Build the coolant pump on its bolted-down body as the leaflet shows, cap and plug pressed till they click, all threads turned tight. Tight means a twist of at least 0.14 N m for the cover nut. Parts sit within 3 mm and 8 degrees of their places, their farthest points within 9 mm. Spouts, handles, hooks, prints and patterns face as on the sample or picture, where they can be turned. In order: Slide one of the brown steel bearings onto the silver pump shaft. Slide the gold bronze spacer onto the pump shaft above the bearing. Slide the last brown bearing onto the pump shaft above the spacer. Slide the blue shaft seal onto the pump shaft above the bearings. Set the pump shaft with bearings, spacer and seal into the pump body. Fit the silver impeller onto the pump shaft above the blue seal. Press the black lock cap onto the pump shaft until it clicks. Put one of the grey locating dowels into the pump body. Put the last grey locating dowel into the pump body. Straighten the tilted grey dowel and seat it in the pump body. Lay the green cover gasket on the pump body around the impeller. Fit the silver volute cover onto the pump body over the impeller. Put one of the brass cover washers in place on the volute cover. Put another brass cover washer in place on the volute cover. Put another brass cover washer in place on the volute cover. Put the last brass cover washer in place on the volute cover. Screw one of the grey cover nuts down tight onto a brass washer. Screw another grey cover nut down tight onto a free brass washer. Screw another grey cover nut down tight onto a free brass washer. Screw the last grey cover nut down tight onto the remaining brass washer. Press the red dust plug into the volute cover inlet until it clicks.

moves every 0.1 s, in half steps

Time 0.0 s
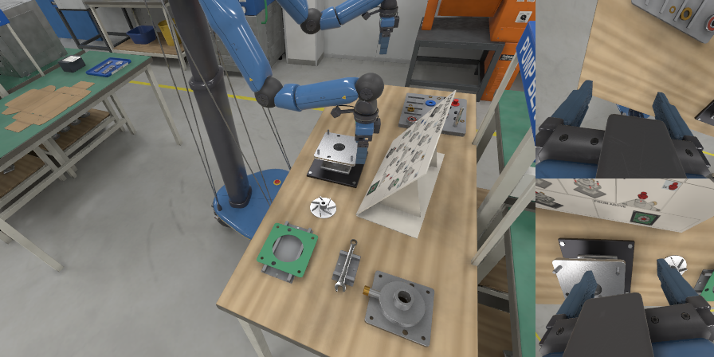C545 R552670434500600500479500402094e481626469 L603648573500600500479500402094e527614583

L500500500500500500464
R490500498 L496502508500498497500
R477498493 L491504523499496496500
R450500486 L480508548499492496500
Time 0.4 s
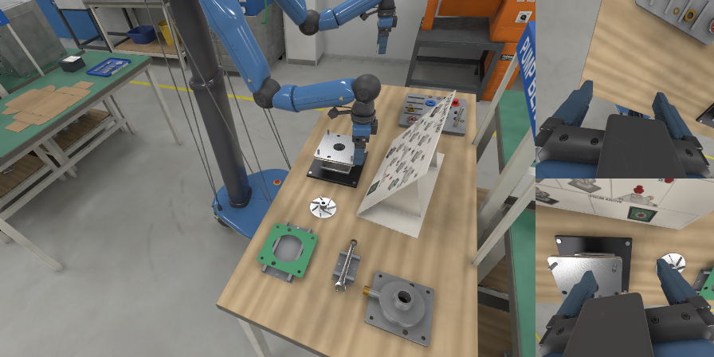C545 R548670433500600500479500402094e479627469 L602649577502600500481500402085e526616584

R424500480 L469514572499486496500
R407500475 L460518587500482497500
R402500474 L459518593502482499500
R402502474 L461520594500482500500
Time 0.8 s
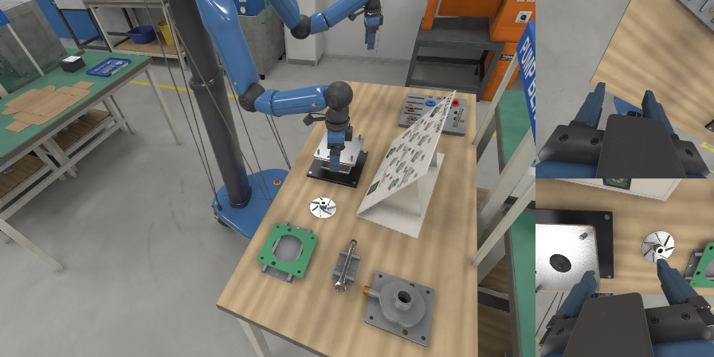C545 R527670427501600500479500402094e466631472 L593653597504600500494500400058e517622591

R403504473 L459522593500480500500
R403502470 L459522593501480502500
R402502472 L459520593501482502500
R402502472 L461518594500482503500
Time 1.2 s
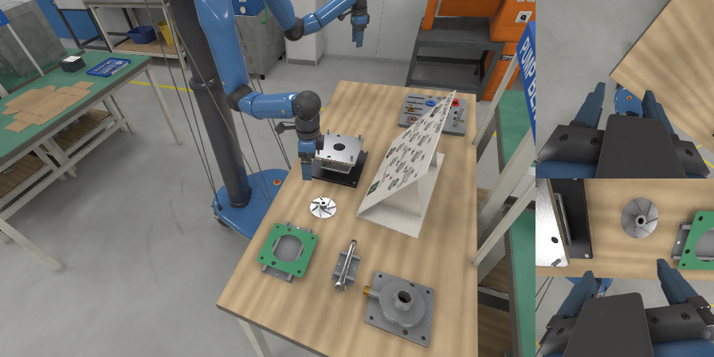C545 R506671421501600500479500402094e455633478 L584658617503600500509500400058e510625598

R402502472 L459520593500482503500
R402502472 L459520593500482503500
R402502472 L459520593501482504500
R410502472 L459520593501482504500
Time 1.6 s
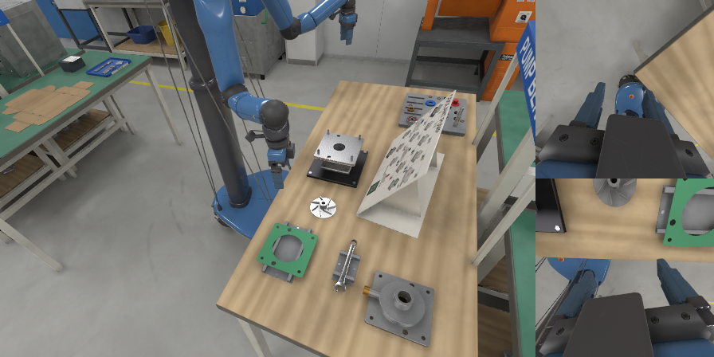C545 R484671415501600500479501402094e449634483 L575662638501600500523500403058e506626605

R423502475 L459520593501480502500
R442502483 L459520593500480500500
R463500489 L461520591500482500500
R481500492 L462520593501482502500
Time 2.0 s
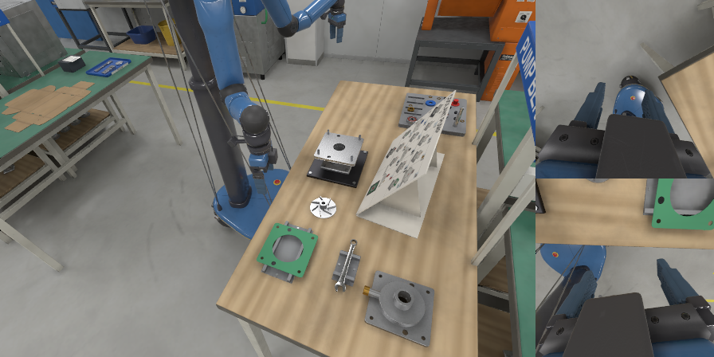C545 R473671412500600500479500402094e449634485 L566667659500600499537499407058e503625612

L461520594501482502500
L463518584502484499500
L469514572502486499500
R500500500 L477510555501488502500
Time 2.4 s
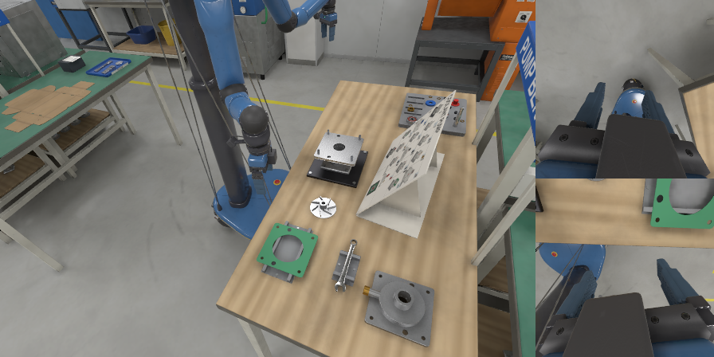C545 R473671412500600500479500402094e449634485 L558671677500600499548499412058e502623620

L485506535501492502500
L491502518
hold
L500500500
hold
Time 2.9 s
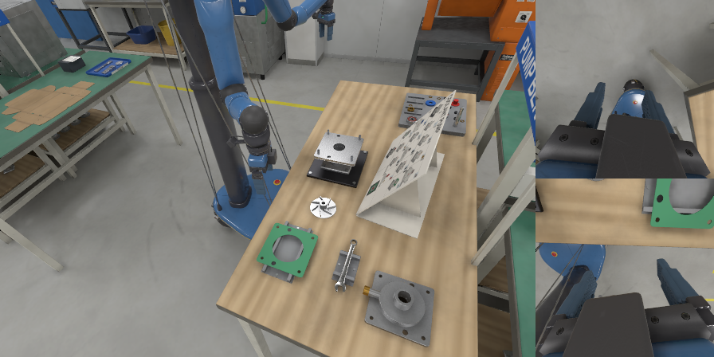C545 R473672412500600500479500402094e449634485 L557672680500600500550500414058e502622623

hold
B501500497
B503501490
B505503480
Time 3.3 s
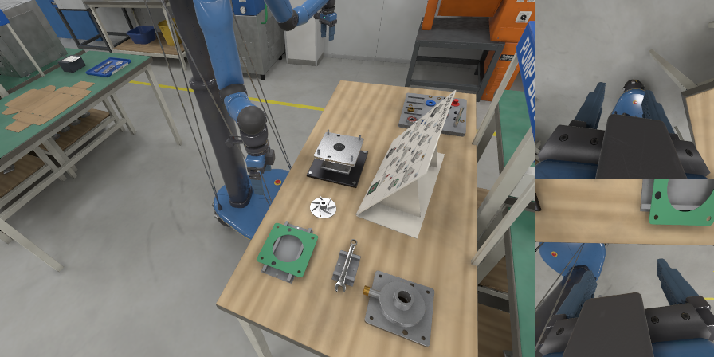C545 R470671411500600500477500403094e448634485 L560672678500600500548500413058e504622622

B508504471
B510505462
B513505453
B515506445
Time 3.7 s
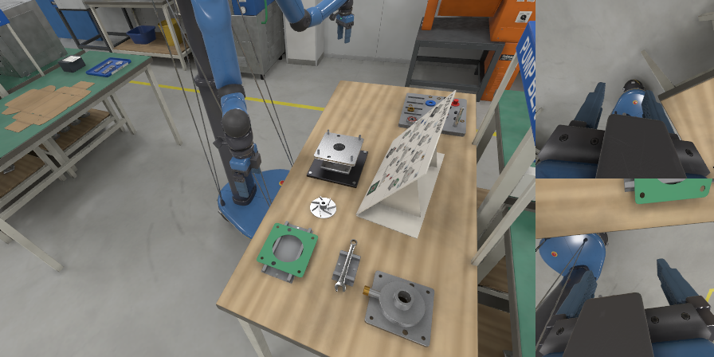C545 R459671410500600500465500406094e447634486 L583672663500600500537500407058e518622615

B516507439
B518508433
B519508429
B520508425
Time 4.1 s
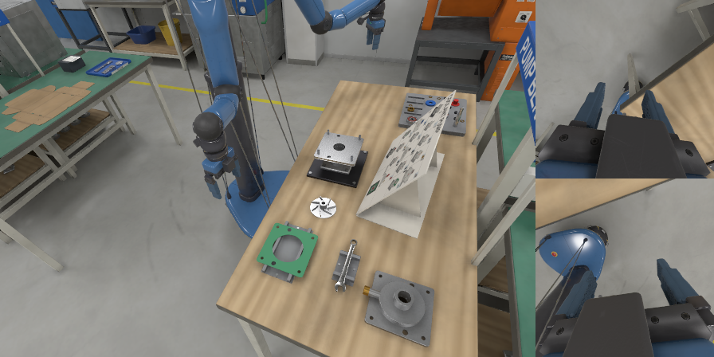C545 R439671410500600500445500416094e444634487 L614672631500600500516500401058e540622599

B521508423
B521508422
B521508423
B520508424
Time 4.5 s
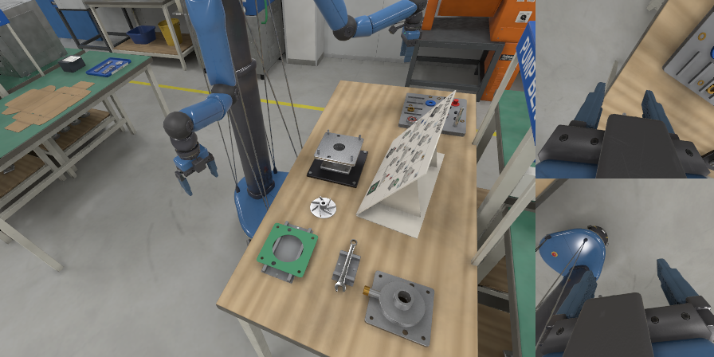C545 R418671415500600500427500432094e440634489 L640672588500600500492500400058e561622575

B520508426
B519508431
B517508436
B515507442
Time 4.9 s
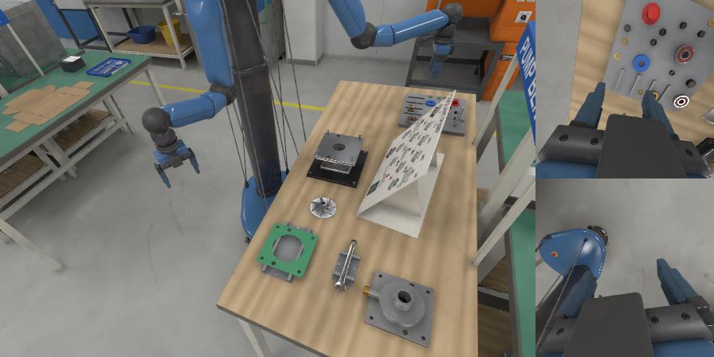C545 R401672424500600500414500449094e438634491 L655672546500600500471500404058e574622549

B513506449
B512505457
B509504466
B507503475
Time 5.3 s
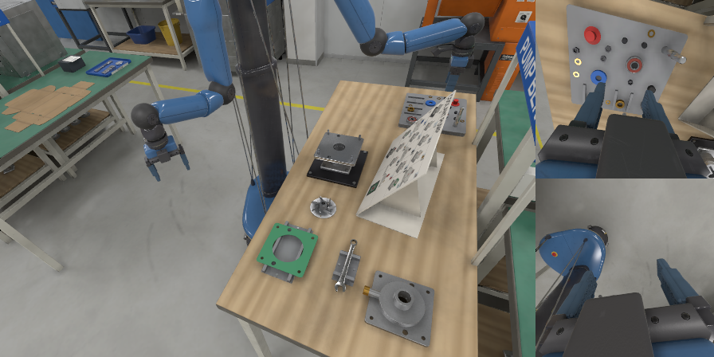C545 R391672431500600500408500460094e437634493 L658672520500600500459500409058e579622532

B504502485
B502501493
hold
hold
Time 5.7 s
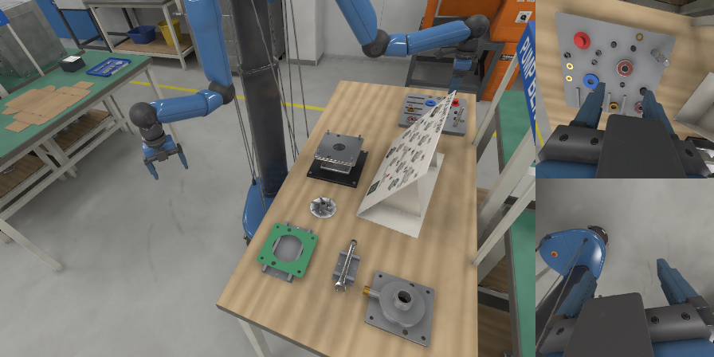C545 R390671432500600500408500461094e437634494 L659672516500600500458500409058e580622528

hold
hold
hold
E502500
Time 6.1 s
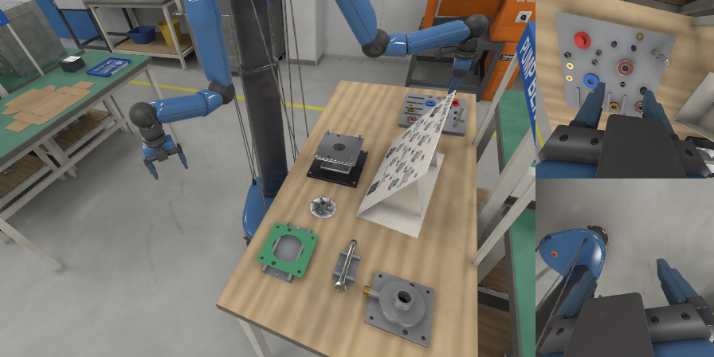C545 R390672432500600500408500461094e437634494 L659672516500600500458500409058e580622528

E517500
E546500
E580500
E609500
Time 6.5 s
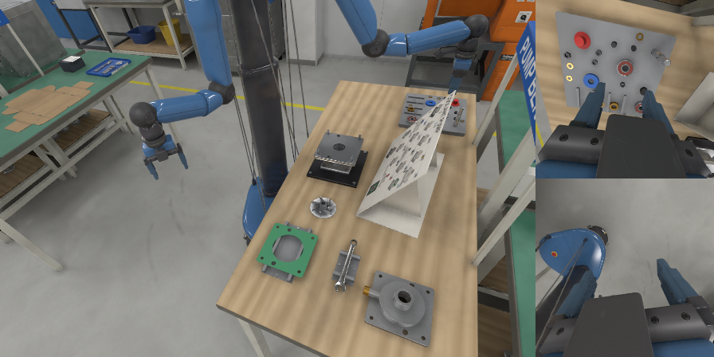C545 R390671432500600500408500461094e437634494 L659672516500600500458500409058e580622528

E627500
E628500
E615500
E587500
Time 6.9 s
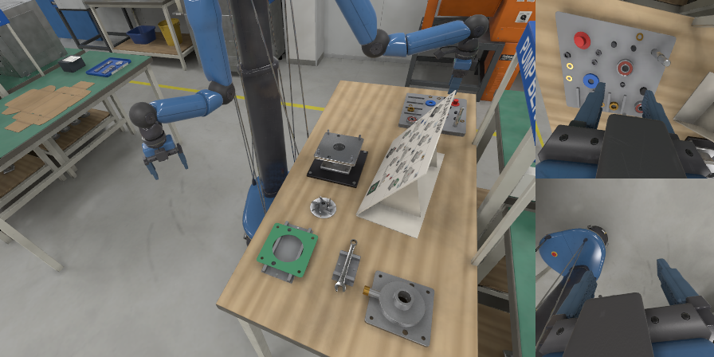C545 R390672432500600500408500461094e437634494 L659672516500600500458500409058e580622528

E551500
hold
hold
hold
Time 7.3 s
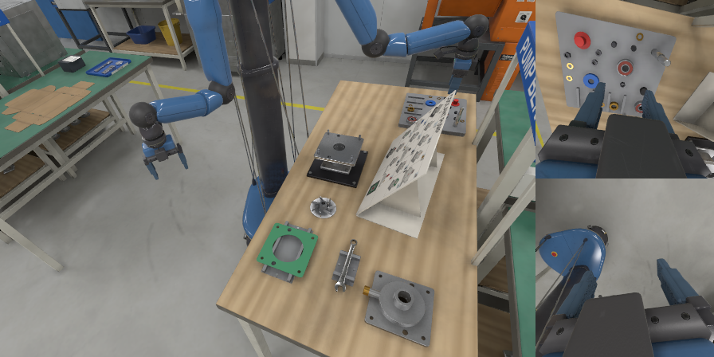C545 R390672432500600500408500461094e437634494 L659672516500600500458500409058e580622528

hold
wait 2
L500512500500506500500
L500528500500512500500
L500546500500522500500
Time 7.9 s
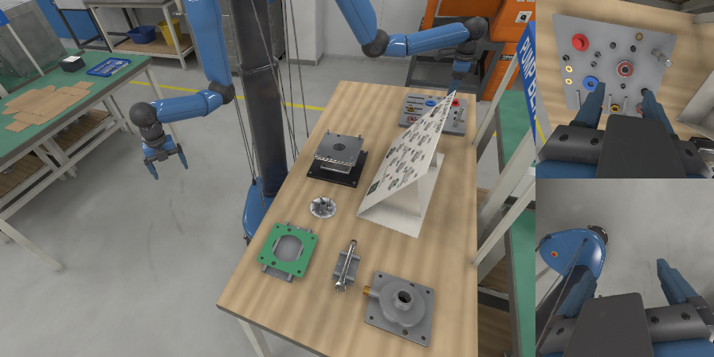C545 R390672432500600500408500461094e437634494 L659675516500600500454500411058e580622528

L500560500500528500500
L500564500499528499500
L501556499499526499500
L500540500501520499500
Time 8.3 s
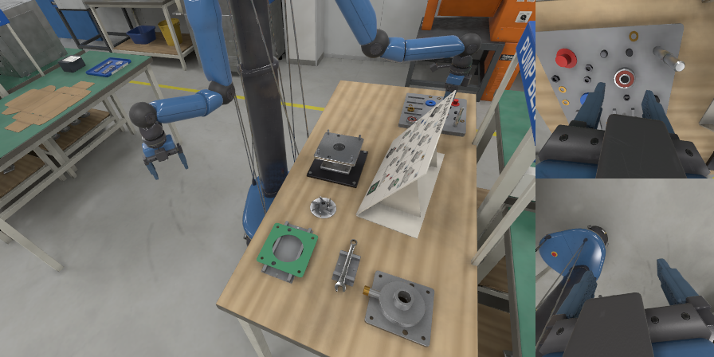C545 R390671432500600500408500461094e437634494 L659688516500600500436500423058e580622528

L499524499501512499500
L499510499
hold
hold
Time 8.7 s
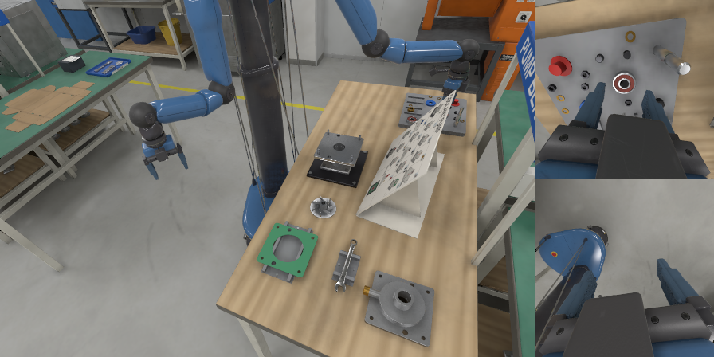C545 R390672432500600500408500461094e437634494 L659691516500600500432501427058e580622528

hold
L501512501
L501526501
L500536500
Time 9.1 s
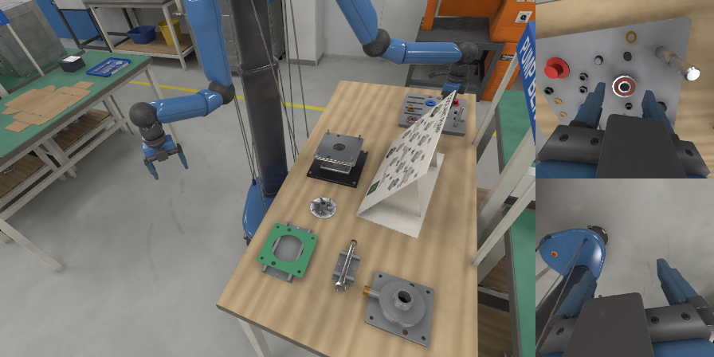C545 R390672432500600500408500461094e437634494 L659695516500600500432500427058e581621528

L500540500
L500532500
L500520500
L500510500
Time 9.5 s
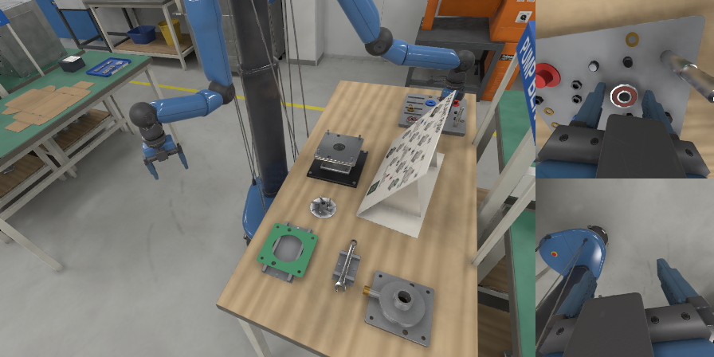C545 R390671432500600500408500461094e437634494 L659702516500600500432500427058e583620527

hold
hold
L500498500499502501460
L500498500499502501460
L500500500500500500460
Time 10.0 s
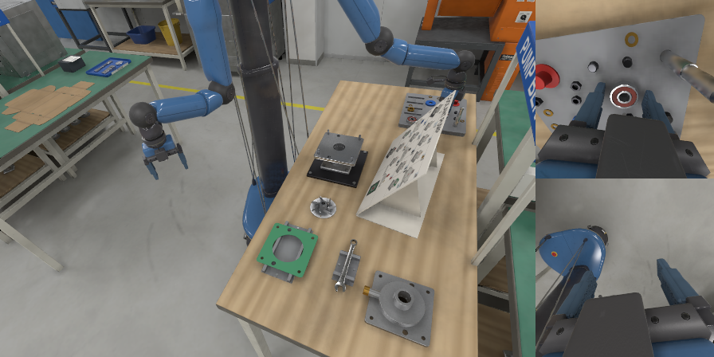C545 R390672432500600500408500461094e437634494 L659702516500600500431500427058e583620527

hold
L500500500500500500460
L500498500500500500460
L500498500500500500490
L500498500500500500490
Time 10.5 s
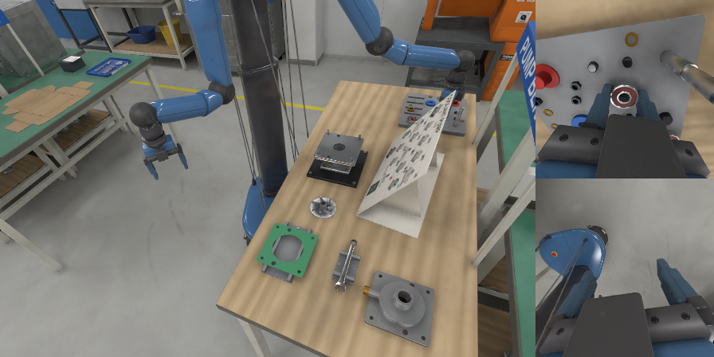C545 R390671432500600500408500461094e437634494 L659702516500600500432500427040e583620527

L500500500500500500490
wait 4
L500484500
L500466500
L502442493
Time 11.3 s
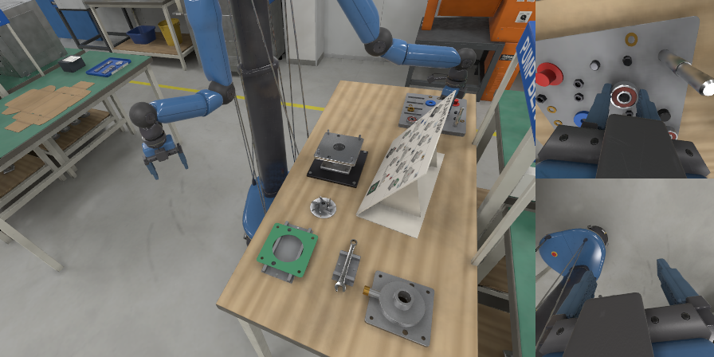C545 R390671432500600500408500461094e437634494 L659698516500600500432500427040e582621527

L502420484
L505416476
L506424469
L509446466
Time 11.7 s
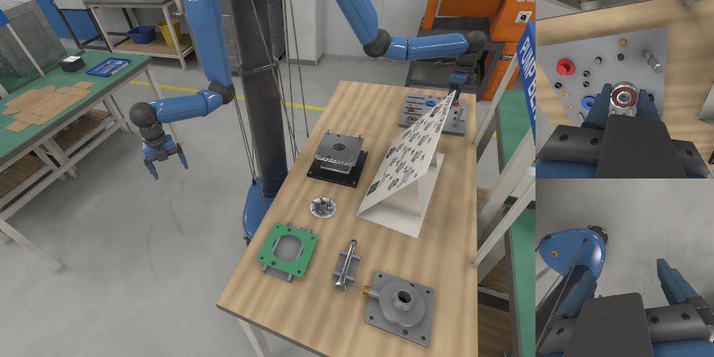C545 R390672432500600500408500461094e437634494 L660681511500600500432500427040e581621526

L509468463
L511484454
L514492448
L510496458
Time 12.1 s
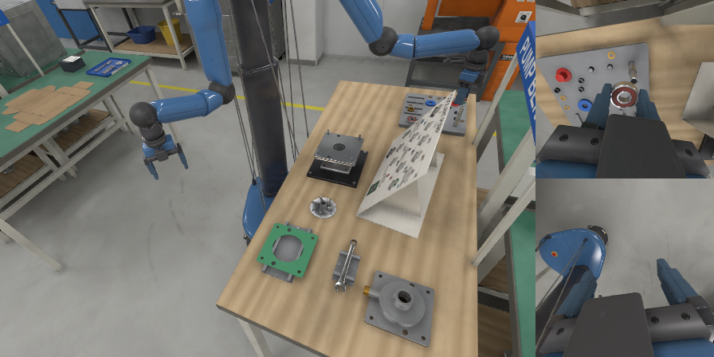C545 R390671432500600500408500461094e437634494 L663677501500600500432500427040e586618521

L506496472
L502498487
hold
hold
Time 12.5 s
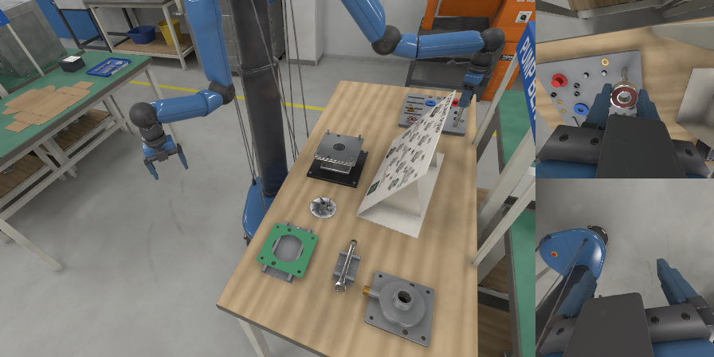C545 R390672432500600500408500461094e437634494 L663676497500600500432500427040e587617520

hold
L500508500
L500516500
L500520500
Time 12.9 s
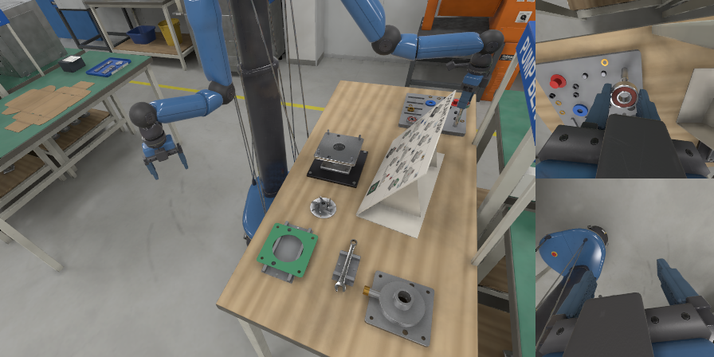C545 R390672432500600500408500461094e437634494 L663678497500600500432500427040e587617520

L500522500
L500532500
L500540500
L500538500
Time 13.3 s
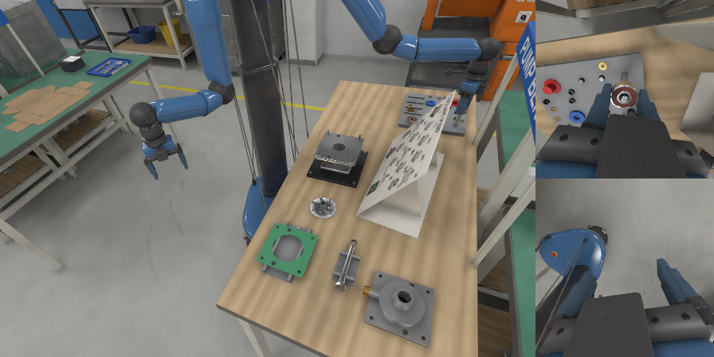C545 R390672432500600500408500461094e437634494 L664685497500600500432500427040e588616519

L500532500
L500532500
L499534501
L496538501
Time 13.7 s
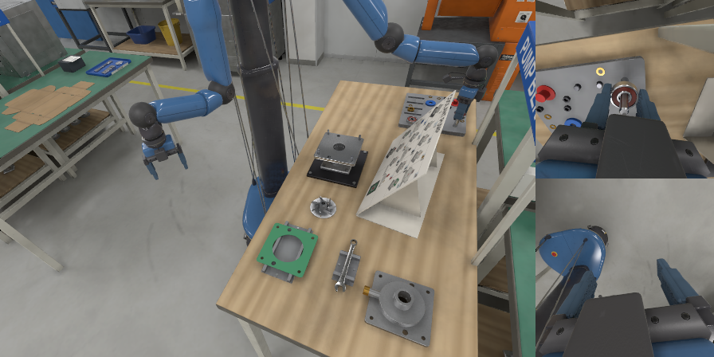C545 R390672432500600500408500461094e437634494 L664690497500600500431500427040e589615519

L496554501
L497560503
L496558504
L496550504
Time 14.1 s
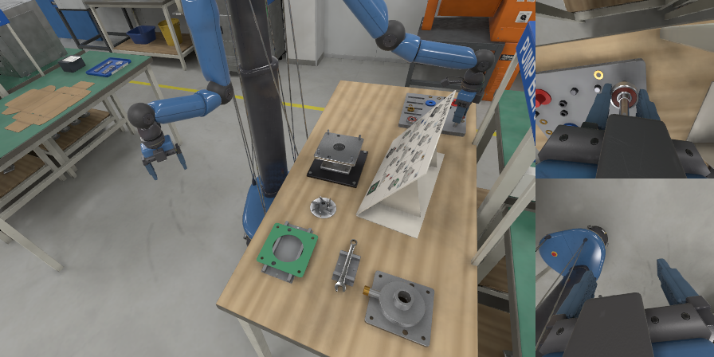C545 R389672432501600500408500461094e437634494 L664694497501600499432501427040e591613518

hold
hold
L494530503
L494532503
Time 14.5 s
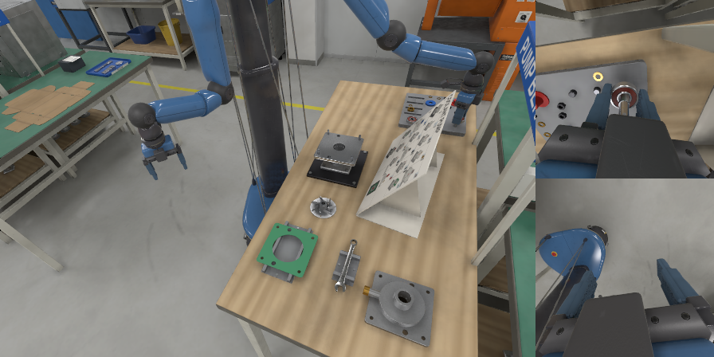C545 R389672432500600500408500461094e437634494 L664695497501600499432501427040e591613518

L494538503
L494546503
L494550503
L494550503
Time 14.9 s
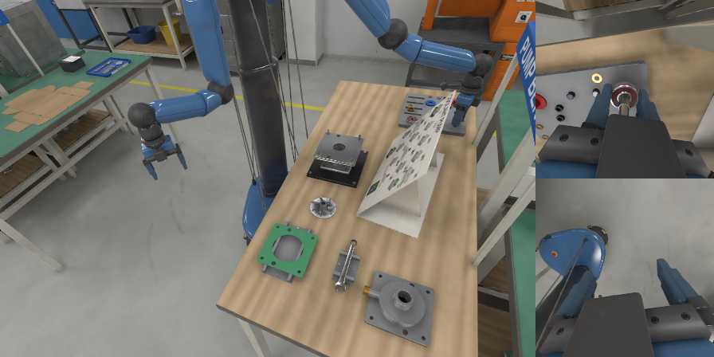C545 R389672432500600500408500461094e437634494 L664698497501600500432500427040e593612518

hold
hold
hold
L496534501
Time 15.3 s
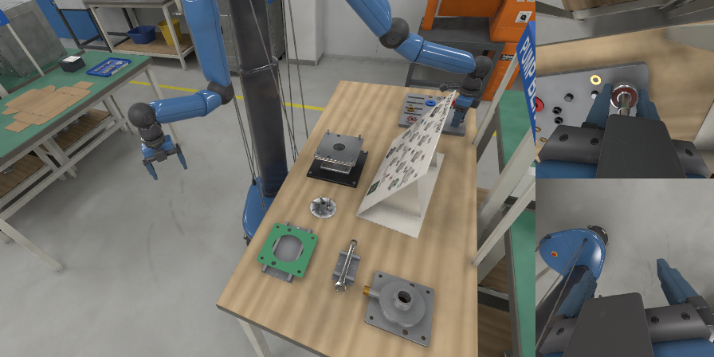C545 R389672432500600500408500461094e437634494 L664699497501600500432500427040e593611518

L496536501
hold
hold
hold
L497516503
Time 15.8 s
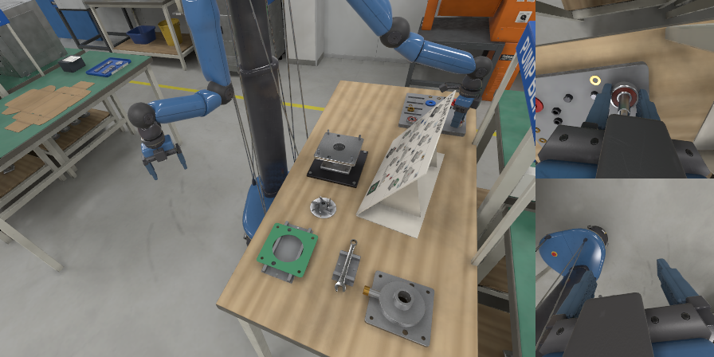C545 R389672432500600500408500461094e437634494 L664699497501600500432500427040e594611518

L496502501
L496498501
L496500501500500500512
hold
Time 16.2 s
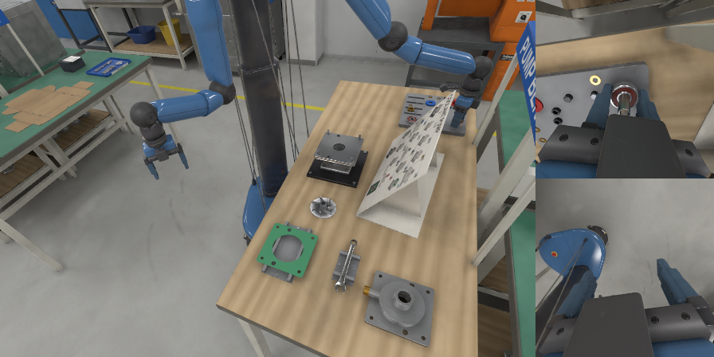C545 R390671432500600500408500461094e437634493 L664699497501600500432500427040e591613518

hold
hold
hold
L503500500
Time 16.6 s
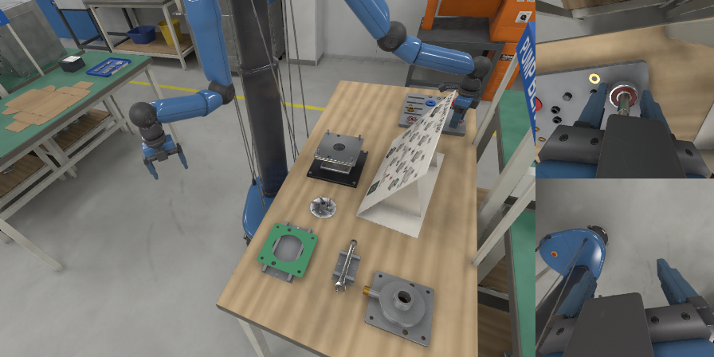C545 R390671432500600500408500461094e437634494 L663700497501600500432500427052e591613518

hold
hold
hold
L499482501
L500464500
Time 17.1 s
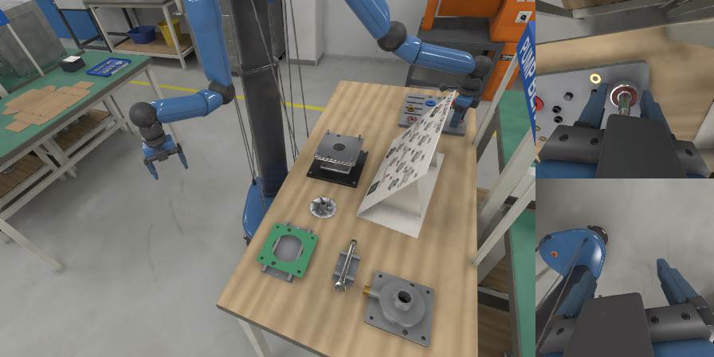C545 R390671432500600500408500461094e437634494 L663698497501600500432500427052e590614519

L500442500
L497426500501500501492
L493424507501504501500
L485438514500510500500
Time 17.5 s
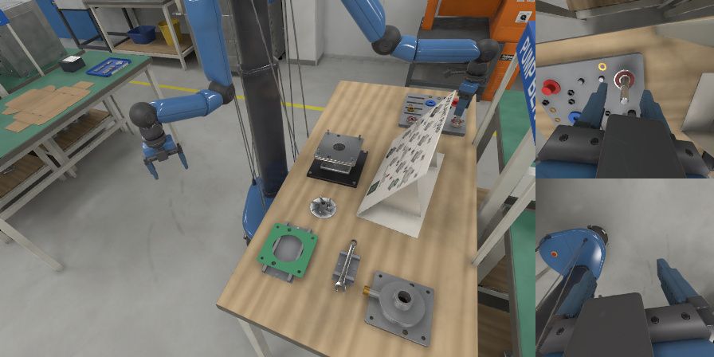C545 R390671432500600500408500461094e437634494 L663683498500600500431500428052e586617520

L477462525500520500500
L468484533501530501500
L465498536500536503500
L465504536499538501500
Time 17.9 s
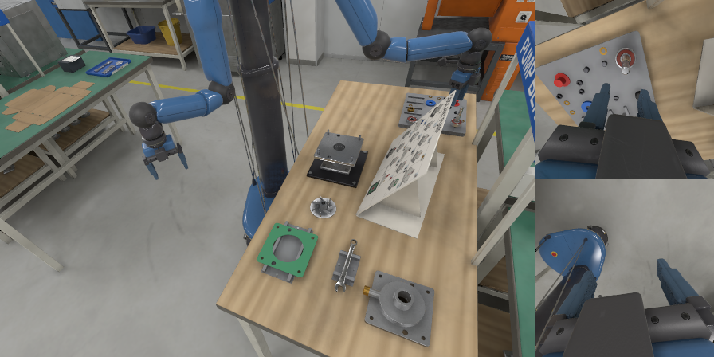C545 R390671432500600500408500461094e437634494 L657678504500600500417500444044e579622524

L465508536500538500500
L465512536501536499500
L465516536500536500500
L465518536500536500500
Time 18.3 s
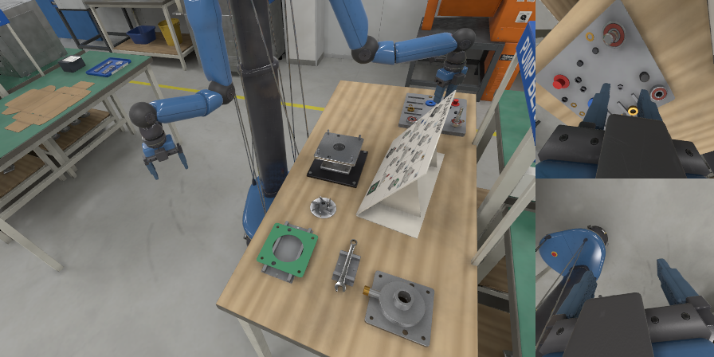C545 R390671432500600500408500461094e437634494 L649680512500600500405500470044e570627528

L467518534500536500500
L467518534501536501500
L467520534501538501500
L468520533500538500500
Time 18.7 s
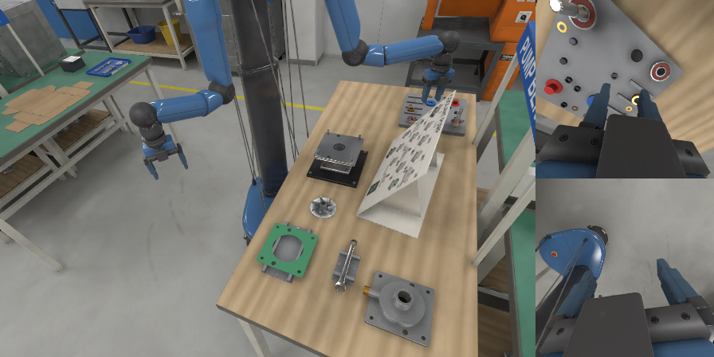C545 R390671432500600500408500461094e437634494 L641684520500600500400500498044e562630531

L468520533500536500500
L468520533500536500500
L467520534500536500500
L467518532501536499500
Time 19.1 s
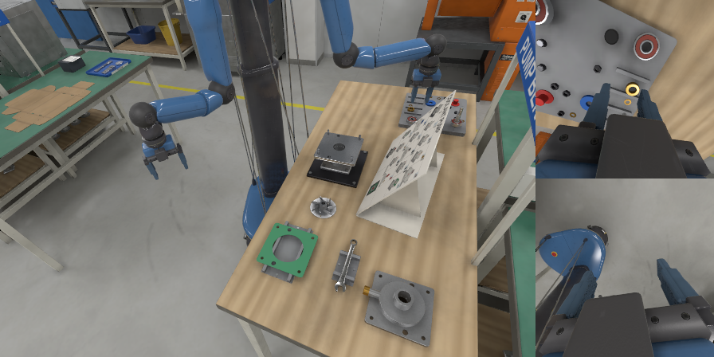C545 R390671432500600500408500461094e437634494 L634689527500600499404500527044e554632533

L472514526501530499500
L481510521500520500500
L491506511500510500500
hold
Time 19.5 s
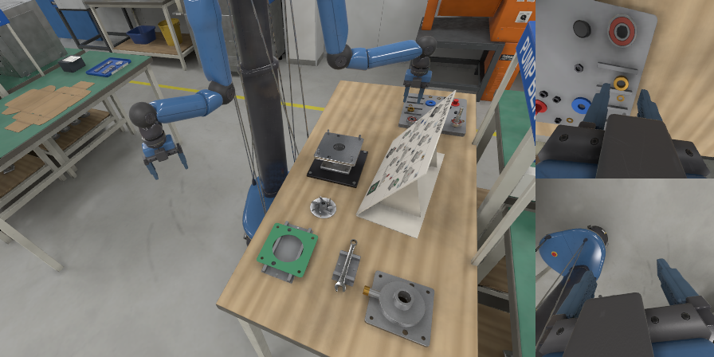C545 R390672432500600500408500461094e437634494 L629691532501600500409501542044e549633534

hold
L504512499
L507526496
L507536496
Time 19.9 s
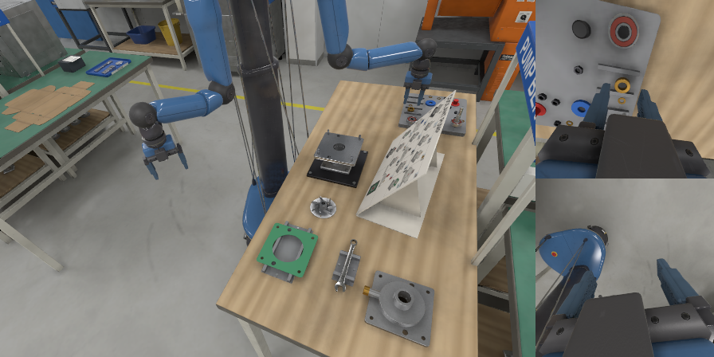C545 R390672432500600500408500461094e437634494 L630694531501600500409501542044e550633534

L504540499
L503534500
L500522500
L500510500500500500500
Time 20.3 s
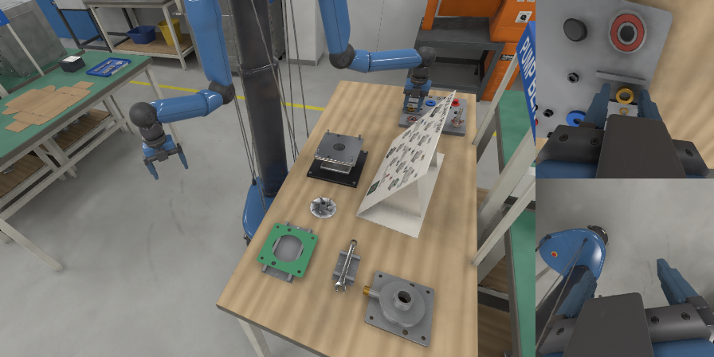C545 R390671432500600500408500461094e437634494 L631702531500600500409500542044e552632534

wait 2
L500500500500500500460
L500500500500500500460
L500500500500500500460
hold
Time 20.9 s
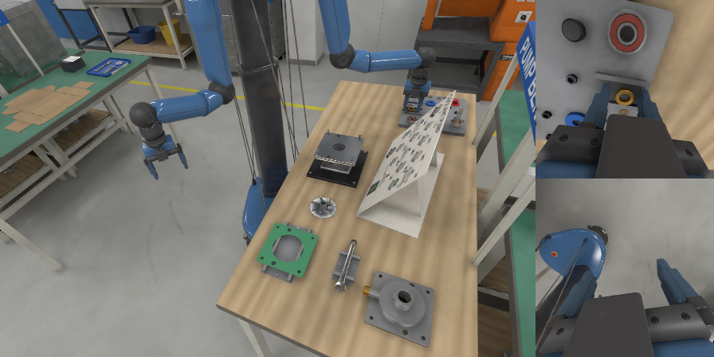C545 R390671432500600500408500461094e437634494 L631702531500600500409500542037e552632534

hold
L500498500500500500471
hold
hold
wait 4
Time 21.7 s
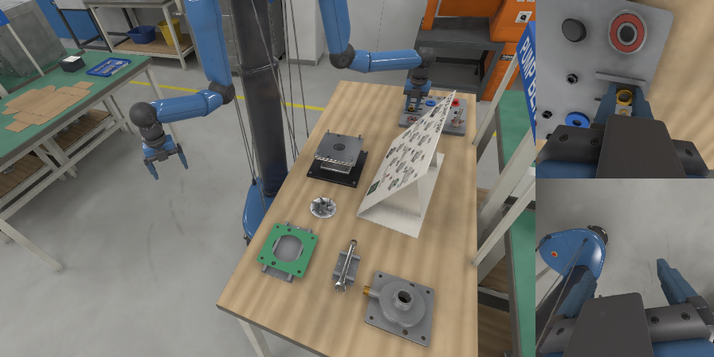C545 R390671432500600500408500461094e437634494 L631702531500600500409500542026e552632534

L500484500
L503468497
L517452481
L535440461
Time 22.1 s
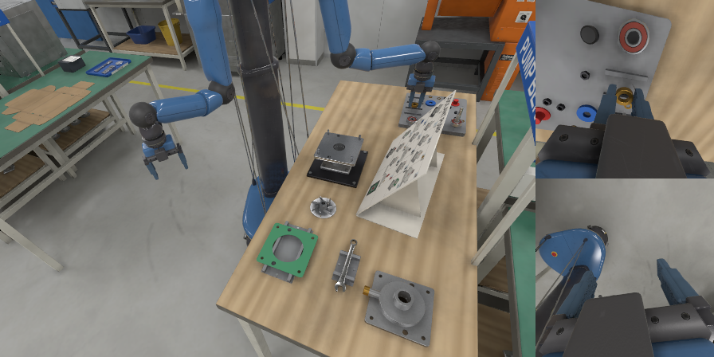C545 R390672432500600500408500461094e437634494 L634694528500600500409500542026e553632534

L550444445
L560454435
L563456432
L563458432
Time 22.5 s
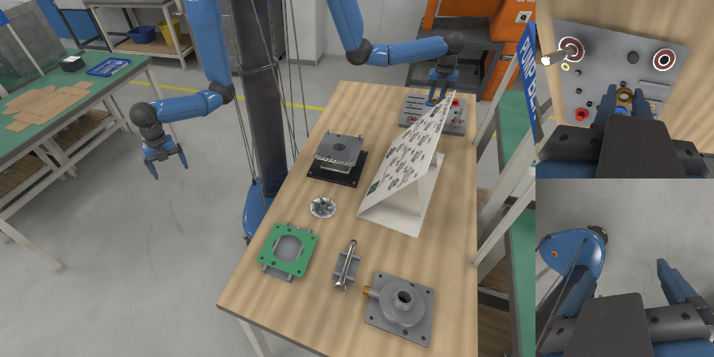C545 R390671432500600500408500461094e437634494 L647683514500600500409500542026e566628529

L560460435
L555464439
L551476443
L544488450
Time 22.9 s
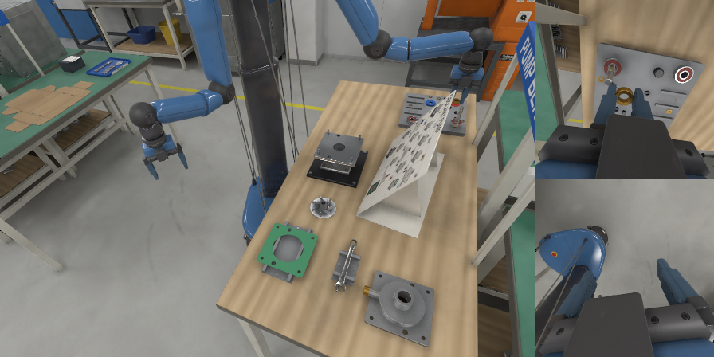C545 R390672432500600500408500461094e437634494 L659677500500600500409500542026e581621522

L532494464
L520496481
L509498492
hold
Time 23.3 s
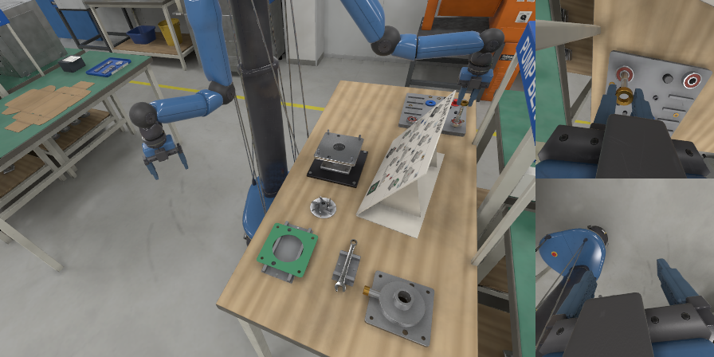C545 R390671432500600500408500461094e437634494 L663676496500600500409500542026e586617519

L500498500
L500498500
L500500500
L500508500
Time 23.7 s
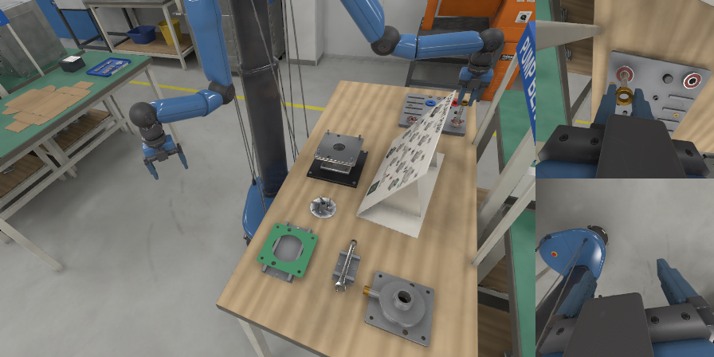C545 R390672432500600500408500461094e437634494 L663677496500600500409500542026e586617519

L500518503
L500522503
L500524500
L500532500
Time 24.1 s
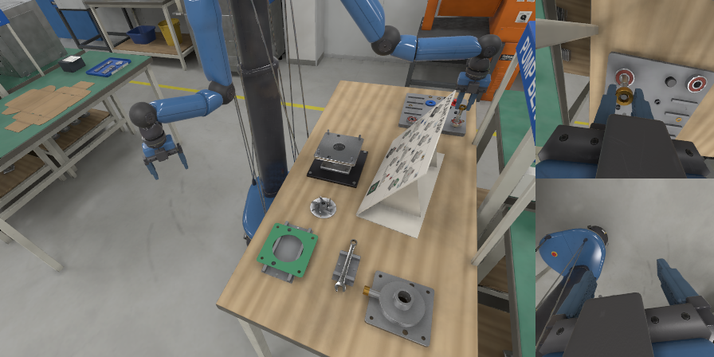C545 R390671432500600500408500461094e437634494 L663682497500600500409500542026e586617519

L500540500
L500538500
L500532500
L500534500
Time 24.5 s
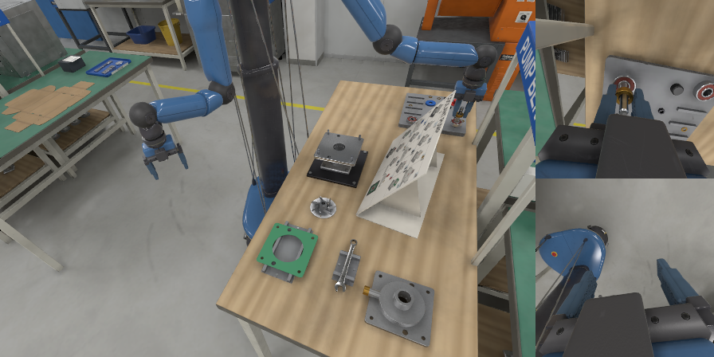C545 R390672432500600500408500461094e437634494 L663691497500600500409500542026e588616519

L500536500
L500530500
L500520500
L500510500
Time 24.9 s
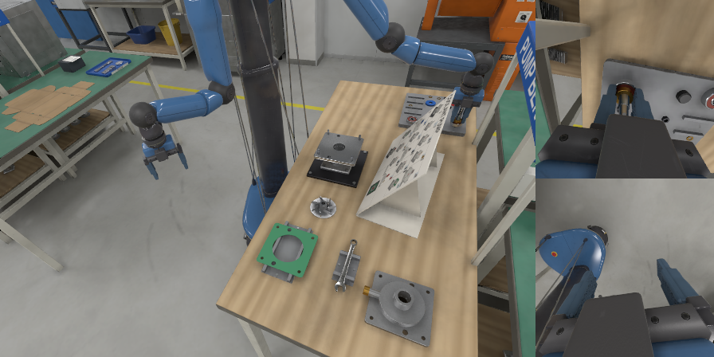C545 R390671432500600500408500461094e437634494 L663696496500600500409500542026e590614518

hold
hold
hold
L499502501
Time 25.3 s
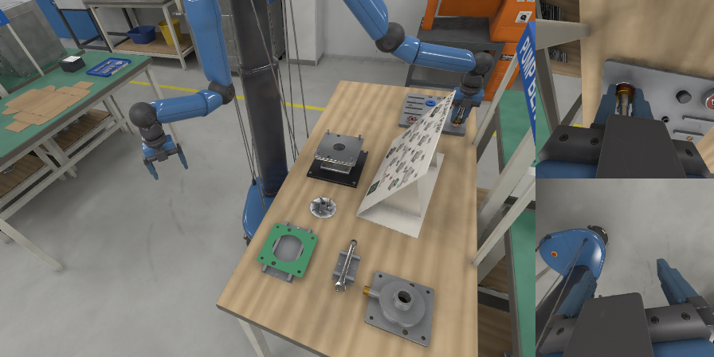C545 R390672432500600500408500461094e437634494 L663696496501600500409501542026e590614518

L499500501501500501512
hold
hold
hold
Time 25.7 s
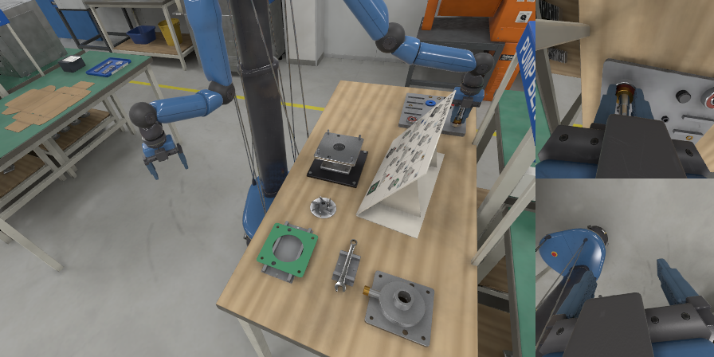C545 R390672432500600500408500461094e437634494 L663696497500600500409500542032e590614518

hold
hold
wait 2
L500484500
L500464500
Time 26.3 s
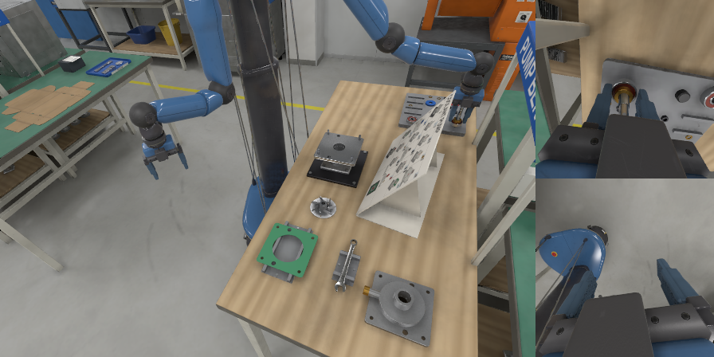C545 R390671432500600500408500461094e437634494 L663695497500600501409500542038e589615519

L500444500
L496430501500498500520
L481436507499492501500
L466450513499482501500
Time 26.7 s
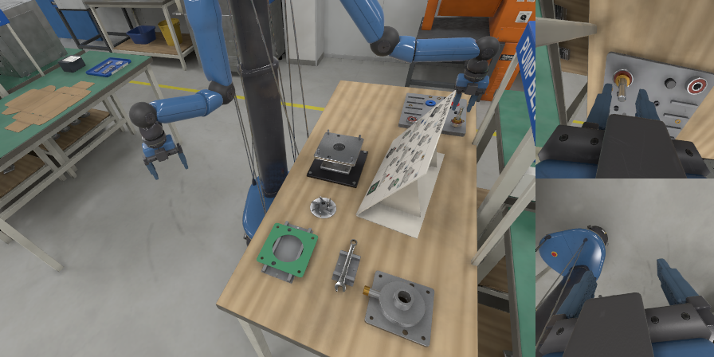C545 R390671432500600500408500461094e437634494 L661681497500600500408500540038e585618520

L451474521500472500500
L443496524500466500500
L441510525500464500500
L441518525500464500500
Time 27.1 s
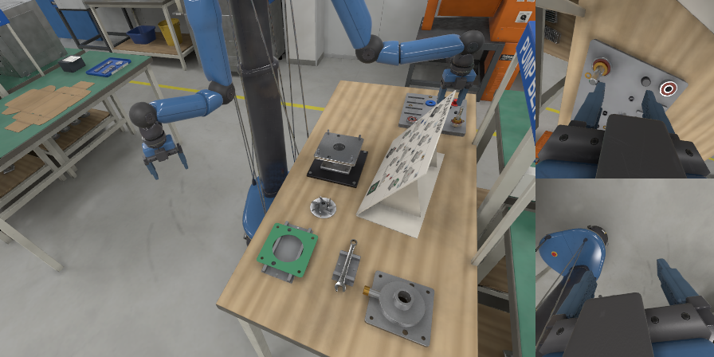C545 R390672432500600500408500461094e437634494 L650679502501600500401501516058e572625524

L443524524500464503500
L447528523500464503500
L448530524500464500500
L447530523500464500500
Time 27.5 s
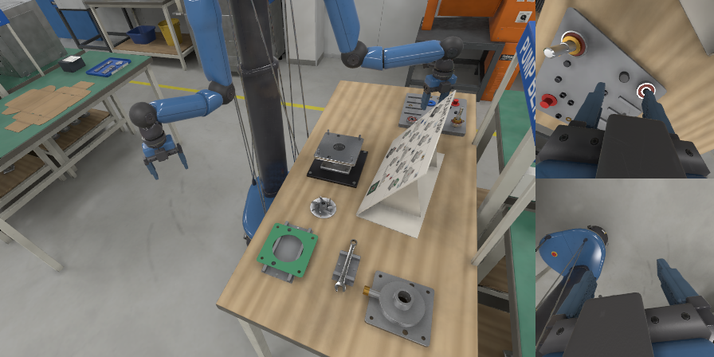C545 R390671432500600500408500461094e437634494 L638685507500600500401500488058e560630528

L449530521500464500500
L451528521500466500500
L461522517500474500500
L476514509500484500500
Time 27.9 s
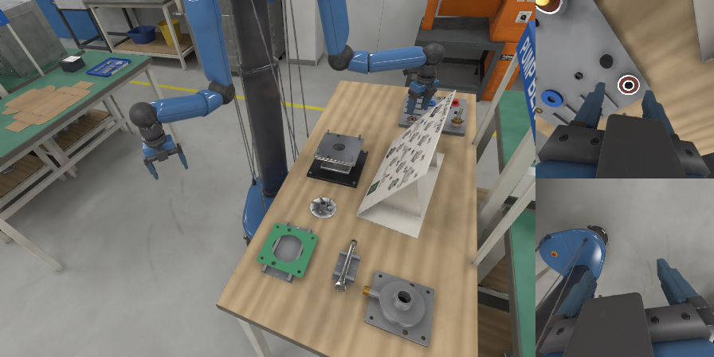C545 R390672432500600500408500461094e437634494 L627690512501600500407500464058e549633531

L490506504
L496502501501498501500
hold
L500500500
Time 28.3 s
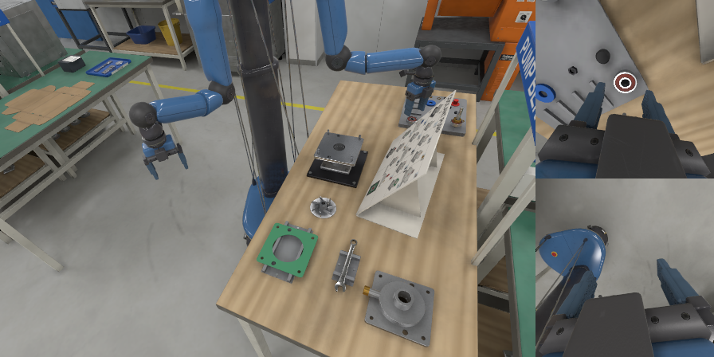C545 R390671432500600500408500461094e437634494 L625691512500600500408500461058e548633532

L500502500500498500500
L500508500500490500500
L499516499500482500500
L499522499500476500500
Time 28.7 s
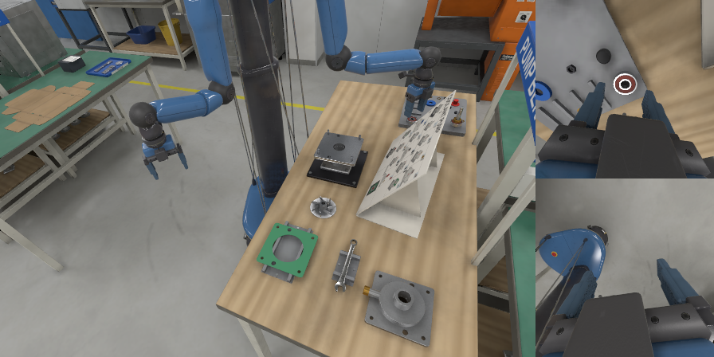C545 R390672432500600500408500461094e437634494 L625693512500600500411500454058e548633531

L499528499500474500500
L500528500500478500500
L500526500499486499500
L500522500
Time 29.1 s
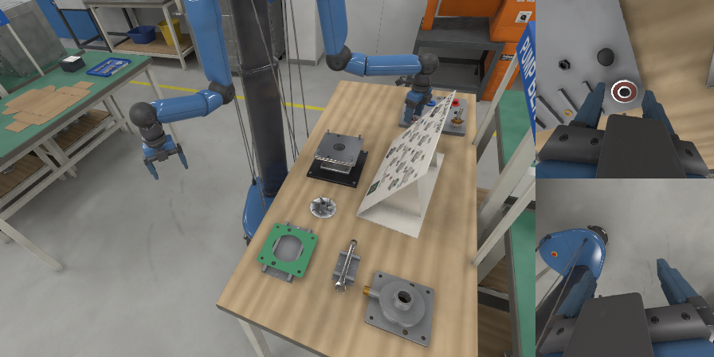C545 R390671432500600500408500461094e437634494 L625700512500600500420500440058e548633531

L499518501
L500508500500500500500
L500502500
hold
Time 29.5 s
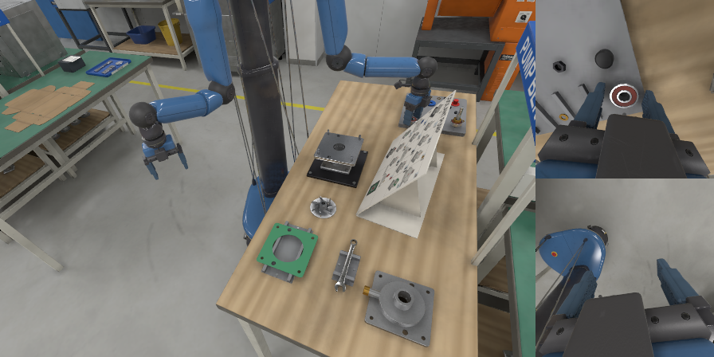C545 R390672432500600500408500461094e437634494 L625702512500600500420500440058e548633531

L500500500500500500460
L500500500500500500460
L500498500500500500460
L500498500500500500460
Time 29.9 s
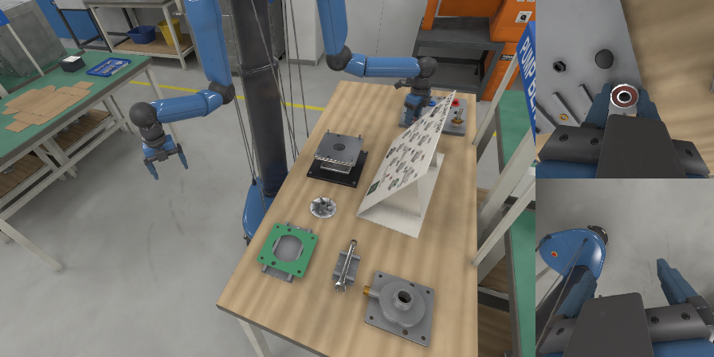C545 R390672432500600500408500461094e437634494 L625702512500600500420500440041e548633531

L500500500500500500490
L500500500500500500490
L500498500500500500490
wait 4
L500486500
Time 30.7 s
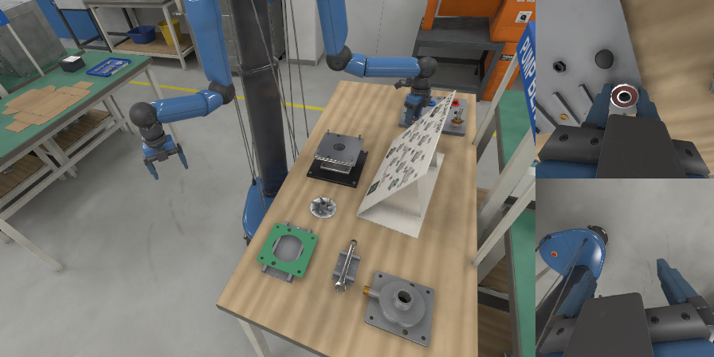C545 R390672432500600500408500461094e437634494 L625702512500600500420500440040e548633531

L504468499
L523450492
L544436483
L563436476
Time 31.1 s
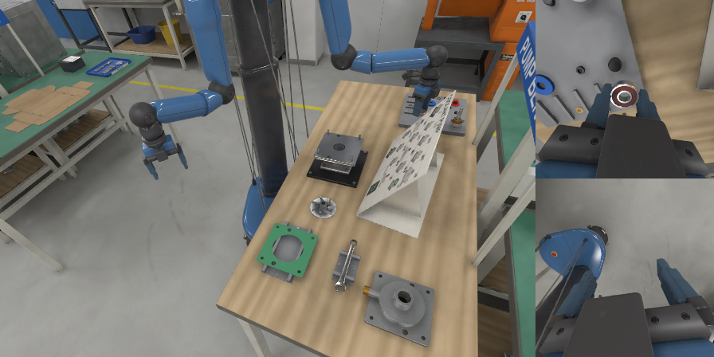C545 R390672432500600500408500461094e437634494 L632690509500600500420500440040e553632530

L574446471
L579452470
L576454469
L566462473
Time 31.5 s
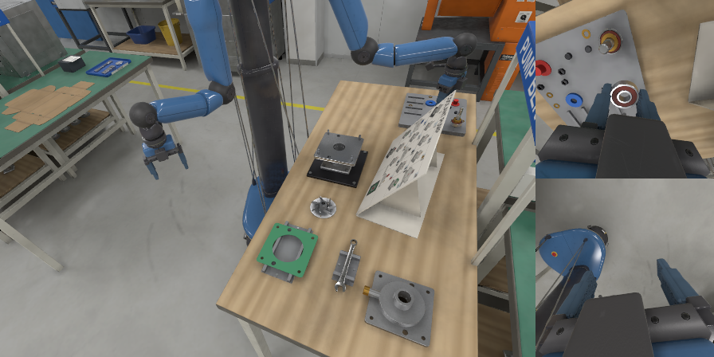C545 R390671432500600500408500461094e437634494 L649679503500600500420500440040e570626525

L554472479
L554482479
L554490479
L543496484
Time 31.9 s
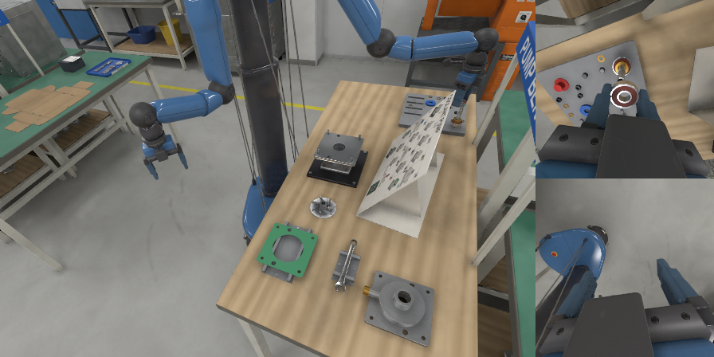C545 R390672432500600500408500461094e437634494 L661676498500600500420500440040e583619521

L527498491
L513498496
L501498499
hold
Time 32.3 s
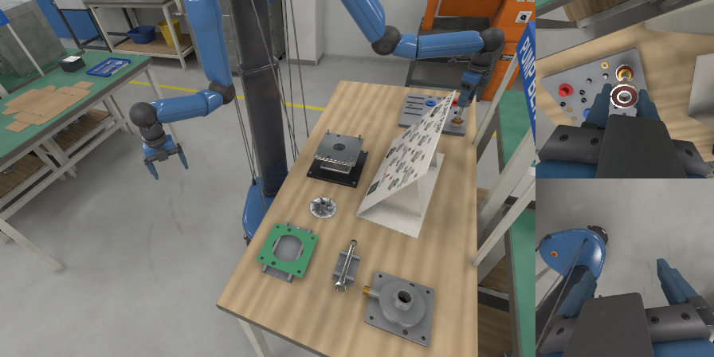C545 R390671432500600500408500461094e437634494 L663676497500600500420500440040e587617520

hold
L499508501
L499520501
L499526501
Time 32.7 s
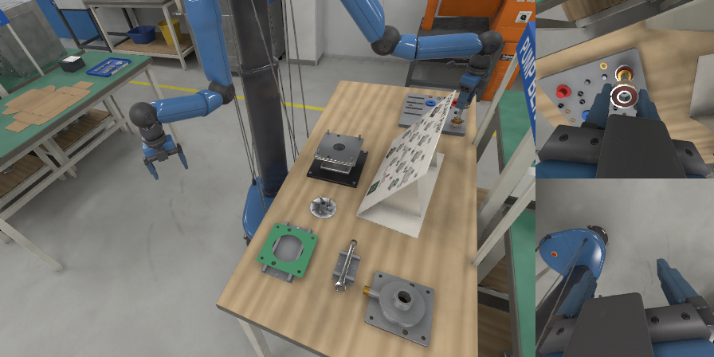C545 R390672432500600500408500461094e437634494 L663679497500600500420500440040e586617520

L500528500
L500536500
L499542501
L499542501
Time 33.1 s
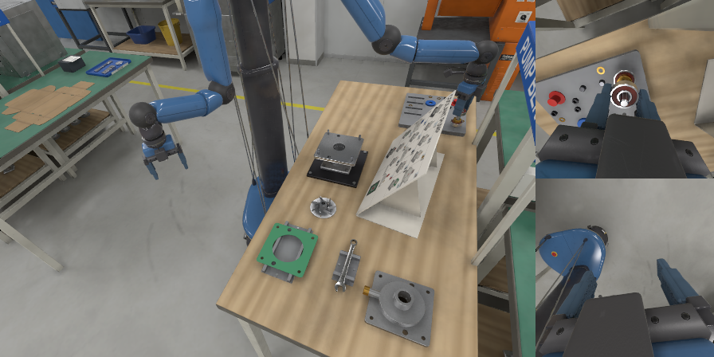C545 R390672432500600500408500461094e437634494 L663687497500600500420500440040e587616520

L500538500
L500538500
L499542501
L494554503
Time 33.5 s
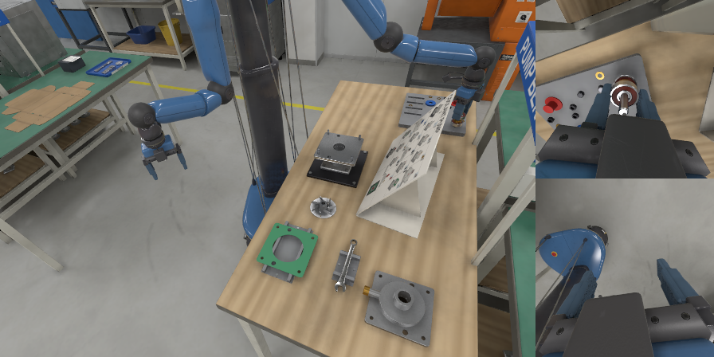C545 R389672432501600500408500461094e437634494 L664692497502600500420501440040e589615519

L494558503
hold
L496538501
hold
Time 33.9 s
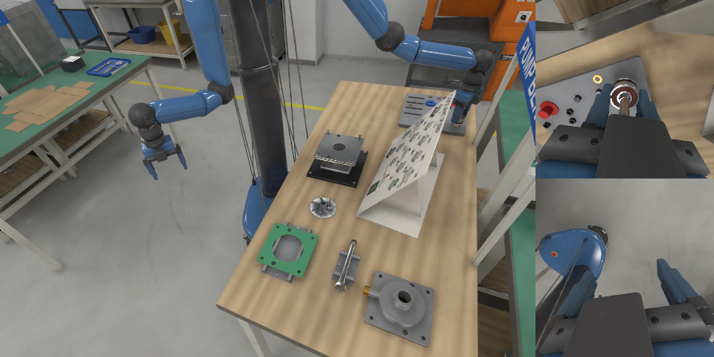C545 R389672432500600500408500461094e437634494 L664694497501600499420501440040e590614519

hold
L496516504
L496502504
L497500503
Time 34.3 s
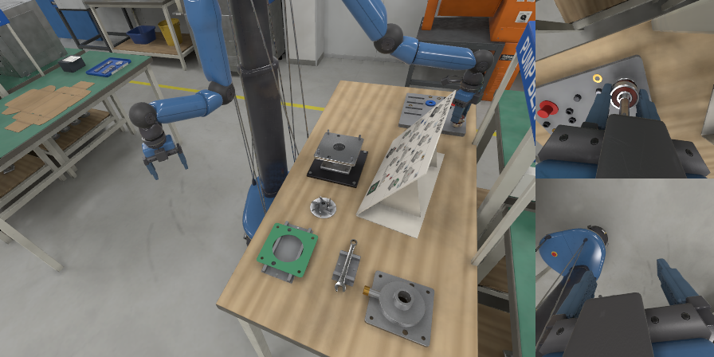C545 R390672432500600500408500461094e437634494 L664694497501600499420500440040e589615519

L497500503500500503512
L496500504500500500500
hold
hold
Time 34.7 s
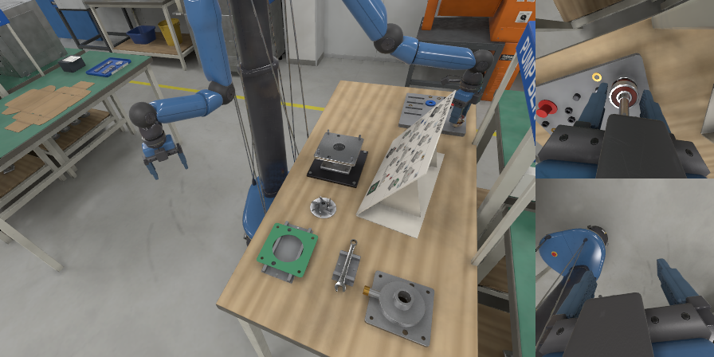C545 R390671432500600500408500461094e437634493 L663694498500600499420500440052e589615519

hold
hold
hold
hold
hold
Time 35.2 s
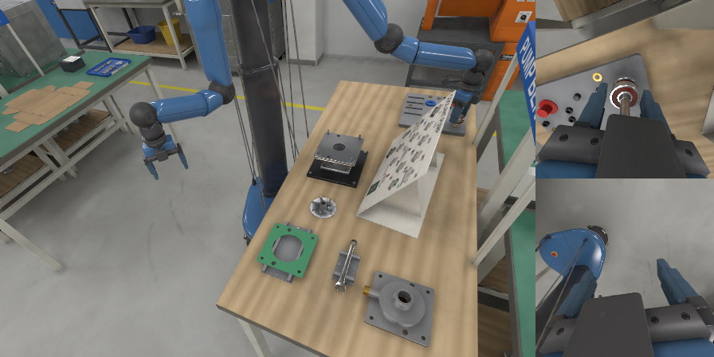C545 R390671432500600500408500461094e437634494 L663694498500600500420500440052e589615519

L500484500
L500468500
L500452500
L498440504500498500506
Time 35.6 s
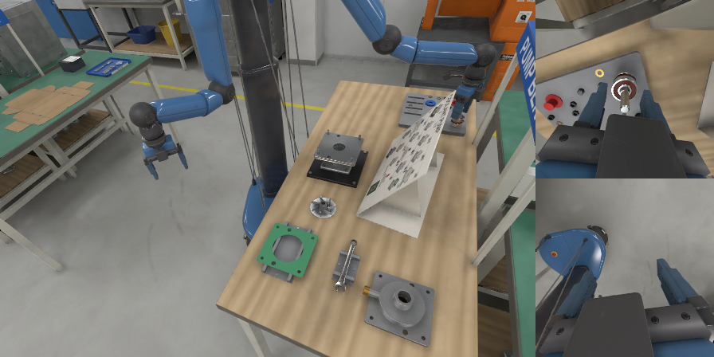C545 R390671432500600500408500461094e437634494 L663688498500600499420500440052e587617520

L495442524500492500500
L490456545501484501500
L487480568501476501500
L485504583500470500500
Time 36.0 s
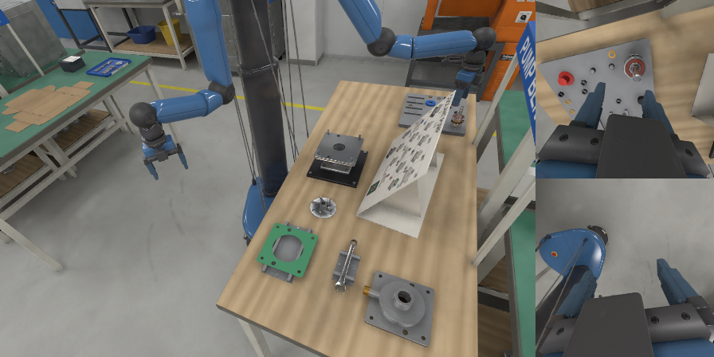C545 R390672432500600500408500461094e437634494 L661678507500600500428500431058e583620524

L484522587499466501500
L486532585500466500500
L487536582500466500500
L484538579501466501500
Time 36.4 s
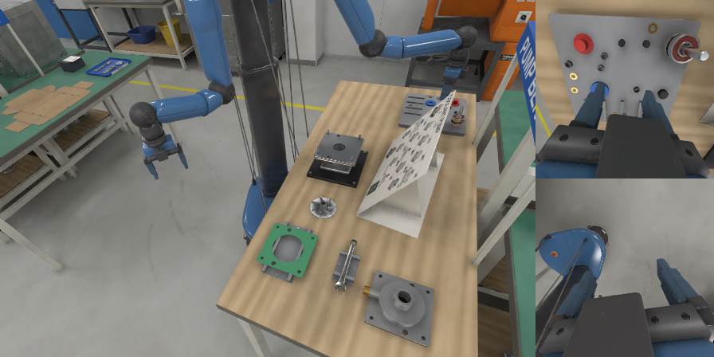C545 R390671432500600500408500461094e437634494 L658684526500600499448499415058e578623532

L487536570501470501500
L489530561500476500500
L493520542501482499500
L497512525501490499500
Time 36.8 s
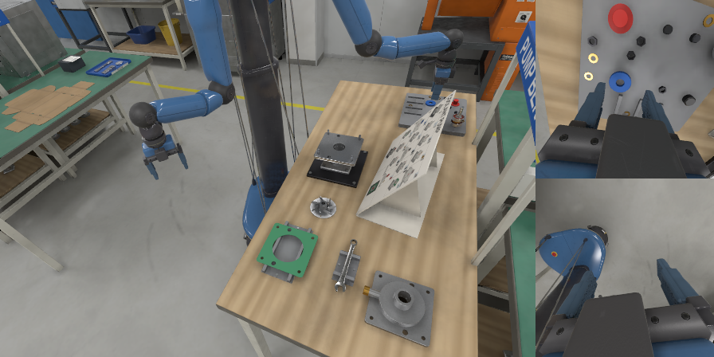C545 R390671432500600500408500461094e437634494 L656691539500600500466500406058e576624536

L497506511500496500500
hold
hold
L500512500
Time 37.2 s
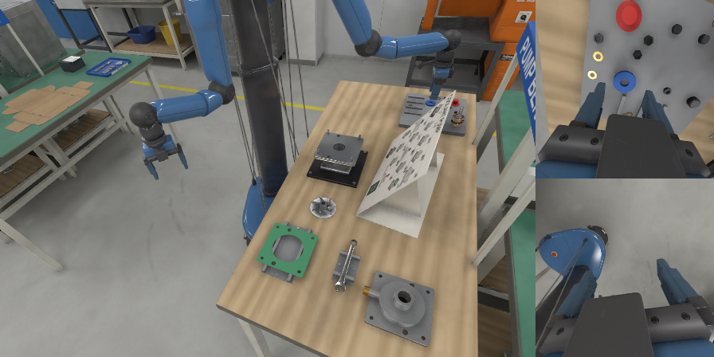C545 R390672432500600500408500461094e437634494 L655692540500600499467500405058e576624537

L500526500
L500536500
L500540500
L500532500
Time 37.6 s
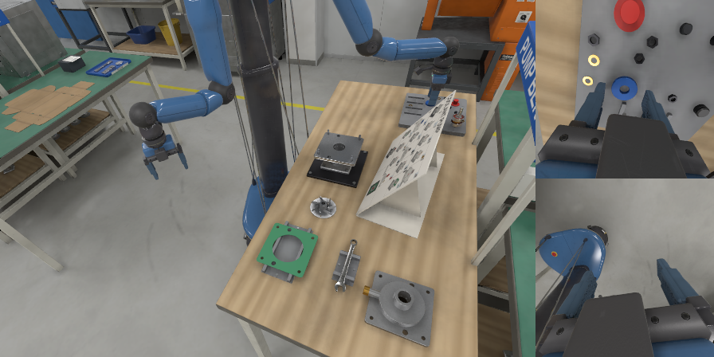C545 R390671432500600500408500461094e437634494 L655699540500600500467499405058e577624537

L501520499
L500508500
hold
L499500501500500500460
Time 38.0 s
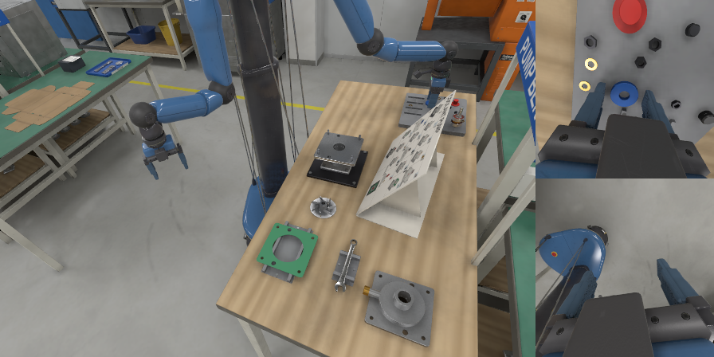C545 R390671432500600500408500461094e437634494 L655702540500600500467500406058e578623537

L500500500500500500460
L500500500500500500460
hold
hold
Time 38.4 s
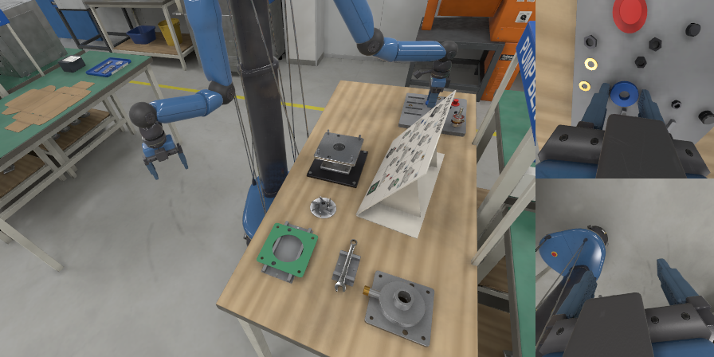C545 R390671432500600500408500461094e437634494 L655702540500600500467500406041e578623537

L500500500500500500460
L500500500500500500490
L500500500500500500490
L500500500500500500490
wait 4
L500484500
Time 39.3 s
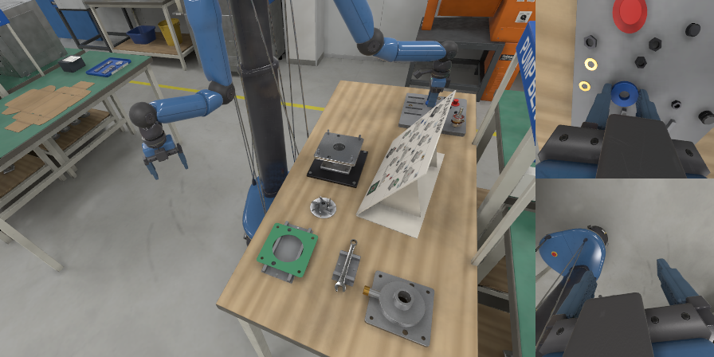C545 R390672432500600500408500461094e437634494 L655702540500600500467500406040e578623537

L500466494
L505448473
L511438448
L513440427
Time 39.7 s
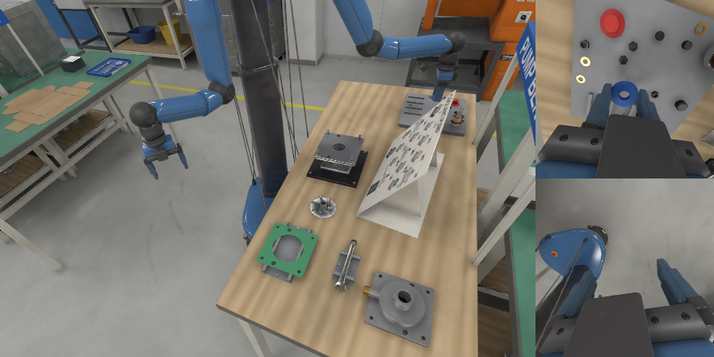C545 R390671432500600500408500461094e437634494 L657690532500600500467500405040e577624535

L516446416
L518452411
L515456414
L513464427
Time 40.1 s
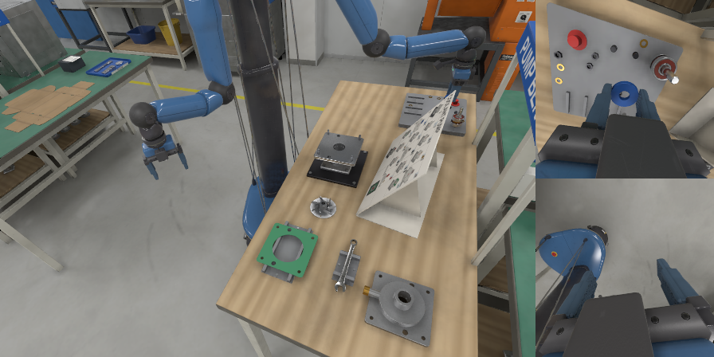C545 R390672432500600500408500461094e437634494 L660680513500600500467500406040e581622528

L512474437
L512484437
L512492437500500500500
L510496452
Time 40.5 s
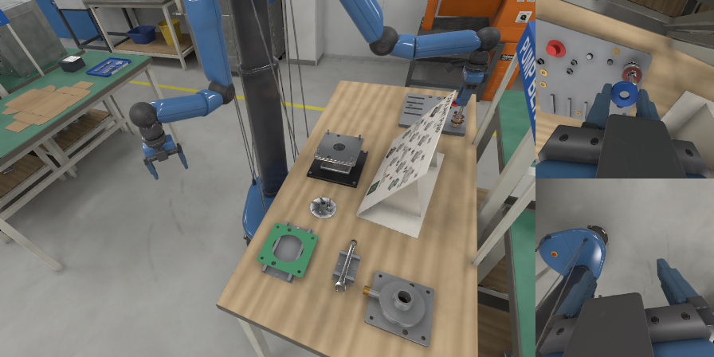C545 R390672432500600500408500461094e437634494 L663677500500600500467500406040e585618521

L506496472
L502498487
hold
hold
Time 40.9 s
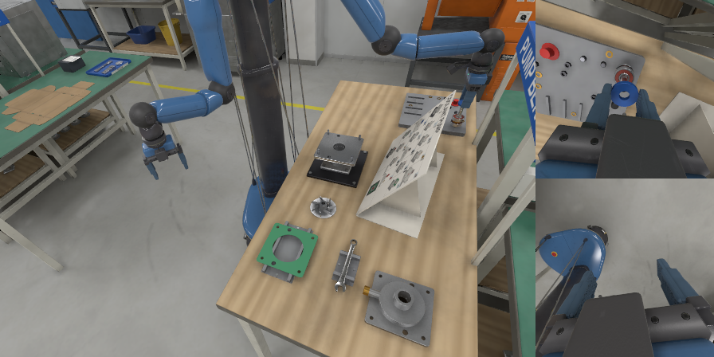C545 R390671432500600500408500461094e437634494 L663676497500600500467500405040e587617520

hold
hold
L500510500
L499518501
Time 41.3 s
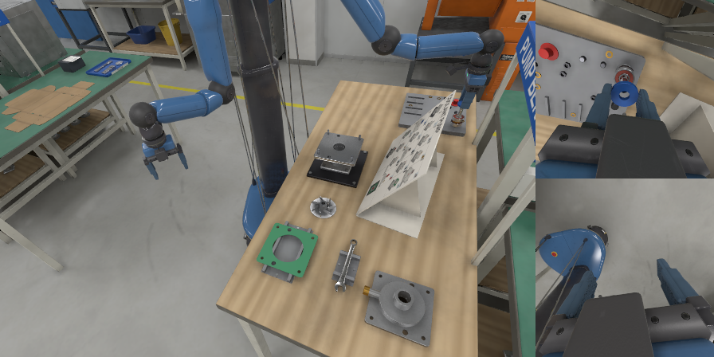C545 R390672432500600500408500461094e437634494 L663678497500600500467500405040e587617520

L500522503
L500524503
L500534500
L499546499
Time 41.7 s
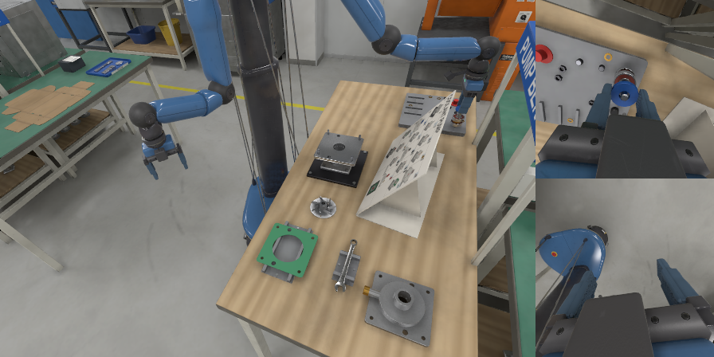C545 R390672432500600500408500461094e437634494 L663684497500600500467500405040e587616520

L500544500
L500538500
L499532501
L499526501
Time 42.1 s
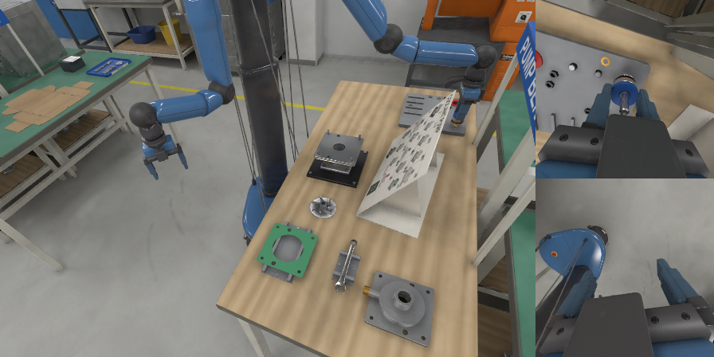C545 R390672432500600500408500461094e437634494 L664690497500600500467500405040e588616519

L499516501
hold
hold
hold
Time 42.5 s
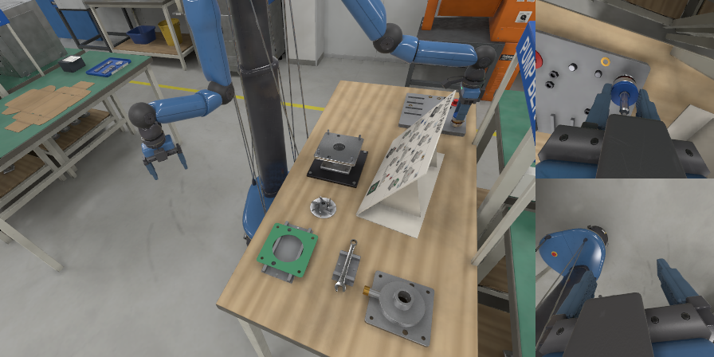C545 R390672432500600500408500461094e437634494 L663690497501600500467500405040e588615519

L499520501
L499524501
hold
hold
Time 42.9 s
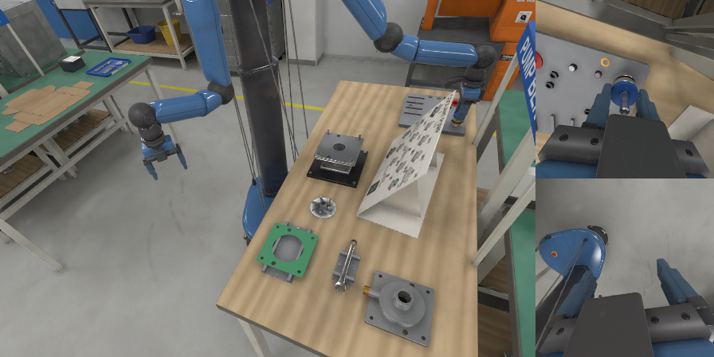C545 R389672432500600500408500461094e437634494 L664690497501600500467500405040e589615519

hold
L499512501
L497502503
L499500501
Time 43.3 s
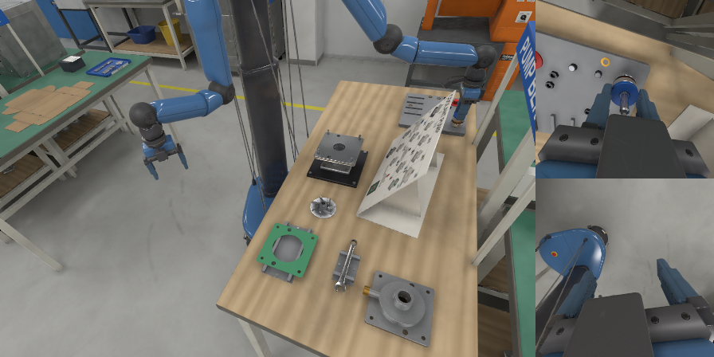C545 R390672432500600500408500461094e437634494 L664690497500600500467500406040e588616519

L499500501501500501512
hold
hold
hold
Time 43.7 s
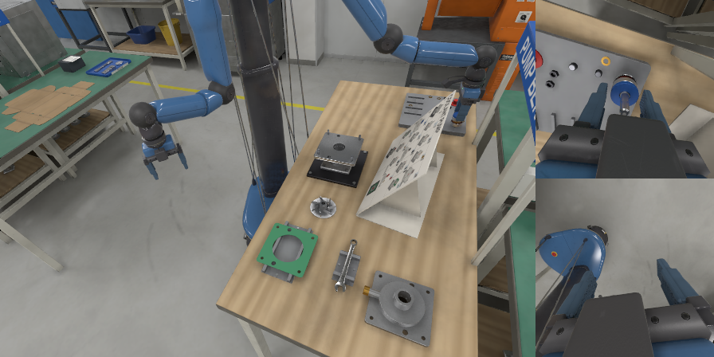C545 R390671432500600500408500461094e437634494 L663690497500600500467500405052e588616519

L500500500
hold
hold
hold
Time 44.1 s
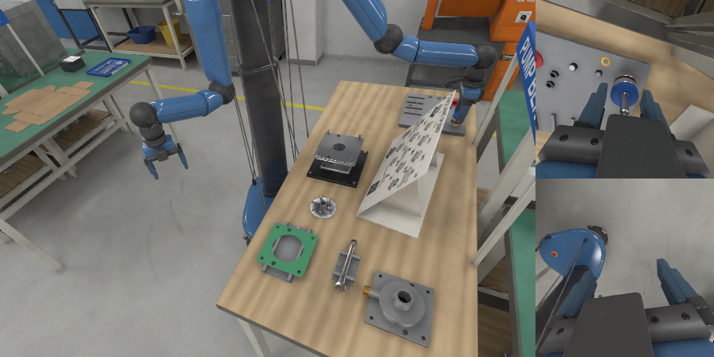C545 R390671432500600500408500461094e437634494 L663690497500600500467500406052e588616519

L500494500
L500490500
L500490500
L499492501
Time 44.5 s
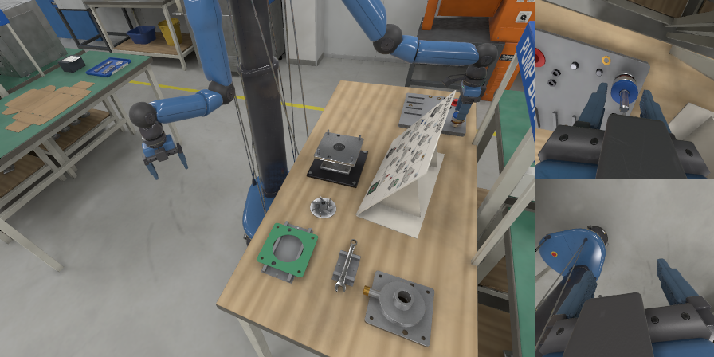C545 R390671432500600500408500461094e437634494 L663689497500600500467500406052e588616519

hold
L500498500
L500498500500500500460
L500500500500500500460
L500500500500500500460
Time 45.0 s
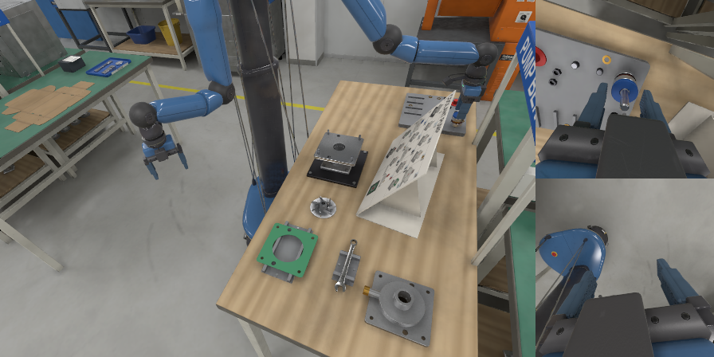C545 R390671432500600500408500461094e437634494 L663688497500600500467500406052e588616519

hold
hold
L500500500500500500463
hold
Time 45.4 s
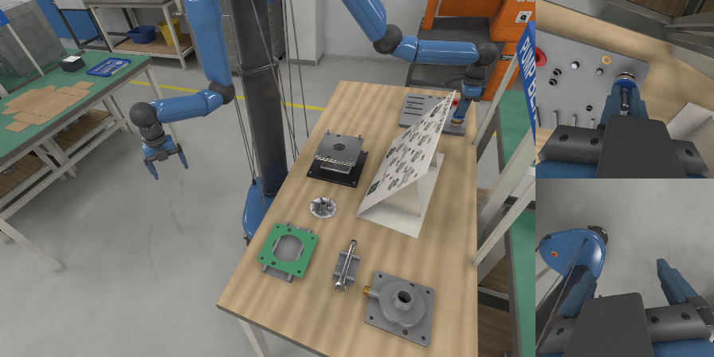C545 R390671432500600500408500461094e437634494 L663688497500600500467500406012e588616519

hold
hold
hold
R500496500 L500496500
R500484500e500484500 L500484500e499484501
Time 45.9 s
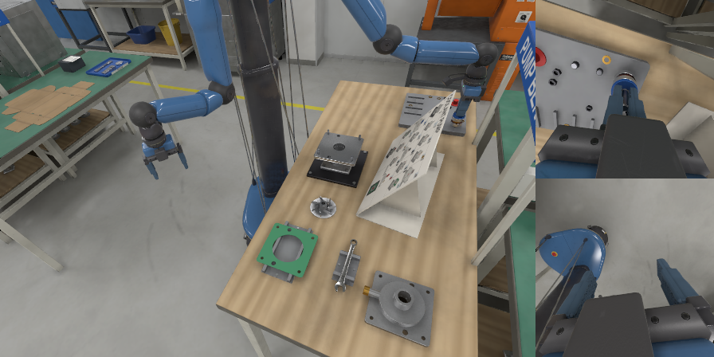C545 R390671432500600500408500461094e437634493 L663688497500600500467500405011e588616519

R500470500e500468500 L500468500e499470501
R499470501e501466501 L500464500e500466500
R499482501e501478501 L499476501e500480500
hold
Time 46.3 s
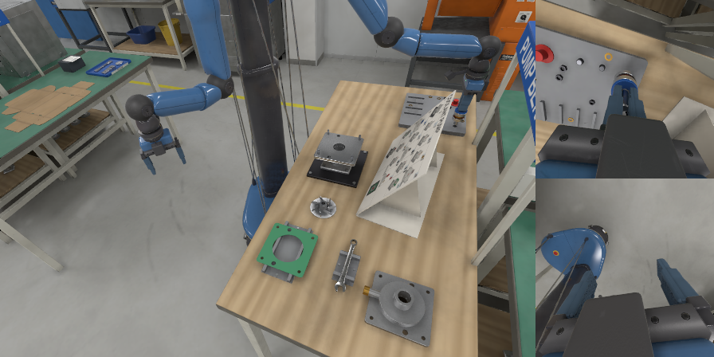C545 R390665432500600500408500461094e437628494 L663682497500600500467500406011e588610519

hold
hold
hold
hold
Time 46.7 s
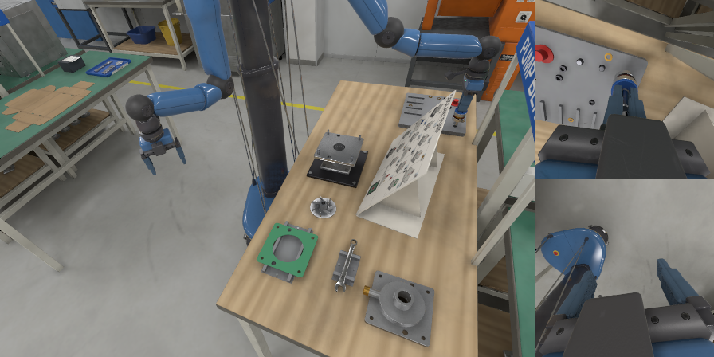C545 R390665432500600500408500461094e437628494 L663683497500600500467500405011e588610519

L494480500
L487464498
L463456493
L437450488
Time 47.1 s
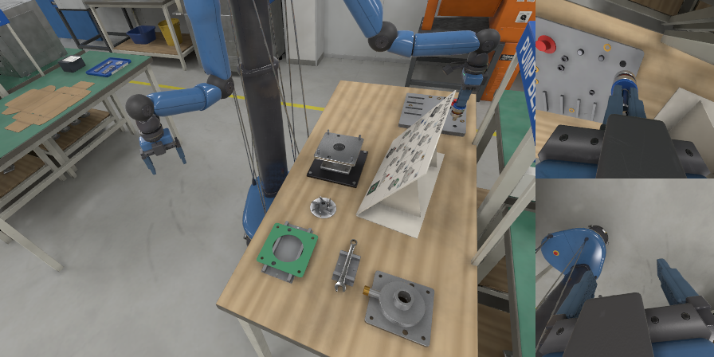C545 R390665432500600500408500461094e437628494 L658675496500600500467500406011e583613520

L418452487
L408456485
L403464485
R499500501 L401472483
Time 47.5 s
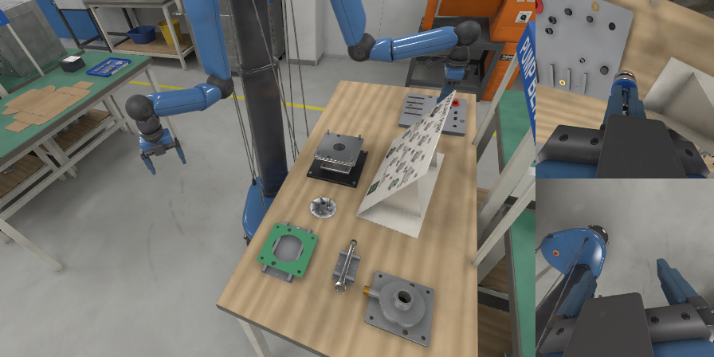C545 R390665432500600500408500461094e437628494 L637666493500600500467500406011e567622522

L401484480
L401492480
L400496479
L399498478
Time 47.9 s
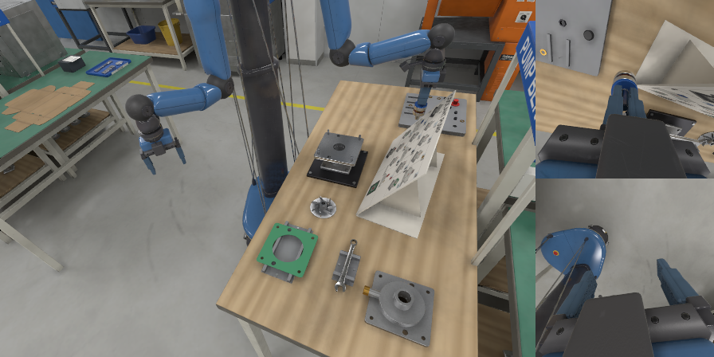C545 R390665432500600500408500461094e437628494 L615665488500600500467500406011e551626526

L399498478
L399498478
L402498478
L402498475
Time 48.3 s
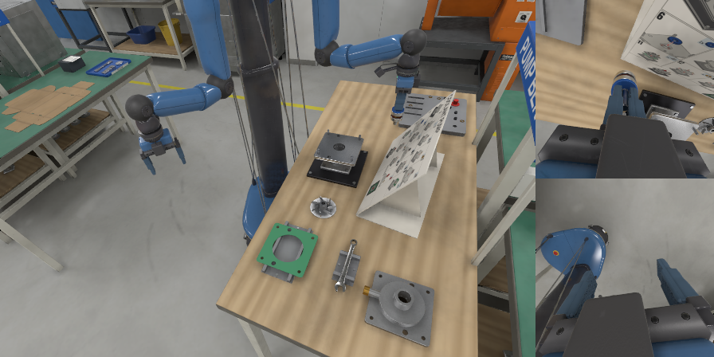C545 R390665432500600500408500461094e437628494 L593664483500600500467500406011e537628533

R500500500 L400498473
L402500472
L402500469
L402498466
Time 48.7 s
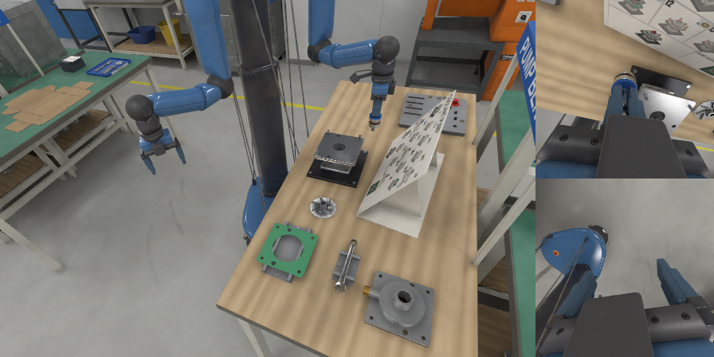C545 R390666432500600500408500461094e437628494 L571664476501600500467501406011e531627541

L403498465
L405498461
L408498455
L412498451
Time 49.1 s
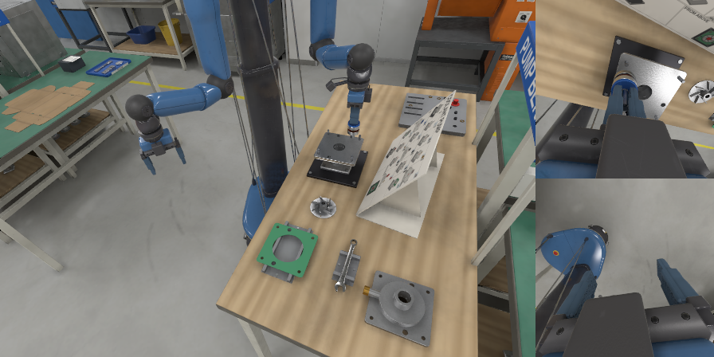C545 R390665432500600500408500461094e437628494 L551664468501600500467501406011e534627543

L425498453
L440498457
L461498465
L478498477
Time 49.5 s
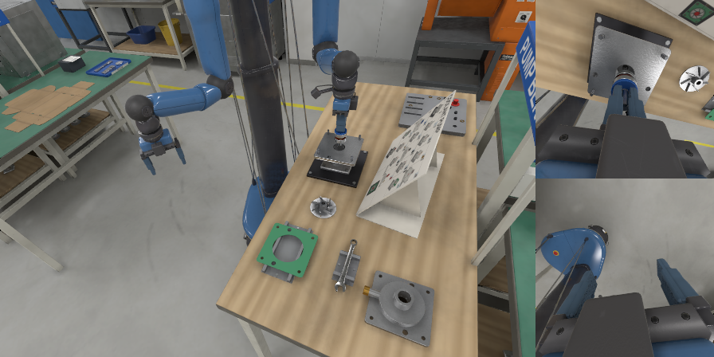C545 R390666432500600500408500461094e437628494 L539664459500600500467500406011e536628536

L490498490
L497498497
hold
hold
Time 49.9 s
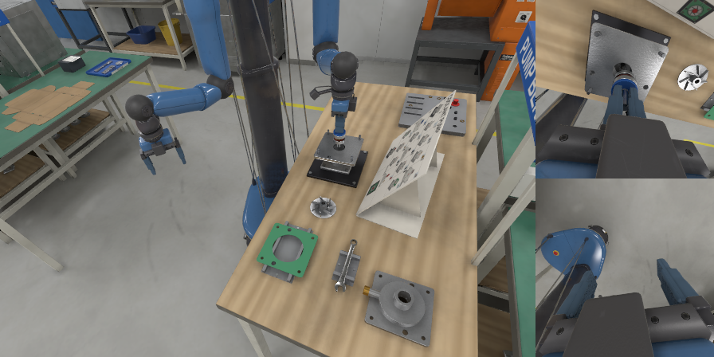C545 R390666432500600500408500461094e437628494 L539664459500600500467500405011e536628535

L504502504
L507506510499500499500
L505518509
L501530504
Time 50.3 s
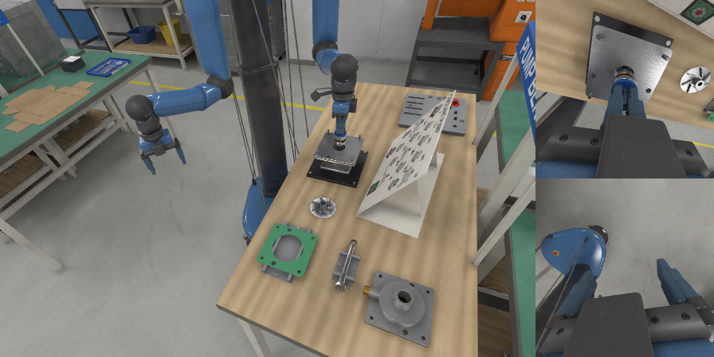C545 R390666432500600500408500461094e437628494 L540667460500600500467500406011e536628537

L500530503
L500524500
L500518500
L500510500
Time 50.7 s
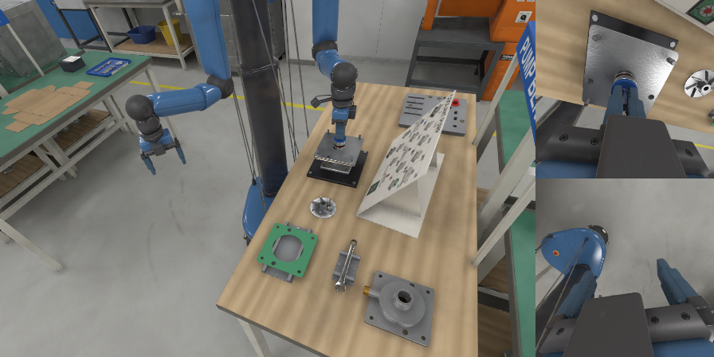C545 R390666432500600500408500461094e437628494 L540673460500600500467500406011e536628539

L500504500
hold
hold
L500506500
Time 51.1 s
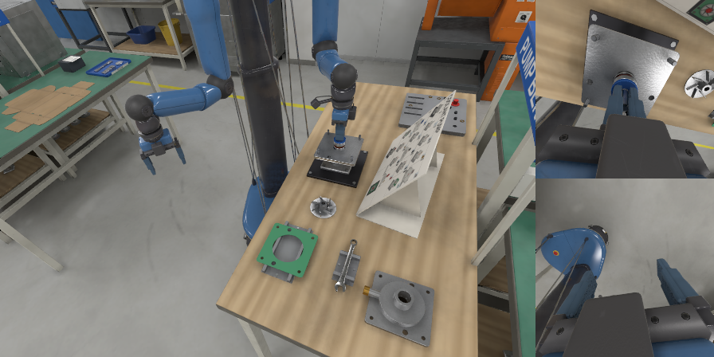C545 R390666432500600500408500461094e437628494 L540674460500600500467500405011e536628539

L500514500
L500516500
L500516500
L501516499
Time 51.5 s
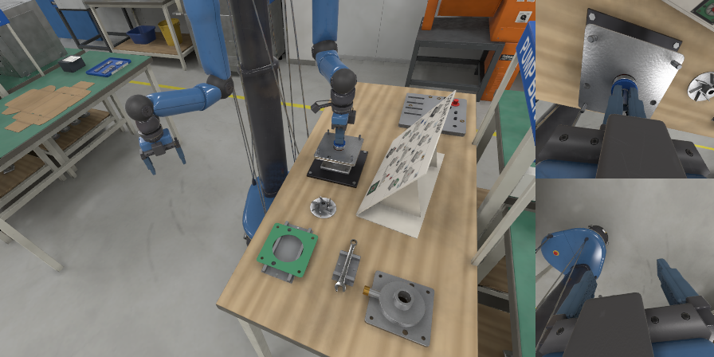C545 R390666432500600500408500461094e437628494 L540678460500600500467500405011e536628539

L501510499
L500502500
hold
L500498500
hold
L500500500
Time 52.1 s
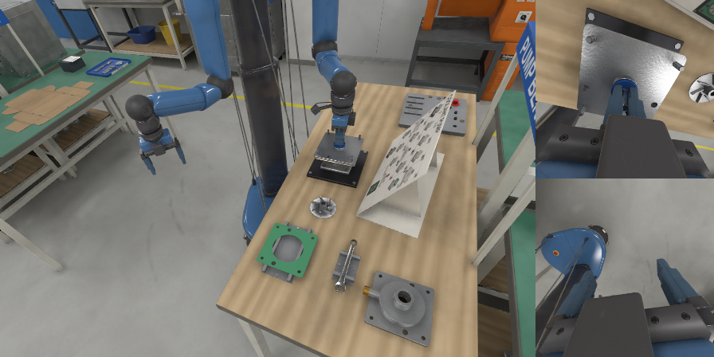C545 R390666432500600500408500461094e437628494 L540679460500600500467500405011e536628539

L500510500
L500518500
L501520499
L501516499
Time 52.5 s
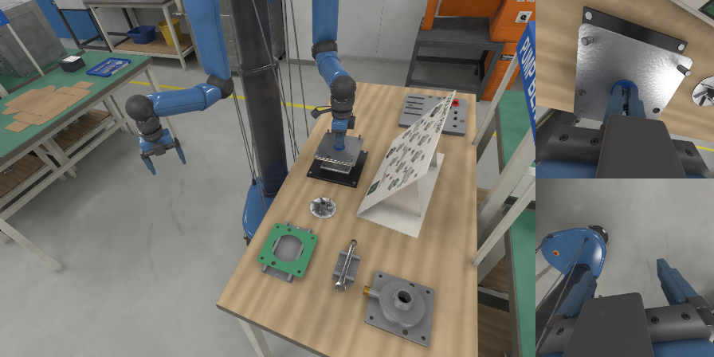C545 R390665432500600500408500461094e437628494 L540683460500600500467500405011e536628540

L500508500
hold
hold
L501502499
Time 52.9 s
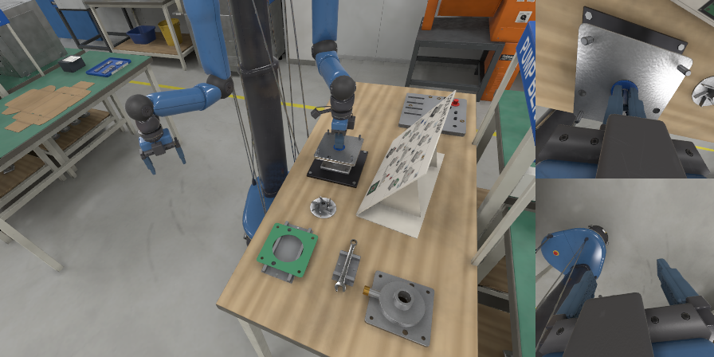C545 R390666432500600500408500461094e437628494 L540683460501600500467500405011e536628540

L501500499500500500515
hold
hold
hold
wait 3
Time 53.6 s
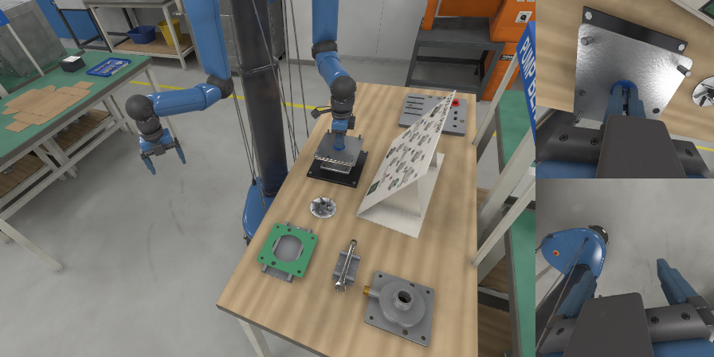C545 R390666432500600500408500461094e437628494 L540683460500600500467500405011e536628539

hold
L500500500
hold
hold
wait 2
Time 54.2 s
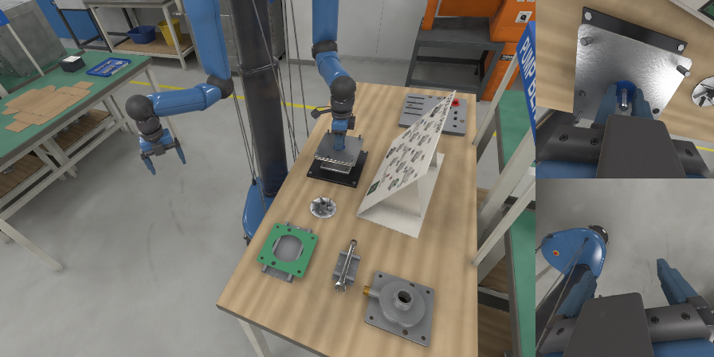C545 R390666432500600500408500461094e437628494 L540683460501600500467500405026e536628540

L500484500
L500468500500500500516
L499452496500504500500
L495446489500510500500
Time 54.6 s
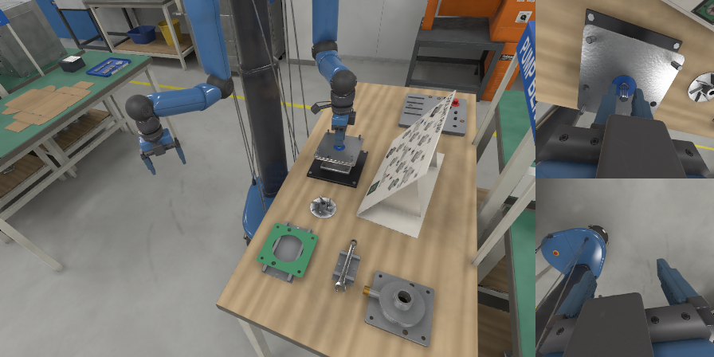C545 R390666432500600500408500461094e437628494 L540677459501600500466500406026e536628539

L485464467500522500500
L479490446500530500500
L475508436501534501500
L472516433501536501500
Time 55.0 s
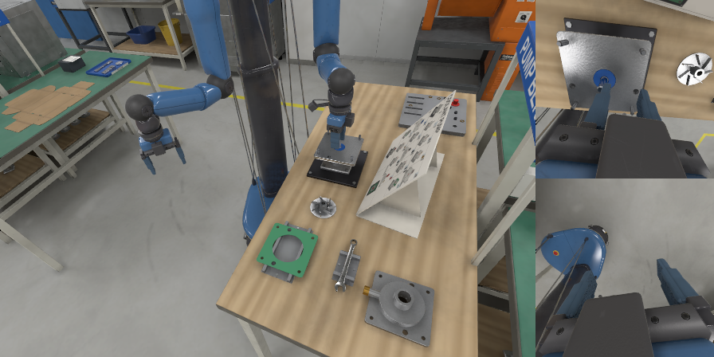C545 R390665432500600500408500461094e437628494 L535673449500600500447500415042e536628528

L473522434500536500500
L475524439499536499500
L473526440500536500500
L475528439499536501500
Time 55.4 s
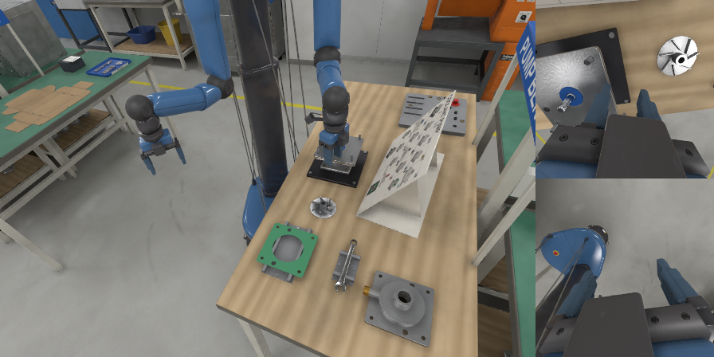C545 R390666432500600500408500461094e437628494 L529679435501600500426501433042e534625514

L475528439499534501500
L476530440500534500500
L476530440500536500500
L476530440497536500500
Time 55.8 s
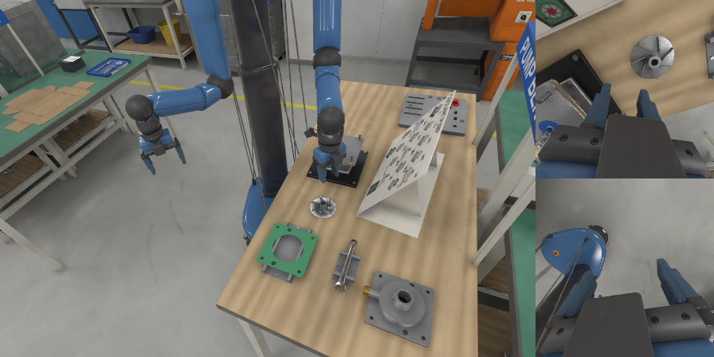C545 R390666432500600500408500461094e437628494 L524686421500600501410501456042e532621500

L476530443497534500500
L477528447500532500500
L484520460500524500500
L491512476499514501500
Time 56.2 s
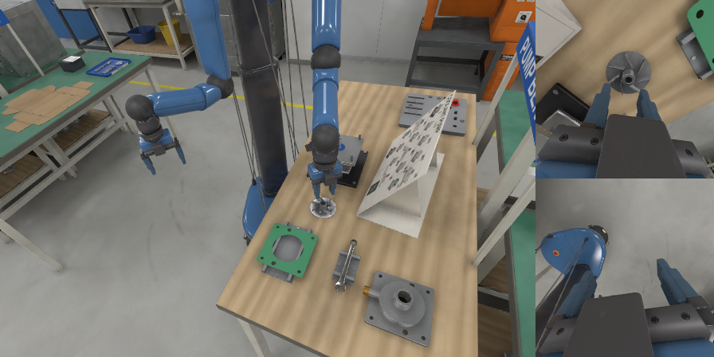C545 R390666432500600500408500461094e437628494 L519692409501600500402501478042e529614486

L496506490499506501500
hold
L500500500
hold
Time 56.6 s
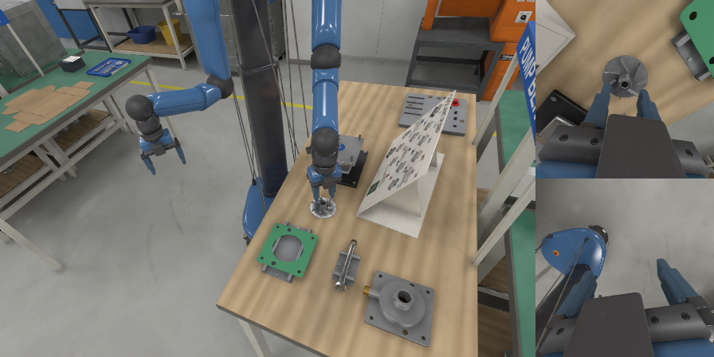C545 R390666432500600500408500461094e437628494 L519693408500600500402500481042e529613485

hold
L500508500500510500500
L500516500500522500500
L500520500500526500500
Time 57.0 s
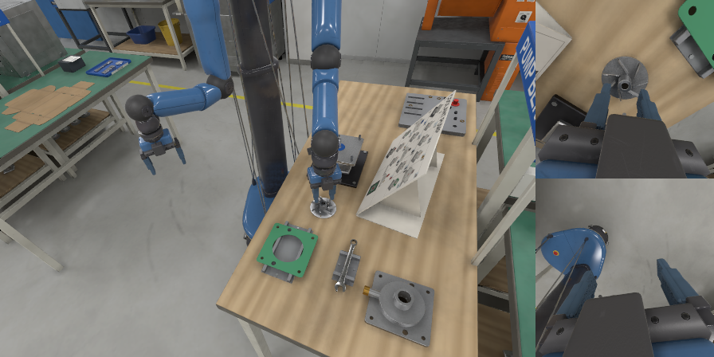C545 R390666432500600500408500461094e437628494 L519695408500600500401500489042e529612484

L499524501500528500500
L500528503500522500500
L500528500500512500500
L500524500
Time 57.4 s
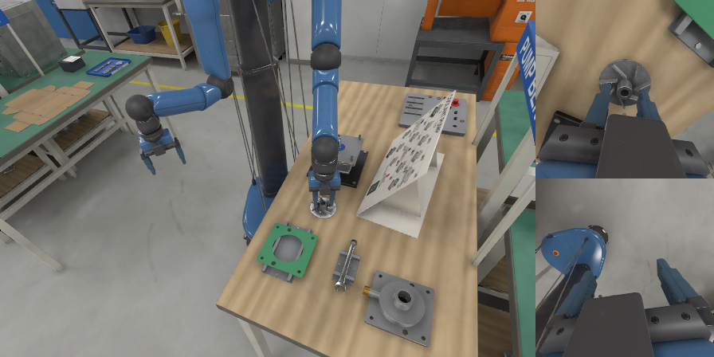C545 R390666432500600500408500461094e437628494 L519701408500600500400500505042e528610481

L500516500
L500508500
hold
hold
L501500501500500500460
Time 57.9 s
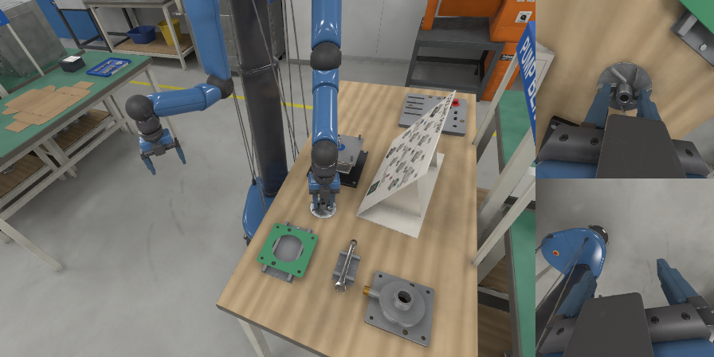C545 R390666432500600500408500461094e437628494 L519703408500600500400500505042e528609479

L501500501500500500460
L500500500500500500460
L500500500500500500464
L500498500
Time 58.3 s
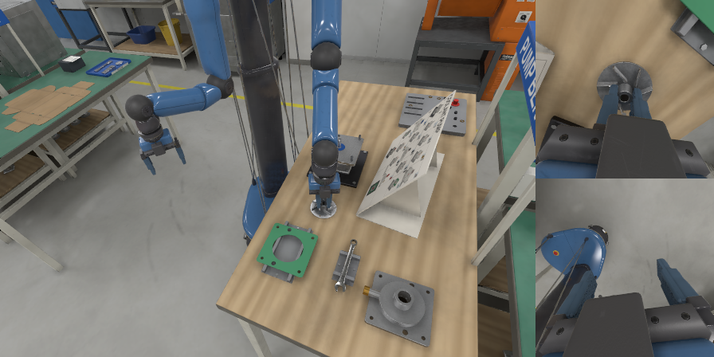C545 R390666432500600500408500461094e437628494 L519703408500600500400500505022e528609479

hold
hold
hold
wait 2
L500484500
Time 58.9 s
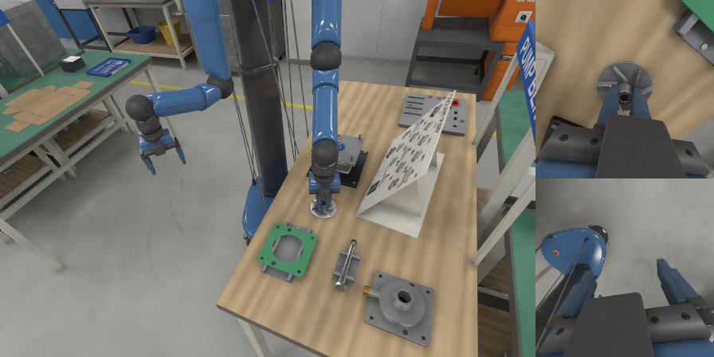C545 R390666432500600500408500461094e437628494 L519703408500600500400500505021e528609479

L499464501
L503440511500498500500
L511422526500496500500
L521424549501496499500
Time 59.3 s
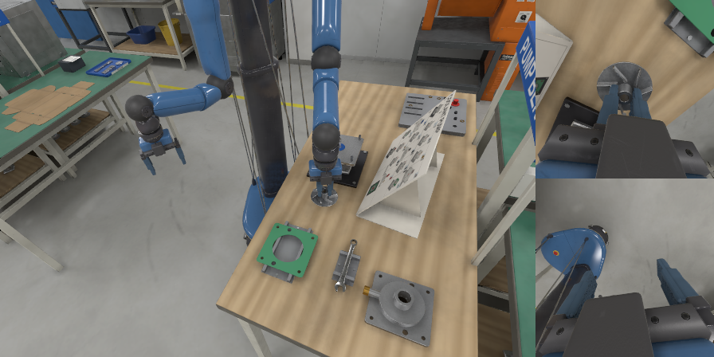C545 R390666432500600500408500461094e437628494 L520688412500600499400500503021e530615489

L528434570501496499500
L533442582500494500500
L536448584
L536454587503496500500
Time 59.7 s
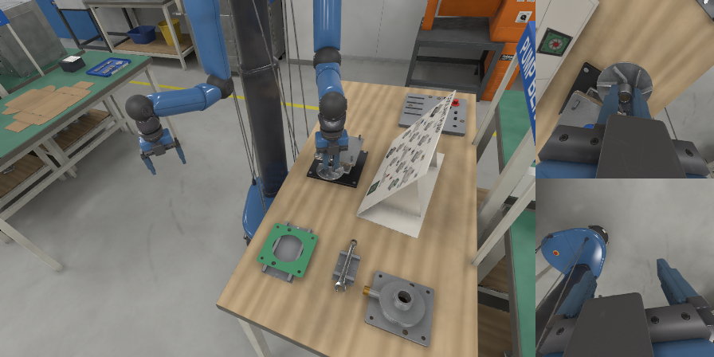C545 R390666432500600500408500461094e437628494 L527676430500600499400500500021e533624507

L534458589501494499500
L537466592501494499500
L539474593
L535484586503496500500
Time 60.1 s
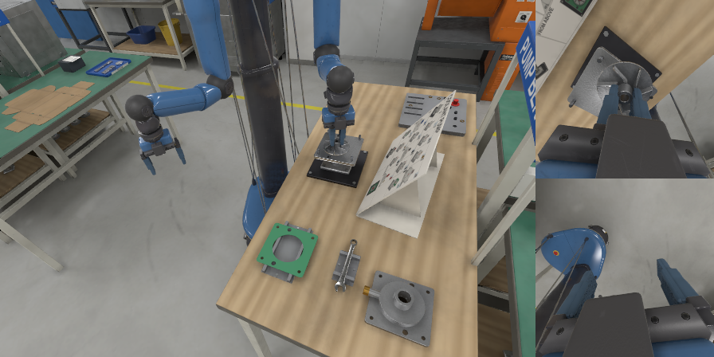C545 R390666432500600500408500461094e437628494 L535668450500600499400500497021e536627526

L531494573
L521498551500498500500
L512500530
L507500513
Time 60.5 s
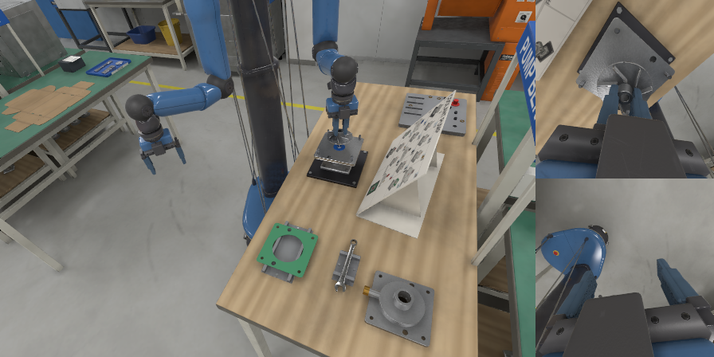C545 R390665432500600500408500461094e437628494 L539668460500600499400500495021e536628537

L503500503
hold
hold
L500506500500488500500
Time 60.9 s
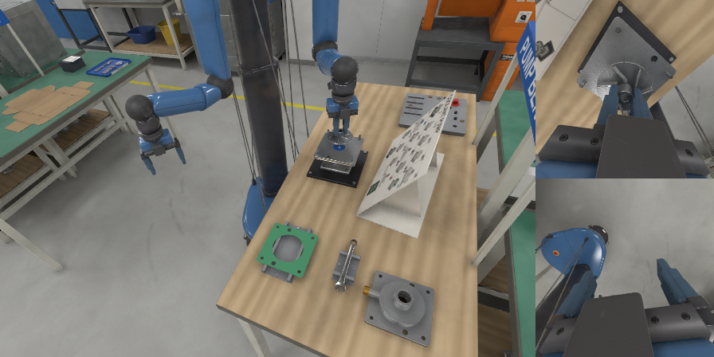C545 R390666432500600500408500461094e437628494 L540668460500600500400500494021e536628538

L501516501500480500500
L500522503500488500500
L500524503
L500532500
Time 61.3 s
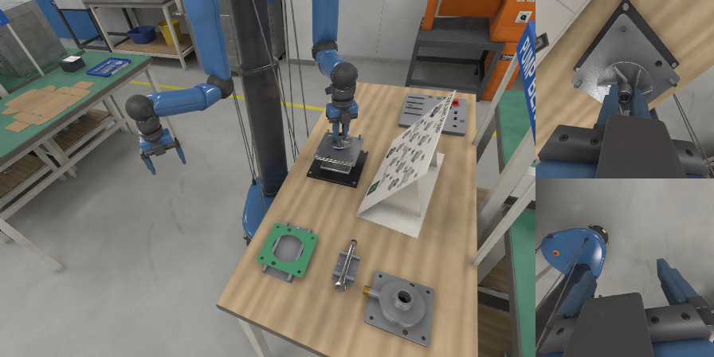C545 R390666432500600500408500461094e437628494 L540674460500600500401500486021e536628539

L500538500
L500532500
L500522500
hold
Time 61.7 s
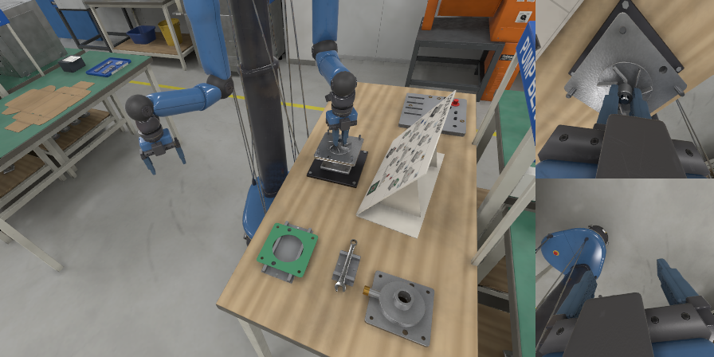C545 R390665432500600500408500461094e437628494 L540680460500600500401500486021e536628539

hold
hold
L501502501
L501500501500500500515
hold
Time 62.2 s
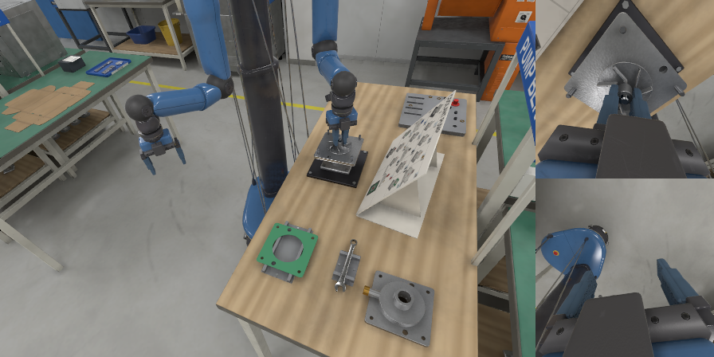C545 R390666432500600500408500461094e437628494 L540680460500600500401500486021e536628540

hold
hold
hold
hold
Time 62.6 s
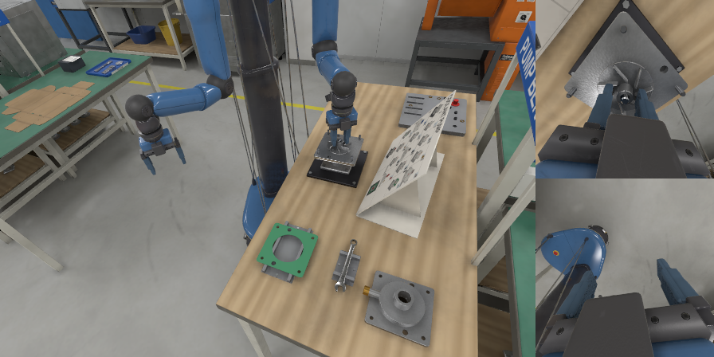C545 R390666432500600500408500461094e437628494 L540680460500600500401500486036e536628540

hold
hold
L499484499
L501470501
L517464509
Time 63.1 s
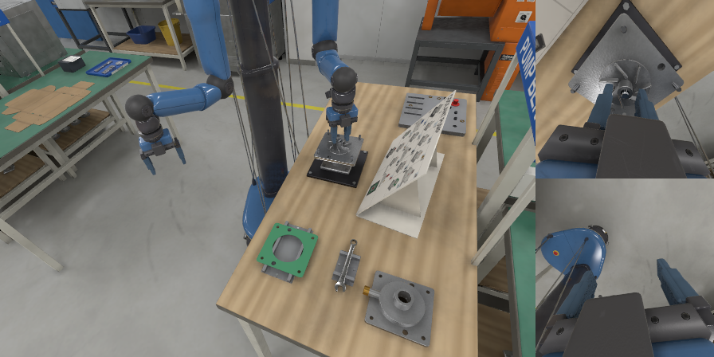C545 R390666432500600500408500461094e437628494 L540675460500600499401500486036e536628540

L536466518
L560478528
L581494539
L591500543
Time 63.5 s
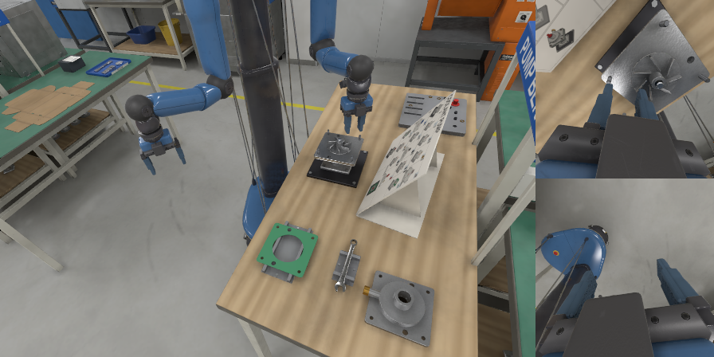C545 R390666432500600500408500461094e437628494 L555672467500600499401500486036e534627543

L591500543
L591500543
L591502543
L594502543
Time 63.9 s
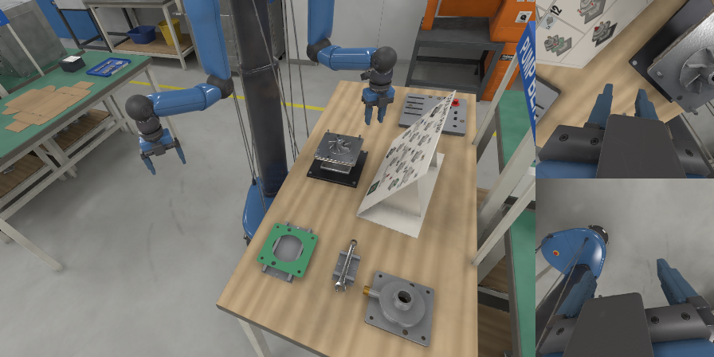C545 R390666432500600500408500461094e437628494 L575672477500600499401499486036e531627543

L594500543
L594500543
L594502543
L592502542
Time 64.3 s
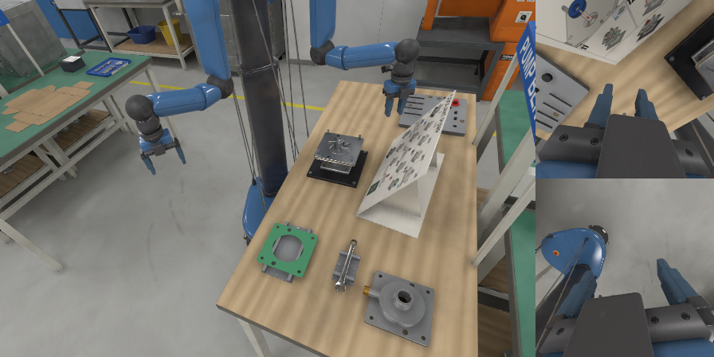C545 R390666432500600500408500461094e437628494 L596672487500600499401499486036e533628537

L591500543
L592502545
L594508543
L591520541
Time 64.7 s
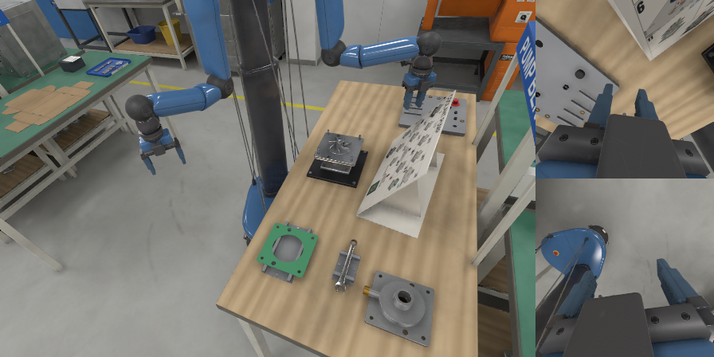C545 R390666432500600500408500461094e437628494 L616673496500600499401500486036e543627531

L585534540
L580550537
L571558532
L562556527
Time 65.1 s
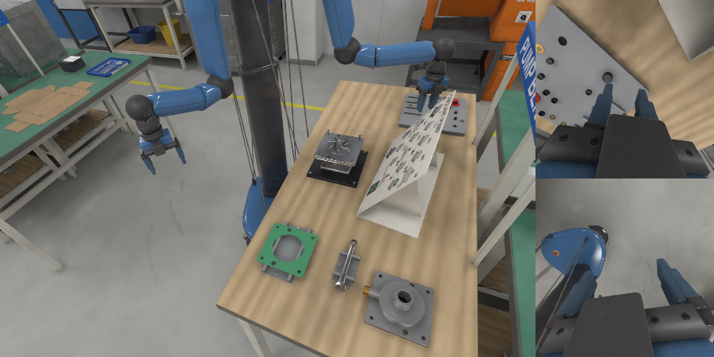C545 R390665432500600500408500461094e437628494 L633685504500600499401499486036e555626528

L549546522
L534532515
L520520509
L510508504
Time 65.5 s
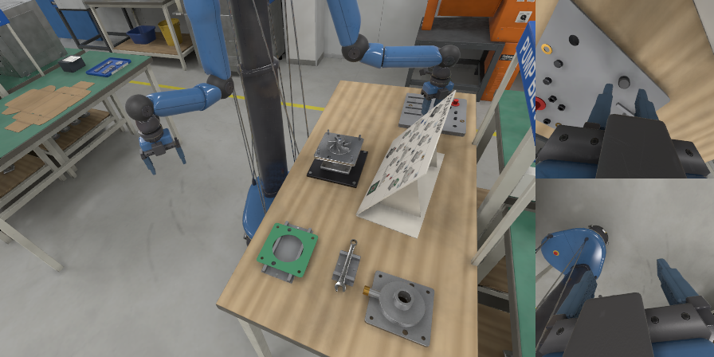C545 R390665432500600500408500461094e437628494 L639691507500600499401500486036e562624528

hold
hold
hold
L499514499
L499530499
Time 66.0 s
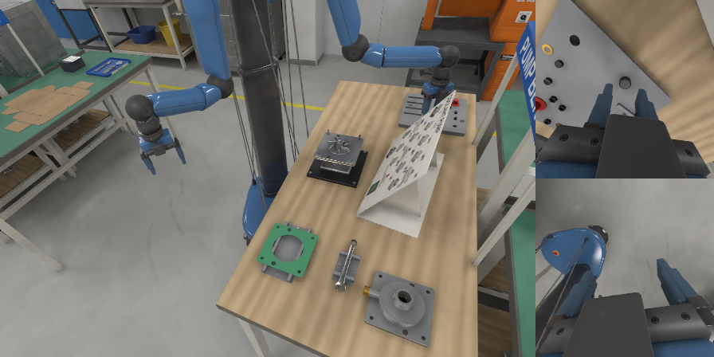C545 R390666432500600500408500461094e437628494 L639692507500600500401500486036e562624528

L500538500
L500540500501500499500
L500534500
L500522500
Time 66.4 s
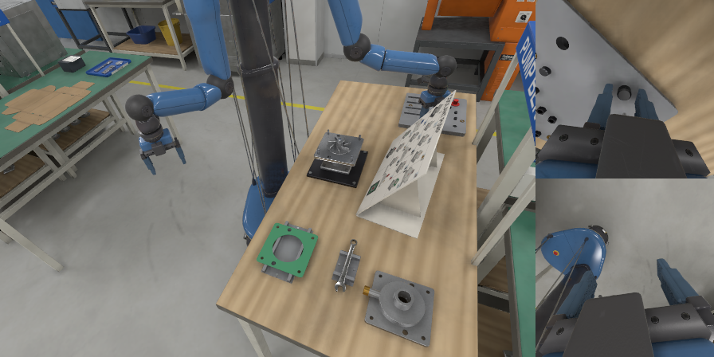C545 R390666432500600500408500461094e437628494 L639701507500600500401501486036e564623527

L499510501
L499502501
hold
L500498500500500500464
hold
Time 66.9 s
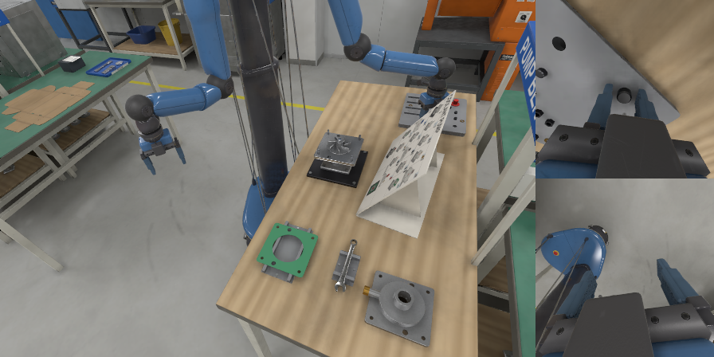C545 R390666432500600500408500461094e437628494 L639702507501600500401501486036e564623527

L500500500
hold
hold
hold
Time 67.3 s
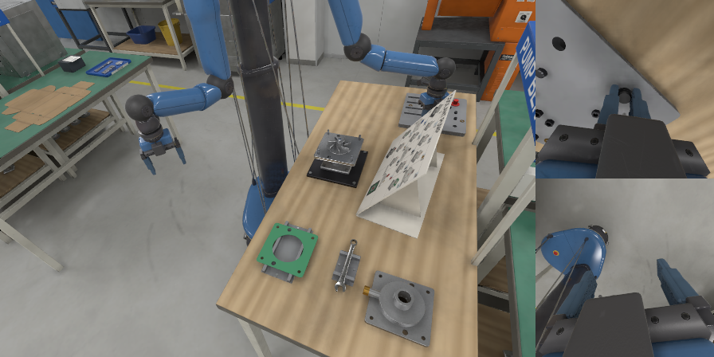C545 R390666432500600500408500461094e437628494 L639702507501600500401501486020e564623527

hold
hold
L500482500
L494462497
L476440489
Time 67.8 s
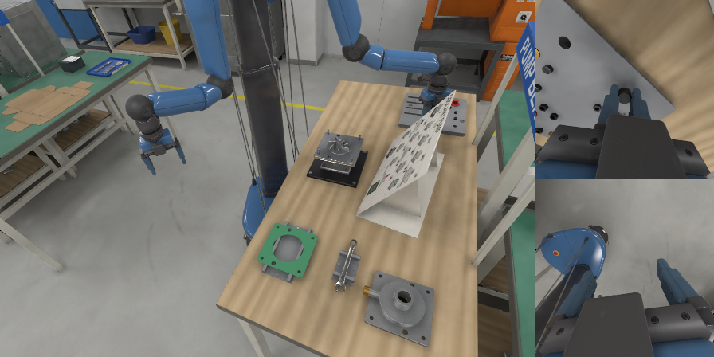C545 R390665432500600500408500461094e437628494 L638696507501600500401501486020e563624527

L457422480
L441418473
L431422469
L423434463
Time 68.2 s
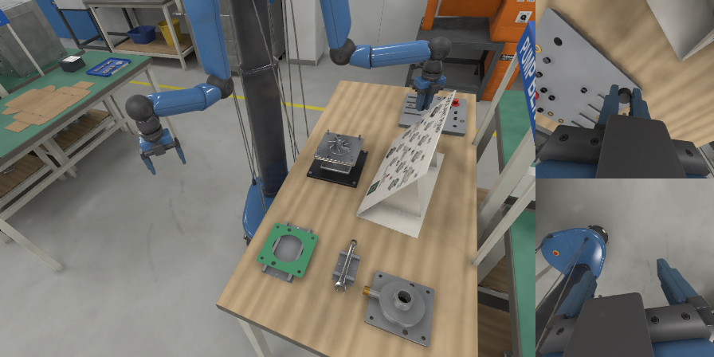C545 R390666432500600500408500461094e437628494 L625679500501600500401502486020e551626529

L416448458
L409468457
L404484454
L402494452
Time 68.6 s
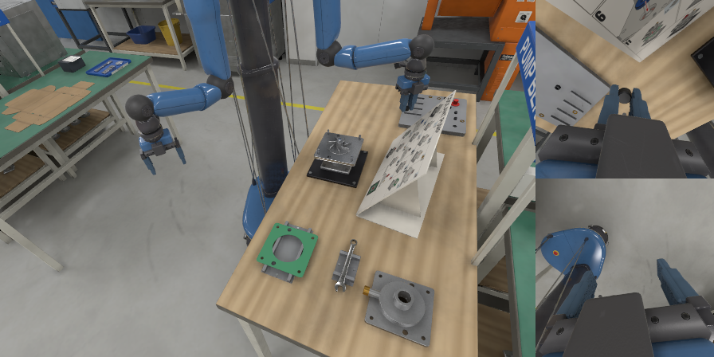C545 R390666432500600500408500461094e437628494 L604672490501600501401501486020e539628532

L401498454
L399500452
L401502451
L401502451
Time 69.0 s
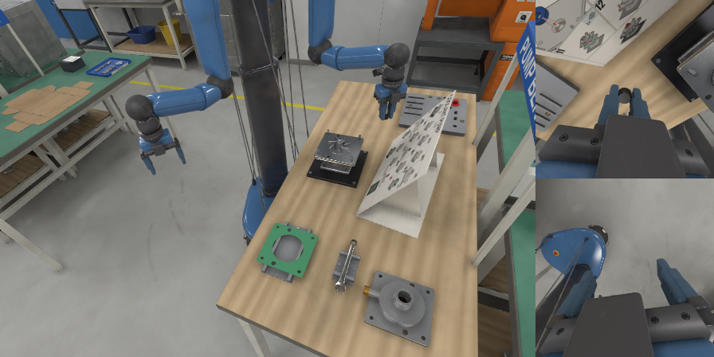C545 R390666432500600500408500461094e437628494 L582672480501600501401502486020e532628539

L402500452
L401500454
L399500452
L401500451
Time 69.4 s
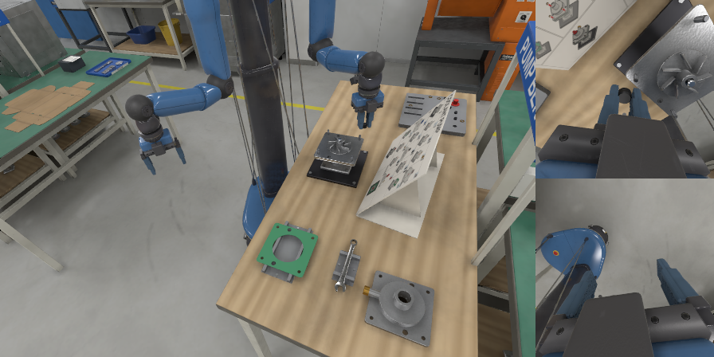C545 R390666432500600500408500461094e437628494 L561672470502600501401502486020e532627543

L402502452
L411502455
L425500464
L447500473
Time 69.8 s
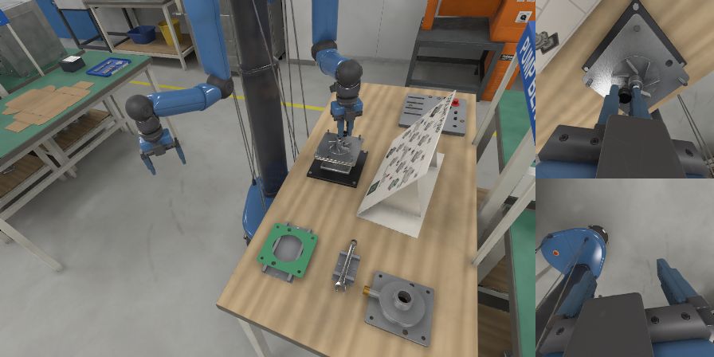C545 R390666432500600500408500461094e437628494 L543672461501600500401501486020e535628540

L468500484
L485500493
hold
hold
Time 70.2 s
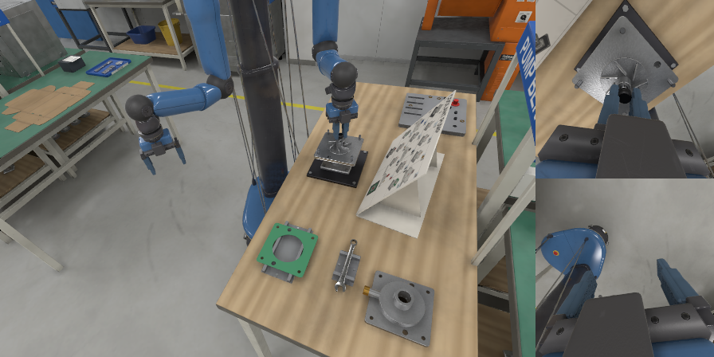C545 R390666432500600500408500461094e437628494 L540672459501600500401501486020e536628538

L501508501
L500518503499500501500
L499522501
L500518500
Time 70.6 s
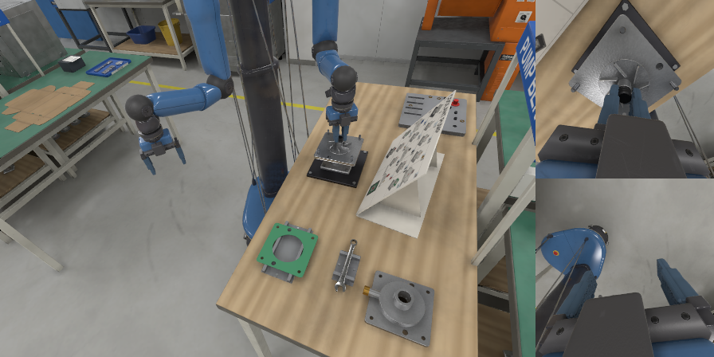C545 R390666432500600500408500461094e437628494 L540676460500600500401500486020e536628539

L500510500
hold
L500506500501500501500
hold
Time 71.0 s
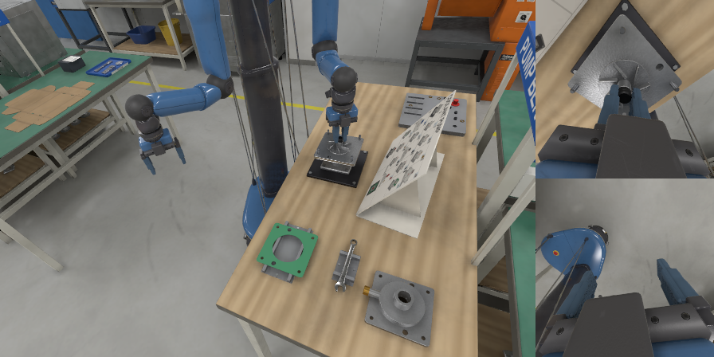C545 R390666432500600500408500461094e437628494 L540676460500600500401500486020e536628539

hold
L499512501
L499520501
L501526501
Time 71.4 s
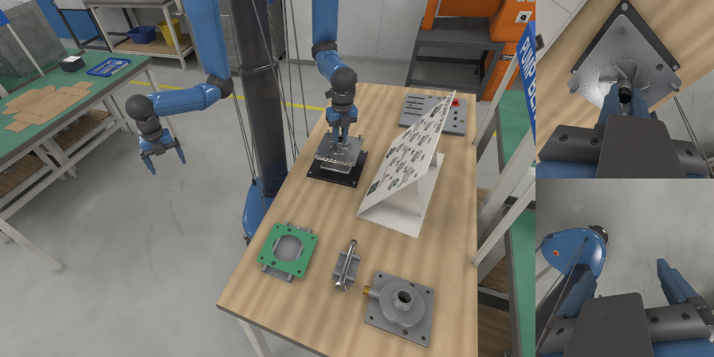C545 R390665432500600500408500461094e437628494 L539676459500600500401500486020e536628539

L501528501
L501530501
hold
hold
L501520501
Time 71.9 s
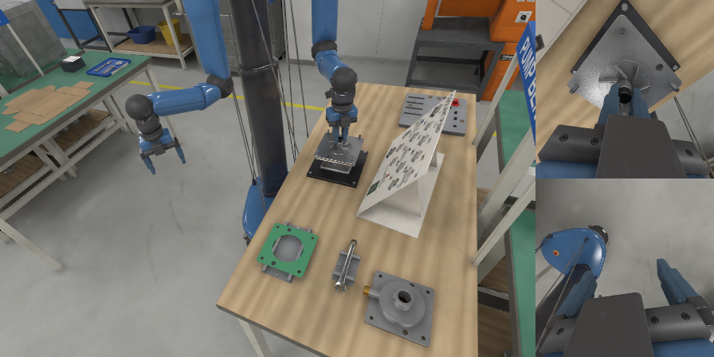C545 R390666433500600500408500461094e437628494 L539676459500600499401500486020e536628538

L500512503
L500504503
L500498500
hold
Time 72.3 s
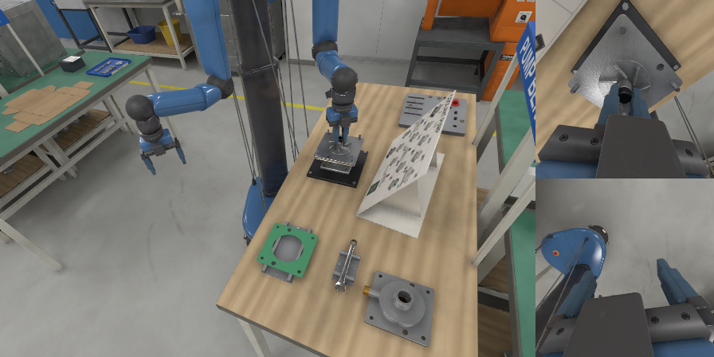C545 R390666432500600500408500461094e437628493 L540676460500600500401500486020e536628539

L499496501
hold
hold
L500498500500500500514
hold
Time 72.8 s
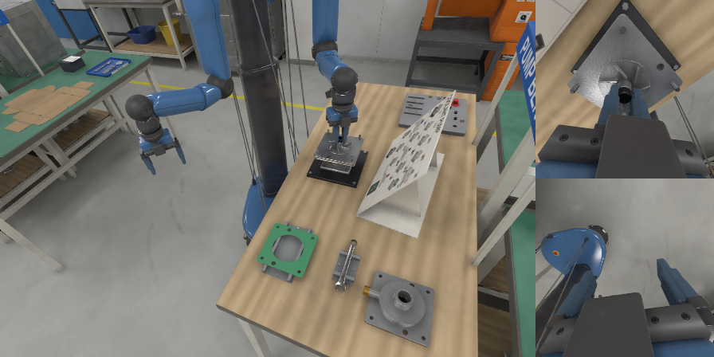C545 R390665432500600500408500461094e437628494 L540676460500600500401500486020e536628539

hold
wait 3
L500500500
hold
hold
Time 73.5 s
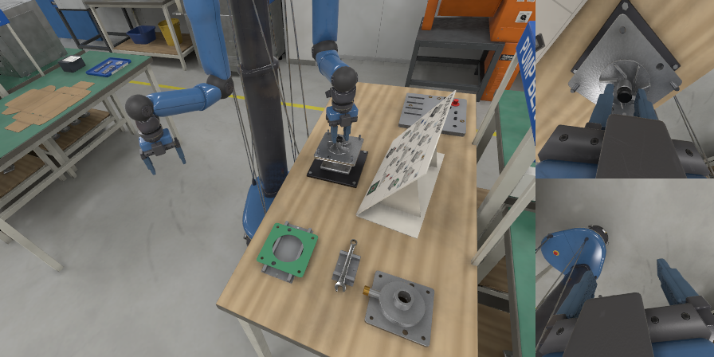C545 R390666432500600500408500461094e437628494 L540676460500600500401500486034e536628539

L500484500
L503468503500498500492
L522466515
L546472525500496500500
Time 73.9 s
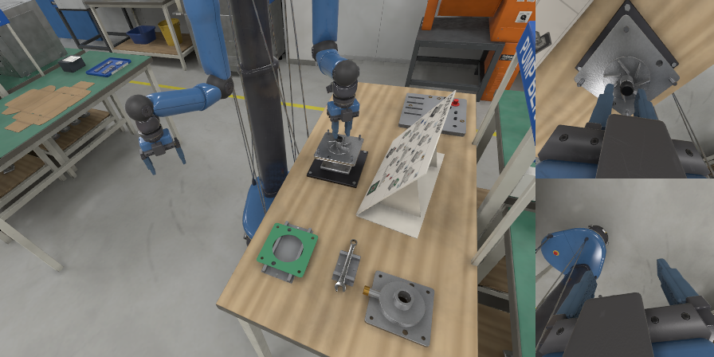C545 R390666432500600500408500461094e437628494 L542670461500600500401500485034e535628539

L570486539500492500500
L588500549500492500500
L596506552500492500500
L598506551501492499500
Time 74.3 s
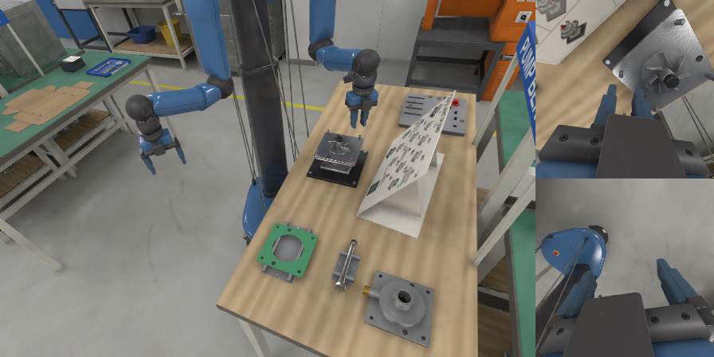C545 R390665432500600500408500461094e437628494 L560669471498600499402498479026e532627544

L596506549500492497500
L596506546500490497500
L599506546501490499500
L601506545501492499500
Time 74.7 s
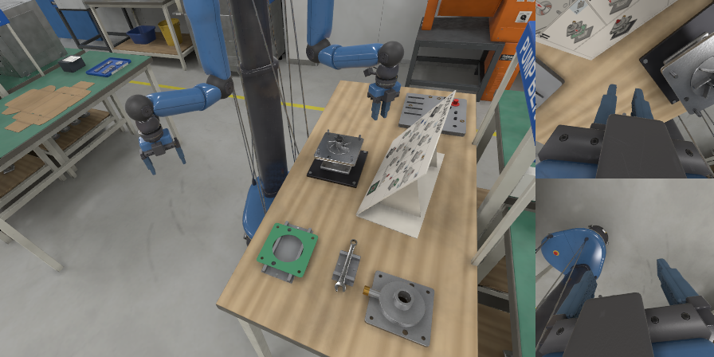C545 R390666432500600500408500461094e437628494 L581670481498600499404498472026e530627541

L601506542503492497500
L602506541503492497500
L602506541501492499500
L604506539500492497500
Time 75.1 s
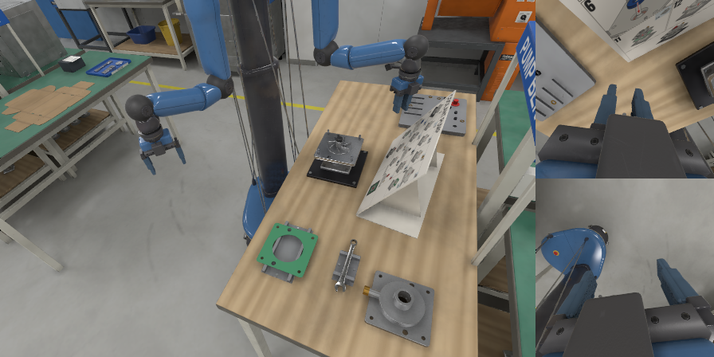C545 R390666432500600500408500461094e437628494 L603672491499600500406499466026e538628533

L604506537500492497500
L604506534501492499500
L605508532501490499500
L607510531501490499500
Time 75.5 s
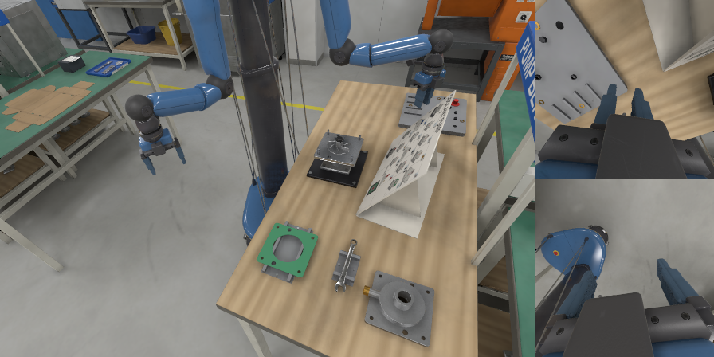C545 R390666432500600500408500461094e437628494 L626673499499600500408499460026e553626528

L604514528501492499500
L605516527501492499500
L604516525499492499500
L604514523499492499500
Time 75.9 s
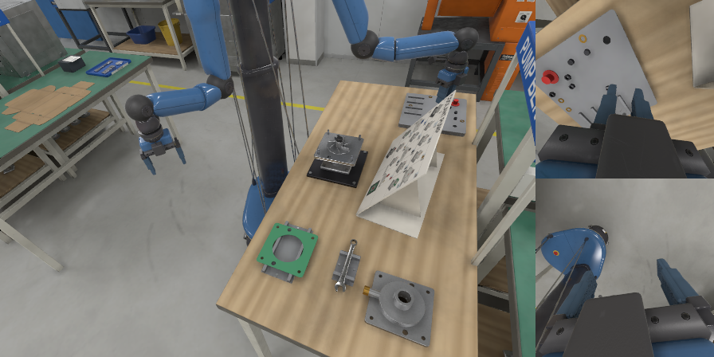C545 R390666432500600500408500461094e437628494 L649677505499600500411499454026e573620525

L593514519501492499500
L580510515501494499500
L556508507500496497500
L534504504
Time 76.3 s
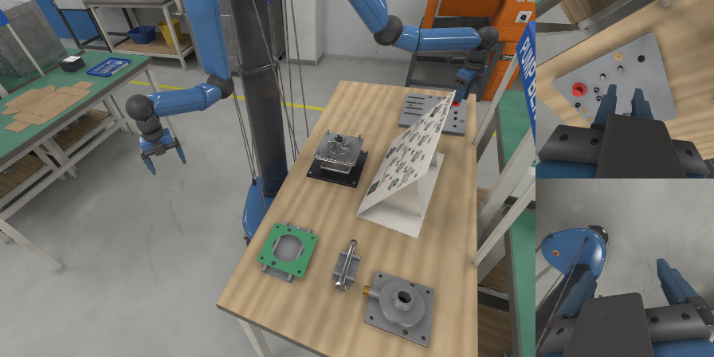C545 R390665432500600500408500461094e437628494 L667680509499600500413499450026e589610524

hold
L503498500
hold
hold
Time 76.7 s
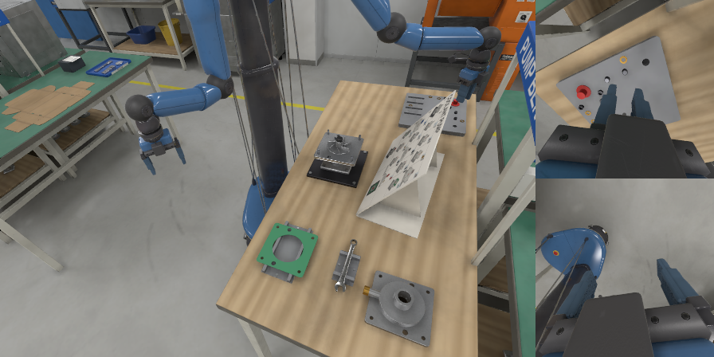C545 R390666432500600500408500461094e437628494 L668680509500600500413500450026e591608524

R500500500
R500510500e500510500 L501510499e501508499
R500526500e500526500 L500526500e501524499
R500540500e500538500 L500538500e501536499
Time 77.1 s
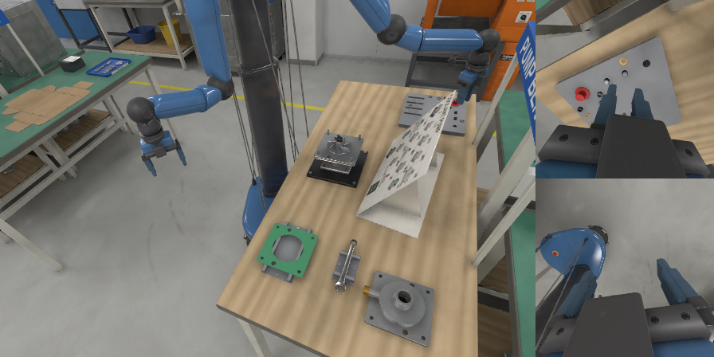C545 R390669432500600500408500461094e437630494 L668683509500600500413500450026e591611524

R500544500e501540501 L500544500e503540500
R500542500e501540501 L500542500e501538499
R500532500e499538499 L500534500e500540500
R500516500e499528499 L500518500e500530500
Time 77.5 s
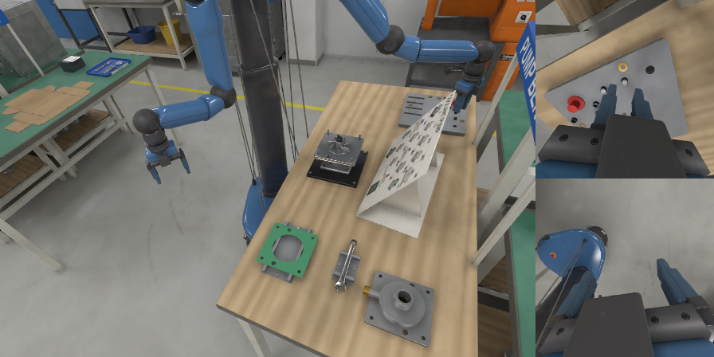C545 R390678432500600500408500461094e437639494 L669692509500600500413500450026e591620524

hold
hold
hold
hold
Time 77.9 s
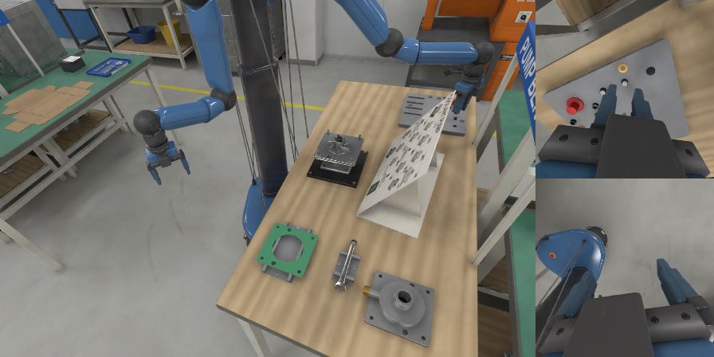C545 R390678432500600500408500461094e437641493 L669693509500600500413500450026e591621524

L500512500
L500526500
L500534500
L500536500
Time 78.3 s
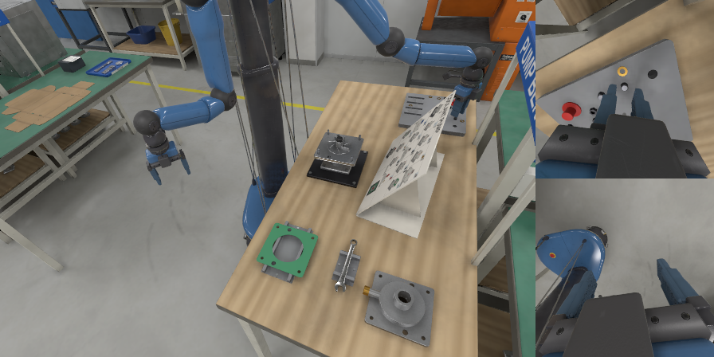C545 R390678432500600500408500461094e437641493 L668698509500600500413500450026e592620524

L500530500
L500520500
hold
hold
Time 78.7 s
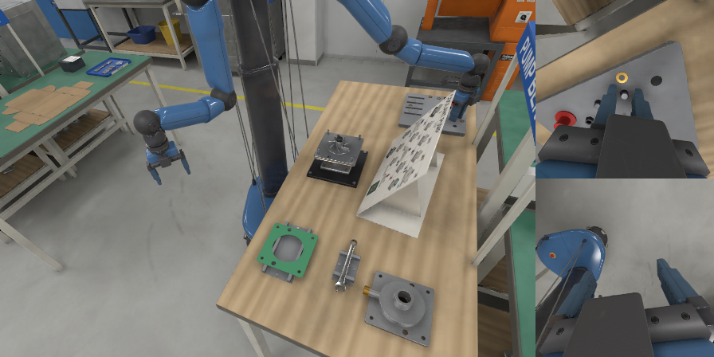C545 R390678432500600500408500461094e437641493 L668703509500600500413500450026e594619523

L500500500500498500474
hold
L500498500500500500500
hold
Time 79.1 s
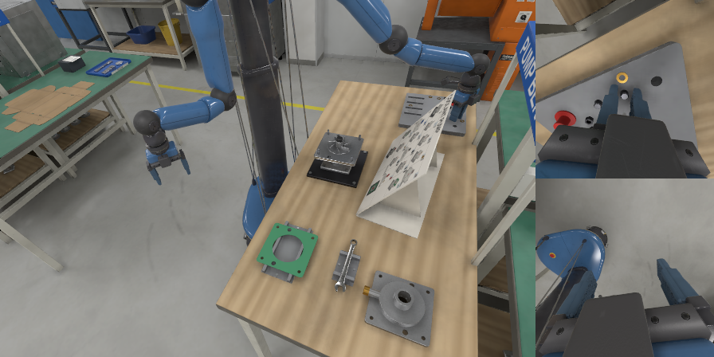C545 R390678432500600500408500461094e437641493 L669703509500600500414500449015e594618523

hold
hold
hold
hold
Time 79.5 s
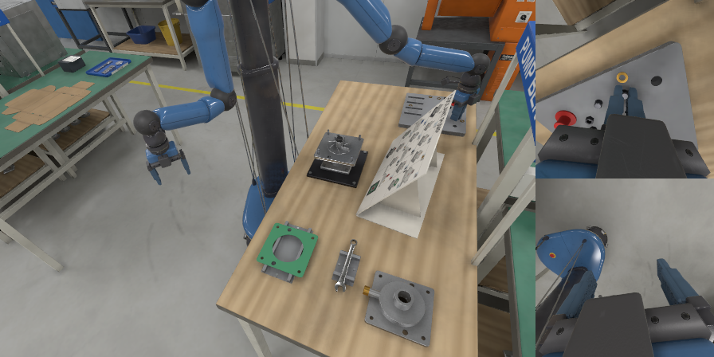C545 R390678432500600500408500461094e437641493 L669702509500600500414500450009e594619523

L500484500
L497466500
L487446498500504500500
L472434494500506500500
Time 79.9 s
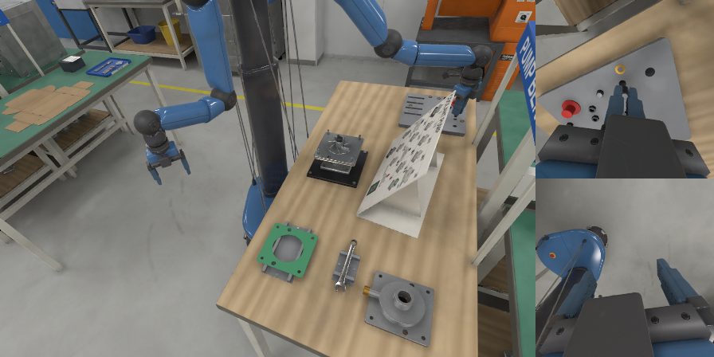C545 R390678432500600500408500461094e437641493 L667693508500600500413500451009e590622524

L444438484500508500500
L416448478501512501500
L406454476501512501500
L404456475500512500500
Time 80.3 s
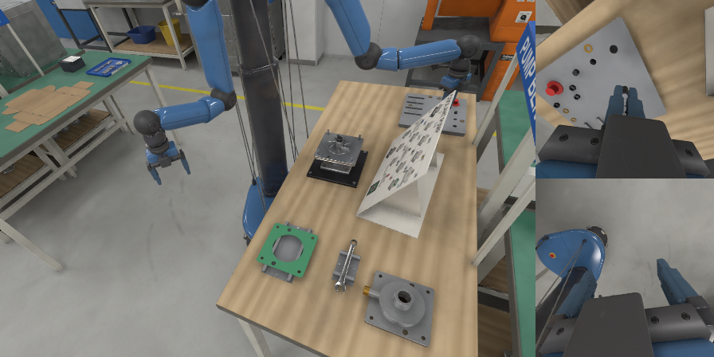C545 R390678432500600500408500461094e437641494 L649682503501600500409501458009e574631524

L403458476499512499500
L403460476499512499500
L402468475499512499500
L400476473499512499500
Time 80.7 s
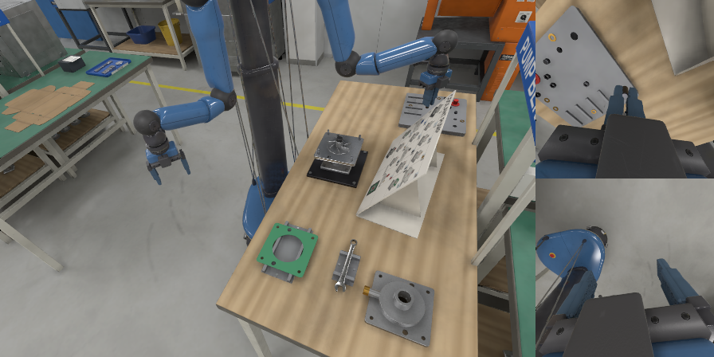C545 R390678432500600500408500461094e437641494 L627674498503600499406503467009e557638527

L397486473497512500500
L396494472499512501500
L396500472500512500500
L395504473499512501500
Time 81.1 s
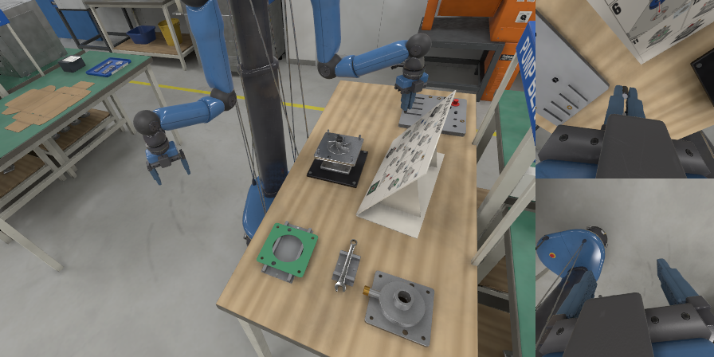C545 R390678432500600500408500461094e437641494 L604672492504600498403503476009e540640532

L395504473499512501500
L396504472499512501500
L395506473500512503500
L395506473501512504500
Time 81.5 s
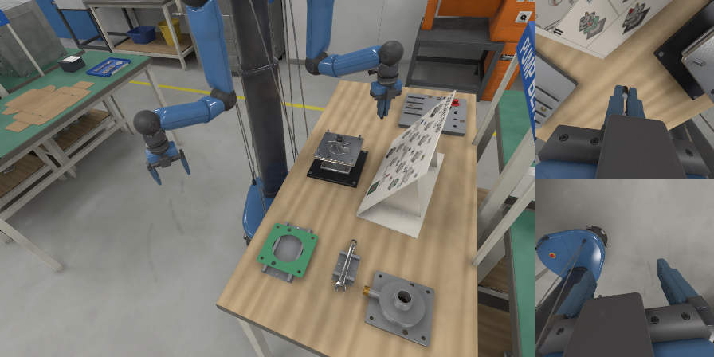C545 R390678432500600500408500461094e437641494 L581673486503600498401503485009e529640542

L396506472501512504500
L395506473501512504500
L396506475501512504500
L397506473501510504500
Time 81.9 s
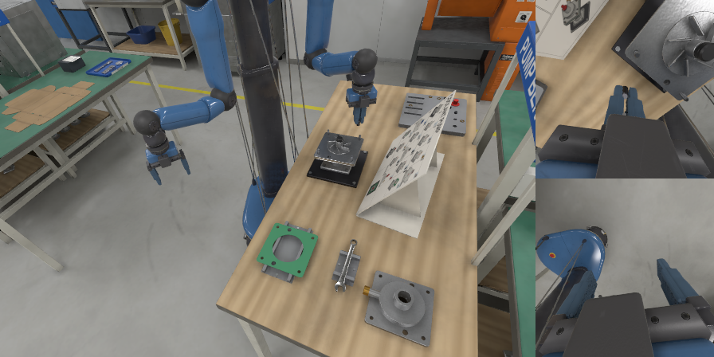C545 R390678432500600500408500461094e437641494 L558674480501600500400501494009e528639551

L407504475500510503500
R500500500 L421504481500510503500
L445504486
L466504491501502501500
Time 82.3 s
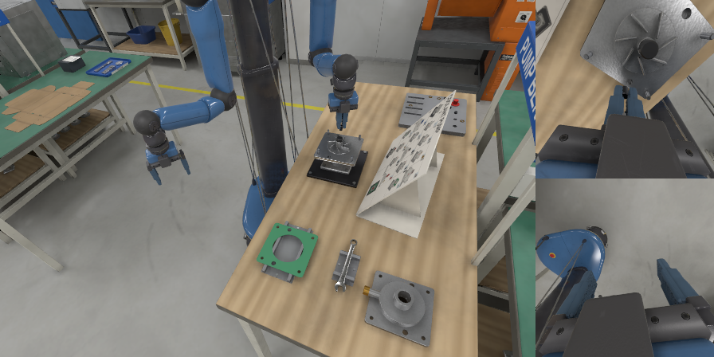C545 R390678432500600500408500461094e437641494 L543674477500600500400500499009e533639553

L483502494
hold
hold
hold
L500512500
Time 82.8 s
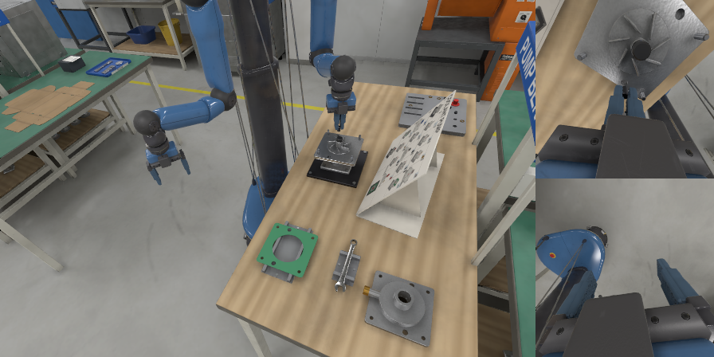C545 R390678432500600500408500461094e437641494 L542675476500600501400500499009e534639552

L501524499
L500526500497502500500
L500524500
L500520500500500500500
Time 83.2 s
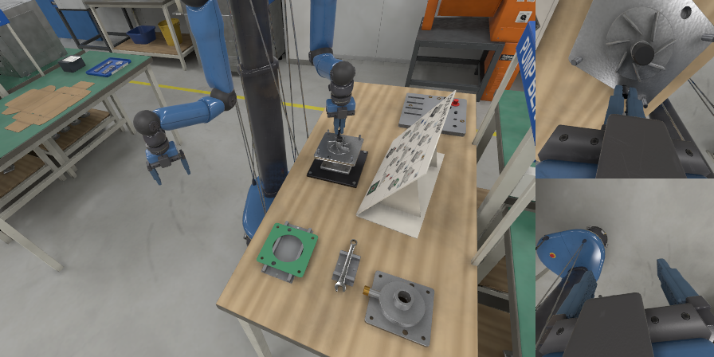C545 R390678432500600500408500461094e437641494 L542680476500600499400500500009e534638554

L500516500
L500514500
hold
hold
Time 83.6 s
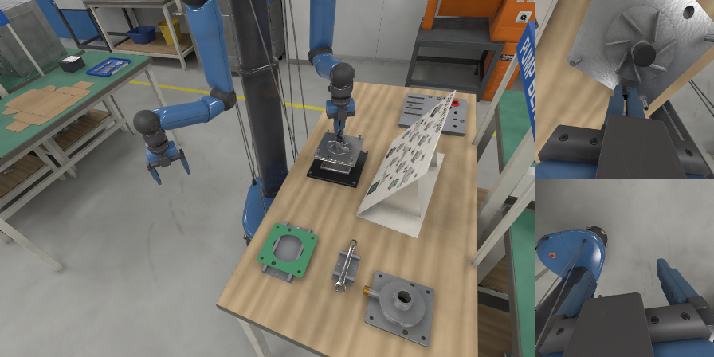C545 R390678432500600500408500461094e437640494 L542681476500600499400500500009e534638554

hold
L500520500
L500526500
L500534500
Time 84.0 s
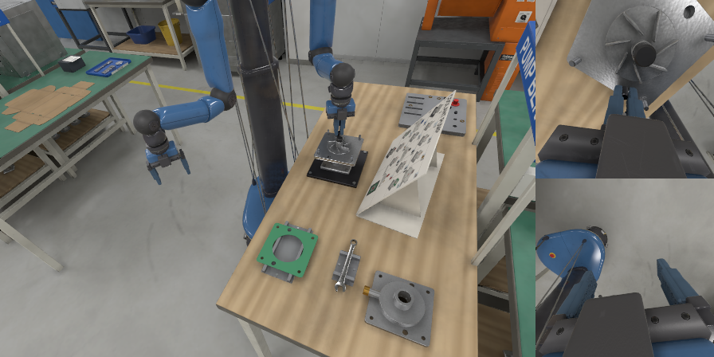C545 R390678432500600500408500461094e437640494 L542681476500600499400500500010e534638554

L500540500
hold
L500526492
hold
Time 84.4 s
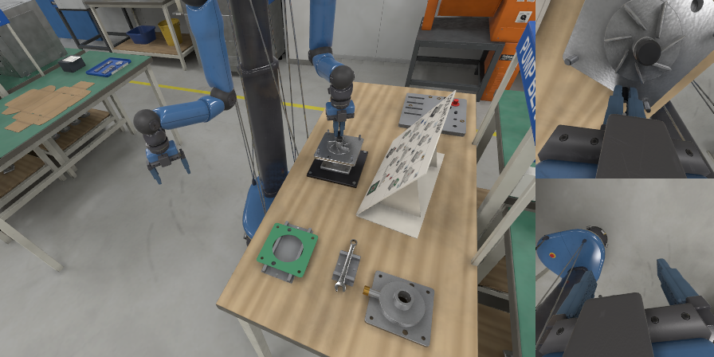C545 R390678433500600500408500461094e437641494 L542683477500600500400500500010e534638555

hold
L502510490
L500500489
L500498489
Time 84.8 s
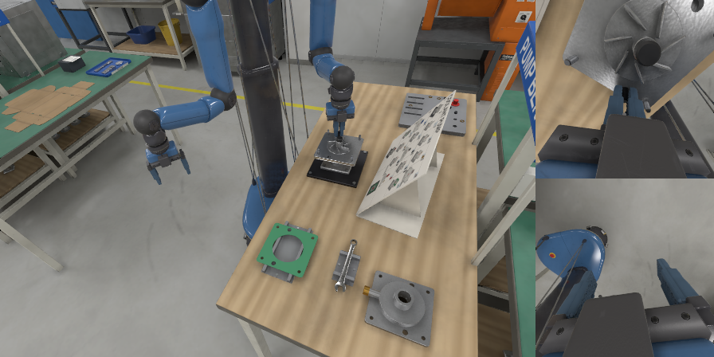C545 R390678432500600500408500461094e437641494 L542683477500600501400500500010e534638555

L500498489497500500510
L500498489497500500508
hold
hold
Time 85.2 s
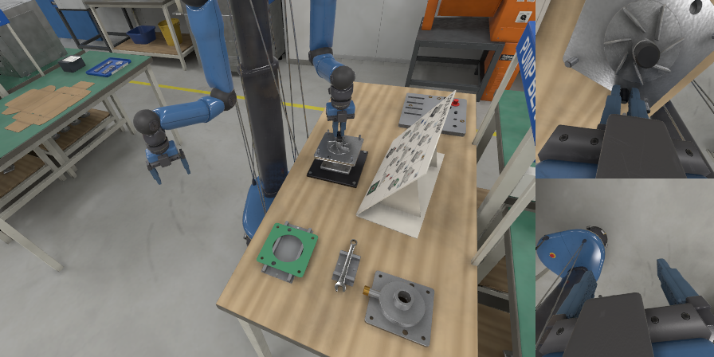C545 R390678432500600500408500462094e437641493 L542683476500600501400500500018e534638554

hold
hold
L500500503
hold
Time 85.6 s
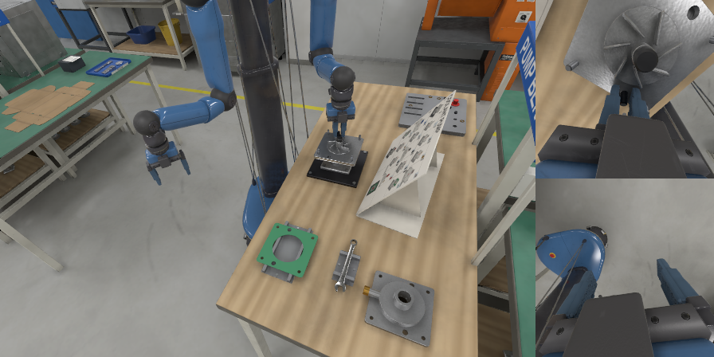C545 R390678432500600500408500461094e437641493 L542683476500600500400500500018e534638554

hold
hold
hold
L500488500
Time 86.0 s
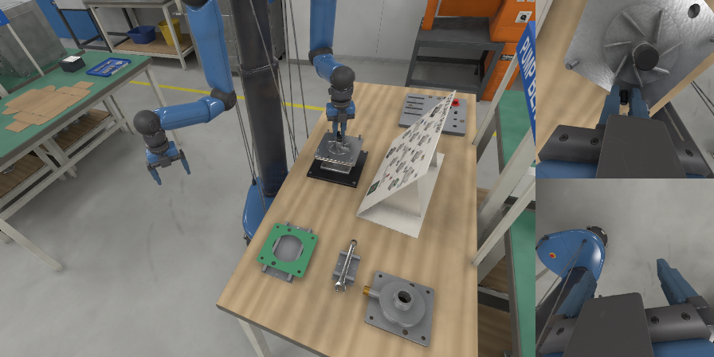C545 R390678432500600500408500461094e437641494 L542683476500600500400500500018e534638554

L500476500
L500476500
L499480501
L499488501
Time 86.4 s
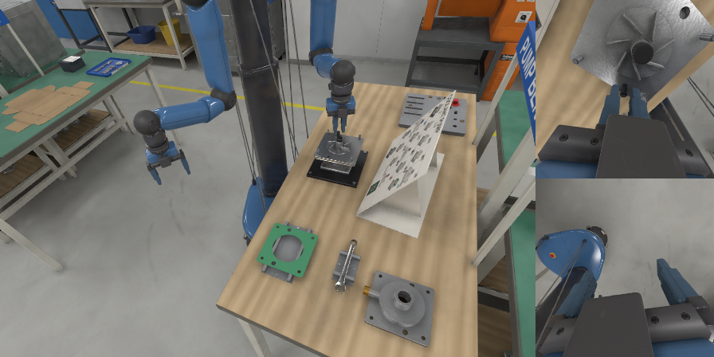C545 R390678432500600500408500461094e437641494 L542678476500600500400500500018e534639553

hold
hold
L501500501500500500482
hold
L500500500
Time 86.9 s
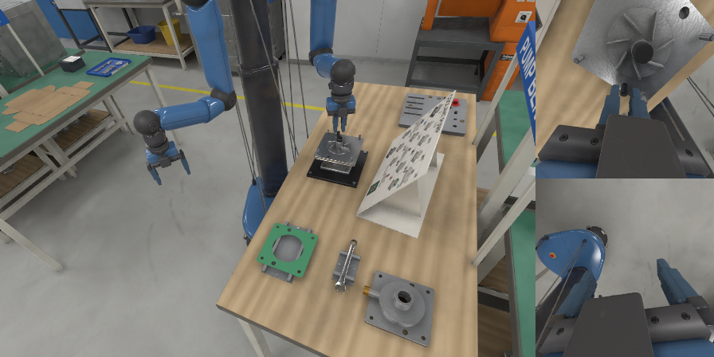C545 R390678432500600500408500461094e437641494 L542678476500600500400500500012e534639553

hold
hold
hold
L500510500
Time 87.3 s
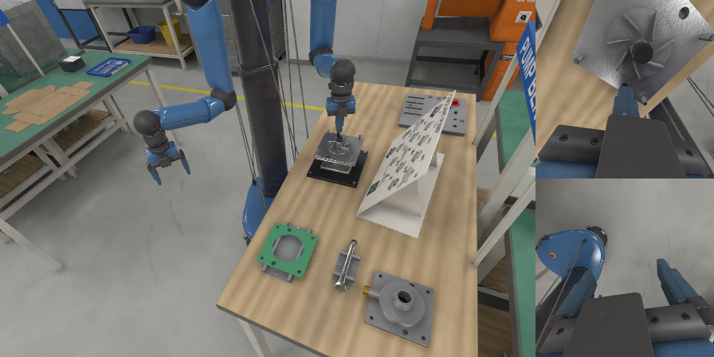C545 R390678432500600500408500461094e437641494 L542678476500600500400500500000e534639553

L500520500
L500524500
L500528500
L500536500
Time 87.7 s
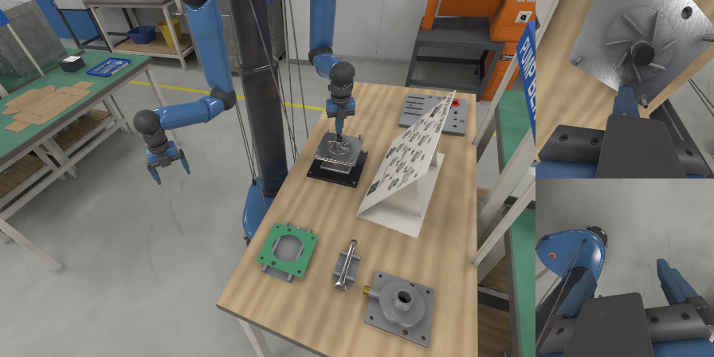C545 R390678432500600500408500461094e437640494 L542680476500600499400500500000e534638553

L501544501
L501546501
hold
hold
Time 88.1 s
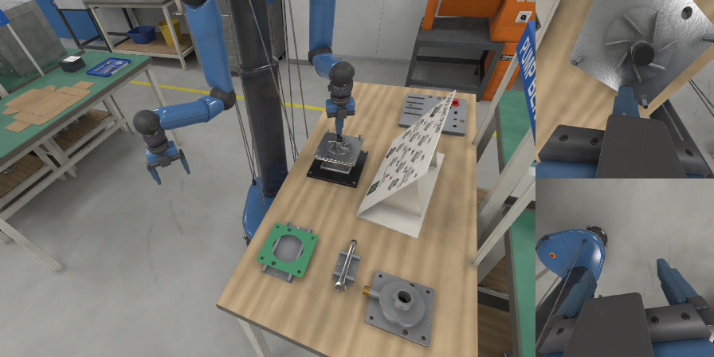C545 R390679433500600500408500461094e437640494 L542680476501600499400501500000e534638553

hold
L501532501
L501520501
L500508500
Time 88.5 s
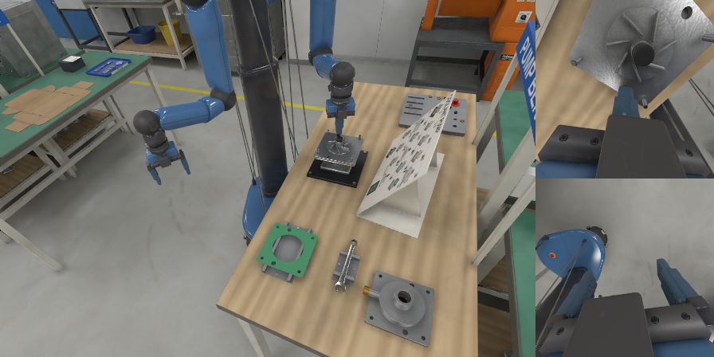C545 R390678432500600500408500462094e437641494 L542680476500600500400500500000e534639553

L500500500
L500498500
hold
hold
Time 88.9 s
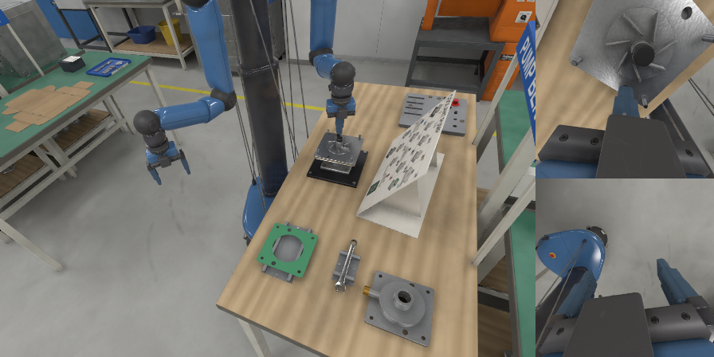C545 R390678432500600500408500461094e437641493 L542679476500600500400500500000e534639553

hold
L501484501500500500526
L508470503
L535476511
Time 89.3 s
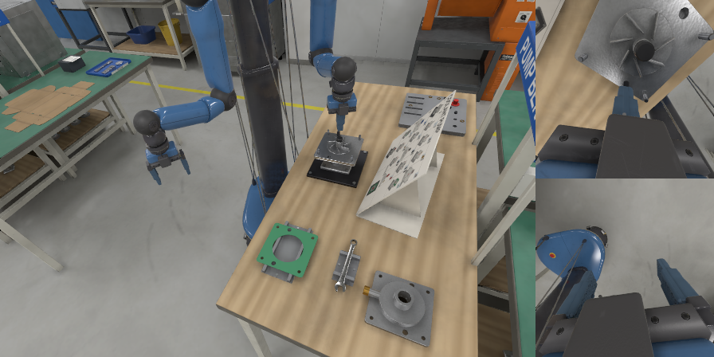C545 R390678432500600500408500461094e437641493 L543675477500600500400500500005e534639553

L562490519
L581502528
L594510532
L601512534
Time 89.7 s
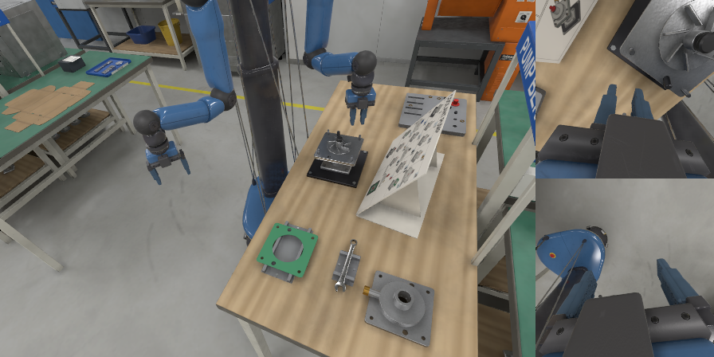C545 R390678432500600500408500461094e437641493 L562676483499600500400499500026e528639552

L602512532
L604514531
L604514531
L604514534
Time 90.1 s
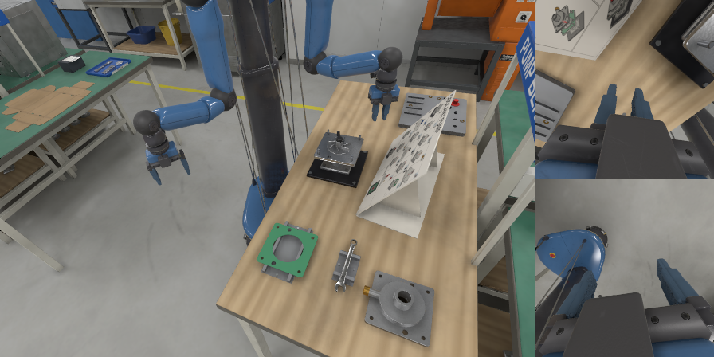C545 R390678432500600500408500461094e437641493 L585679490499600500400499500026e527640543

L604514534
L602512532
L602512532
L602512532
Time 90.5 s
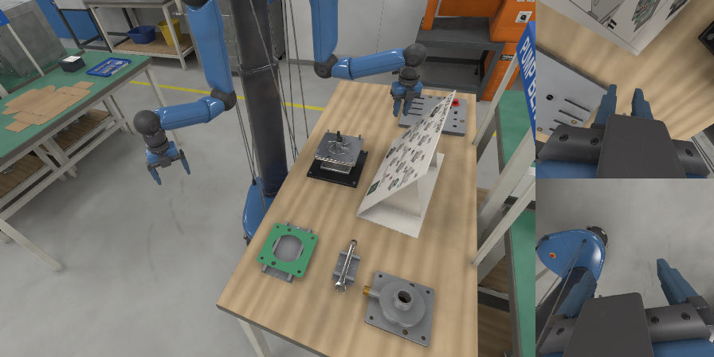C545 R390678432500600500408500461094e437641493 L607682497499600500400499500026e537641534

L602514532
L604514531
L604514531
L602516532
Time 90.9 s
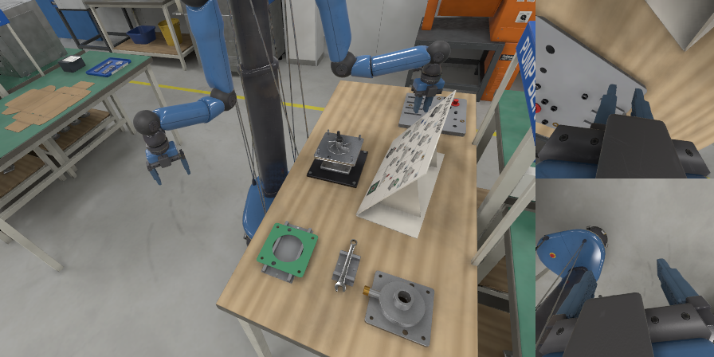C545 R390678432500600500408500461094e437641493 L630685504499600500400499500026e553639529

L602516532
L602516532
L602516532
L602516532
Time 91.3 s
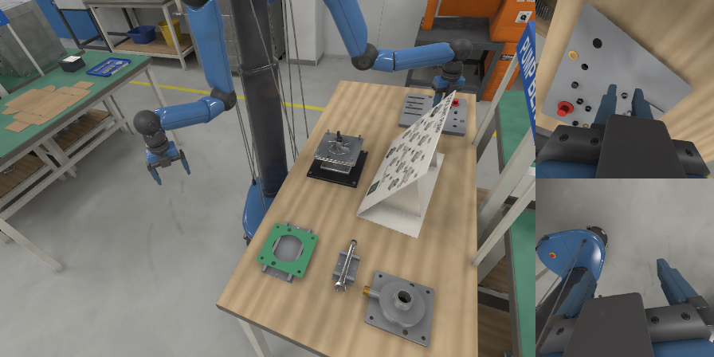C545 R390678432500600500408500461094e437641493 L652689512499600500400499500026e572633527

L601516531
L591514526
L576512522
L553508516
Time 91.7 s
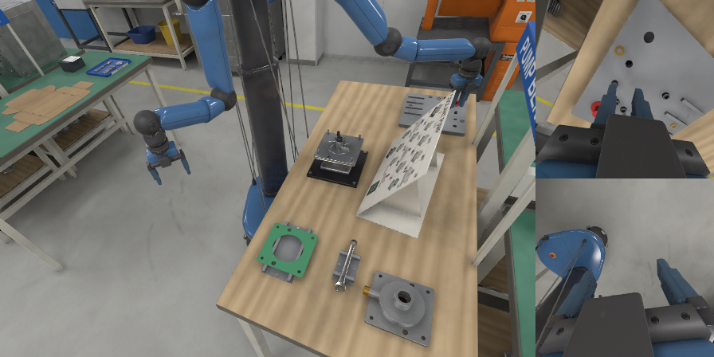C545 R390678432500600500408500461094e437641493 L670692518499600500400499500026e591622527

L531502509
L514500503
hold
L500498500
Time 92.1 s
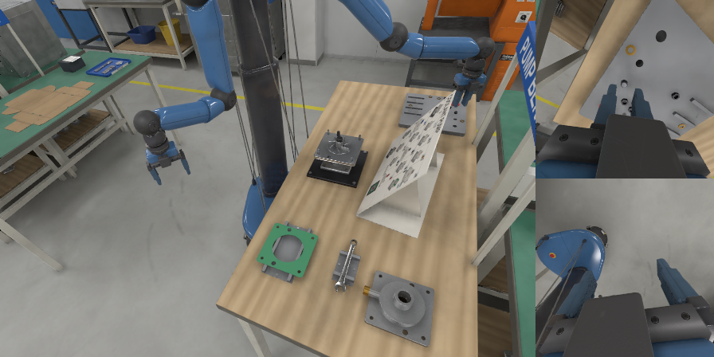C545 R390678432500600500408500461094e437641493 L673692518500600500400500500026e596618527

hold
L500502500
L501514501
L500524503
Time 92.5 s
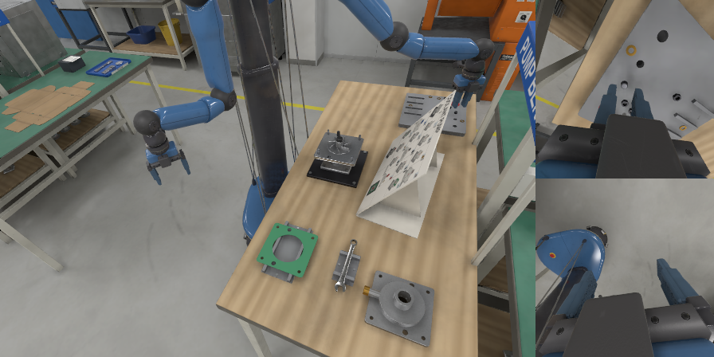C545 R390678432500600500408500461094e437641494 L673694518500600500400500500026e596617527

L500534503
L501540501499500499500
L501532501
L500520500
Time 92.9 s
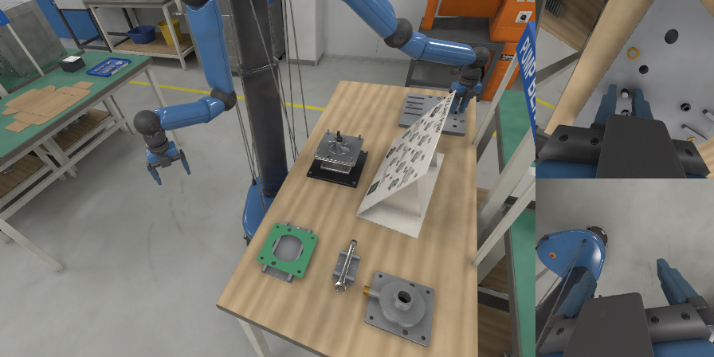C545 R390678432500600500408500461094e437641494 L673702519500600500400500500026e599615527

hold
hold
L500498500500500500474
L499500501
hold
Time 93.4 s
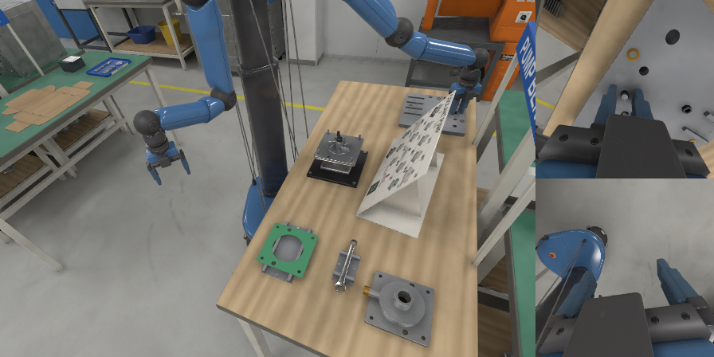C545 R390678432500600500408500461094e437641494 L673703519500600500400500500026e599614527

hold
hold
hold
hold
hold
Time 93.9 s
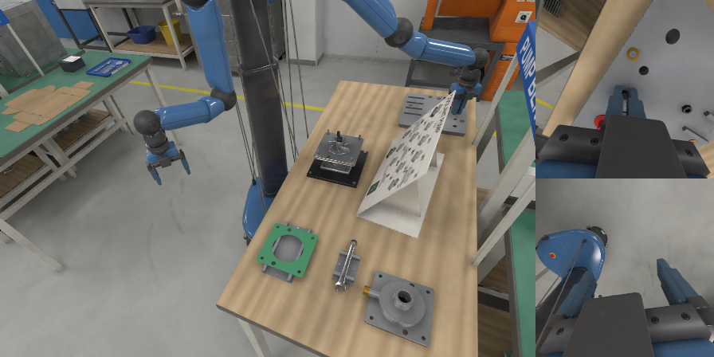C545 R390678432500600500408500461094e437641494 L673703519500600500400500500010e599614527

L500484500
L499466499
L490448496500502500500
L475438491500506500500
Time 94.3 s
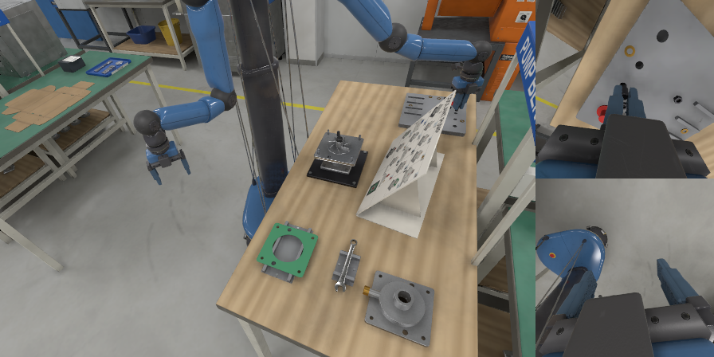C545 R390678432500600500408500461094e437641494 L672694518501600499400501501010e595618528

L445444480500508500500
L420454468501510501500
L408462461501512501500
L406464462499512501500
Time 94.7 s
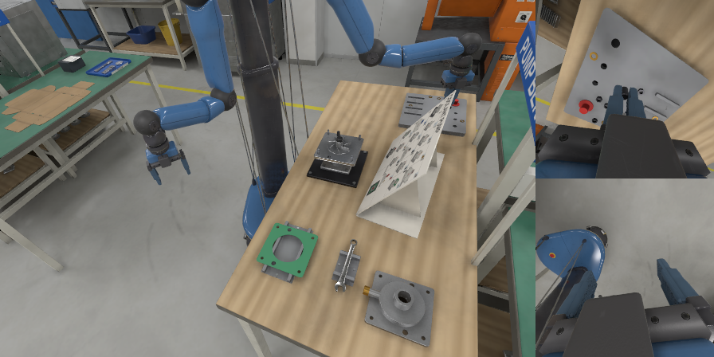C545 R390678432500600500408500461094e437641494 L655684511501600500400501509010e578630527

L406466462499512501500
L408466461500512500500
L409468459499512499500
L409470459497510497500
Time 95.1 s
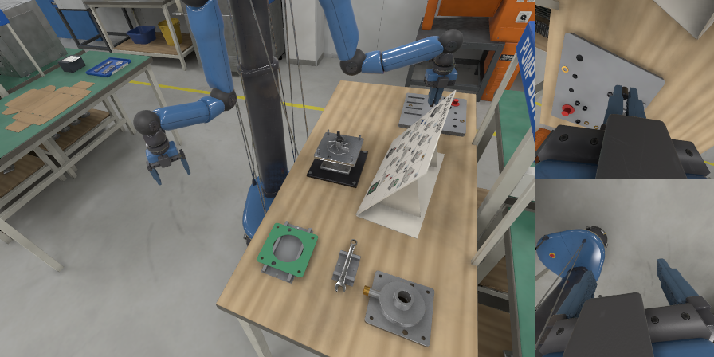C545 R390678432500600500408500461094e437641494 L635676503503600499402503518010e561637527

L406472457497510497500
L405478455497512497500
L405488455497512497500
L406494454499512499500
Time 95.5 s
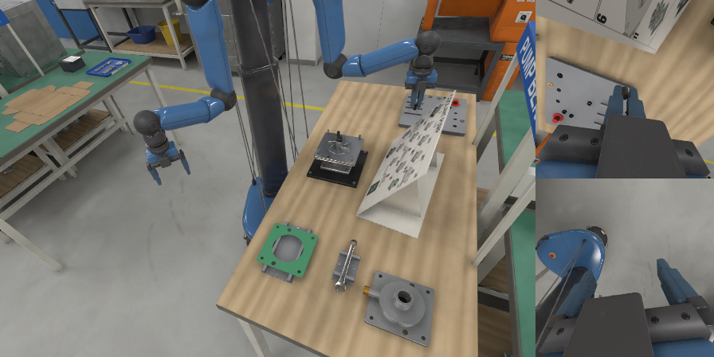C545 R390678432500600500408500461094e437641494 L614672493506600497404506526010e546640530

L406494454497512500500
L406496454496512498500
L405496452496512501500
L404496451496510501500
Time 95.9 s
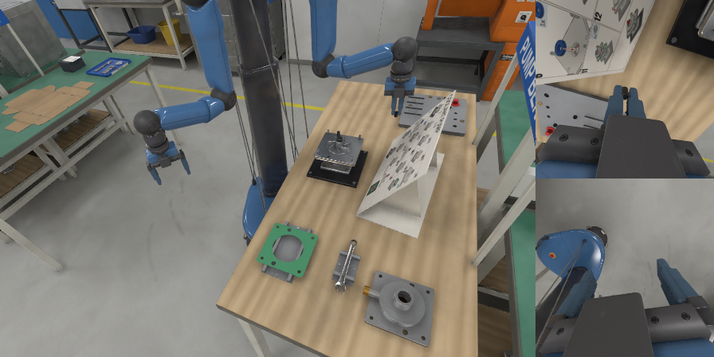C545 R390678432500600500408500461094e437641494 L593670483506600495406508534010e535641535

L404496451496510501500
L405496449496512501500
L406496451497512503500
L407496448496512504500
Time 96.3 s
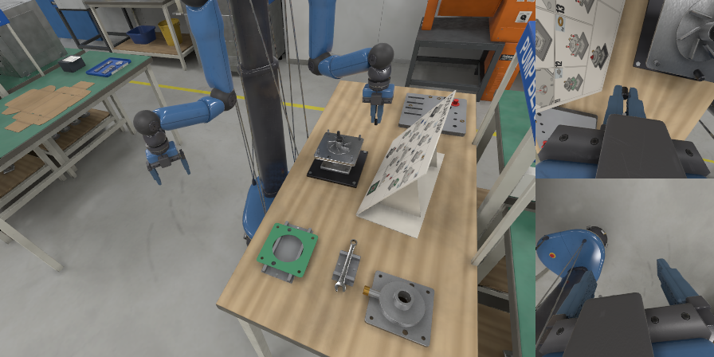C545 R390678432500600500408500461094e437641494 L572669472506600492409509542010e532640541

L407496448496512504500
L405496447497512503500
L405496447498512504500
L407498445498512504500
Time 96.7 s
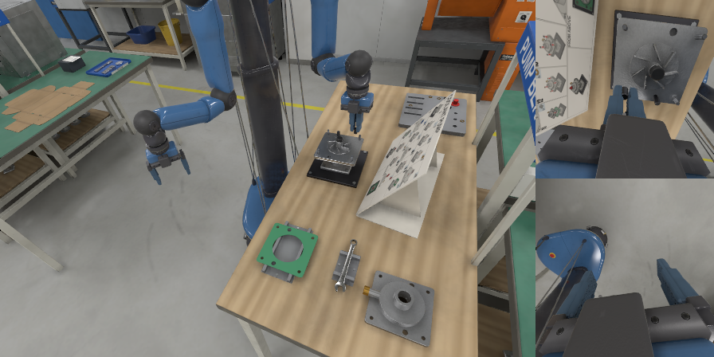C545 R390678432500600500408500461094e437641494 L551668460503599490413508550010e535640540

L407502445498512504500
L409510445501512504500
L423524454506510503500
L440534466510508502500
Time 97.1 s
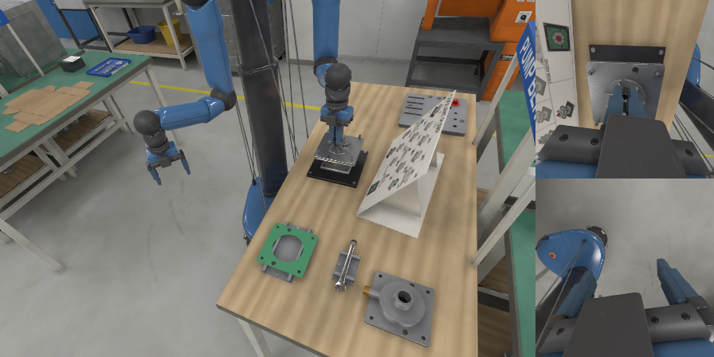C545 R390678432500600500408500461094e437641494 L533672450501600493418505557010e536640530

L460530478513506502500
L478518488513504502500
L490508496
hold
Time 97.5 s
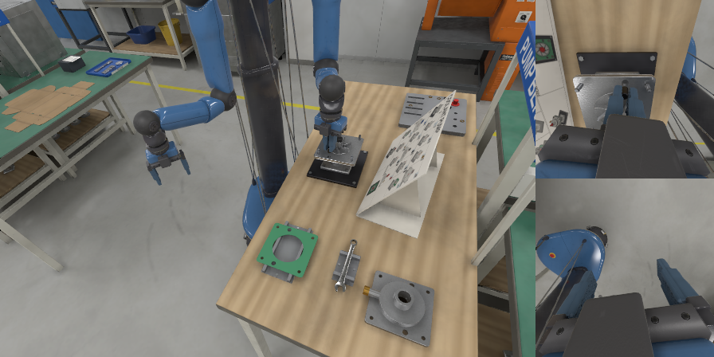C545 R390678432500600500408500461094e437641494 L529675448500600500419500559010e535640524

hold
L500510500
L500522500
L500526500
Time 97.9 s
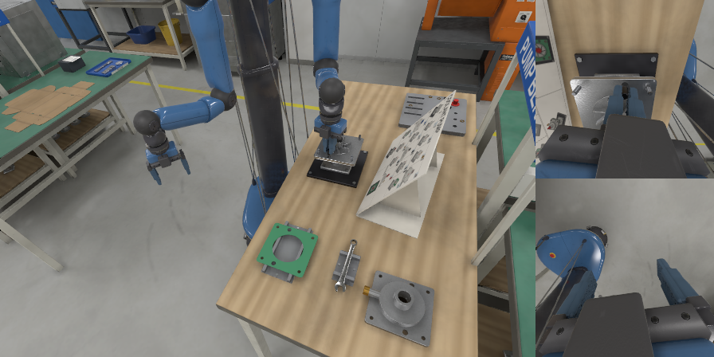C545 R390678432500600500408500461094e437641494 L529678448500600500419500559010e535640525

R500500500 L500524500
L499520501
L500516500
hold
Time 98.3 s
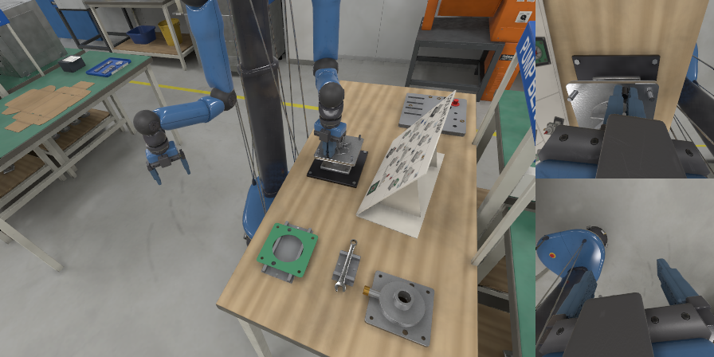C545 R390678432500600500408500461094e437640494 L528681448500600499419501559010e535640526

hold
hold
L501520501
L501528501
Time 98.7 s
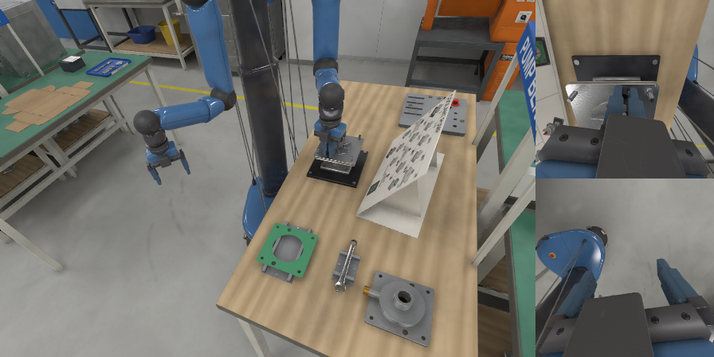C545 R390678432500600500408500461094e437641494 L528682448500600499419501559010e535640526

L501532501
L501536501
L501532501
L501530501
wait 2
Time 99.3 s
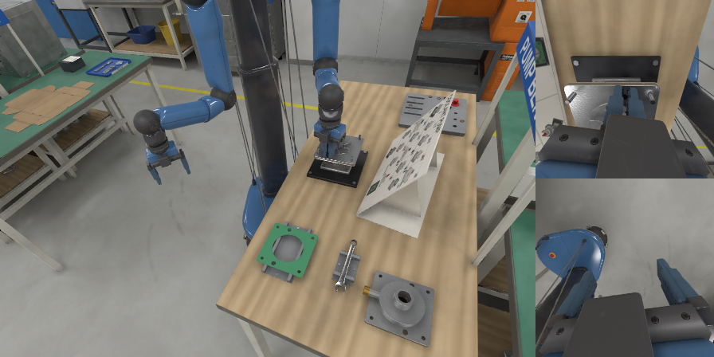C545 R390678433500600500408500461094e437640494 L528683448500600498419501559010e535640526

L501514501
L501502501503500500500
L501498501
L501498501501500499510
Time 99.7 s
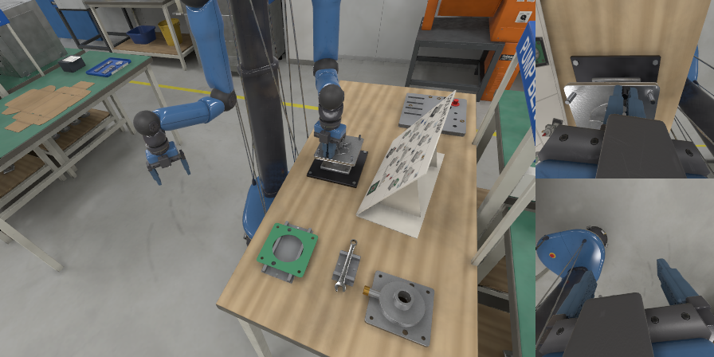C545 R390678432500600500408500462094e437641493 L528683448500600500419500559010e535640526

L501498501500500500508
hold
hold
L500500500
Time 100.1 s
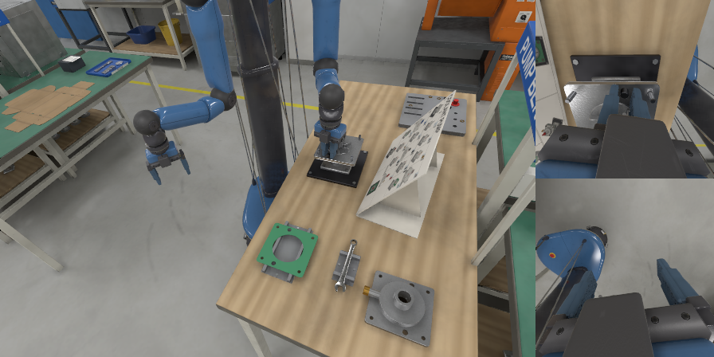C545 R390678432500600500408500461094e437641493 L529682448500600500419500559018e535640526

hold
hold
hold
L500500500
hold
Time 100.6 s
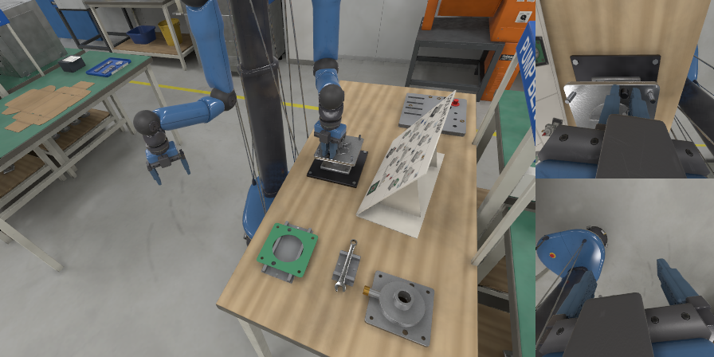C545 R390678432500600500408500461094e437641494 L529683448500600500419500559018e535640526

hold
L500484500
L499470501500504500500
L497468514501516499500
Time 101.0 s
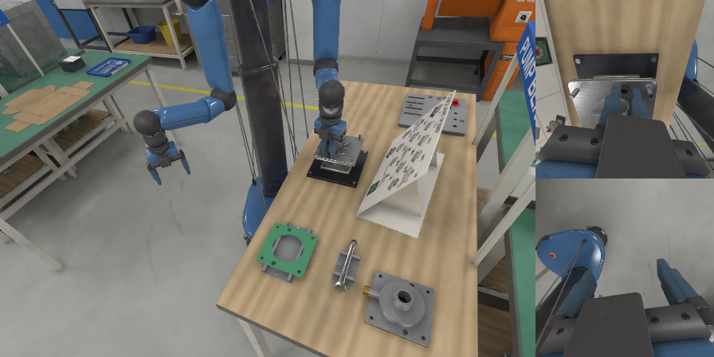C545 R390678432500600500408500461094e437641494 L528678448500600499421500561018e535640525

L495474527501530499500
L493484537500536500500
L493494542500536500500
L496500545500536500500
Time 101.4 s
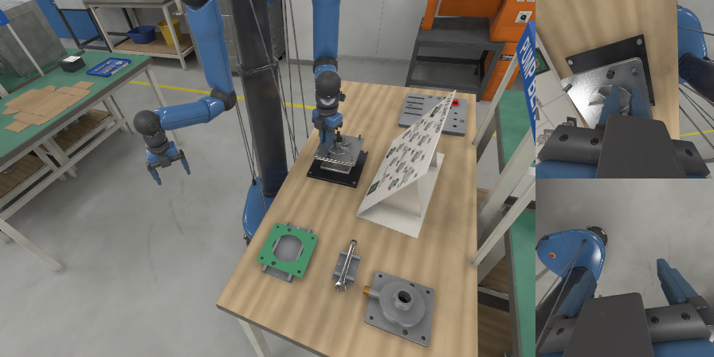C545 R390678432500600500408500461094e437641494 L527675456500600500440501580018e535641531

L500502544500536500500
L506502544500536500500
L510502543500534500500
L516502540500534500500
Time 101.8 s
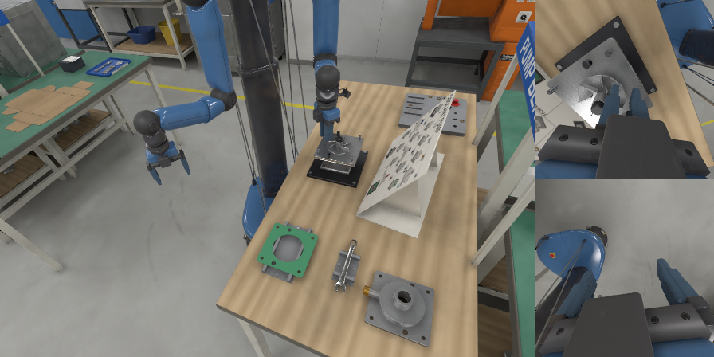C545 R390678432500600500408500461094e437641494 L529676466500600499464501593018e537640542

L522500537500536500500
L529500533501536499500
L535502531501536499500
L536502526500536500500
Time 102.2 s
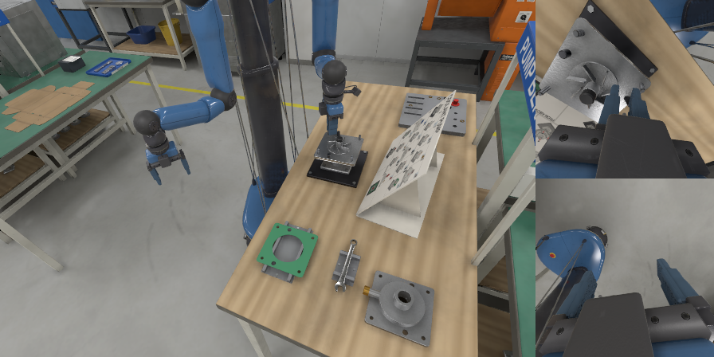C545 R390678432500600500408500461094e437641494 L535676473500600500491500600018e536639550

L536504521500534500500
L532506514501528499500
L524506508500522500500
L513504505500512500500
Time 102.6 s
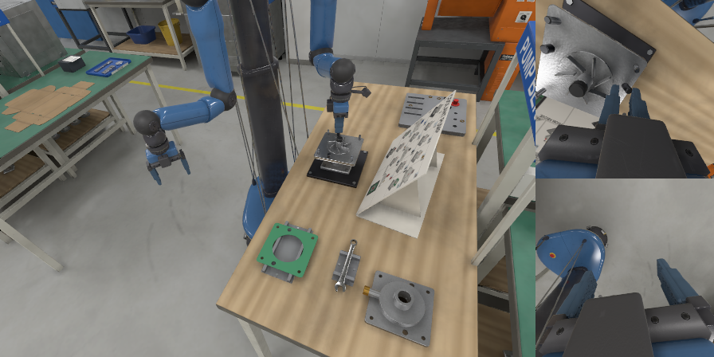C545 R390678432500600500408500461094e437641494 L542677476500600499511501599018e534639553

hold
hold
L499502501500492500509
L500504503500484500500
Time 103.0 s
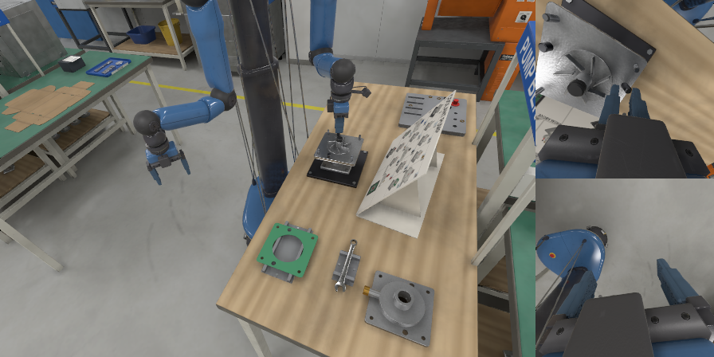C545 R390678432500600500408500461094e437641494 L542678476500600500507500600018e534639554

L501506504500480500500
L501506504500480500500
L500510503500488500500
L500512500
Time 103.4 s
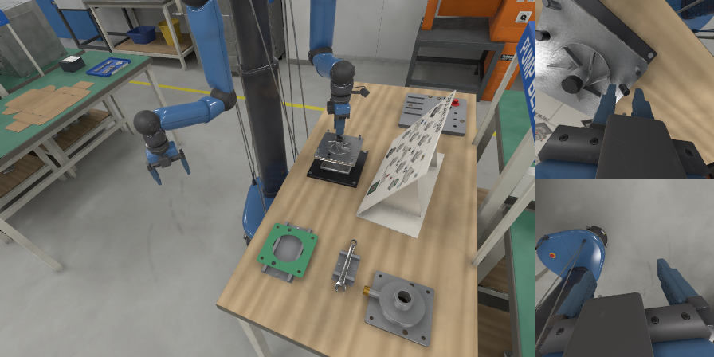C545 R390678432500600500408500461094e437641494 L542680477500600500496500600027e534638555

L500514500
L500516500
L500510500
hold
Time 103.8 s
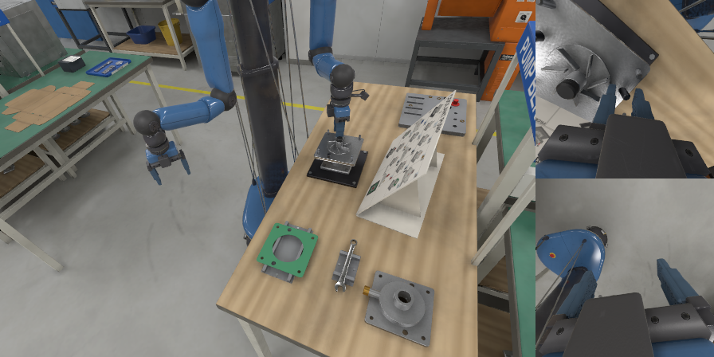C545 R390678432500600500408500461094e437641494 L542682477500600500496500600027e534638555

L500500500
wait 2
L500500497
L500500494500500500473
hold
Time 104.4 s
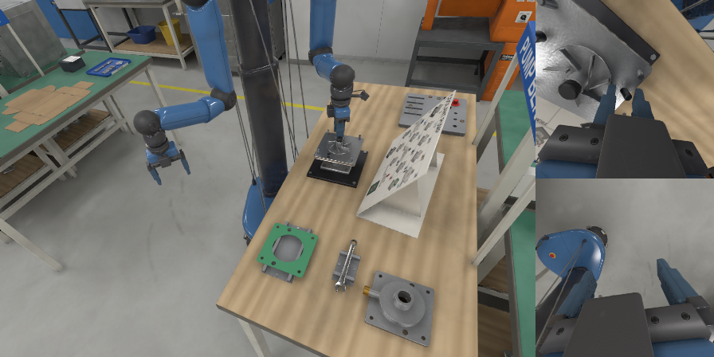C545 R390678432500600500408500461094e437641494 L542682476500600500496500600027e534638555

L500498497
hold
hold
hold
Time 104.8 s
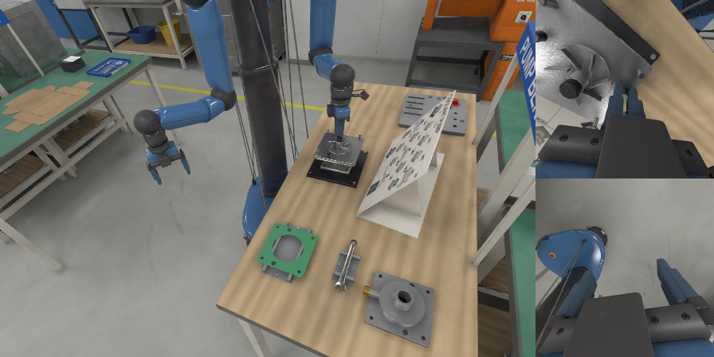C545 R390678432500600500408500461094e437641494 L542682476500600500496500600010e534638554

hold
hold
hold
L500508497
L500514497
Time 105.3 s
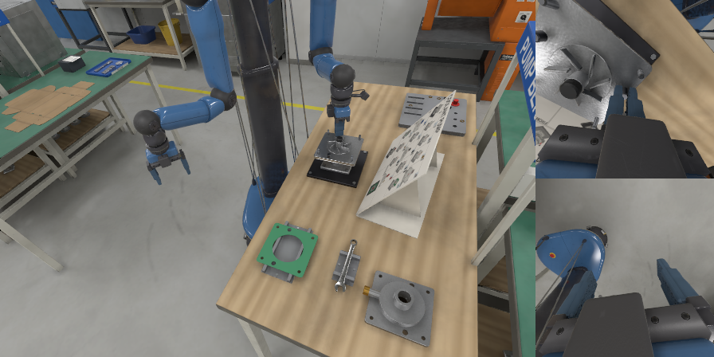C545 R390678432500600500408500461094e437641494 L542682476500600500496500600009e534638554

L500520500
L500524500
hold
hold
L500526500
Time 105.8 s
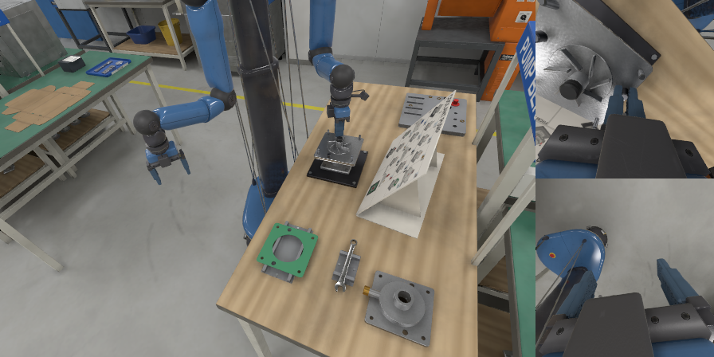C545 R390678432500600500408500461094e437640494 L542682476500600499496501600010e534638554

L500530500
L500534500
L500532500
L500532500
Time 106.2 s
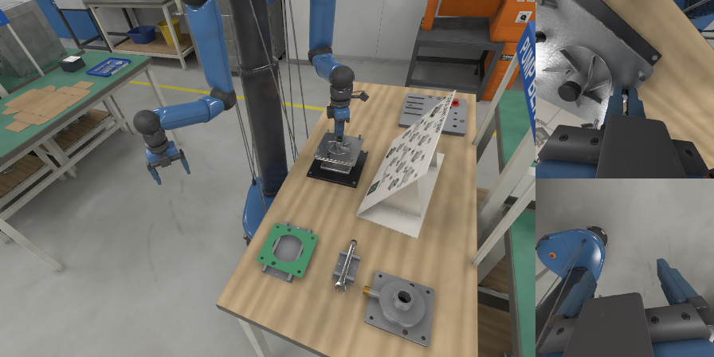C545 R390678433500600500408500461094e437640494 L542683476501600499496501600010e534638555

hold
hold
hold
L500514500
L500502500
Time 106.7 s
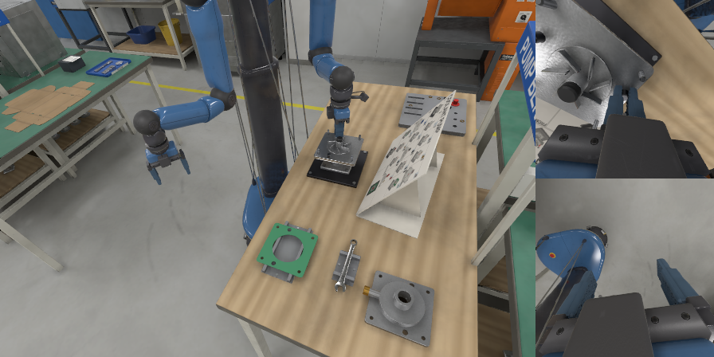C545 R390678432500600500408500461094e437641494 L542684476501600499496501600010e534638555

L500500500
L500500500500500500510
L500500500500500500508
hold
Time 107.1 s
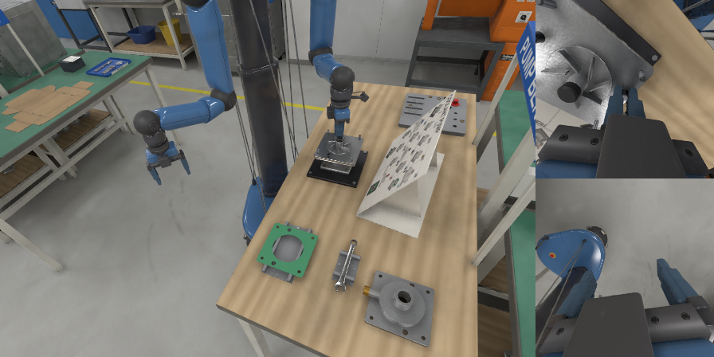C545 R390678432500600500408500461094e437641493 L542684476500600500496500600010e534638555

hold
hold
hold
L500484500496500498500
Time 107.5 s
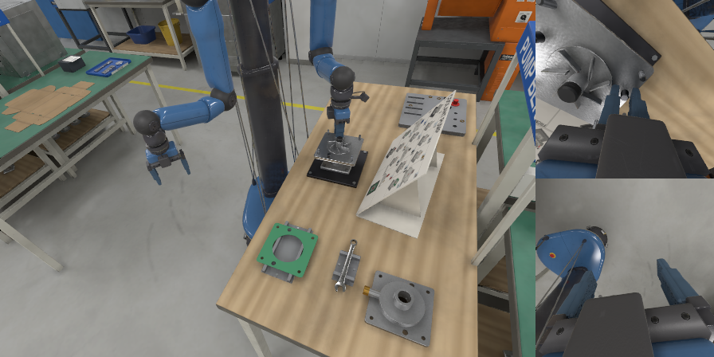C545 R390678432500600500408500461094e437641493 L542684476500600500496500600018e534638555

L499466499492500500524
L497452494493500498500
L496448487496500498500
L488462459
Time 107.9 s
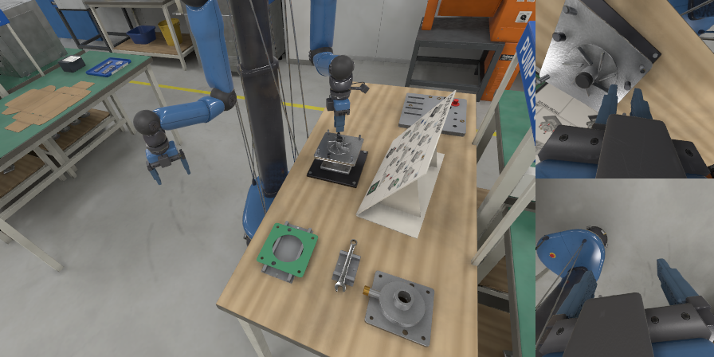C545 R390678432500600500408500461094e437641494 L541674475501600495496505600031e534639554

L479480429499500501500
L471492409
L469500400
L467508399
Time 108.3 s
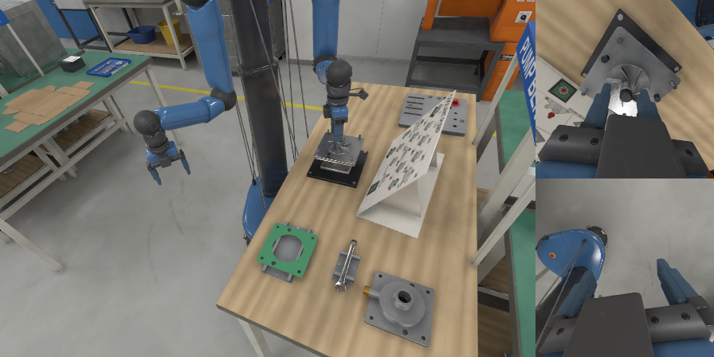C545 R390678432500600500408500461094e437641494 L536671456501600494496506600042e536641534

L467516399501500501500
L469526403
L470534404501500501500
L471542406503500500500
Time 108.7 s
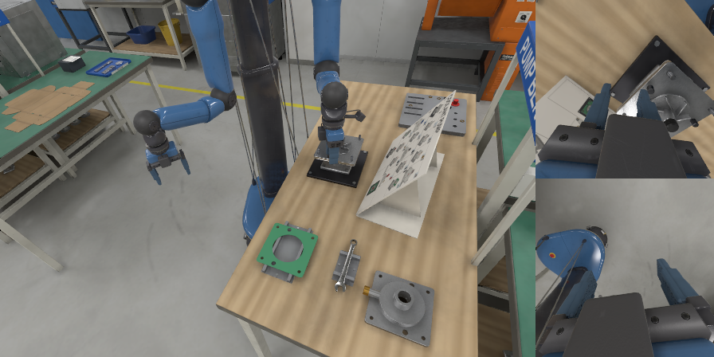C545 R390678432500600500408500461094e437641494 L528677434500600496496504600042e534638513

L471544406503500500500
L470544407503500500500
L471542409503500500500
L474538417
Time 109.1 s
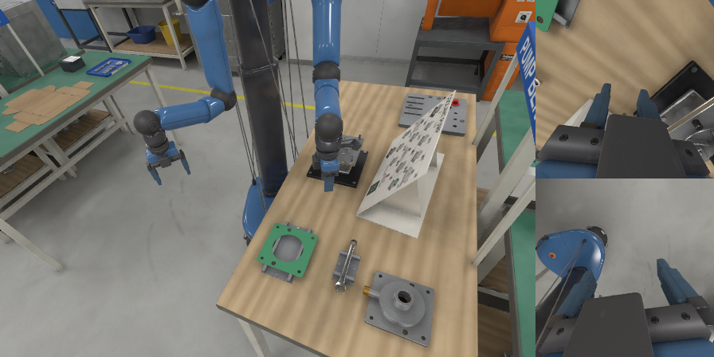C545 R390678432500600500408500461094e437641494 L522687413501600500496500600042e531630492

L478532430
L486522450
L492514472
L497508489
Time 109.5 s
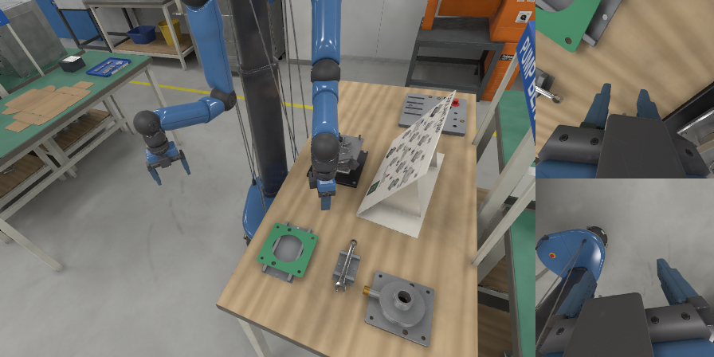C545 R390678432500600500408500461094e437641494 L518692401501600500496500600042e528622480

L500502497500500500500
hold
hold
hold
hold
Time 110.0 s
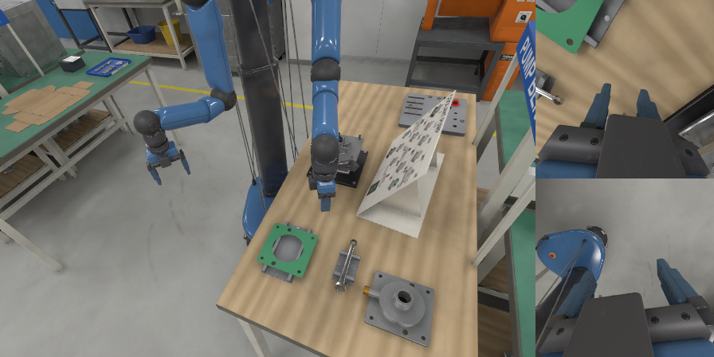C545 R390678432500600500408500461094e437641494 L518692400501600500496500600042e528621479

B502498500
B507492500
B515484500
B522476500
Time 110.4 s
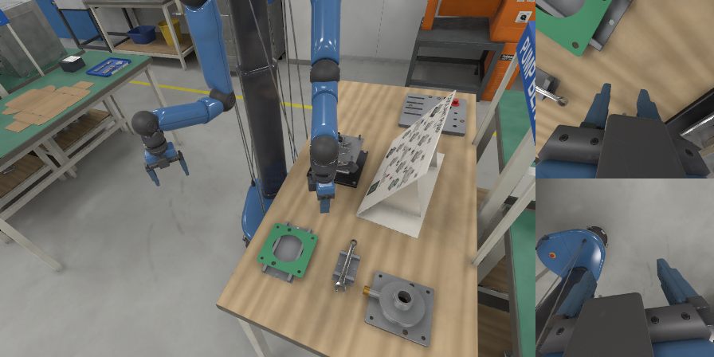C545 R389678429500600499408500461094e435641489 L517692397500600499496501600042e526621475

B527470500
B531466500
B533464500
B532466501
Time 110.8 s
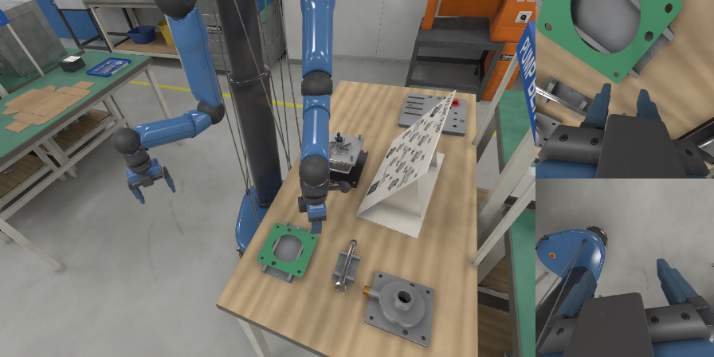C545 R380679409500600500408500461094e426641471 L507692378501600500496500600042e518621457

L501498504 B528469501
B524474500
B518480500
B511488500
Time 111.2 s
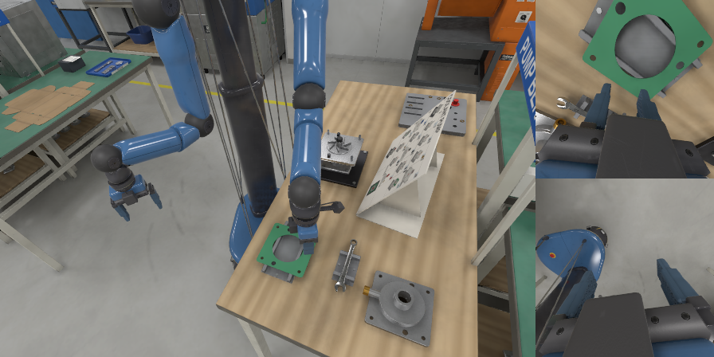C545 R373679394500600500408500461094e420641456 L501692363501600500496500600042e511621442

hold
hold
hold
hold
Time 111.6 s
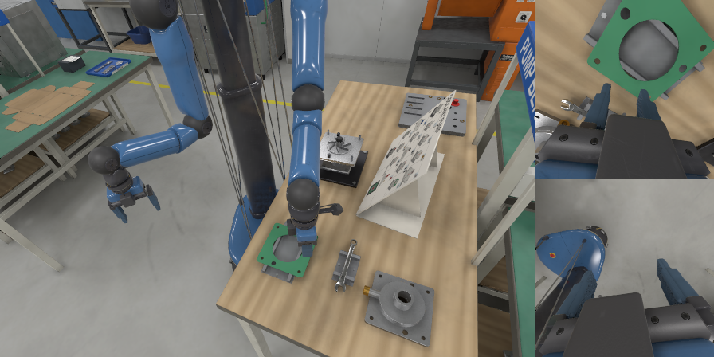C545 R373678394500600500408500461094e419641455 L500692363501600500496500600042e511621441

hold
hold
L497502497500490500500 B500500500
L500500500500480500500
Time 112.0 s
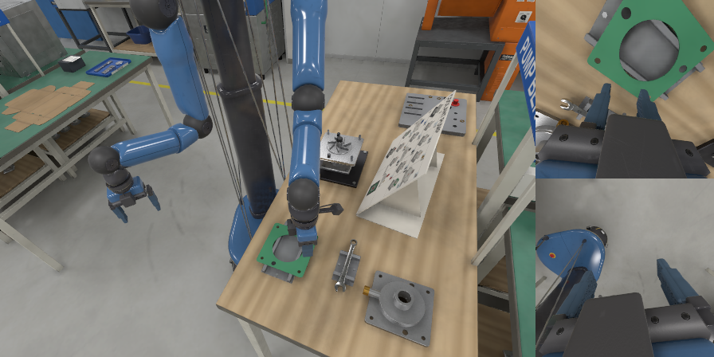C545 R372679393500600500408500461094e419641455 L500692362501600500493500600042e511621441

L501498501500474500500
L501498501500468500500
L500502500500466500500
L499502499500466500500
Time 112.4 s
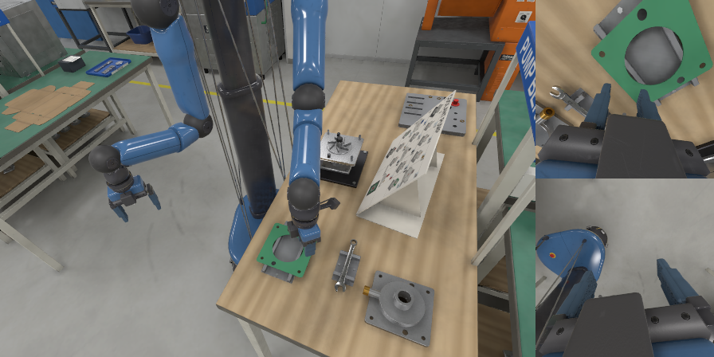C545 R373678394500600500408500461094e419641455 L501692363501600500470500595042e511621440

L497502497500466500500
L499500499500466500500
L500500500500466500500
L500500500499466501500
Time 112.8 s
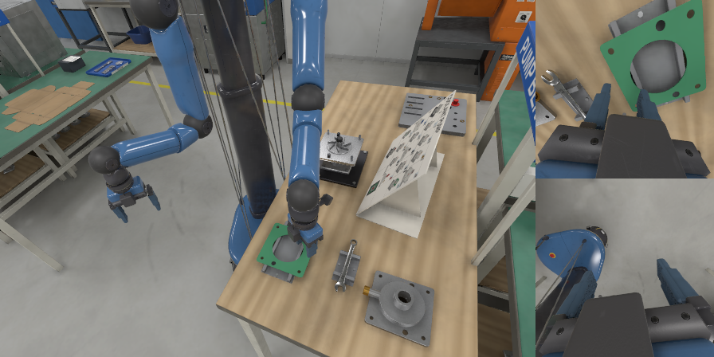C545 R373678394500600500408500461094e419641455 L500693362501600500446500584042e510621440

L500500500499468501500
L499500499500468500500
L499502499500466500500
L500502497500466500500
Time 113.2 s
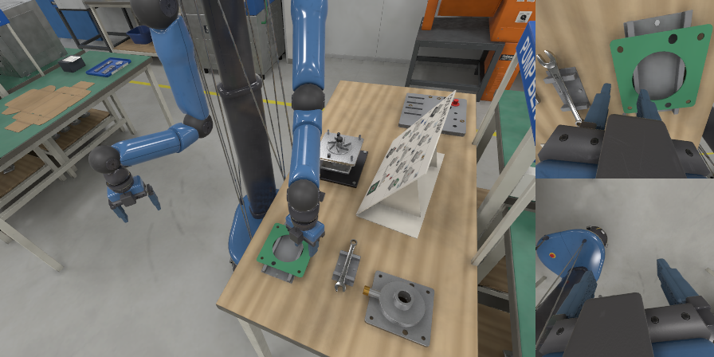C545 R373678394500600500408500461094e419641455 L500693362500600500426500567042e510620440

L501500499500466500500
L499500499500468500500
L500500500500472500500
L500500500500478500500
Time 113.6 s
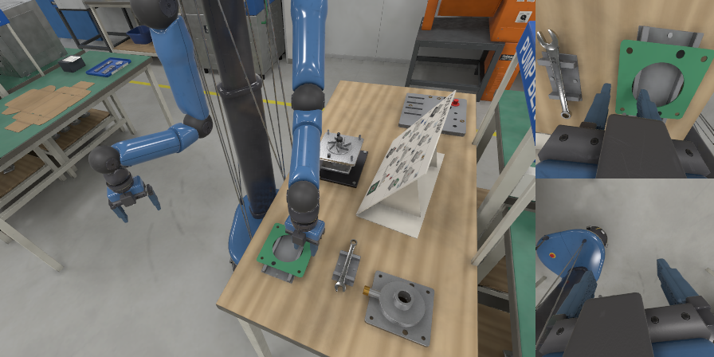C545 R373678394500600500408500461094e419641455 L500693361500600500412500547042e510620439

L500500500500488500500
hold
hold
L500510503
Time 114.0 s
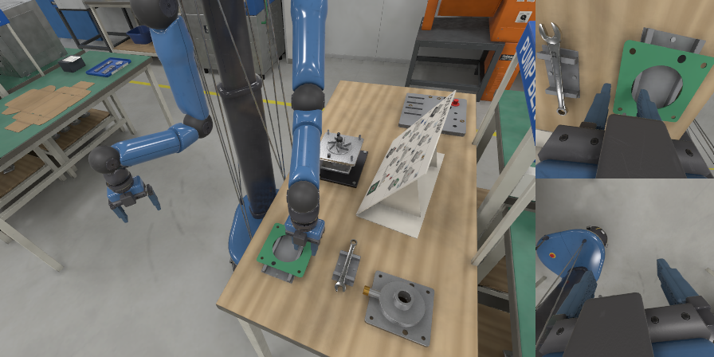C545 R373678394500600500408500461094e419641455 L500693361500600500409500542042e510620439

L500524503
L501536504
L500538503
L500532503
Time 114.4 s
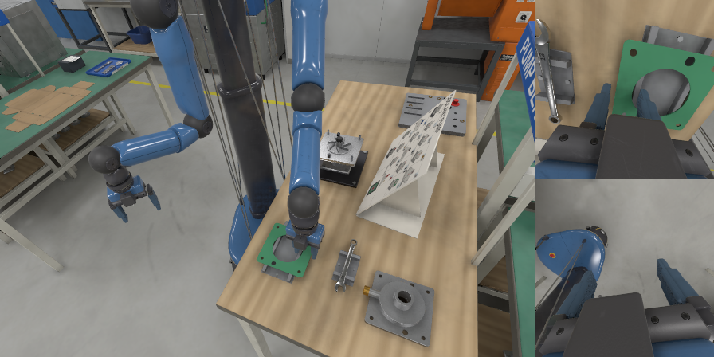C545 R373678394500600500408500461094e419641455 L500701362500600500409500542042e510619438

L499520501
L500508500499498501500
hold
L501500501500500500500
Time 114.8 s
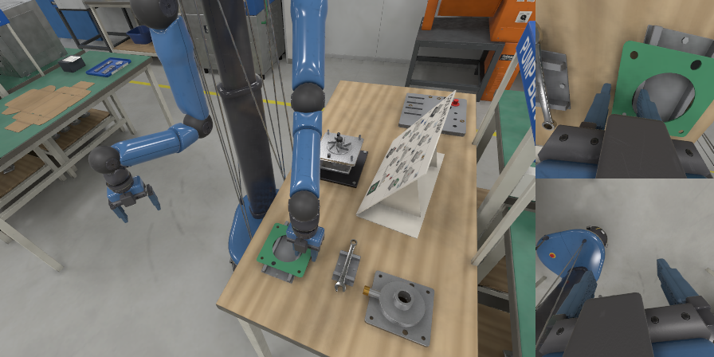C545 R373678394500600500408500461094e419641455 L500703362500600500409500542042e510618437

L500500500500500500460
L500500500500500500460
L500500500500500500460
hold
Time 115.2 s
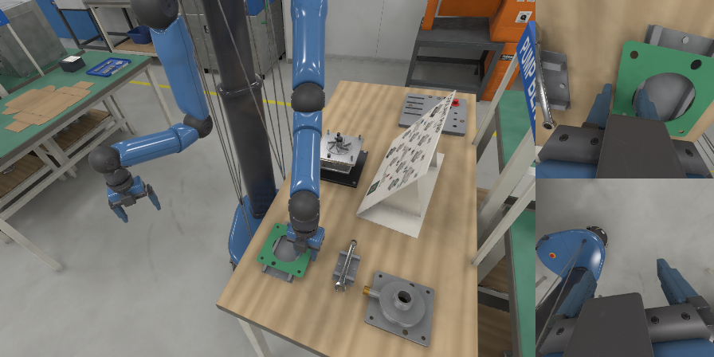C545 R373678394500600500408500461094e419641455 L500703362500600500409500542032e510618437

L500500500500500500461
hold
hold
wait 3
R500496500 L500494500
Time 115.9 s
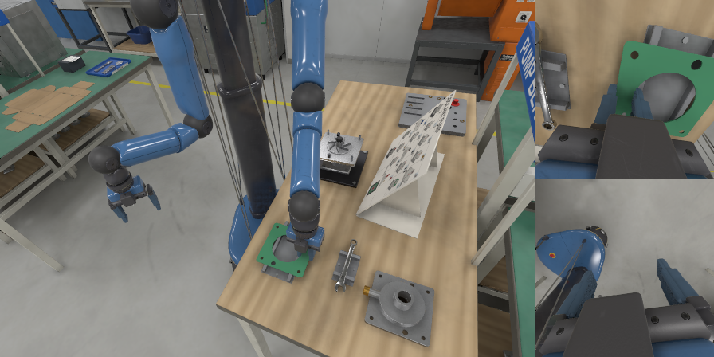C545 R373678394500600500408500461094e419641455 L500703362500600500409500542026e510618437

R500484500e500486500 L500484500e500486500
R500476500e500474500 L500476500e500472497
R501478501e501476501 L499478501e500472497
hold
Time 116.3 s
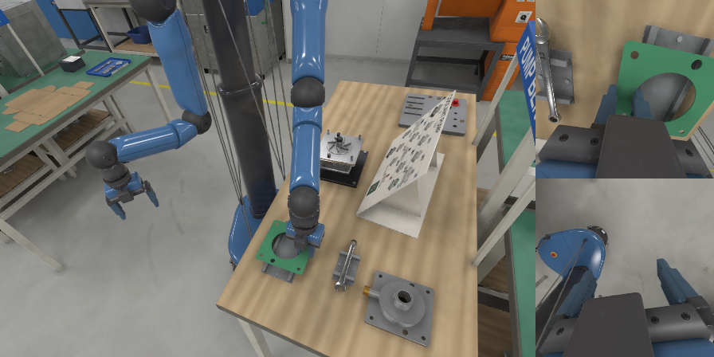C545 R373674394500600500408500461094e419636455 L500699362500600500409500542026e510614437

L500498500
hold
hold
hold
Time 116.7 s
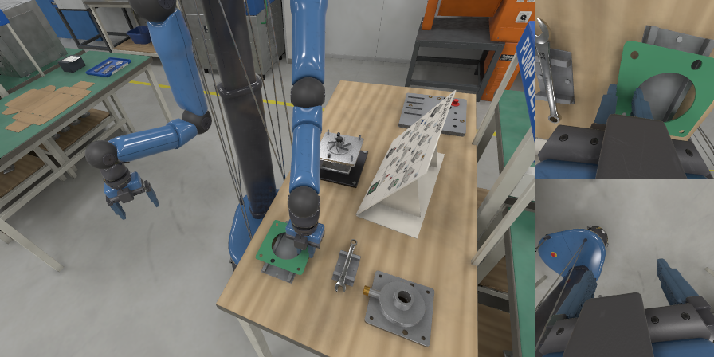C545 R373674394500600500408500461094e419636455 L500699362500600500409500542026e510614437

L503482506
L508466514
L524464540
L538464566
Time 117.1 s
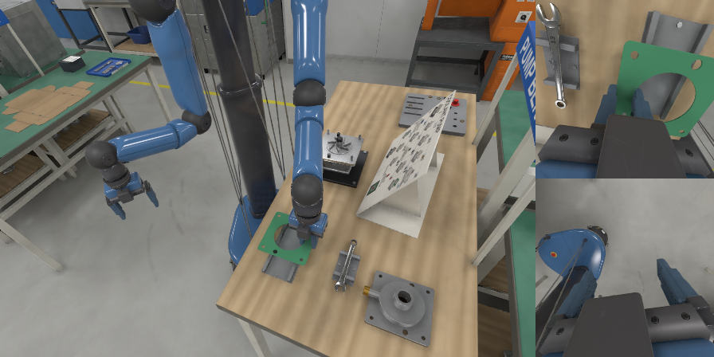C545 R373674394500600500408500461094e419636455 L504693368500600499409500542026e512620445

L547466582
L551466589
L554468592
L553468591
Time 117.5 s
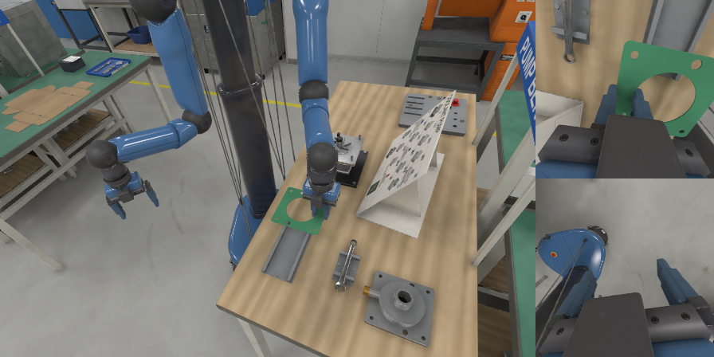C545 R373674394500600500408500461094e419636455 L515685388500600499409500542026e517631465

L553468591
L553468591
L553468591
L554468589
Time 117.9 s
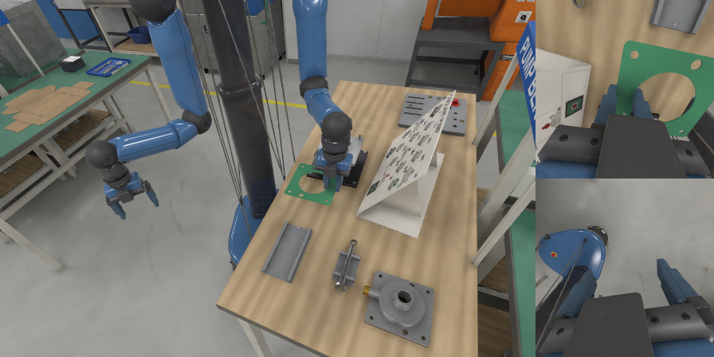C545 R373674394500600500408500461094e419636455 L527677407500600499409500542026e519635484

L554470589
L553472591
L554478592
L555486593
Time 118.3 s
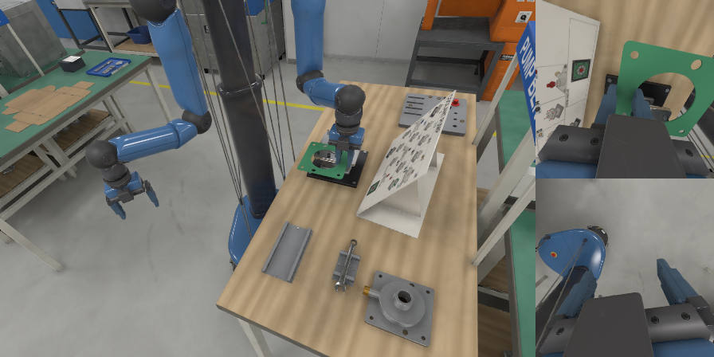C545 R373674394500600500408500461094e419636455 L538672428499600499409500542026e517636499

L555492593
L555498593
L550502585
L543502572
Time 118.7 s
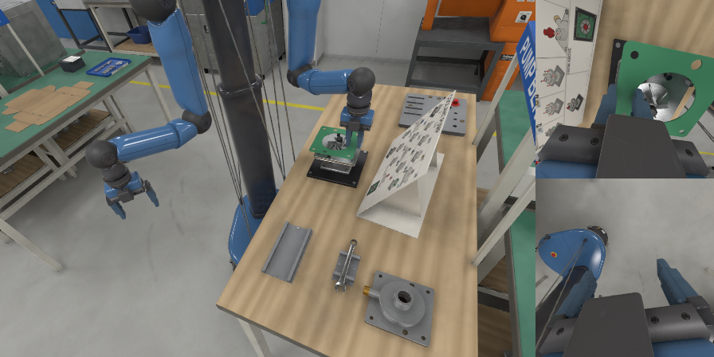C545 R373674394500600500408500461094e419636455 L550671447499600499409500542026e509635511

L530500552
R499500499 L519500532
L511502514
L504502504
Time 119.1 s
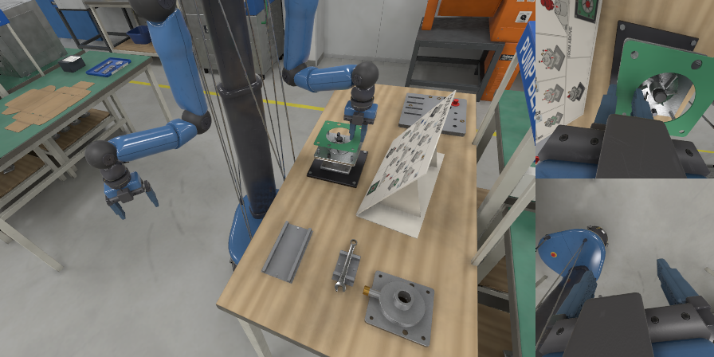C545 R373674394500600500408500461094e419636455 L553671453500600500409500542026e505634513

hold
hold
L501512501
L503526503
L500532503
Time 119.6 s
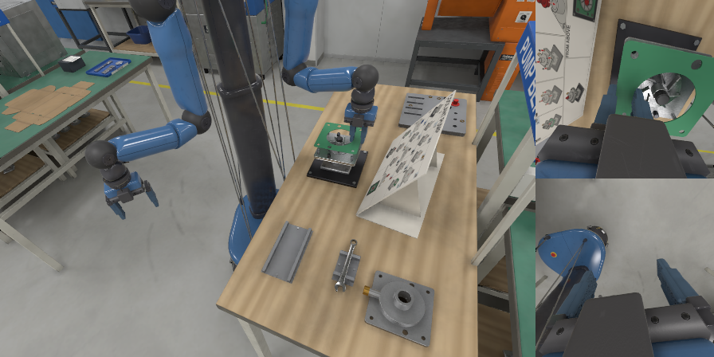C545 R373674394500600500408500461094e419636455 L554674453500600500409500542026e504634513

L499530501
L500526500
L500524500
L500522500
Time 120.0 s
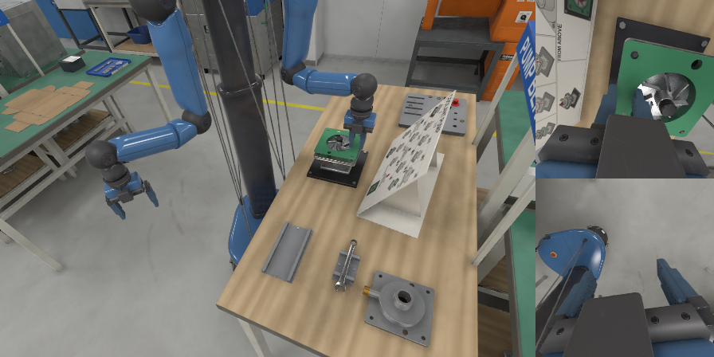C545 R373674394500600500408500461094e419636455 L554680453500600500409500542026e503633515

L500518500
hold
L501504501
hold
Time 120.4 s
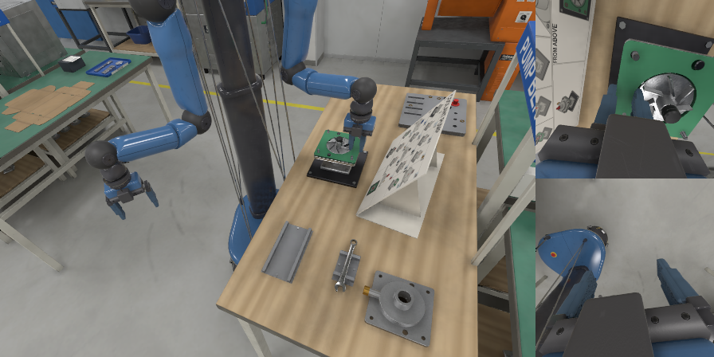C545 R373674394500600500408500461094e419636455 L554683453500600500409500542026e503633515

hold
L500500500500500500510
L500500500500500500505
hold
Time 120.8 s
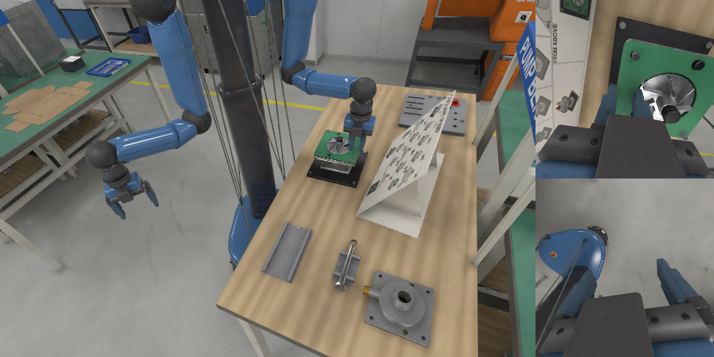C545 R373674394500600500408500461094e419636455 L554683453500600500409500541027e503633515

hold
hold
hold
hold
hold
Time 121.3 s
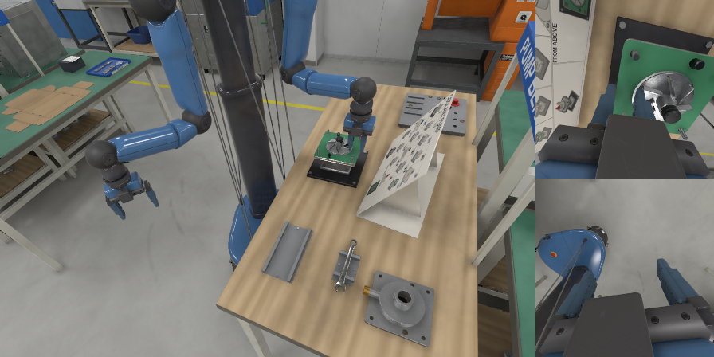C545 R373674394500600500408500461094e419636455 L554683453500600500409500541031e503633515

L500486500
L500472500500500500531
L500458500
L501450499
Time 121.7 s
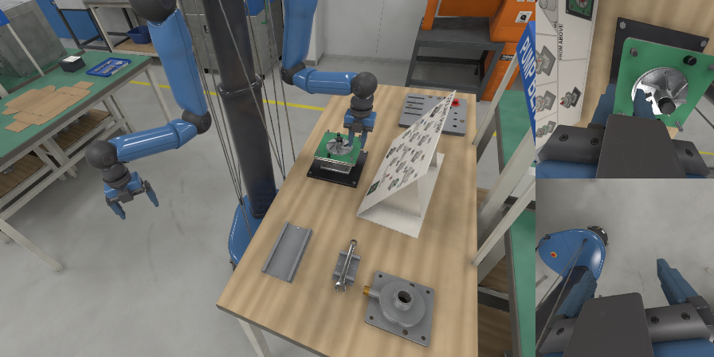C545 R373674394500600500408500461094e419636455 L554677453500600500409500541031e504633514

L503460494
L503478489
L509492475
L517502462
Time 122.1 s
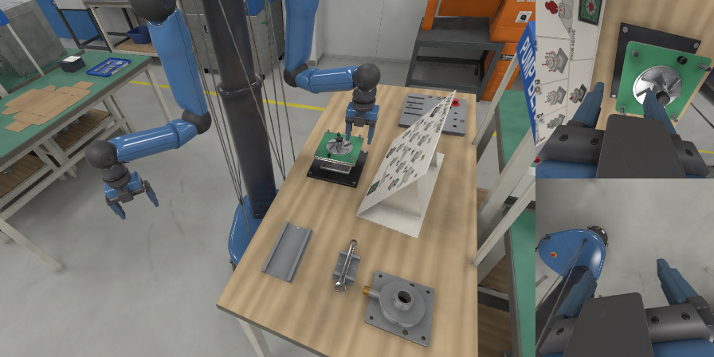C545 R373674394500600500408500461094e419636455 L555672450500600500409500542062e507635511

L515506466
L509506478
L503502489
hold
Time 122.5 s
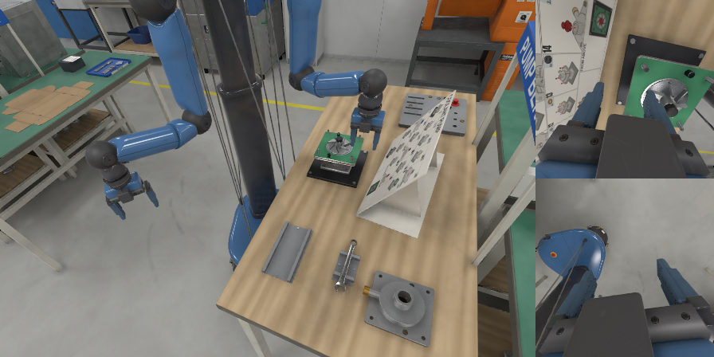C545 R373674394500600500408500461094e419636455 L557673445500600500409500541062e511636506

hold
hold
hold
B504496498
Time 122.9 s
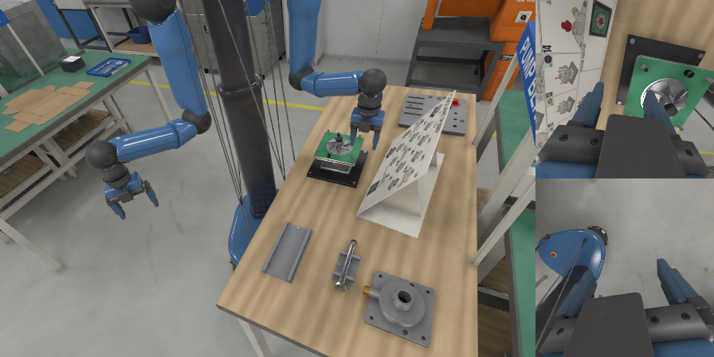C545 R373674394500600500408500461094e419636455 L557673445500600500409500541062e511636506

B511489494
B519481490
B526474487
B532469485
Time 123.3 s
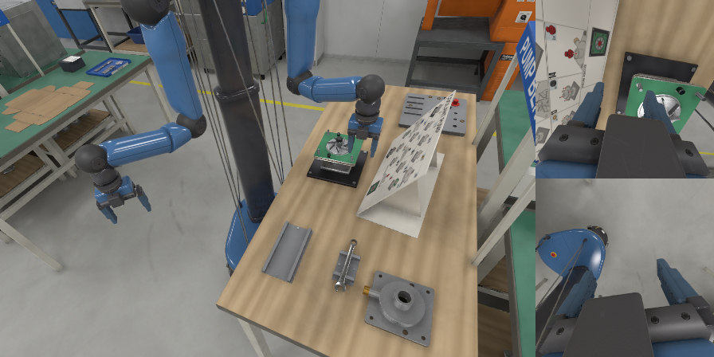C545 R366673387500600499407500464094e414636447 L552673433500600499410500544062e507635495

B535465483
B536464482
B535464482
B533467483
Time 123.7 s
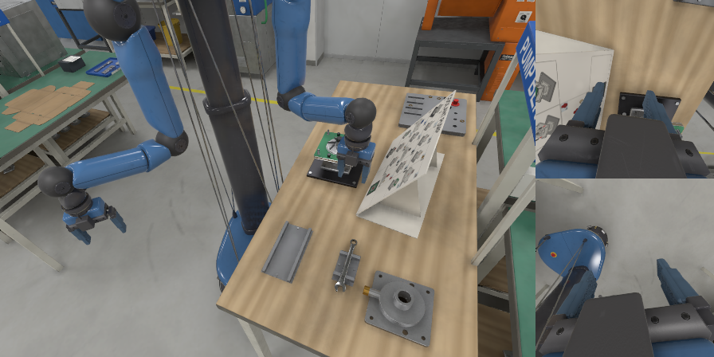C545 R351674370500600500405500469094e403636428 L539673406500600500413500549062e498636472

B530470484
B525475487
B518482490
B511489494
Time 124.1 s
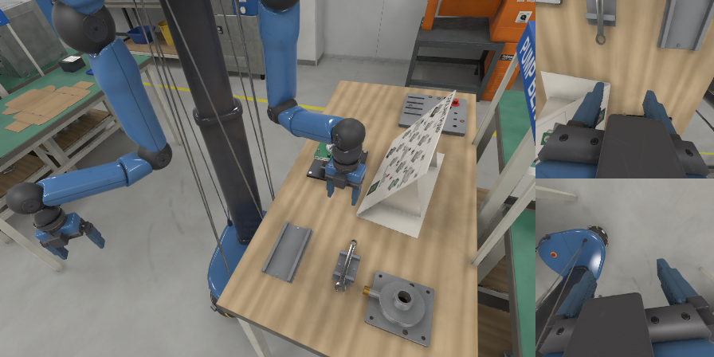C545 R339675360500600500404500473094e394636416 L529673388500600500415500552062e491636455

hold
hold
hold
hold
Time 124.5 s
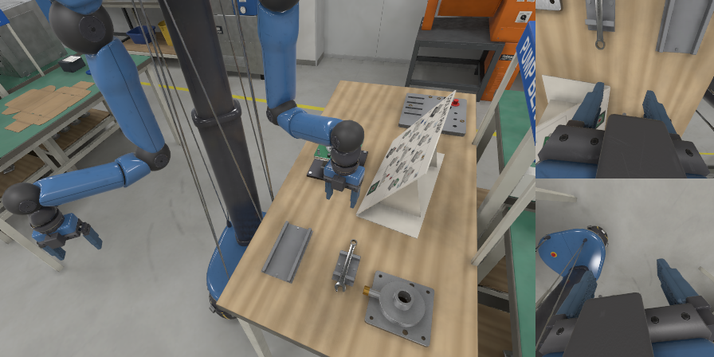C545 R339674360500600500404500473094e393636415 L529673387500600500415500553062e490636454

hold
hold
hold
hold
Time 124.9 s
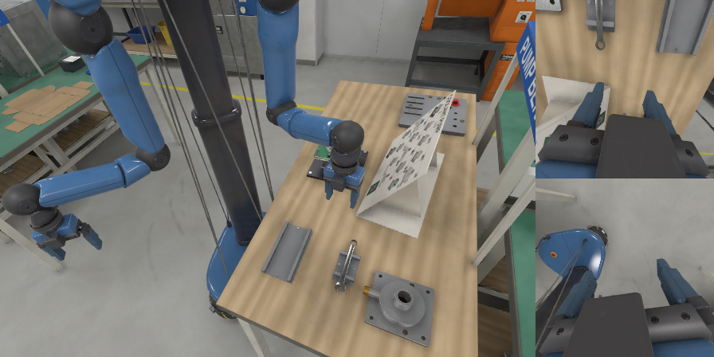C545 R339674359500600500404500473094e393636415 L528673387500600500415500553062e490636454

hold
hold
L506502487
L512508466
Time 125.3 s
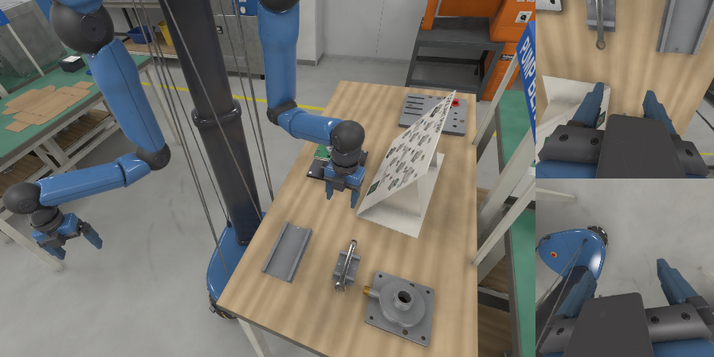C545 R339674360500600500404500473094e393636415 L529673386500600500415500553062e491636453

L522514441
L530520419
L536522408
L537522407
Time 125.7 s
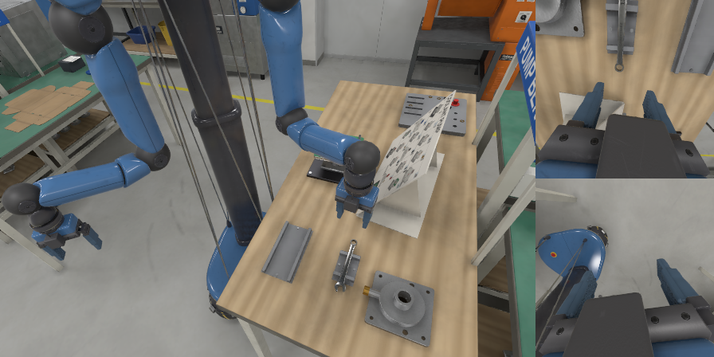C545 R339674360500600500404500473094e393636415 L535677370500600500415500553062e499636438

L537520407
L536520408
L535520407
L536520405
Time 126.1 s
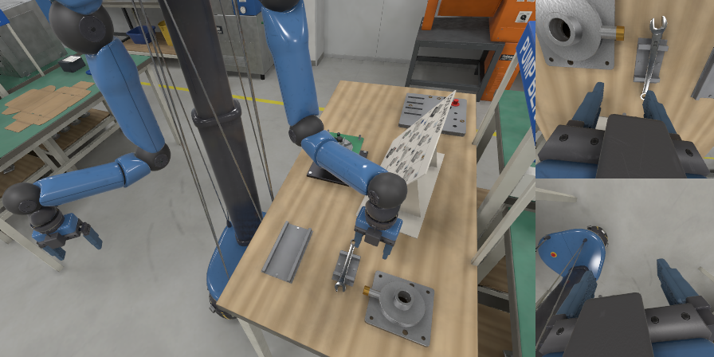C545 R339674360500600500404500473094e393636415 L543682349500600500415500553062e508632420

L536522405
L536522408
L533518418
L526514433
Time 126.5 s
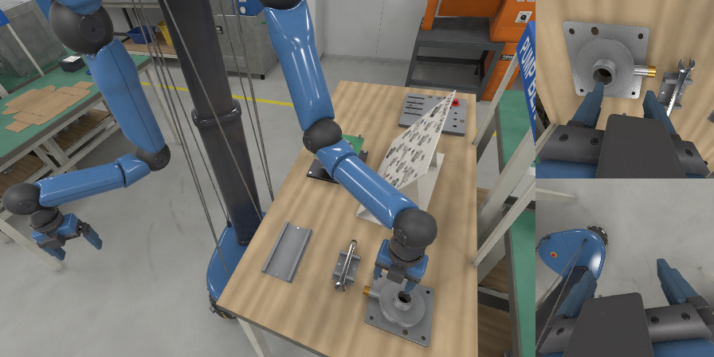C545 R339674360500600500404500473094e393636415 L551687329499600500415499553062e517623400

L517510454
L512506473
L504502488
hold
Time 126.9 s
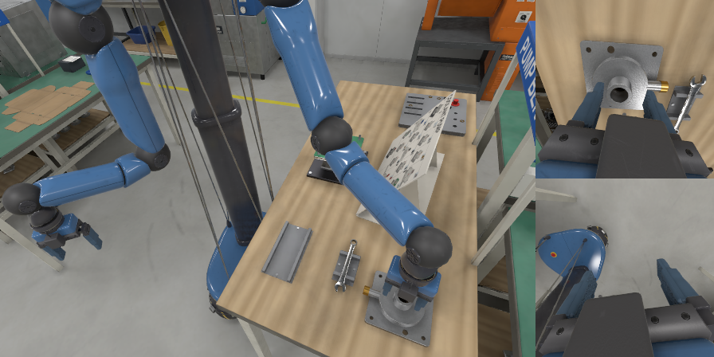C545 R339674360500600500404500473094e393636415 L554689321500600500415500553062e520617393

hold
hold
L511502506
L517506511
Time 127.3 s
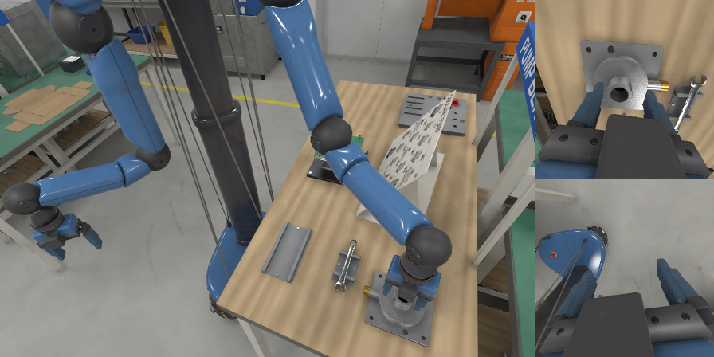C545 R339674360500600500404500473094e393636415 L555689322500600500415500553062e520618393

L515516510
L511526506
L505534504
L502538501
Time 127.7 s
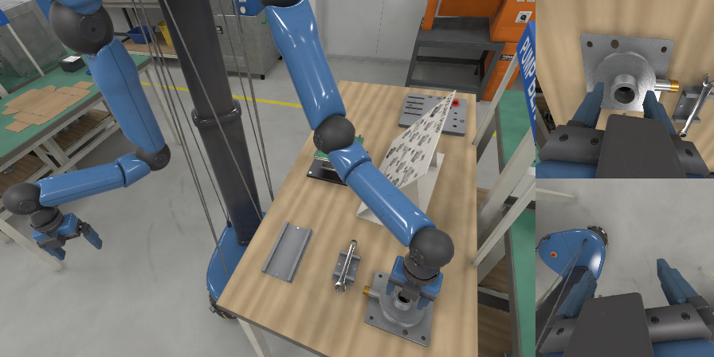C545 R339674360500600500404500473094e393636415 L557694323500600500415500553062e522617393

L500530500
L500518500
L500508500
hold
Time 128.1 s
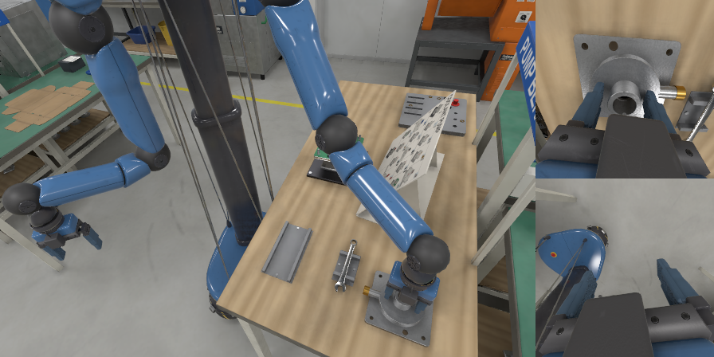C545 R339674360500600500404500473094e393636415 L557699323500600500415500553062e523615391

hold
L499500502500500500460
L499500502500500500460
L500498500500500500460
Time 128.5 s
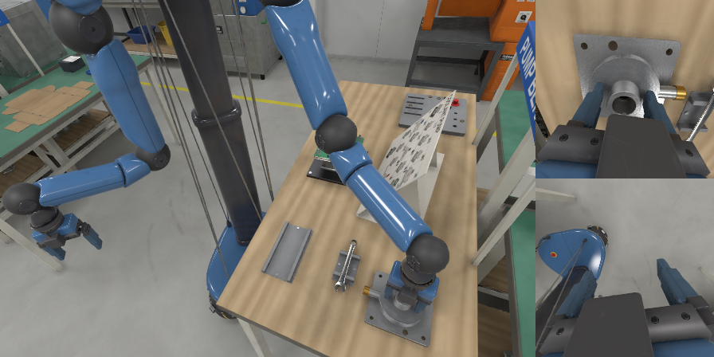C545 R339674360500600500404500473094e393636415 L557699324500600500415500553059e523616392

hold
L500500500500500500460
L500500500500500500490
L500500500500500500490
L500500500500500500490
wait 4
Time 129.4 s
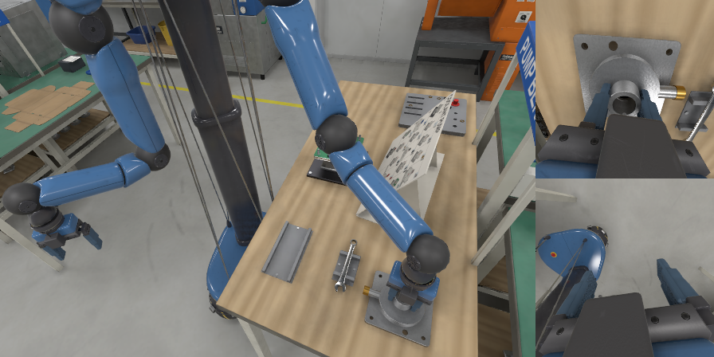C545 R339674360500600500404500473094e393636415 L557699324500600500415500553043e523616391

R500494500 L500496500
R500482500e500482500 L500482500e499484502
R500470500e500466500 L500466500e500466500
R499466502e502462501 L501458498e501460498
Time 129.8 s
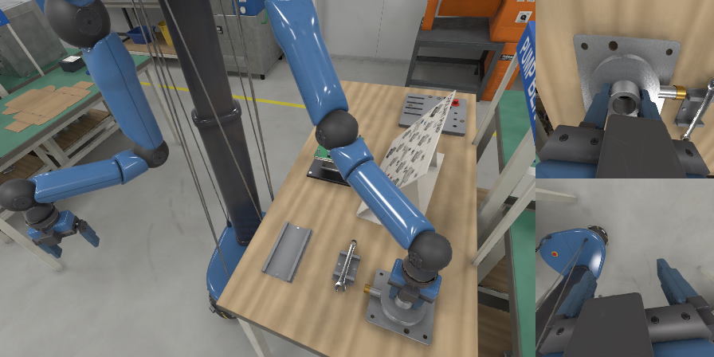C545 R339669359500600500404500473094e393633415 L557695323500600500415500553043e523612392

R499476504e502472501 L499464502e499474502
R497490503
L500490500
hold
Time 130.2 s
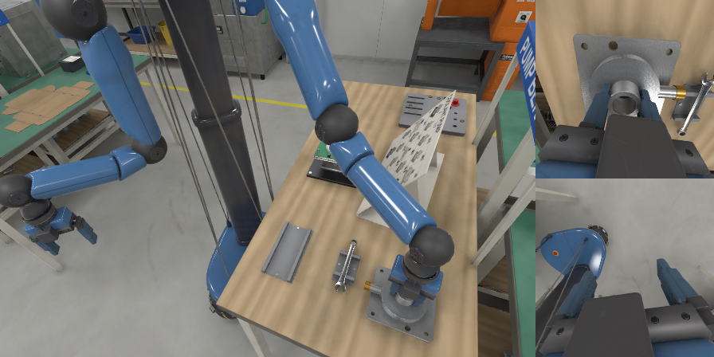C545 R339667360500600500404500473094e393629415 L557692324500600500415500553043e523609392

hold
hold
L496478502
L488462505
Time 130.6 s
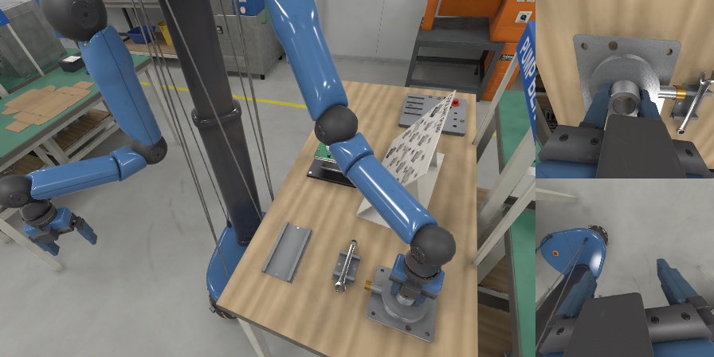C545 R339667360500600500404500473094e393629415 L557690323500600500415500553043e522609392

L460452514
L434448524
L418450528
L411454530
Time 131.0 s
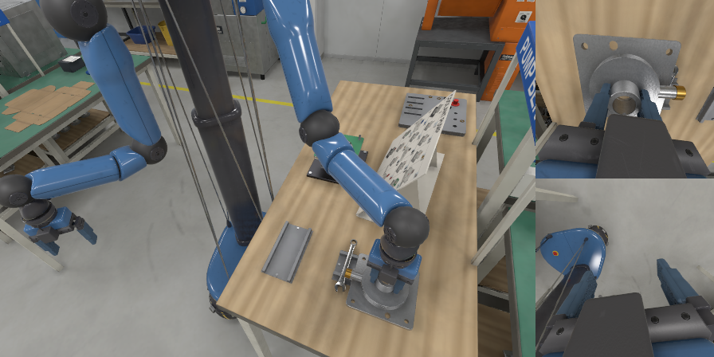C545 R339667360500600500404500473094e393629415 L542679328500600500415500553043e514618402

L407456532500500500500
L408456531
L411458530497500500500
L409458529
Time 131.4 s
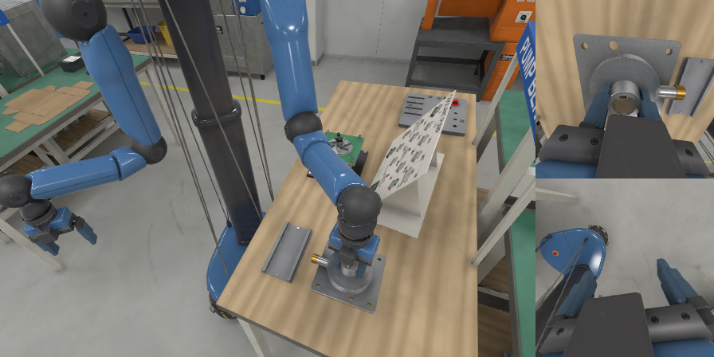C545 R339667360500600500404500473094e393629415 L522670335501600498415502553043e504624412

L408458531497500500500
L408456531494500501500
L408456531
L409458529496500502500
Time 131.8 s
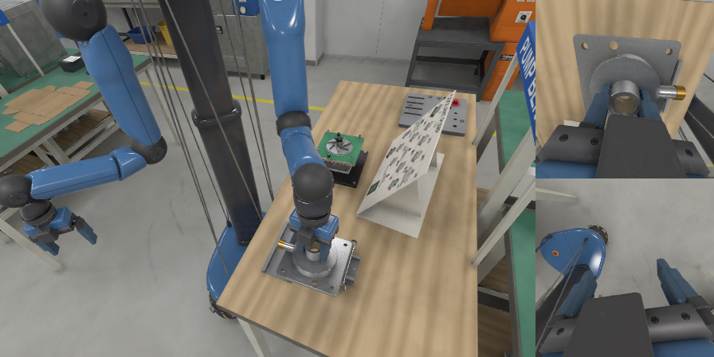C545 R339667360500600500404500473094e393629415 L502661342501600495415503552043e498626420

L420464525496500502500
L434468521496500502500
L453476516
L472484508
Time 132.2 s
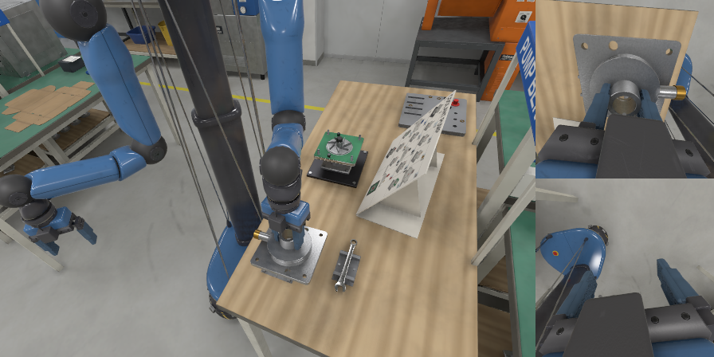C545 R339667360500600500404500473094e393629415 L489656346500600493415504552043e495627424

L487492503499500502500
hold
L499496502
hold
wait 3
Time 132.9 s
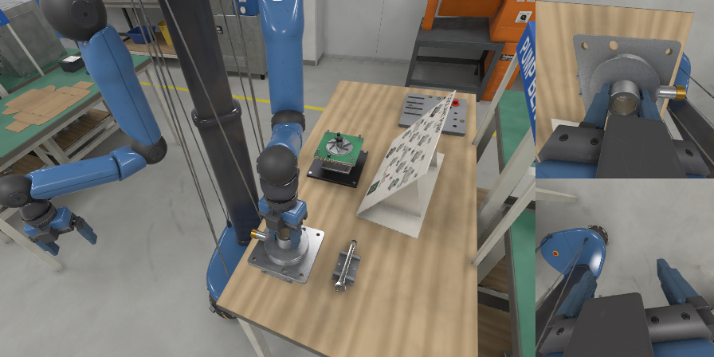C545 R339667360500600500404500473094e393629415 L488656346499600492415504552043e495627425

L499494502
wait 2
L500494500
B498502500
B494505500
B489509500
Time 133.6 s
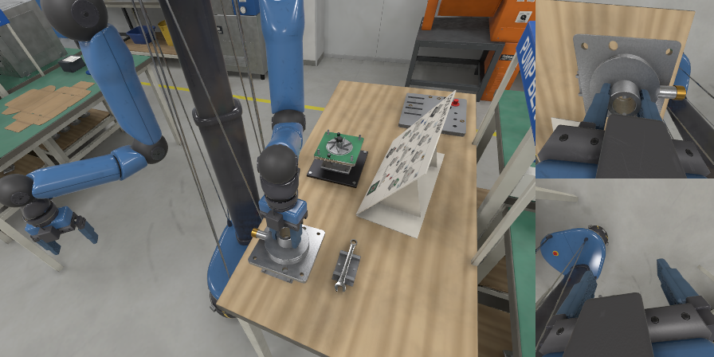C545 R340667361500600500404500473094e393629416 L488656347500600493415503552043e495627426

B485513500
B480517500
B476520500
L501494506 B473523499
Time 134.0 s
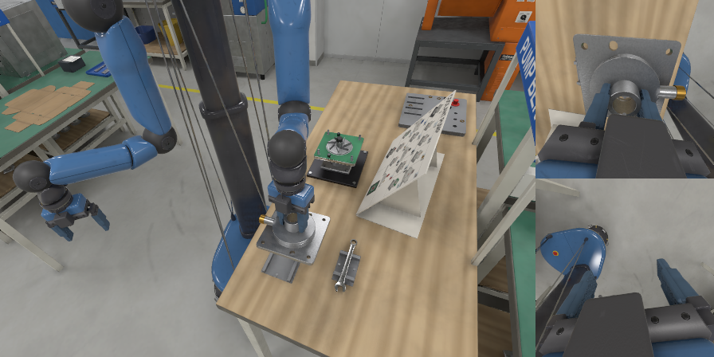C545 R345667373500600500404500473094e398629426 L494656359499600492415504552043e500627436

B470526499
B467529500
B464531500
B462532500
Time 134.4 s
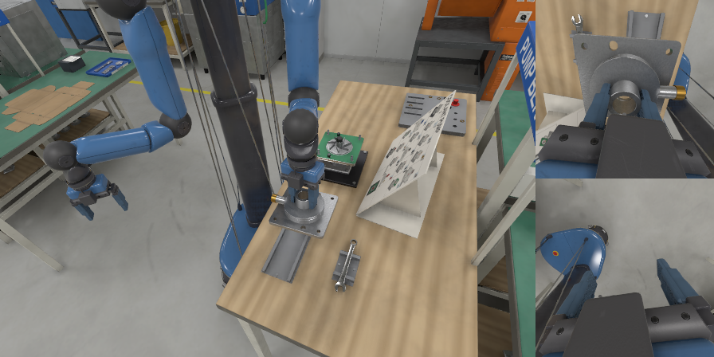C545 R353667391500600500404500474094e406629444 L502656377499600492415503552043e508627453

B460534499
B459536499
B458536500
B457537500
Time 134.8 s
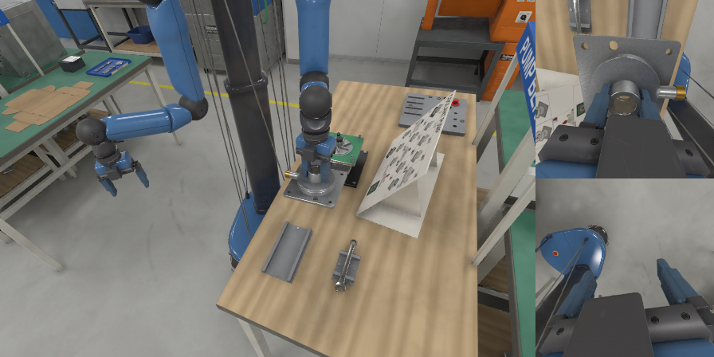C545 R364667414500600500404500474094e417629466 L513656400499600492415504553043e519627475

B457537499
B457537499
B457536500
B459535500
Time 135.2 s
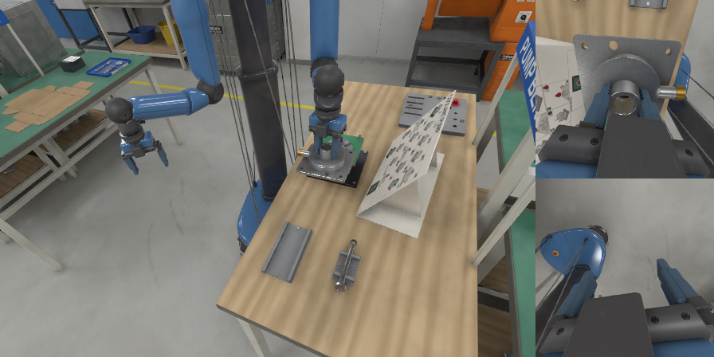C545 R375667437500600500403500474094e428629489 L523656423499600492415504553043e529627498

B461533500
B463532500
B465530499
B468527499
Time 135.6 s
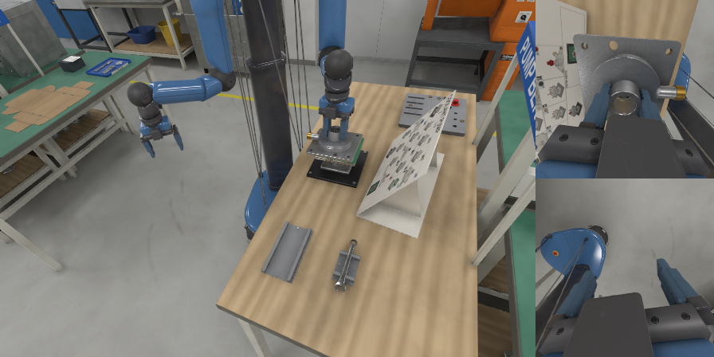C545 R384667457500600500403500474094e437629509 L532656442499600492415504553043e539627518

B471525500
B475522500
B479518500
B483515500
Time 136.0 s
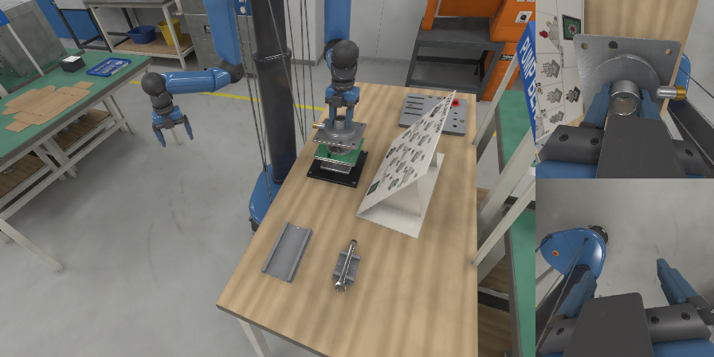C545 R390667470500600500403500474094e444629523 L539656455499600492415504553043e545627532

B486512500
B491508500
B495504500
hold
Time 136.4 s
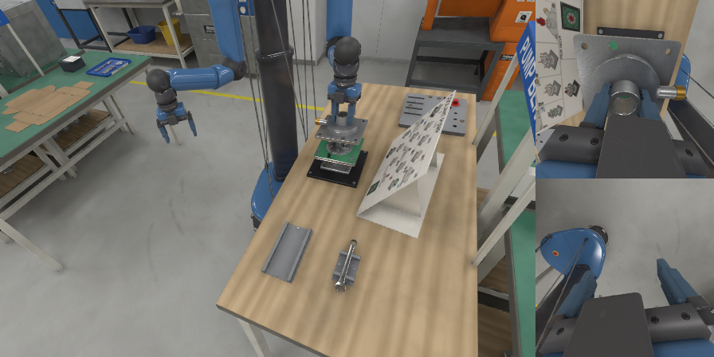C545 R392667474500600500403500474094e446629528 L541656459499600492415504553043e548627537

hold
hold
hold
hold
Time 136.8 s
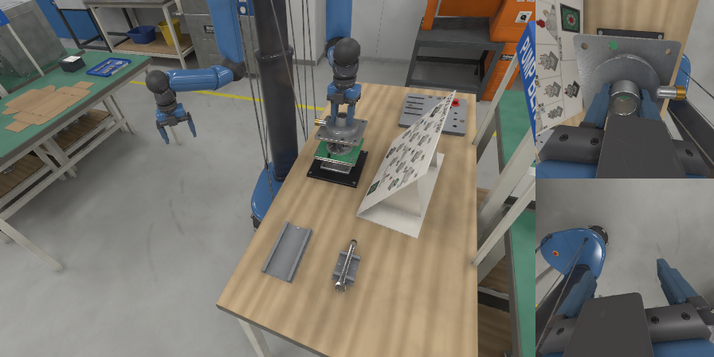C545 R392667473500600500403500474094e446629528 L540656458499600492415504553043e548627537

hold
L486496502500492500500
L467500499500484503500
L451502497502476504500
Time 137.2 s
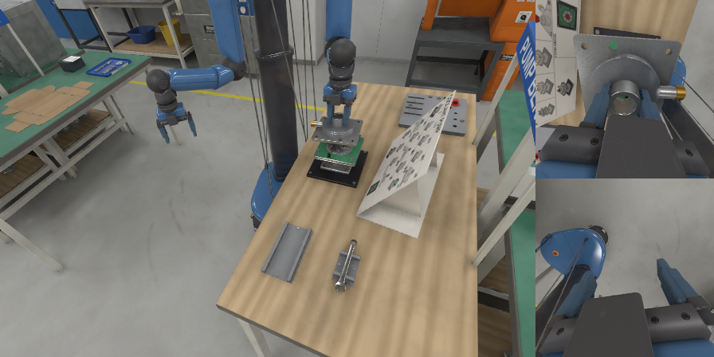C545 R392667474500600500403500474094e446629528 L536657459499600493411502545043e547627537

L443502495503470503500
L437504495503468503500
L437504498503466503500
L439504499506466502500
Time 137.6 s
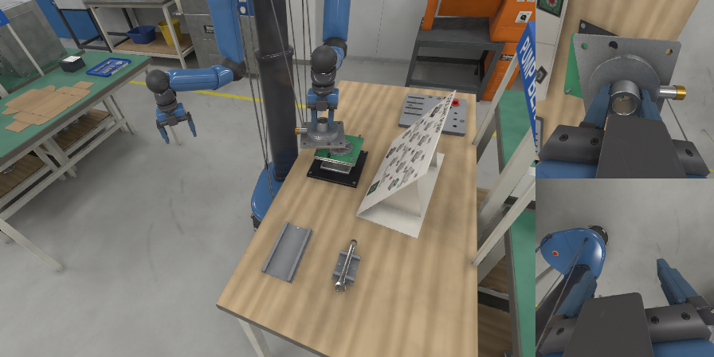C545 R392667473500600500403500474094e446629528 L522659457499600496402500521043e544626534

L438504497506468502500
L438504497504468501500
L438504497503466500500
L438504497503466500500
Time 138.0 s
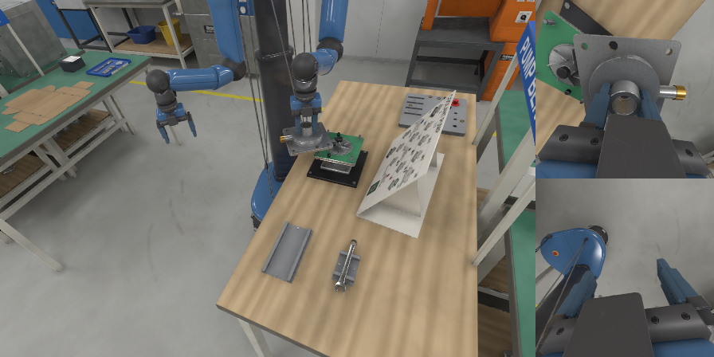C545 R392667473500600500403500474094e446629528 L508661457500600499400500494043e539624529

L437504498502468501500
L438502497500468500500
L446502497500470500500
L458500497499478502500
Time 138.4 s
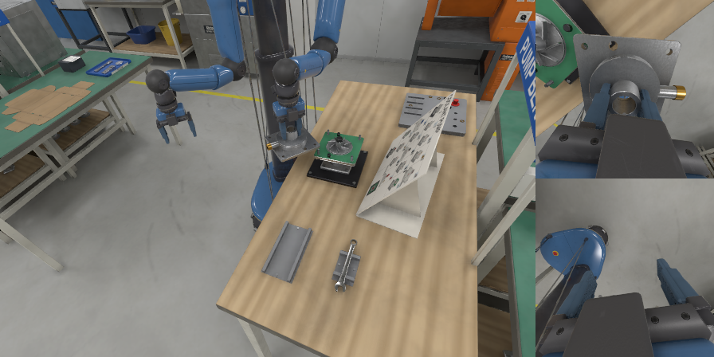C545 R392667473500600500403500474094e446629528 L495663456500600500404500471043e533622525

L473498499499486502500
L487496500
L499496502500498500500
hold
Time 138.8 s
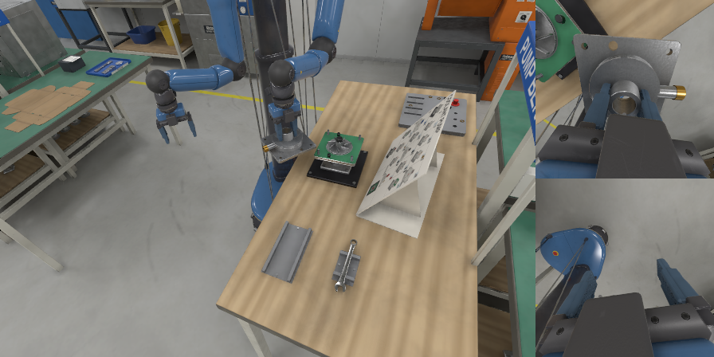C545 R392667473500600500403500474094e446629528 L493663455500600499406500466043e531622524

hold
hold
L499494502
L504494501500494500500
L513494503502482501500
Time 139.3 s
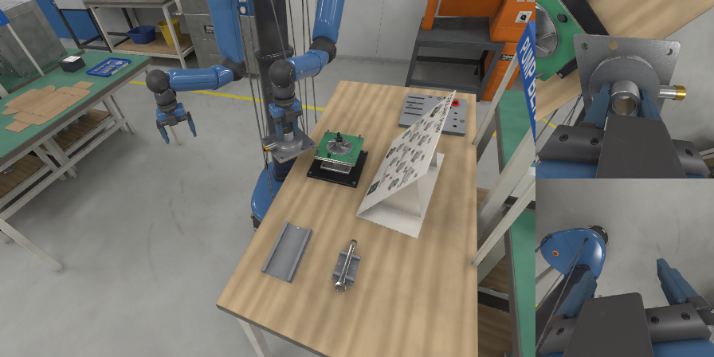C545 R392667473500600500403500474094e446629528 L494663456500600500407500463043e532622524

L520496504502472501500
L525496504500468500500
L526494503500466500500
L526494503500466500500
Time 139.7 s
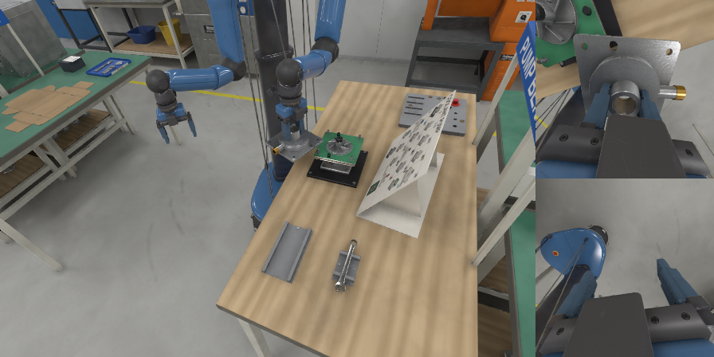C545 R392667473500600500403500474094e446629528 L499663456500600500420500441043e534623525

L526494503500466500500
L526494503498466499500
L523494503498466499500
L525496504500466500500
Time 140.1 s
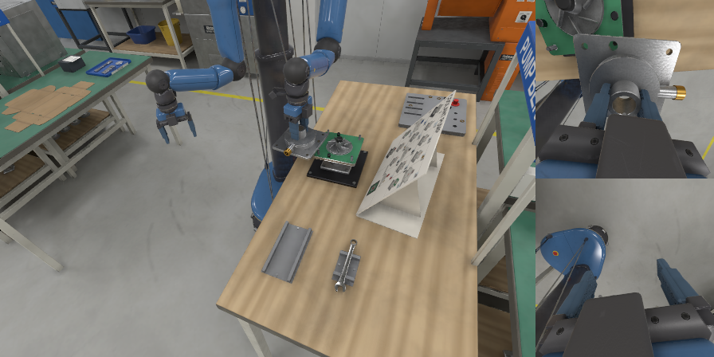C545 R392667473500600500403500474094e446629528 L505663457500600500438500421043e536624527

L526496503500466500500
L526496503500466500500
L524494502499466502500
L524494502499466502500
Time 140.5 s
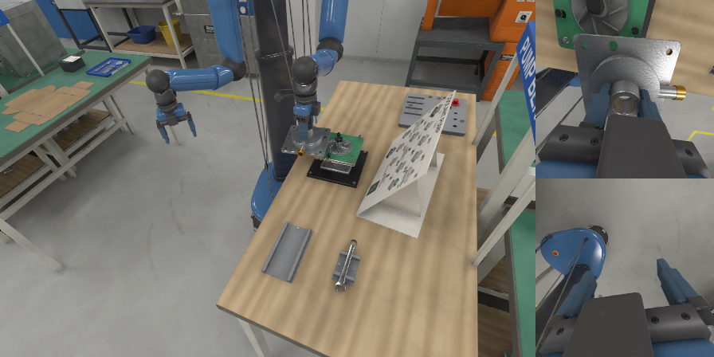C545 R392667473500600500403500474094e446629528 L510663457499600500462500408043e539625529

L525494504500466500500
L525496504501466498500
L525496504500466500500
L526494503498466499500
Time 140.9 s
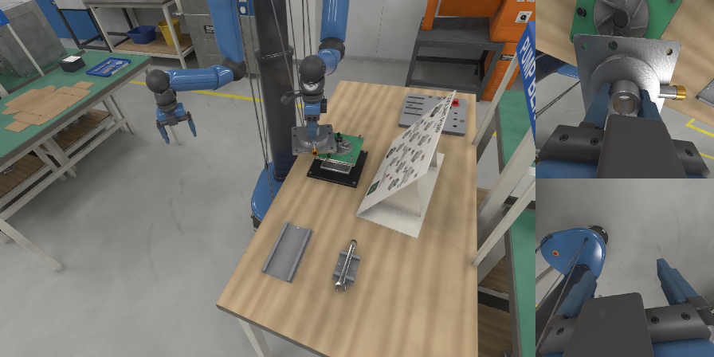C545 R392667473500600500403500474094e446629528 L516663458500600500488500401043e541625530

L526494503498466499500
L525494504500466500500
L525496504500466500500
L524496502500466500500
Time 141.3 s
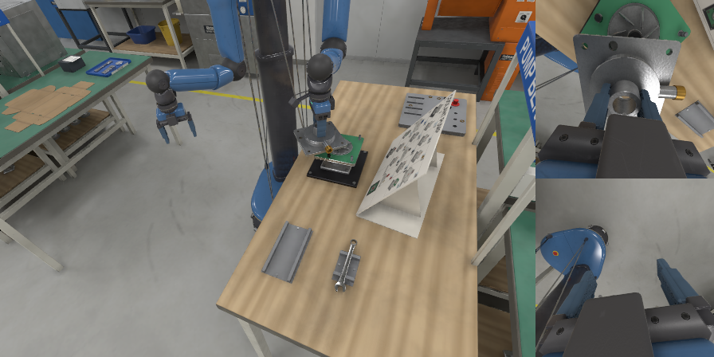C545 R392667473500600500403500474094e446629528 L522663458500600500515500401043e543626532

L524494502500466500500
L526494503500466500500
L525494504500466500500
L525494504498466499500
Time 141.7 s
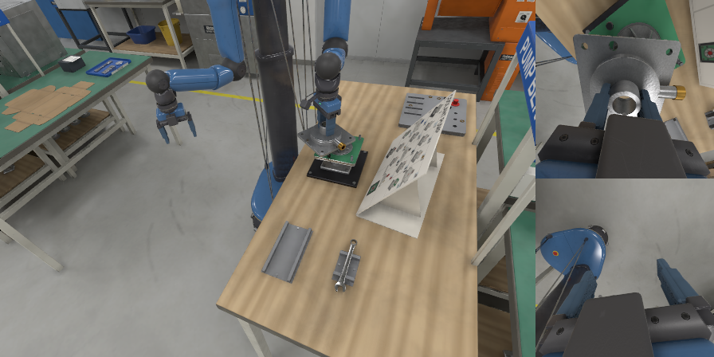C545 R392667473500600500403500474094e446629528 L527663459500600500541500409043e545626533

L525496504498466499500
L526496503500466500500
L526494503500466500500
L523494503500466500500
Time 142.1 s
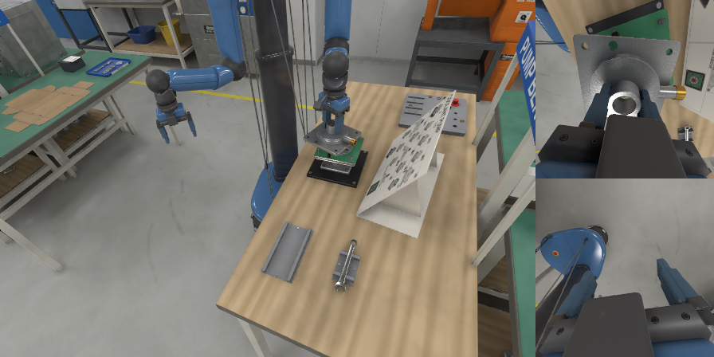C545 R392667473500600500403500474094e446629528 L533663459500600500564500423043e546627535

L524494502500466500500
L526496503500468500500
L523496503498470499500
L520494504498472499500
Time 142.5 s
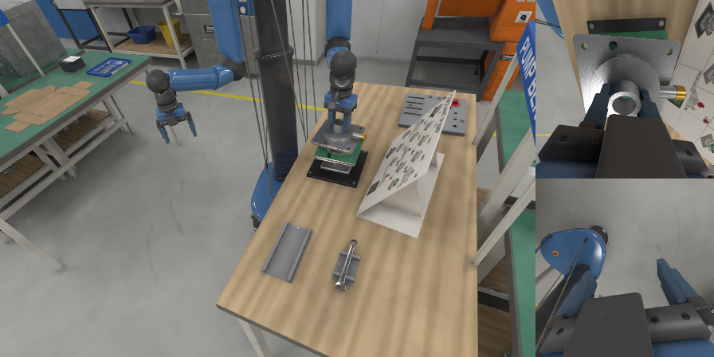C545 R392667473500600500403500474094e446629528 L539663460500600500581500441043e547627536

L513494503500480500500
L506494502500492500500
hold
hold
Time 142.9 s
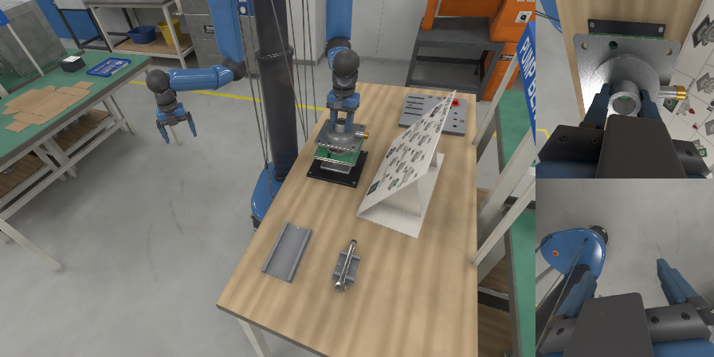C545 R392667473500600500403500474094e446629528 L540663460500600500585500447043e548627536

L497510500500500500500
L497524500
L500528503
L502524501
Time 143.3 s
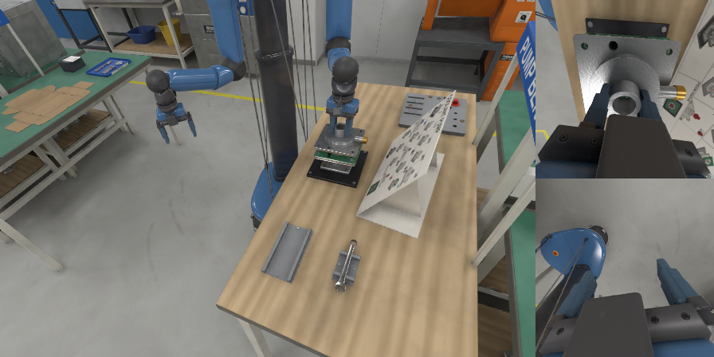C545 R392667473500600500403500474094e446629528 L540669460500600500585500447043e548627537

L499524502
L499524502
L499522502
L500518503
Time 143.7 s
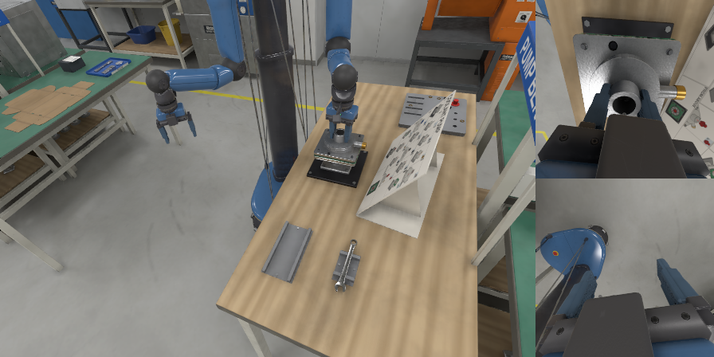C545 R392667473500600500403500474094e446629528 L540675460500600500585500447043e548628538

L500510503
hold
L502502501500498500500
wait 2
L502498501500500500500
L502500501500500500515
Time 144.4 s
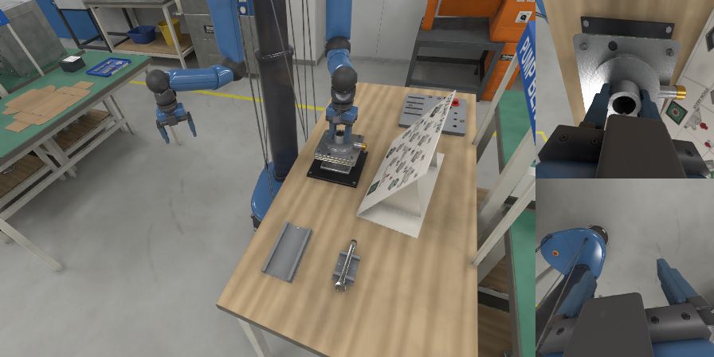C545 R392667473500600500403500474094e446629528 L540675460500600500585500447043e548628539

hold
hold
hold
hold
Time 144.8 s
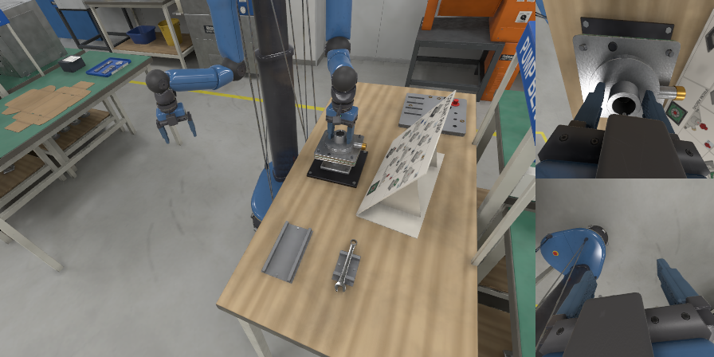C545 R392667473500600500403500474094e446629528 L540676460500600500585500447058e548628539

L500498500
hold
hold
L500484500
L500466500500500500470
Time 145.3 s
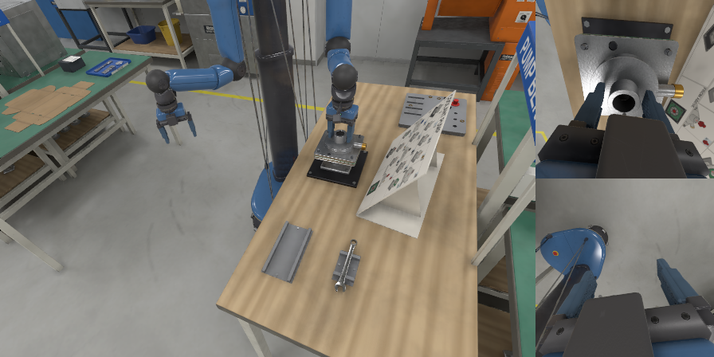C545 R392667473500600500403500474094e446629528 L540673460500600500585500447058e548628539

L503452503
L511448509
L534466528500498500500
L559492545
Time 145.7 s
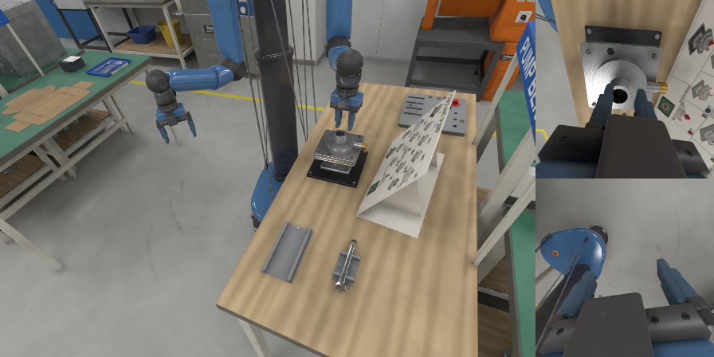C545 R392667473500600500403500474094e446629528 L545665464500600500585500448028e549628540

L573508556500498500500
L579516561
L582522564501498498500
L581524562501496498500
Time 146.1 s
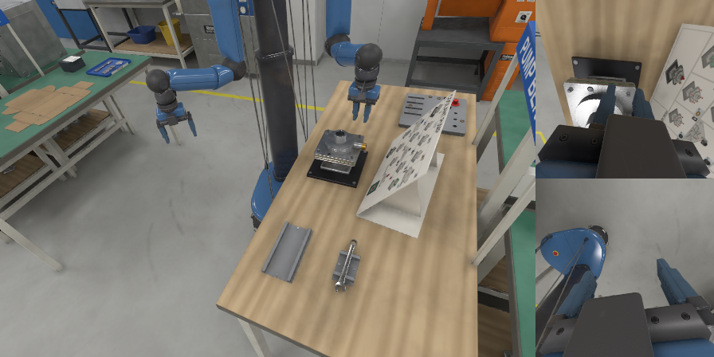C545 R392667474500600500403500474094e446629528 L563668478500600500586500449028e550629552

L581524562
L579526564501498498500
L579526564501498498500
L581526565500498500500
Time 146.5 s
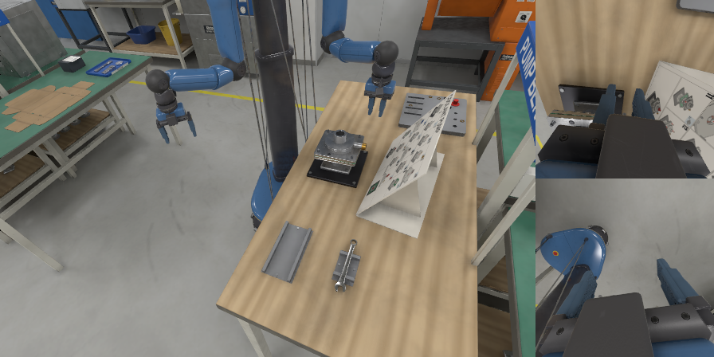C545 R392667473500600500403500474094e446629528 L580674492499600500587501451028e547629562

L581526565498496499500
L580526567
L578526566501498498500
L578528566
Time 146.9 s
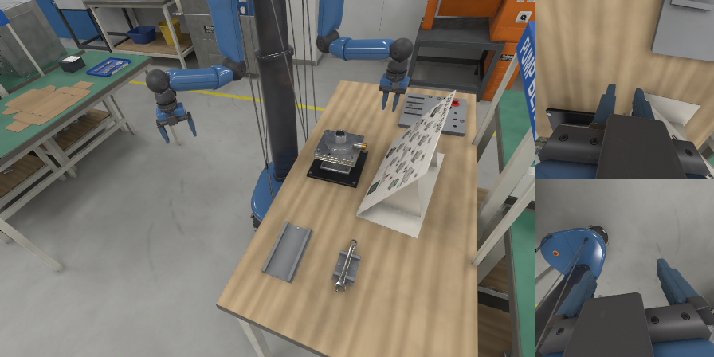C545 R392667474500600500403500474094e446629528 L598680507499600499588501453028e543629564

L578526566503498497500
L578526568
L578526568501498498500
L578526568501496498500
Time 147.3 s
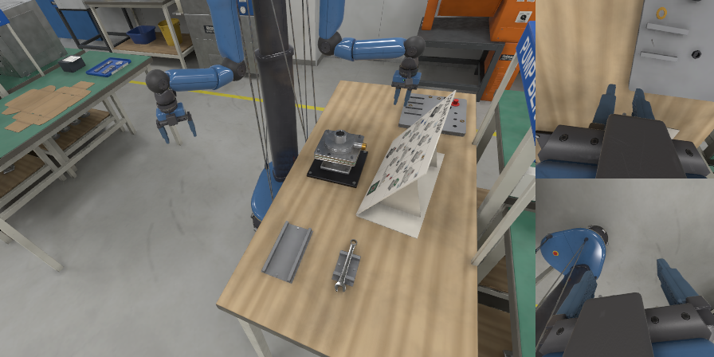C545 R392667473500600500403500474094e446629528 L615686522499600500589500455028e544629559

L578526568
L577526567501498498500
L566522561
L555518552501498498500
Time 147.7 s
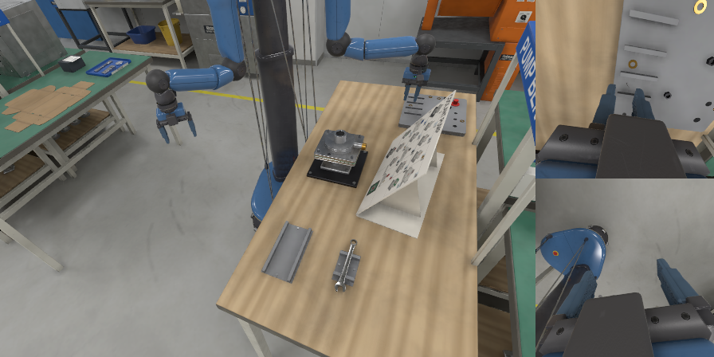C545 R392667474500600500403500474094e446629528 L630691536500600500590500456028e552629555

L540512537
L524506522
L511502509
hold
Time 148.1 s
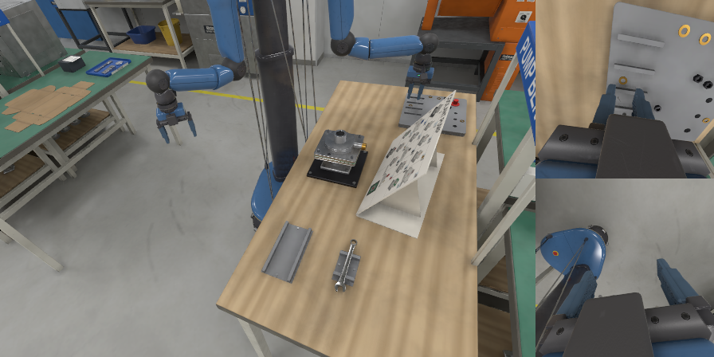C545 R392667474500600500403500474094e446629528 L635692540500600500590500456028e556629555

L500500500
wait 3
L501500498
hold
hold
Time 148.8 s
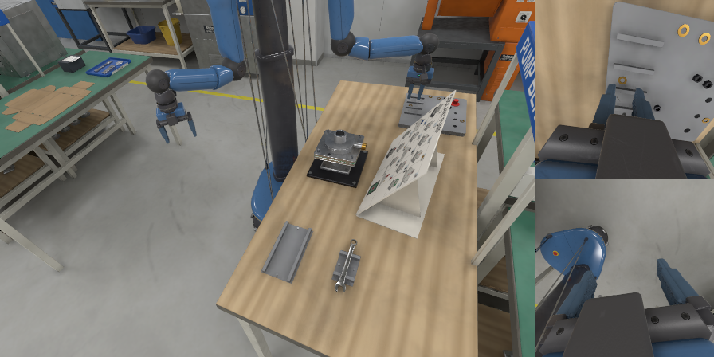C545 R392667473500600500403500474094e446629528 L635692540500600500590500457028e556629555

L500500500
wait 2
L499512504
L498526509499500502500
L497538507
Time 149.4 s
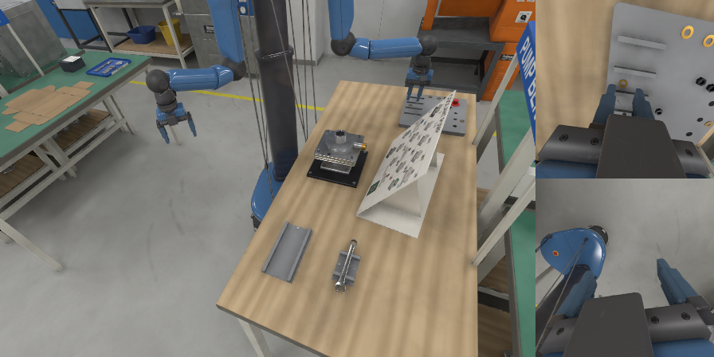C545 R392667474500600500403500474094e446629528 L634695541500600500590500457028e556629555

L498542506
L500534503
L500520500
L500508500
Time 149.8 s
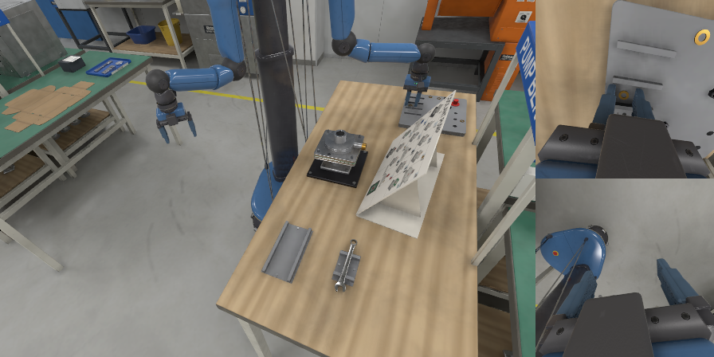C545 R392667474500600500403500474094e446629528 L634703542499600500590500457028e557629555

L500502500
hold
L500502500500500500472
hold
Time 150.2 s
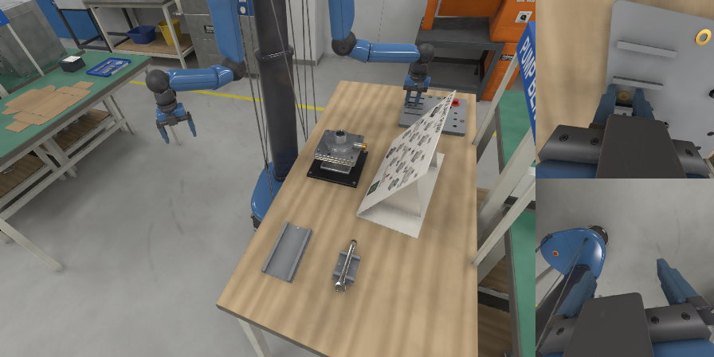C545 R392667474500600500403500474094e446629528 L634703542500600500590500456028e557629555

hold
hold
hold
hold
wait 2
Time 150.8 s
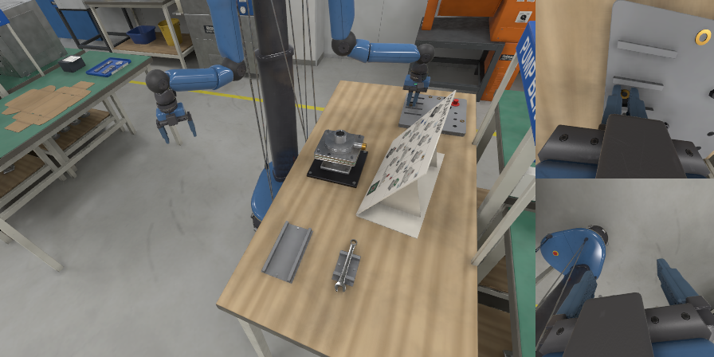C545 R392667474500600500403500474094e446629528 L634703542500600500590500457014e557629555

L498486499
L495470496
L481458482500502500500
L462452461500506500500
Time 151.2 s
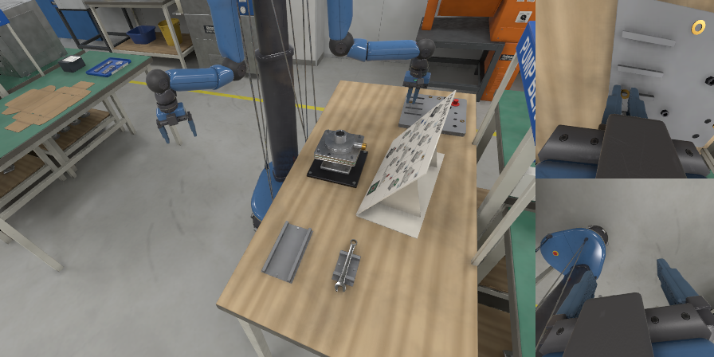C545 R392667474500600500403500474094e446629528 L631696539500600500589500455014e554629555

L446460446500506500500
L433472436499506502500
L430480431499508502500
L430480431499508502500
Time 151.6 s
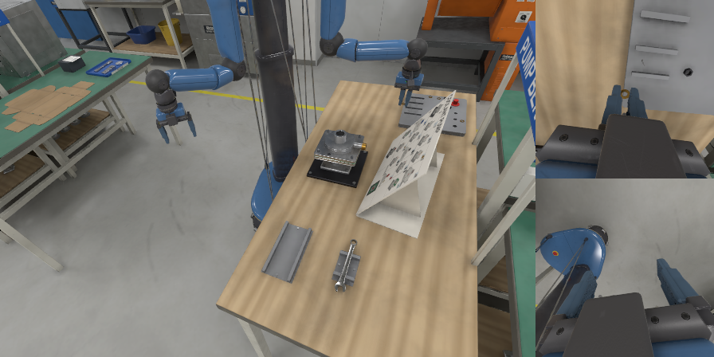C545 R392667473500600500403500474094e446629528 L617689524500600500587500450014e545629558

L430480431499506502500
L431480429499506502500
L430480431499506502500
L430480431499506502500
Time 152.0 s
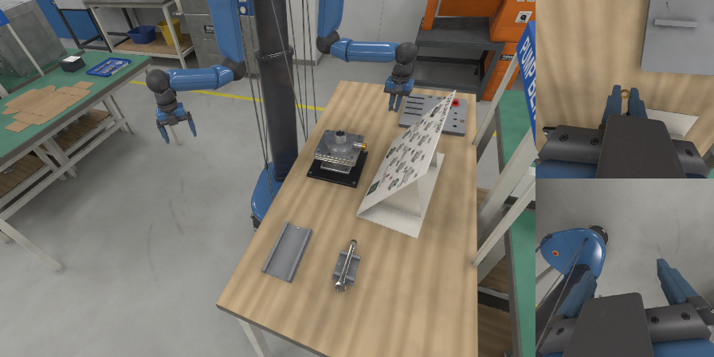C545 R392667474500600500403500474094e446629528 L601685509500600500584500446014e542629562

L430480431499508502500
L431480429500508500500
L431480429499506502500
L431480429499506502500
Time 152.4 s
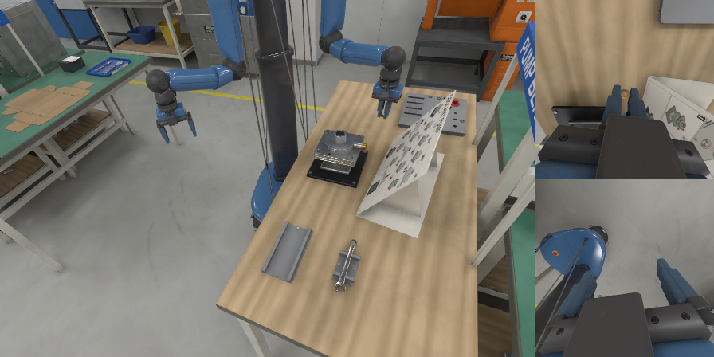C545 R392667474500600500403500474094e446629528 L586680494500600500581500442014e545629563

L430478428499508502500
L430478428499508502500
L431480429499506502500
L433480430499506502500
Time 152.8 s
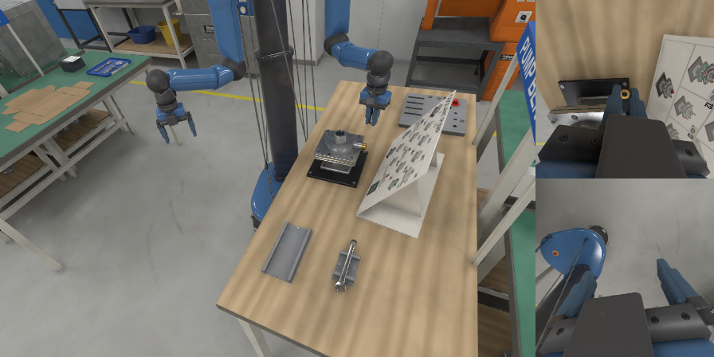C545 R392667474500600500403500474094e446629528 L570676478500600500578500437014e550629556

L439482438502506501500
L451484450502504501500
L466488465499502502500
L481494479499502502500
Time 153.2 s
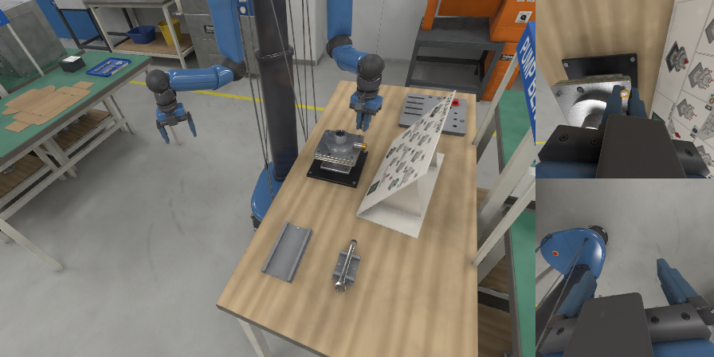C545 R392667473500600500403500474094e446629528 L561673468500600500576500435014e551629547

L492498491
hold
L500498500
hold
L498502499
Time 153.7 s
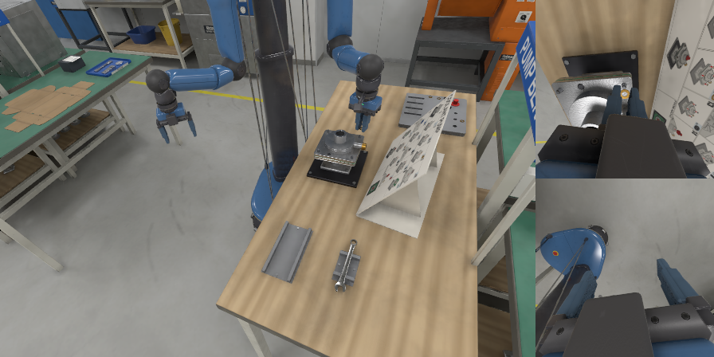C545 R392667474500600500403500474094e446629528 L560672468499600500576500435014e551629546

L497512497
L495524496498500499500
L497528497
L498526499
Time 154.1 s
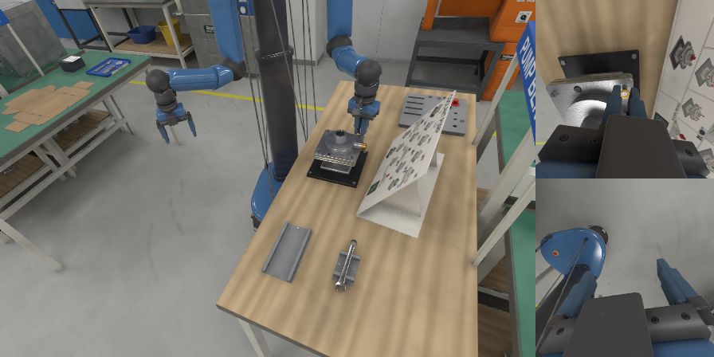C545 R392667473500600500403500474094e446629528 L559677467500600500576500435014e551629546

L500522500
L500518500
hold
hold
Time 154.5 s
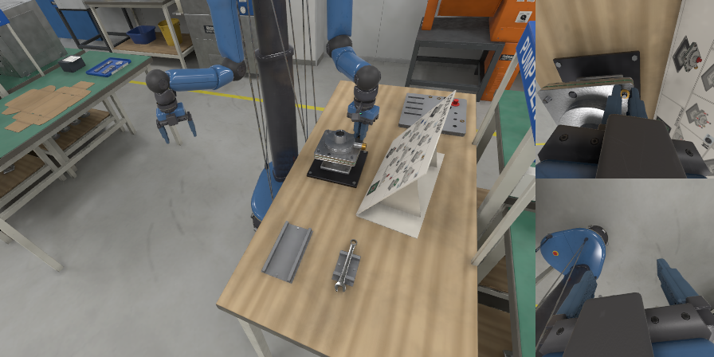C545 R392667473500600500403500474094e446629528 L559681467500600500576500435014e551629546

hold
L500500500500500500510
L500500500500500500508
hold
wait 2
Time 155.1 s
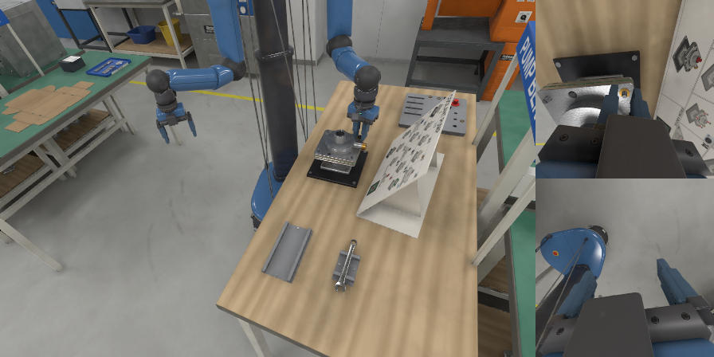C545 R392667473500600500403500474094e446629528 L559681467500600500576500435022e551629546

hold
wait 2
L500484500
L503468503500500500506
L516464513500504500500
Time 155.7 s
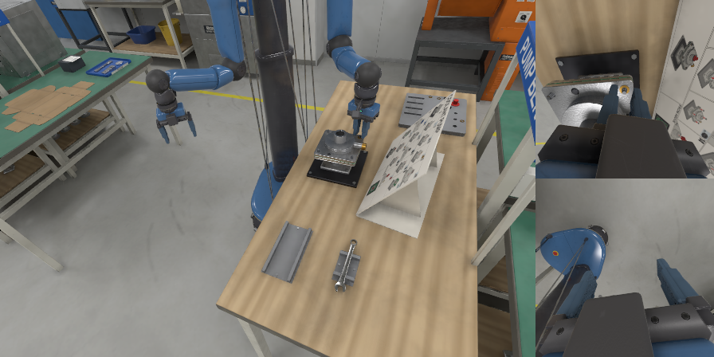C545 R392667473500600500403500474094e446629528 L560677467500600499576499435022e551629546

L534468525500510500500
L557486541500516500500
L577504554500520500500
L587512557501520498500
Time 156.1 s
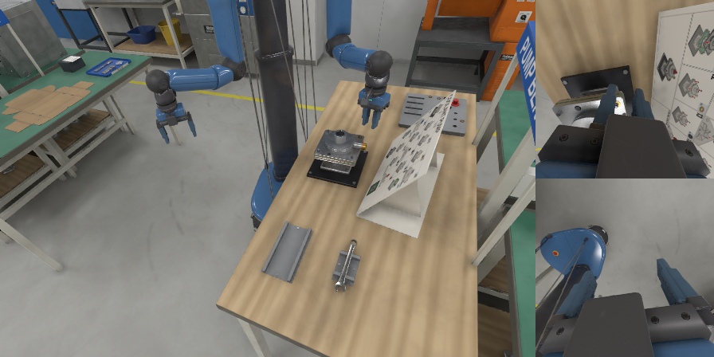C545 R392667473500600500403500474094e446629528 L572674475500600499568500427028e551629552

L590512557501520498500
L593512554501522498500
L592512551501522498500
L595512551501522498500
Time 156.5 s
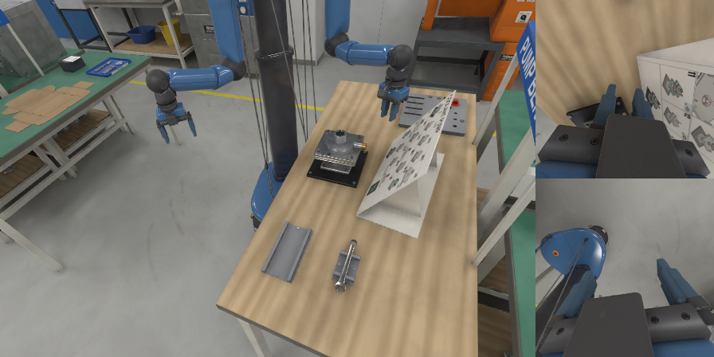C545 R392667474500600500403500474094e446629528 L592677488500600500555500417028e550629555

L598512548500522500500
L600512542500522500500
L601512538501522498500
L602512536501522498500
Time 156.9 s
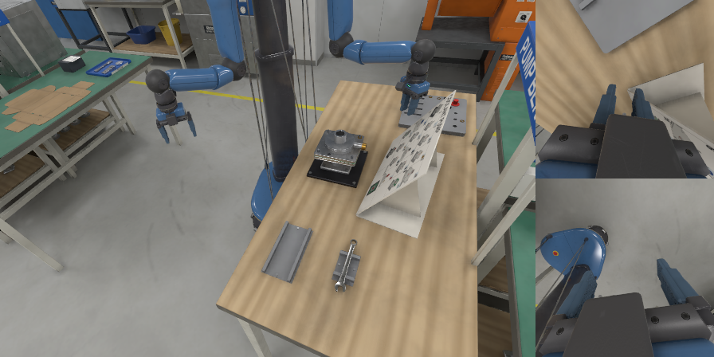C545 R392667474500600500403500474094e446629528 L613679497499600499540500409028e555629551

L605510533500522497500
L605510529500522497500
L605512523501520498500
L607512517501520498500
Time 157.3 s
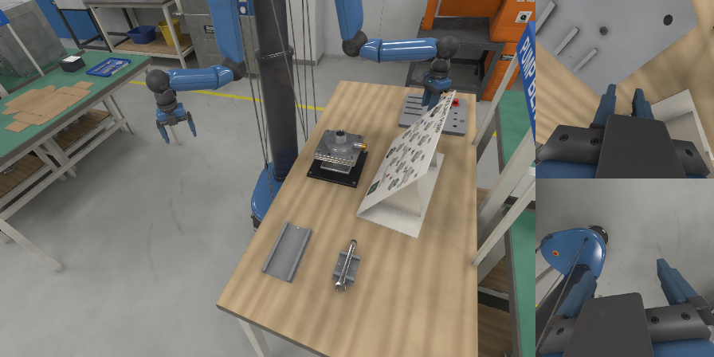C545 R392667474500600500403500474094e446629528 L636682504499600499525499403028e568627545

L609510511501522498500
L609510505501522498500
L605510500500522497500
L595508494500520497500
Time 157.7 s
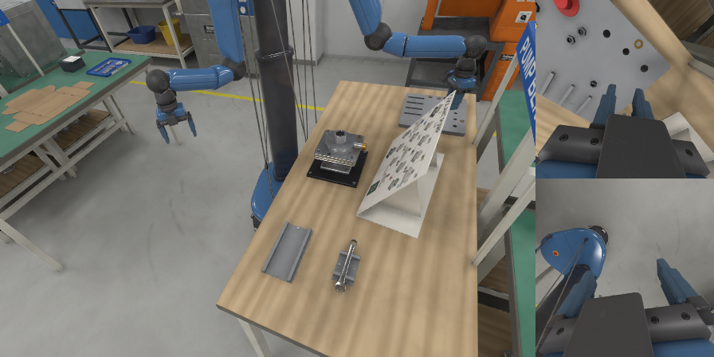C545 R392667473500600500403500474094e446629528 L660685506500600500508500400028e588619539

L580506490501516498500
L556504491500510500500
L533500494498506499500
L514500496
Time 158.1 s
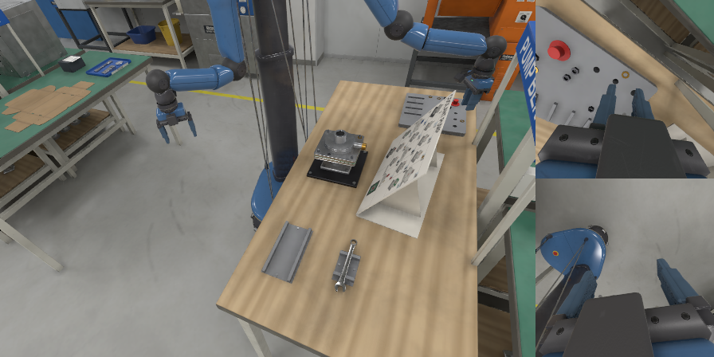C545 R392667473500600500403500474094e446629528 L673686504499600500499500400028e601610534

hold
hold
hold
R500500500 L500500500
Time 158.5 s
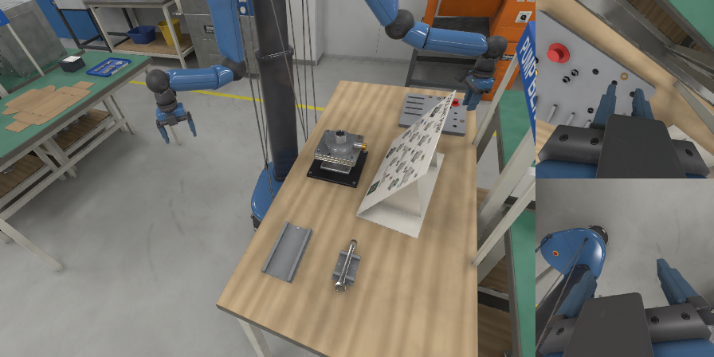C545 R392667474500600500403500474094e446629528 L674686504500600499499499400028e602610534

R500510500e500510500 L500510500e500510500
R500524500e500524500 L500524500e500524500
R500530500e500534500 L500530500e500534500
R500526500e500530500 L500526500e500530500
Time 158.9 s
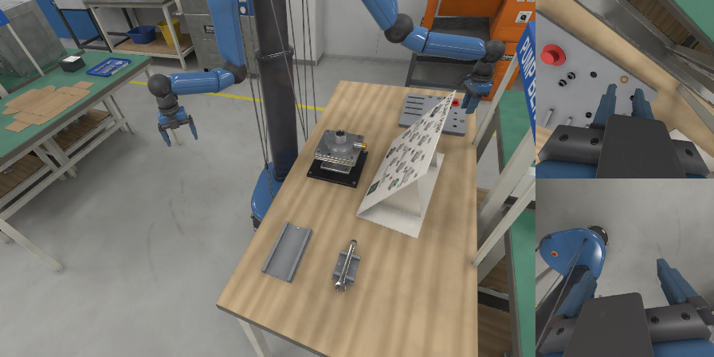C545 R392672474500600500403500474094e446634528 L674691504500600499499499400028e602615534

R500514500e500516500 L500514500e500516500
hold
hold
hold
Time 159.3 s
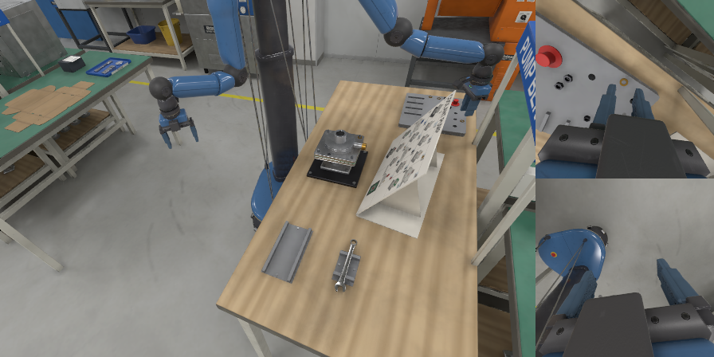C545 R392673474500600500403500474094e446636528 L674692504500600499499499400028e601617534

hold
L499512502502502501500
L499528502502504501500
L499538502500504500500
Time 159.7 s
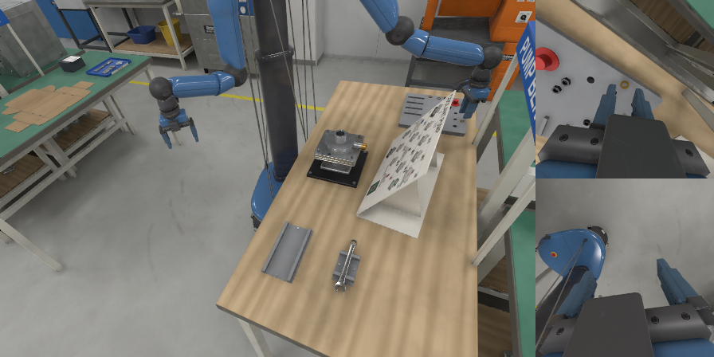C545 R392674474500600500403500474094e446636528 L673697504499600500497500400028e603616534

L499540502500504500500
L502532501
L500520500
L500510500
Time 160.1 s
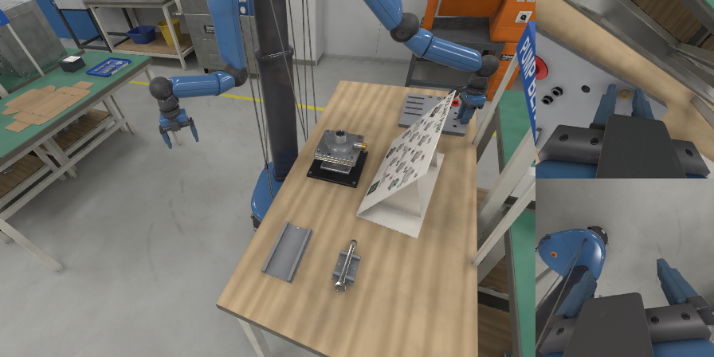C545 R392673474500600500403500474094e446636528 L673703504499600500496500400028e606613532

hold
hold
L500500500500500500472
hold
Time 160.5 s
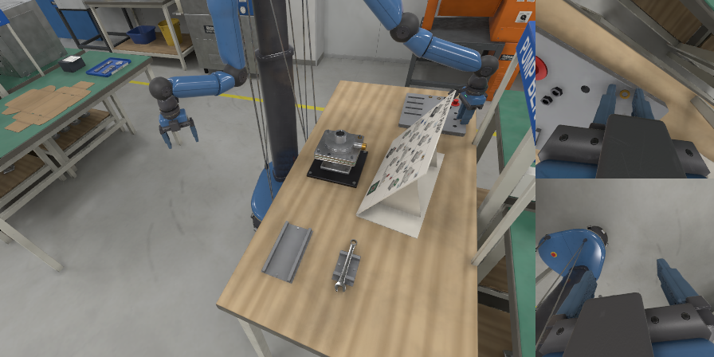C545 R392674474500600500403500474094e446636528 L673703504500600500496500400028e606613532

hold
hold
hold
hold
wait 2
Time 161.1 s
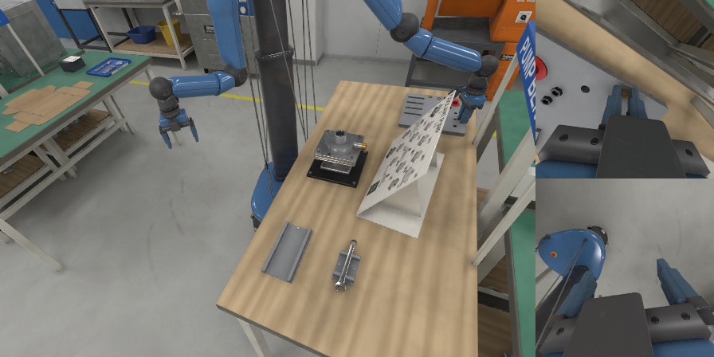C545 R392673474500600500403500474094e446636528 L673703504500600500496500400014e606613532

L499484502
L494468501
L471458497
L446454497
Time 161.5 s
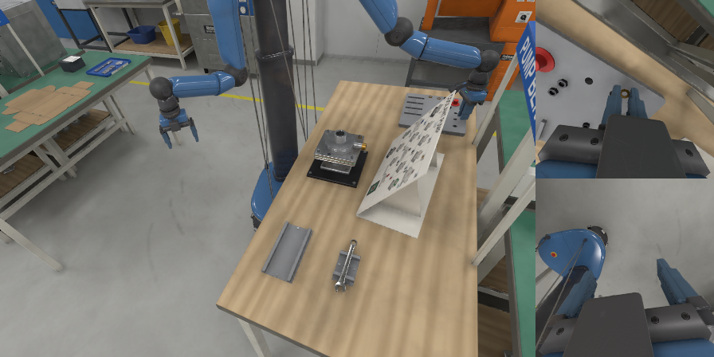C545 R392673473500600500403500474094e446636528 L671697504500600500496500400014e600618534

L422460498
L403470496
L396476496
L397478494
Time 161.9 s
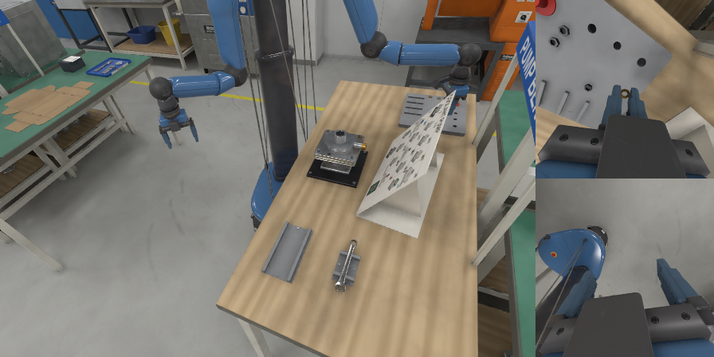C545 R392674474500600500403500474094e446636528 L651689503500600500496500400014e580629540

L395478493
L395478493
L397480491
L395482490
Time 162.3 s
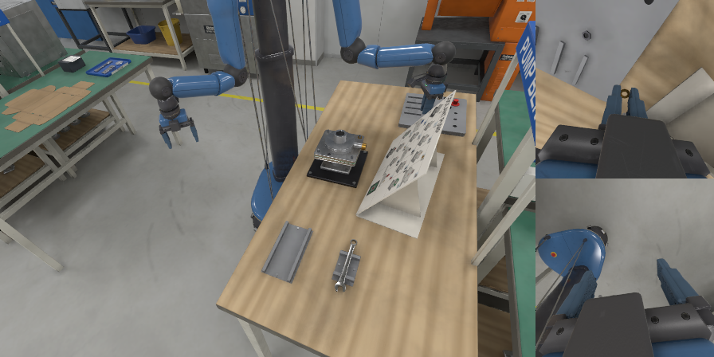C545 R392673474500600500403500474094e446636528 L628684502500600500496500400014e563634547

L394486489
L395490487
L396492486
L394492484
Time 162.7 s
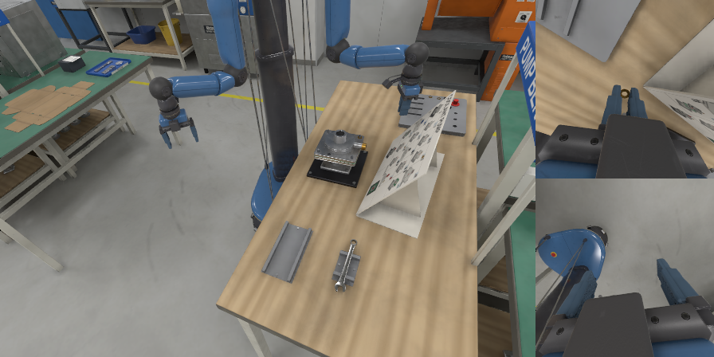C545 R392674474500600500403500474094e446636528 L605682499500600500496500400014e550636556

L396492483
L395492480
L397492478
L396492476
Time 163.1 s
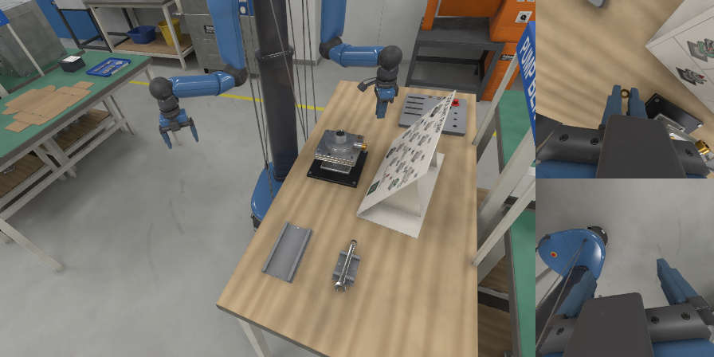C545 R392674474500600500403500474094e446636528 L582679495500600500496500400014e546635564

L396492473
L397492471
L398492467
L401492461
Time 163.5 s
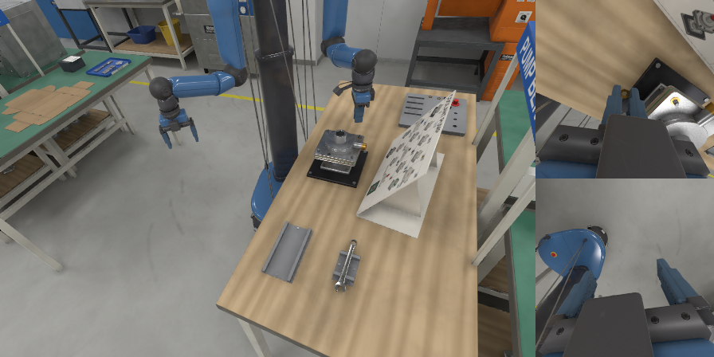C545 R392673474500600500403500474094e446636528 L559677488501600500496500400014e549635566

L401492457
L404490451
L409490444
L412492437
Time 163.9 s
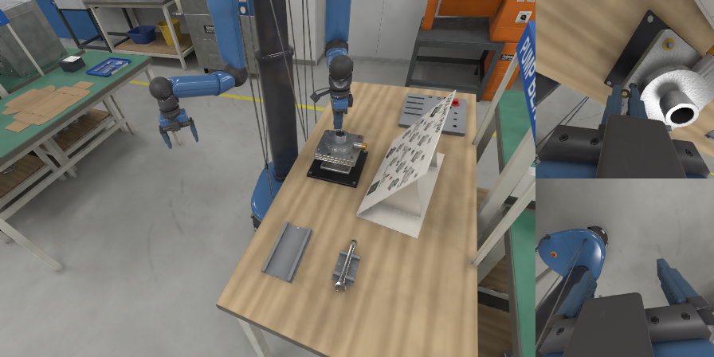C545 R392673474500600500403500474094e446636528 L539675478500600500496500400014e550636555

L418492429
L428490421
L443490421
L461492427
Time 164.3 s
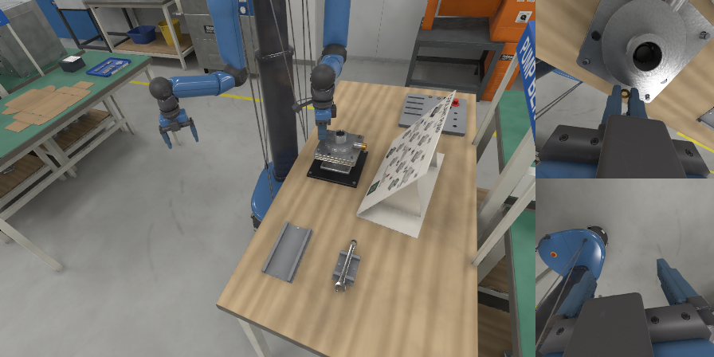C545 R392674473500600500403500474094e446636528 L523674462500600501496501400014e544633536

L477494446
L489496466
L497498485
hold
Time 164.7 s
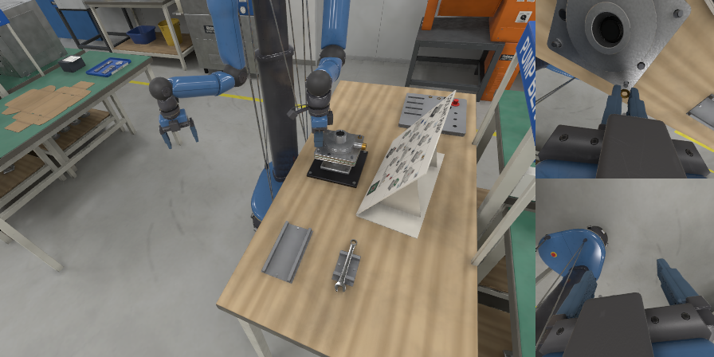C545 R392674473500600500403500474094e446636528 L520673453500600500496500400014e542631528

hold
hold
L498512499
L498524496501500498500
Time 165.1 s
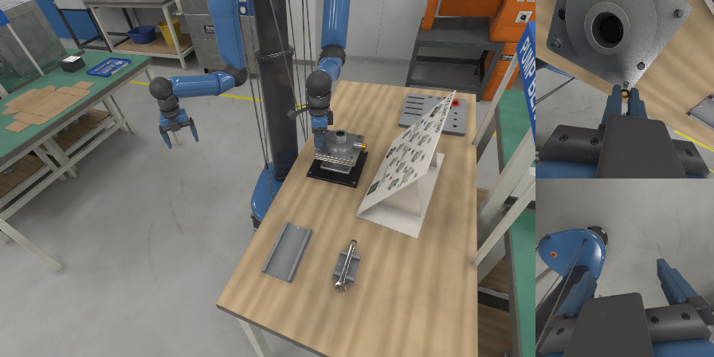C545 R392674474500600500403500474094e446636528 L520674453500600500496500400014e542631528

L500528497
L500524500
L500522500
L500518500
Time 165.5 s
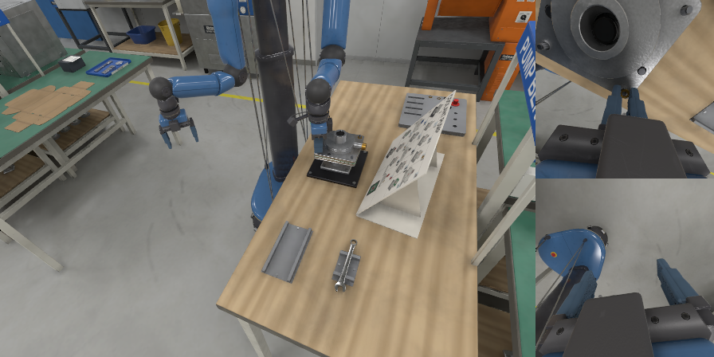C545 R392674473500600500403500474094e446636528 L519680452500600501496501400014e542631528

hold
L500502503
L500500500
L500500500
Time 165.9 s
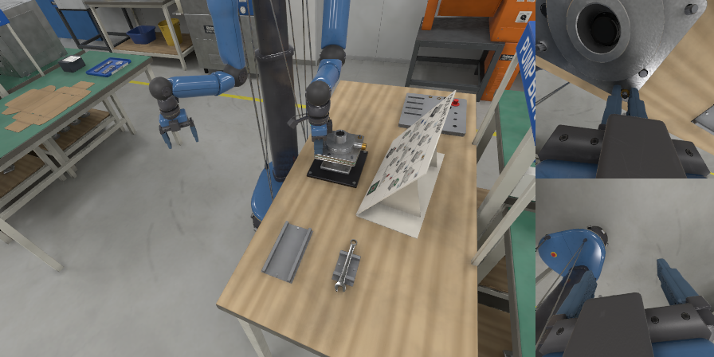C545 R392674473500600500403500474094e446636528 L519681453500600501496501400014e542631528

L500498500500500500510
L500500500500500500508
L500500500
hold
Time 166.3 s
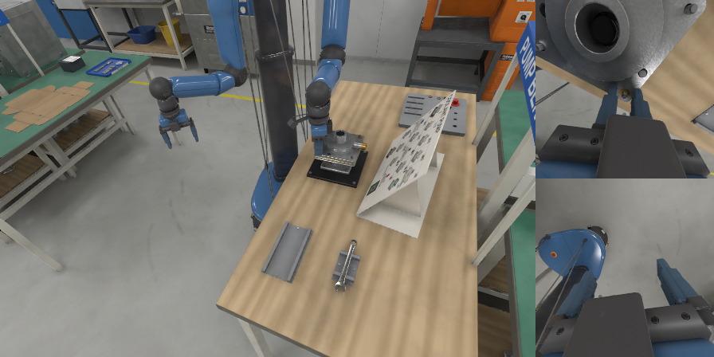C545 R392674474500600500403500474094e446636528 L519681453500600501496501400024e542631528

hold
hold
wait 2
L500484500497500500500
L502466501497500500506
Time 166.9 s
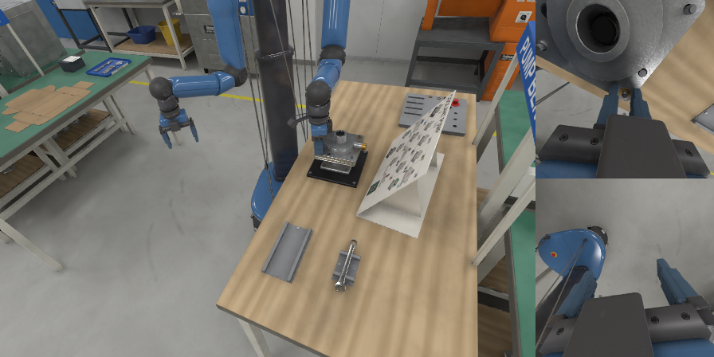C545 R392674473500600500403500474094e446636528 L519680452500600500496500400022e542631529

L509448508497500500500
L521436515496502502500
L546448532494502501500
L568468547
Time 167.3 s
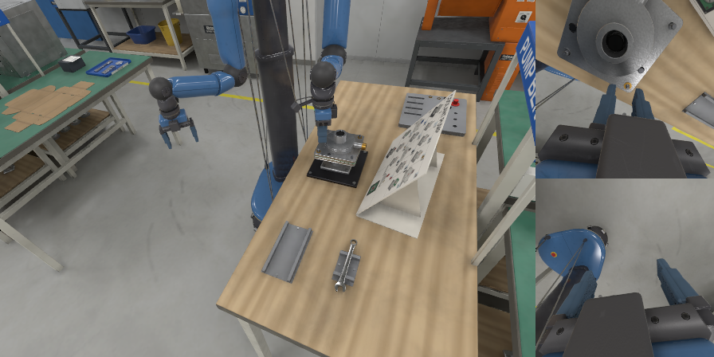C545 R392674473500600500403500474094e446636528 L525668456499600496495496400028e544633533

L580484557498500499500
L586494559498502499500
L588502560
L586506562
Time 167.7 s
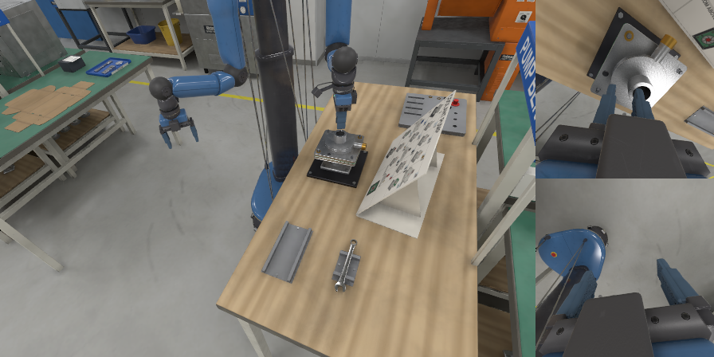C545 R392673474500600500403500474094e446636528 L543666469499600495494495400028e549635547

L585512561
L585516561503502497500
L585518561
L585520561503500497500
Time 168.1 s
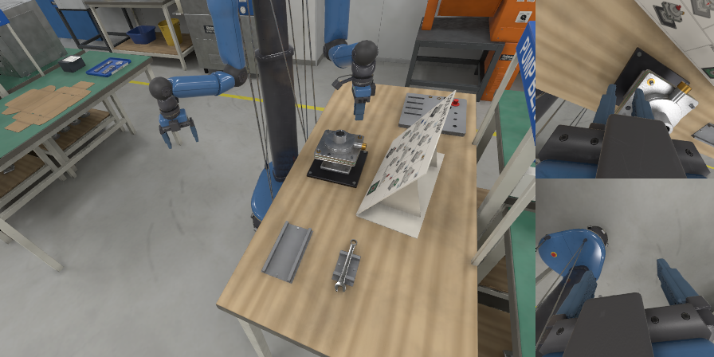C545 R392674474500600500403500474094e446636528 L562669483500600495493495400028e549636560

L585522561505500497500
L585520561507502498500
L585520561506502499500
L585520561
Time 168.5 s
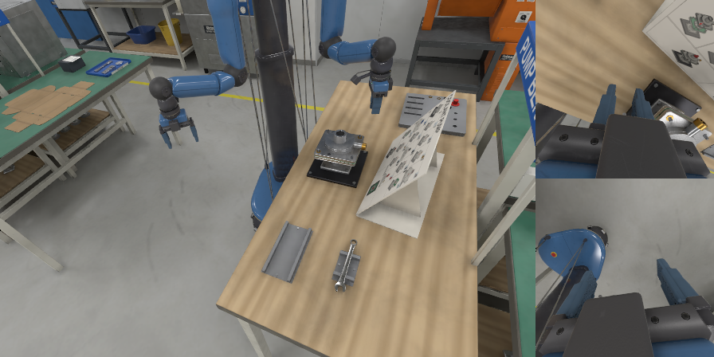C545 R392673474500600500403500474094e446636528 L581673496500600499492499400028e545635565

L585522561503502500500
L585522561
L586520559
L588520560
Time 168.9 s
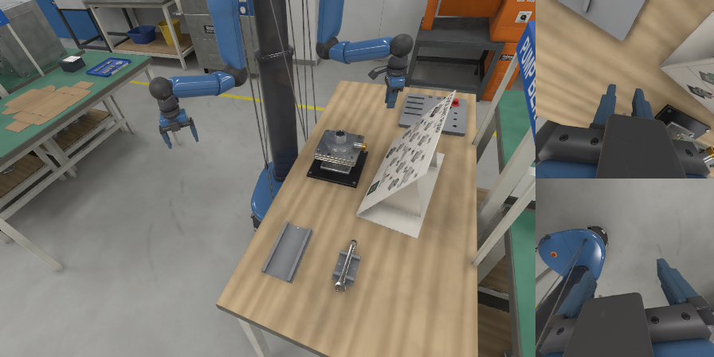C545 R392674474500600500403500474094e446636528 L599677509500600499491499400028e542635563

L585520561501502498500
L586520559
L586520559
L588522560
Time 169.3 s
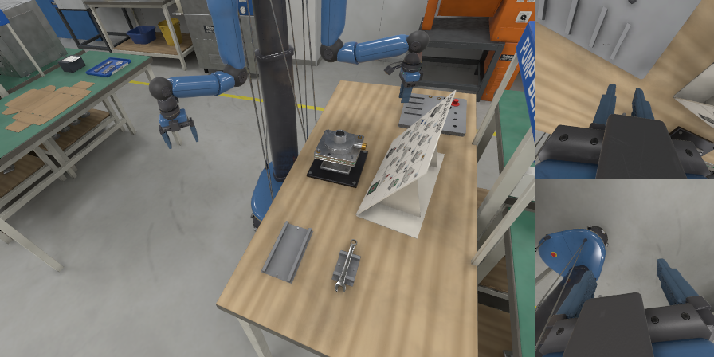C545 R392674474500600500403500474094e446636528 L618682523500600499491499400028e547636557

L586522562501502498500
L585520561
L586520559
L586520559
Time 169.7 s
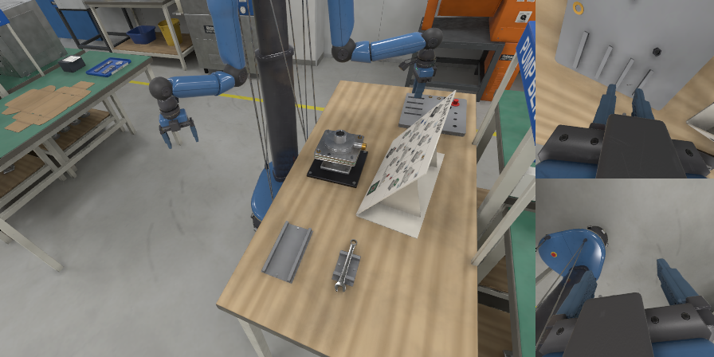C545 R392674474500600500403500474094e446636528 L637686536500600500490500401028e559635554

L586518559501502498500
L585518561
L575516553
L563514543
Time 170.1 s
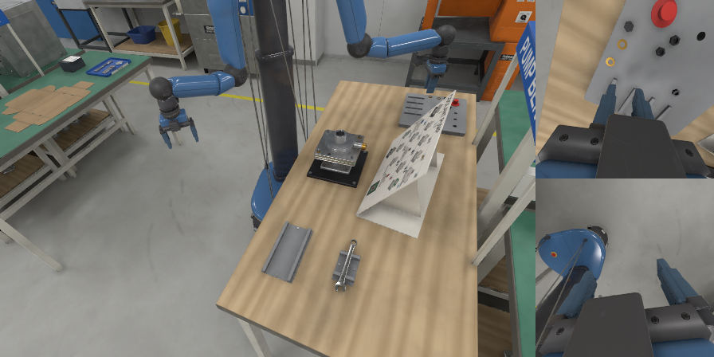C545 R392673474500600500403500474094e446636528 L654690549500600500489500401028e574632554

L545510531
L526504519
L511502509
hold
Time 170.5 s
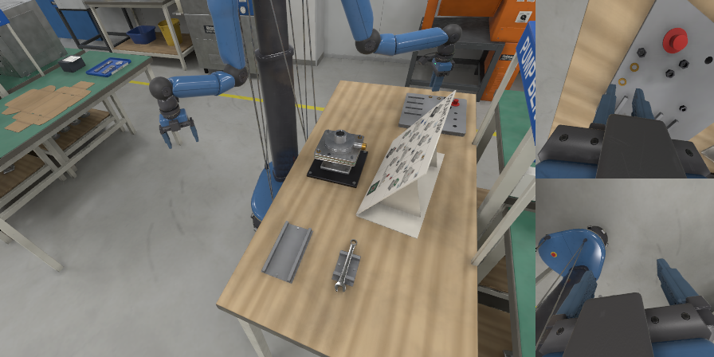C545 R392673474500600500403500474094e446636528 L661692553500600500489500401028e581630555

hold
L499512502500502500500
L499528504502504501500
L499540504502504501500
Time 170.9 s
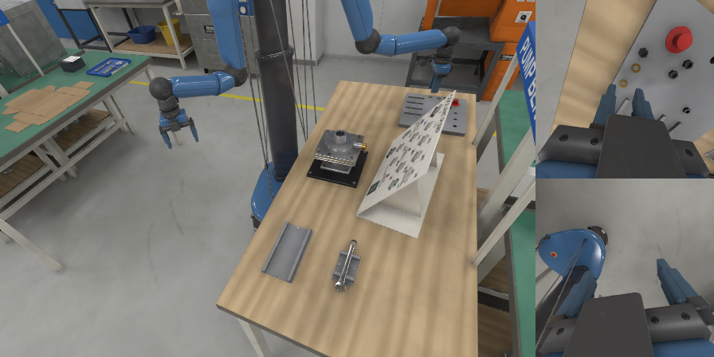C545 R392674474500600500403500474094e446636528 L661695554500600500487501401028e581630555

L499544504500506500500
L497536503
L499522502
L500510500
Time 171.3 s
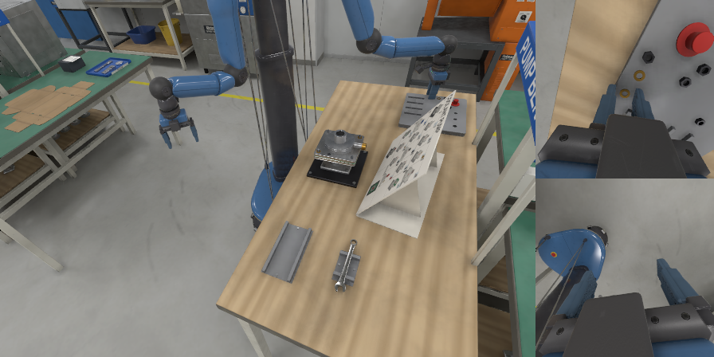C545 R392673474500600500403500474094e446636528 L661703554500600500485500401028e582630555

hold
hold
L500500500500500500472
hold
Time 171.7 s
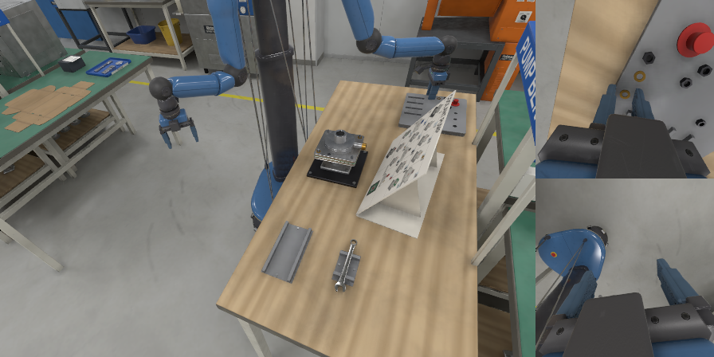C545 R392674474500600500403500474094e446636528 L661703555500600500485500401028e582630555

hold
hold
hold
hold
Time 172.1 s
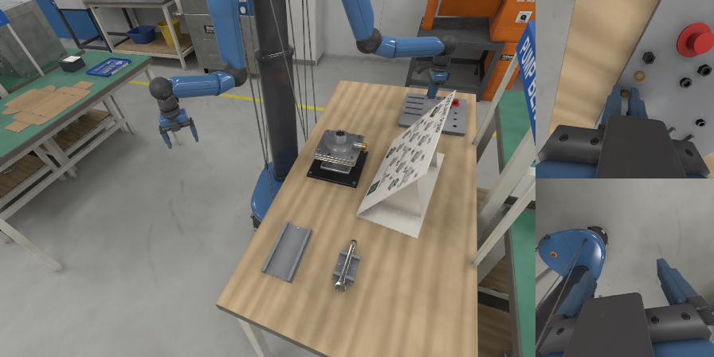C545 R392674474500600500403500474094e446636528 L661703554500600500485500401014e582630555

hold
hold
L498484499
L495466493500502500500
L476456476500506500500
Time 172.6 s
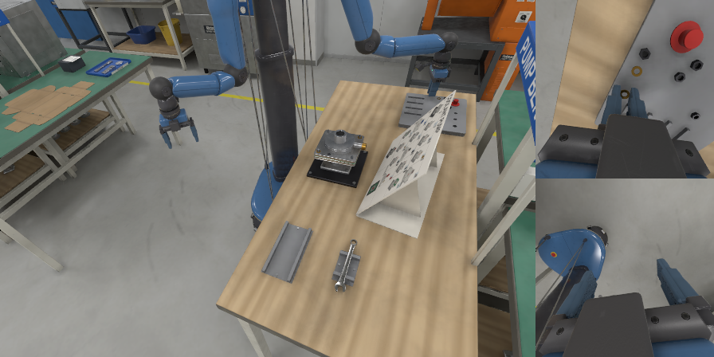C545 R392673474500600500403500474094e446636528 L660698553500600500483500401014e581630555

L456456456500510500500
L438466440500512500500
L428478429499512502500
L425484427499512502500
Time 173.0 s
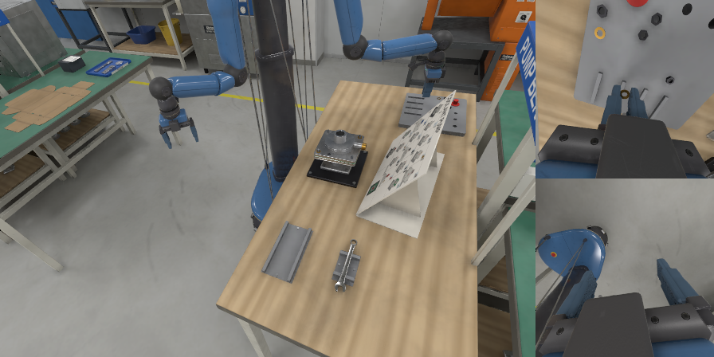C545 R392674473500600500403500474094e446636528 L646691539501600500475501403014e568634553

L425484424499512502500
L425484424499512502500
L427484425499512502500
L424484426499512502500
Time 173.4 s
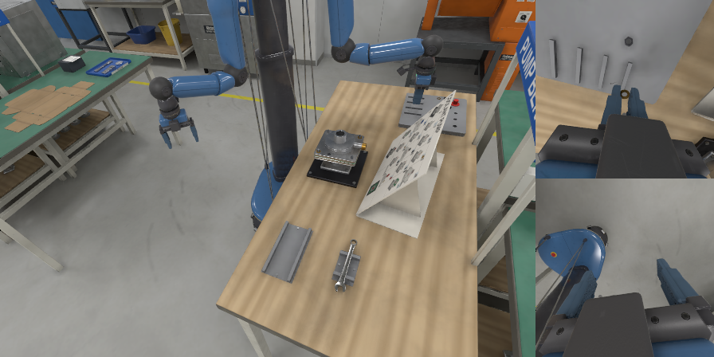C545 R392673474500600500403500474094e446636528 L629687523500600500466501406014e557636553

L425484424500514500500
L425484424500514500500
L424484426499512502500
L425484424499512502500
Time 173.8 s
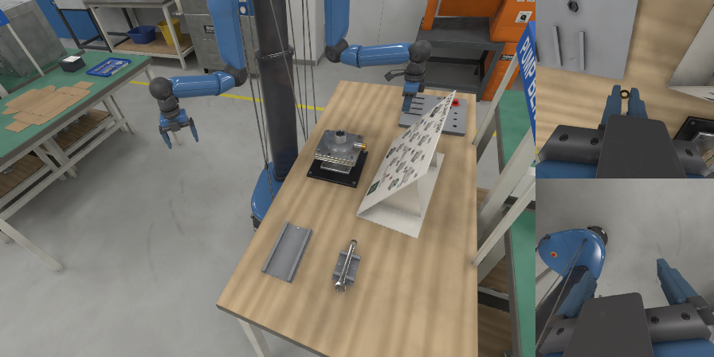C545 R392674474500600500403500474094e446636528 L612684506501600501457501410014e551636555

L425484424499512502500
L425484424499512502500
L427484425499512502500
L425484424499514502500
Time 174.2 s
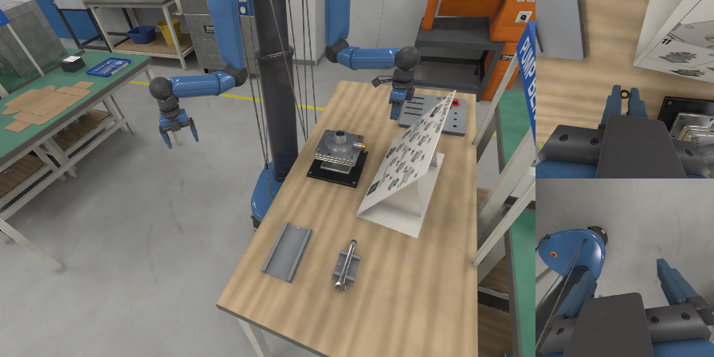C545 R392673474500600500403500474094e446636528 L596680490501600501448501414014e551636555

L425484424499514502500
L425484424499512502500
L425484424500512503500
L425482421500512503500
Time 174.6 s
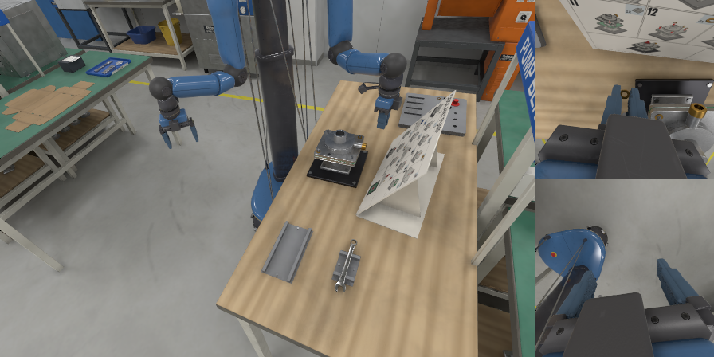C545 R392673474500600500403500474094e446636528 L579676473500600501440501420014e553635548

L425484421499512502500
L423486423499512502500
L423488423499514502500
L423492423499514502500
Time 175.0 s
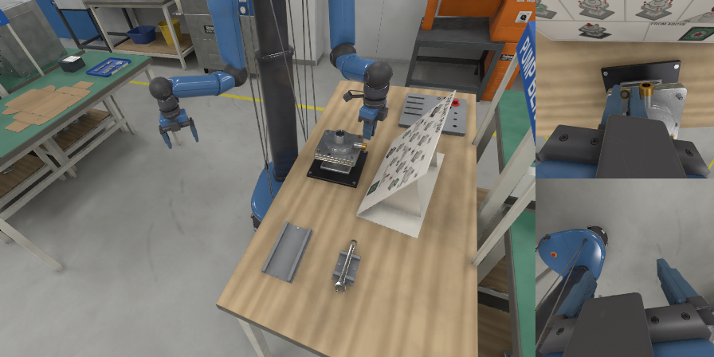C545 R392673474500600500403500474094e446636528 L562674456500600501432501426014e553633535

L425494424500512500500
L434496432500510500500
L446496443499510502500
L462498461
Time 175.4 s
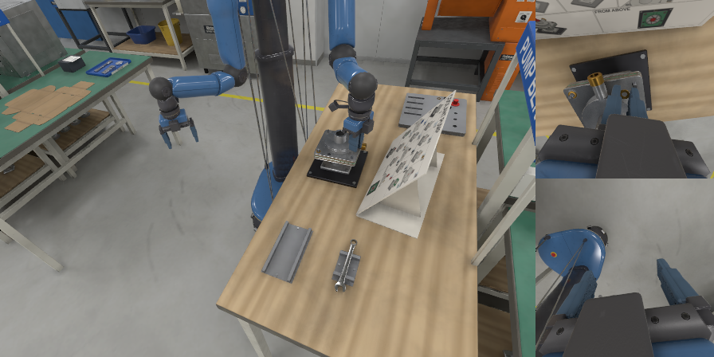C545 R392674473500600500403500474094e446636528 L549673442500600501427501432014e550629521

L476498478499504502500
L489498491
hold
hold
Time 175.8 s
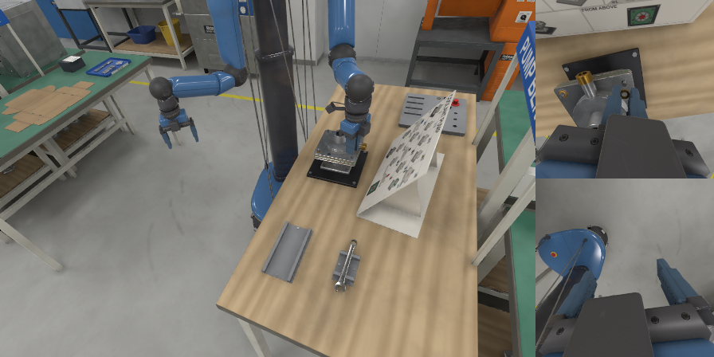C545 R392673474500600500403500474094e446636528 L546673440500600501426500433014e549628519

hold
L504512498498500499500
L505524497
L503528500
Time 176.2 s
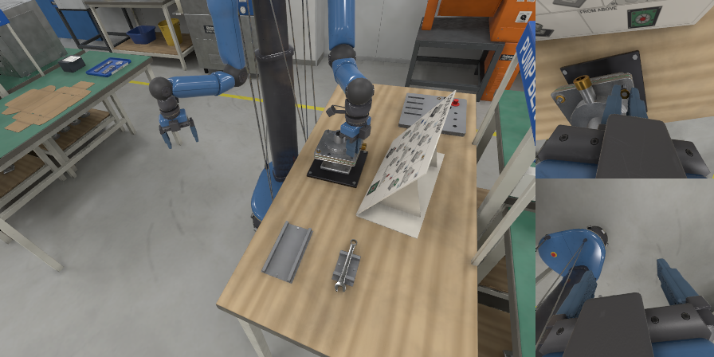C545 R392674473500600500403500474094e446636528 L547676440500600500426500433014e549628519

L502524501
L502522501
L501516498
L500510500
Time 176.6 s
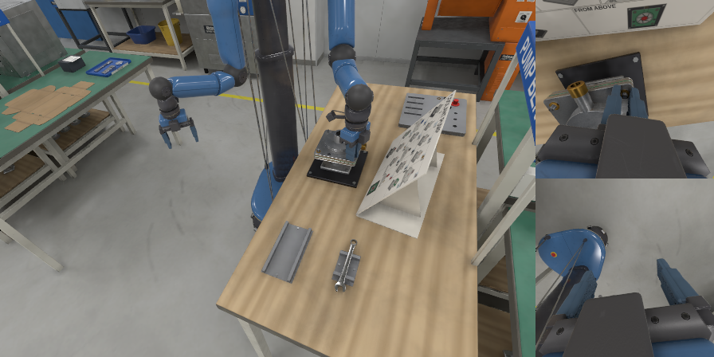C545 R392674474500600500403500474094e446636528 L547681440500600500426500433014e549628520

hold
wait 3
L502500501500500500510
L502500501500500500508
hold
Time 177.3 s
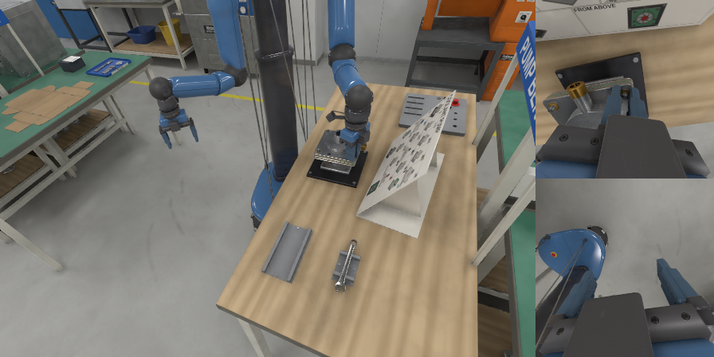C545 R392674473500600500403500474094e446636528 L547681440500600500426500433014e549628520

hold
hold
hold
hold
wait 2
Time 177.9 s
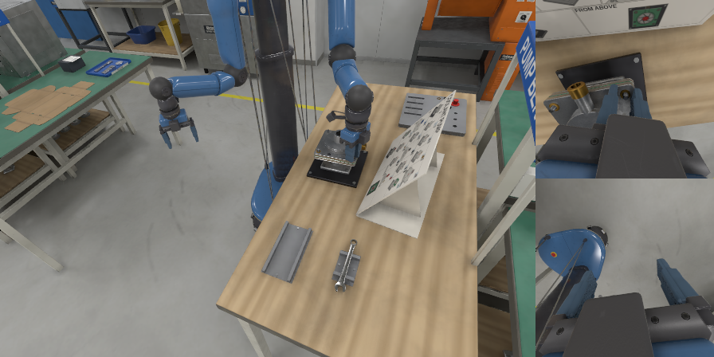C545 R392674474500600500403500474094e446636528 L547681440500600500426500433022e549628520

L498484499
L502468501500500500506
L514462511500498500500
L527464524500496500500
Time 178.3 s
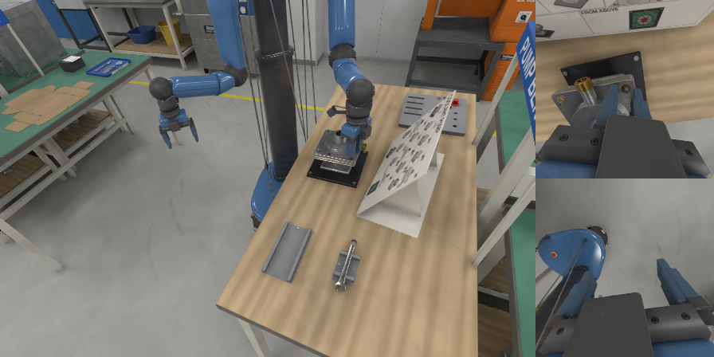C545 R392674473500600500403500474094e446636528 L548676441500600500426500432022e549629520

L547478543500494500500
L566496561501492498500
L574504570501490498500
L577504570500490500500
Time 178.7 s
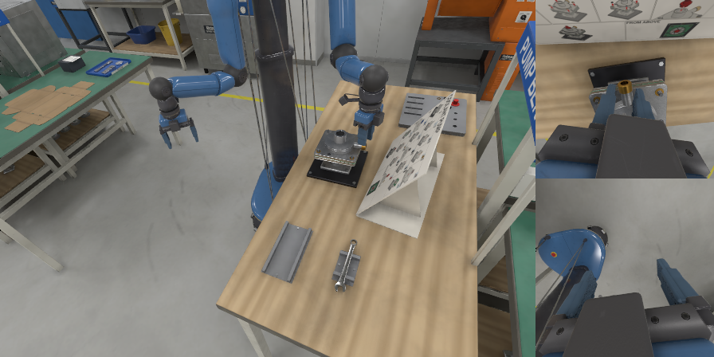C545 R392674473500600500403500474094e446636528 L562673453500600500431500428028e553632531

L577508570500490500500
L576510569501490498500
L574512567501492498500
L576514569500492500500
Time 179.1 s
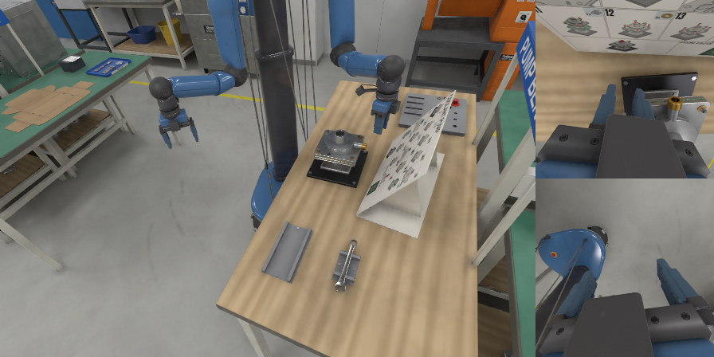C545 R392674474500600500403500474094e446636528 L579675469500600500436500423028e554635543

L576514569500490500500
L576514569501490498500
L576514569501490498500
L577516567501490498500
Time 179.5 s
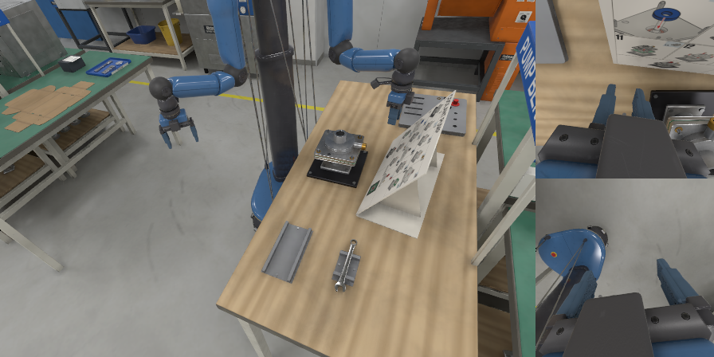C545 R392673474500600500403500474094e446636528 L596678484500600500442500419028e554636550

L575516566501492498500
L576514569501492498500
L576514569501490498500
L577514567501490498500
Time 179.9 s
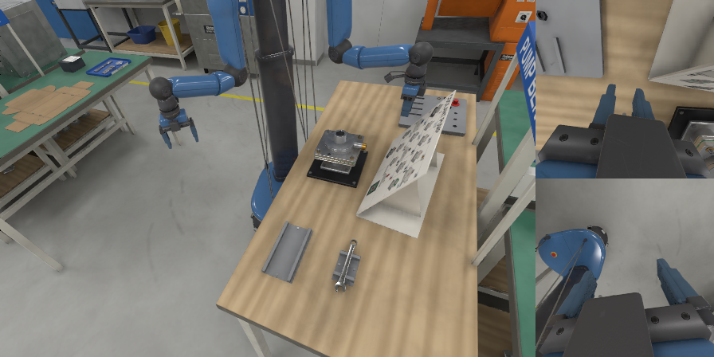C545 R392674474500600500403500474094e446636528 L612682499500600500448500415028e554636552

L578514566501490498500
L577514567500490500500
L577514567500492500500
L578514568501492498500
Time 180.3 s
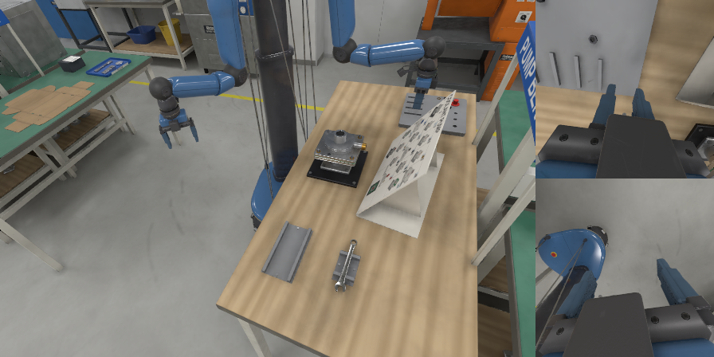C545 R392674474500600500403500474094e446636528 L629685514500600499454499411028e559635551

L578514568501490498500
L578514568501490498500
L577514567501490498500
L578514566501490498500
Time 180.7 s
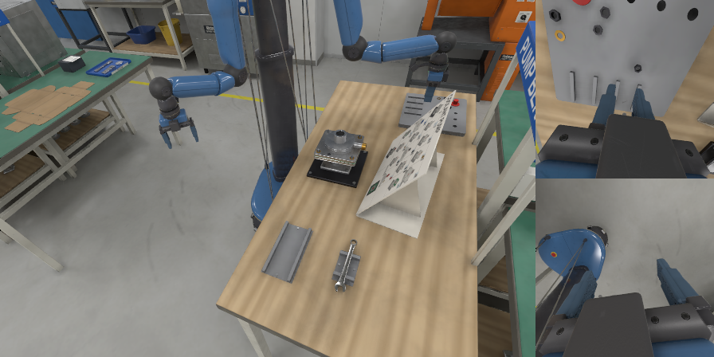C545 R392674474500600500403500474094e446636528 L646688530500600500461500408028e569634551

L578514568501490498500
L575512566501492498500
L566510558501492498500
L556508548500494500500
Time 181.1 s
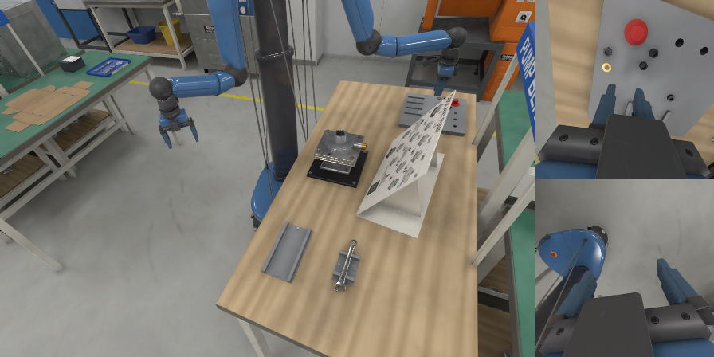C545 R392673474500600500403500474094e446636528 L662691544500600500467500405028e582630552

L539506534500496500500
L522502520
L508500509501498498500
hold
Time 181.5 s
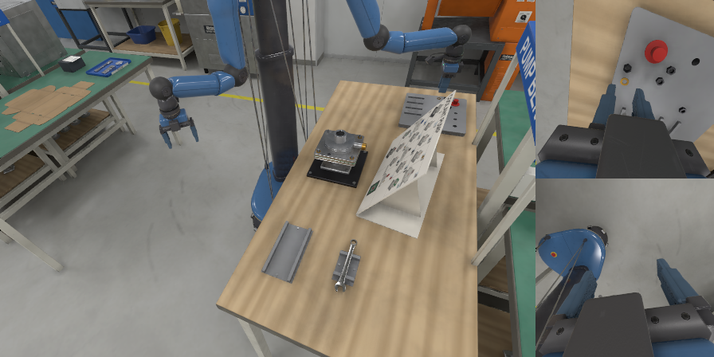C545 R392673474500600500403500474094e446636528 L668692550500600500470500405028e588627554

hold
hold
L501514498
L501530498
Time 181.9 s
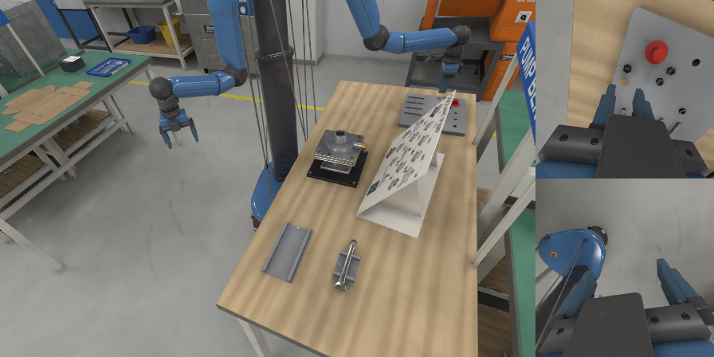C545 R392674474500600500403500474094e446636528 L668693549500600500470500405028e588627554

L501538498
L500542500
L500534500
L500520500
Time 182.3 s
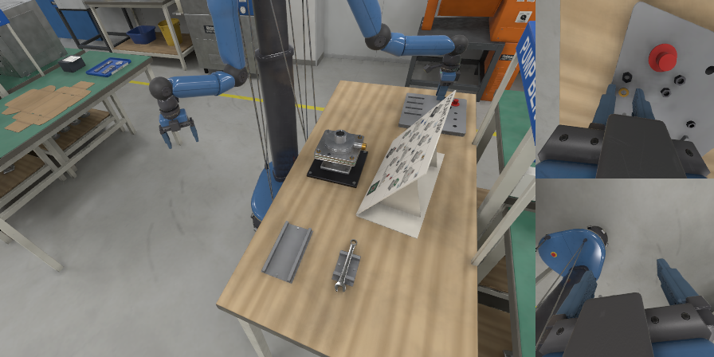C545 R392673474500600500403500474094e446636528 L668702549500600500470500405028e590626554

L500508500
hold
L500502500500500500472
hold
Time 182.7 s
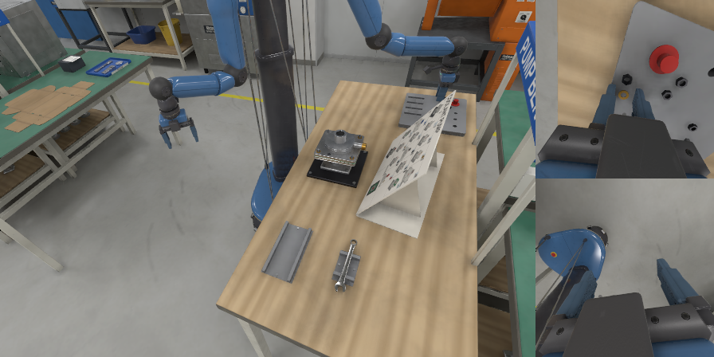C545 R392674474500600500403500474094e446636528 L668703549500600500470500405028e590626554

hold
hold
hold
hold
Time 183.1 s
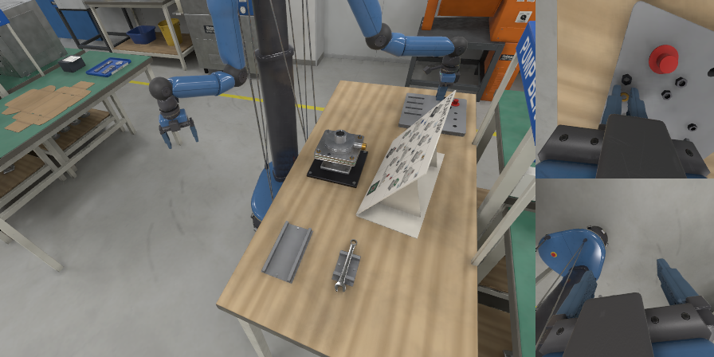C545 R392674473500600500403500474094e446636528 L668703549500600500470500405014e590626554

hold
hold
L497484500
L493468497500502500500
L470458483500506500500
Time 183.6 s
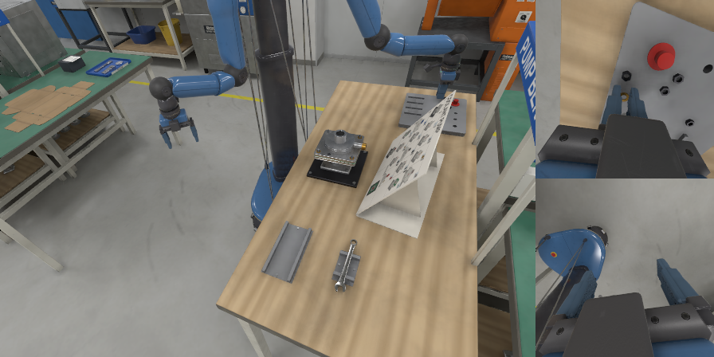C545 R392673474500600500403500474094e446636528 L668699549501600500469500405014e589627554

L444456468500510500500
L423466456500510500500
L409478450499510502500
L405484446499512502500
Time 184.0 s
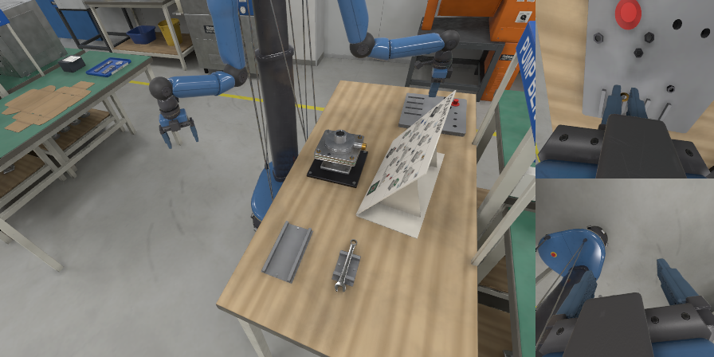C545 R392674474500600500403500474094e446636528 L652692540501600500462500407014e573633552

L405486446499512502500
L403486448499512502500
L403486448499512502500
L405486449500512500500
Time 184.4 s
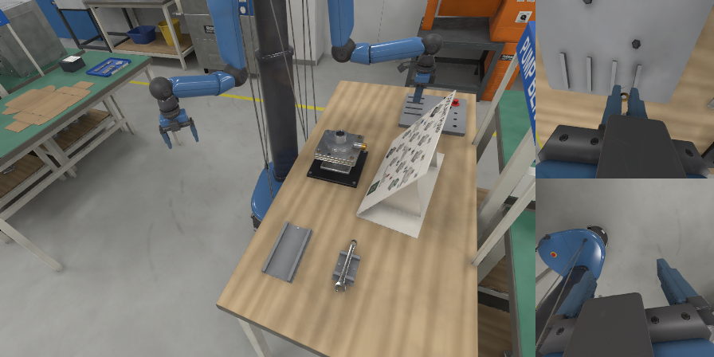C545 R392673474500600500403500474094e446636528 L631689528501600500454500411014e555636554

L405486449502512501500
L403486448499512502500
L402486449499510502500
L404484451499510502500
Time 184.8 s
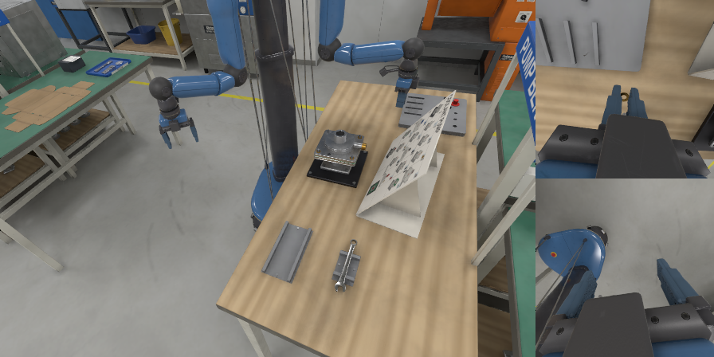C545 R392674473500600500403500474094e446636528 L610685517501600500446501416014e543635561

L404484451499512502500
L404486451499512502500
L402486452499512502500
L402484452499512502500
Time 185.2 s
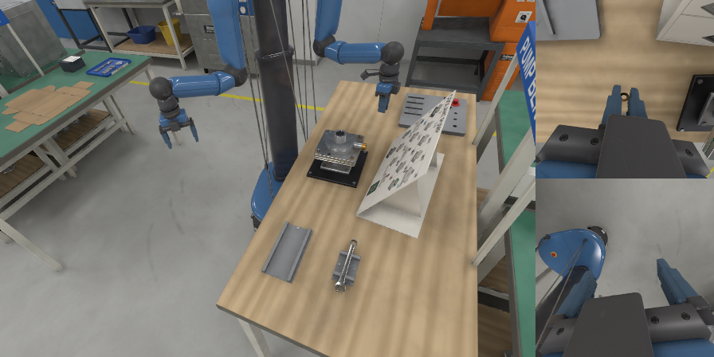C545 R392674474500600500403500474094e446636528 L588682506501600500439501421014e540634569

L401486451500512503500
L401486451500512503500
L404484451499512502500
L404484451499512502500
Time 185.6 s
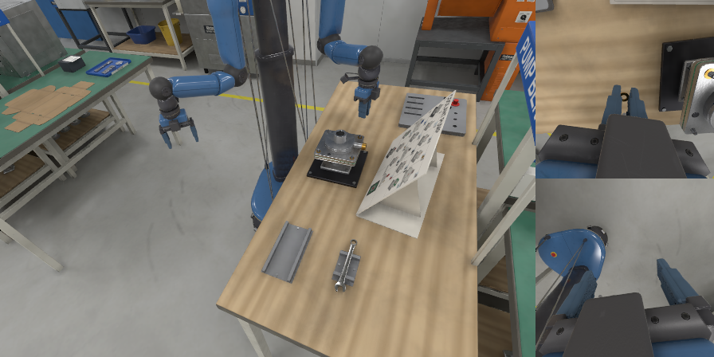C545 R392673474500600500403500474094e446636528 L567678496501600500432501427014e546634572

L401486454499510502500
L400484452499510502500
L402484452500512503500
L411486457500510503500
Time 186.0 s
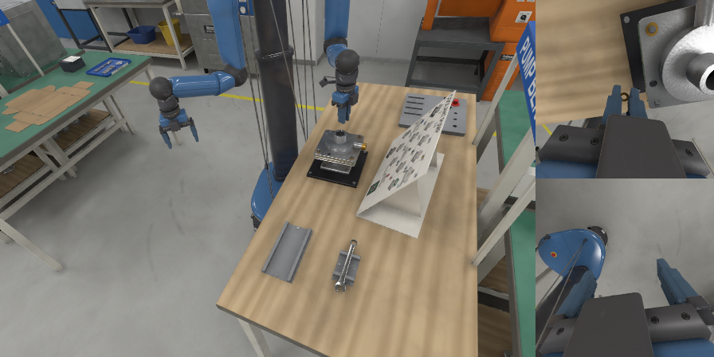C545 R392673474500600500403500474094e446636528 L545675485501600500426501433014e550636563

L425488465500508503500
L448492476500506500500
L469494485500504500500
L485498493
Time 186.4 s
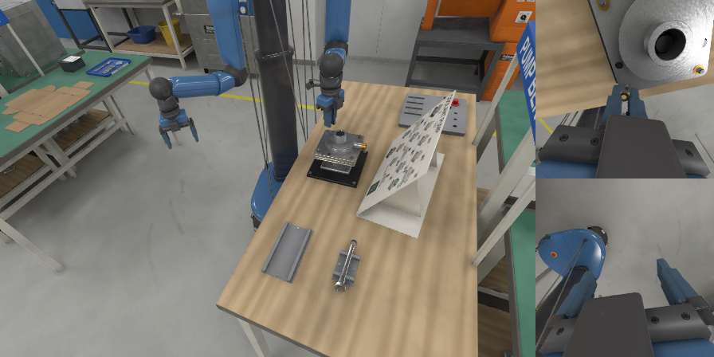C545 R392674473500600500403500474094e446636528 L533673480501600500423501436014e550636555

hold
hold
L501512498
L504524495
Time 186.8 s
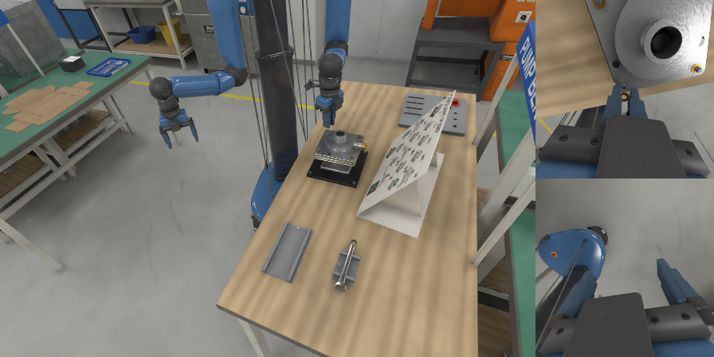C545 R392673474500600500403500474094e446636528 L533674479500600500423500436014e550636555

L503526497499500502500
L501524498
L500522500
L500518500
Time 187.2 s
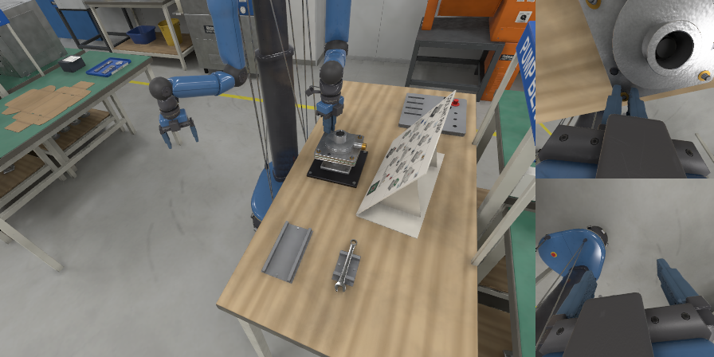C545 R392673474500600500403500474094e446636528 L533680479500600500423500436014e550636556

L500510500
L500502500
hold
hold
L500500500500500500510
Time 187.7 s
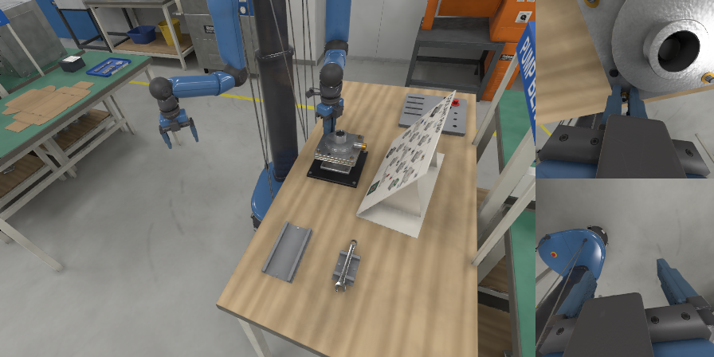C545 R392674474500600500403500474094e446636528 L533681479500600500423500436014e550636556

L500500500500500500508
hold
hold
hold
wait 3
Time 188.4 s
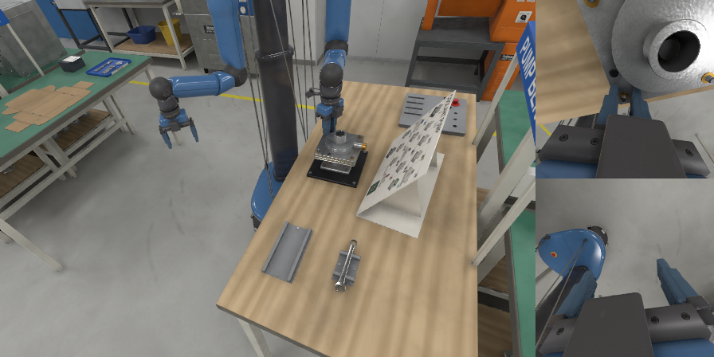C545 R392674474500600500403500474094e446636528 L533681479500600500423500436022e550636556

L500484500
L503468503500500500504
L518462507500496500500
L538468513500490500500
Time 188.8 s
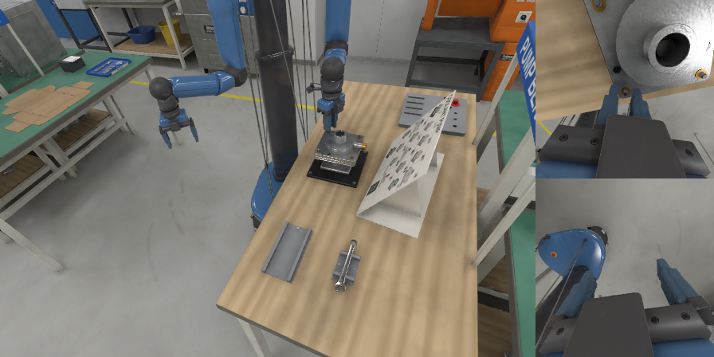C545 R392674473500600500403500474094e446636528 L535675479500600499424499435022e550636556

L565486524500486500500
L586506533501482498500
L596514537501478498500
L601516538500478500500
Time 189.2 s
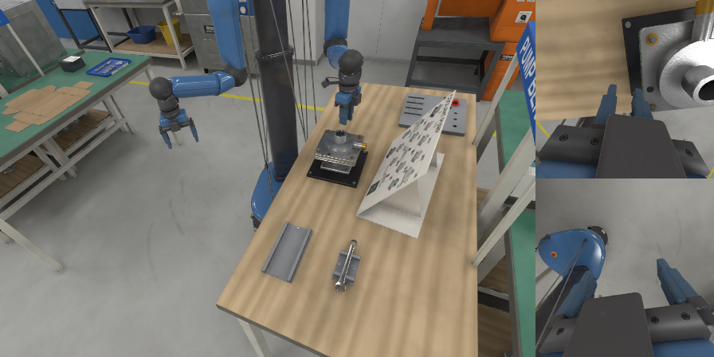C545 R392673474500600500403500474094e446636528 L552675486500600500433500426026e550635563

L602518536500478500500
L600520535501478498500
L599520536501478498500
L599518536500478497500
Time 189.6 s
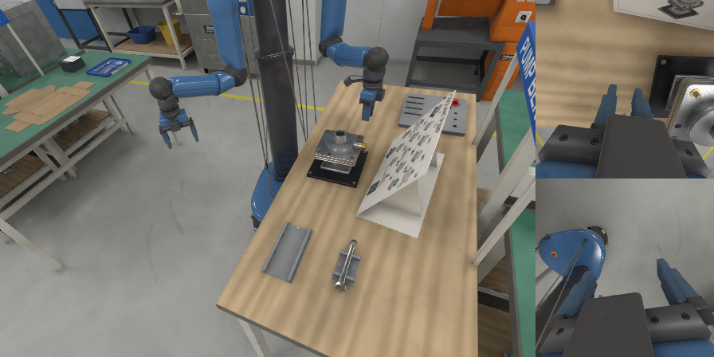C545 R392674474500600500403500474094e446636528 L574679494499600500447499415026e545635567

L599518536500478497500
L600518535501478498500
L600518535501478498500
L602518536500478497500
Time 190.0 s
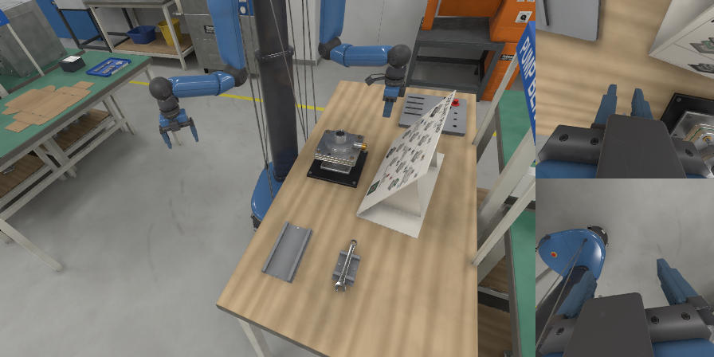C545 R392673474500600500403500474094e446636528 L596683502499600499462499408026e545635562

L602518536500480497500
L602518536501480498500
L600518535501478498500
L602518536501478498500
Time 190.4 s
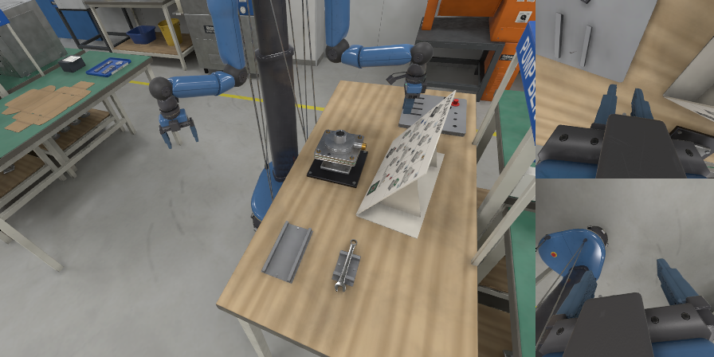C545 R392674474500600500403500474094e446636528 L618687510499600499477499403026e552636554

L602518536501478498500
L600516535501478498500
L589514530501480498500
L574512526501484498500
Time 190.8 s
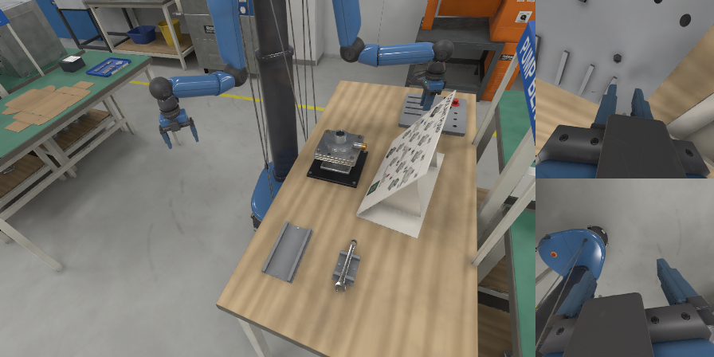C545 R392673474500600500403500474094e446636528 L640691517499600499493499400026e566634549

L552508519501490498500
L531504509501494498500
L515502504
hold
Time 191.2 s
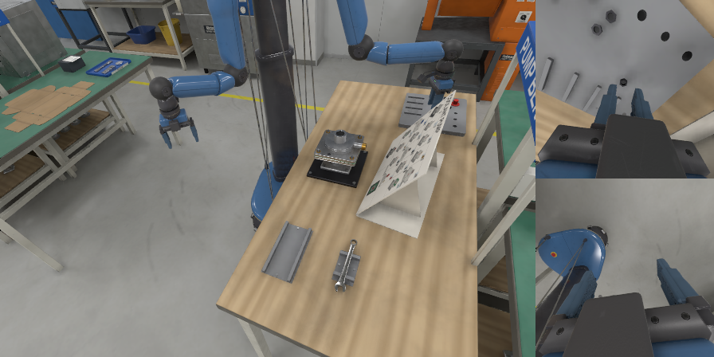C545 R392673474500600500403500474094e446636528 L648692520500600500499500400026e573633548

hold
L499512502
L499526502498500499500
L499536502
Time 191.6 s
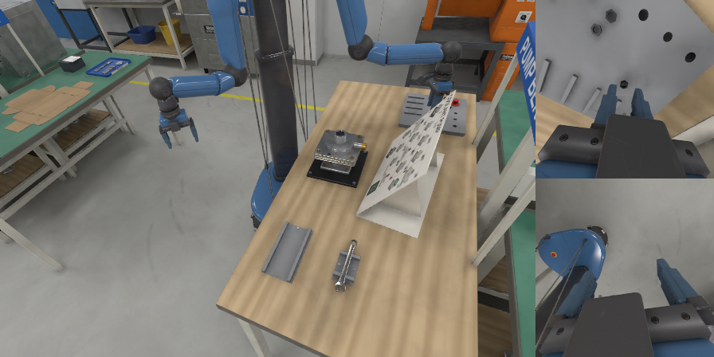C545 R392674474500600500403500474094e446636528 L648695520500600500499500400026e572633548

L499540502
L499532502
L500520500
hold
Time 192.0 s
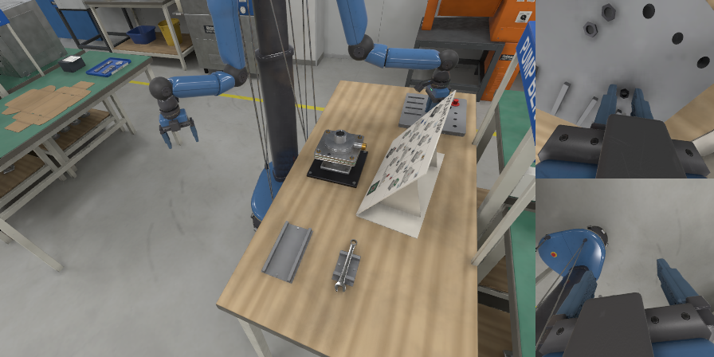C545 R392673474500600500403500474094e446636528 L647702521500600499499499400026e573633548

hold
L500500500500500500474
hold
hold
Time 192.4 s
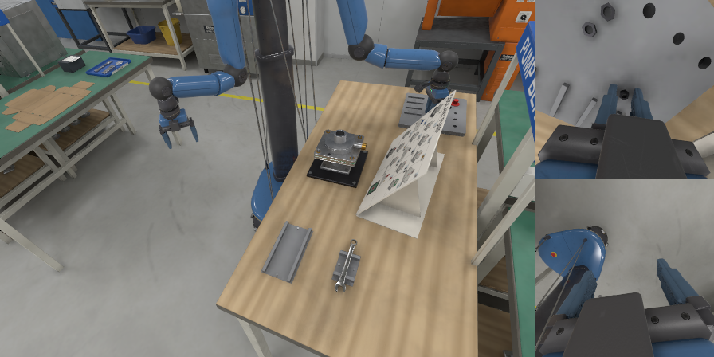C545 R392674474500600500403500474094e446636528 L647703521500600499499499400017e573633548

hold
hold
hold
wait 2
L500482500500498500500
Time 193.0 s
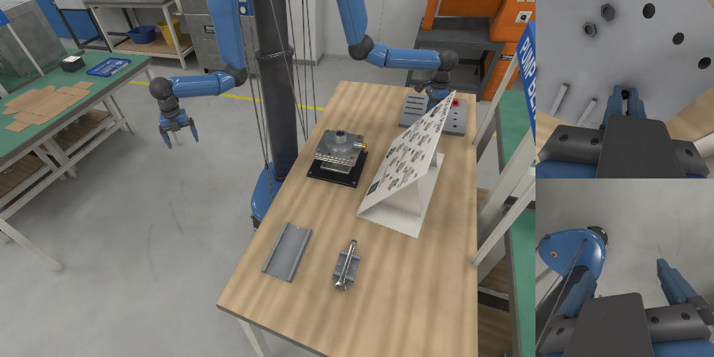C545 R392673474500600500403500474094e446636528 L647702521500600499499499400012e573633548

L494464498
L470452483500498500500
L444448468500496500500
L426456455500494500500
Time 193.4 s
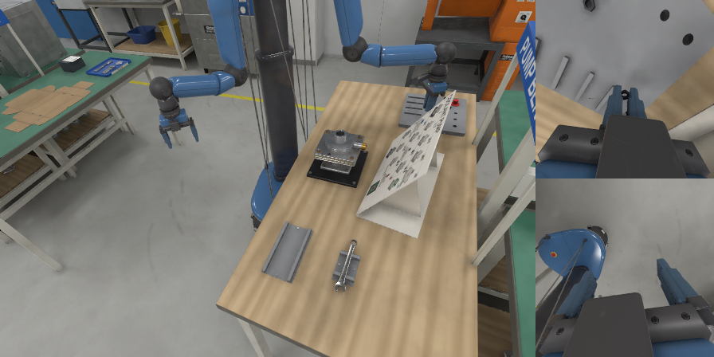C545 R392673474500600500403500474094e446636528 L639692516501600499502499400012e567634549

L415466447500494500500
L410470446499494502500
L410470446499494502500
L410474446500494503500
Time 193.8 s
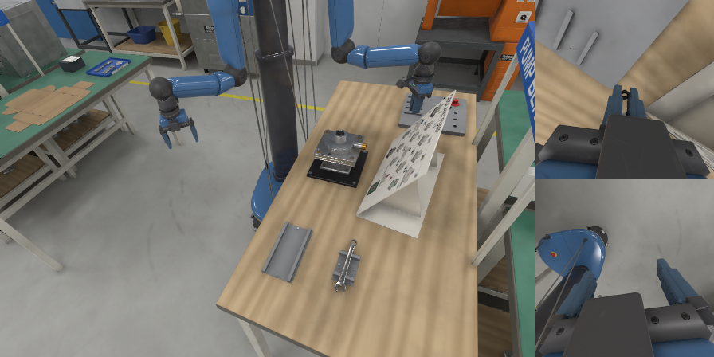C545 R392674473500600500403500474094e446636528 L619685504501600500507500400012e556635551

L409476444500494503500
L409480444499494502500
L407482443499494502500
L407482443499494502500
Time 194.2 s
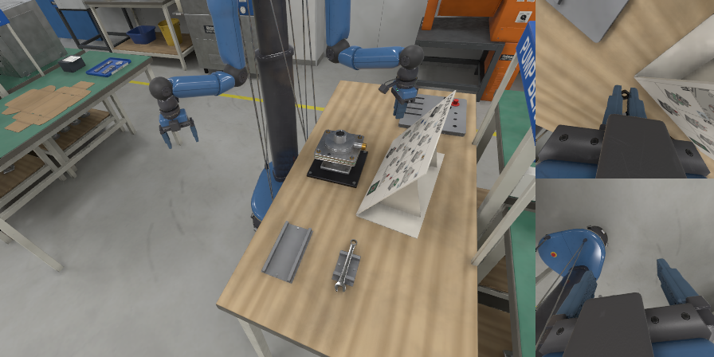C545 R392674474500600500403500474094e446636528 L599680491501600500511500401012e551636554

L407482443500494500500
L407484443499494502500
L408484442499494502500
L408484442
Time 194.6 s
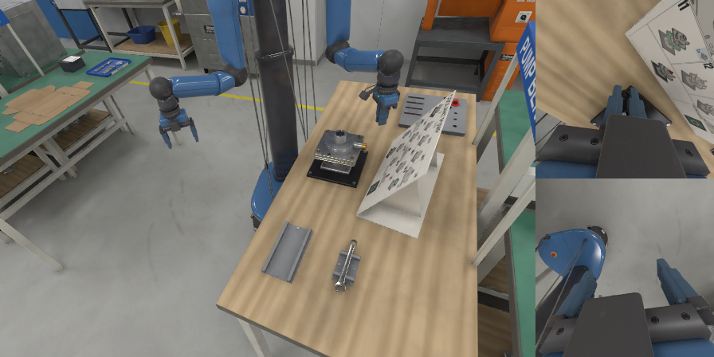C545 R392673474500600500403500474094e446636528 L579676479501600500516499401012e551636553

L409484444500496503500
L418486452500494503500
L431486458499494502500
L451490468
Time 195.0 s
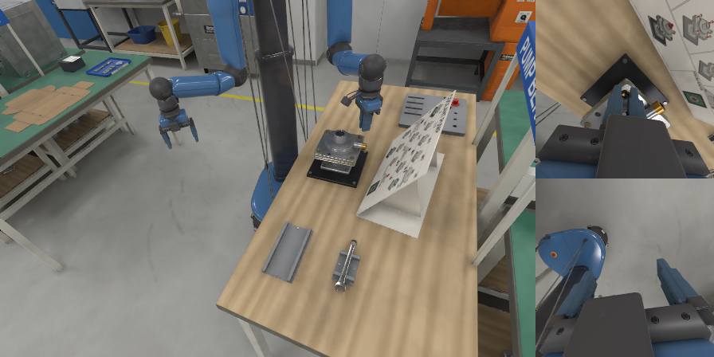C545 R392674473500600500403500474094e446636528 L562673469501600500519499402012e551635546

L469494481
L486498492
hold
hold
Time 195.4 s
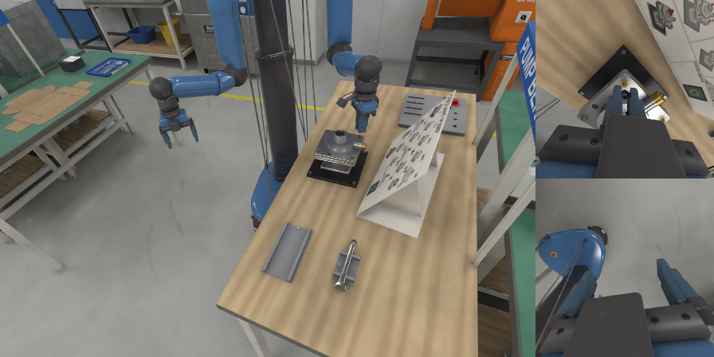C545 R392674474500600500403500474094e446636528 L559673467500600499519499402012e551635544

L500510500
L500520500
L502524501
L501522498
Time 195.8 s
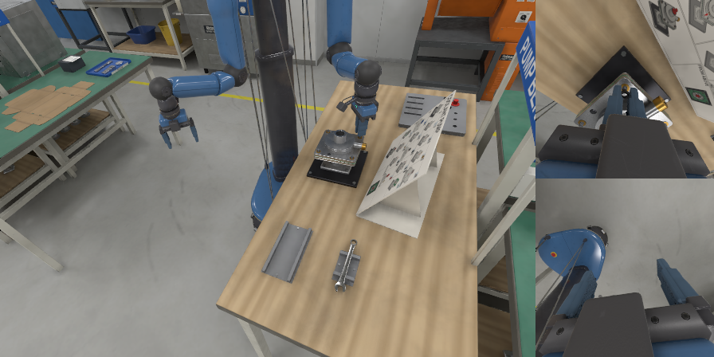C545 R392674474500600500403500474094e446636528 L560677467500600500519500402012e551635545

L500518500
L500516500
hold
hold
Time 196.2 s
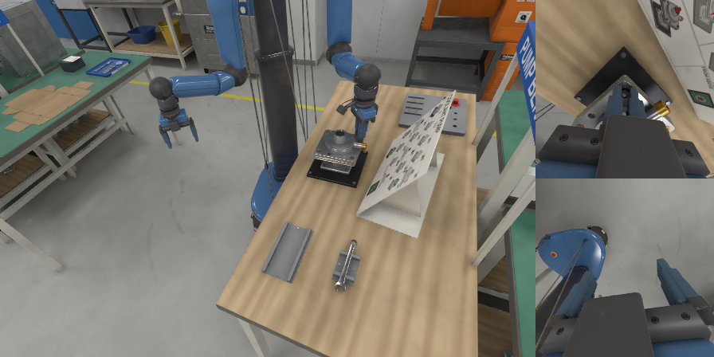C545 R392673474500600500403500474094e446636528 L559680467500600500519500402012e551635545

hold
L500504500500542500500
L500504500500588500500
L500504500500604500500
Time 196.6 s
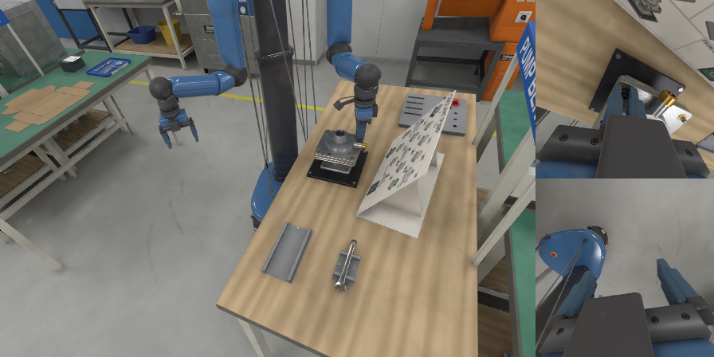C545 R392674474500600500403500474094e446636528 L559680467500600500477500403012e551635545

L500504500501604498500
L500504500501604498500
L500504500500604500500
L501504498500604500500
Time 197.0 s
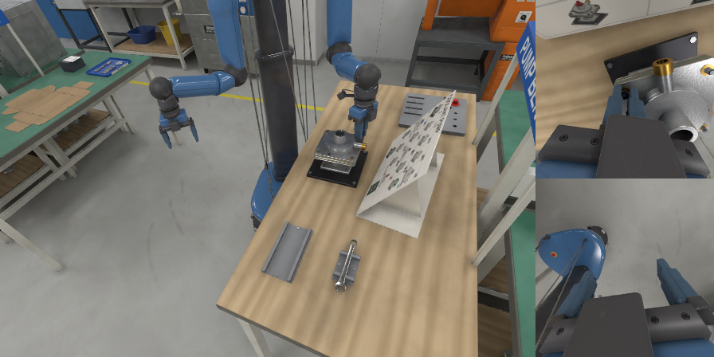C545 R392673474500600500403500474094e446636528 L560680467500600500415500448012e551635546

L501504498501606498500
L501504498500604500500
L501504498500604500500
L501504498501606498500
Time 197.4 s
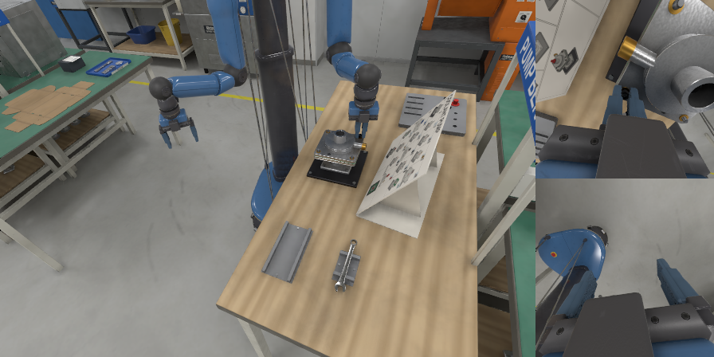C545 R392673474500600500403500474094e446636528 L560680467500600500403500524012e551635545

L501504498501606498500
L500504500500604500500
L500506500500604500500
L500506500501606498500
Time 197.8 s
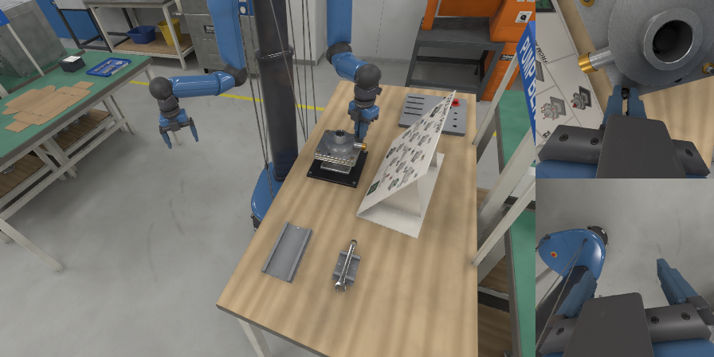C545 R392673474500600500403500474094e446636528 L560680467500600500450500586012e551635545

L500506500500606500500
L500506500500604500500
L500506500501604498500
L500506500501604498500
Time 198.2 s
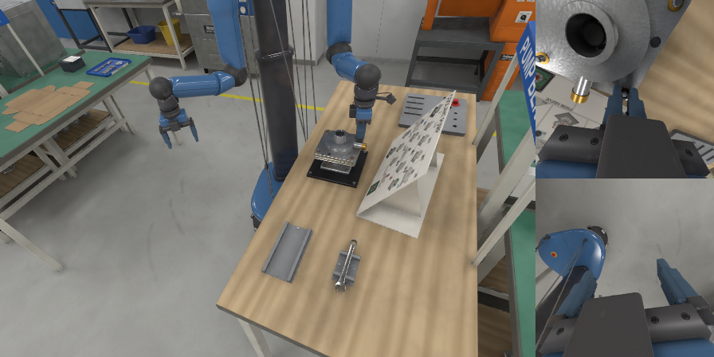C545 R392673474500600500403500474094e446636528 L560680467500600500527500596012e551635545

L500506500500604500500
L500506500500604500500
L500506500501598498500
L500506500501562498500
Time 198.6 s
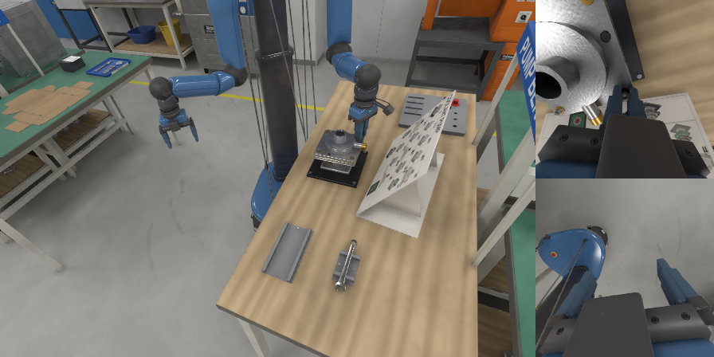C545 R392673474500600500403500474094e446636528 L560680467500600500584500555012e551635545

L500506500500522500500
hold
hold
L500506500500500500510
L500506500500500500508
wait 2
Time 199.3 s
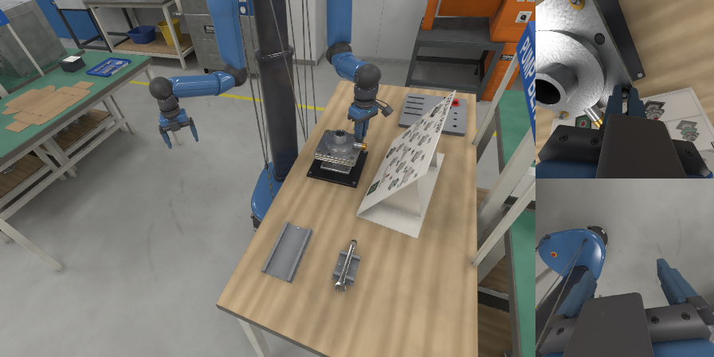C545 R392673474500600500403500474094e446636528 L560680467500600500586500551016e551635545

hold
hold
L500498500500476500500
L500498500500434500500
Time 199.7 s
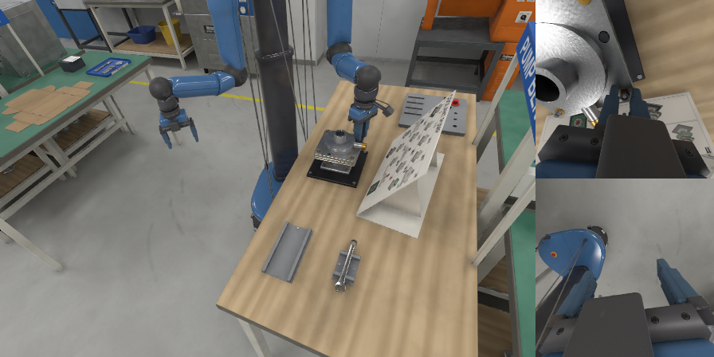C545 R392673473500600500403500474094e446636528 L560681467500600500578500563020e551635546

L500500500500406500500
L500500500500396500500
L500500500500394500500
L500498500500396500500
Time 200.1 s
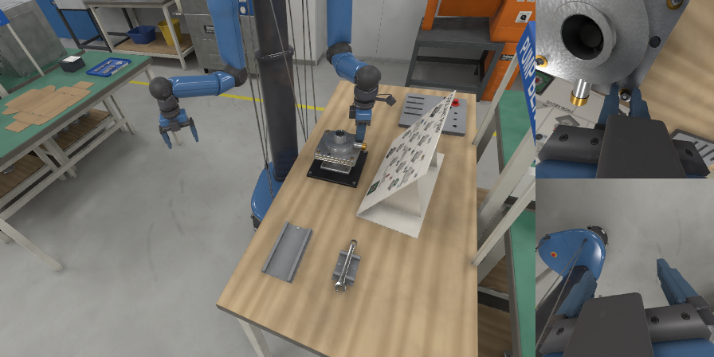C545 R392673473500600500403500474094e446636528 L560681467500600500510500600020e551635545

L500500500500396500500
L500500500498396499500
L500500500500396500500
L502500501499396502500
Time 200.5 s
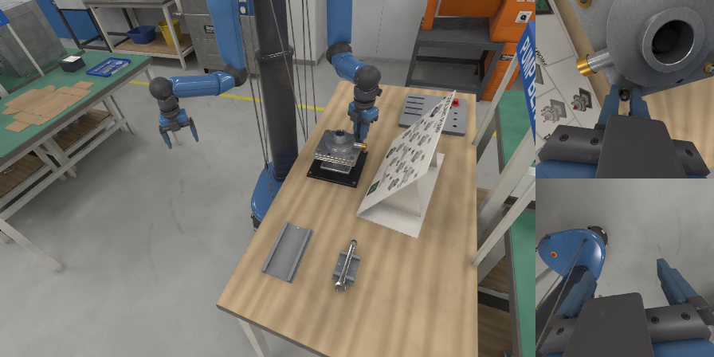C545 R392673474500600500403500474094e446636528 L560681467500600500435500576020e551635545

L502500501500396500500
L500498500500394500500
L500498500500396500500
L500500500500396500500
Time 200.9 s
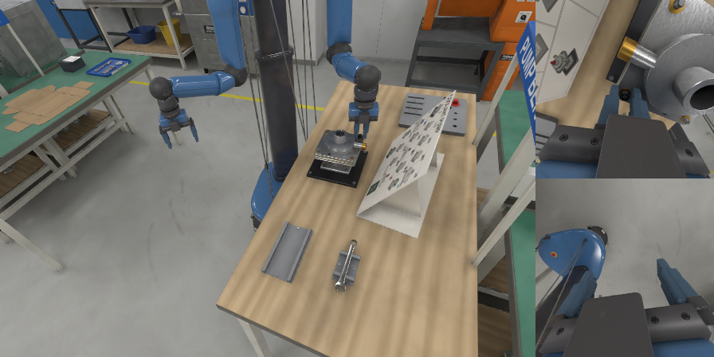C545 R392673474500600500403500474094e446636528 L560680467501600500400501506020e551635545

L500500500500396500500
L500500500499396502500
L500500500499394502500
L500500500500394500500
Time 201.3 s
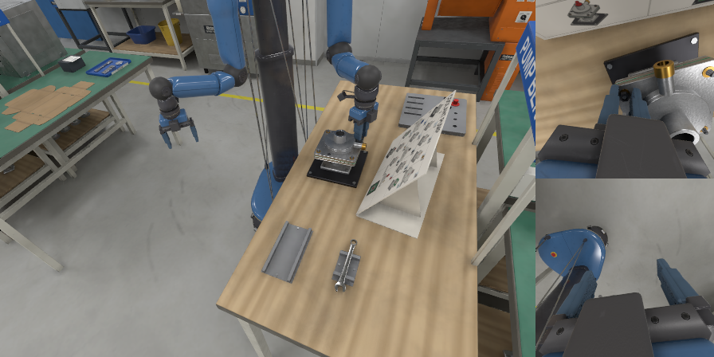C545 R392673474500600500403500474094e446636528 L560681467500600500427500432020e551635545

L500500500500396500500
L500500500500396500500
L499500502500396500500
L500498500498396499500
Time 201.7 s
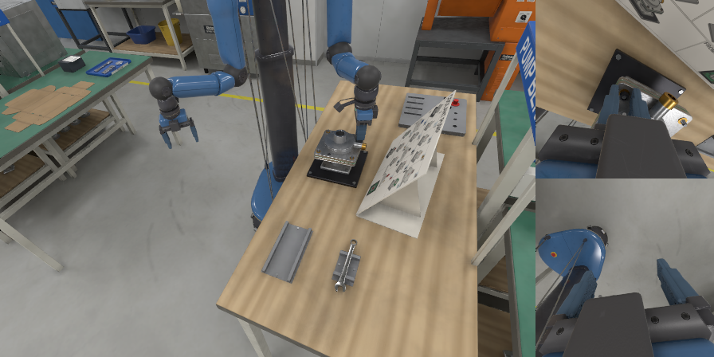C545 R392674473500600500403500474094e446636528 L560681467500600500499500400020e551635545

L500498500498396499500
L500500500499396502500
L500500500499396502500
L500500500500396500500
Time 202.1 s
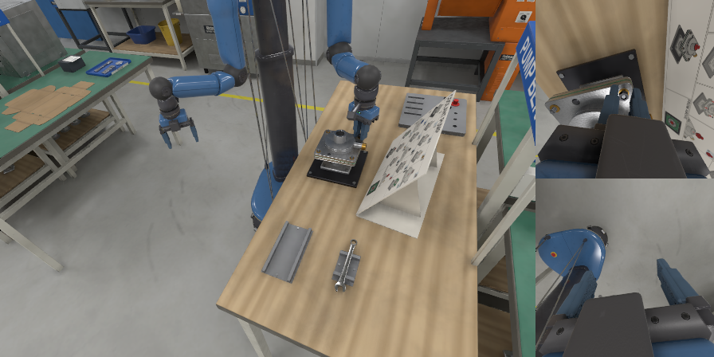C545 R392673474500600500403500474094e446636528 L560680467500600500571499429020e551635546

L500500500500420500500
L500500500500462500500
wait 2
L500498500500500500480
hold
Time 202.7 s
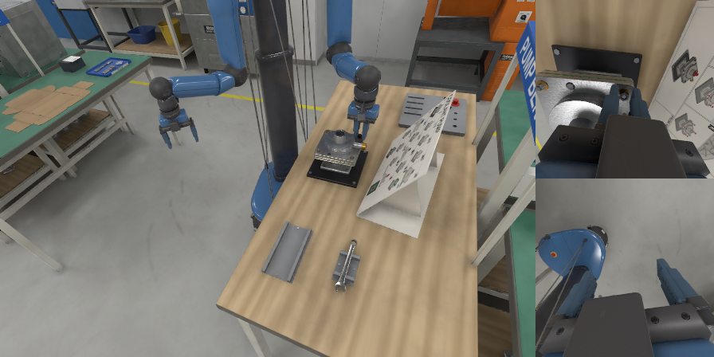C545 R392674474500600500403500474094e446636528 L560680467500600500587500451020e551635545

L500500500
hold
hold
hold
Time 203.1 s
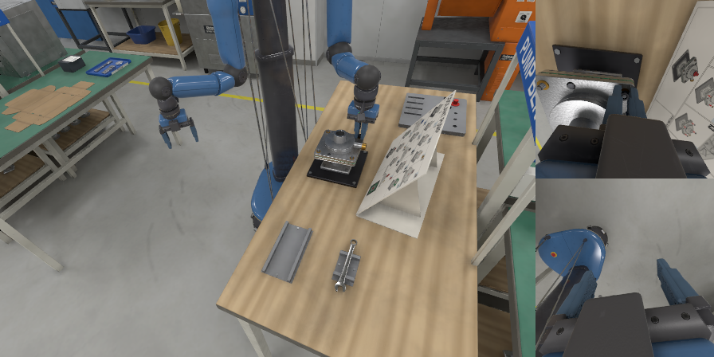C545 R392674474500600500403500474094e446636528 L559680467500600500587500451012e551635545

L502500501500524500500
L502500501500568500500
L502500501500596500500
L502500501500602500500
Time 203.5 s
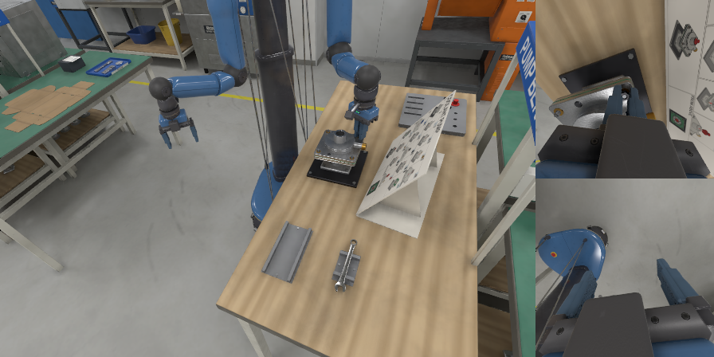C545 R392674473500600500403500474094e446636528 L559680467500600500549500413012e551635546

L503500500500604500500
L503500500500604500500
L503500500500604500500
L503500500501604498500
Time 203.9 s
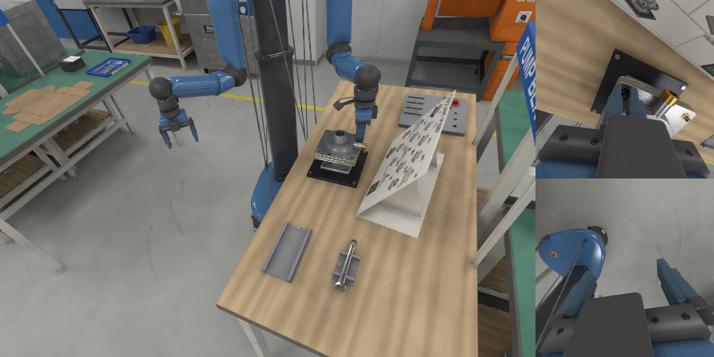C545 R392674474500600500403500474094e446636528 L559680467500600500472500404012e551635546

L501500498501606498500
L501500498500606500500
L501500498500604500500
L501500498500604500500
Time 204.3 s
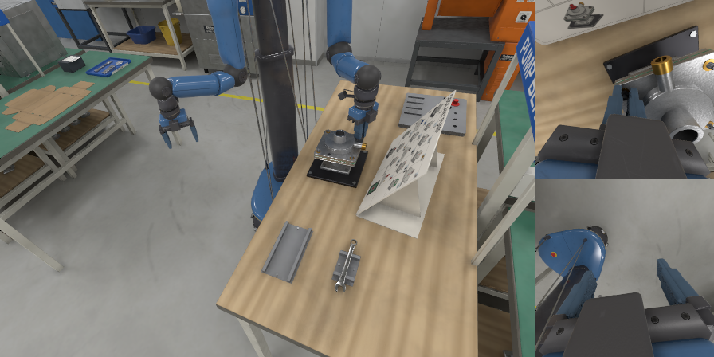C545 R392673474500600500403500474094e446636528 L559681467500600500411500454012e551635546

L501500498500604500500
L501500498498604499500
L501500498498604499500
L501500498501606498500
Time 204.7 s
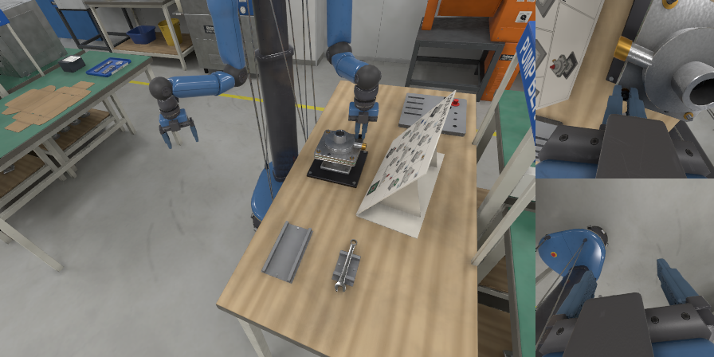C545 R392673474500600500403500474094e446636528 L560681467500600500405500532012e551635546

L501500498501606498500
L501500498498604499500
L501500498498604499500
L501500498500604500500
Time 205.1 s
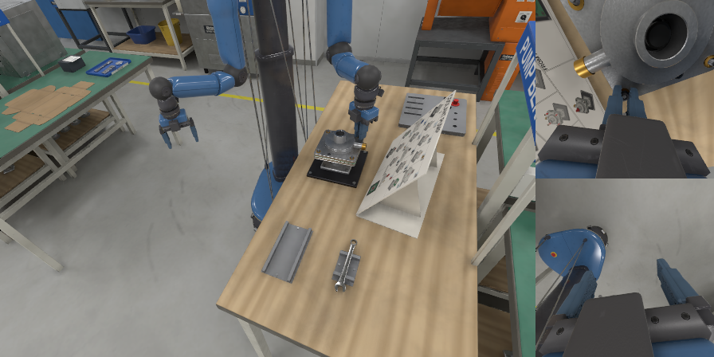C545 R392674474500600500403500474094e446636528 L560681467500600500458500591012e551635546

L500498500500604500500
L500498500498604499500
L500498500500604500500
L500498500500604500500
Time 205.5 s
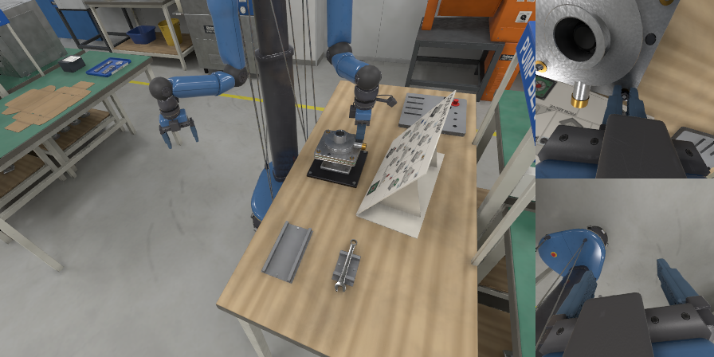C545 R392674473500600500403500474094e446636528 L560681467500600500536500593012e551635546

L500498500498604499500
L500498500498604499500
L500498500500582500500
L500498500500538500500
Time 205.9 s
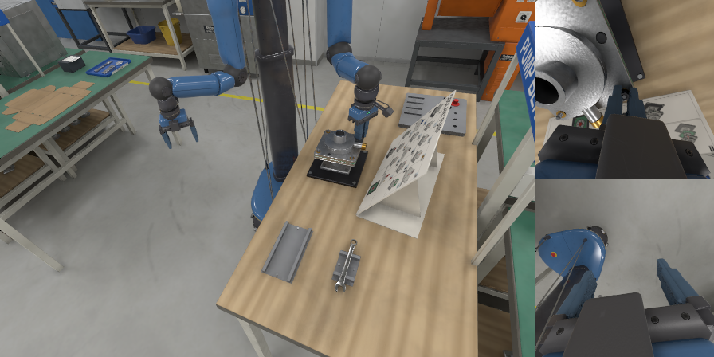C545 R392673473500600500403500474094e446636528 L560681467500600500586500552012e551635545

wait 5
L500496500
hold
hold
L500496500500502500510
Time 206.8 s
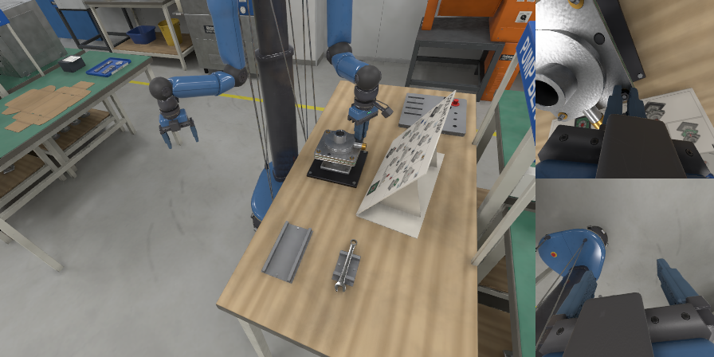C545 R392674473500600500403500474094e446636528 L560681467500600500586500551012e551635546

L500496500500502500508
hold
hold
hold
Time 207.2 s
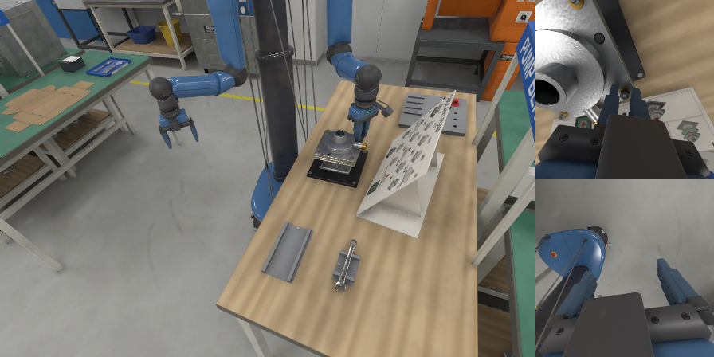C545 R392673474500600500403500474094e446636528 L560680467500600500586500551020e551635545

hold
L499500502500476500500
L499500502500432500500
L502500501500404500500
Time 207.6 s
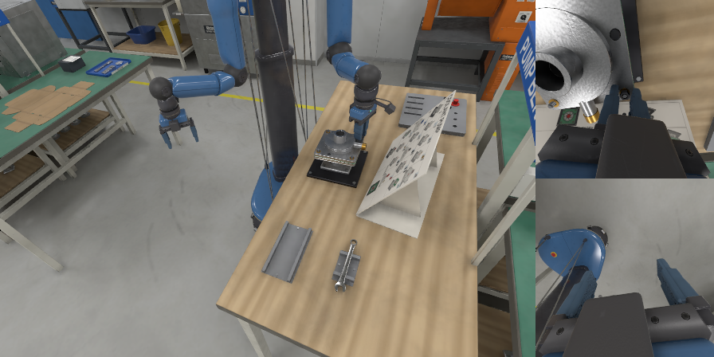C545 R392674473500600500403500474094e446636528 L560680467500600500564500576020e551635546

L502500501500396500500
L500500500500396500500
L500500500500396500500
L500500500500396500500
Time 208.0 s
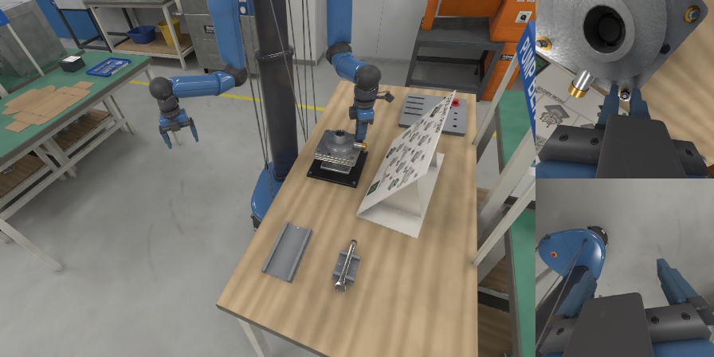C545 R392674474500600500403500474094e446636528 L560680467500600500489500599020e551635546

L500500500500396500500
L500500500500396500500
L500498500500396500500
L500498500500396500500
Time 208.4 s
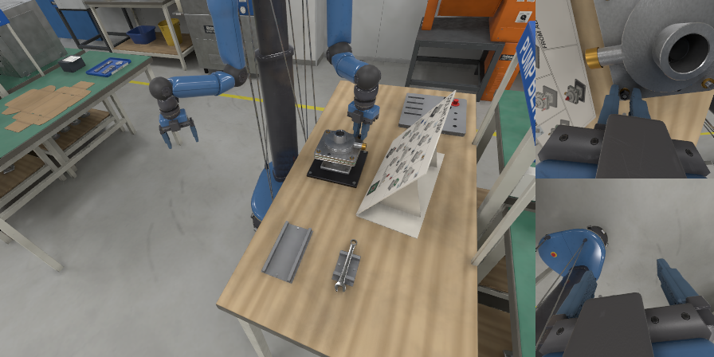C545 R392674474500600500403500474094e446636528 L560680467501600500421500562020e551635545

L500500500500394500500
L500500500500394500500
L500500500499396502500
L500500500499396502500
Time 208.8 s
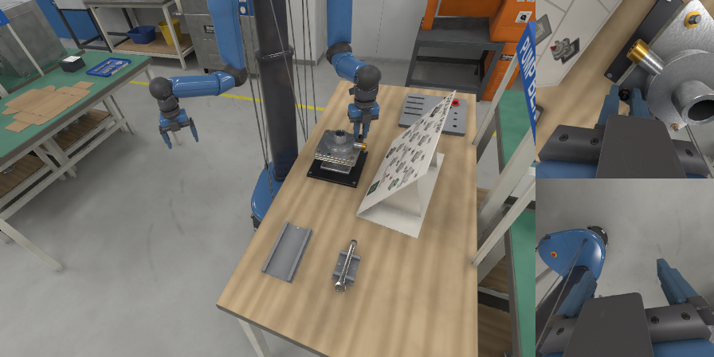C545 R392674473500600500403500474094e446636528 L560680467500600500401500486020e551635545

L499500502500396500500
L500498500500396500500
L500498500500394500500
L500500500500396500500
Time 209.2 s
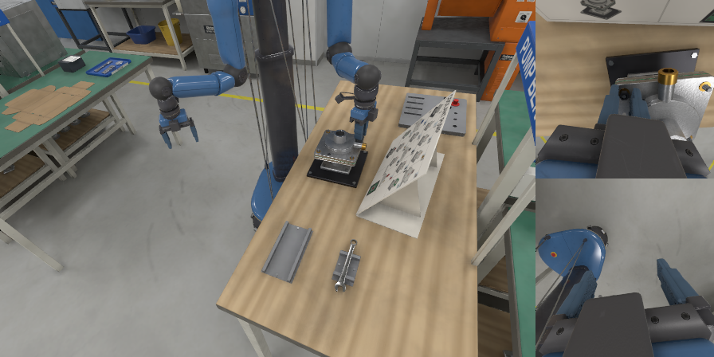C545 R392674474500600500403500474094e446636528 L560680467500600500442500419020e551635545

L500500500500396500500
L500500500500396500500
L500500500498396499500
L500500500498396499500
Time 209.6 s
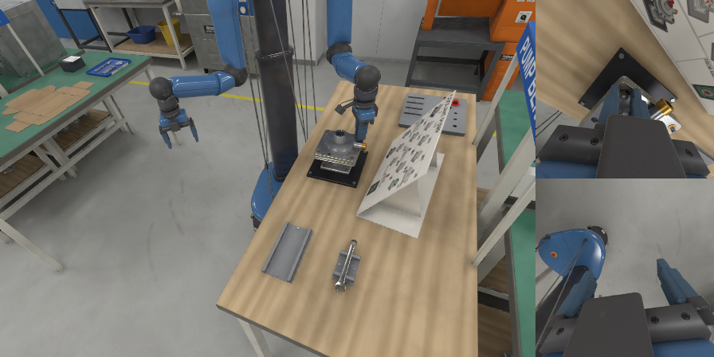C545 R392674474500600500403500474094e446636528 L560680467501600500518500402020e551635545

L502498501499396502500
L502498501499396502500
L499500502500396500500
L499500502500420500500
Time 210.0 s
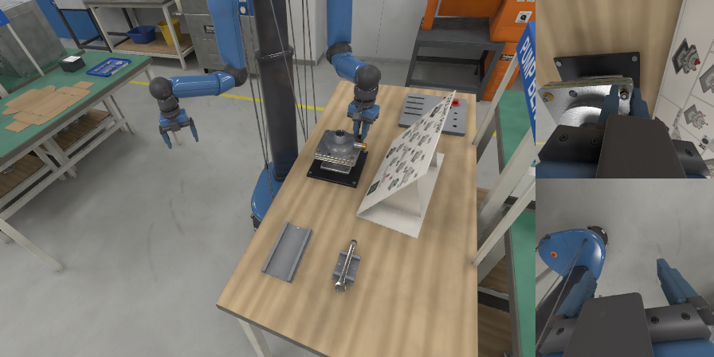C545 R392673474500600500403500474094e446636528 L560680467500600500582500443020e551635545

L500500500500462500500
L500500500500490500500
hold
L500500500500500500480
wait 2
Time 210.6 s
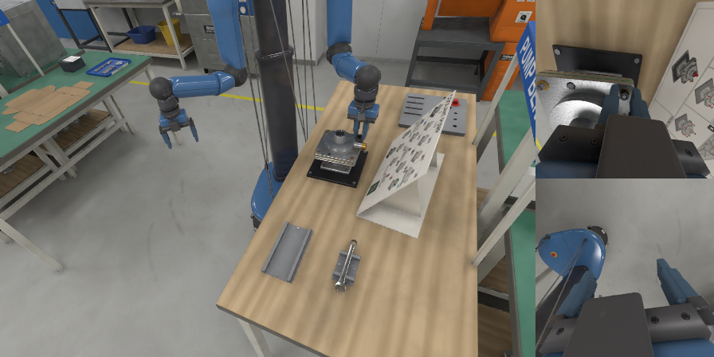C545 R392674474500600500403500474094e446636528 L560680467500600500587500451020e551635545

hold
hold
hold
L500498500500526500500
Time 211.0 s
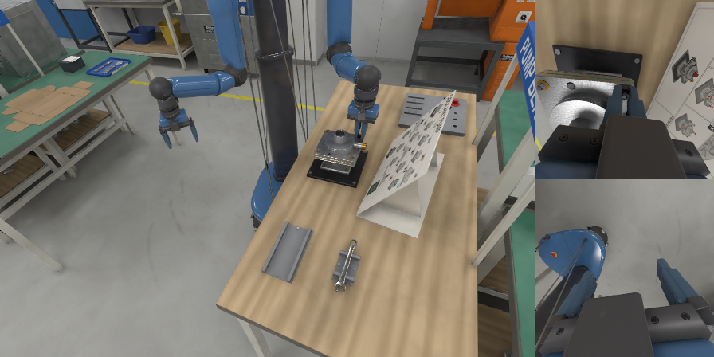C545 R392674474500600500403500474094e446636528 L560680467500600500586500449012e551635545

L500498500500568500500
L500498500500594500500
L500498500500602500500
L500498500500604500500
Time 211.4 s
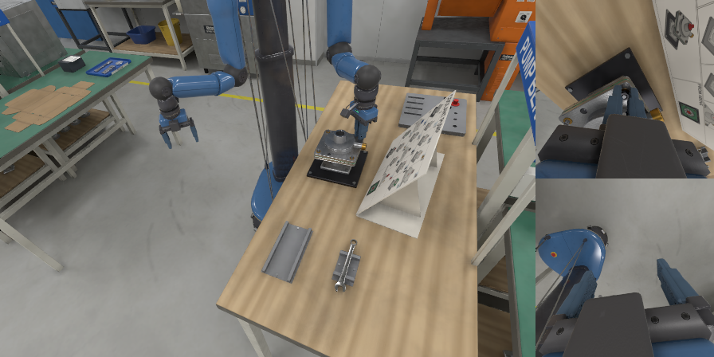C545 R392673473500600500403500474094e446636528 L560680467500600500531500405012e551635546

L500498500500604500500
L500498500500604500500
L500498500500604500500
L500498500500604500500
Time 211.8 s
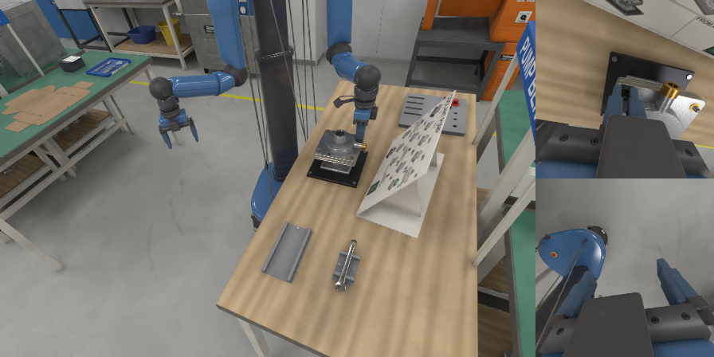C545 R392673473500600500403500474094e446636528 L560680467500600500453500412012e551635546

L500498500500604500500
L500498500500606500500
L500498500500604500500
L500498500501604498500
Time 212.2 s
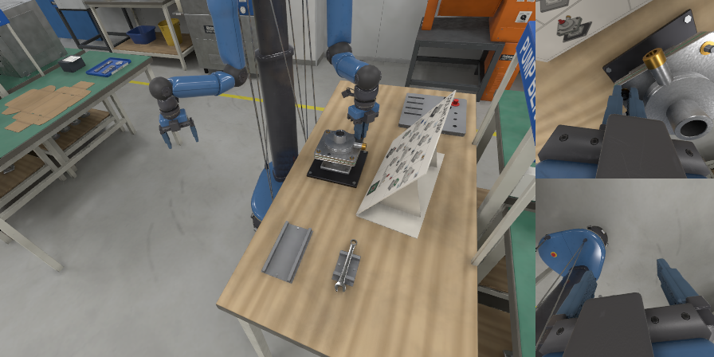C545 R392674473500600500403500474094e446636528 L560681467500600500404500472012e551635546

L500498500500604497500
L500498500500604500500
L500498500500604500500
L500498500500606500500
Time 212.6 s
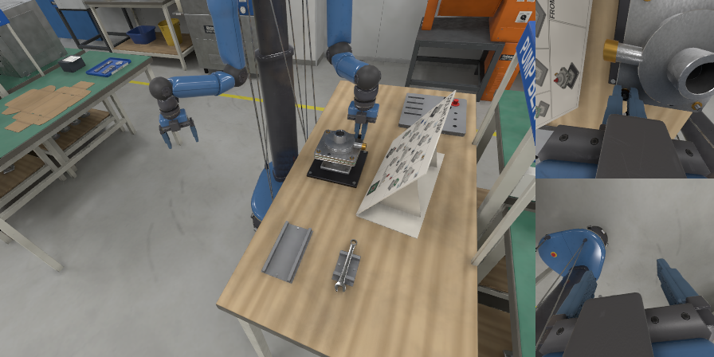C545 R392674474500600500403500474094e446636528 L560681467500600500414500550012e551635546

L500498500500606500500
L500498500498604499500
L500498500500604500500
L500498500500604500500
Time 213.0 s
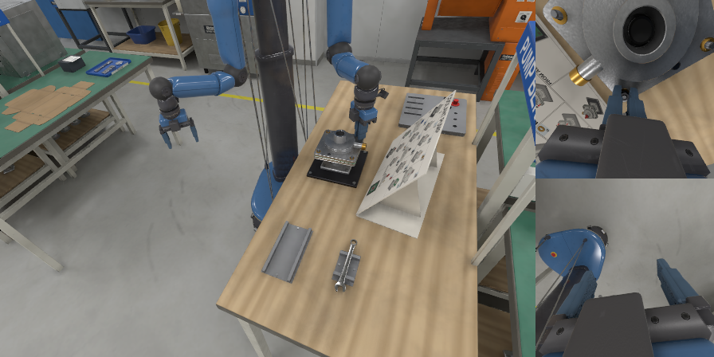C545 R392673474500600500403500474094e446636528 L560681467500600500476500597012e551635546

L500498500498604499500
L500496500498606499500
L500496500501606498500
L500496500501604498500
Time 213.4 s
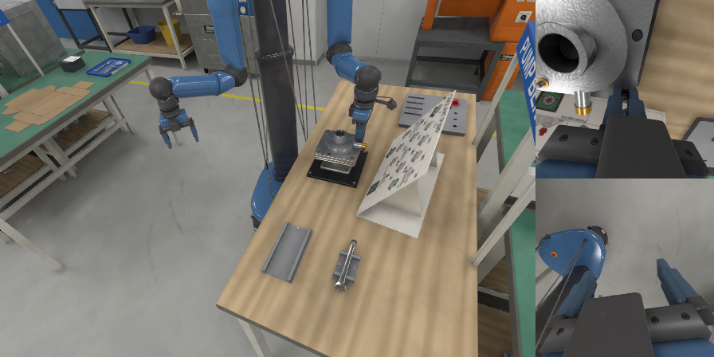C545 R392673473500600500403500474094e446636528 L560681467500600500554500584012e551635546

L500496500498604499500
L500496500498580499500
L500496500500538500500
hold
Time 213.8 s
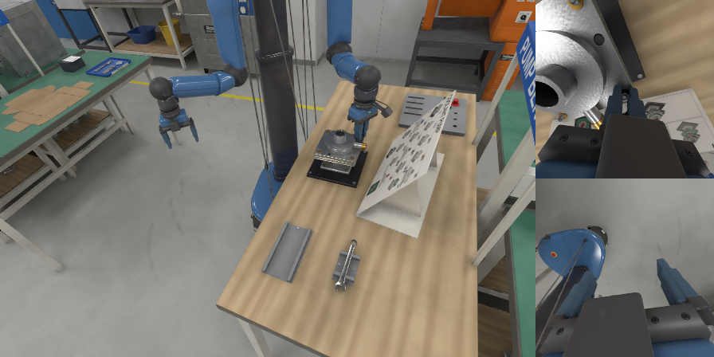C545 R392673473500600500403500474094e446636528 L560681467500600500586500551012e551635546

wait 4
L500494500
hold
hold
L500494500500500500510
L500494500500500500508
hold
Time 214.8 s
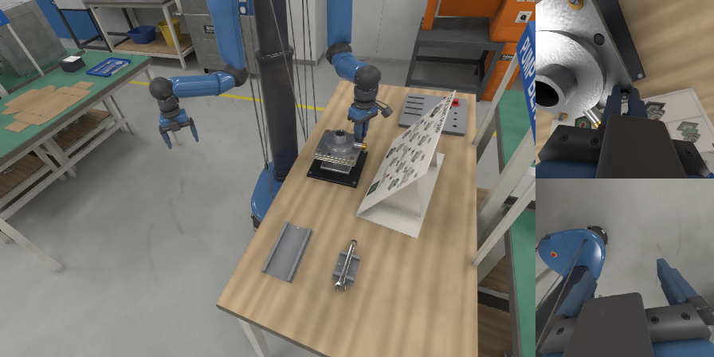C545 R392673473500600500403500474094e446636528 L560680467500600500586500551021e551635546

hold
L500500503500476500500
L500502500500434500500
L500502500500404500500
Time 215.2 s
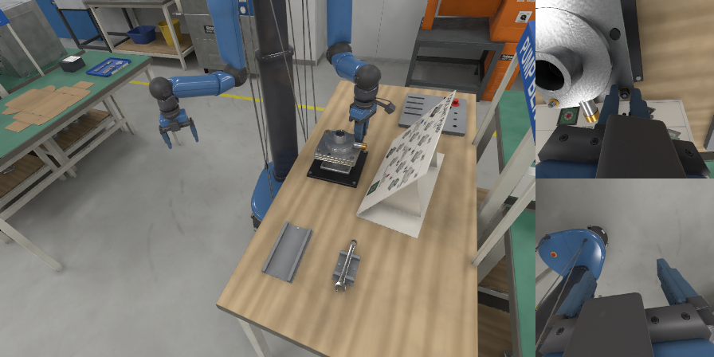C545 R392674474500600500403500474094e446636528 L560680467500600500564500576020e551635545

L500500500500396500500
L500500500500396500500
L500500500500396500500
L499500502500396500500
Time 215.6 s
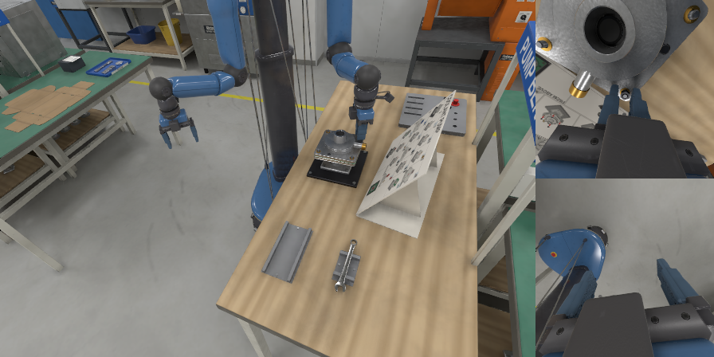C545 R392674474500600500403500474094e446636528 L560680467501600500490500599020e551635545

L499498502500396500500
L502498501499396502500
L502500501499394502500
L500500500500394500500
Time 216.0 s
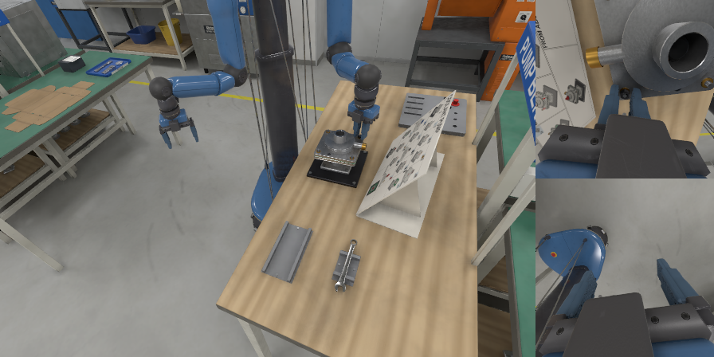C545 R392674474500600500403500474094e446636528 L560680467500600500421500561020e551635546

L500500500500396500500
L500500500500396500500
L500500500500394500500
L500498500500396500500
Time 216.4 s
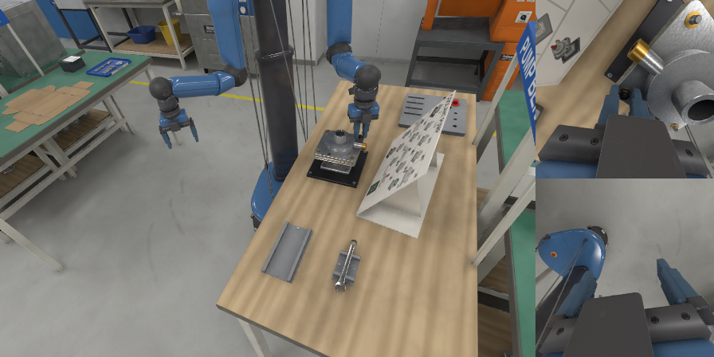C545 R392674474500600500403500474094e446636528 L560680467501600500401501485020e551635545

L500498500499396502500
L500500500499396502500
L500500500500396500500
L500500500500396500500
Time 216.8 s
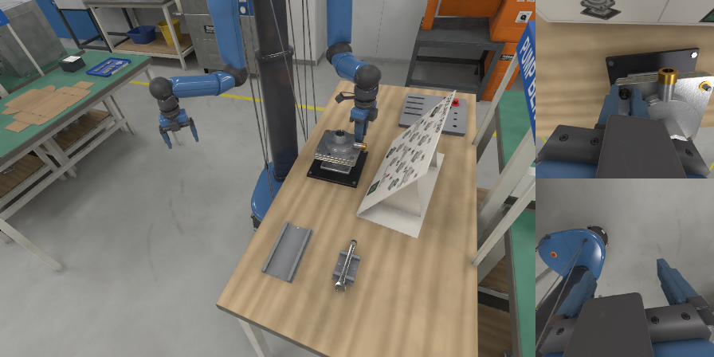C545 R392673474500600500403500474094e446636528 L560680467500600500442500419020e551635545

L500500500500396500500
L500500500500396500500
L500498500500394500500
L500498500499394502500
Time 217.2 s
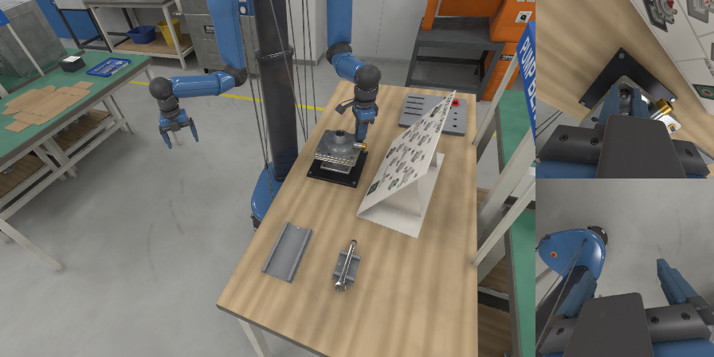C545 R392674474500600500403500474094e446636528 L560680467500600500519500402020e551635545

L500500500497396500500
L499500502500396500500
L499500502500396500500
L500500500500420500500
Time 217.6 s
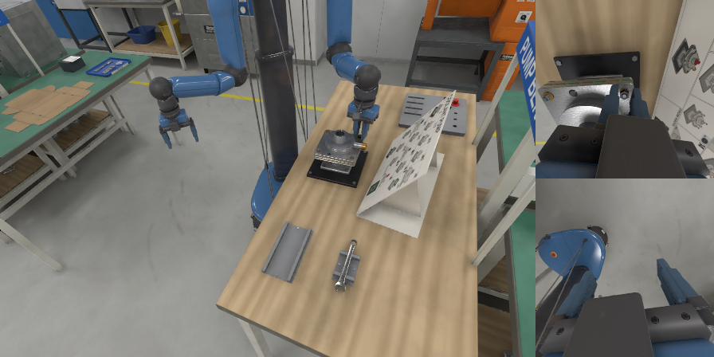C545 R392674474500600500403500474094e446636528 L560680467500600500582500443020e551635545

L500500500500462500500
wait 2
L500498500500502500480
hold
L500500500500500500500
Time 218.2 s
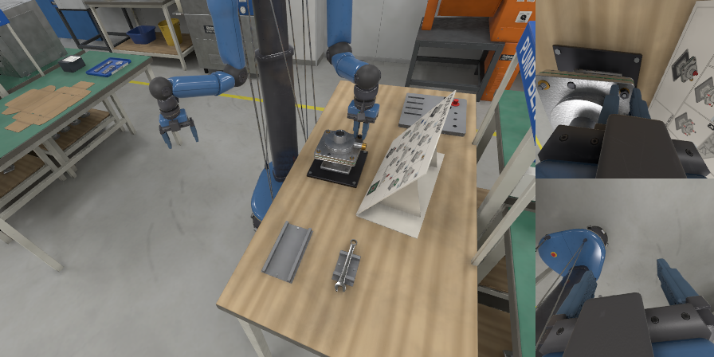C545 R392674474500600500403500474094e446636528 L560680467500600500587500451019e551635545

hold
hold
hold
L500500500500524500500
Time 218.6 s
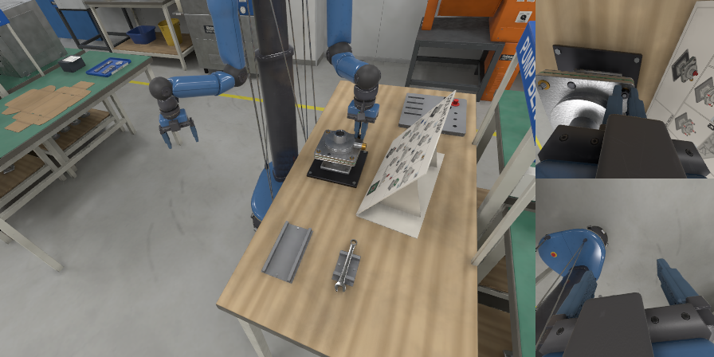C545 R392674474500600500403500474094e446636528 L559680467500600500586500448012e551635545

L500500500500566500500
L500500500500594500500
L502500501500604500500
L502500501500606500500
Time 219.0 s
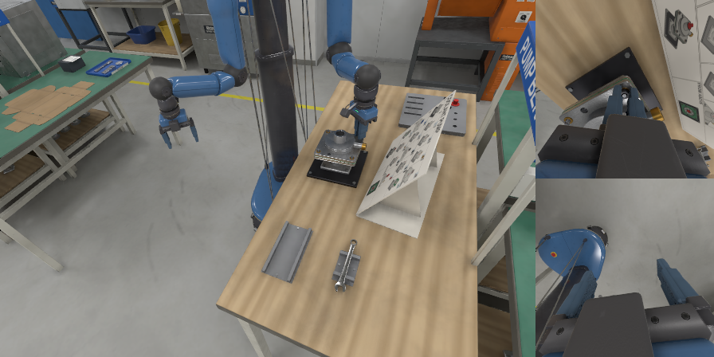C545 R392674474500600500403500474094e446636528 L559680467500600500531500405012e551635545

L500500500500604500500
L500500500500604500500
L501500498501604498500
L501500498501604498500
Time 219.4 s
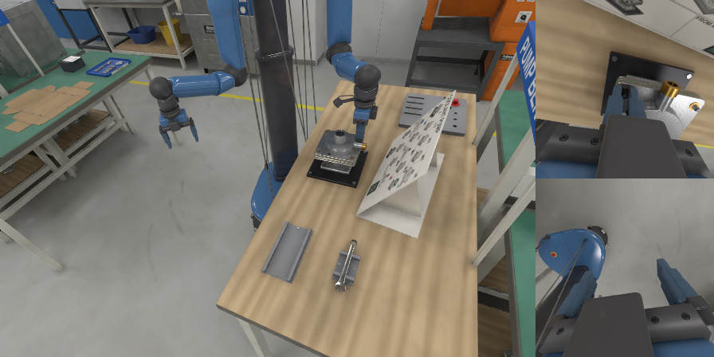C545 R392673474500600500403500474094e446636528 L559680467500600500453500412012e551635545

L501500498500604500500
L501500498500604500500
L501500498500604500500
L501500498501606498500
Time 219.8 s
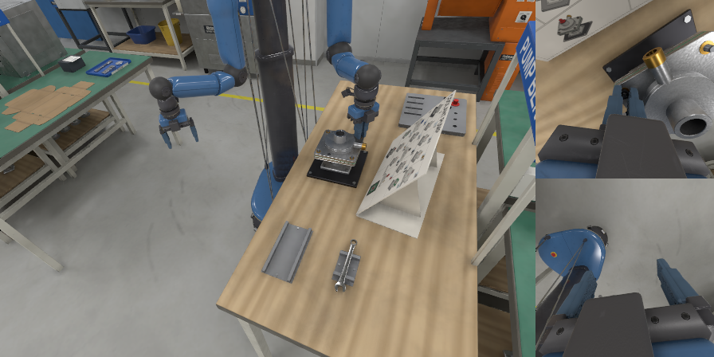C545 R392673474500600500403500474094e446636528 L560680467500600500404500472012e551635546

L501498498501606498500
L501498498500604500500
L501498498500604500500
L501498498498604499500
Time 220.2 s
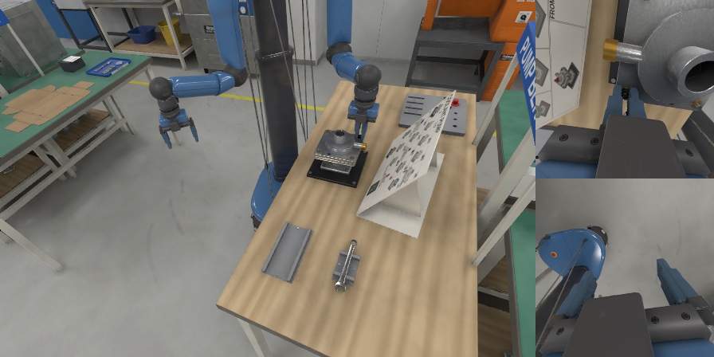C545 R392674474500600500403500474094e446636528 L560680467500600500414500551012e551635545

L501498498498604499500
L500498500500604500500
L498498499498604499500
L498498499498604499500
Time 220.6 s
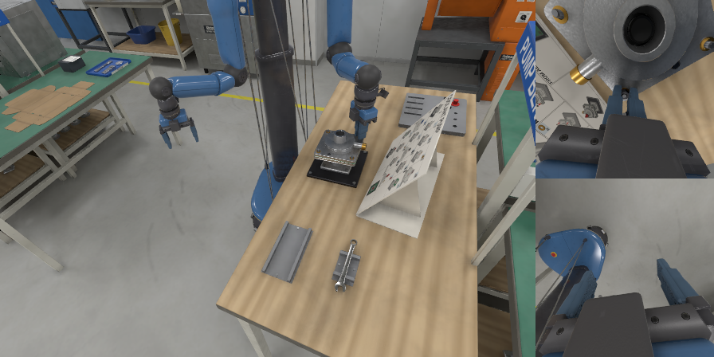C545 R392673473500600500403500474094e446636528 L560680467500600500476500597012e551635546

L500498500500606500500
L500498500500606500500
L500498500498604499500
L500498500498604499500
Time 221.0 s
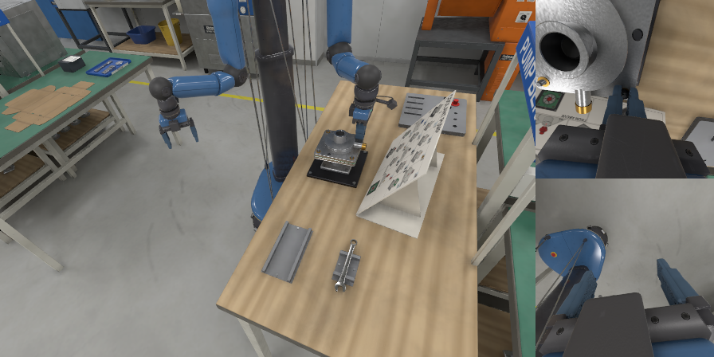C545 R392674473500600500403500474094e446636528 L560680467500600500554500584012e551635546

L500498500500604500500
L500498500500580500500
L500498500500538500500
L500498500500510500500
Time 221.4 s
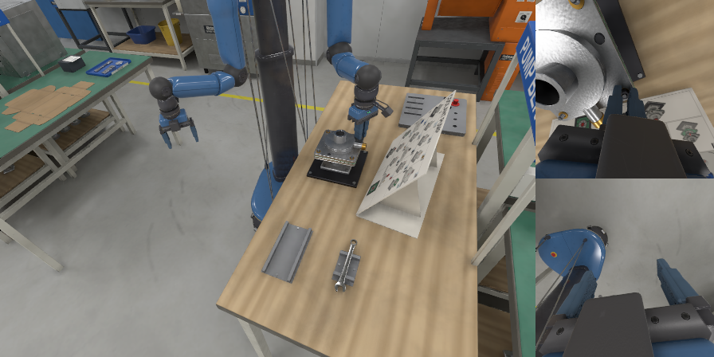C545 R392673474500600500403500474094e446636528 L560680467500600500586500551012e551635545

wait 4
L500500500
hold
hold
L500500500500500500510
L500500500500500500508
hold
hold
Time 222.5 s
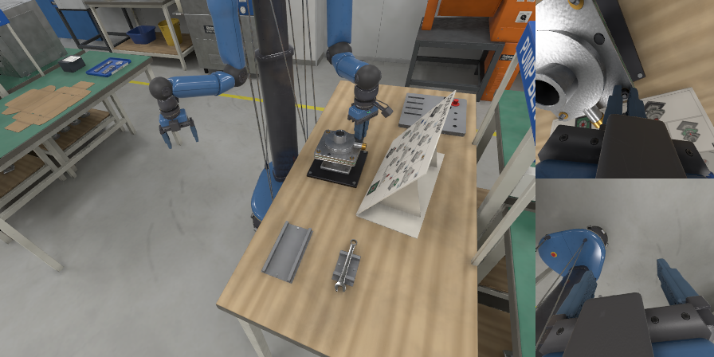C545 R392674474500600500403500474094e446636528 L560680467500600500586500551019e551635545

hold
hold
L500500500500476500500
L500500500500434500500
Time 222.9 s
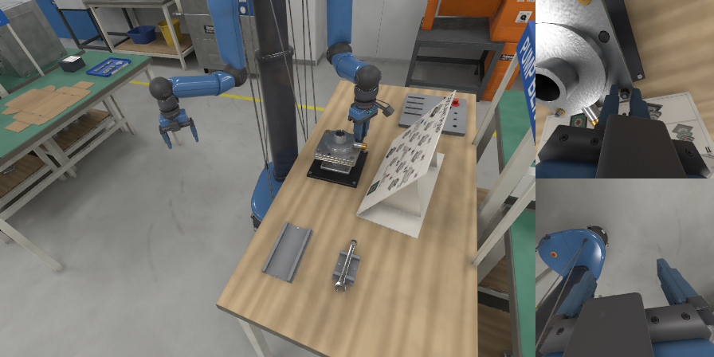C545 R392674474500600500403500474094e446636528 L560680467500600500578500563020e551635545

L500498500500404500500
L500498500500396500500
L500500500500396500500
L499500502500396500500
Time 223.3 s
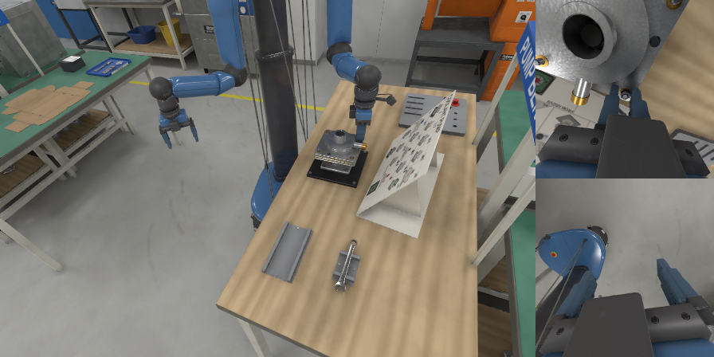C545 R392674474500600500403500474094e446636528 L560680467500600500510500600020e551635545

L500500503500396500500
L502500501500394500500
L500500500500396500500
L500498500500396500500
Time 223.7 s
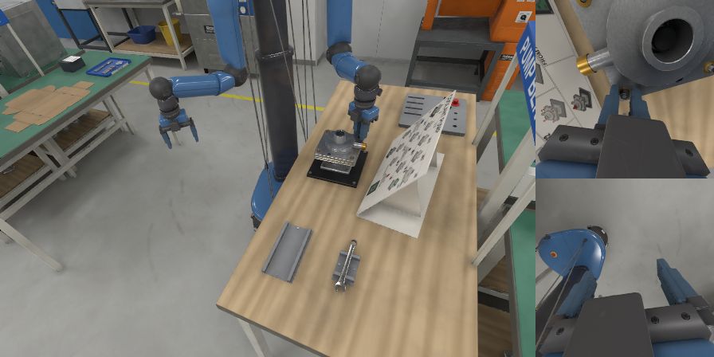C545 R392674474500600500403500474094e446636528 L560680467500600500435500576020e551635545

L500498500500396500500
L500500500500394500500
L500500500500396500500
L500500500500396500500
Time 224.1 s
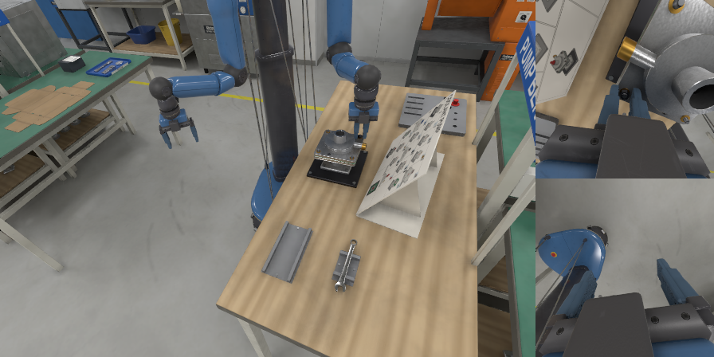C545 R392674474500600500403500474094e446636528 L560680467500600500400500506020e551635545

L500500500500396500500
L500500500500396500500
L500498500498396499500
L500498500498396499500
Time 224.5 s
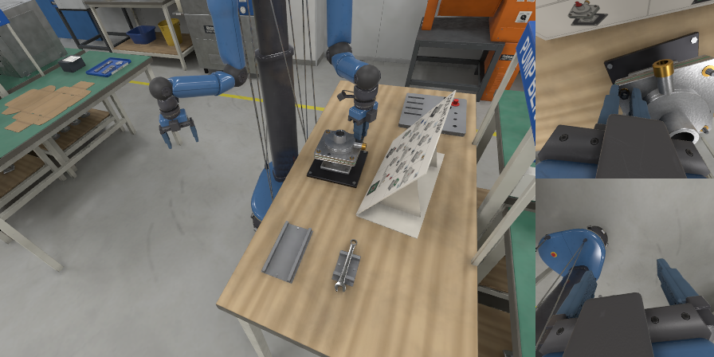C545 R392674473500600500403500474094e446636528 L560680467501600500427501432020e551635545

L500500500499394502500
L500500500499396502500
L500500500500396500500
L500500500500396500500
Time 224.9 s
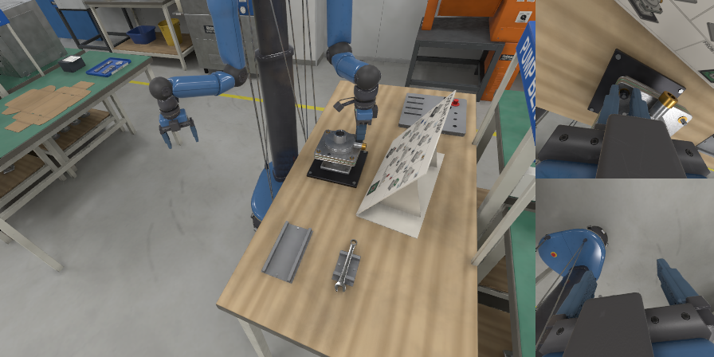C545 R392673474500600500403500474094e446636528 L560680467501600500498500400020e551635545

L500500500499394502500
L500500500499396502500
L499498502500396500500
L499498502500396500500
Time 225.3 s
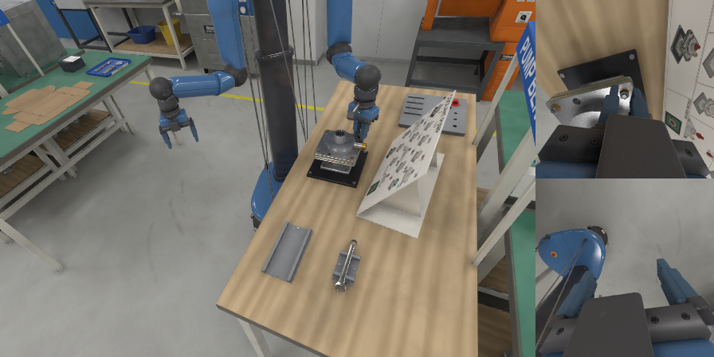C545 R392674474500600500403500474094e446636528 L559680467500600500571500430020e551635545

L500500500500420500500
L502500501500462500500
hold
L500500500
L500500500500500500480
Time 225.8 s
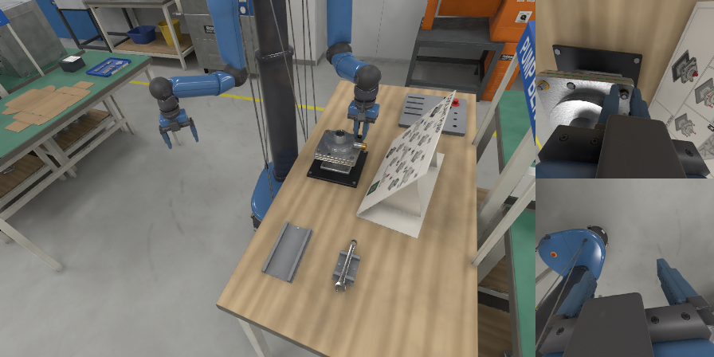C545 R392674474500600500403500474094e446636528 L560680467500600500587500451020e551635546

hold
hold
hold
hold
hold
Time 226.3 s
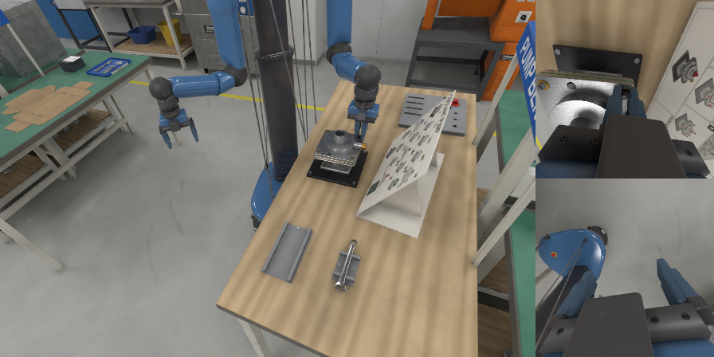C545 R392674474500600500403500474094e446636528 L560680467500600500587500451012e551635546

L500500500500526500500
L500500500500568500500
L500500500500594500500
L500500500500602500500
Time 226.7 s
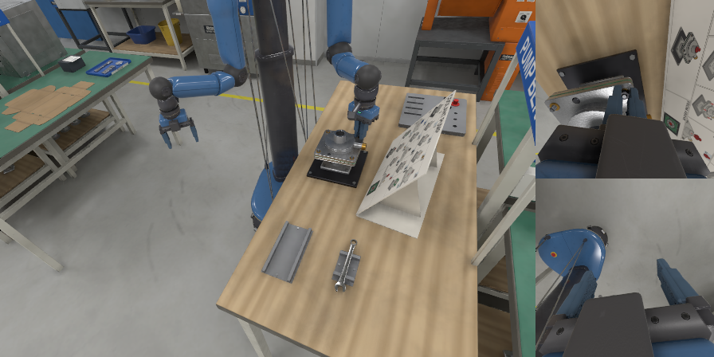C545 R392673474500600500403500474094e446636528 L560680467500600500558500419012e551635545

L500500500500604500500
L500500500500604500500
L500500500500604500500
L500500500500604500500
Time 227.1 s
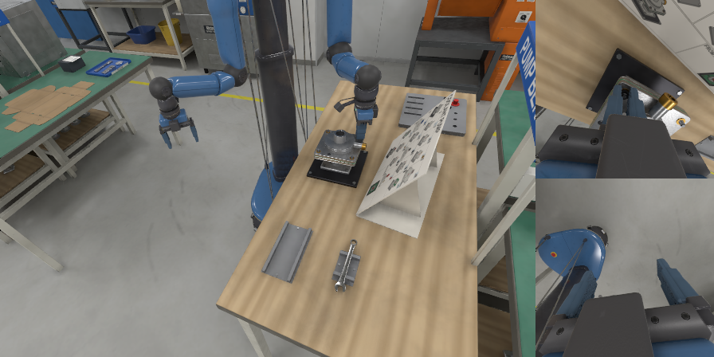C545 R392674474500600500403500474094e446636528 L560680467500600500482500402012e551635545

L500500500500606500500
L500498500500606500500
L500498500500604500500
L500498500498604499500
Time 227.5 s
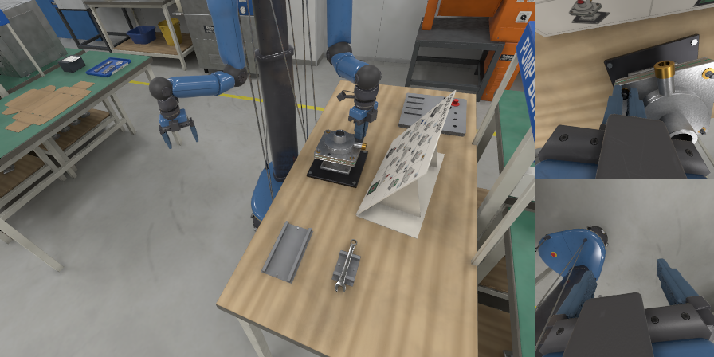C545 R392674473500600500403500474094e446636528 L560680467500600500416500445012e551635545

L500498500498604499500
L500498500500606500500
L500498500501606498500
L500498500501604498500
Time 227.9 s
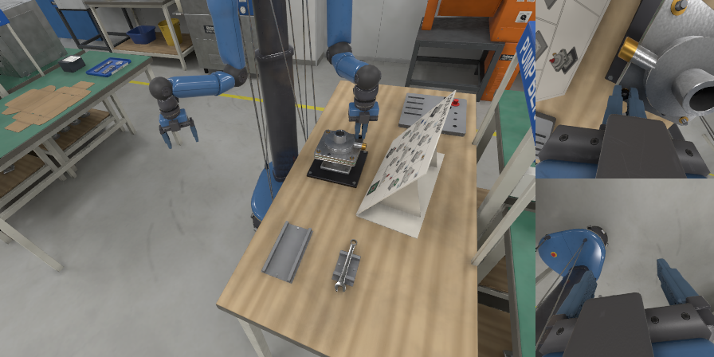C545 R392673474500600500403500474094e446636528 L560680467500600500403500523012e551635546

L500498500500604500500
L500498500500604500500
L500498500500604500500
L500498500500604500500
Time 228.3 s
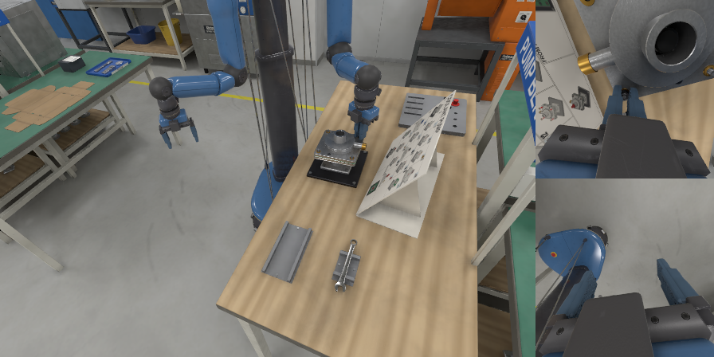C545 R392674473500600500403500474094e446636528 L560680467500600500449500586012e551635546

L500498500500604500500
L500498500498604499500
L500498500498606499500
L500498500500606500500
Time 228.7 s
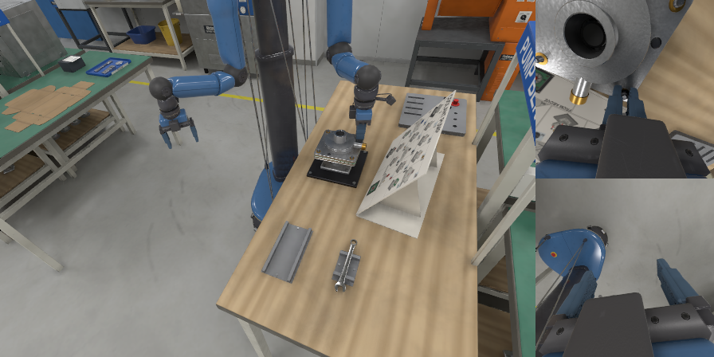C545 R392674473500600500403500474094e446636528 L560681467500600500527500596012e551635546

L500498500500604500500
L500498500498604499500
L500498500498582499500
L500498500500540500500
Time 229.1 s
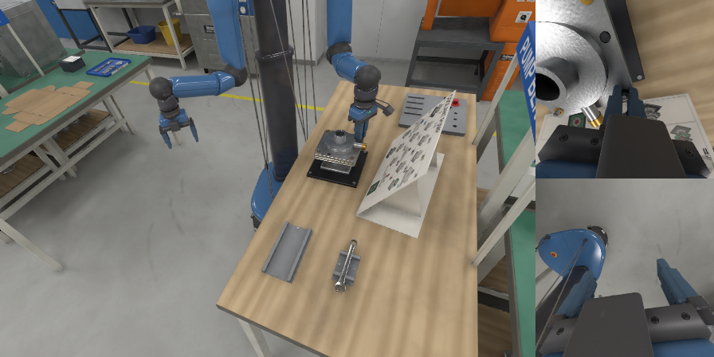C545 R392674473500600500403500474094e446636528 L560681467500600500584500555012e551635546

hold
hold
L500498500500502500510
L500498500500502500508
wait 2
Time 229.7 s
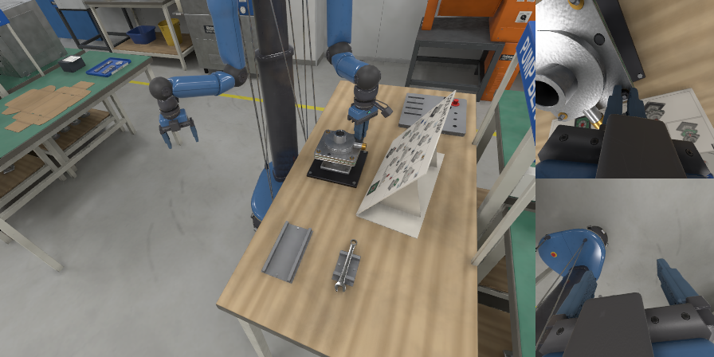C545 R392673474500600500403500474094e446636528 L560680467500600500586500551018e551635546

hold
hold
L500500500500492500500
L500498500500456500500
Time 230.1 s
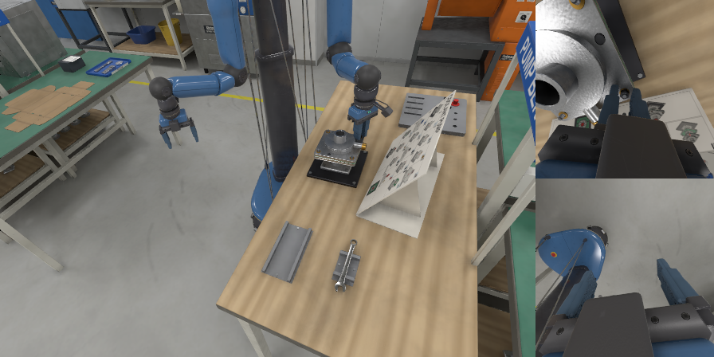C545 R392674474500600500403500474094e446636528 L560680467500600500585500553020e551635546

L500496500500416500500
L500494500500400500500
L500494500500396500500
L500496500500396500500
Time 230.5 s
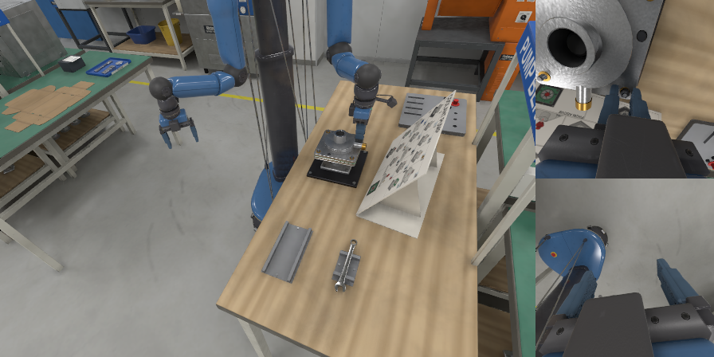C545 R392674474500600500403500474094e446636528 L560679467500600500530500596020e551635545

L502496501500396500500
L502494501500396500500
L500494500500396500500
L500496500500396500500
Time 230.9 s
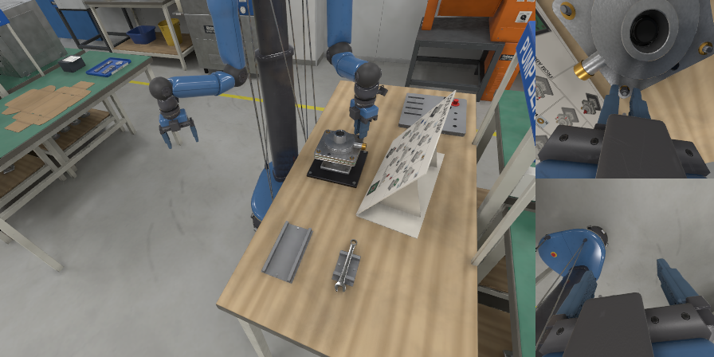C545 R392674474500600500403500474094e446636528 L560678467500600500452500588020e551635545

L500496500500396500500
L500496500500396500500
L500496500497404500500
L500496500498440499500
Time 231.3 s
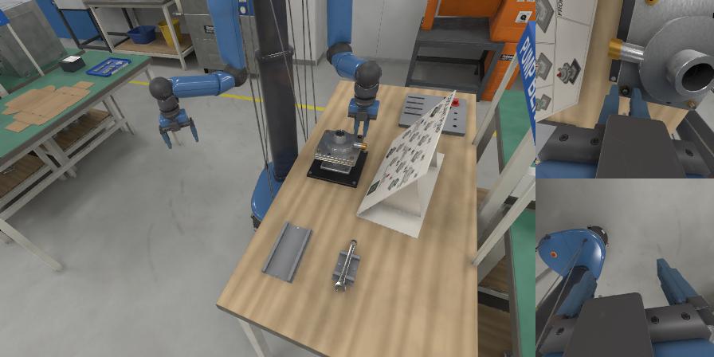C545 R392674473500600500403500474094e446636528 L560678467501600499404501529020e551635545

L500498500500480500500
L500500500
hold
hold
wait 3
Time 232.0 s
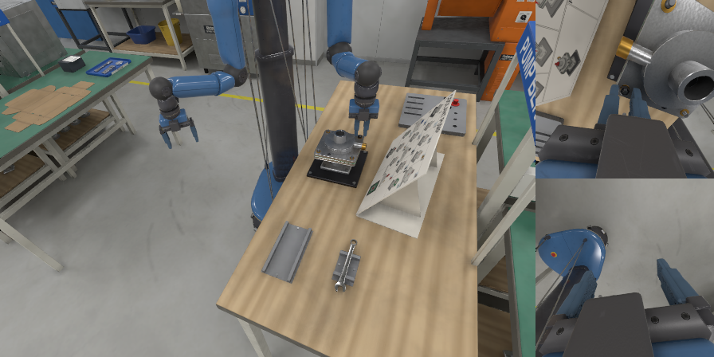C545 R392674474500600500403500474094e446636528 L560678467501600500402501520020e551635545

L500500500
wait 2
L503486503500498500506
L509472508500494500500
L531478519500490500500
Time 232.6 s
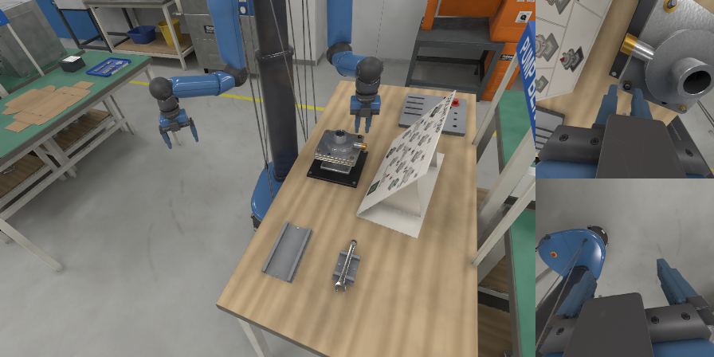C545 R392674473500600500403500474094e446636528 L561674468501600499401501517026e551635545

L555494534500484500500
L575506547500478500500
L584514555500474500500
L588516556500474500500
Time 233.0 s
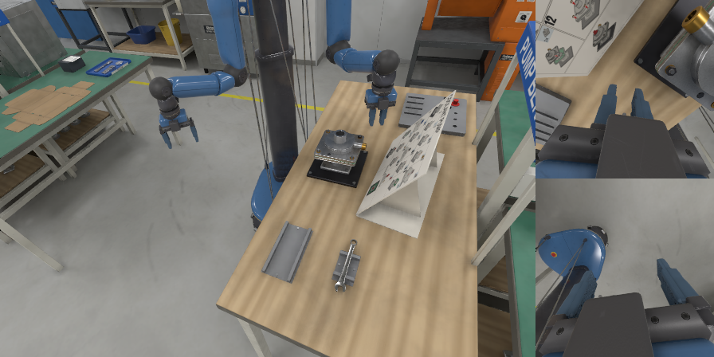C545 R392673474500600500403500474094e446636528 L578676479500600499400500500026e551636551

L588516556500474500500
L588516556501474498500
L590516554501474498500
L590516554501474498500
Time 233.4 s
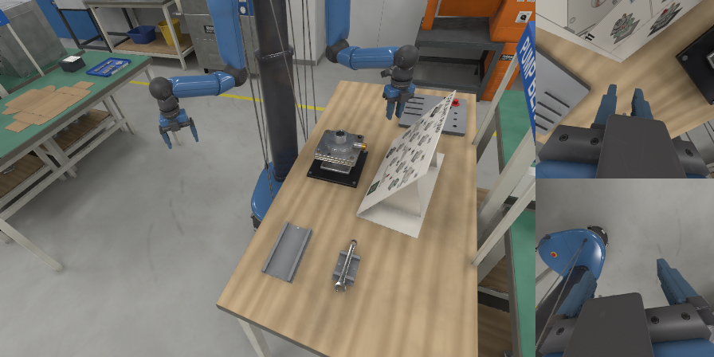C545 R392674474500600500403500474094e446636528 L598679491500600499402500480026e551636554

L590516554501474498500
L591516556501474498500
L591516556501474498500
L588516556501474498500
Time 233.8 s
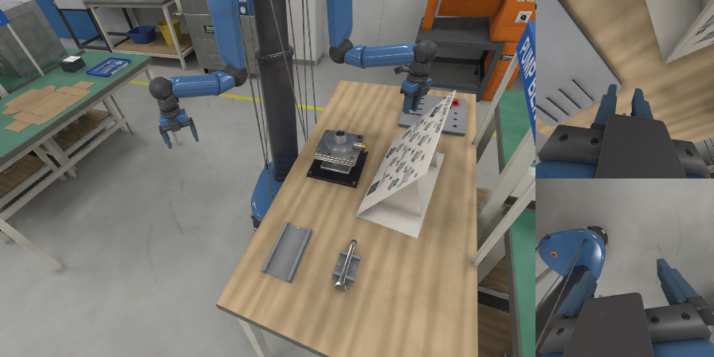C545 R392673474500600500403500474094e446636528 L618683504500600500408500461026e554636552

L590516554501474498500
L591516556498474499500
L591516556498476499500
L591516556501474498500
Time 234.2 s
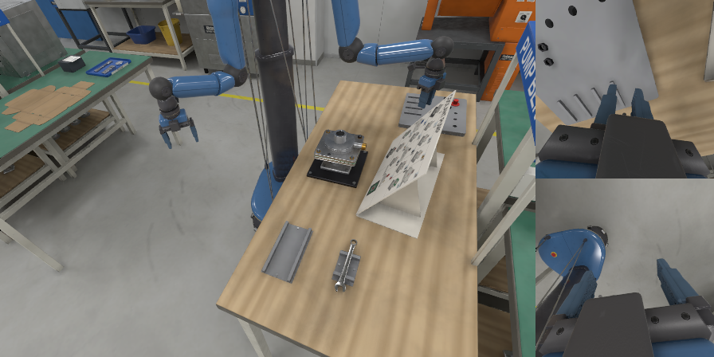C545 R392674474500600500403500474094e446636528 L638687516500600499418499443026e564635549

L590516554501474498500
L590516554501474498500
L588514553501474498500
L579512548501478498500
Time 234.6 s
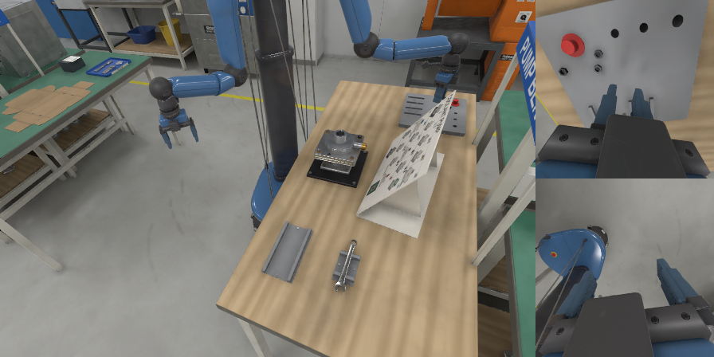C545 R392673474500600500403500474094e446636528 L657690528500600500430500428026e578631548

L567510541501482498500
L547508528500486500500
L527504517500492500500
L512500507
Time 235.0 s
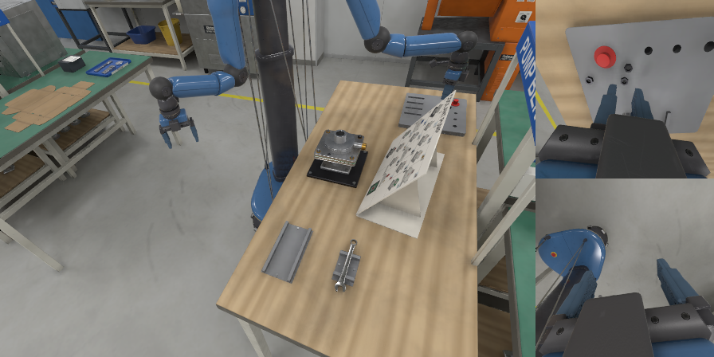C545 R392673474500600500403500474094e446636528 L666692534500600500437500422026e588627549

hold
hold
hold
L500514497
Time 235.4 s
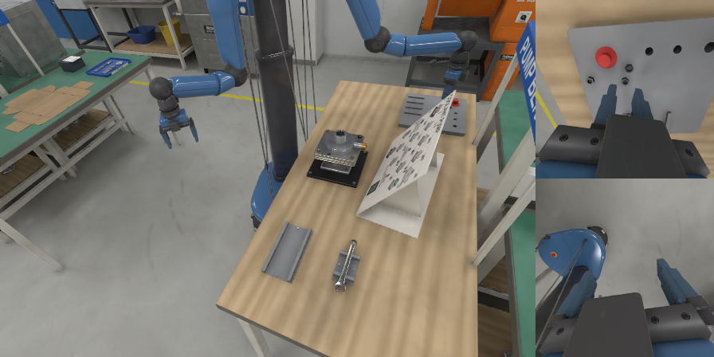C545 R392674474500600500403500474094e446636528 L666692534500600500437500423026e588627549

L500528497
L501538498500502500500
L501542498
L500534500
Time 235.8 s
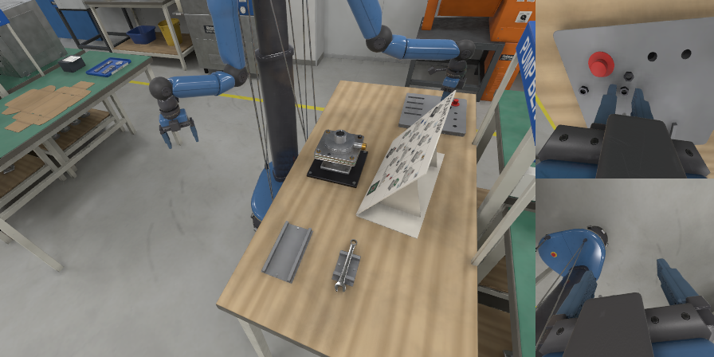C545 R392673474500600500403500474094e446636528 L667701533500600500436500423026e589626548

L500520500
L500508500
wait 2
L500500500500500500474
hold
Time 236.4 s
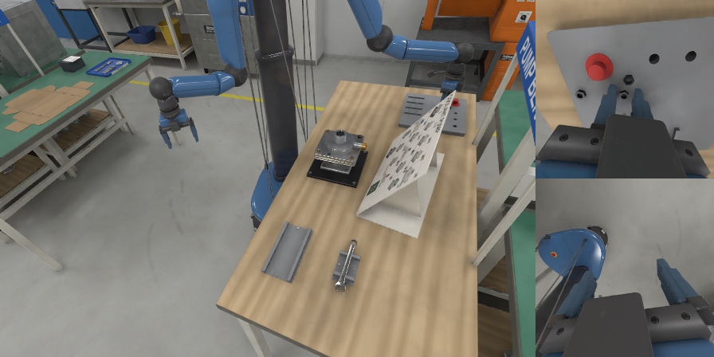C545 R392674474500600500403500474094e446636528 L667703533500600500436500423026e590626548

hold
hold
hold
hold
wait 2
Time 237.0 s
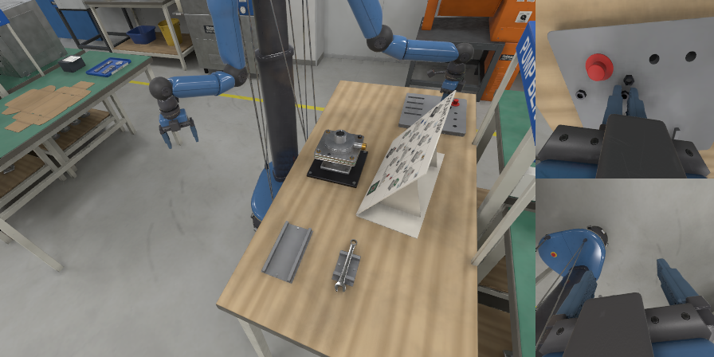C545 R392673474500600500403500474094e446636528 L667703533500600500436500423012e590626548

L497482500
L491466498
L468460489500496500500
L441458481500492500500
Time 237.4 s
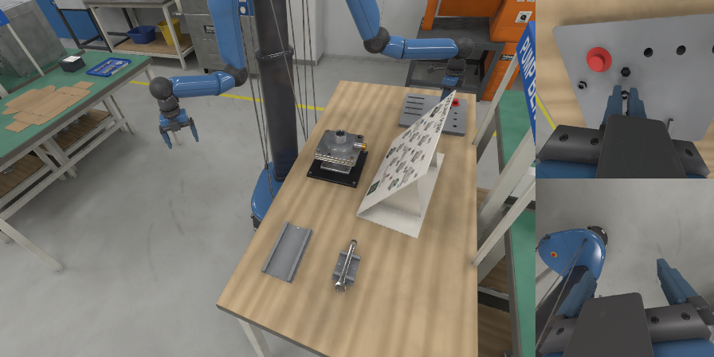C545 R392673474500600500403500474094e446636528 L664697532500600500437500422012e586628549

L417466472500492500500
L403478468500492500500
L398484467500492500500
L400486465499492502500
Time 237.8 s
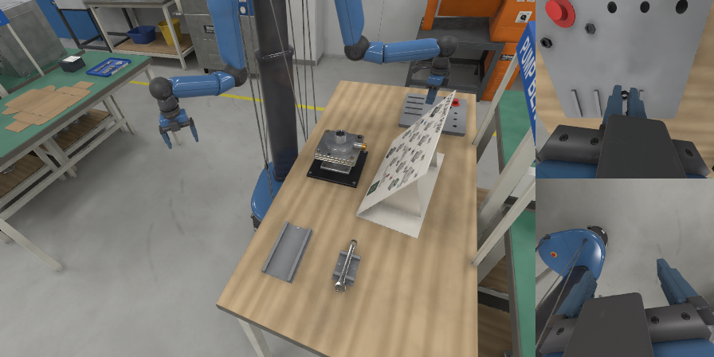C545 R392674473500600500403500474094e446636528 L644691526501600500442501418012e567634550

L400486465500492503500
L400486465500490503500
L401486464499490502500
L399484462500492500500
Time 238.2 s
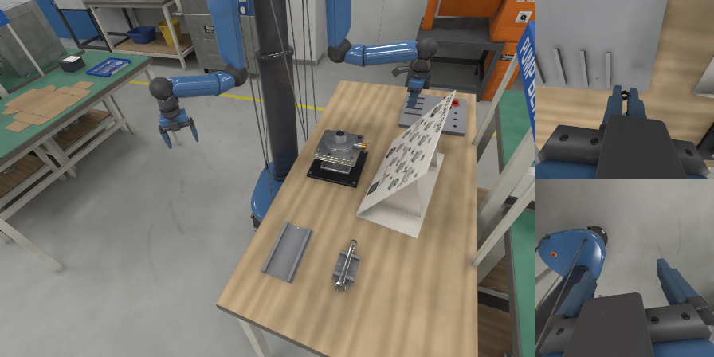C545 R392673474500600500403500474094e446636528 L622687518501600500448500415012e551636555

L399484462500492500500
L402486462499492502500
L402486462499492502500
L402484459499490502500
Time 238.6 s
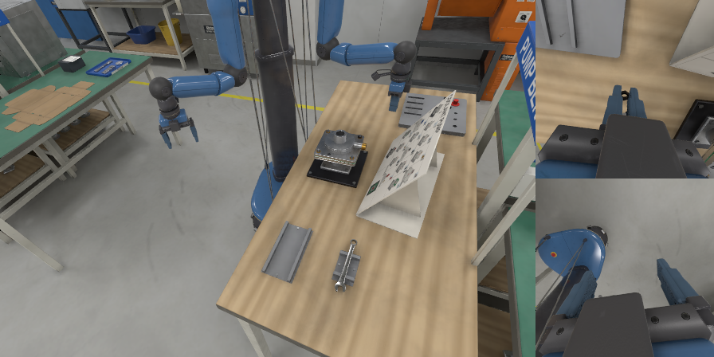C545 R392674474500600500403500474094e446636528 L600684509501600500453501412012e542635564

L402484459499490502500
L403486458499492502500
L403486455499492502500
L403484455500492503500
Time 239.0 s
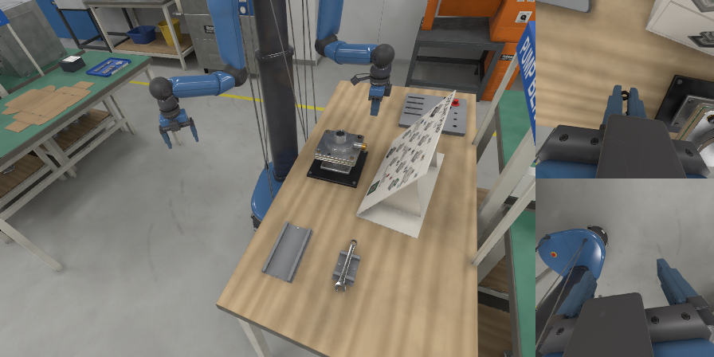C545 R392674474500600500403500474094e446636528 L578680500502600500459501409012e543634571

L403484455500492503500
L405484452499490502500
L408484449499490502500
L407486446499492502500
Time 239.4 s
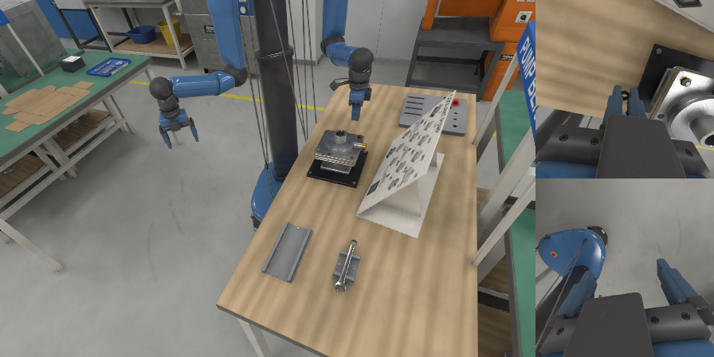C545 R392673474500600500403500474094e446636528 L558676490501600500466501406012e549635567

L407488443500492503500
L408490442500490503500
L412492437499490502500
L414496431499492502500
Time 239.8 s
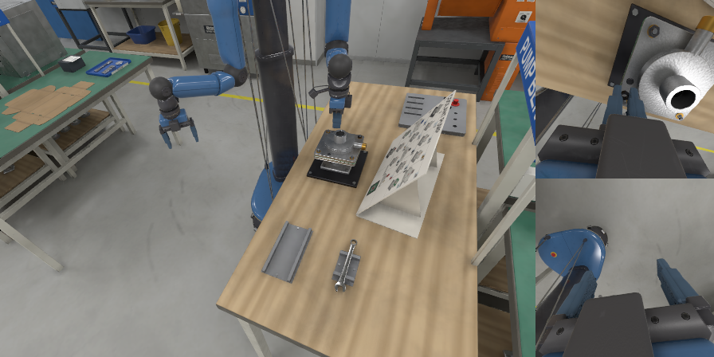C545 R392673474500600500403500474094e446636528 L538674477501600500472500404012e550636553

L421498426499492502500
L429498422500492500500
L445498422500492500500
L462496429499492502500
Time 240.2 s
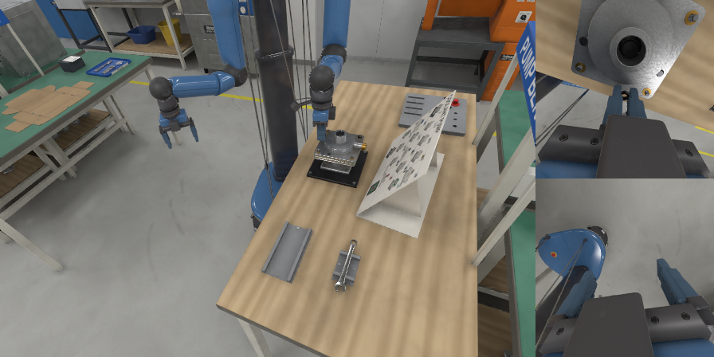C545 R392674474500600500403500474094e446636528 L522674460501600501478501402012e544633535

L480498448
L491498470499498502500
L499498489
hold
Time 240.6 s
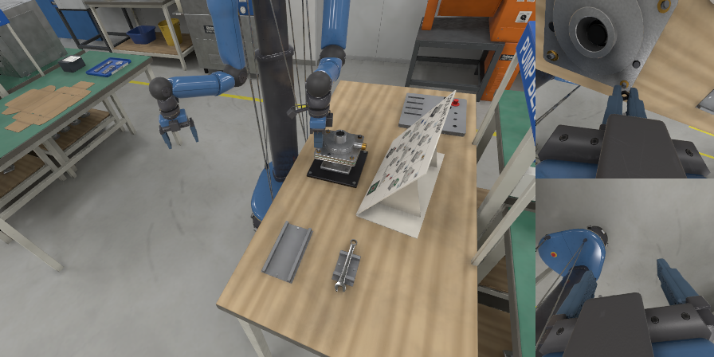C545 R392674473500600500403500474094e446636528 L520673452500600500481500402012e542631527

L500500500
hold
L500502500
L500510500
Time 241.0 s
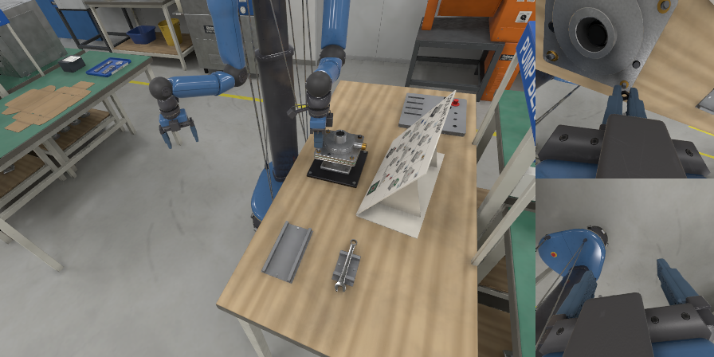C545 R392674474500600500403500474094e446636528 L520674452500600500481500402012e542631528

L502518501
L502520501
L500520500
L500518500
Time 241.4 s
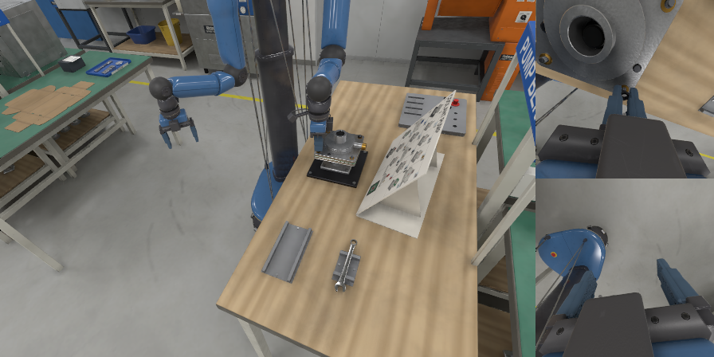C545 R392673474500600500403500474094e446636528 L520678452500600500481500402012e542631528

L500516500
hold
hold
hold
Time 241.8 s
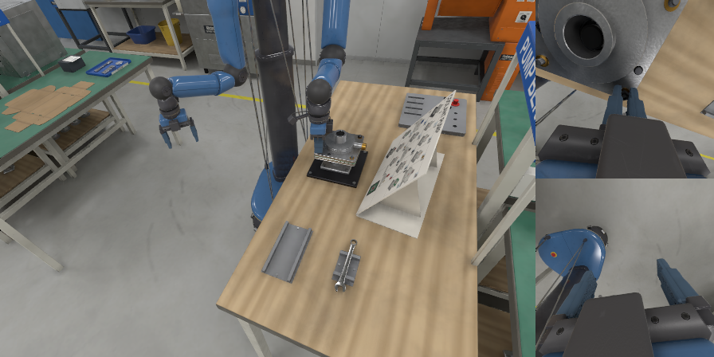C545 R392673474500600500403500474094e446636528 L520680453500600500481500402012e542631528

L500504500500544500500
L500504500500588500500
L500504500500602500500
L500504500500604500500
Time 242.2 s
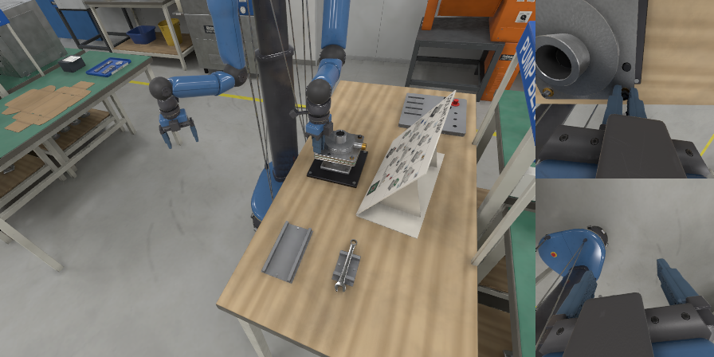C545 R392674474500600500403500474094e446636528 L520680452500600500434500425012e542631528

L500504500500606500500
L500504500500604500500
L500504500500604500500
L500504500500604500500
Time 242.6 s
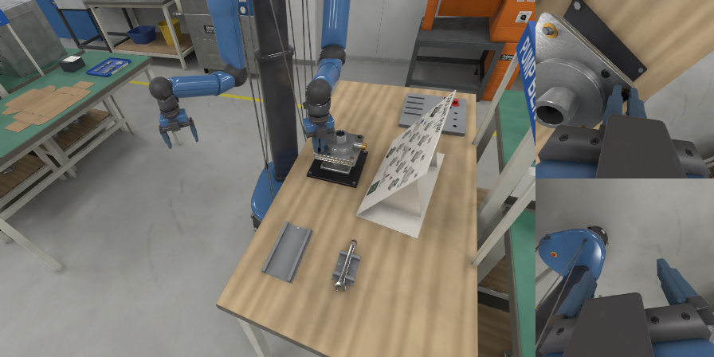C545 R392674474500600500403500474094e446636528 L520680452500600500400500494012e542631528

L500504500500604500500
L500504500501606498500
L500504500501606498500
L503504500500604500500
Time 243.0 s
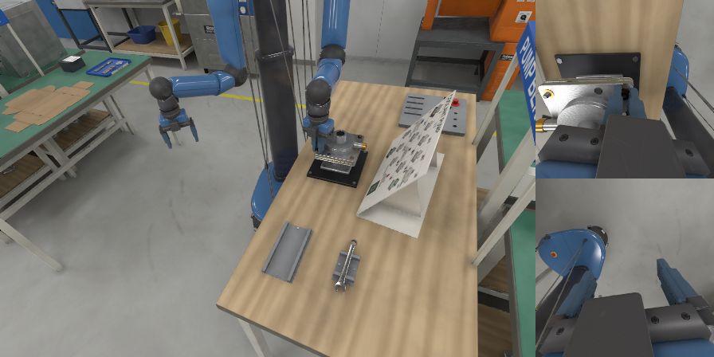C545 R392673474500600500403500474094e446636528 L520680452500600500426500568012e542631528

L503504500500604500500
L503504500501604498500
L501504498501604498500
L501504498500606500500
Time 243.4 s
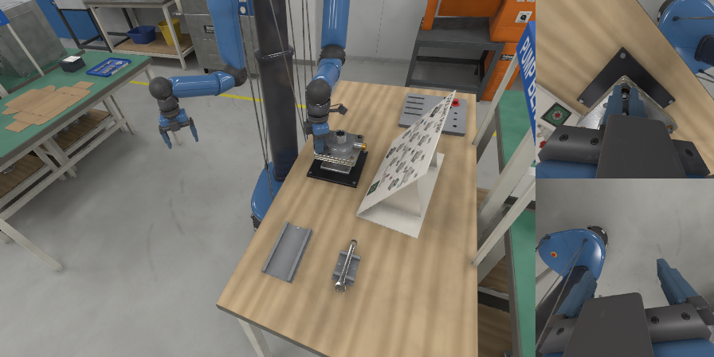C545 R392673474500600500403500474094e446636528 L520680453500600500496500600012e542631528

L501504498500606500500
L501506498501604498500
L501506498500604500500
L501506498500604500500
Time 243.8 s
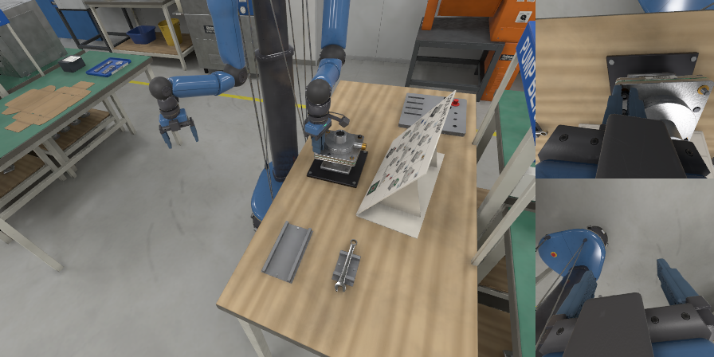C545 R392673474500600500403500474094e446636528 L520680453500600500569500572012e542631529

L501506498500606500500
L501506498500598500500
L501506498500560500500
L501506498500522500500
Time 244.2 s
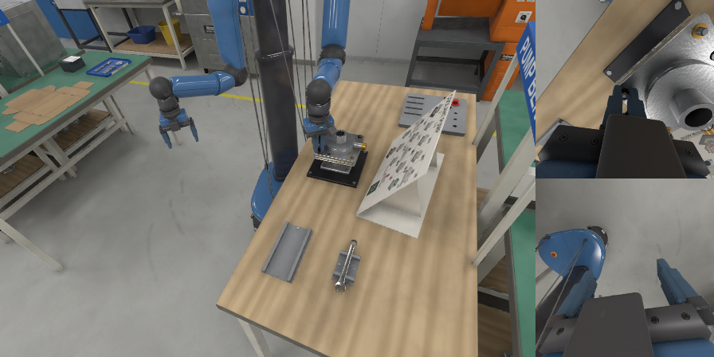C545 R392673474500600500403500474094e446636528 L520680453500600500599500516012e542631529

hold
hold
L500506497500500500510
L500506497500500500508
hold
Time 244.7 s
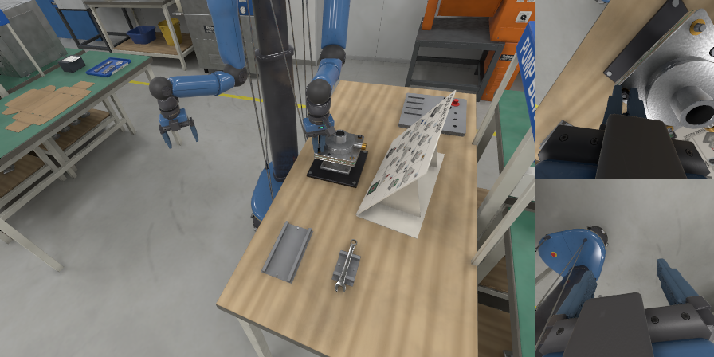C545 R392673474500600500403500474094e446636528 L520680453500600500599500514018e542631529

hold
L501500498500492500500
L500498500500456500500
L500498503500416500500
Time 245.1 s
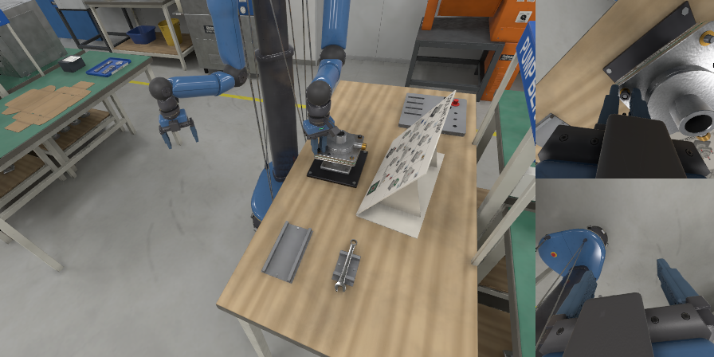C545 R392674473500600500403500474094e446636528 L520681452500600500593500537020e542631528

L500498503498398499500
L500500500500396500500
L500500500500396500500
L501500498500396500500
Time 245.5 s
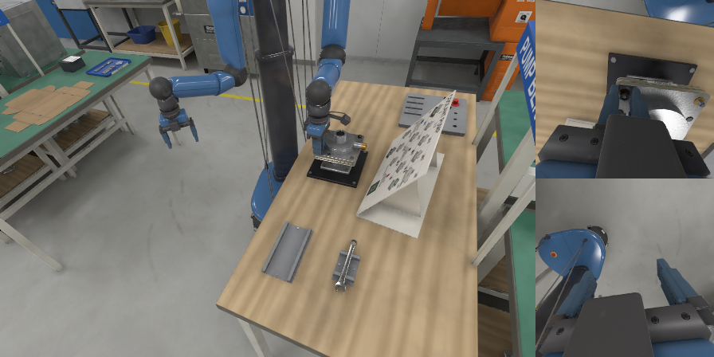C545 R392673474500600500403500474094e446636528 L520681452500600500538500593020e542631529

L500500500500396500500
L500500500500396500500
L500498500500396500500
L500498500500396500500
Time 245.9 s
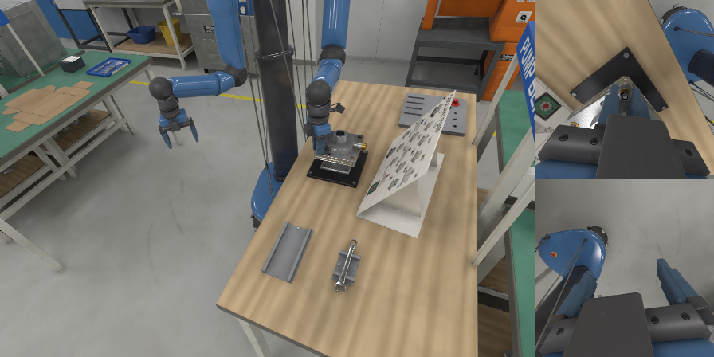C545 R392673474500600500403500474094e446636528 L520680452500600500460500592020e542631528

L500500500500394500500
L500500500500396500500
L500500500500396500500
L500500500500396500500
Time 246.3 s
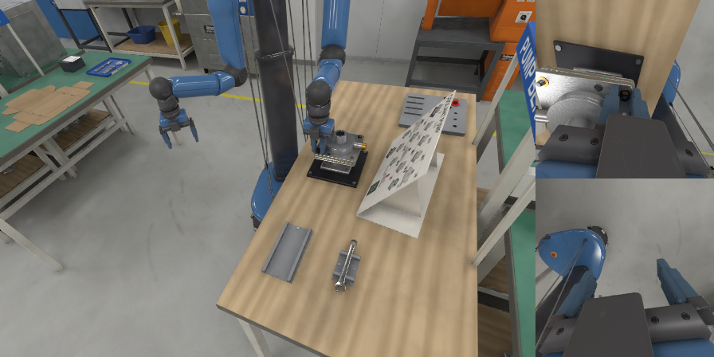C545 R392674473500600500403500474094e446636528 L520681452500600500406500534020e542631528

L499500502498396499500
L499500502498396499500
L502500501499396502500
L502500501499394502500
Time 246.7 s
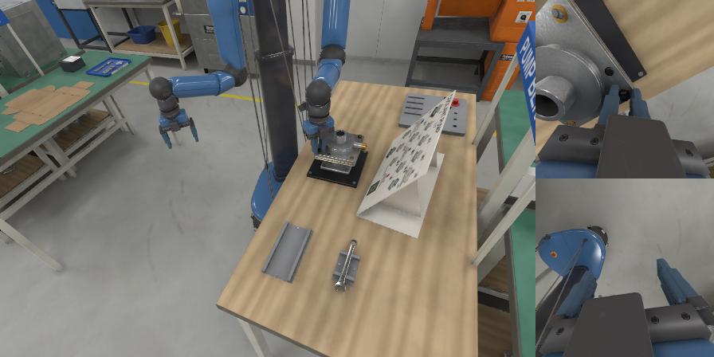C545 R392674474500600500403500474094e446636528 L520681452500600500410500456020e542631529

L500500500500396500500
L500498500500396500500
L500498500500396500500
L500500500500394500500
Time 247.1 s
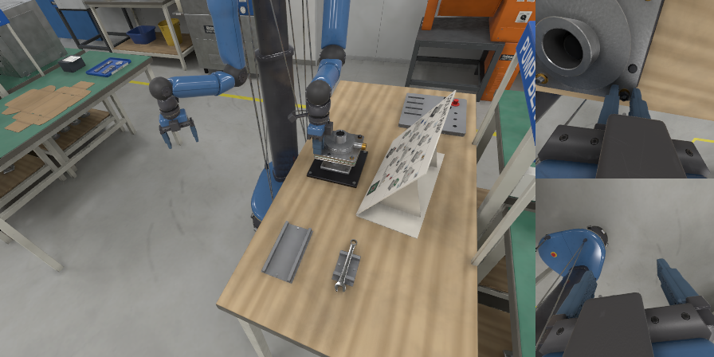C545 R392674473500600500403500474094e446636528 L520681452501600500469500405020e542631529

L500500500500394500500
L500500500500396500500
L500500500498396499500
L500500500497404500500
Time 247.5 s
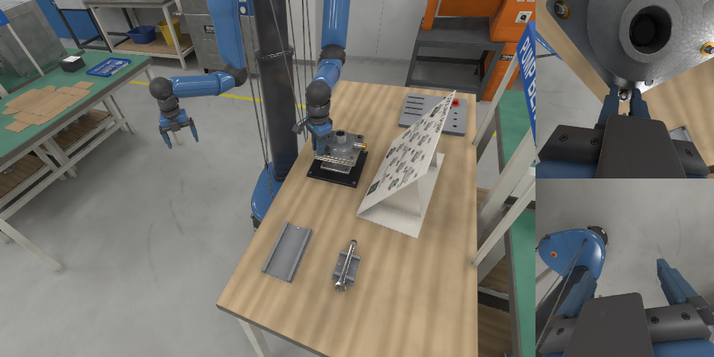C545 R392674473500600500403500474094e446636528 L520681452501600500547500412020e542631528

L500498500499440502500
L500498500500480500500
L500500500
L500500500500500500480
hold
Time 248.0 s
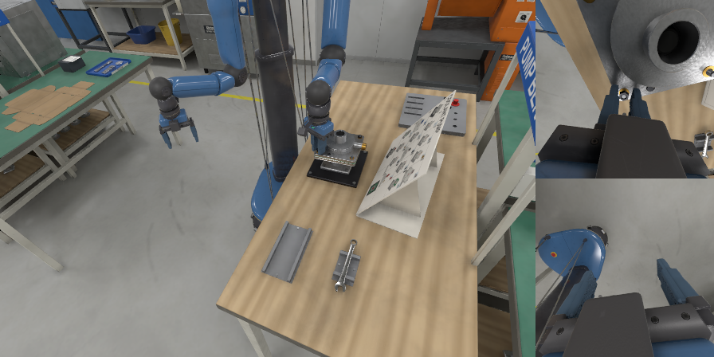C545 R392674474500600500403500474094e446636528 L520681452500600500562500422020e542631529

hold
hold
hold
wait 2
L502500501
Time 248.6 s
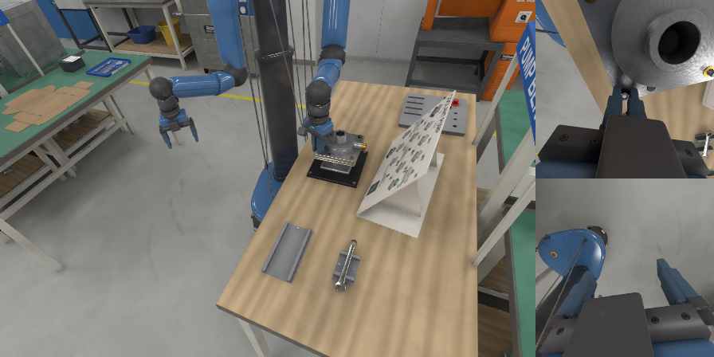C545 R392674474500600500403500474094e446636528 L520680452500600500562500421012e542631529

L500500500500508500500
L500500500500546500500
L500500500500584500500
L501500498500600500500
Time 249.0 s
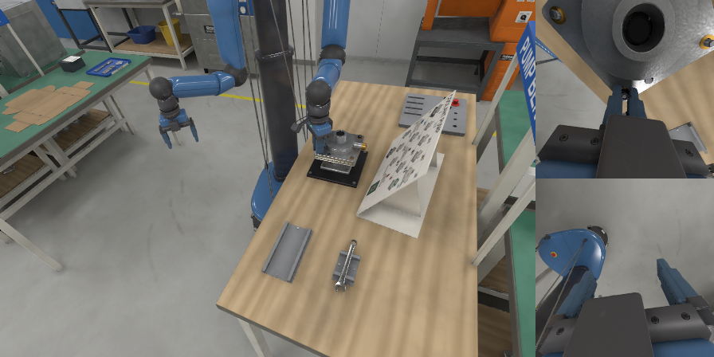C545 R392673474500600500403500474094e446636528 L520681452500600500522500403012e542631529

L501500498500604500500
L501500498500604500500
L501500498500604500500
L501500498500606500500
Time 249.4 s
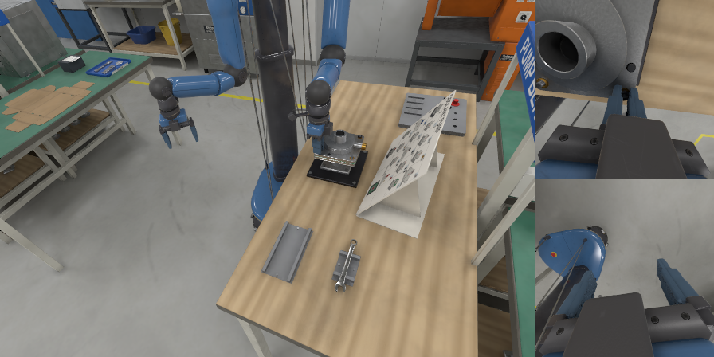C545 R392673474500600500403500474094e446636528 L520681453500600500445500416012e542631529

L501500498501604498500
L501500498501604498500
L501500498500604500500
L501500498500604500500
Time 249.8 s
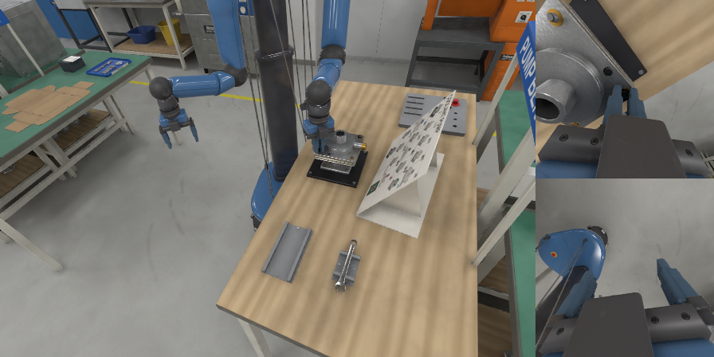C545 R392673474500600500403500474094e446636528 L520681453500600500402500481012e542631529

L501500498500606500500
L500500497500606500500
L500500497500604500500
L500500497500604500500
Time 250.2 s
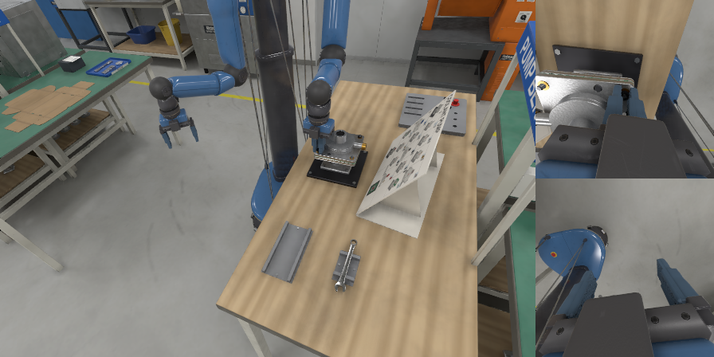C545 R392673474500600500403500474094e446636528 L520681453500600500418500558012e542631529

L500500497500604500500
L500500497500606500500
L500498497500606500500
L498498499500604500500
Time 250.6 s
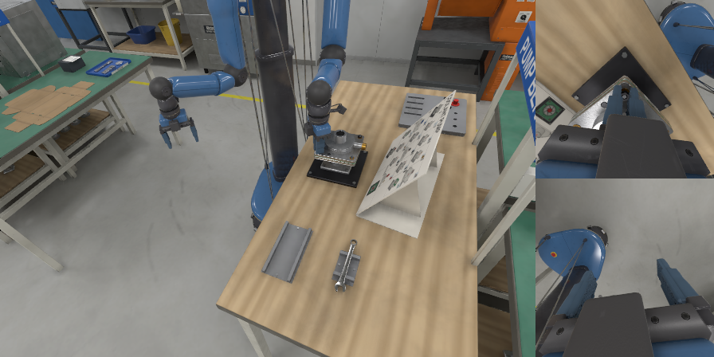C545 R392673474500600500403500474094e446636528 L520681453500600500486500599012e542631529

L498498499500604500500
L498498499500604500500
L498498499500604500500
L498498499500606500500
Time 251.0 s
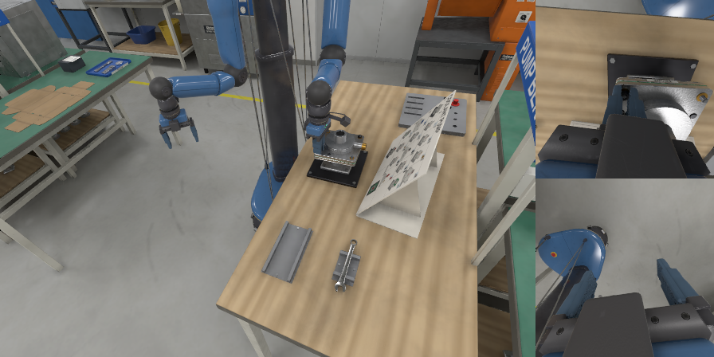C545 R392673474500600500403500474094e446636528 L520681452500600500561500579012e542631529

L500498500500606500500
L500498500500604500500
L500498500500596500500
L500498500500560500500
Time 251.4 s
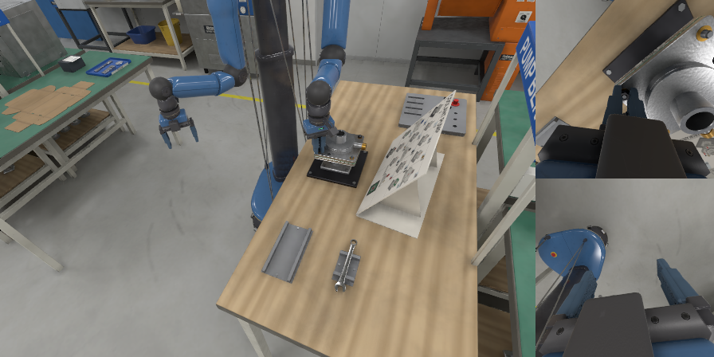C545 R392674473500600500403500474094e446636528 L520681452500600500598500518012e542631529

L500498500500520500500
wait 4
L500496500
hold
hold
L500496500500500500510
L500496500500500500508
hold
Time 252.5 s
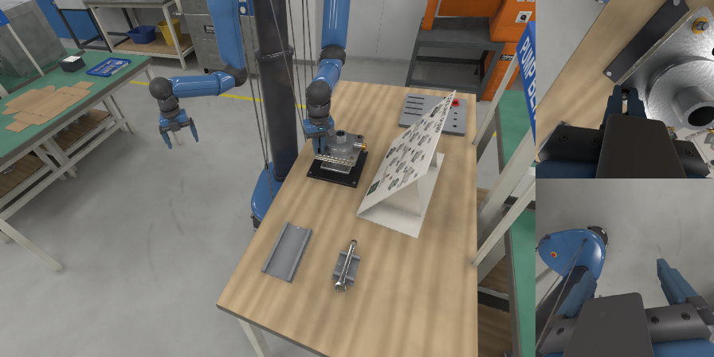C545 R392674473500600500403500474094e446636528 L520681452500600500599500514012e542631529

hold
hold
hold
L500502503500476500500
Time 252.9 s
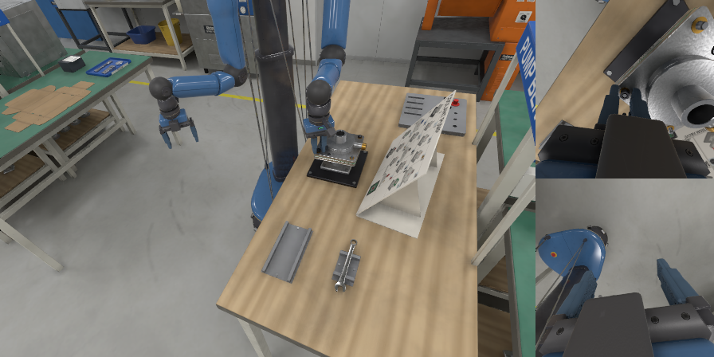C545 R392674474500600500403500474094e446636528 L520680452500600500599500517020e542631528

L502502501500434500500
L500500500500406500500
L500498500500396500500
L499498502500394500500
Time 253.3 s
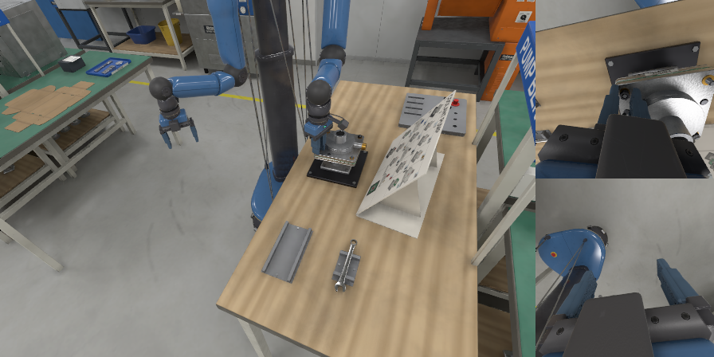C545 R392674474500600500403500474094e446636528 L520680452500600500564500577020e542631529

L500500500500396500500
L500500500500396500500
L500500500500396500500
L500500500500396500500
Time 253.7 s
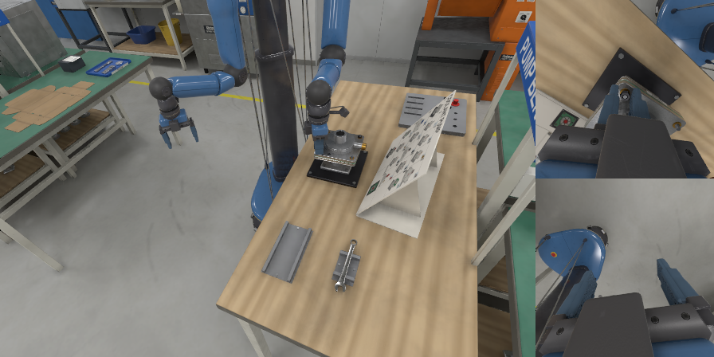C545 R392674474500600500403500474094e446636528 L520680452500600500489500599020e542631529

L500500500500396500500
L500498500500394500500
L500498500500396500500
L500500500500396500500
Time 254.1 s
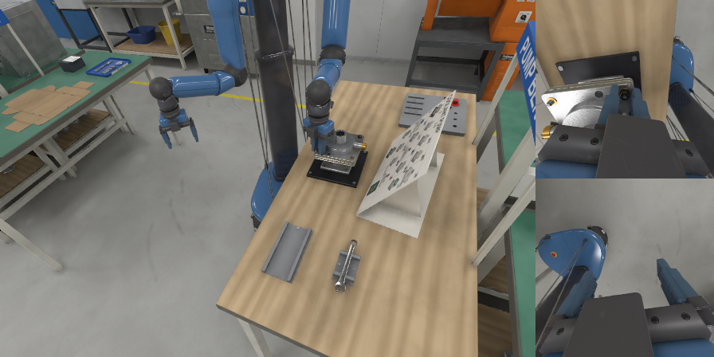C545 R392674474500600500403500474094e446636528 L520680452500600500421500561020e542631528

L502500501500396500500
L502500501500394500500
L500500500500394500500
L499500502500396500500
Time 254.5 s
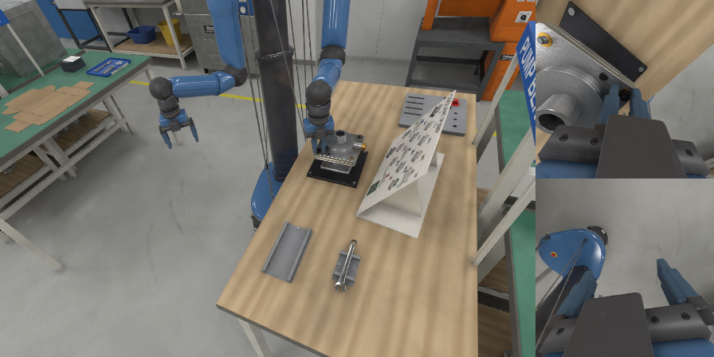C545 R392674474500600500403500474094e446636528 L520680452500600500401500484020e542631528

L499498502500396500500
L500500500500396500500
L500500500498396499500
L500500500498396499500
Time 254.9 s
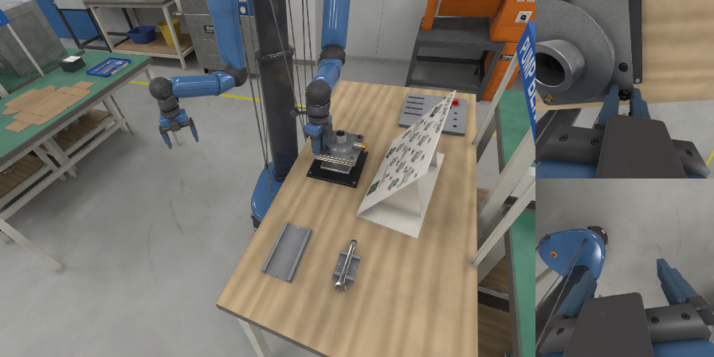C545 R392674473500600500403500474094e446636528 L520680452501600500443501418020e542631528

L500498500499396502500
L500498500499396502500
L502500501500396500500
L500500500500396500500
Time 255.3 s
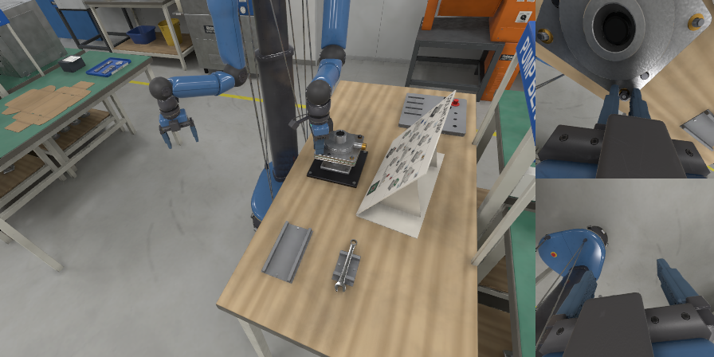C545 R392674474500600500403500474094e446636528 L520680452500600500519500402020e542631529

L500500500500396500500
L500500500500420500500
L500500500500462500500
L500498500500490500500
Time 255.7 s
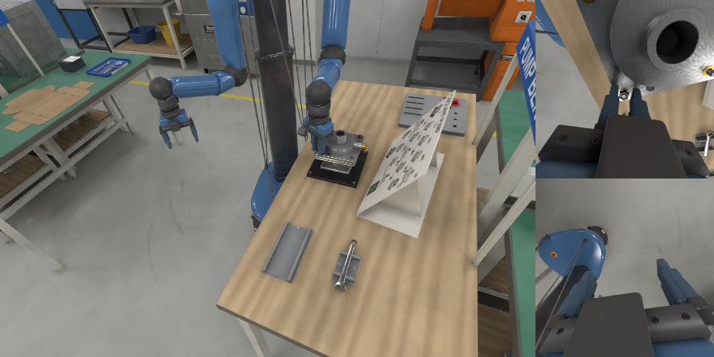C545 R392674474500600500403500474094e446636528 L520680452500600500562500421020e542631528

hold
L500500500500500500480
hold
hold
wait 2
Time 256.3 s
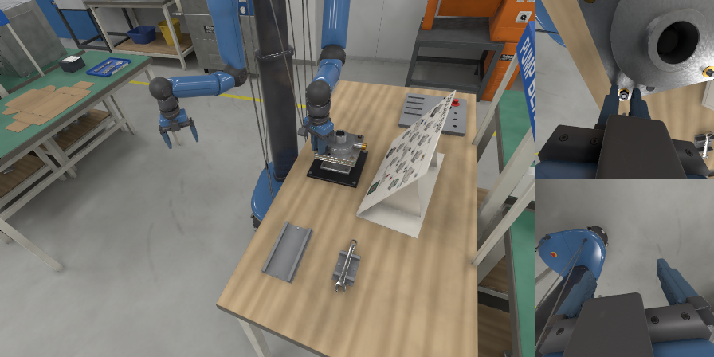C545 R392674474500600500403500474094e446636528 L520680452500600500562500421020e542631528

hold
hold
hold
L501498498498524499500
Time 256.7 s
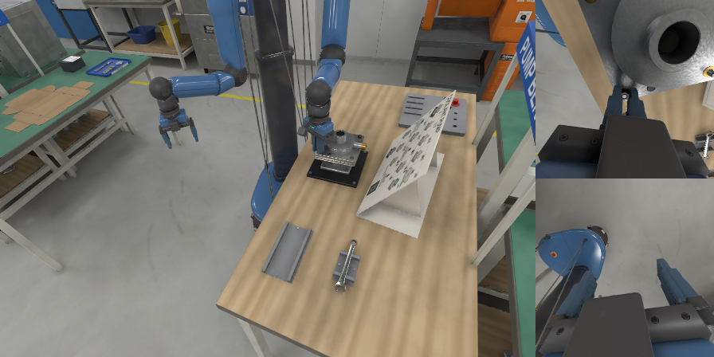C545 R392674474500600500403500474094e446636528 L520680452500600500560500420012e542631528

L500498500498568499500
L501498498500596500500
L501498498500602500500
L501498498500604500500
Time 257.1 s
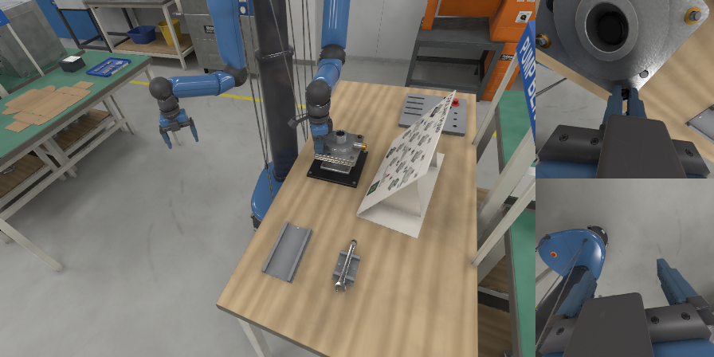C545 R392674474500600500403500474094e446636528 L520680453500600500493500400012e542631529

L501498498500604500500
L501498498500604500500
L501498498500606500500
L501498498500604500500
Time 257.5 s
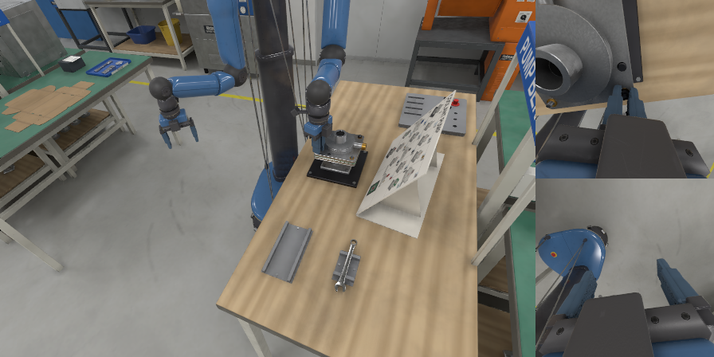C545 R392673474500600500403500474094e446636528 L520681453500600500423500436012e542631529

L501498498500604500500
L501498498500604500500
L501498498500604500500
L500498497501606498500
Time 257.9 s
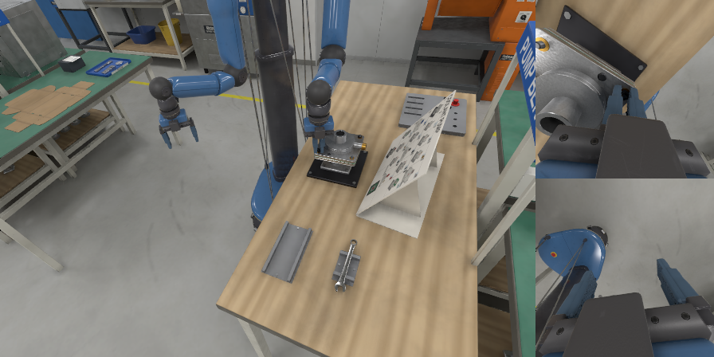C545 R392673474500600500403500474094e446636528 L520681453500600500401500511012e542631529

L500498497501604498500
L500498497500604500500
L500498497500604500500
L500498497500606500500
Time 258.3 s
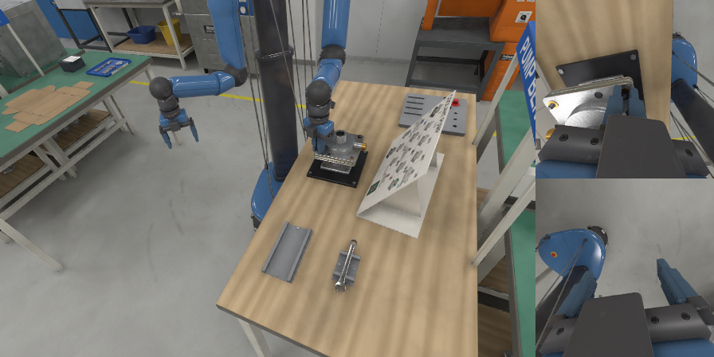C545 R392673474500600500403500474094e446636528 L520681453501600500439500579012e542631529

L500498497500606500500
L498498499500604500500
L498498499500604500500
L498498499500606500500
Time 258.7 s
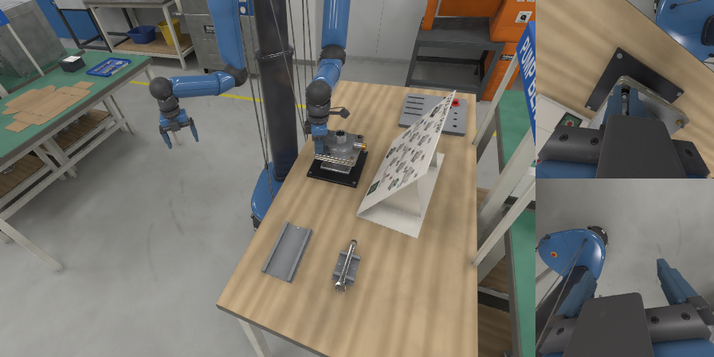C545 R392673473500600500403500474094e446636528 L520681453501600500516500599012e542631529

L498498499500604500500
L498498499500604500500
L500498500500604500500
L500498500500604500500
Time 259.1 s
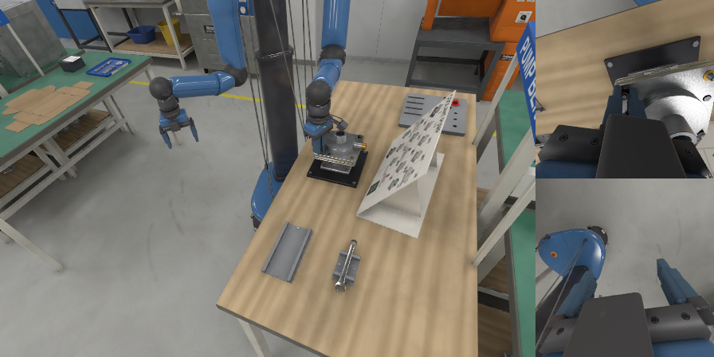C545 R392674473500600500403500474094e446636528 L520681452500600500582500557012e542631529

L500496500501604498500
L500496500501580498500
L500496500500538500500
hold
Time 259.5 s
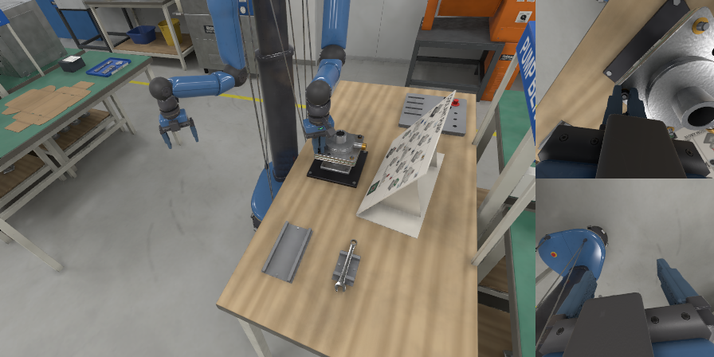C545 R392674473500600500403500474094e446636528 L520681452500600500599500514012e542631529

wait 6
L500494500500500500510
L500494500500500500508
hold
hold
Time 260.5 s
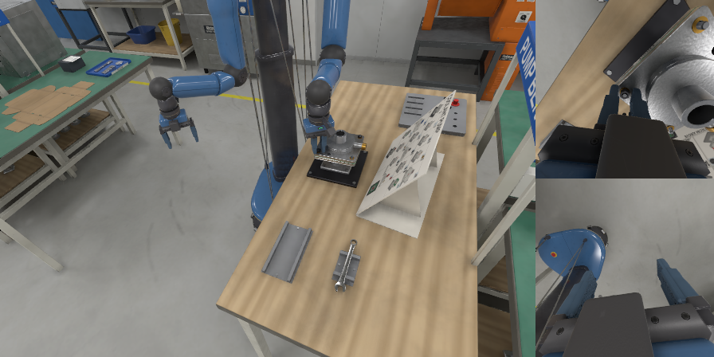C545 R392673473500600500403500474094e446636528 L520680452500600499599500514022e542631529

hold
hold
L502502501500476500500
L502502501500434500500
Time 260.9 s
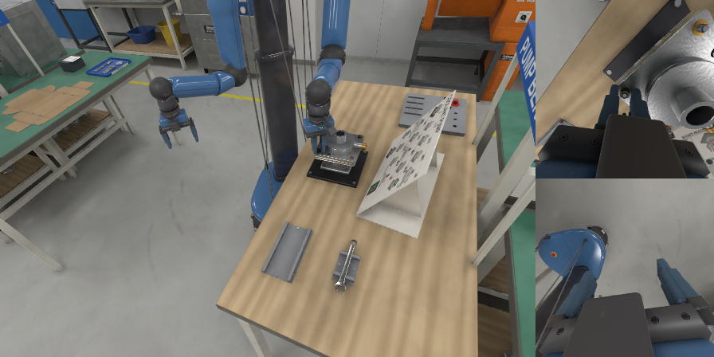C545 R392674473500600500403500474094e446636528 L520680452500600499598500521020e542631529

L500500500500406500500
L500498500500396500500
L499500502500396500500
L499500502500396500500
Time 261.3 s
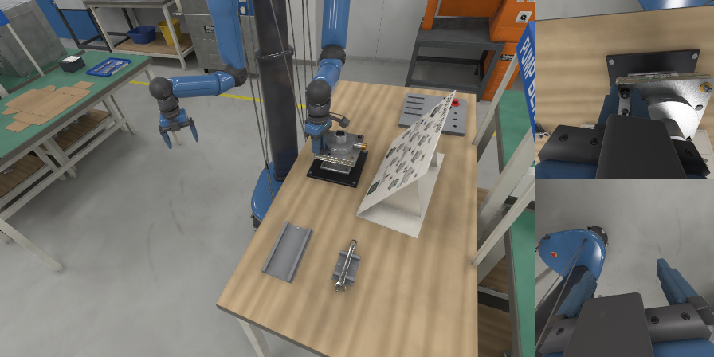C545 R392674474500600500403500474094e446636528 L520680452501600500556500583020e542631529

L500500500500396500500
L500498500500394500500
L500500500500394500500
L500500500500396500500
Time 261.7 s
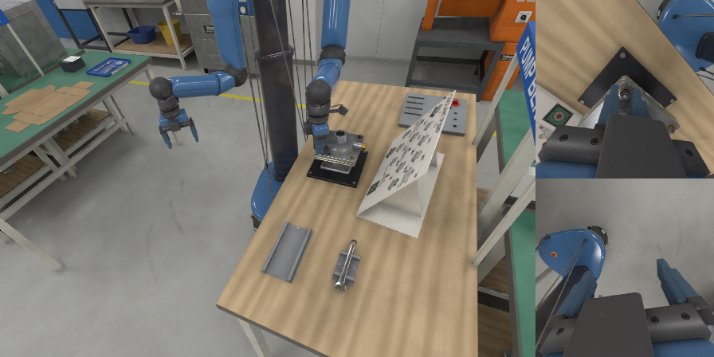C545 R392674474500600500403500474094e446636528 L520680452501600500478500598020e542631528

L500500500499396502500
L500498500499396502500
L502500501500396500500
L502500501500396500500
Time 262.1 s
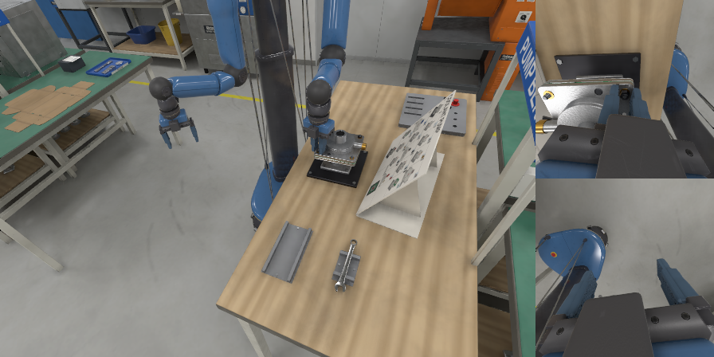C545 R392674474500600500403500474094e446636528 L520680452500600500415500552020e542631529

L500500500500396500500
L500498500500394500500
L500498500500396500500
L500500500500396500500
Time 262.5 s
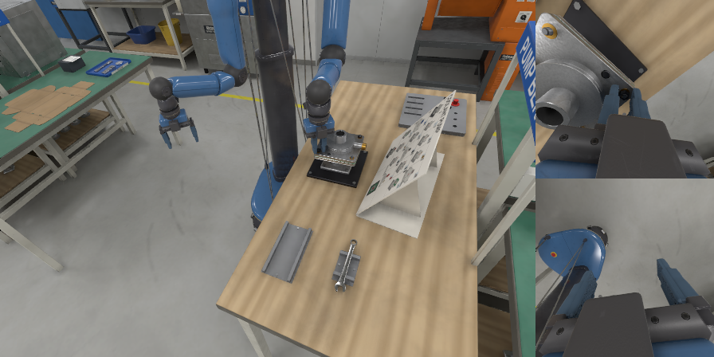C545 R392674473500600500403500474094e446636528 L520680452500600500403500475020e542631528

L500500500500396500500
L500500500500394500500
L500500500500394500500
L500498500498396499500
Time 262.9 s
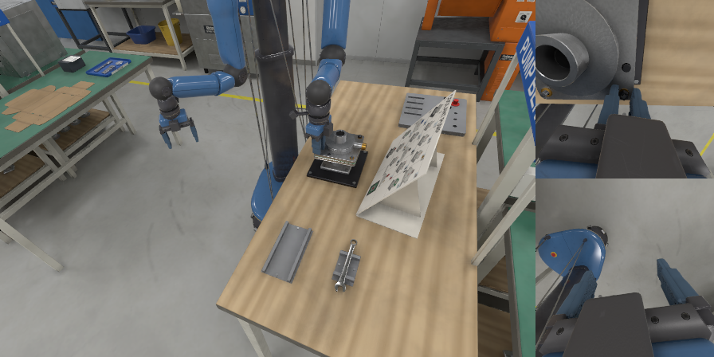C545 R392674474500600500403500474094e446636528 L520680452500600500451501413020e542631528

L499498502498396499500
L499500502499396502500
L500500500499396502500
L502500501500394500500
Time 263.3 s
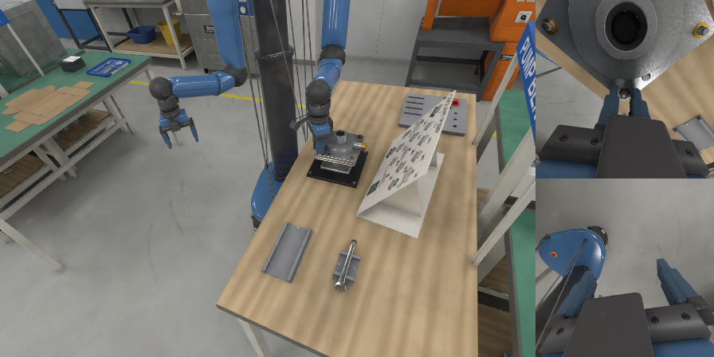C545 R392674474500600500403500474094e446636528 L520680452500600500529500404020e542631529

L502500501500420500500
L500500500500464500500
L500498500500490500500
L500498500
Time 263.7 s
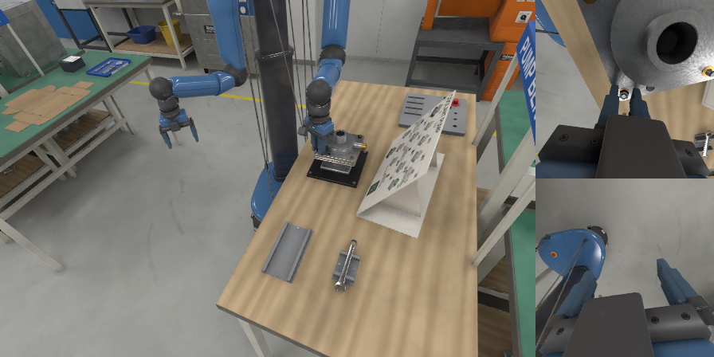C545 R392674473500600500403500474094e446636528 L520680452500600500562500422020e542631528

L500500500500502500480
hold
hold
hold
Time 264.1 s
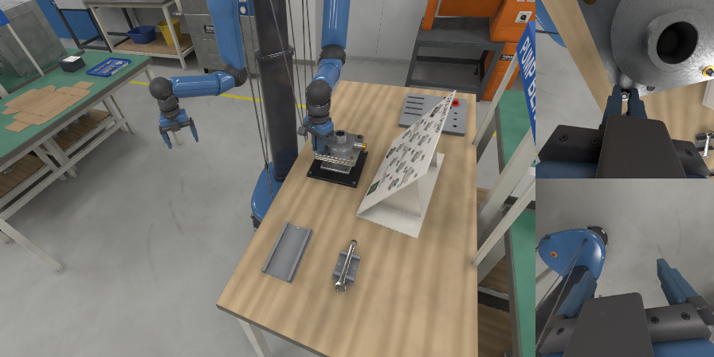C545 R392674474500600500403500474094e446636528 L520680453500600500561500421012e542631528

hold
hold
L501500498500524500500
L501500498500566500500
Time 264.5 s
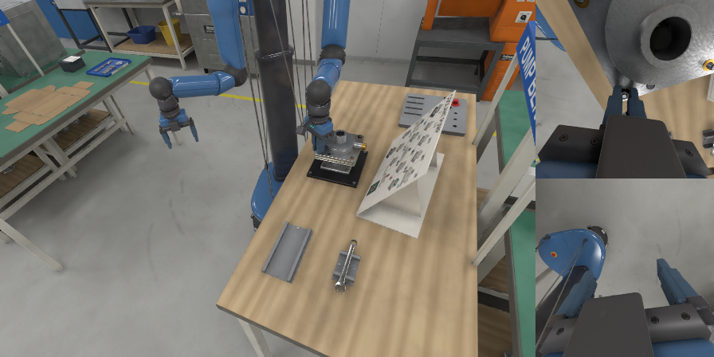C545 R392673474500600500403500474094e446636528 L520680453500600500549500413012e542631528

L501500498500594500500
L501500498500604500500
L501498498500606500500
L501498498500606500500
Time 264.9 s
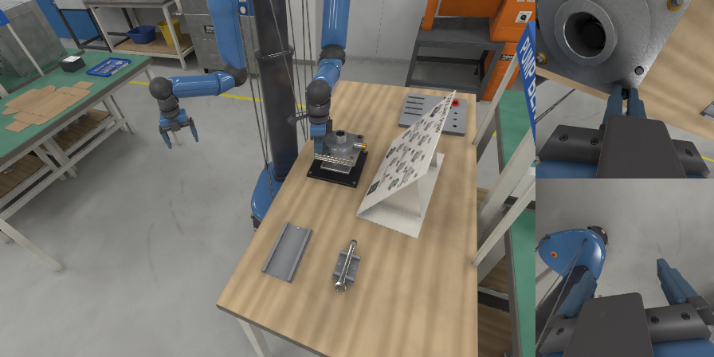C545 R392674474500600500403500474094e446636528 L520680453500600500473500404012e542631529

L501498498500606500500
L501498498500606500500
L501498498500604500500
L501498498500604500500
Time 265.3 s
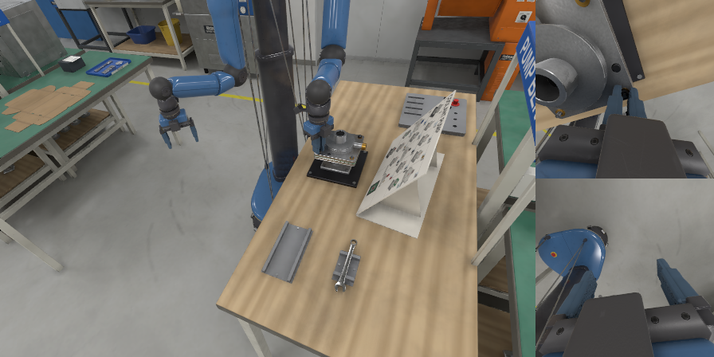C545 R392673474500600500403500474094e446636528 L520680453500600500412500452012e542631529

L501498498500606500500
L501498498501606498500
L501498498501606498500
L501498498500606500500
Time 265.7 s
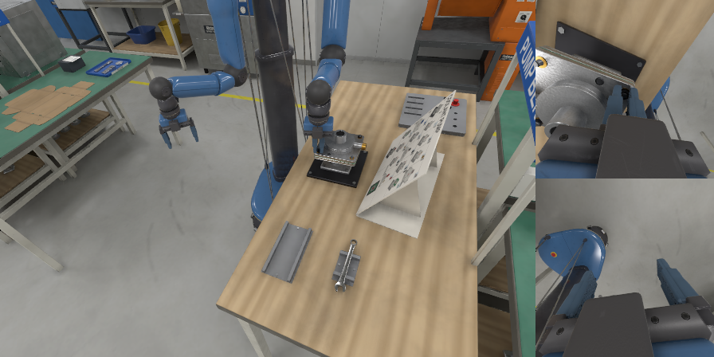C545 R392673474500600500403500474094e446636528 L520680453500600500405500531012e542631529

L501498498500604500500
L501498498500604500500
L501498498500606500500
L501498498500606500500
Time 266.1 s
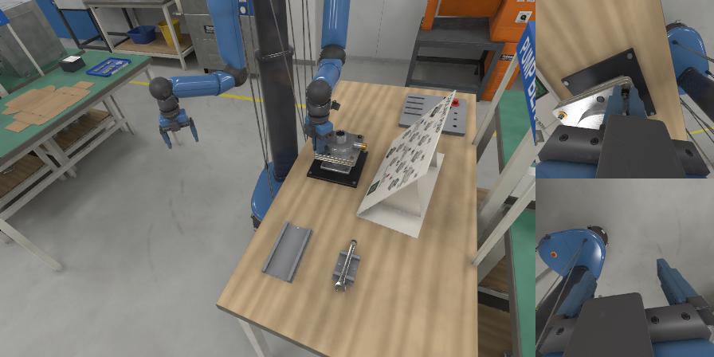C545 R392674474500600500403500474094e446636528 L520680453500600500457500590012e542631529

L501498498500604500500
L501498498500604500500
L501498498501604498500
L501498498501604498500
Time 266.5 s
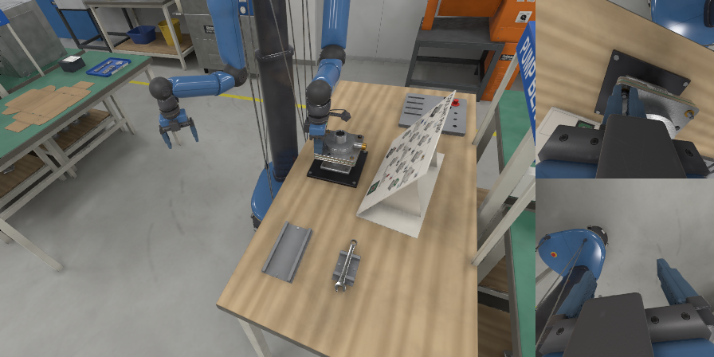C545 R392674474500600500403500474094e446636528 L520680453500600500535500594012e542631529

L501498498500604500500
L501498498500604500500
L501498498500606500500
L500498500500606500500
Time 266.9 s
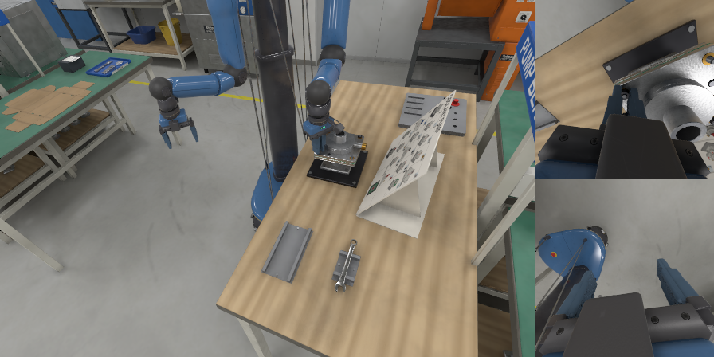C545 R392674474500600500403500474094e446636528 L520680453501600500592499539012e542631528

L500498500500580500500
L501498498500536500500
hold
hold
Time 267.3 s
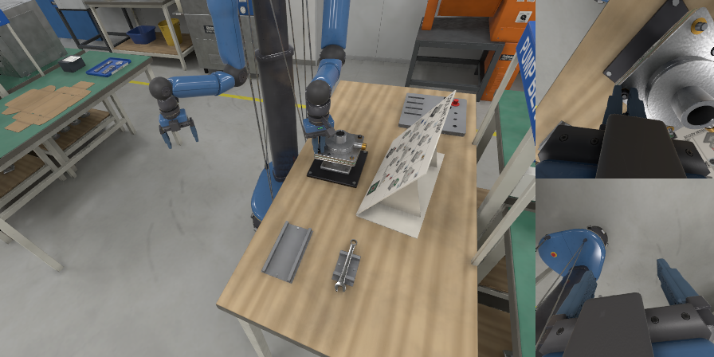C545 R392674474500600500403500474094e446636528 L520680453501600500599499514012e542631529

L501498498500500500500
hold
hold
L501498498500500500510
L501498498500500500508
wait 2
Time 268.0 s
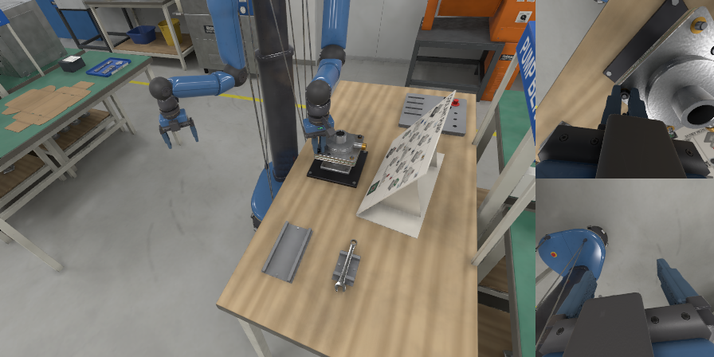C545 R392674474500600500403500474094e446636528 L520680452501600500599499513020e542631528

L500498500
hold
L499500502500474500500
L500500500500432500500
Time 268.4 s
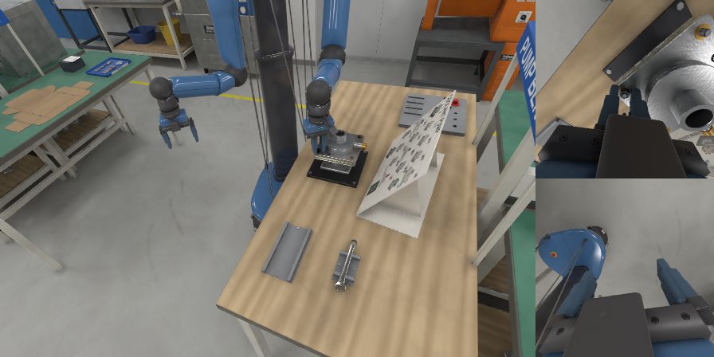C545 R392674473500600500403500474094e446636528 L520680452501600500596499529020e542631528

L500500500500404500500
L500498500500398500500
L502498501500396500500
L500500500498396499500
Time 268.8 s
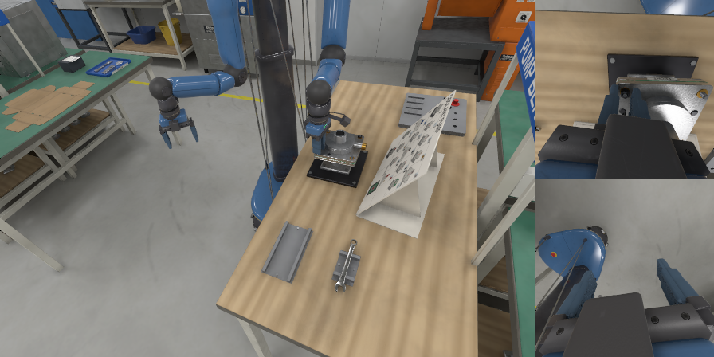C545 R392674473500600500403500474094e446636528 L520680452500600500547499588020e542631528

L499500502498396499500
L499500502499394502500
L500500500499396502500
L500500500500396500500
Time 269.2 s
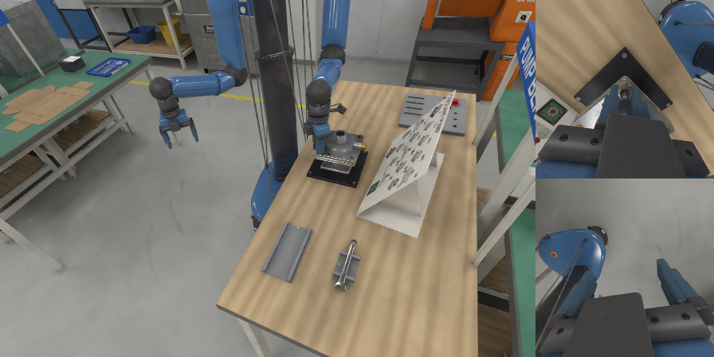C545 R392674474500600500403500474094e446636528 L520680452500600500469500595020e542631529

L500498500500394500500
L500498500500396500500
L502500501500396500500
L502500501500396500500
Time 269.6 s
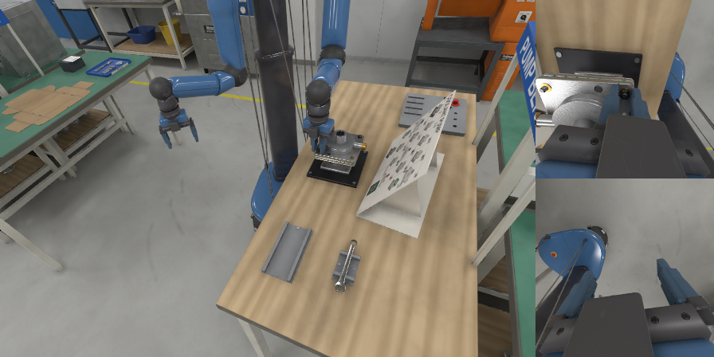C545 R392674473500600500403500474094e446636528 L520680452501600500410501543020e542631529

L500500500500396500500
L500500500500396500500
L500500500500396500500
L500500500499394502500
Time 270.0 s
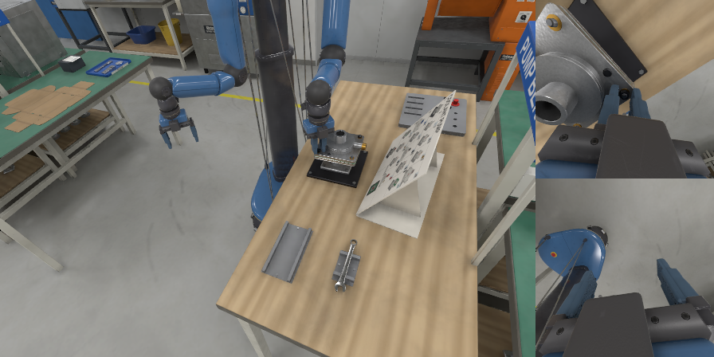C545 R392674474500600500403500474094e446636528 L520680452501600500406501465020e542631528

L500498500497394500500
L500498500500396500500
L500500500500396500500
L500500500500396500500
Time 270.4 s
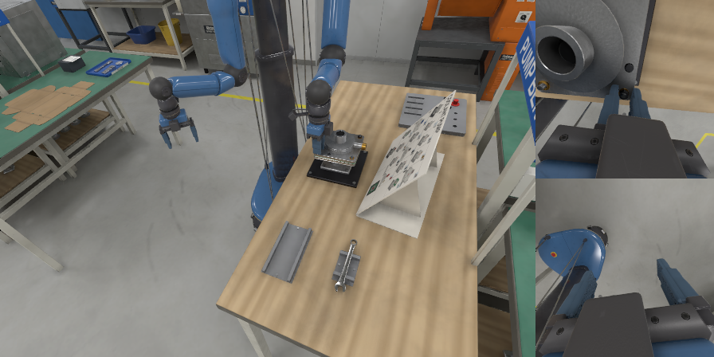C545 R392674474500600500403500474094e446636528 L520680452501600500460500408020e542631528

L499500502500396500500
L500500500500396500500
L500500500500396500500
L500498500498396499500
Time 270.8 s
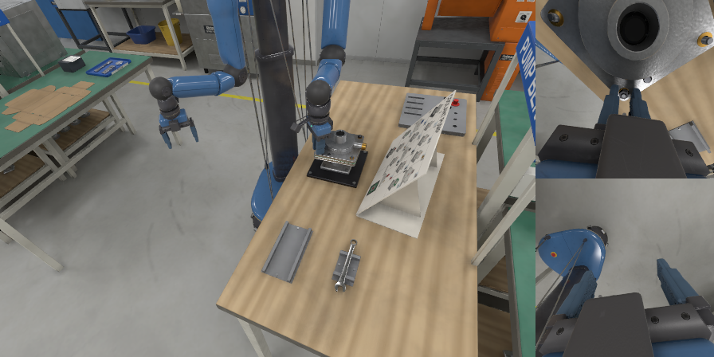C545 R392674474500600500403500474094e446636528 L520680452501600500539500408020e542631528

L502498501498420499500
L502500501499462502500
L500500500
L500500500500500500500
L500500500500500500480
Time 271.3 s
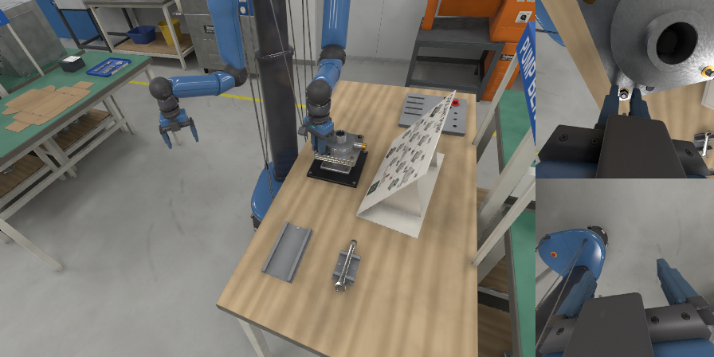C545 R392673474500600500403500474094e446636528 L520680452500600500562500421020e542631529

hold
hold
hold
hold
hold
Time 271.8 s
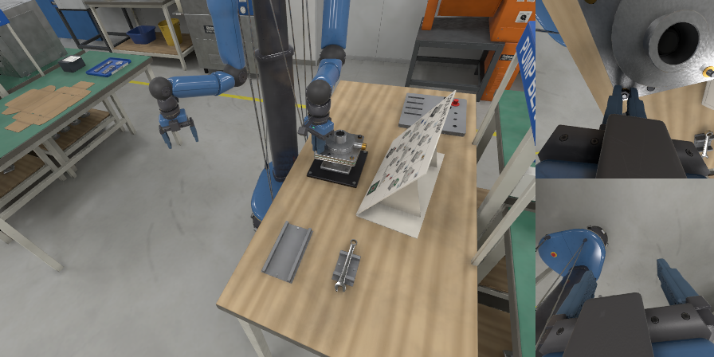C545 R392674474500600500403500474094e446636528 L520680452500600500562500421012e542631529

L501498498500524500500
L501498498500568500500
L501498498500596500500
L501498498500604500500
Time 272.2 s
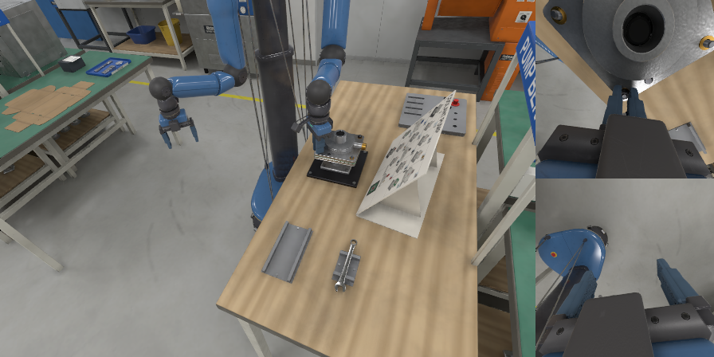C545 R392674474500600500403500474094e446636528 L520680453500600500523500403012e542631529

L501498498500606500500
L501498498500606500500
L501498498500606500500
L501498498500606500500
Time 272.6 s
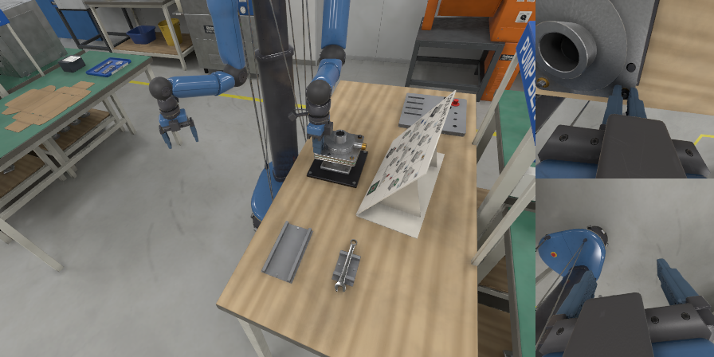C545 R392674474500600500403500474094e446636528 L520680453500600500446500416012e542631529

L501498498500606500500
L501498498500606500500
L501498498500606500500
L501498498500606500500
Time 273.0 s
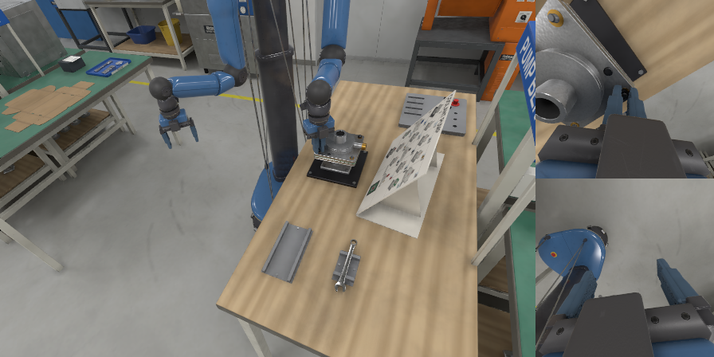C545 R392674474500600500403500474094e446636528 L520680453500600500402500481012e542631529

L501498498500604500500
L501498498500604500500
L501498498498606499500
L501498498500606500500
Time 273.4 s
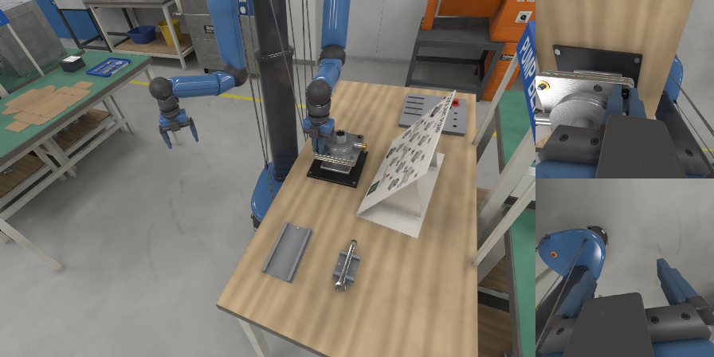C545 R392674474500600500403500474094e446636528 L520680453500600500419500558012e542631529

L501498498500604500500
L501498498500604500500
L501498498500604500500
L501498498500604500500
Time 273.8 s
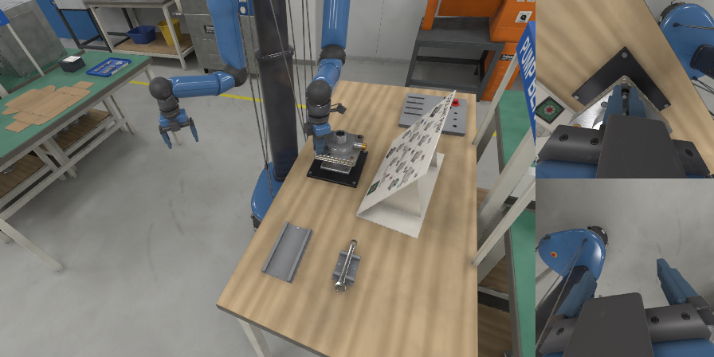C545 R392674474500600500403500474094e446636528 L520680453500600500485500599012e542631529

L501498498500604500500
L501498498500604500500
L500496500500606500500
L500496500500604500500
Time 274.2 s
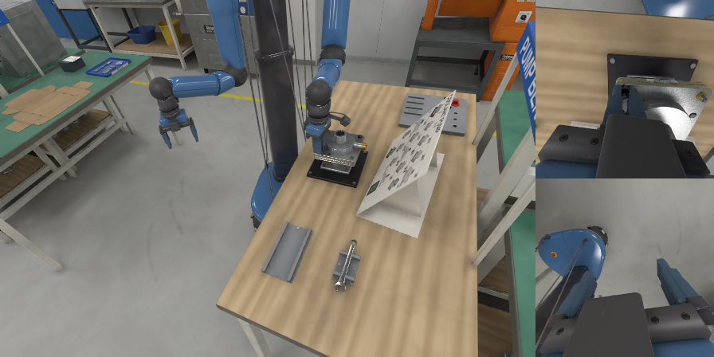C545 R392674474500600500403500474094e446636528 L520680453500600500561500579012e542631529

L500496500500604500500
L500496500500604500500
L500496500500582500500
L500496500500540500500
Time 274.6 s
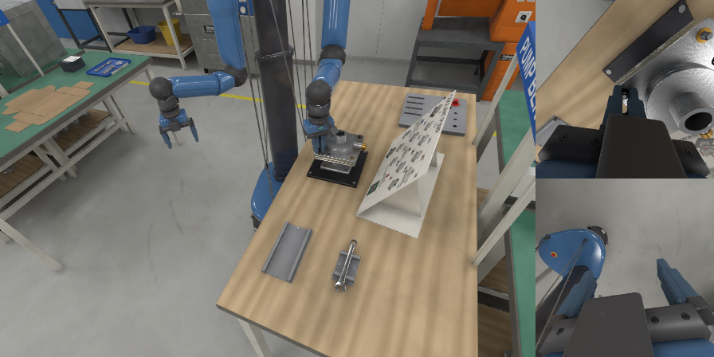C545 R392674473500600500403500474094e446636528 L520680452500600500598500519012e542631529

hold
hold
L500496500500502500510
L500496500500502500508
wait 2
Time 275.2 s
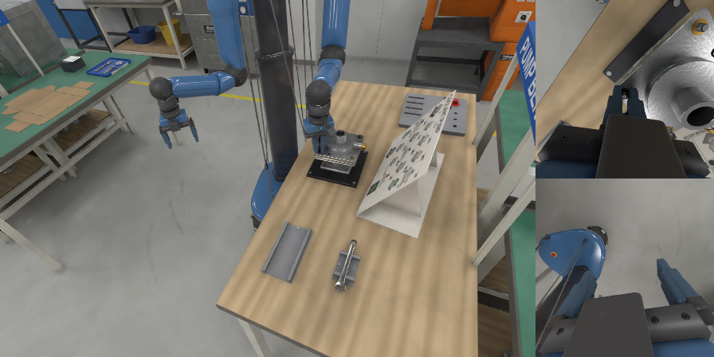C545 R392674473500600500403500474094e446636528 L520680452500600500599500515012e542631529

hold
hold
L502502501500494500500
L502500501500456500500
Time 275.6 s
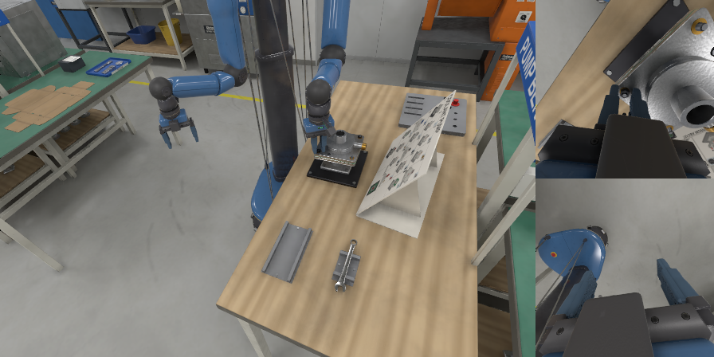C545 R392674474500600500403500474094e446636528 L520680452500600500599500516020e542631529

L500496500500416500500
L500494500500400500500
L500496500500398500500
L500496500500396500500
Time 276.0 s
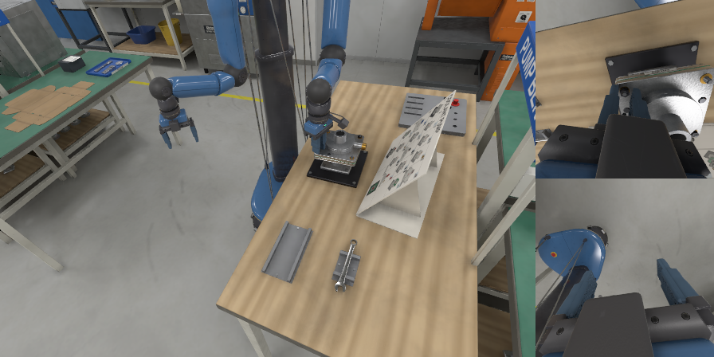C545 R392674474500600500403500474094e446636528 L520679452500600500564500577020e542631528

L500494500500396500500
L500494500500396500500
L500496500500396500500
L500496500500396500500
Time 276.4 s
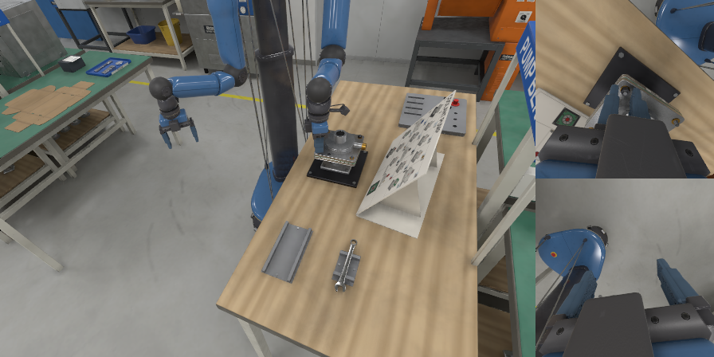C545 R392674474500600500403500474094e446636528 L520678452500600500489500599020e542631528

L500496500500396500500
L499494502500396500500
L499494502500404500500
L502498501500440500500
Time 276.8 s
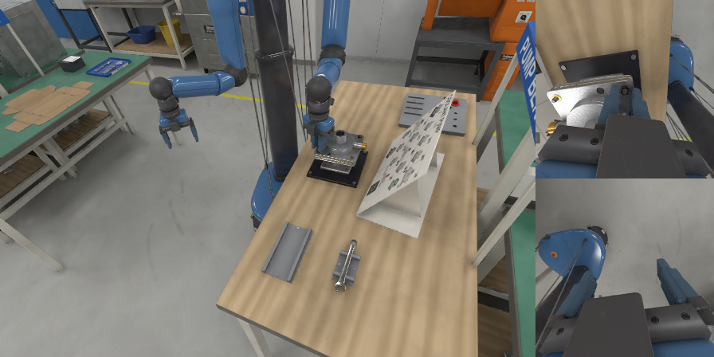C545 R392674474500600500403500474094e446636528 L520677452500600500423500564020e542631528

hold
L500500500
L500500500500500500500
hold
L499496502500500500506
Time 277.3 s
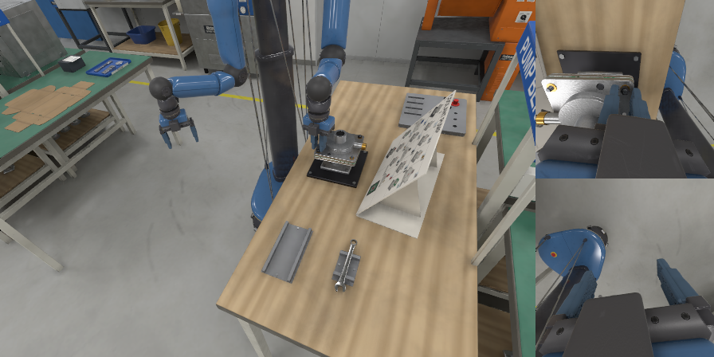C545 R392674473500600500403500474094e446636528 L520677452500600500417500556020e542631528

L499484504
L501472511
L508476538
L520486565
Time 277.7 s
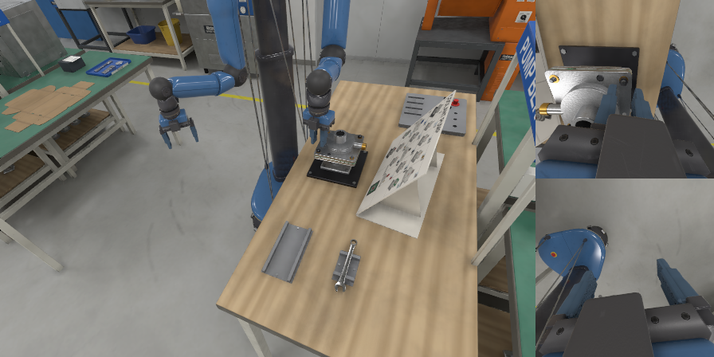C545 R392674473500600500403500474094e446636528 L520673456500600500417500556026e543632531

L541494579
L563500581
L577504573
L585504561501498498500
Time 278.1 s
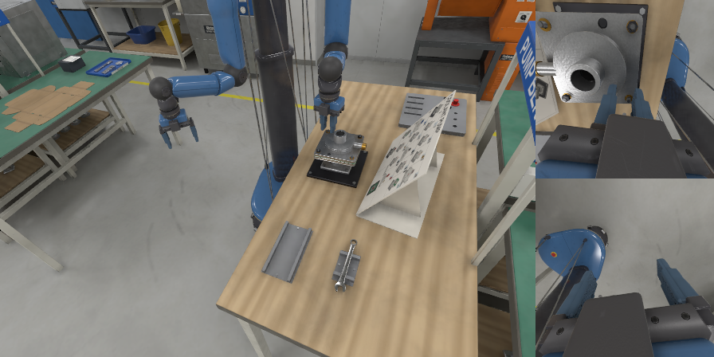C545 R392673474500600500403500474094e446636528 L533672473500600500417500556026e549636549

L591506550
L596508544
L598510541
L599512539
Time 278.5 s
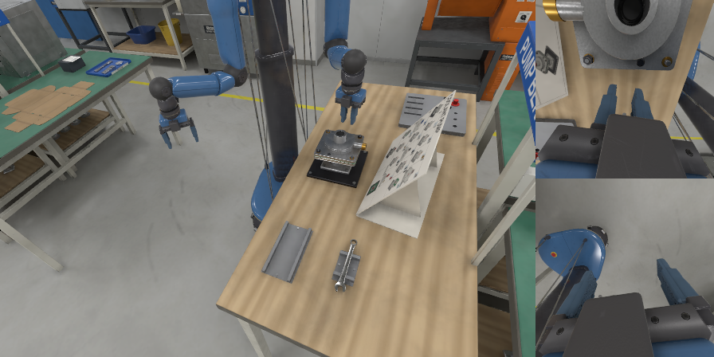C545 R392674473500600500403500474094e446636528 L554674484500600500417500555026e550636561

L601514538
L601514538500498500500
L599514536
L600514535
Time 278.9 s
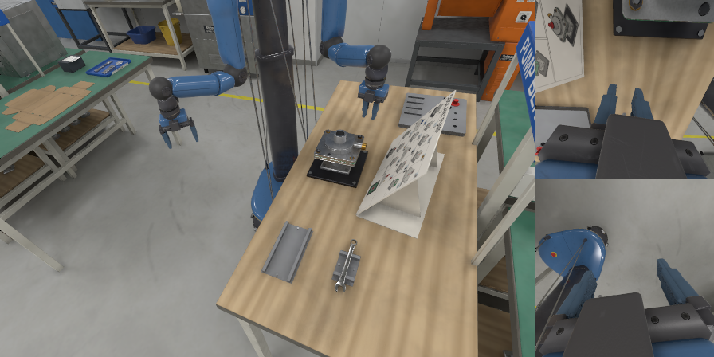C545 R392673474500600500403500474094e446636528 L576677493499600500416499555026e546635565

L602516536
L602516536
L602514536500498497500
L604514537
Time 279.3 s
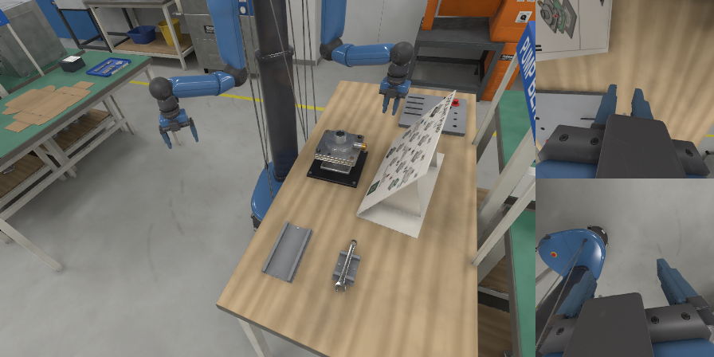C545 R392674474500600500403500474094e446636528 L598680501499600500416500554026e546636560

L604514537
L602516536
L602516536
L604514537
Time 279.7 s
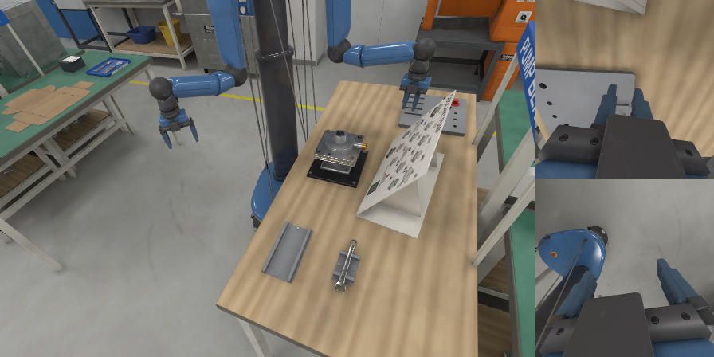C545 R392674474500600500403500474094e446636528 L620684509499600499416500554026e554636553

L604512537
L602512539501498498500
L604514537
L602514536
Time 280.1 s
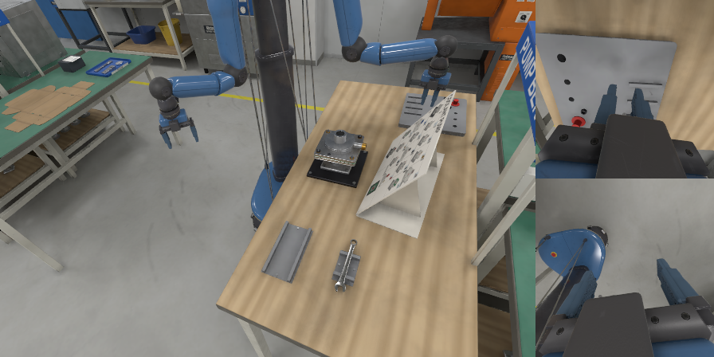C545 R392674474500600500403500474094e446636528 L642687518499600500415500553026e569634548

L602514536
L601512538
L590510534
L575508527
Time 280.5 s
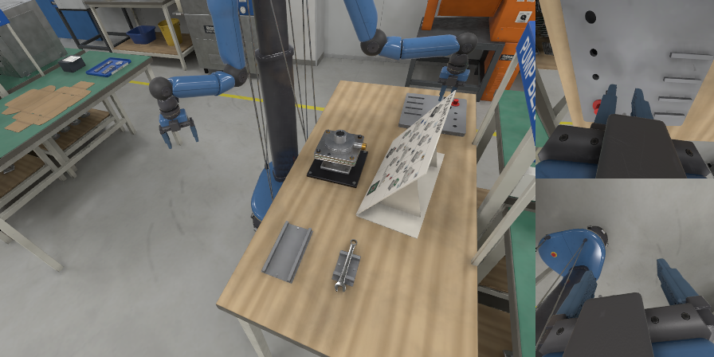C545 R392673474500600500403500474094e446636528 L663690526499600500415500553026e586628546

L553504517500498497500
L532502511
L513500506501500498500
hold
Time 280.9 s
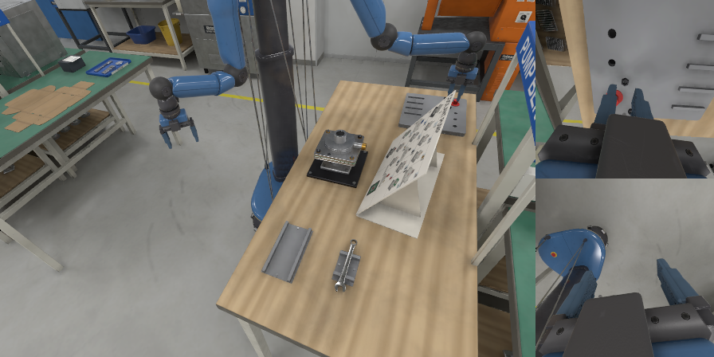C545 R392673474500600500403500474094e446636528 L671691529500600500415500552026e593624546

L500500500
hold
L500502500
L500514500
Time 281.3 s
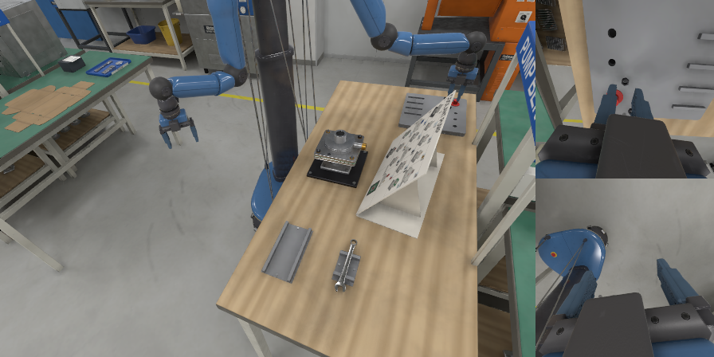C545 R392673474500600500403500474094e446636528 L671692529501600500415500553026e593624546

L500528500
L502540501499498502500
L500546503
L500536500
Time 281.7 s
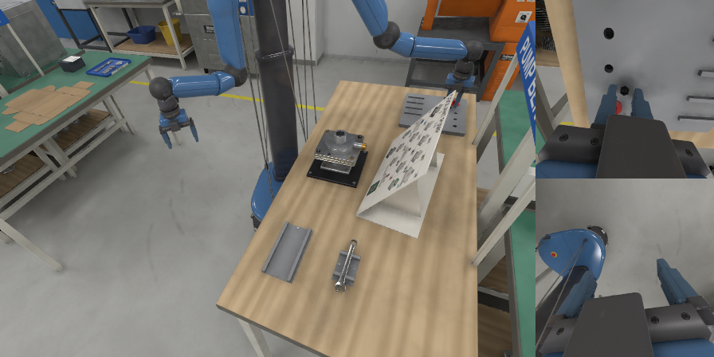C545 R392674474500600500403500474094e446636528 L671701529499600500414500552026e595623546

L500522500
L500510500
hold
hold
L500500500500500500474
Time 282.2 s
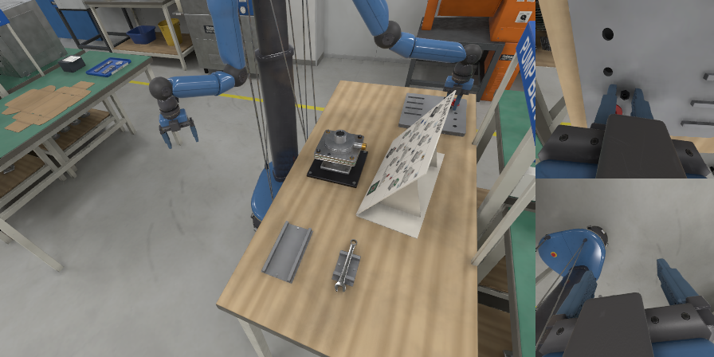C545 R392674474500600500403500474094e446636528 L671703529500600500414500552026e596622546

hold
hold
hold
hold
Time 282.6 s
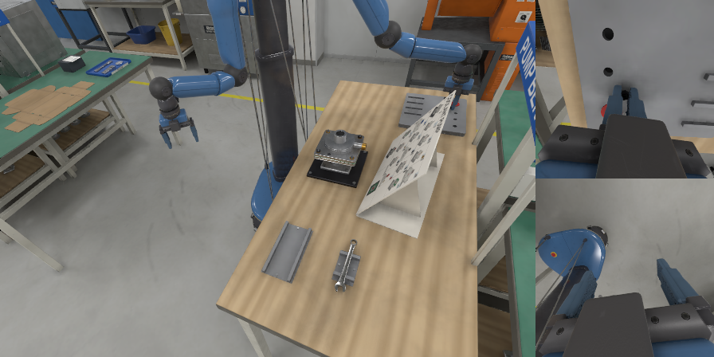C545 R392673474500600500403500474094e446636528 L671703529500600500414500552012e596622546

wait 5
L499502502
hold
hold
L497486500500496500500
L493468497500492500500
L470458489500482500500
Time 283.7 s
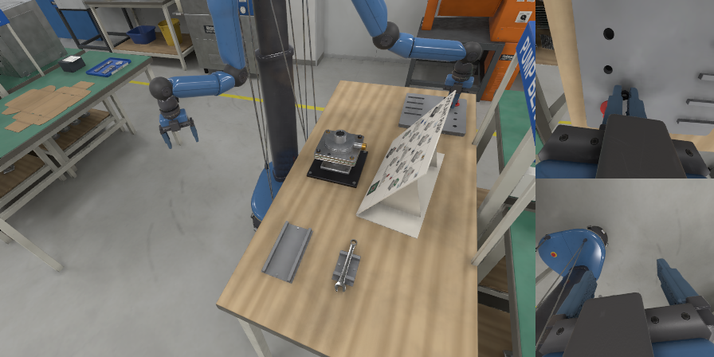C545 R392673474500600500403500474094e446636528 L671700529500600500413500549012e594624546

L443456482500470500500
L423466474500464500500
L415478468500464500500
L414484464500464500500
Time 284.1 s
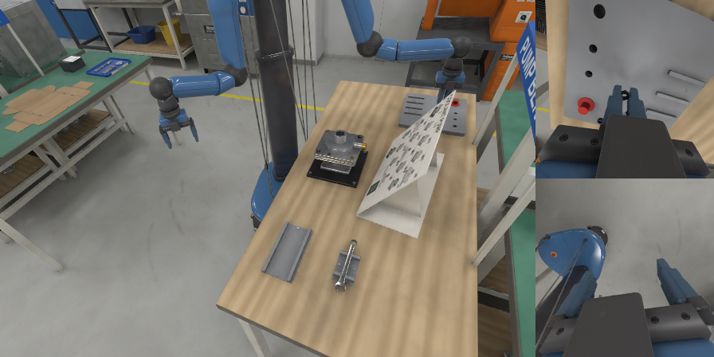C545 R392674474500600500403500474094e446636528 L655692523501600500403501526012e578631547

L416484461500462503500
L416484458500462503500
L417484456499464502500
L420484456499464502500
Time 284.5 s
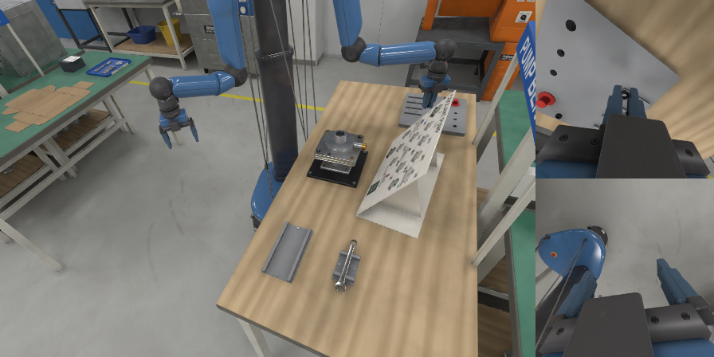C545 R392673474500600500403500474094e446636528 L637688514501600500400501498012e564634549

L421482452499462502500
L422482450499464502500
L422484450499464502500
L425486447499464502500
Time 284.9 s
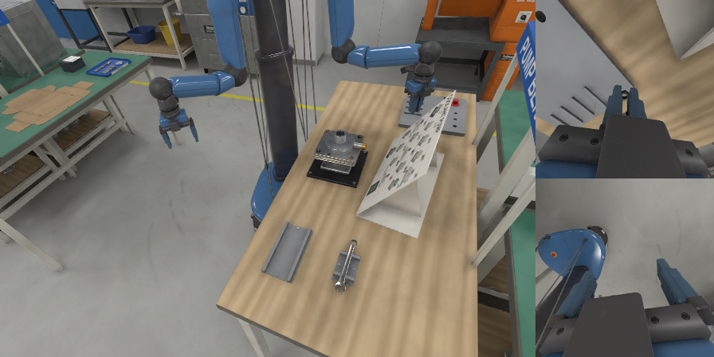C545 R392674474500600500403500474094e446636528 L619684503501600500405500469012e556636551

L426486445500464500500
L426486445500462500500
L426486443499462502500
L427486441499464502500
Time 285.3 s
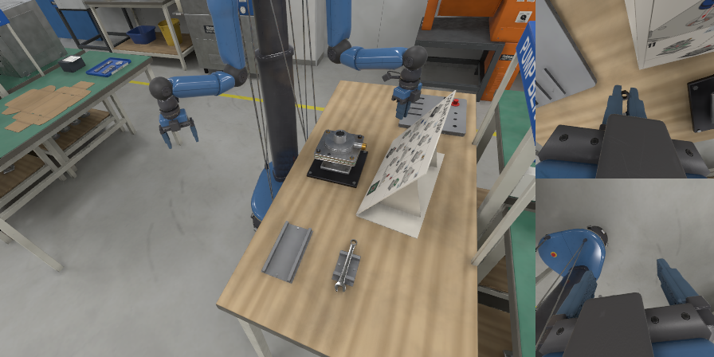C545 R392673474500600500403500474094e446636528 L603681491501600500417501444012e553636553

L428486442499464502500
L430486441499464502500
L431486439499464502500
L431486436499462502500
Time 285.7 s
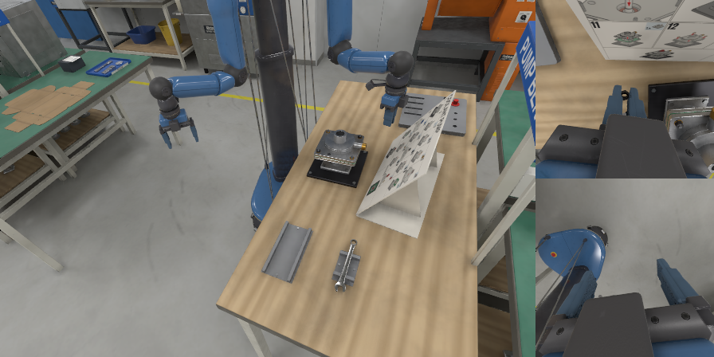C545 R392673474500600500403500474094e446636528 L587678478501600500436501423012e553635549

L431486436499462502500
L432486435499464502500
L432486435499464502500
L433488436499464502500
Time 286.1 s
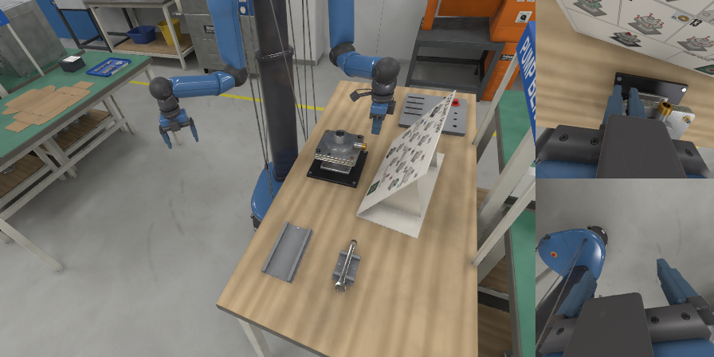C545 R392673474500600500403500474094e446636528 L571675464501600500461500408012e553634540

L432492435499464502500
L433494433500462500500
L435496434500462500500
L439498438499466502500
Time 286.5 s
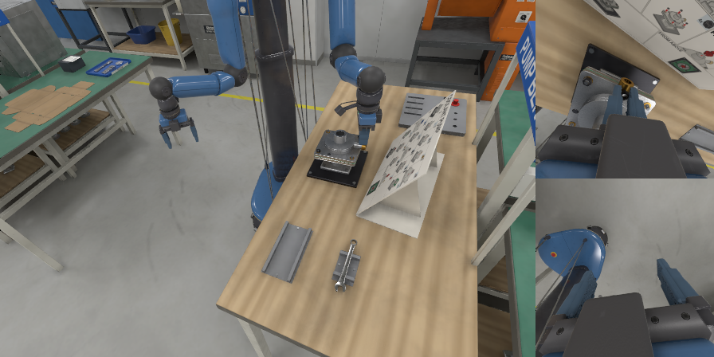C545 R392673474500600500403500474094e446636528 L556674450501600500488500401012e551631528

L447498445499470502500
L462498461499478502500
L478498477499486502500
L490498490
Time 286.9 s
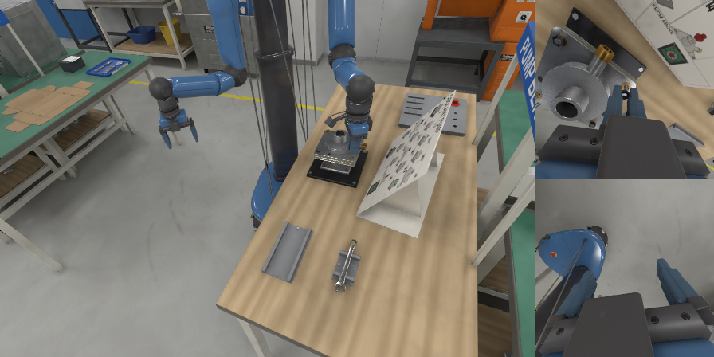C545 R392674473500600500403500474094e446636528 L547674440500600500506500400012e549628519

hold
hold
hold
L500510500
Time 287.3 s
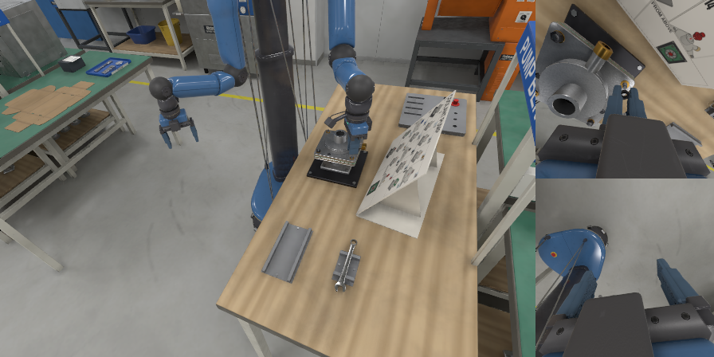C545 R392673474500600500403500474094e446636528 L547674440500600500506500400012e549628519

L500520500501500498500
L502522501
L500520500
L502518501
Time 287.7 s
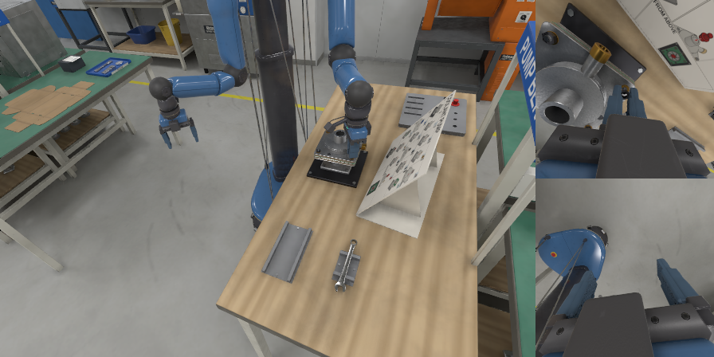C545 R392674473500600500403500474094e446636528 L547678440501600500506500400012e549628519

L502514501
L500508500
hold
L502508501
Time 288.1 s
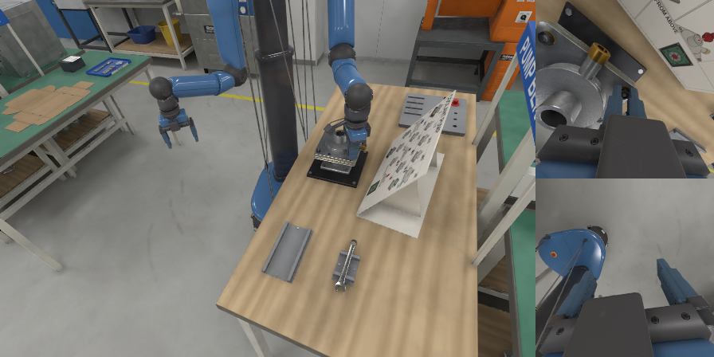C545 R392673474500600500403500474094e446636528 L547679440500600500506500400012e549628519

hold
L502508501500508500500
L502508501500544500500
L502508501500582500500
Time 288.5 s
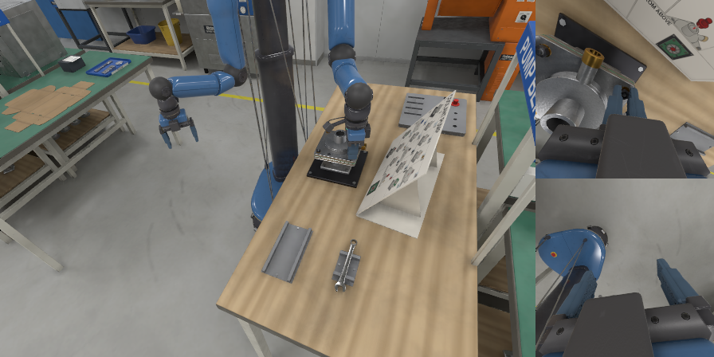C545 R392674474500600500403500474094e446636528 L547679440500600500483500401012e549628519

L502508501500600500500
L502508501500604500500
L502508501500606500500
L502508501501606498500
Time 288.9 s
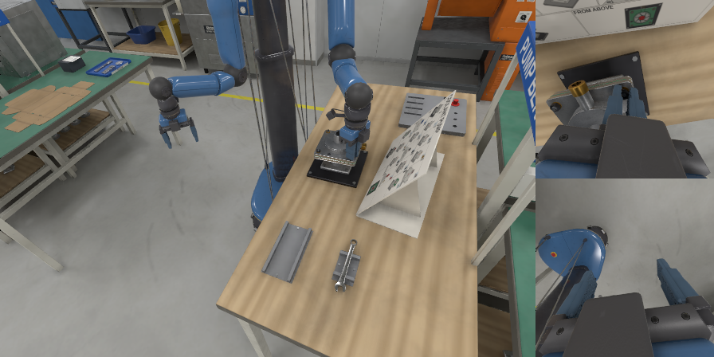C545 R392674474500600500403500474094e446636528 L547679440500600499418500443012e549628520

L502508501503604500500
L502508501503604500500
L502508501501604498500
L502508501501604498500
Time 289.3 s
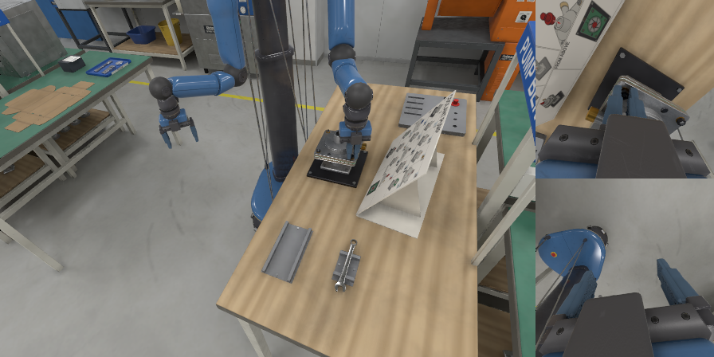C545 R392673474500600500403500474094e446636528 L547679440500600500402500518012e549628520

L502508501501606498500
L500508500501606498500
L500508500501604498500
L500508500501604498500
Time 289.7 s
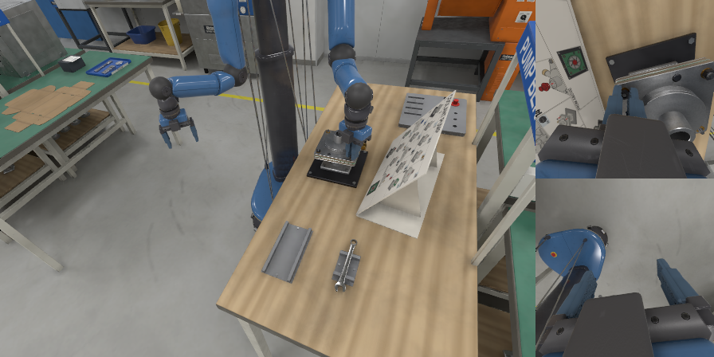C545 R392673474500600500403500474094e446636528 L547679440500600500445501583012e549628519

L500508500501604498500
L500508500501604498500
L500508500501604498500
L500508500502606501500
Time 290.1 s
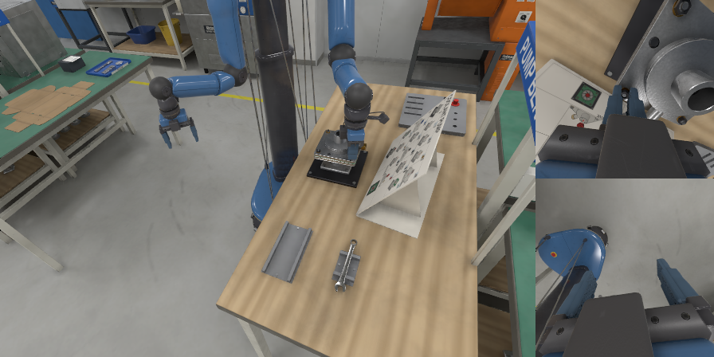C545 R392673474500600500403500474094e446636528 L547680440500600500520500598012e549628519

L500508500502604501500
L500508500501604498500
L500508500501604498500
L500508500500598500500
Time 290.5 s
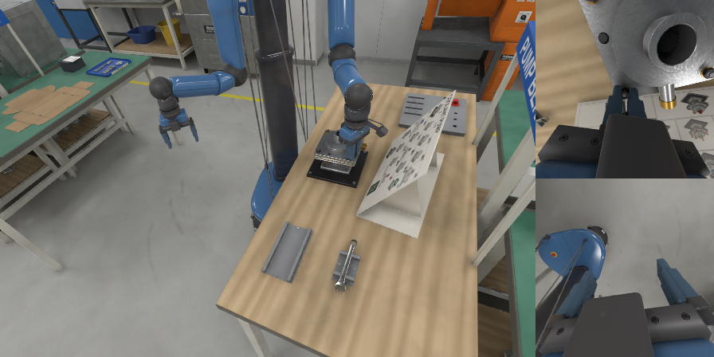C545 R392673474500600500403500474094e446636528 L547680440500600500584500555012e549628519

L500508500500562500500
hold
L500508500500504500500
hold
L500508500500500500510
L500508500500500500508
hold
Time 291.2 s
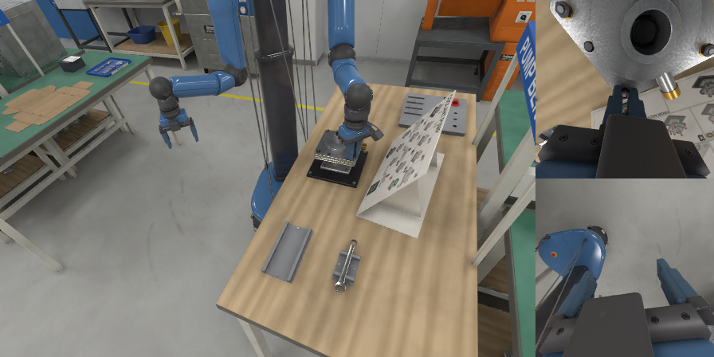C545 R392673474500600500403500474094e446636528 L547680440500600500592500539012e549628519

hold
hold
hold
L500498500500494500500
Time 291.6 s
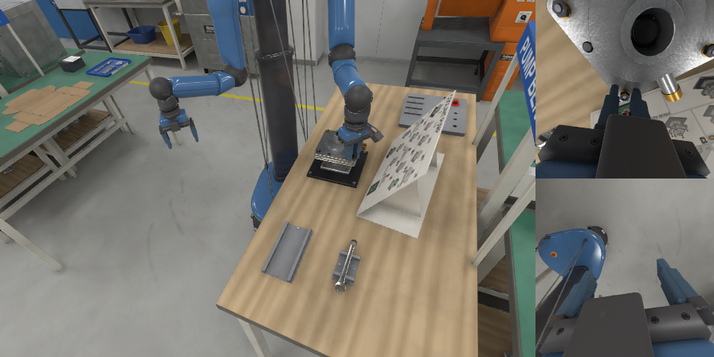C545 R392674473500600500403500474094e446636528 L547681440500600500592500539020e549628520

L500498500500456500500
L500498500500416500500
L500498500500398500500
L500500500500396500500
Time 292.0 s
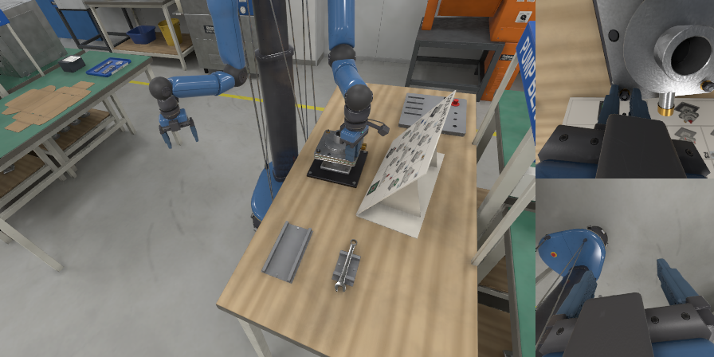C545 R392673474500600500403500474094e446636528 L547680440500600500559500580020e549628519

L500500500500396500500
L500500500500396500500
L500500500500396500500
L500500500500396500500
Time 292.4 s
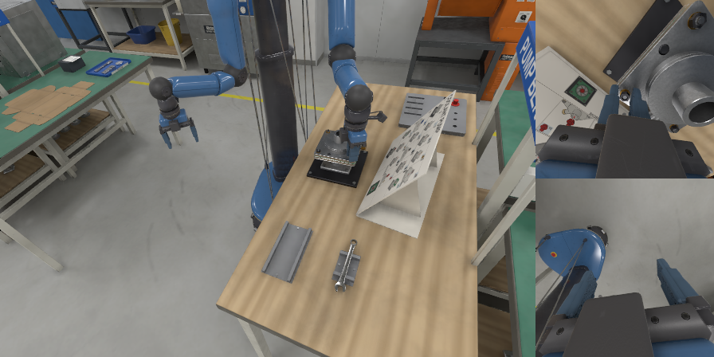C545 R392673473500600500403500474094e446636528 L547681440500600500484500599020e549628519

L500500500498394499500
L500500500498394499500
L500500503500396500500
L502498501500396500500
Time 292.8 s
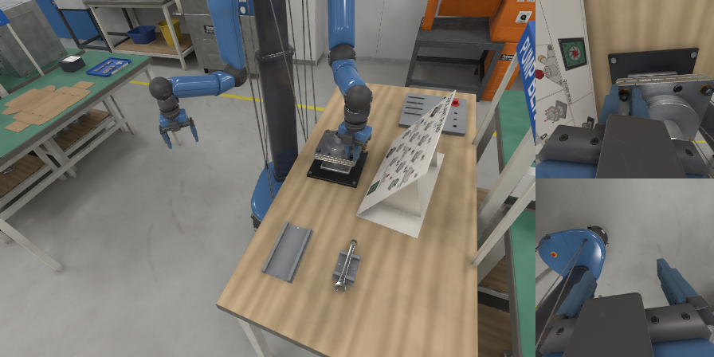C545 R392673474500600500403500474094e446636528 L547681440501600500417500556020e549628520

L500498500500396500500
L500500500500396500500
L500500500500396500500
L500500500500396500500
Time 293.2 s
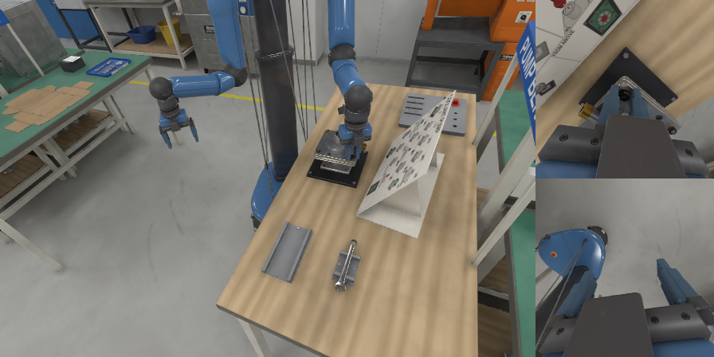C545 R392673474500600500403500474094e446636528 L547681440501600500402501479020e549628519

L500500500500396500500
L500500500498394499500
L500500500498396499500
L499500502499396502500
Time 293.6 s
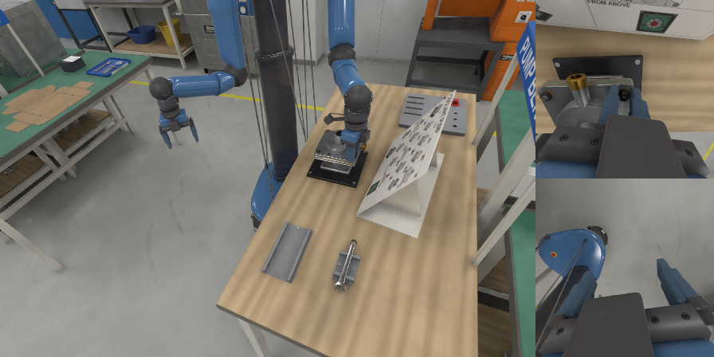C545 R392673473500600500403500474094e446636528 L547681440501600500447501415020e549628519

L500498500499396502500
L502498501500394500500
L500500500500394500500
L500500500500396500500
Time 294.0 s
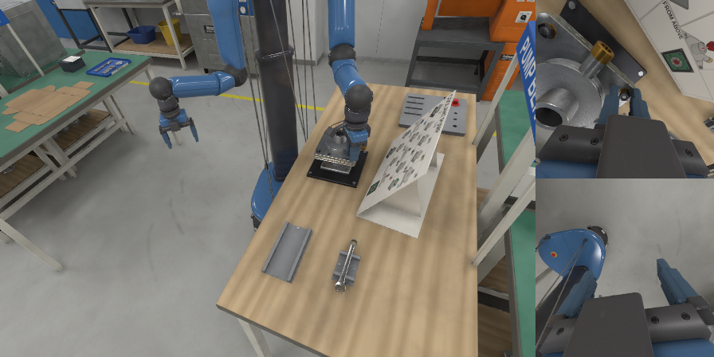C545 R392673474500600500403500474094e446636528 L547681440500600500525500403020e549628519

L500500500498396499500
L500500500498402499500
L499500502500440500500
hold
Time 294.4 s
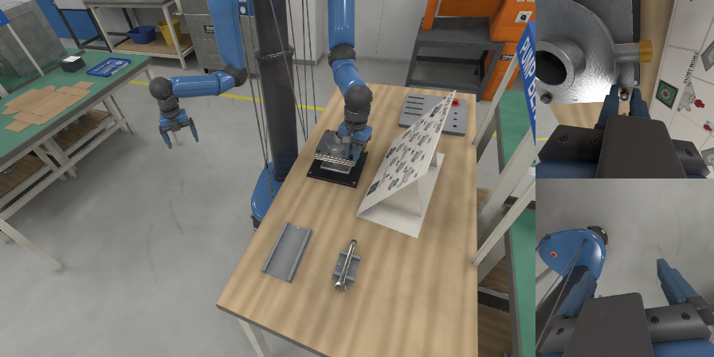C545 R392674474500600500403500474094e446636528 L547681440500600500579500439020e549628519

L500498500500498500500
L500498500500500500480
L500500500
hold
hold
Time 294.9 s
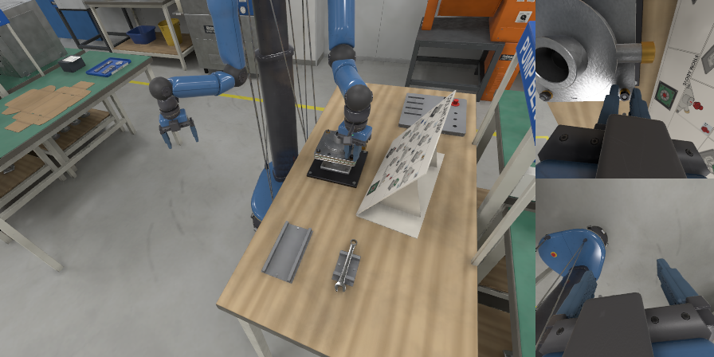C545 R392674473500600500403500474094e446636528 L547681440500600500580500440020e549628519

hold
hold
L500500500500508500500
L500500500500544500500
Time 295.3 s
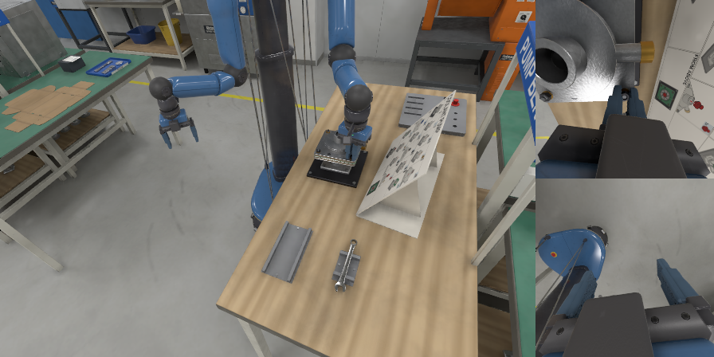C545 R392673474500600500403500474094e446636528 L547681440500600500578500438012e549628519

L500500500500584500500
L500498500500602500500
L500498500500604500500
L500498500500604500500
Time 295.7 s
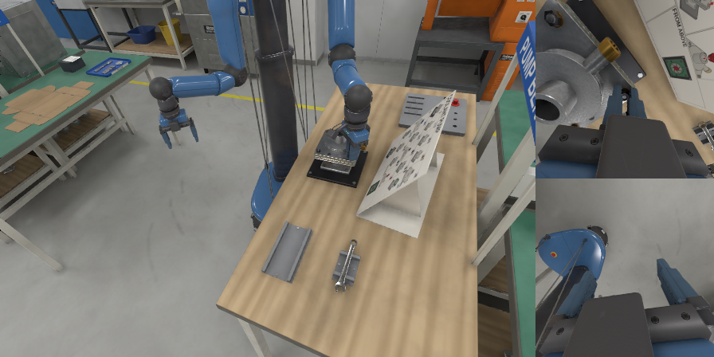C545 R392674473500600500403500474094e446636528 L547681440501600500518500402012e549628520

L500498500500606500500
L500498500500604500500
L500498500500604500500
L500498500501604498500
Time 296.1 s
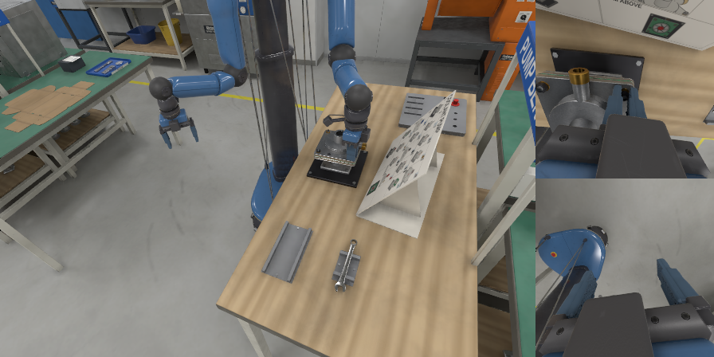C545 R392673474500600500403500474094e446636528 L547681440500600500442500419012e549628520

L500498500501604498500
L500498500503604500500
L500498500501604498500
L500498500500604500500
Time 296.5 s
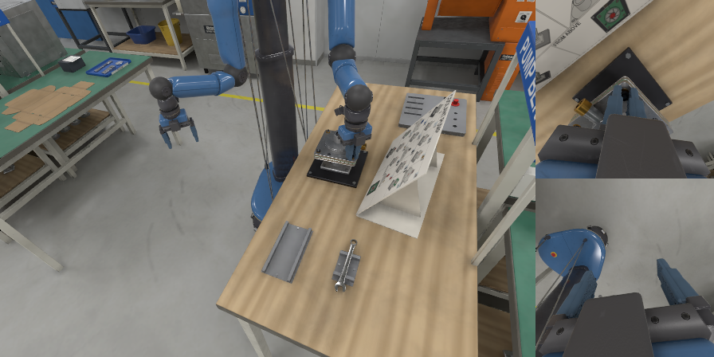C545 R392673474500600500403500474094e446636528 L547681440500600500401500486012e549628520

L500498500500606500500
L500498500500606500500
L500498500500604500500
L500498500500604500500
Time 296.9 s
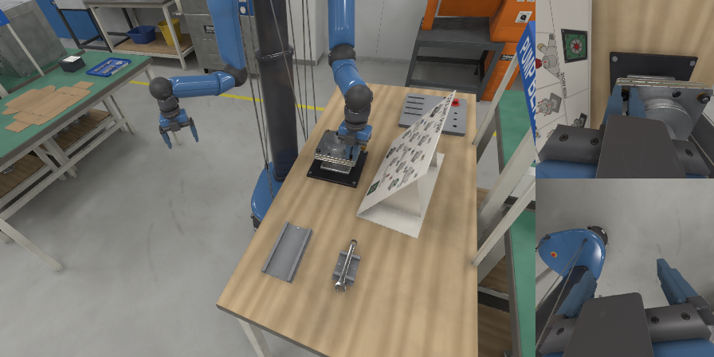C545 R392673473500600500403500474094e446636528 L547681440500600500421500562012e549628520

L500498500501604498500
L500498500501604498500
L500498500500606500500
L500498500500606500500
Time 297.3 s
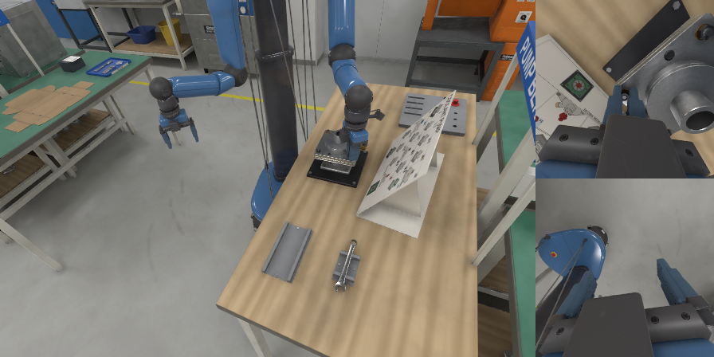C545 R392674473500600500403500474094e446636528 L547681440500600500490500600012e549628520

L500498500500604500500
L500498500500604500500
L500498500501604498500
L500498500501604498500
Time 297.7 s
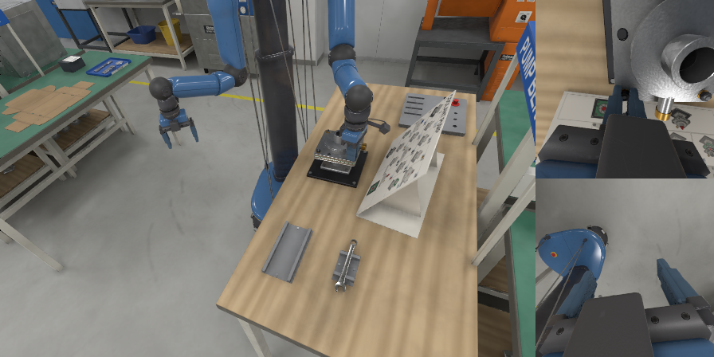C545 R392674473500600500403500474094e446636528 L547681440500600500565500576012e549628520

L500498500500596500500
L500498500500560500500
hold
L500498500500504500500
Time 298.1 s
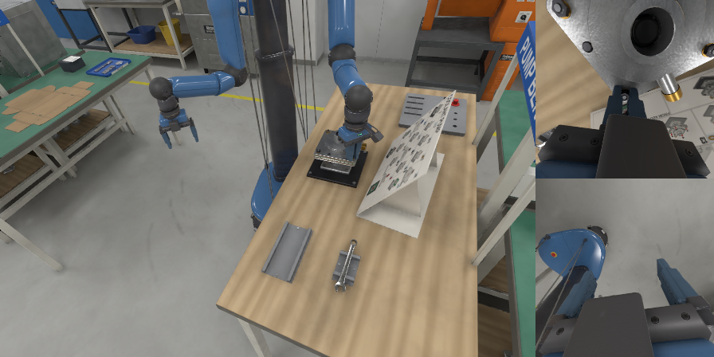C545 R392674473500600500403500474094e446636528 L547681440500600500592500539012e549628520

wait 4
L500496500
hold
hold
L500496500500500500510
L500496500500500500508
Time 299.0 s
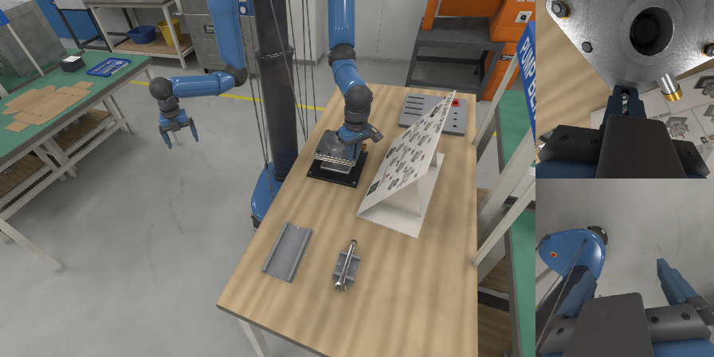C545 R392674473500600500403500474094e446636528 L547681440500600500592500538012e549628520

hold
hold
L500500503500476500500
L499500502500432500500
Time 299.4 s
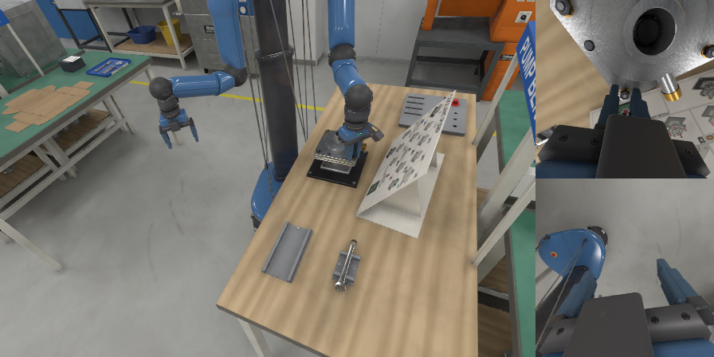C545 R392674474500600500403500474094e446636528 L547680440500600500589500545020e549628520

L500500500500404500500
L500500500500398500500
L502500501500396500500
L499500502500396500500
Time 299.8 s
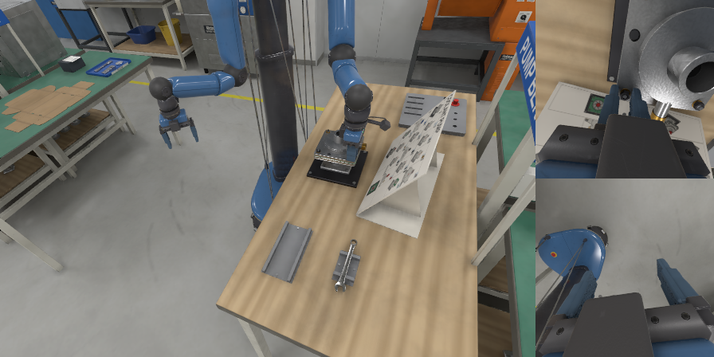C545 R392674473500600500403500474094e446636528 L547680440500600500533500594020e549628520

L499500502500394500500
L500500500500394500500
L500500500500396500500
L500498500500396500500
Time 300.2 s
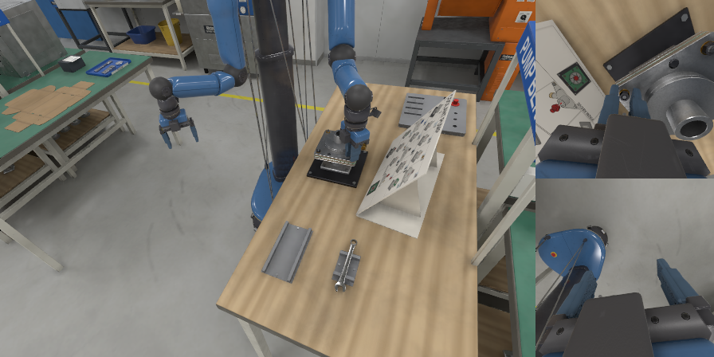C545 R392674474500600500403500474094e446636528 L547681440500600500455500589020e549628519

L500498500500396500500
L500498500500396500500
L502500501500396500500
L502500501500396500500
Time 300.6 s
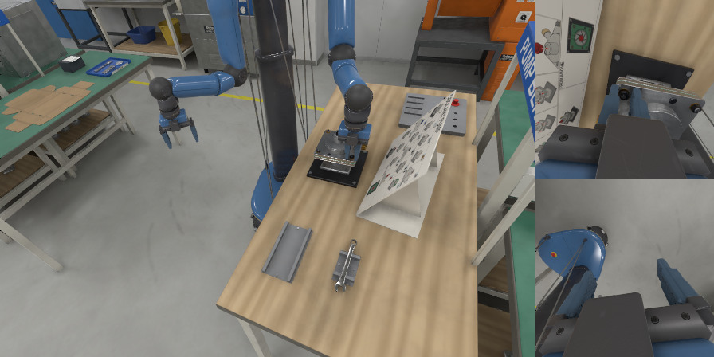C545 R392674474500600500403500474094e446636528 L547680440500600500404500529020e549628519

L500500500500396500500
L500500500498394499500
L500500500498394499500
L499500502500396500500
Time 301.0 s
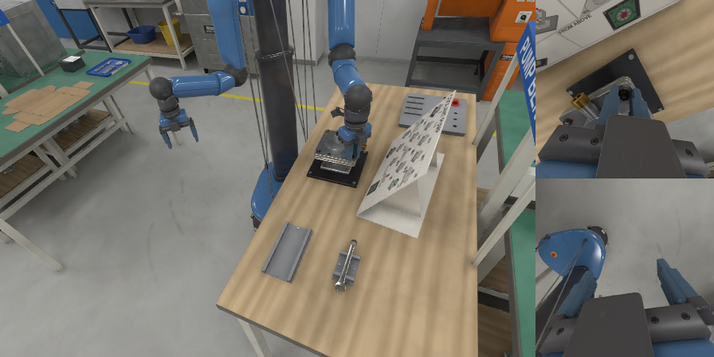C545 R392674473500600500403500474094e446636528 L547681440501600500413501451020e549628519

L500498500499396502500
L500498500499396502500
L500500500500396500500
L500500500500396500500
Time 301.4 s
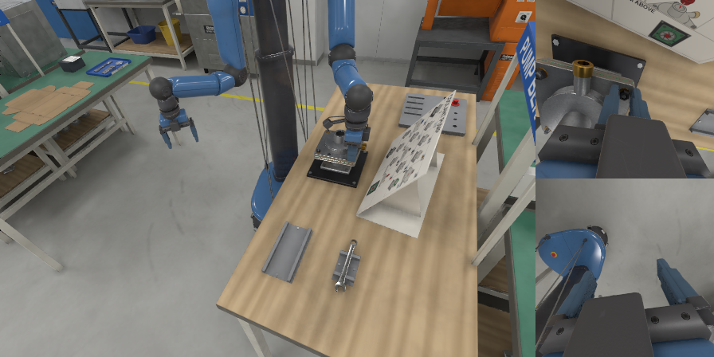C545 R392674474500600500403500474094e446636528 L547680440500600500475500403020e549628519

L500500500500396500500
L500500500500396500500
L500498500498396499500
L500498500498396499500
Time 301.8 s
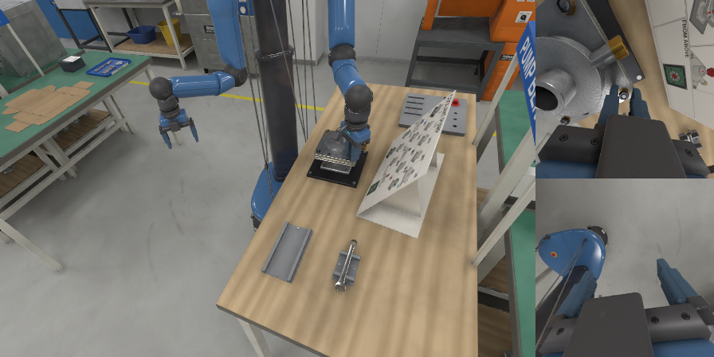C545 R392674473500600500403500474094e446636528 L547680440500600500552500415020e549628519

L499500502500420500500
L500500500500462500500
hold
hold
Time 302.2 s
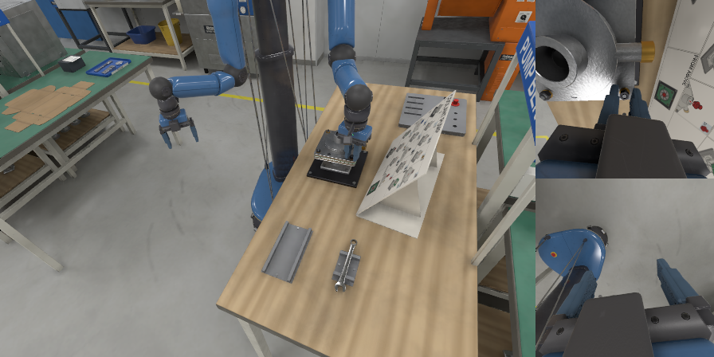C545 R392674474500600500403500474094e446636528 L547680440501600500580500440020e549628519

L502500501500502500480
hold
hold
hold
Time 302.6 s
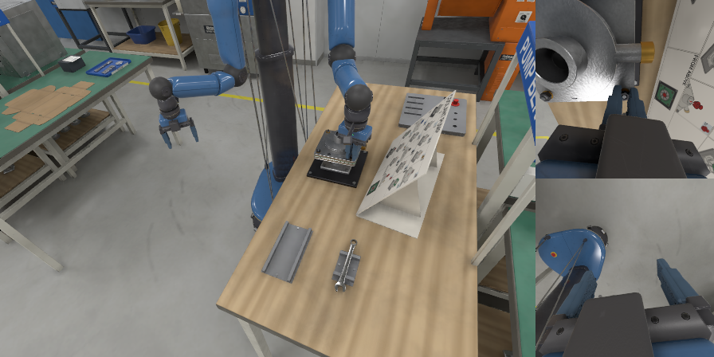C545 R392674474500600500403500474094e446636528 L547680440501600500579500439012e549628519

L500498500
hold
L500498500500524500500
L500498500500566500500
L500498500500594500500
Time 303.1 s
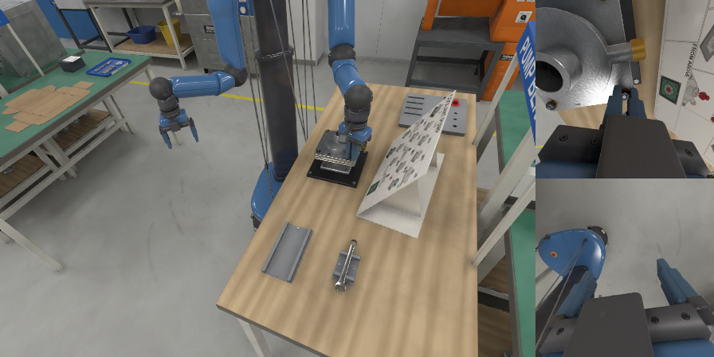C545 R392674473500600500403500474094e446636528 L547680440501600500563500422012e549628520

L500498500500602500500
L500498500500604500500
L500498500502604501500
L500498500502604501500
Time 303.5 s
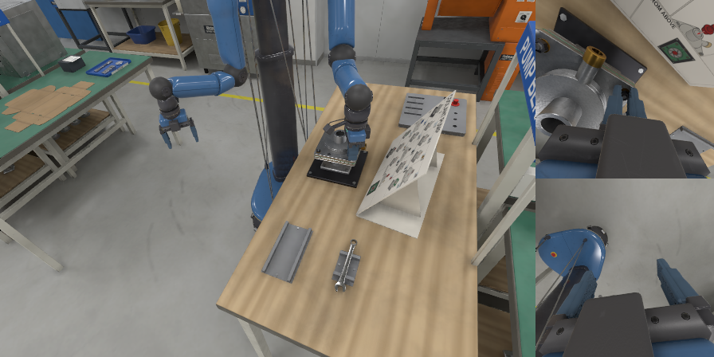C545 R392673473500600500403500474094e446636528 L547681440500600500488500401012e549628520

L500498500500604500500
L500498500500606500500
L500498500501606498500
L500498500501604498500
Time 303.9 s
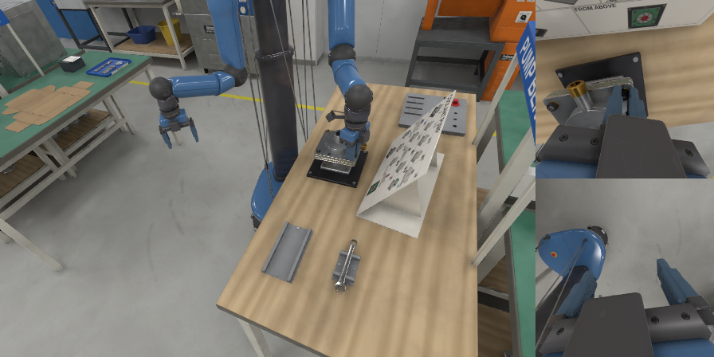C545 R392674473500600500403500474094e446636528 L547681440500600500420500440012e549628520

L500498500500604500500
L500498500500604500500
L500498500501604498500
L500498500500606500500
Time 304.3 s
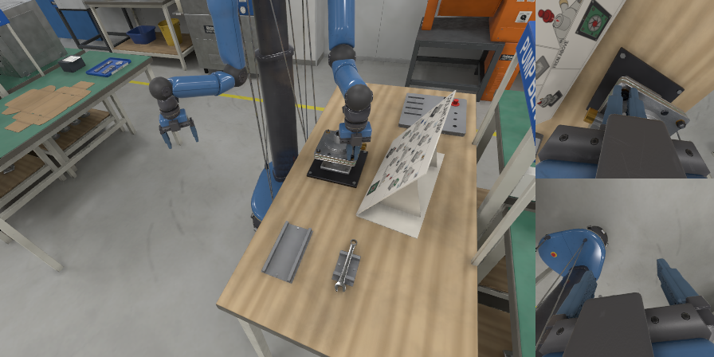C545 R392674473500600500403500474094e446636528 L547681440500600500401500516012e549628520

L500498500500604500500
L500498500501604498500
L500498500500604500500
L500498500500604500500
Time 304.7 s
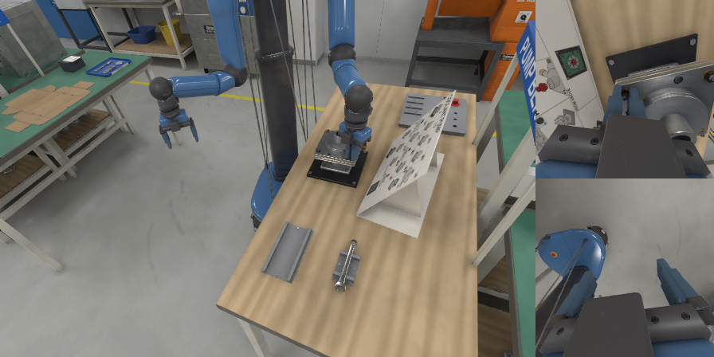C545 R392674473500600500403500474094e446636528 L547681440500600500443500582012e549628520

L500498500500604500500
L500498500500604500500
L500498500500604500500
L500498500500604500500
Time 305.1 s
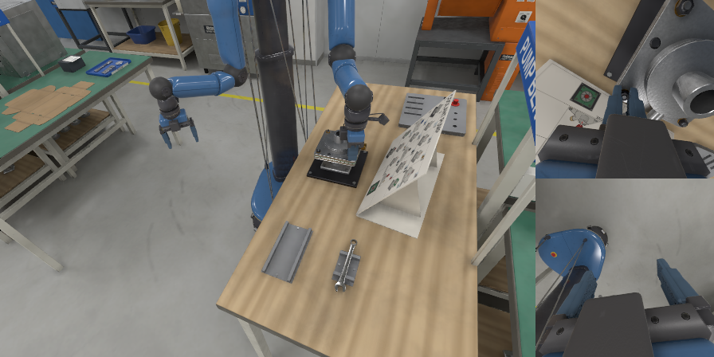C545 R392674473500600500403500474094e446636528 L547681440500600500520500598012e549628520

L500498500500604500500
L500498500500606500500
L500496500501606498500
L500496500501580498500
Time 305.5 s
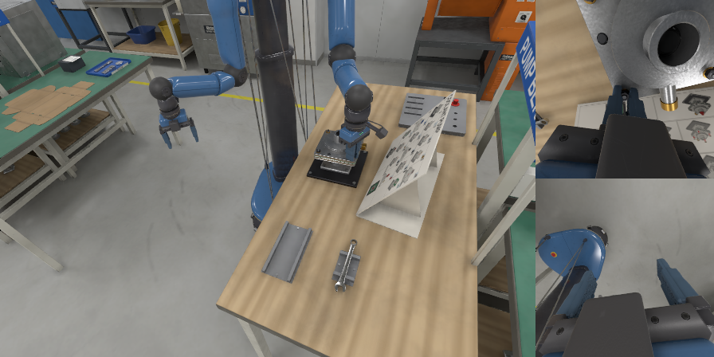C545 R392674473500600500403500474094e446636528 L547681440500600500585500553012e549628520

L500496500500538500500
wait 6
L500494500
hold
hold
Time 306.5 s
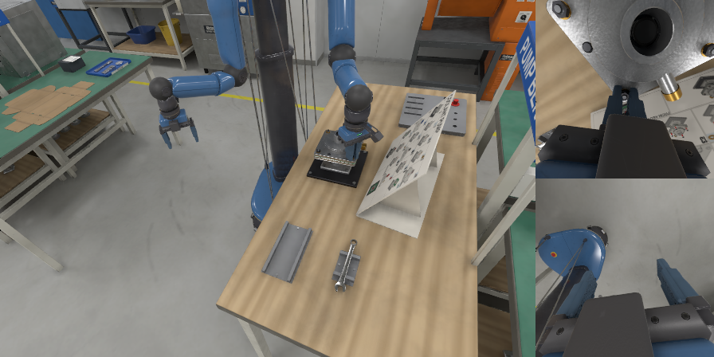C545 R392674473500600500403500474094e446636528 L547681440500600500592500538012e549628520

L500494500500500500510
L500494500500500500508
hold
hold
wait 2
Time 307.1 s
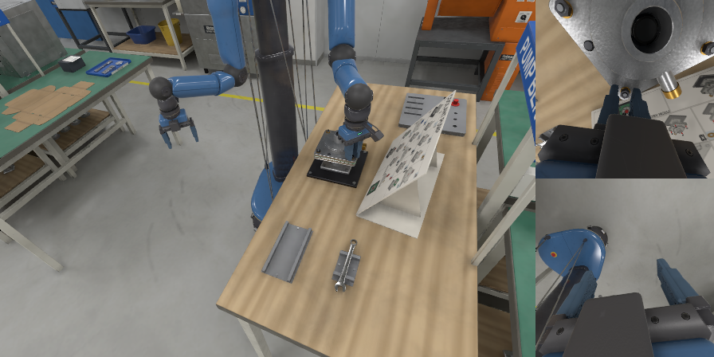C545 R392673473500600500403500474094e446636528 L547680440500600500592500538020e549628519

L500502503500476500500
L500502503500434500500
L500502500500404500500
L500500500500396500500
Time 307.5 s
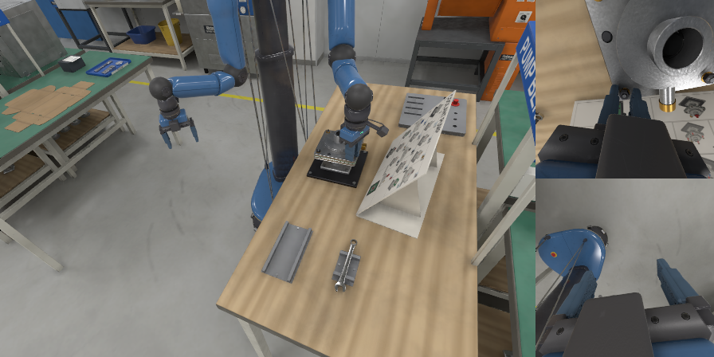C545 R392674473500600500403500474094e446636528 L547680440500600500567500574020e549628520

L500498500500396500500
L499500502500396500500
L499500502500396500500
L500500500500396500500
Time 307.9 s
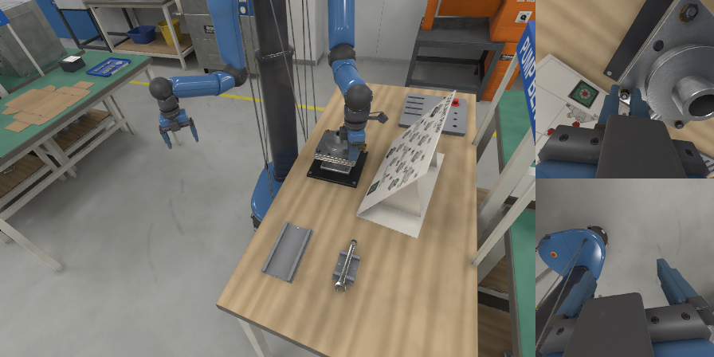C545 R392674474500600500403500474094e446636528 L547680440500600500493500600020e549628520

L500498500500396500500
L500498500500396500500
L500500500500394500500
L502500501500394500500
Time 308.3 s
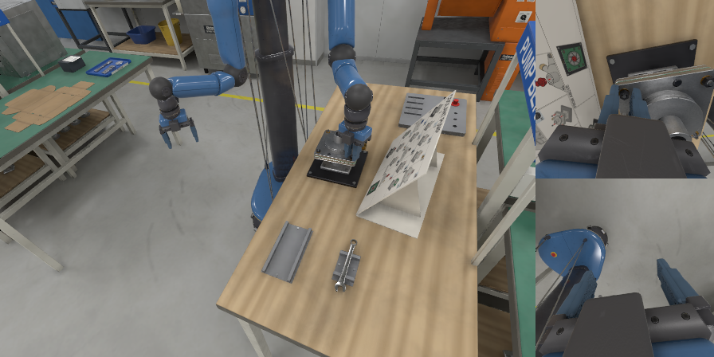C545 R392674474500600500403500474094e446636528 L547680440500600500423500564020e549628519

L502500501500396500500
L500500500500396500500
L500500500498396499500
L500498500498396499500
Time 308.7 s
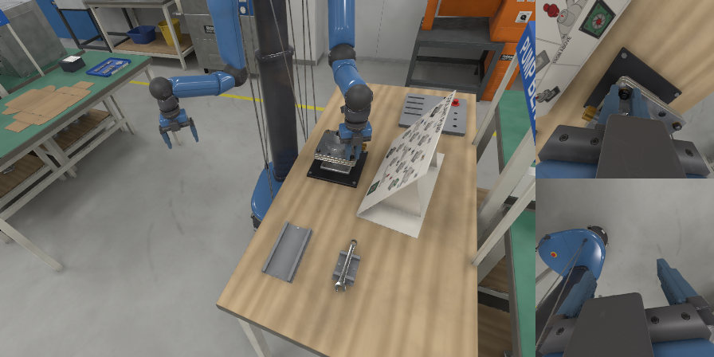C545 R392674474500600500403500474094e446636528 L547680440501600500401501489020e549628519

L500498500500396500500
L500500500500394500500
L500500500500394500500
L499500502499396502500
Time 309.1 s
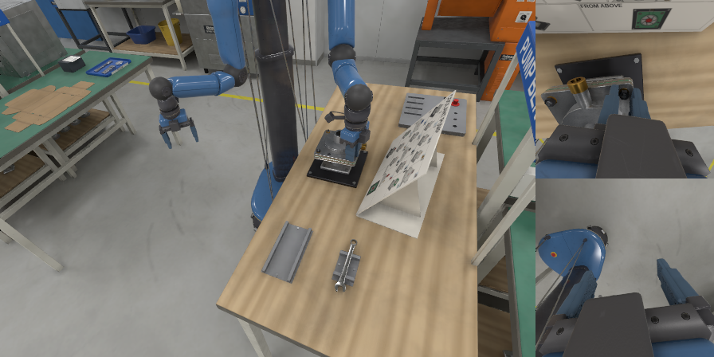C545 R392674474500600500403500474094e446636528 L547680440501600501439501421020e549628519

L500498500497396500500
L502500501500396500500
L500500500500396500500
L500500500500396500500
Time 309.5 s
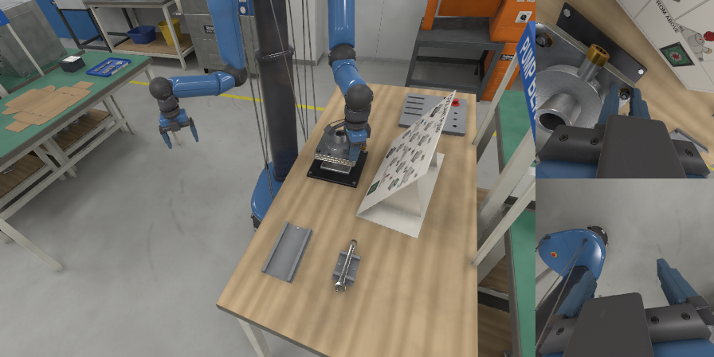C545 R392673474500600500403500474094e446636528 L547680440500600500515500401020e549628519

L500498500500396500500
L500498500500396500500
L500500500498420499500
L499500502500462500500
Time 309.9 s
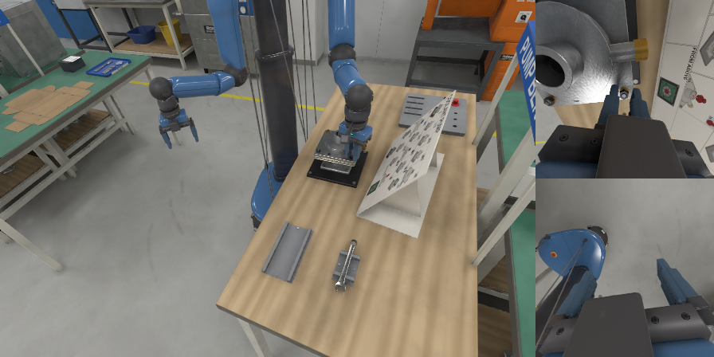C545 R392674473500600500403500474094e446636528 L547680440500600500577500436020e549628519

L499500502500490500500
hold
L500500500500502500480
hold
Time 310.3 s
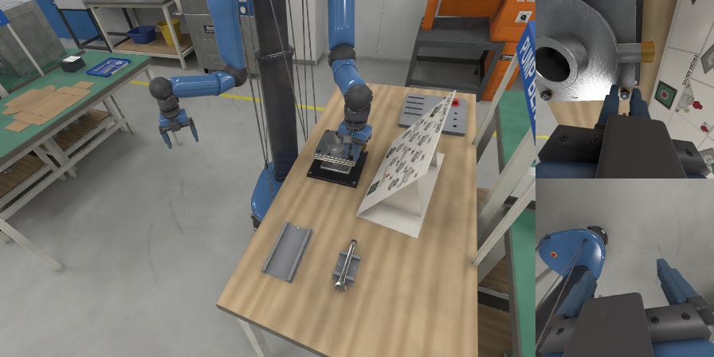C545 R392674474500600500403500474094e446636528 L547680440500600500580500439020e549628519

L500498500500500500500
hold
hold
hold
L500498500500524500500
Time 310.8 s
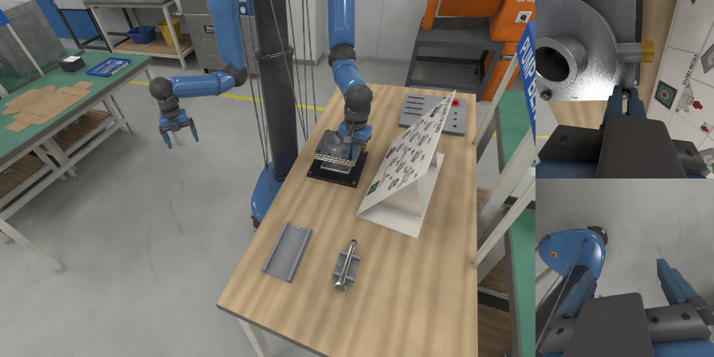C545 R392674473500600500403500474094e446636528 L547680440500600500580500439012e549628519

L500498500500566500500
L500498500500596500500
L500498500500604500500
L500498500500604500500
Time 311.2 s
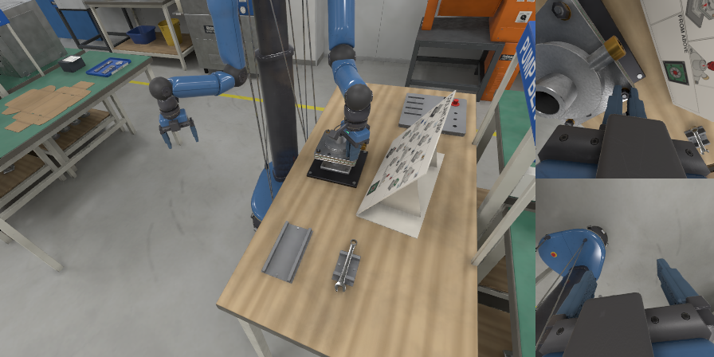C545 R392674474500600500403500474094e446636528 L547680440500600500527500404012e549628520

L500498500500604500500
L500498500500604500500
L500498500500604500500
L500498500501604498500
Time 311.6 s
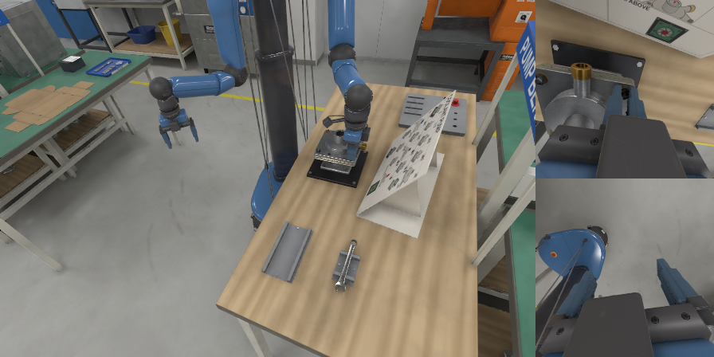C545 R392673474500600500403500474094e446636528 L547680440500600500450500413012e549628520

L500498500501604498500
L500498500500604500500
L500498500500606500500
L500498500501606498500
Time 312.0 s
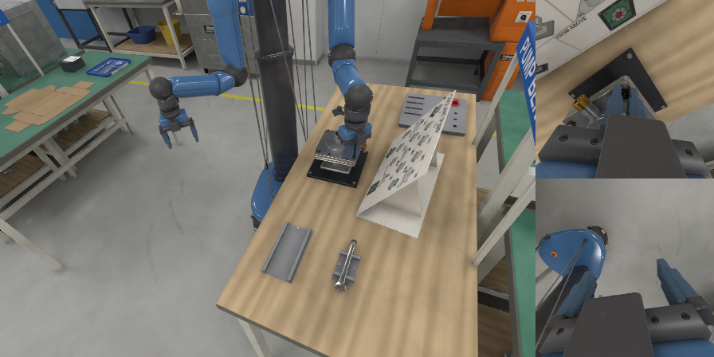C545 R392674473500600500403500474094e446636528 L547680440500600500403500476012e549628520

L500498500501604498500
L500498500501604498500
L500498500500604500500
L500498500500604500500
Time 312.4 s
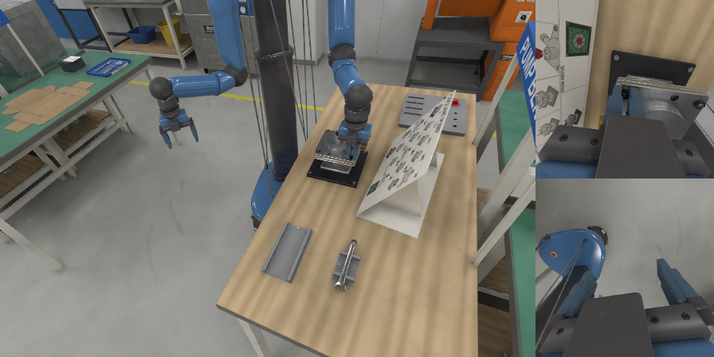C545 R392673473500600500403500474094e446636528 L547680440500600500415500553012e549628520

L500498500501604498500
L498498499501606498500
L498498499500606500500
L500498500500604500500
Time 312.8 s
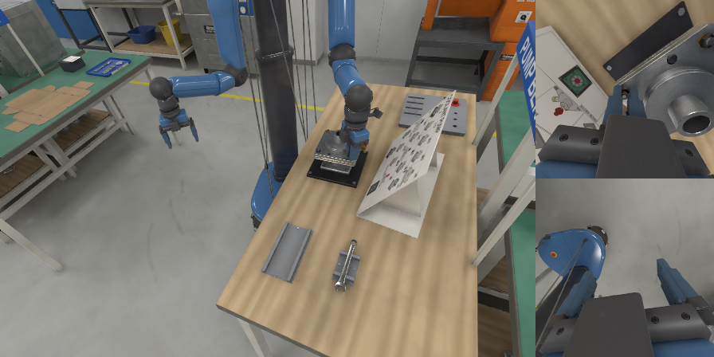C545 R392673474500600500403500474094e446636528 L547680440501600500480500598012e549628520

L500498500500604500500
L500498500502604501500
L500496500502604501500
L500496500500604500500
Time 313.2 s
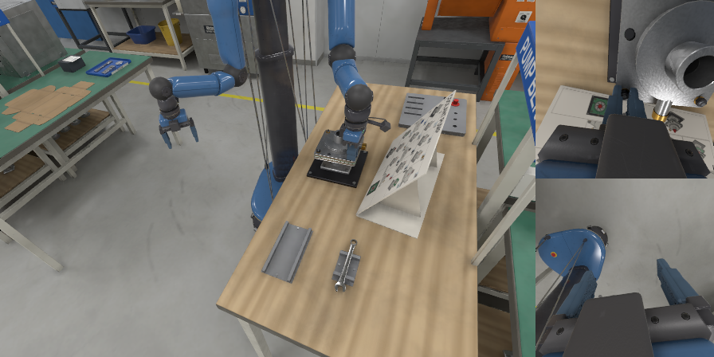C545 R392674473500600500403500474094e446636528 L547680440500600500557500582012e549628520

L500496500500606500500
L499496502500580500500
L499496502500538500500
hold
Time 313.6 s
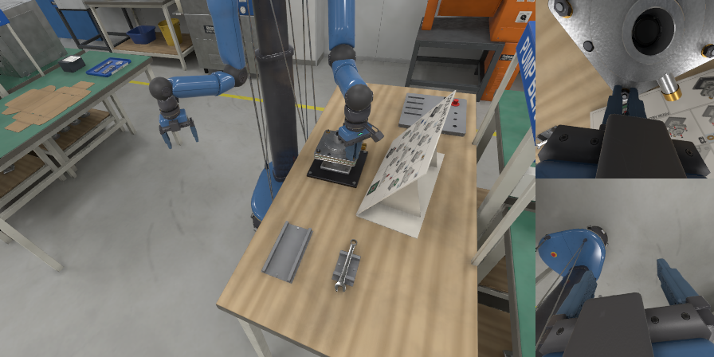C545 R392674473500600500403500474094e446636528 L547680440500600500592500539012e549628520

hold
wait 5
L499496502500500500510
L499496502500500500508
hold
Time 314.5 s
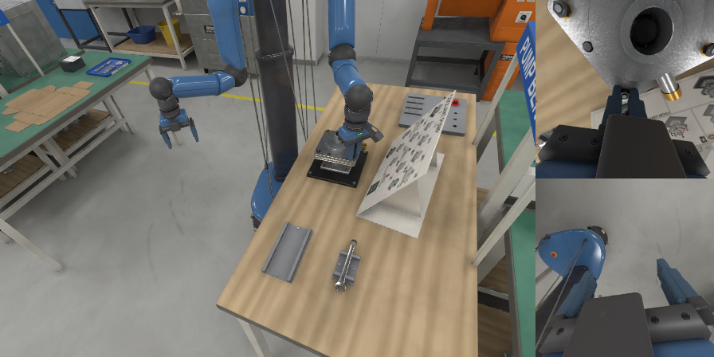C545 R392674473500600500403500474094e446636528 L547680440500600500592500539020e549628520

hold
L500500503500476500500
L502502501500434500500
L500502500500404500500
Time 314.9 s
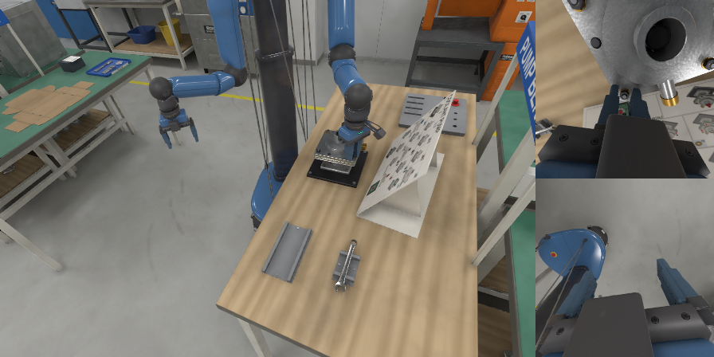C545 R392674474500600500403500474094e446636528 L547680440500600500581500559020e549628520

L500500500500396500500
L500498500500396500500
L500498500500396500500
L500500500500396500500
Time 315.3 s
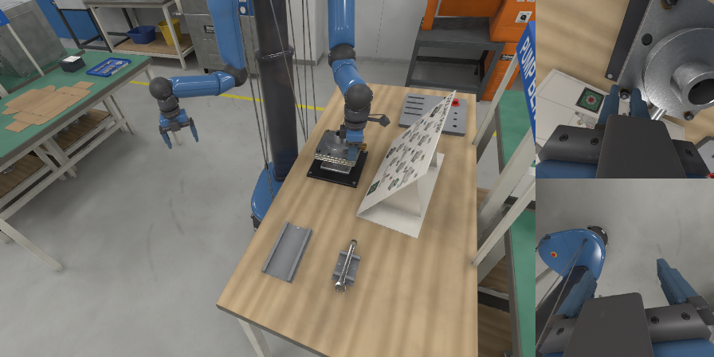C545 R392674474500600500403500474094e446636528 L547680440500600500513500599020e549628520

L500500500500396500500
L500500500500396500500
L499500502500396500500
L499498502500396500500
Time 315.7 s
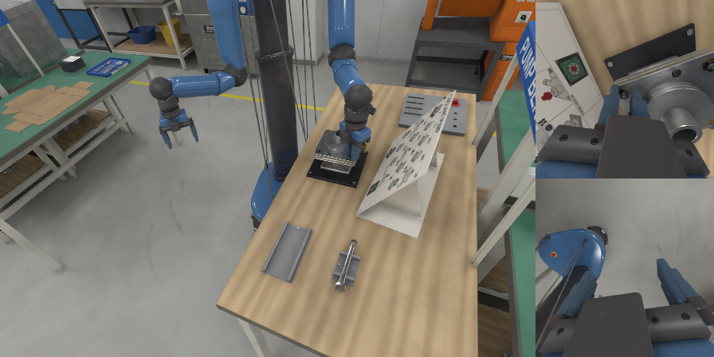C545 R392674473500600500403500474094e446636528 L547680440500600500438500578020e549628520

L502498501500396500500
L502500501500394500500
L500500500500394500500
L500500500500396500500
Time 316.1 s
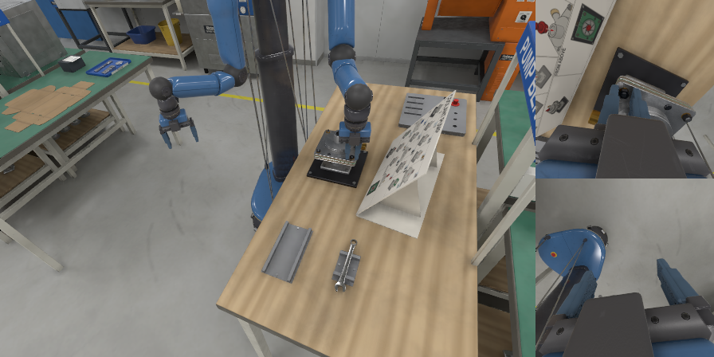C545 R392674474500600500403500474094e446636528 L547680440500600500400500509020e549628520

L500500500500396500500
L500500500500396500500
L500498500498396499500
L500498500498396499500
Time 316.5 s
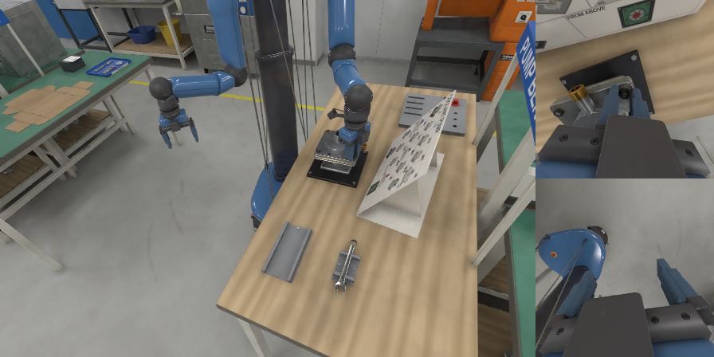C545 R392674473500600500403500474094e446636528 L547680440501600500424501435020e549628520

L500500500500396500500
L500500500500394500500
L500500500500396500500
L500500500499396502500
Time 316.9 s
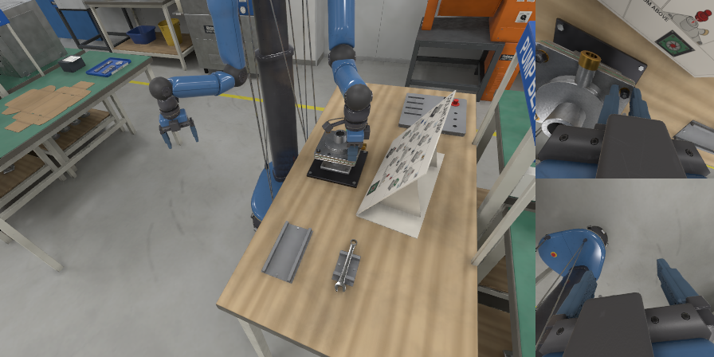C545 R392674474500600500403500474094e446636528 L547680440501600501495501400020e549628519

L502498501497396500500
L500498503498396499500
L499500502500396500500
L500500500500418500500
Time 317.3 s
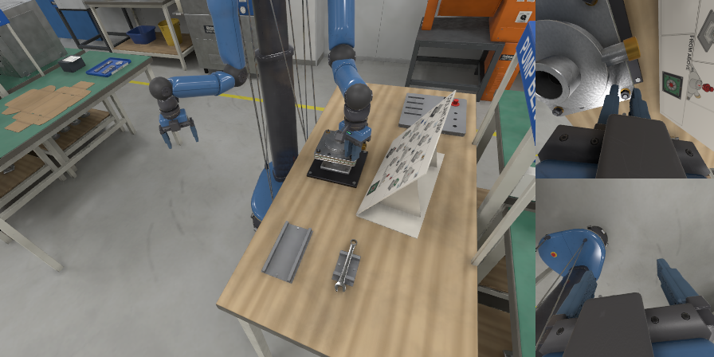C545 R392673474500600500403500474094e446636528 L547680440500600500568500427020e549628520

L500500500500462500500
hold
L500500500500500500500
L500498500500500500480
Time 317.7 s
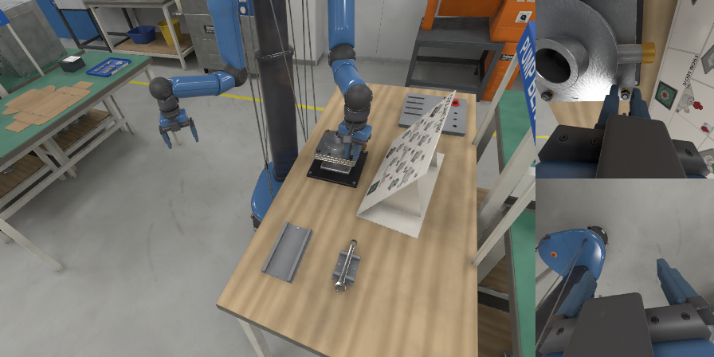C545 R392674473500600500403500474094e446636528 L547680440500600500580500440020e549628520

hold
hold
L500500500
hold
hold
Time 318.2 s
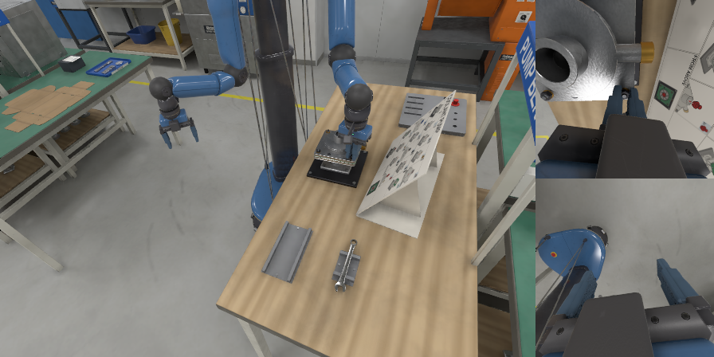C545 R392673473500600500403500474094e446636528 L547680440500600500580500440012e549628520

L499500502500524500500
L499500502500568500500
L499500502500596500500
L499500502500604500500
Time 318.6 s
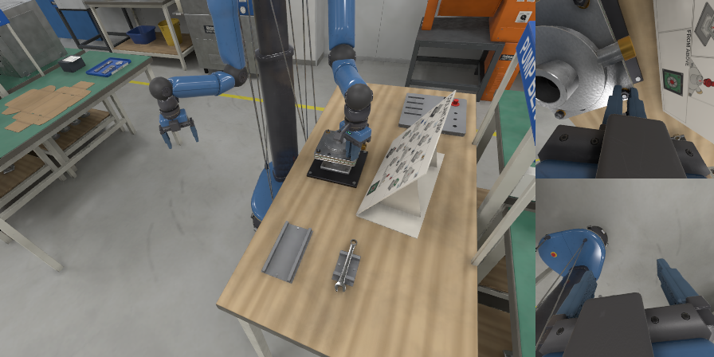C545 R392674473500600500403500474094e446636528 L547680440500600500547500412012e549628520

L499500502500606500500
L499500502500604500500
L499500502501604498500
L499500502501606498500
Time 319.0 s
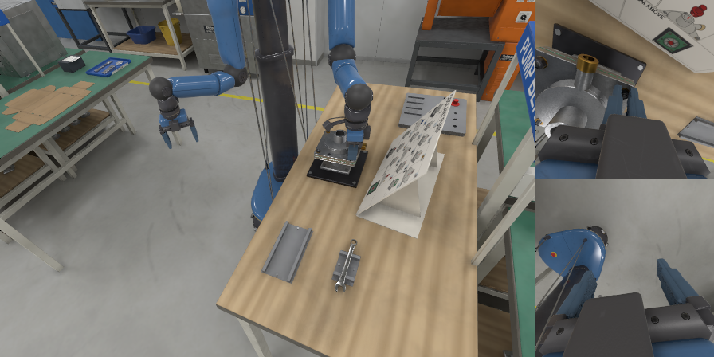C545 R392674473500600500403500474094e446636528 L547680440501600500469500405012e549628520

L499500502502606501500
L499500502502604501500
L499500502501604498500
L499500502501606498500
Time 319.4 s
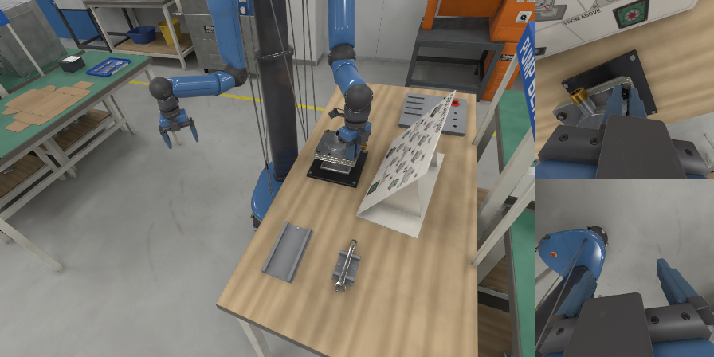C545 R392674473500600500403500474094e446636528 L547680440500600500410500457012e549628520

L499500502503606500500
L499500502502604501500
L499500502500604500500
L499498502500606500500
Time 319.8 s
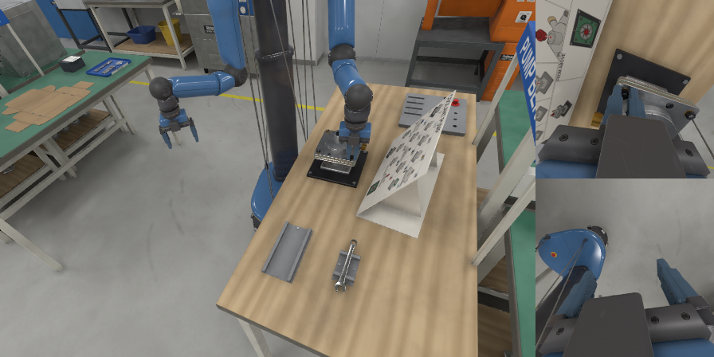C545 R392674473500600500403500474094e446636528 L547680440500600500406500535012e549628520

L499498502502604501500
L499498502501604498500
L499498502501606498500
L499498502502604501500
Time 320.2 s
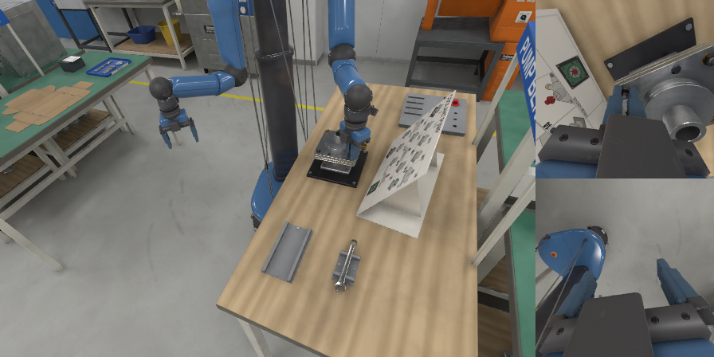C545 R392673473500600500403500474094e446636528 L547680440501600500461500592012e549628520

L499498502502604501500
L499498502500604500500
L499498502500604500500
L499498502500604500500
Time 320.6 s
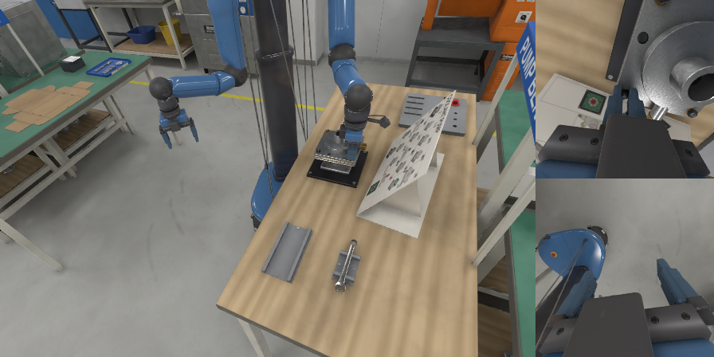C545 R392673473500600500403500474094e446636528 L547680440500600500539500592012e549628520

L499498502501604498500
L499498502501604498500
L499498502502582501500
L499498502502540501500
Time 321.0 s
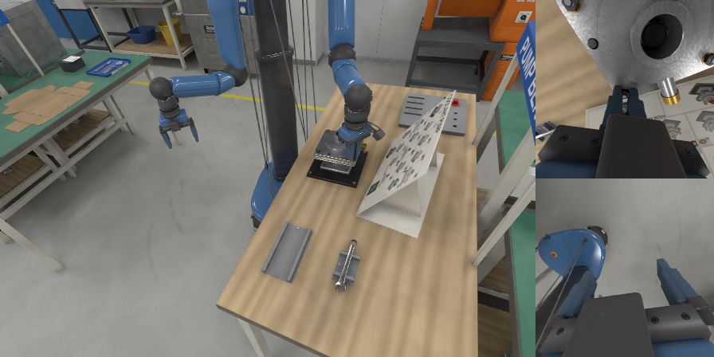C545 R392673473500600500403500474094e446636528 L547680440500600500590500543012e549628520

hold
hold
L499498502500502500510
L499498502500502500508
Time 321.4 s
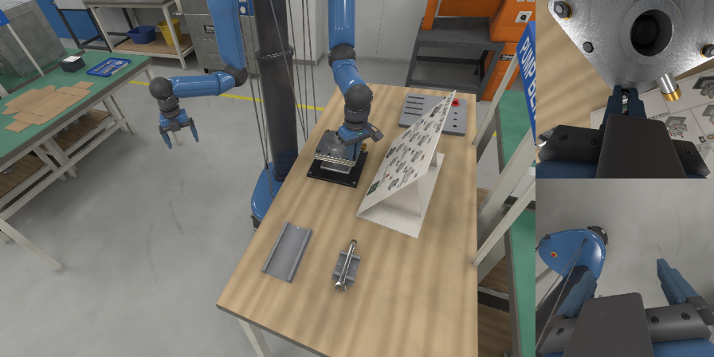C545 R392674473500600500403500474094e446636528 L547680440500600500592500539012e549628520

hold
hold
L500498500500492500500
L501498498500456500500
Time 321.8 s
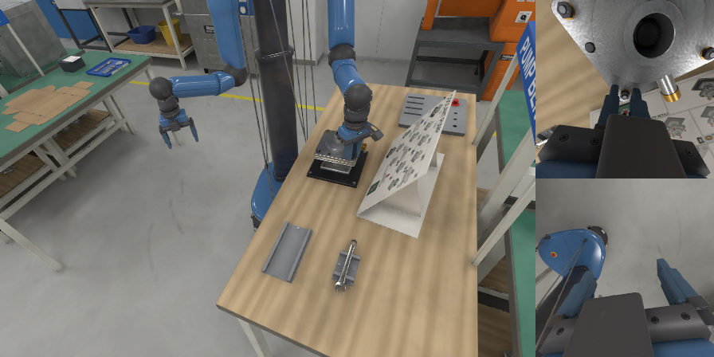C545 R392674474500600500403500474094e446636528 L547680440500600500589500545020e549628520

L501496498500416500500
L502496501500398500500
L500496500500396500500
L499496502500396500500
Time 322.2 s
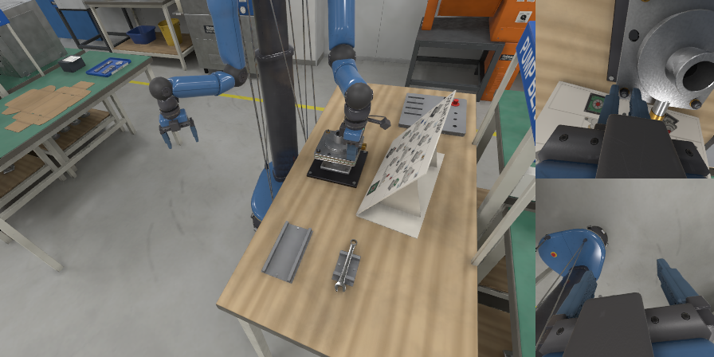C545 R392674474500600500403500474094e446636528 L547679440500600500533500594020e549628519

L500494500500396500500
L500494500500396500500
L500494500500396500500
L500496500500396500500
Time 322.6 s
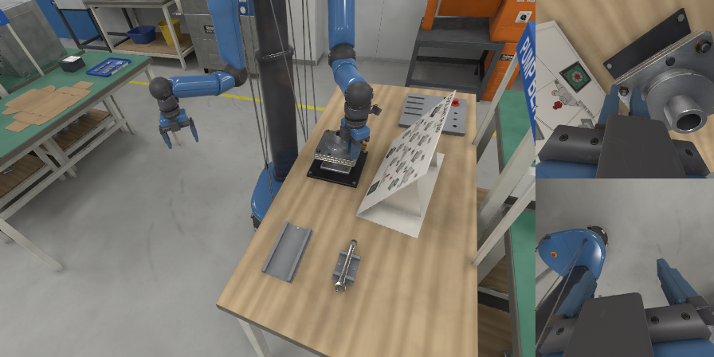C545 R392674473500600500403500474094e446636528 L547678440500600500455500589020e549628519

L500496500500396500500
L500496500500396500500
L500496500500404500500
L500496500500440500500
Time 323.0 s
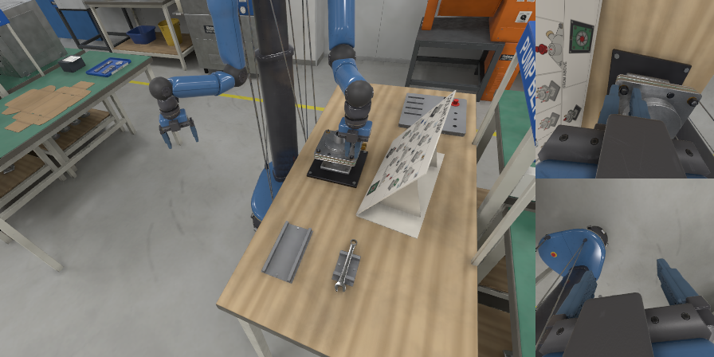C545 R392674474500600500403500474094e446636528 L547677440500600500407500536020e549628519

L502498501500480500500
hold
hold
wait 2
L500502500
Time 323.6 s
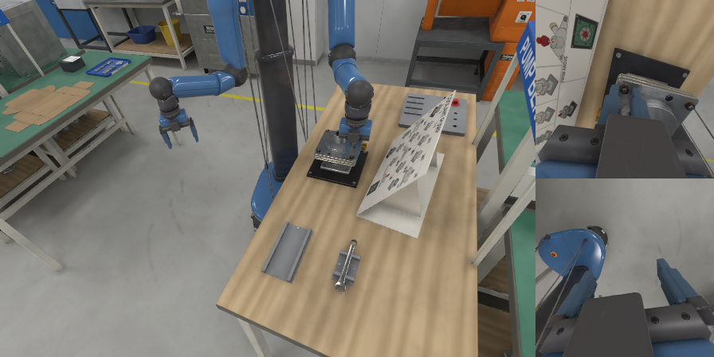C545 R392674474500600500403500474094e446636528 L547677440500600500406500533020e549628519

L500504500
hold
hold
hold
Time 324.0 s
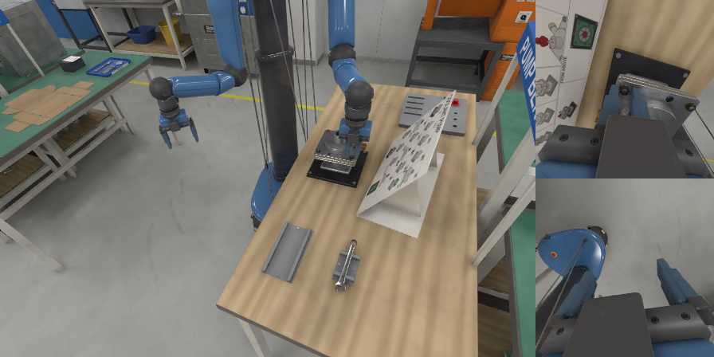C545 R392674473500600500403500474094e446636528 L547678440500600500406500533020e549628519

L502484501500498500506
L508470506
L528472523500496500500
L549482542500494500500
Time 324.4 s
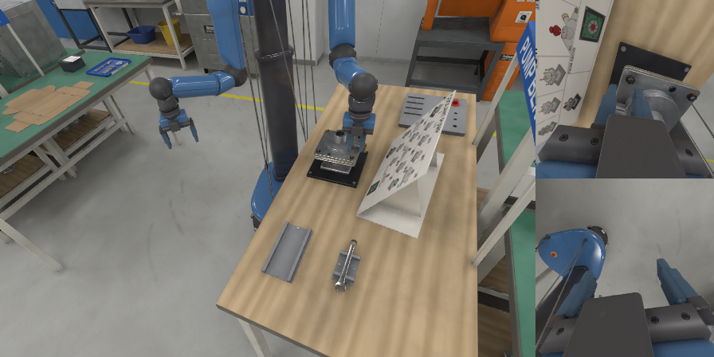C545 R392674473500600500403500474094e446636528 L551673443500600500405500531026e550629521

L566492556500492500500
L577498564500492500500
L578500568501492498500
L578500566501490498500
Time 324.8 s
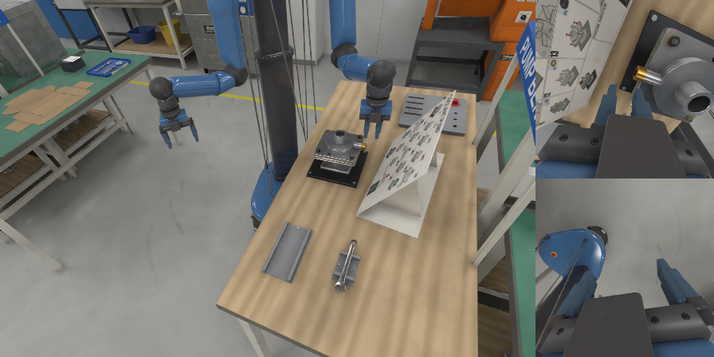C545 R392673474500600500403500474094e446636528 L568672458500600500403500525026e554633533

L577500564501490498500
L578500566500492500500
L578500566500492500500
L580500567501490498500
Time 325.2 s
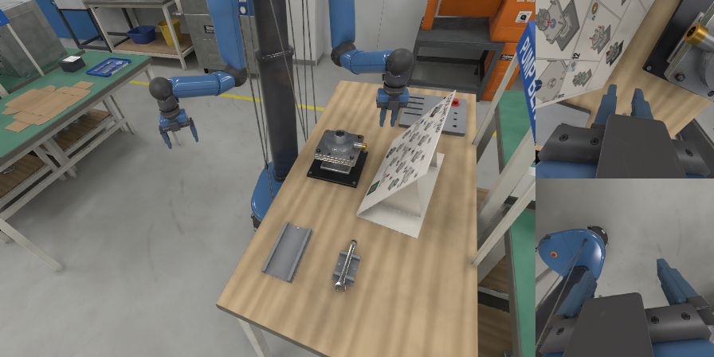C545 R392674473500600500403500474094e446636528 L585672472500600500402500518026e555635542

L580500567501490498500
L578500566501490498500
L578500566501490498500
L579500564501492498500
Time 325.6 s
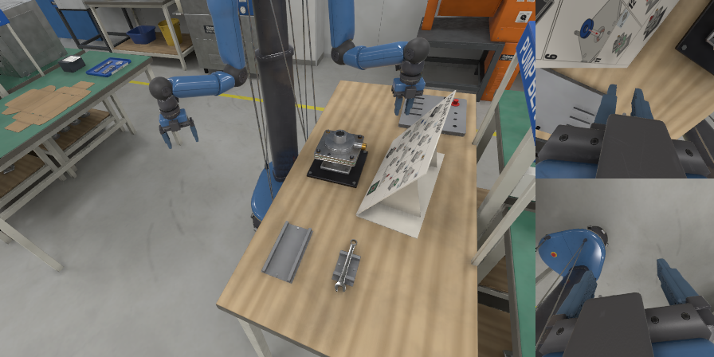C545 R392673474500600500403500474094e446636528 L603672487500600500401500510026e556635548

L581504565501492498500
L580508567501490498500
L579512564500490500500
L579518564500492500500
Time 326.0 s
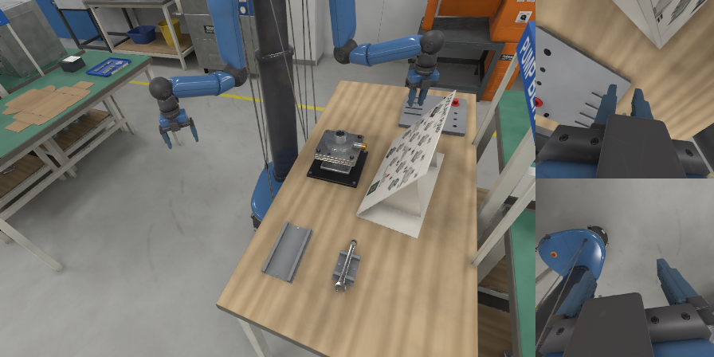C545 R392674474500600500403500474094e446636528 L620674502499600500400499503026e558635549

L579522564501492498500
L578524563501490498500
L578524563501490498500
L579524564501492498500
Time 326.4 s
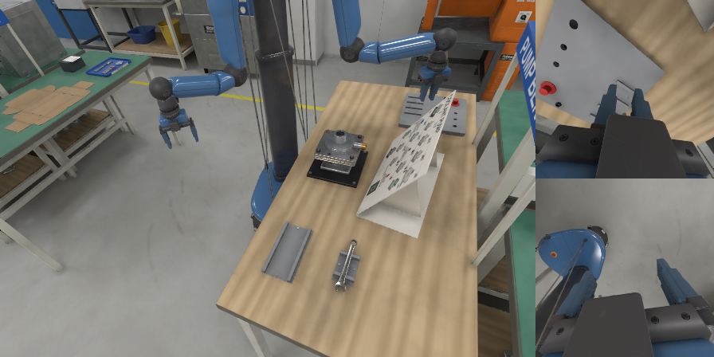C545 R392674474500600500403500474094e446636528 L637680516499600500400499496026e565634549

L579524564501492498500
L578524563501490498500
L578524563500490497500
L579524564500492497500
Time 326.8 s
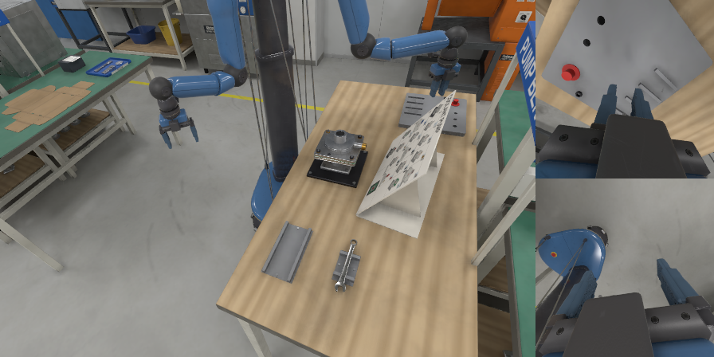C545 R392673474500600500403500474094e446636528 L655685531500600500401500489026e575632549

L579522561501492498500
L578522560501490498500
L569520555501492498500
L558516546501494498500
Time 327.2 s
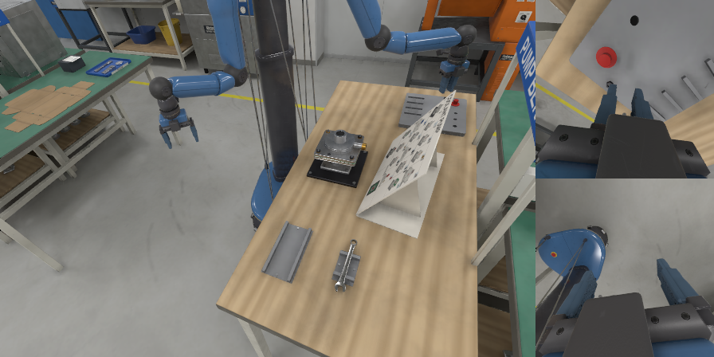C545 R392673474500600500403500474094e446636528 L670690544500600500401500483026e589627551

L540510533500496500500
L522506518500496500500
L511502506
hold
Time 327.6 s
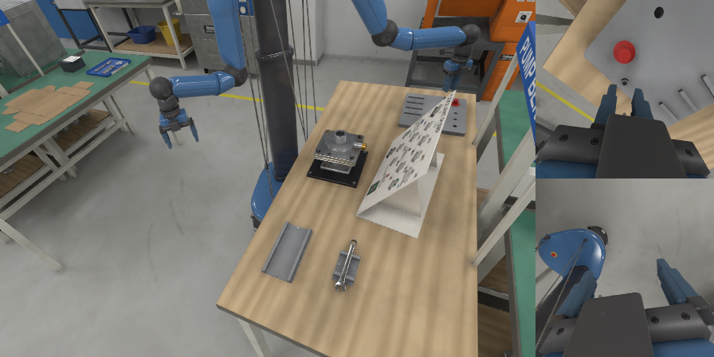C545 R392673474500600500403500474094e446636528 L675692547500600500402500480026e596624553

L500498500
hold
L500502500
L500514500
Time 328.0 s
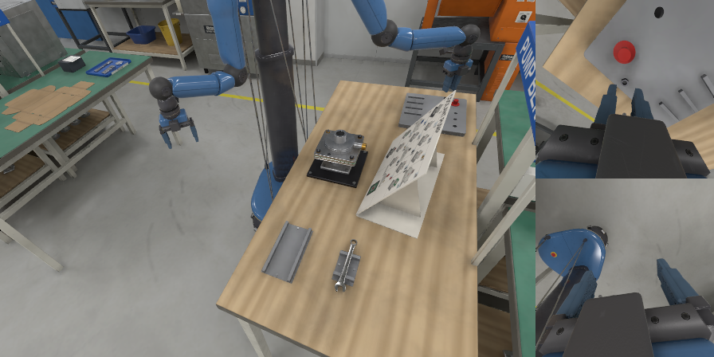C545 R392673474500600500403500474094e446636528 L675692547500600500402500481026e595624553

L500526500500502500500
L499538502
L500542500500502500500
L500534500
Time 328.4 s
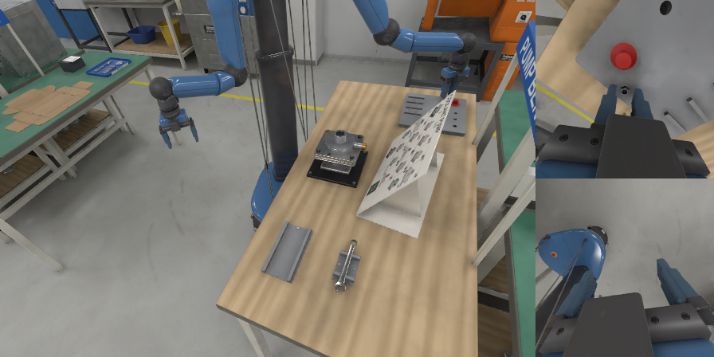C545 R392674474500600500403500474094e446636528 L675700547500600500402500482026e597623553

L500522500
L500510500
hold
hold
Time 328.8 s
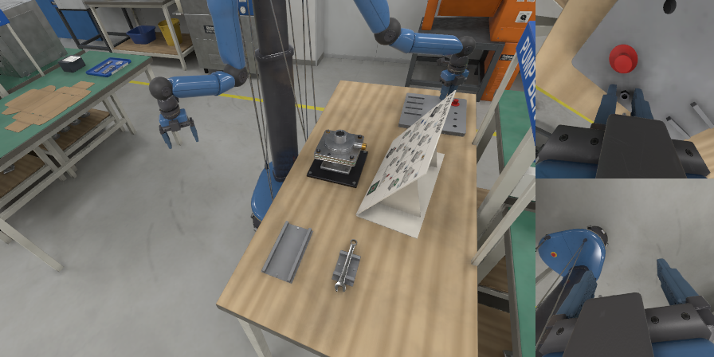C545 R392673474500600500403500474094e446636528 L675703547500600500402500482026e598622553

L499500502501500498474
L499500502
hold
hold
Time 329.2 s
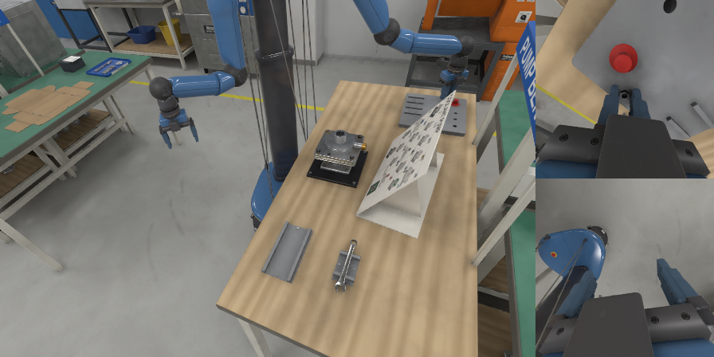C545 R392673474500600500403500474094e446636528 L675703548501600501402501482014e597622553

L500500500
hold
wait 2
L498484499
L493468497500496500500
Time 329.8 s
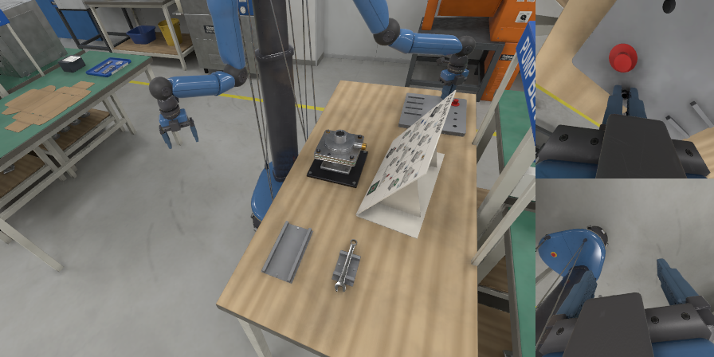C545 R392673474500600500403500474094e446636528 L675701547501600501402501482012e597623553

L472460487499490502500
L446458474499484502500
L424468464500478500500
L410480458500476500500
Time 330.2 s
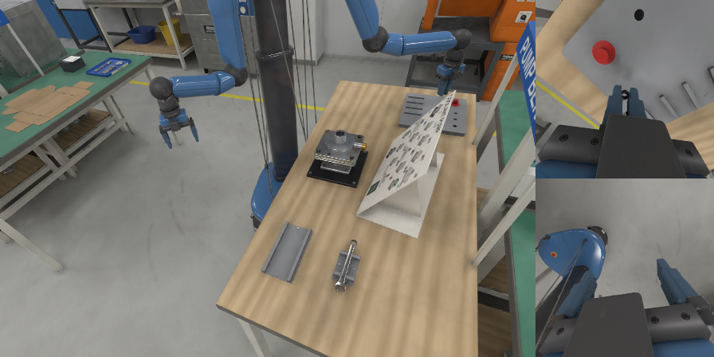C545 R392673474500600500403500474094e446636528 L664693542501600500404501470012e584629552

L404486456500478500500
L404486456499478502500
L406488455499476502500
L406488455499476502500
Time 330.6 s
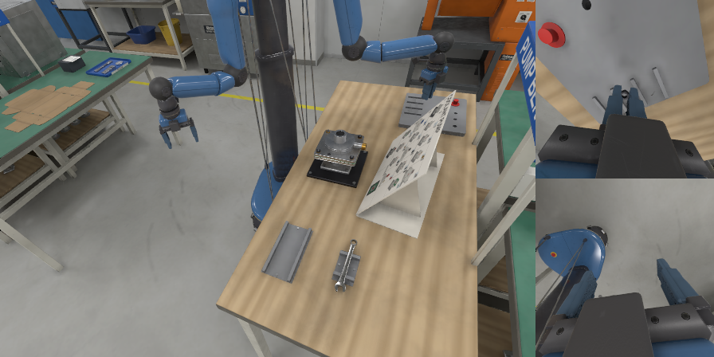C545 R392674473500600500403500474094e446636528 L643690532501600500411501454012e565634552

L404488456499476502500
L406486457499476502500
L406486455499478502500
L406488455500478500500
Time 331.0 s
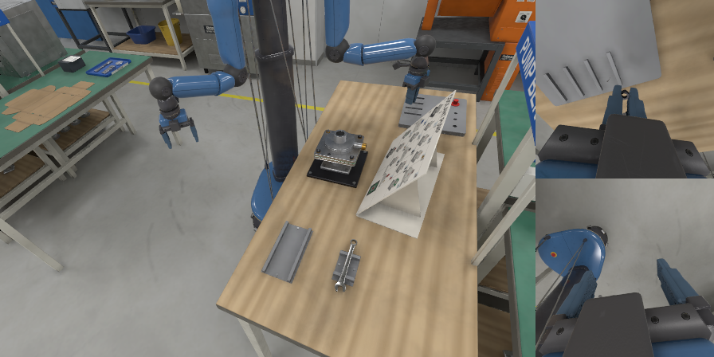C545 R392674474500600500403500474094e446636528 L622686523501600500421501439012e549636556

L406488455500476500500
L407486456499476502500
L407486456499478502500
L407488456499478502500
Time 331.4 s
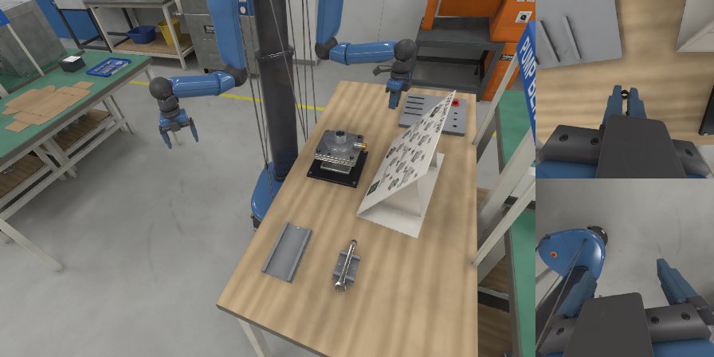C545 R392674474500600500403500474094e446636528 L601683513501600501433502426012e540635564

L407488456499476502500
L406488455499476502500
L406488455499476502500
L406486455499476502500
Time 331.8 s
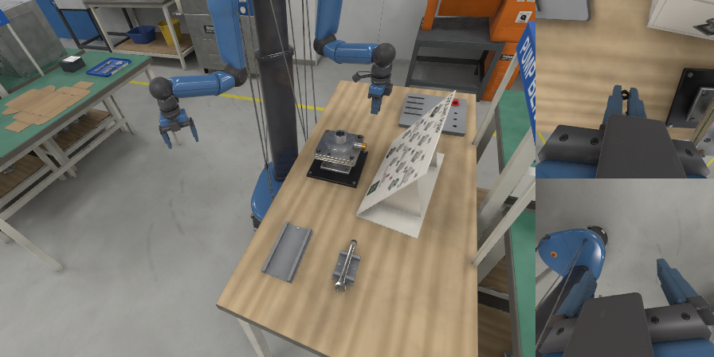C545 R392674474500600500403500474094e446636528 L580681503501600501448502415012e541634572

L406486455497478503500
L404486453497478503500
L404488453499476502500
L407488453499476502500
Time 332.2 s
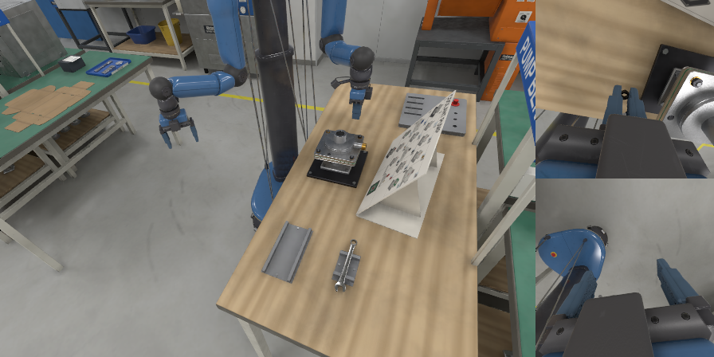C545 R392673474500600500403500474094e446636528 L559677493501600500464501407012e548635571

L407486453499478502500
L407486456500478503500
L416488461500480503500
L431490465499482502500
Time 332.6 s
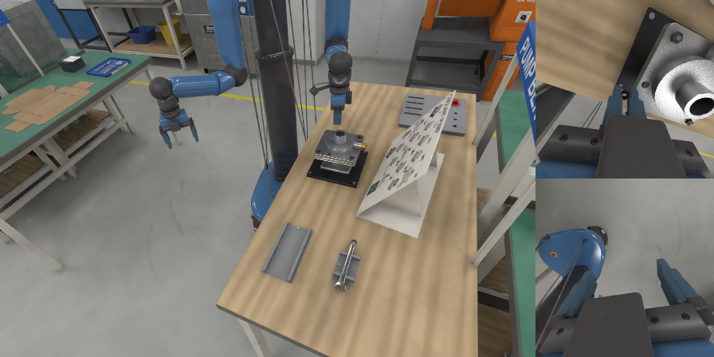C545 R392674473500600500403500474094e446636528 L539675484501600500479500402012e551636561

L450492475500488500500
L470496483500494500500
L488498493499496502500
hold
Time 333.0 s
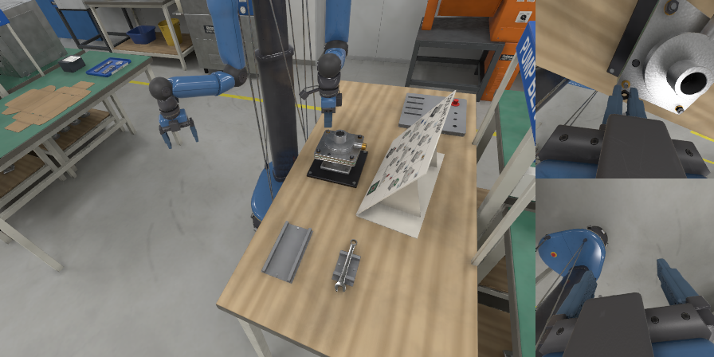C545 R392674473500600500403500474094e446636528 L532673480501600500486500401012e550636555

L500500500
hold
hold
hold
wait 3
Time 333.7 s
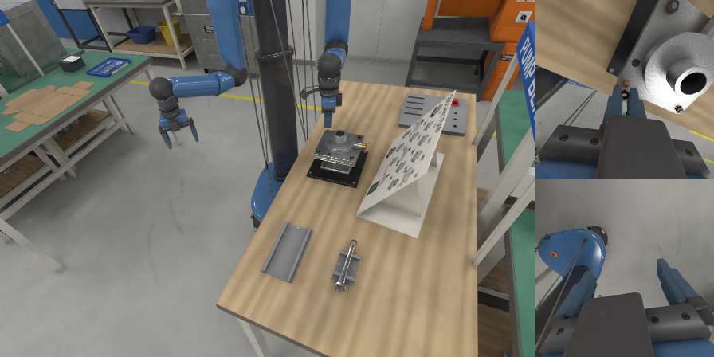C545 R392674473500600500403500474094e446636528 L532674480500600500486500401012e550636555

L503508497
L503518497502500501500
L501520498
L501520498
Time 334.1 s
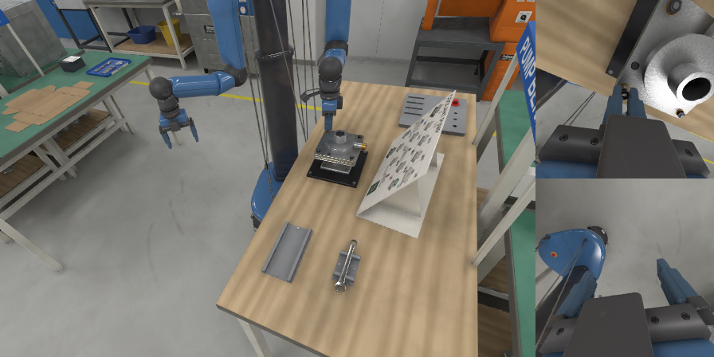C545 R392674474500600500403500474094e446636528 L532677480500600501486501401012e550636555

L500518500
L500514503
L500508500
hold
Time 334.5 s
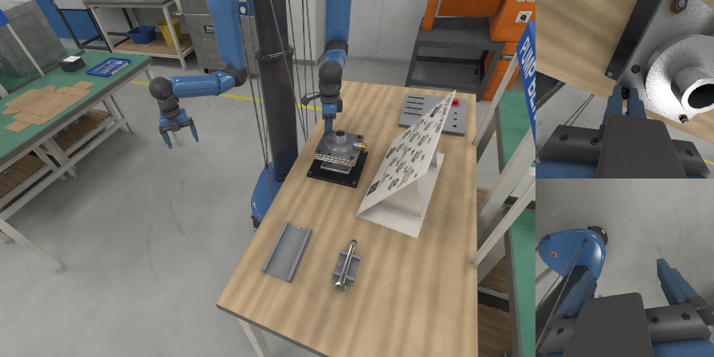C545 R392673474500600500403500474094e446636528 L532679480500600501486501401012e550636556

hold
L500502500500544500500
L500504500500588500500
L500504500500602500500
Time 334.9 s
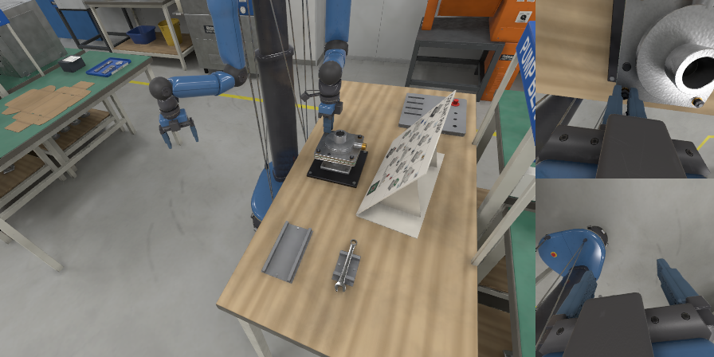C545 R392674474500600500403500474094e446636528 L532679480500600501446501416012e550636556

L500504500499604502500
L500504500499606502500
L500504500500604500500
L500504500500604500500
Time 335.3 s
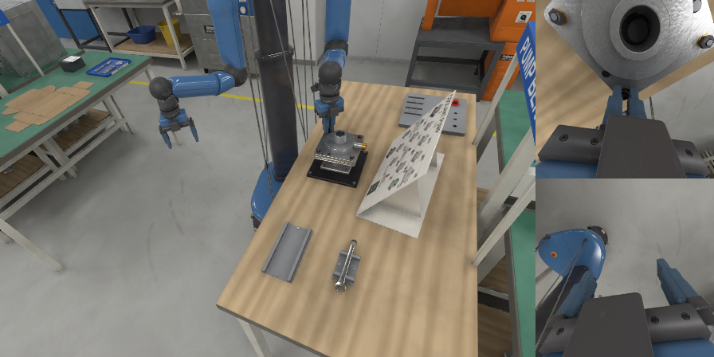C545 R392674474500600500403500474094e446636528 L532680480500600500402500479012e550636556

L500504500502604501500
L500504500502606501500
L500504500500606500500
L500504500500604500500
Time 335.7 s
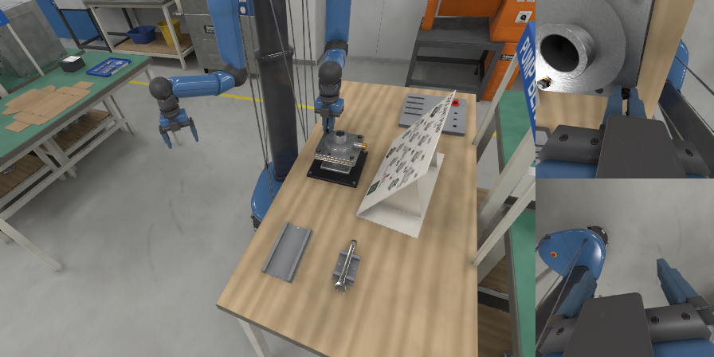C545 R392674474500600500403500474094e446636528 L532680480500600500417500556012e550636556

L500504500502604501500
L500504500500604500500
L500504500500604500500
L500504500502604501500
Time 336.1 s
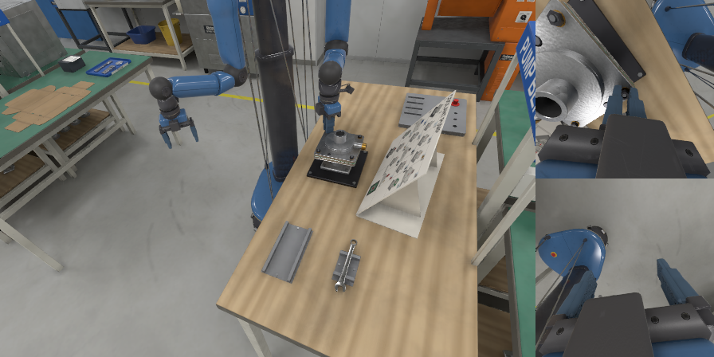C545 R392673474500600500403500474094e446636528 L532680480500600500481500598012e550636556

L500504500502606501500
L500506500500606500500
L500506500500604500500
L501506498502604501500
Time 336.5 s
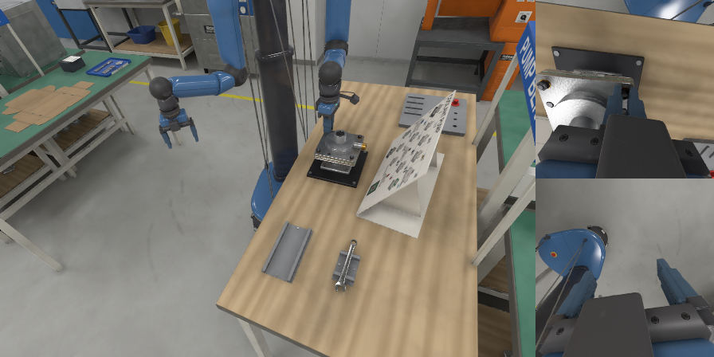C545 R392673474500600500403500474094e446636528 L532680480500600500557500582012e550636556

L501506498502604501500
L501506498500604500500
L501506498500598500500
L500506500500562500500
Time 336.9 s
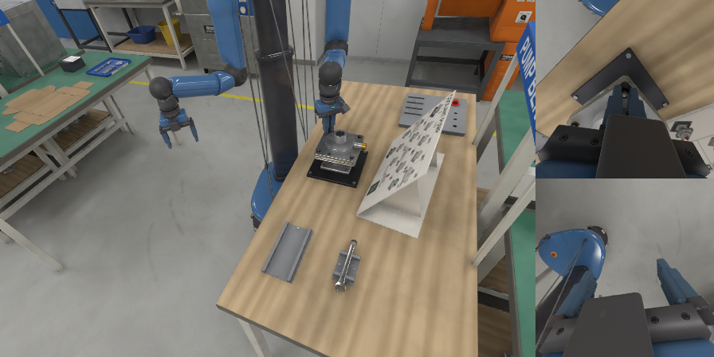C545 R392673474500600500403500474094e446636528 L532680480500600500597500523012e550636556

hold
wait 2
L501506498500500500510
L501506498500500500508
hold
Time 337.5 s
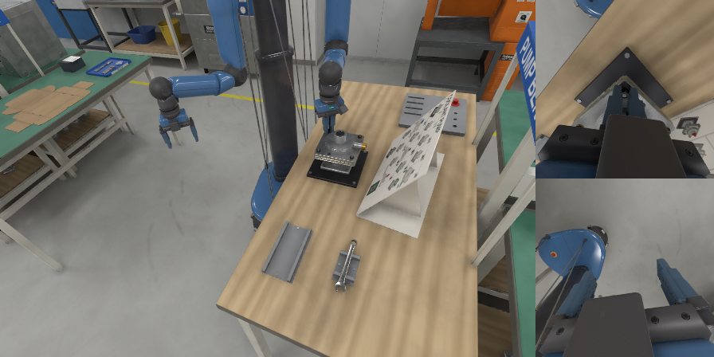C545 R392673474500600500403500474094e446636528 L532680480500600500598500520012e550636556

hold
hold
L500500500
L499498502500476500500
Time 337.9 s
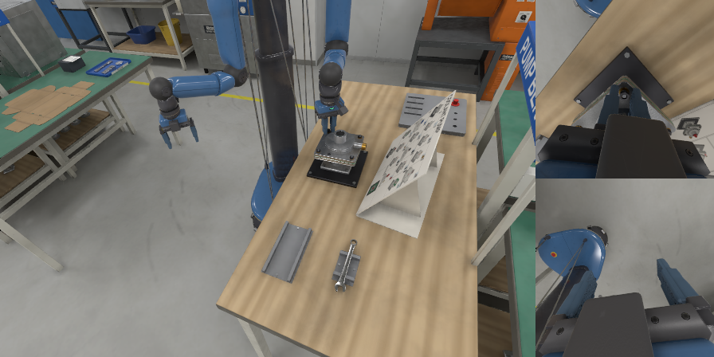C545 R392674473500600500403500474094e446636528 L533681479500600500598500522020e550636556

L499498502500434500500
L500498500500406500500
L500500500500398500500
L500500500500396500500
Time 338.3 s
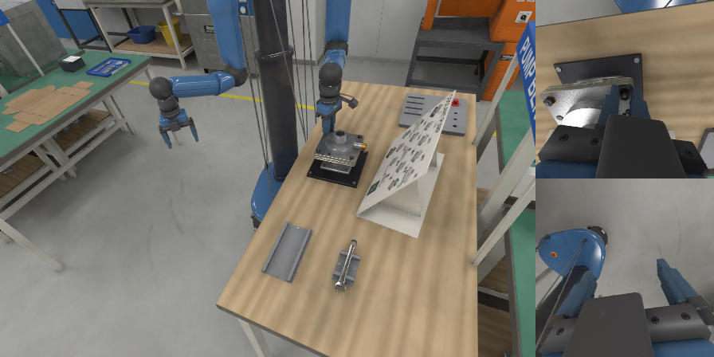C545 R392673474500600500403500474094e446636528 L532680480500600500560500580020e550636556

L500500500500396500500
L500500500500396500500
L500500500500396500500
L500500500501394498500
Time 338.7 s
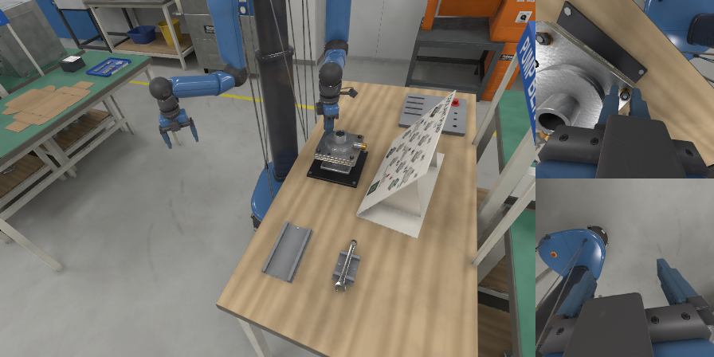C545 R392673474500600500403500474094e446636528 L532680480500600500483500599020e550636556

L500500500501394498500
L500500500500396500500
L500500500500396500500
L500498500500396500500
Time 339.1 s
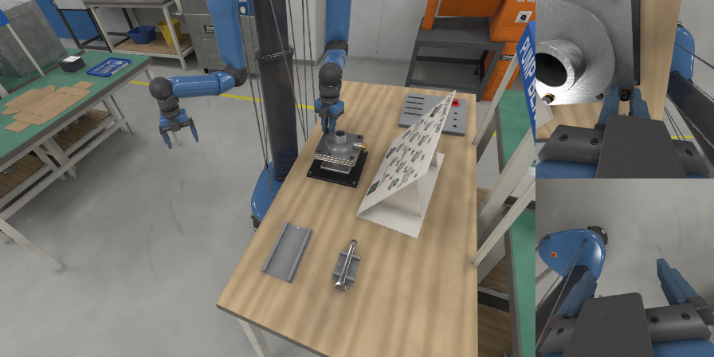C545 R392673473500600500403500474094e446636528 L532680480500600500417500556020e550636556

L500498500500396500500
L502500501500396500500
L502500501500396500500
L500500500500396500500
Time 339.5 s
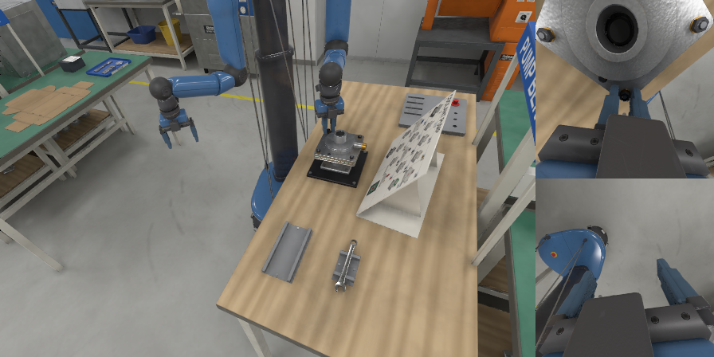C545 R392673474500600500403500474094e446636528 L533680480500600500402500479020e550636556

L500500500500396500500
L500500500500396500500
L500500500500396500500
L500500500500394500500
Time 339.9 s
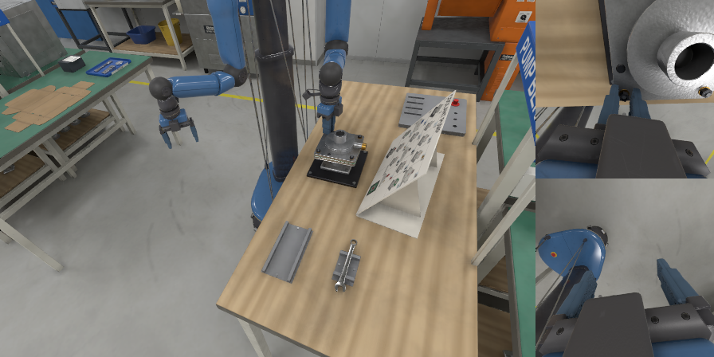C545 R392673474500600500403500474094e446636528 L533680480500600500447500415020e550636556

L500500500500394500500
L500500500500396500500
L500498500500396500500
L500498500500396500500
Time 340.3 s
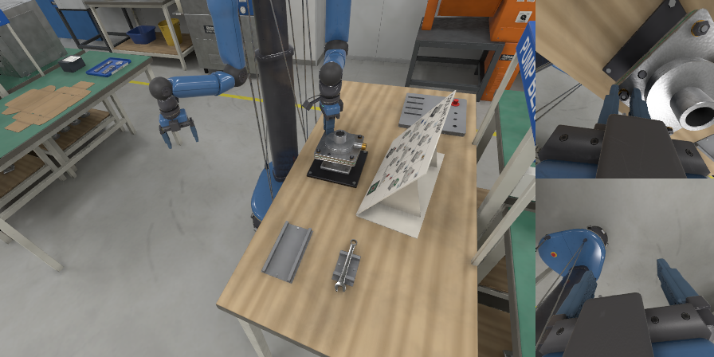C545 R392673474500600500403500474094e446636528 L533680480500600500525500403020e550636556

L500500500500396500500
L499500502500420500500
L499500502500462500500
hold
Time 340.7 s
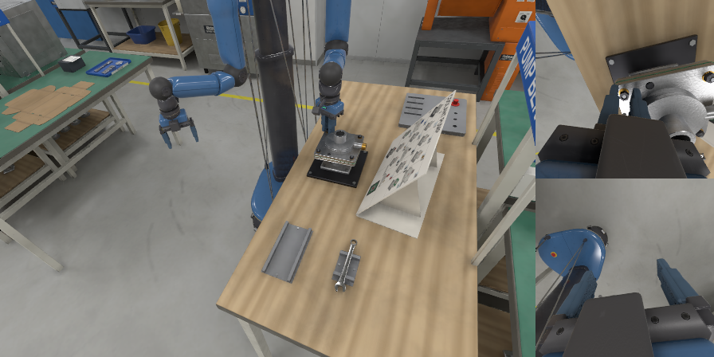C545 R392673474500600500403500474094e446636528 L532680480500600500566500425020e550636556

hold
L500500500500500500480
hold
hold
hold
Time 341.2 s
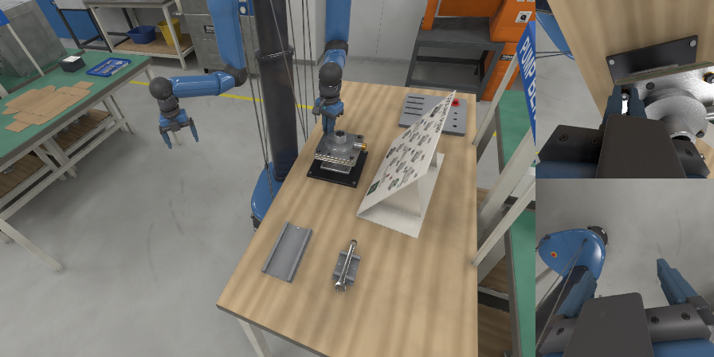C545 R392674474500600500403500474094e446636528 L532681480500600500566500425012e550636556

hold
hold
L501498498500524500500
L501498498500568500500
L501498498500596500500
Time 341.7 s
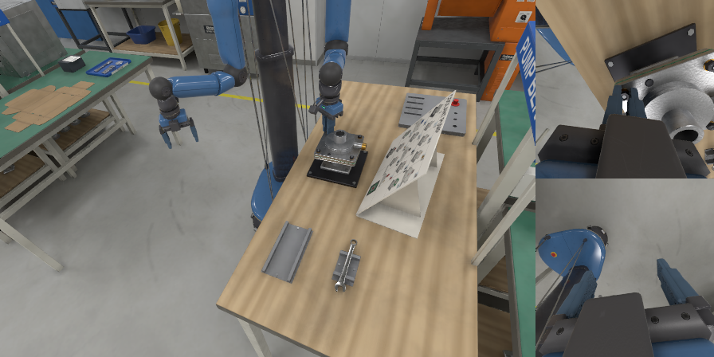C545 R392674474500600500403500474094e446636528 L532681480500600500546501411012e550636556

L501498498500604500500
L501498498500604500500
L501498498500604500500
L501498498500606500500
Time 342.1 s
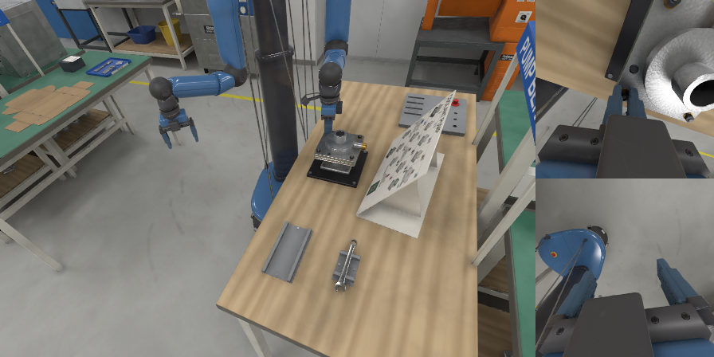C545 R392673474500600500403500474094e446636528 L532681480500600501469501405012e550636556

L501498498500606500500
L501498498500604500500
L501498498500604500500
L501498498499606502500
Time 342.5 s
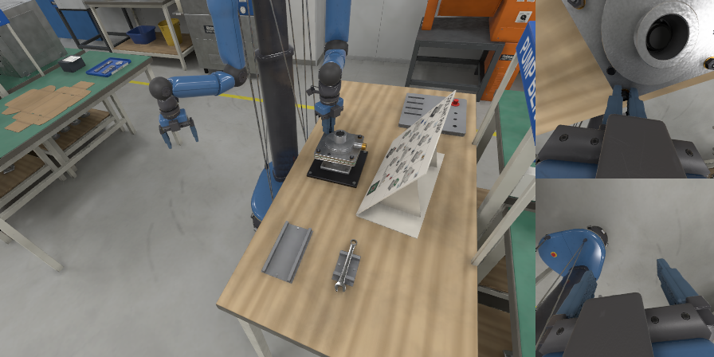C545 R392673474500600500403500474094e446636528 L532681480500600501410500457012e550636556

L501498498499606502500
L501498498500604500500
L501498498500604500500
L501498498500604500500
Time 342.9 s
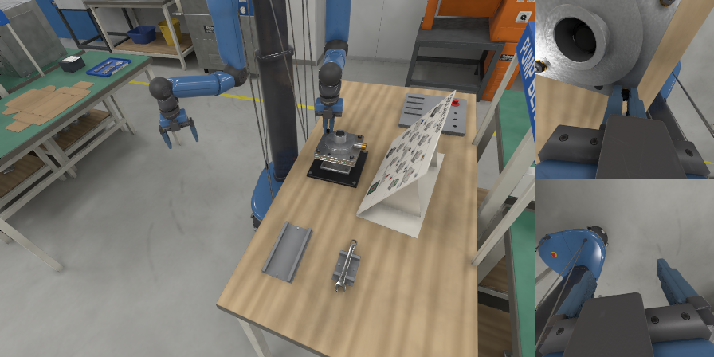C545 R392674474500600500403500474094e446636528 L532681480500600500406500535012e550636556

L501498498500606500500
L501498498500606500500
L501498498500604500500
L501498498500604500500
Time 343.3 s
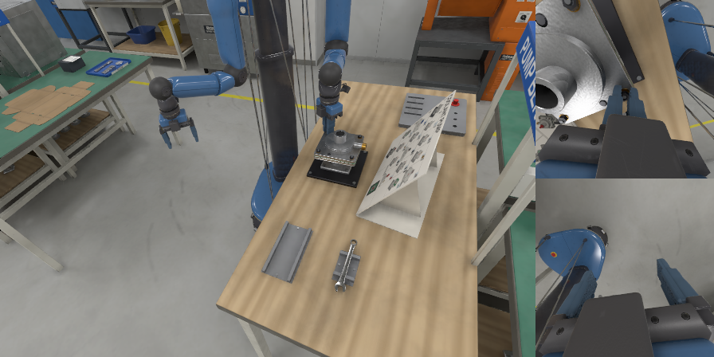C545 R392674474500600500403500474094e446636528 L532681480500600500461500592012e550636556

L501498498500604500500
L500498500500604500500
L500498500502604501500
L500498500502604501500
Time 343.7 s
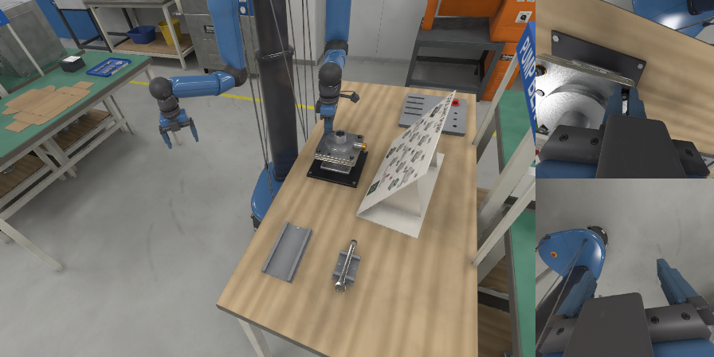C545 R392674473500600500403500474094e446636528 L532681480500600500539500592012e550636556

L500498500500604500500
L500498500500606500500
L500498500500606500500
L500496500500580500500
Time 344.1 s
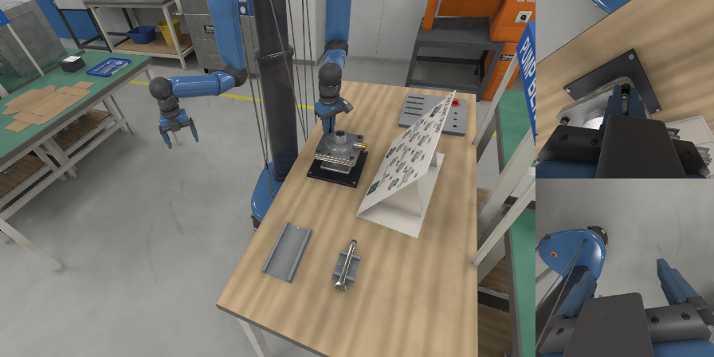C545 R392674473500600500403500474094e446636528 L532681480500600500594500535012e550636556

L500496500500538500500
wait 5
L500494500
hold
hold
L502494501500500500510
L502494501500500500508
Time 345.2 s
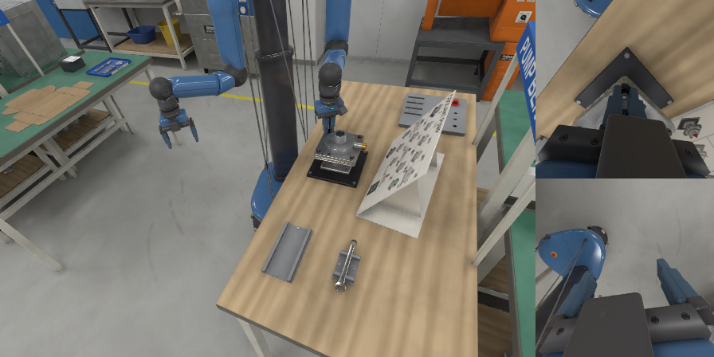C545 R392674473500600500403500474094e446636528 L532681480500600500598500519012e550636556

hold
hold
hold
hold
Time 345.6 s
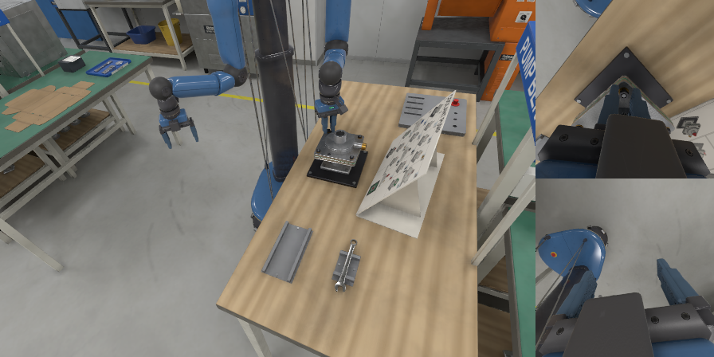C545 R392673474500600500403500474094e446636528 L533680480500600500598500519020e550636556

L500500500502476501500
L500500500500434500500
L500500500500404500500
L499500502500396500500
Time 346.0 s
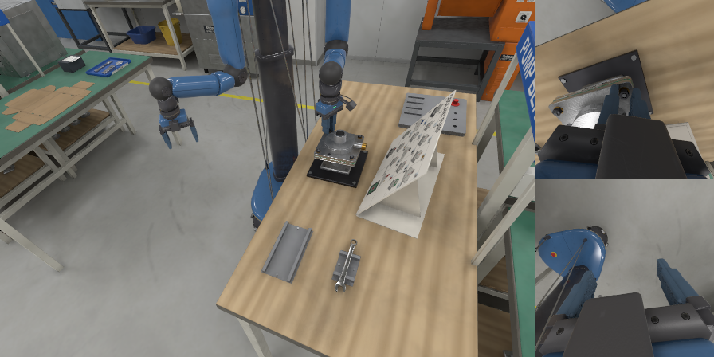C545 R392674473500600500403500474094e446636528 L533680480500600500574500567020e550636556

L499500502500396500500
L500500500500396500500
L500498500500396500500
L500498500500396500500
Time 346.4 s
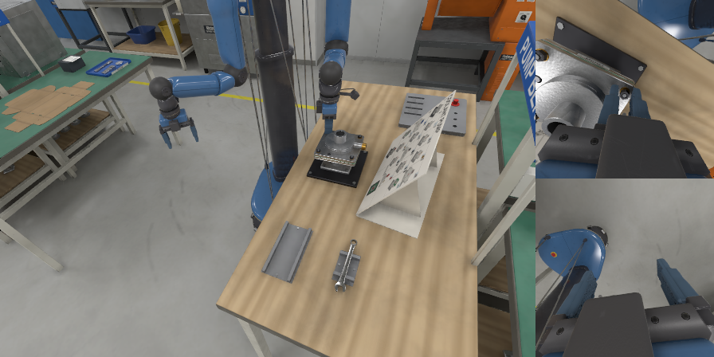C545 R392674474500600500403500474094e446636528 L532680480500600500504500600020e550636556

L500500500501396498500
L500500500501396498500
L500500500500394500500
L500500500500394500500
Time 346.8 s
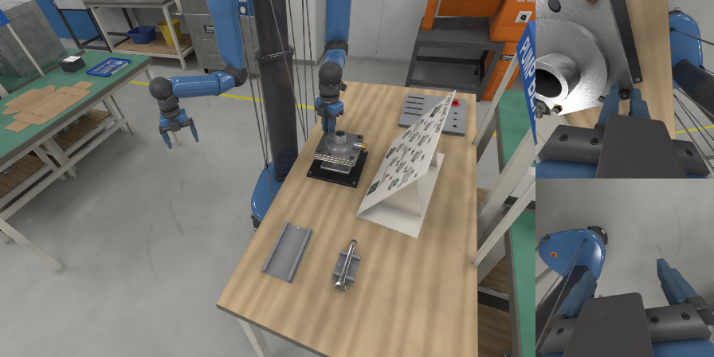C545 R392674473500600500403500474094e446636528 L532680480500600500430500571020e550636556

L500500500500396500500
L500498500500396500500
L502500501500394500500
L500500500500396500500
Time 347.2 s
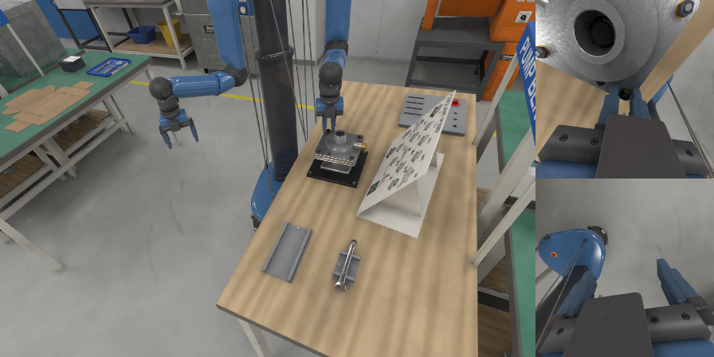C545 R392674474500600500403500474094e446636528 L533680480500600500400500499020e550636556

L500500500500396500500
L500498500500394500500
L500498500500396500500
L500500500500396500500
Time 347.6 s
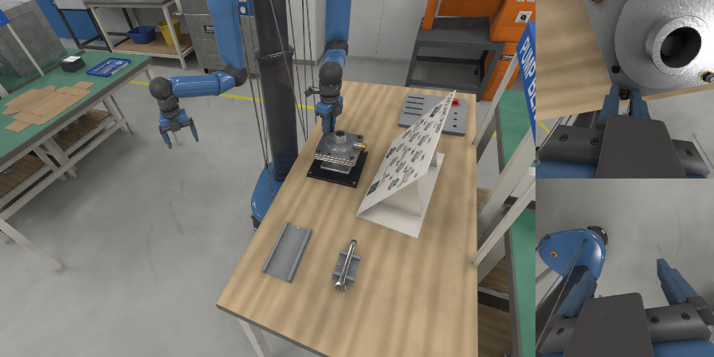C545 R392674474500600500403500474094e446636528 L533680480500600500431500427020e550636556

L500500500500396500500
L499500502500396500500
L499500502500396500500
L500500500500396500500
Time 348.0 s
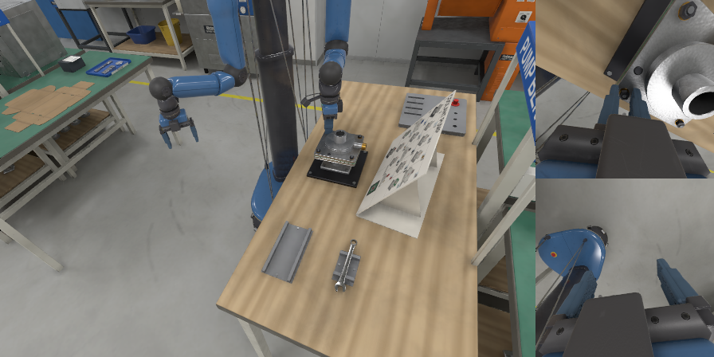C545 R392674474500600500403500474094e446636528 L532680480500600500505500400020e550636556

L500498500500396500500
L500498500500396500500
L500500500501420498500
L500500500500462500500
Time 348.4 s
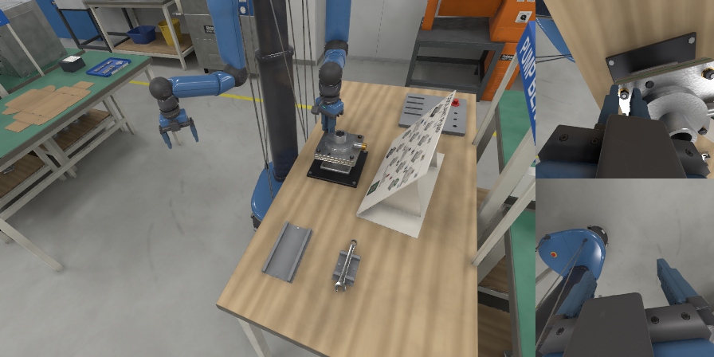C545 R392674474500600500403500474094e446636528 L532680480500600501565500424020e550636556

hold
hold
L502500501500500500480
hold
hold
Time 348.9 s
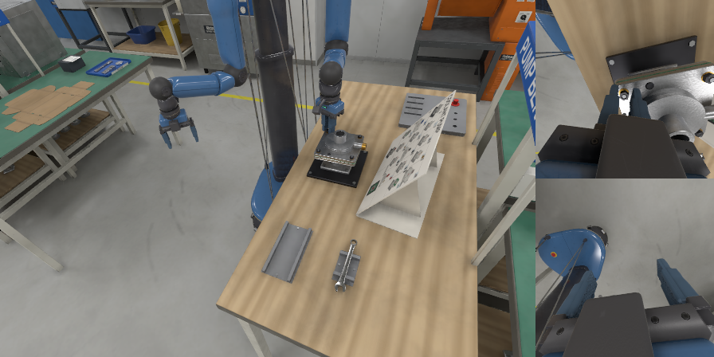C545 R392674474500600500403500474094e446636528 L533680480500600500566500425020e550636556

hold
hold
hold
L500500500500524500500
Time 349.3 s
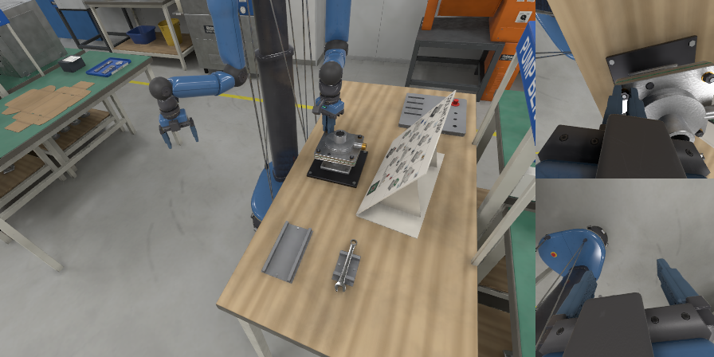C545 R392674474500600500403500474094e446636528 L532680480500600500566500425012e550636556

L500500500500568500500
L500500500500596500500
L500498500500602500500
L500498500500604500500
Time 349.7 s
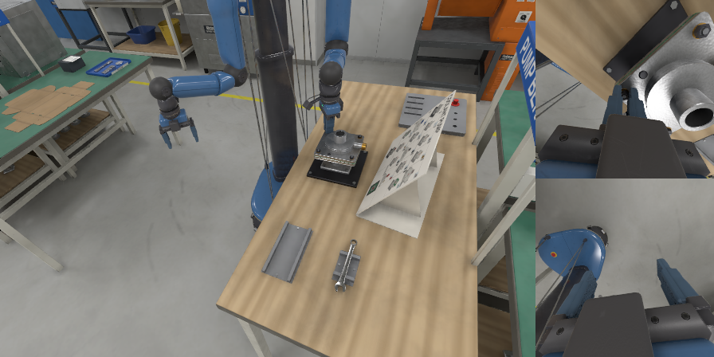C545 R392674473500600500403500474094e446636528 L533680480500600500508500400012e550636556

L500498500500604500500
L500498500500604500500
L500498500500604500500
L500498500500604500500
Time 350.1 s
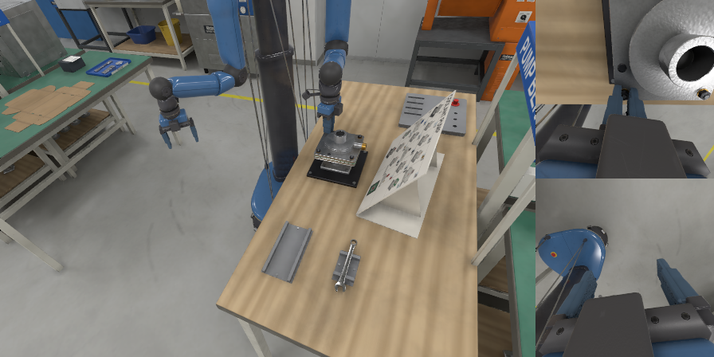C545 R392674473500600500403500474094e446636528 L532680480500600500434500425012e550636556

L500498500500604500500
L500498500500604500500
L502498501500606500500
L502498501500606500500
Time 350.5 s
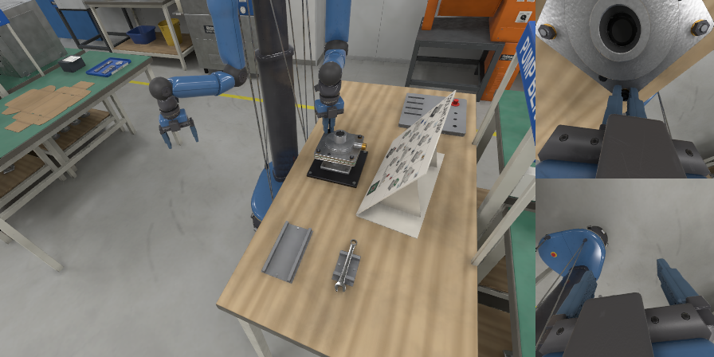C545 R392674473500600500403500474094e446636528 L532680480500600500400500496012e550636556

L502498501500604500500
L502498501502604501500
L502498501502604501500
L502498501500604500500
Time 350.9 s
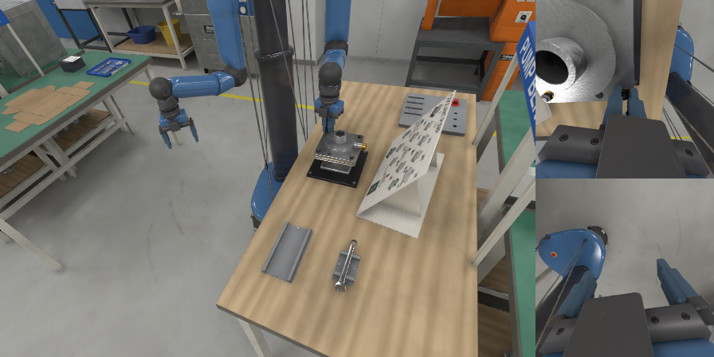C545 R392674474500600500403500474094e446636528 L532680480500600500428500569012e550636556

L502498501500604500500
L502498501500606500500
L502498501500606500500
L503498500500604500500
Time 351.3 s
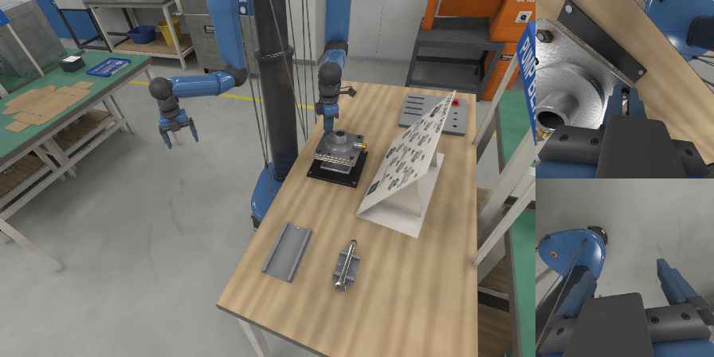C545 R392674473500600500403500474094e446636528 L532680480500600500500500600012e550636556

L503498500502604501500
L503498500502604501500
L503498500500604500500
L503498500500604500500
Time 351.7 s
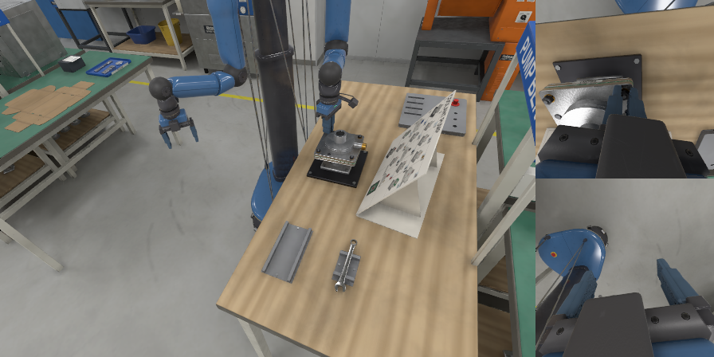C545 R392674474500600500403500474094e446636528 L532680480500600501572500569012e550636556

L503498500500604500500
L501498498500580500500
L501498498500538500500
hold
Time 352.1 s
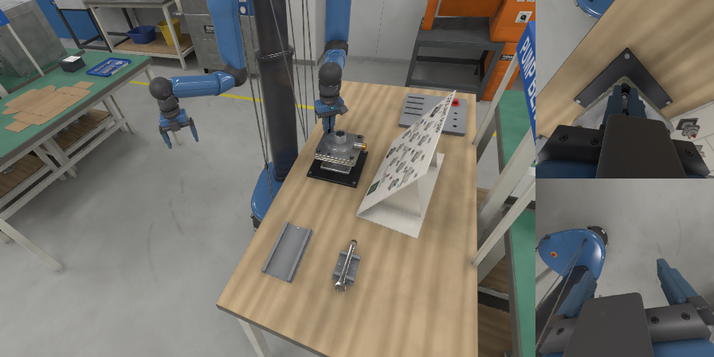C545 R392674474500600500403500474094e446636528 L532680480500600501598500520012e550636556

hold
L501498498500500500510
L501498498500500500508
hold
hold
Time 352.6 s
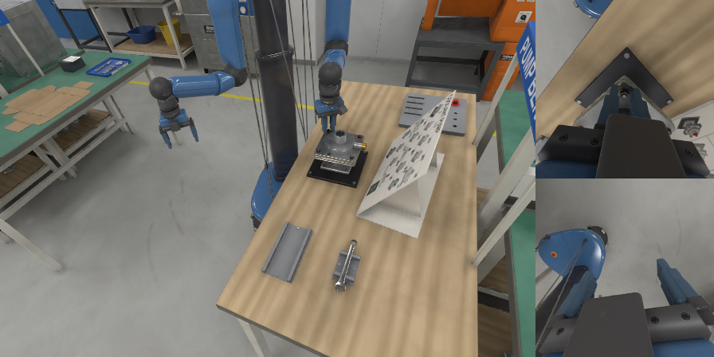C545 R392673474500600500403500474094e446636528 L532680480500600500598500519020e550636556

hold
hold
L500498500500492500500
L499498502500454500500
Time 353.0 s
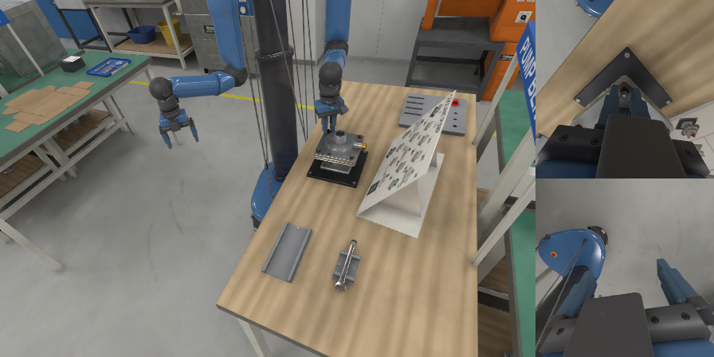C545 R392674473500600500403500474094e446636528 L532680480500600500597500526020e550636556

L499500502500414500500
L500500500500398500500
L500500500500398500500
L500500500500396500500
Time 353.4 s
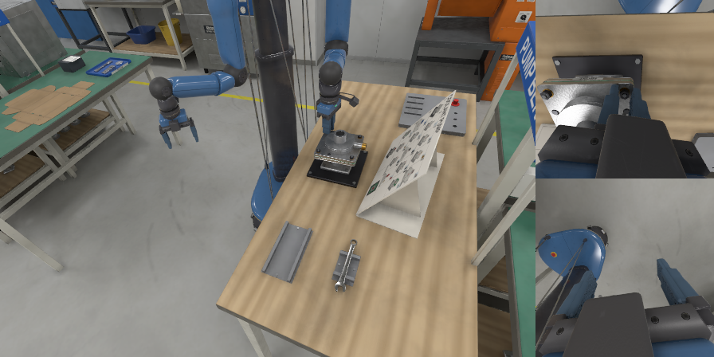C545 R392674474500600500403500474094e446636528 L532680480500600500551500586020e550636556

L502500501500396500500
L502500501500396500500
L500498500501396498500
L500498500501396498500
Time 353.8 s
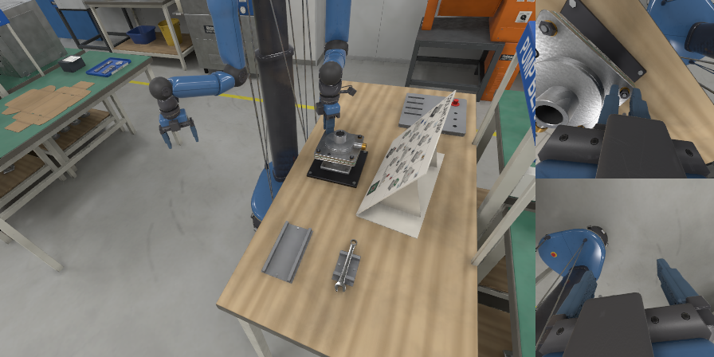C545 R392673474500600500403500474094e446636528 L533680480500600501474499596020e550636556

L500500500500396500500
L500500500500394500500
L500500500500394500500
L500500500500396500500
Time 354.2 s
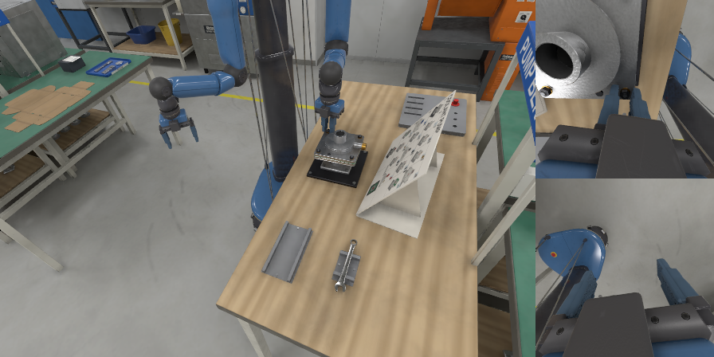C545 R392674474500600500403500474094e446636528 L533680480500600500412500547020e550636556

L500500500500396500500
L500500500500396500500
L500500500500396500500
L500498500500396500500
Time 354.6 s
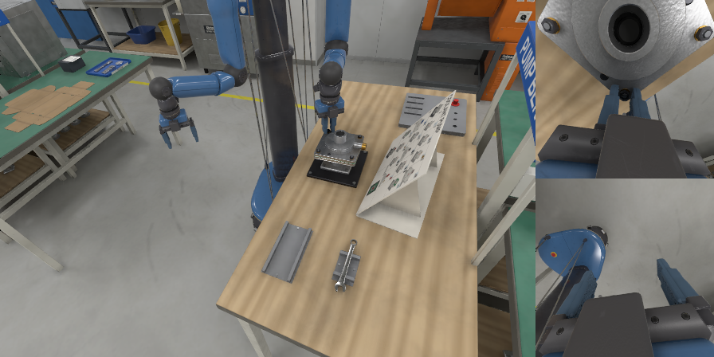C545 R392674474500600500403500474094e446636528 L533680480500600500405500470020e550636556

L500498500500396500500
L500500500500396500500
L500500500500396500500
L499500502500394500500
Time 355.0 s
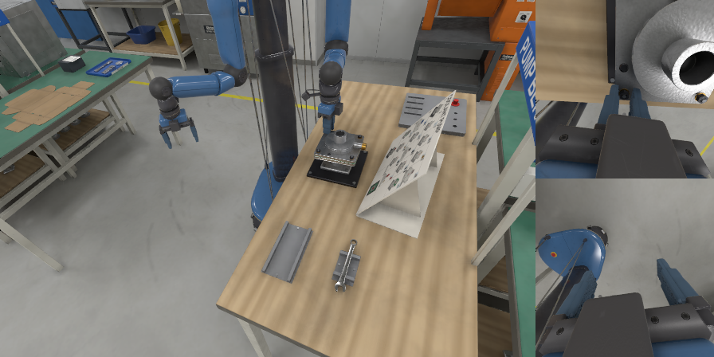C545 R392674474500600500403500474094e446636528 L532680480500600500456500410020e550636556

L499500502500394500500
L500500500500396500500
L500498500500396500500
L500498500500396500500
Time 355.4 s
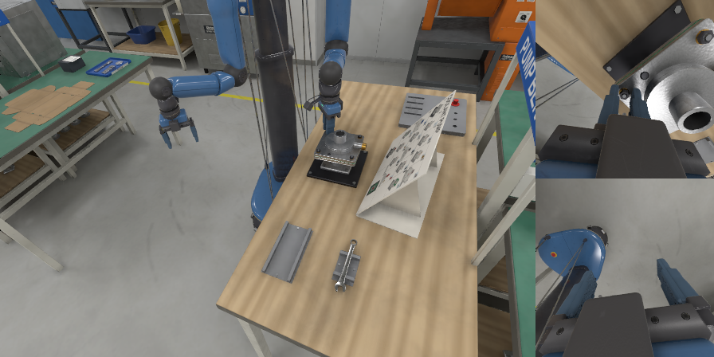C545 R392674474500600500403500474094e446636528 L532680480500600500534500406020e550636556

L500500500500404500500
L500500500500440500500
L500500500500480500500
hold
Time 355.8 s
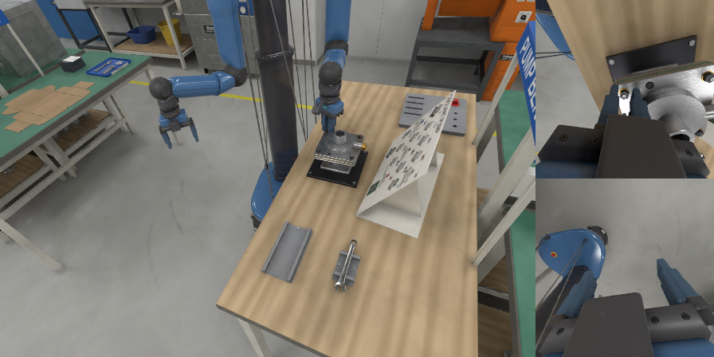C545 R392674474500600500403500474094e446636528 L532680480500600500566500425020e550636556

L500500500500500500480
hold
hold
hold
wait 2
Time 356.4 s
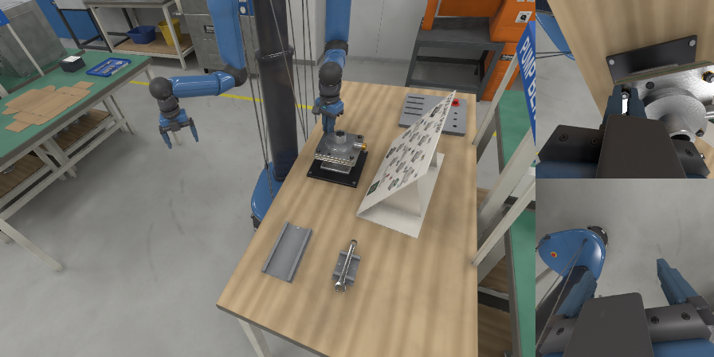C545 R392674474500600500403500474094e446636528 L532680480500600500566500425012e550636556

L502498501500508500500
L502498501500544500500
L502498501500584500500
L500498500500602500500
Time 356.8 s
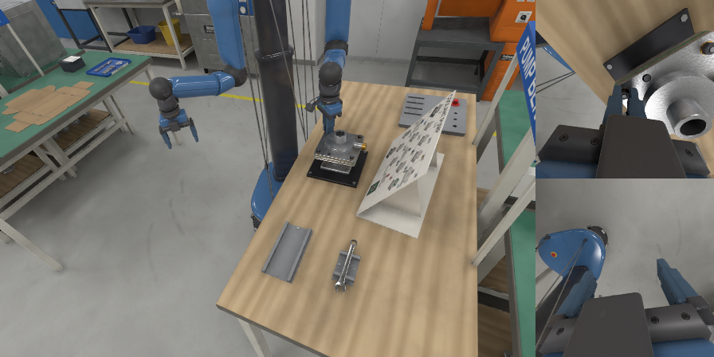C545 R392674473500600500403500474094e446636528 L532680480500600500527500404012e550636556

L500498500500604500500
L500498500500604500500
L500498500500604500500
L502498501500604500500
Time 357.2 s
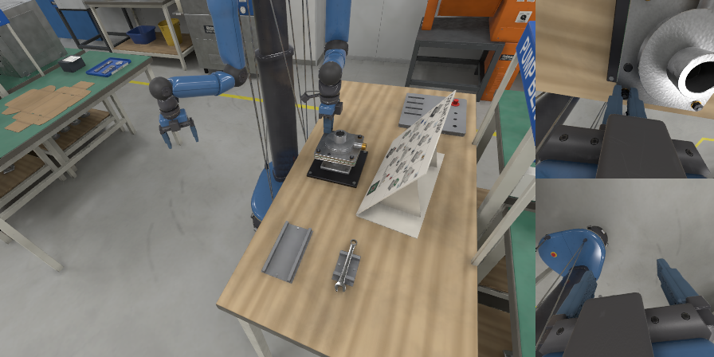C545 R392674473500600500403500474094e446636528 L532680480500600500450500413012e550636556

L502498501500604500500
L500498500500604500500
L500498500500606500500
L500498500500604500500
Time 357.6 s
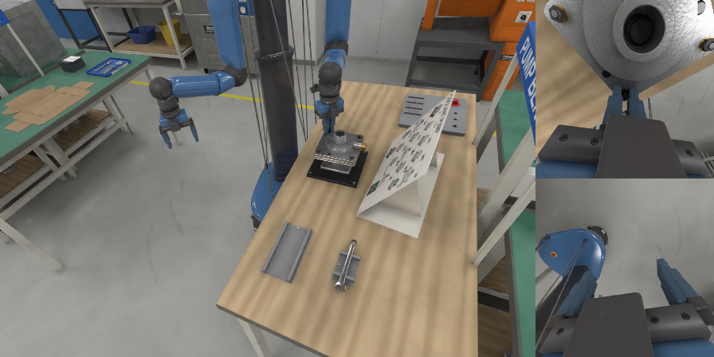C545 R392673474500600500403500474094e446636528 L532680480500600500403500476012e550636556

L500498500500604500500
L500498500500606500500
L500498500500604500500
L500498500500604500500
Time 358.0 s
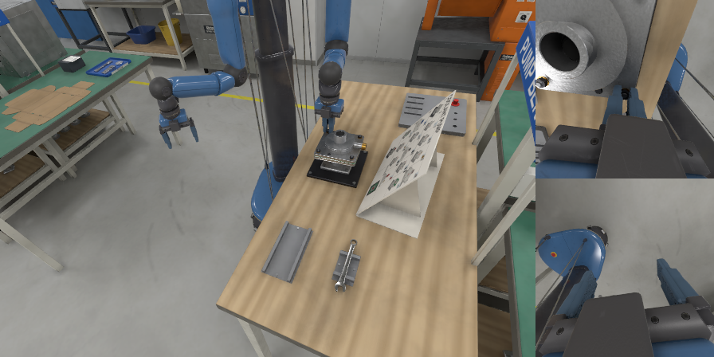C545 R392674473500600500403500474094e446636528 L532680480500600500415500553012e550636556

L500498500500604500500
L500498500500604500500
L500498500500604500500
L500498500502606501500
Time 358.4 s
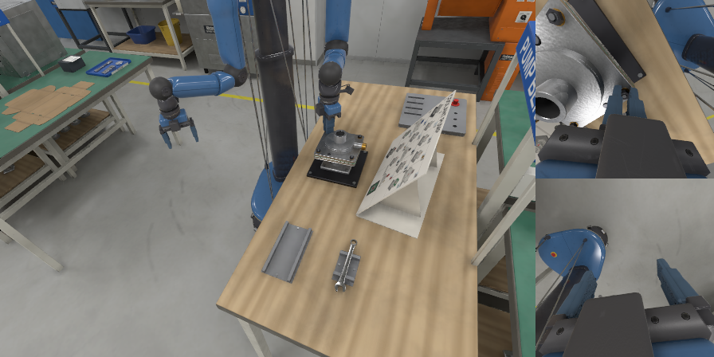C545 R392673474500600500403500474094e446636528 L532680480500600500480500598012e550636556

L500498500502604501500
L500498500500604500500
L500496500500604500500
L500496500500604500500
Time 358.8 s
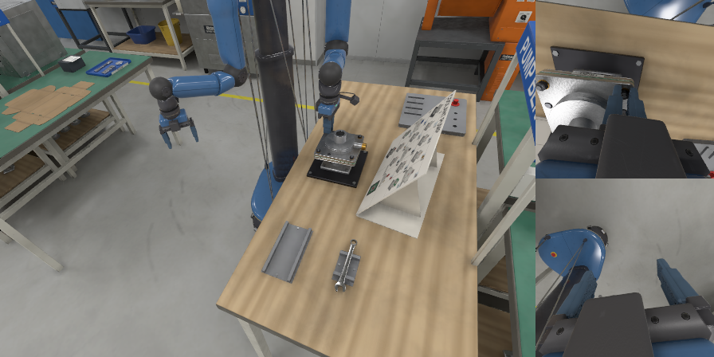C545 R392674473500600500403500474094e446636528 L532680480500600500557499582012e550636556

L500496500500604500500
L500496500500606500500
L500496500500598500500
L500496500500560500500
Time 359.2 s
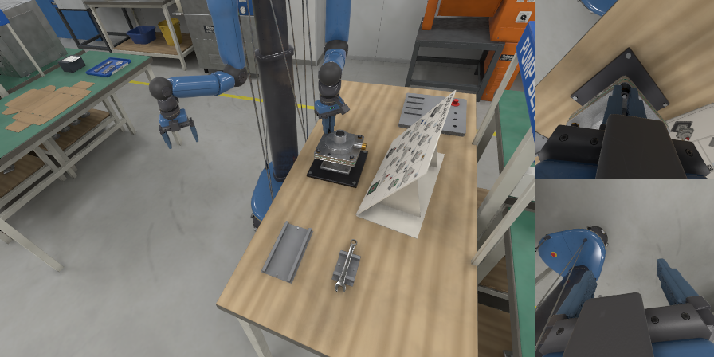C545 R392673473500600500403500474094e446636528 L532680480500600500597499523012e550636556

hold
hold
L500496500500500500500
L500496500500500500510
L500496500500500500508
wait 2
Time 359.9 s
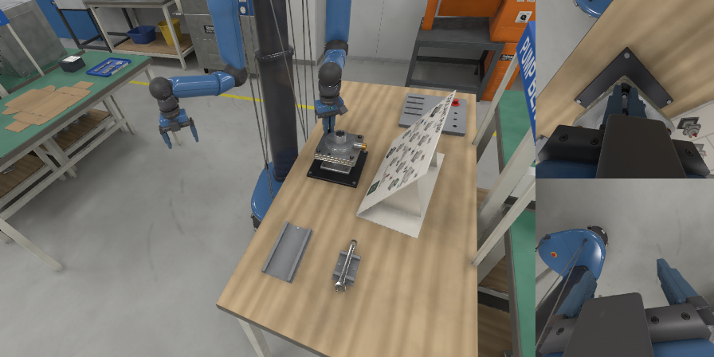C545 R392673473500600500403500474094e446636528 L532680480500600500598500519016e550636556

hold
hold
L502500501502494501500
L502500501502456501500
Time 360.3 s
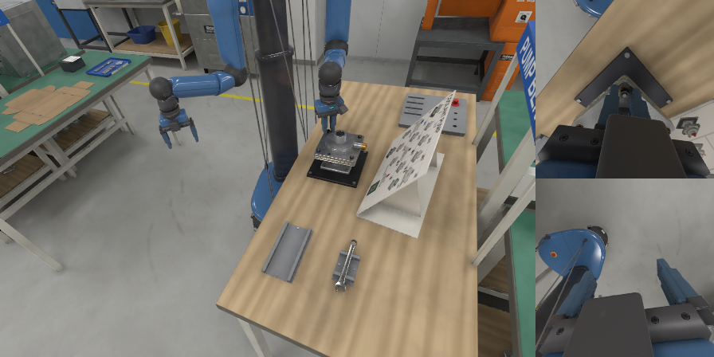C545 R392674474500600500403500474094e446636528 L532680480500600501598500521020e550636556

L500500500500416500500
L500500500498398499500
L499500502500396500500
L499500502500396500500
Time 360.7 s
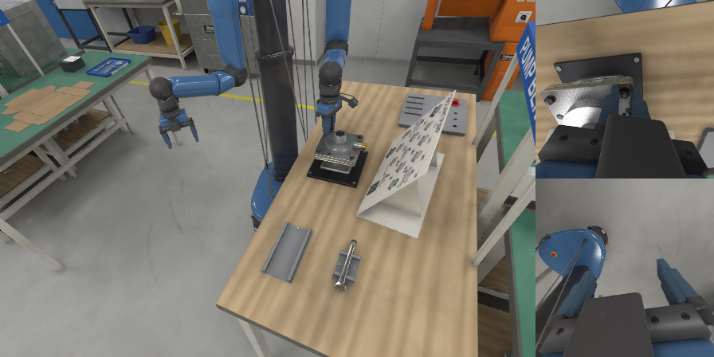C545 R392674474500600500403500474094e446636528 L532680480500600500560500580020e550636556

L500500500500396500500
L500500500500394500500
L500500500500396500500
L500500500500396500500
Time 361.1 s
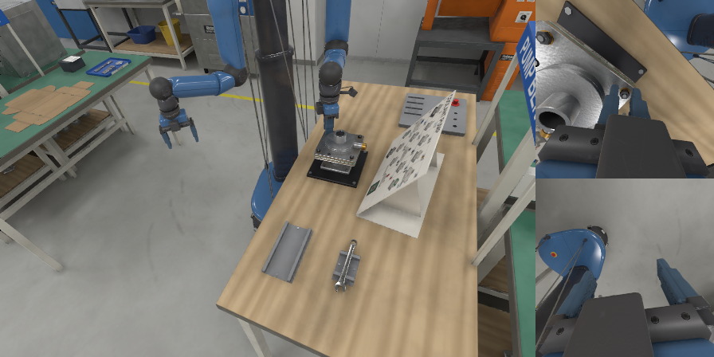C545 R392674474500600500403500474094e446636528 L532680480500600500483500599020e550636556

L502498501500396500500
L502498501501396498500
L500500500500394500500
L498500499500394500500
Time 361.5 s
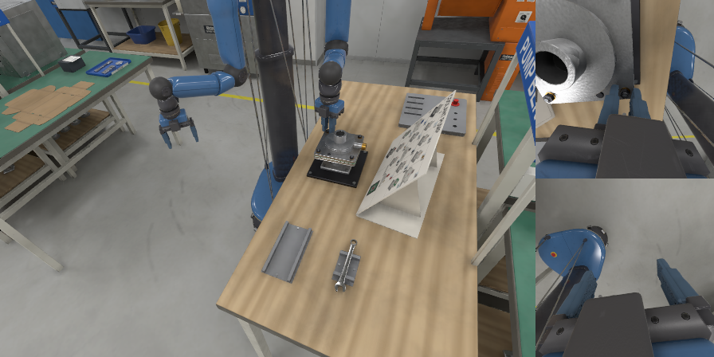C545 R392674474500600500403500474094e446636528 L532680480500600500417500556020e550636556

L500500500500396500500
L500500500500396500500
L500500500500396500500
L500498500500396500500
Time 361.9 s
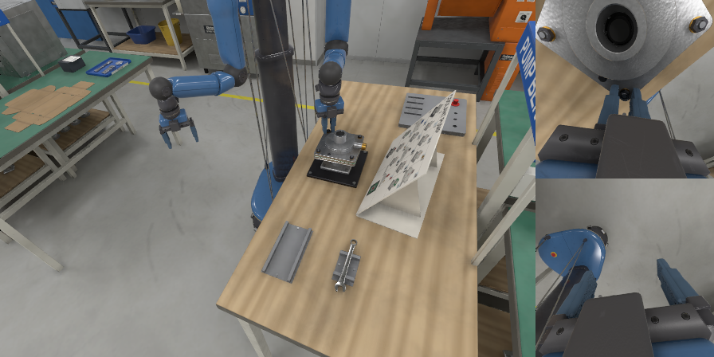C545 R392674474500600500403500474094e446636528 L532680480500600500402500479020e550636556

L500498500500396500500
L500500500500396500500
L500500500500394500500
L500500500500394500500
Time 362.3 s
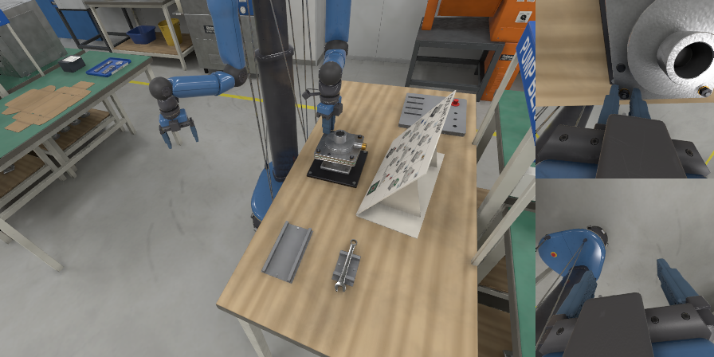C545 R392674474500600500403500474094e446636528 L532680480500600500447500415020e550636556

L500500500500396500500
L502500501500396500500
L502498501500396500500
L499498502500396500500
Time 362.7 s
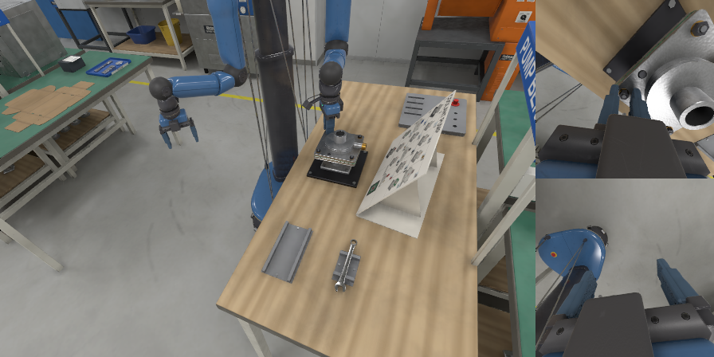C545 R392674474500600500403500474094e446636528 L533680480500600501525501403020e550636556

L500500500500402500500
L500500500500440500500
L500500500500480500500
hold
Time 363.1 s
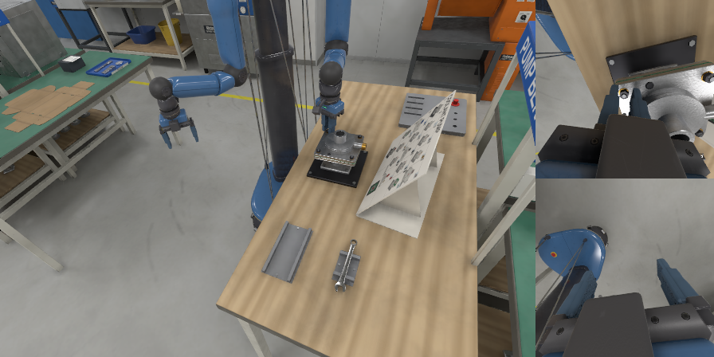C545 R392674474500600500403500474094e446636528 L533680480500600501566501425020e550636556

L500500500500502500480
hold
hold
hold
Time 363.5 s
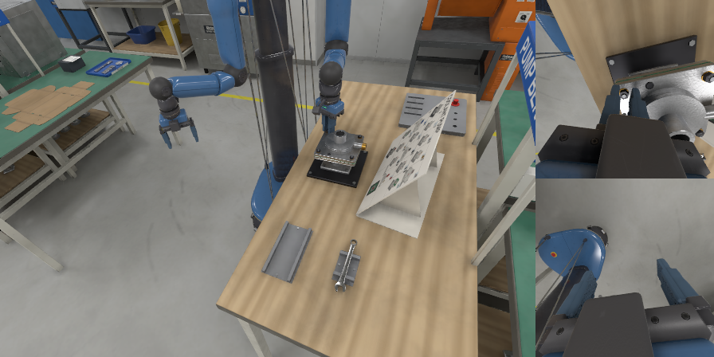C545 R392674474500600500403500474094e446636528 L532680480500600501565501424013e550636556

hold
hold
L500498500500506500500
L500498500500544500500
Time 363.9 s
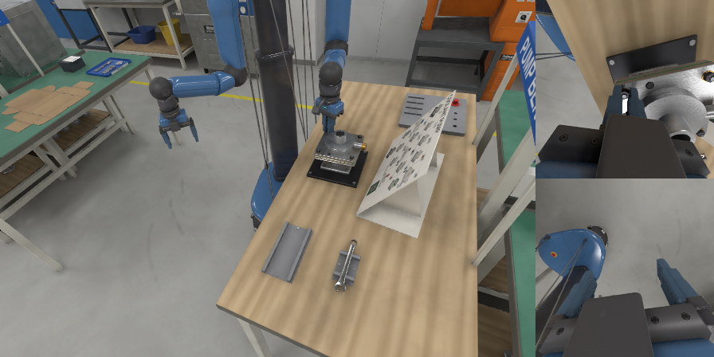C545 R392674474500600500403500474094e446636528 L532680480500600501564501423012e550636556

L500498500500584500500
L500498500500602500500
L500498500500604500500
L500498500499604502500
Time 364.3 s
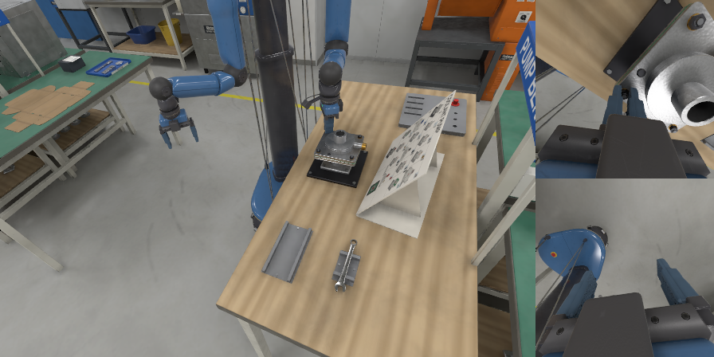C545 R392674473500600500403500474094e446636528 L532680480500600501498501400012e550636556

L500498500499604502500
L500498500500604500500
L500498500500606500500
L500498500500606500500
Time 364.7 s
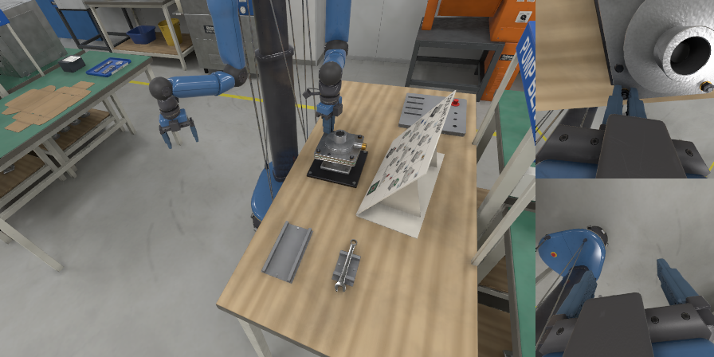C545 R392674473500600500403500474094e446636528 L532680480500600500426500432012e550636556

L500498500500604500500
L500498500500604500500
L502498501500604500500
L502498501500604500500
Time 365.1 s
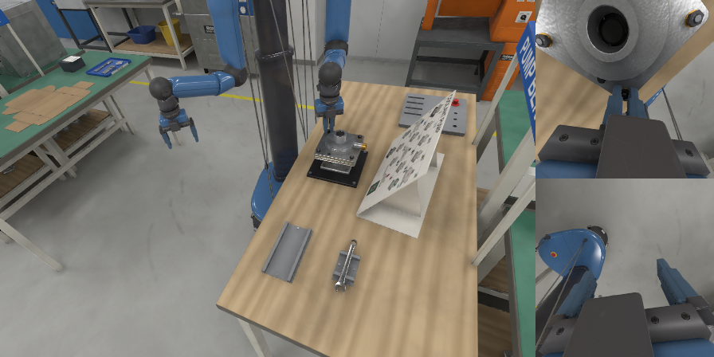C545 R392674473500600500403500474094e446636528 L532680480500600500400500506012e550636556

L502498501500604500500
L502498501502604501500
L502498501502606501500
L502498501500606500500
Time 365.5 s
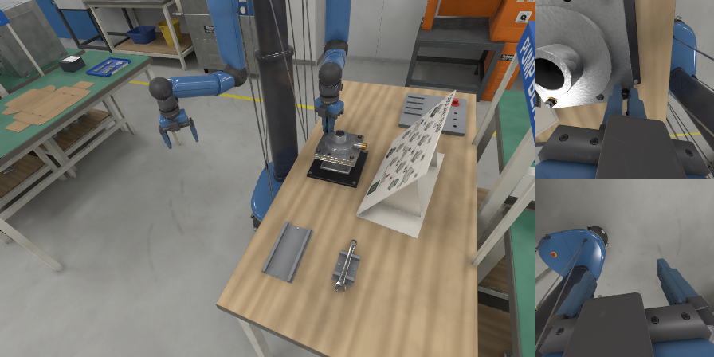C545 R392674474500600500403500474094e446636528 L532680480500600500435500576012e550636556

L502498501500604500500
L502498501500604500500
L502498501500604500500
L502498501500604500500
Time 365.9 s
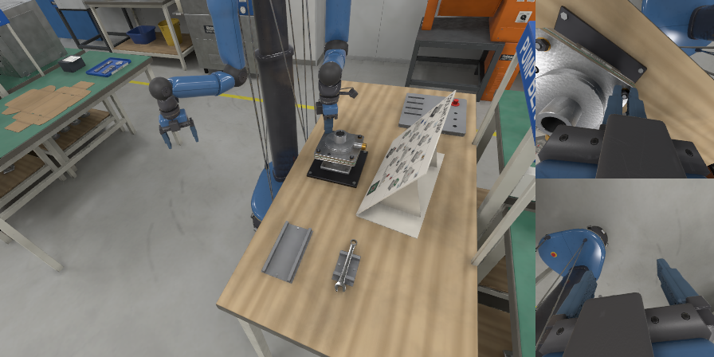C545 R392674473500600500403500474094e446636528 L532680480500600500510500599012e550636556

L503498500500604500500
L503498500500604500500
L503498500502604501500
L501498498502604501500
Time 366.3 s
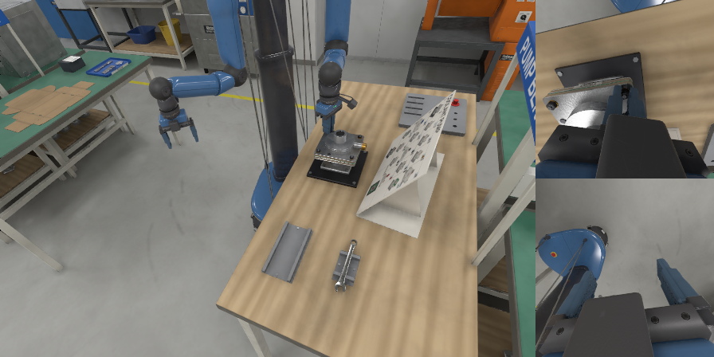C545 R392674474500600500403500474094e446636528 L532680480500600500579500561012e550636556

L501498498500596500500
L501498498500562500500
hold
hold
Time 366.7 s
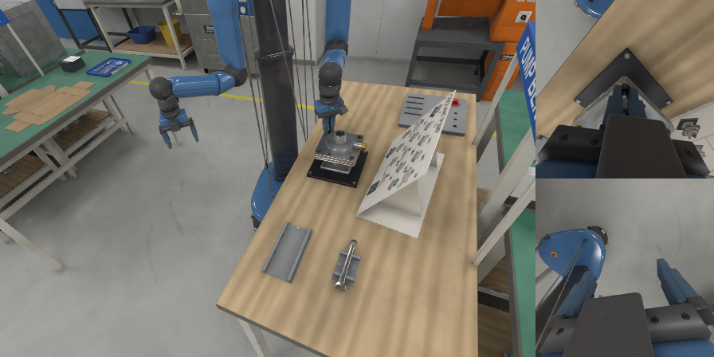C545 R392674474500600500403500474094e446636528 L532680480500600501598500520012e550636556

hold
L501498498500502500510
L501498498499502502508
hold
L502498501
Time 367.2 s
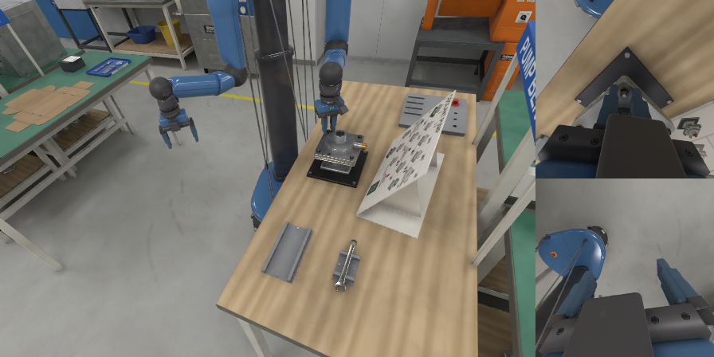C545 R392673474500600500403500474094e446636528 L532680480499600500598501519020e550636556

L499498502501476498500
L499498502501434498500
L500496500500406500500
L500494500500396500500
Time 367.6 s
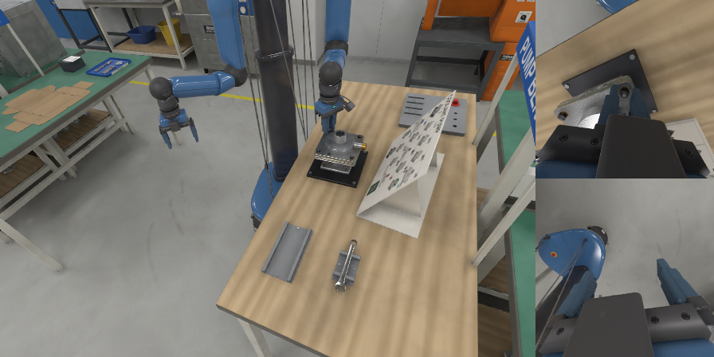C545 R392674473500600500403500474094e446636528 L532680480500600501581500559020e550636556

L500494500500396500500
L500496500498396499500
L500496500501394498500
L500494500500396500500
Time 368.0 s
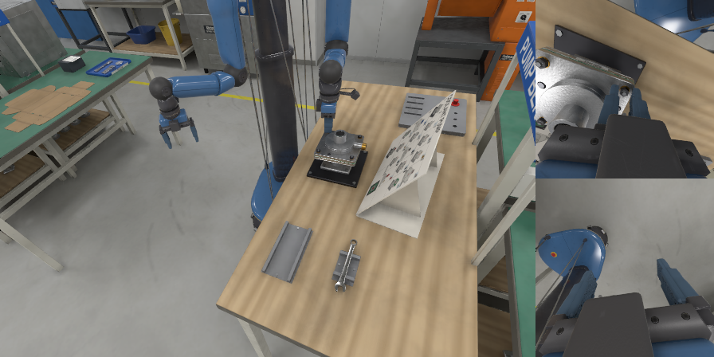C545 R392673474500600500403500474094e446636528 L532679480500600501513500599020e550636556

L500496500500420500500
L500500500500462500500
L500500500
hold
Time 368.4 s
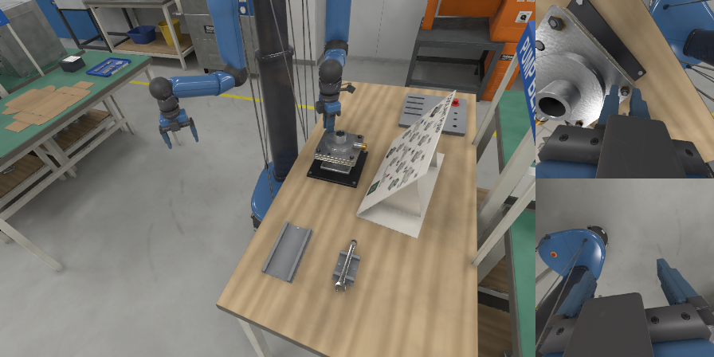C545 R392674474500600500403500474094e446636528 L532678480500600500477500597020e550636556

hold
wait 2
L500502500
hold
hold
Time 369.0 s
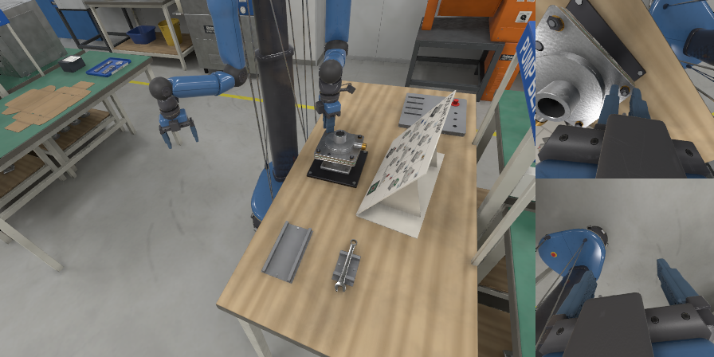C545 R392674474500600500403500474094e446636528 L532678480500600500477500597020e550636556

hold
L502486501500500500514
L509472505500498500500
L534474512500490500500
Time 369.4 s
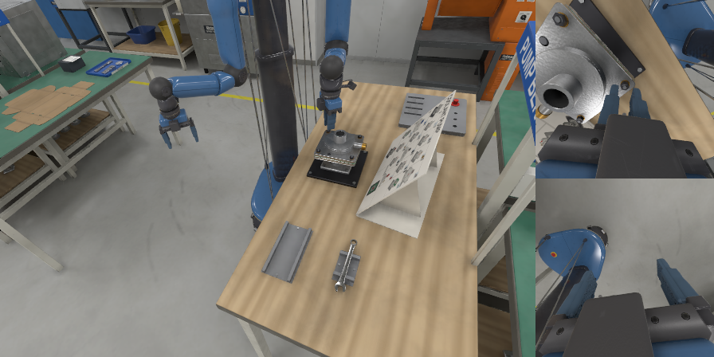C545 R392674473500600500403500474094e446636528 L534675480500600500475500597020e550636556

L561486523500484500500
L582498532500480500500
L592506536501478498500
L595510535501478498500
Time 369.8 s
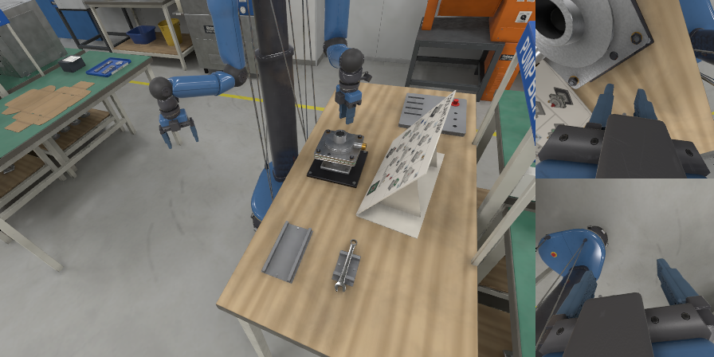C545 R392673474500600500403500474094e446636528 L553675487500600500460500592034e550635564

L596512537500478500500
L596514537501478498500
L596514537500478497500
L598512535500476497500
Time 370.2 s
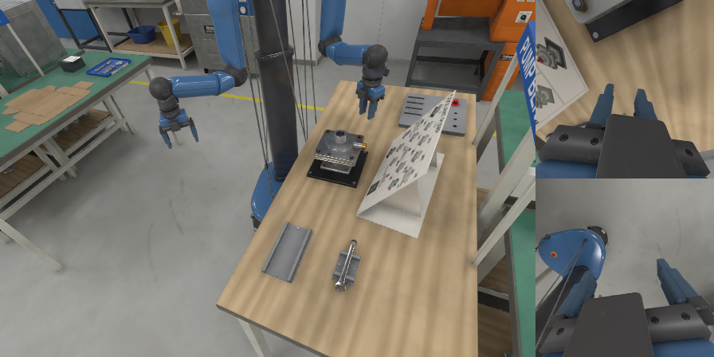C545 R392674474500600500403500474094e446636528 L574677496499600500445500584034e546635568

L598512535501476498500
L598512535501478498500
L598512535500478497500
L598512535500476497500
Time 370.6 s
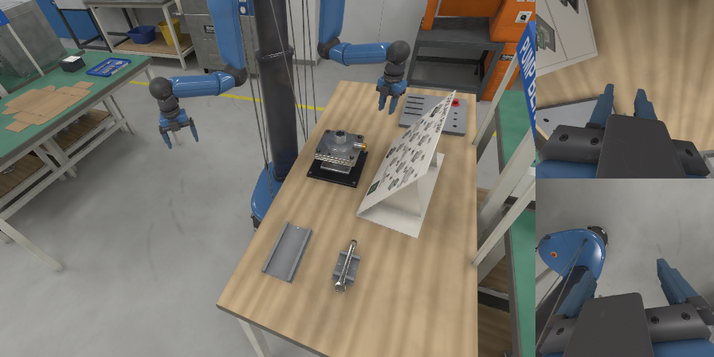C545 R392673474500600500403500474094e446636528 L595680504499600500431500572034e544635564

L596514537501476498500
L598512535501478498500
L599512536501478498500
L599512536501478498500
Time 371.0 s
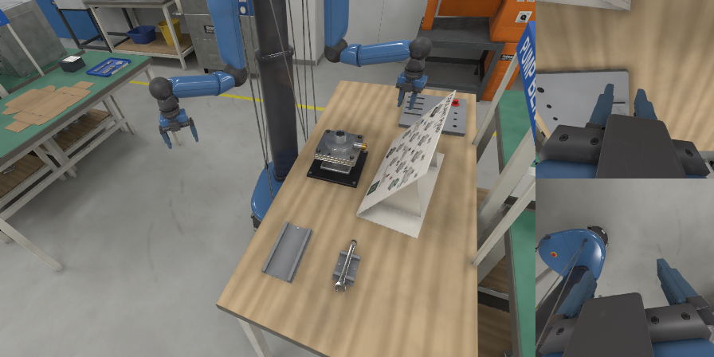C545 R392674474500600500403500474094e446636528 L617683512499600500419499559034e550636556

L598512535501478498500
L598512535501476498500
L598512535501476498500
L598510535501478498500
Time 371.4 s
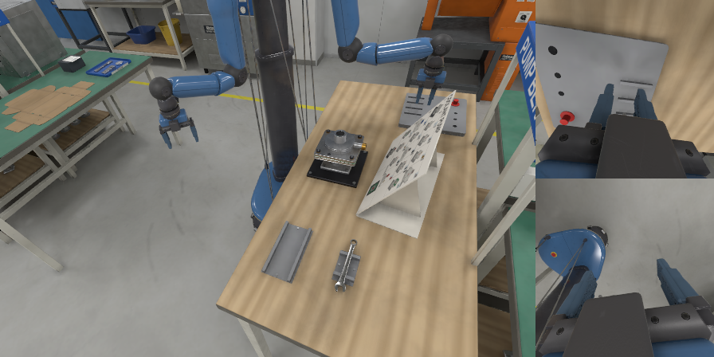C545 R392674474500600500403500474094e446636528 L638686520499600500410499544034e563635550

L600510535501478498500
L598512535501476498500
L598512535500476497500
L596510537500478497500
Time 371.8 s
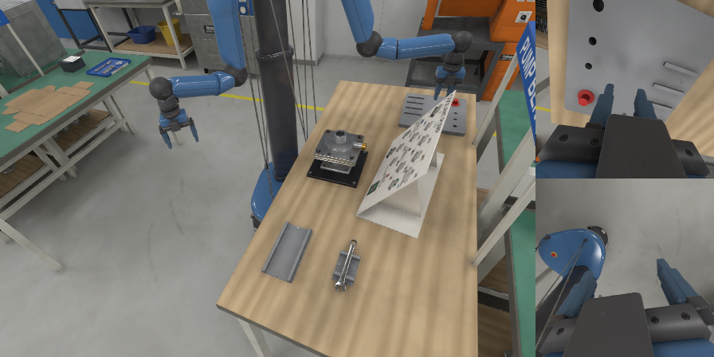C545 R392673473500600500403500474094e446636528 L660689528500600500404500527034e580630548

L593510534501478498500
L584508529501480498500
L570506525500484500500
L547504518500490500500
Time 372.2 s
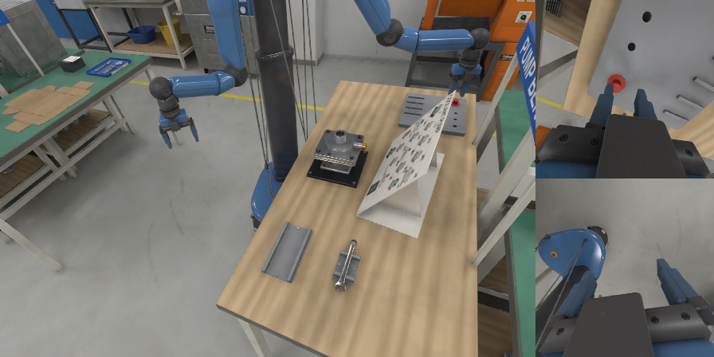C545 R392673474500600500403500474094e446636528 L677691534499600500401499514034e598621547

L528502510500494497500
L512500504500496497500
hold
hold
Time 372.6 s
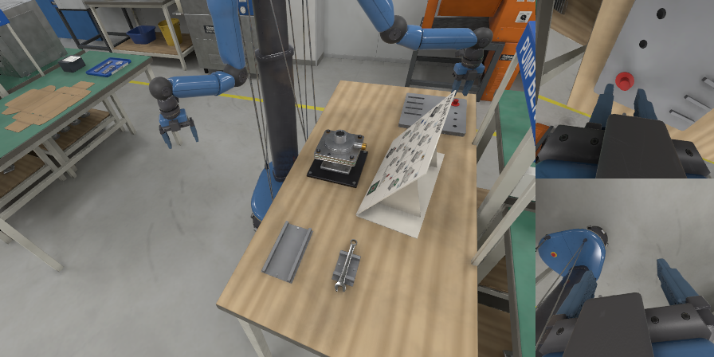C545 R392674474500600500403500474094e446636528 L680691535500600500401500511034e602619548

hold
L501514498
L500528500
L500536500
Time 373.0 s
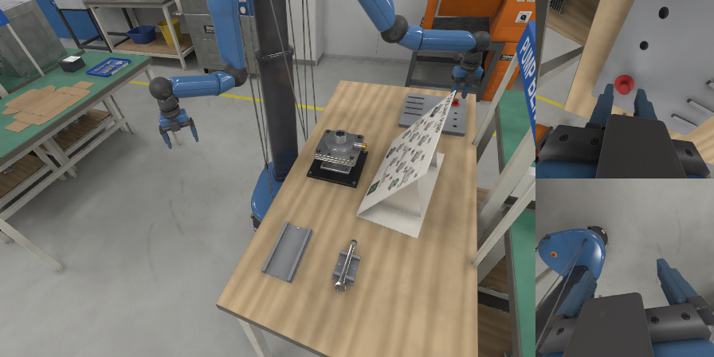C545 R392673474500600500403500474094e446636528 L679695535500600500401500511034e602619547

L502540501
L500532500
L500522500
hold
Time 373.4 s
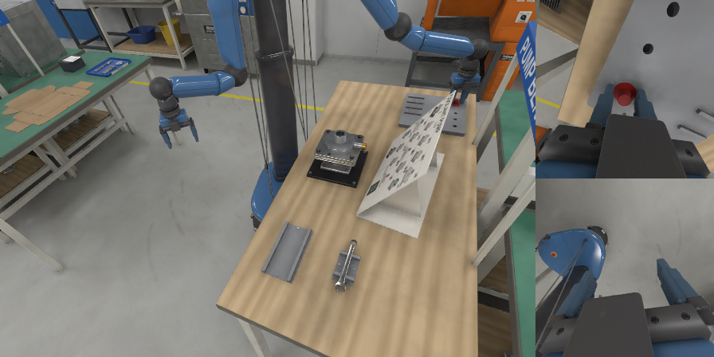C545 R392673474500600500403500474094e446636528 L680702535500600500401500511034e605617547

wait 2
L499500502500500500466
hold
L500500500
hold
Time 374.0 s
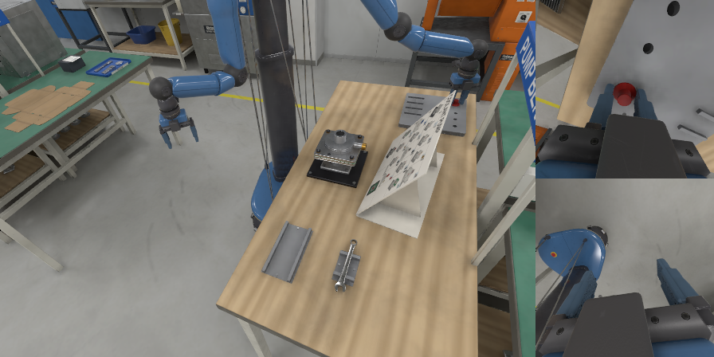C545 R392673474500600500403500474094e446636528 L680702535500600500401500511034e605617547

hold
hold
hold
hold
R500496500 L500494500
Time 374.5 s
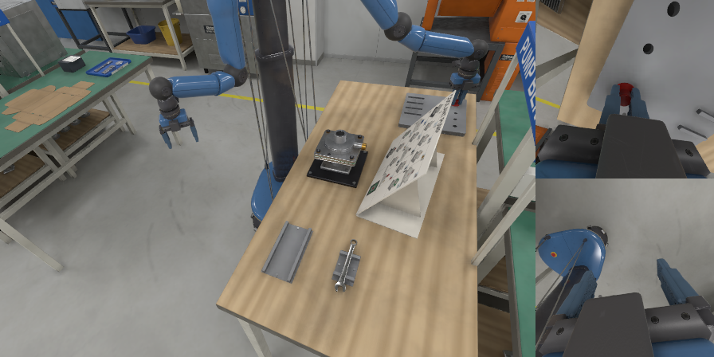C545 R392673474500600500403500474094e446636528 L680702535500600500401500511017e605617547

R500482500e500484500 L500482500e500484500
R500468500e500466500 L500470500e503466500
R500466500e500462500 L500464500e503460500
R499474502e500472500 L499472502e500470500
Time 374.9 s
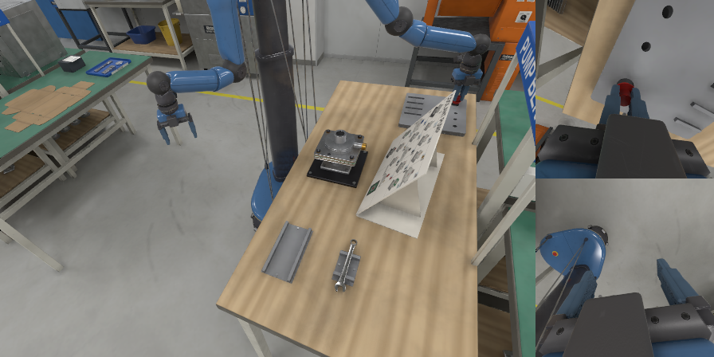C545 R392668473500600500403500474094e446630528 L680696535500600500401500511017e605611547

Le500486500
R500498500
hold
hold
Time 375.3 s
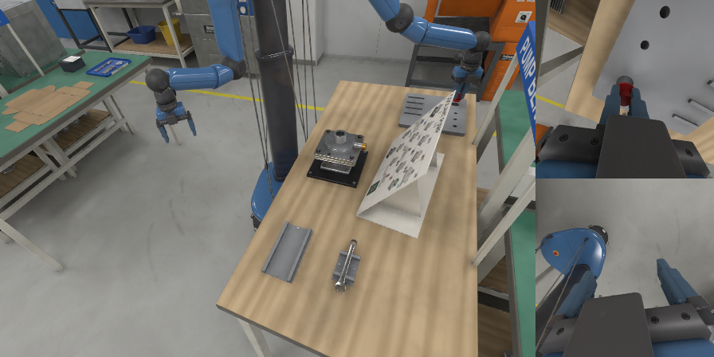C545 R392666474500600500403500474094e446628528 L680694535500600500401500511017e605609547

hold
L493484497
L483472492
L458474479
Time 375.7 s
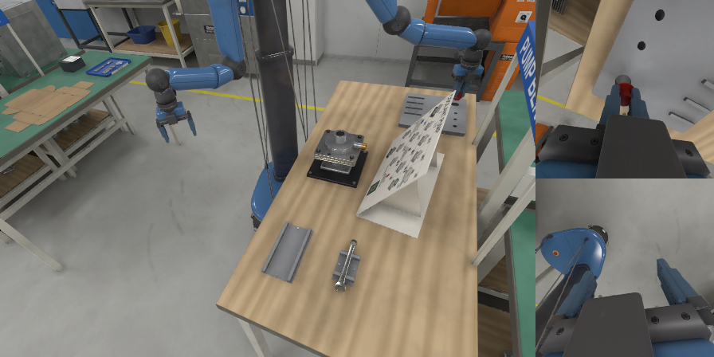C545 R392666474500600500403500474094e446628528 L678691534500600500401500511017e602612547

L432478463
L416480455
L409480450
L408480452
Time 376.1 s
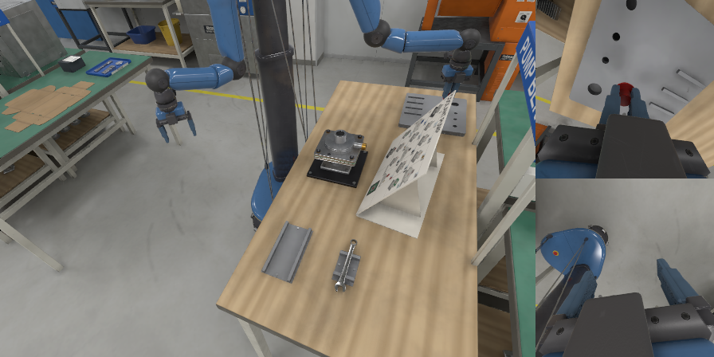C545 R392666473500600500403500474094e446628528 L661686525501600500401501511017e584621546

L408480452
L408482452
L410482453
L411480451
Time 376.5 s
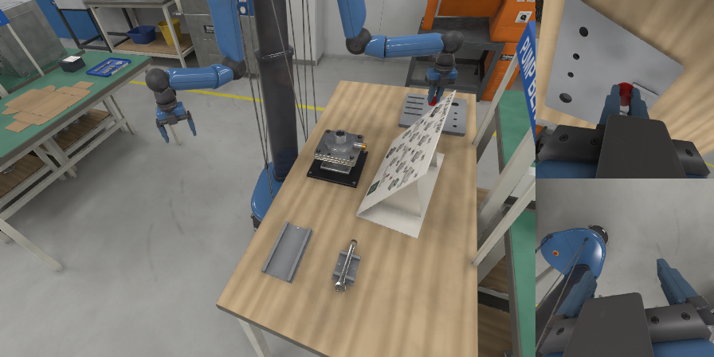C545 R392666474500600500403500474094e446628528 L641682515501600500401501511017e568626548

L409480450
L408482452
L410482453
L410480453
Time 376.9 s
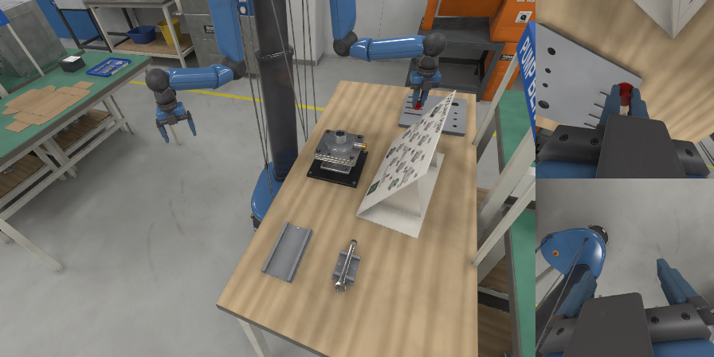C545 R392666473500600500403500474094e446628528 L621677504501600500401501511017e557628551

L409480450
L409482450
L411482451
L411480451
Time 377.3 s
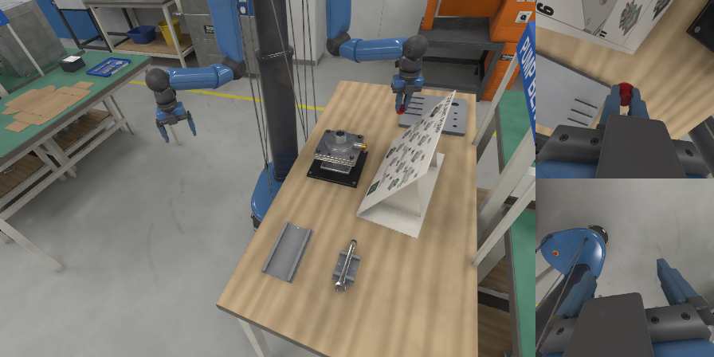C545 R392666474500600500403500474094e446628528 L601673493501600500401501511017e551628554

L409480450
L409480450
L409480450
L409480450
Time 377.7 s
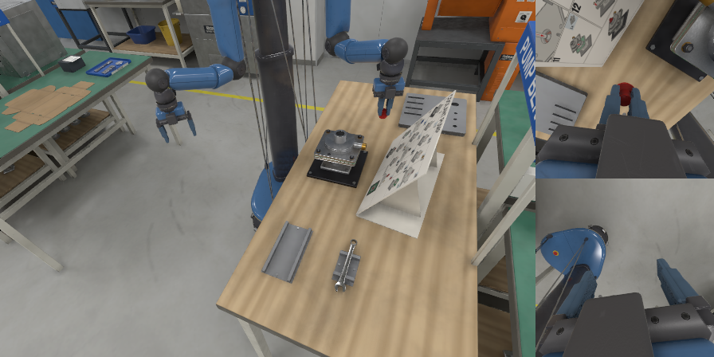C545 R392666474500600500403500474094e446628528 L581668482501600500401501511017e551628554

L409480450
L409480450
L409482450
L409484450
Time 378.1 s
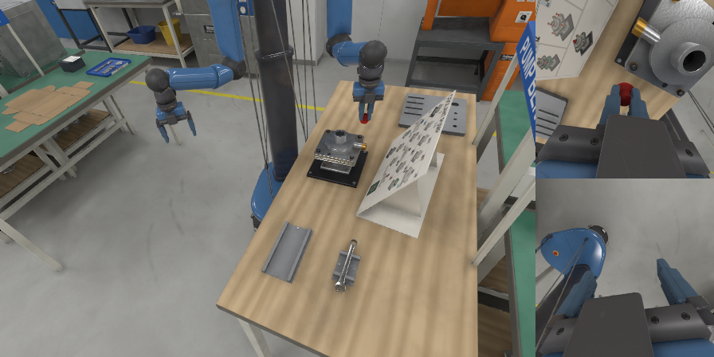C545 R392666474500600500403500474094e446628528 L561664472501600500401501511017e551628547

L411488451
L420494456
L433498462
L453500472
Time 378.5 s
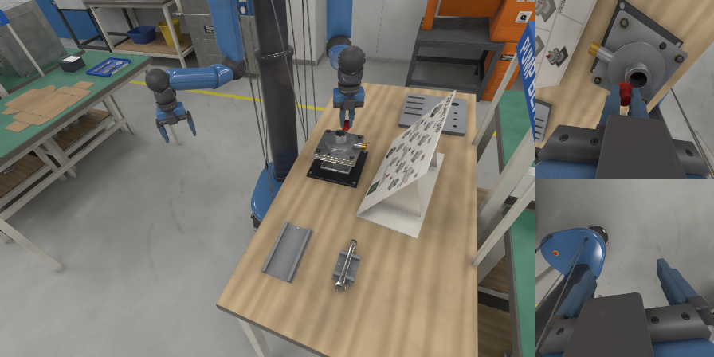C545 R392666473500600500403500474094e446628528 L543662462501600501401501511017e549627538

L471500485
L487500494
hold
hold
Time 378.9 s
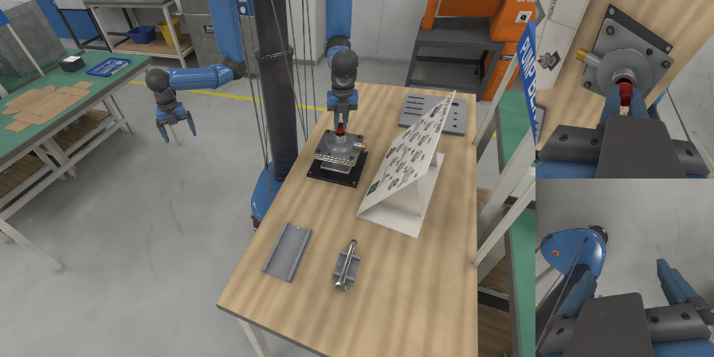C545 R392666474500600500403500474094e446628528 L539663460500600500401500511017e548626536

hold
L503506497
L503512497
L501514498
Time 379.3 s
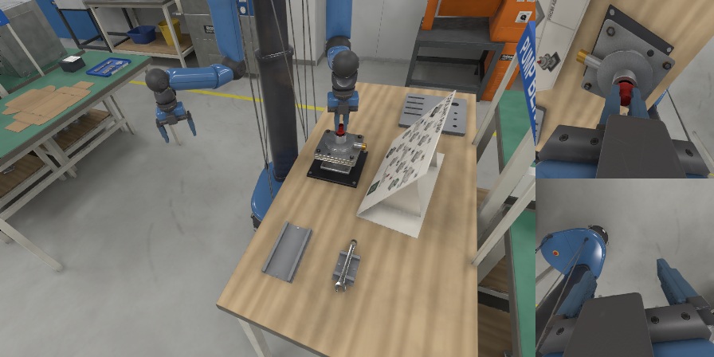C545 R392666474500600500403500474094e446628528 L540664460500600500401500511017e548626536

L500516500
L500516500
L500514500
hold
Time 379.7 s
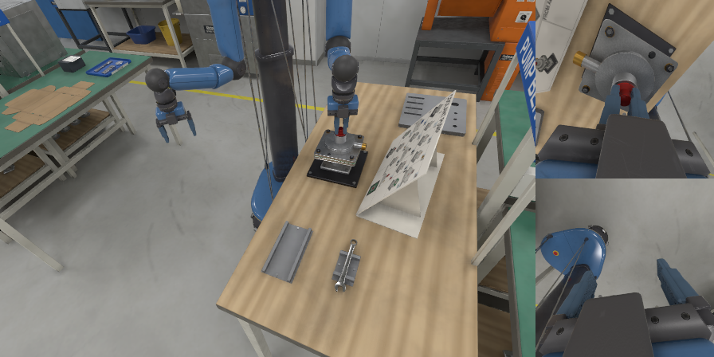C545 R392666474500600500403500474094e446628528 L540667460500600500401500511017e548626537

hold
hold
L500512500
L500520500
L500526500
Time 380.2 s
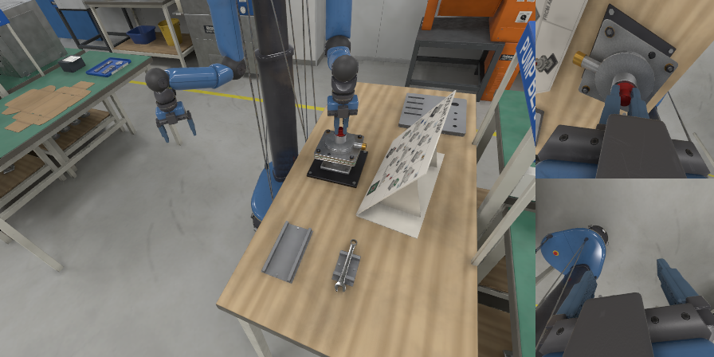C545 R392666474500600500403500474094e446628528 L540667460500600500401500511017e548626537

L500530500
hold
hold
L501520498
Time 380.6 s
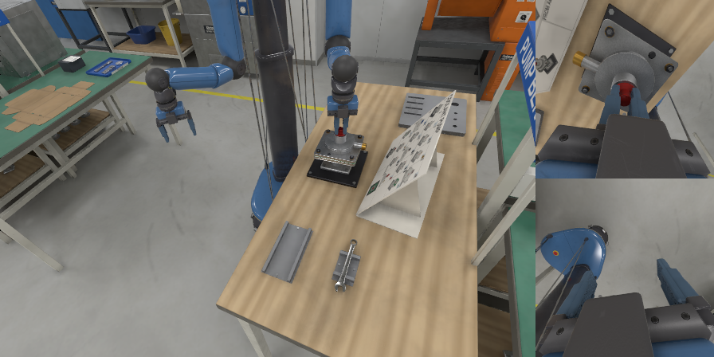C545 R392666474500600500403500474094e446628528 L540667460500600500401500512017e548626536

L500510500
L500502500
L500496500
hold
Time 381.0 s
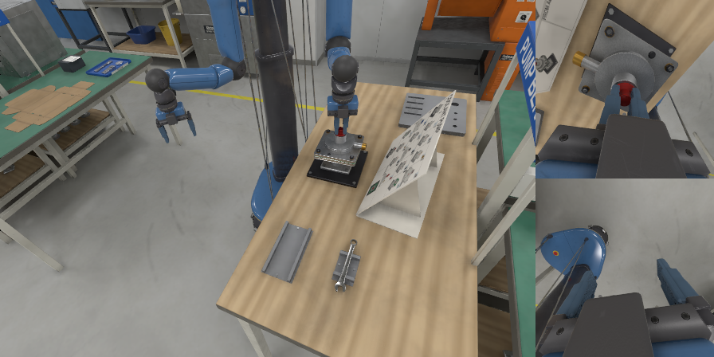C545 R392666473500600500403500474094e446629528 L540667460500600500401500512017e548627537

hold
L501496498500500500515
hold
hold
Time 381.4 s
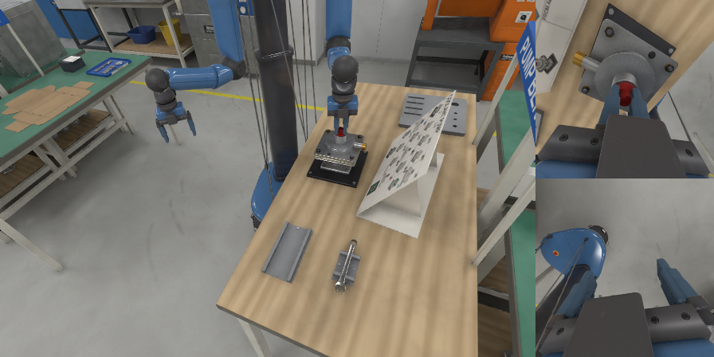C545 R392666474500600500403500474094e446629528 L540667459500600500401500512026e548627537

hold
hold
hold
L499500502
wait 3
L500484500494500501500
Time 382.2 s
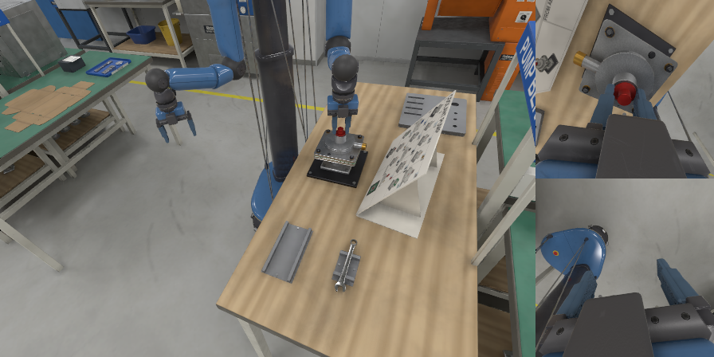C545 R392666474500600500403500474094e446628528 L540667460500600500401500512032e548626537

L502470501490500502538
L506462512492500501500
L513462531
L526478557497500500500
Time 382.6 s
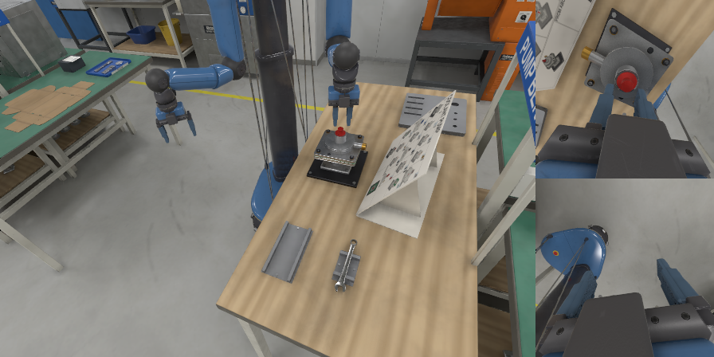C545 R392666473500600500403500474094e446628528 L541659463500600494401500512041e549627541

L537496581
L540504594
L540504594501500498500
L536504583
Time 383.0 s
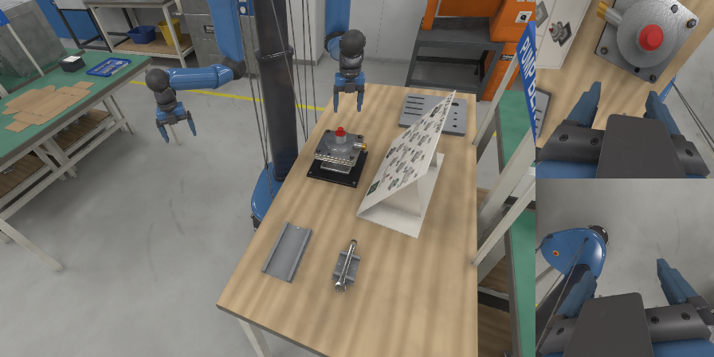C545 R392666474500600500403500474094e446628528 L550659482499600493401500512070e550628560

L530504568
L521502548504500498500
L510502529
L506502512503500500500
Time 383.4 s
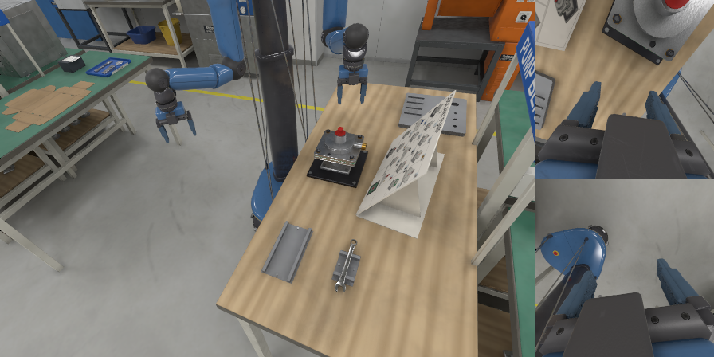C545 R392666474500600500403500474094e446628528 L554659493500600495401501512070e549627571

hold
hold
hold
hold
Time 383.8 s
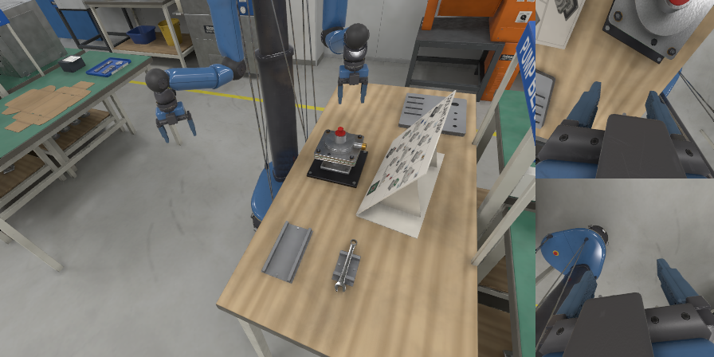C545 R392666473500600500403500474094e446628528 L555659494500600496401501512070e549627571

hold
hold
hold
hold
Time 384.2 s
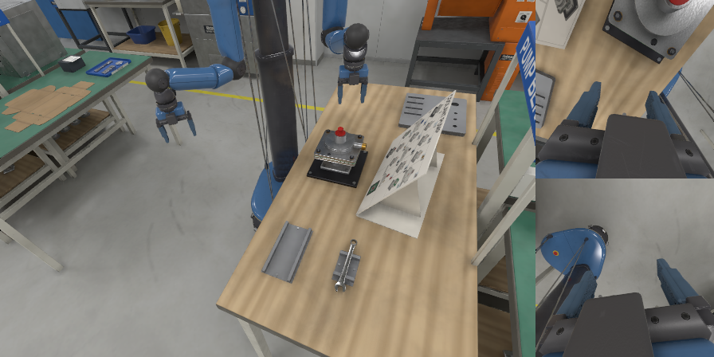C545 R392666474500600500403500474094e446628528 L555659494500600496401501512070e549627571

hold
hold
hold
hold
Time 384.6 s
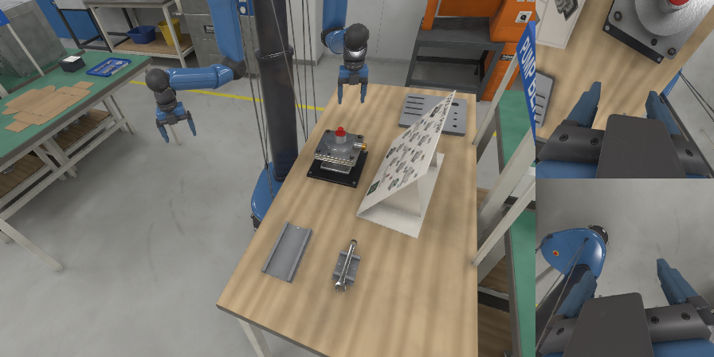C545 R392666474500600500403500474094e446628528 L555659494500600496401501512070e549627571

done
